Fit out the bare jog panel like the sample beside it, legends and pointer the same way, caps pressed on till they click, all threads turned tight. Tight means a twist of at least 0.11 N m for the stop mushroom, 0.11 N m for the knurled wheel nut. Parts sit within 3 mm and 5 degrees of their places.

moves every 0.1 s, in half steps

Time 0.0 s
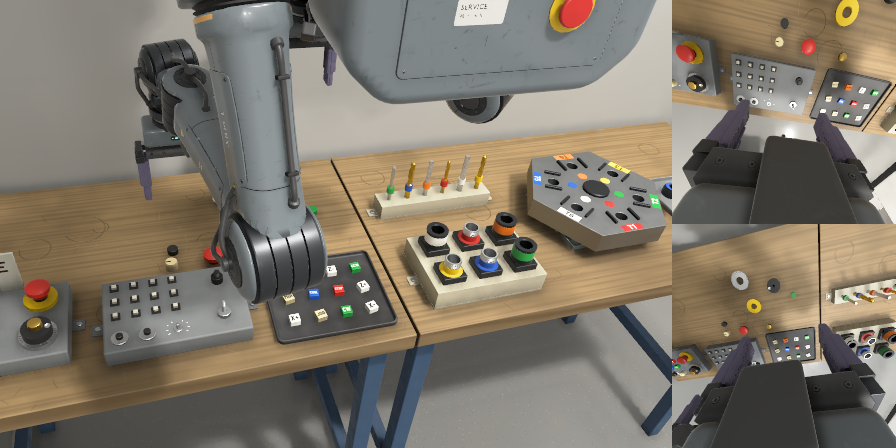C541 R496642515500600500595500532094e568610466 L452659446500600500595500532094e497614368

hold
B505502500
B517506500
B530510500
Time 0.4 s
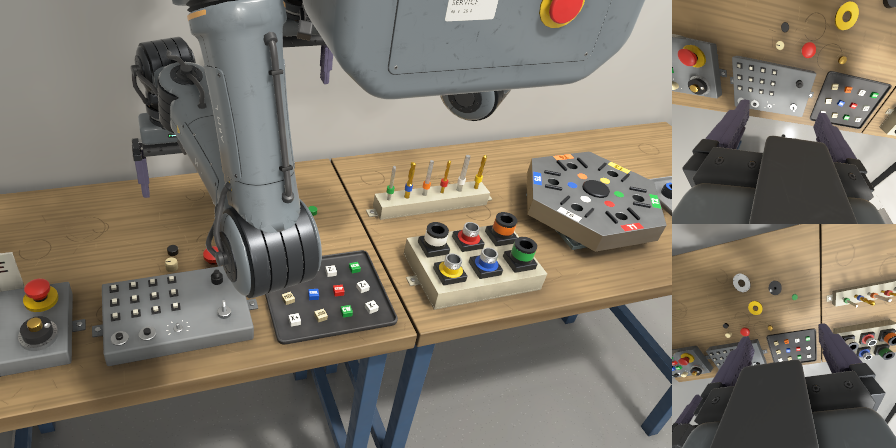C541 R493643518500600500595500532094e566610469 L449659450500600500595500532094e495614371

B535511500
B530510500
B516505500
hold
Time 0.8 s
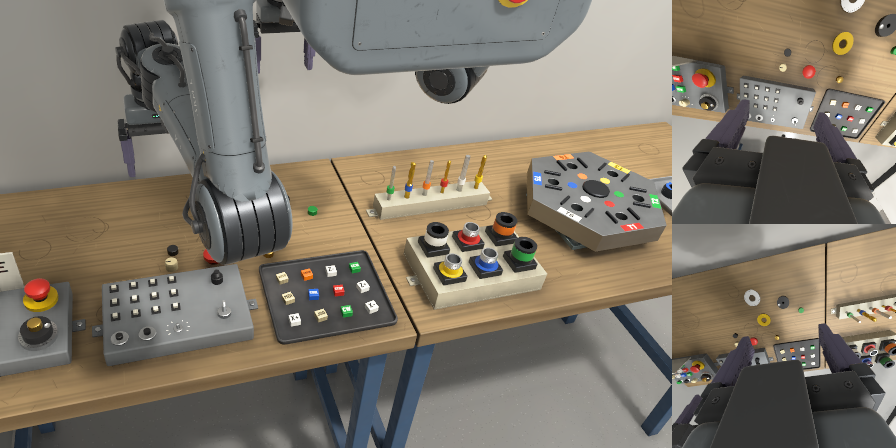C541 R485642528500600500595500532094e558610479 L442658460500600500595500532094e487614381

hold
hold
hold
hold
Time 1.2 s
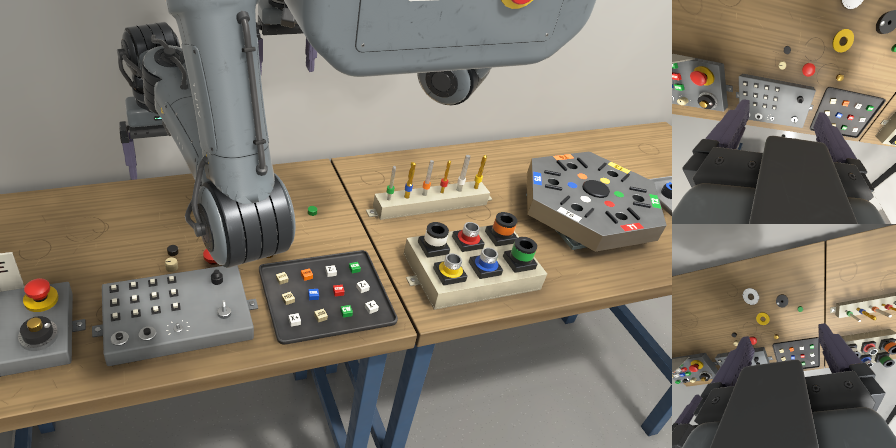C541 R486642527500600500595500532094e558610479 L443658459500600500595500532094e488614381

R513516504500510500500
R530532510500518500500
R552542515500520500500
R571544520500522500500
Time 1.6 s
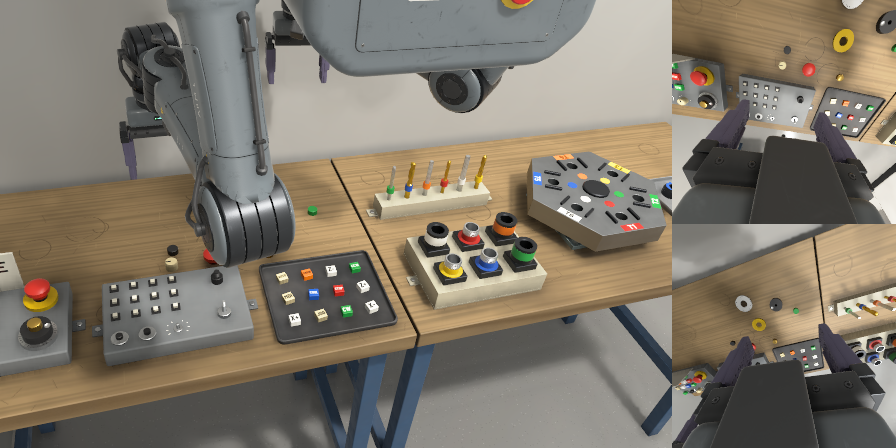C541 R495649530500600500598500519094e563612477 L443658459500600500595500532094e488614381

R587530525500522500500
R596512528500520500500
R597502531500520500500
R597502531500522500500
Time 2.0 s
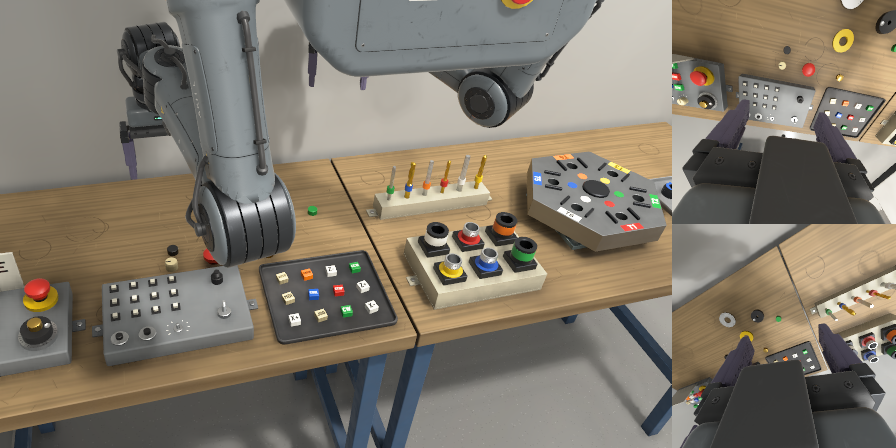C541 R516652536500600500600501503094e576616474 L443658459500600500595500532094e488614381

R597500531500522500500
R600500529501522498500
R600500529501520498500
R598500529500520500500
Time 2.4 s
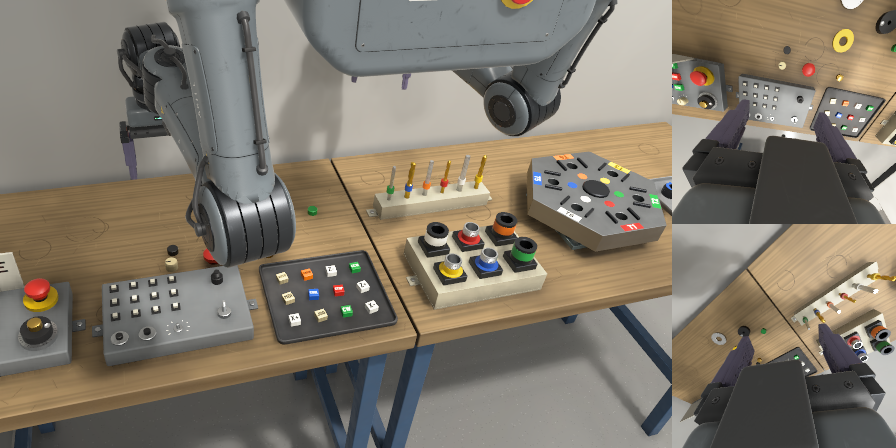C541 R538652543500600500599500487094e587618472 L443659459500600500595500532094e488614381

R597498531500522500500
R597496531501522498500
R595484530501520498500
R592472527498520499500
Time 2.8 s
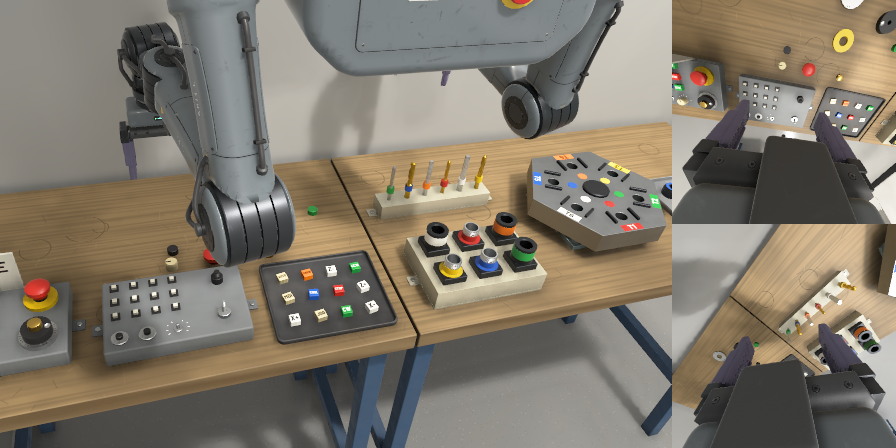C541 R559650549500600500596500470094e594618471 L443658459500600500595500532094e488614381

R580464525498522499500
R566462522500522500500e504498506
R547472516501520498500e468506489
R529486508501520498500e437508479
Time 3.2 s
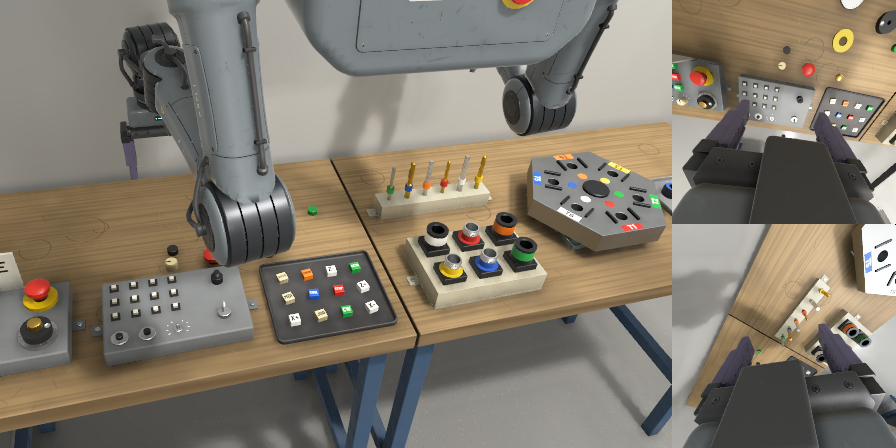C541 R572643553500600500590500457094e593618471 L443659459500600500595500532094e488614381

R514494503e452504486
R504498499500504500500
hold
hold
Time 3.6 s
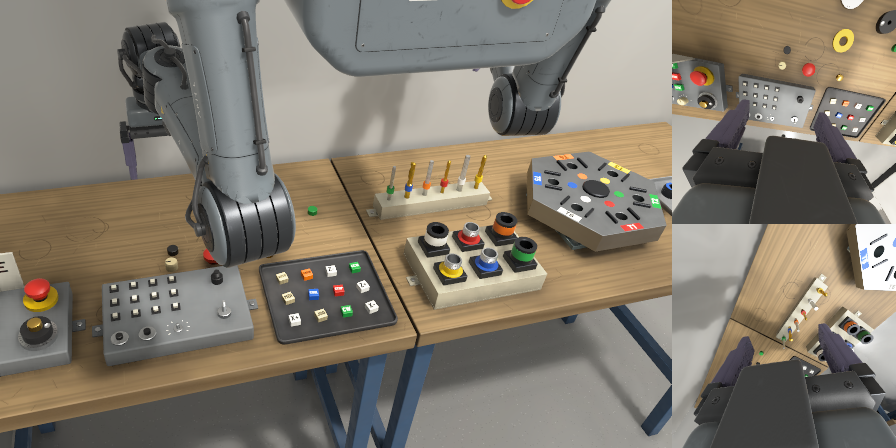C541 R574642553500600500588500452094e587619469 L443659459500600500595500532094e487614381

R498502499
R500512500e500510500 L500510500e500510500
R500526500e500526500 L500526500e500526500
R500540500e500538500 L500540500e500538500
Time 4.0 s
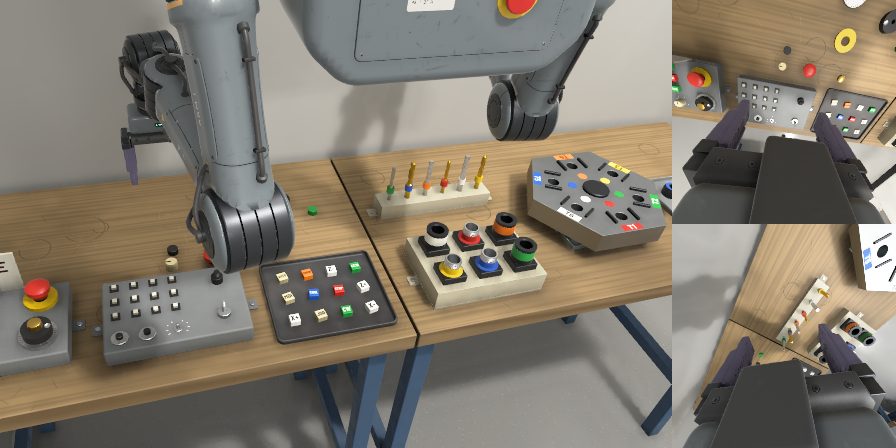C541 R574645553500600500588500452094e587621469 L443661459500600500595500532094e488616381

R500548500e501542498 L500548500e500540500
R500548500e501542498 L500548500e502540501
R500544500e501540498 L500544500e500540500
R500534500e499540502 L500534500e500540500
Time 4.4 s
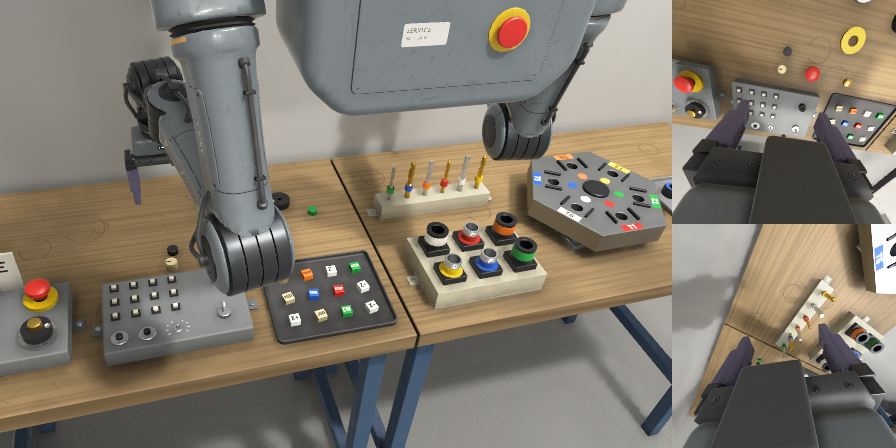C541 R574656553500600500588500452094e587630469 L443672459500600500595500532094e488625381

R500516500e499530504 L500516500e498532499
hold
hold
L500502500
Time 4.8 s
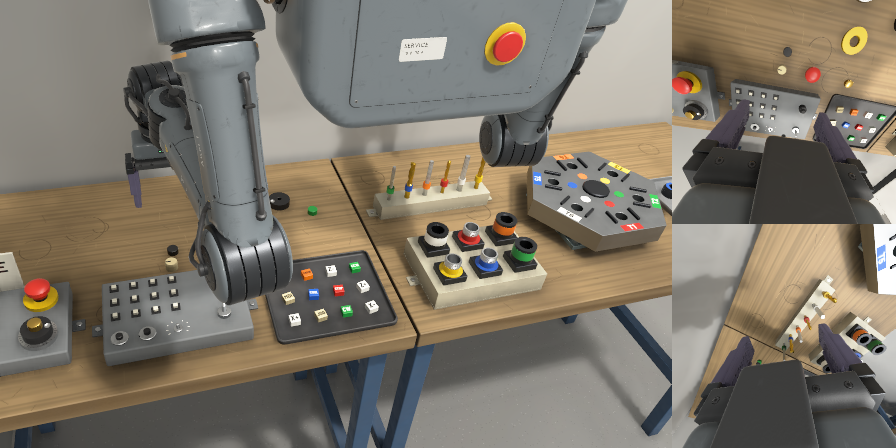C541 R574658553500600500588500452094e587634469 L443674459500600500595500532094e487629381

hold
hold
L501500503
L506500513502504501500
L516500529504508501500
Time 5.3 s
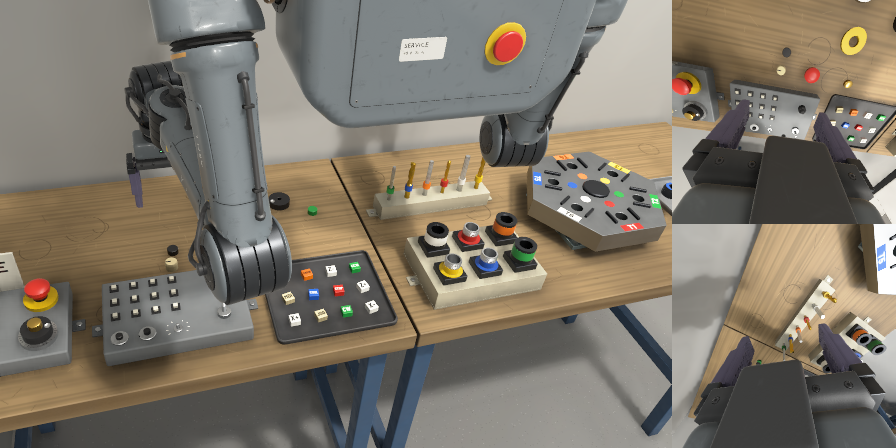C541 R574658553500600500588500452094e587634469 L443674460500600501595500530094e487629381

L527498545506512502500
L537498559508518503500e484508516
L550496570511522504500e482510521
L567496577514526503500e474512521
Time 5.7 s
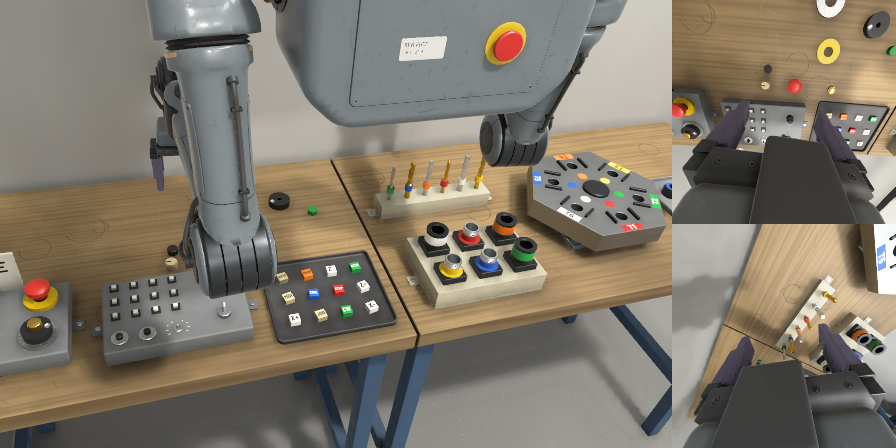C541 R574658553500600500588500452094e587634469 L452673473498600507598501518094e482631384

L581494580514532503500e466512525
L595494576513536504500e465510528
L608496568516538503500e463510530
L619500553514540503500e460510531
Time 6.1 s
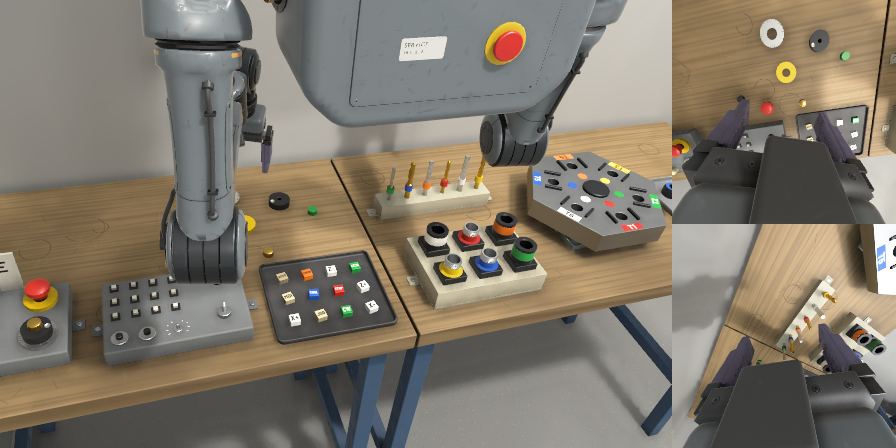C541 R574658553500600500588500452094e587634469 L469672487497599516600503496094e473634390

L628504535514542503500e458506532
L630512514512546502500e456504530
L627522488506546500500e456502530
L618534462502546501500e457500528
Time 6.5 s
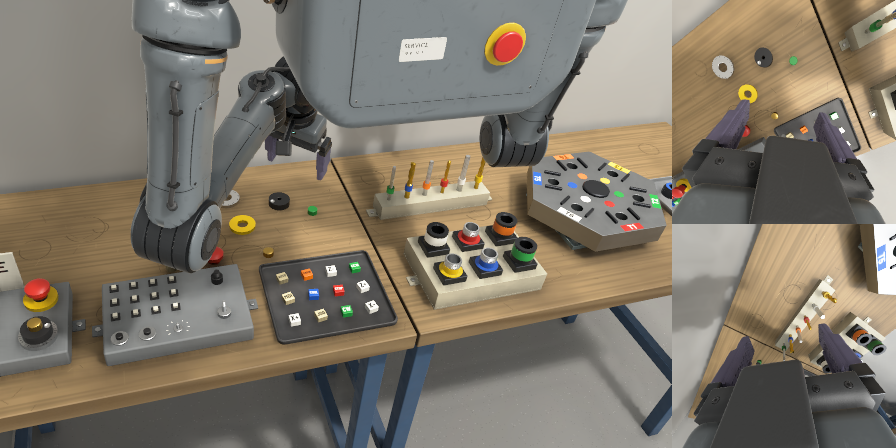C541 R574658553500600500588500452094e587634469 L500675492502597525591508460094e462635398

L605544438499546502500e455496527
L584552419495544503500e454494525
L562558405492540504500e457492521
L538560395488536504500e458492518
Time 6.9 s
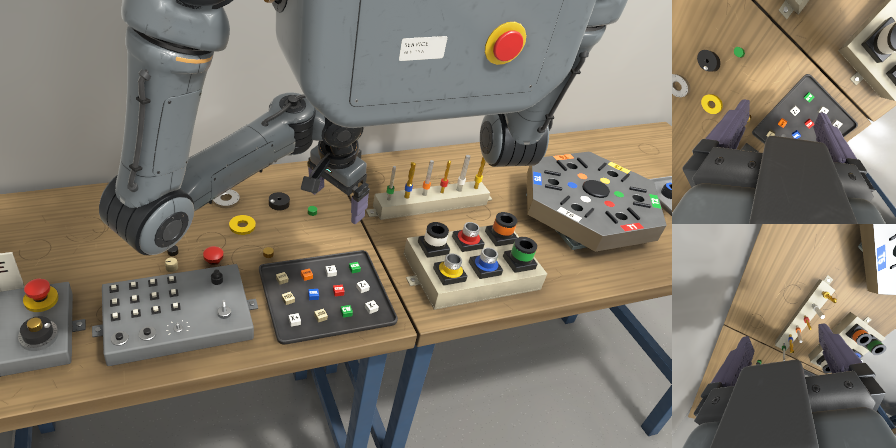C541 R574658553500600500588500452094e587634469 L519686475507598521573509433094e450633405

L518560390485534506500e464490513
L500556392485530506500e466490512
L485552400485526508500e470492509
L478544410485520508500e475490506
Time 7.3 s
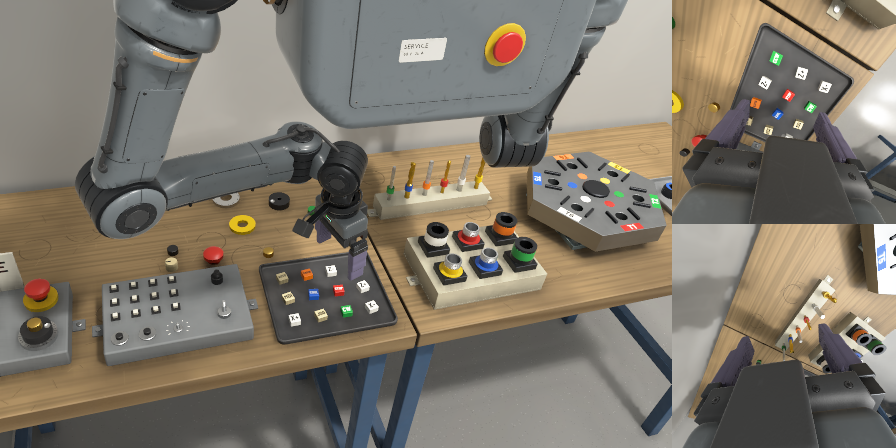C541 R574658553500600500588500452094e587634469 L519698452505599509555505417094e442631409

L475536424487516508500e479490506
L476528441489512507500e484494503
L481518458492508504500e491496501
L489510475495506503500e496498499
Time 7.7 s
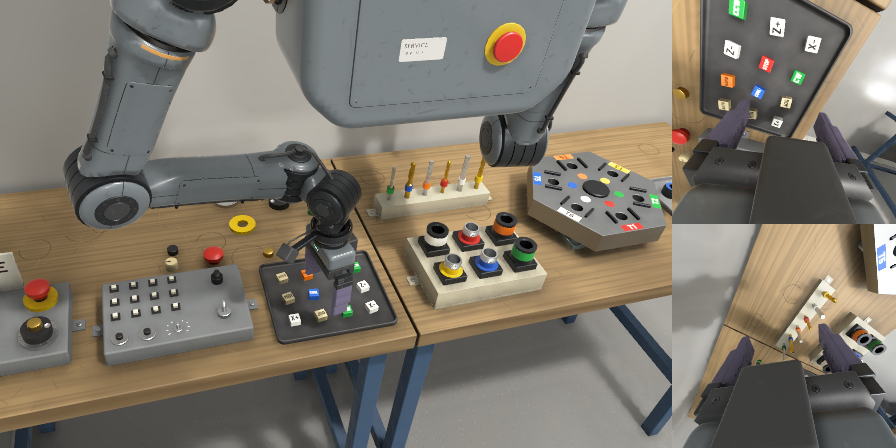C541 R574658553500600500588500452094e587634469 L514705439500600501547501412094e437629411

L496504492497502501500e501500496
Le503500497
L500500500
hold
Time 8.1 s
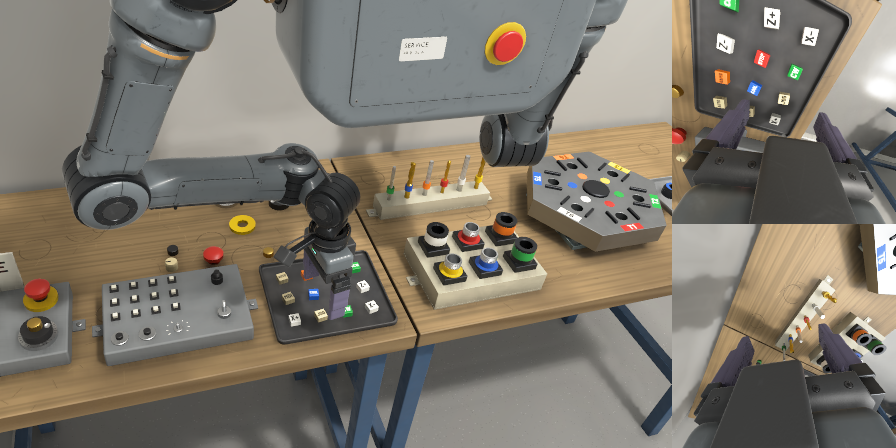C541 R574658553500600500588500452094e587634469 L513705438500600500546500411094e437629410

L500502500500500500460
L500506500500500500460
L500514500500500500460
L498522499
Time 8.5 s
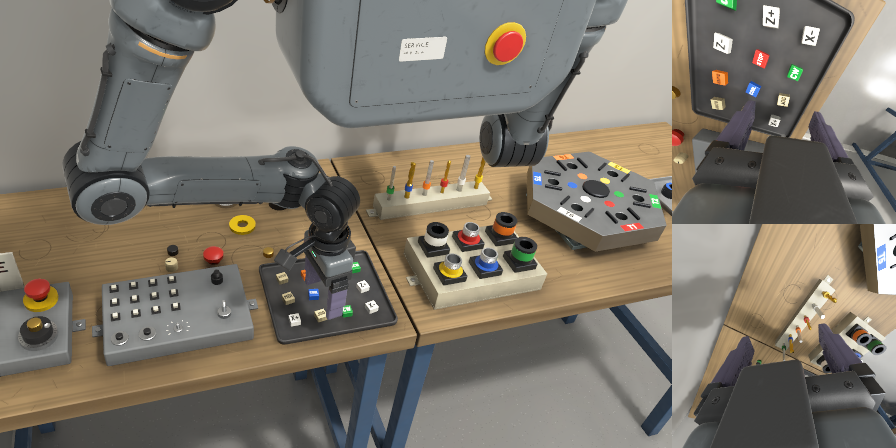C541 R574658553500600500588500452094e587634469 L513707437500600500546500411079e437629412

L497528501500500500460
L497530501500500500467
L500530500
L501526498
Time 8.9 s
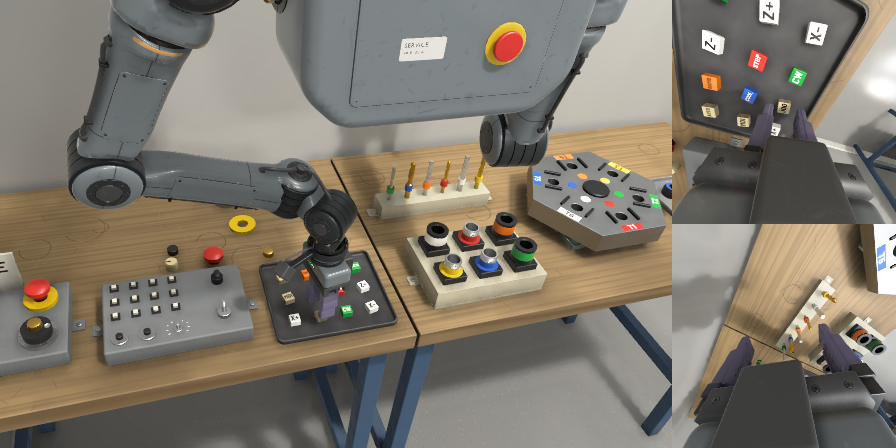C541 R574658553500600500588500452094e587634469 L513714437500600500546500411032e435628418

L500522500
L500514500
L500510500
L500510500
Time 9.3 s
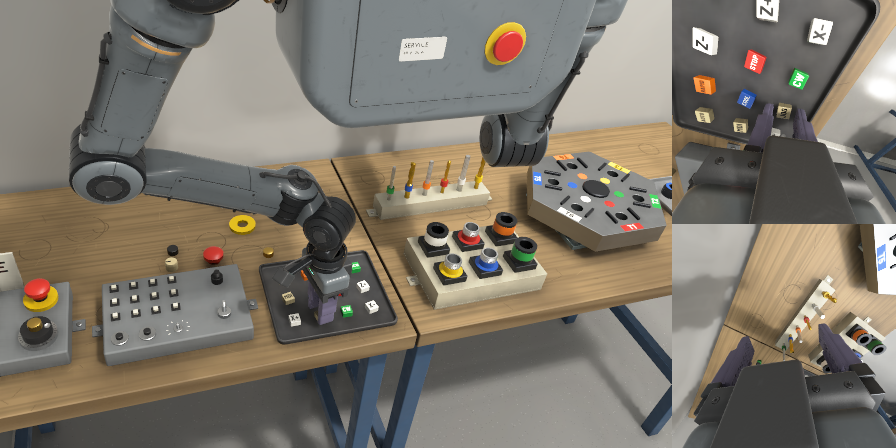C541 R574658553500600500588500452094e587634469 L513717437500600500546500411032e435627421

L500512500
L500512500
L500512500
hold
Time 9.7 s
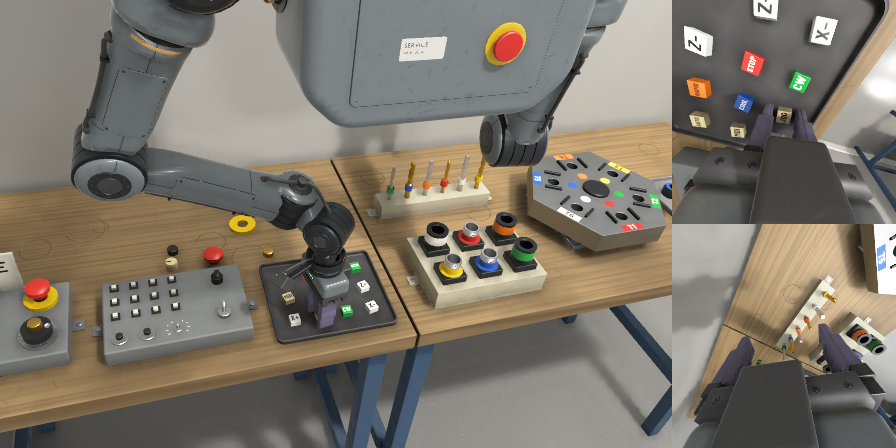C541 R574658553500600500588500452094e587634469 L513720437500600500546500411032e435627422

hold
L500500500
L500500500500500500469
hold
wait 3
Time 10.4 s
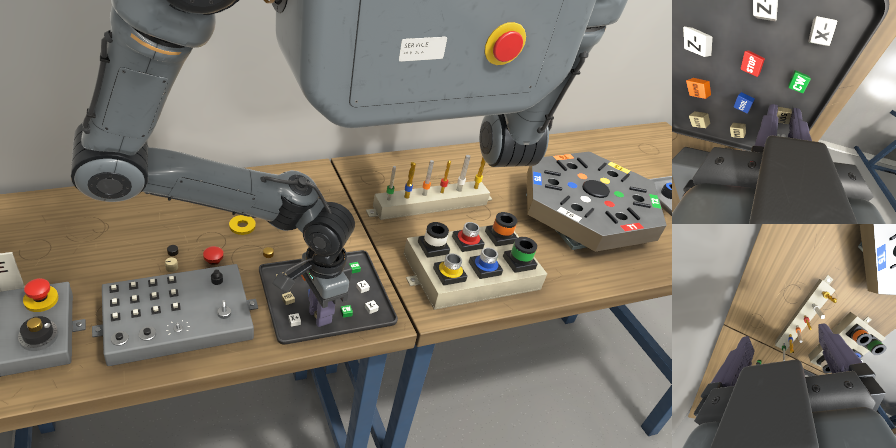C541 R574658553500600500588500452094e587634469 L513720437500600500546500411019e435627422

hold
hold
hold
L496490501
L489470501
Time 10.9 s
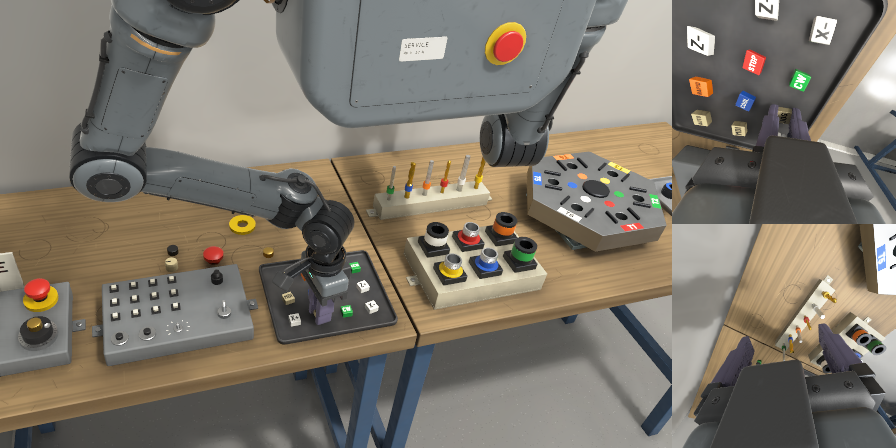C541 R574658553500600500588500452094e587634469 L512718438500600500546500411019e435627422

L466460499
L430460500500502500500e442470478
L404462502500504500500e424454481
R497500501 L398462503500506500500e420444479
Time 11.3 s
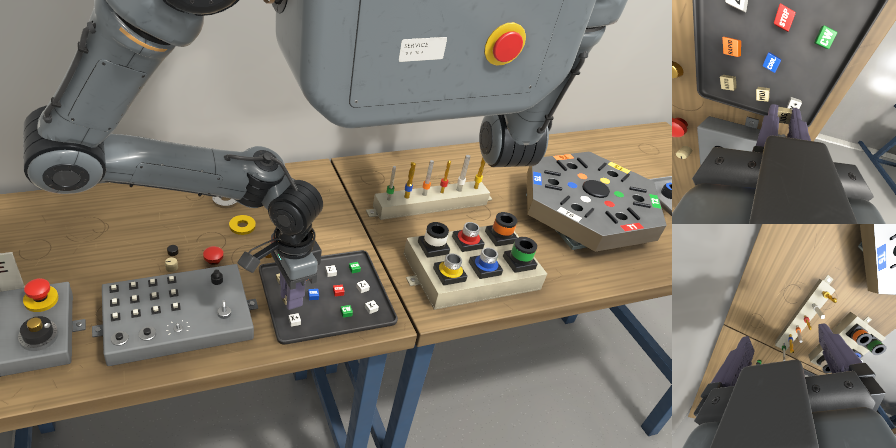C541 R574658553500600500588500452094e587634469 L496709438500600500545500410019e423621417

L398464502498506499500e422438480
L398466502500506500500
L396472501500506500500
L396480501500504500500
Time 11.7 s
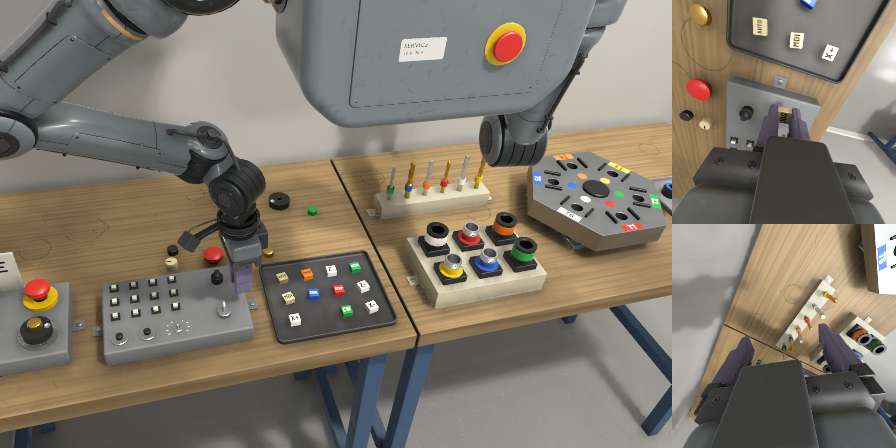C541 R574658553500600500588500452094e587634469 L473702438500600500540500409019e406606412

L396490503500504500500
L394502502500506500500
L392510500500506500500
L392512502500504500500
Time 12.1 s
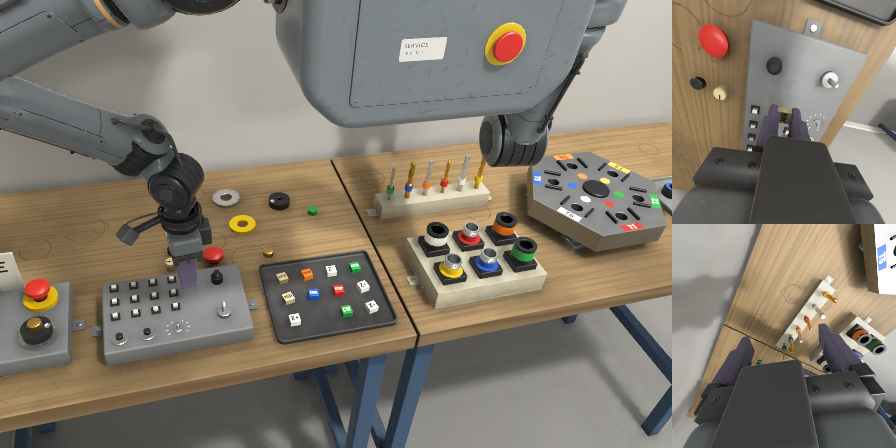C541 R574658553500600500588500452094e587634469 L450703438500600500537499407019e396590404

L394512502500504500500
L394512502500506500500
L398512502500506500500
L407510500502506501500
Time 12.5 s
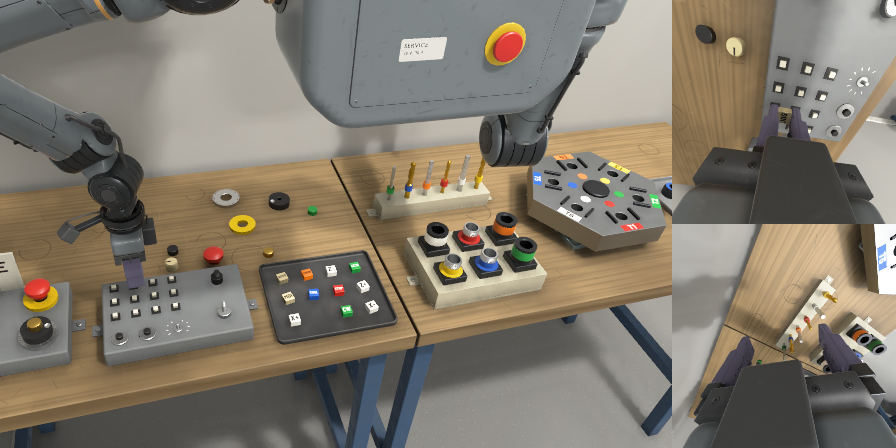C541 R574658553500600500588500452094e587634469 L427705439501600500533500406019e393580400

L428512501
L458516500
L481514500
L494506500
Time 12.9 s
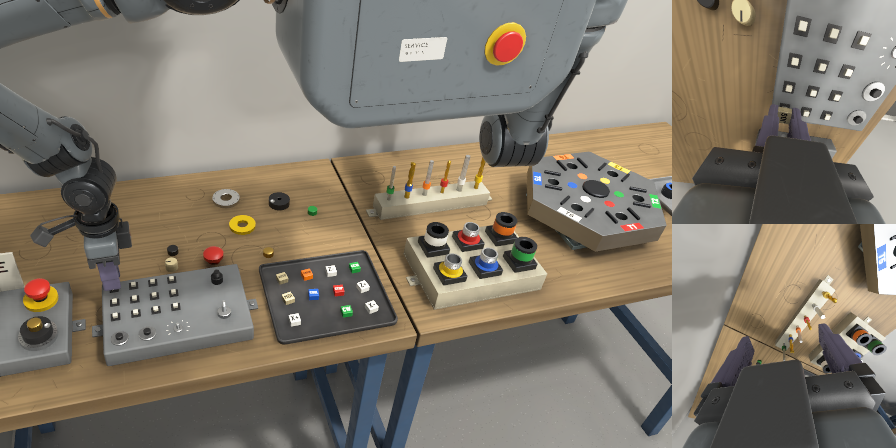C541 R574658553500600500588500452094e587634469 L418708439500600500532500405019e392579399

hold
hold
hold
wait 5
L503508499
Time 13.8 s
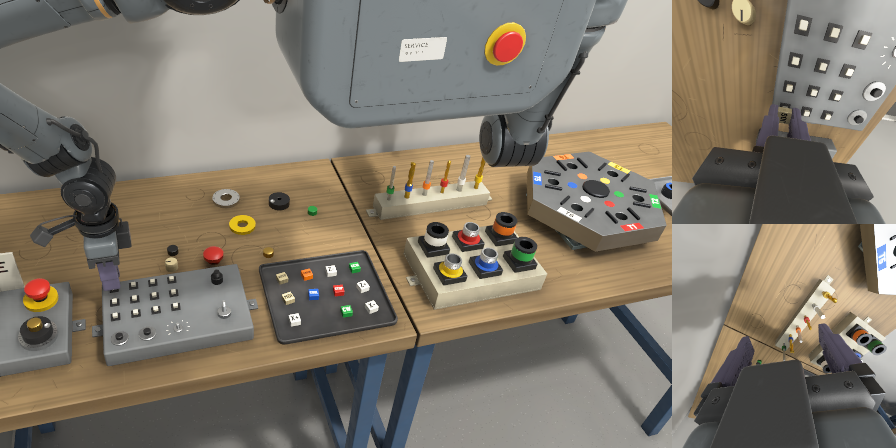C541 R574658553500600500588500452094e587634469 L418708439500600500532500405019e392579399

L503516499497500501500
L503518499
R500500500 L500518500500500500500
L503518499
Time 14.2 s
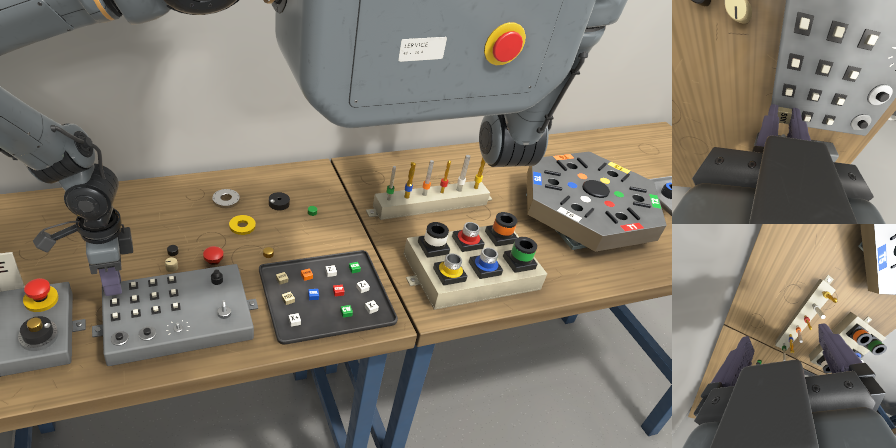C541 R573658553500600500588500452094e587634469 L418711439500600500532500405019e393581400

L503518499
L502518501
hold
hold
L502510501
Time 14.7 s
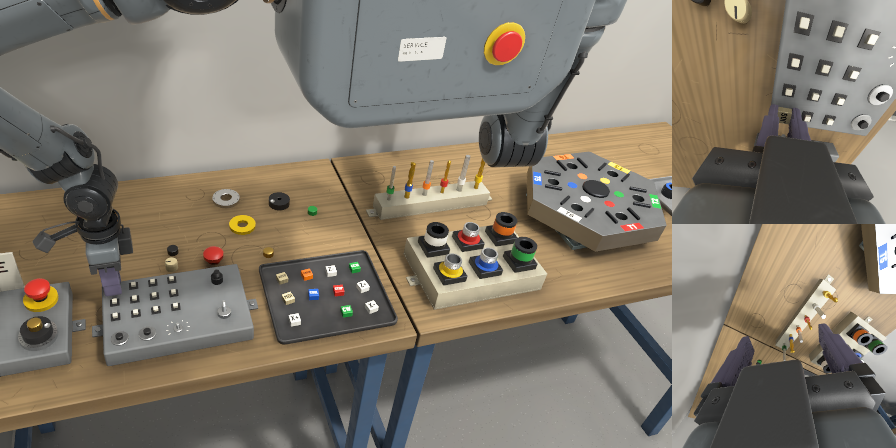C541 R573658553500600500588500452094e587634469 L418711439500600500532500405019e393582400

L502502501500500500510
L502500501500500500505
hold
hold
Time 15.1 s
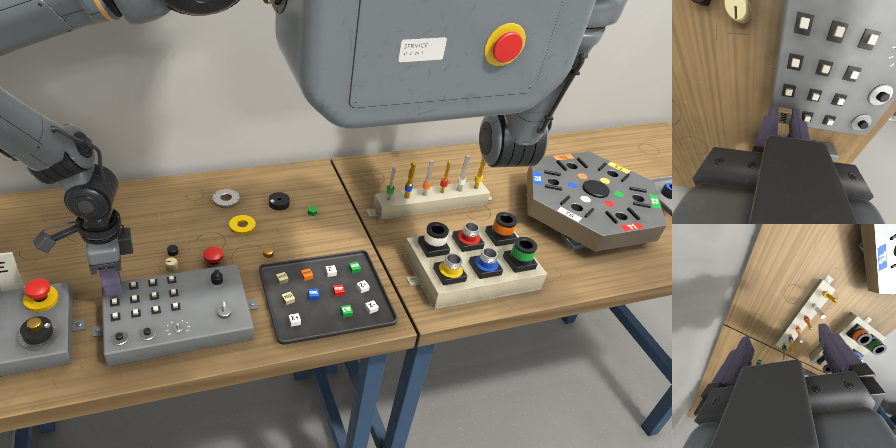C541 R574658553500600500588500452094e587634469 L418711439500600500532500405024e393582400

hold
hold
L501496498
L507482498
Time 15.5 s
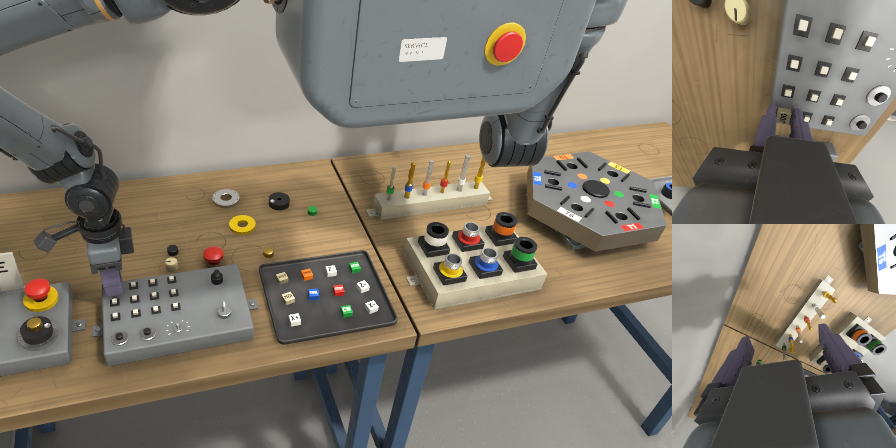C541 R574658553500600500588500452094e587634469 L419711439500600500532500405024e393581400

L522468499500500500508
L554468497e497492503
L589478494
L607486496
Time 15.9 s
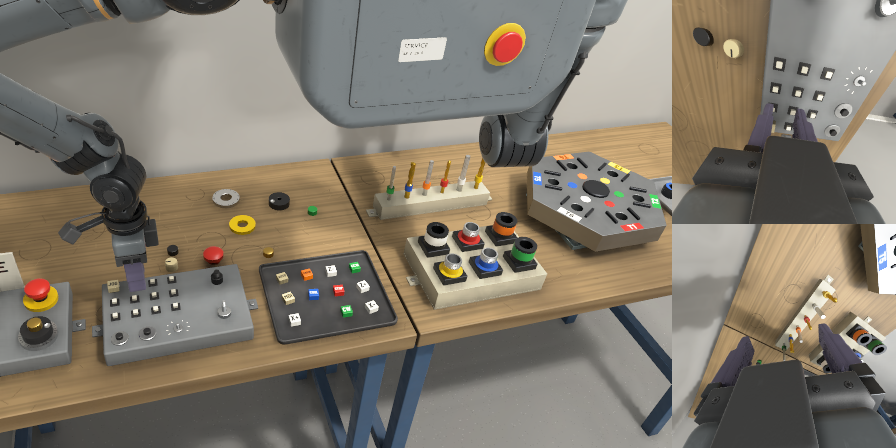C541 R574658553500600500588500452094e587634469 L433704438500600500532500405032e392580400

L609488495
L608488494
L608490494
L608492492
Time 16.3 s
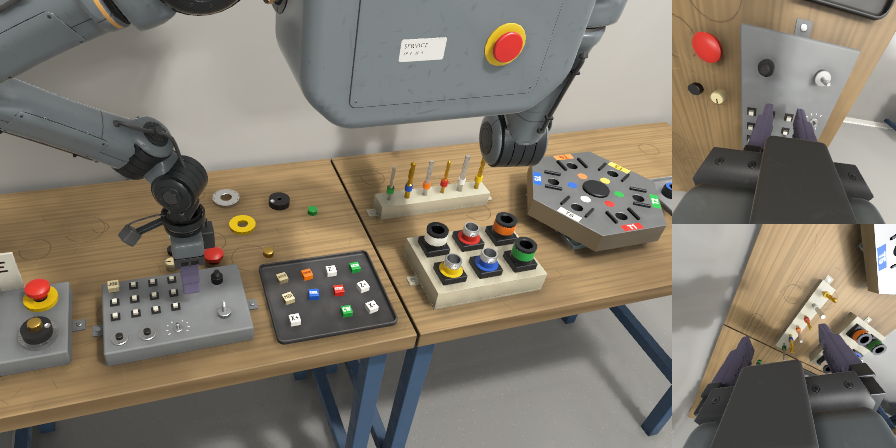C541 R574658553500600500588500452094e587634469 L454702437500600500532500405032e396591404

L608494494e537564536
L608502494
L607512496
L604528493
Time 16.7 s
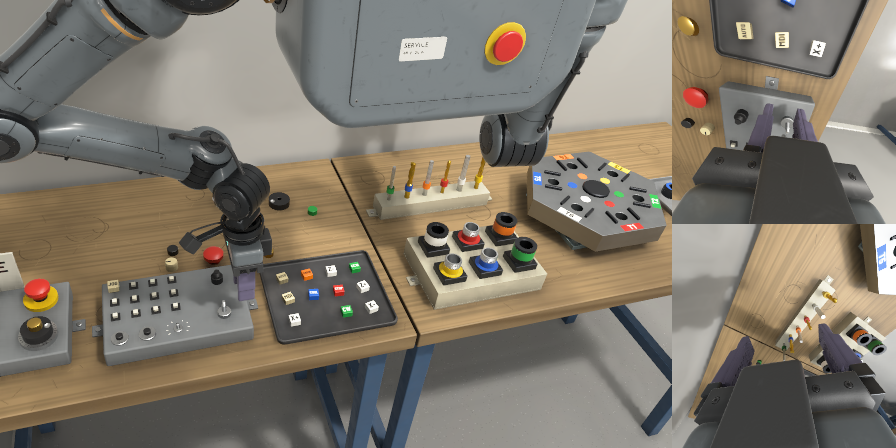C541 R574658553500600500588500452094e587634469 L481703435500600500532500405032e407606411

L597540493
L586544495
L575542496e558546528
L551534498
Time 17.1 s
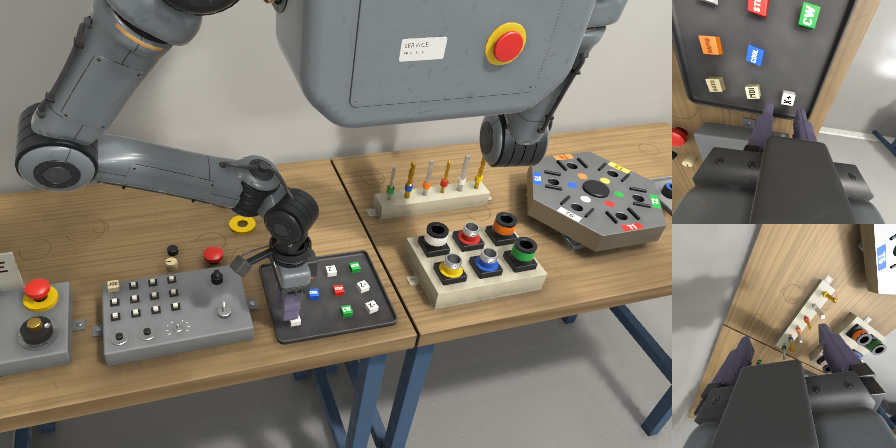C541 R574658553500600500588500452094e587634469 L499713434500600500532500405032e421620416

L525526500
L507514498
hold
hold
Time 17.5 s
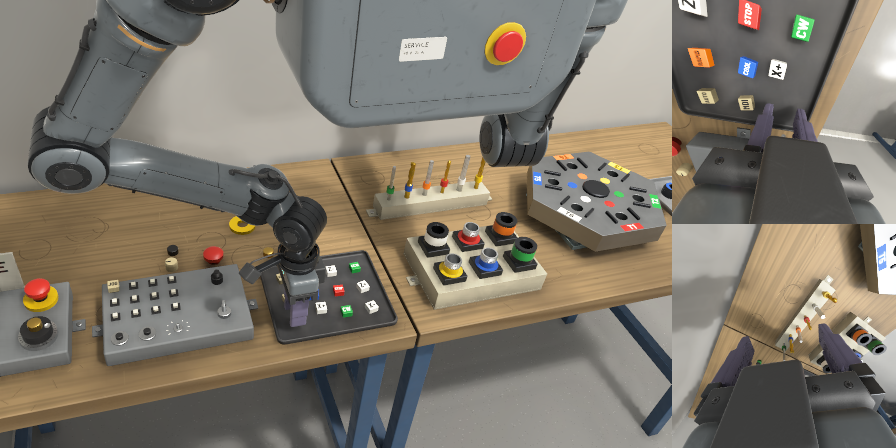C541 R574658553500600500588500452094e587634469 L501715434500600500532500405032e424622418

hold
L501498503500484500500
L505496504500470500500
L506494502500466500500
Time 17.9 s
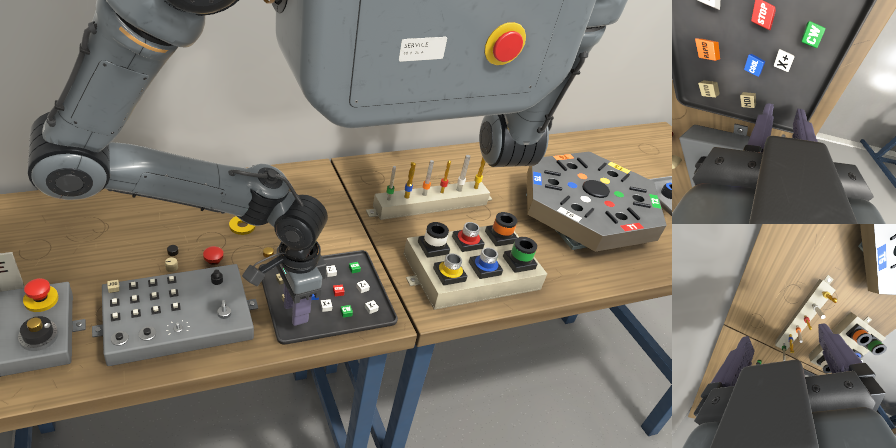C541 R574658553500600500588500452094e587634469 L502715434500600500545500411032e425622416

L507494504500464500500
L508494507500464500500
L512494508500466500500
L513496511500466500500
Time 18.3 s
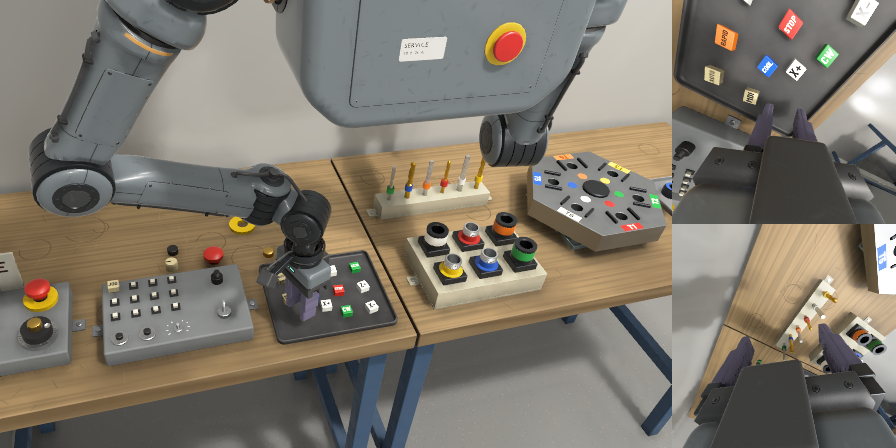C541 R574658553500600500588500452094e587634469 L504713436500600499568499426032e427624409

L515496511500464500500
L517496512502464501500
L520496515502466501500
L518498517500466500500
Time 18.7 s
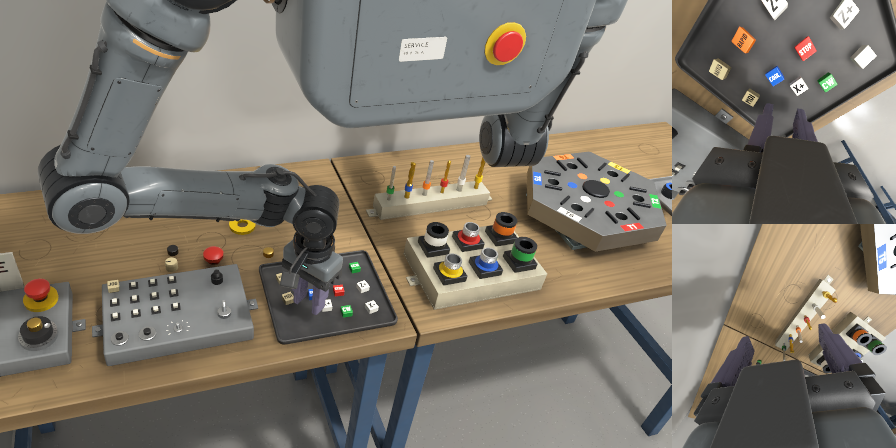C541 R574658553500600500588500452094e587634469 L508713439500600500585500447032e432626405

L517500512500464500500
L516500510500464500500
L515500511500466500500
L513502511500466500500
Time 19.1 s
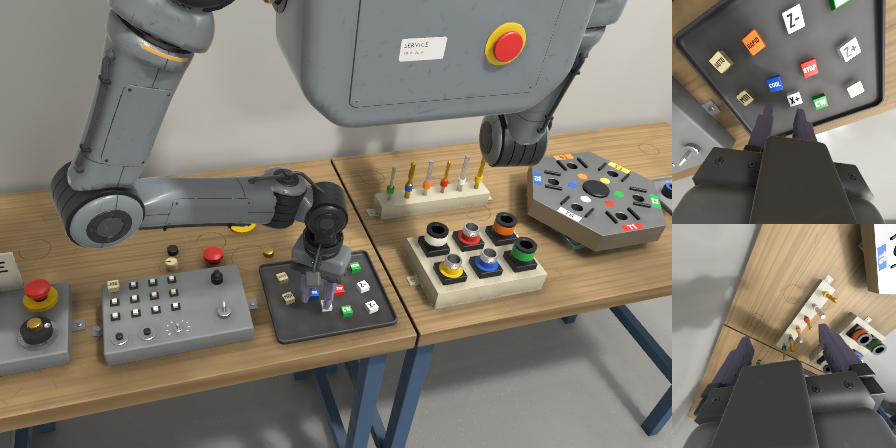C541 R574658553500600500588500452094e587634469 L511713441500600500596500472032e438629400

L510504508500464500500
L506506506500464500500
L505508504500466500500e506502502
L503508503502466501500e501502503
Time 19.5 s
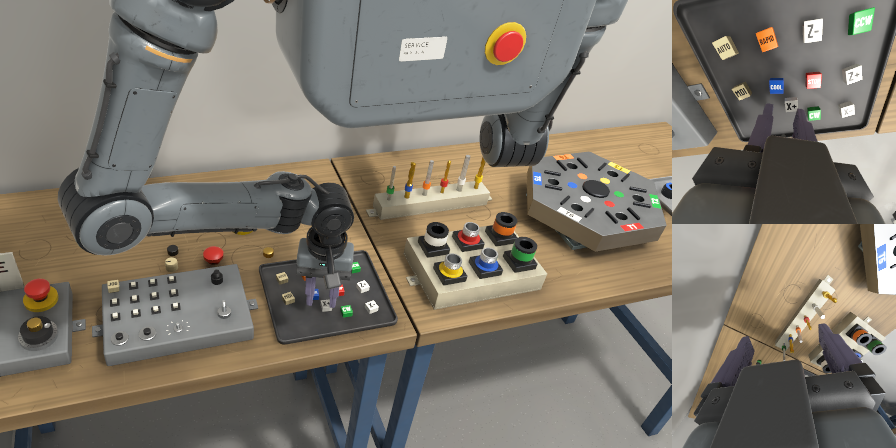C541 R574658553500600500588500452094e587634469 L513714443500600500600500499032e441629399

L501506503502466501500e502500494
L501504496500466500500
L500502500500468500500
L499502502500480500500
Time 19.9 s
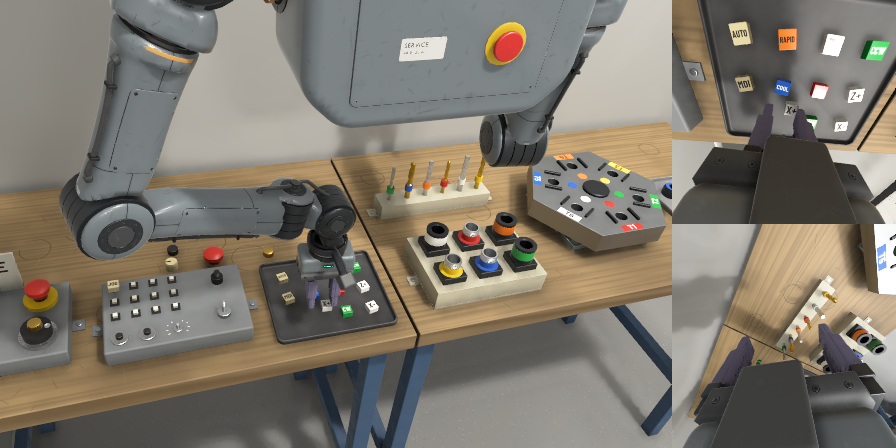C541 R574658553500600500588500452094e587634469 L513715443500600500597500524032e442630397

hold
hold
hold
L501500503500498500493
L503502503
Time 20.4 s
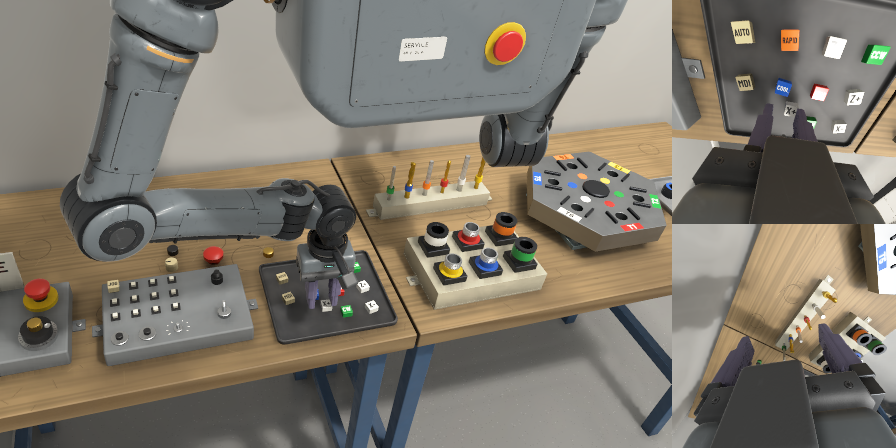C541 R574658553500600500588500452094e587634469 L513715443500600500597500526032e442630396

L505504504500498500500
L506504506
L506504506500498500500
L504504506
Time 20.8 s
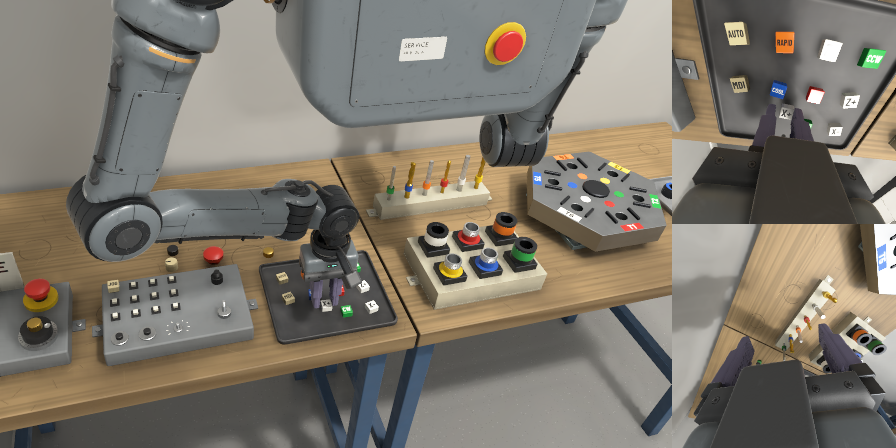C541 R574658553500600500588500452094e587634469 L514716444500600500596500527025e444630397

L503504503500498500500
L503504503500496500500
L503502503
L504502501
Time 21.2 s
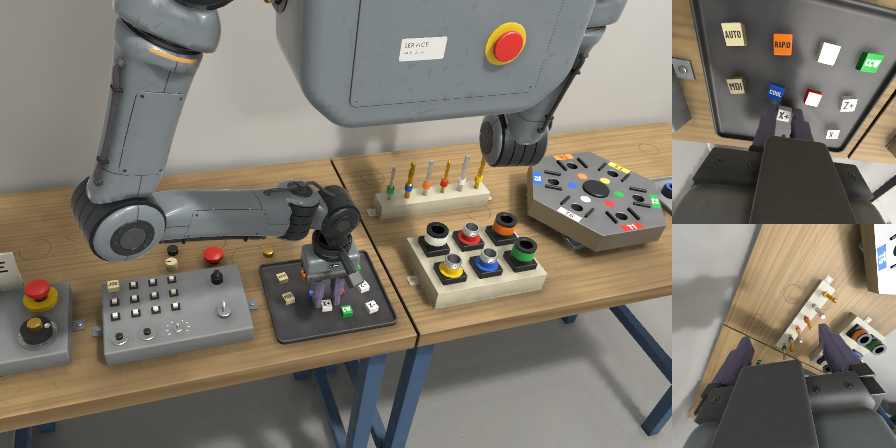C541 R574658553500600500588500452094e587634469 L515717445500600500596500529025e445631397

L502506501
L500512500
L500512500
L500510500
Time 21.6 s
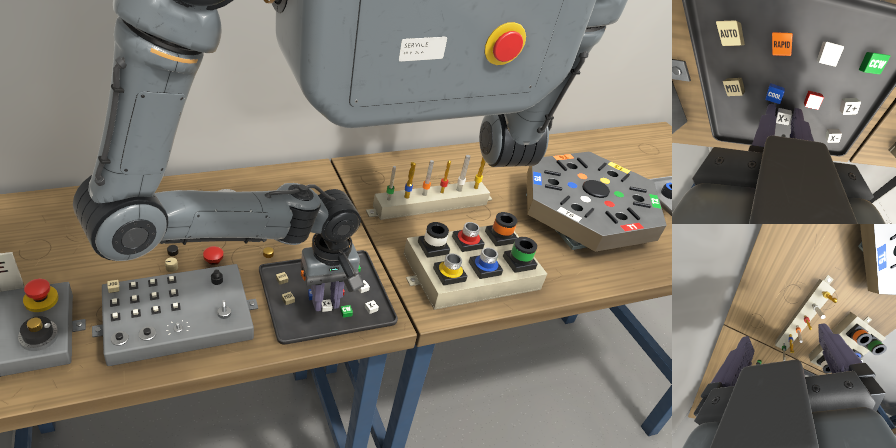C541 R574658553500600500588500452094e587634469 L515719445500600500596500529025e445631398

L500506500
hold
hold
L500500500500498500476
hold
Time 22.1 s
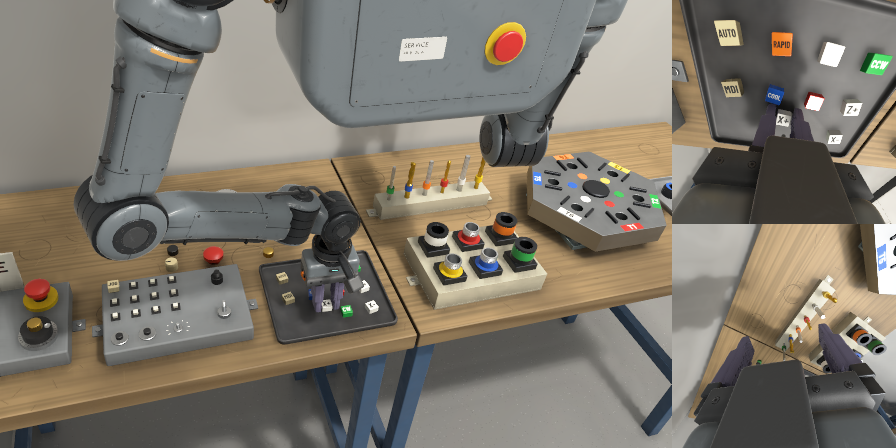C541 R574658553500600500588500452094e587634469 L515720445500600500596500529025e445631398

hold
hold
hold
hold
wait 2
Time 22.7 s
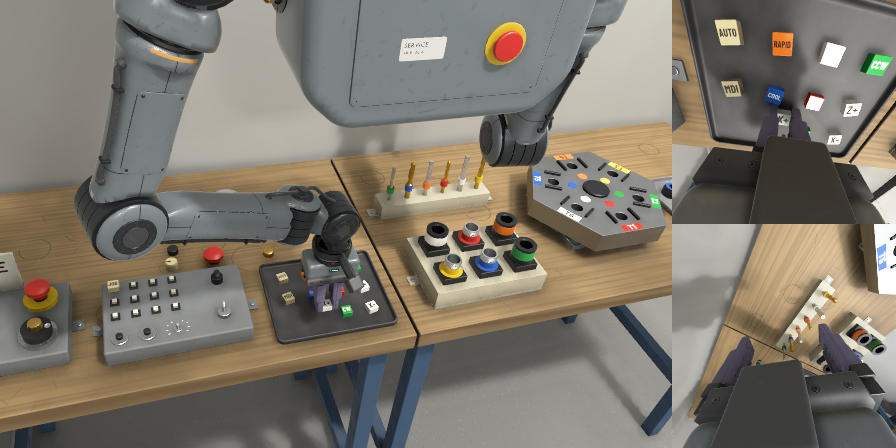C541 R574658553500600500588500452094e587634469 L515720445500600500596500530019e445631398

hold
hold
L498490499
L494472500
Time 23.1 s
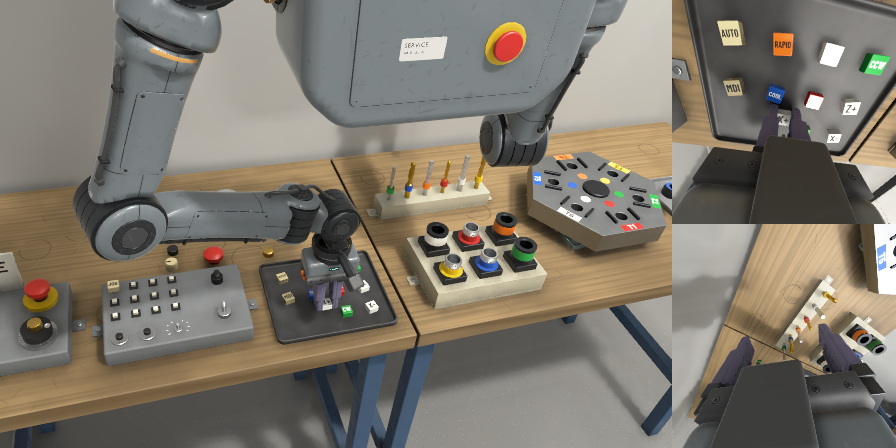C541 R574658553500600500588500452094e587634469 L515718445500600500596500530019e445631398

L471462499
L437464498
L413470496
L403472495e468468439
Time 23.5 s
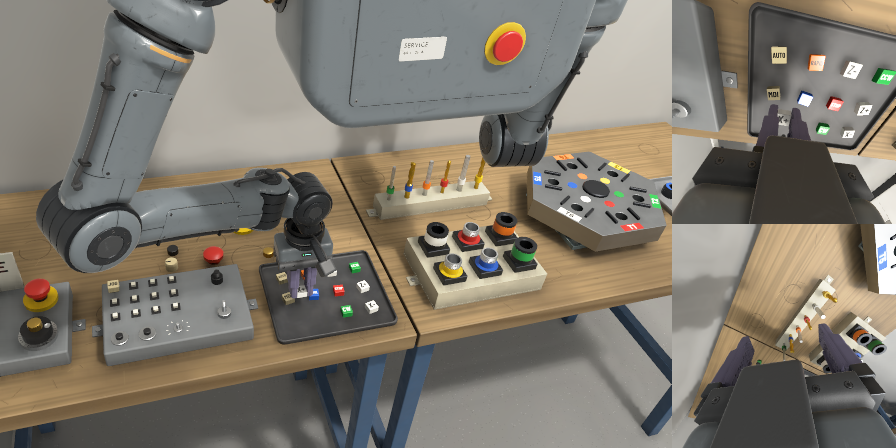C541 R574658553500600500588500452094e587634469 L500710444500600500596500530019e440627388

L402474497
L401476498
L402478497500498500500
L399478498
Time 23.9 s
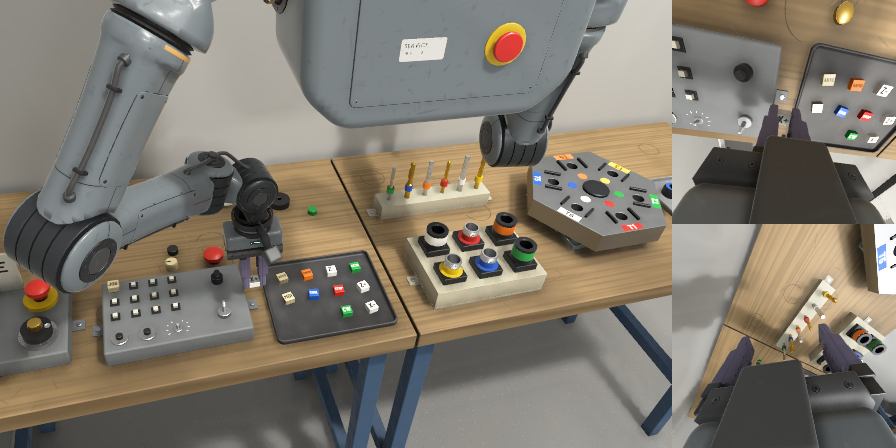C541 R574658553500600500588500452094e587634469 L478705443501600500595499530019e439620373

L398482497e512484466
L398490497
L395498498
L398504495499498502500
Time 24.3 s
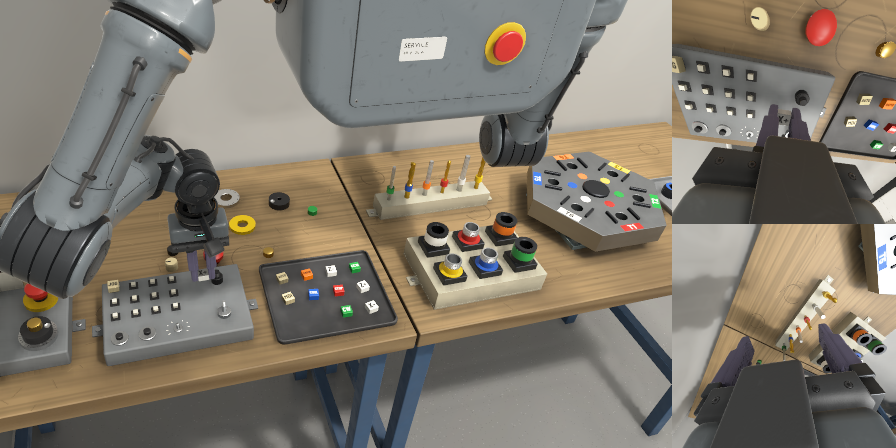C541 R574658553500600500588500452094e587634469 L456703443500600500595500531019e439617368

L398506495
L398508497
L403510499
L414510498500498500500
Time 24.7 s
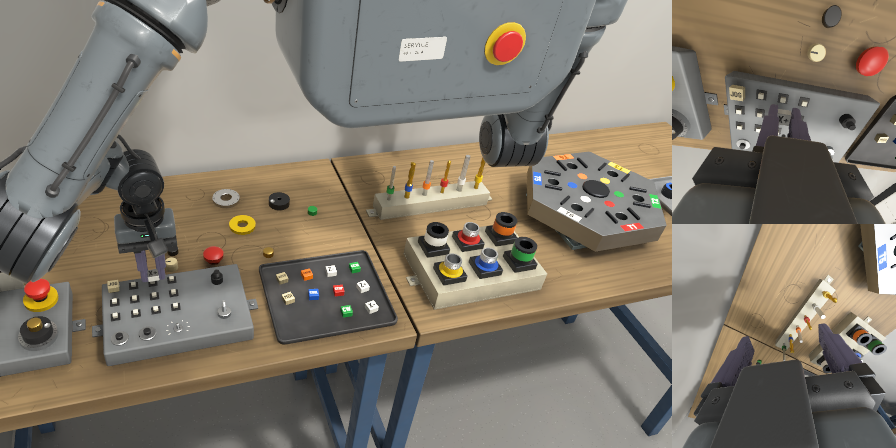C541 R574658553500600500588500452094e587634469 L434705442500600500595500531019e430612369

L435512497
L463516498
L484514499
hold
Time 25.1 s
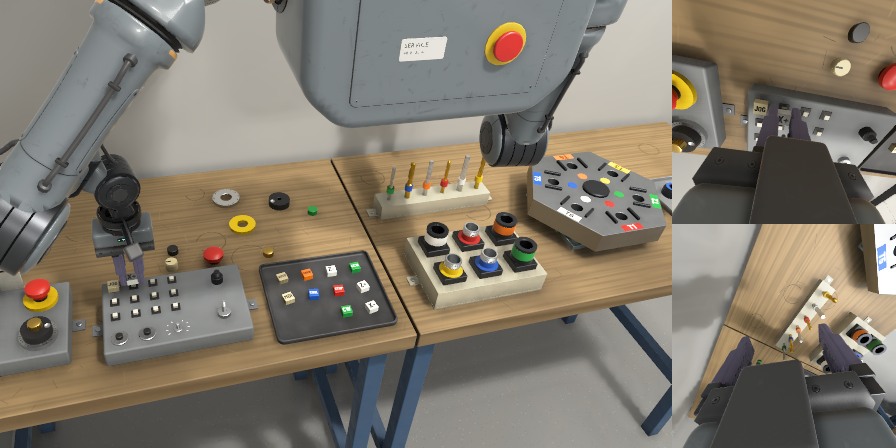C541 R574658553500600500588500452094e587634469 L426708442500600500595500532019e427611370

hold
hold
L501508504
L500516506
L499518504
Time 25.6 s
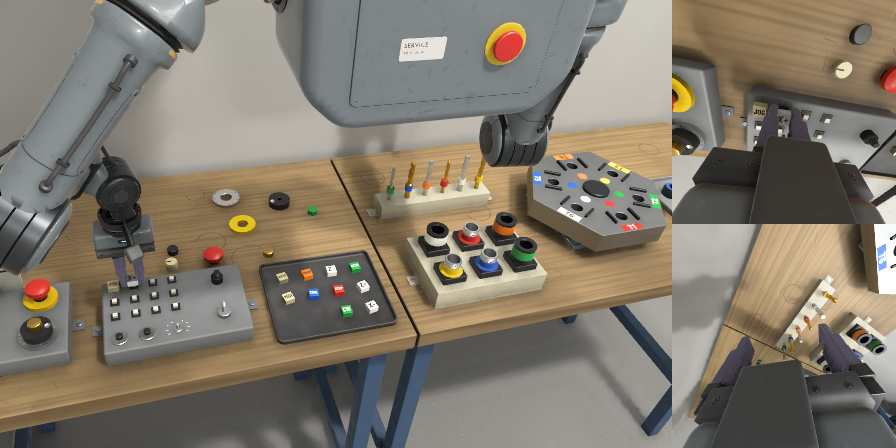C541 R574658553500600500588500452094e587634469 L426710442500600500595500532019e428612371

L500518500
L500518500
L500518500
L499520502
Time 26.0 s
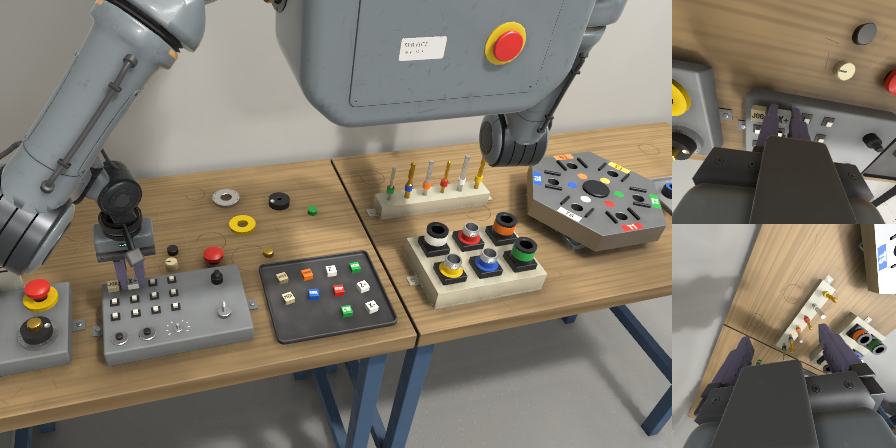C541 R573658553500600500588500452094e587634469 L426711442500600500595500531019e428612372

hold
hold
hold
L500510500
L500502500502500501510
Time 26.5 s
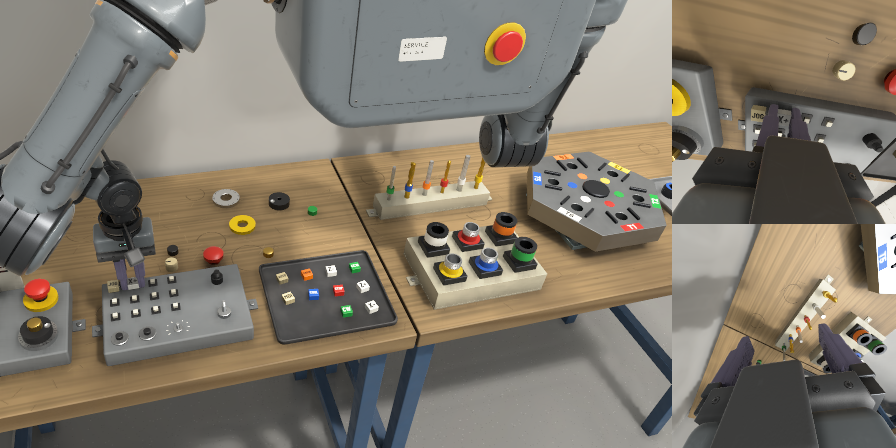C541 R574658553500600500588500452094e587634469 L426711442500600500595500532019e428612371

L499500502500500500505
hold
hold
hold
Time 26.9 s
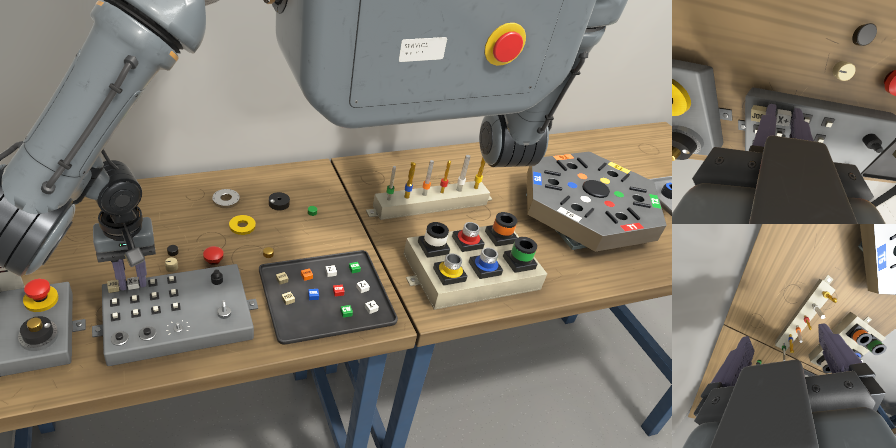C541 R574658553500600500588500452094e587634469 L426711442500600500595500532029e428613372

L500500500
L501498498
L502488501
L506476502500502500500
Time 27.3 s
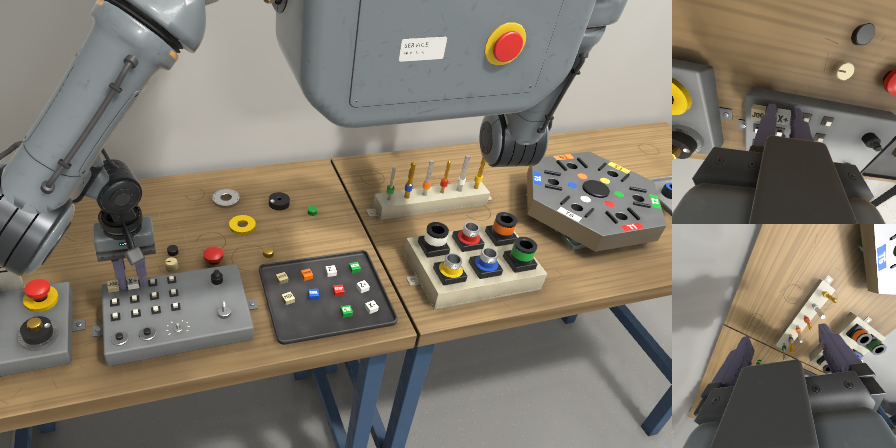C541 R574658553500600500588500452094e587634469 L427710442500600500595500532024e428612371

L525474506500516500500
L547478512500530500508
L564486517500536500500
L570490519500536500500
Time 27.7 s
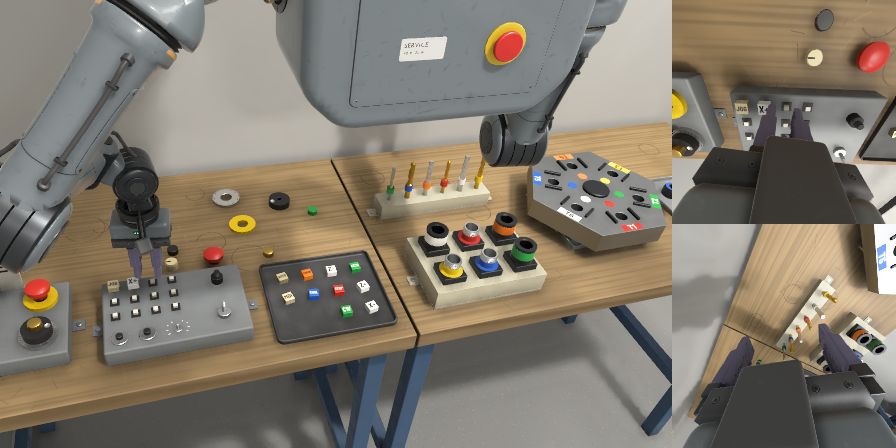C541 R574658553500600500588500452094e587634469 L436705445500600500599500513027e427612372

L573492520500536500500
L574494519500536500500
L575496521500536500500
L574496519500536500500
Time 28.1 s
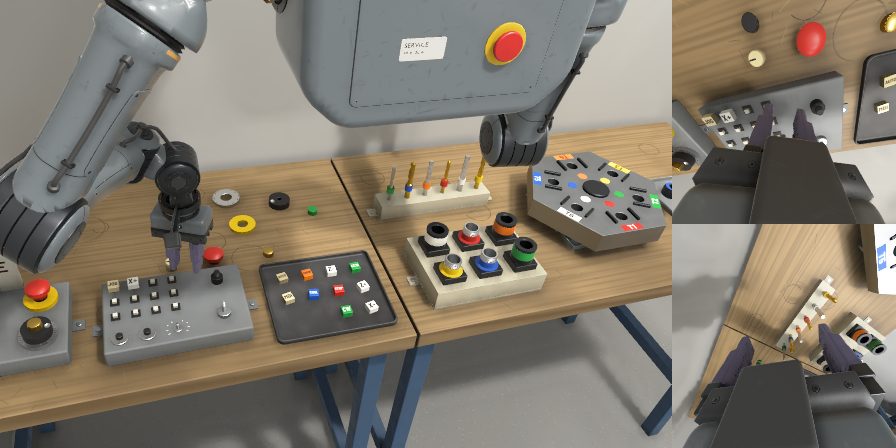C541 R574658553500600500588500452094e587634469 L452704449499600500599501485032e430617377

L573498520501536498500
L574500519501536498500
L574504519500536500500
L571510520500536500500
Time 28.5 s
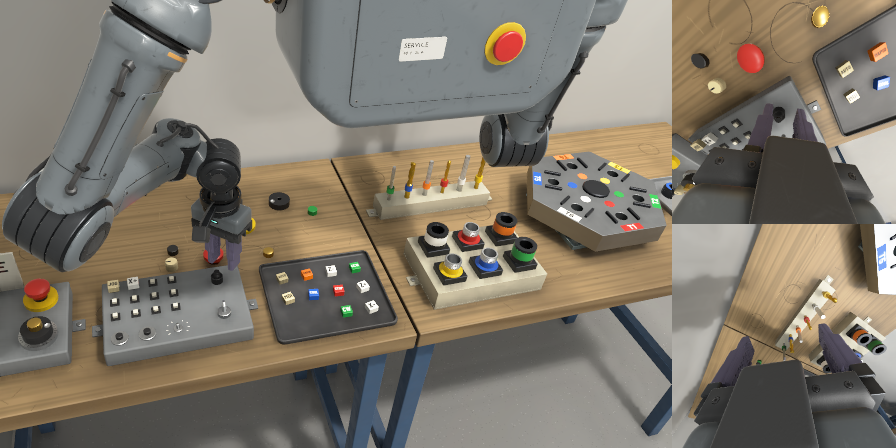C541 R574658553500600500588500452094e587634469 L468704453500600500591500458032e434623384

L570520519500536500500
L568526517500534500500
L566528516500534500500
L560530516500536500500
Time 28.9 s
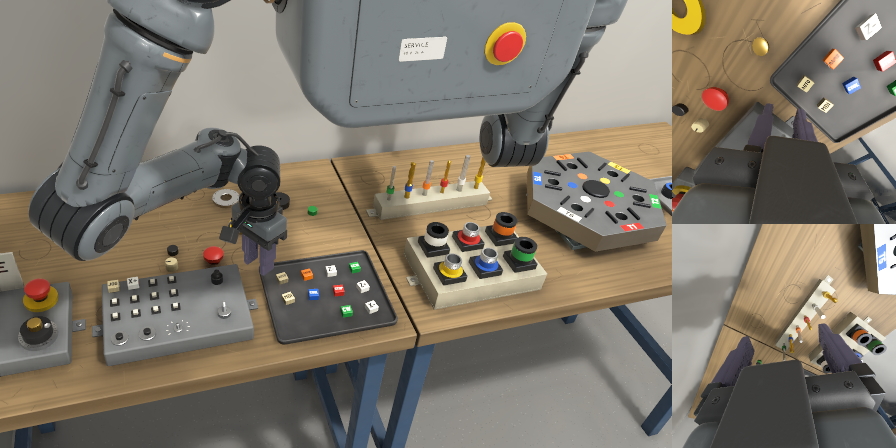C541 R574658553500600500588500452094e587634469 L484709457500600500576500435032e436627394

L550526515500536500500
L540522512501536498500
L523518506499536497500
L509514503500534500500
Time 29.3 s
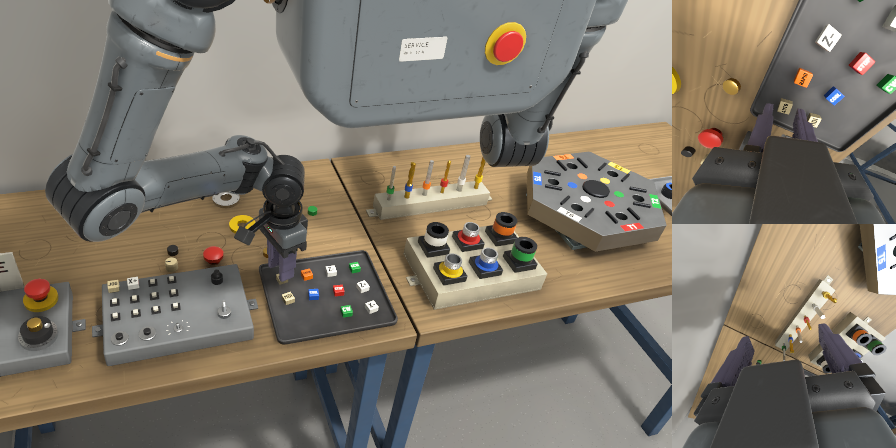C541 R574658553500600500588500452094e587634469 L493714460500600500555500417032e436628404

L504506501500520500500
hold
hold
hold
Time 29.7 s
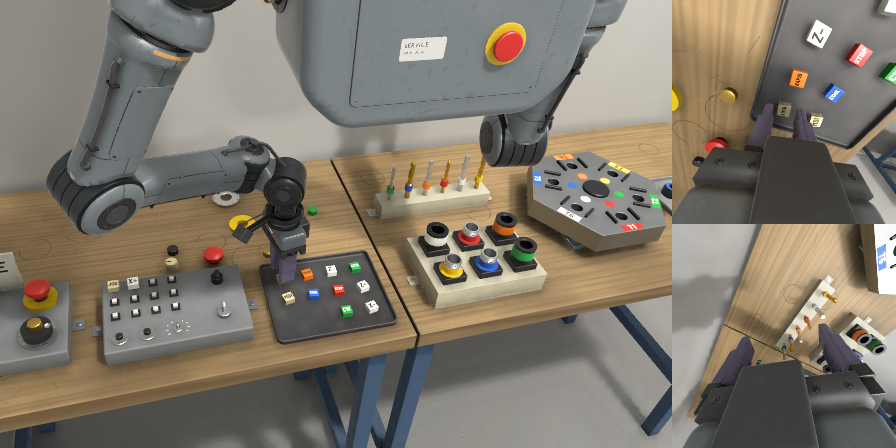C541 R574658553500600500588500452094e587634469 L493715460500600500548500412032e435628406

hold
L501512498
L501522498
L498522499
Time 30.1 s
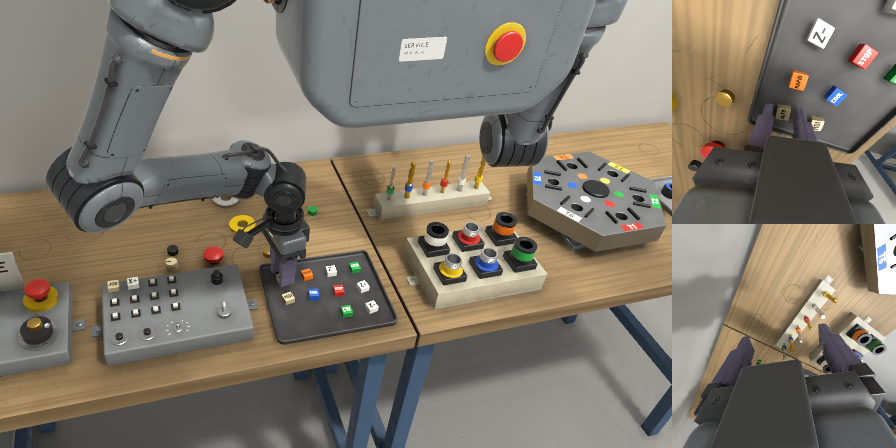C541 R574658553500600500588500452094e587634469 L493718459500600500548500412032e435628407

L498518499
hold
L500502500
hold
L500500500500502500469
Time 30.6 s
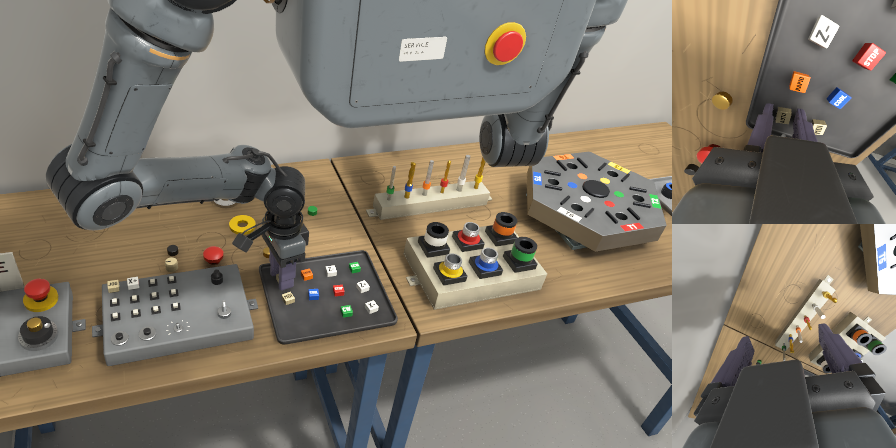C541 R574658553500600500588500452094e587634469 L493720459500600500548500412032e435628408

hold
hold
hold
hold
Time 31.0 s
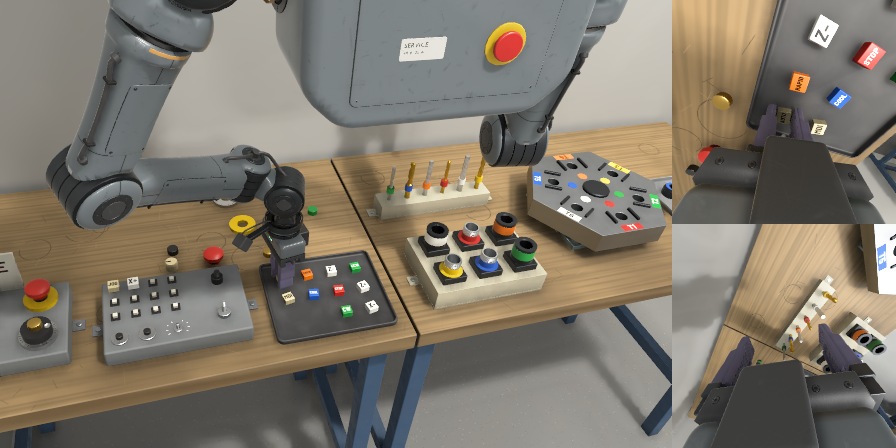C541 R574658553500600500588500452094e587634469 L493720459500600500547500412019e434628408

hold
hold
hold
L494490498
L485472495
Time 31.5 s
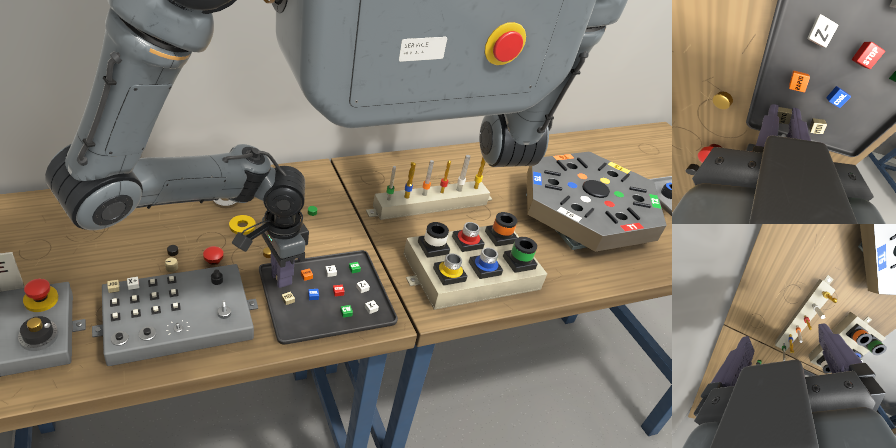C541 R574658553500600500588500452094e587634469 L493720459500600500547500412019e434628408

L463456490e476486477
L436446485500504500500e462476470
L414446479500508500500
L407452475500510500500
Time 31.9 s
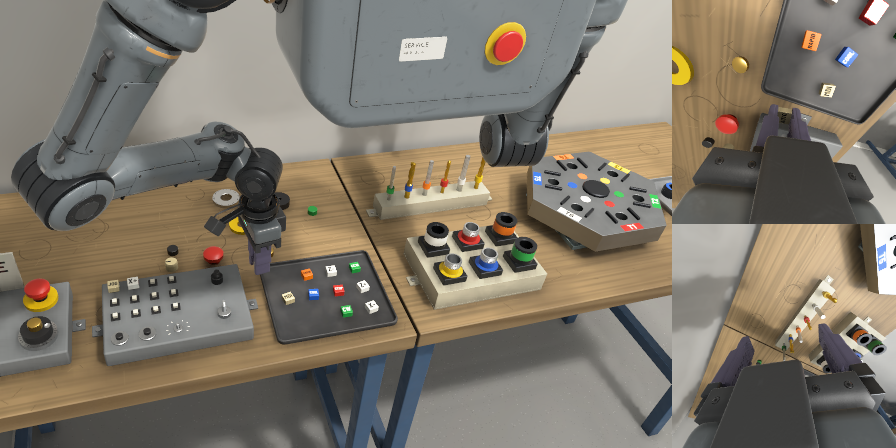C541 R574658553500600500588500452094e587634469 L480708456500600500544500410019e426622401

L401464473500510500500
L395482473498508499500
L393496472498508499500
L395506473500510500500
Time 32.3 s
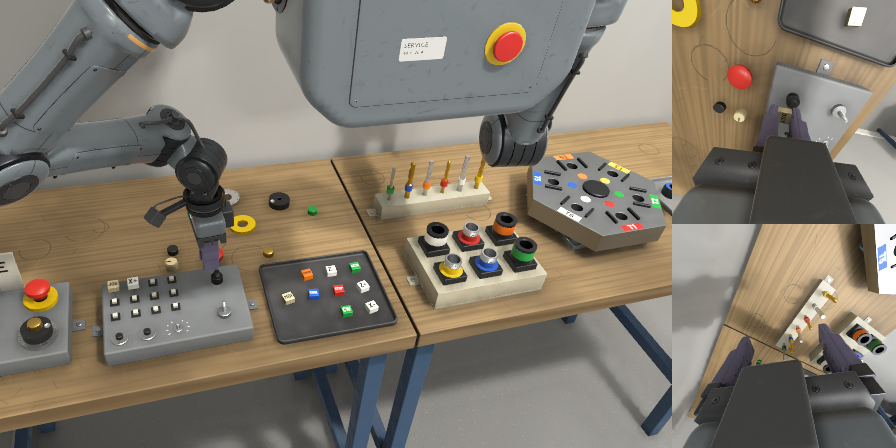C541 R574658553500600500588500452094e587634469 L457703450500600499538499408019e411608394

L399510474502510501500
L407512475500508500500
L428516482500506500500
L457520490
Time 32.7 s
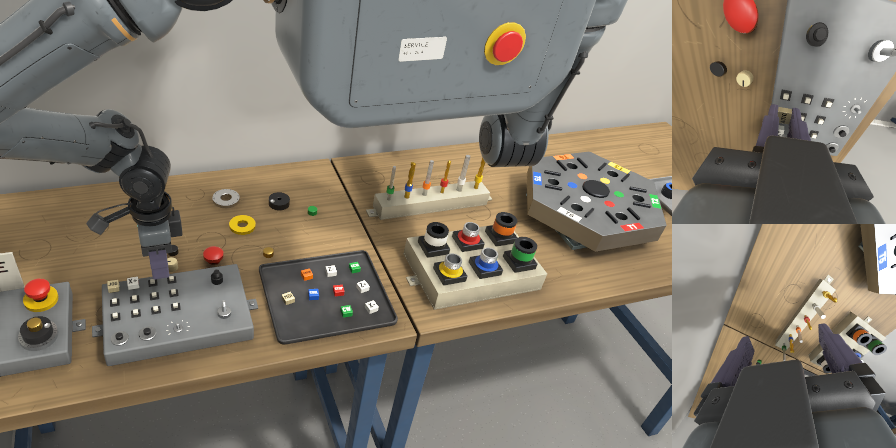C541 R573658553500600500588500452094e587634469 L437706445500600500532500405019e402596390

L481516494
hold
hold
hold
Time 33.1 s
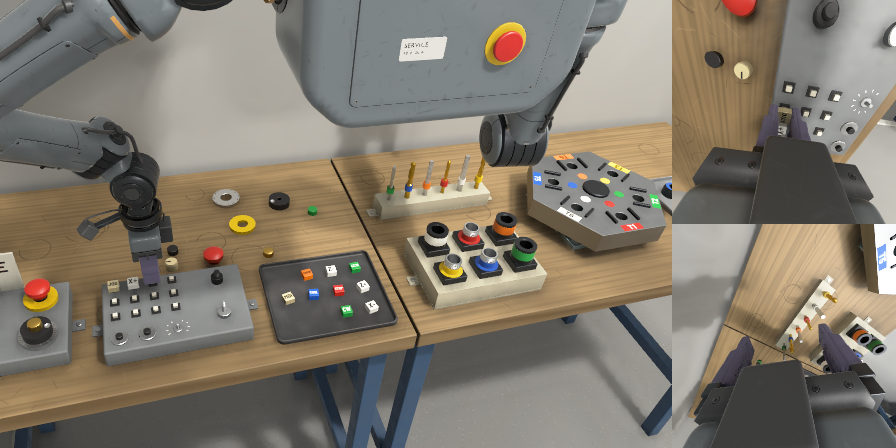C541 R574658553500600500588500452094e587634469 L435708444500600500532500405019e402595389

L500508500
L500516500
L500518500
L500516500
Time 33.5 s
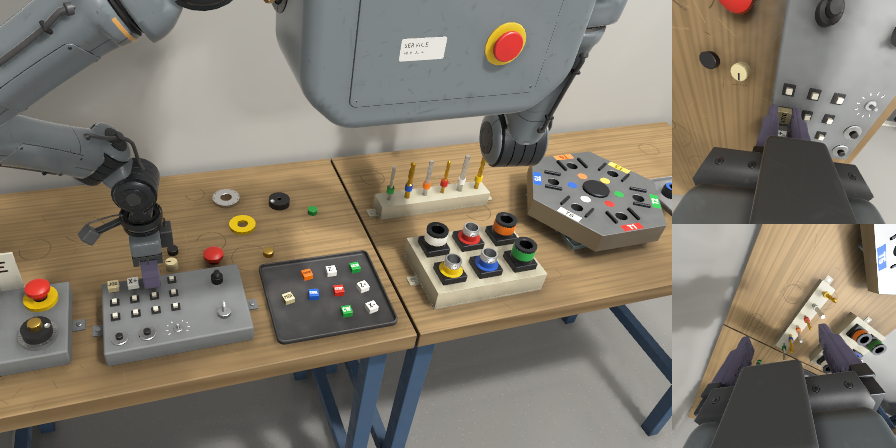C541 R574658553500600500588500452094e587634469 L434711444500600500532500405019e403597390

L500516500
L500518500
L500520500
hold
hold
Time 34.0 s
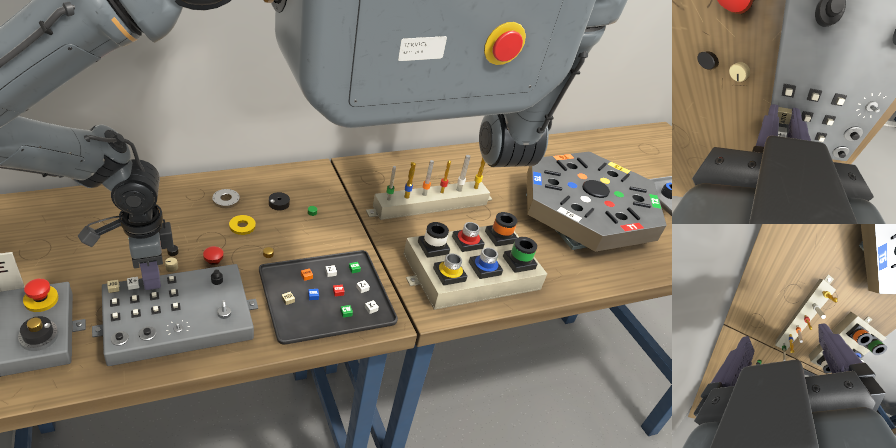C541 R573658553500600500588500452094e587634469 L434711444500600500532500405019e404597390

L500510500
L500502500500500500510
L500500500500500500505
hold
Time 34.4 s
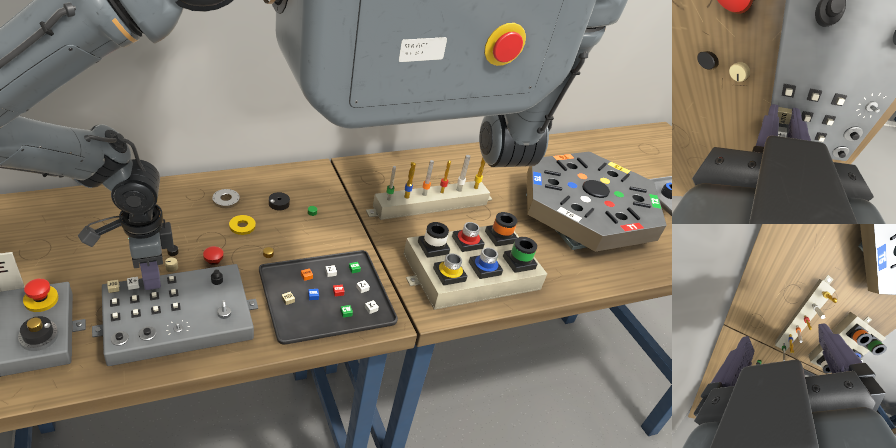C541 R574658553500600500588500452094e587634469 L434711444500600500532500405019e403597390

hold
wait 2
L502498501
L506482500
L517468499500500500508
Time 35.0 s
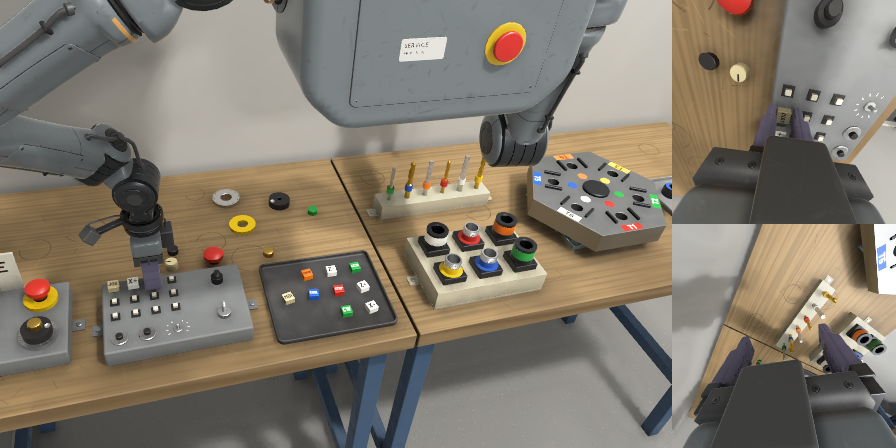C541 R574658553500600500588500452094e587634469 L435710444500600500532500405024e403597389

L549468500
L581476498
L600486498
L602492498
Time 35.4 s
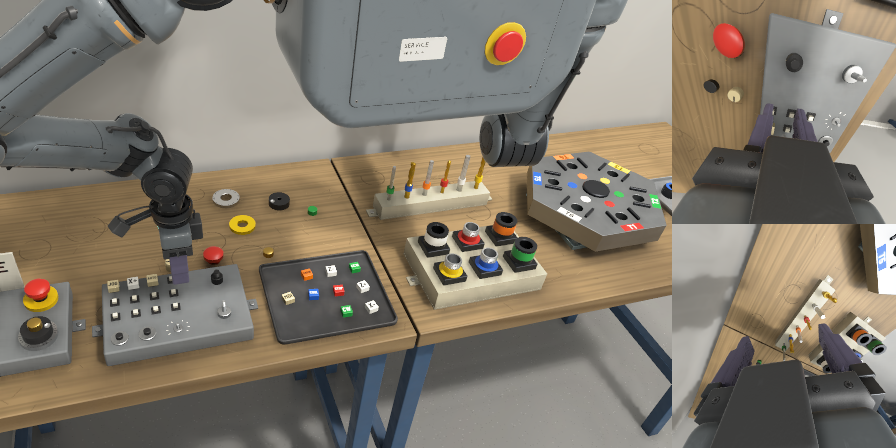C541 R574658553500600500588500452094e587634469 L448704444500600500532500405032e406601390

L602496498500498500500
L604500499
L604506497
L602510497
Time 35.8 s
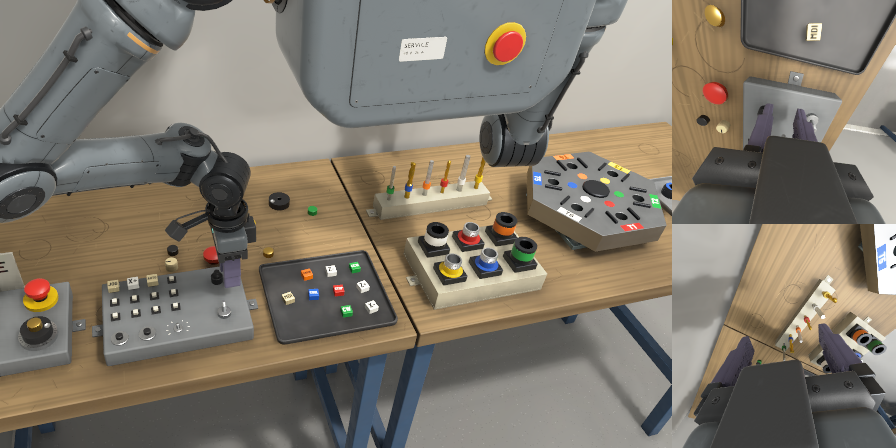C541 R574658553500600500588500452094e587634469 L474704443500600500533500405032e417614391

L600514498
L602516498500498500500
L602516498
L602516498
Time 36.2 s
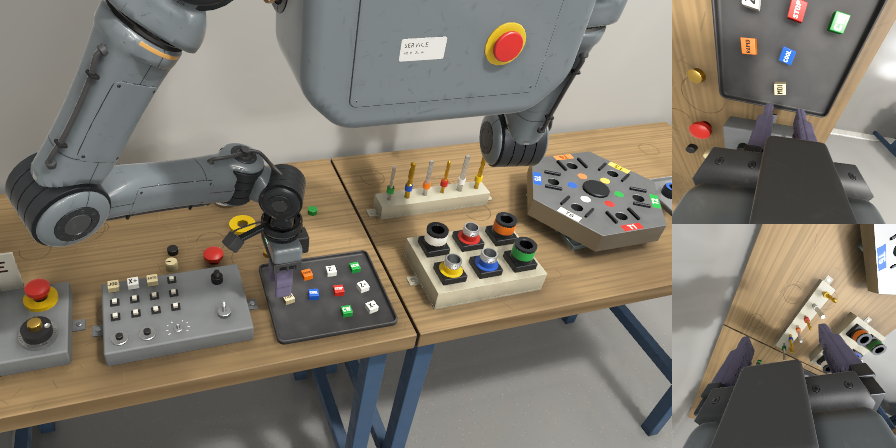C541 R574658553500600500588500452094e587634469 L496707443500600500533500406032e430624395

L600518498
L598520497
L589520498500498500500
L575520498
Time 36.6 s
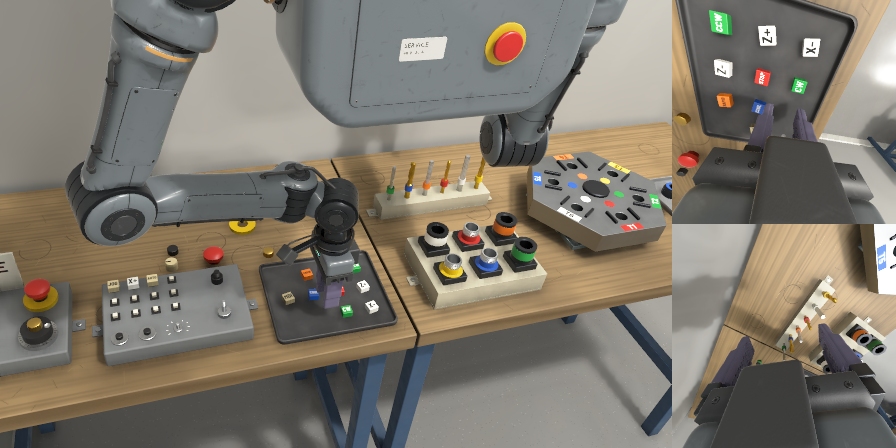C541 R574658553500600500588500452094e587634469 L518712442500600500534500406032e442631405

L551520498
L527516501
L508510501
hold
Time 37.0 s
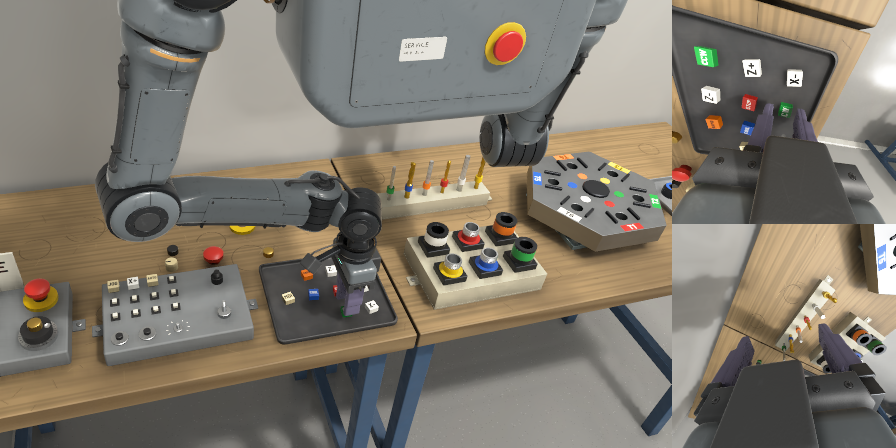C541 R574658553500600500588500452094e587634469 L525715442500600500534500406032e447633410

hold
hold
L501510496500506500500
L502520494500512500500
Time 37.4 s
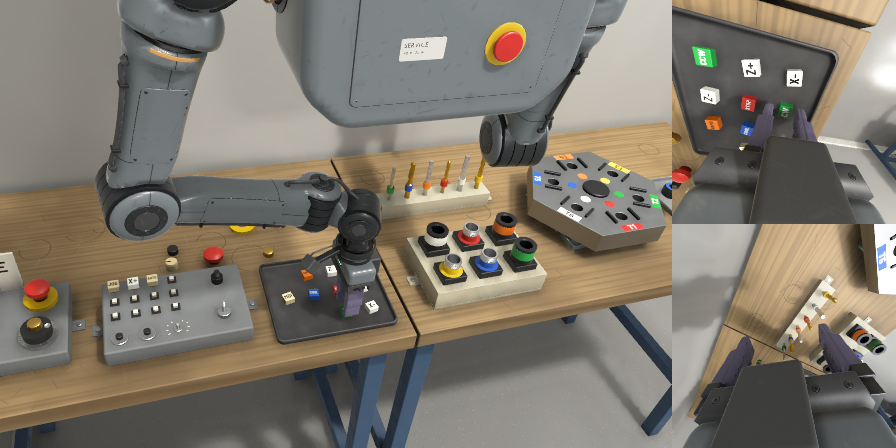C541 R574658553500600500588500452094e587634469 L525716442500600500533500405032e447633410

L501520496
L498516499
L500510500
hold
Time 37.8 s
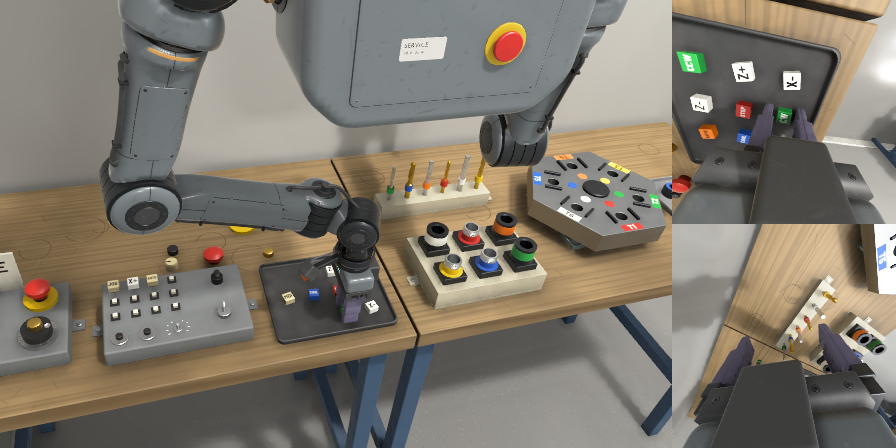C541 R574658553500600500588500452094e587634469 L525720441500600500529500404032e447633413

hold
L500500500500502500469
hold
hold
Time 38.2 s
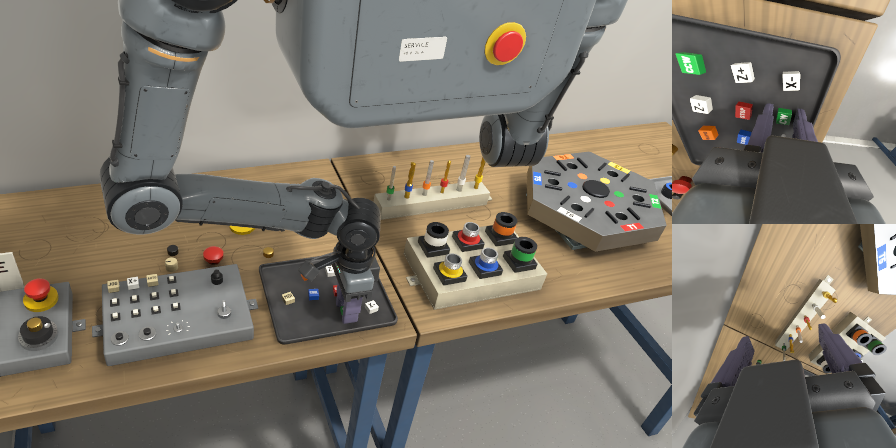C541 R574658553500600500588500452094e587634469 L525720441500600500529500404032e447633413

hold
hold
hold
L498496499
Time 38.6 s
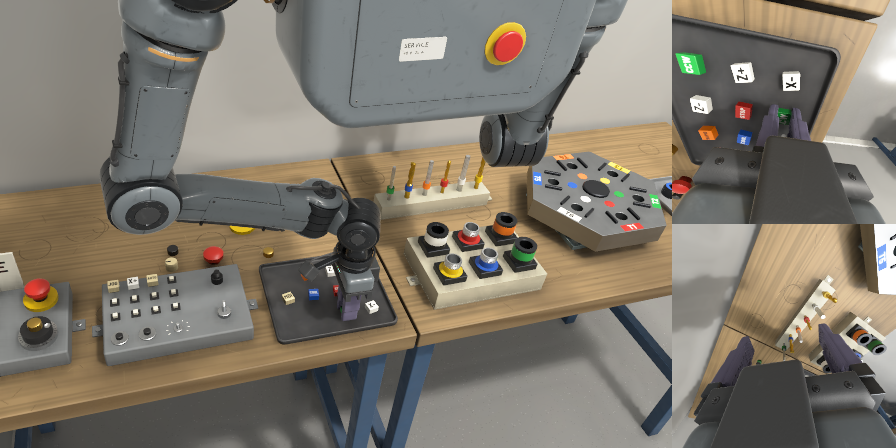C541 R574658553500600500588500452094e587634469 L525720441500600500528500404019e447633413

L487484500
L472472501
L442466504
L416466505500498500500
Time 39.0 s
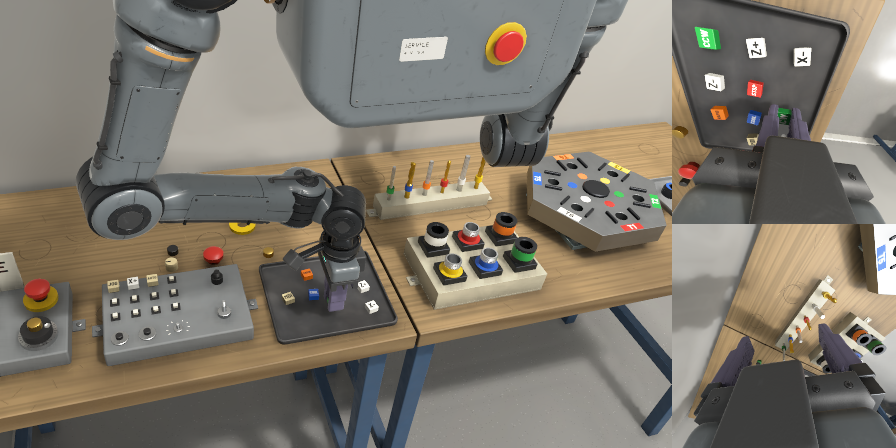C541 R574658553500600500588500452094e587634469 L516713442500600500529500404019e442631408

L401470507e437470456
L399474506
L398476508500498500500
L397478505
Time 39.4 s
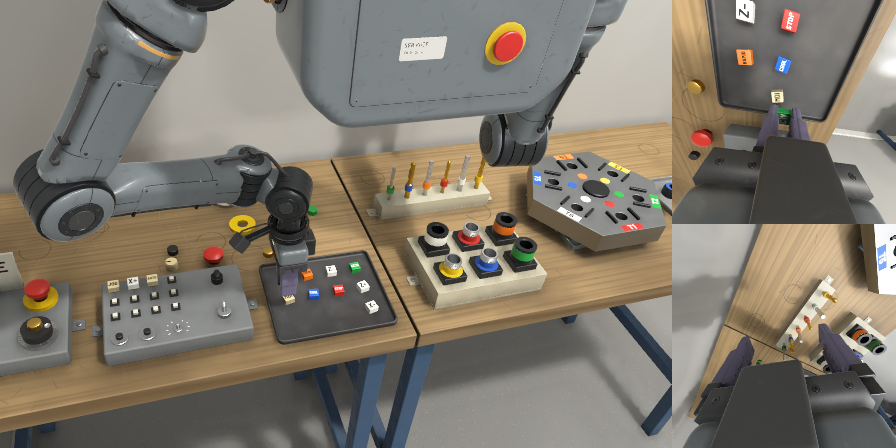C541 R574658553500600500588500452094e587634469 L493707443501600500530500405019e429624398

L396478507
L396478507
L396484507
L396490507500498500500
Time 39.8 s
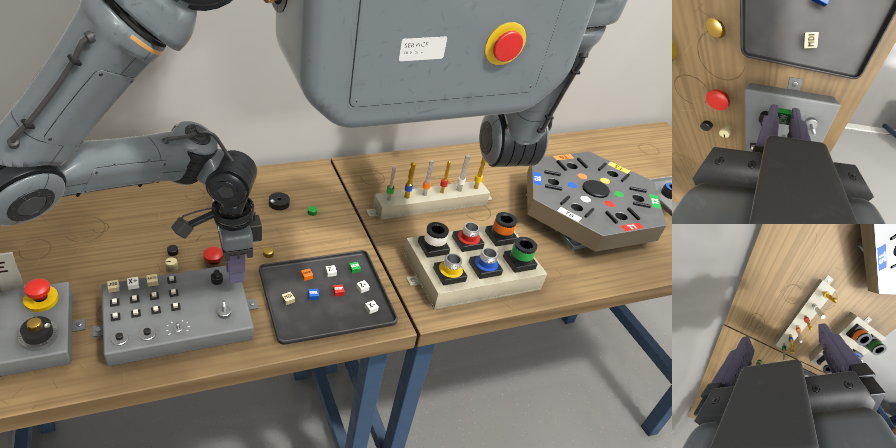C541 R574658553500600500588500452094e587634469 L470703445500600500530500405019e417614392

L396496507
L396502507
L405510506
L420516507500498500500
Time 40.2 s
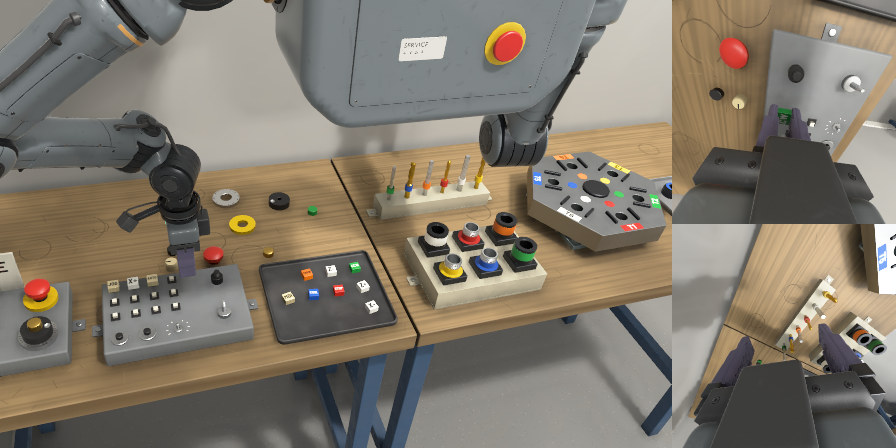C541 R574658553500600500588500452094e587634469 L448704447501600500531500405019e407603391

L448520504
L472520501
L489514501501500503500
hold
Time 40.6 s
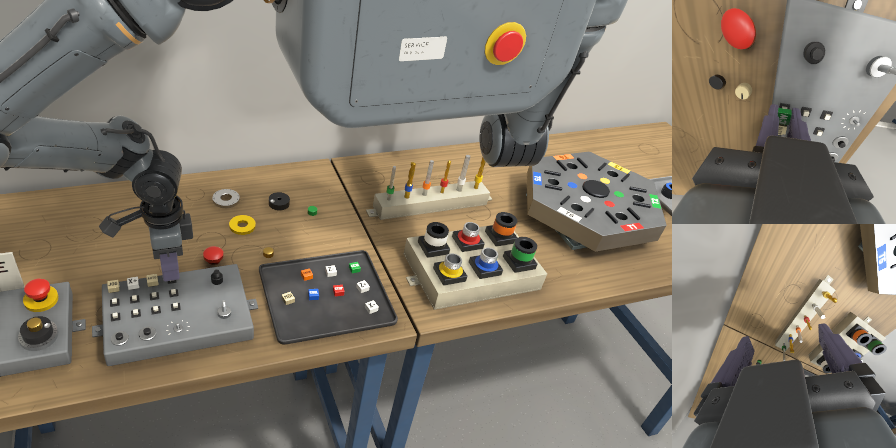C541 R574658553500600500588500452094e587634469 L443708447500600500532500405019e405601391

hold
hold
L501508498
L503514499
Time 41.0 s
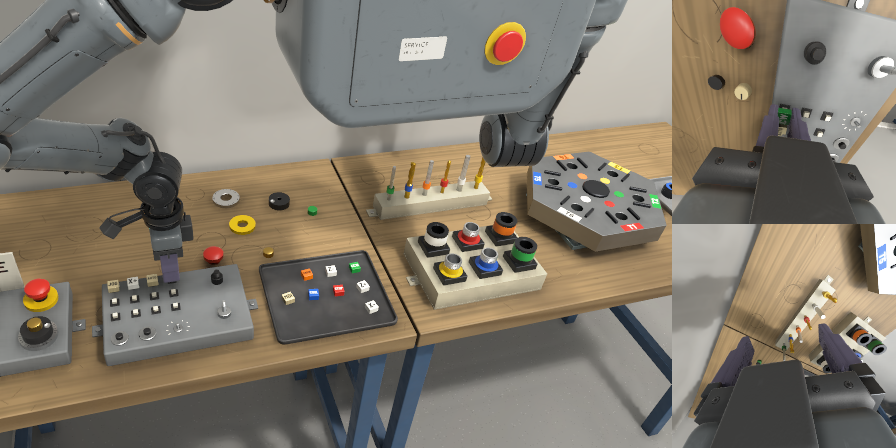C541 R574658553500600500588500452094e587634469 L443709447500600500532500405019e406601391

L502518501
L500518500
L500516500
L500516500
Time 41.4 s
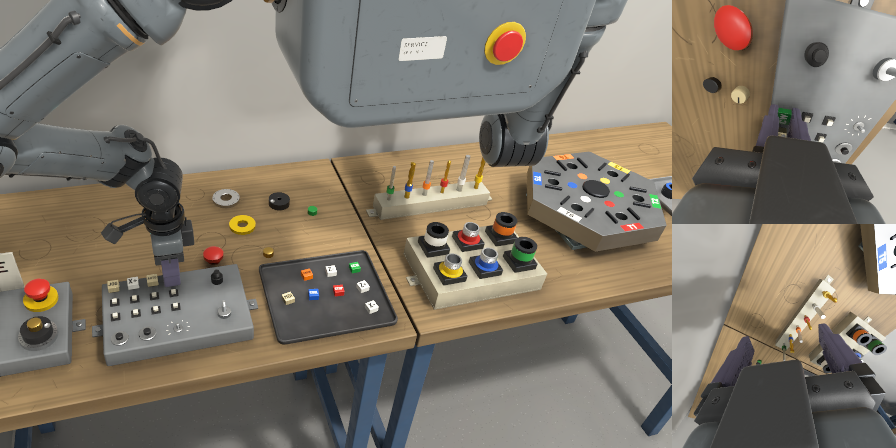C541 R573658553500600500588500452094e587634469 L443711447500600500531500405019e407602391

L500516500
hold
hold
L500508500
L500502500500500500510
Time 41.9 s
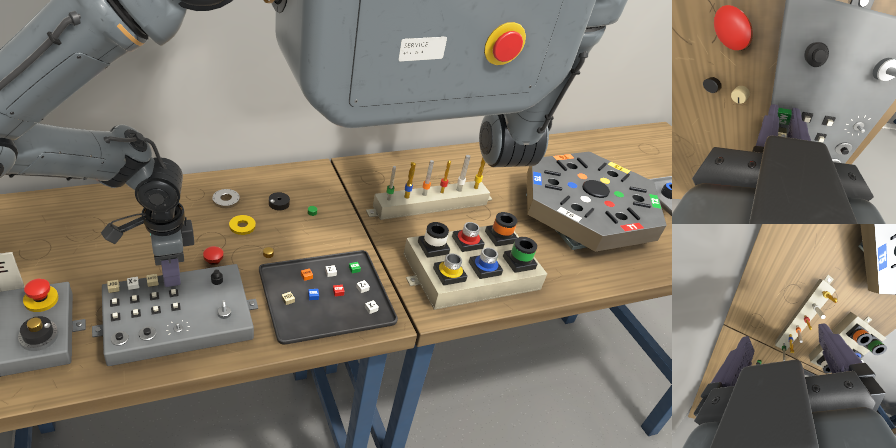C541 R574658553500600500588500452094e587634469 L443711447500600500532500405019e407602391

L500500500500500500505
hold
hold
hold
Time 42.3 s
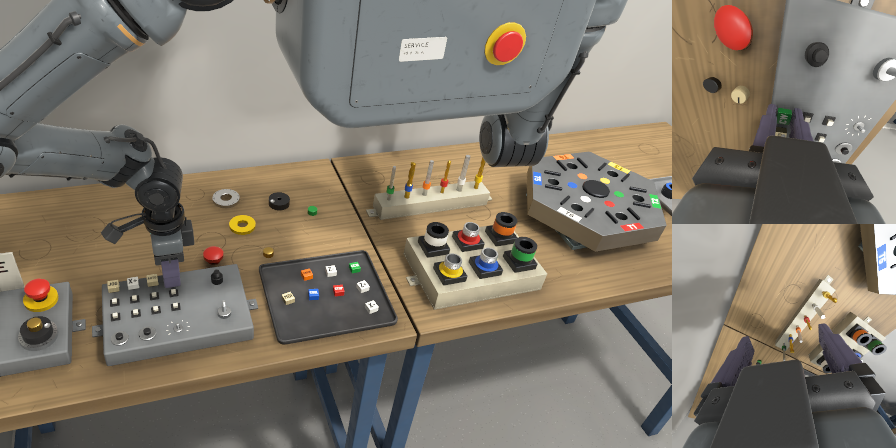C541 R574658553500600500588500452094e587634469 L443711447500600500532500405024e407602391

hold
L502496501
L506482502
L513466504500500500508
L542466512
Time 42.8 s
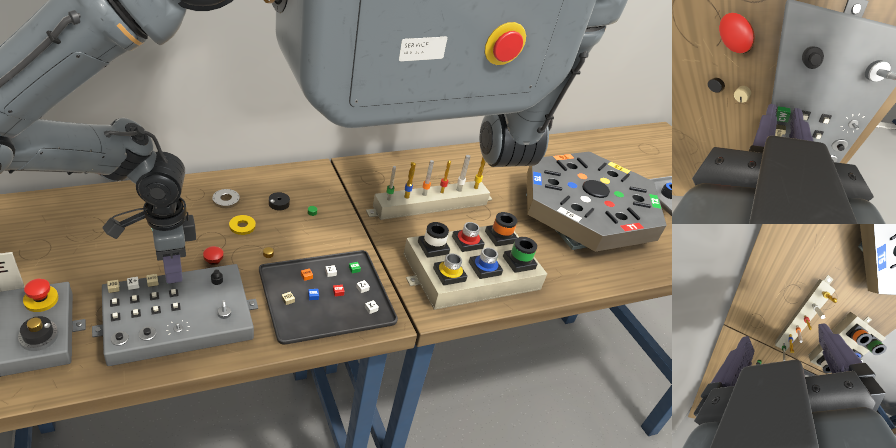C541 R574658553500600500588500452094e587634469 L444707447500600500531500405024e406601391

L575474521500502500500
L595484526
L597494526500502500500
L597502526e556564542
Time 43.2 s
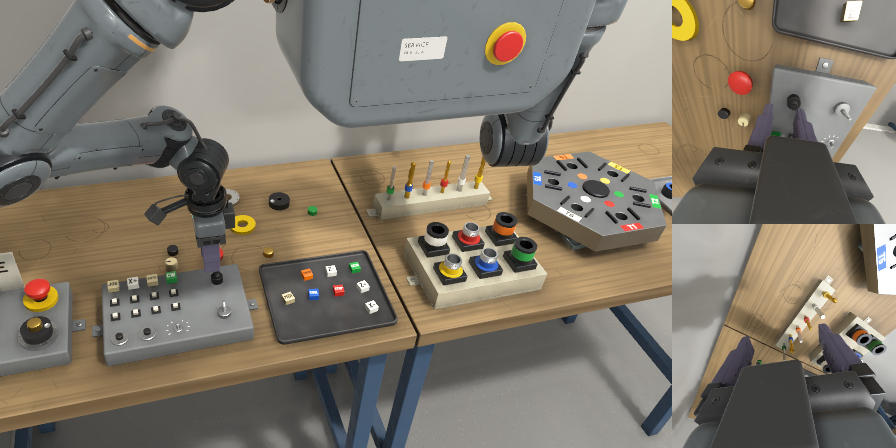C541 R574658553500600500588500452094e587634469 L463703452500600500530500405032e414612396

L596506528500502500500e563560544
L596510528
L597516524498502499500
L595518526500502500500
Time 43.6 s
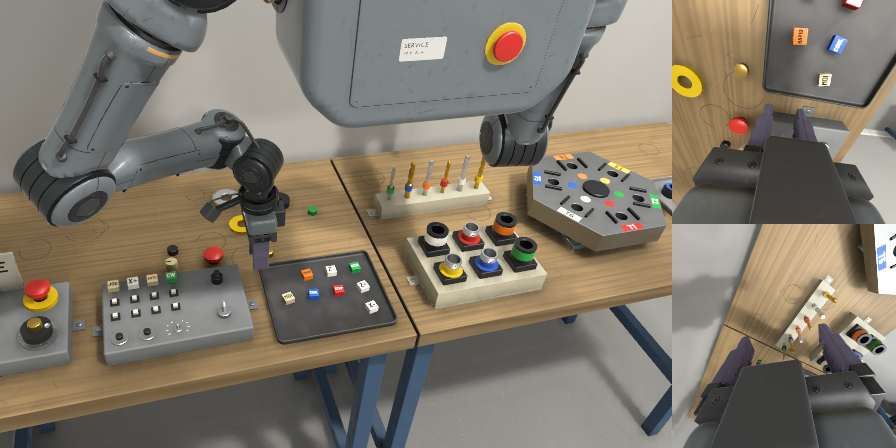C541 R574658553500600500588500452094e587634469 L482705457500600500529500404032e430625405

L597518526500504500500
L595520526
L594520528
L583522522500502500500
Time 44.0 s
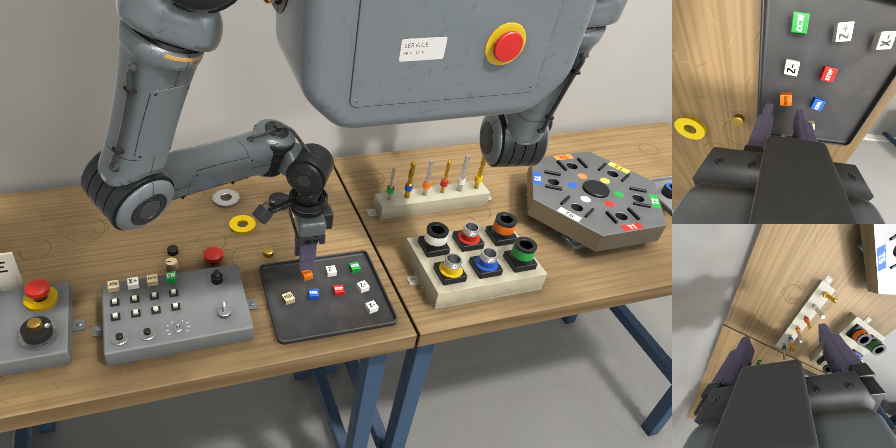C541 R574658553500600500588500452094e587634469 L506710464500600500527500404032e445632414

L570522517
L546520513
L523518508
L508510501
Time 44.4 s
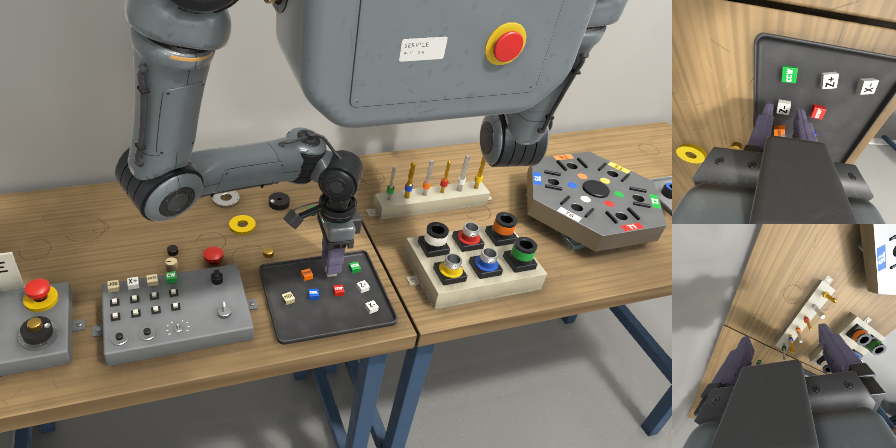C541 R574658553500600500588500452094e587634469 L517714467500600500526500404032e452633422

hold
L500500500
hold
L498502499
L501512498
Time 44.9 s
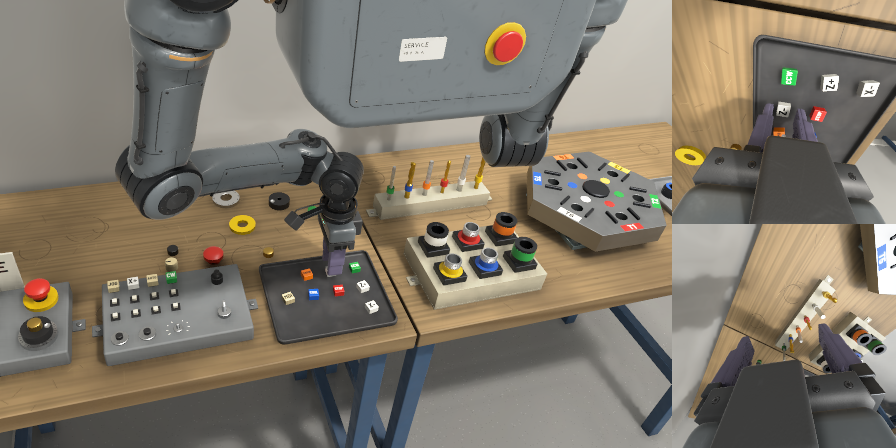C541 R574658553500600500588500452094e587634469 L517715467500600500526500404032e451633422

L500522500
L499520502
L499516502
hold
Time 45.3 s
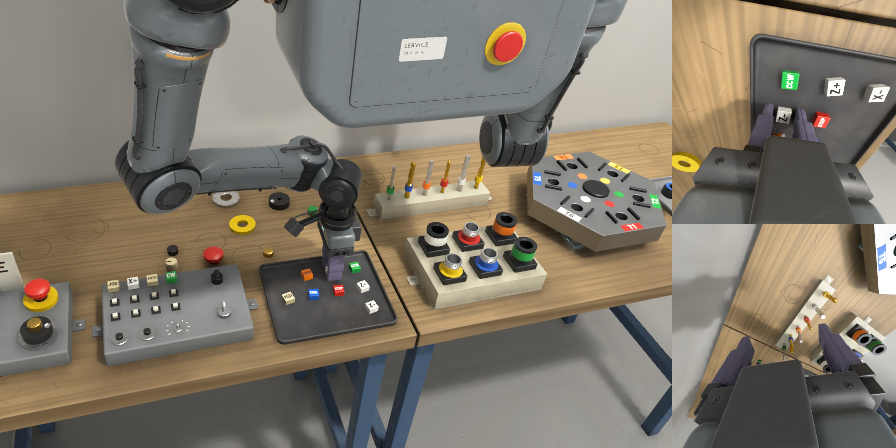C541 R574658553500600500588500452094e587634469 L517720467500600500526500404032e451633424

hold
L500500500
L500500500500500500469
hold
L500500500
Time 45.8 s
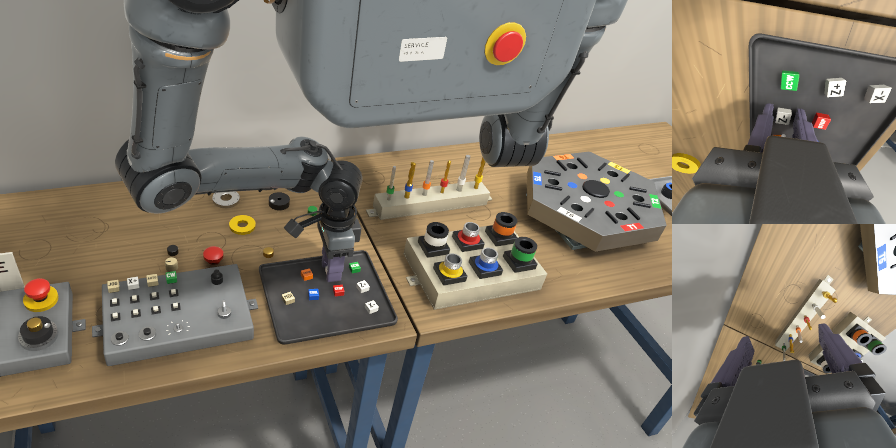C541 R574658553500600500588500452094e587634469 L517720467500600500526500404032e451633424

hold
hold
hold
L496490499
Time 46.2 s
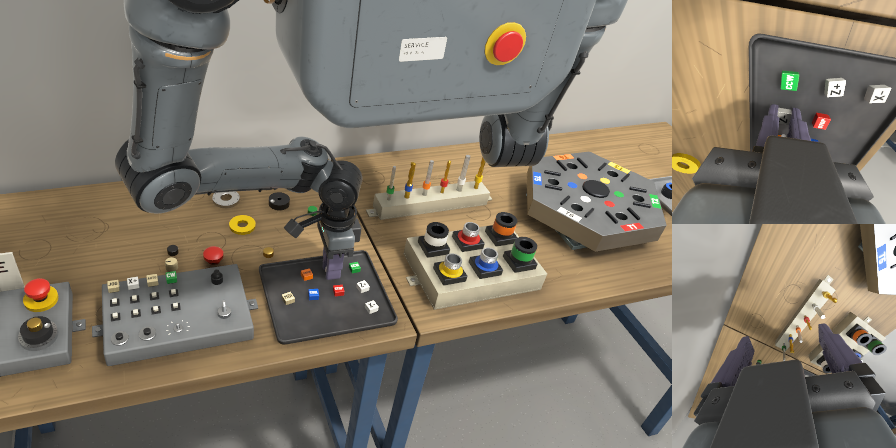C541 R574658553500600500588500452094e587634469 L517720467500600500526500404019e451633424

L491472495
L470464488
L438466477500498500500
L414470467
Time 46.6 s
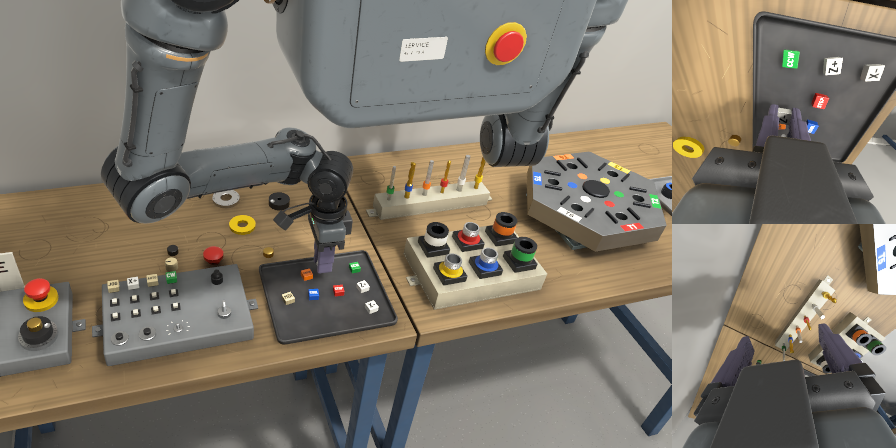C541 R574658553500600500588500452094e587634469 L510713464500600500527500404019e446632417

L407474464e429476453
L407476464500498500500
L406476466
L405478462
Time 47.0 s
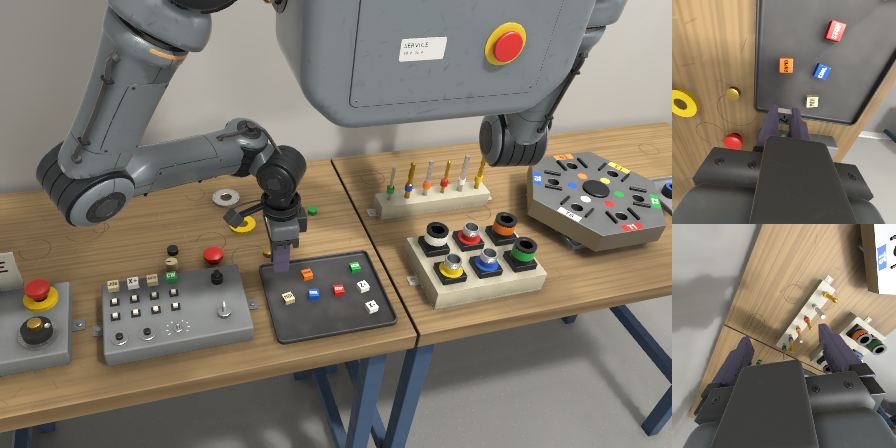C541 R574658553500600500588500452094e587634469 L489707456500600500528500404019e430625406

L405478464
L404482466500498500500
L407488464
L405494464500498500500
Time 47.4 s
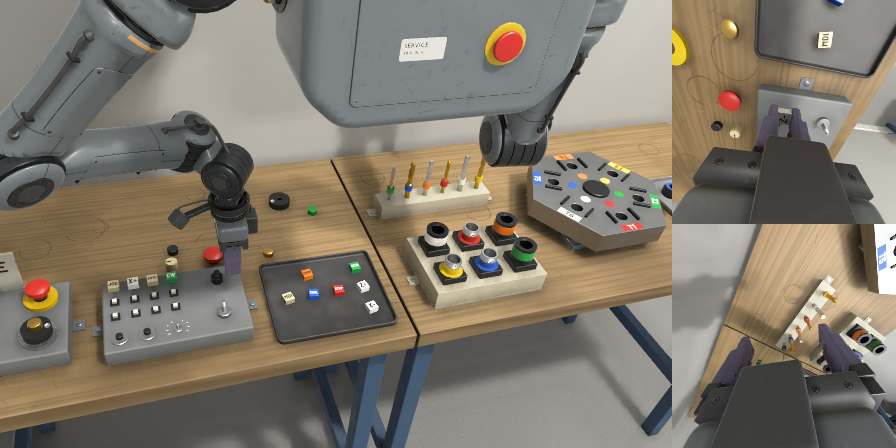C541 R574658553500600500588500452094e587634469 L471703449500600500529500404019e413612397

L403500463
L405504464500498500500
L405506464
L403508463
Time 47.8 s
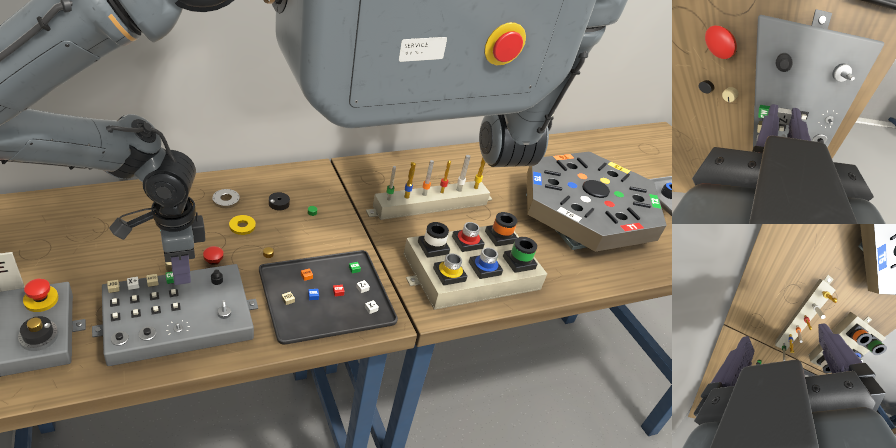C541 R574658553500600500588500452094e587634469 L447704440500600500530500405019e402595390

L403508463500498500500
L408508465
L418508468
L439510475500498500500
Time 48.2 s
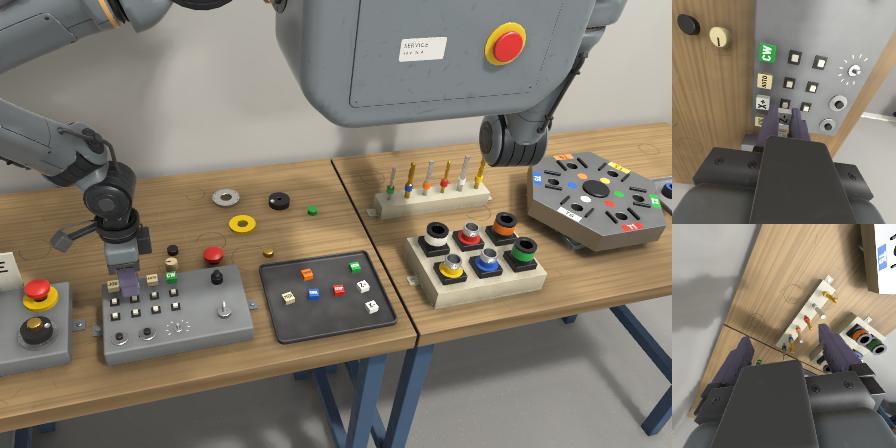C541 R574658553500600500588500452094e587634469 L428705434500600500531500405019e396582387

L463514485
L485514495
L496508499
hold
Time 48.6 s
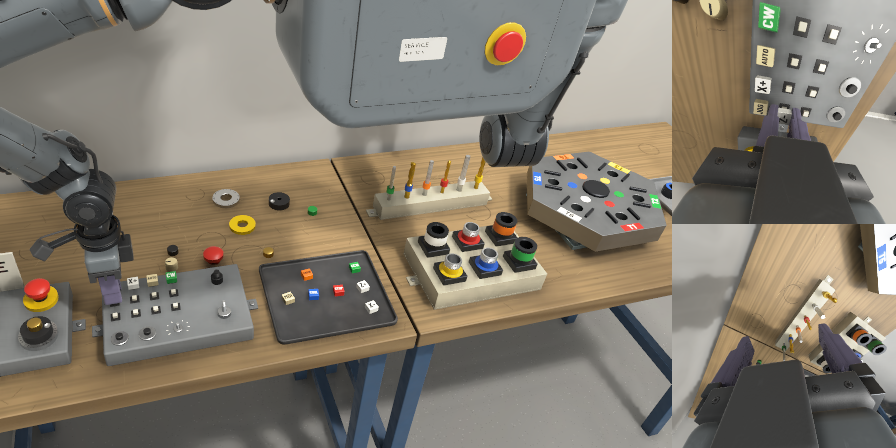C541 R574658553500600500588500452094e587634469 L421708431500600500532500405019e396581387

hold
hold
hold
L502508501
L502516501
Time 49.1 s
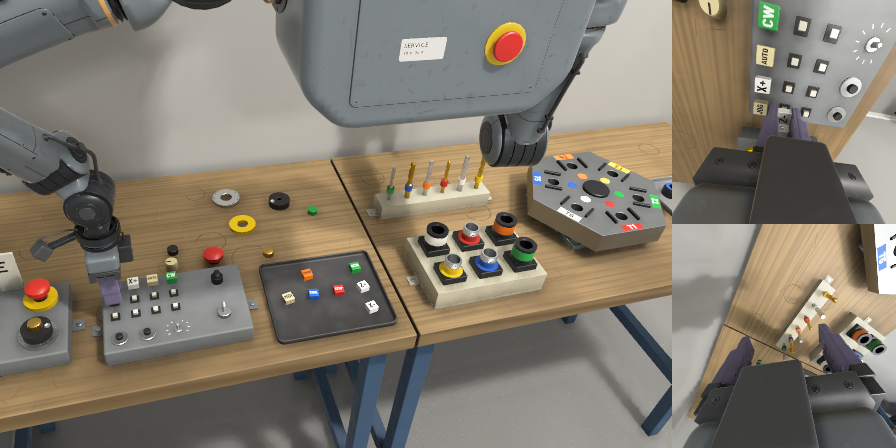C541 R574658553500600500588500452094e587634469 L421709431500600500532500405019e396582387

L502518501
L500516500
L502516501
L502518501
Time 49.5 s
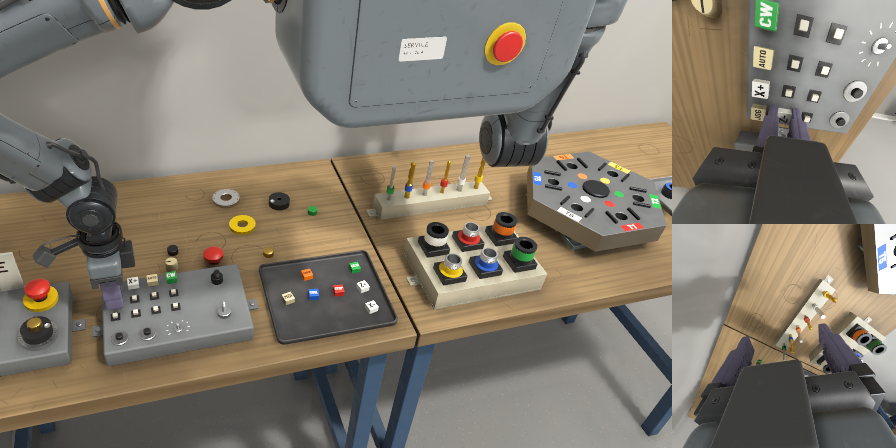C541 R573658553500600500588500452094e587634469 L421711431500600500532500405019e397584387

hold
hold
hold
L502510501
L502502501502500501510
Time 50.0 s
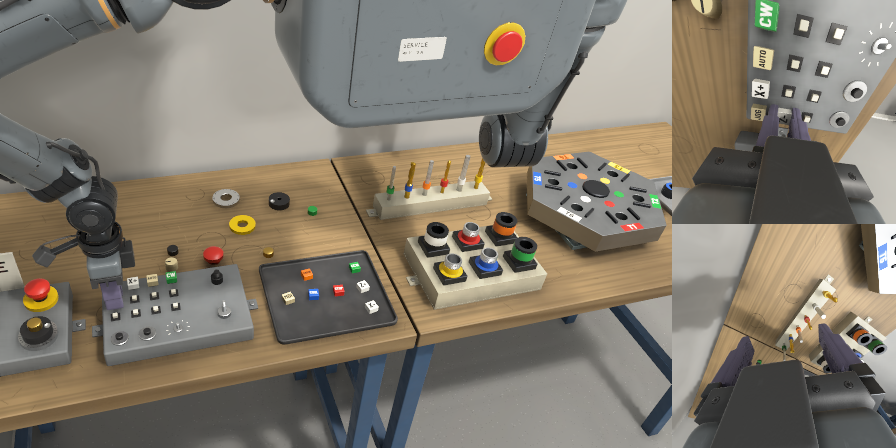C541 R573658553500600500588500452094e587634469 L421711431500600500532500405019e397584387

L502500501502500501505
L502500501500500500500
hold
hold
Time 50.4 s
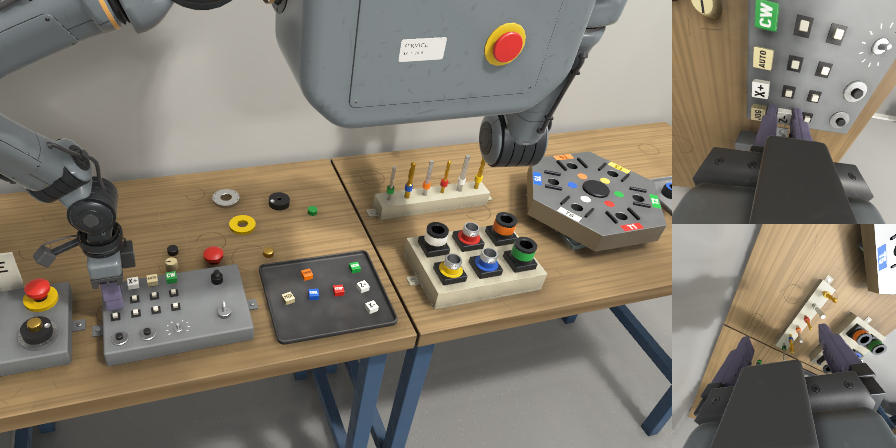C541 R574658553500600500588500452094e587634469 L422711431500600500532500405024e397584387

hold
L500498500
L506482502
L517468506500500500508
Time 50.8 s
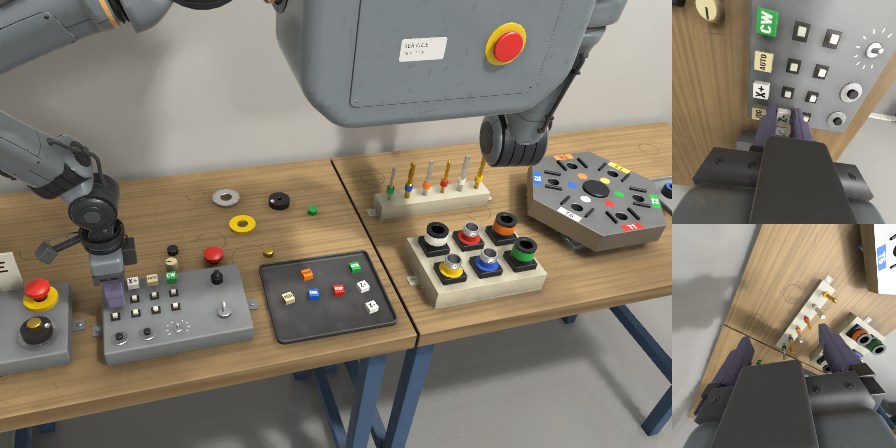C541 R574658553500600500588500452094e587634469 L423709431500600500532500405024e397583387

L545472517500498500500
L575482529
L591490537500496500500
L594492540500496500500
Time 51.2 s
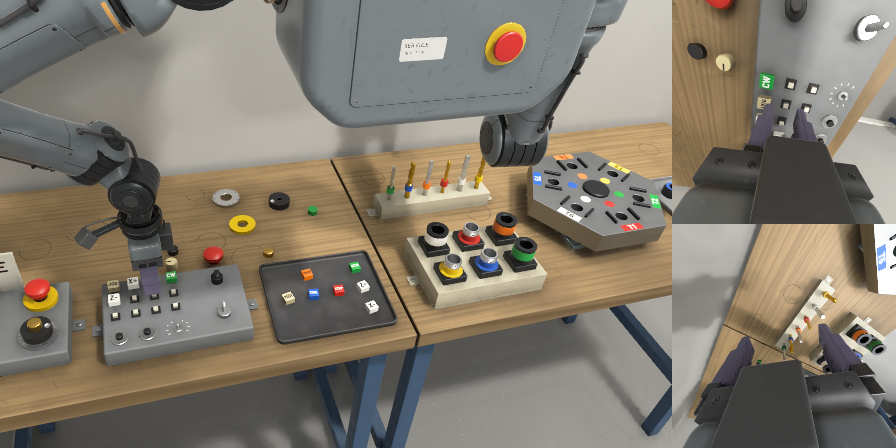C541 R574658553500600500588500452094e587634469 L439705438500600500534500406032e399588388

L595494538500496500500
L595494536500496500500
L595496536500496500500
L595498538500496500500
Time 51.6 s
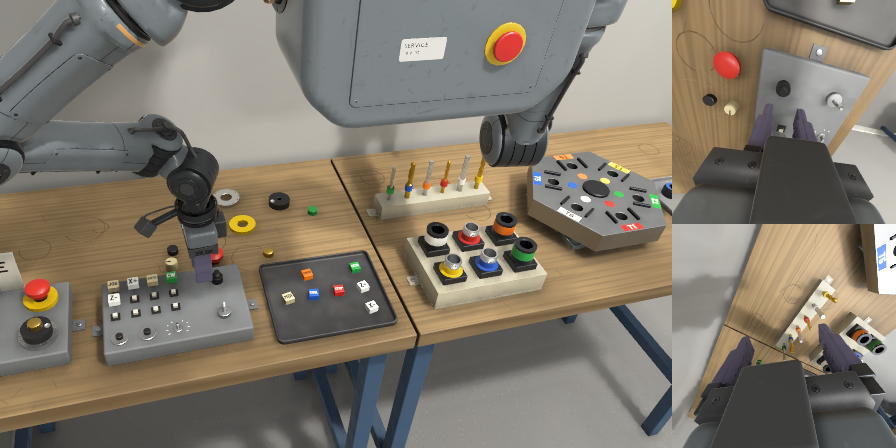C541 R574658553500600500588500452094e587634469 L460703446500600500537500407032e408604392

L595502536
L593508536500496500500e565570545
L593518536e569564546
L591524537500496500500
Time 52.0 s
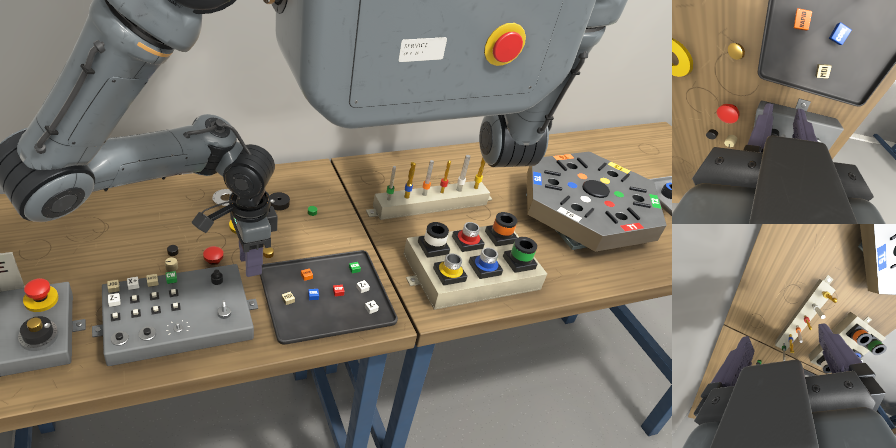C541 R574658553500600500588500452094e587634469 L481706454500600500539500408032e422620401

L591526537
L590528534500496500500
L582526532500496500500
L567524527500496500500
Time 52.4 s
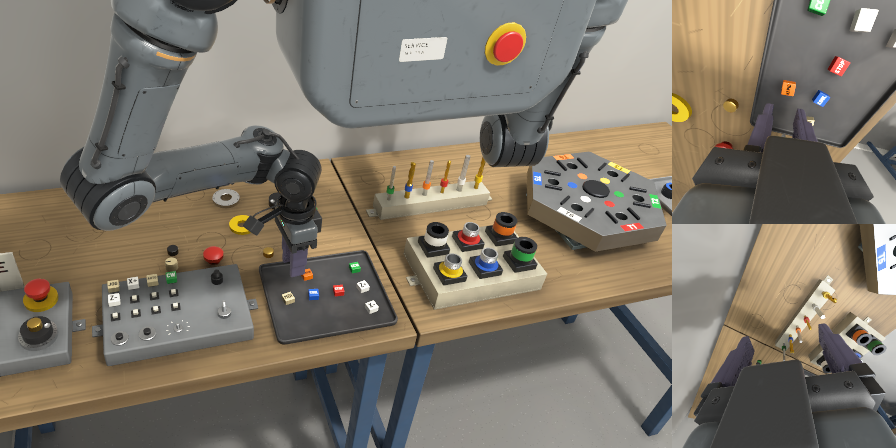C541 R574658553500600500588500452094e587634469 L498711461500600500542500409032e438630410

L545520517
L524518510
L509510503
hold
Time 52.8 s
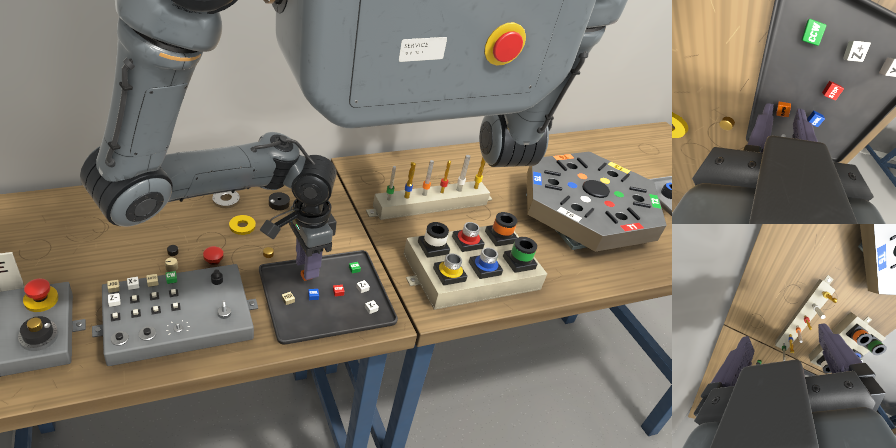C541 R574658553500600500588500452094e587634469 L505715463500600500543500410032e442631415

hold
hold
L502512501
L504522501
L502522501
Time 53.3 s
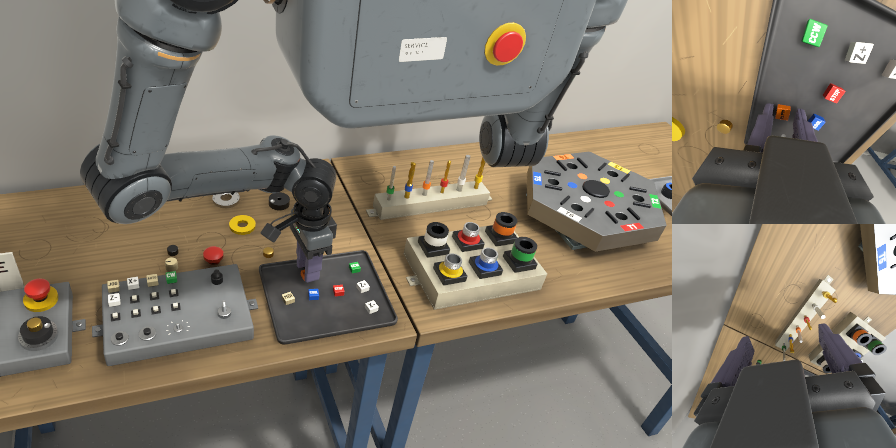C541 R574658553500600500588500452094e587634469 L505718463500600500543500410032e442631416

L500516500
hold
hold
L500500500
L500500500500500500469
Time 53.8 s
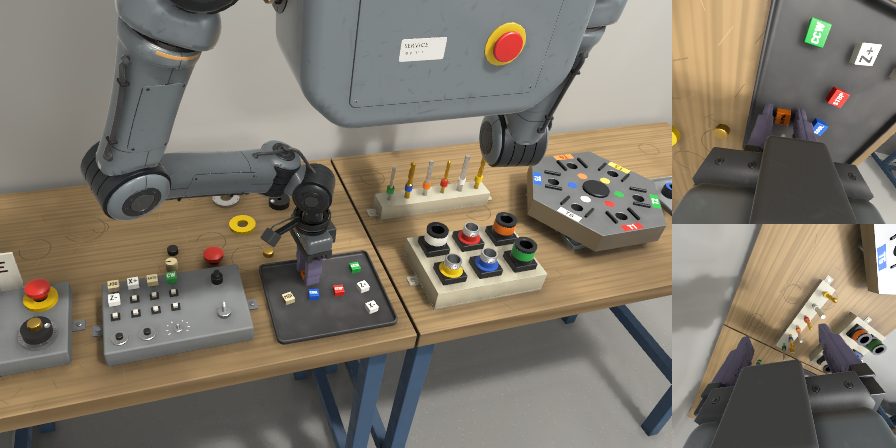C541 R574658553500600500588500452094e587634469 L505720463500600500543500410032e442631417

hold
hold
hold
hold
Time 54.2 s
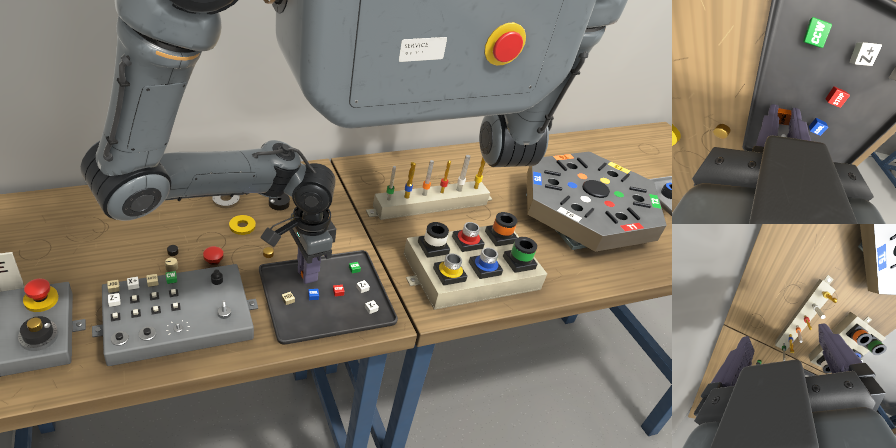C541 R574658553500600500588500452094e587634469 L505720463500600500543500410019e442631417

hold
L494492498
L485478493
L461466485
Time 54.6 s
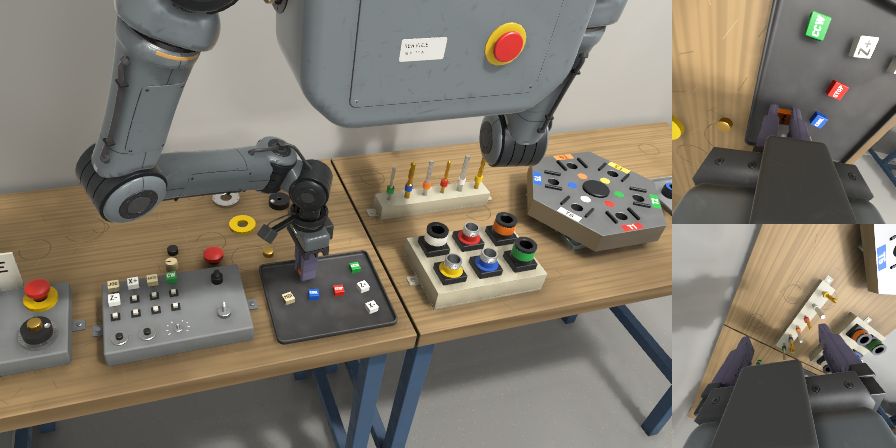C541 R574658553500600500588500452094e587634469 L503716462500600500543500410019e441631415

L433462473500502500500
L415462465500504500500e438470458
L409464463498506499500e431462460
L407464464
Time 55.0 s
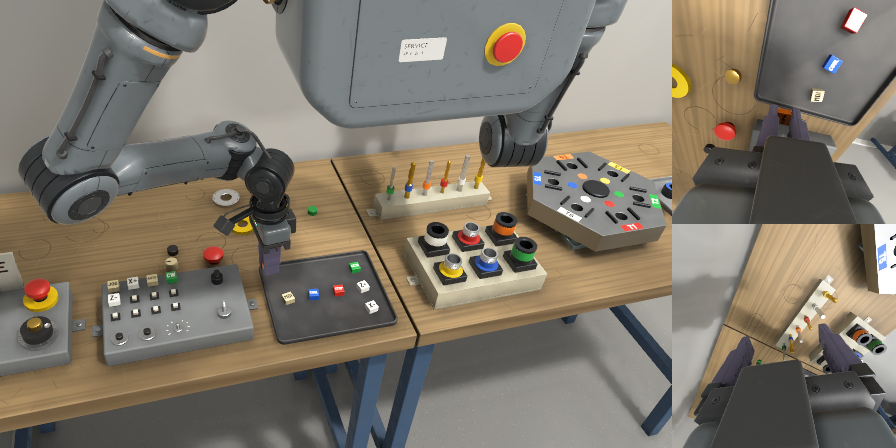C541 R574658553500600500588500452094e587634469 L484708455500600500540500408019e428624406

L407466462500504500500
L407474462500504500500
L403486461500504500500
L403496463500506500500
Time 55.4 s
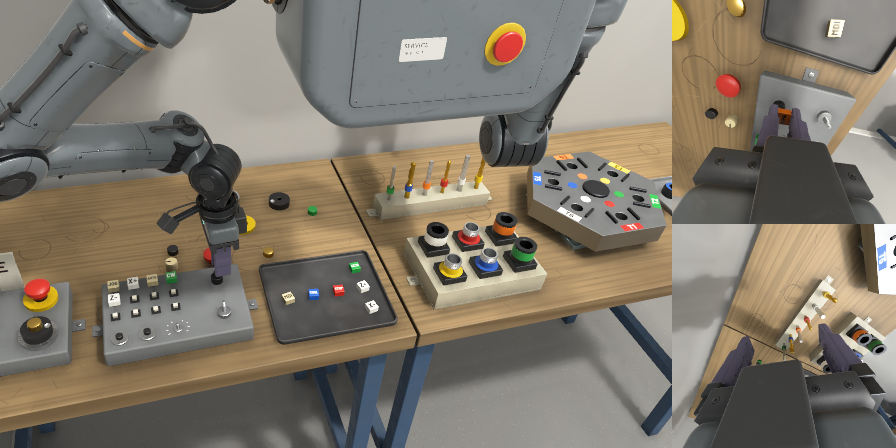C541 R574658553500600500588500452094e587634469 L463703447500600500537500407019e412610397

L401502460
L403504461500504500500
L401508460500504500500
L407510464500504500500
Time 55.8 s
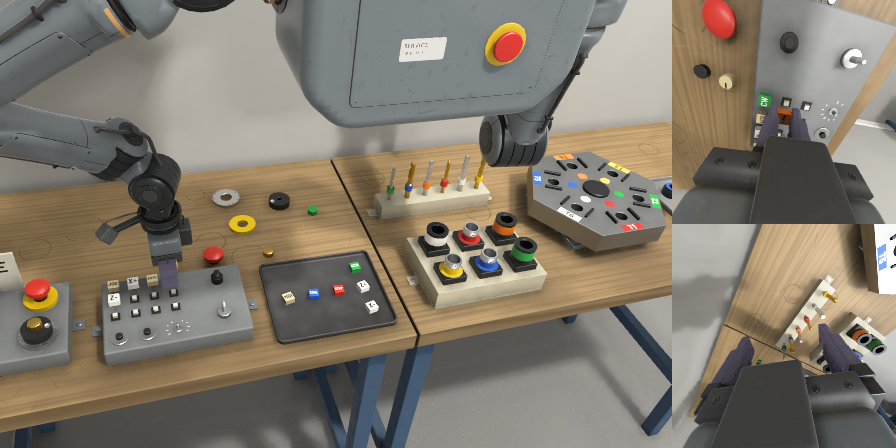C541 R574658553500600500588500452094e587634469 L441704438500600500534500406019e401593390

L416510467500504500500
L437512474500504500500
L461516483
L484516492
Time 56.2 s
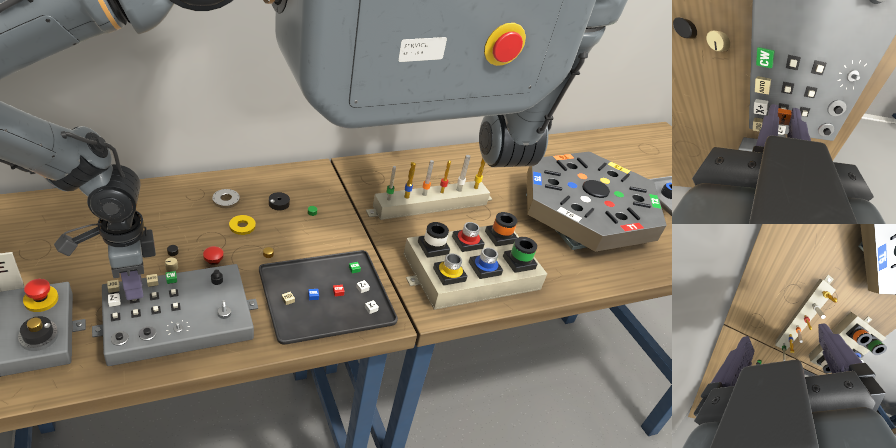C541 R574658553500600500588500452094e587634469 L429707433500600500532500405019e397585388

hold
hold
hold
L502508501
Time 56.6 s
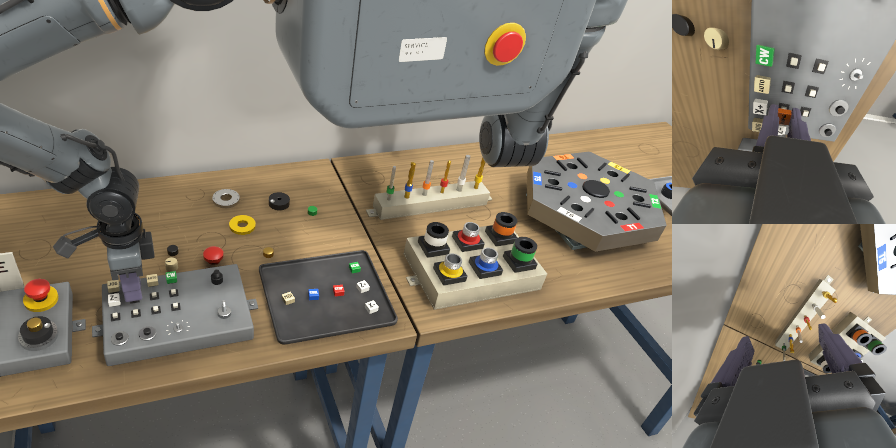C541 R574658553500600500588500452094e587634469 L429708433500600500532500405019e397585388

L504516501
L502518501
L500516500
L500518500
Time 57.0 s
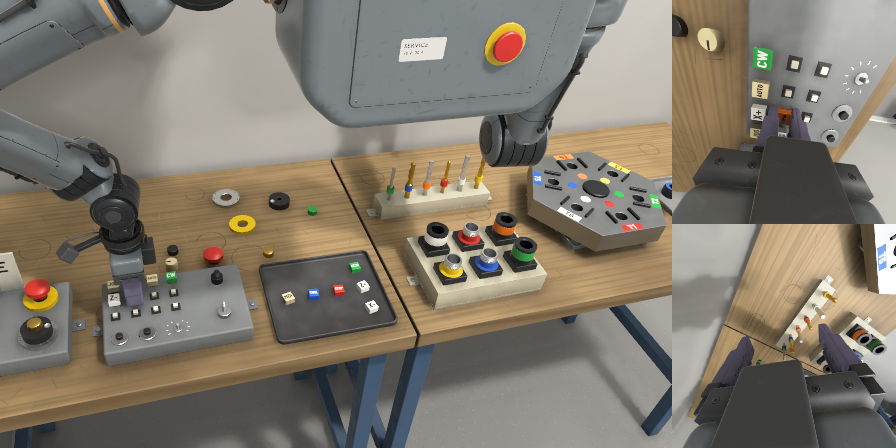C541 R574658553500600500588500452094e587634469 L430711434500600500532500405019e398588388

L500520500
hold
hold
hold
L500510500
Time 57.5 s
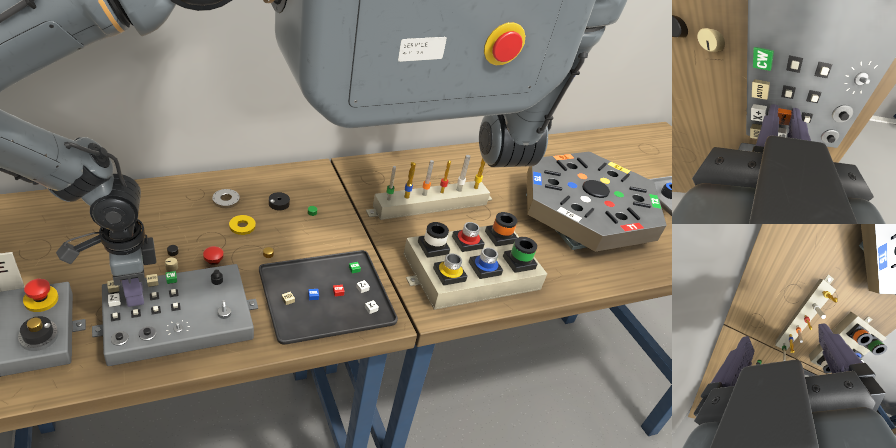C541 R573658553500600500588500452094e587634469 L430711434500600500532500405019e399588388

L500502500500500500510
L500500500500500500505
hold
hold
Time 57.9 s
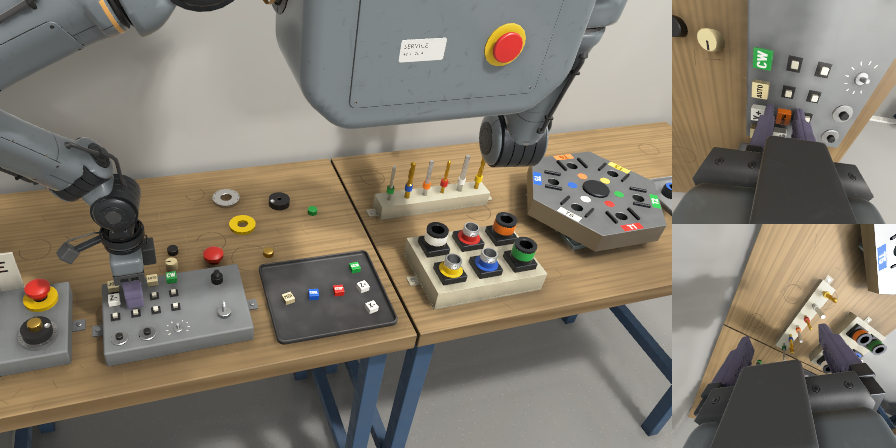C541 R574658553500600500588500452094e587634469 L430711434500600500532500405029e398588388

hold
hold
L502496501
L508482501
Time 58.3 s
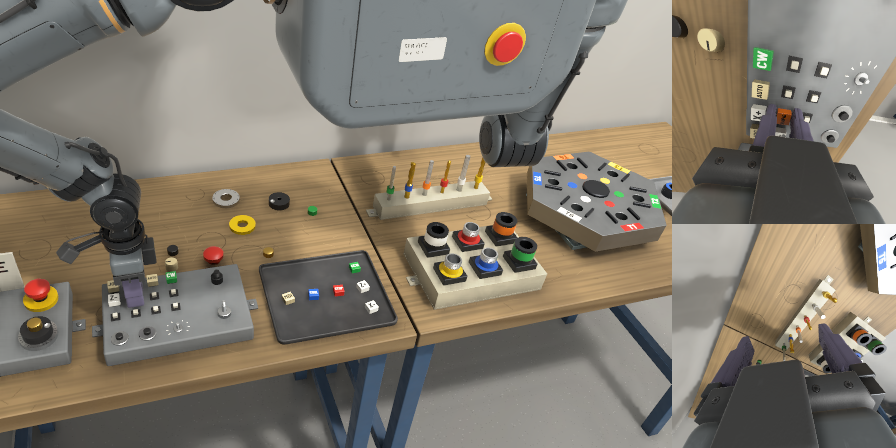C541 R574658553500600500588500452094e587634469 L430711434500600500532500405024e398588388

L520468504500500500508
L551472513500498500500
L584482520500494500500
L602488524500494500500
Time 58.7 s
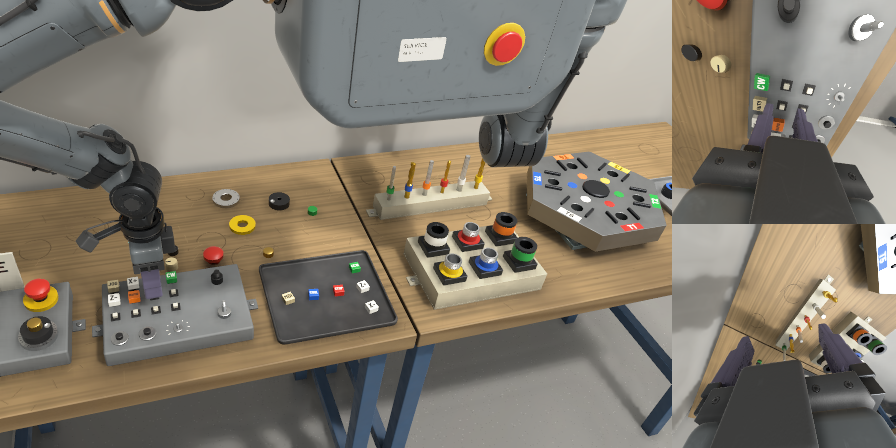C541 R573658553500600500588500452094e587634469 L441705436500600500534500406032e399590388

L604490524500494500500
L602494524500494500500
L604496524500494500500
L603500526500494500500
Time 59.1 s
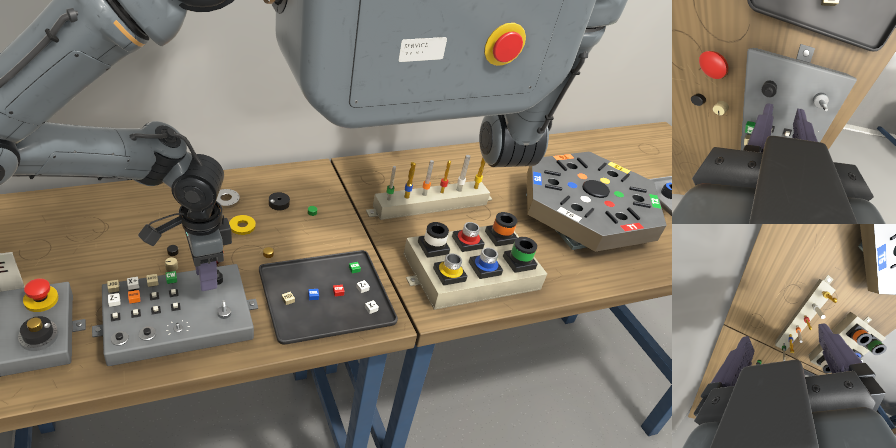C541 R574658553500600500588500452094e587634469 L463704441500600500538500407032e409606392

L603504526500494500500
L602510524500494500500
L602514522500494500500
L602514524500494500500e578558531
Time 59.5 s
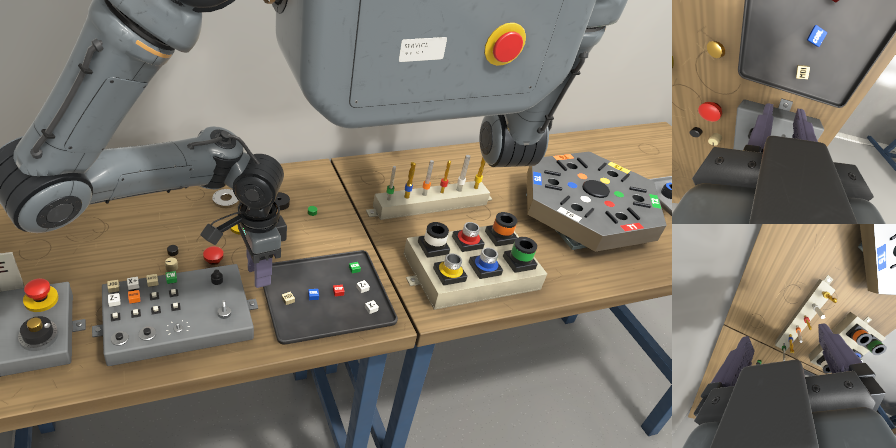C541 R574658553500600500588500452094e587634469 L486705447500600500542500409032e425621397

L601514526500494500500e579550535
L601514526500494500500e576542536
L602514524500494500500e573534539
L602516522500494500500e571528547
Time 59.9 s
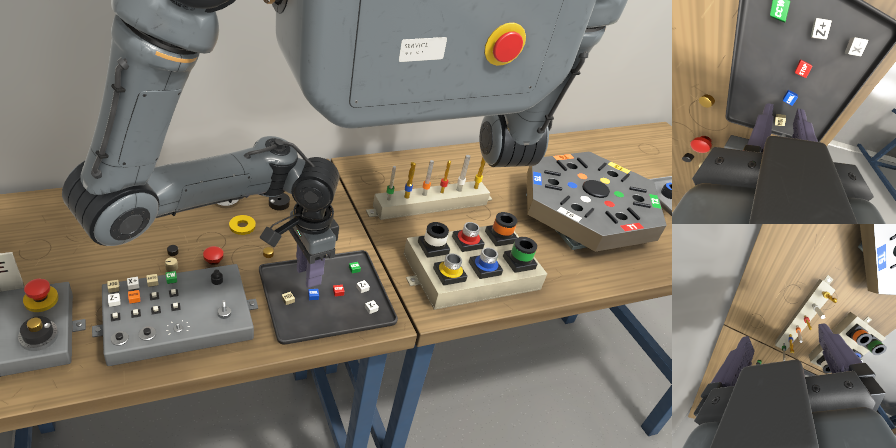C541 R574658553500600500588500452094e587634469 L509709452500600500546500411032e443631405

L598518522500494500500
L590518522500494500500
L578518520500494500500
L552518513
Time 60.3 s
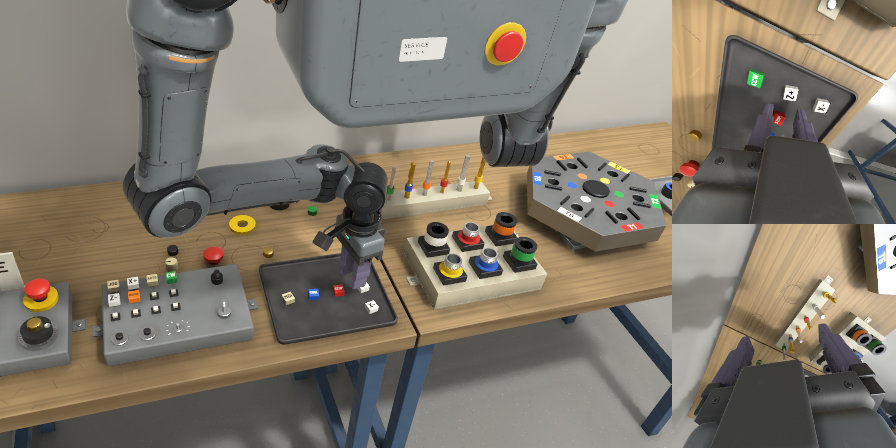C541 R574658553500600500588500452094e587634469 L529713457499600500551500414032e457635416

L530516506
L510510501501500498500
hold
hold
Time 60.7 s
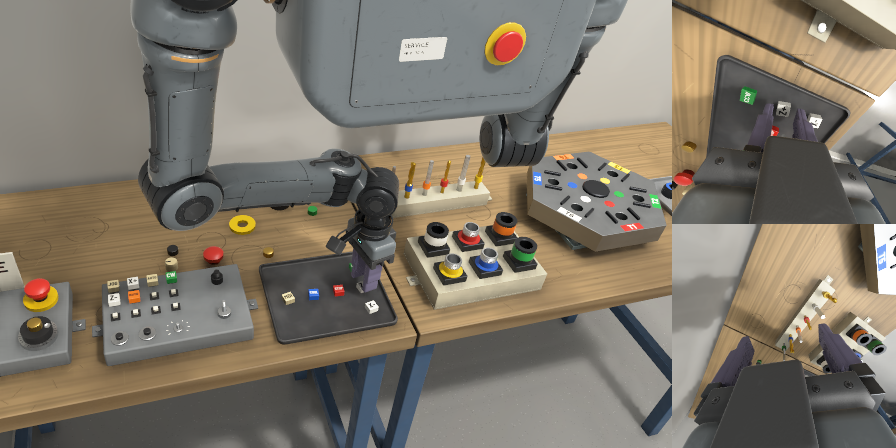C541 R574658553500600500588500452094e587634469 L533715458500600500551500414032e459635419

L500500500
L500502500
L500512500
L500520500500498500500
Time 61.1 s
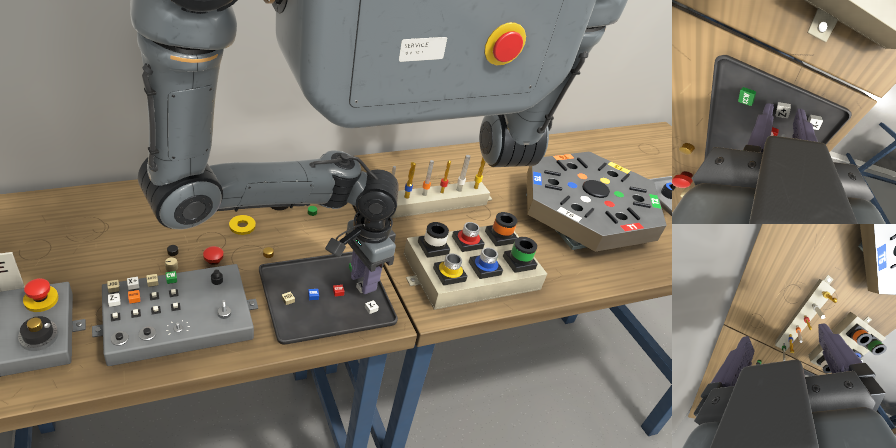C541 R574658553500600500588500452094e587634469 L533717458500600500551500414032e459635420

L499520502
L499516502
L500510500
hold
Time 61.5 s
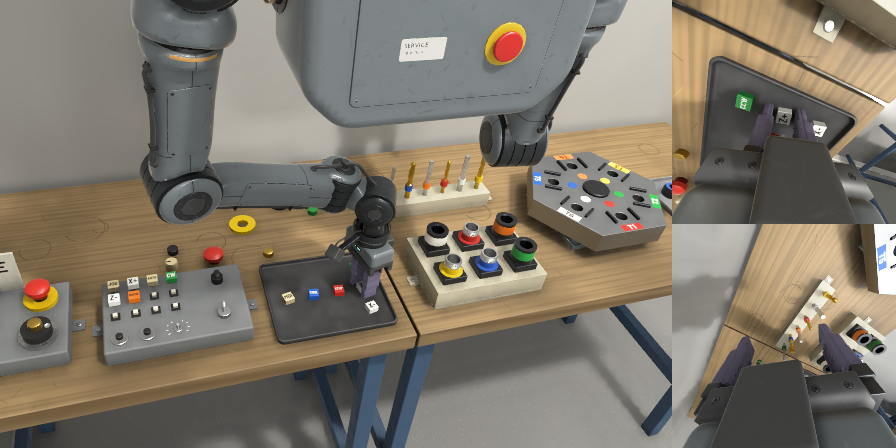C541 R574658553500600500588500452094e587634469 L533720458500600500552500414032e459635422

hold
L500500500500500500469
hold
hold
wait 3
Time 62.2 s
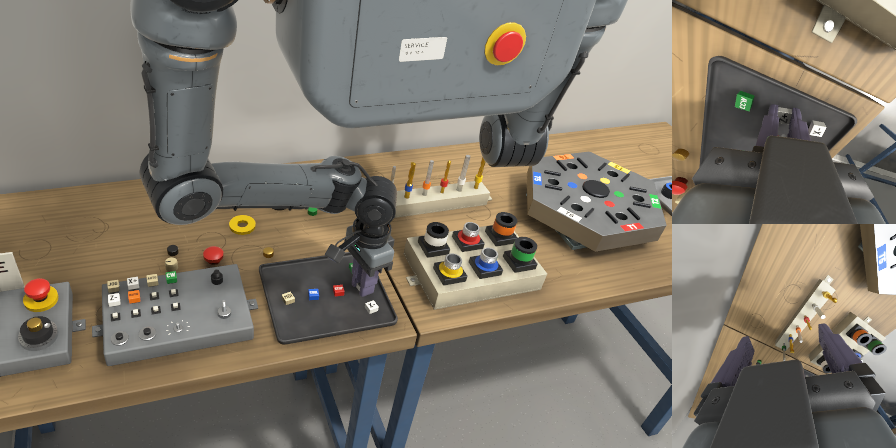C541 R574658553500600500588500452094e587634469 L533720458500600500552500414019e459635422

L498496499
L492480497
L480464496
L446464486500504500500
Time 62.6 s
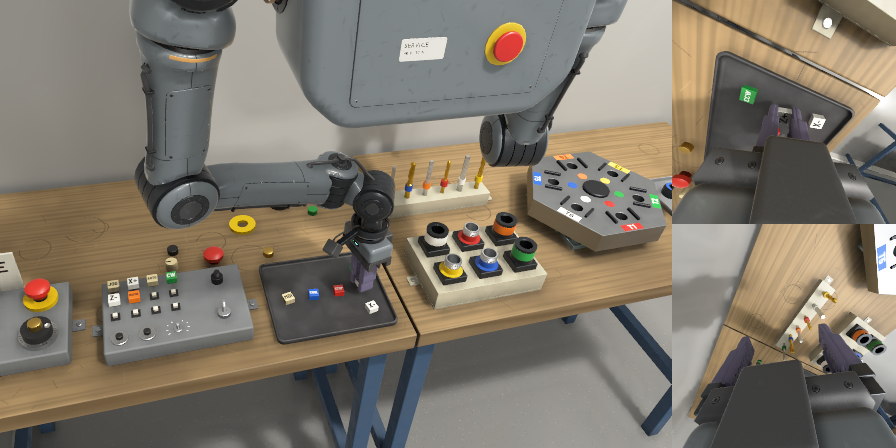C541 R574658553500600500588500452094e587634469 L531716457500600500552500414019e458635418

L412472479500506500500
L394478477499508502500
L394480477499508502500e427476454
L396482476500506500500
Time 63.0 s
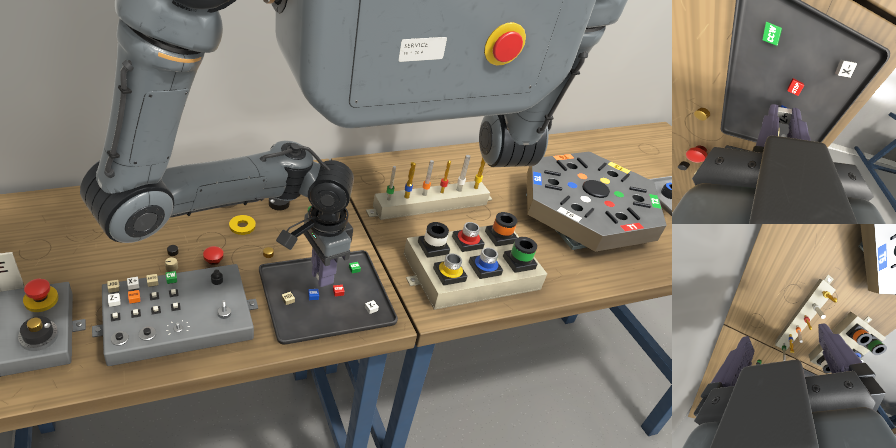C541 R574658553500600500588500452094e587634469 L510710453500600500547500412019e442631407

L394482477500506500500
L394482475500508500500
L396482476500508500500
L394482477500506500500
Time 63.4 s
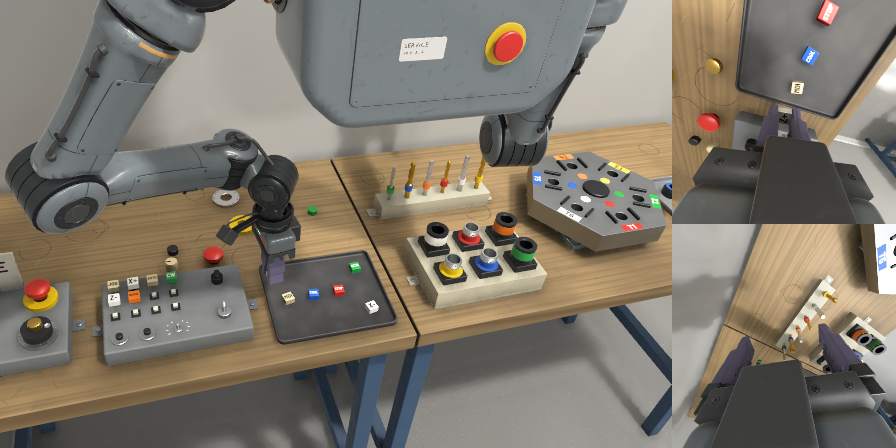C541 R574658553500600500588500452094e587634469 L486706447500600500542500409019e424621399

L394484475500506500500
L394488475500506500500
L394494475500508500500
L394502475500508500500
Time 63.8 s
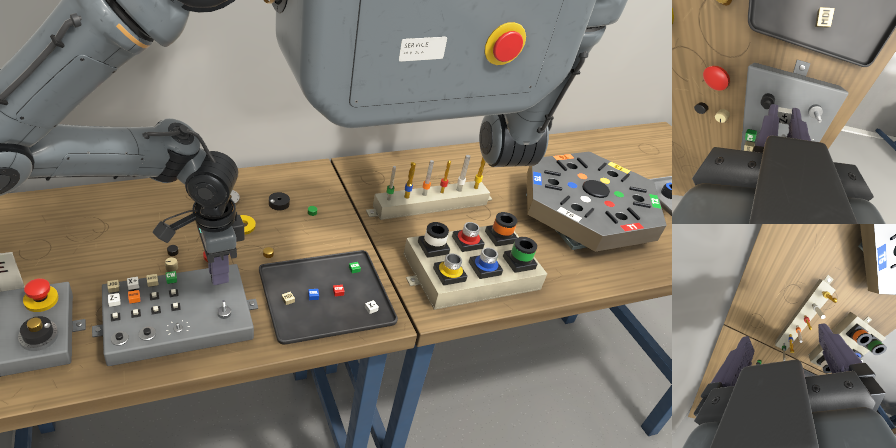C541 R574658553500600500588500452094e587634469 L463703442500600500537500407019e408604393

L396508478500506500500
L403512480500506500500
L413514481500506500500
L442518485500504500500
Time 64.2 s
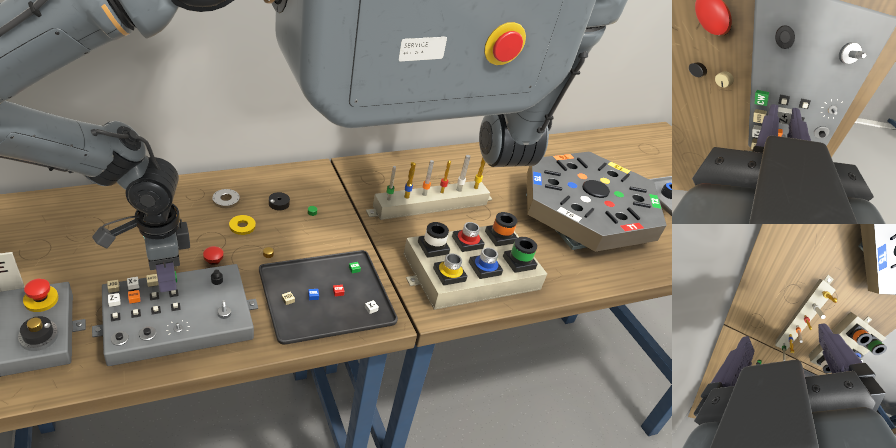C541 R574658553500600500588500452094e587634469 L441705437500600500532500405019e399591390

L471518492
L491512497
hold
hold
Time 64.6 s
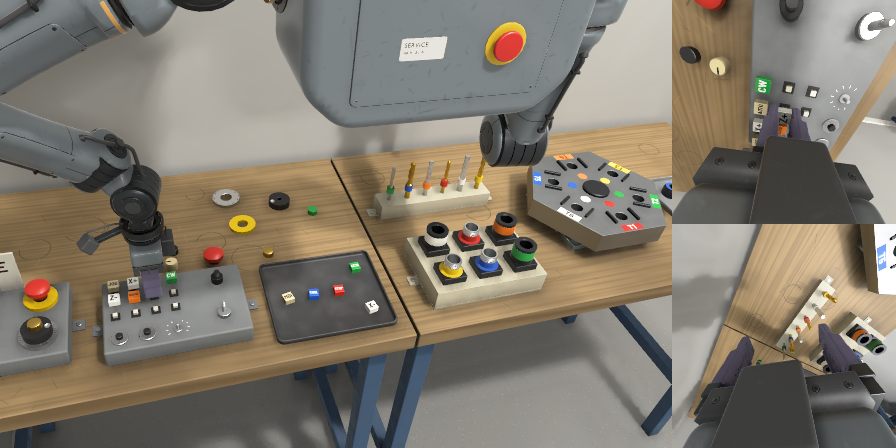C541 R574658553500600500588500452094e587634469 L437708436500600500532500405019e399590389

hold
L500508500
L498516499
L500518500
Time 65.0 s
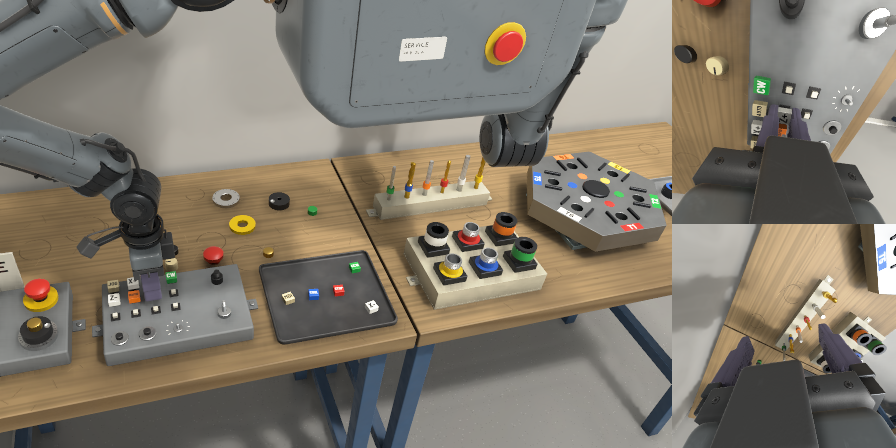C541 R574658553500600500588500452094e587634469 L437710436500600500532500405019e400591389

L502516501
L500516500
L500518500
hold
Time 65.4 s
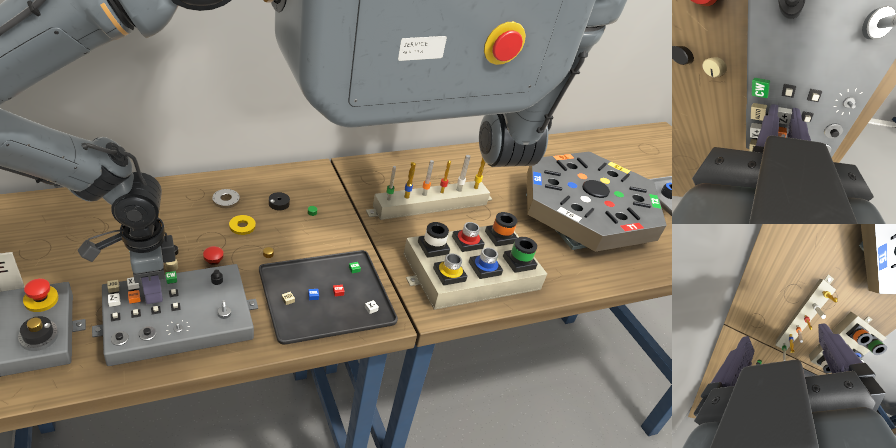C541 R573658553500600500588500452094e587634469 L437711436500600500532500405019e400592389

L500518500
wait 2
L500510500
L500502500499500502510
L500500500500500500505
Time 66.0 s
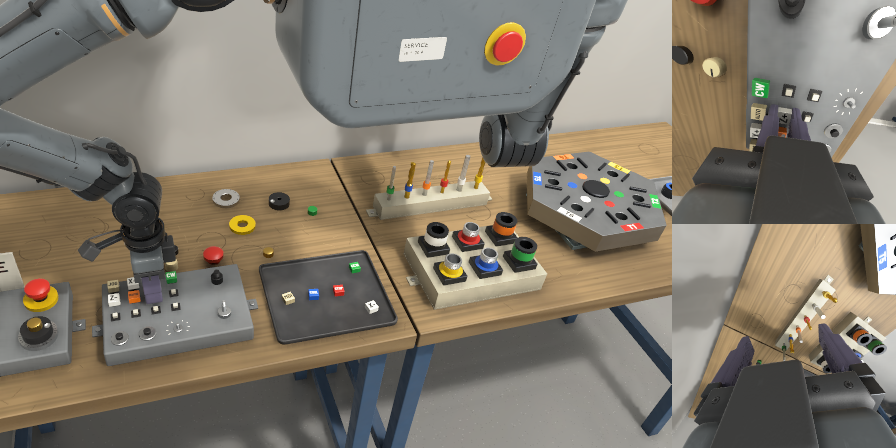C541 R574658553500600500588500452094e587634469 L437711436500600500532500405019e400592389

hold
hold
hold
hold
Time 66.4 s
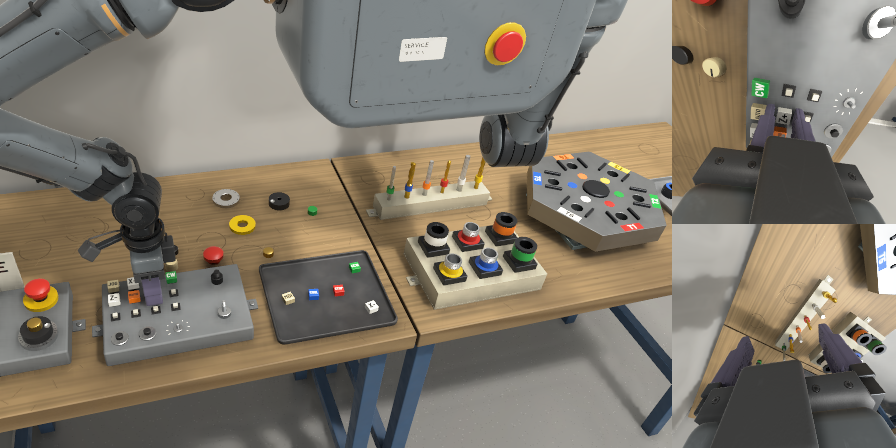C541 R574658553500600500588500452094e587634469 L437711436500600500532500405023e400592389

L502496501
L508480503
L520466504499500502508
L553468512499502502500
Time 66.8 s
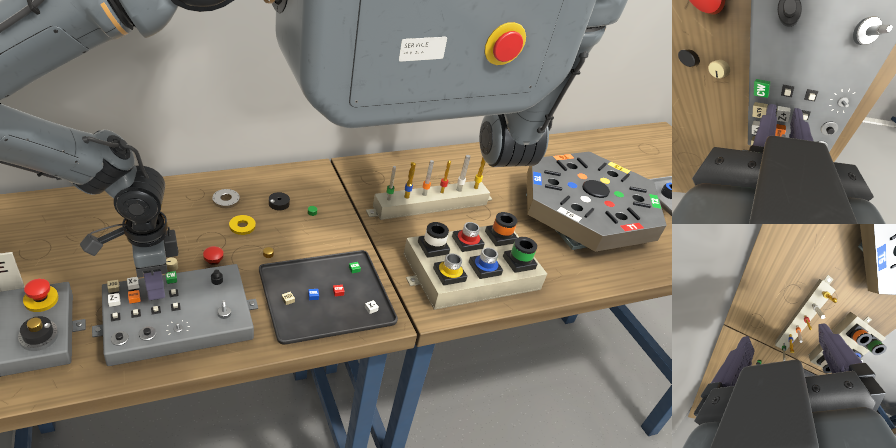C541 R574658553500600500588500452094e587634469 L438708436500600500532500405024e400591389

L588478519
L606486523501502498500
L606492523500504500500
L606498523500504500500
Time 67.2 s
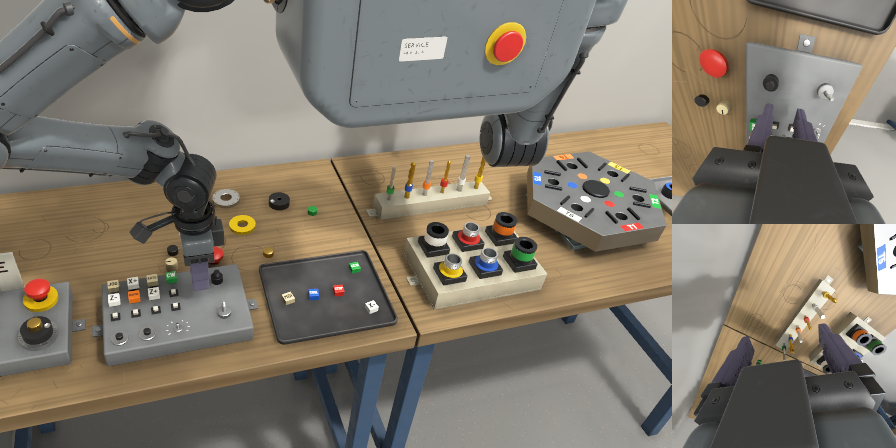C541 R574658553500600500588500452094e587634469 L460704441500600500530500404032e407603392

L607504526500504500500
L606510523
L606516523500502500500
L606518523500504500500
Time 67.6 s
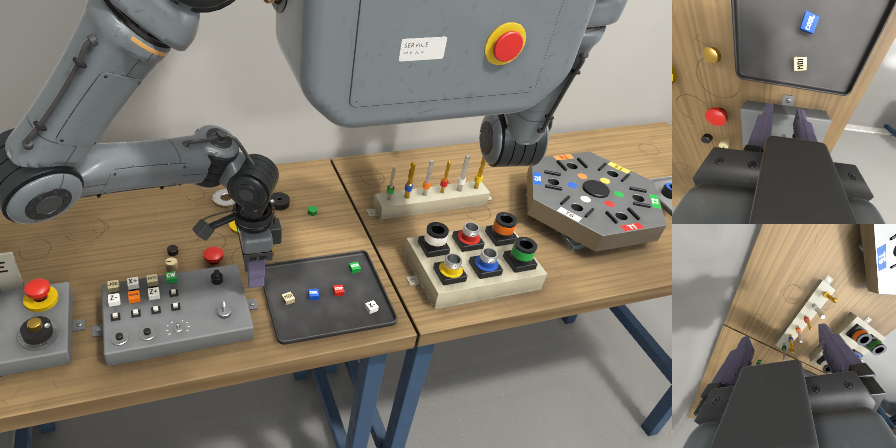C541 R574658553500600500588500452094e587634469 L481705446500600500528500404032e422620399

L604518522500504500500e577554541
L604518522
L602520522500502500500
L595522519500504500500
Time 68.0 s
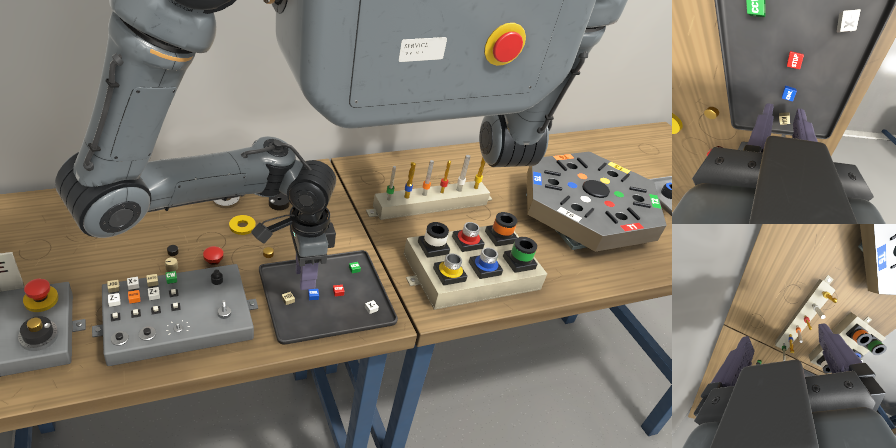C541 R574658553500600500588500452094e587634469 L507710451500600500525500403032e440630408

L583524517500504500500
L555522512
L530518506
L510510501
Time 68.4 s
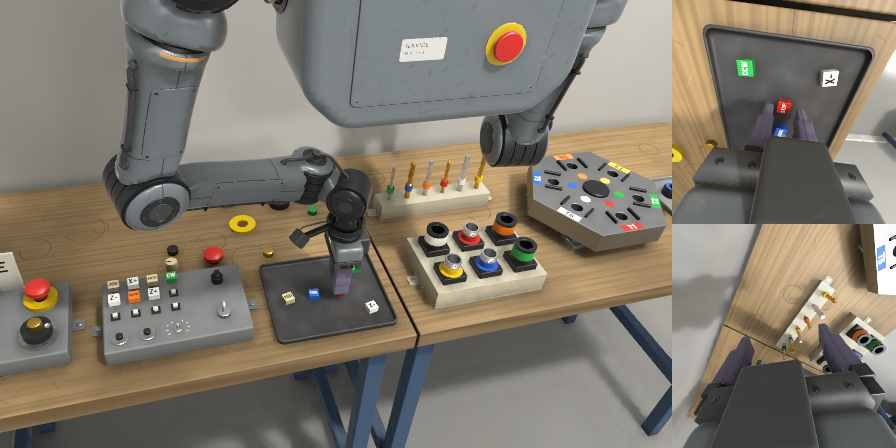C541 R574658553500600500588500452094e587634469 L521715454499600500523500403032e449633416

L502504501
hold
hold
L502510501
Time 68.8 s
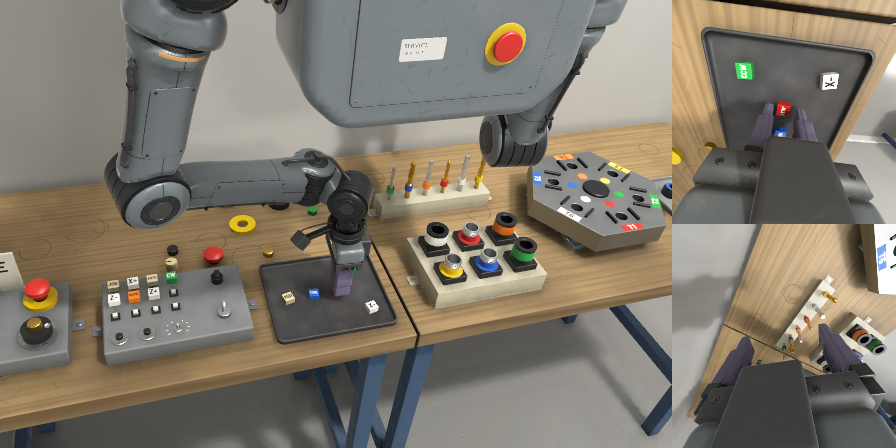C541 R574658553500600500588500452094e587634469 L521715454500600500523500403032e449633416

L502520501
L501522503
L500518500
hold
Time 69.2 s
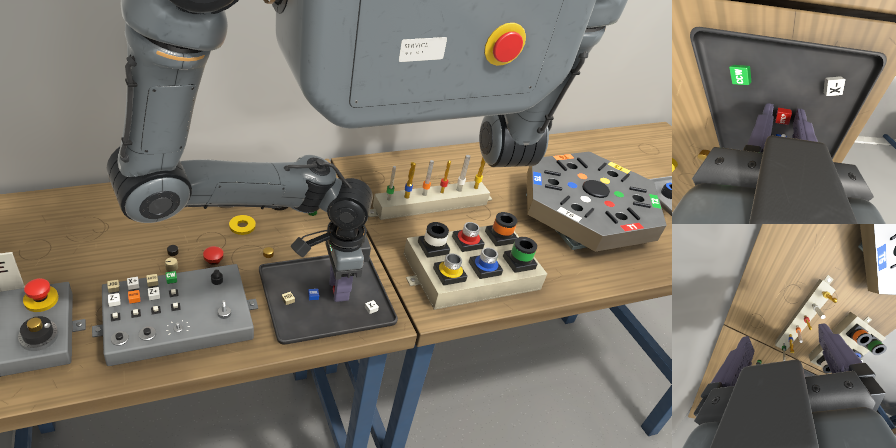C541 R574658553500600500588500452094e587634469 L521720454499600500523500403032e449633419

hold
L500500500
L500500500500498500469
hold
L500500500
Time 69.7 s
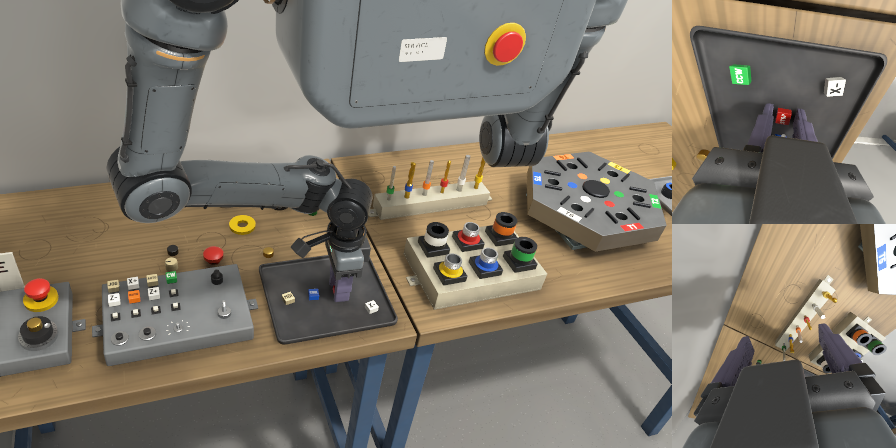C541 R574658553500600500588500452094e587634469 L521720454500600500524500403032e449633419

hold
hold
hold
L496490499
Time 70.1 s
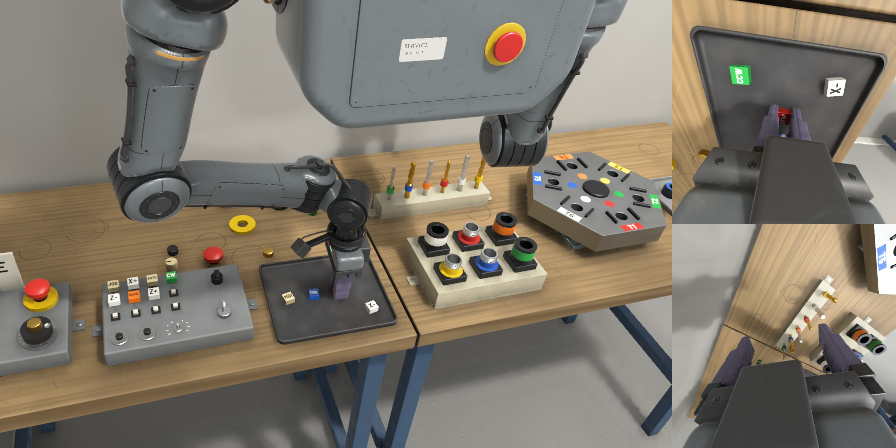C541 R574658553500600500588500452094e587634469 L521719454500600500524500403019e449633419

L492472497
L468464494
L437468487
L411472483500498500500e436476457
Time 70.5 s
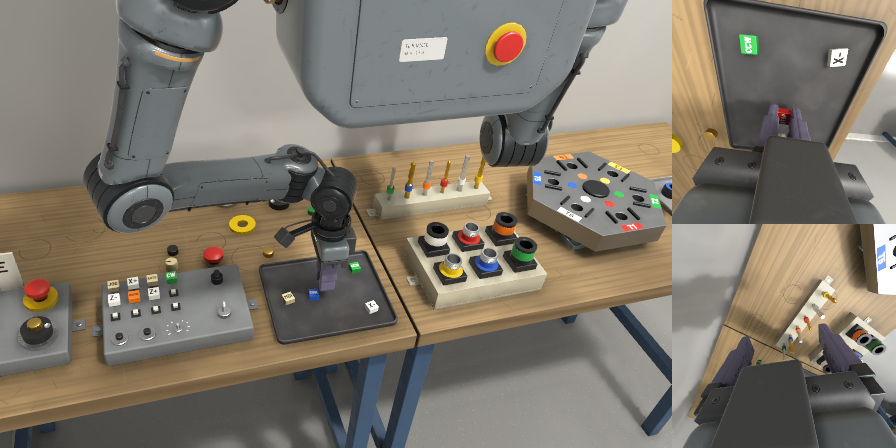C541 R574658553500600500588500452094e587634469 L511712452500600500524500403019e444632412

L403476480500496500500
L403478480500496500500
L404478478
L401478479500498500500
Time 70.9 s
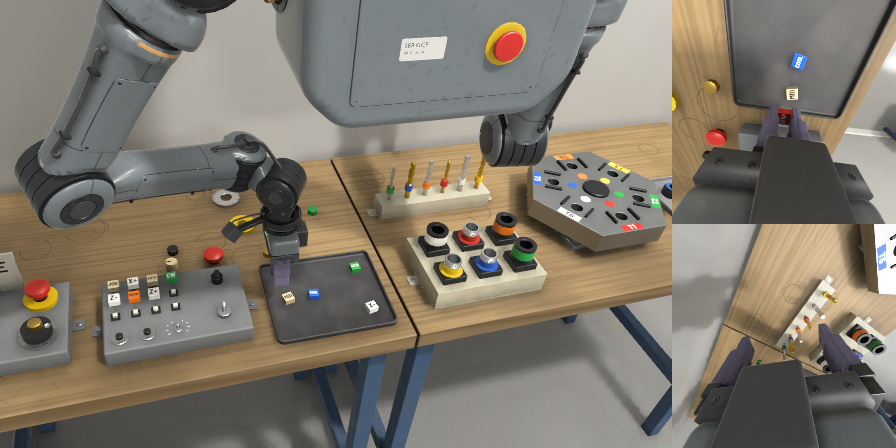C541 R574658553500600500588500452094e587634469 L493708448500600500527500404019e428624403

L403478482500496500500
L403480480
L403486480500498500500
L401492479500496500500
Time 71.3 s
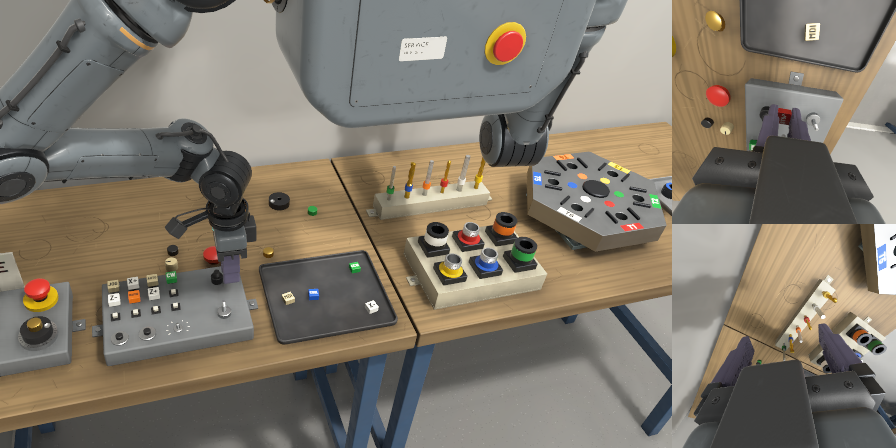C541 R574658553500600500588500452094e587634469 L468703444500600500529500404019e412610396

L401500479
L407508481500498500500
L417514485500496500500
L439518488
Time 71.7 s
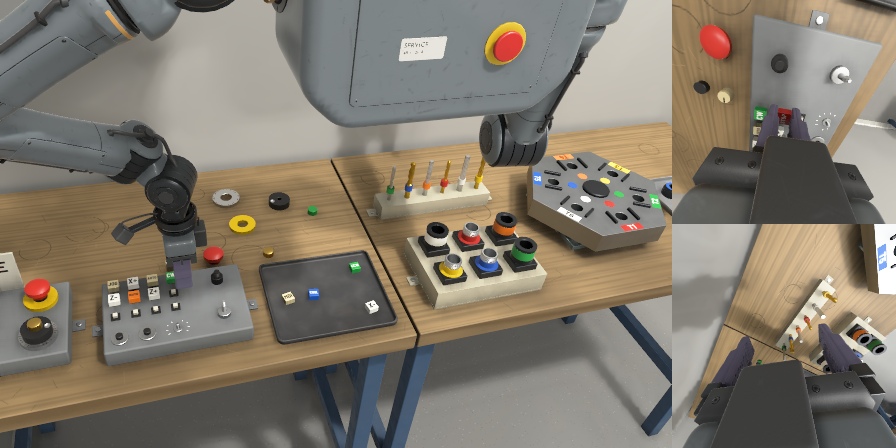C541 R574658553500600500588500452094e587634469 L448705440500600500531500405019e402596392

L465520492
L485516495
hold
hold
hold
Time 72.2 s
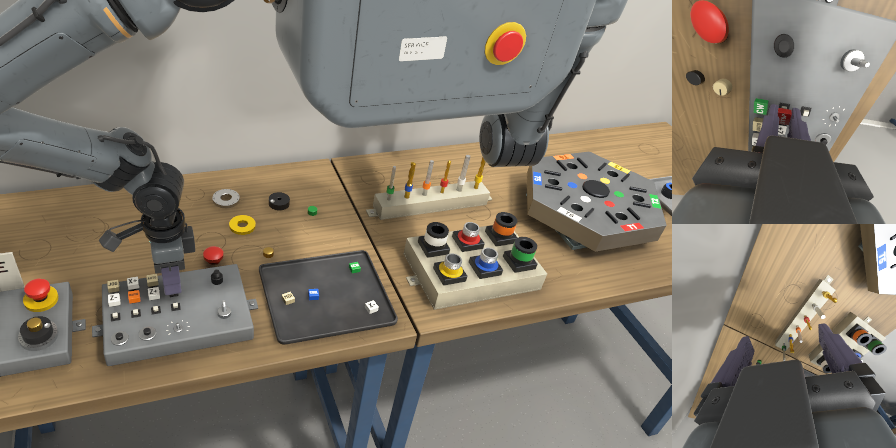C541 R574658553500600500588500452094e587634469 L445708439500600500532500405019e401595391

L502508501
L504516501
L504520501
L500518500
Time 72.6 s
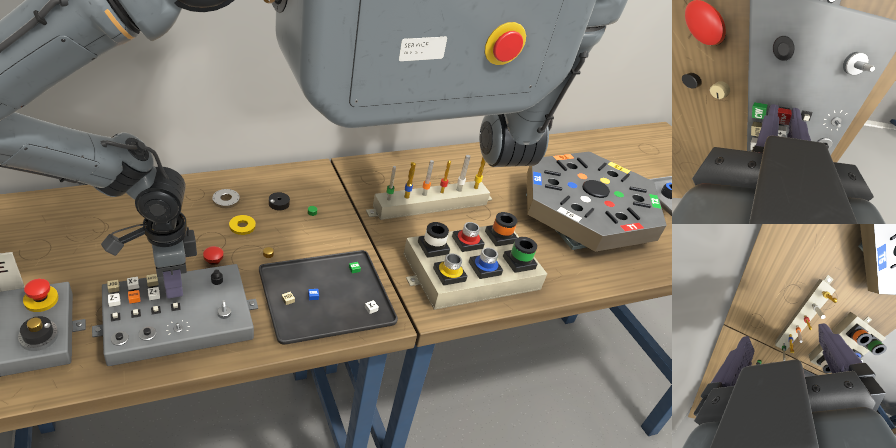C541 R574658553500600500588500452094e587634469 L446710439500600500532500405019e403596391

L500518500
L500518500
hold
L500518500
hold
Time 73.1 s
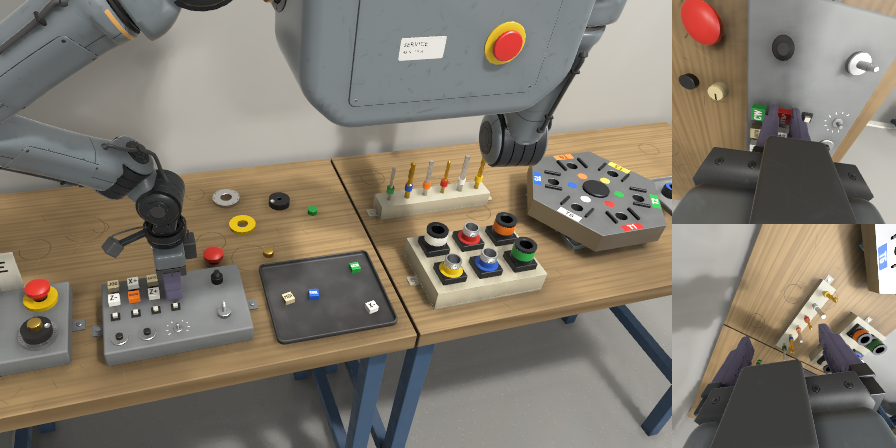C541 R573658553500600500588500452094e587634469 L446711439500600500531500405019e403597391

hold
L500510500
L500502500500500500510
L500500500500500500505
hold
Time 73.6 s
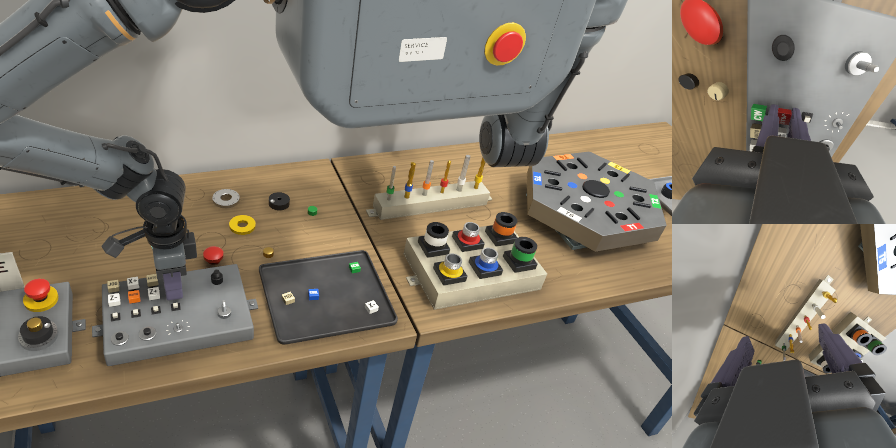C541 R574658553500600500588500452094e587634469 L446711439500600500531500405019e403597391

hold
hold
hold
L500496500
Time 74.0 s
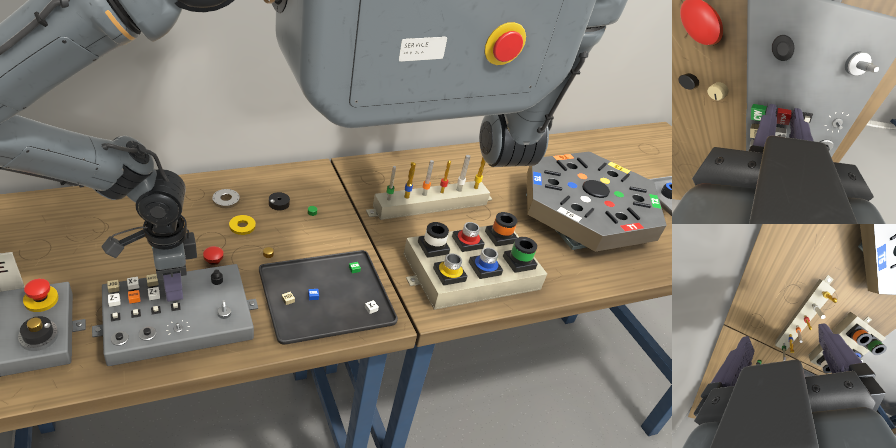C541 R574658553500600500588500452094e587634469 L446711439500600500531500405024e403597391

L504482501
L514468503500498500508
L544468508500496500500
L576474513500492500500
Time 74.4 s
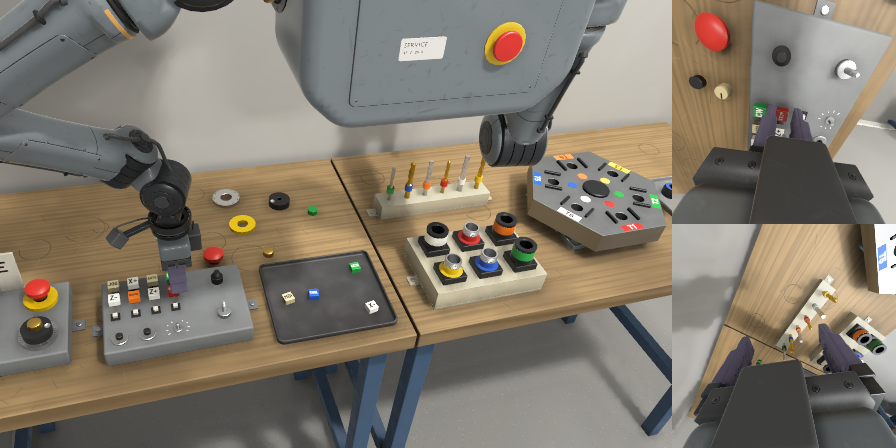C541 R573658553500600500588500452094e587634469 L450706440500600500533500406024e403597391

L594484515500490500500
L597496514500488500500
L596508516500488500500
L597516514500490500500
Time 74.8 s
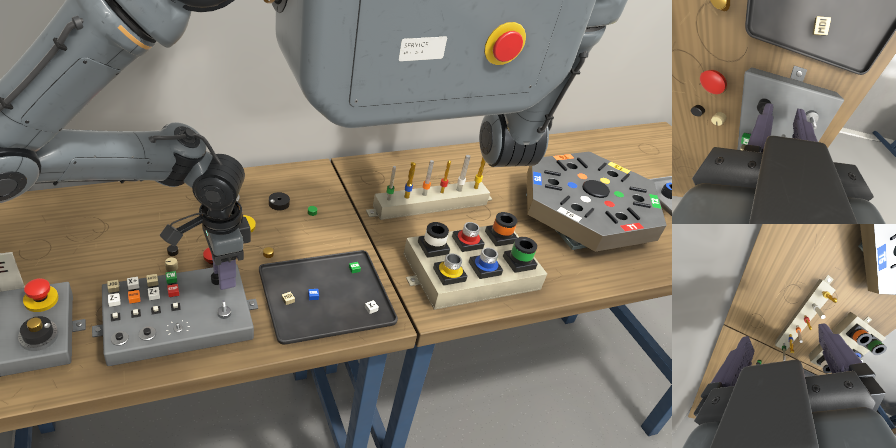C541 R574658553500600500588500452094e587634469 L471704443500600500541500409032e413610394

L595526513498490499500e564562524
L590532514500490500500
L580532514500490500500
L566530510500490500500
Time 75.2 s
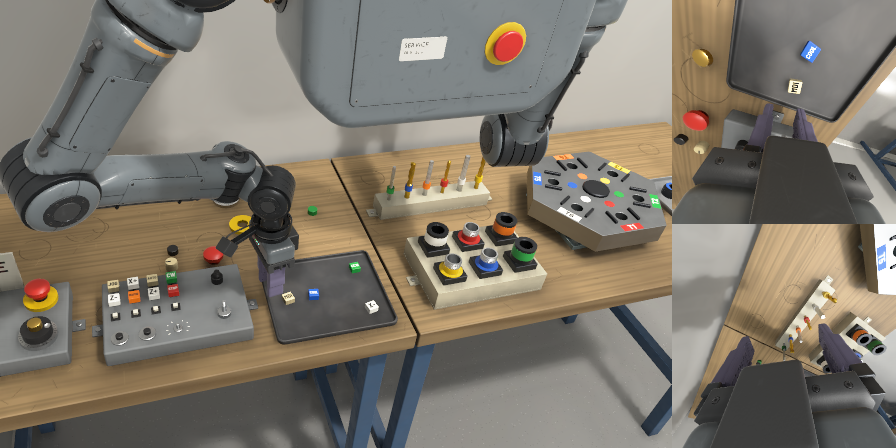C541 R574658553500600500588500452094e587634469 L491711446500600500548500412032e427622399

L542526506
L520520504500498500500
L506512502
hold
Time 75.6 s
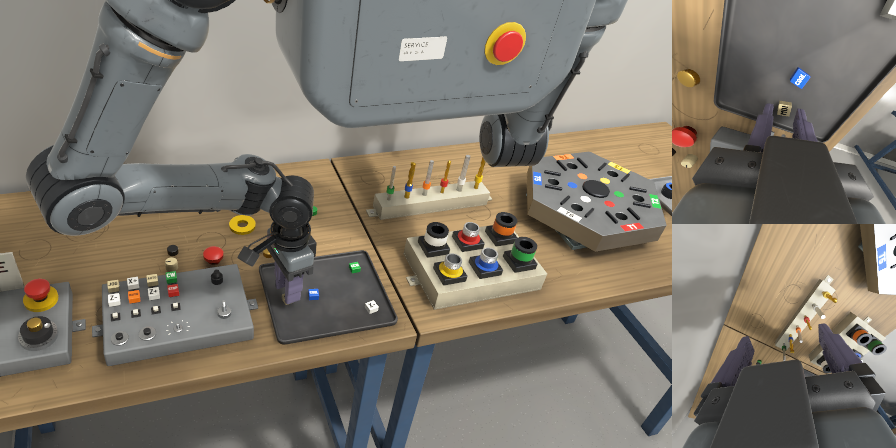C541 R574658553500600500588500452094e587634469 L497715447500600500550500414032e431625402

hold
hold
L503510499
L504520499
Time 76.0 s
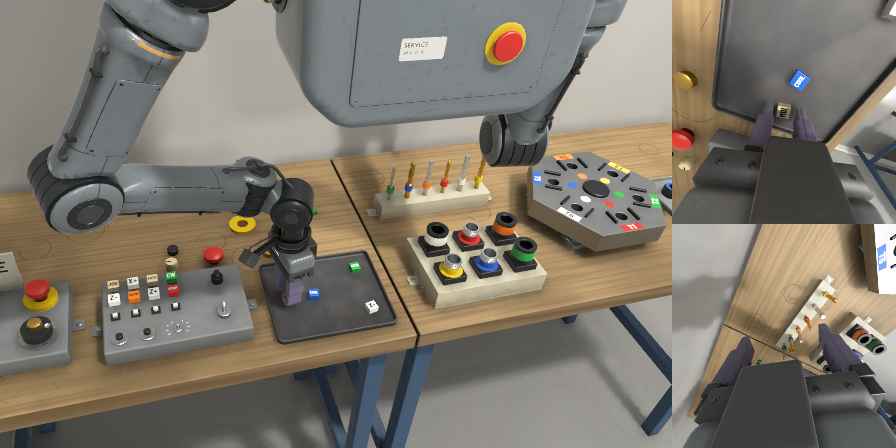C541 R574658553500600500588500452094e587634469 L497717447500600500550500414032e431625403

L502522501
L500516500
L498508499500498500500
hold
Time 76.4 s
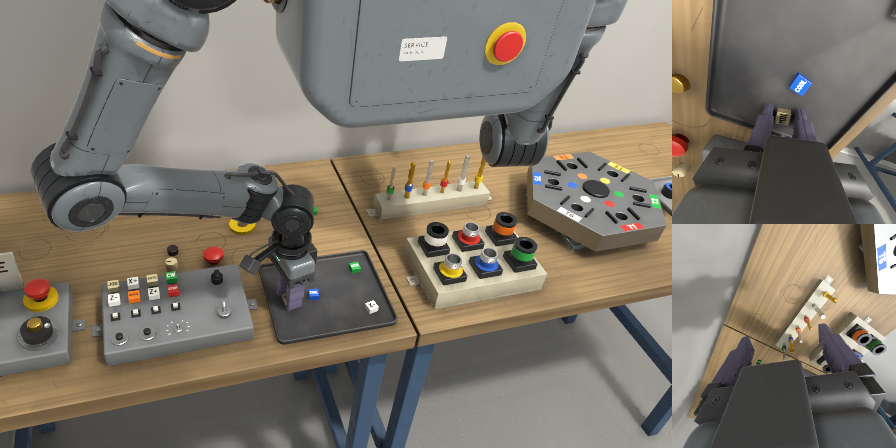C541 R574658553500600500588500452094e587634469 L497720447500600500551500414032e431626405

L500500500
L500500500500500500469
hold
hold
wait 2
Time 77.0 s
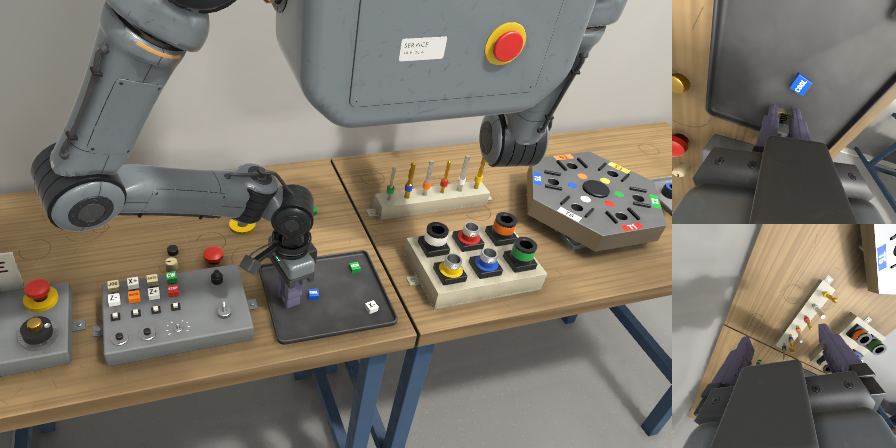C541 R574658553500600500588500452094e587634469 L497720447500600500551500414019e431626405

hold
L498498499
L492484497
L481466494
L456454485500504500500
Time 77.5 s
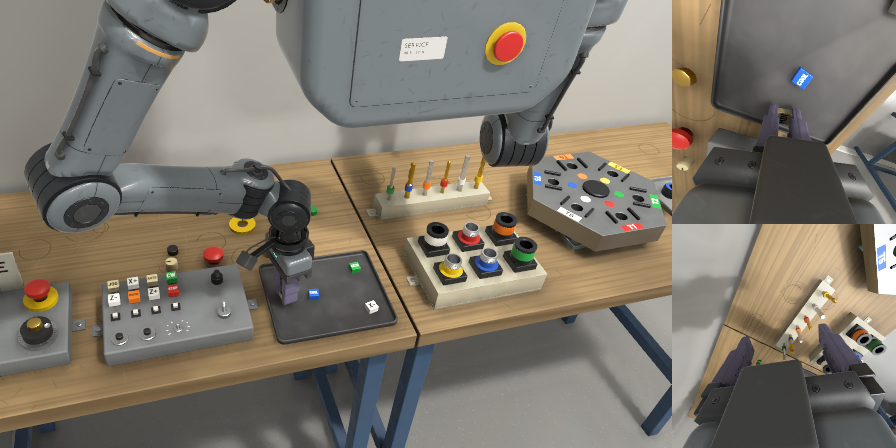C541 R574658553500600500588500452094e587634469 L495716446500600500551500414019e429624402

L432448477500508500500e448462466
L417448472500508500500e438450466
L413452471500508500500e434440469
L411462470500508500500
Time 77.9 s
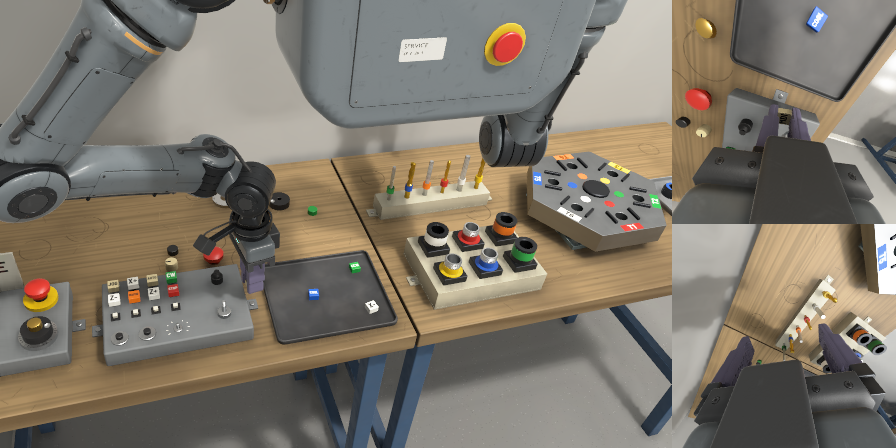C541 R574658553500600500588500452094e587634469 L481706441500600500547500412019e416614394

L407472469500508500500
L405488470500508500500
L403502467500508500500
L403510467500508500500
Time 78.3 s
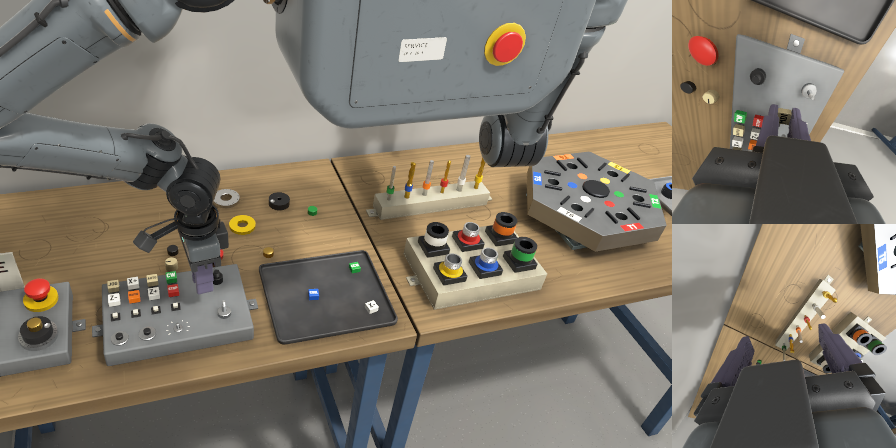C541 R574658553500600500588500452094e587634469 L458701434500600500540500408019e402596389

L403512467500508500500
L403514469500506500500
L403514467500506500500
L411512470500508500500
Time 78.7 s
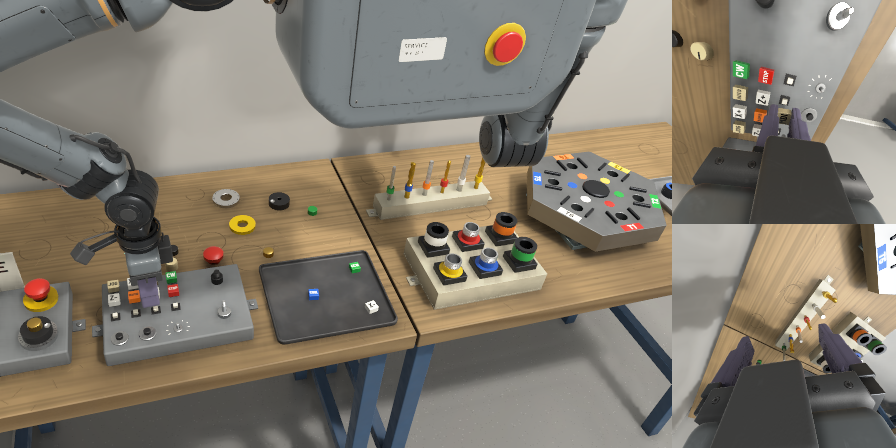C541 R574658553500600500588500452094e587634469 L436704427500600500535500406019e396581387

L426512475500508500500
L451514483
L475516492
L492512497
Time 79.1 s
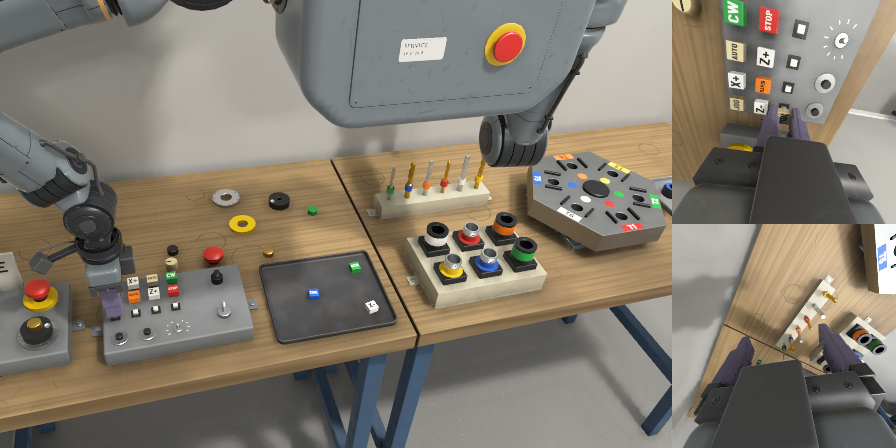C541 R574658553500600500588500452094e587634469 L424707423500600500532500405019e394576386

hold
L500500500
hold
L500502500
L502508501
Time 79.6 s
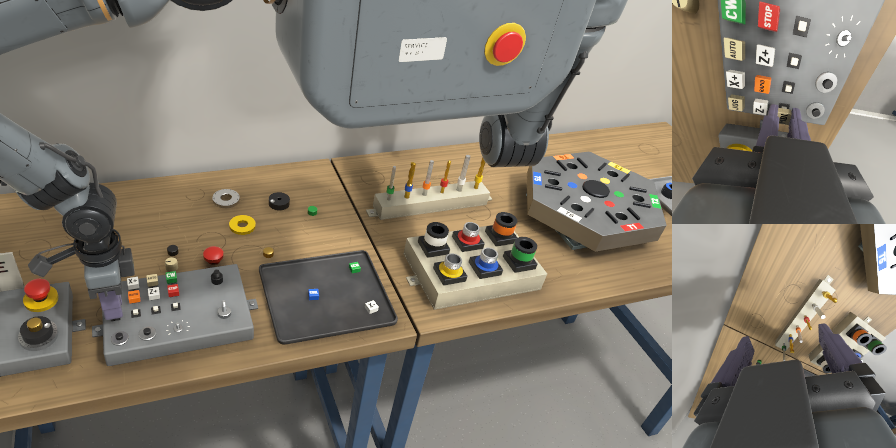C541 R574658553500600500588500452094e587634469 L424708423500600500532500405019e394577386

L504514501
L502518501
L500518500
L500518500
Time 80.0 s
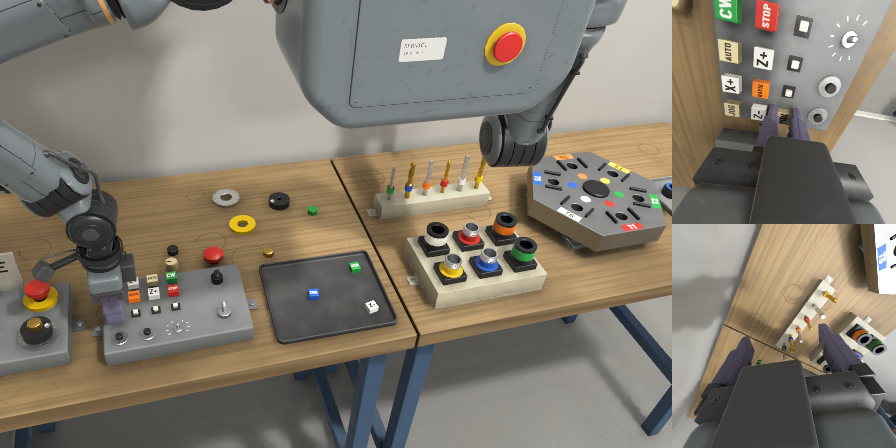C541 R574658553500600500588500452094e587634469 L424711423500600500532500405019e396580386

L500518500
L500520500
hold
hold
L500510500
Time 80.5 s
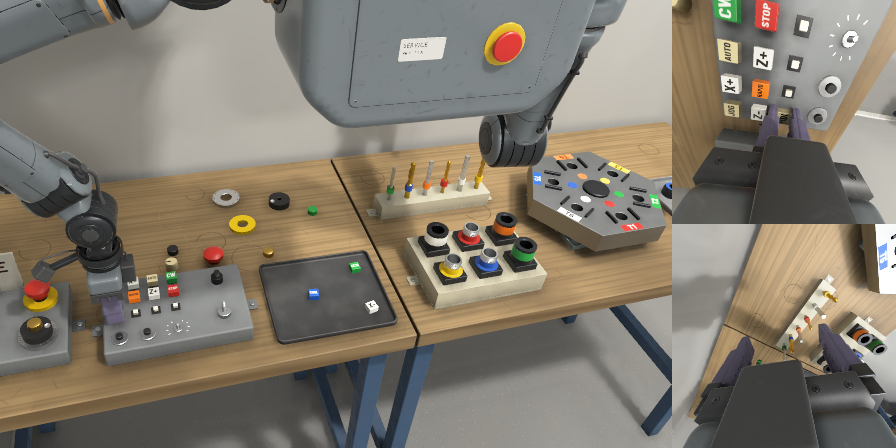C541 R573658553500600500588500452094e587634469 L424711423500600500532500405019e396580386

L502502501500500500510
L500500500500500500505
hold
hold
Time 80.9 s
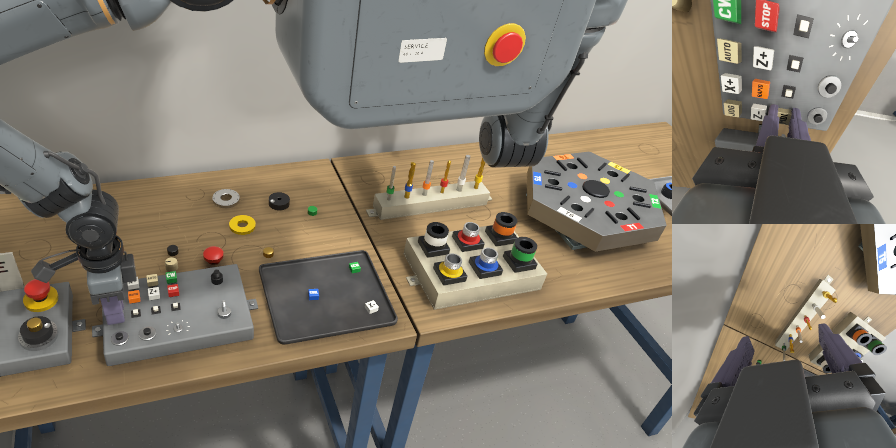C541 R574658553500600500588500452094e587634469 L424711423500600500532500405019e395580386

hold
hold
L502496501
L508482501
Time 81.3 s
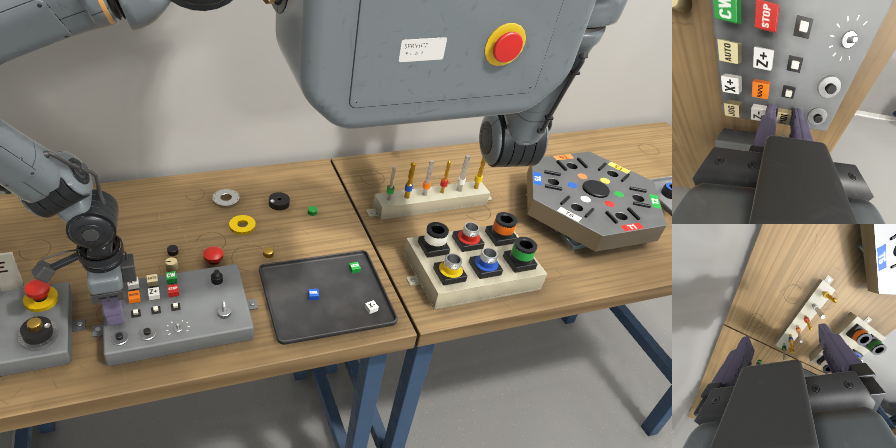C541 R574658553500600500588500452094e587634469 L424711423500600500532500405024e395580386

L520468504500500500508
L549470510500498500500
L581478517
L599484519500496500500
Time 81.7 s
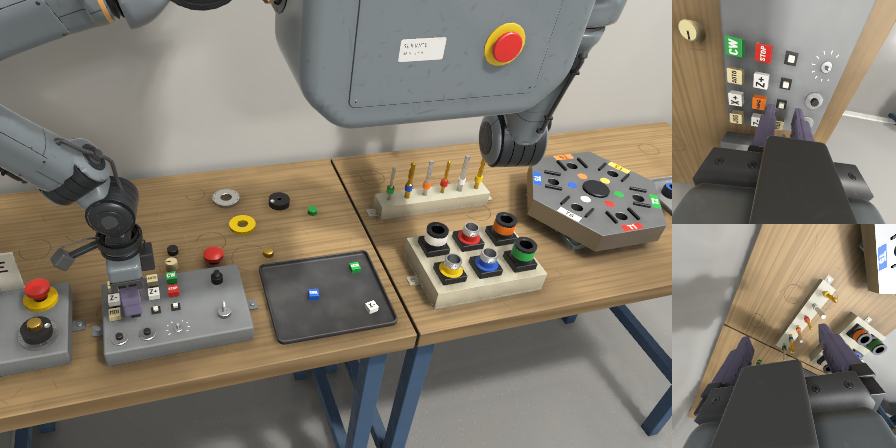C541 R574658553500600500588500452094e587634469 L435705425500600500533500405032e396580386

L600484521500494500500
L600486521500494500500
L600490521500496500500
L603494520500496500500
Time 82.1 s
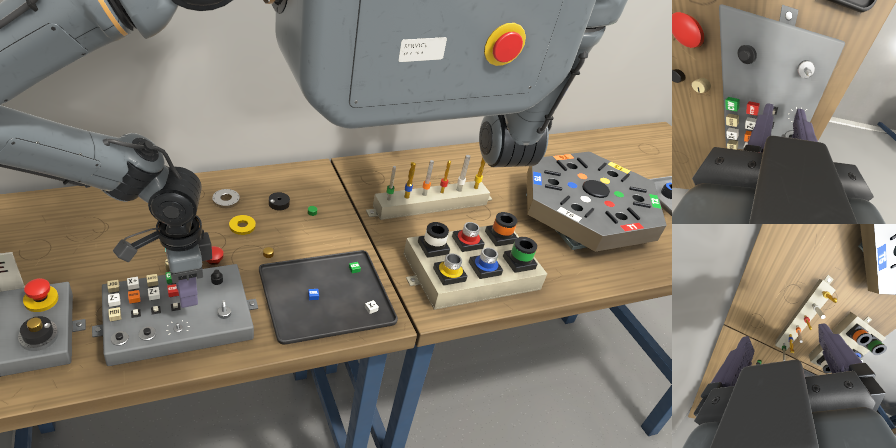C541 R574658553500600500588500452094e587634469 L457702429500600500537500407032e402593387

L603496520500496500500
L603502520500494500500
L601506519500494500500
L599512519500496500500e571572520
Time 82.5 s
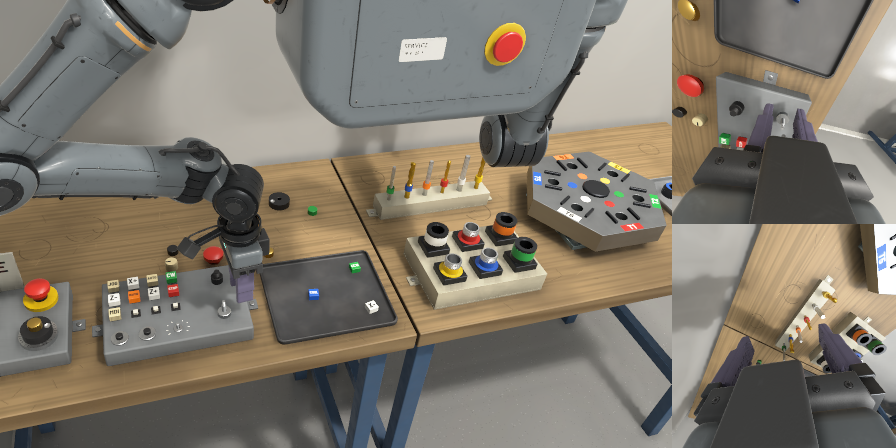C541 R574658553500600500588500452094e587634469 L480702434500600500540500408032e415611389

L599518519500496500500e571566526
L599520521500496500500e572560531
L599520519500496500500e570554536
L599520519500494500500e570546543
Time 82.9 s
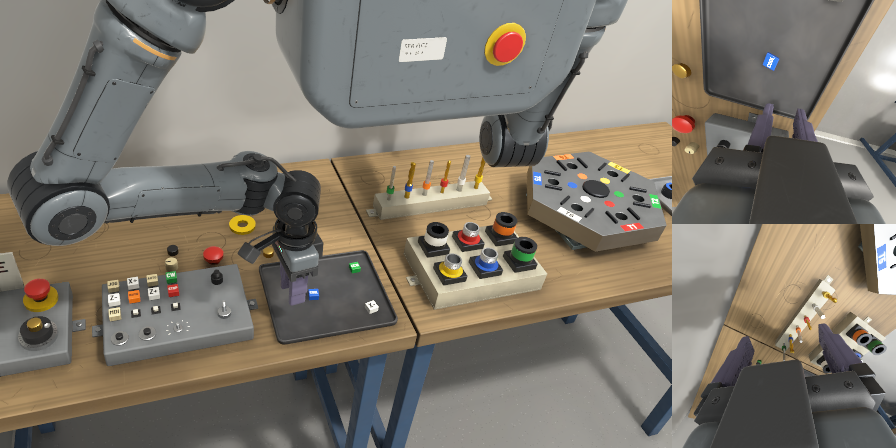C541 R574658553500600500588500452094e587634469 L502706438500600500543500410032e431624396

L599522521500494500500
L599522521500496500500
L599520521500496500500
L589518517501496498500
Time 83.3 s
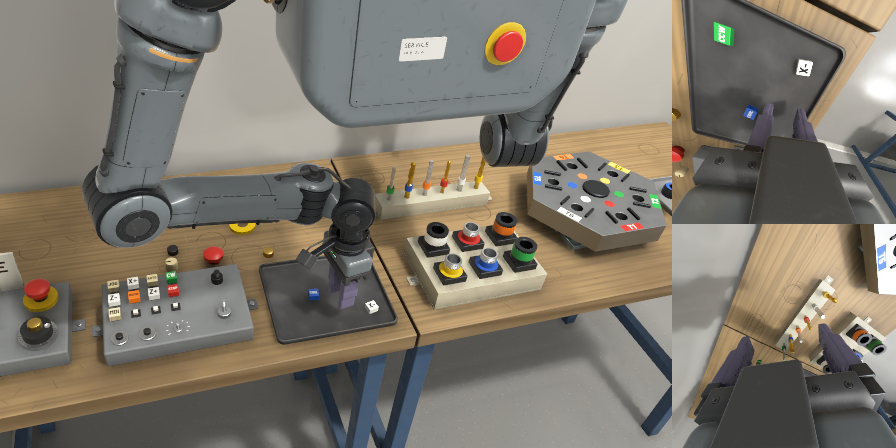C541 R574658553500600500588500452094e587634469 L524711442499600500547500412032e447633406

L578518514501496498500
L551518511
L528516505500498500500
L508510503
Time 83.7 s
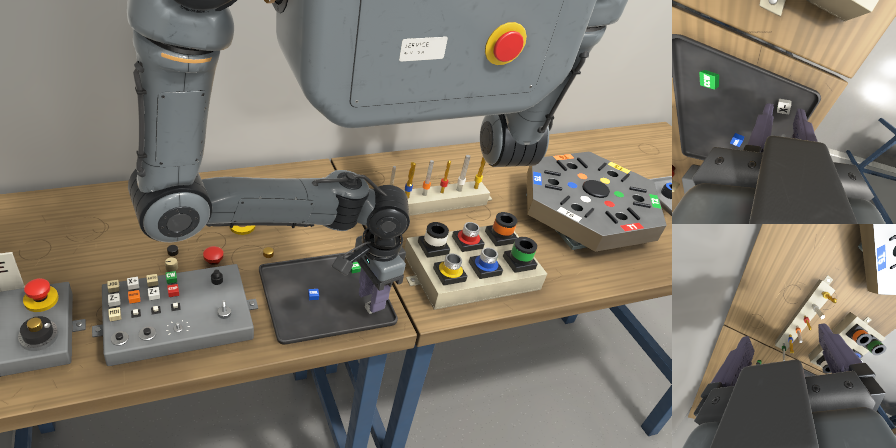C541 R574658553500600500588500452094e587634469 L537715445500600500549500413032e457635413

hold
L500500500
hold
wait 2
L500510500
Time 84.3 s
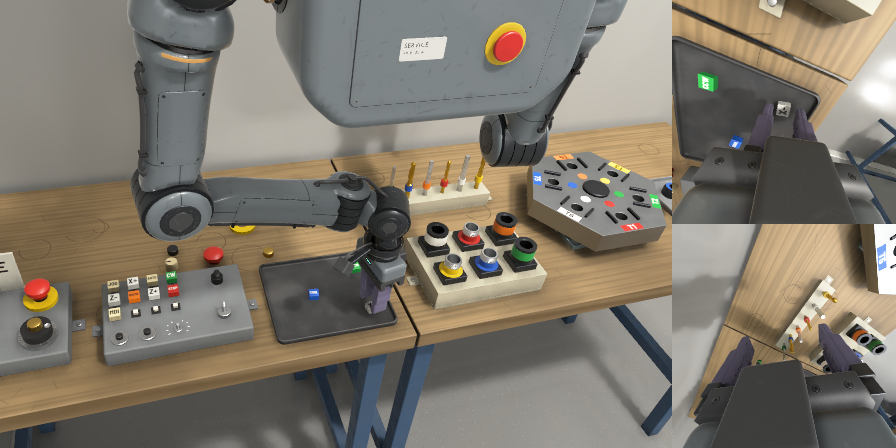C541 R574658553500600500588500452094e587634469 L537715445500600500549500413032e458635413

L500522500
L500522500
L500516500
L500508500
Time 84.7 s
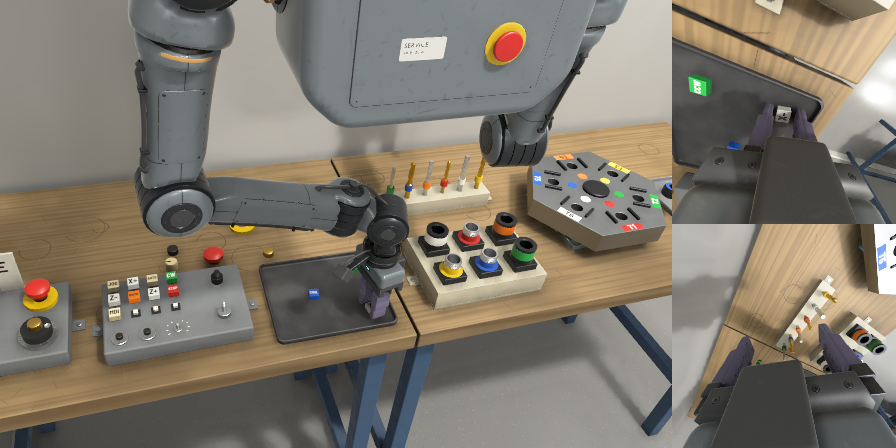C541 R574658553500600500588500452094e587634469 L537719445500600500549500413032e458635415

hold
L500500500
L500500500500500500469
hold
hold
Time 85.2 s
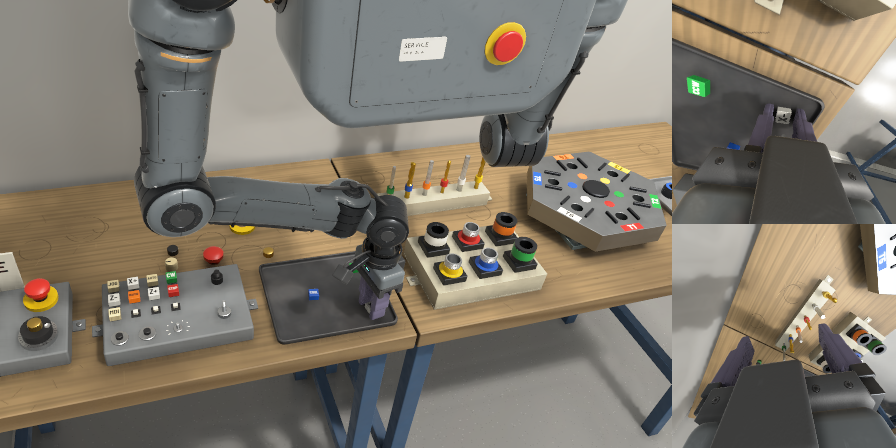C541 R574658553500600500588500452094e587634469 L537720445500600500549500413031e458635416

hold
hold
hold
L494492498
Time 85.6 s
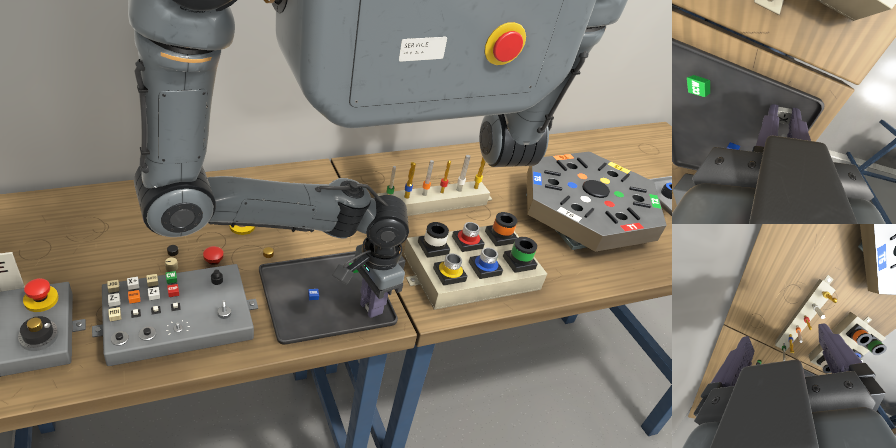C541 R574658553500600500588500452094e587634469 L537720445500600500549500413019e458635416

L482478496
L456470492
L427470486500502500500
L405472481500506500500
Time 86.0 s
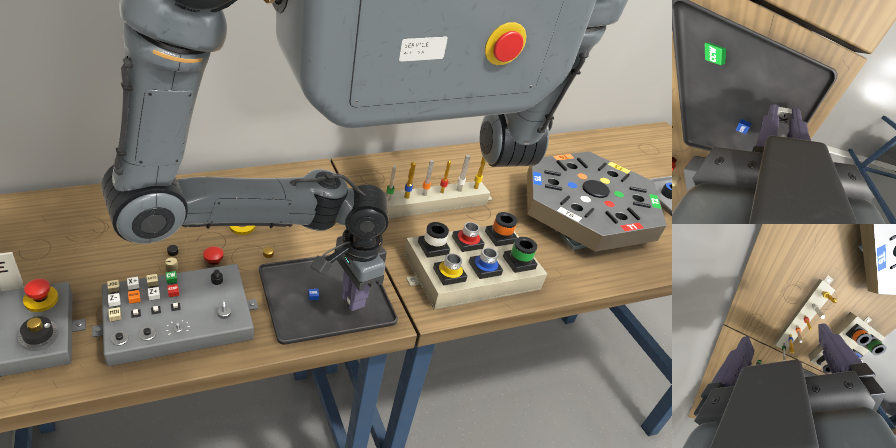C541 R574658553500600500588500452094e587634469 L525713442500600500547500412019e449633409

L399472481500506500500
L399472481500506500500
L398474483
L398474483499504502500e432456458
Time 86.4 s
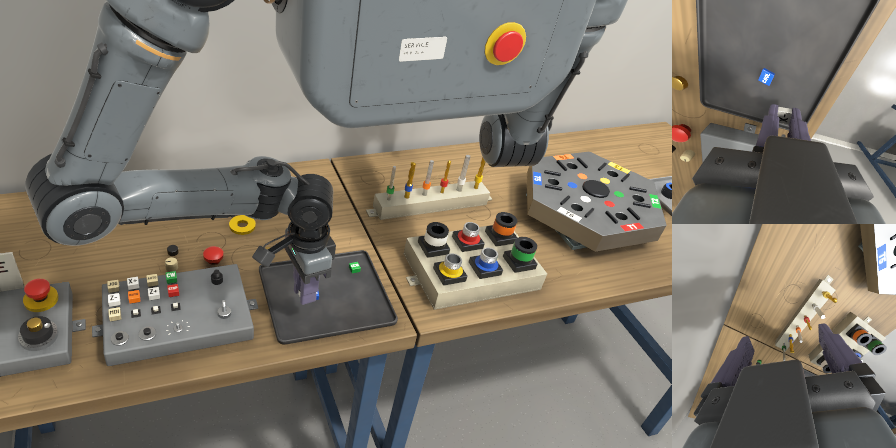C541 R574658553500600500588500452094e587634469 L502707438500600500544500410019e432625398

L399474481499506502500
L399476481500506500500
L400478479500506500500
L397482480500506500500
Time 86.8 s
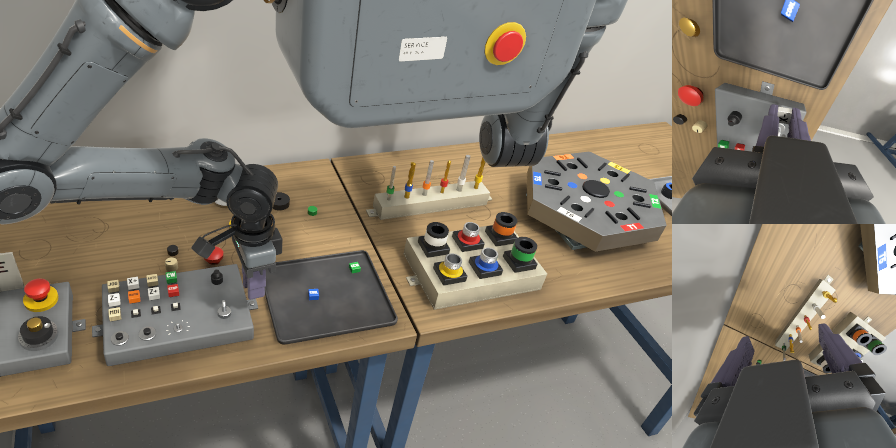C541 R574658553500600500588500452094e587634469 L480701434500600501540501408019e416612391

L396490482498506499500
L396498482500504500500
L397506480500504500500
L396512478500506500500
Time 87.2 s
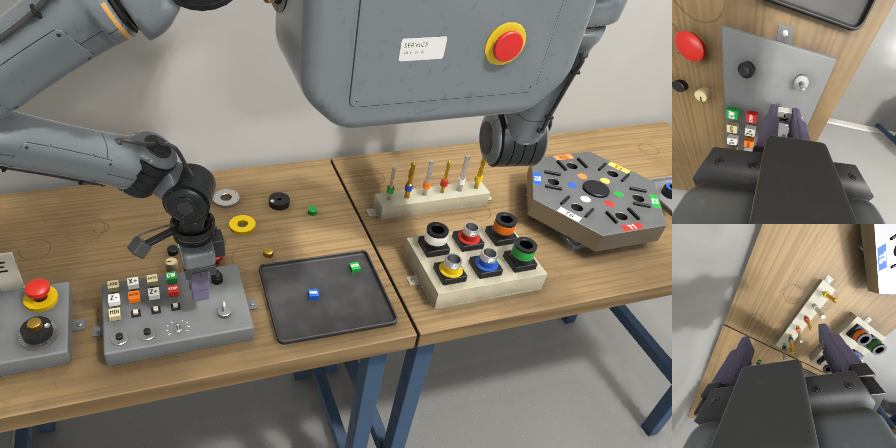C541 R574658553500600500588500452094e587634469 L457701430500600500536500407019e402595388

L394516481500506500500
L400516483500506500500
L412516485500506500500
L432518488
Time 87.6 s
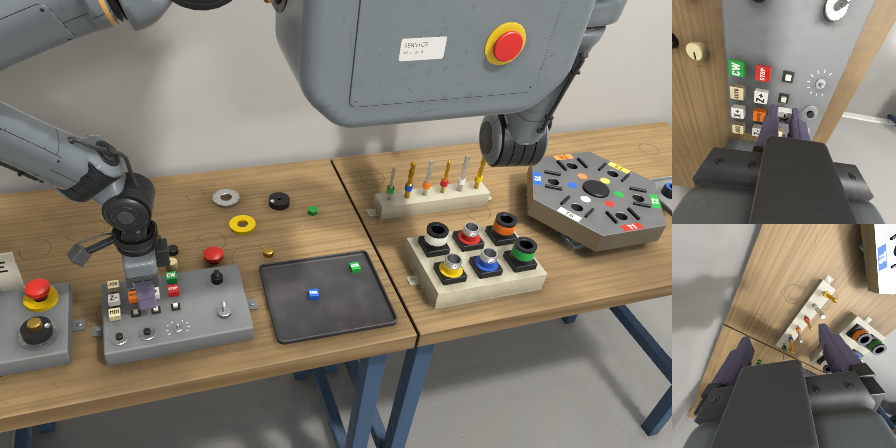C541 R574658553500600500588500452094e587634469 L436705426500600500532500405019e396582387

L459520490
L482516496
hold
hold
hold
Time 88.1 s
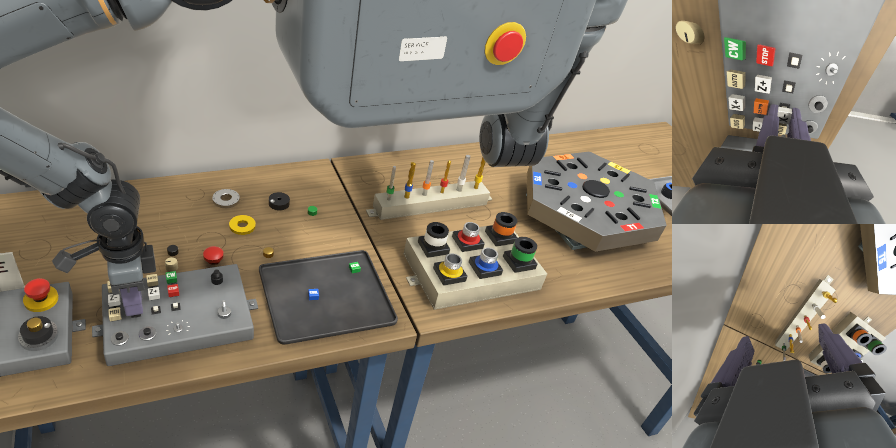C541 R574658553500600500588500452094e587634469 L432708425500600500532500405019e396581387

hold
hold
hold
L503500499
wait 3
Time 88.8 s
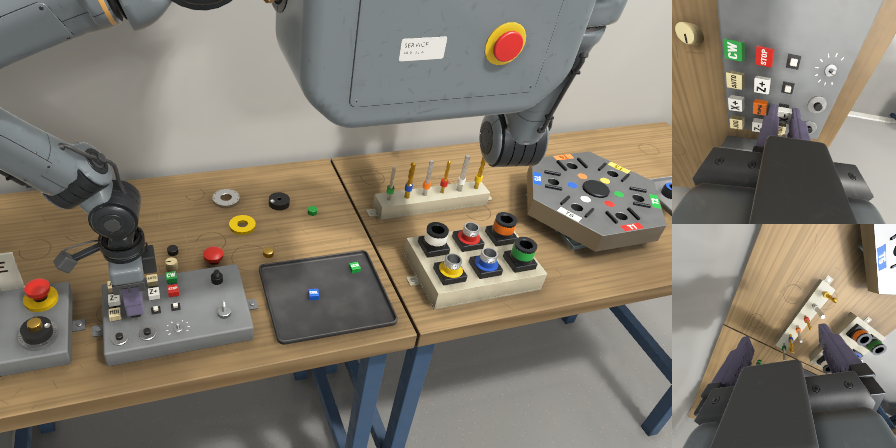C541 R574658553500600500588500452094e587634469 L432708425500600500532500405019e396581387

L498508499
L497516501
L500518500
L500518500
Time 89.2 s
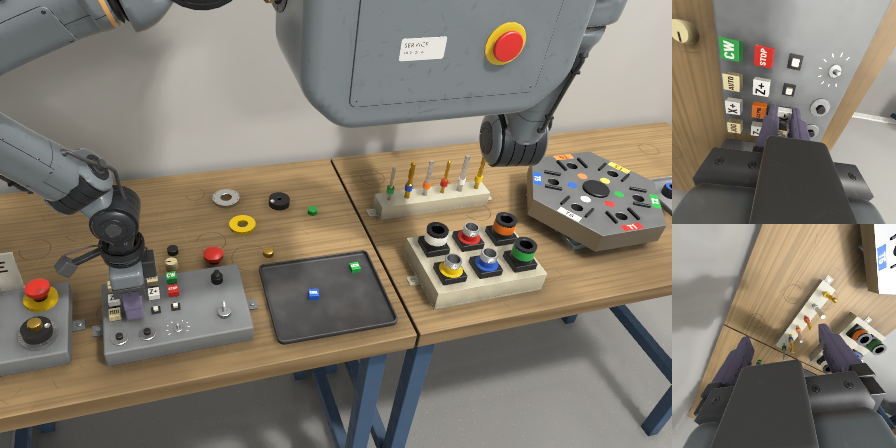C541 R574658553500600500588500452094e587634469 L432711425500600500532500405019e397583387

L500518500
L500518500
L502518501
hold
hold
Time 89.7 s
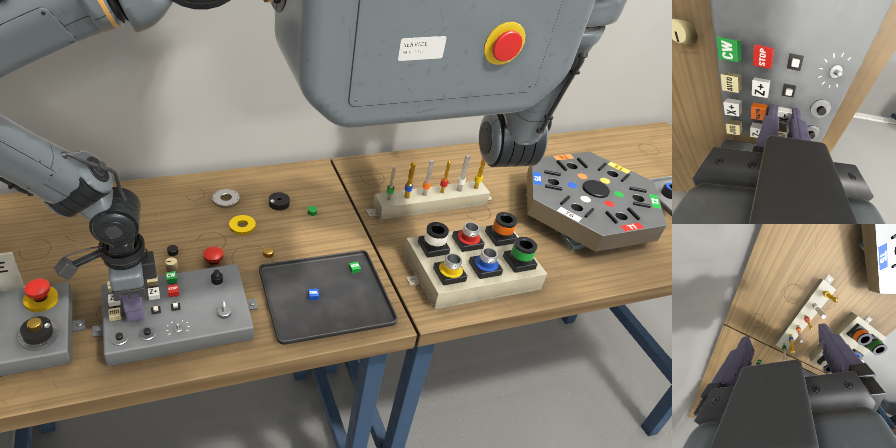C541 R573658553500600500588500452094e587634469 L432711425500600500532500405019e397584387

L502510501
L502502501500500500510
L502500501500500500505
hold
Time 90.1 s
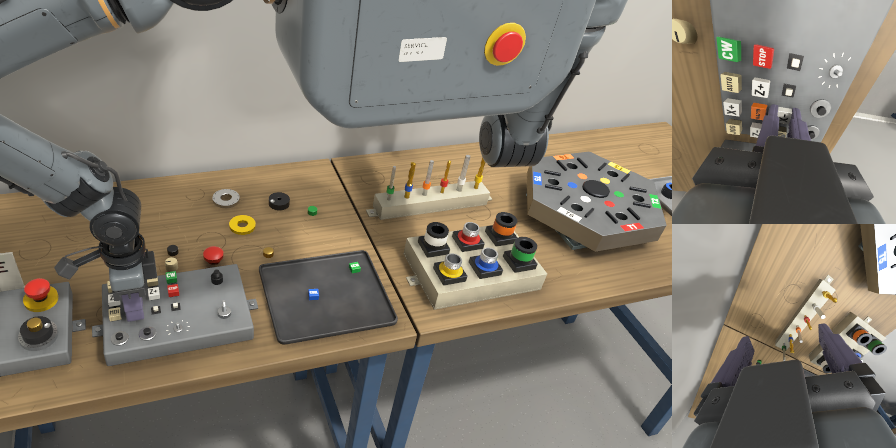C541 R574658553500600500588500452094e587634469 L432711425500600500532500405025e397584387

hold
L500496500
L506482502
L517468506500500500508
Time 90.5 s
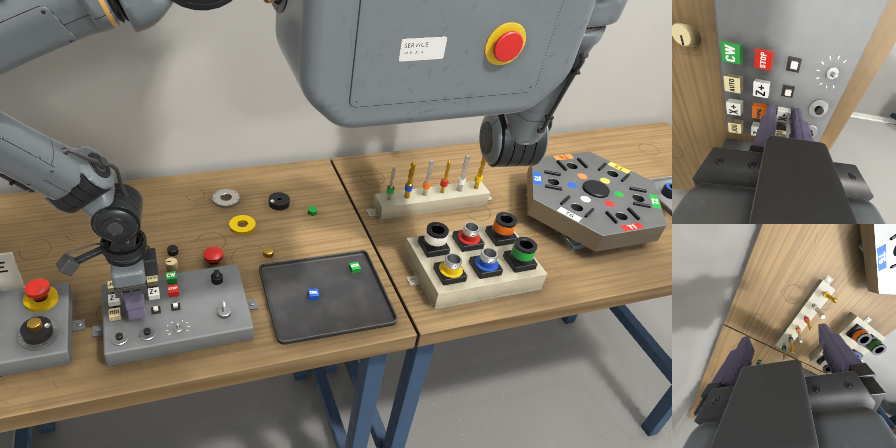C541 R574658553500600500588500452094e587634469 L433708426500600500532500405024e397583387

L549466517500504500500
L580474527500506500500
L599482533500506500500
L599484533500506500500
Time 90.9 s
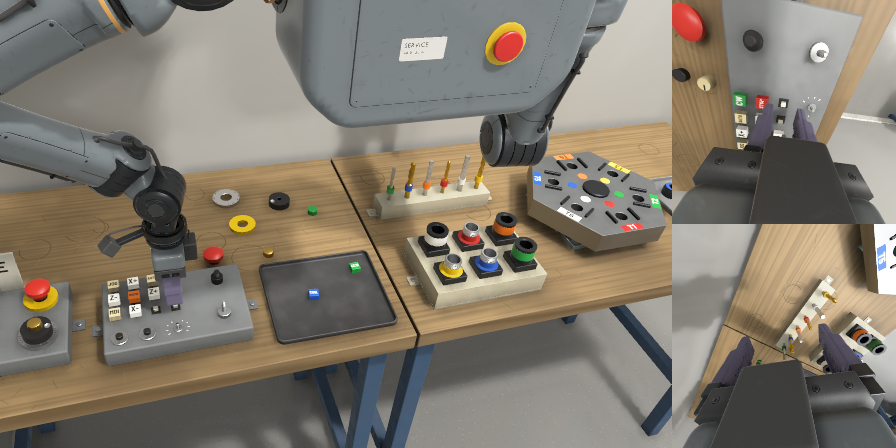C541 R574658553500600500588500452094e587634469 L451703432500600500528500404032e399589388

L599486533500506500500
L600490534500508500500
L600502534500508500500
L599512531500506500500
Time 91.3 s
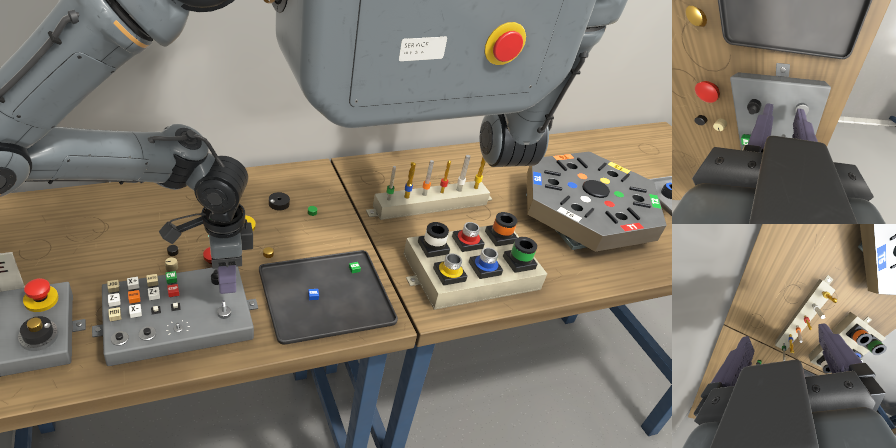C541 R574658553500600500588500452094e587634469 L473702439500600500523500403032e410606393

L597522531500506500500
L597528531500506500500e573570541
L597532531500506500500
L593532531500508500500
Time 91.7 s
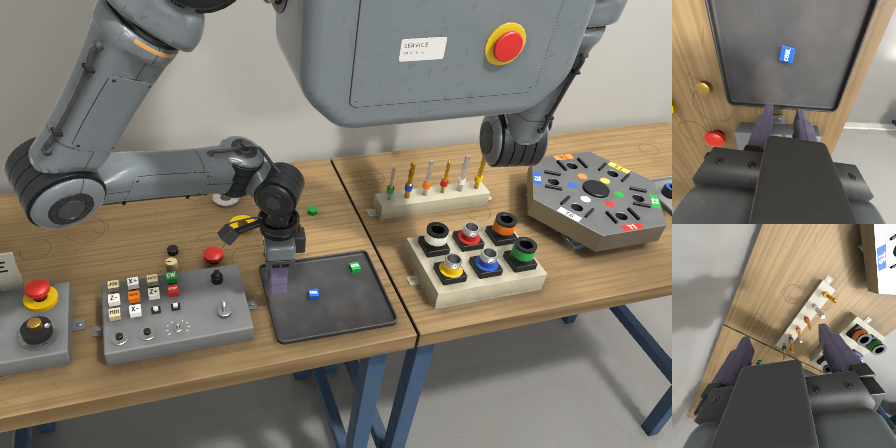C541 R574658553500600500588500452094e587634469 L495708446500600500518500402032e426622401

L586532527500508500500
L574528525500506500500
L549522517
L527518509
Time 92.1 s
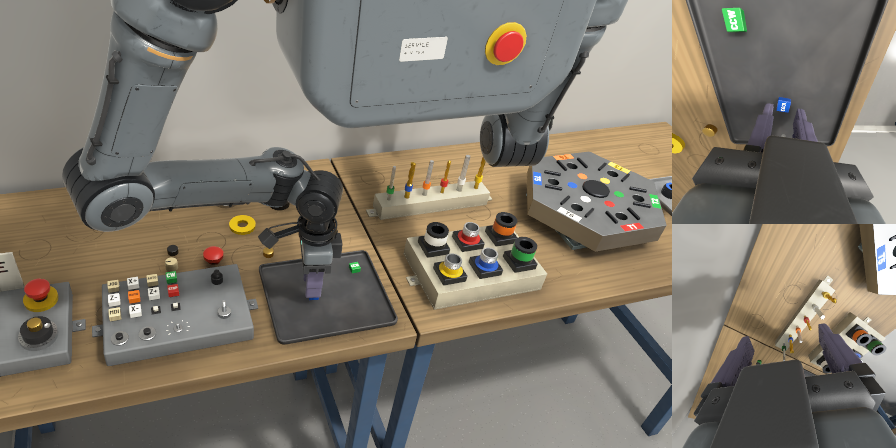C541 R574658553500600500588500452094e587634469 L509714450500600500514500401032e438629410

L508512503
hold
hold
hold
hold
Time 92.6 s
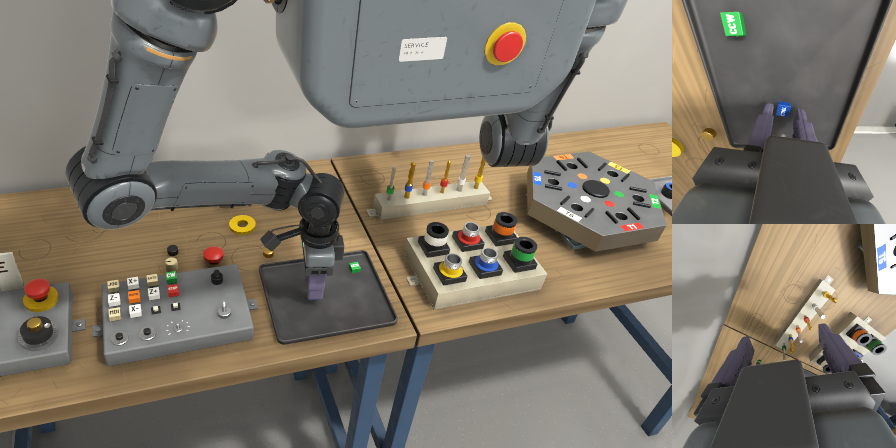C541 R574658553500600500588500452094e587634469 L509715450500600500514500401032e439630411

hold
L500510500
L500520500
L500522500
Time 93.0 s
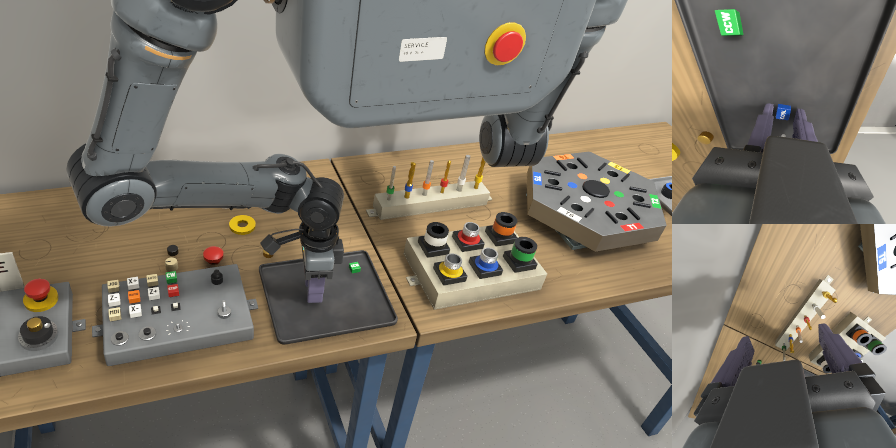C541 R574658553500600500588500452094e587634469 L509718450500600500514500401032e438630412

L500516500
L500508500
hold
hold
L500500500500500500469
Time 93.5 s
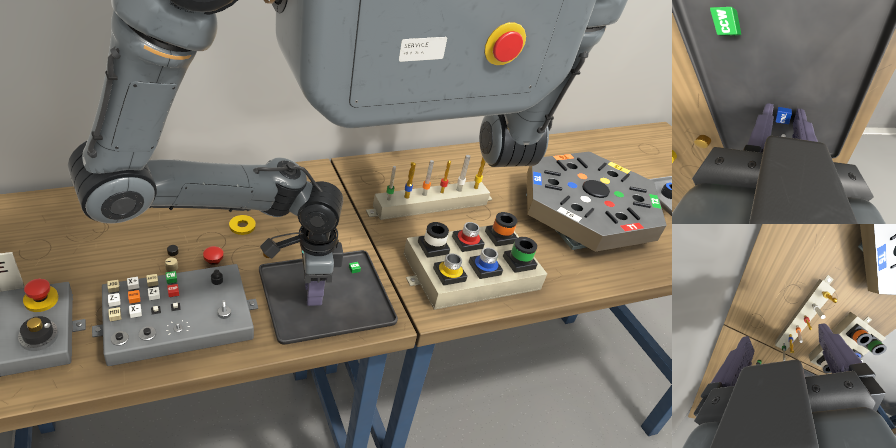C541 R574658553500600500588500452094e587634469 L509720450500600500514500401032e438630414

hold
hold
hold
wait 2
L498498499
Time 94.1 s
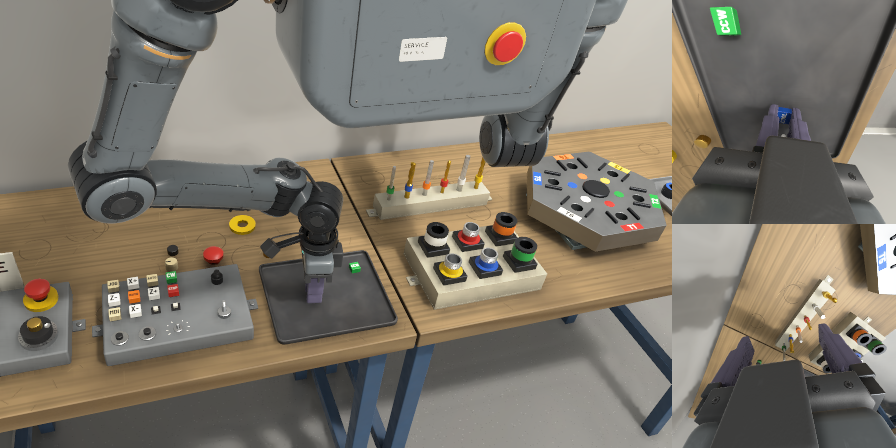C541 R574658553500600500588500452094e587634469 L509720450500600500514500401019e438630414

L489484496
L473468491
L446460480500496500500
L419460473500492500500
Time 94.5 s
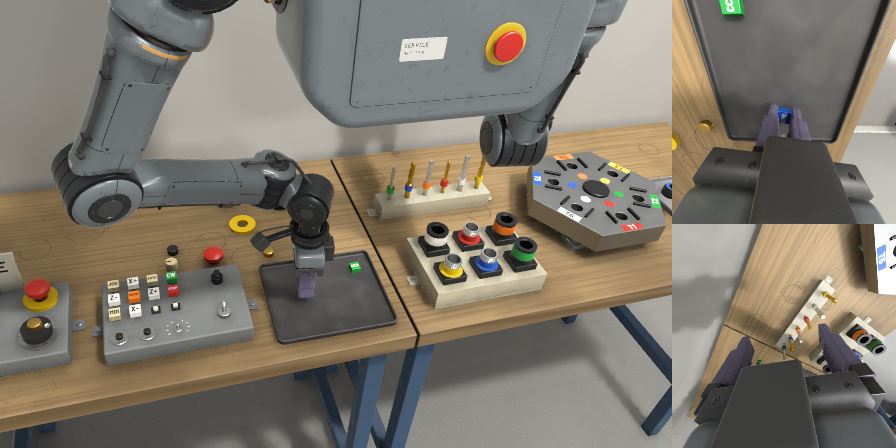C541 R574658553500600500588500452094e587634469 L503714448500600500516500401019e433627408

L403460467500492500500e427454454
L403460469500494500500e426444458
L403460469500494500500e429436459
L403464467500492500500e428428463
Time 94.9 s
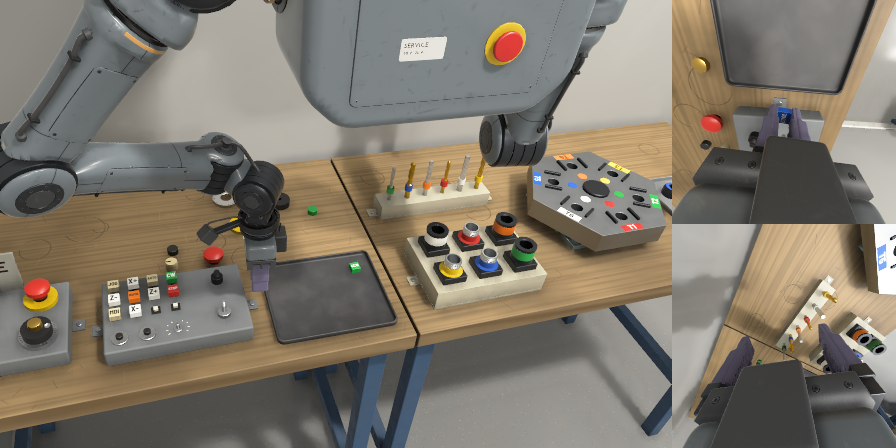C541 R574658553500600500588500452094e587634469 L481705441500600500521500402019e417615398

L401474467500492500500e429418468
L399488468500492500500
L397504467500492500500
L400516466500492500500
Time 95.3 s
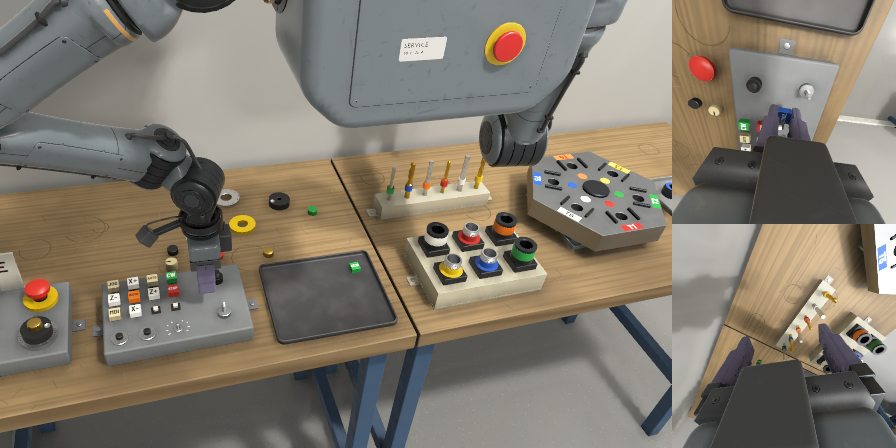C541 R574658553500600500588500452094e587634469 L459702434500600500527500404019e402596391

L407520469500494500500
L418520474500494500500
L444522483
L472520490500498500500
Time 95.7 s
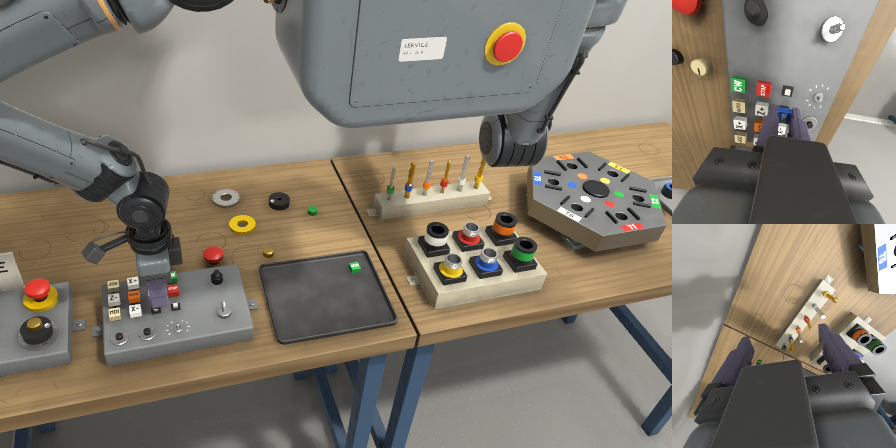C541 R573658553500600500588500452094e587634469 L441706429500600500531500405019e397586388

L491512495
hold
hold
hold
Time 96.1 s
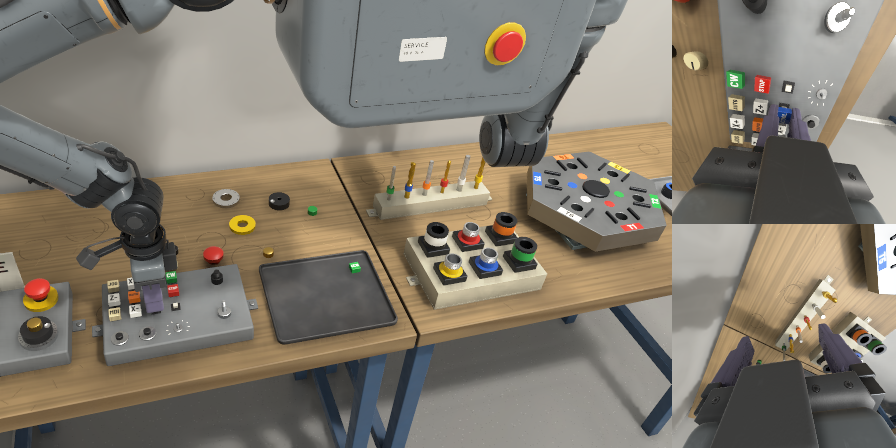C541 R574658553500600500588500452094e587634469 L440708428500600500532500405019e397586388

L502508501
L499516502
L500518500
L500518500
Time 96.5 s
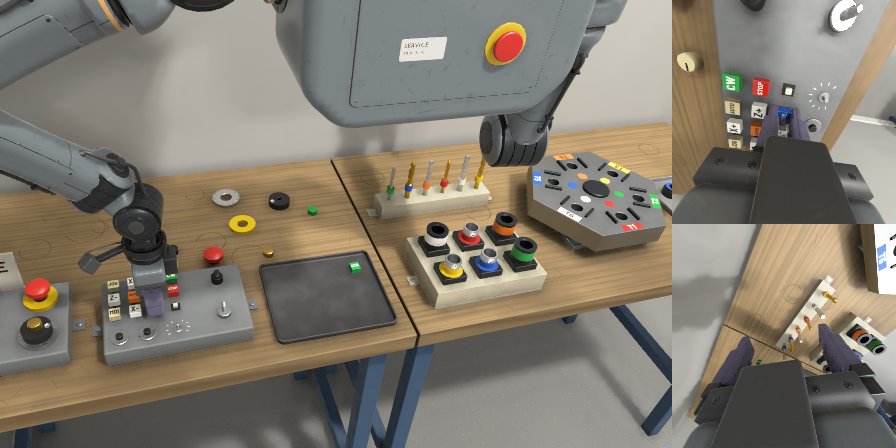C541 R574658553500600500588500452094e587634469 L440711428500600500532500405019e398588388

L502518501
L502518501
L502520501
hold
hold
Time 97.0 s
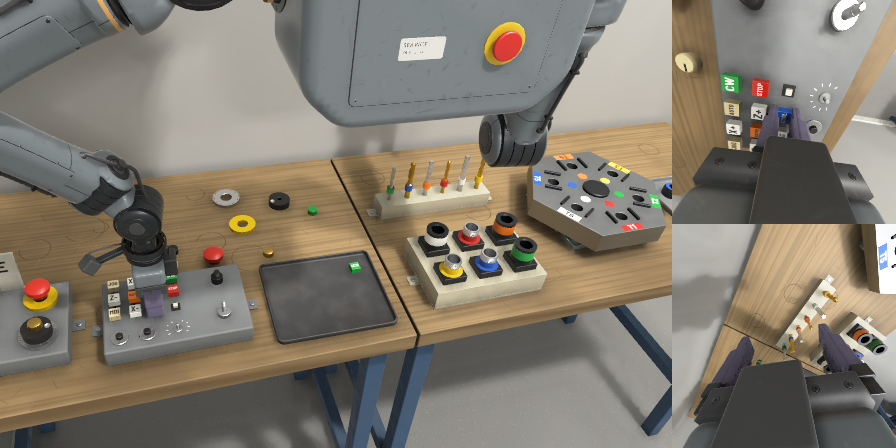C541 R573658553500600500588500452094e587634469 L440711428500600500532500405019e399589388

hold
L502510501
L502502501500500500510
L502500501500500500505
hold
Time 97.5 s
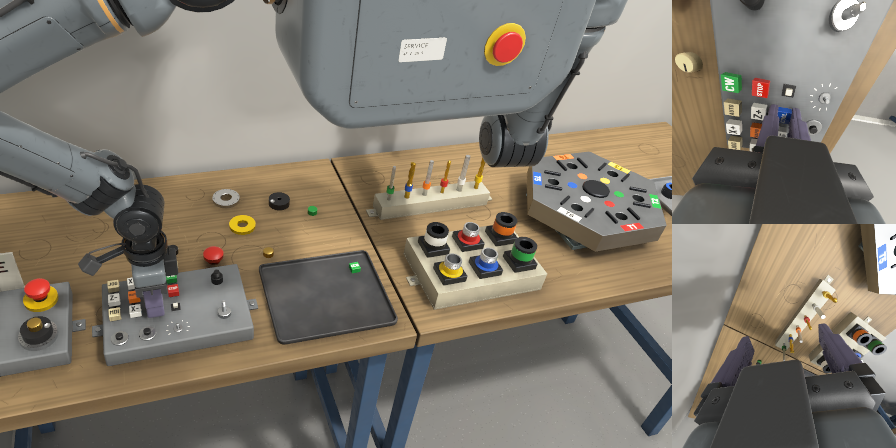C541 R574658553500600500588500452094e587634469 L440711428500600500532500405019e399589388

hold
hold
hold
L500496500
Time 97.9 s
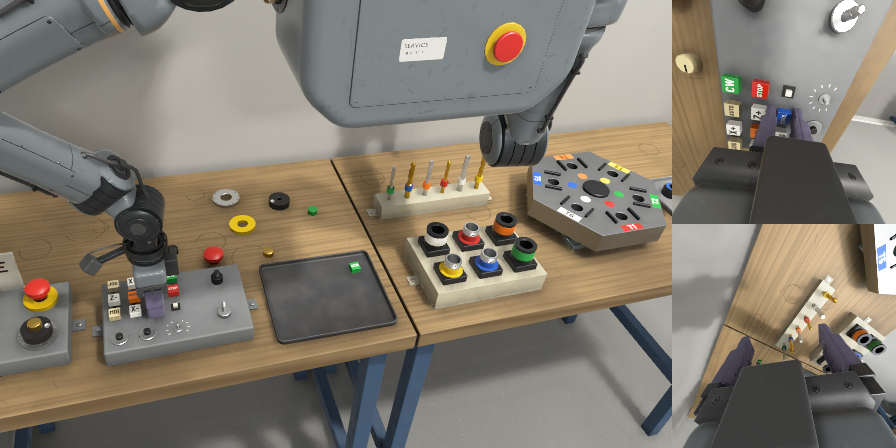C541 R574658553500600500588500452094e587634469 L440711428500600500532500405024e399589388

L507482504
L520468511500500500508
L551470525
L582480538
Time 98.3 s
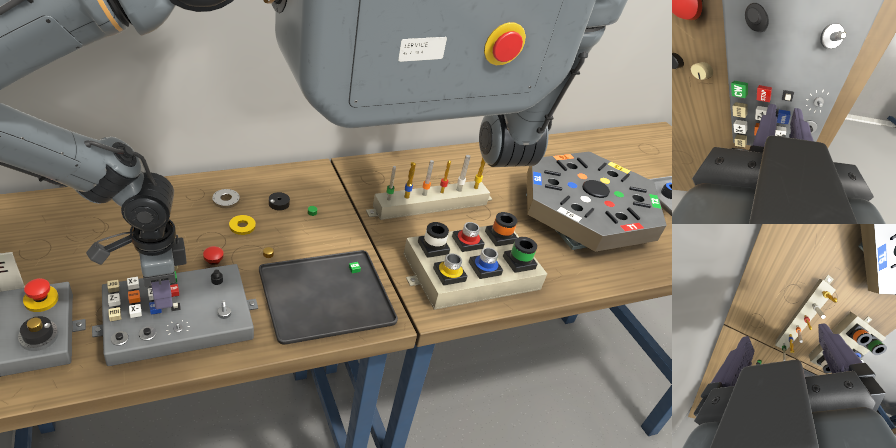C541 R573658553500600500588500452094e587634469 L445706431500600500532500405024e399589389

L599486546
L597490550500498500500
L597496550
L600502548
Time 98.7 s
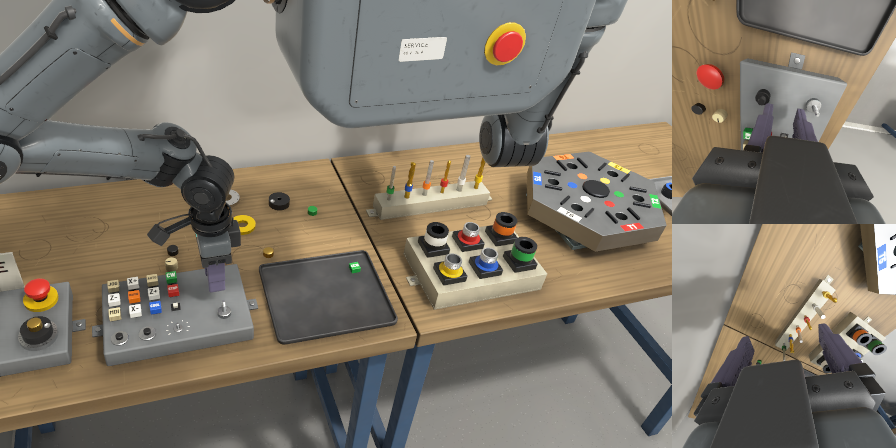C541 R574658553500600500588500452094e587634469 L467704441500600500533500405032e409607395

L600508547
L598512548500498500500
L598514548
L599514546
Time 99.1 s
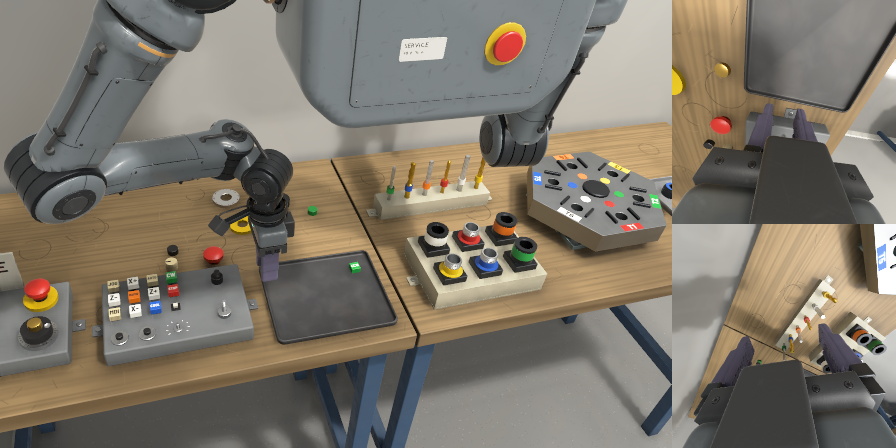C541 R574658553500600500588500452094e587634469 L489706452500600500533500406032e428624404

L599514546
L596516547500498500500e587538555
L596516547e581528559
L596516547e577518560
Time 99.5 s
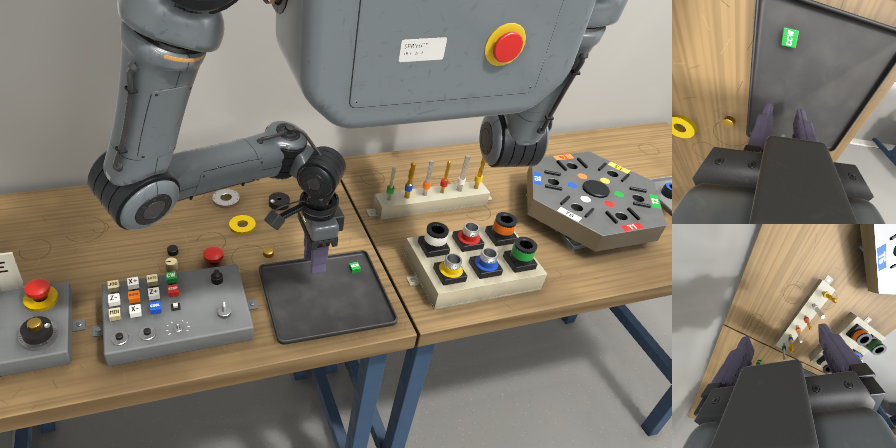C541 R574658553500600500588500452094e587634469 L511709462500600500534500406032e447633416

L590520541e567510558
L576522536e555504556
L551520525e536498544
L529516514500498500500
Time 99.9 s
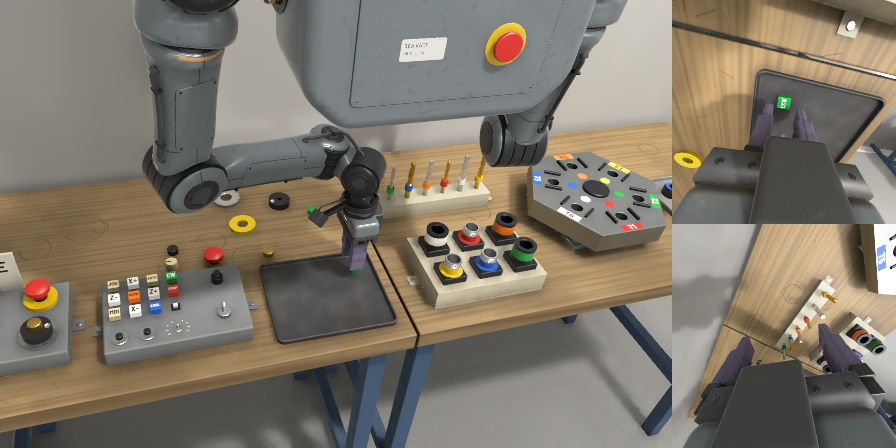C541 R574658553500600500588500452094e587634469 L528714470500600500534500406032e460634428

L511510504
L502504501
hold
hold
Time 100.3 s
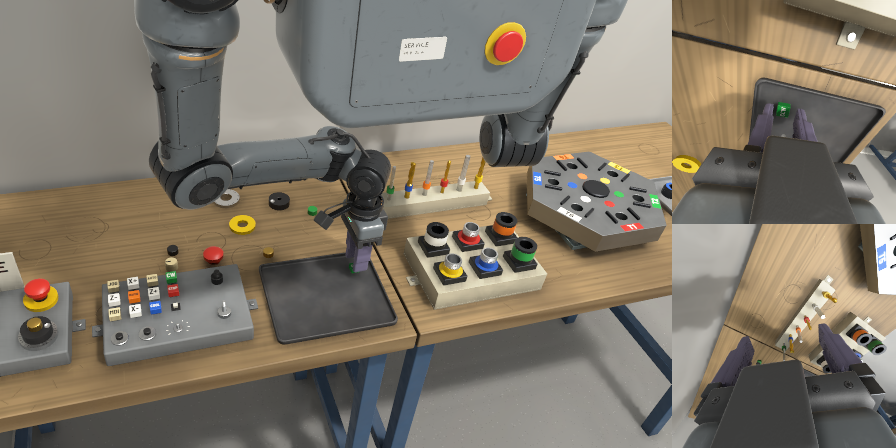C541 R574658553500600500588500452094e587634469 L529715471500600500535500406032e461634429

hold
hold
hold
L498500499
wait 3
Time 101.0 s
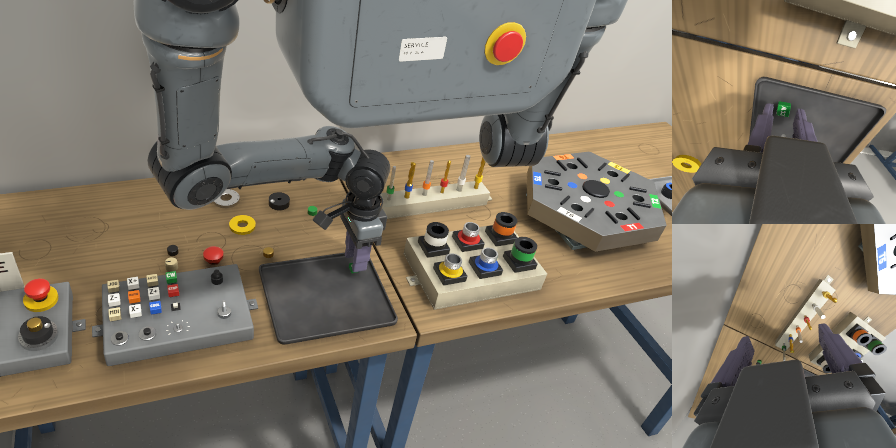C541 R574658553500600500588500452094e587634469 L529715471500600500535500406032e461634429

L500510500
L498522499
L497522501
L498516499
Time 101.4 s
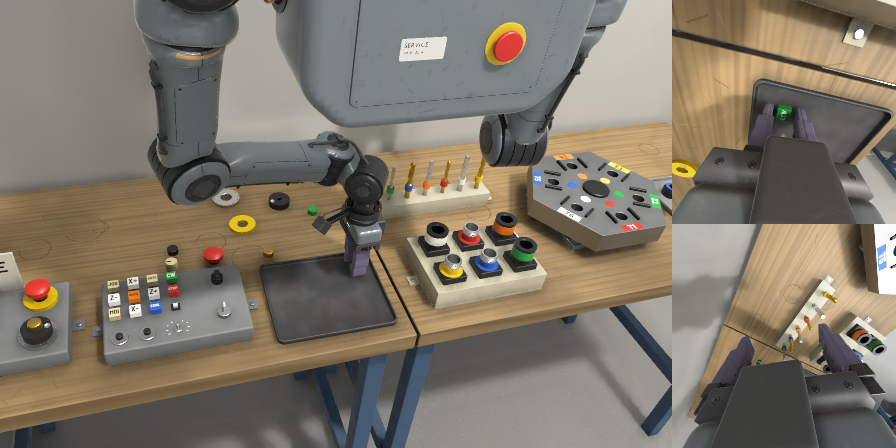C541 R574658553500600500588500452094e587634469 L529719471500600500535500406032e460633431

L500508500
hold
hold
L500500500500500500469
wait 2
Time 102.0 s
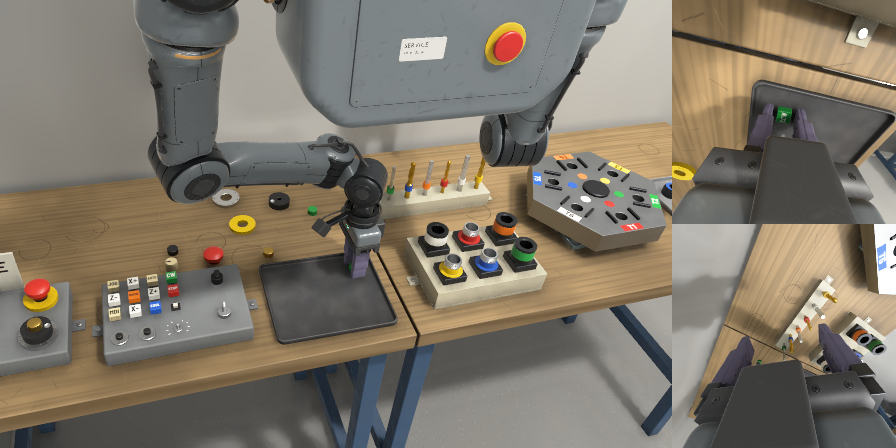C541 R574658553500600500588500452094e587634469 L529720471500600500535500406032e460633431

hold
hold
hold
L498498499
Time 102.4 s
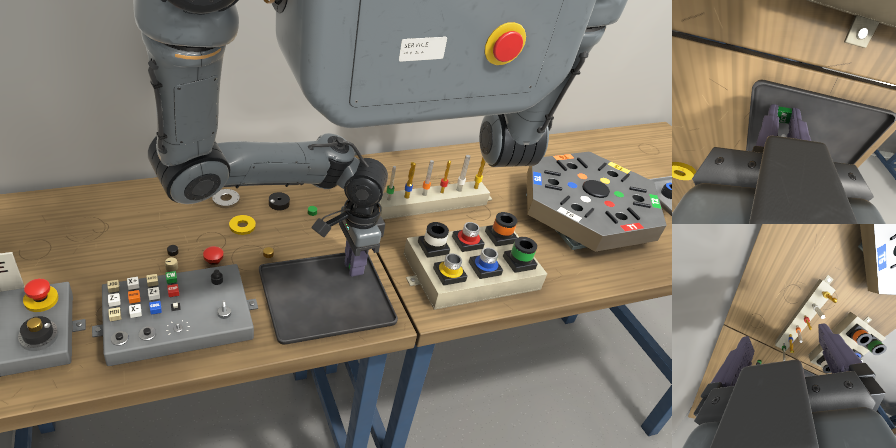C541 R574658553500600500588500452094e587634469 L529720471500600500535500406019e460633431

L491486495
L479472489
L453468476
L430472464500500500500
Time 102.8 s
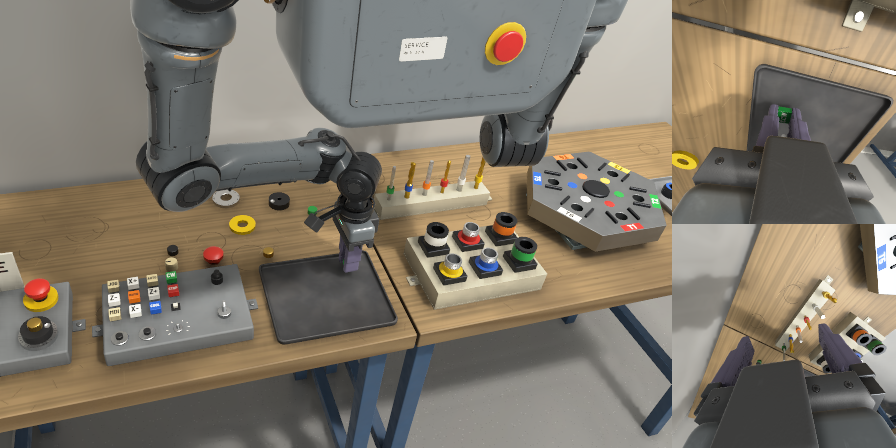C541 R574658553500600500588500452094e587634469 L523715468500600500535500406019e455634426

L414478456
L410482455500502500500
L410486455
L410488455e418466462
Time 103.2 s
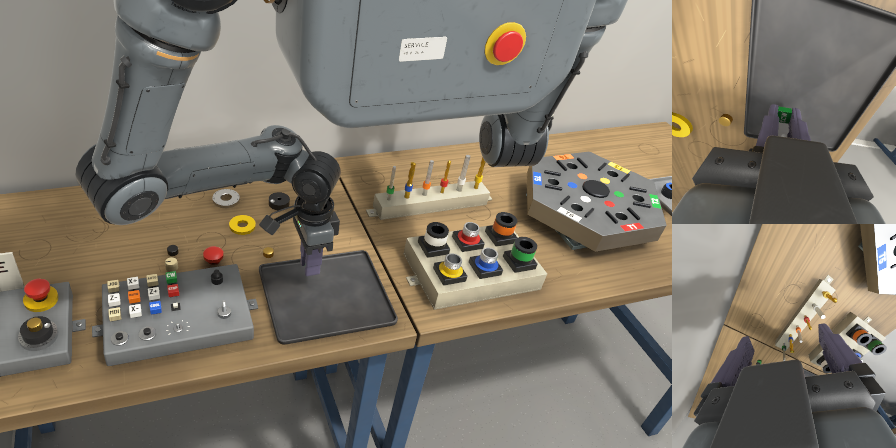C541 R574658553500600500588500452094e587634469 L504710458500600500534500406019e439630413

L410490455
L409488457500502500500
L410488455
L412488455
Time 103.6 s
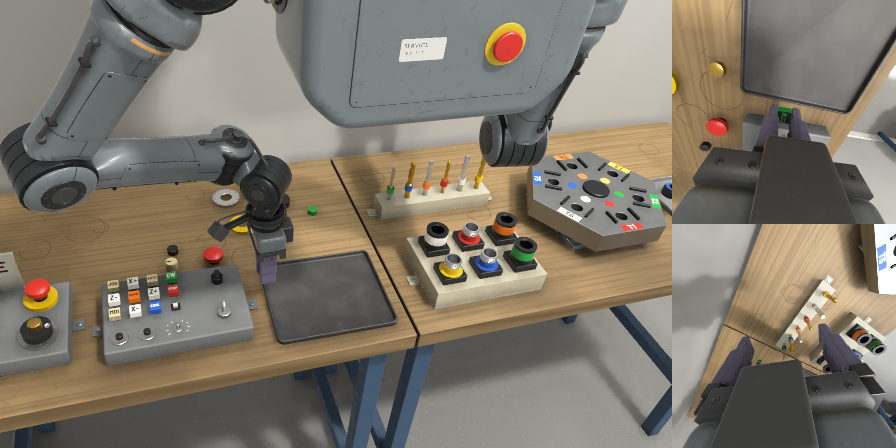C541 R574658553500600500588500452094e587634469 L484707448500600500533500406019e420619405

L412490455
L412490455500502500500
L410490455
L412494455
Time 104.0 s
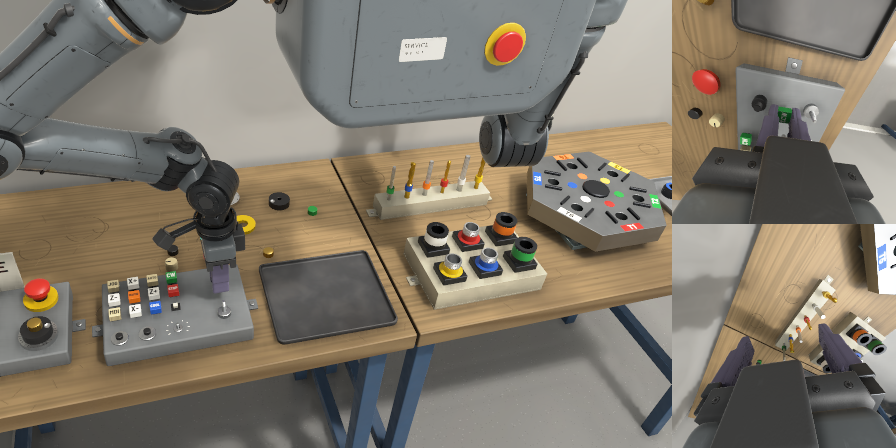C541 R574658553500600500588500452094e587634469 L464705439500600500532500405019e405602396

L419502460
L433506467500502500500
L455512478
L477516488
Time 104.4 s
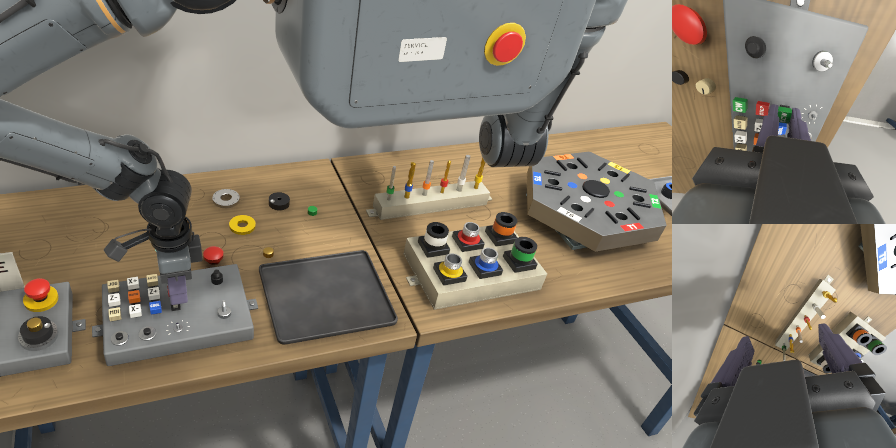C541 R573658553500600500588500452094e587634469 L449706431500600500532500405019e399590392

L493512496
L498504499
L500500500
hold
hold
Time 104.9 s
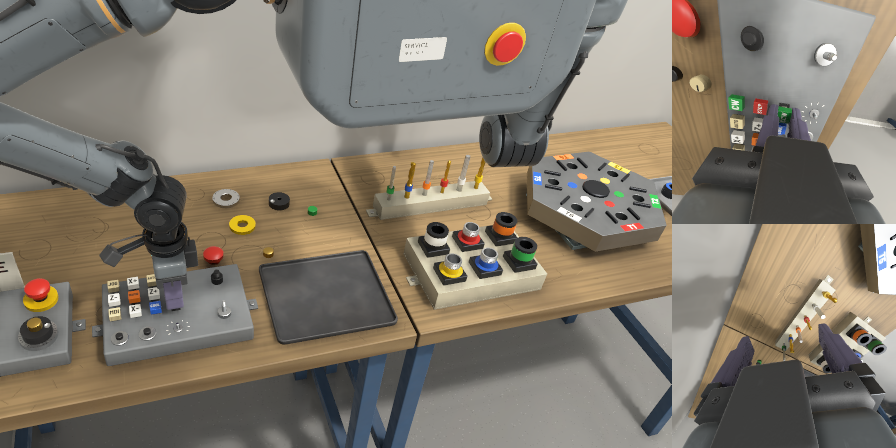C541 R574658553500600500588500452094e587634469 L448708431500600500532500405019e399590391

L500508500
L498516499
L500518500
L500516500
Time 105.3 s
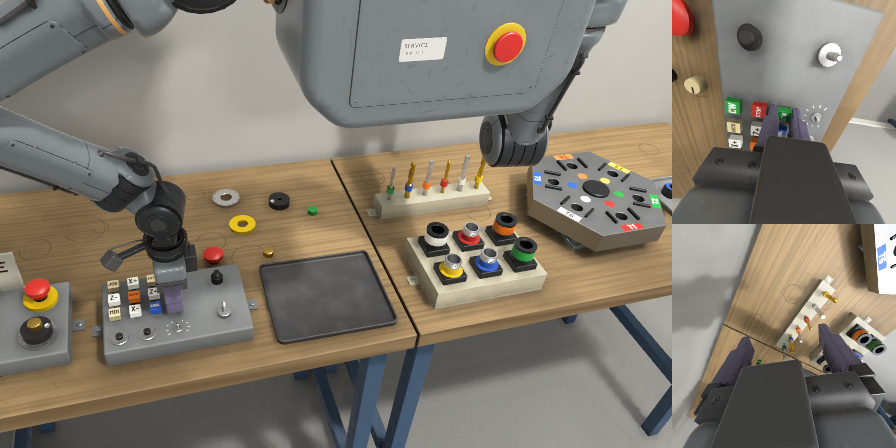C541 R574658553500600500588500452094e587634469 L448711431500600500532500405019e400592391

L500516500
L500518500
L500518500
hold
hold
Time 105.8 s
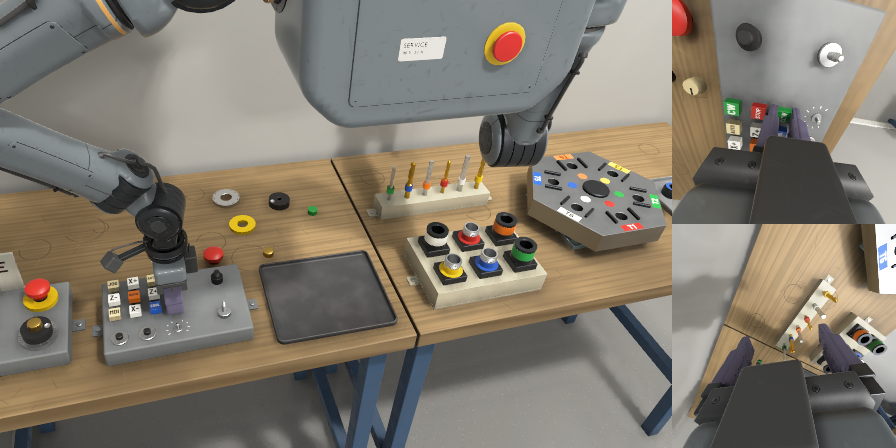C541 R573658553500600500588500452094e587634469 L448711431500600500531500405019e400593391

L500510500
L500502500500500500510
L500500500500500500505
hold
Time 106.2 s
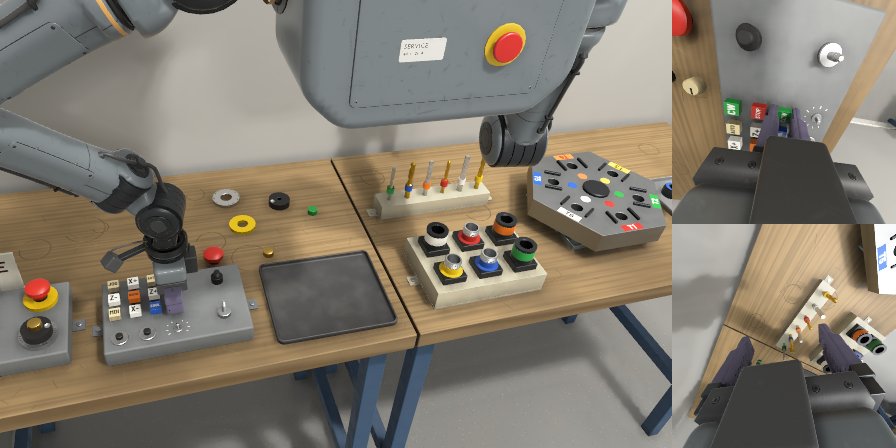C541 R574658553500600500588500452094e587634469 L448711431500600500531500405019e400593391

hold
hold
hold
L500496500
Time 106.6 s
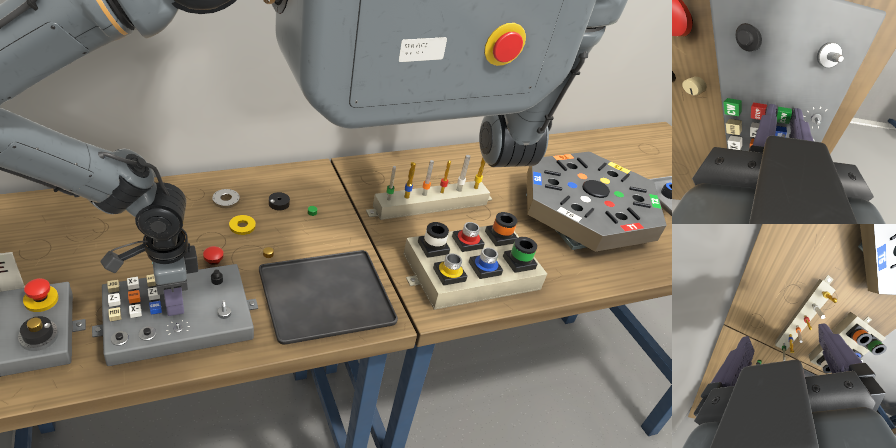C541 R574658553500600500588500452094e587634469 L448711431500600500531500405024e400593391

L503482505
L509468516500500500511
L526466541
L545474566
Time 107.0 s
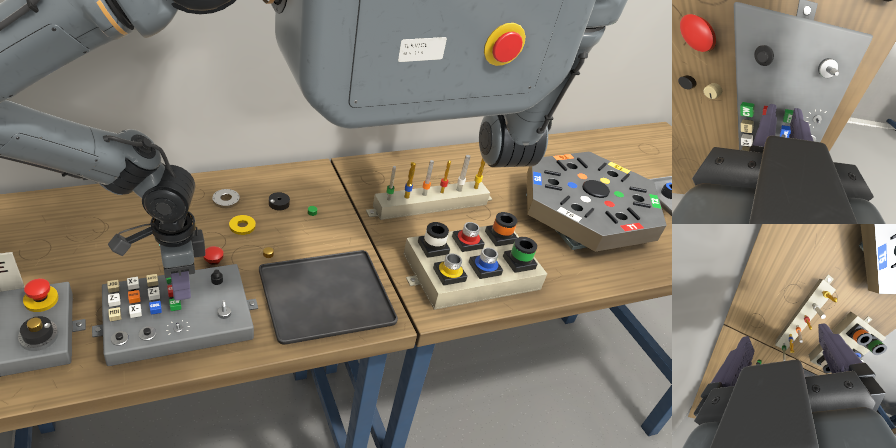C541 R573658553500600500588500452094e587634469 L452705437500600500531500405024e400593393

L557486582
L558494585
L556498584e545568572
L556502584
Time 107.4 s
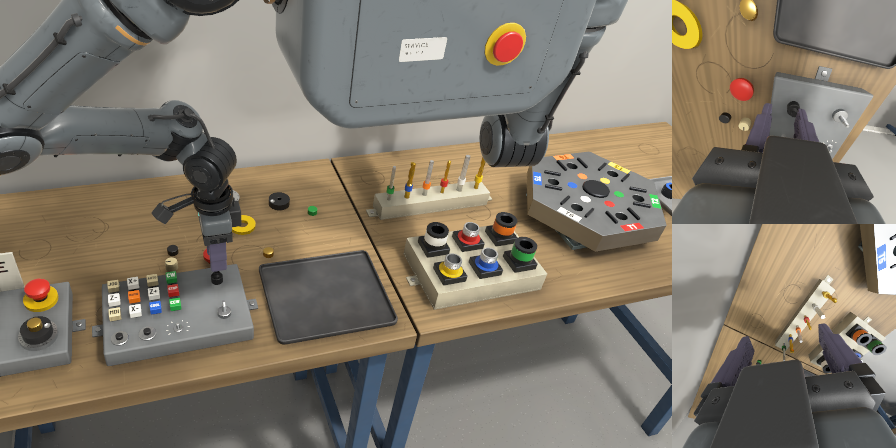C541 R574658553500600500588500452094e587634469 L465704456500600500531500405035e408607406

L558508585
L559512583
L558512585
L556512584
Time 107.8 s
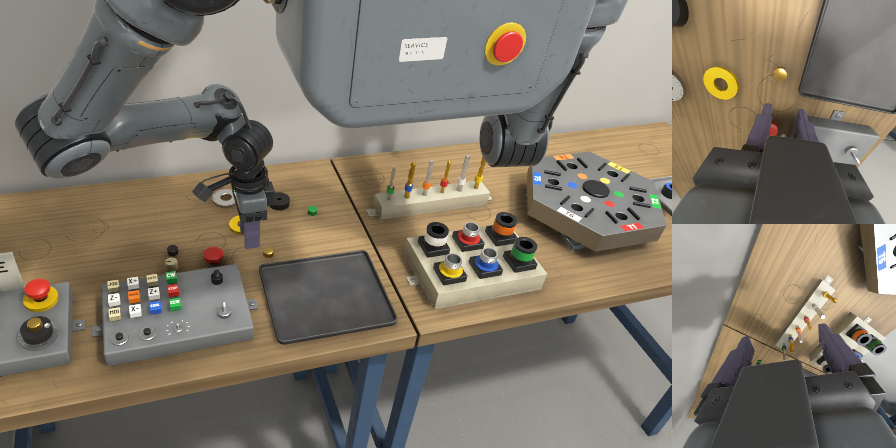C541 R574658553500600500588500452094e587634469 L477706474500600500532500405035e421619422

L556514584
L557514582
L557514582
L556514584
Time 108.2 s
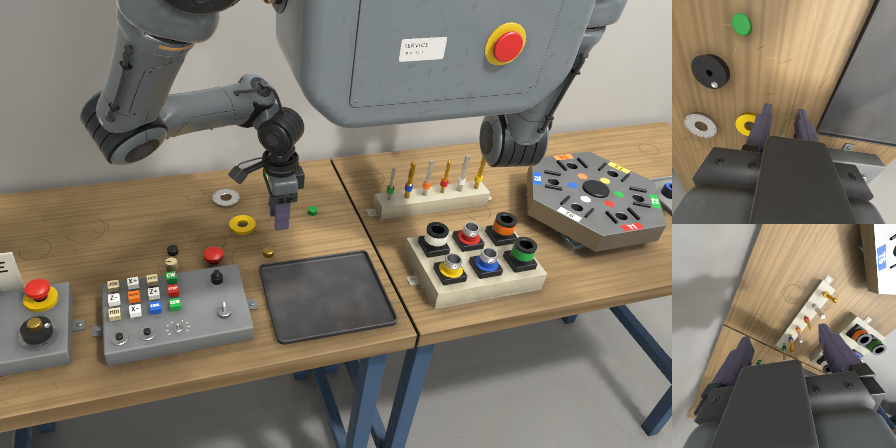C541 R574658553500600500588500452094e587634469 L490709493500600500531500405035e436624439

L556516584
L555518582
L550518572
L541520560
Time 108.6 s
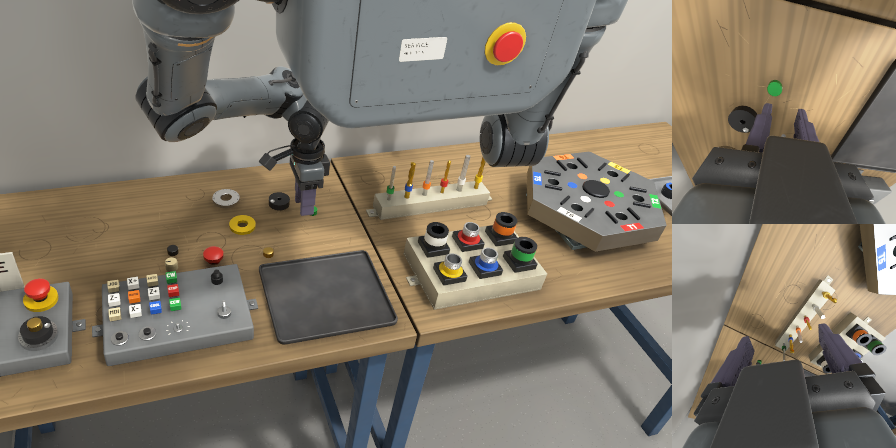C541 R574658553500600500588500452094e587634469 L502713510500600500531500405035e451622454

L528520541
L515516524
L506510508
hold
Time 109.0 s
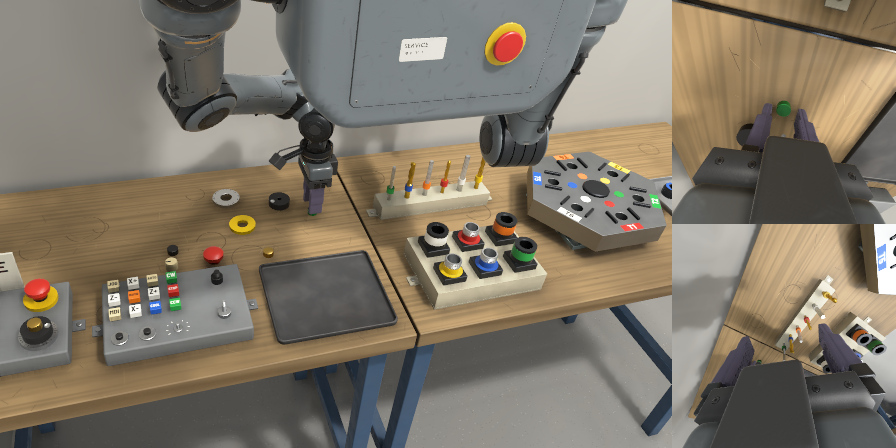C541 R574658553500600500588500452094e587634469 L505716514500600500531500405035e458620459

hold
hold
L502510501
L504520501
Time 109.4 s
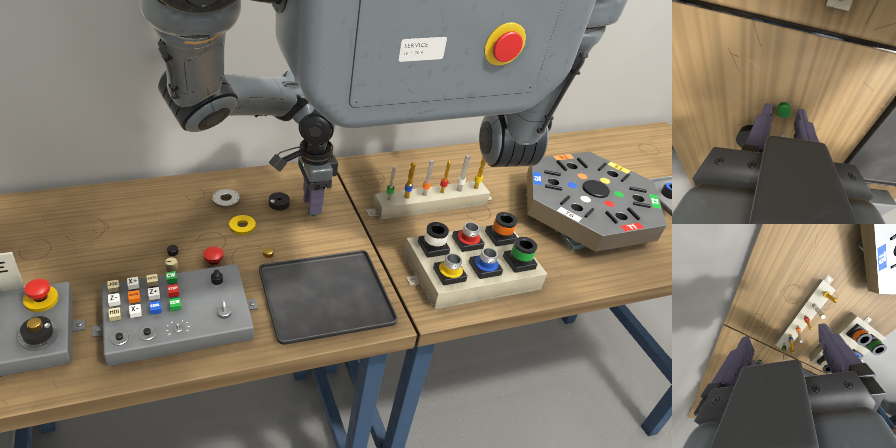C541 R574658553500600500588500452094e587634469 L505718515500600500531500405035e459620459

L502522501
L499516502
L499508502
hold
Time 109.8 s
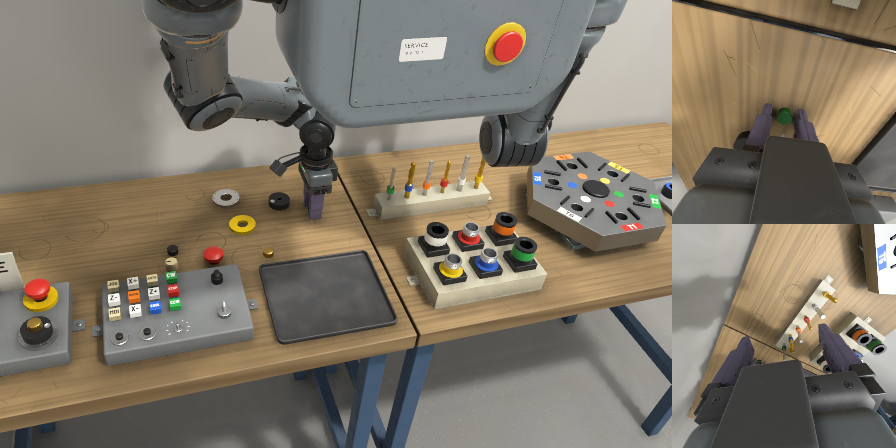C541 R574658553500600500588500452094e587634469 L505721515500600500531500405035e461620460

hold
L501500498500500500466
hold
hold
hold
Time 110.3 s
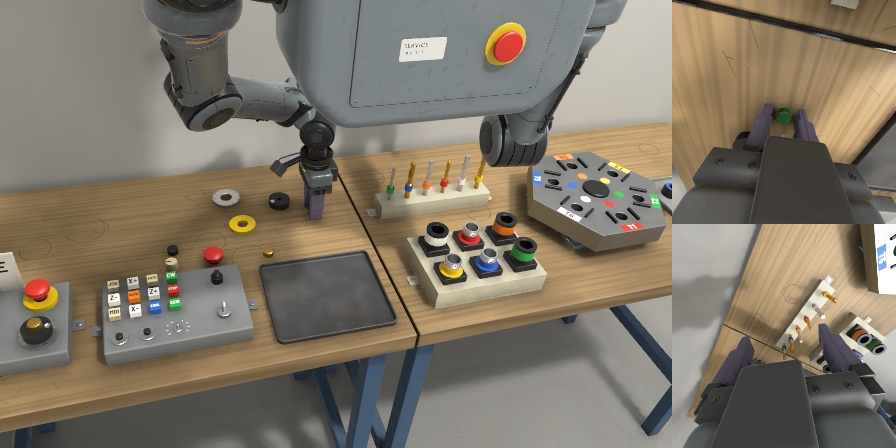C541 R574658553500600500588500452094e587634469 L505721515500600500531500405035e460620460

hold
hold
L498498499
L492486491
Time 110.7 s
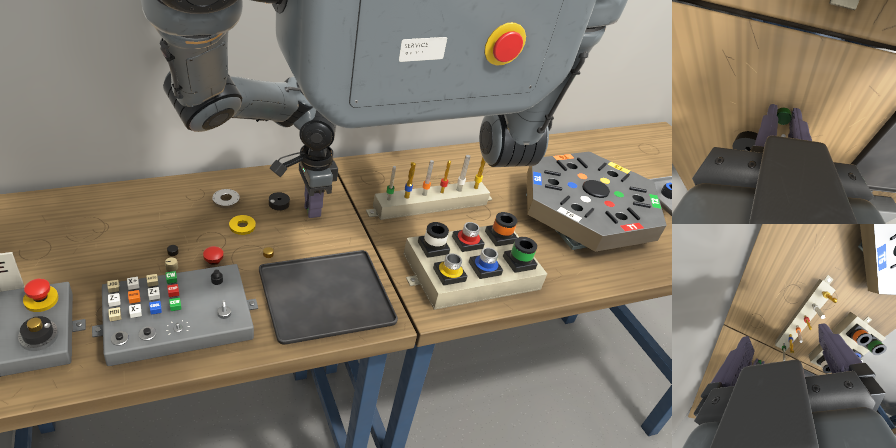C541 R574658553500600500588500452094e587634469 L505721515500600500531500405021e460620460

L482474477
L465472452
L450474430
L441476419
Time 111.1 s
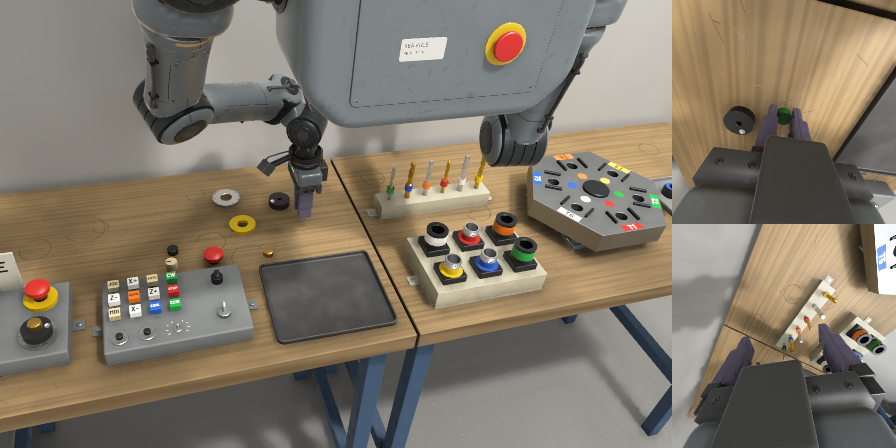C541 R574658553500600500588500452094e587634469 L498715505500600501532500405021e448623451

L440478416
L440480416
L438480416
L438482416e429482434
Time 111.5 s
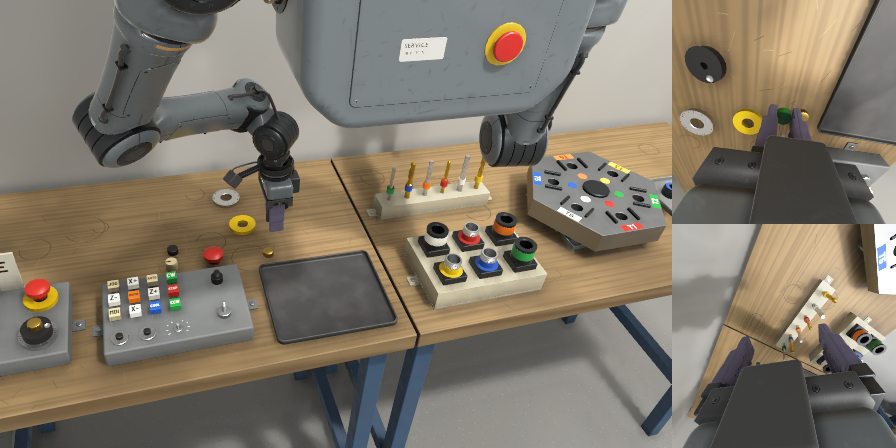C541 R574658553500600500588500452094e587634469 L485710487500600501531501405021e432623434

L439482418
L439480418
L440480416
L440482416
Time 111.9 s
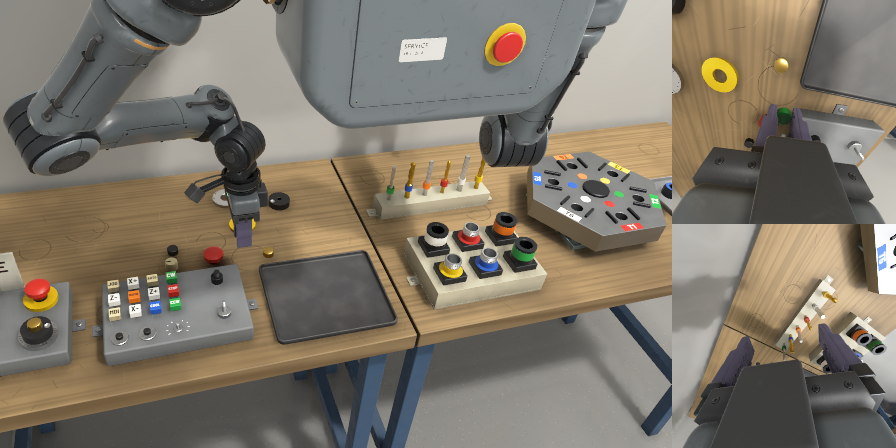C541 R574658553500600500588500452094e587634469 L471705468500600500532500405021e417616419

L440486416
L440492416
L440496416
L438500416
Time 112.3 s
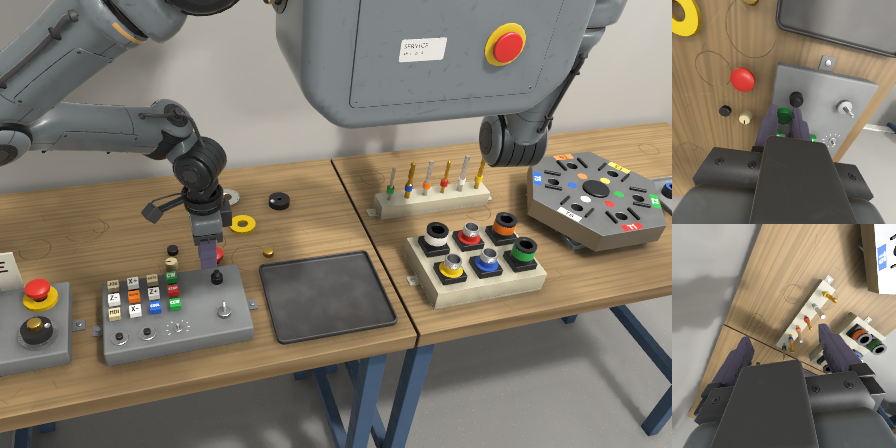C541 R574658553500600500588500452094e587634469 L457703450500600500532500405021e404603402

L440504416
L440506416
L437506418
L437506418
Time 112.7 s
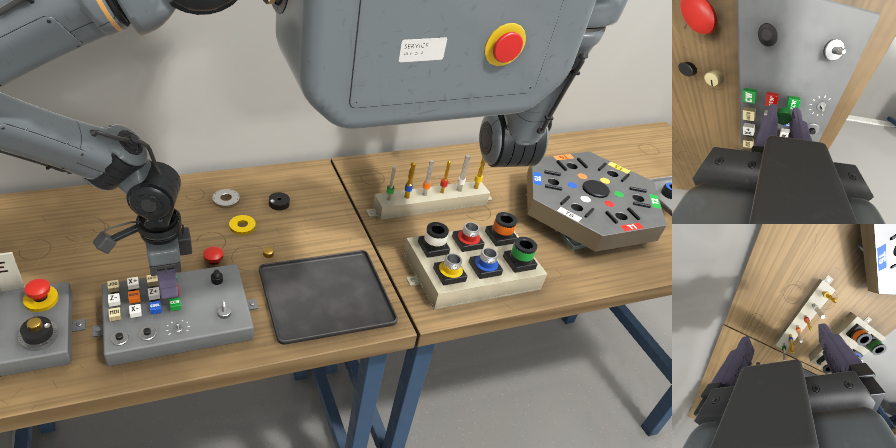C541 R574658553500600500588500452094e587634469 L445704433500600500531500405021e397586391

L439506418
L445506425
L453506433
L469510456
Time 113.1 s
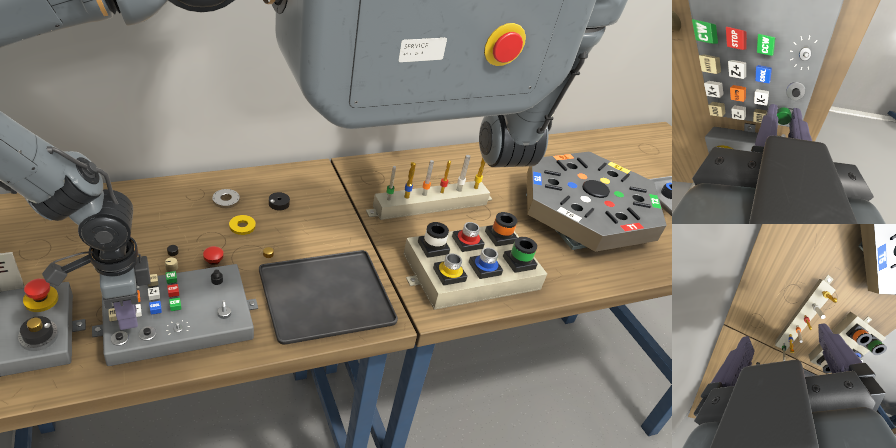C541 R574658553500600500588500452094e587634469 L431705414500600500531500405021e393574386

L482514477
L494512492
hold
hold
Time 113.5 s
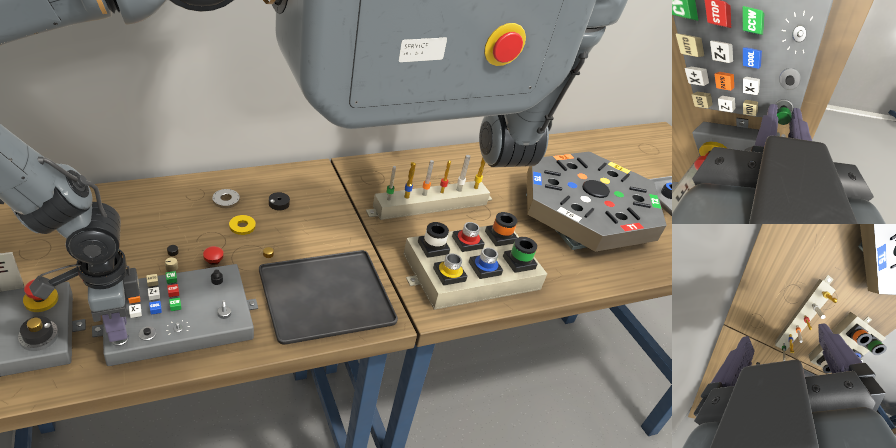C541 R574658553500600500588500452094e587634469 L429707411500600500531500405021e394573385

hold
L500508500
L502516501
L502518501
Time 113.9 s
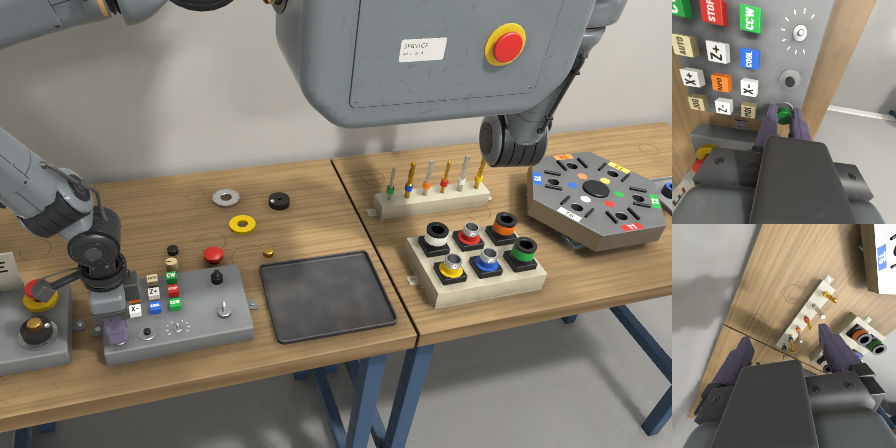C541 R574658553500600500588500452094e587634469 L429710411500600500531500405021e394575385

L502518501
L501518498
L500518500
L500518500
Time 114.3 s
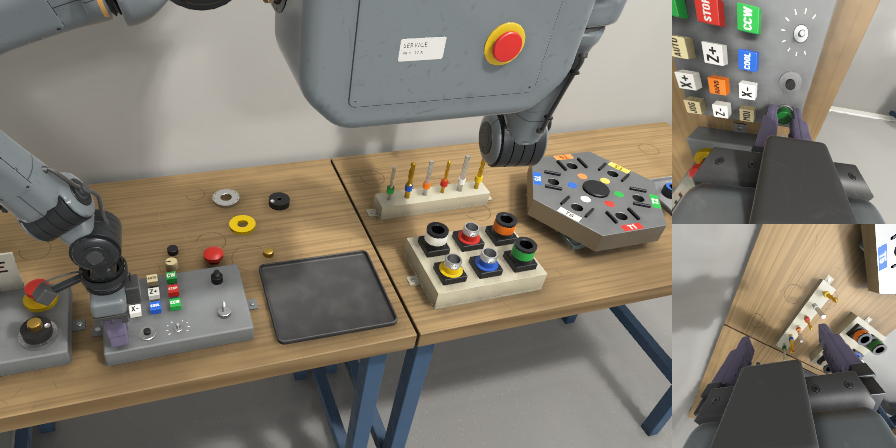C541 R573658553500600500588500452094e587634469 L429711412501600500531500405021e395577385

hold
hold
L500510500
L500502500499500502510
L500500500499500502508
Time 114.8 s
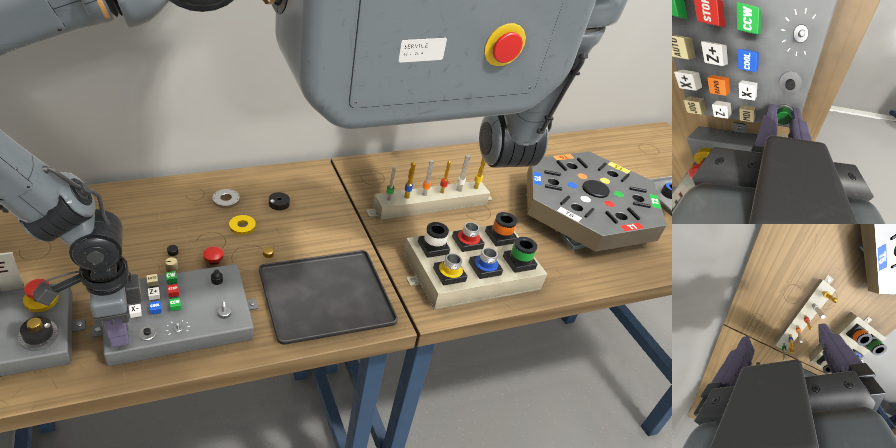C541 R574658553500600500588500452094e587635469 L429711412500600500531500405021e395577385

hold
hold
L500496500
L501482504
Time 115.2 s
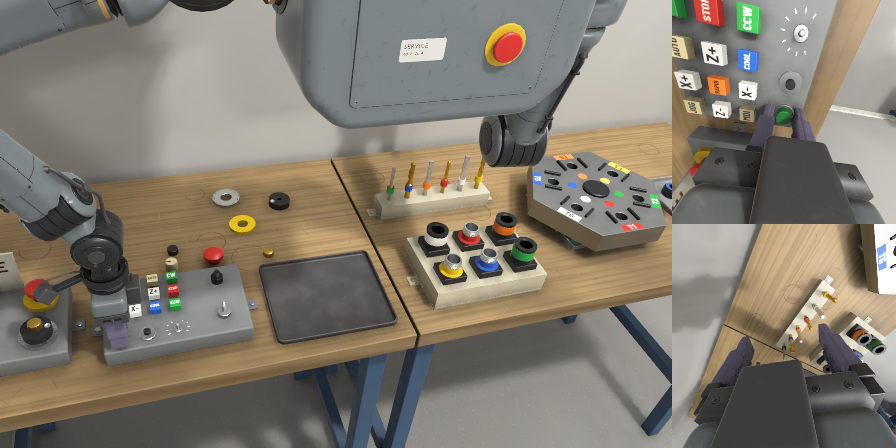C541 R574658553500600500588500452094e587634469 L429711412500600500531500405029e395577385

L501468515500496500506
L503474547500484500500
L507488578500472500500
L512498595501468498500
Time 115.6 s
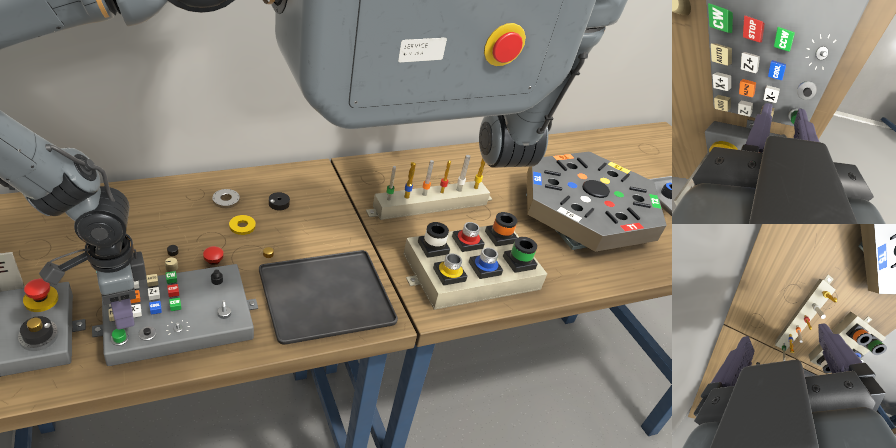C541 R574658553500600500588500452094e587634469 L430706421500600500542500409035e394576387

L511500599500466500500
L509500598500466500500
L511502599500466500500e514556545
L512506597500466500500
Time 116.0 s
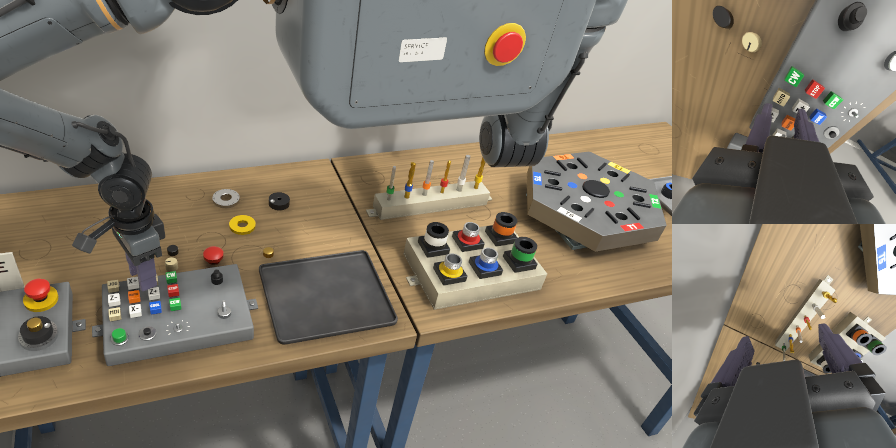C541 R574658553500600500588500452094e587634469 L433706443500600500564500423035e397588395

L511508599500466500500
L510518594500466500500
L509528592500466500500
L509532581500468500500
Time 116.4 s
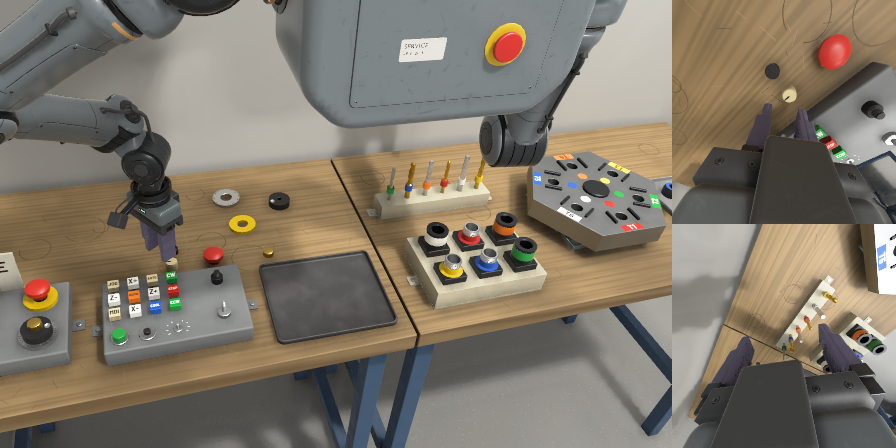C541 R574658553500600500588500452094e587634469 L435710464500600500582500443035e403602407

L507530568500470500500
L505526542499482502500
L501520522499494502500
L500512506
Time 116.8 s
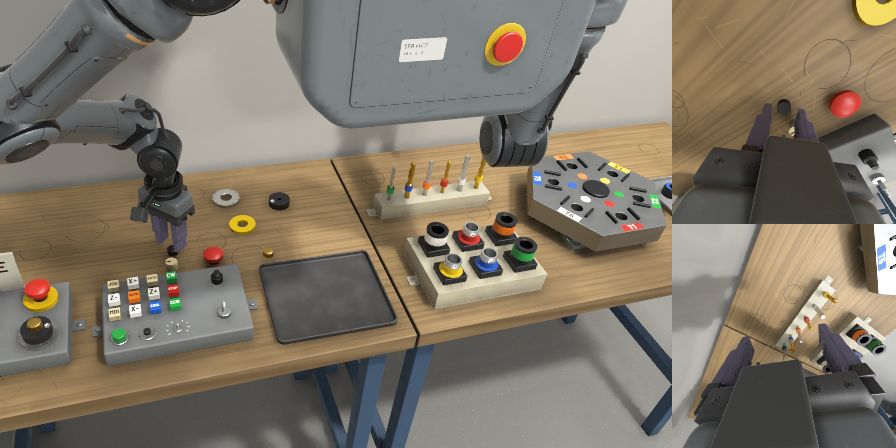C541 R574658553500600500588500452094e587634469 L436715474500600500589500455035e409609414

L499504502
hold
hold
L500510500
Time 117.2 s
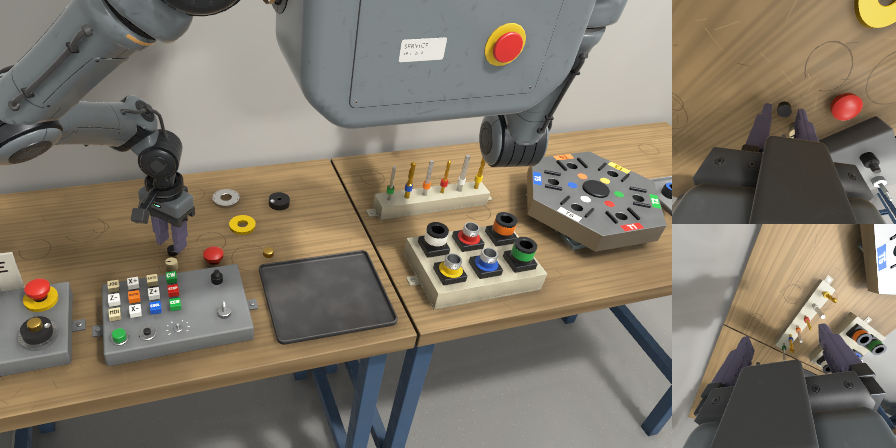C541 R574658553500600500588500452094e587634469 L436716475500600500589500455035e409609415

L498522499
L501522498
L502516501
L500510500
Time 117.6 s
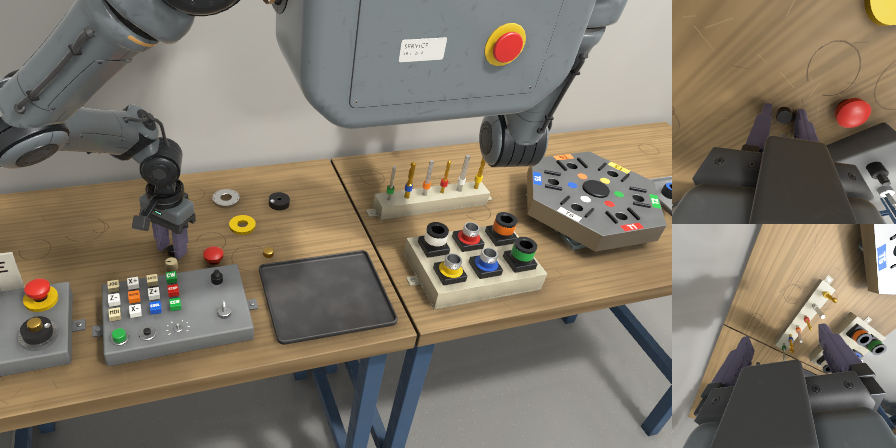C541 R574658553500600500588500452094e587634469 L436721475500600500589500455035e411611415

hold
hold
L500498500500500500466
hold
hold
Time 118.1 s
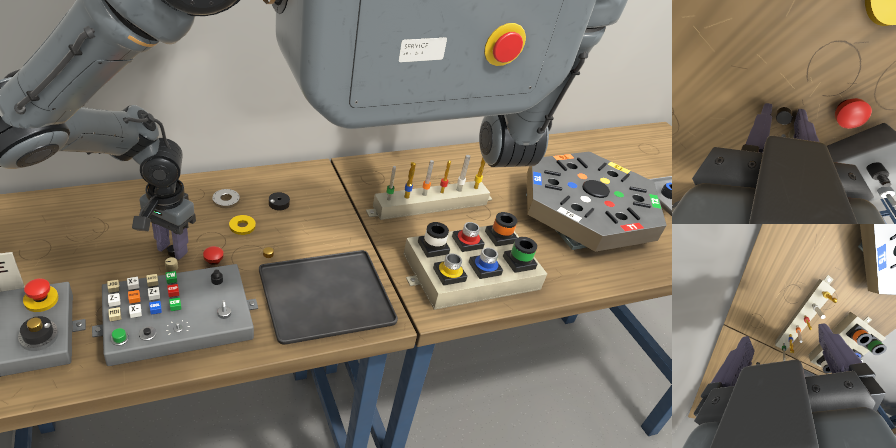C541 R574658553500600500588500452094e587634469 L436721475500600500589500455035e411611415

hold
hold
hold
L500498500
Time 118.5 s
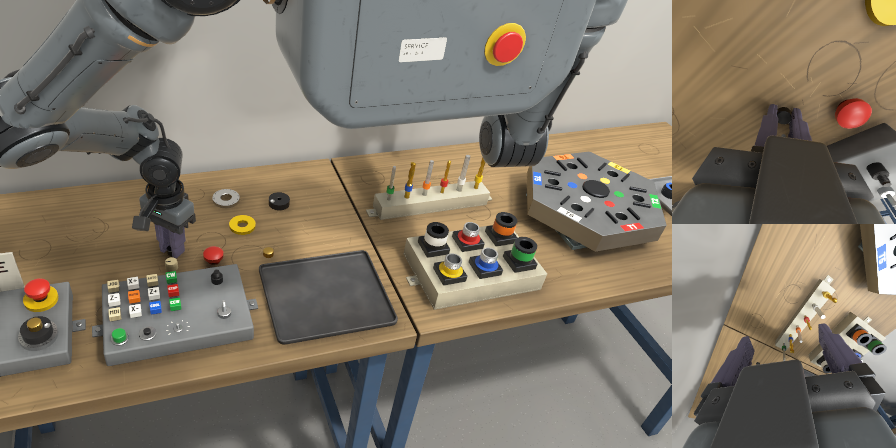C541 R574658553500600500588500452094e587634469 L436721475500600500589500455021e411611415

L499478496
L500456487500502500500
L502448456500514500500
L505448423500526500500
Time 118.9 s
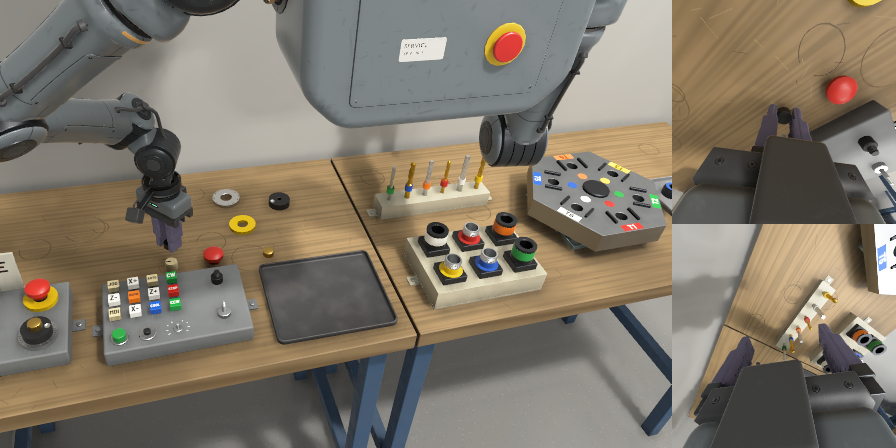C541 R574658554500600500588500452094e587634469 L436711468499600500586501449021e407607411

L506458401501532498500
L506468394499534497500
L509480391498534499500
L509490391500534500500
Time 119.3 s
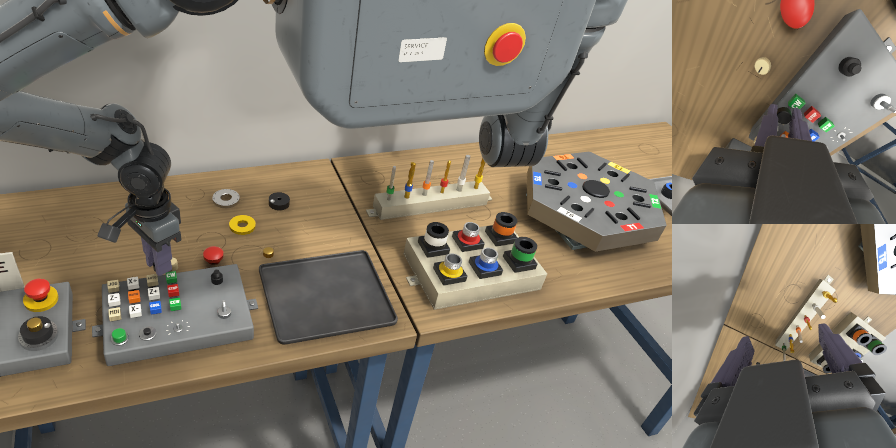C541 R574658553500600500588500452094e587634469 L438705445500600500570500428021e399593397

L508496389500534500500
L505496390500534500500
L505500398500534500500
L505506411501534498500
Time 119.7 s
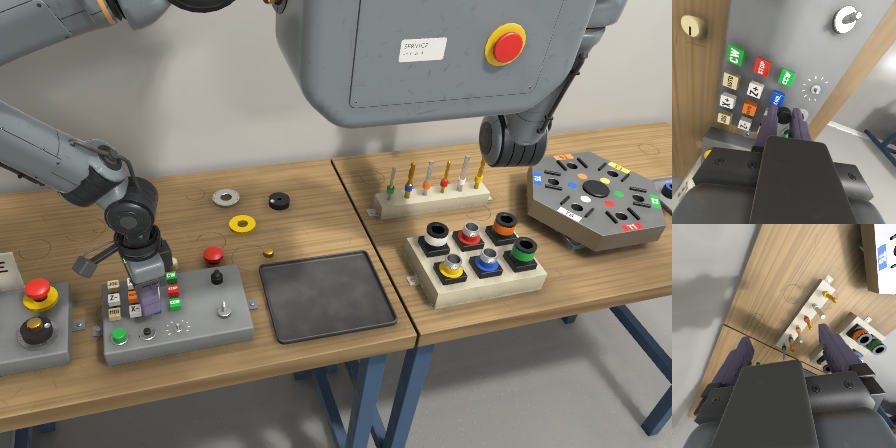C541 R574658553500600500588500452094e587634469 L439704424500600500552500414021e395581388

L505512441501534498500
L504516470502532501500
L501512490500520500500
hold
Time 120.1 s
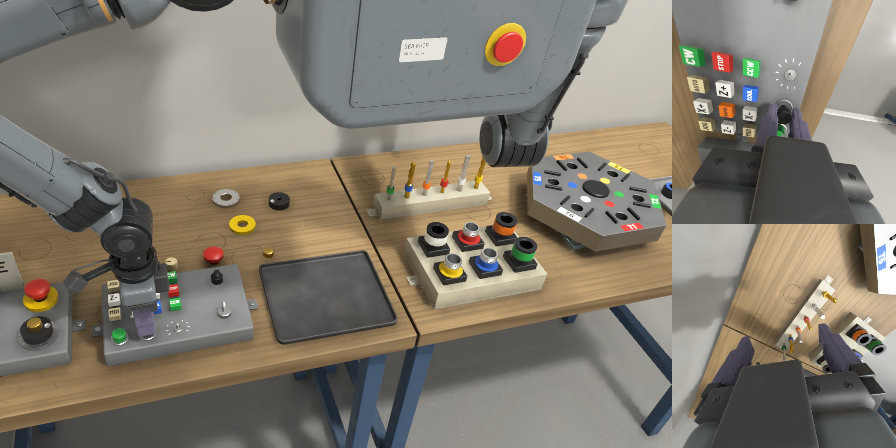C541 R574658553500600500588500452094e587634469 L440707415500600500531500405021e396579385

hold
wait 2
L500500500
L500506500
L502514501
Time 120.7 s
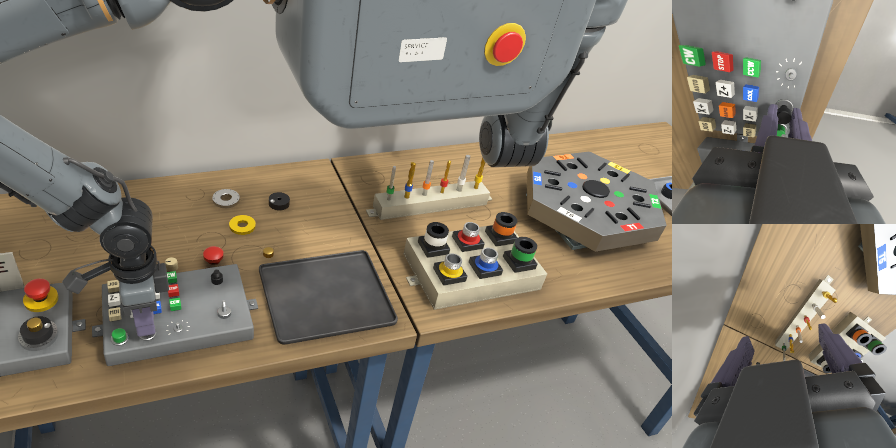C541 R574658553500600500588500452094e587634469 L439708415500600500532500405021e396580386

L502518501
L500518500
L500518500
L500518500
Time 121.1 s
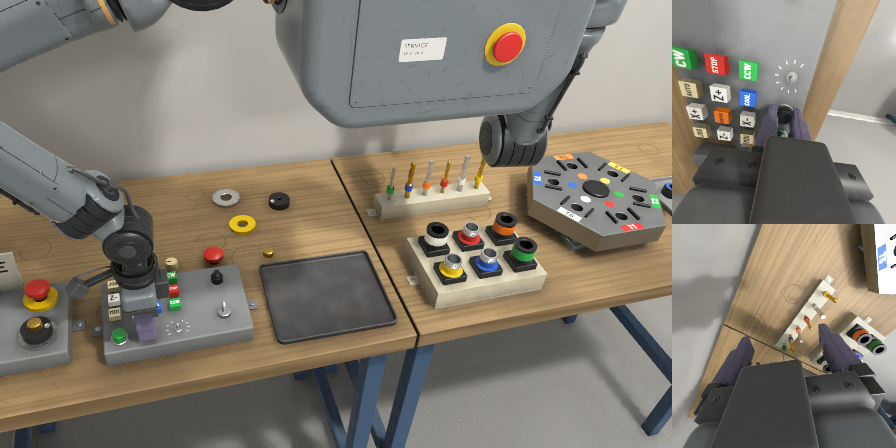C541 R574658553500600500588500452094e587634469 L440711415500600500532500405021e397582386

L500520500
hold
hold
hold
L500510500
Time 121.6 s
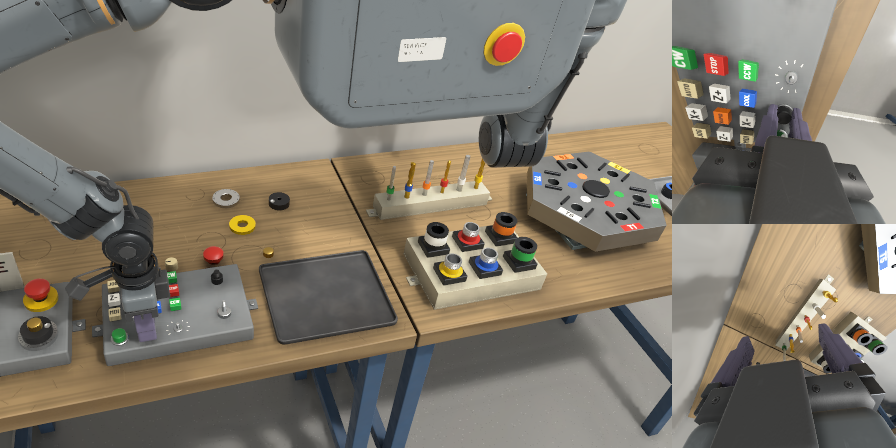C541 R573658553500600500588500452094e587634469 L440711415501600500532500405021e397583386

L500502500501500503510
L500500500499500502508
L500500500500500500500
hold
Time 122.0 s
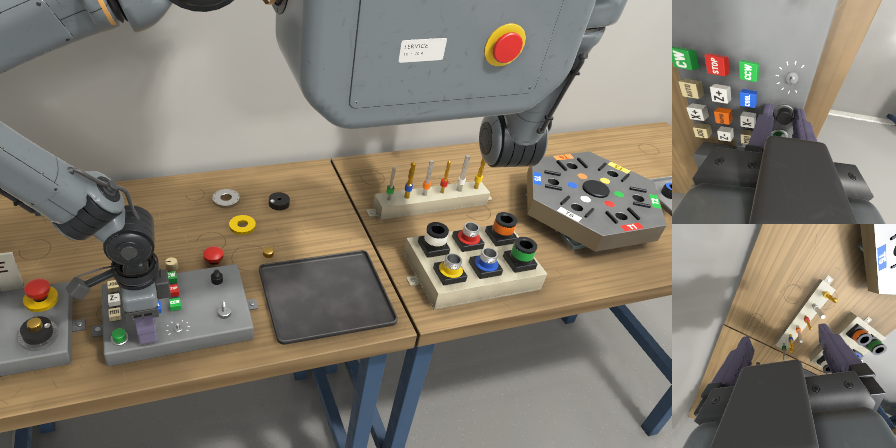C541 R574658553500600500588500452094e587635469 L440711415500600500532500405031e397583385

L501498498
L499486502
L499472508500498500508
L498474531500486500500
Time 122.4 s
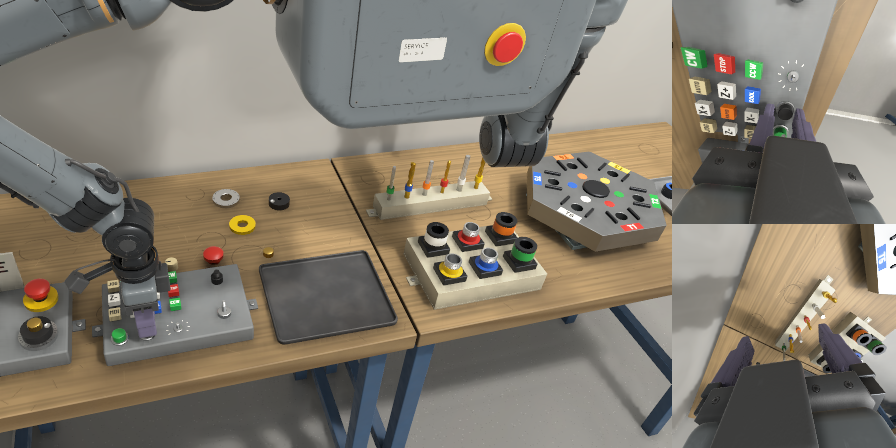C541 R574658553500600500588500452094e587634469 L440707416500600500533500406029e396580386

L497482558500474500500
L499492578500468500500e501524528
L497498583500468500500
L497502585500468500500
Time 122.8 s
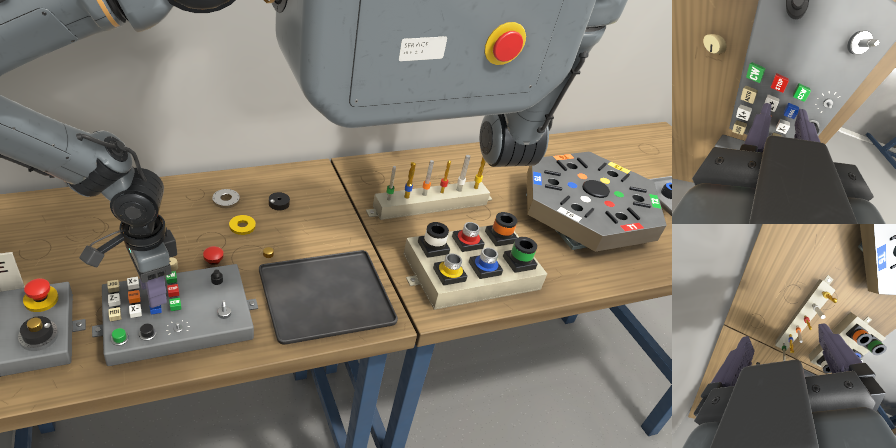C541 R574658553500600500588500452094e587634469 L439705434500600501555501416037e396585391

L497502583498468499500
L497502583500468500500
L497504585500468500500
L496508581500468500500
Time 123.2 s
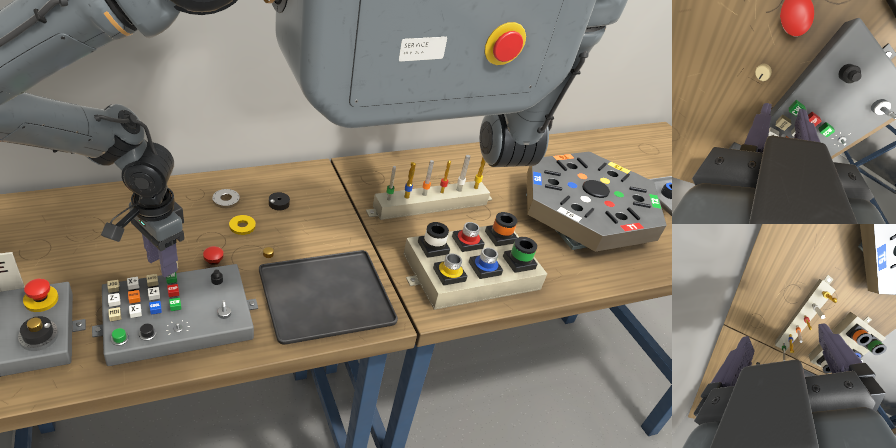C541 R574658553500600500588500452094e587634469 L438706452500600500574500432037e400595398

L497514577500466500500
L498528556500466500500
L500536538500468500500
L500532519500470500500
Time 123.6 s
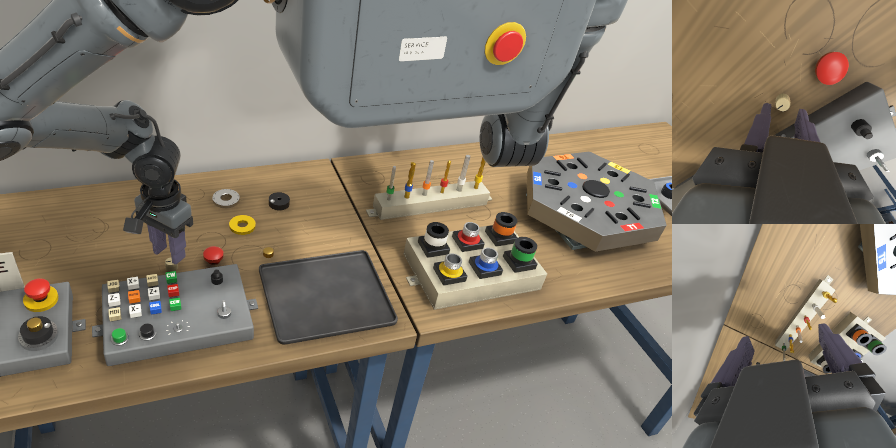C541 R574658553500600500588500452094e587634469 L438712463500600500588500453037e405604406

L499522508500472500500
L497512501500482500500
hold
hold
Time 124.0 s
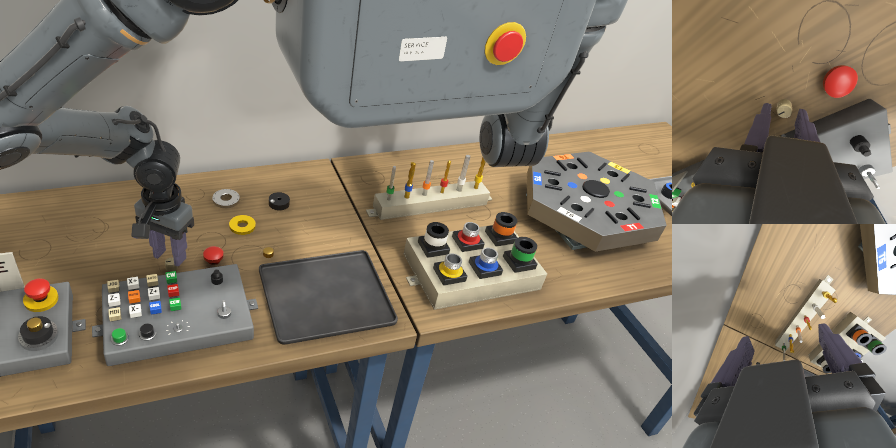C541 R574658553500600500588500452094e587634469 L438715464500600500593500463037e407606406

L501516498
L499530497
L501528498
L498518499
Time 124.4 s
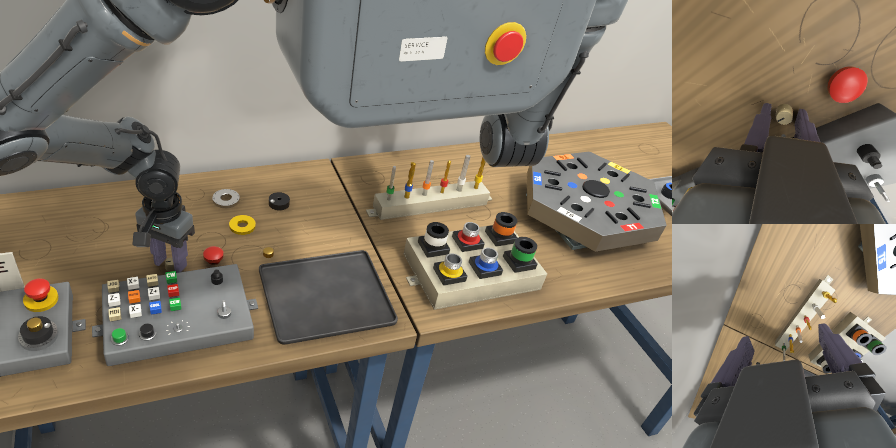C541 R574658553500600500588500452094e587634469 L438720464500600500593500463037e409608406

L499510502
hold
hold
L500498500499500502464
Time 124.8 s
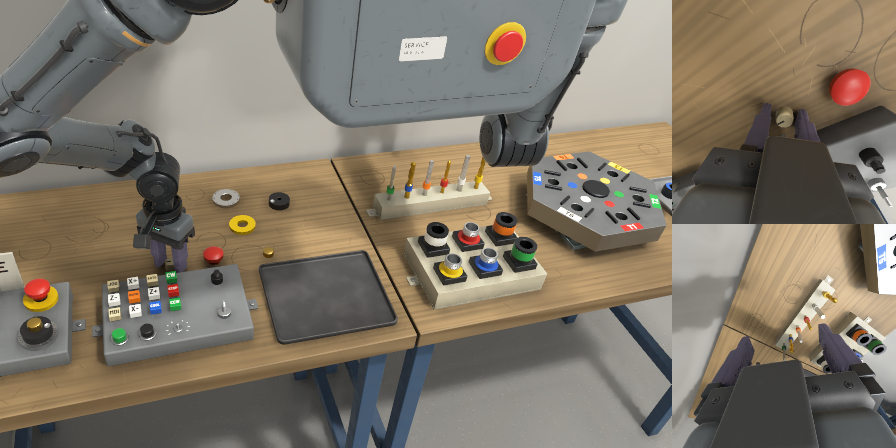C541 R574658553500600500588500452094e587634469 L438721464500600500593500463037e409609407

hold
L500500500
hold
hold
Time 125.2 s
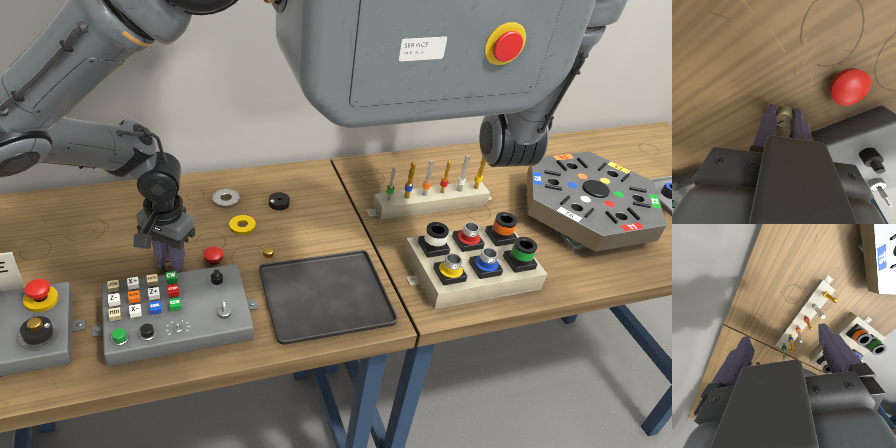C541 R574658553500600500588500452094e587634469 L438720464500600500593500463023e409609407

hold
L500498500
L501482498
L503462492500502500500
L505442479500514500500
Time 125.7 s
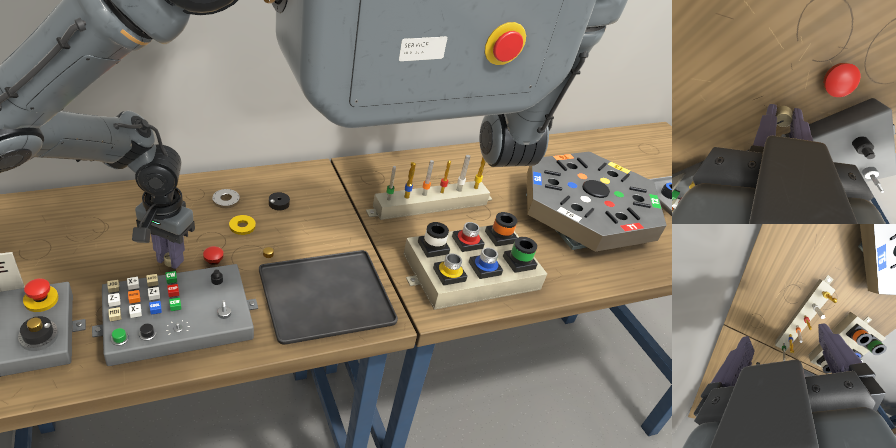C541 R574658553500600500588500452094e587634469 L438715463500600500592500461023e408607406

L510430463500530500500
L519448439500536500500
L528472417498538499500
L531488407499538497500
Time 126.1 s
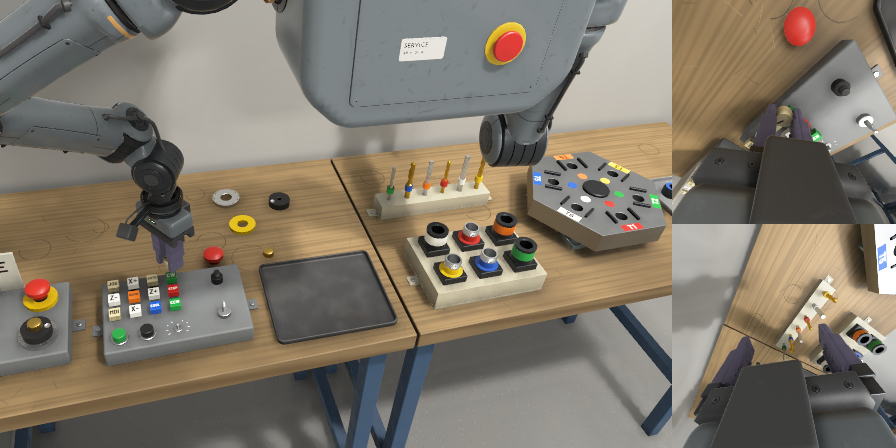C541 R574658553500600500588500452094e587634469 L443705448500600500578500437023e401597398

L529494406501536498500
L529496406500536500500
L529496408500538500500
L526500418500538500500
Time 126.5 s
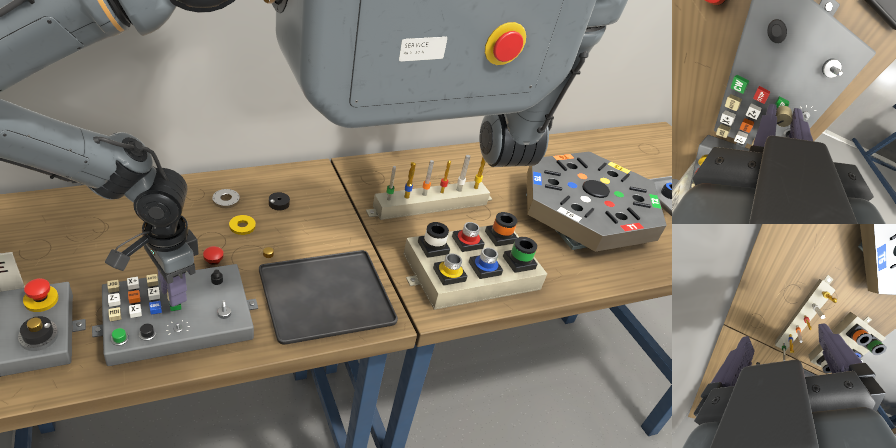C541 R574658553500600500588500452094e587634469 L449704427500600500557500418023e398589389

L521506431500536500500
L515512456500536500500
L507516479500542500500
L503512492500566500500
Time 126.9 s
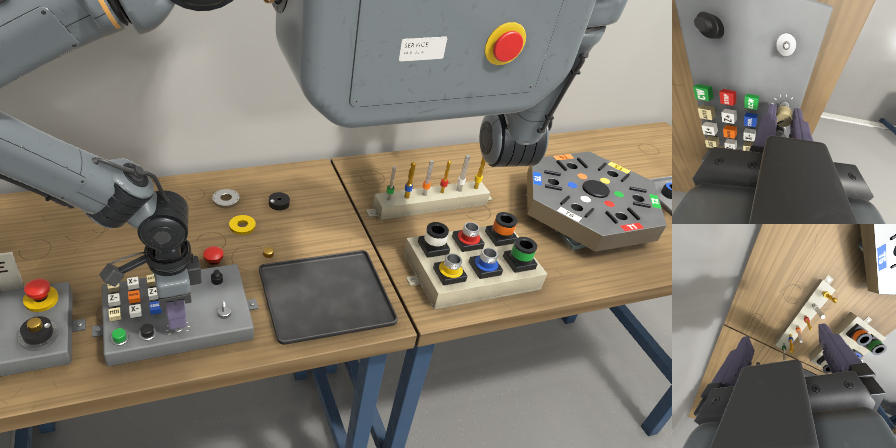C541 R574658553500600500588500452094e587634469 L452706419500600500528500404023e398587386

L502504501501590498500
L500500500500600500500
L498500499500596500500e493496515
L500500500500560500500
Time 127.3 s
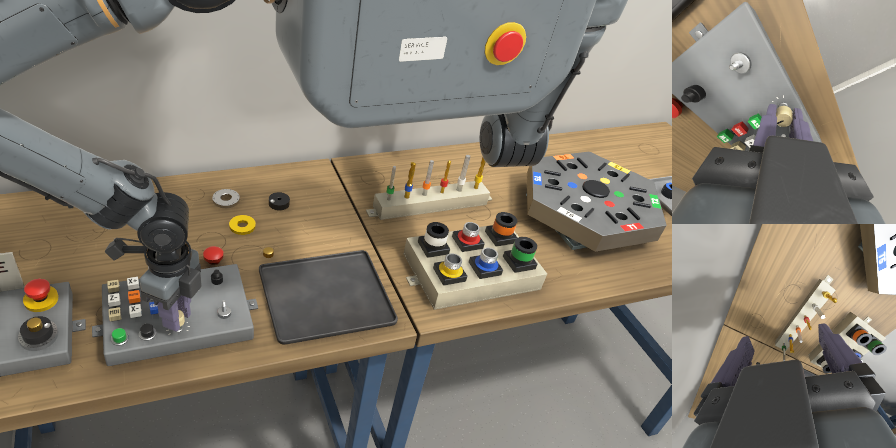C541 R574658553500600500588500452094e587634469 L452707419500600500464500407023e398587389

hold
hold
hold
L499510502500490500500
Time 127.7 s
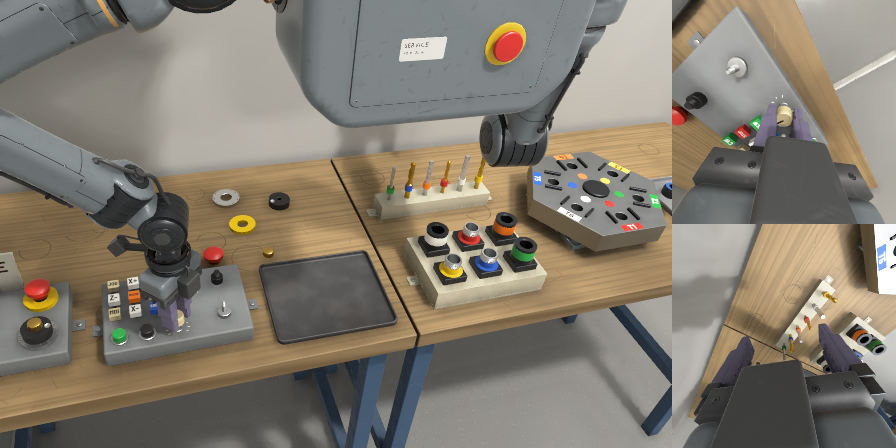C541 R574658553500600500588500452094e587634469 L452707419500600500457500410023e397587389

L499522502500480500500
L502524501
L500520500500496500500
L500516500
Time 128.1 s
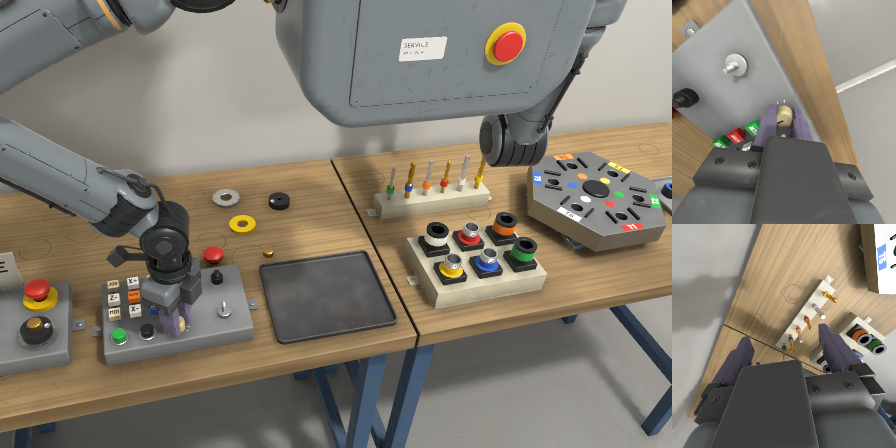C541 R574658553500600500588500452094e587634469 L452711419500600500465500406023e399590389

L500518500
hold
L500518500
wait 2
L500510500
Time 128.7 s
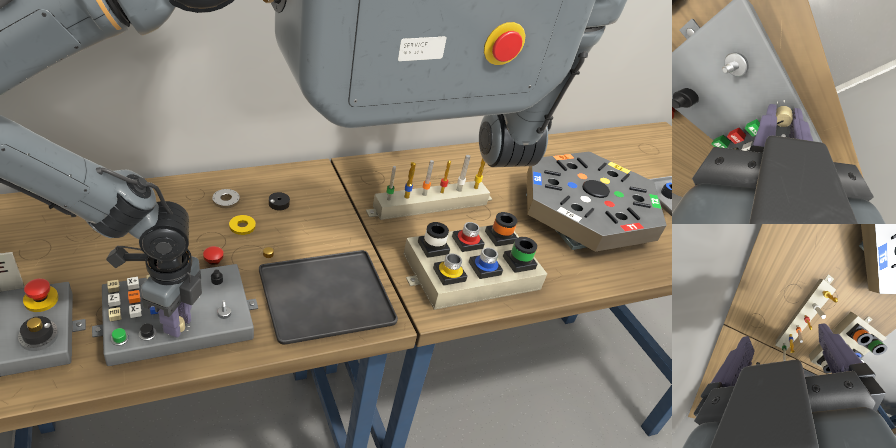C541 R573658553500600500588500452094e587634469 L452711419500600500465500406023e399590389

L500502500500500500510
L500500500500500500507
hold
hold
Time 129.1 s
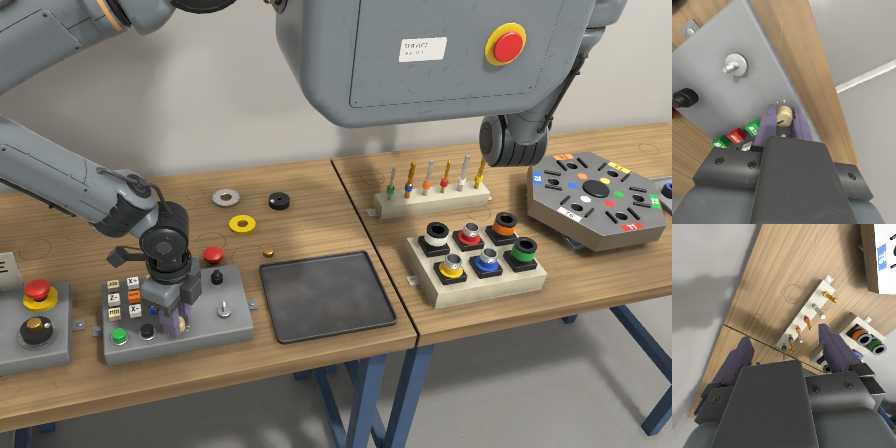C541 R574658553500600500588500452094e587634469 L452711419500600500465500406023e399590389

hold
hold
L500496500
L501480504
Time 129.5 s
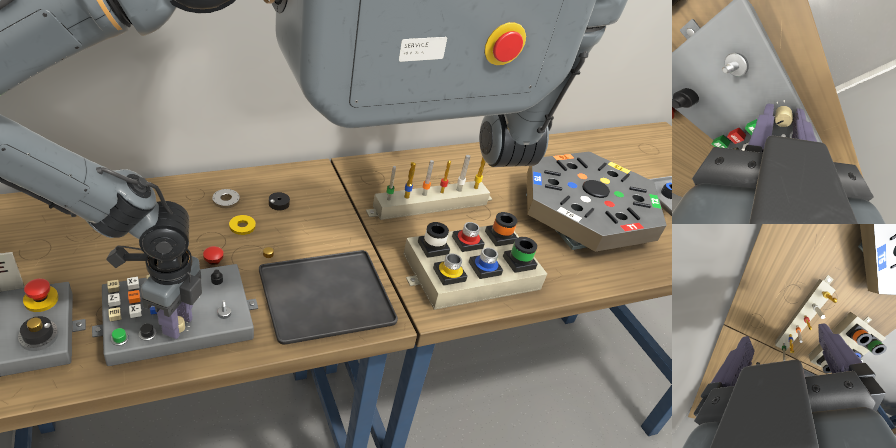C541 R574658553500600500588500452094e587634469 L452711419500600500465500406030e399589389

L499466515500498500540
L501468547500490500540
L505476580500484500540
L505488599500482500540
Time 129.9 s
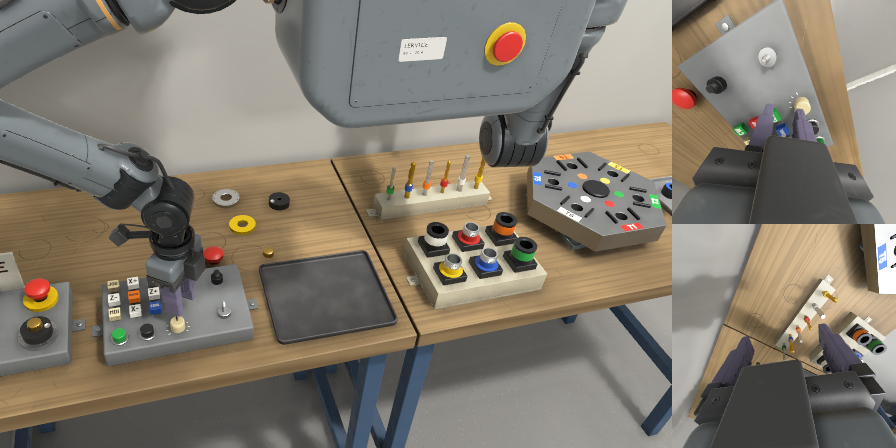C541 R573658553500600500588500452094e587634469 L452705426500600500470500405030e398589392

L503494602500480500540
L503498602500480500530
L505500603500480500500
L505504603500480500500
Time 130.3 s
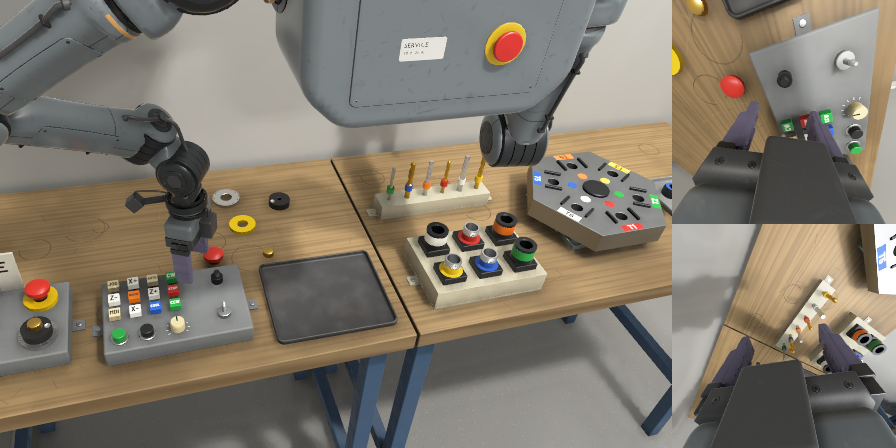C541 R574658553500600500588500452094e587634469 L453703452500600500486500401070e403601403

L503506602500480500500e529544571
L504510601500480500500e532538574
L503516602500480500500
L504518601500480500500
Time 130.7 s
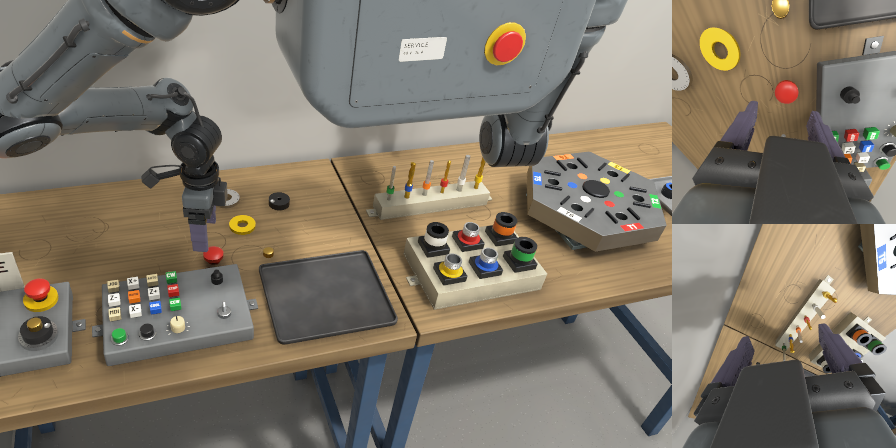C541 R574658553500600500588500452094e587634469 L454706474500600500502500400073e410610419

L504518601500480500500
L504516601500480500500
L504518601499480502500
L504520601499480502500
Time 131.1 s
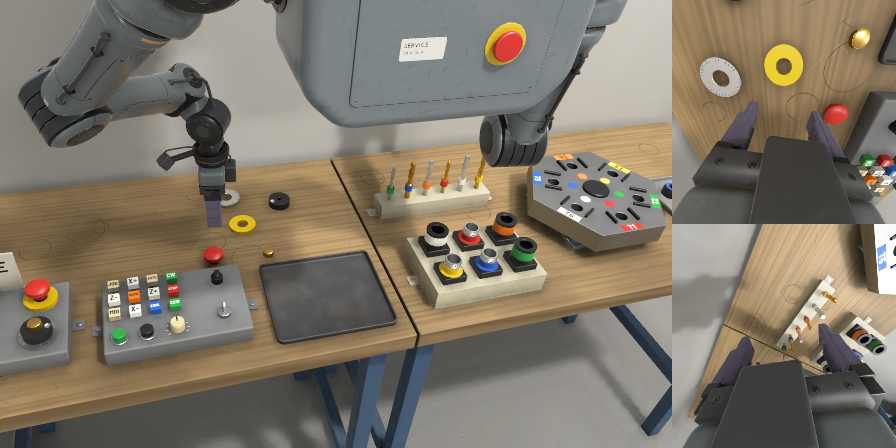C541 R574658553500600500588500452094e587634469 L455710497500600500517500402073e421615436

L505520599502480501500
L503522590502480501500
L502522575500482500500
L502520549500488500500
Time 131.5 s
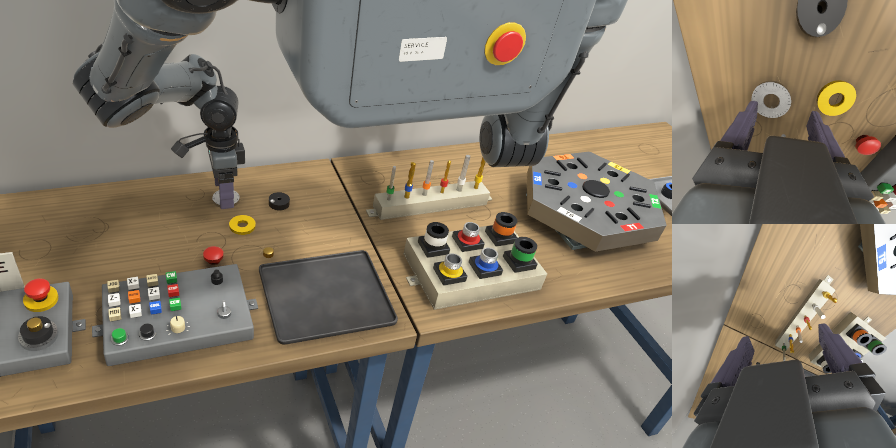C541 R574658553500600500588500452094e587634469 L456714515500600500530500405073e433615452

L499518527
L499512508
hold
hold
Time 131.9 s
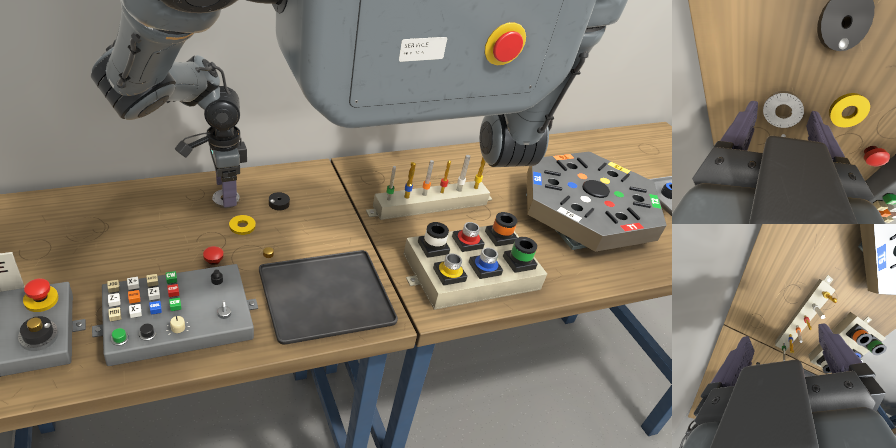C541 R574658553500600500588500452094e587634469 L456717520500600500534500406073e436615455

hold
L497508501
L497516503
L499518502
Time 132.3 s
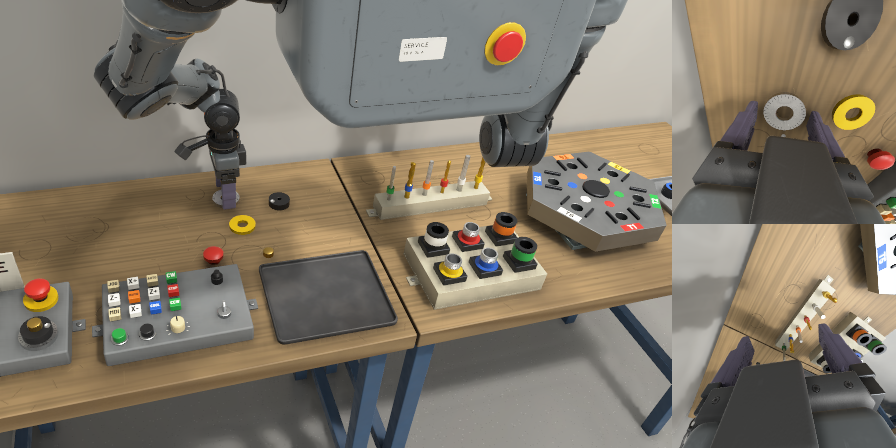C541 R574658553500600500588500452094e587634469 L456719520500600500534500406073e437615456

L499516502
L498510499
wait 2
L500500500500500500460
L500500500500500500460
L500500500500500500460
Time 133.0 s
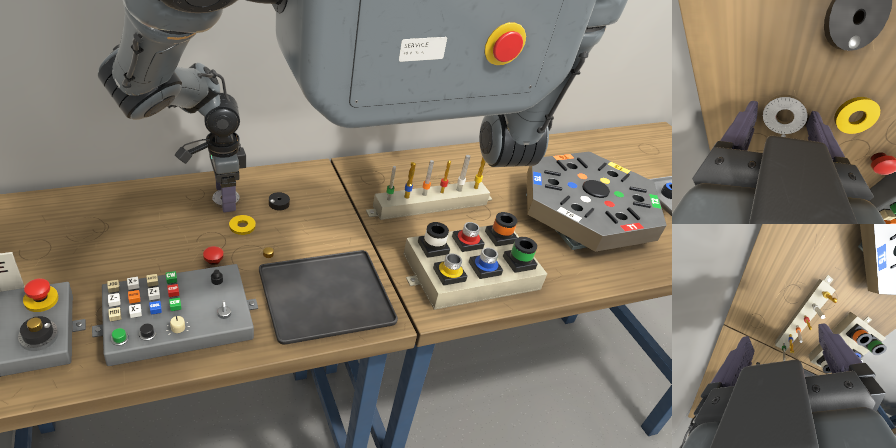C541 R574658553500600500588500452094e587634469 L456721521500600500534500406073e438615457

hold
hold
L500500500500500500460
L501496498500500500490
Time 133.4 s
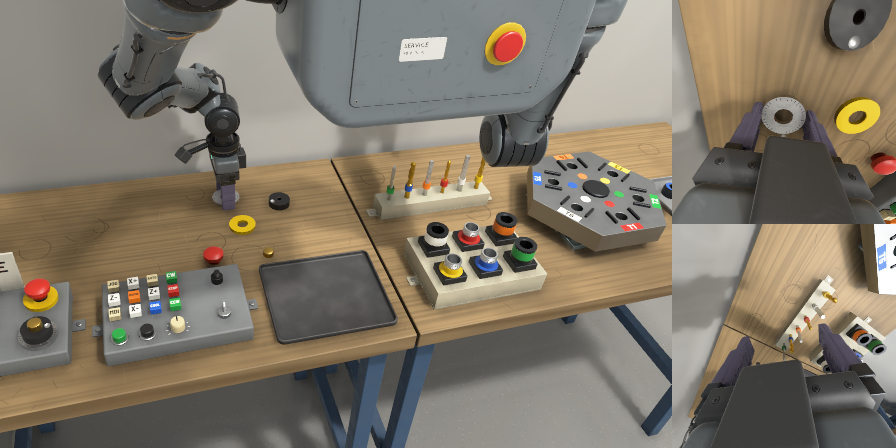C541 R574658553500600500588500452094e587634469 L456721520500600500534500406059e438615457

L501484490500500500490
L502470475500500500490
L508464446
L513466418
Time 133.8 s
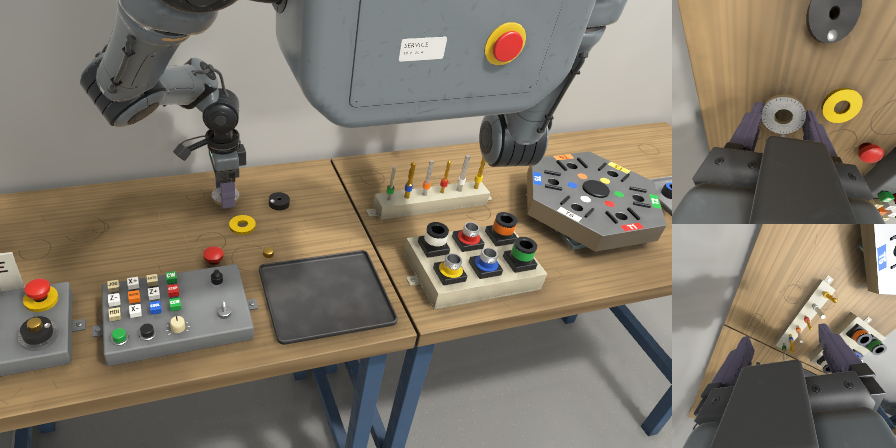C541 R574658553500600500588500452094e587634469 L457715514500600500534500406059e432616449

L516470404
L515474399
L515478399
L517480398
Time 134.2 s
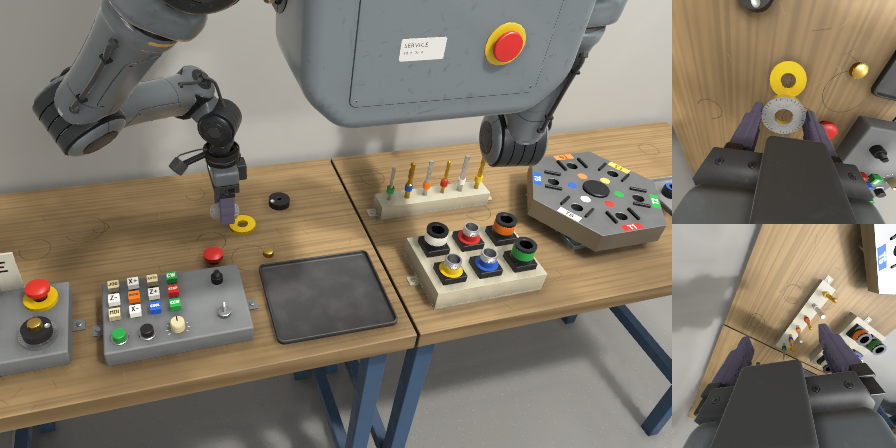C541 R574658553500600500588500452094e587634469 L460709493500600500534500406059e422618431

L517480398
L517480400500502500500
L515480399
L516480398
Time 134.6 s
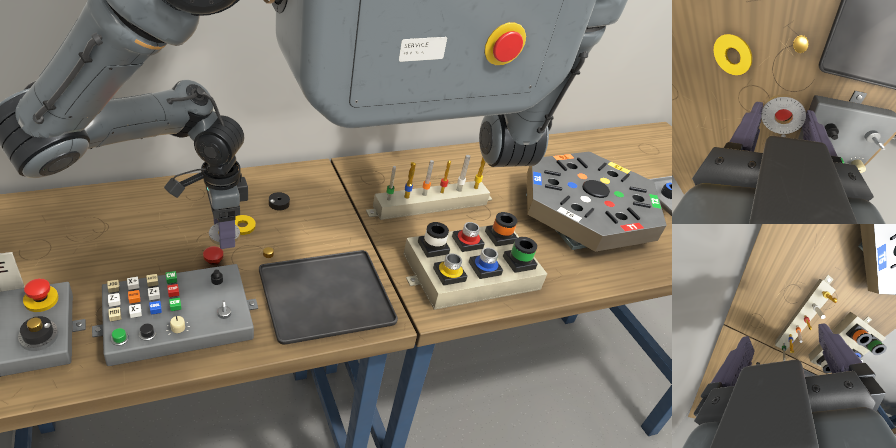C541 R574658553500600500588500452094e587634469 L463705470500600501533501406059e415615415

L517482398
L517484400
L515486399
L515488399
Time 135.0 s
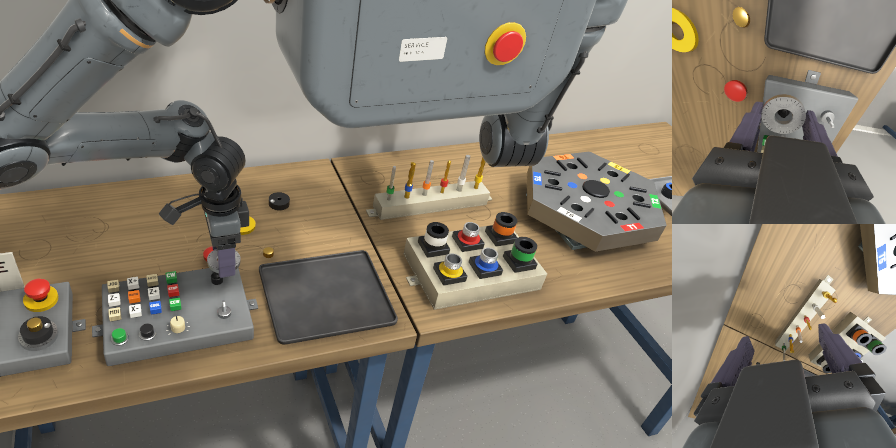C541 R574658553500600500588500452094e587634469 L467701448500600500533500406059e410609401

L514494408
L514502420
L509510448
L503512473
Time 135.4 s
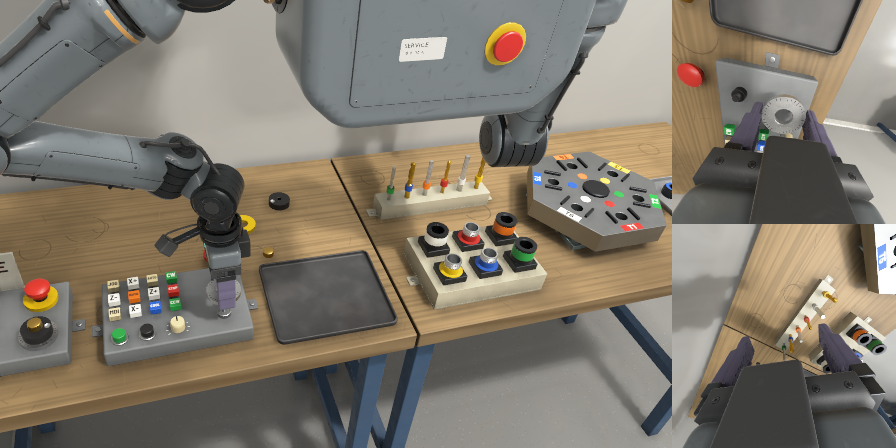C541 R574658553500600500588500452094e587634469 L470701430500600500533500406059e406601391

L501508490
hold
hold
L499500502
hold
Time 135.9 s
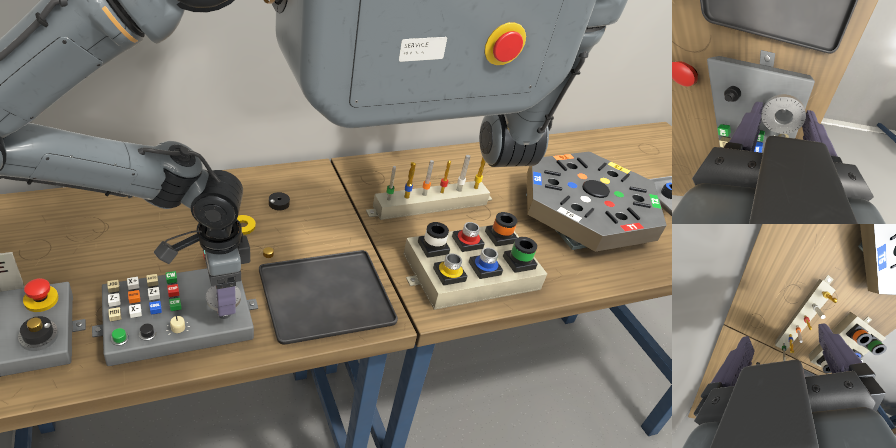C541 R574658553500600500588500452094e587634469 L470702429500600500533500406059e406601390

hold
L500502500
L500508500
L500510500
L499510502
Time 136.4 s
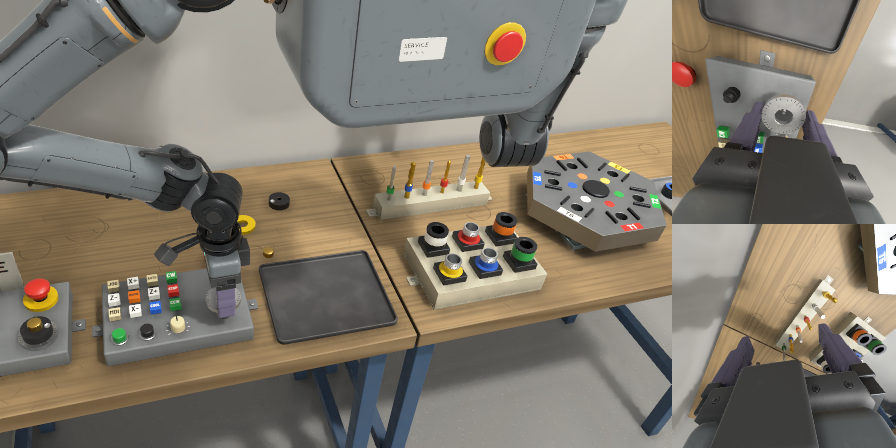C541 R574658553500600500588500452094e587634469 L470703429500600500533500406059e406601391

L500510500
L500512500
L500512500
L500510500
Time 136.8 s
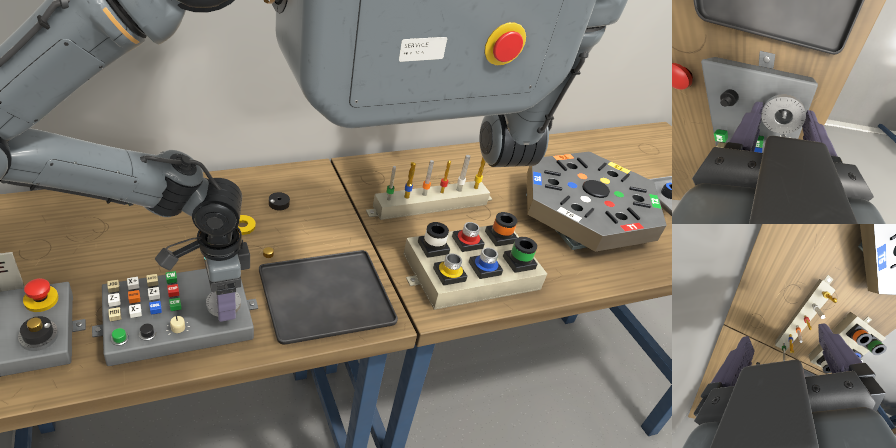C541 R574658553500600500588500452094e587634469 L470706429500600500533500406059e407602391

L500510500
L500510500
L500510500
L500512500
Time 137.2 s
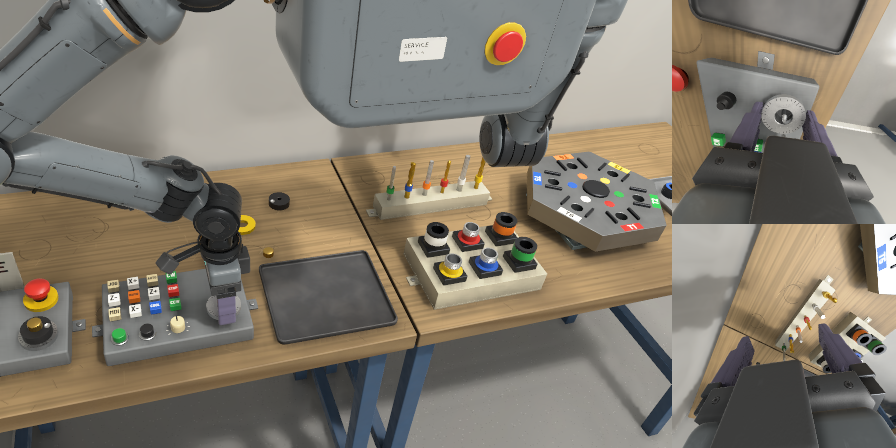C541 R574658553500600500588500452094e587634469 L470708429500600500533500406059e407603391

L500512500e501504509
L500510500
L500510500
L500510500
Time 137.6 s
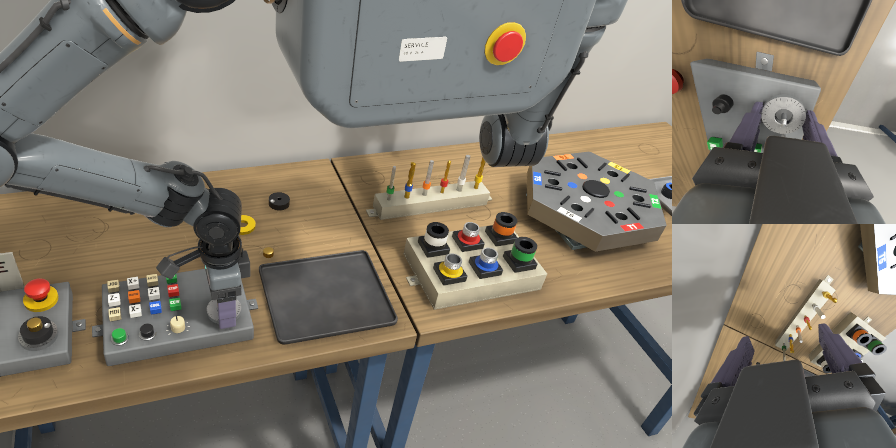C541 R574658553500600500588500452094e587634469 L470711429500600500533500406059e408604392

L500510500
hold
hold
L500500500500500500510
L500500500500500500508
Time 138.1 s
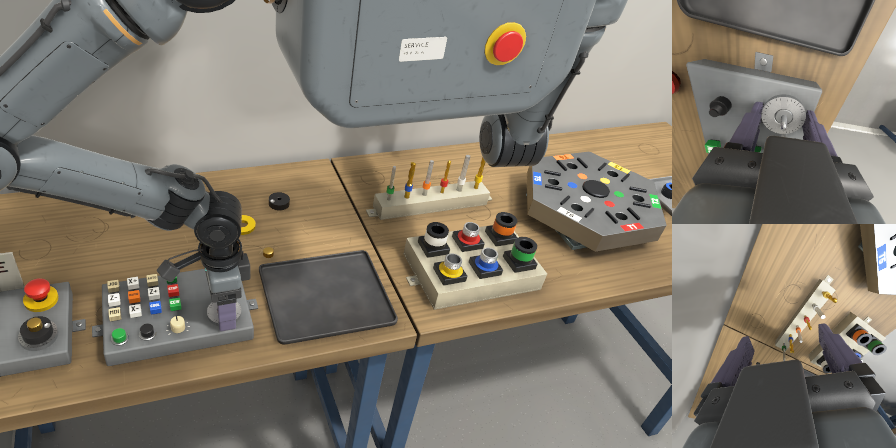C541 R574658553500600500588500452094e587634469 L470712429500600500533500405059e408604392

hold
hold
hold
hold
hold
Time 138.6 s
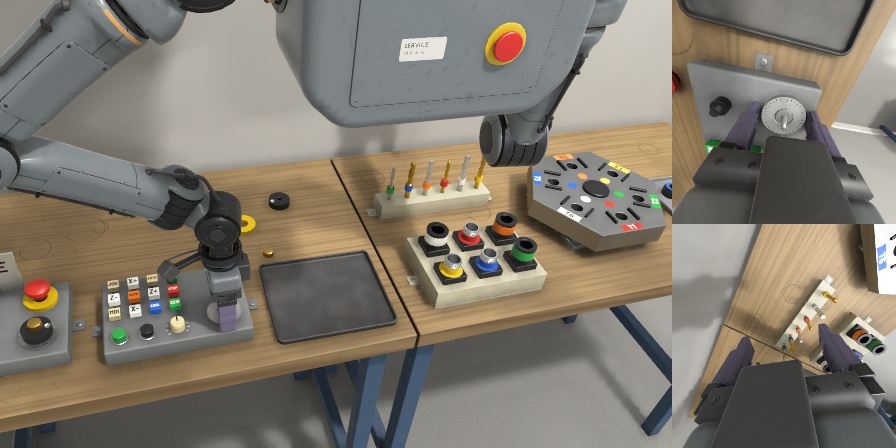C541 R574658553500600500588500452094e587634469 L470712429500600500533500406067e408604392

L500486500
L499466502500502500493
L503454522500512500500
L509450547500526500500
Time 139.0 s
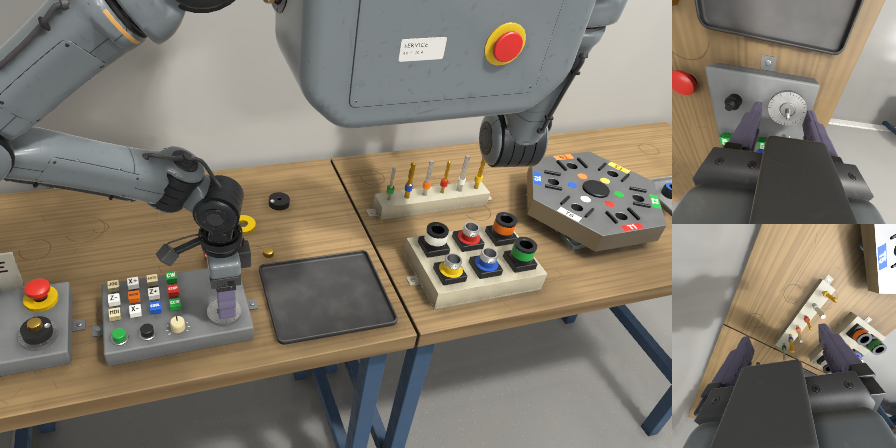C541 R573658553500600500588500452094e587634469 L470704432500600500526500404060e407603393

L514466572500534500500
L514490589500536500500
L516506596499538502500
L518512597499538502500
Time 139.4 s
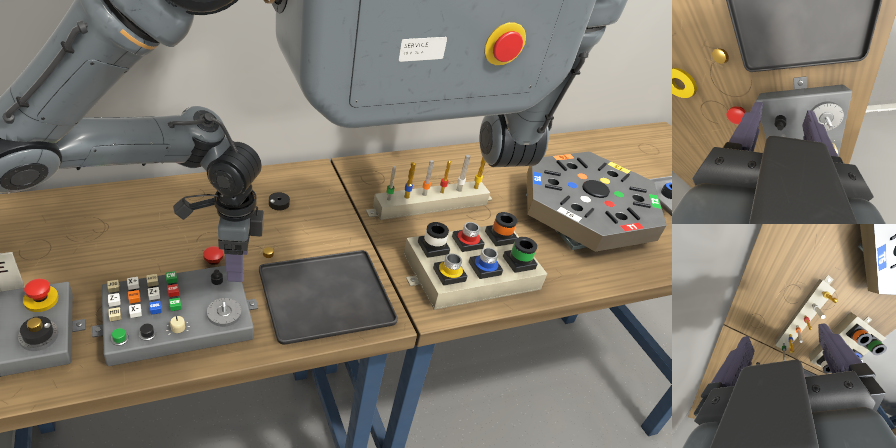C541 R574658553500600500588500452094e587634469 L473702449500600501502501400060e413612405

L518514597498536499500
L516514596498536499500
L516514596500536500500
L518514597502536501500
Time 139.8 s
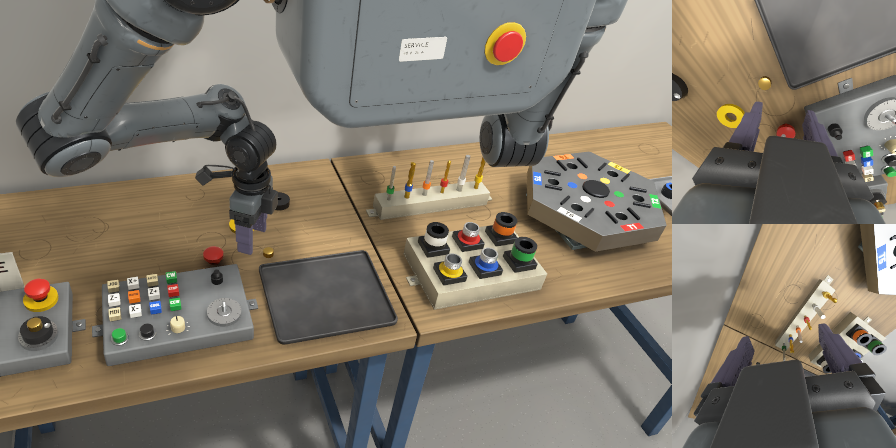C541 R574658553500600500588500452094e587634469 L478706473500600500471500404060e421619423

L518514597500536500500
L516512596500536500500
L516512596500534500500
L517514594500534500500
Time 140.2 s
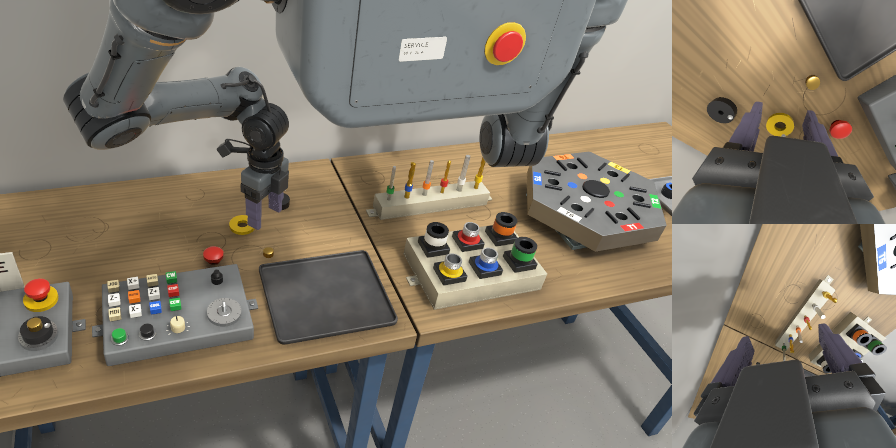C541 R574658553500600500588500452094e587634469 L482709495500600499446499416060e430619441

L518514597502536501500
L517516594502536501500
L514518585500536500500
L513518574500536500500
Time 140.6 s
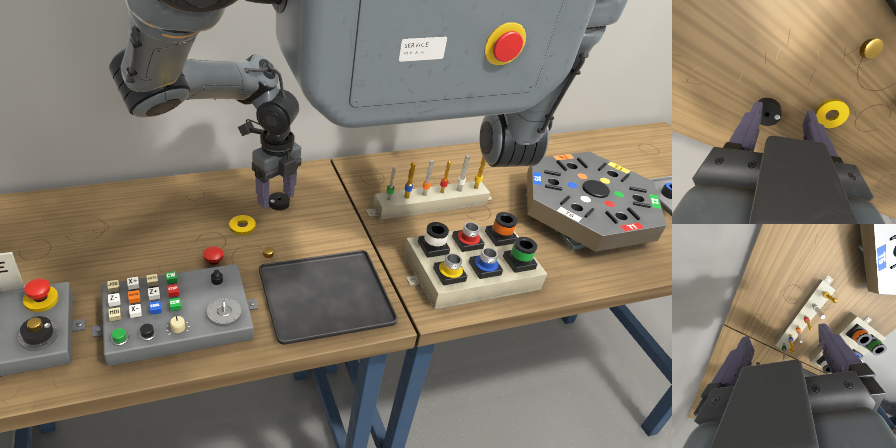C541 R574658553500600500588500452094e587634469 L485713514500600499425499434060e441615458

L508518551502536501500
L503516528502536501500
L501510511500524500500
L501504504
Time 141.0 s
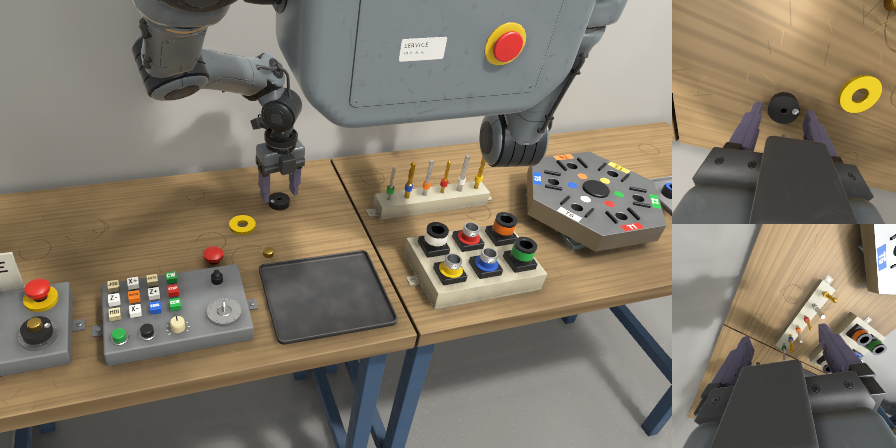C541 R574658553500600500588500452094e587634469 L486715520500600500412499452060e448612466

hold
hold
L500512500
L499524502
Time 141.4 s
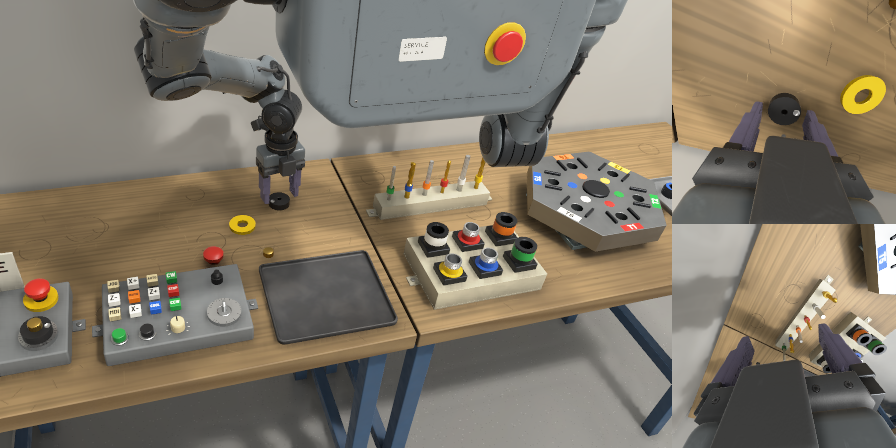C541 R574658553500600500588500452094e587634469 L486717521500600500412499452060e448612466

L499524502
L499516502
L500508500
hold
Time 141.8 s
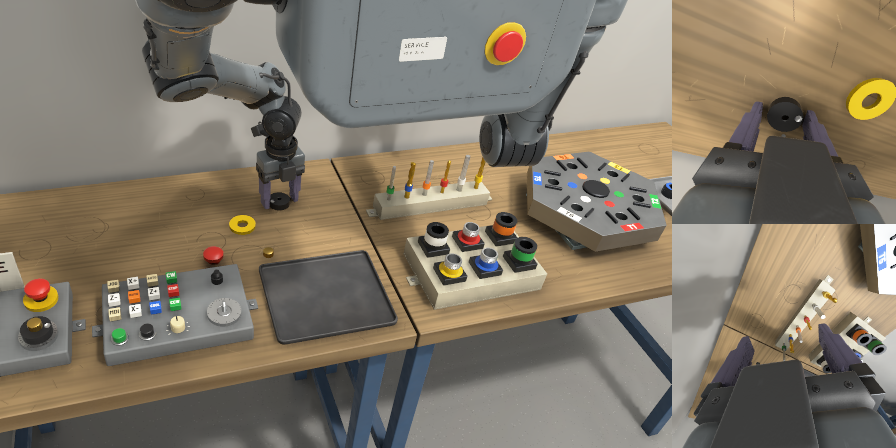C541 R574658553500600500588500452094e587634469 L486720521500600500413500452060e451613466

hold
L500500500500500500460
L500500500500500500460
L500500500500500500460
hold
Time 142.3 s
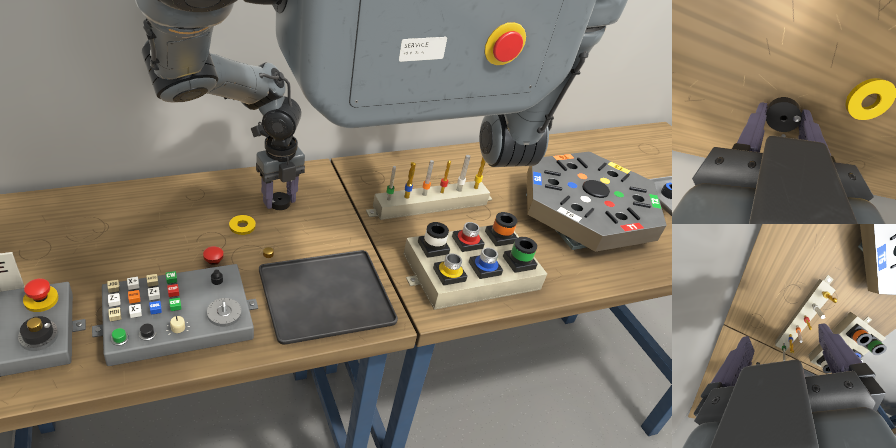C541 R574658553500600500588500452094e587634469 L486720521500600500413500452048e451613466

L500500500500500500460
L500500500500500500490
L500498500500500500490
L498484489500500500490
L496470475500498500500
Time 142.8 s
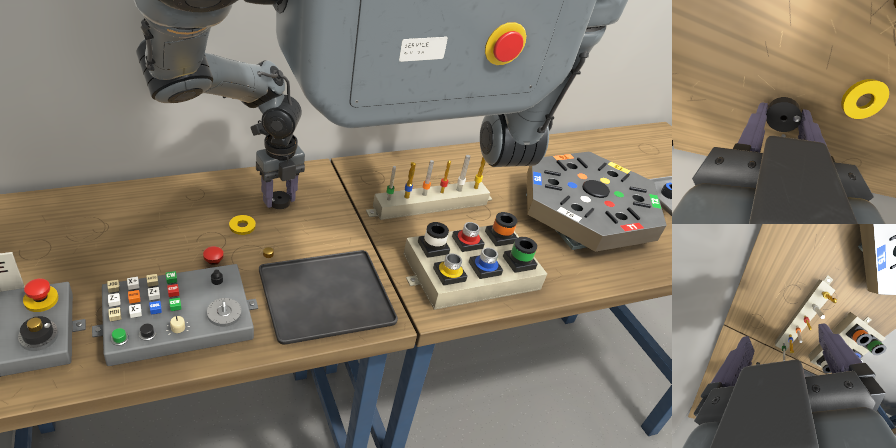C541 R574658553500600500588500452094e587634469 L486718519500600500413500451047e449613465

L491466446501484498500
L487464420501470498500
L483470401500464500500
L481474399498462499500
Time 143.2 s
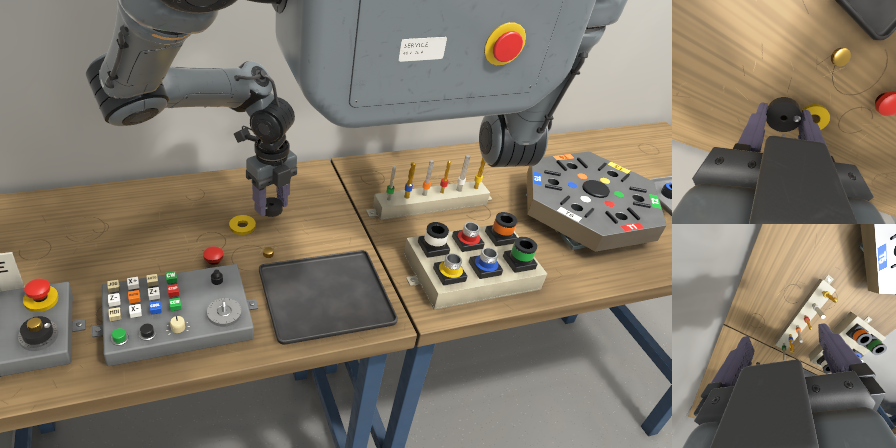C541 R574658553500600500588500452094e587634469 L483711501500600501425501433047e435616452

L483478399498462499500
L484480397498462499500
L484482397500462500500
L481482399500464500500
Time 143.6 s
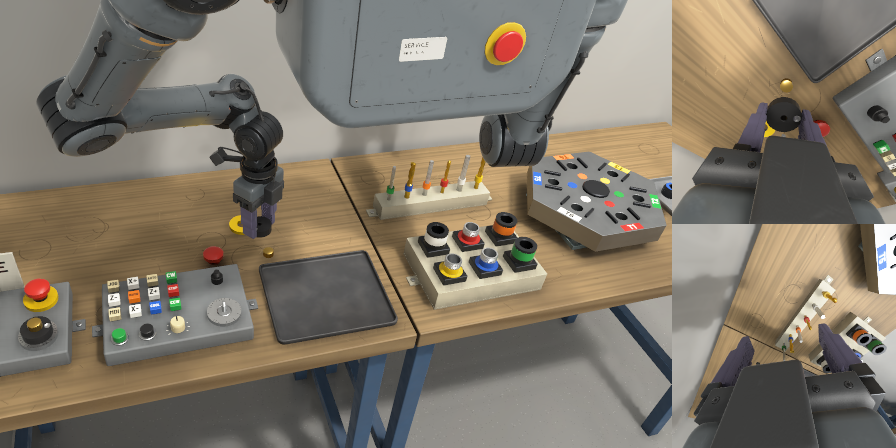C541 R574658553500600500588500452094e587634469 L479706479500600501448501415047e424618434

L481482399498464499500
L481482399498462499500
L484482397500462500500
L484482397499464502500
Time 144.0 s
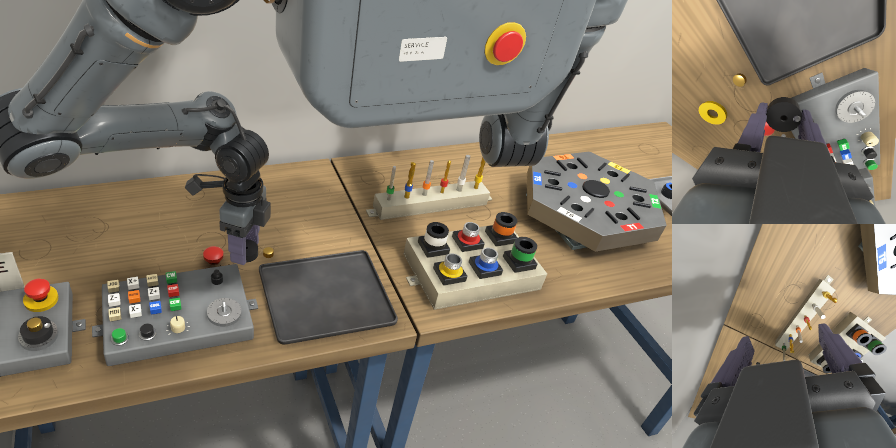C541 R574658553500600500588500452094e587634469 L475702456500600500474500403047e415615415

L481484399500464500500
L483486401500464500500
L483492406500464500500
L487502420501464498500
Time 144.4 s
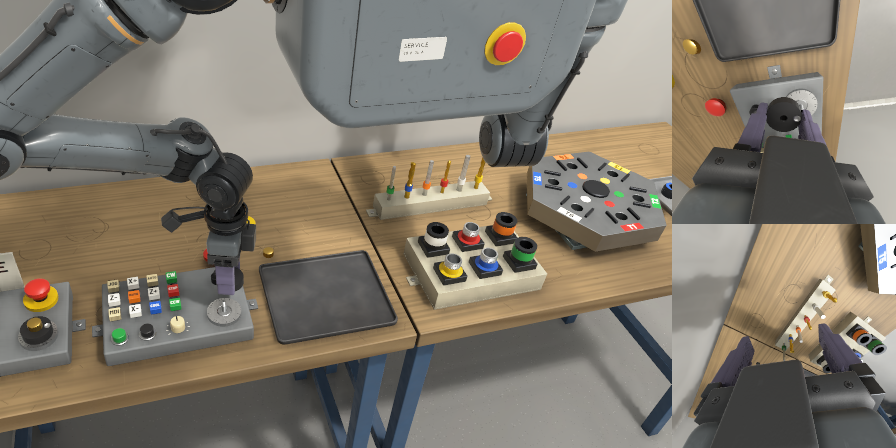C541 R574658553500600500588500452094e587634469 L471699435500600500502500400047e407605398

L491510446500464500500
L494512473500458500500
L499508491500434500500
L501502498500410500500e509504480
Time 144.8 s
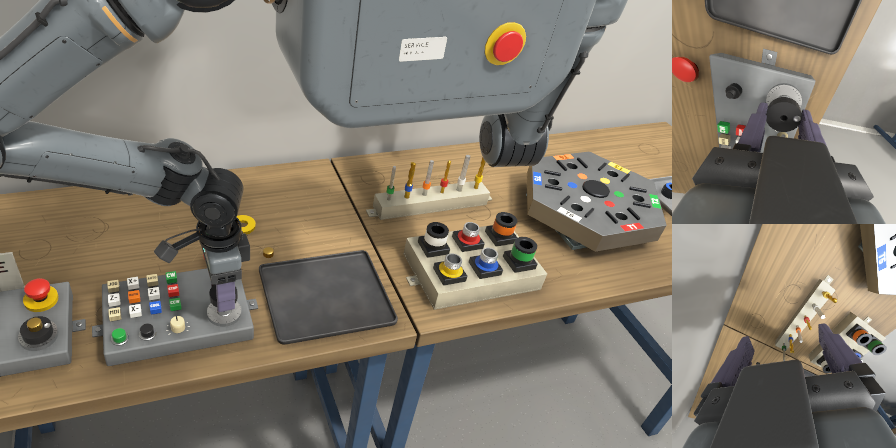C541 R574658553500600500588500452094e587634469 L470701429500600500544500410047e405600391

L502500501500400500500
L499500502500398500500
L500500500500398500500
L500500500500398500500
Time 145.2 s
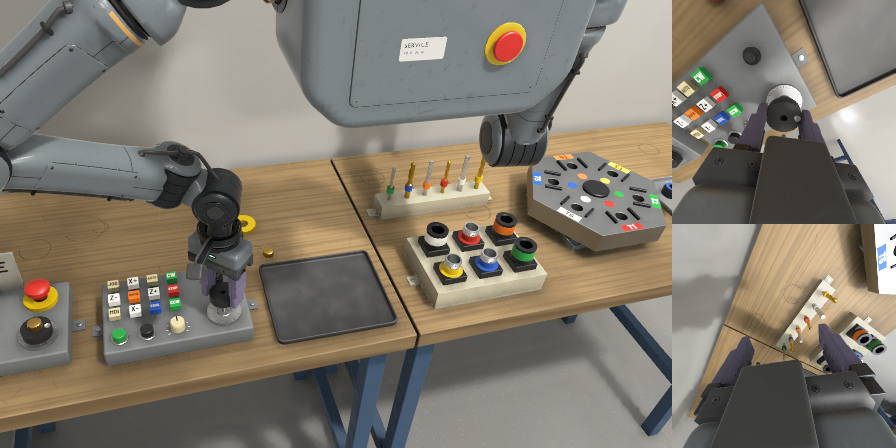C541 R574658553500600500588500452094e587634469 L470701429500600500595500468047e409602385

L500500500500396500500
L500500500500404500500e518504470
L500500500502442501500
L500500500502480501500
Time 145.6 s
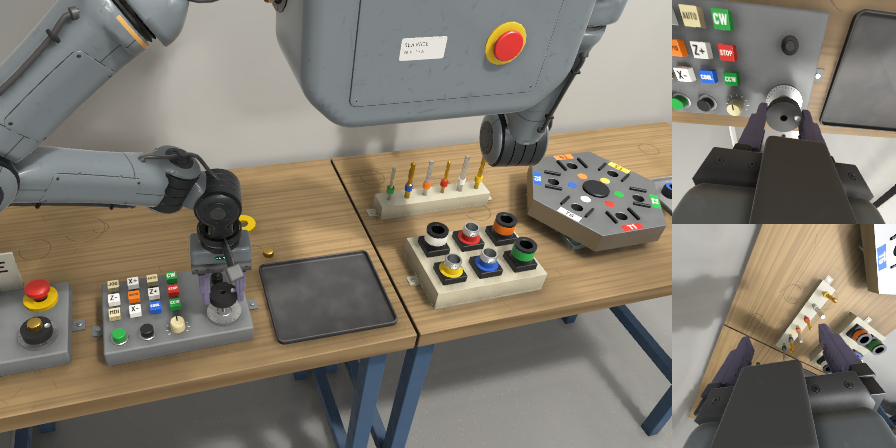C541 R574658553500600500588500452094e587634469 L470701429500600500597500523047e412603379

hold
hold
hold
L500504500500504500500
L501510498500508500500
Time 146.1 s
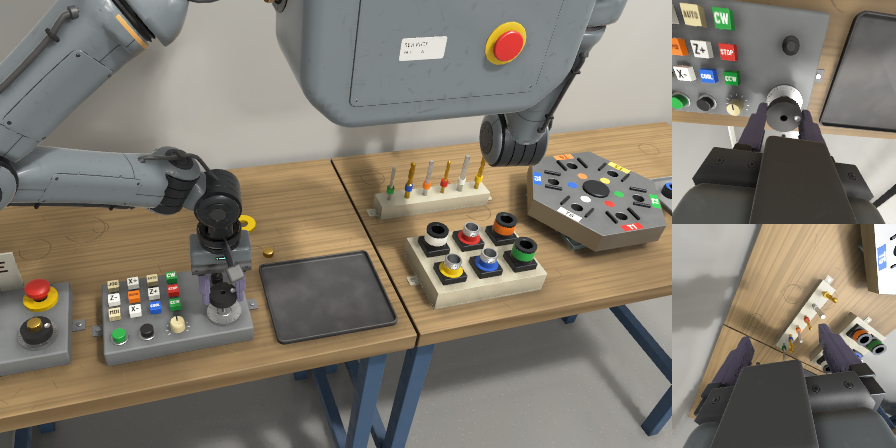C541 R574658553500600500588500452094e587634469 L470702429500600500598500522047e412603379

L501512498500506500500
L500512500
L499510502
L502510501
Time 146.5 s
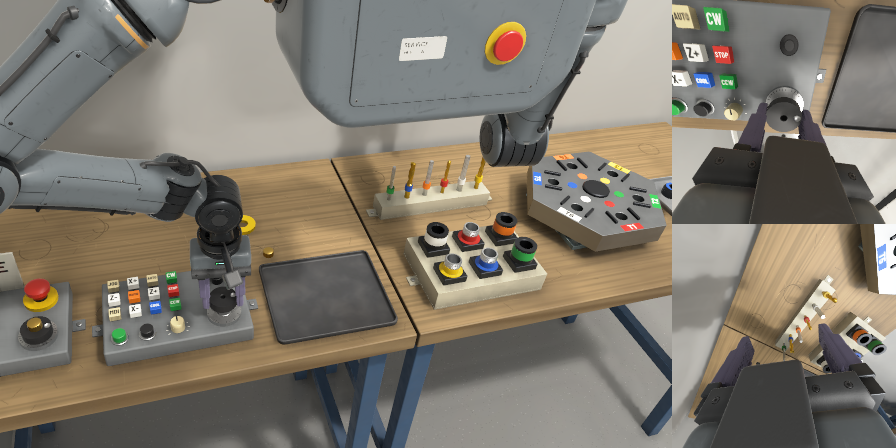C541 R574658553500600500588500452094e587634469 L470704429500600500598500520047e413603379

L501512498
L500512500
L500510500
L500510500
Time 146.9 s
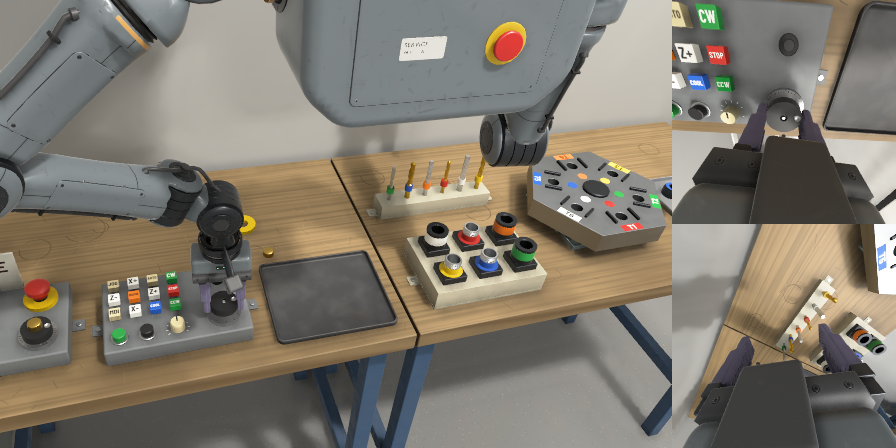C541 R574658553500600500588500452094e587634469 L470707429500600500598500520047e413604380

L500510500
L500510500
L500510500
hold
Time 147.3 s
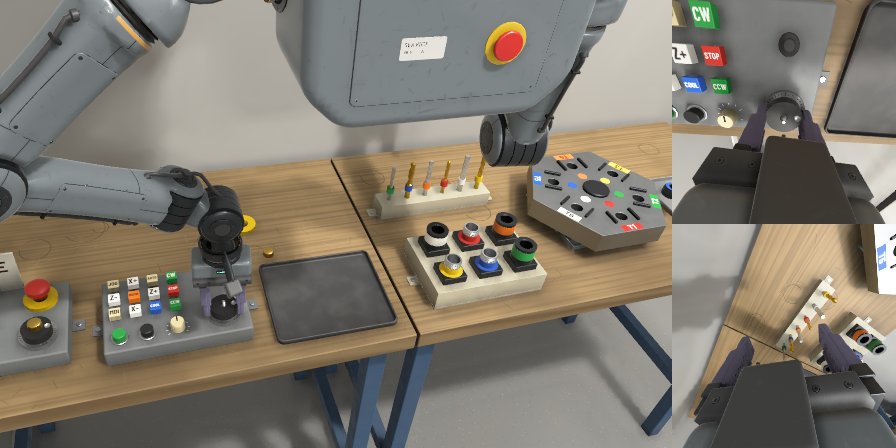C541 R574658553500600500588500452094e587634469 L470709429500600500598500520047e414605380

hold
L500500500500502500510
L500500500500502500509
hold
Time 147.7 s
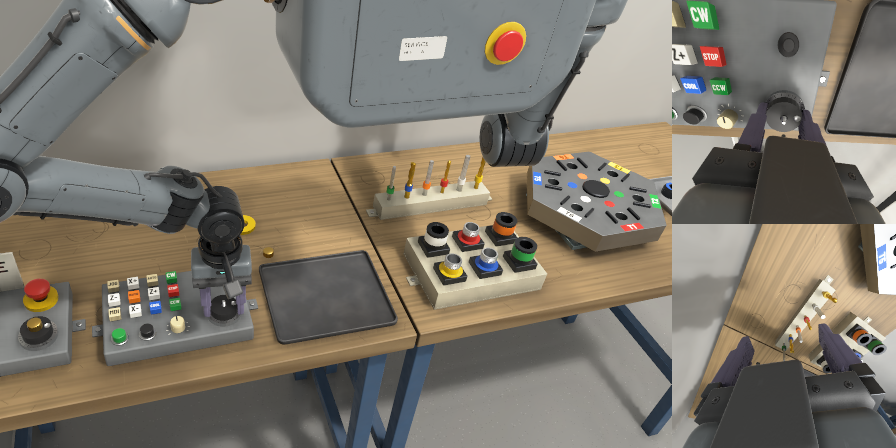C541 R574658553500600500588500452094e587634469 L470709429500600500598500519047e414605380

hold
hold
hold
hold
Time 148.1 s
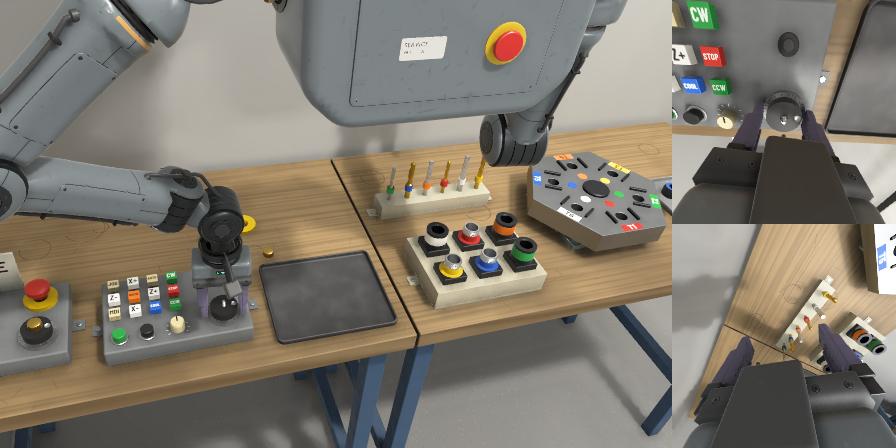C541 R574658553500600500588500452094e587634469 L470709429500600500598500519056e414605380

L500486500
L501468503500500500479
L507462528
L518468561
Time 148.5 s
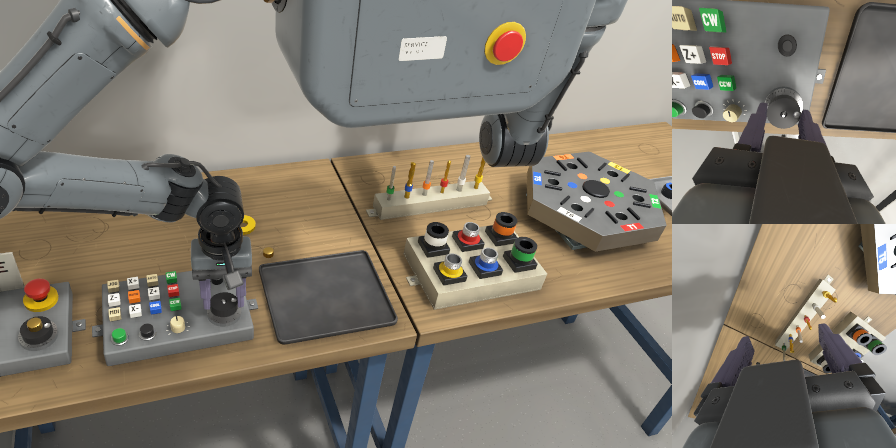C541 R574658553500600500588500452094e587634469 L470705429499600500598501519047e414605380

L537482597e562576536
L534504600e573584554
L523518594e572574562
L524526592e566560569
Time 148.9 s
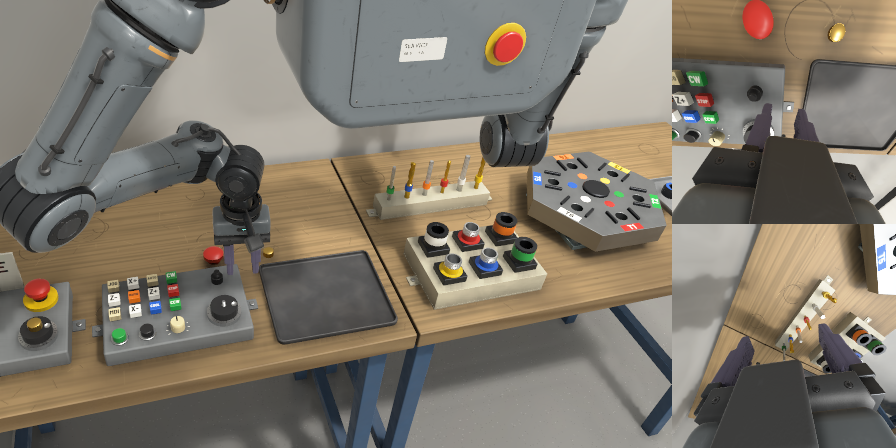C541 R574658553500600500588500452094e587634469 L476704451500600500598500519035e428621390

L528530594e555548575
L528532594e545536579
L522532584e534522575
L520532572
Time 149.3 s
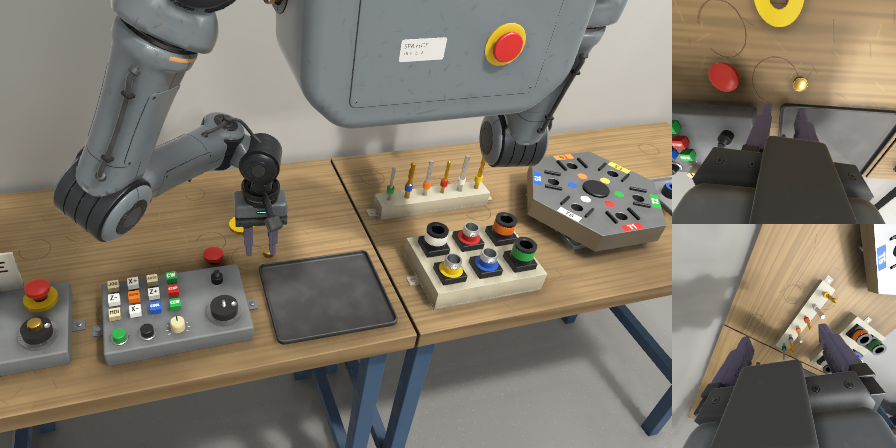C541 R574658553500600500588500452094e587634469 L482711471500600500598500519035e439630407

L514530551
L507524528
L502514511
L501506503
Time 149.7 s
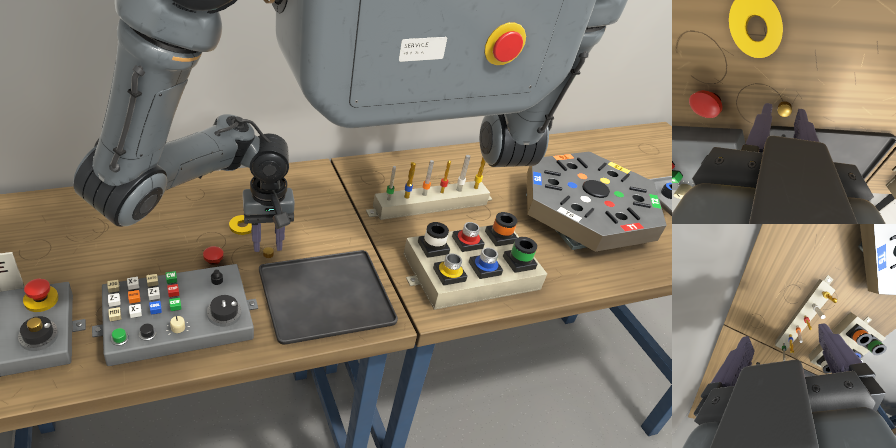C541 R574658553500600500588500452094e587634469 L484716479499600500598501519035e441631414

hold
hold
hold
L501510496
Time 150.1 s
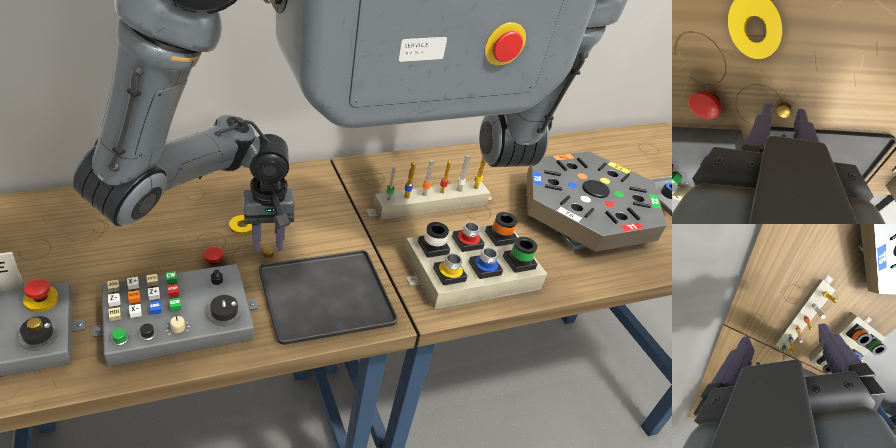C541 R574658553500600500588500452094e587634469 L484716479500600500598500519035e441631414

L502520494
L501520496
L500516500
hold
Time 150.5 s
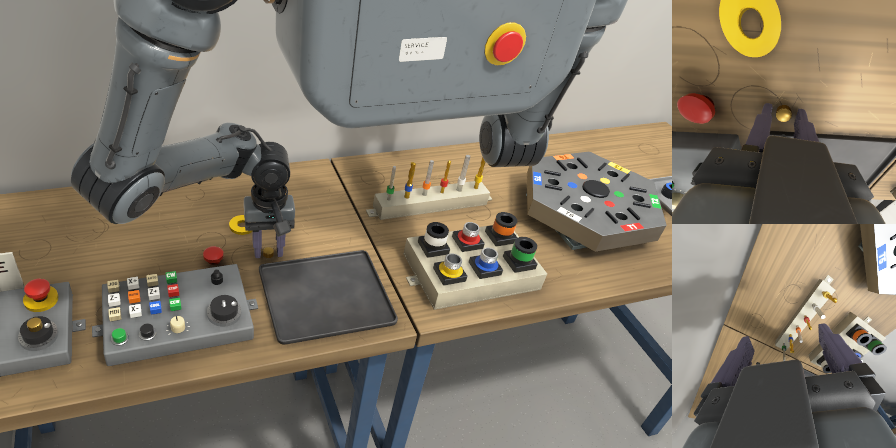C541 R574658553500600500588500452094e587634469 L485720478500600500598500519035e440630415

hold
hold
L498500499500500500466
hold
hold
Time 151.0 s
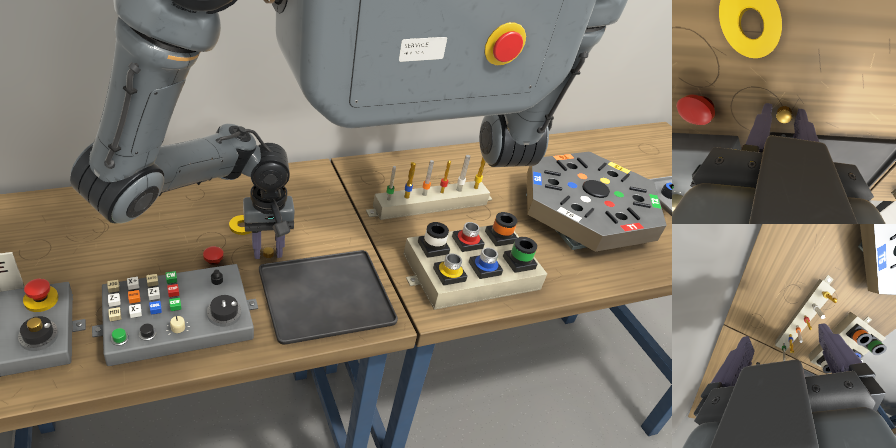C541 R574658553500600500588500452094e587634469 L484721478500600500598500519032e440630415

hold
hold
hold
L501494498
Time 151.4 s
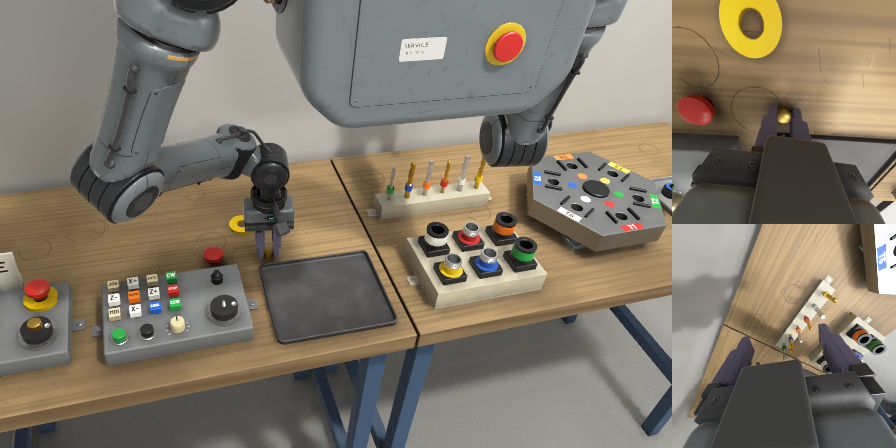C541 R574658553500600500588500452094e587634469 L484720478500600500598500519021e440630415

L500480494
L494466479498492499500
L487458458498478499500
L482460439500468500500
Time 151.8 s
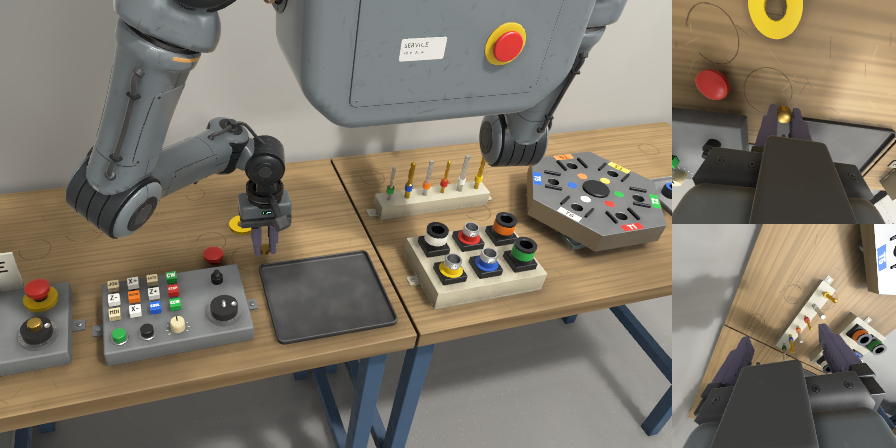C541 R574658553500600500588500452094e587634469 L482713471500600500596500530021e440630408

L479464430500466500500e491488421
L477466425500466500500
L477470425500466500500
L478474421500466500500
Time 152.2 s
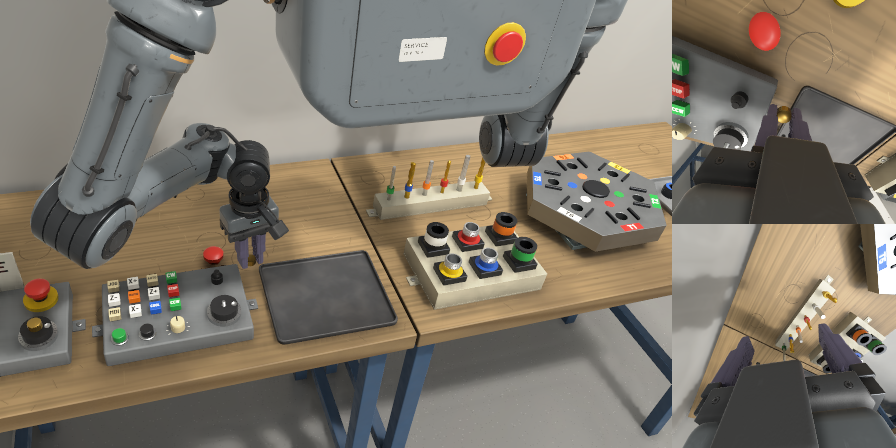C541 R574658553500600500588500452094e587634469 L477705455500600500584500554021e438626389

L478474421500466500500
L477474423500466500500
L477476423500466500500
L478482427500468500500e451436450
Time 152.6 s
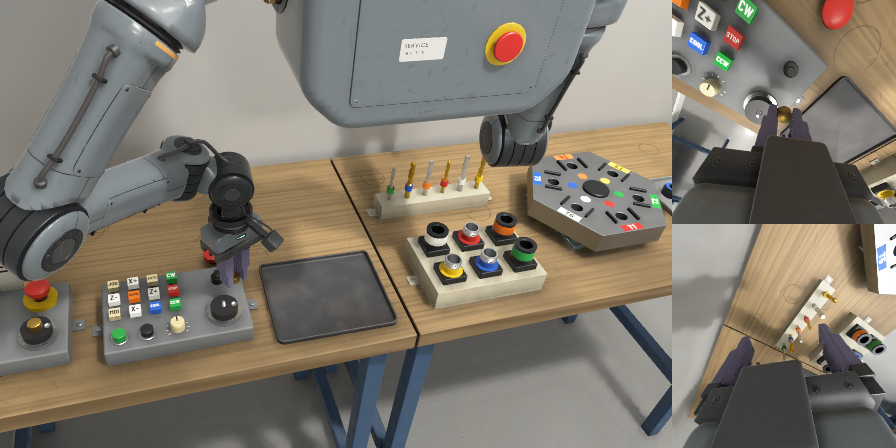C541 R574658553500600500588500452094e587634469 L472700437500600500568500574021e431615372

L481492439500468500500e453440463
L487502458500466500500e473456474
L495512477500466500500e493478483
L497512491500474500500
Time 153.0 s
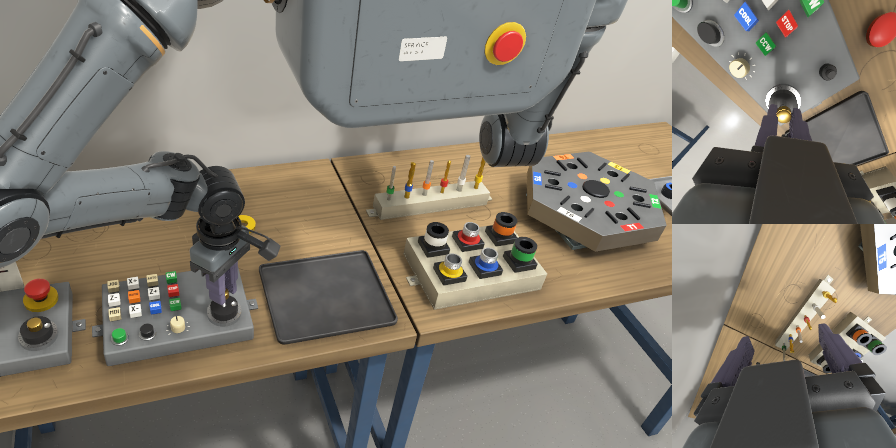C541 R574658553500600500588500452094e587634469 L470701429500600500547500588021e424605366

hold
L500500500
hold
hold
hold
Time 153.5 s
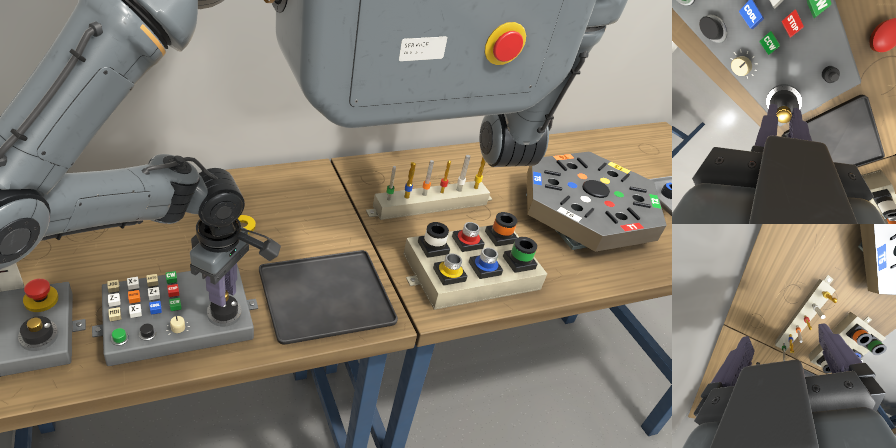C541 R574658553500600500588500452094e587634469 L470701429500600500545500589021e425605365

L500508500
L500516500
L500518500
L500516500
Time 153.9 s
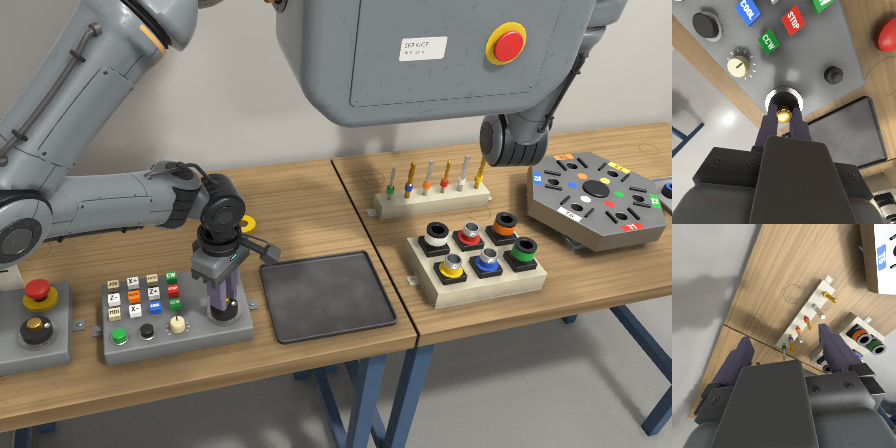C541 R574658553500600500588500452094e587634469 L470704429501600500545500589021e425606366

L498512499
hold
hold
L497506501499542502500
L497506501499586502500
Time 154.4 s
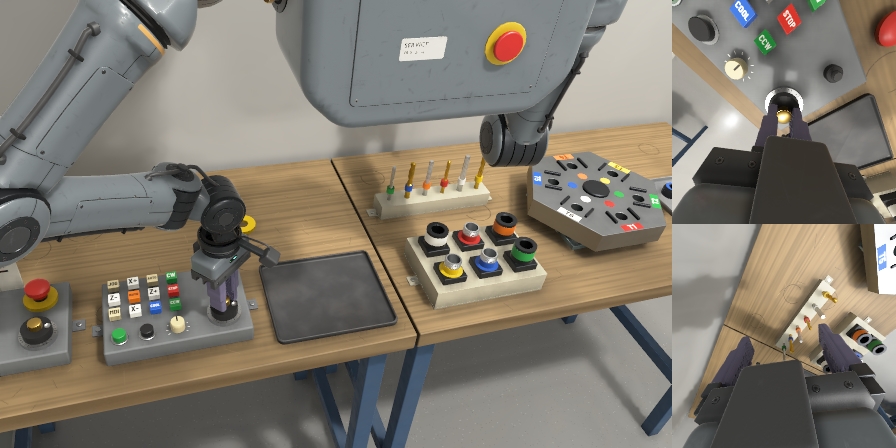C541 R574658553500600500588500452094e587634469 L470704429500600500556500583021e423606368

L497506501500602500500
L497506501500602500500
L497506501500604500500e460494550
L499506502500604500500
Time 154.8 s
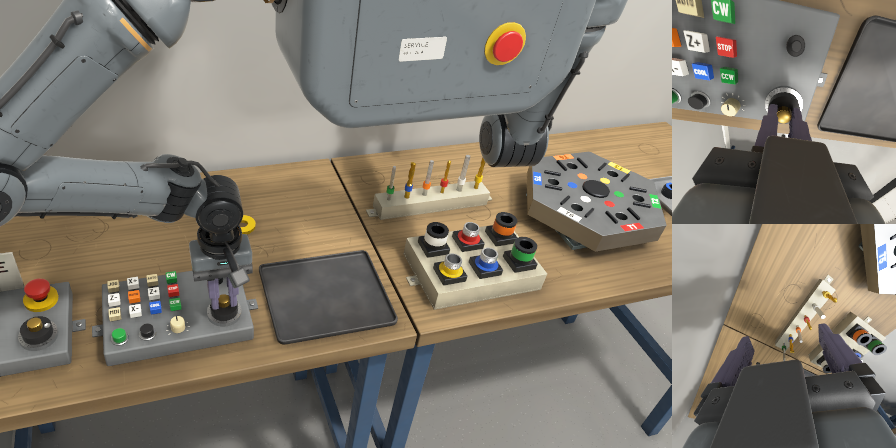C541 R574658553500600500588500452094e587634469 L470704429500600500598500520021e414604378

L499506502500602500500
L499506502502602501500
L499506502502604501500
L499506502500604500500
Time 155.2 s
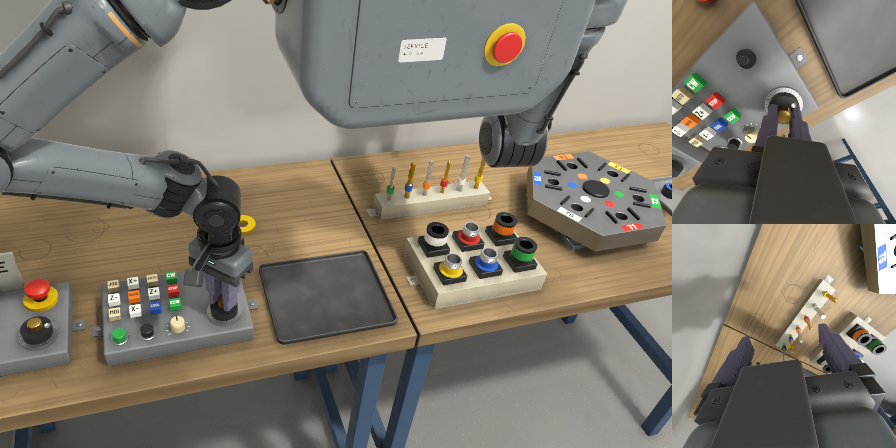C541 R573658553500600500588500452094e587634469 L470704429500600500584500446021e408602386

L499506502500604500500
L500506500500604500500
L500506500500602500500
L500506500500602500500e488494536
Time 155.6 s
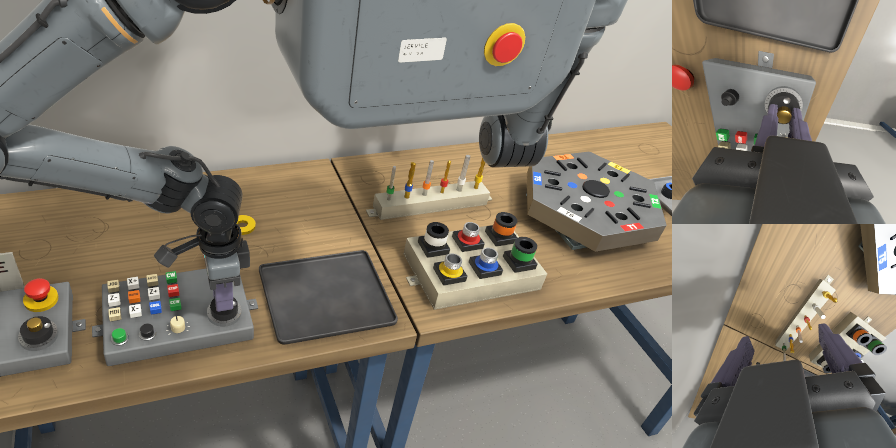C541 R573658553500600500588500452094e587634469 L470705429500600500522500402021e405601392

L500506500500604500500
L500506500500604500500
L500506500500604500500
L500506500500604500500
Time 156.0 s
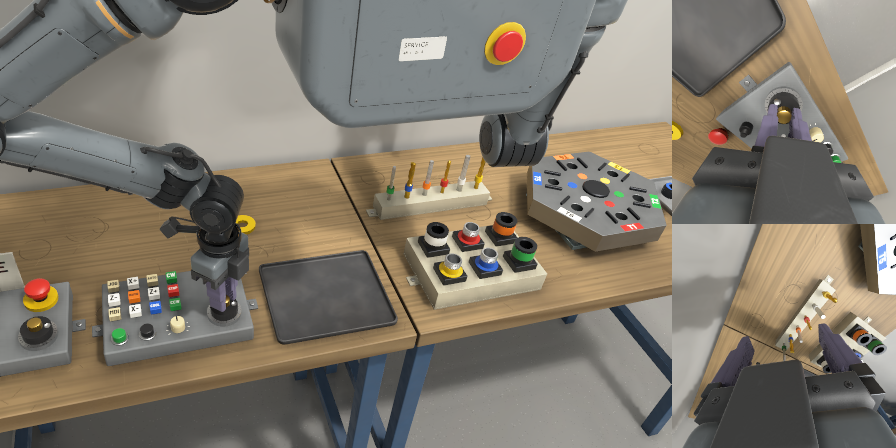C541 R574658553500600500588500452094e587634469 L470705429500600500446500416021e403600399

L501506498500602500500
L501506498500602500500
L501506498500604500500
L501506498500604500500
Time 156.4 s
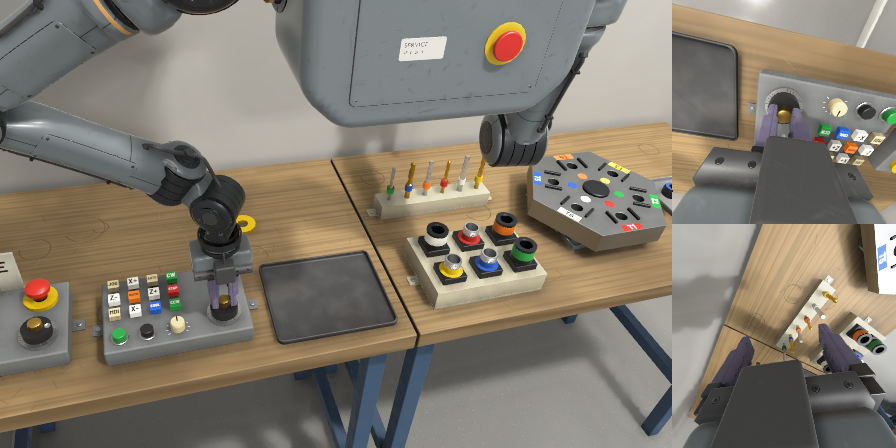C541 R574658553500600500588500452094e587634469 L470705429500600500403500478021e402599405

L501506498500604500500
L499506497500604500500
L499506497500604500500e494492538
L499506497500596500500
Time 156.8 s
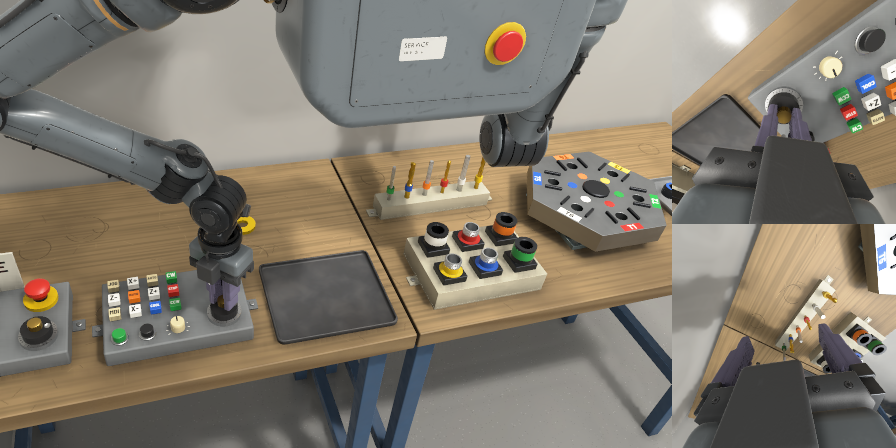C541 R574658553500600500588500452094e587634469 L470705429500600500415500553020e400598412

L498506499500560500500
hold
hold
hold
L499502497500500500510
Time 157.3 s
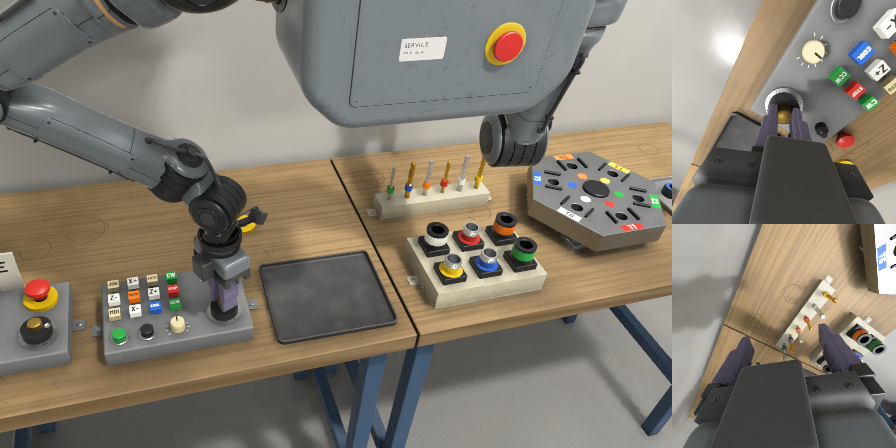C541 R574658553500600500588500452094e587634469 L470705429500600500432500573020e400597415

L501500498500490500509
L501500498500452500500
L501500498500412500500
L501500498498394499500
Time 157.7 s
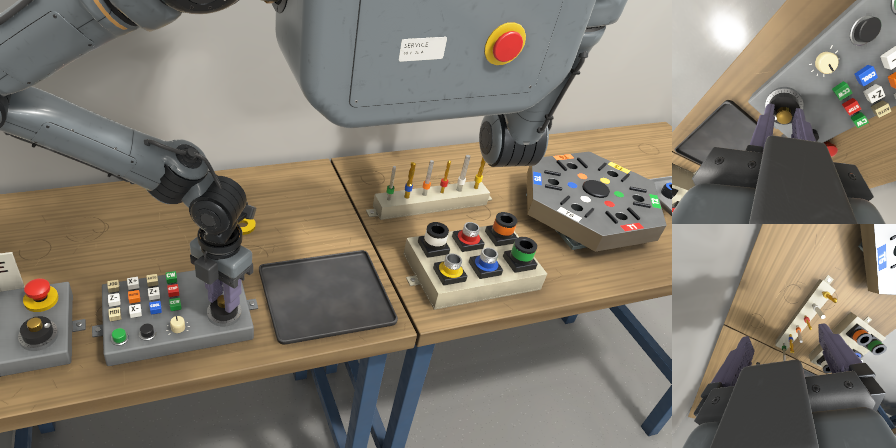C541 R574658553500600500588500452094e587634469 L470705429500600500411500545029e400598411

L500500500500392500500
L499500502500390500500
L500500500500392500500
L500500500500392500500
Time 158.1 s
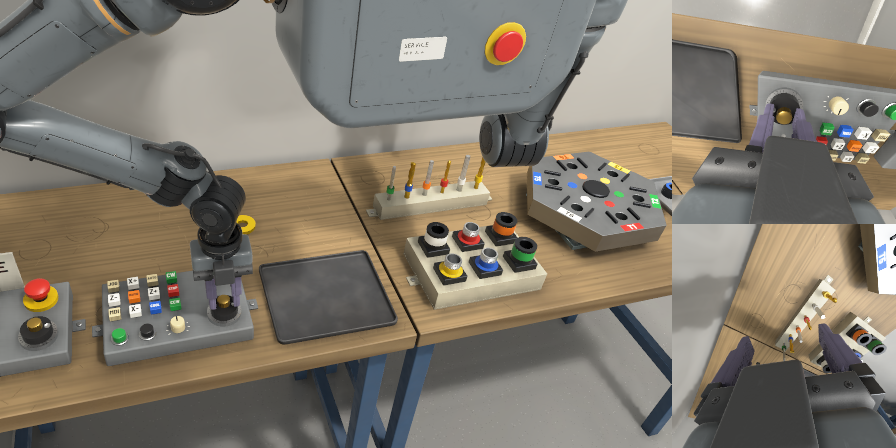C541 R574658553500600500588500452094e587634469 L470705429500600500407500464029e402599404

L500500500500392500500
L500500500500390500500
L500502500500390500500
L500502500500392500500e510506478
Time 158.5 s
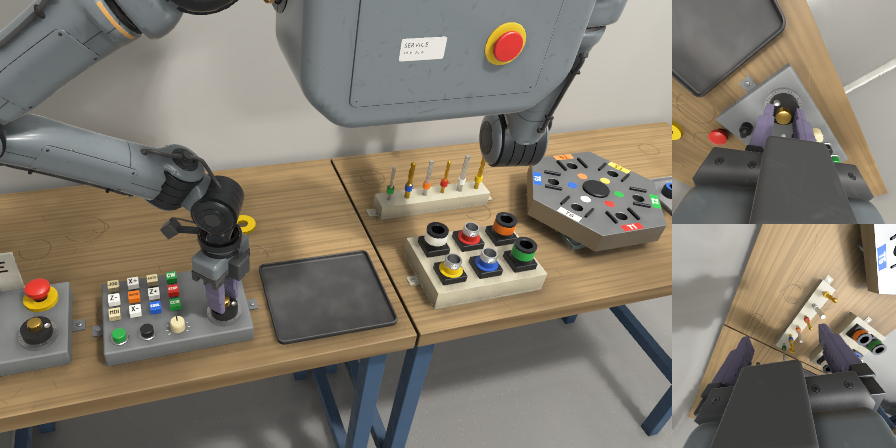C541 R574658553500600500588500452094e587634469 L470705429500600500465500406029e404600397

L500500500500392500500
L499498502500392500500
L500500500500390500500
L502500501500390500500
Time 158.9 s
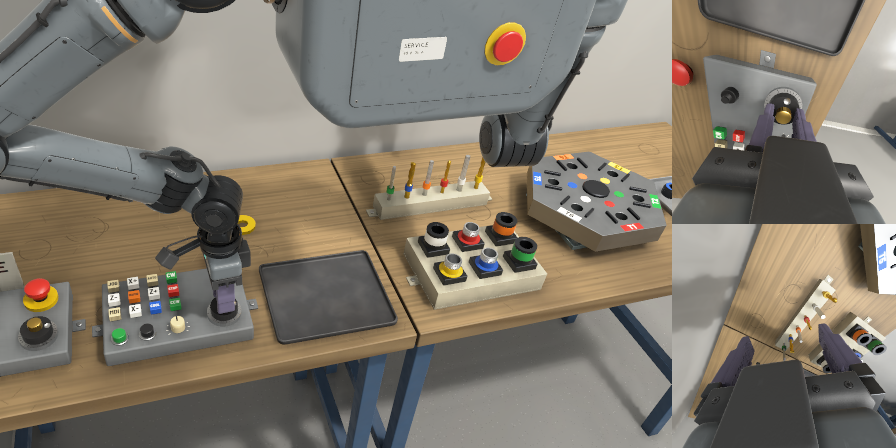C541 R574658553500600500588500452094e587634469 L470705429500600500536500407029e406602391

L500500500500392500500
L500500500500392500500
L500500500500392500500
L500500500500392500500e521508469
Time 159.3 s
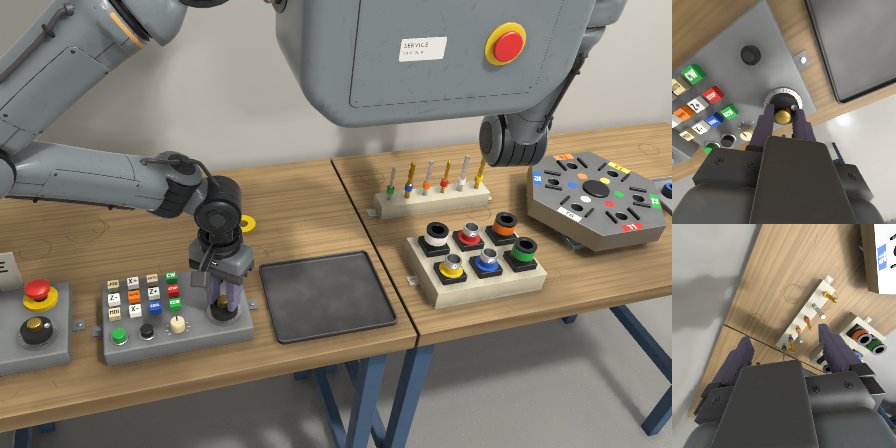C541 R574658553500600500588500452094e587634469 L470705429500600500596500474029e410603383

L500500500500392500500
L501500503500392500500
L502500501500390500500
L500500500500390500500
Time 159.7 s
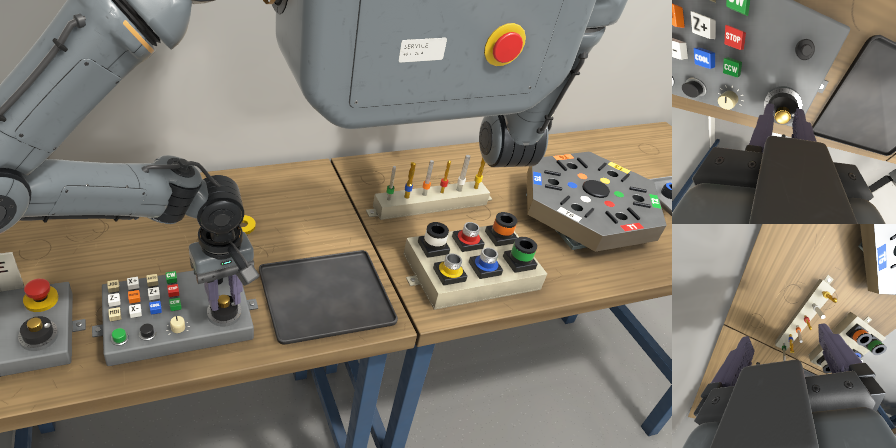C541 R574658553500600500588500452094e587634469 L470705429500600500584500554029e417605374

L498500499500400500471e540504456
L500500500500440500500
L500500500500490500500
L499500502500546500500
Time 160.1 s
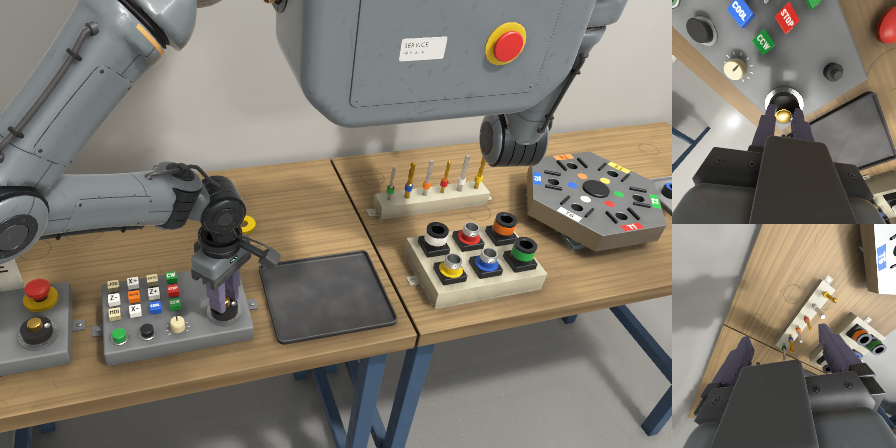C541 R574658553500600500588500452094e587634469 L470705429500600500551500586026e423606368

L499500502500590500500
L499500502502606501500
L499500502502608501500
L499500502500610500500
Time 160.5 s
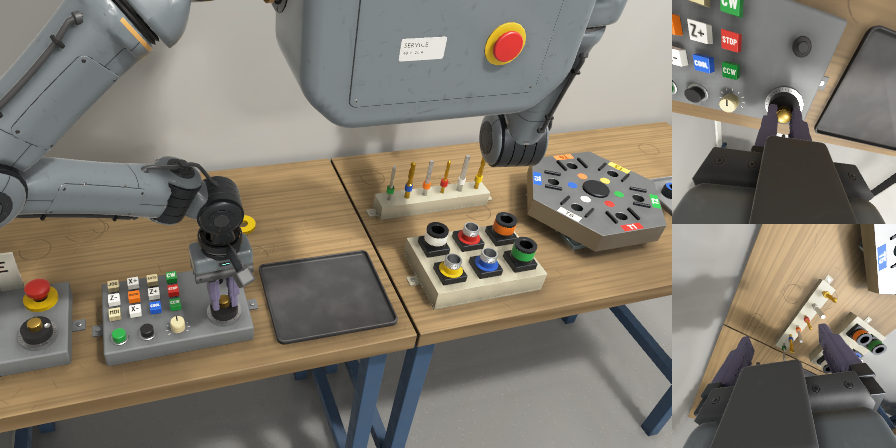C541 R574658553500600500588500452094e587634469 L470705429500600500596500528021e414604377

L501500503500610500500
L501500503500608500500e472494545
L501500503500608500500
L503500503500610500500
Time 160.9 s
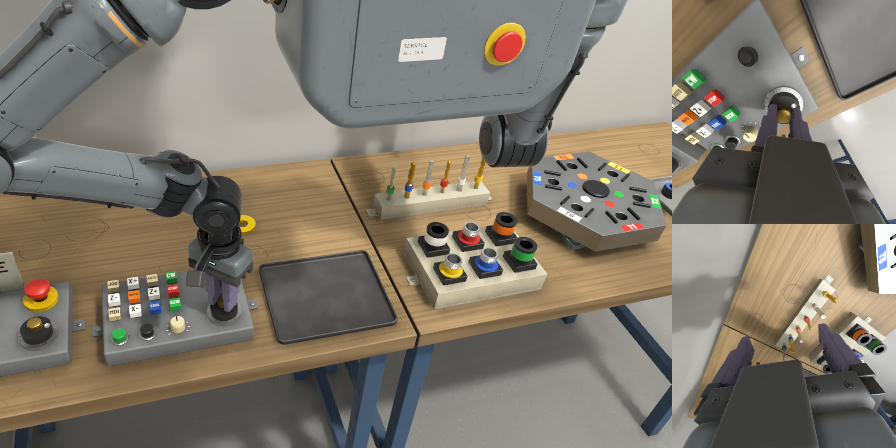C541 R573658553500600500588500452094e587634469 L470705429500600500586500449021e408603387

L503500503500610500500
L504500501501608498500
L504500501501608498500
L504500501500610500500
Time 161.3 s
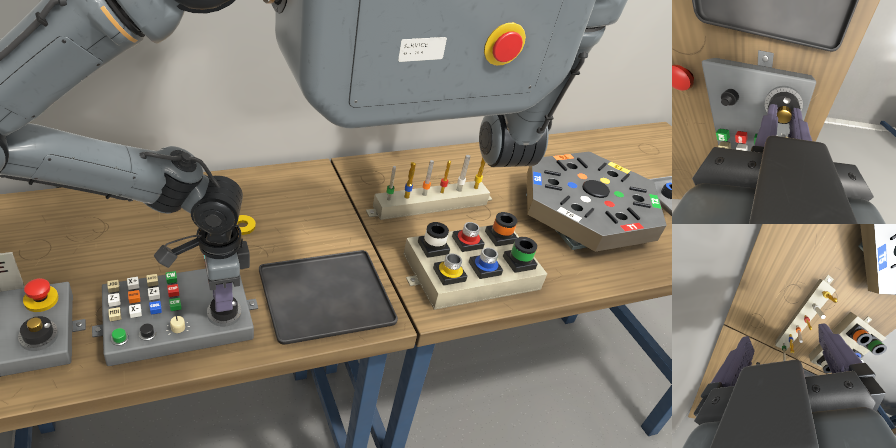C541 R573658553500600500588500452094e587634469 L470705429500600500520500402021e405601393

L504500499500610500500
L504500499501608498500
L504500499501608498500
L504500499500608500500
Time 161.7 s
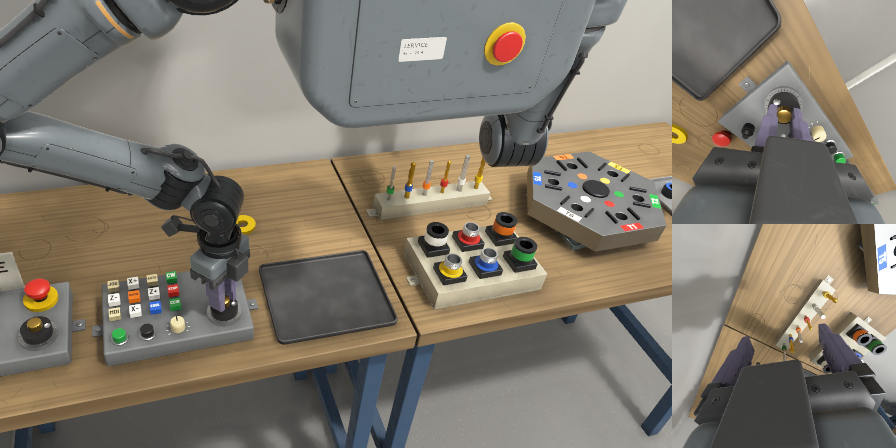C541 R574658553500600500588500452094e587634469 L470705429500600500441500419021e403600400

L505500497498608499500
L503500497498608499500e490492537
L503498497498608499500
L503498497498608499500
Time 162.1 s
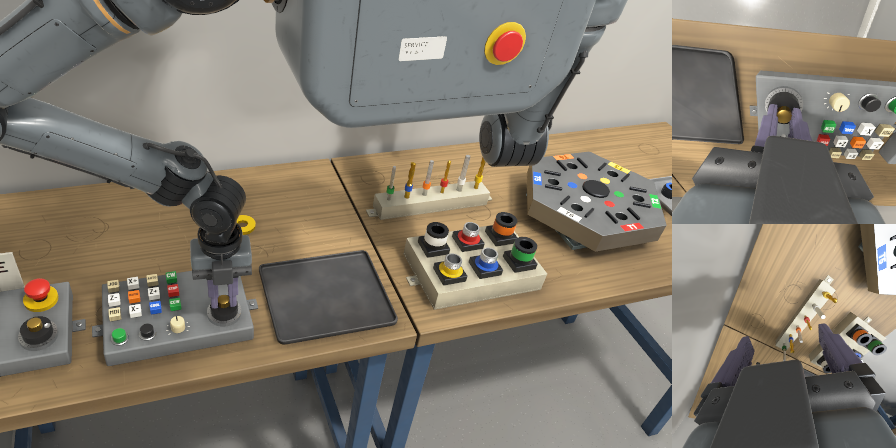C541 R574658553500600500588500452094e587634469 L470705429500600500401500489021e401599407

L501498496500608500500
L501498496500610500500
L501498496500608500500
L501498496500608500500
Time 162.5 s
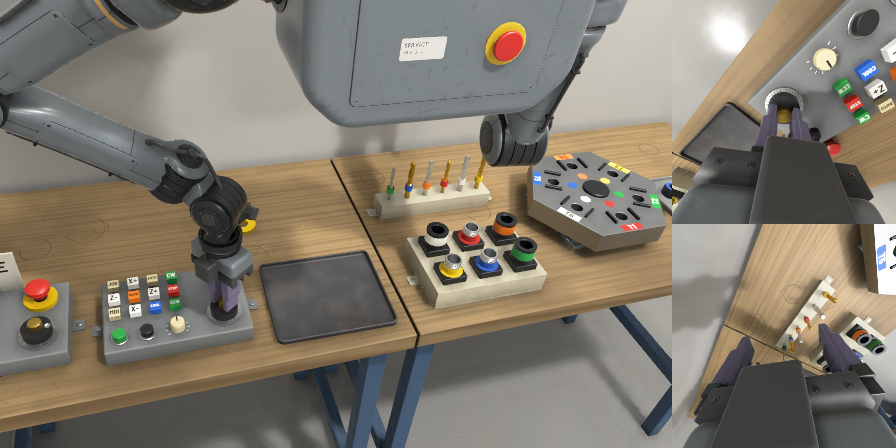C541 R574658553500600500588500452094e587634469 L470705429500600501418500558021e400597414

L499498497498608499500
L499498497500608500500
L499498497499600502500
L498498499499562502500
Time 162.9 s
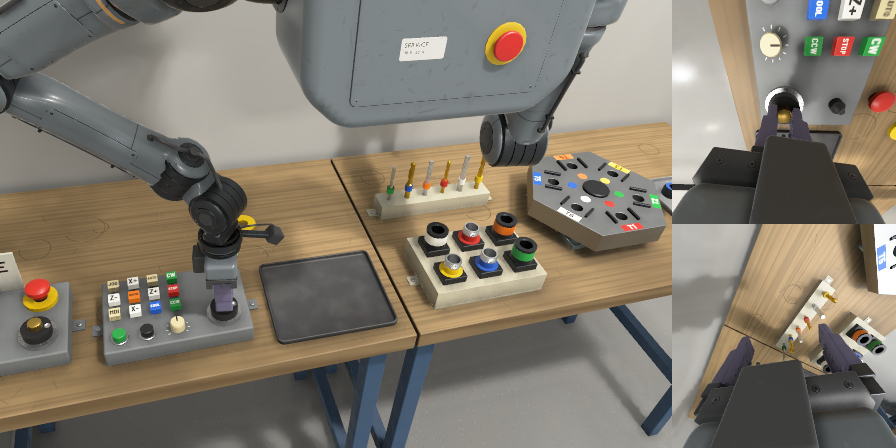C541 R574658553500600500588500452094e587634469 L470705429501600500486500599021e400596422

L498498499500522500500
hold
hold
L498500499500496500510
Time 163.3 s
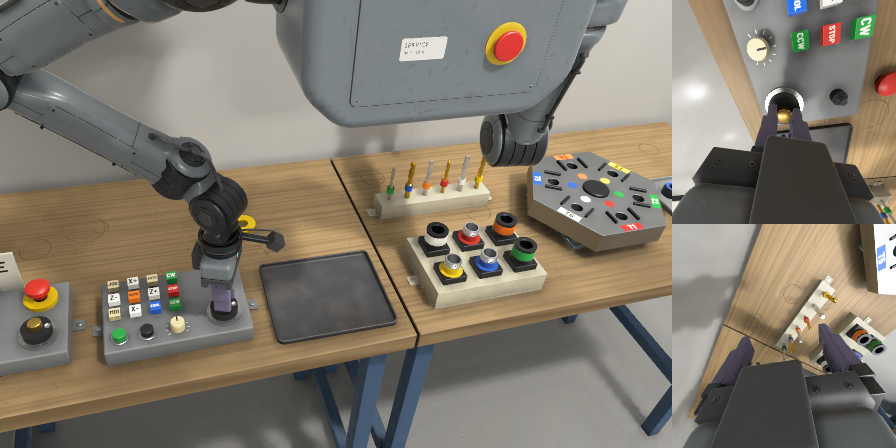C541 R574658553500600500588500452094e587634469 L470705429500600500505500600021e400595423

L498500499500488500509
L498500499500452500500
L498500499500414500500
L500500500500396500500
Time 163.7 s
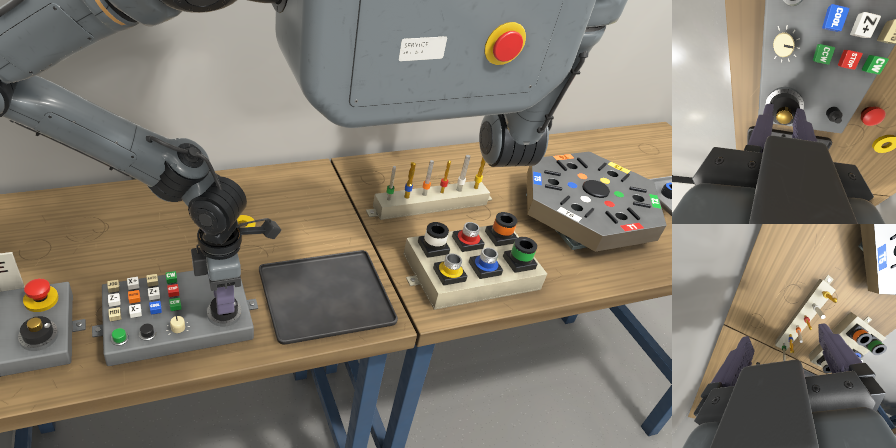C541 R574658553500600500588500452094e587634469 L470705429500600500460500592030e400596419

L500500500500394500500e502508469
L500500500500394500500
L499500502500394500500
L500500500500394500500
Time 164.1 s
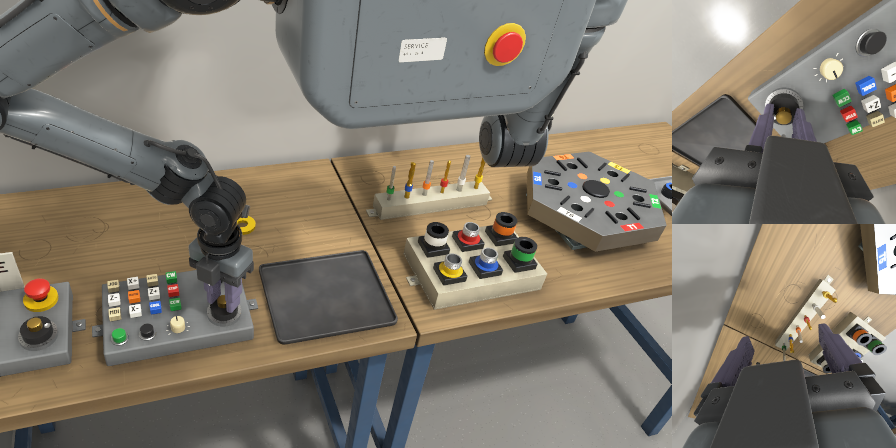C541 R574658553500600500588500452094e587634469 L470705429500600500406500534030e400598411

L502500501500394500500
L500500500500394500500
L500500500500394500500
L500500500500394500500
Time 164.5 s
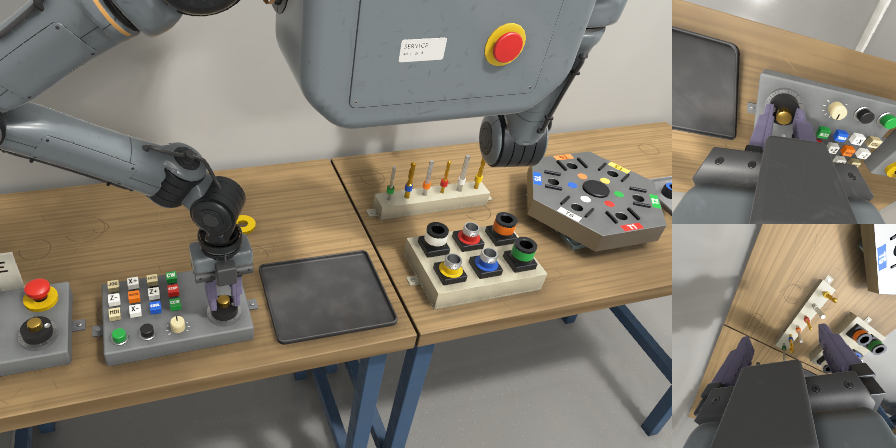C541 R574658553500600500588500452094e587634469 L470705429500600500411500455030e402599404

L500500500500394500500
L500500500500394500500
L500500500500394500500
L500500500500394500500
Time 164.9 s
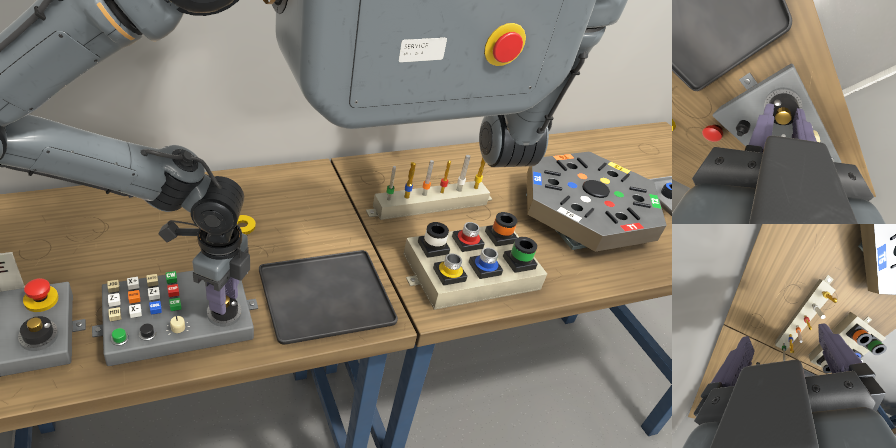C541 R574658553500600500588500452094e587634469 L470705429500600500472500404030e404601397

L500500500500394500500e510504478
L502500501500394500500
L501500503500394500500
L500500500500394500500
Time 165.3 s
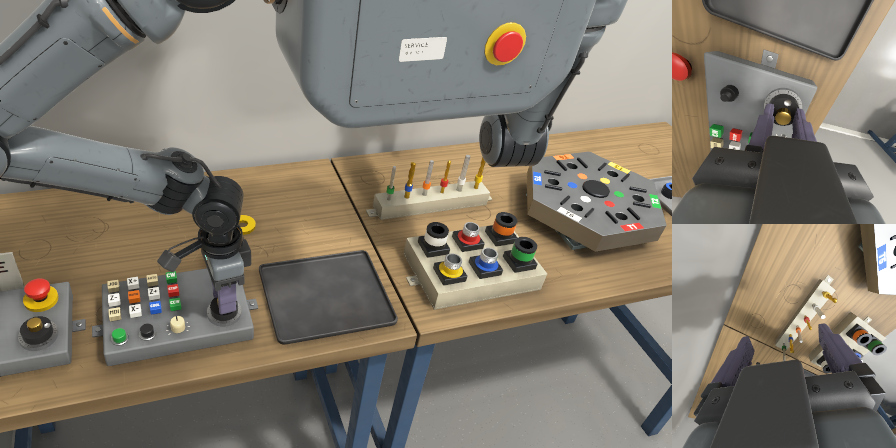C541 R574658553500600500588500452094e587634469 L470705429500600500550500414030e406602392

L498500499500394500500
L500500500500394500500
L502500501500394500500
L502500501500392500500
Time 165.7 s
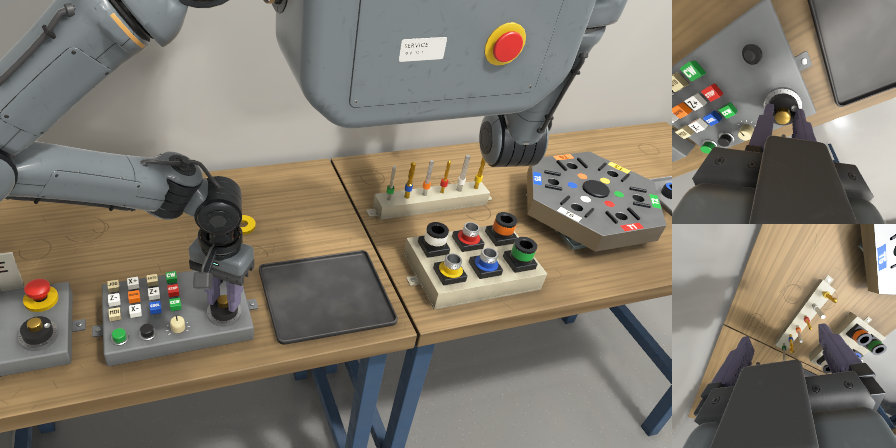C541 R574658553500600500588500452094e587634469 L470705429500600500597500478030e410603384

L500500500500394500500e522506467
L500500500500394500500
L499500502500394500500
L501500498500394500500
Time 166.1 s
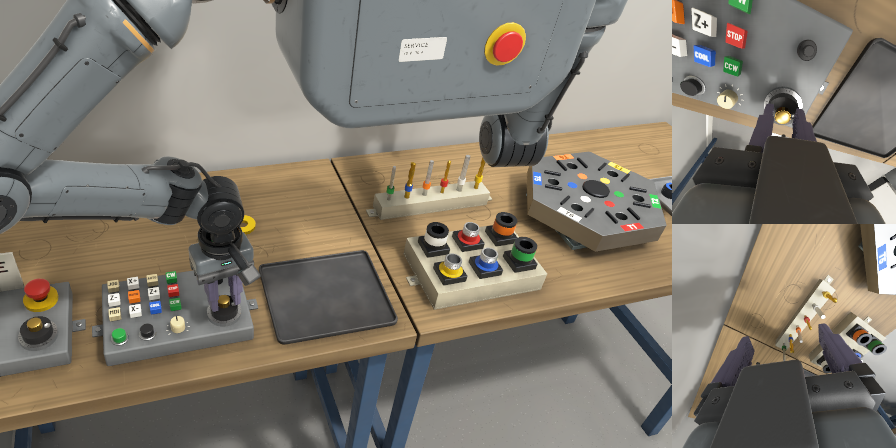C541 R574658553500600500588500452094e587634469 L470705429500600500583500556030e416605375

L500500500500402500470
L500498500500442500500
L500500500500490500500e497498501
L499500502500546500500
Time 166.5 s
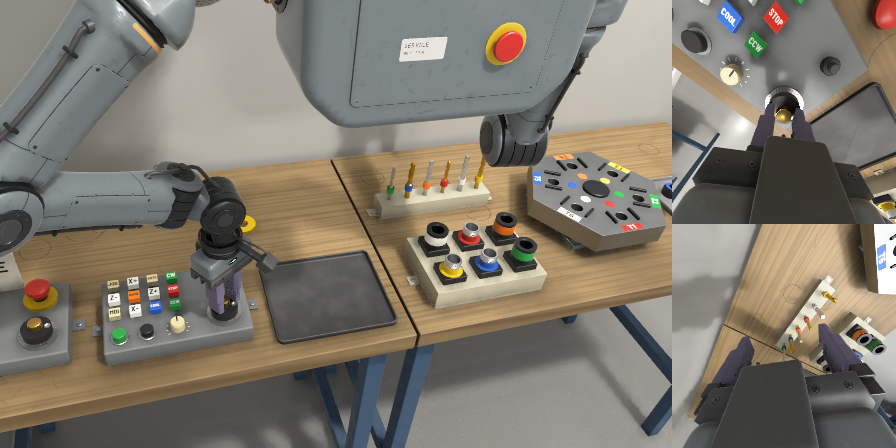C541 R574658553500600500588500452094e587634469 L470705429500600500563500577022e421606370

L497500501500588500500
L499500502502606501500
L499500502502610501500
L501500503500610500500
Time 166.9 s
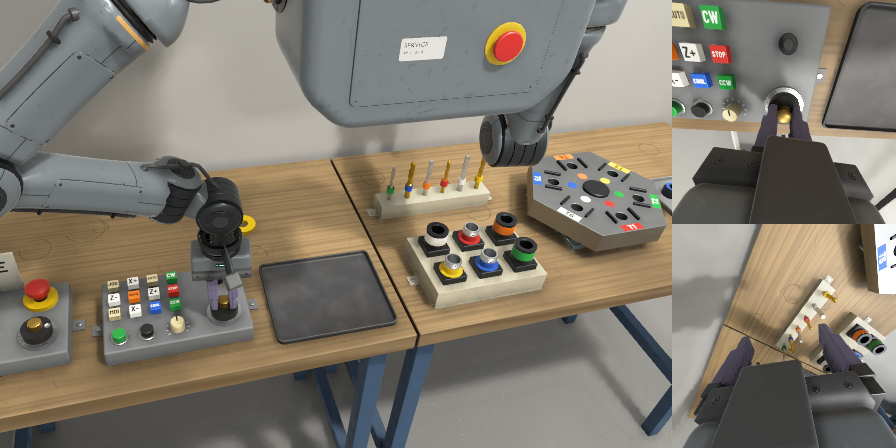C541 R574658553500600500588500452094e587634469 L470705429500600500600500509021e413604379

L501500503500608500500
L501498503500608500500
L503498503500610500500
L503498503500610500500
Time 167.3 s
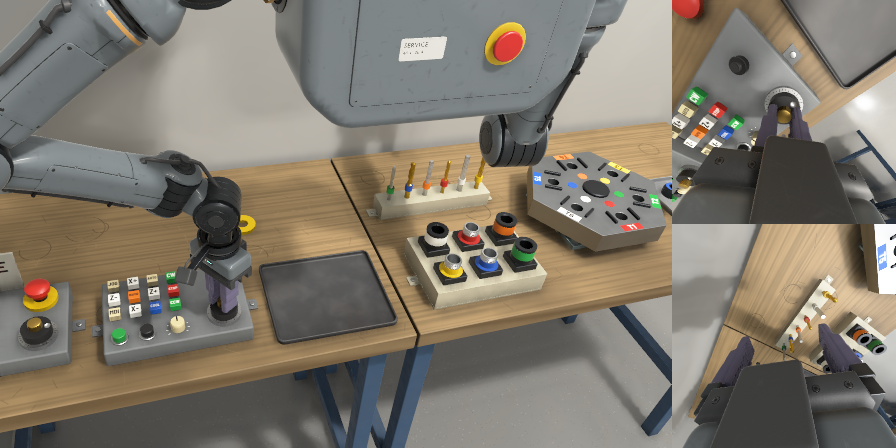C541 R573658553500600500588500452094e587634469 L470705429500600500574500432021e408603387

L503498503500608500500
L504498501501608498500e483494539
L504498501501610498500
L504498501501610498500
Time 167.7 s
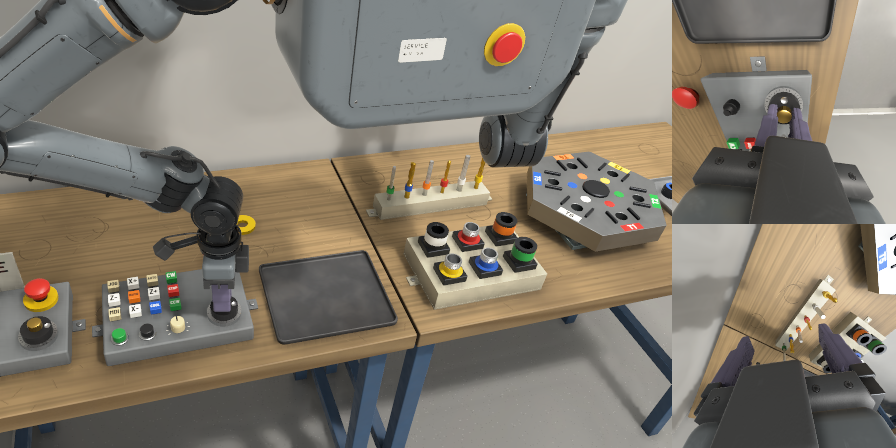C541 R574658553500600500588500452094e587635469 L470705429500600500500500400021e405601395

L504498499500608500500
L504498499500608500500
L504498499499608497500
L505498497499608497500
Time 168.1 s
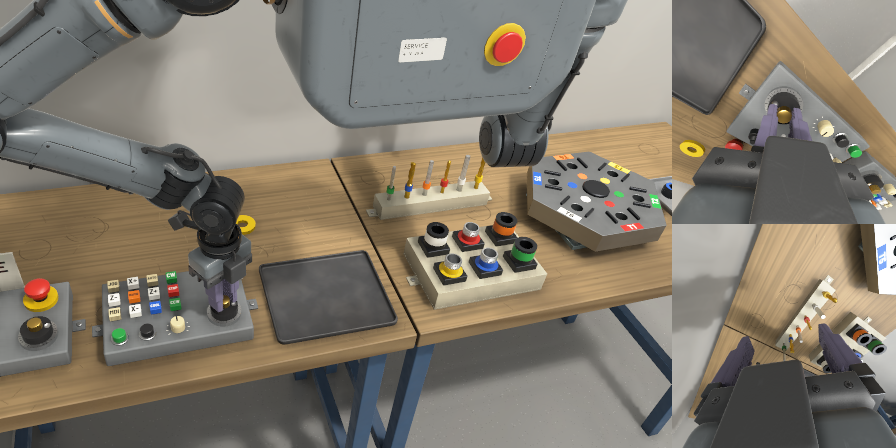C541 R574658553500600500588500452094e587634469 L470705429500600500426500432021e403600401

L505498497500608500500
L503498497500608500500e492492535
L503498497498608499500
L503498497498608499500
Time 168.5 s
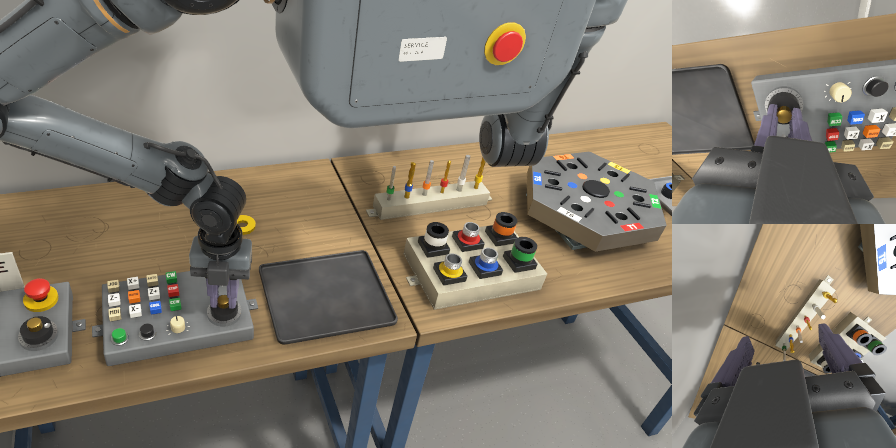C541 R574658553500600500588500452094e587634469 L470705430500600500400500508021e401599408

L501498496500608500500
L501498496500608500500
L501498496498608499500
L499498496498608499500
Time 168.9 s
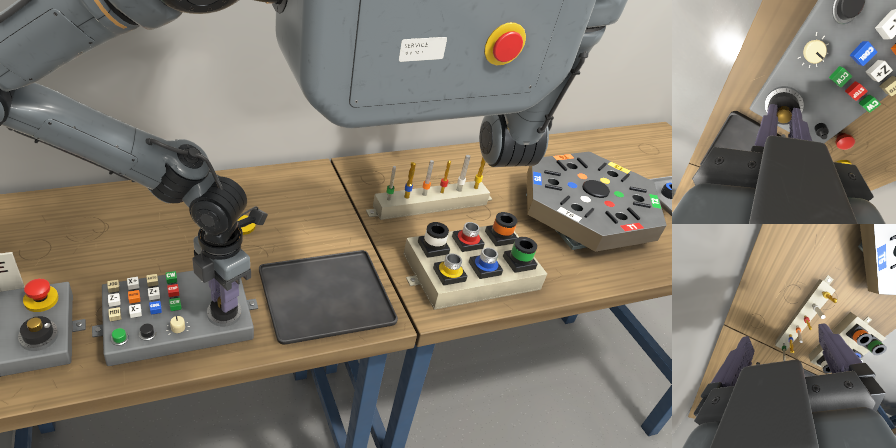C541 R574658553500600500588500452094e587634469 L470705429500600500431500572021e400597415

L499498497500608500500
L499498497500608500500e499490546
L499498497499600502500
L498498499499562502500
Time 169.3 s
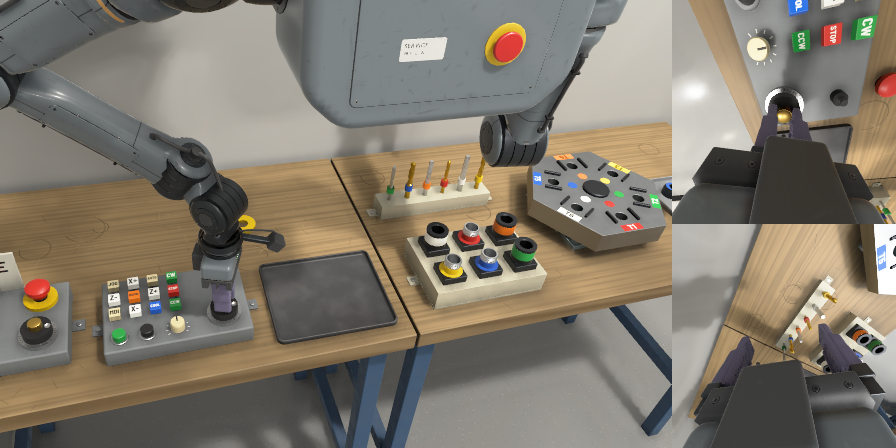C541 R574658553500600500588500452094e587634469 L470705429500600500509500600021e400596425

L498498499500522500500
hold
hold
L498498499500496500510
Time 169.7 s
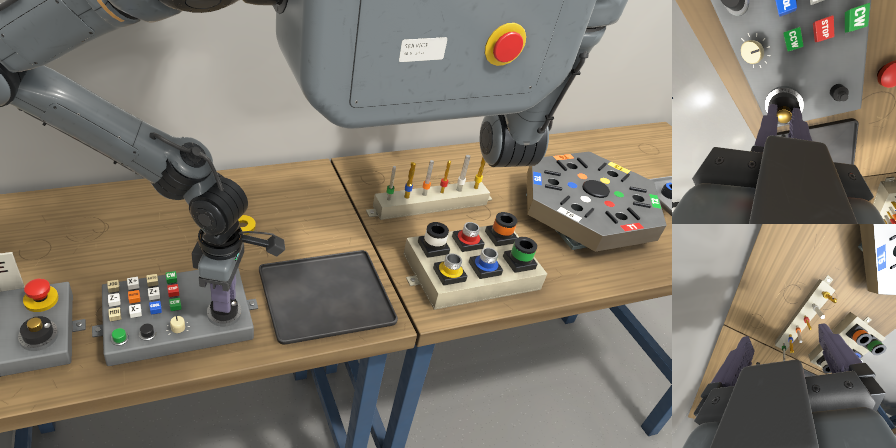C541 R574658553500600500588500452094e587634469 L470705429500600500514500599021e400595426

L498500499500488500508
L498500499500452500500
L498500499500412500500
L498500499500396500500
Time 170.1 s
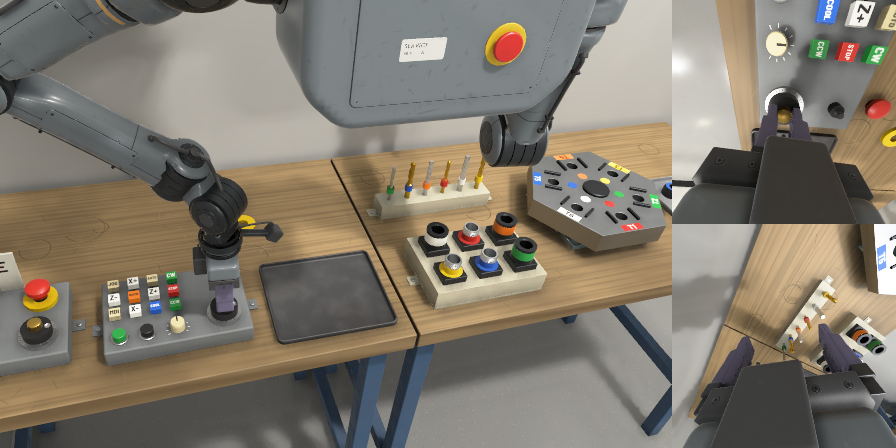C541 R574658553500600500588500452094e587634469 L470705429500600500478500598021e400596421

L498500499500392500500
L499500497498392499500
L498500499500392500500
L499500502500392500500
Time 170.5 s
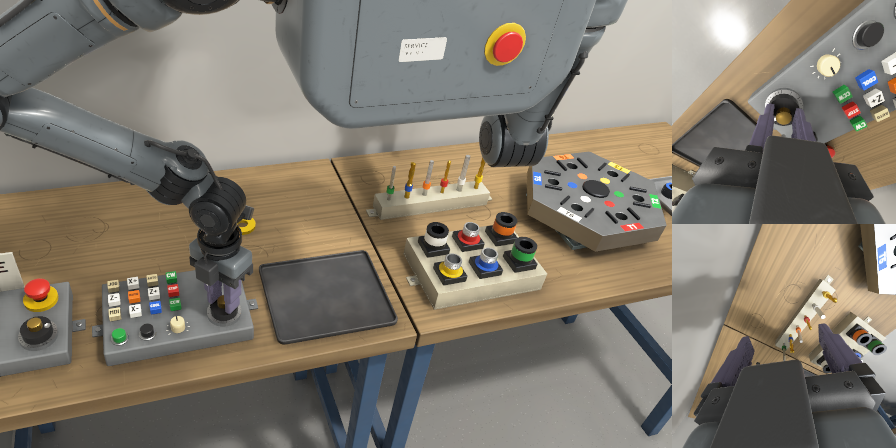C541 R574658553500600500588500452094e587634469 L470705429500600500409500541029e400598412

L502500501500392500500
L502500501500392500500
L500500500500392500500
L498500499500394500500
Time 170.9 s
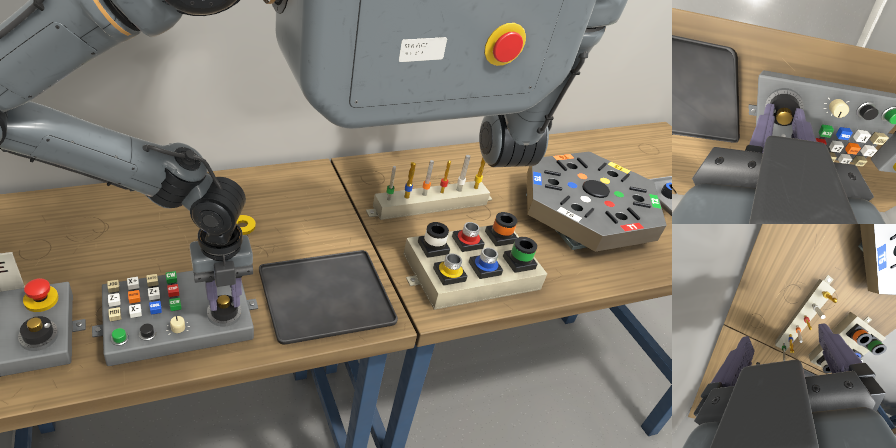C541 R574658553500600500588500452094e587634469 L470705429500600500405500470029e402599405

L500500500500394500500
L500500500500392500500
L500500500500392500500e508504477
L500498500500392500500
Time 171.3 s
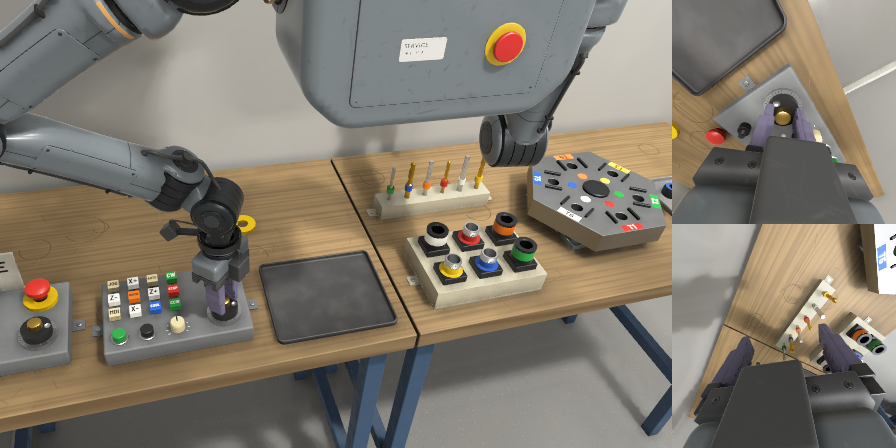C541 R574658553500600500588500452094e587634469 L470705429500600500457500410029e403600398

L501498503500394500500
L502500501500394500500
L500502500500392500500
L500500500500392500500
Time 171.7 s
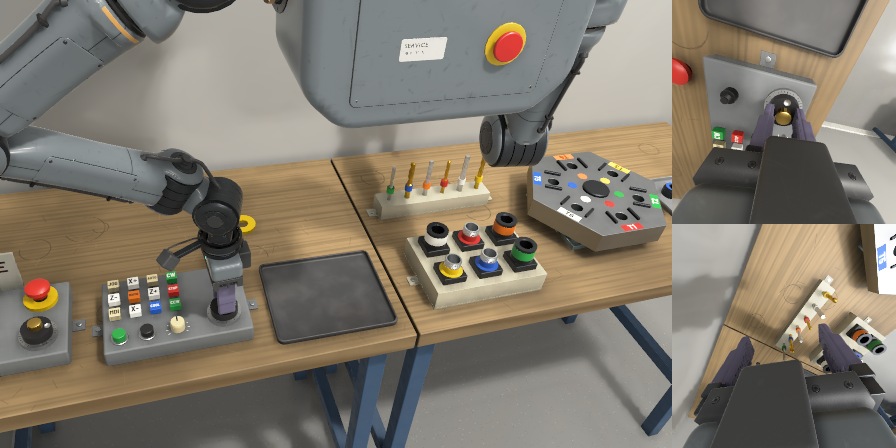C541 R574658553500600500588500452094e587634469 L470705429500600500547500412029e406602392

L500500500500394500500
L500500500500394500500
L500500500500392500500
L500500500500392500500e519506468
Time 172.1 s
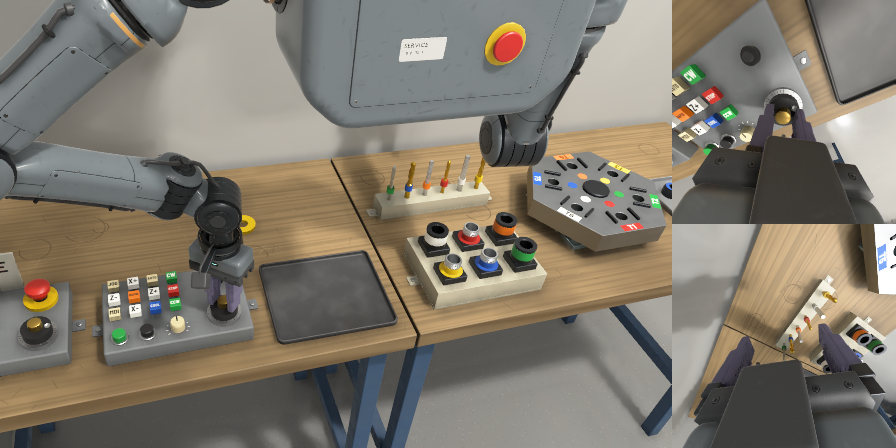C541 R574658553500600500588500452094e587634469 L470705429500600500597500474029e410603384

L500500500500392500500
L500500500500394500500
L501500498500394500500
L500500500500392500500
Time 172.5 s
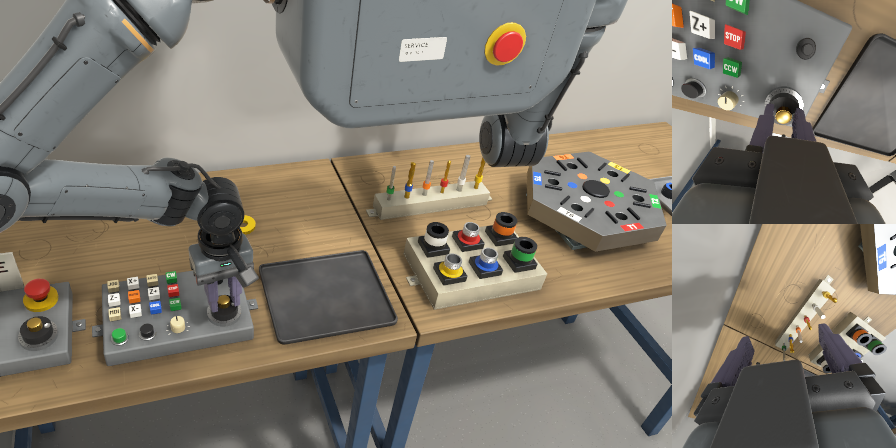C541 R574658553500600500588500452094e587634469 L470705429500600500590500544029e416605375

L499500502500400500471e537508460
L500500500500440500500
L499498502500490500500
L499498502500546500500
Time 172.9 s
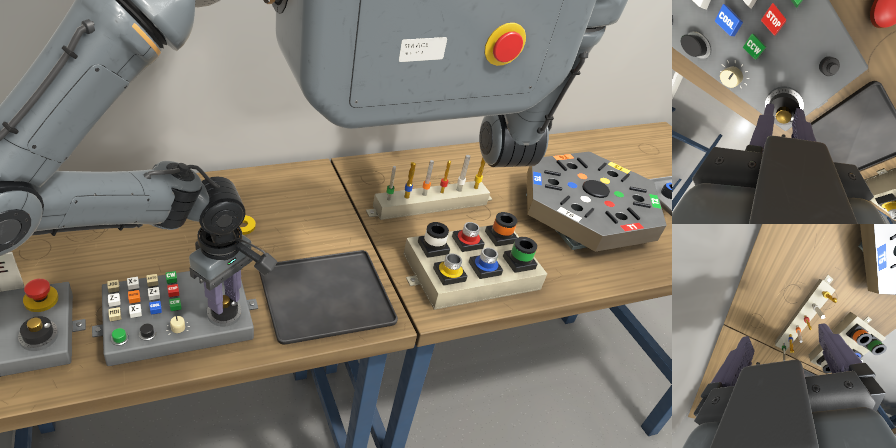C541 R574658553500600500588500452094e587634469 L470705429500600500565500576024e421606370

L500500500500590500500
L499500502500606500500
L499500502500608500500
L501500503500608500500
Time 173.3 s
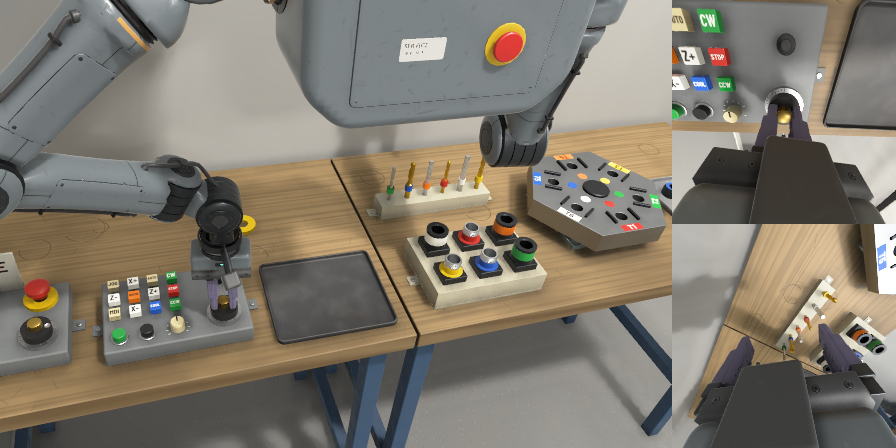C541 R574658553500600500588500452094e587634469 L470705429500600500599500516021e413604379

L501500503500608500500
L501500503501608498500e473490544
L502500501501608498500
L502500501500608500500
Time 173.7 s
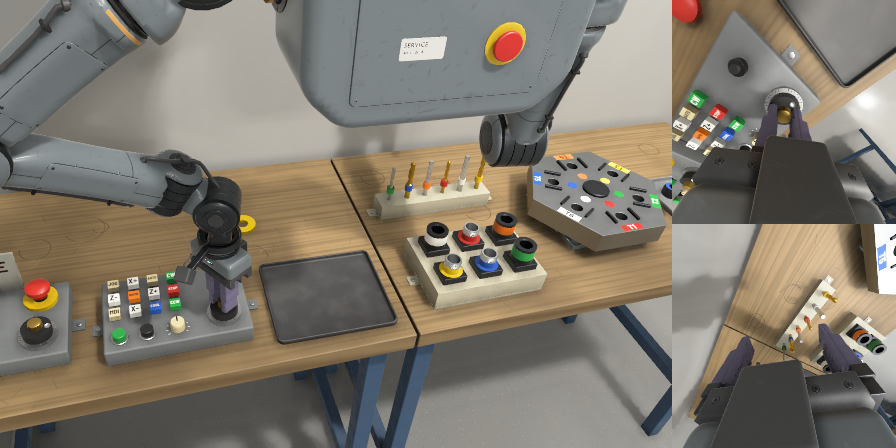C541 R574658553500600500588500452094e587634469 L470705429500600500572500431021e408602388

L504500501500608500500
L504500501501608498500
L504500501501608498500
L504500501500608500500
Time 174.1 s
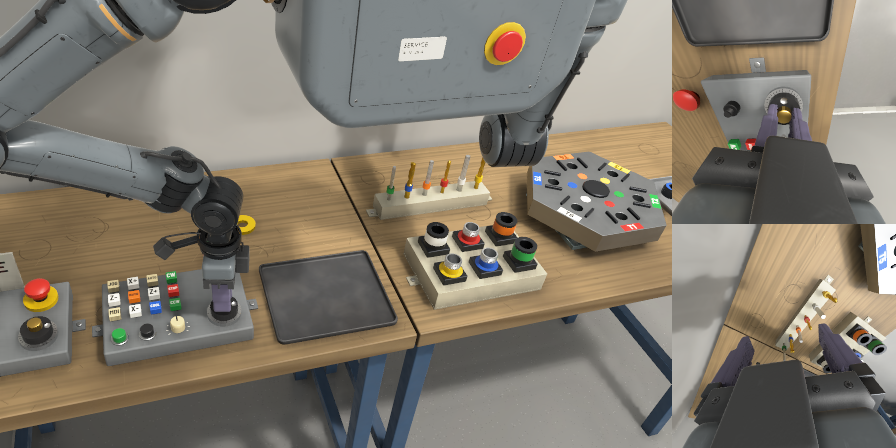C541 R573658553500600500588500452094e587634469 L470705429500600500498500400021e405601394

L504500499500608500500
L504500499501608498500
L504500499500608500500
L503500499500608500500e490494537
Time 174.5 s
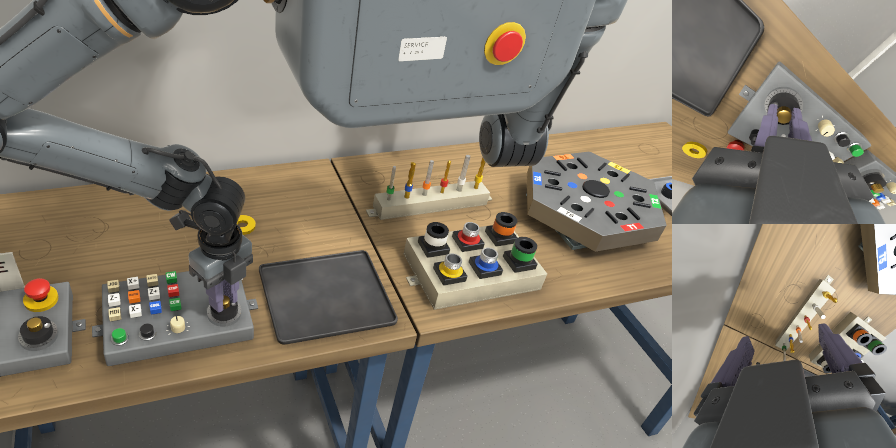C541 R573658553500600500588500452094e587634469 L470705429499600500425500434021e403600401

L503500499499608497500
L503500499498608499500
L503500499500608500500
L503500499500608500500
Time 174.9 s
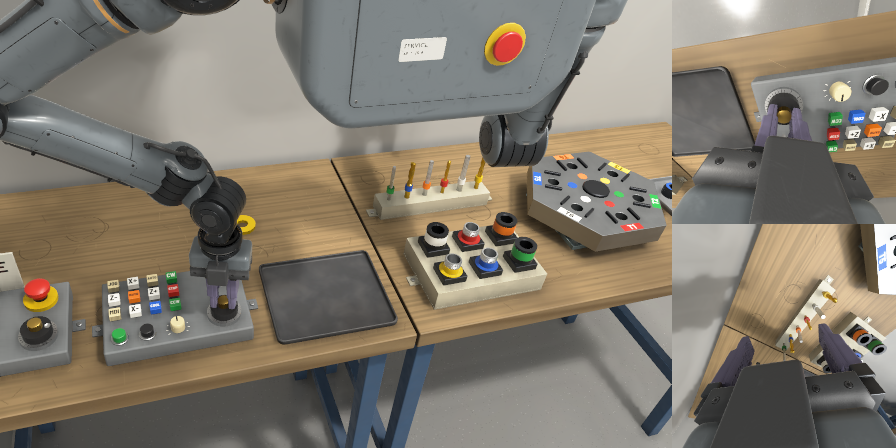C541 R574658553500600500588500452094e587634469 L470705429500600500401500511021e401599408

L501500498500608500500
L501500498500608500500
L501500498500608500500
L501500498500608500500
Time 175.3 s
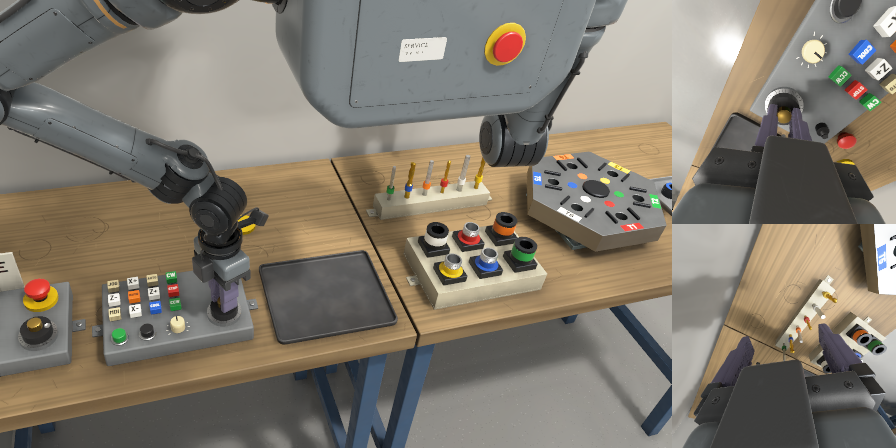C541 R574658553500600500588500452094e587634469 L470705429500600500440500580021e400597415

L501500498500608500500
L501500498500608500500e500490549
L500500500500600500500
L500498500500562500500
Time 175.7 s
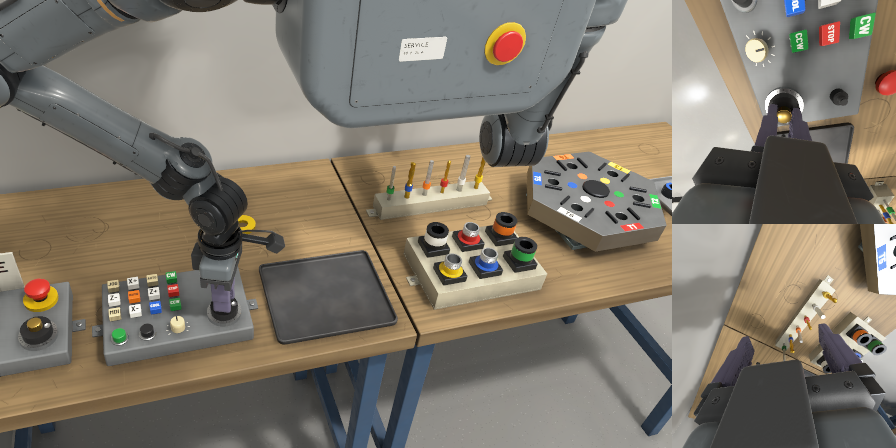C541 R574658553500600500588500452094e587634469 L470705429500600500506500600021e400595425

L500498500500522500500
hold
hold
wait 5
L500498500500498500510
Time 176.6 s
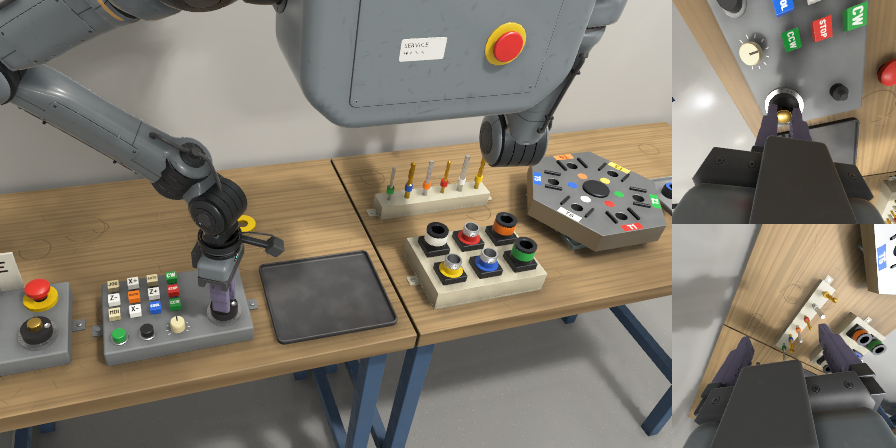C541 R574658553500600500588500452094e587634469 L470705429500600500516500599021e400595426

L500498500500490500509
L500498500500452500500
L500498500500412500500
L500498500500394500500
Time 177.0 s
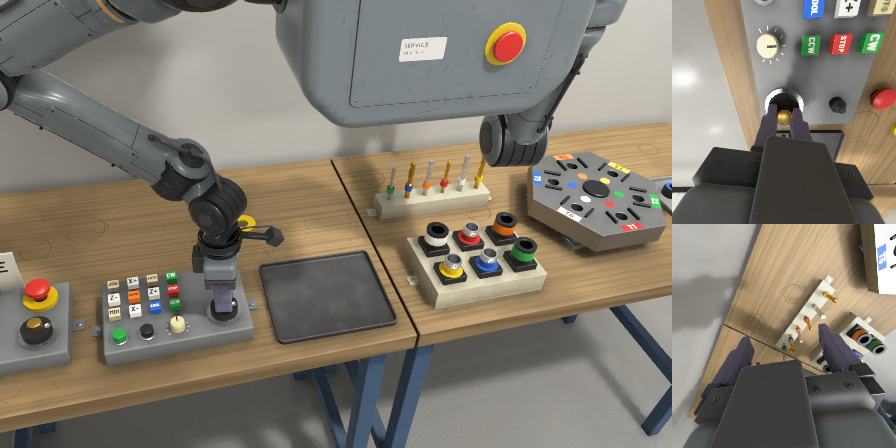C541 R574658553500600500588500452094e587634469 L470705429500600501480500598029e400596422

L500500500498392499500
L498502499500392500500
L498500499499394502500
L500500500500392500500
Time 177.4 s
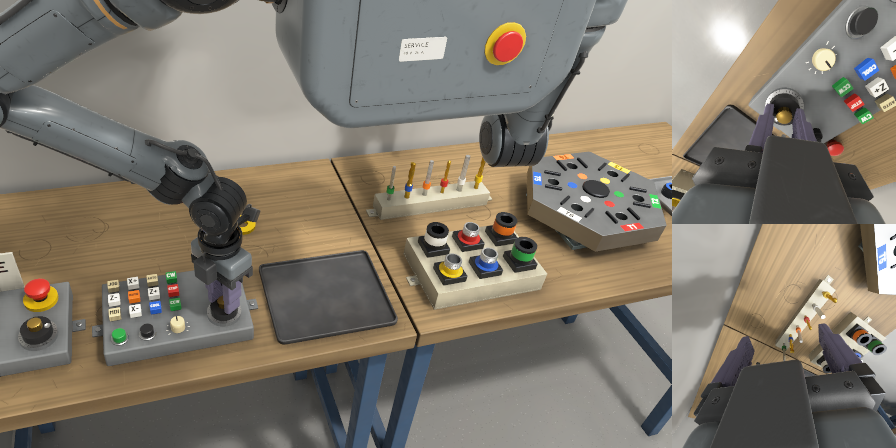C541 R574658553500600500588500452094e587634469 L470705429500600500415500552030e400598413

L501500503500392500500
L500500500500392500500
L500500500500392500500
L500500500500392500500
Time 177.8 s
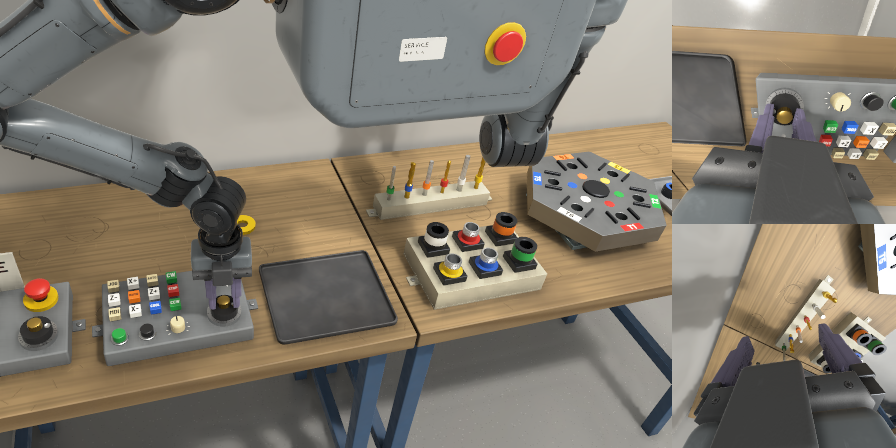C541 R574658553500600500588500452094e587634469 L470705429500600500404500472030e402599405

L500500500500392500500
L500500500500394500500
L500500500500394500500e508504477
L500500500500392500500
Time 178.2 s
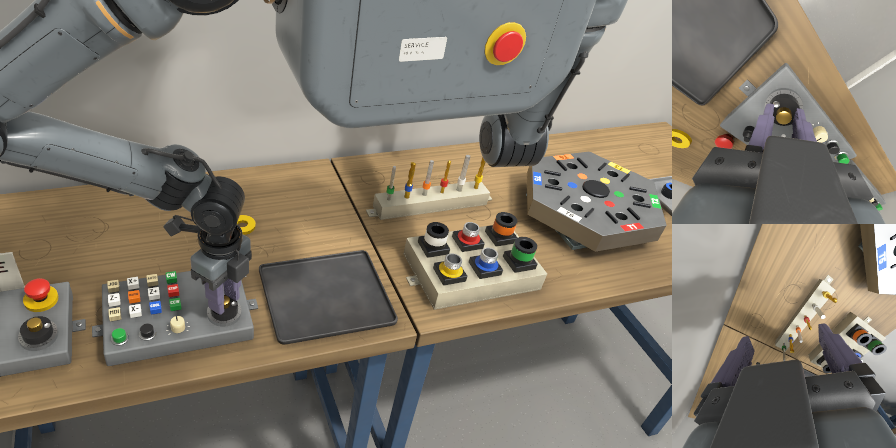C541 R574658553500600500588500452094e587634469 L470705429500600500455500411030e403600399

L500500500500392500500
L501500498500392500500
L500500500500392500500
L499500502500392500500
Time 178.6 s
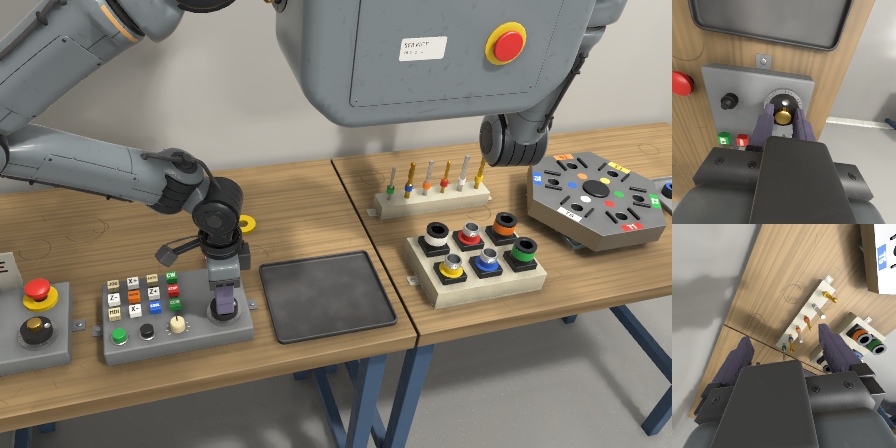C541 R574658553500600500588500452094e587634469 L470705429500600500536500407030e406602392

L500500500500392500500
L500500500500392500500
L502500501500394500500e516508472
L502500501500394500500
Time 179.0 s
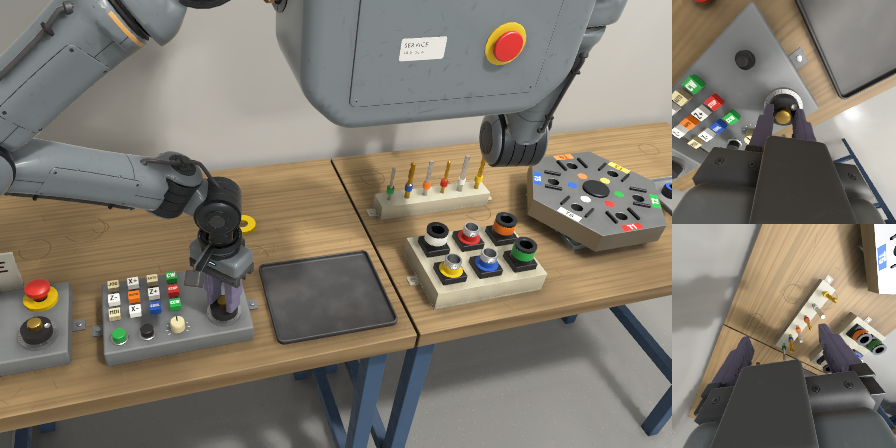C541 R574658553500600500588500452094e587634469 L470705429500600500593500463030e410603385

L500500500500392500500
L500500500500392500500
L500500500500392500500
L500500500500392500500e535506459
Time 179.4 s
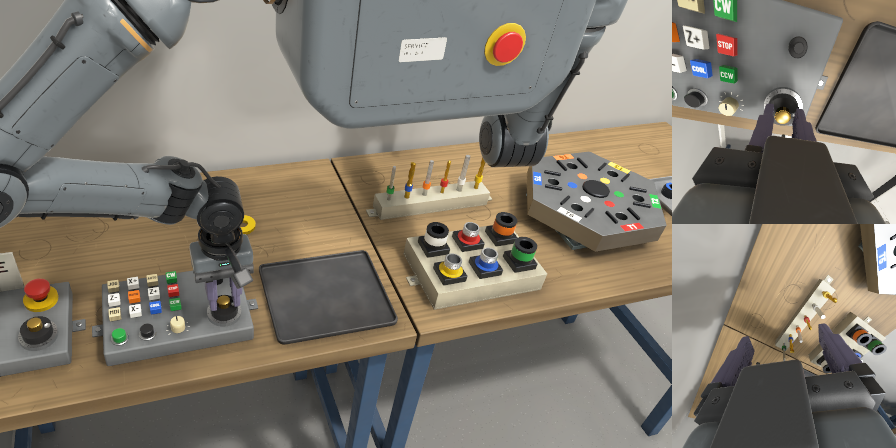C541 R574658553500600500588500452094e587634469 L470705429500600500590500544030e416605376

L500500500500400500471
L500500500500442500500
hold
hold
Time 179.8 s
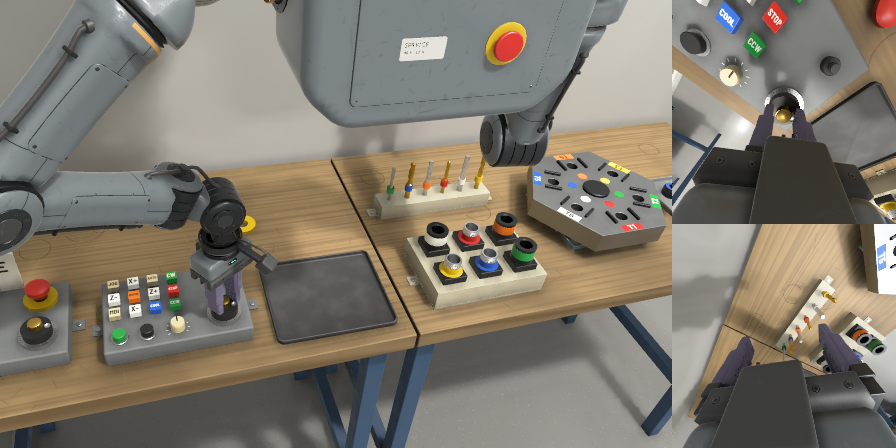C541 R574658553500600500588500452094e587634469 L470705429500600500561500580029e421606370

hold
hold
hold
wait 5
L501500503500546500500
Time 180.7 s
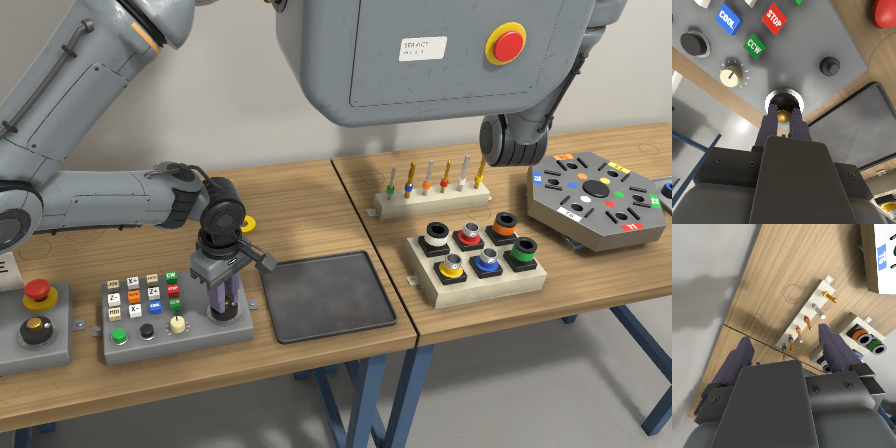C541 R574658553500600500588500452094e587634469 L470705429500600500561500579021e421606370

L501500503500592500500
L501500503500608500500
L501500503500608500500
L501500503500610500500
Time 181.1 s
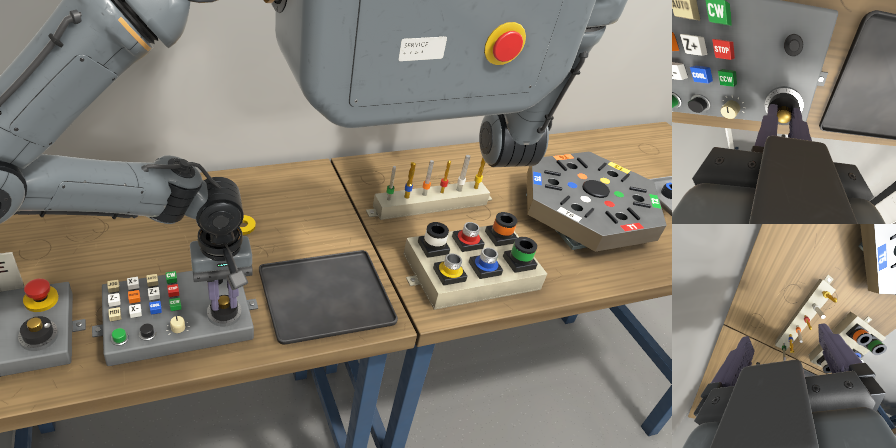C541 R573658553500600500588500452094e587634469 L470705429500600500599500517021e413604379

L501500503500610500500
L503500503501608498500
L503500503501610498500e475492542
L503500503501610498500
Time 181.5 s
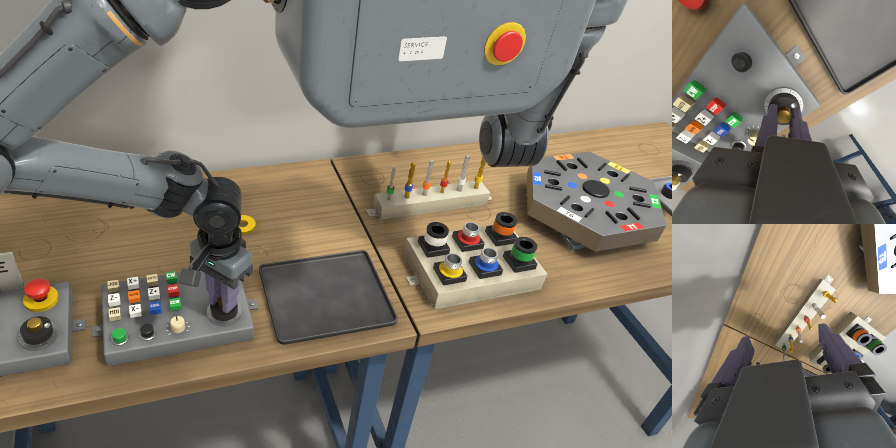C541 R573658553500600500588500452094e587634469 L470705429500600500579500439021e408603388

L503500503501610498500
L503500503501610498500
L504500501501610498500
L504500501500608500500
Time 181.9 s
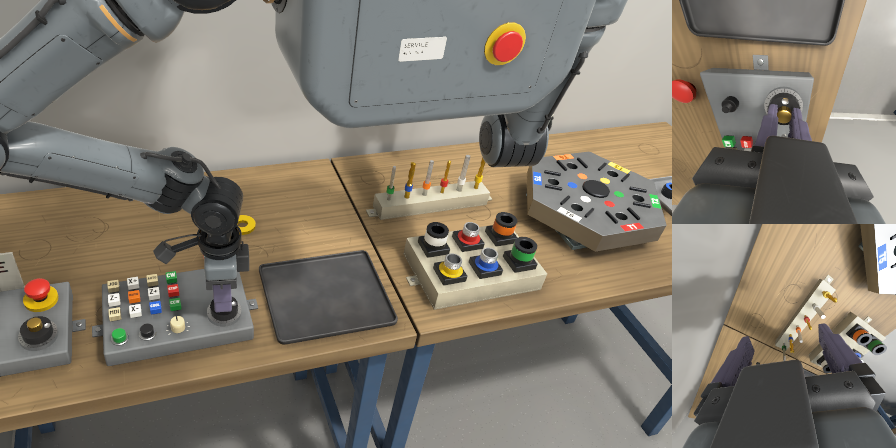C541 R573658553500600500588500452094e587634469 L470705429500600500508500400021e405601395

L504500501500608500500
L504500501501610498500
L504500499501610498500
L504500499500610500500e490494537
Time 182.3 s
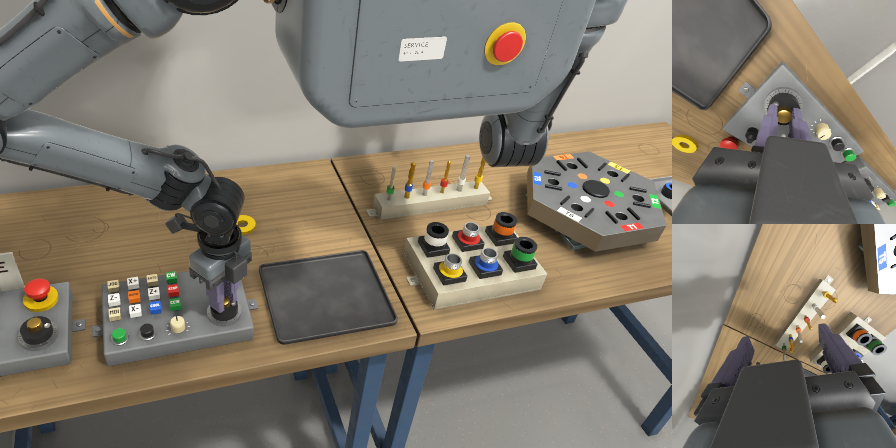C541 R574658553500600500588500452094e587634469 L470705429500600500432500427021e403600401

L504500499500608500500
L504500499498608499500
L503500499498608499500
L503500499500608500500
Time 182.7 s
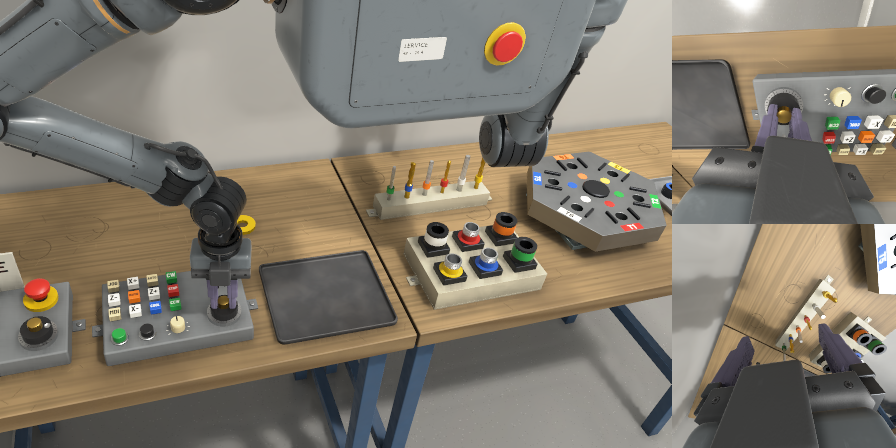C541 R573658553500600500588500452094e587634469 L470705429500600500400500490021e401599409

L503500499500604500500
L500500500500482500500
hold
hold
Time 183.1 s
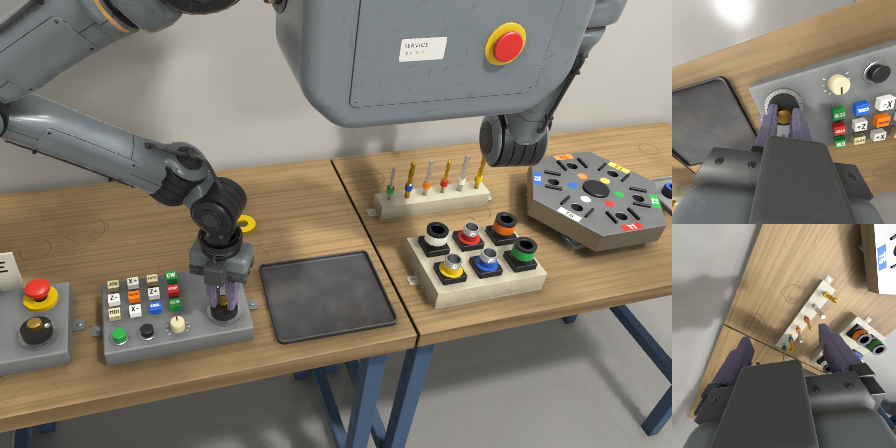C541 R574658553500600500588500452094e587634469 L470705429499600500401499513021e401599409

hold
hold
L500500500500530500500
L500500500500560500500
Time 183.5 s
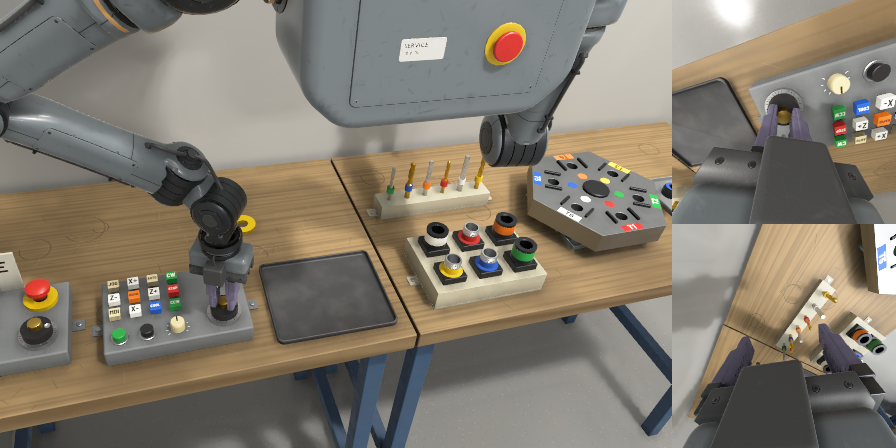C541 R574658553500600500588500452094e587634469 L470705429499600500402499522021e401599410

L500500500500572500500
L500500500500574500500
L500500500498574499500
L500500500498574499500
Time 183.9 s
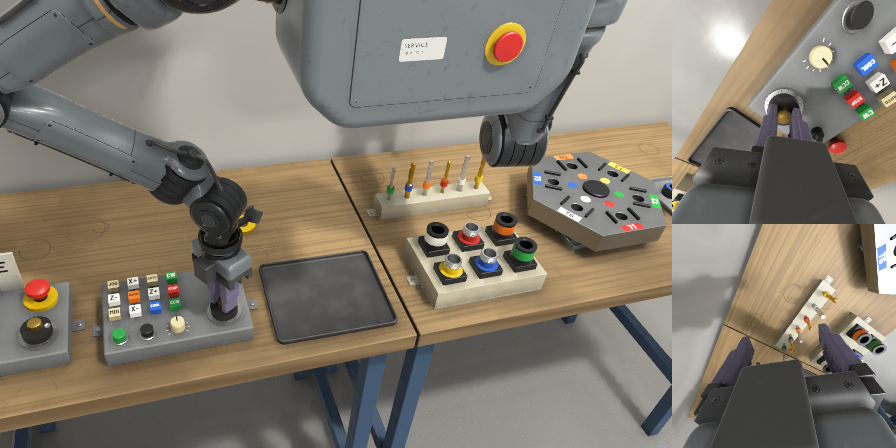C541 R574658553500600500588500452094e587634469 L470705429500600500428500569021e400598415

L500500500500576500500
L500500500500570500500e499494534
L500500500500544500500
hold
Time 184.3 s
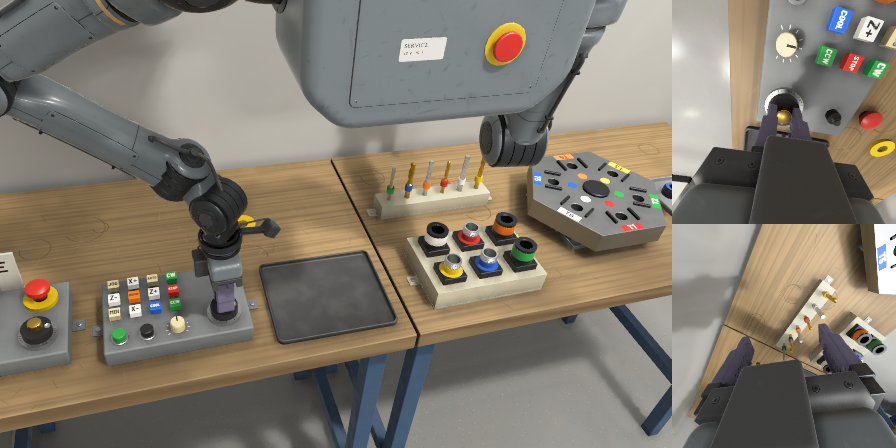C541 R574658553500600500588500452094e587634469 L470705429500600500467500594021e400596421

hold
hold
L500500500500500500510
L500500500500500500509
hold
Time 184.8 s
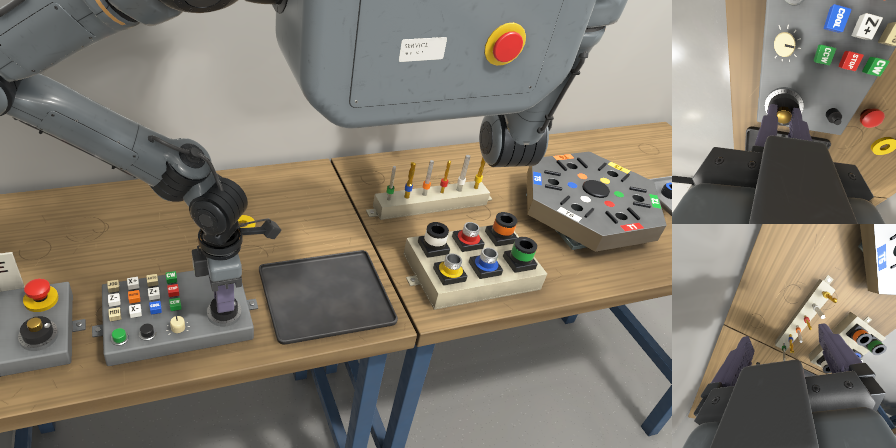C541 R574658553500600500588500452094e587634469 L470705429500600500468500595027e400596421

hold
hold
hold
L499492504
L499476508
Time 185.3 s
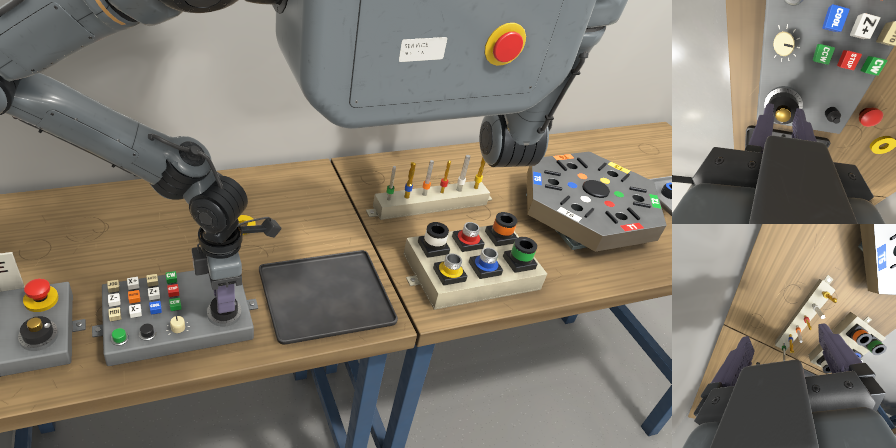C541 R574658553500600500588500452094e587634469 L470704430500600500468500595030e400596421

L499472529500492500539
L497482558500476500500
L498496582500466500500
L498504592498464499500
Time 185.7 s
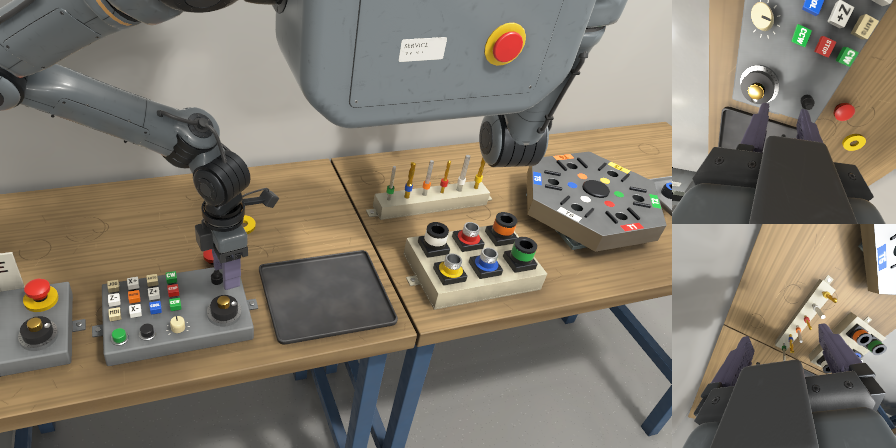C541 R574658553500600500588500452094e587634469 L470701441500600500453500588042e401596425

L498508594498464499500
L496512594500464500500
L497518592500462500500
L497522590500462500500
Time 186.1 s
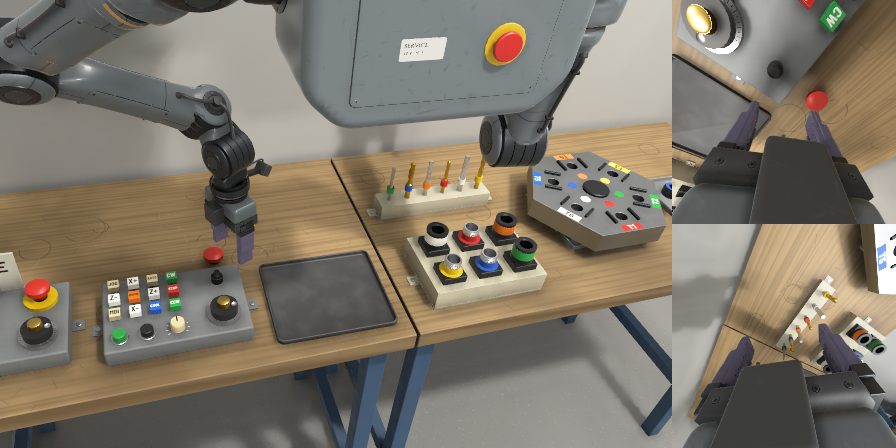C541 R574658553500600500588500452094e587634469 L469704464501600500428501569069e406600435

L497522592500464500500
L497522592500464500500
L497526590502464501500
L498528588502464501500
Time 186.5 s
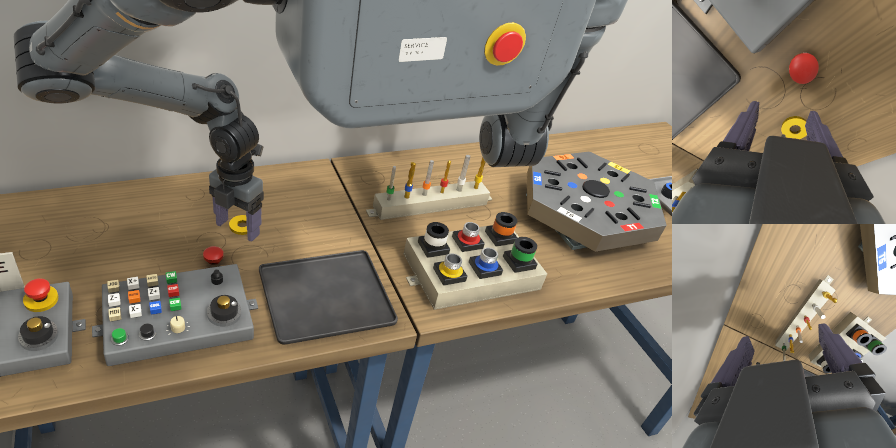C541 R574658553500600500588500452094e587634469 L468710484501600500411500546069e413604444

L496528581500464500500
L497528571500464500500
L498526550500464500500
L499522527500464500500
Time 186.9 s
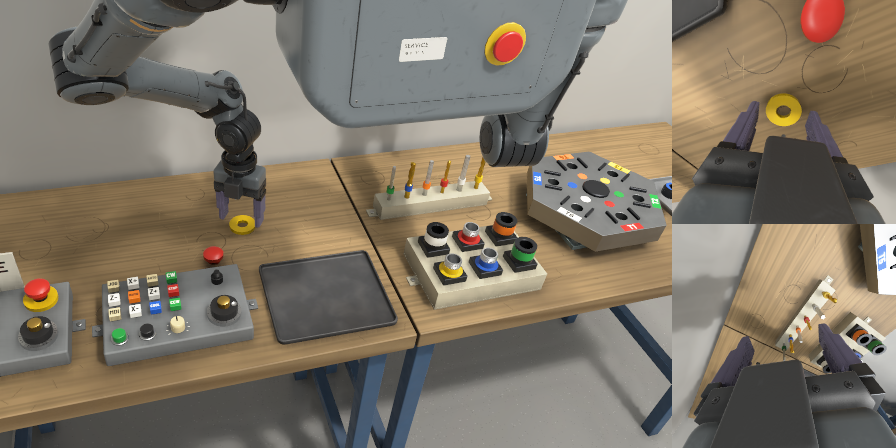C541 R574658553500600500588500452094e587634469 L468716498501600499402501520069e422608451

L498516512501472503500
hold
L500502500500498500500
hold
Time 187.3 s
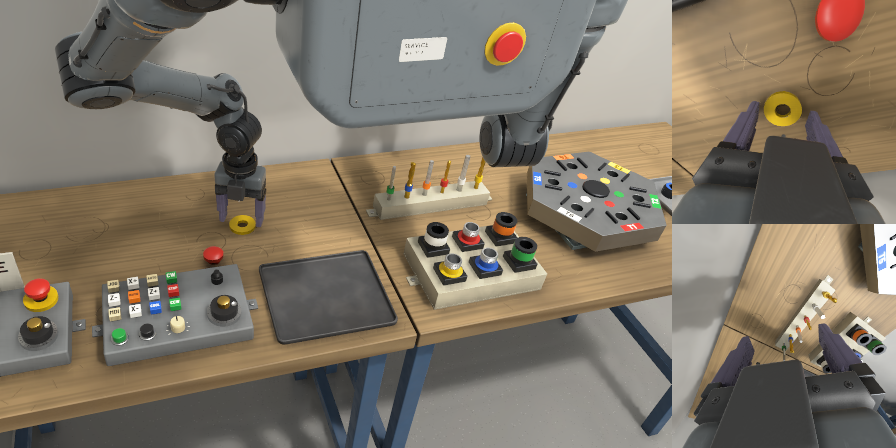C541 R574658553500600500588500452094e587634469 L468717499500600500401500511069e424610451

hold
L502506501
L502514501
L502516501
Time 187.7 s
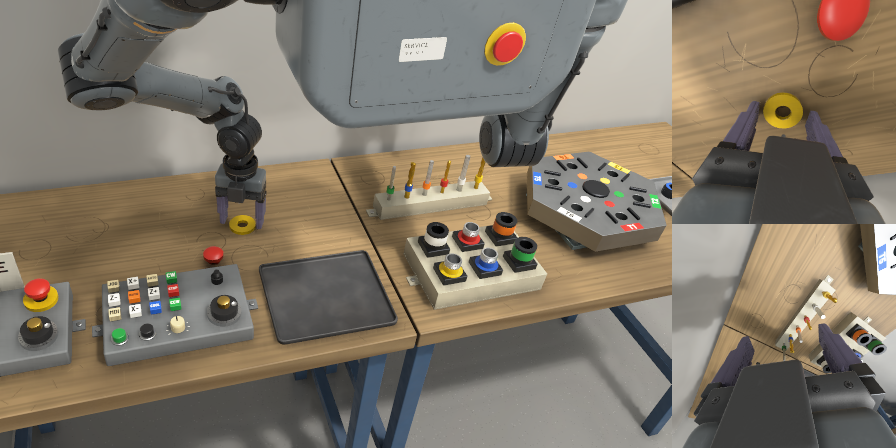C541 R574658553500600500588500452094e587634469 L468719499500600500401500511069e425610451

L502516501
hold
L500502500502500501500
hold
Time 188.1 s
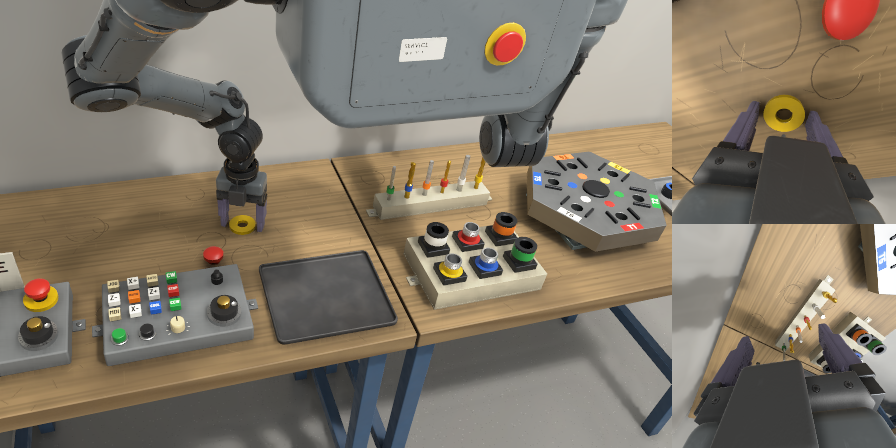C541 R574658553500600500588500452094e587634469 L468721499500600500401500511069e426611451

L498500499500500500460
L500500500500500500460
L500500500500500500460
hold
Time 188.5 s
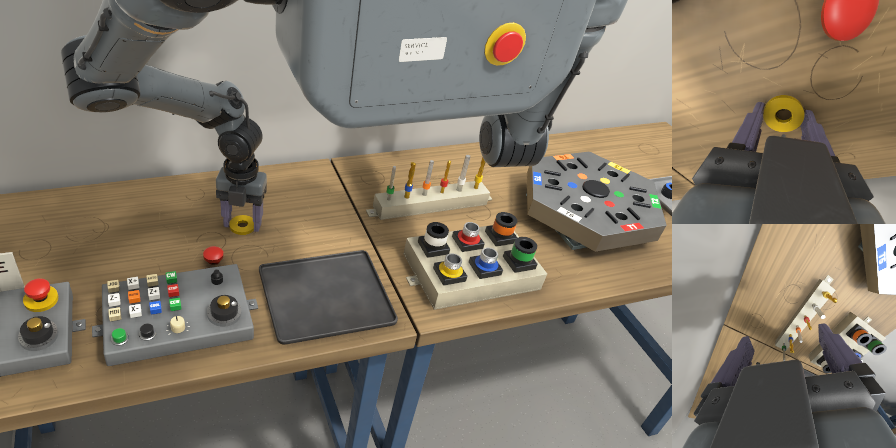C541 R574658553500600500588500452094e587634469 L468721499500600500401500511055e426611451

L500500500500500500460
L500500500500500500490
L498498499500500500490
L498484493500500500490
L499468483500496500500
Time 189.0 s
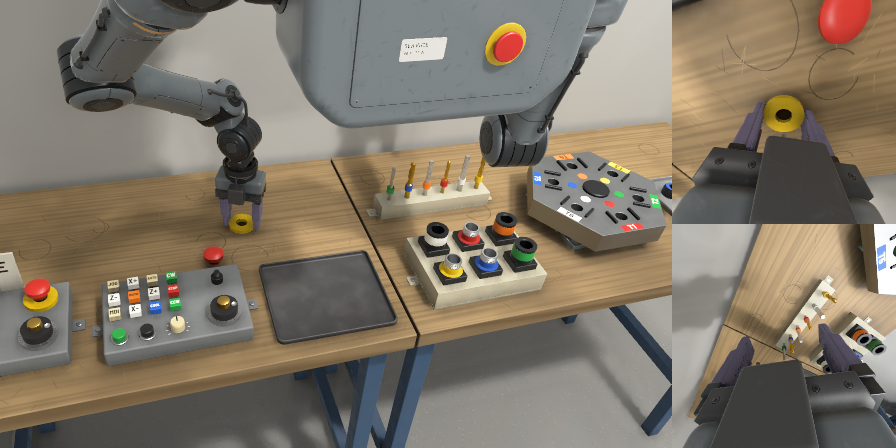C541 R574658553500600500588500452094e587634469 L468720498500600500401500511054e425611451

L497460459500484500500
L493458432500472500500
L491462415498466499500
L491468408498464499500
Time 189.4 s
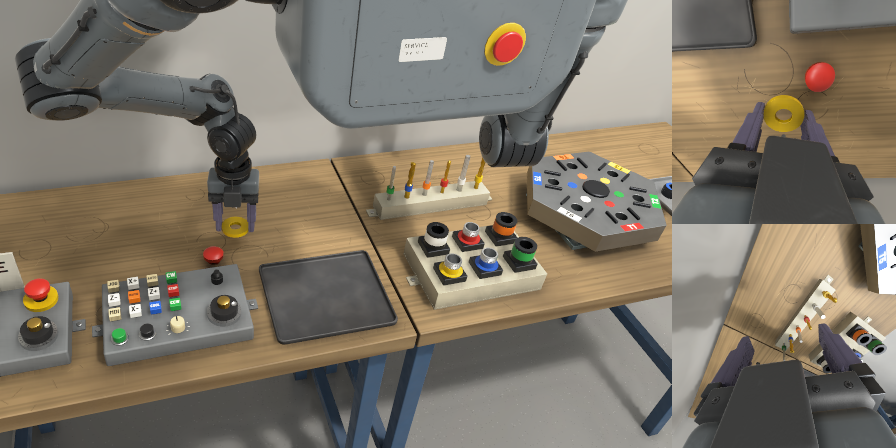C541 R574658553500600500588500452094e587634469 L466710483500600500401500489054e415609440

L493470409500464500500
L493472407500464500500
L491472406498464499500
L491476408498466499500
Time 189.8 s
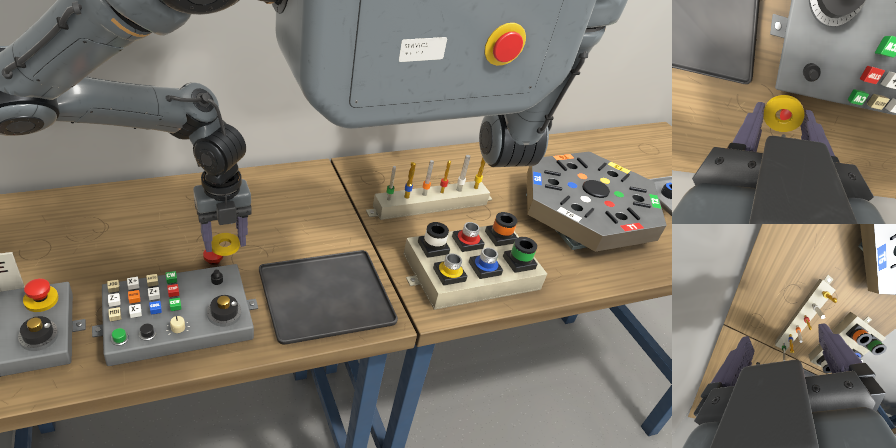C541 R574658553500600500588500452094e587634469 L465703462500600500407500462054e407605424

L492488417500466500500
L494498430500466500500
L496508454500480500500
L497514478500494500500
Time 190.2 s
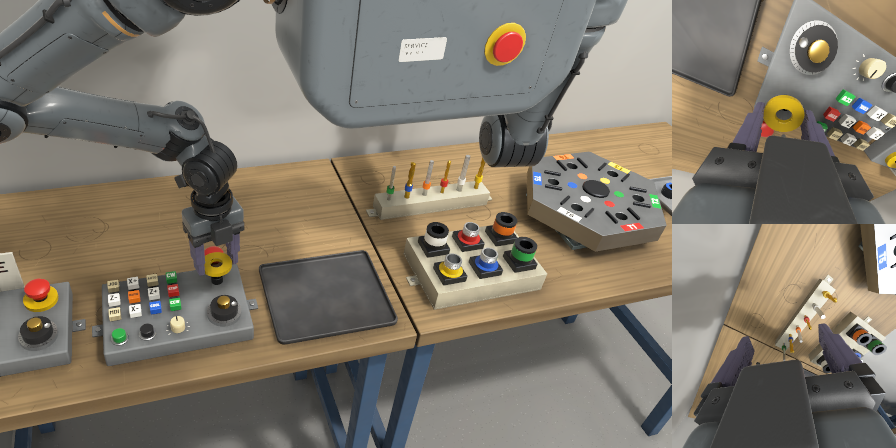C541 R574658553500600500588500452094e587634469 L463703449500600500416500445054e403602413

L500512494
L500504500
L500500500
hold
hold
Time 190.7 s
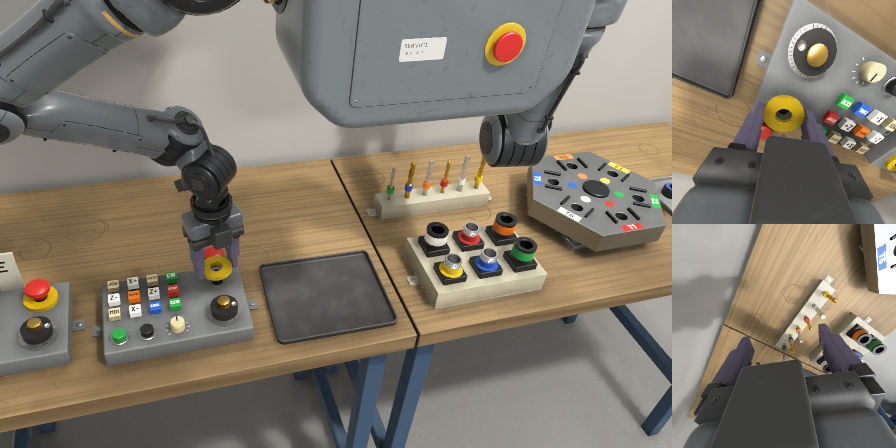C541 R574658553500600500588500452094e587634469 L463704449500600500416500445054e403602412

L499504502
L499510502
L500512500
L500510500
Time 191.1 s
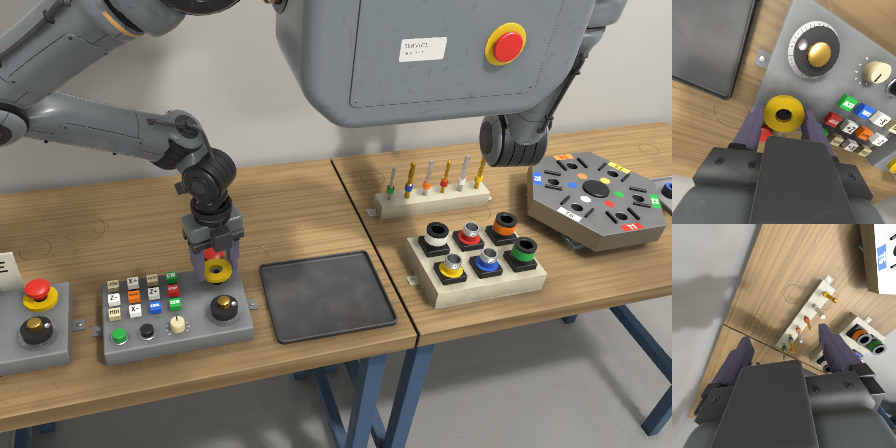C541 R574658553500600500588500452094e587634469 L463706449500600500416500445054e403602412

L500510500
L500512500
L500512500
L502510501
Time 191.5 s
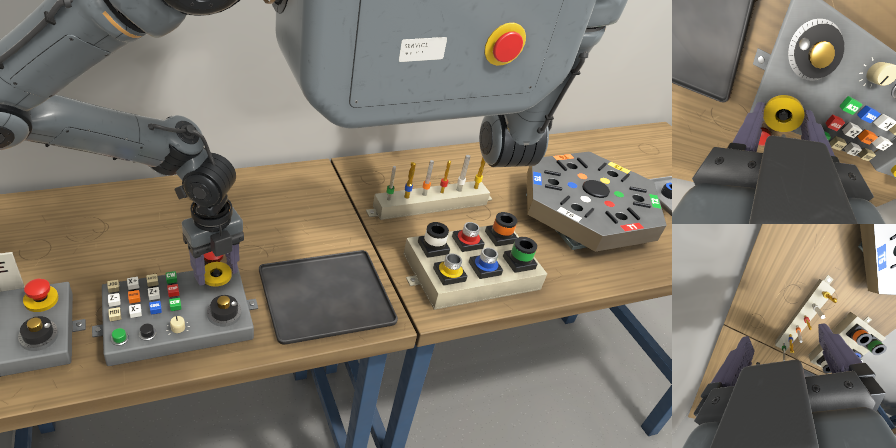C541 R574658553500600500588500452094e587634469 L463709449500600500416500445054e404603412

L500510500
L500512500
L500512500
L500510500e502500507
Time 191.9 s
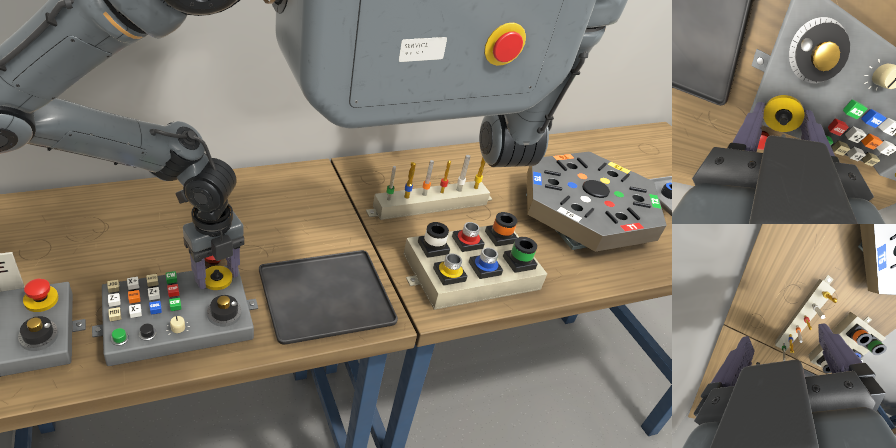C541 R574658553500600500588500452094e587634469 L463711449500600500416500445054e405604412

L498508499
hold
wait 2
L500500500500500500510
L500500500500500500509
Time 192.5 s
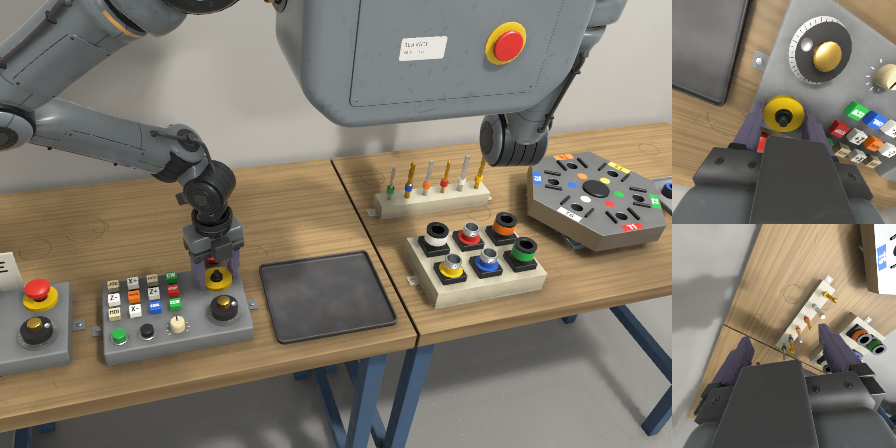C541 R574658553500600500588500452094e587634469 L463712449500600500416500445054e405604413

hold
hold
hold
hold
L500492500
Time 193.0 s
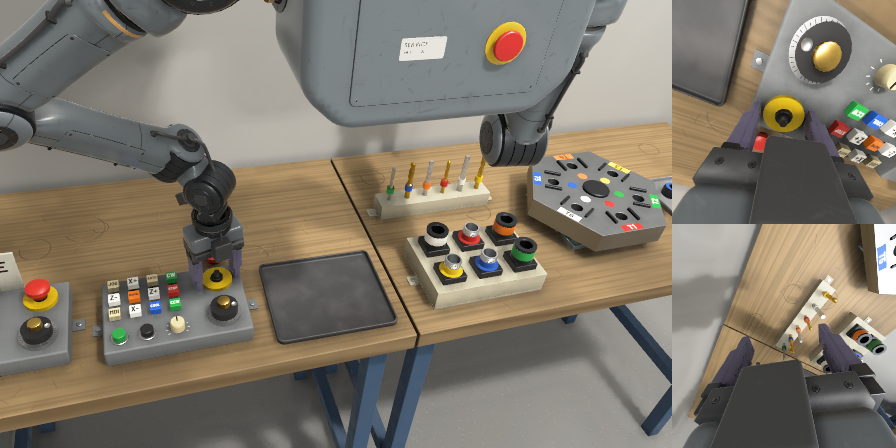C541 R574658553500600500588500452094e587634469 L463712449500600500416500445063e405604413

L500476500
L496464513500494500489
L489462539500480500500
L485474564500468500500
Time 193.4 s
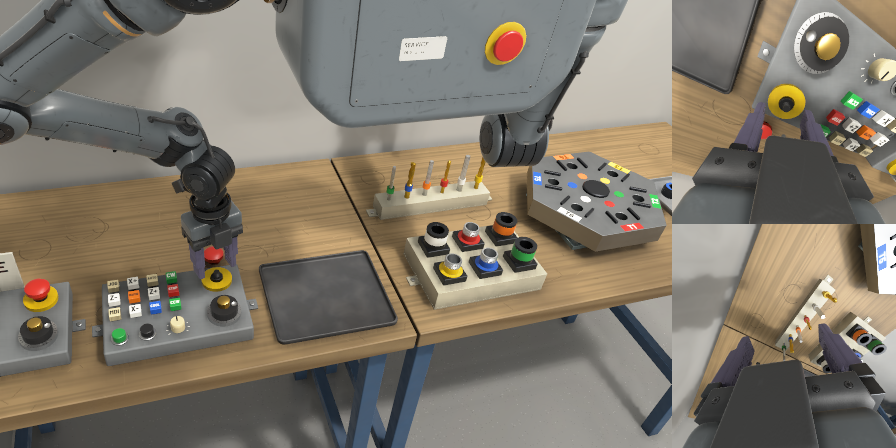C541 R574658553500600500588500452094e587634469 L462706451500600500419500442052e404602414

L482496578500466500500
L481518576500466500500
L483532562498466499500
L488536542498466499500
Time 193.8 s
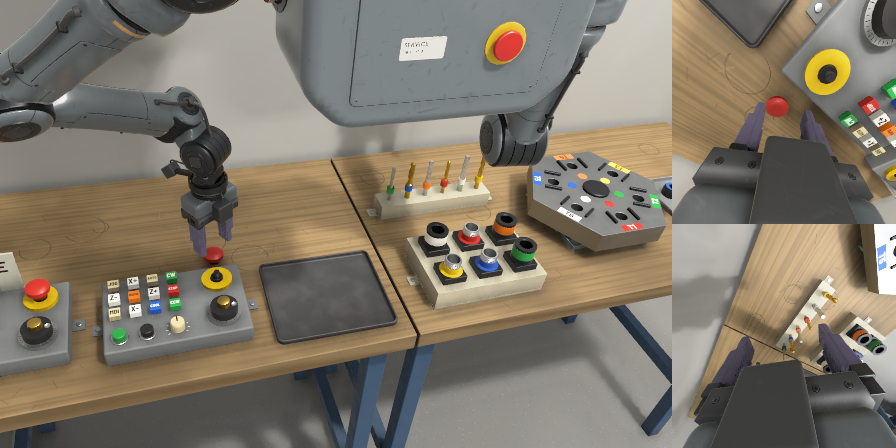C541 R574658553500600500588500452094e587634469 L458708468501600500439500421052e408606421

L495530521500466500500
L498520506502474501500
L499510497
L500502500500498500500
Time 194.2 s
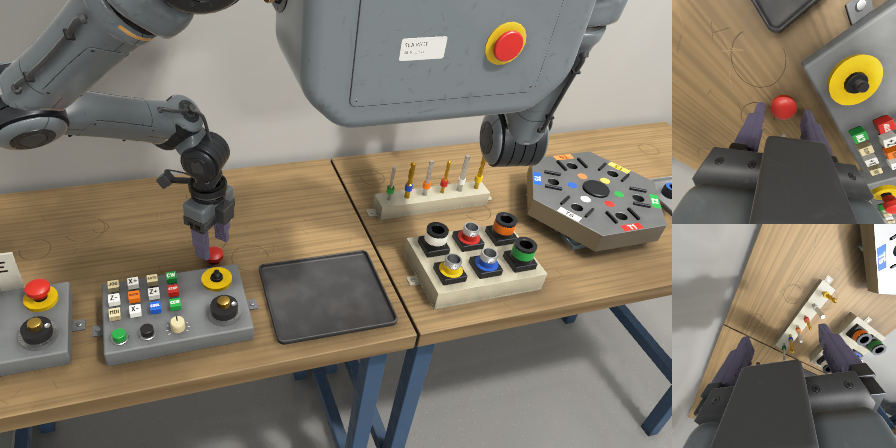C541 R574658553500600500588500452094e587634469 L457713471500600500455500411052e410609422

hold
hold
hold
L500518500
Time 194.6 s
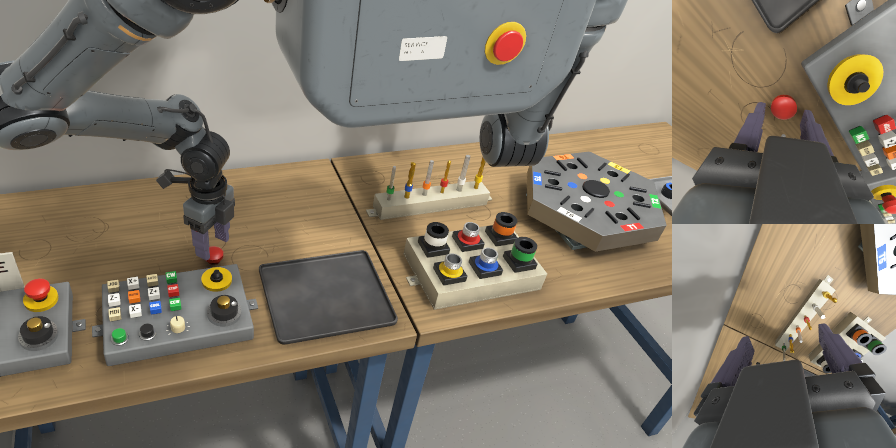C541 R574658553500600500588500452094e587634469 L457713471501600500455500411052e410609422

L500536500
L503532499
L500520500
hold
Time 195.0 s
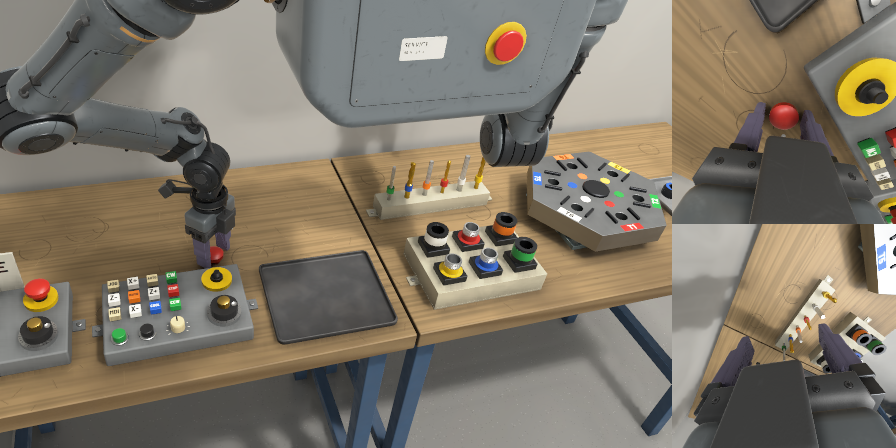C541 R574658553500600500588500452094e587634469 L458718471501600500455500411052e412611422

L500502500
hold
L500500500499500502460
L500500500499500502460
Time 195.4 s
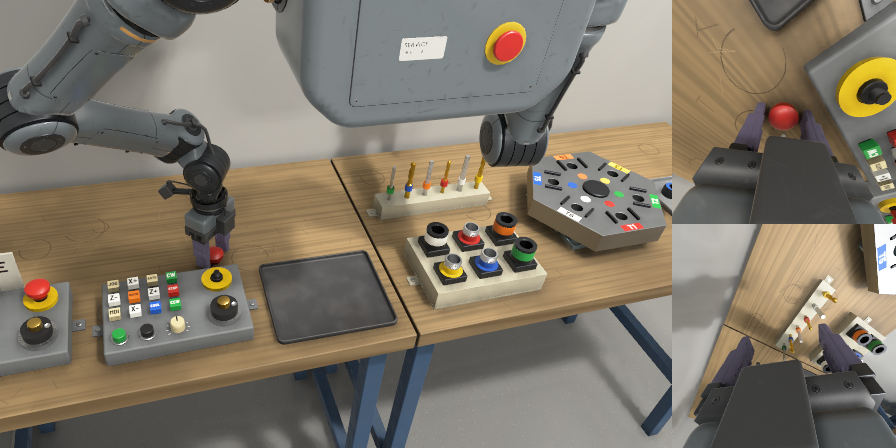C541 R574658553500600500588500452094e587634469 L457719471500600500455500411052e412611423

L502500501500500500460
hold
hold
hold
hold
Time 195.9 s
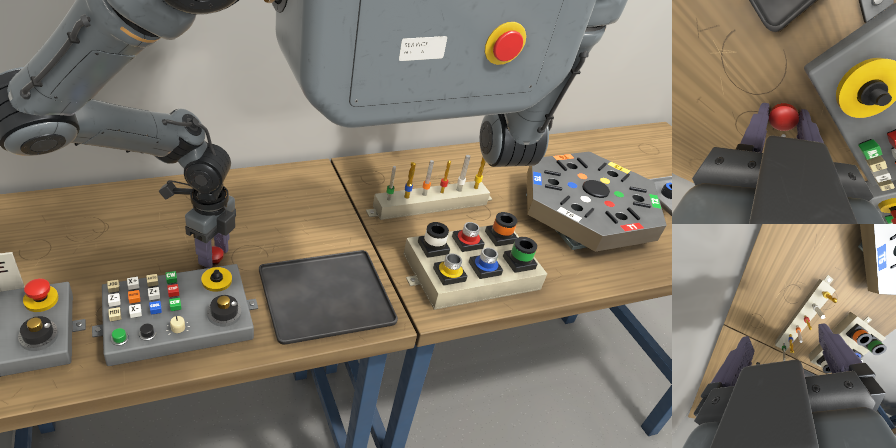C541 R574658553500600500588500452094e587634469 L458719471500600500455500411039e413611423

L500500500500500500460
L500500500500500500490
L500500500500500500490
L500490500500500500490
L501472498
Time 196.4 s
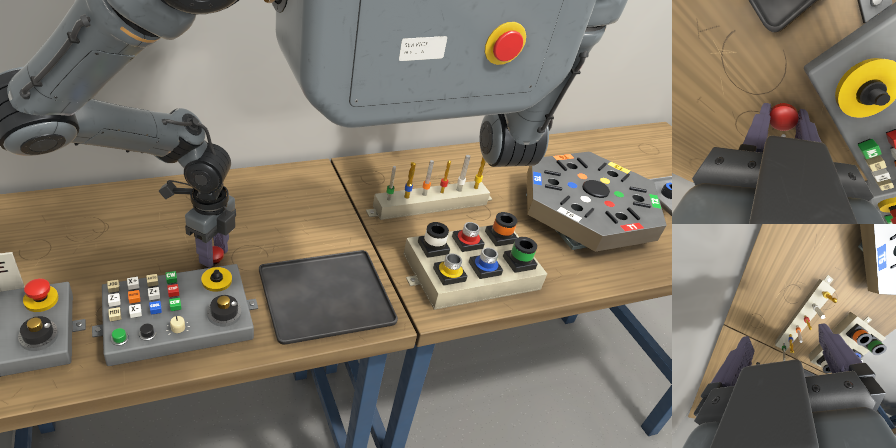C541 R574658553500600500588500452094e587634469 L458719471500600500455500411039e412611423

L501452490500490500500
L505434474500476500500
L512434453500466500500
L517446430500462500500
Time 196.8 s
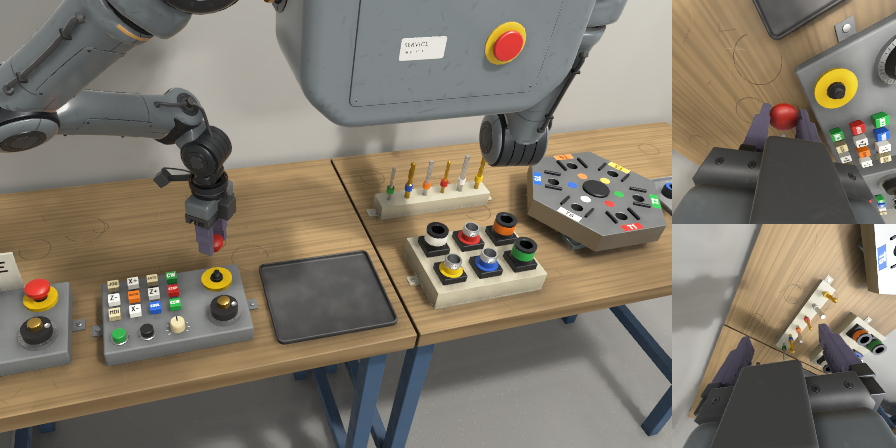C541 R574658553500600500588500452094e587634469 L459707467500600500466500406039e408607417

L520462422500462500500
L519480426498464499500
L515498444498464499500e494492468
L509512467500462500500e498498480
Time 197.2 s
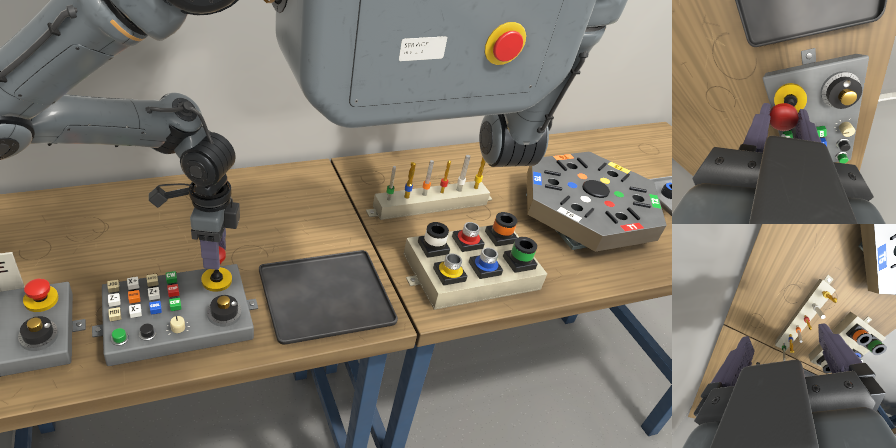C541 R574658553500600500588500452094e587634469 L463700450500600500497500400039e405604407

L504512487500450500500
L501506496500426500500
L500502500500410500500
L500502500500406500500
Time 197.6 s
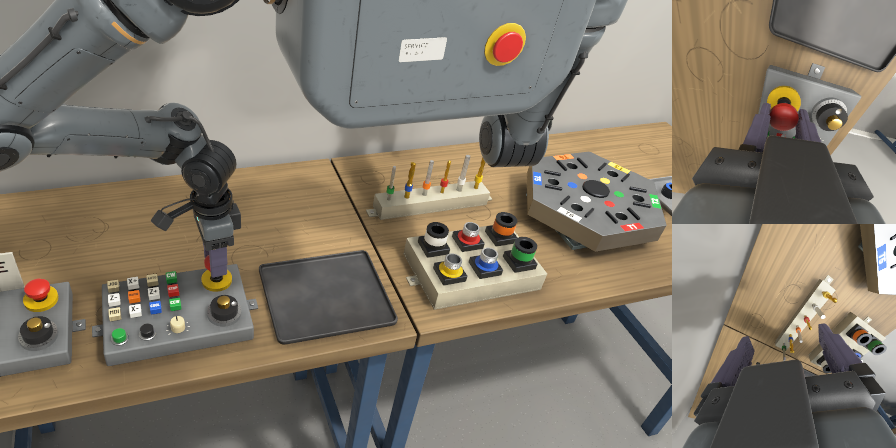C541 R574658553500600500588500452094e587634469 L463702449500600500548500412039e407606403

L501500503500404500500
L502500501500404500500
L500500500500404500500
L500500500500406500500
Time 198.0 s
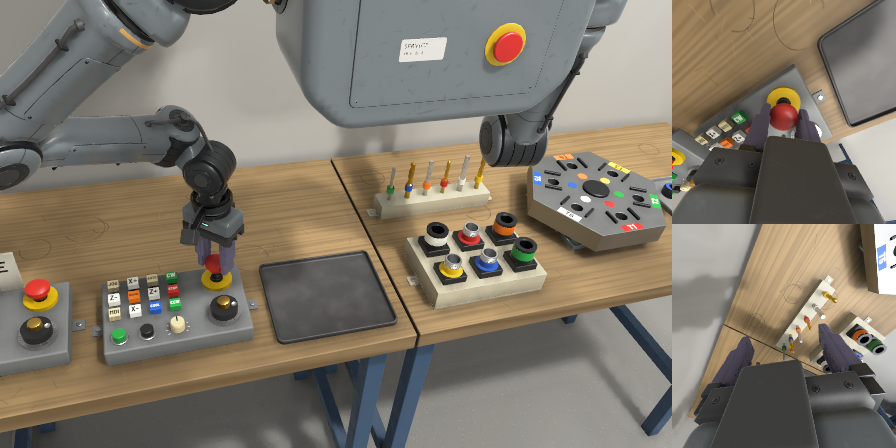C541 R574658553500600500588500452094e587634469 L463702449500600500595500467039e410609398

L500500500500406500500
L500500500500404500500
L500500500500404500500e518510477
L500500500500404500500
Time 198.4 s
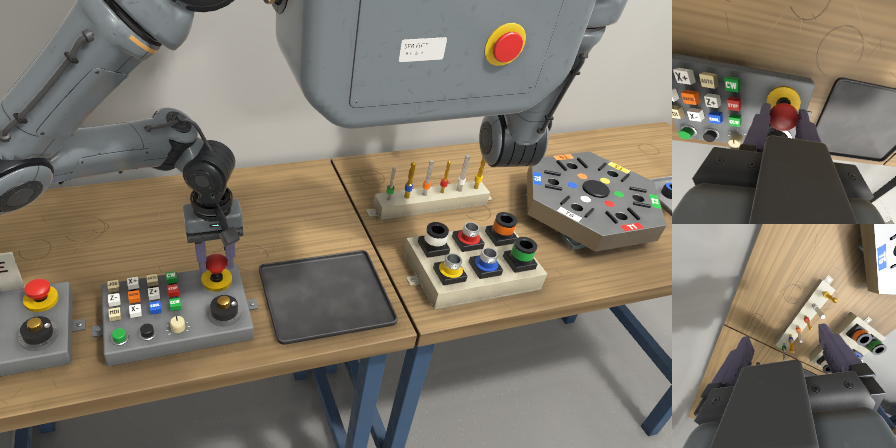C541 R574658553500600500588500452094e587634469 L463702449500600500592500539039e414611393

L499500502500404500500
L500500500500404500500
L500500500502426501500
L500500500499466502500
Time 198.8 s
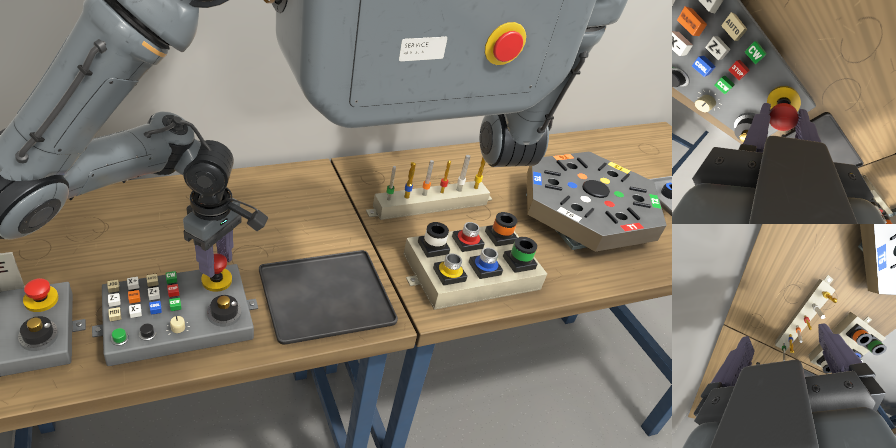C541 R574658553500600500588500452094e587634469 L463702449500600500552500585039e420614387

L500500500500492500500
hold
hold
hold
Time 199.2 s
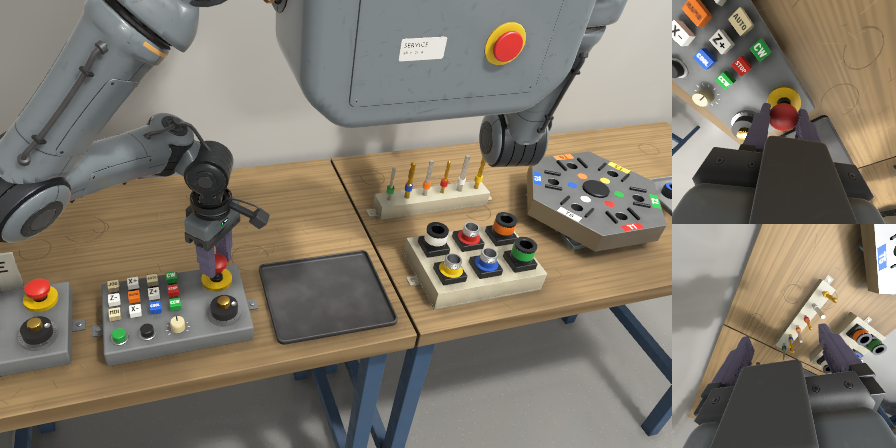C541 R574658553500600500588500452094e587634469 L463702449500600500545500589039e421615386

L499506502500500500505
L497514501
L500518500
L500516500
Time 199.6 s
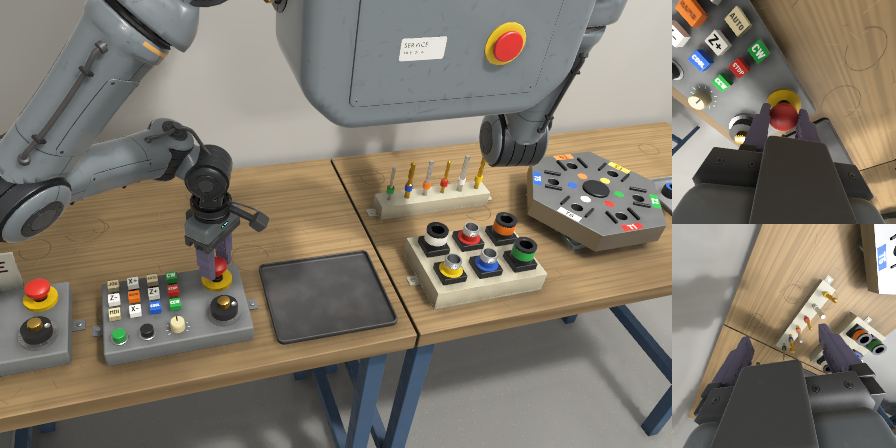C541 R574658553500600500588500452094e587634469 L463705449500600500545500589039e421615386

hold
L498506499
hold
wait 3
L498506499499544502500e480492521
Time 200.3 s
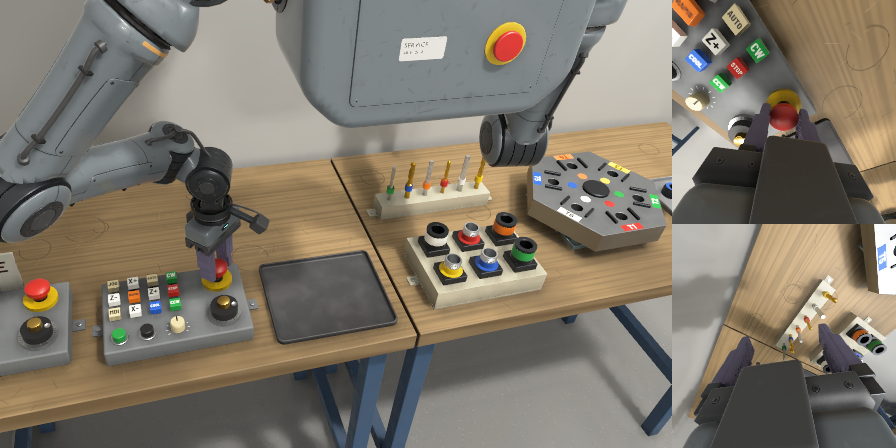C541 R574658553500600500588500452094e587634469 L463705449500600500549500587039e421615386

L498506499499586502500
L498506499500602500500
L498504499500604500500
L498504499499604502500
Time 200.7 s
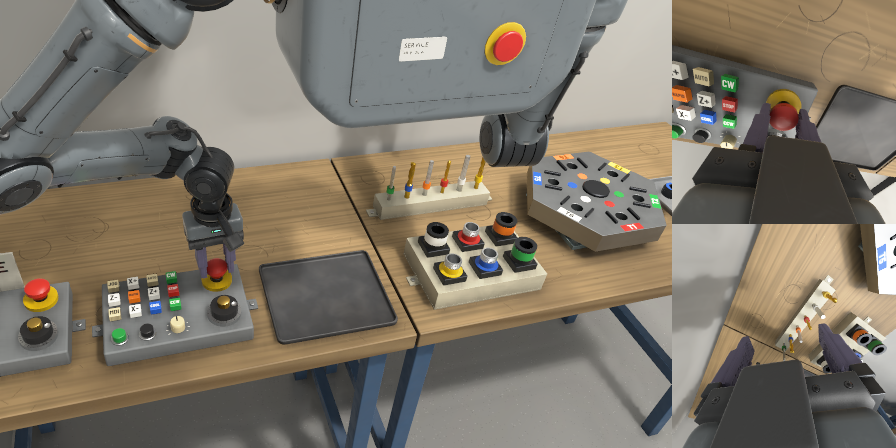C541 R574658553500600500588500452094e587634469 L463705449500600500596500529039e414611393

L498504499499602502500
L498504499500604500500
L498504499500604500500
L498504499499604502500e480486533
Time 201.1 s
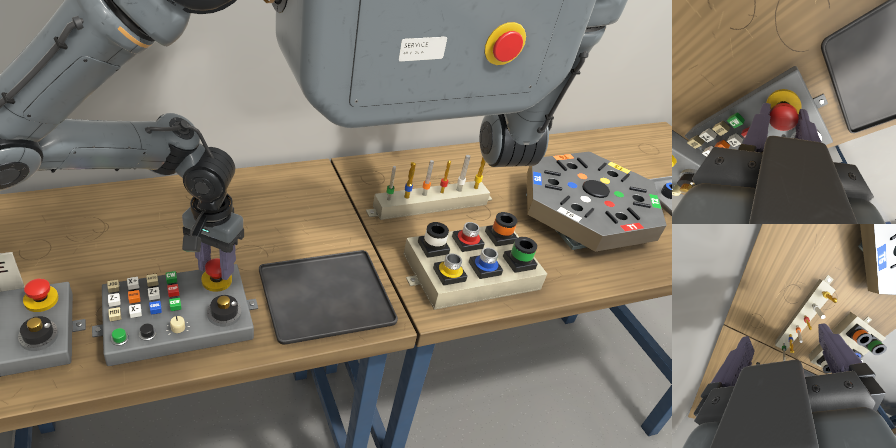C541 R574658553500600500588500452094e587634469 L463706449500600500588500453039e410608399

L498504499500604500500
L498504499500604500500
L498504499502604501500
L498504499502604501500
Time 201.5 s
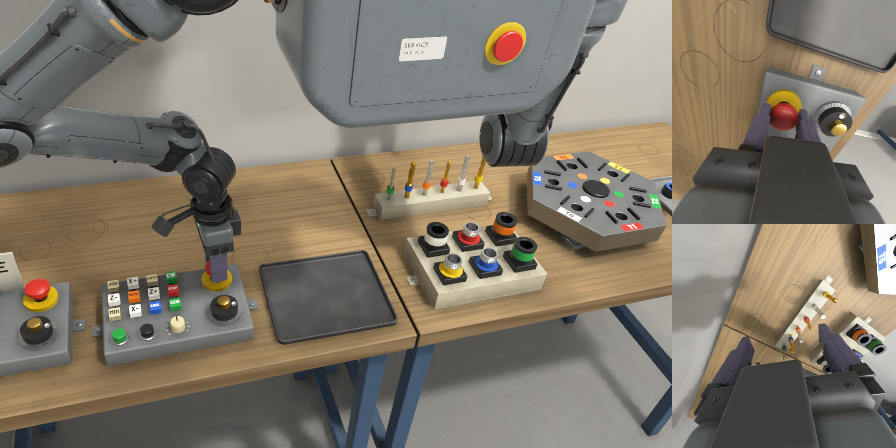C541 R574658553500600500588500452094e587634469 L463706449501600500529500404039e406605405

L498504499499604502500
L498504499501604503500
L498504499502604501500
L498504499500604500500
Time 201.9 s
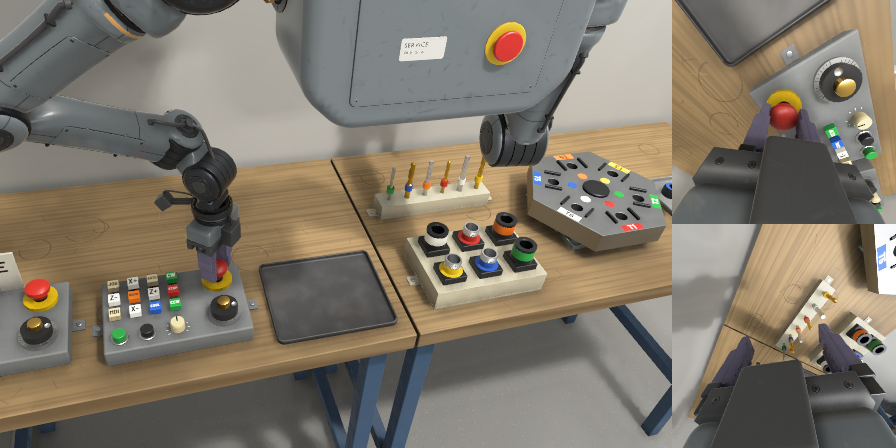C541 R574658553500600500588500452094e587634469 L463706449500600500453500412039e404603410

L498504499500604500500
L498504499500604500500e490488528
L498504499500604500500
L498502499500604500500
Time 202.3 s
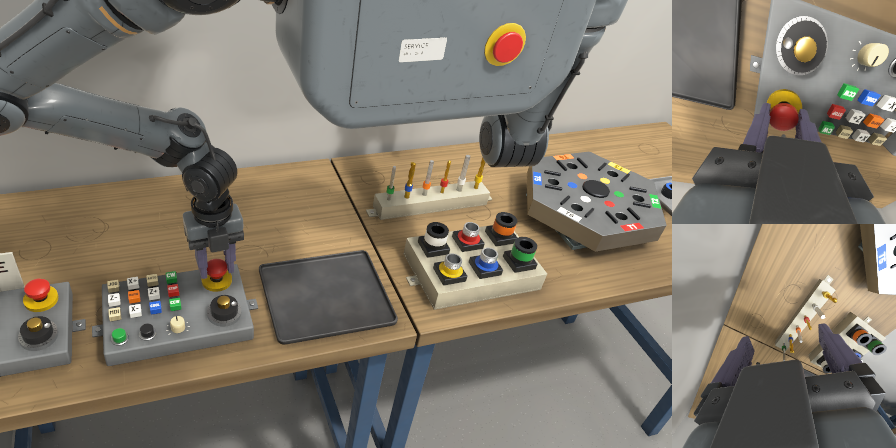C541 R574658553500600500588500452094e587634469 L463706449500600500408500461039e402601416

L498502499500604500500
L498502499500604500500
L498502499500604500500
L500502500500604500500
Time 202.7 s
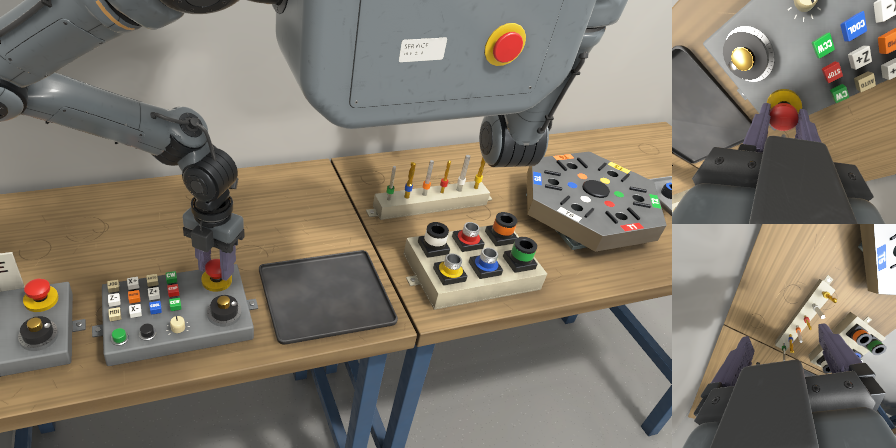C541 R574658553500600500588500452094e587634469 L463706449500600500412500547039e401598421

L498502499500604500500
L498502499500604500500e496484530
L498502499500596500500
L498502499500560500500
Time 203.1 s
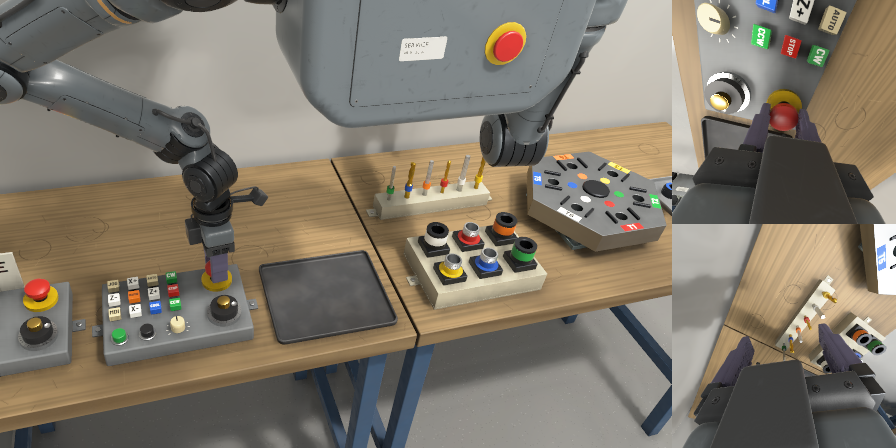C541 R574658553500600500588500452094e587634469 L463706449500600500464500593039e401595427

hold
hold
hold
L500500500500498500510
L500500500500490500508
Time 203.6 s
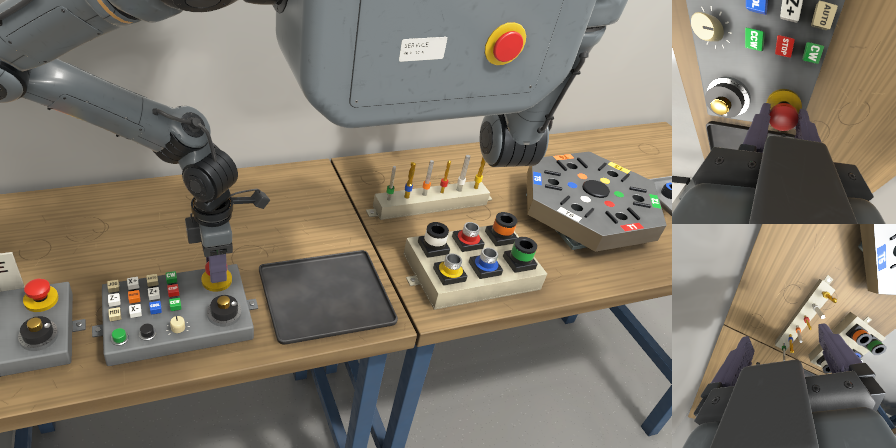C541 R574658553500600500588500452094e587634469 L463706449500600500466500594039e401595428

L500500500500454500500
L500500500500414500500
L500500500500398500500
L501500498500396500500
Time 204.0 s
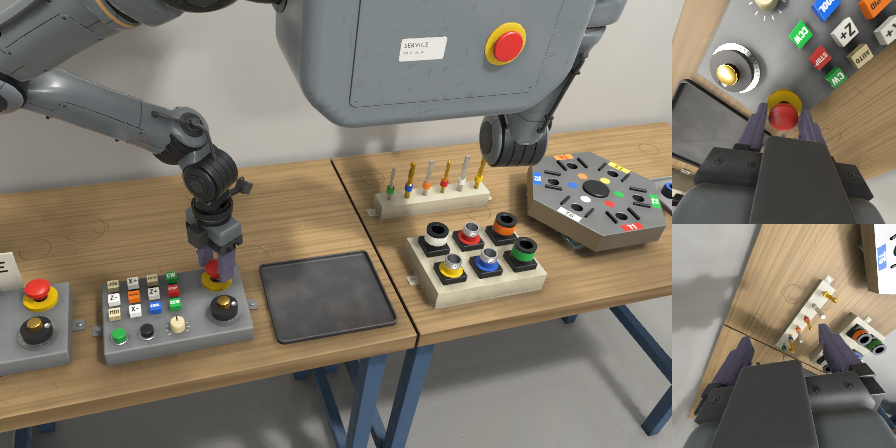C541 R574658553500600500588500452094e587634469 L463706449500600500417500556047e401597423

L500500500500394500500
L500500500500394500500
L500500500500396500500
L500500500500396500500e504508480
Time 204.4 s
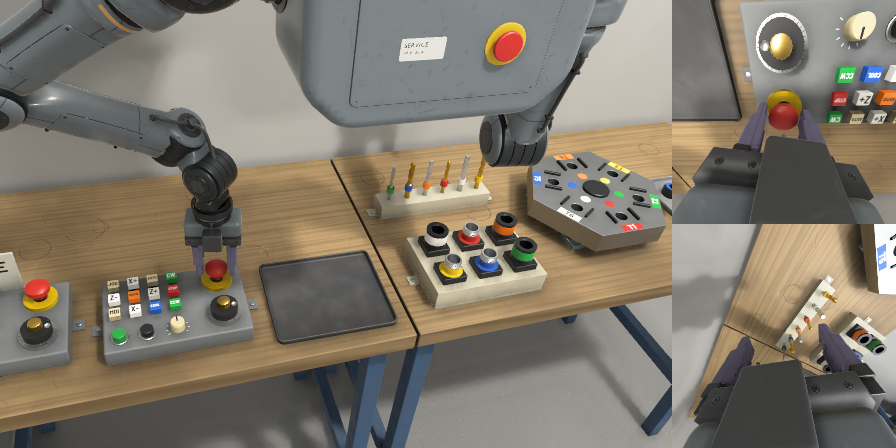C541 R574658553500600500588500452094e587634469 L463706449500600500402500479047e402600417

L500500500500396500500
L500500500500396500500
L501500498500394500500
L500500500500394500500
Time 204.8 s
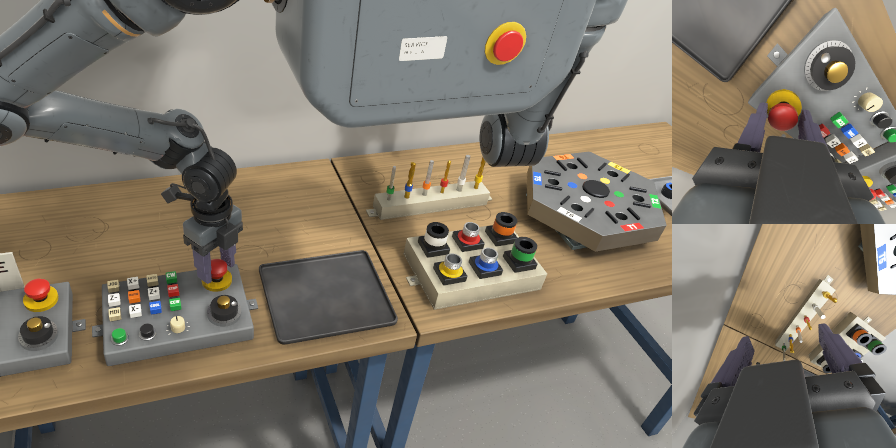C541 R574658553500600500588500452094e587634469 L463706449500600500448500415047e403602412

L502500501500396500500
L502502501500396500500
L500502500500396500500
L500500500499396502500e508512482
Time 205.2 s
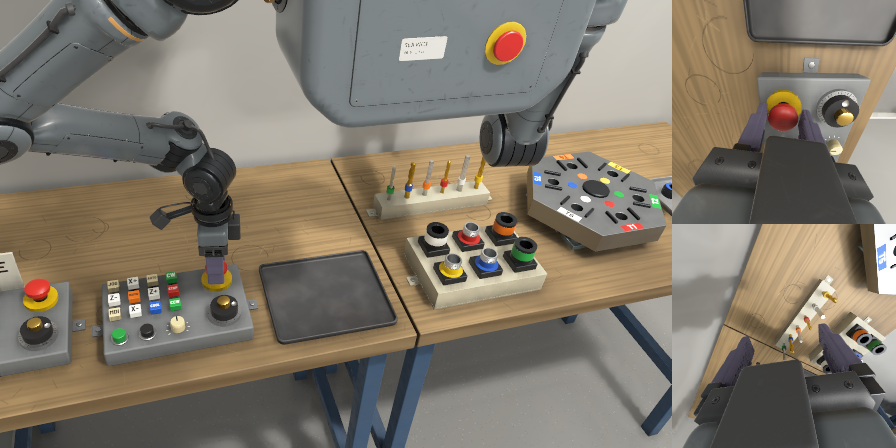C541 R574658553500600500588500452094e587634469 L463706449500600500525500403047e406605407

L500500500499394502500
L499500502500394500500
L498500499500396500500
L500500500500396500500
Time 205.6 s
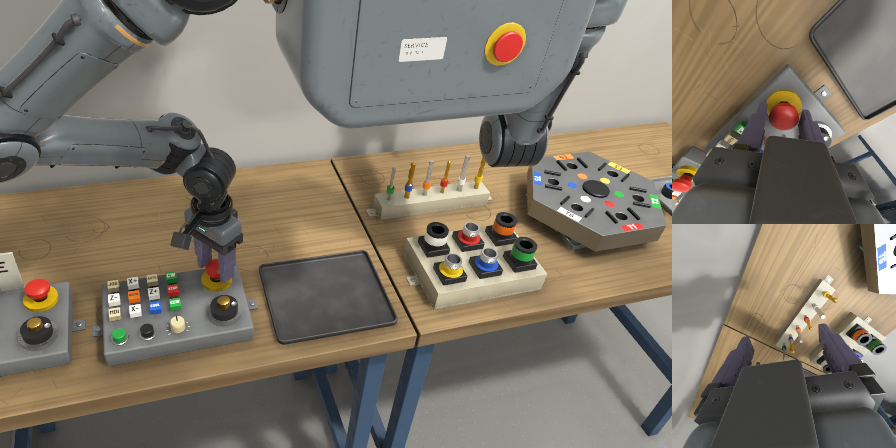C541 R574658553500600500588500452094e587634469 L463706449500600500587500451047e408608402

L502500501500396500500
L500500500500394500500
L498500499500394500500e517510474
L500500500500396500500
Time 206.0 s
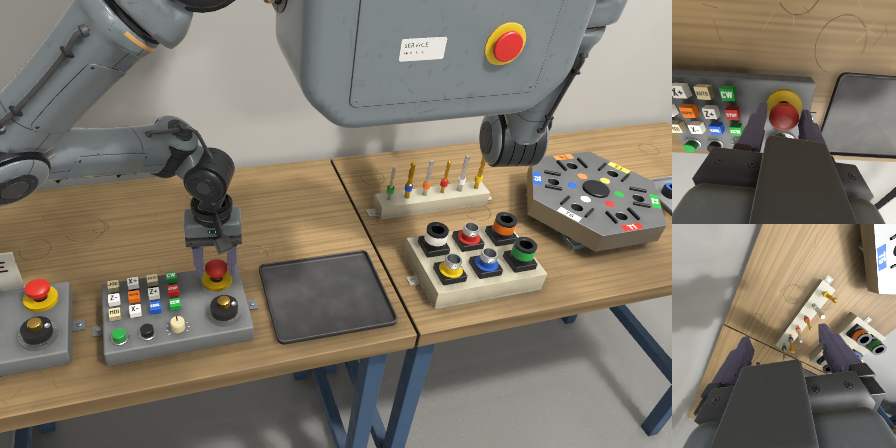C541 R574658553500600500588500452094e587634469 L463706449500600500596500529047e413610395

L502500501500396500500
L501500498500402500487
L500500500500442500500
L499500502500492500500
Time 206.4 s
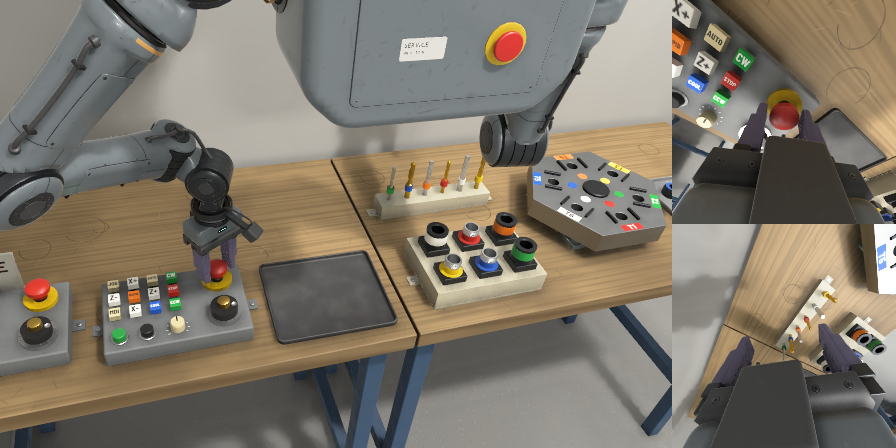C541 R574658553500600500588500452094e587634469 L464706449500600500567500575047e418613389

L499500502502546501500
L500500500502588501500
L500500500500604500500e470484538
L500500500500608500500
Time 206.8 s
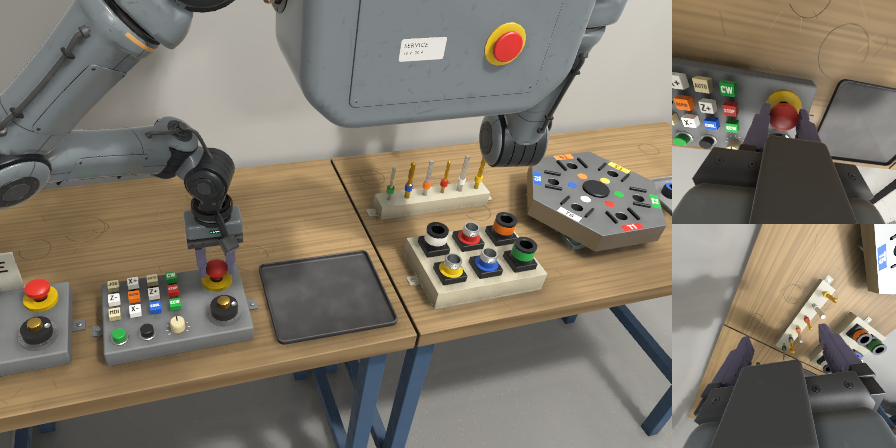C541 R574658553500600500588500452094e587634469 L463706449500600500598500519039e413611395

L500500500500608500500
L500500500500608500500
L500500500500608500500
L500498500500608500500
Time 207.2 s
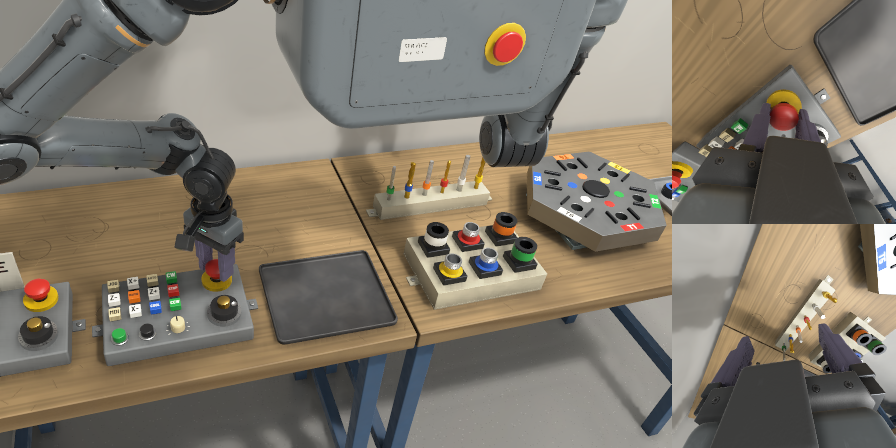C541 R574658553500600500588500452094e587634469 L463706449500600500580500440039e409608401

L500498500500608500500
L500498500500608500500e485486531
L500498500500608500500
L500498500500608500500
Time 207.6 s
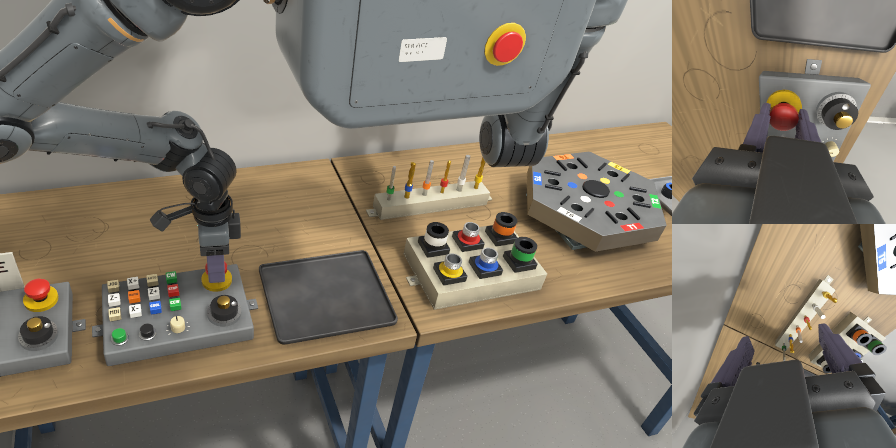C541 R574658553500600500588500452094e587634469 L463706449500600500511500401039e406605407

L500498500500608500500
L500498500500608500500
L500498500500608500500
L500498500500608500500
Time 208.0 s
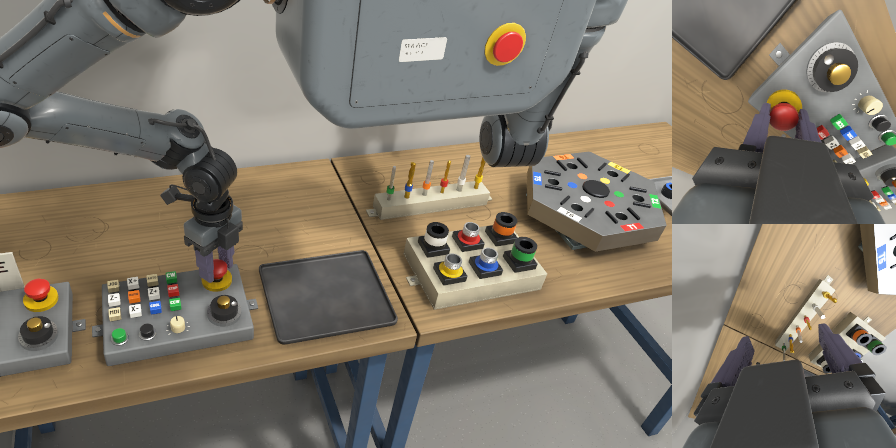C541 R574658553500600500588500452094e587634469 L463706449500600500442500418039e404603412

L500498500500608500500e490484528
L500498500500608500500
L500498500500608500500
L500498500500608500500
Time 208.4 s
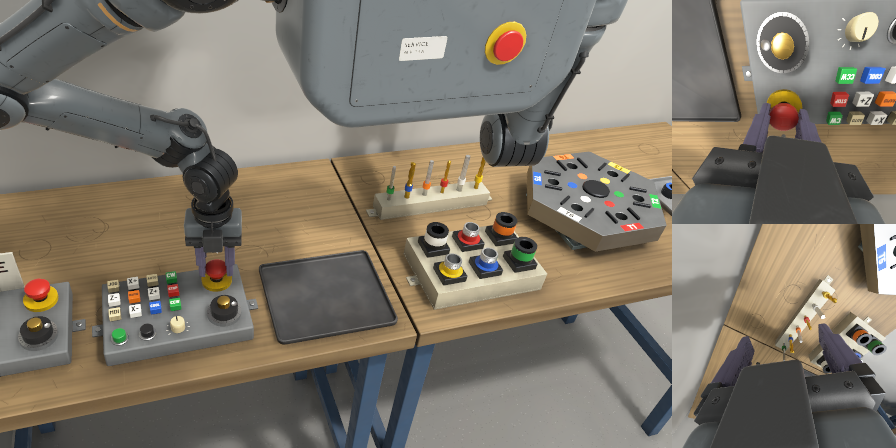C541 R574658553500600500588500452094e587634469 L463706449500600500400500498039e402600418

L500498500500608500500
L500498500500608500500
L500498500500608500500
L500498500500608500500
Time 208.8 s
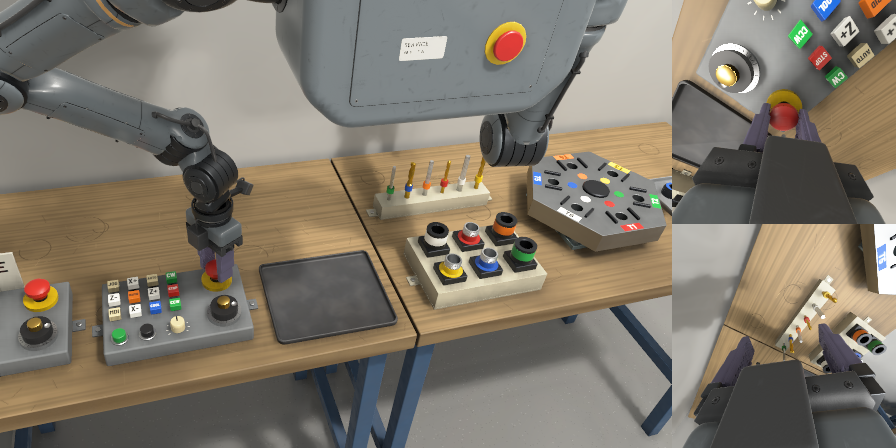C541 R574658553500600500588500452094e587634469 L463706449500600500431500572039e401597424

L500498500500608500500
L500496500500608500500
L500496500500608500500e498484537
L500496500500600500500
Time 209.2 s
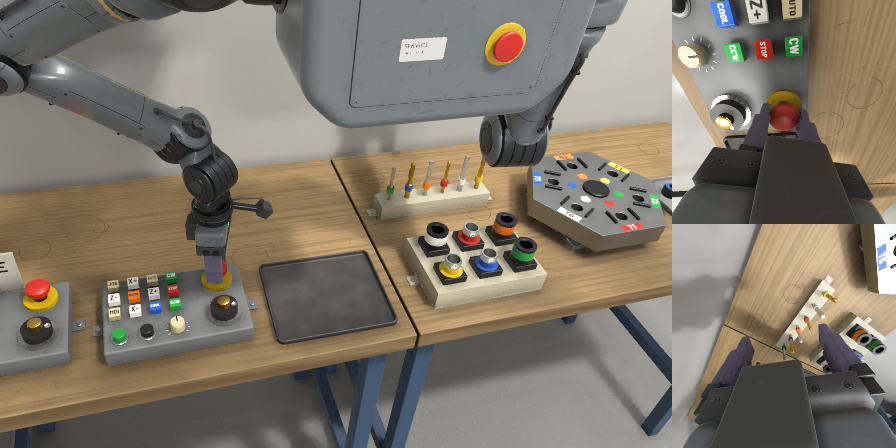C541 R574658553500600500588500452094e587634469 L463706449500600500505500600039e401594430

L500496500500562500500
L500496500500522500500
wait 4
L500494500
hold
L498492499
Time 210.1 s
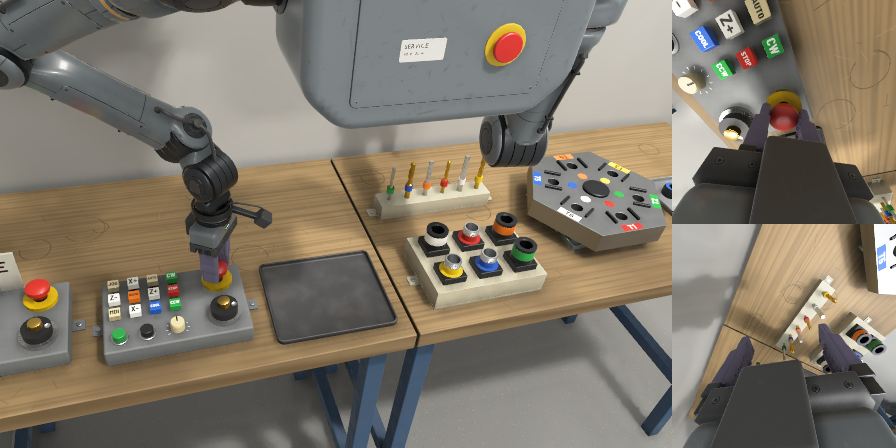C541 R574658553500600500588500452094e587634469 L463706449500600500524500597039e401593433

hold
hold
L500494500500498500510
L500496500500488500508
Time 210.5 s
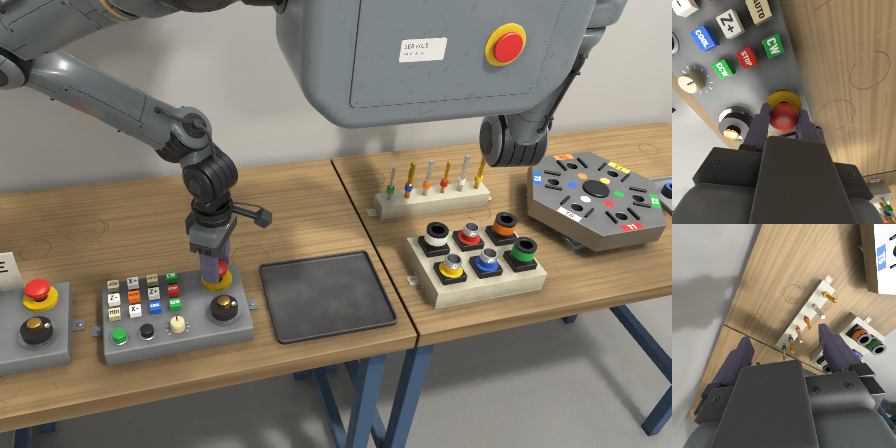C541 R574658553500600500588500452094e587634469 L463706449500600500522500598039e401593433

L500496500500452500500
L498496499500414500500
L499500497500396500500
L498502499500392500500
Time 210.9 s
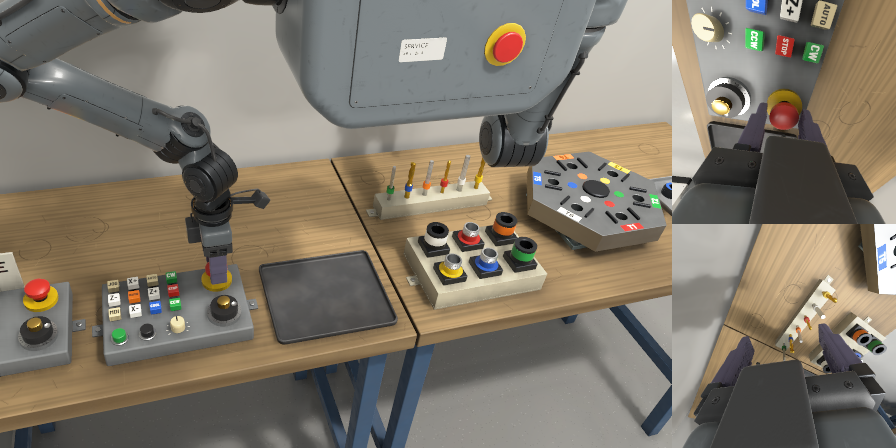C541 R574658553500600500588500452094e587634469 L464706449500600500459500591047e400595428

L500500500500392500500
L500500500500394500500
L500500500500394500500
L500500500500392500500
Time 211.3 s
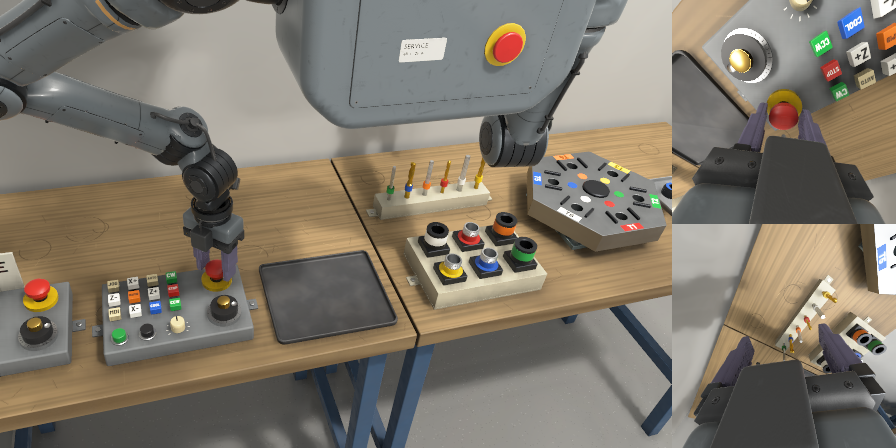C541 R574658553500600500588500452094e587634469 L463706449500600500405500532047e401598421

L500500500500392500500
L500500500500392500500
L500500500500394500500e504508480
L500500500500394500500
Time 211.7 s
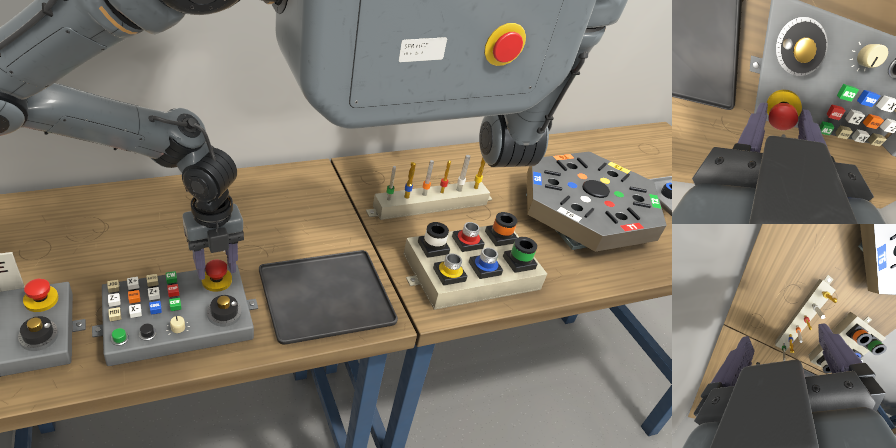C541 R574658553500600500588500452094e587634469 L463706449500600500412500452047e402601416

L499500502500394500500
L501500498500392500500
L500500500500392500500
L500500500500394500500
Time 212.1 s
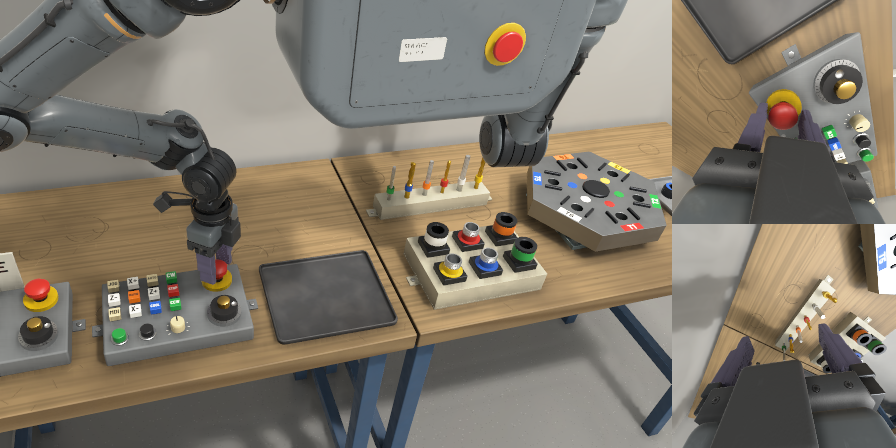C541 R574658553500600500588500452094e587634469 L463706449500600500476500403047e404603410

L500500500500394500500
L500500500500392500500
L500500500500392500500e510510482
L500500500500394500500
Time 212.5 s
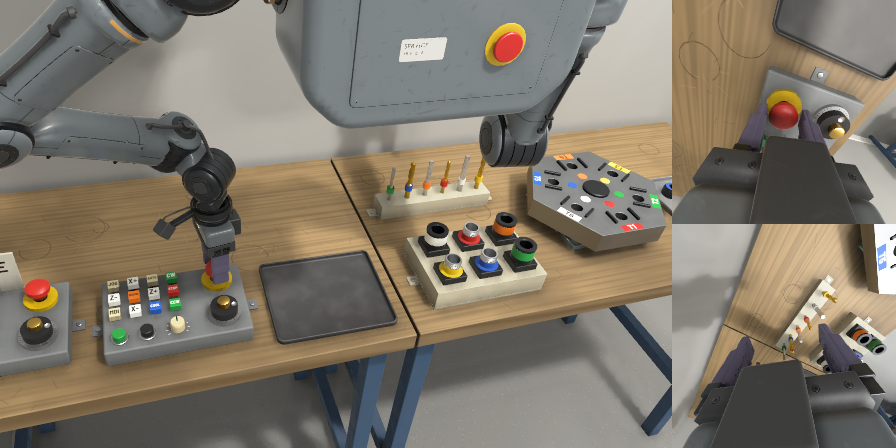C541 R574658553500600500588500452094e587634469 L463706449500600500554500416047e406605405

L500500500500394500500
L501500498500392500500
L500500500500394500500
L500500500500394500500
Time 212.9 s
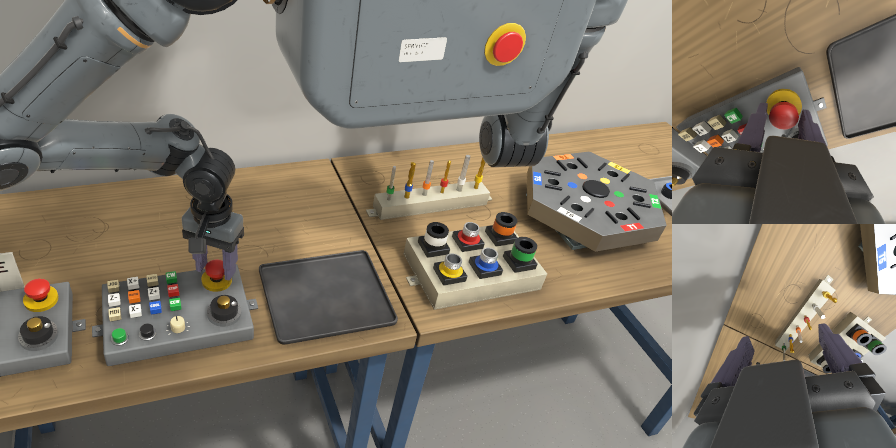C541 R574658553500600500588500452094e587634469 L463706449500600500598500482047e409608399

L500500500500392500500
L500500500500392500500
L500500500500394500500e523514474
L500500500500402500487
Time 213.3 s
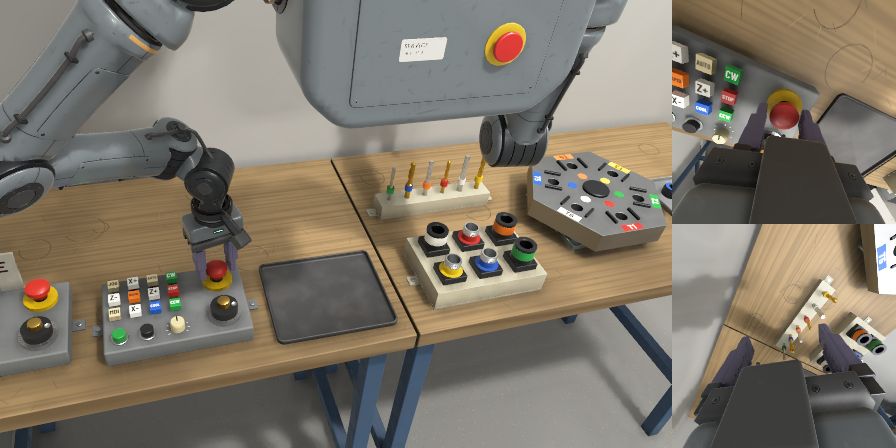C541 R574658553500600500588500452094e587634469 L463706449500600500581500559047e415612393

L499500502500440500500
L502500501500490500500
L499500502500546500500
L499500502500588500500
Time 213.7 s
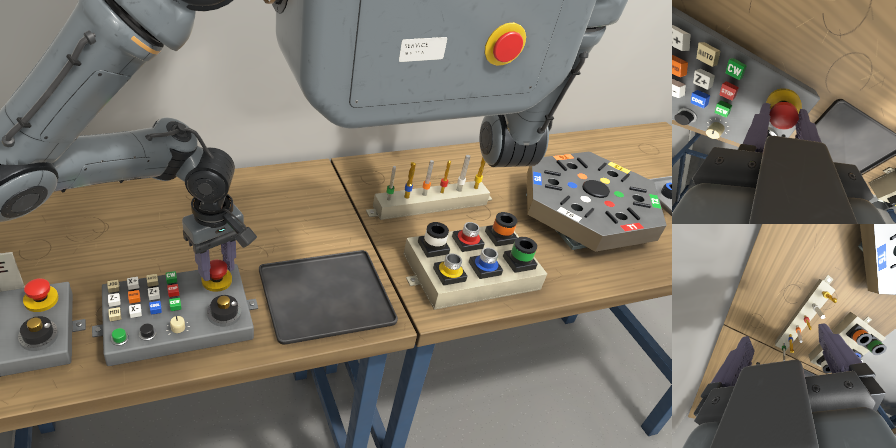C541 R574658553500600500588500452094e587634469 L464706449500600500580500560039e416612392

L497500501500604500500
L499500502500608500500
L499500502500610500500e474482533
L499500502500608500500
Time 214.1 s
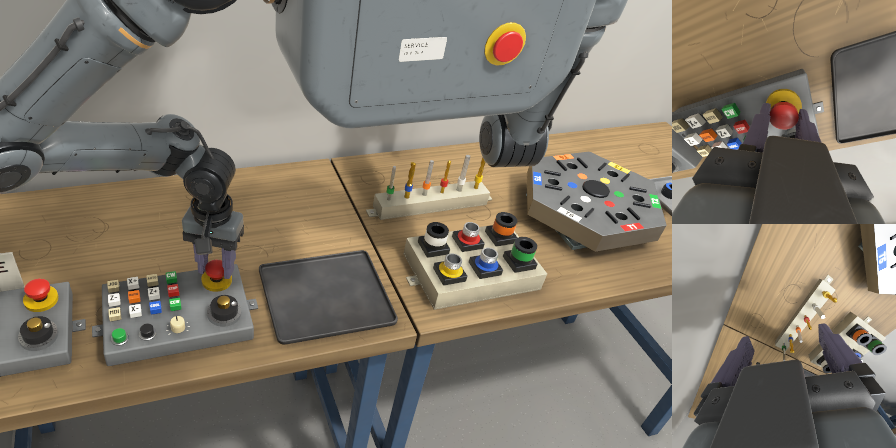C541 R574658553500600500588500452094e587634469 L463706449500600500596500473039e410609399

L499500502500608500500
L500500500500608500500
L500500500500608500500
L500500500500608500500
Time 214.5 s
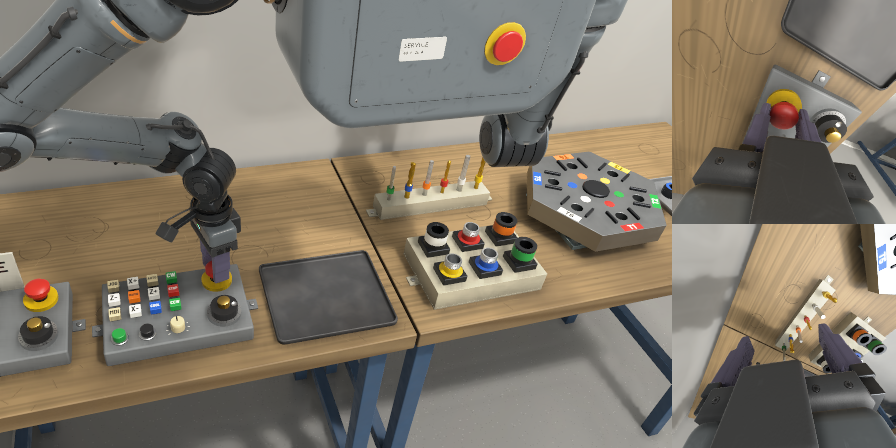C541 R574658553500600500588500452094e587634469 L463706449500600500546500411039e407606405

L502498501500608500500
L502498501500608500500
L502498501500608500500e488486530
L501498498500608500500
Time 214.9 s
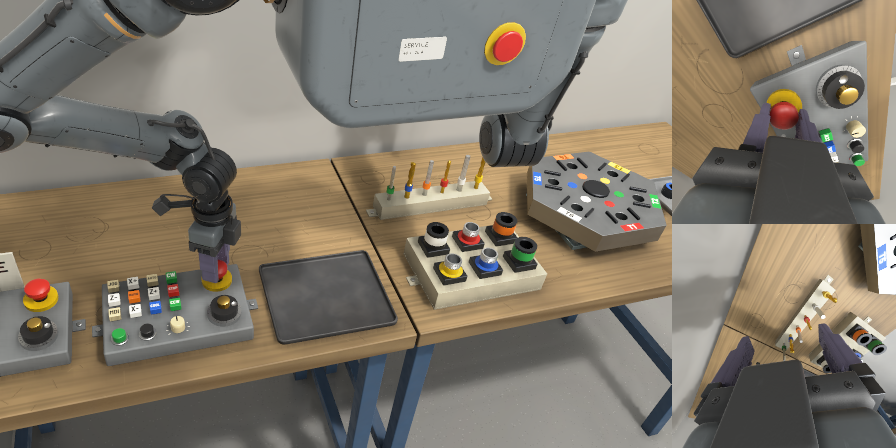C541 R574658553500600500588500452094e587634469 L463706449500600500475500403039e404603410

L501498498500608500500
L501498498500608500500
L501498498500608500500
L501498498500608500500
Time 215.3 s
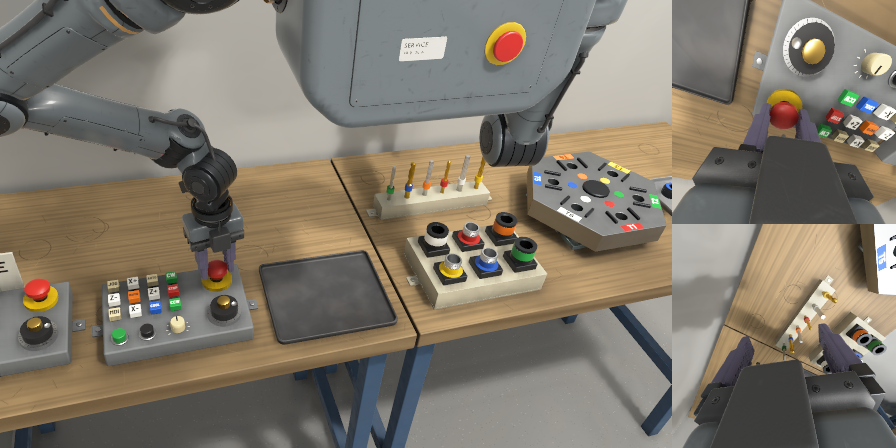C541 R574658553500600500588500452094e587634469 L463706449500600500408500462039e402601416

L501498498500608500500
L501498498500608500500
L499498497500608500500e494486530
L499498497500608500500
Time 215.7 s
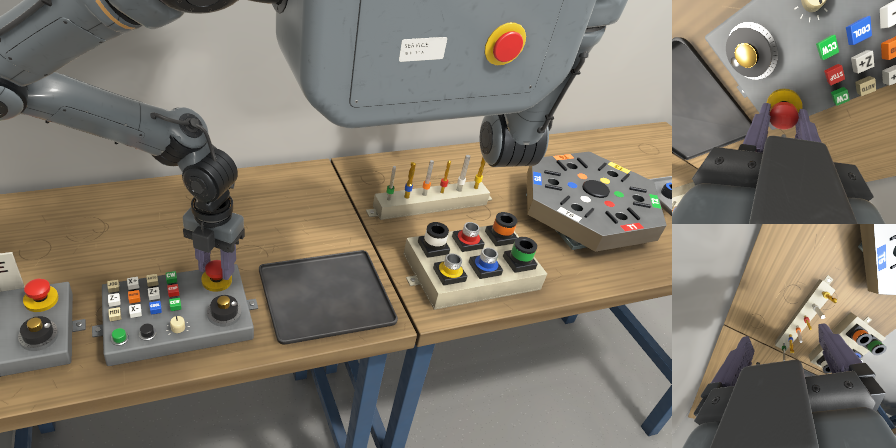C541 R574658553500600500588500452094e587634469 L464706449500600500409500542039e401598421

L499498497500608500500
L499498497500608500500
L499498497500608500500
L498498499500608500500
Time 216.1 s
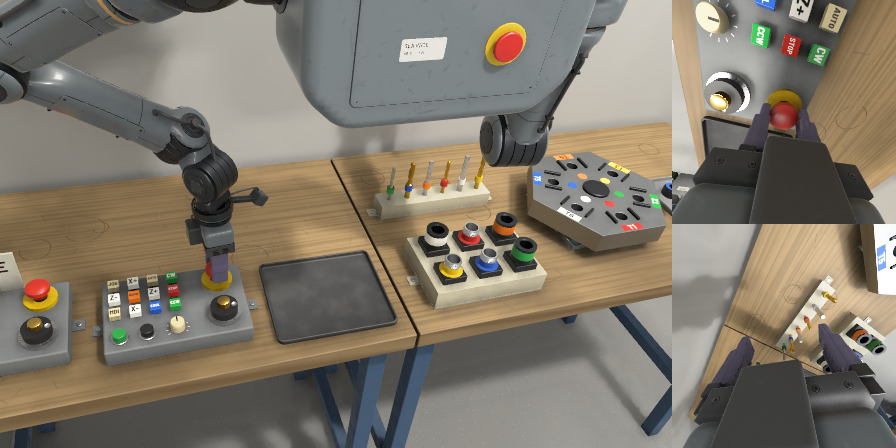C541 R574658553500600500588500452094e587634469 L464706449500600500470500595039e401596427

L498498499500608500500
L498498499500600500500
L498496499500562500500
L498496499500522500500
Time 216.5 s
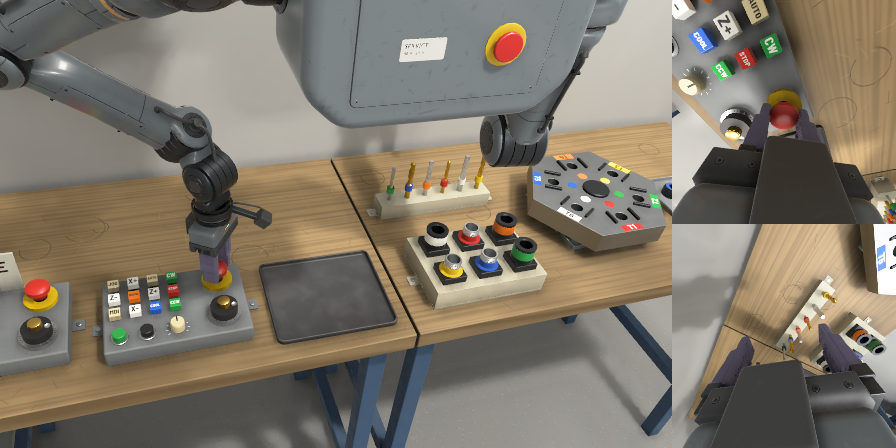C541 R574658553500600500588500452094e587634469 L464706449500600500527500596039e401593432

hold
hold
L498498499500496500510
L498500499500488500508
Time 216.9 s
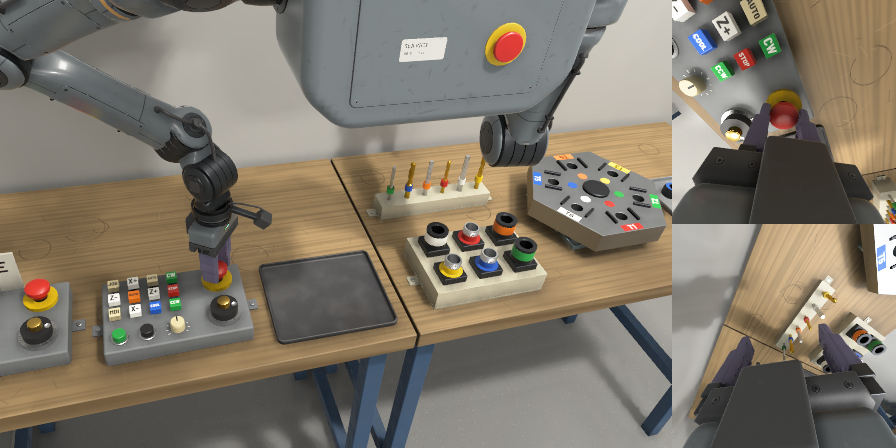C541 R574658553500600500588500452094e587634469 L464706449500600500526500596039e401593433

L498500499500454500500
L498500499500416500500e500508481
L500500500500400500500
L501500503500398500500
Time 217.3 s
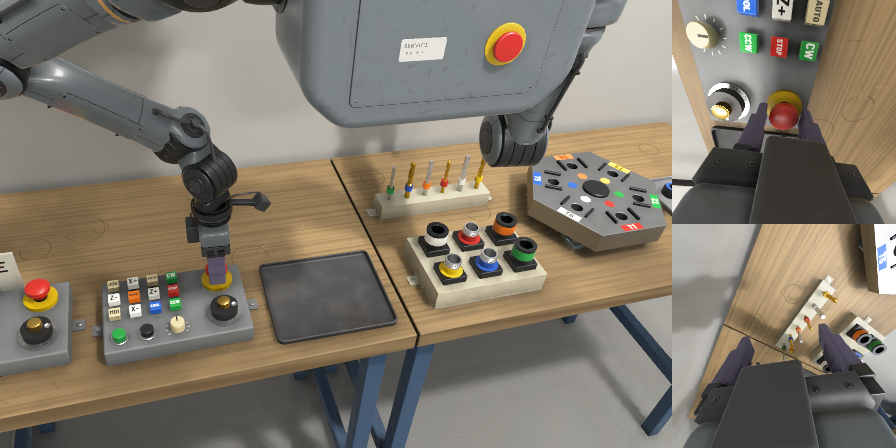C541 R574658553500600500588500452094e587634469 L463706449500600500475500597047e400595429

L500500500500396500500
L500500500500398500500
L500500500500398500500
L500500500500398500500
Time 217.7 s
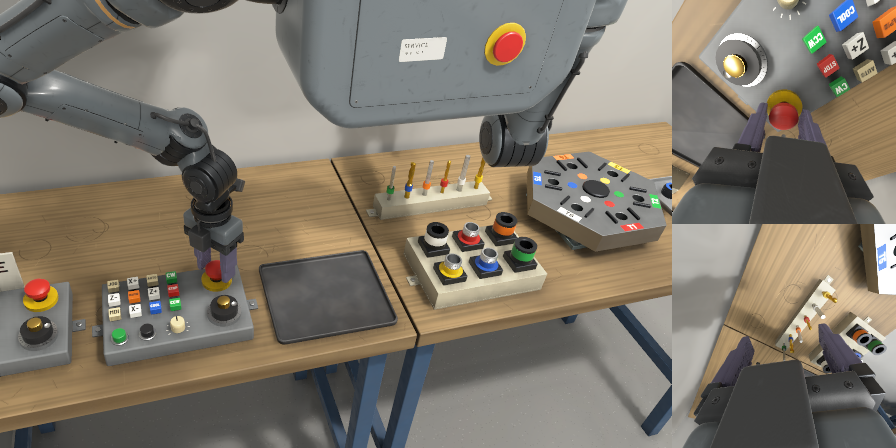C541 R574658553500600500588500452094e587634469 L463706449500600500409500542047e401598422

L500500500500398500500
L500500500500398500500
L500500500500398500500
L500500500500398500500
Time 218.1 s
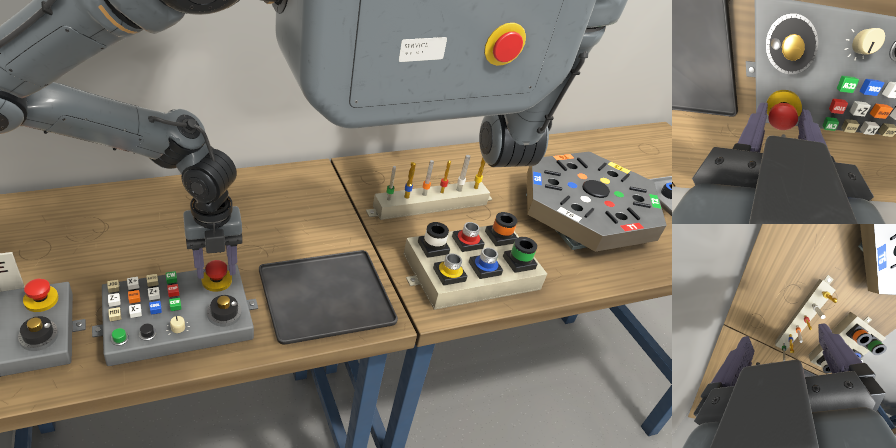C541 R574658553500600500588500452094e587634469 L463706449500600500406500465047e402600416

L500500500500398500500
L500500500500398500500e508510484
L500500500499398502500
L500500500500398500500
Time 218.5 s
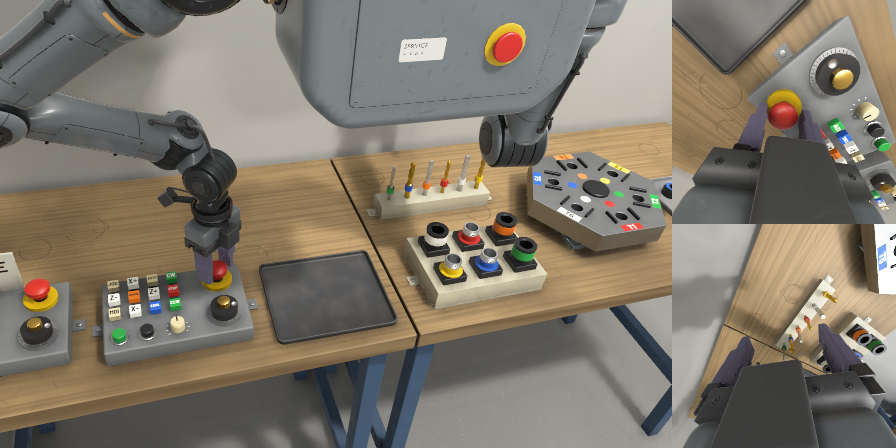C541 R574658553500600500588500452094e587634469 L463706449500600500458500409047e404603412

L500500500500398500500
L500500500500398500500
L501500503500398500500
L500500500500398500500
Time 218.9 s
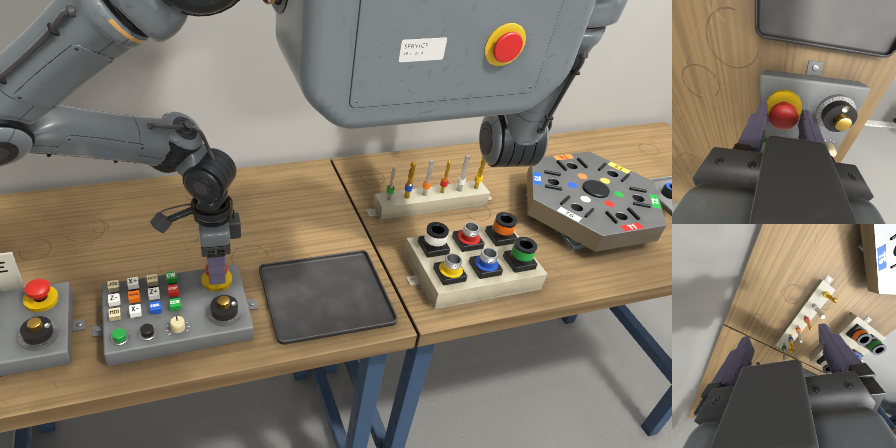C541 R574658553500600500588500452094e587634469 L463706449500600500534500406047e406605406

L500500500500398500500
L501500498500406500487e510508482
L500500500500442500500
hold
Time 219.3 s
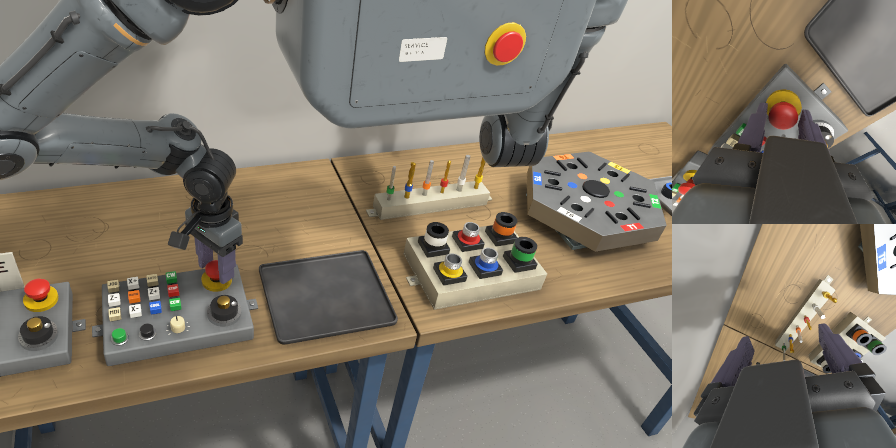C541 R574658553500600500588500452094e587634469 L463706449500600500579500438041e408607402

L500500500500500500500
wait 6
L500504500
hold
L501504498
hold
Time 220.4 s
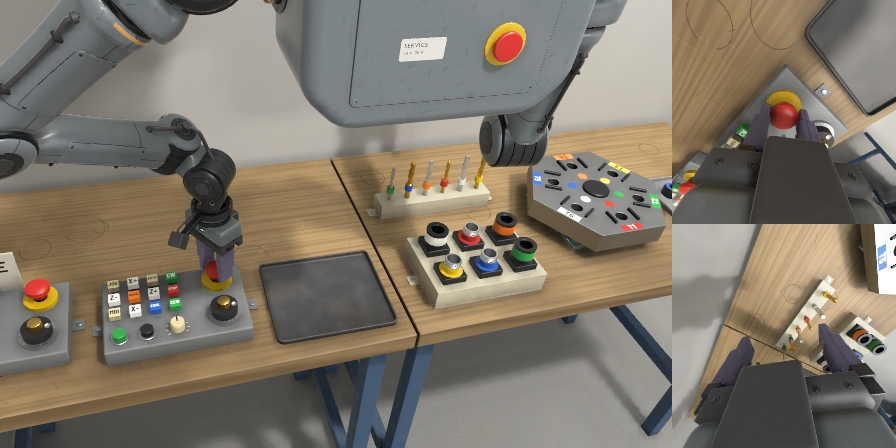C541 R574658553500600500588500452094e587634469 L463706449500600500578500437039e408607402

hold
L501504498500544500500
L501504498500588500500
L501504498500602500500
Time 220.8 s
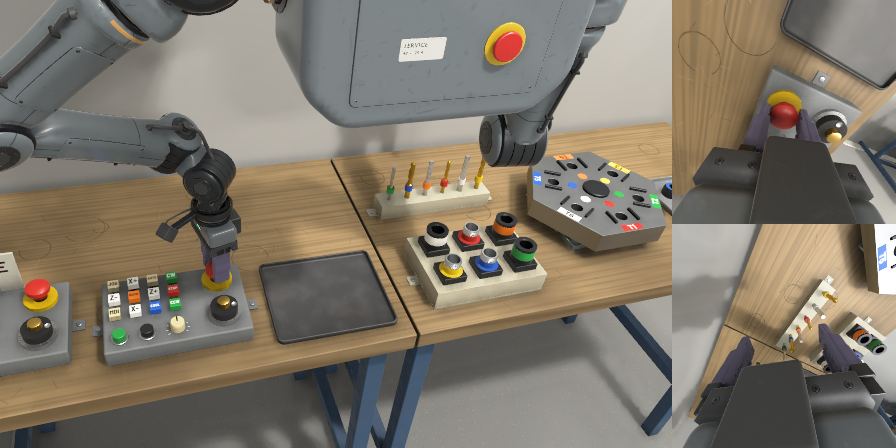C541 R574658553500600500588500452094e587634469 L463706449500600500545500411039e407606404

L501504498500602500500
L501504498500602500500
L501504498500604500500
L501504498500604500500
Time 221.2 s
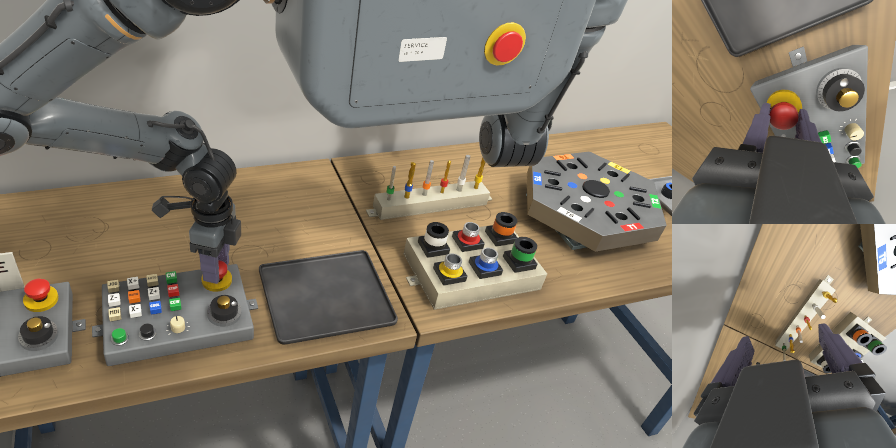C541 R574658553500600500588500452094e587634469 L463706449500600500470500405039e404604409

L501504498500604500500
L501504498500604500500e492488531
L501504498500604500500
L501504498500604500500
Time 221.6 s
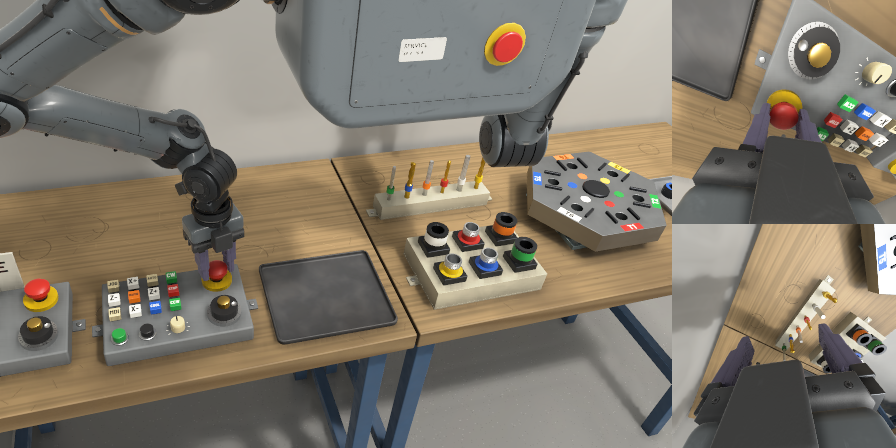C541 R574658553500600500588500452094e587634469 L463706449500600500411500454039e403601415

L501504498500600500500
L501504498500576500500
L500500500500488500500
hold
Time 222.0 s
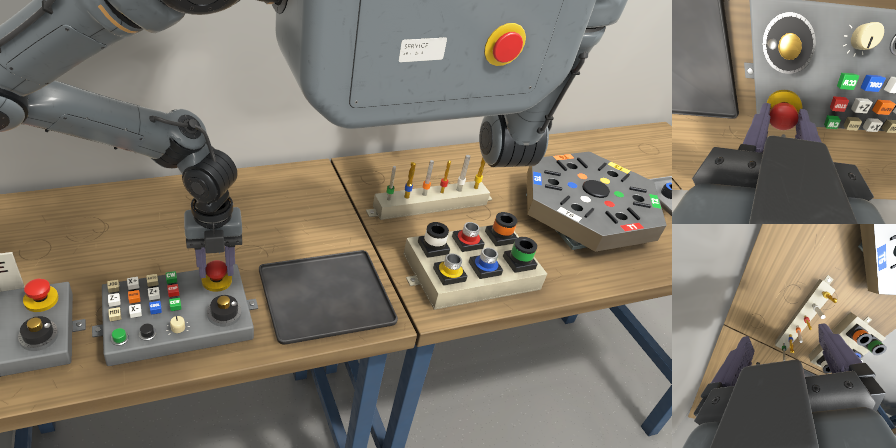C541 R574658553500600500588500452094e587634469 L463706449500600500403500474039e402600418

hold
hold
hold
L500500500500532500500
L500500500500564500500
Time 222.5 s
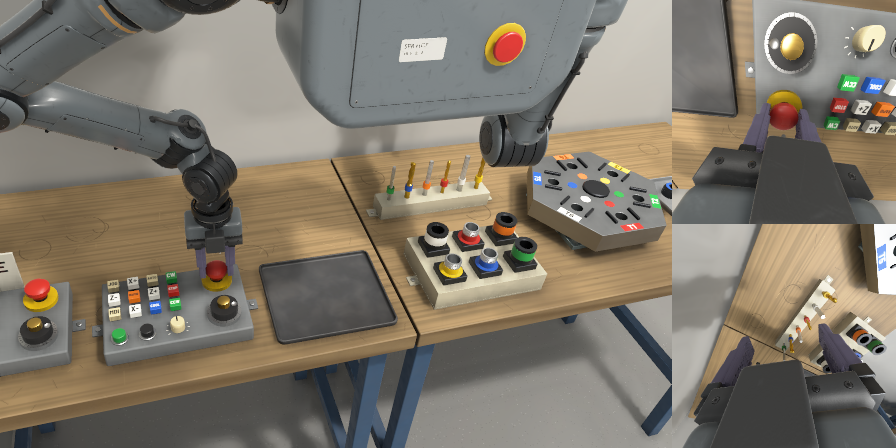C541 R574658553500600500588500452094e587634469 L463706449500600500401500483039e402600418

L500500500500574500500
L500500500500574500500
L499498502500576500500
L499498502500572500500
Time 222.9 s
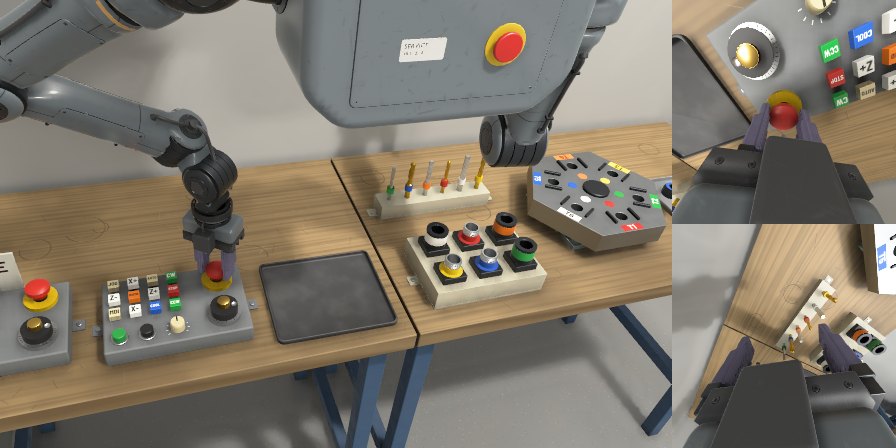C541 R574658553500600500588500452094e587634469 L463706449500600500407500536040e401598421

L500500500500546500500
L500500500500518500500
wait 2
L499500497500504500510
L499500497500504500508
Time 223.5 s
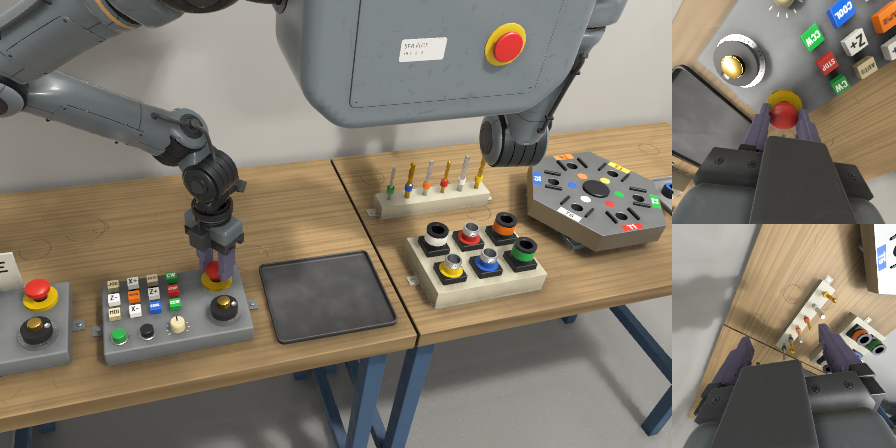C541 R574658553500600500588500452094e587634469 L464706449500600500415500553039e401598422

hold
hold
hold
hold
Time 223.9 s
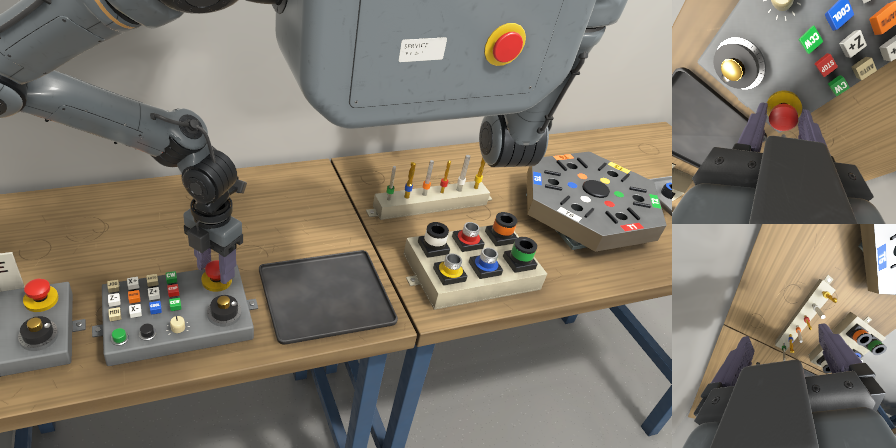C541 R574658553500600500588500452094e587634469 L463706448500600500416500554047e401598422

L501496503
L501482503
L499464504500498500500
L497444509500486500500
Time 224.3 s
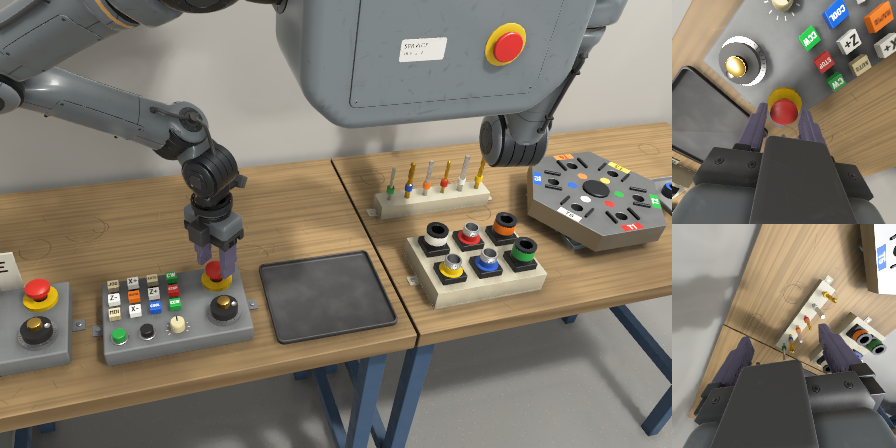C541 R574658553500600500588500452094e587634469 L463702449500600500416500554047e400596422

L495428515500472500540
L493418521500466500540e486470516
L492416523500466500540
L493424521497466501540
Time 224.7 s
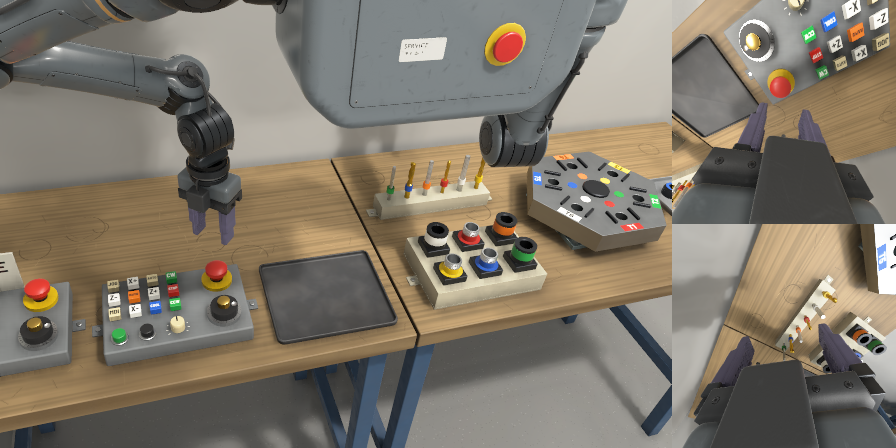C541 R574658553500600500588500452094e587634469 L462685453500600501406500533052e397590424

L495438515497466501540
L496456511500466500528e494480517
L496472507500468500500e494478519
L499488504498480499500e497486516
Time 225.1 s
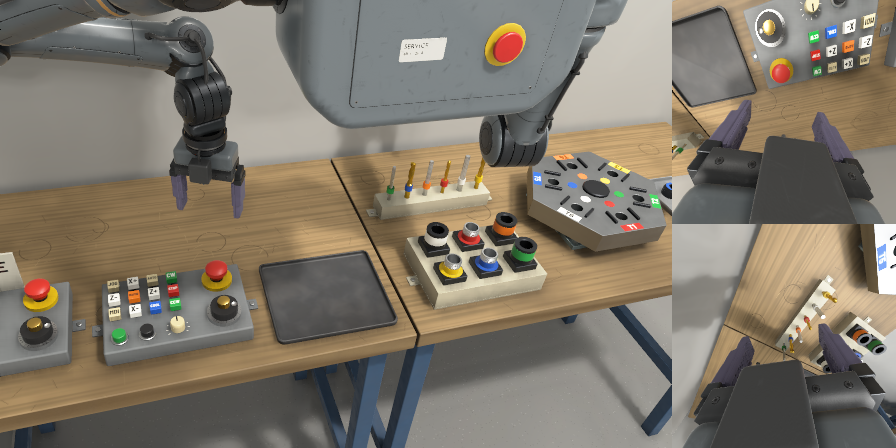C541 R574658553500600500588500452094e587635469 L461674456500600500400500508094e395585428

hold
hold
hold
hold
hold
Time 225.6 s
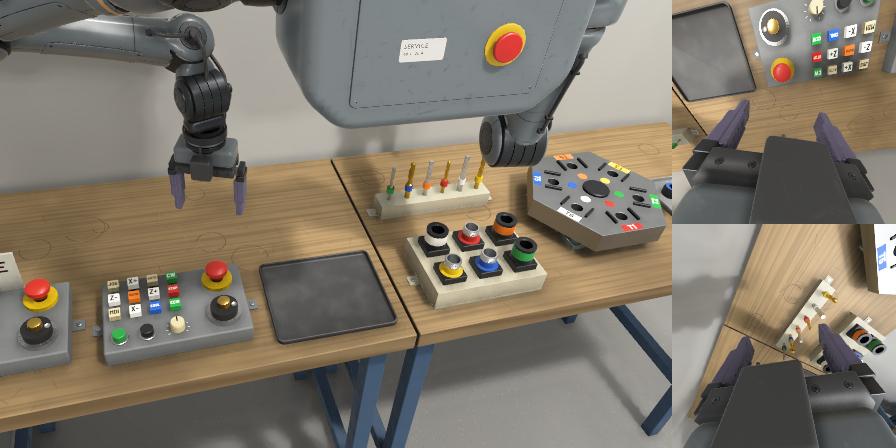C541 R574658553500600500588500452094e587634469 L461674456500600500400500505094e395585429

L506506481502490501460
L513518460501480503460
L520538441499478502460
L525556432500478500500
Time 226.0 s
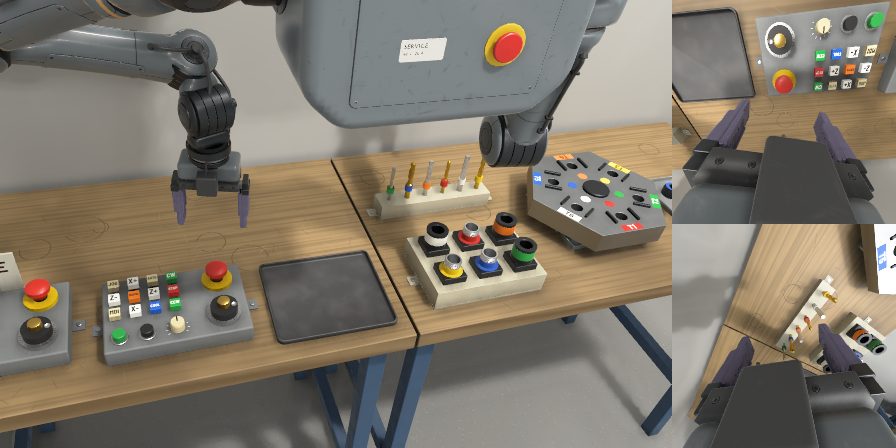C541 R574658553500600500588500452094e587634469 L464678448499600500400499494094e396588426

L525568426501478498500
L525570426501478498460
L521568437500478500460
L516564453502478501473
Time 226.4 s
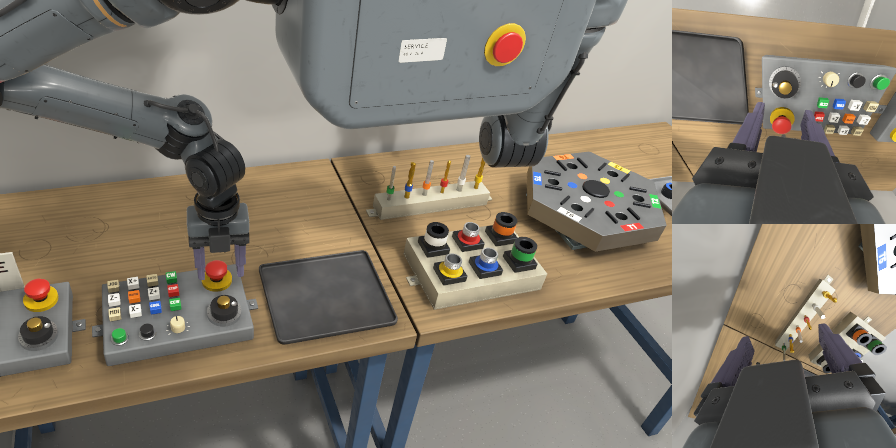C541 R574658553500600500588500452094e587634469 L468692434500600500402500479054e398594415

L509550473
L502536488
L500526500501500498500
L502520501
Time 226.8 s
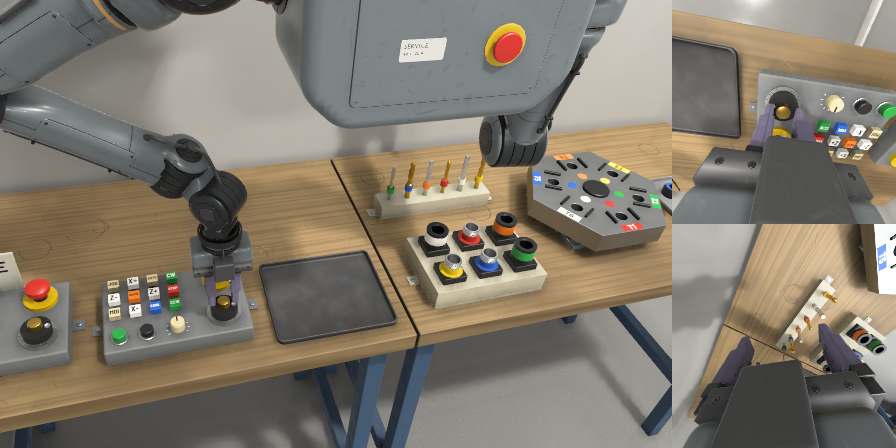C541 R574658553500600500588500452094e587634469 L470703429500600500404500471029e400597412

L502516501
L500512500e503504509
hold
hold
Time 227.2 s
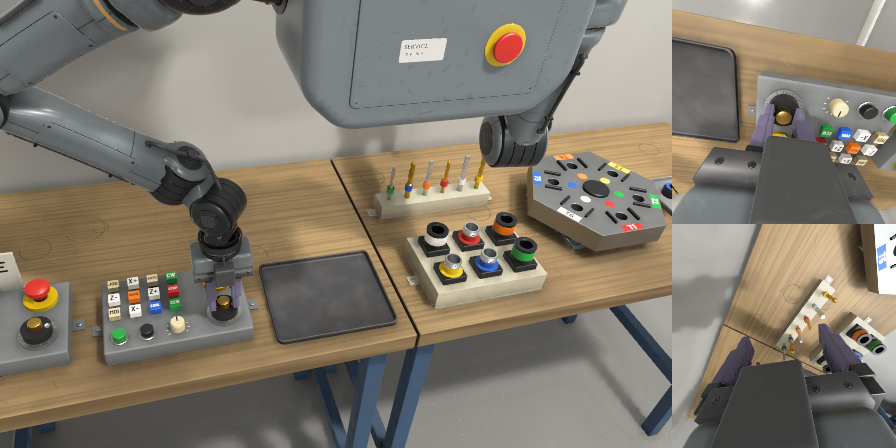C541 R574658553500600500588500452094e587635469 L470705429500600500404500471029e400598413

hold
L500500500500500500471
hold
hold
hold
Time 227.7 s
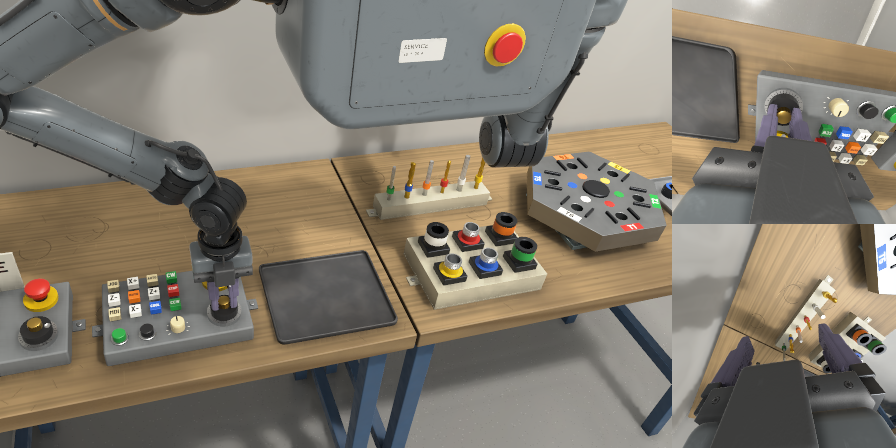C541 R574658553500600500588500452094e587635469 L470705429500600500404500471021e400598413

hold
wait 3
L500500500500514500500
L500500500500530500500
L500500500500538500500
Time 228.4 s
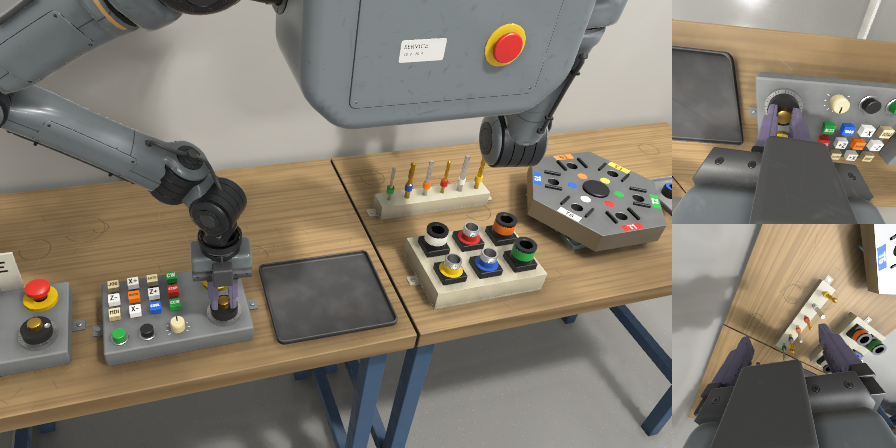C541 R574658553500600500588500452094e587635469 L470705429500600500402500482020e400598414

L500500500500538500500
L500500500500538500500
L500500500500538500500
L500500500500540500500
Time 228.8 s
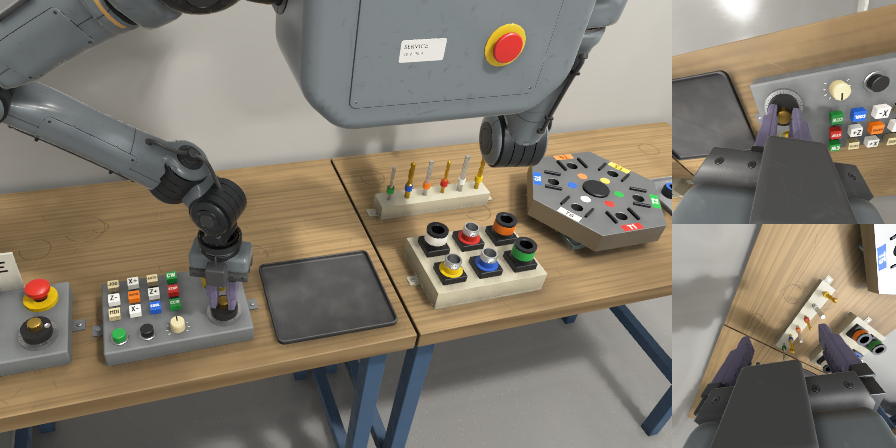C541 R574658553500600500588500452094e587635469 L470705429500600500400500509021e400597417

L500500500500538500500
L500500500500522500500
L502500501500508500500
hold
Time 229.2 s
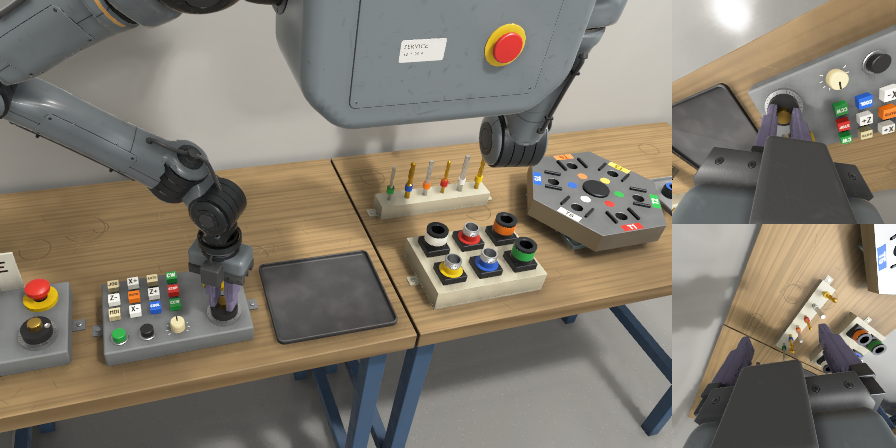C541 R574658553500600500588500452094e587635469 L470705429500600501403500525021e400597418

hold
hold
L500500500500500500510
L500500500500500500508
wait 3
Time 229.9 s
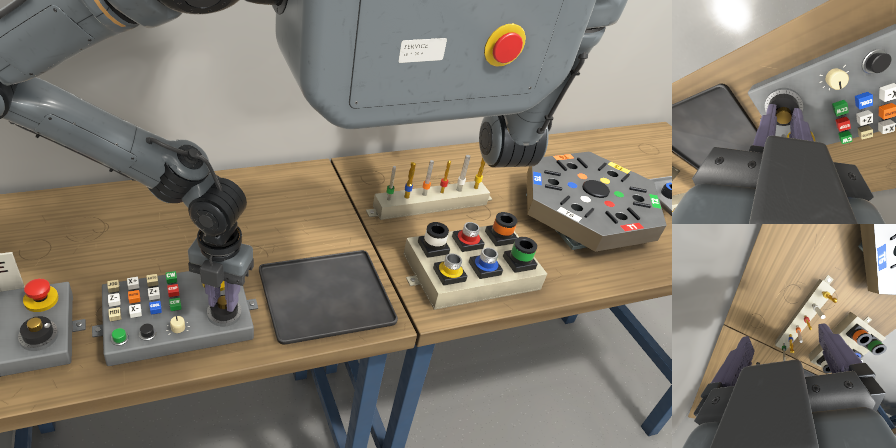C541 R574658553500600500588500452094e587635469 L470705429500600500403500526029e400597418

hold
L500490500
L499474502
L497454508500492500540
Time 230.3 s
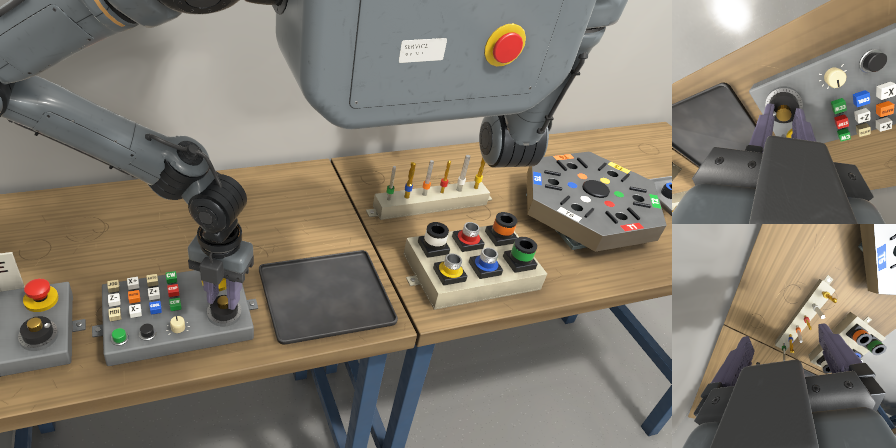C541 R574658553500600500588500452094e587635469 L470703429500600500403500526029e399596418

L497436514500478500540
L494422519500470500540
L493414521500468500540e491478514
L494420519497466501540e495486532
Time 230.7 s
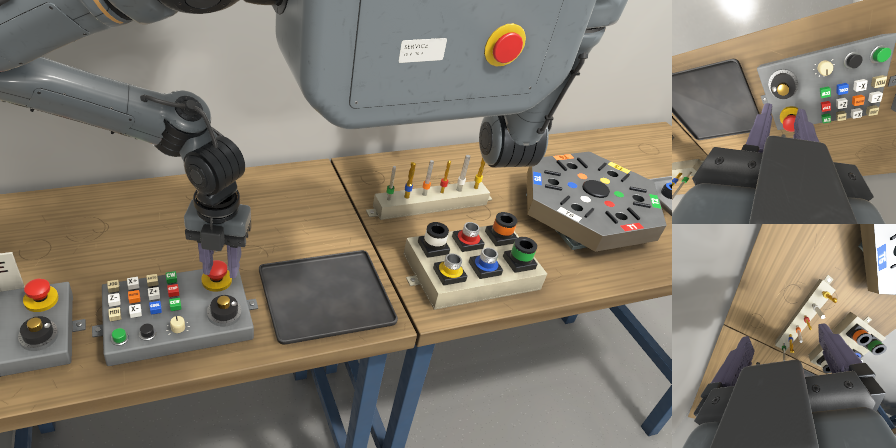C541 R574658553500600500588500452094e587634469 L469689432500600501400500509034e396590418

L494432517497466501540e499492535
L496446513499466502538
L495464509499464502500
L496482505500472500500
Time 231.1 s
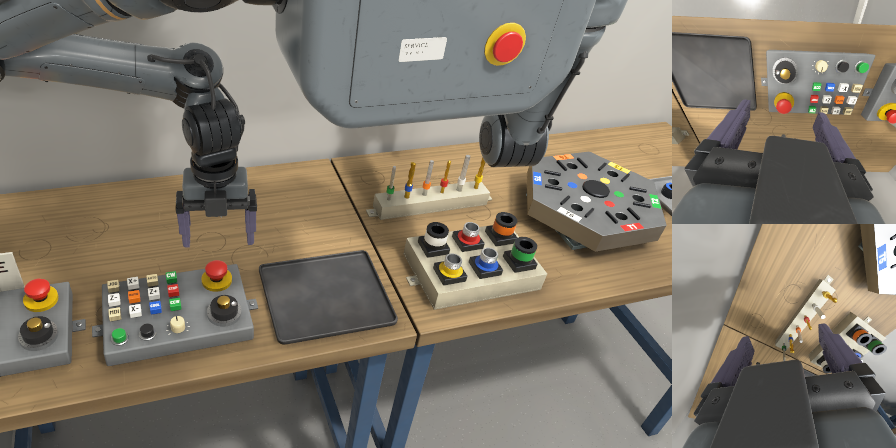C541 R574658553500600500588500452094e587634469 L468674436500600500402500479094e396589424

L499494502
hold
hold
hold
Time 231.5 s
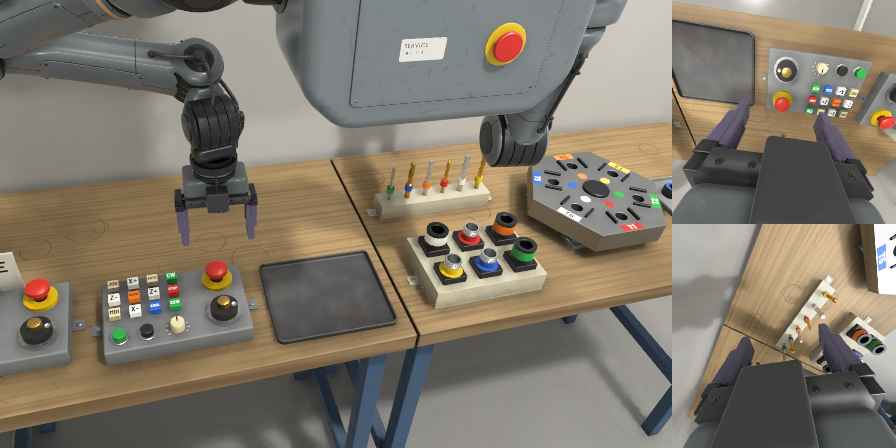C541 R574658553500600500588500452094e587634469 L468673436500600501403500474094e396588424

hold
hold
hold
hold
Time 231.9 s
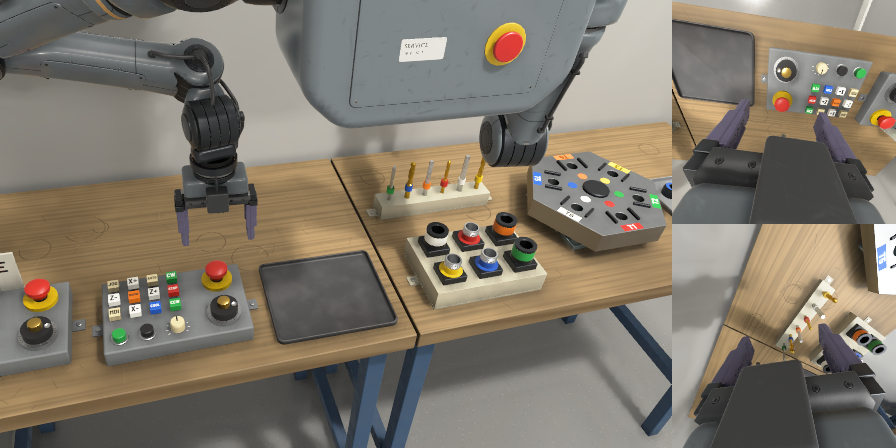C541 R574658553500600500588500452094e587634469 L468673436500600501403500474094e396588424

hold
hold
hold
hold
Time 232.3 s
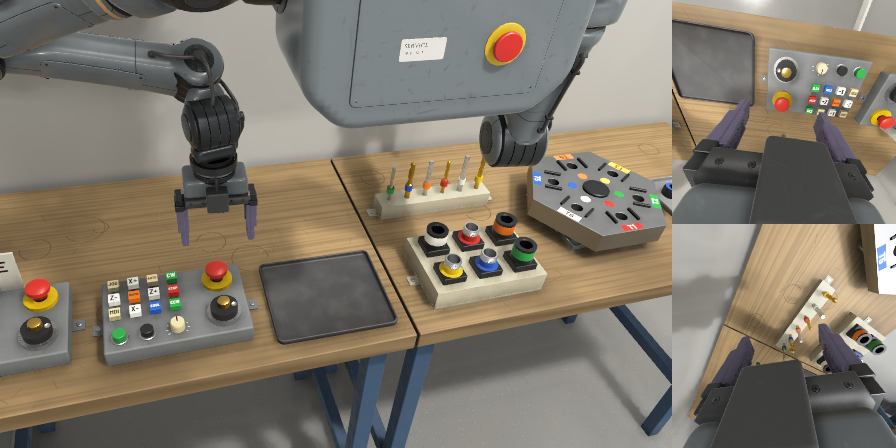C541 R574658553500600500588500452094e587634469 L468673436500600501403500474094e396588424

done
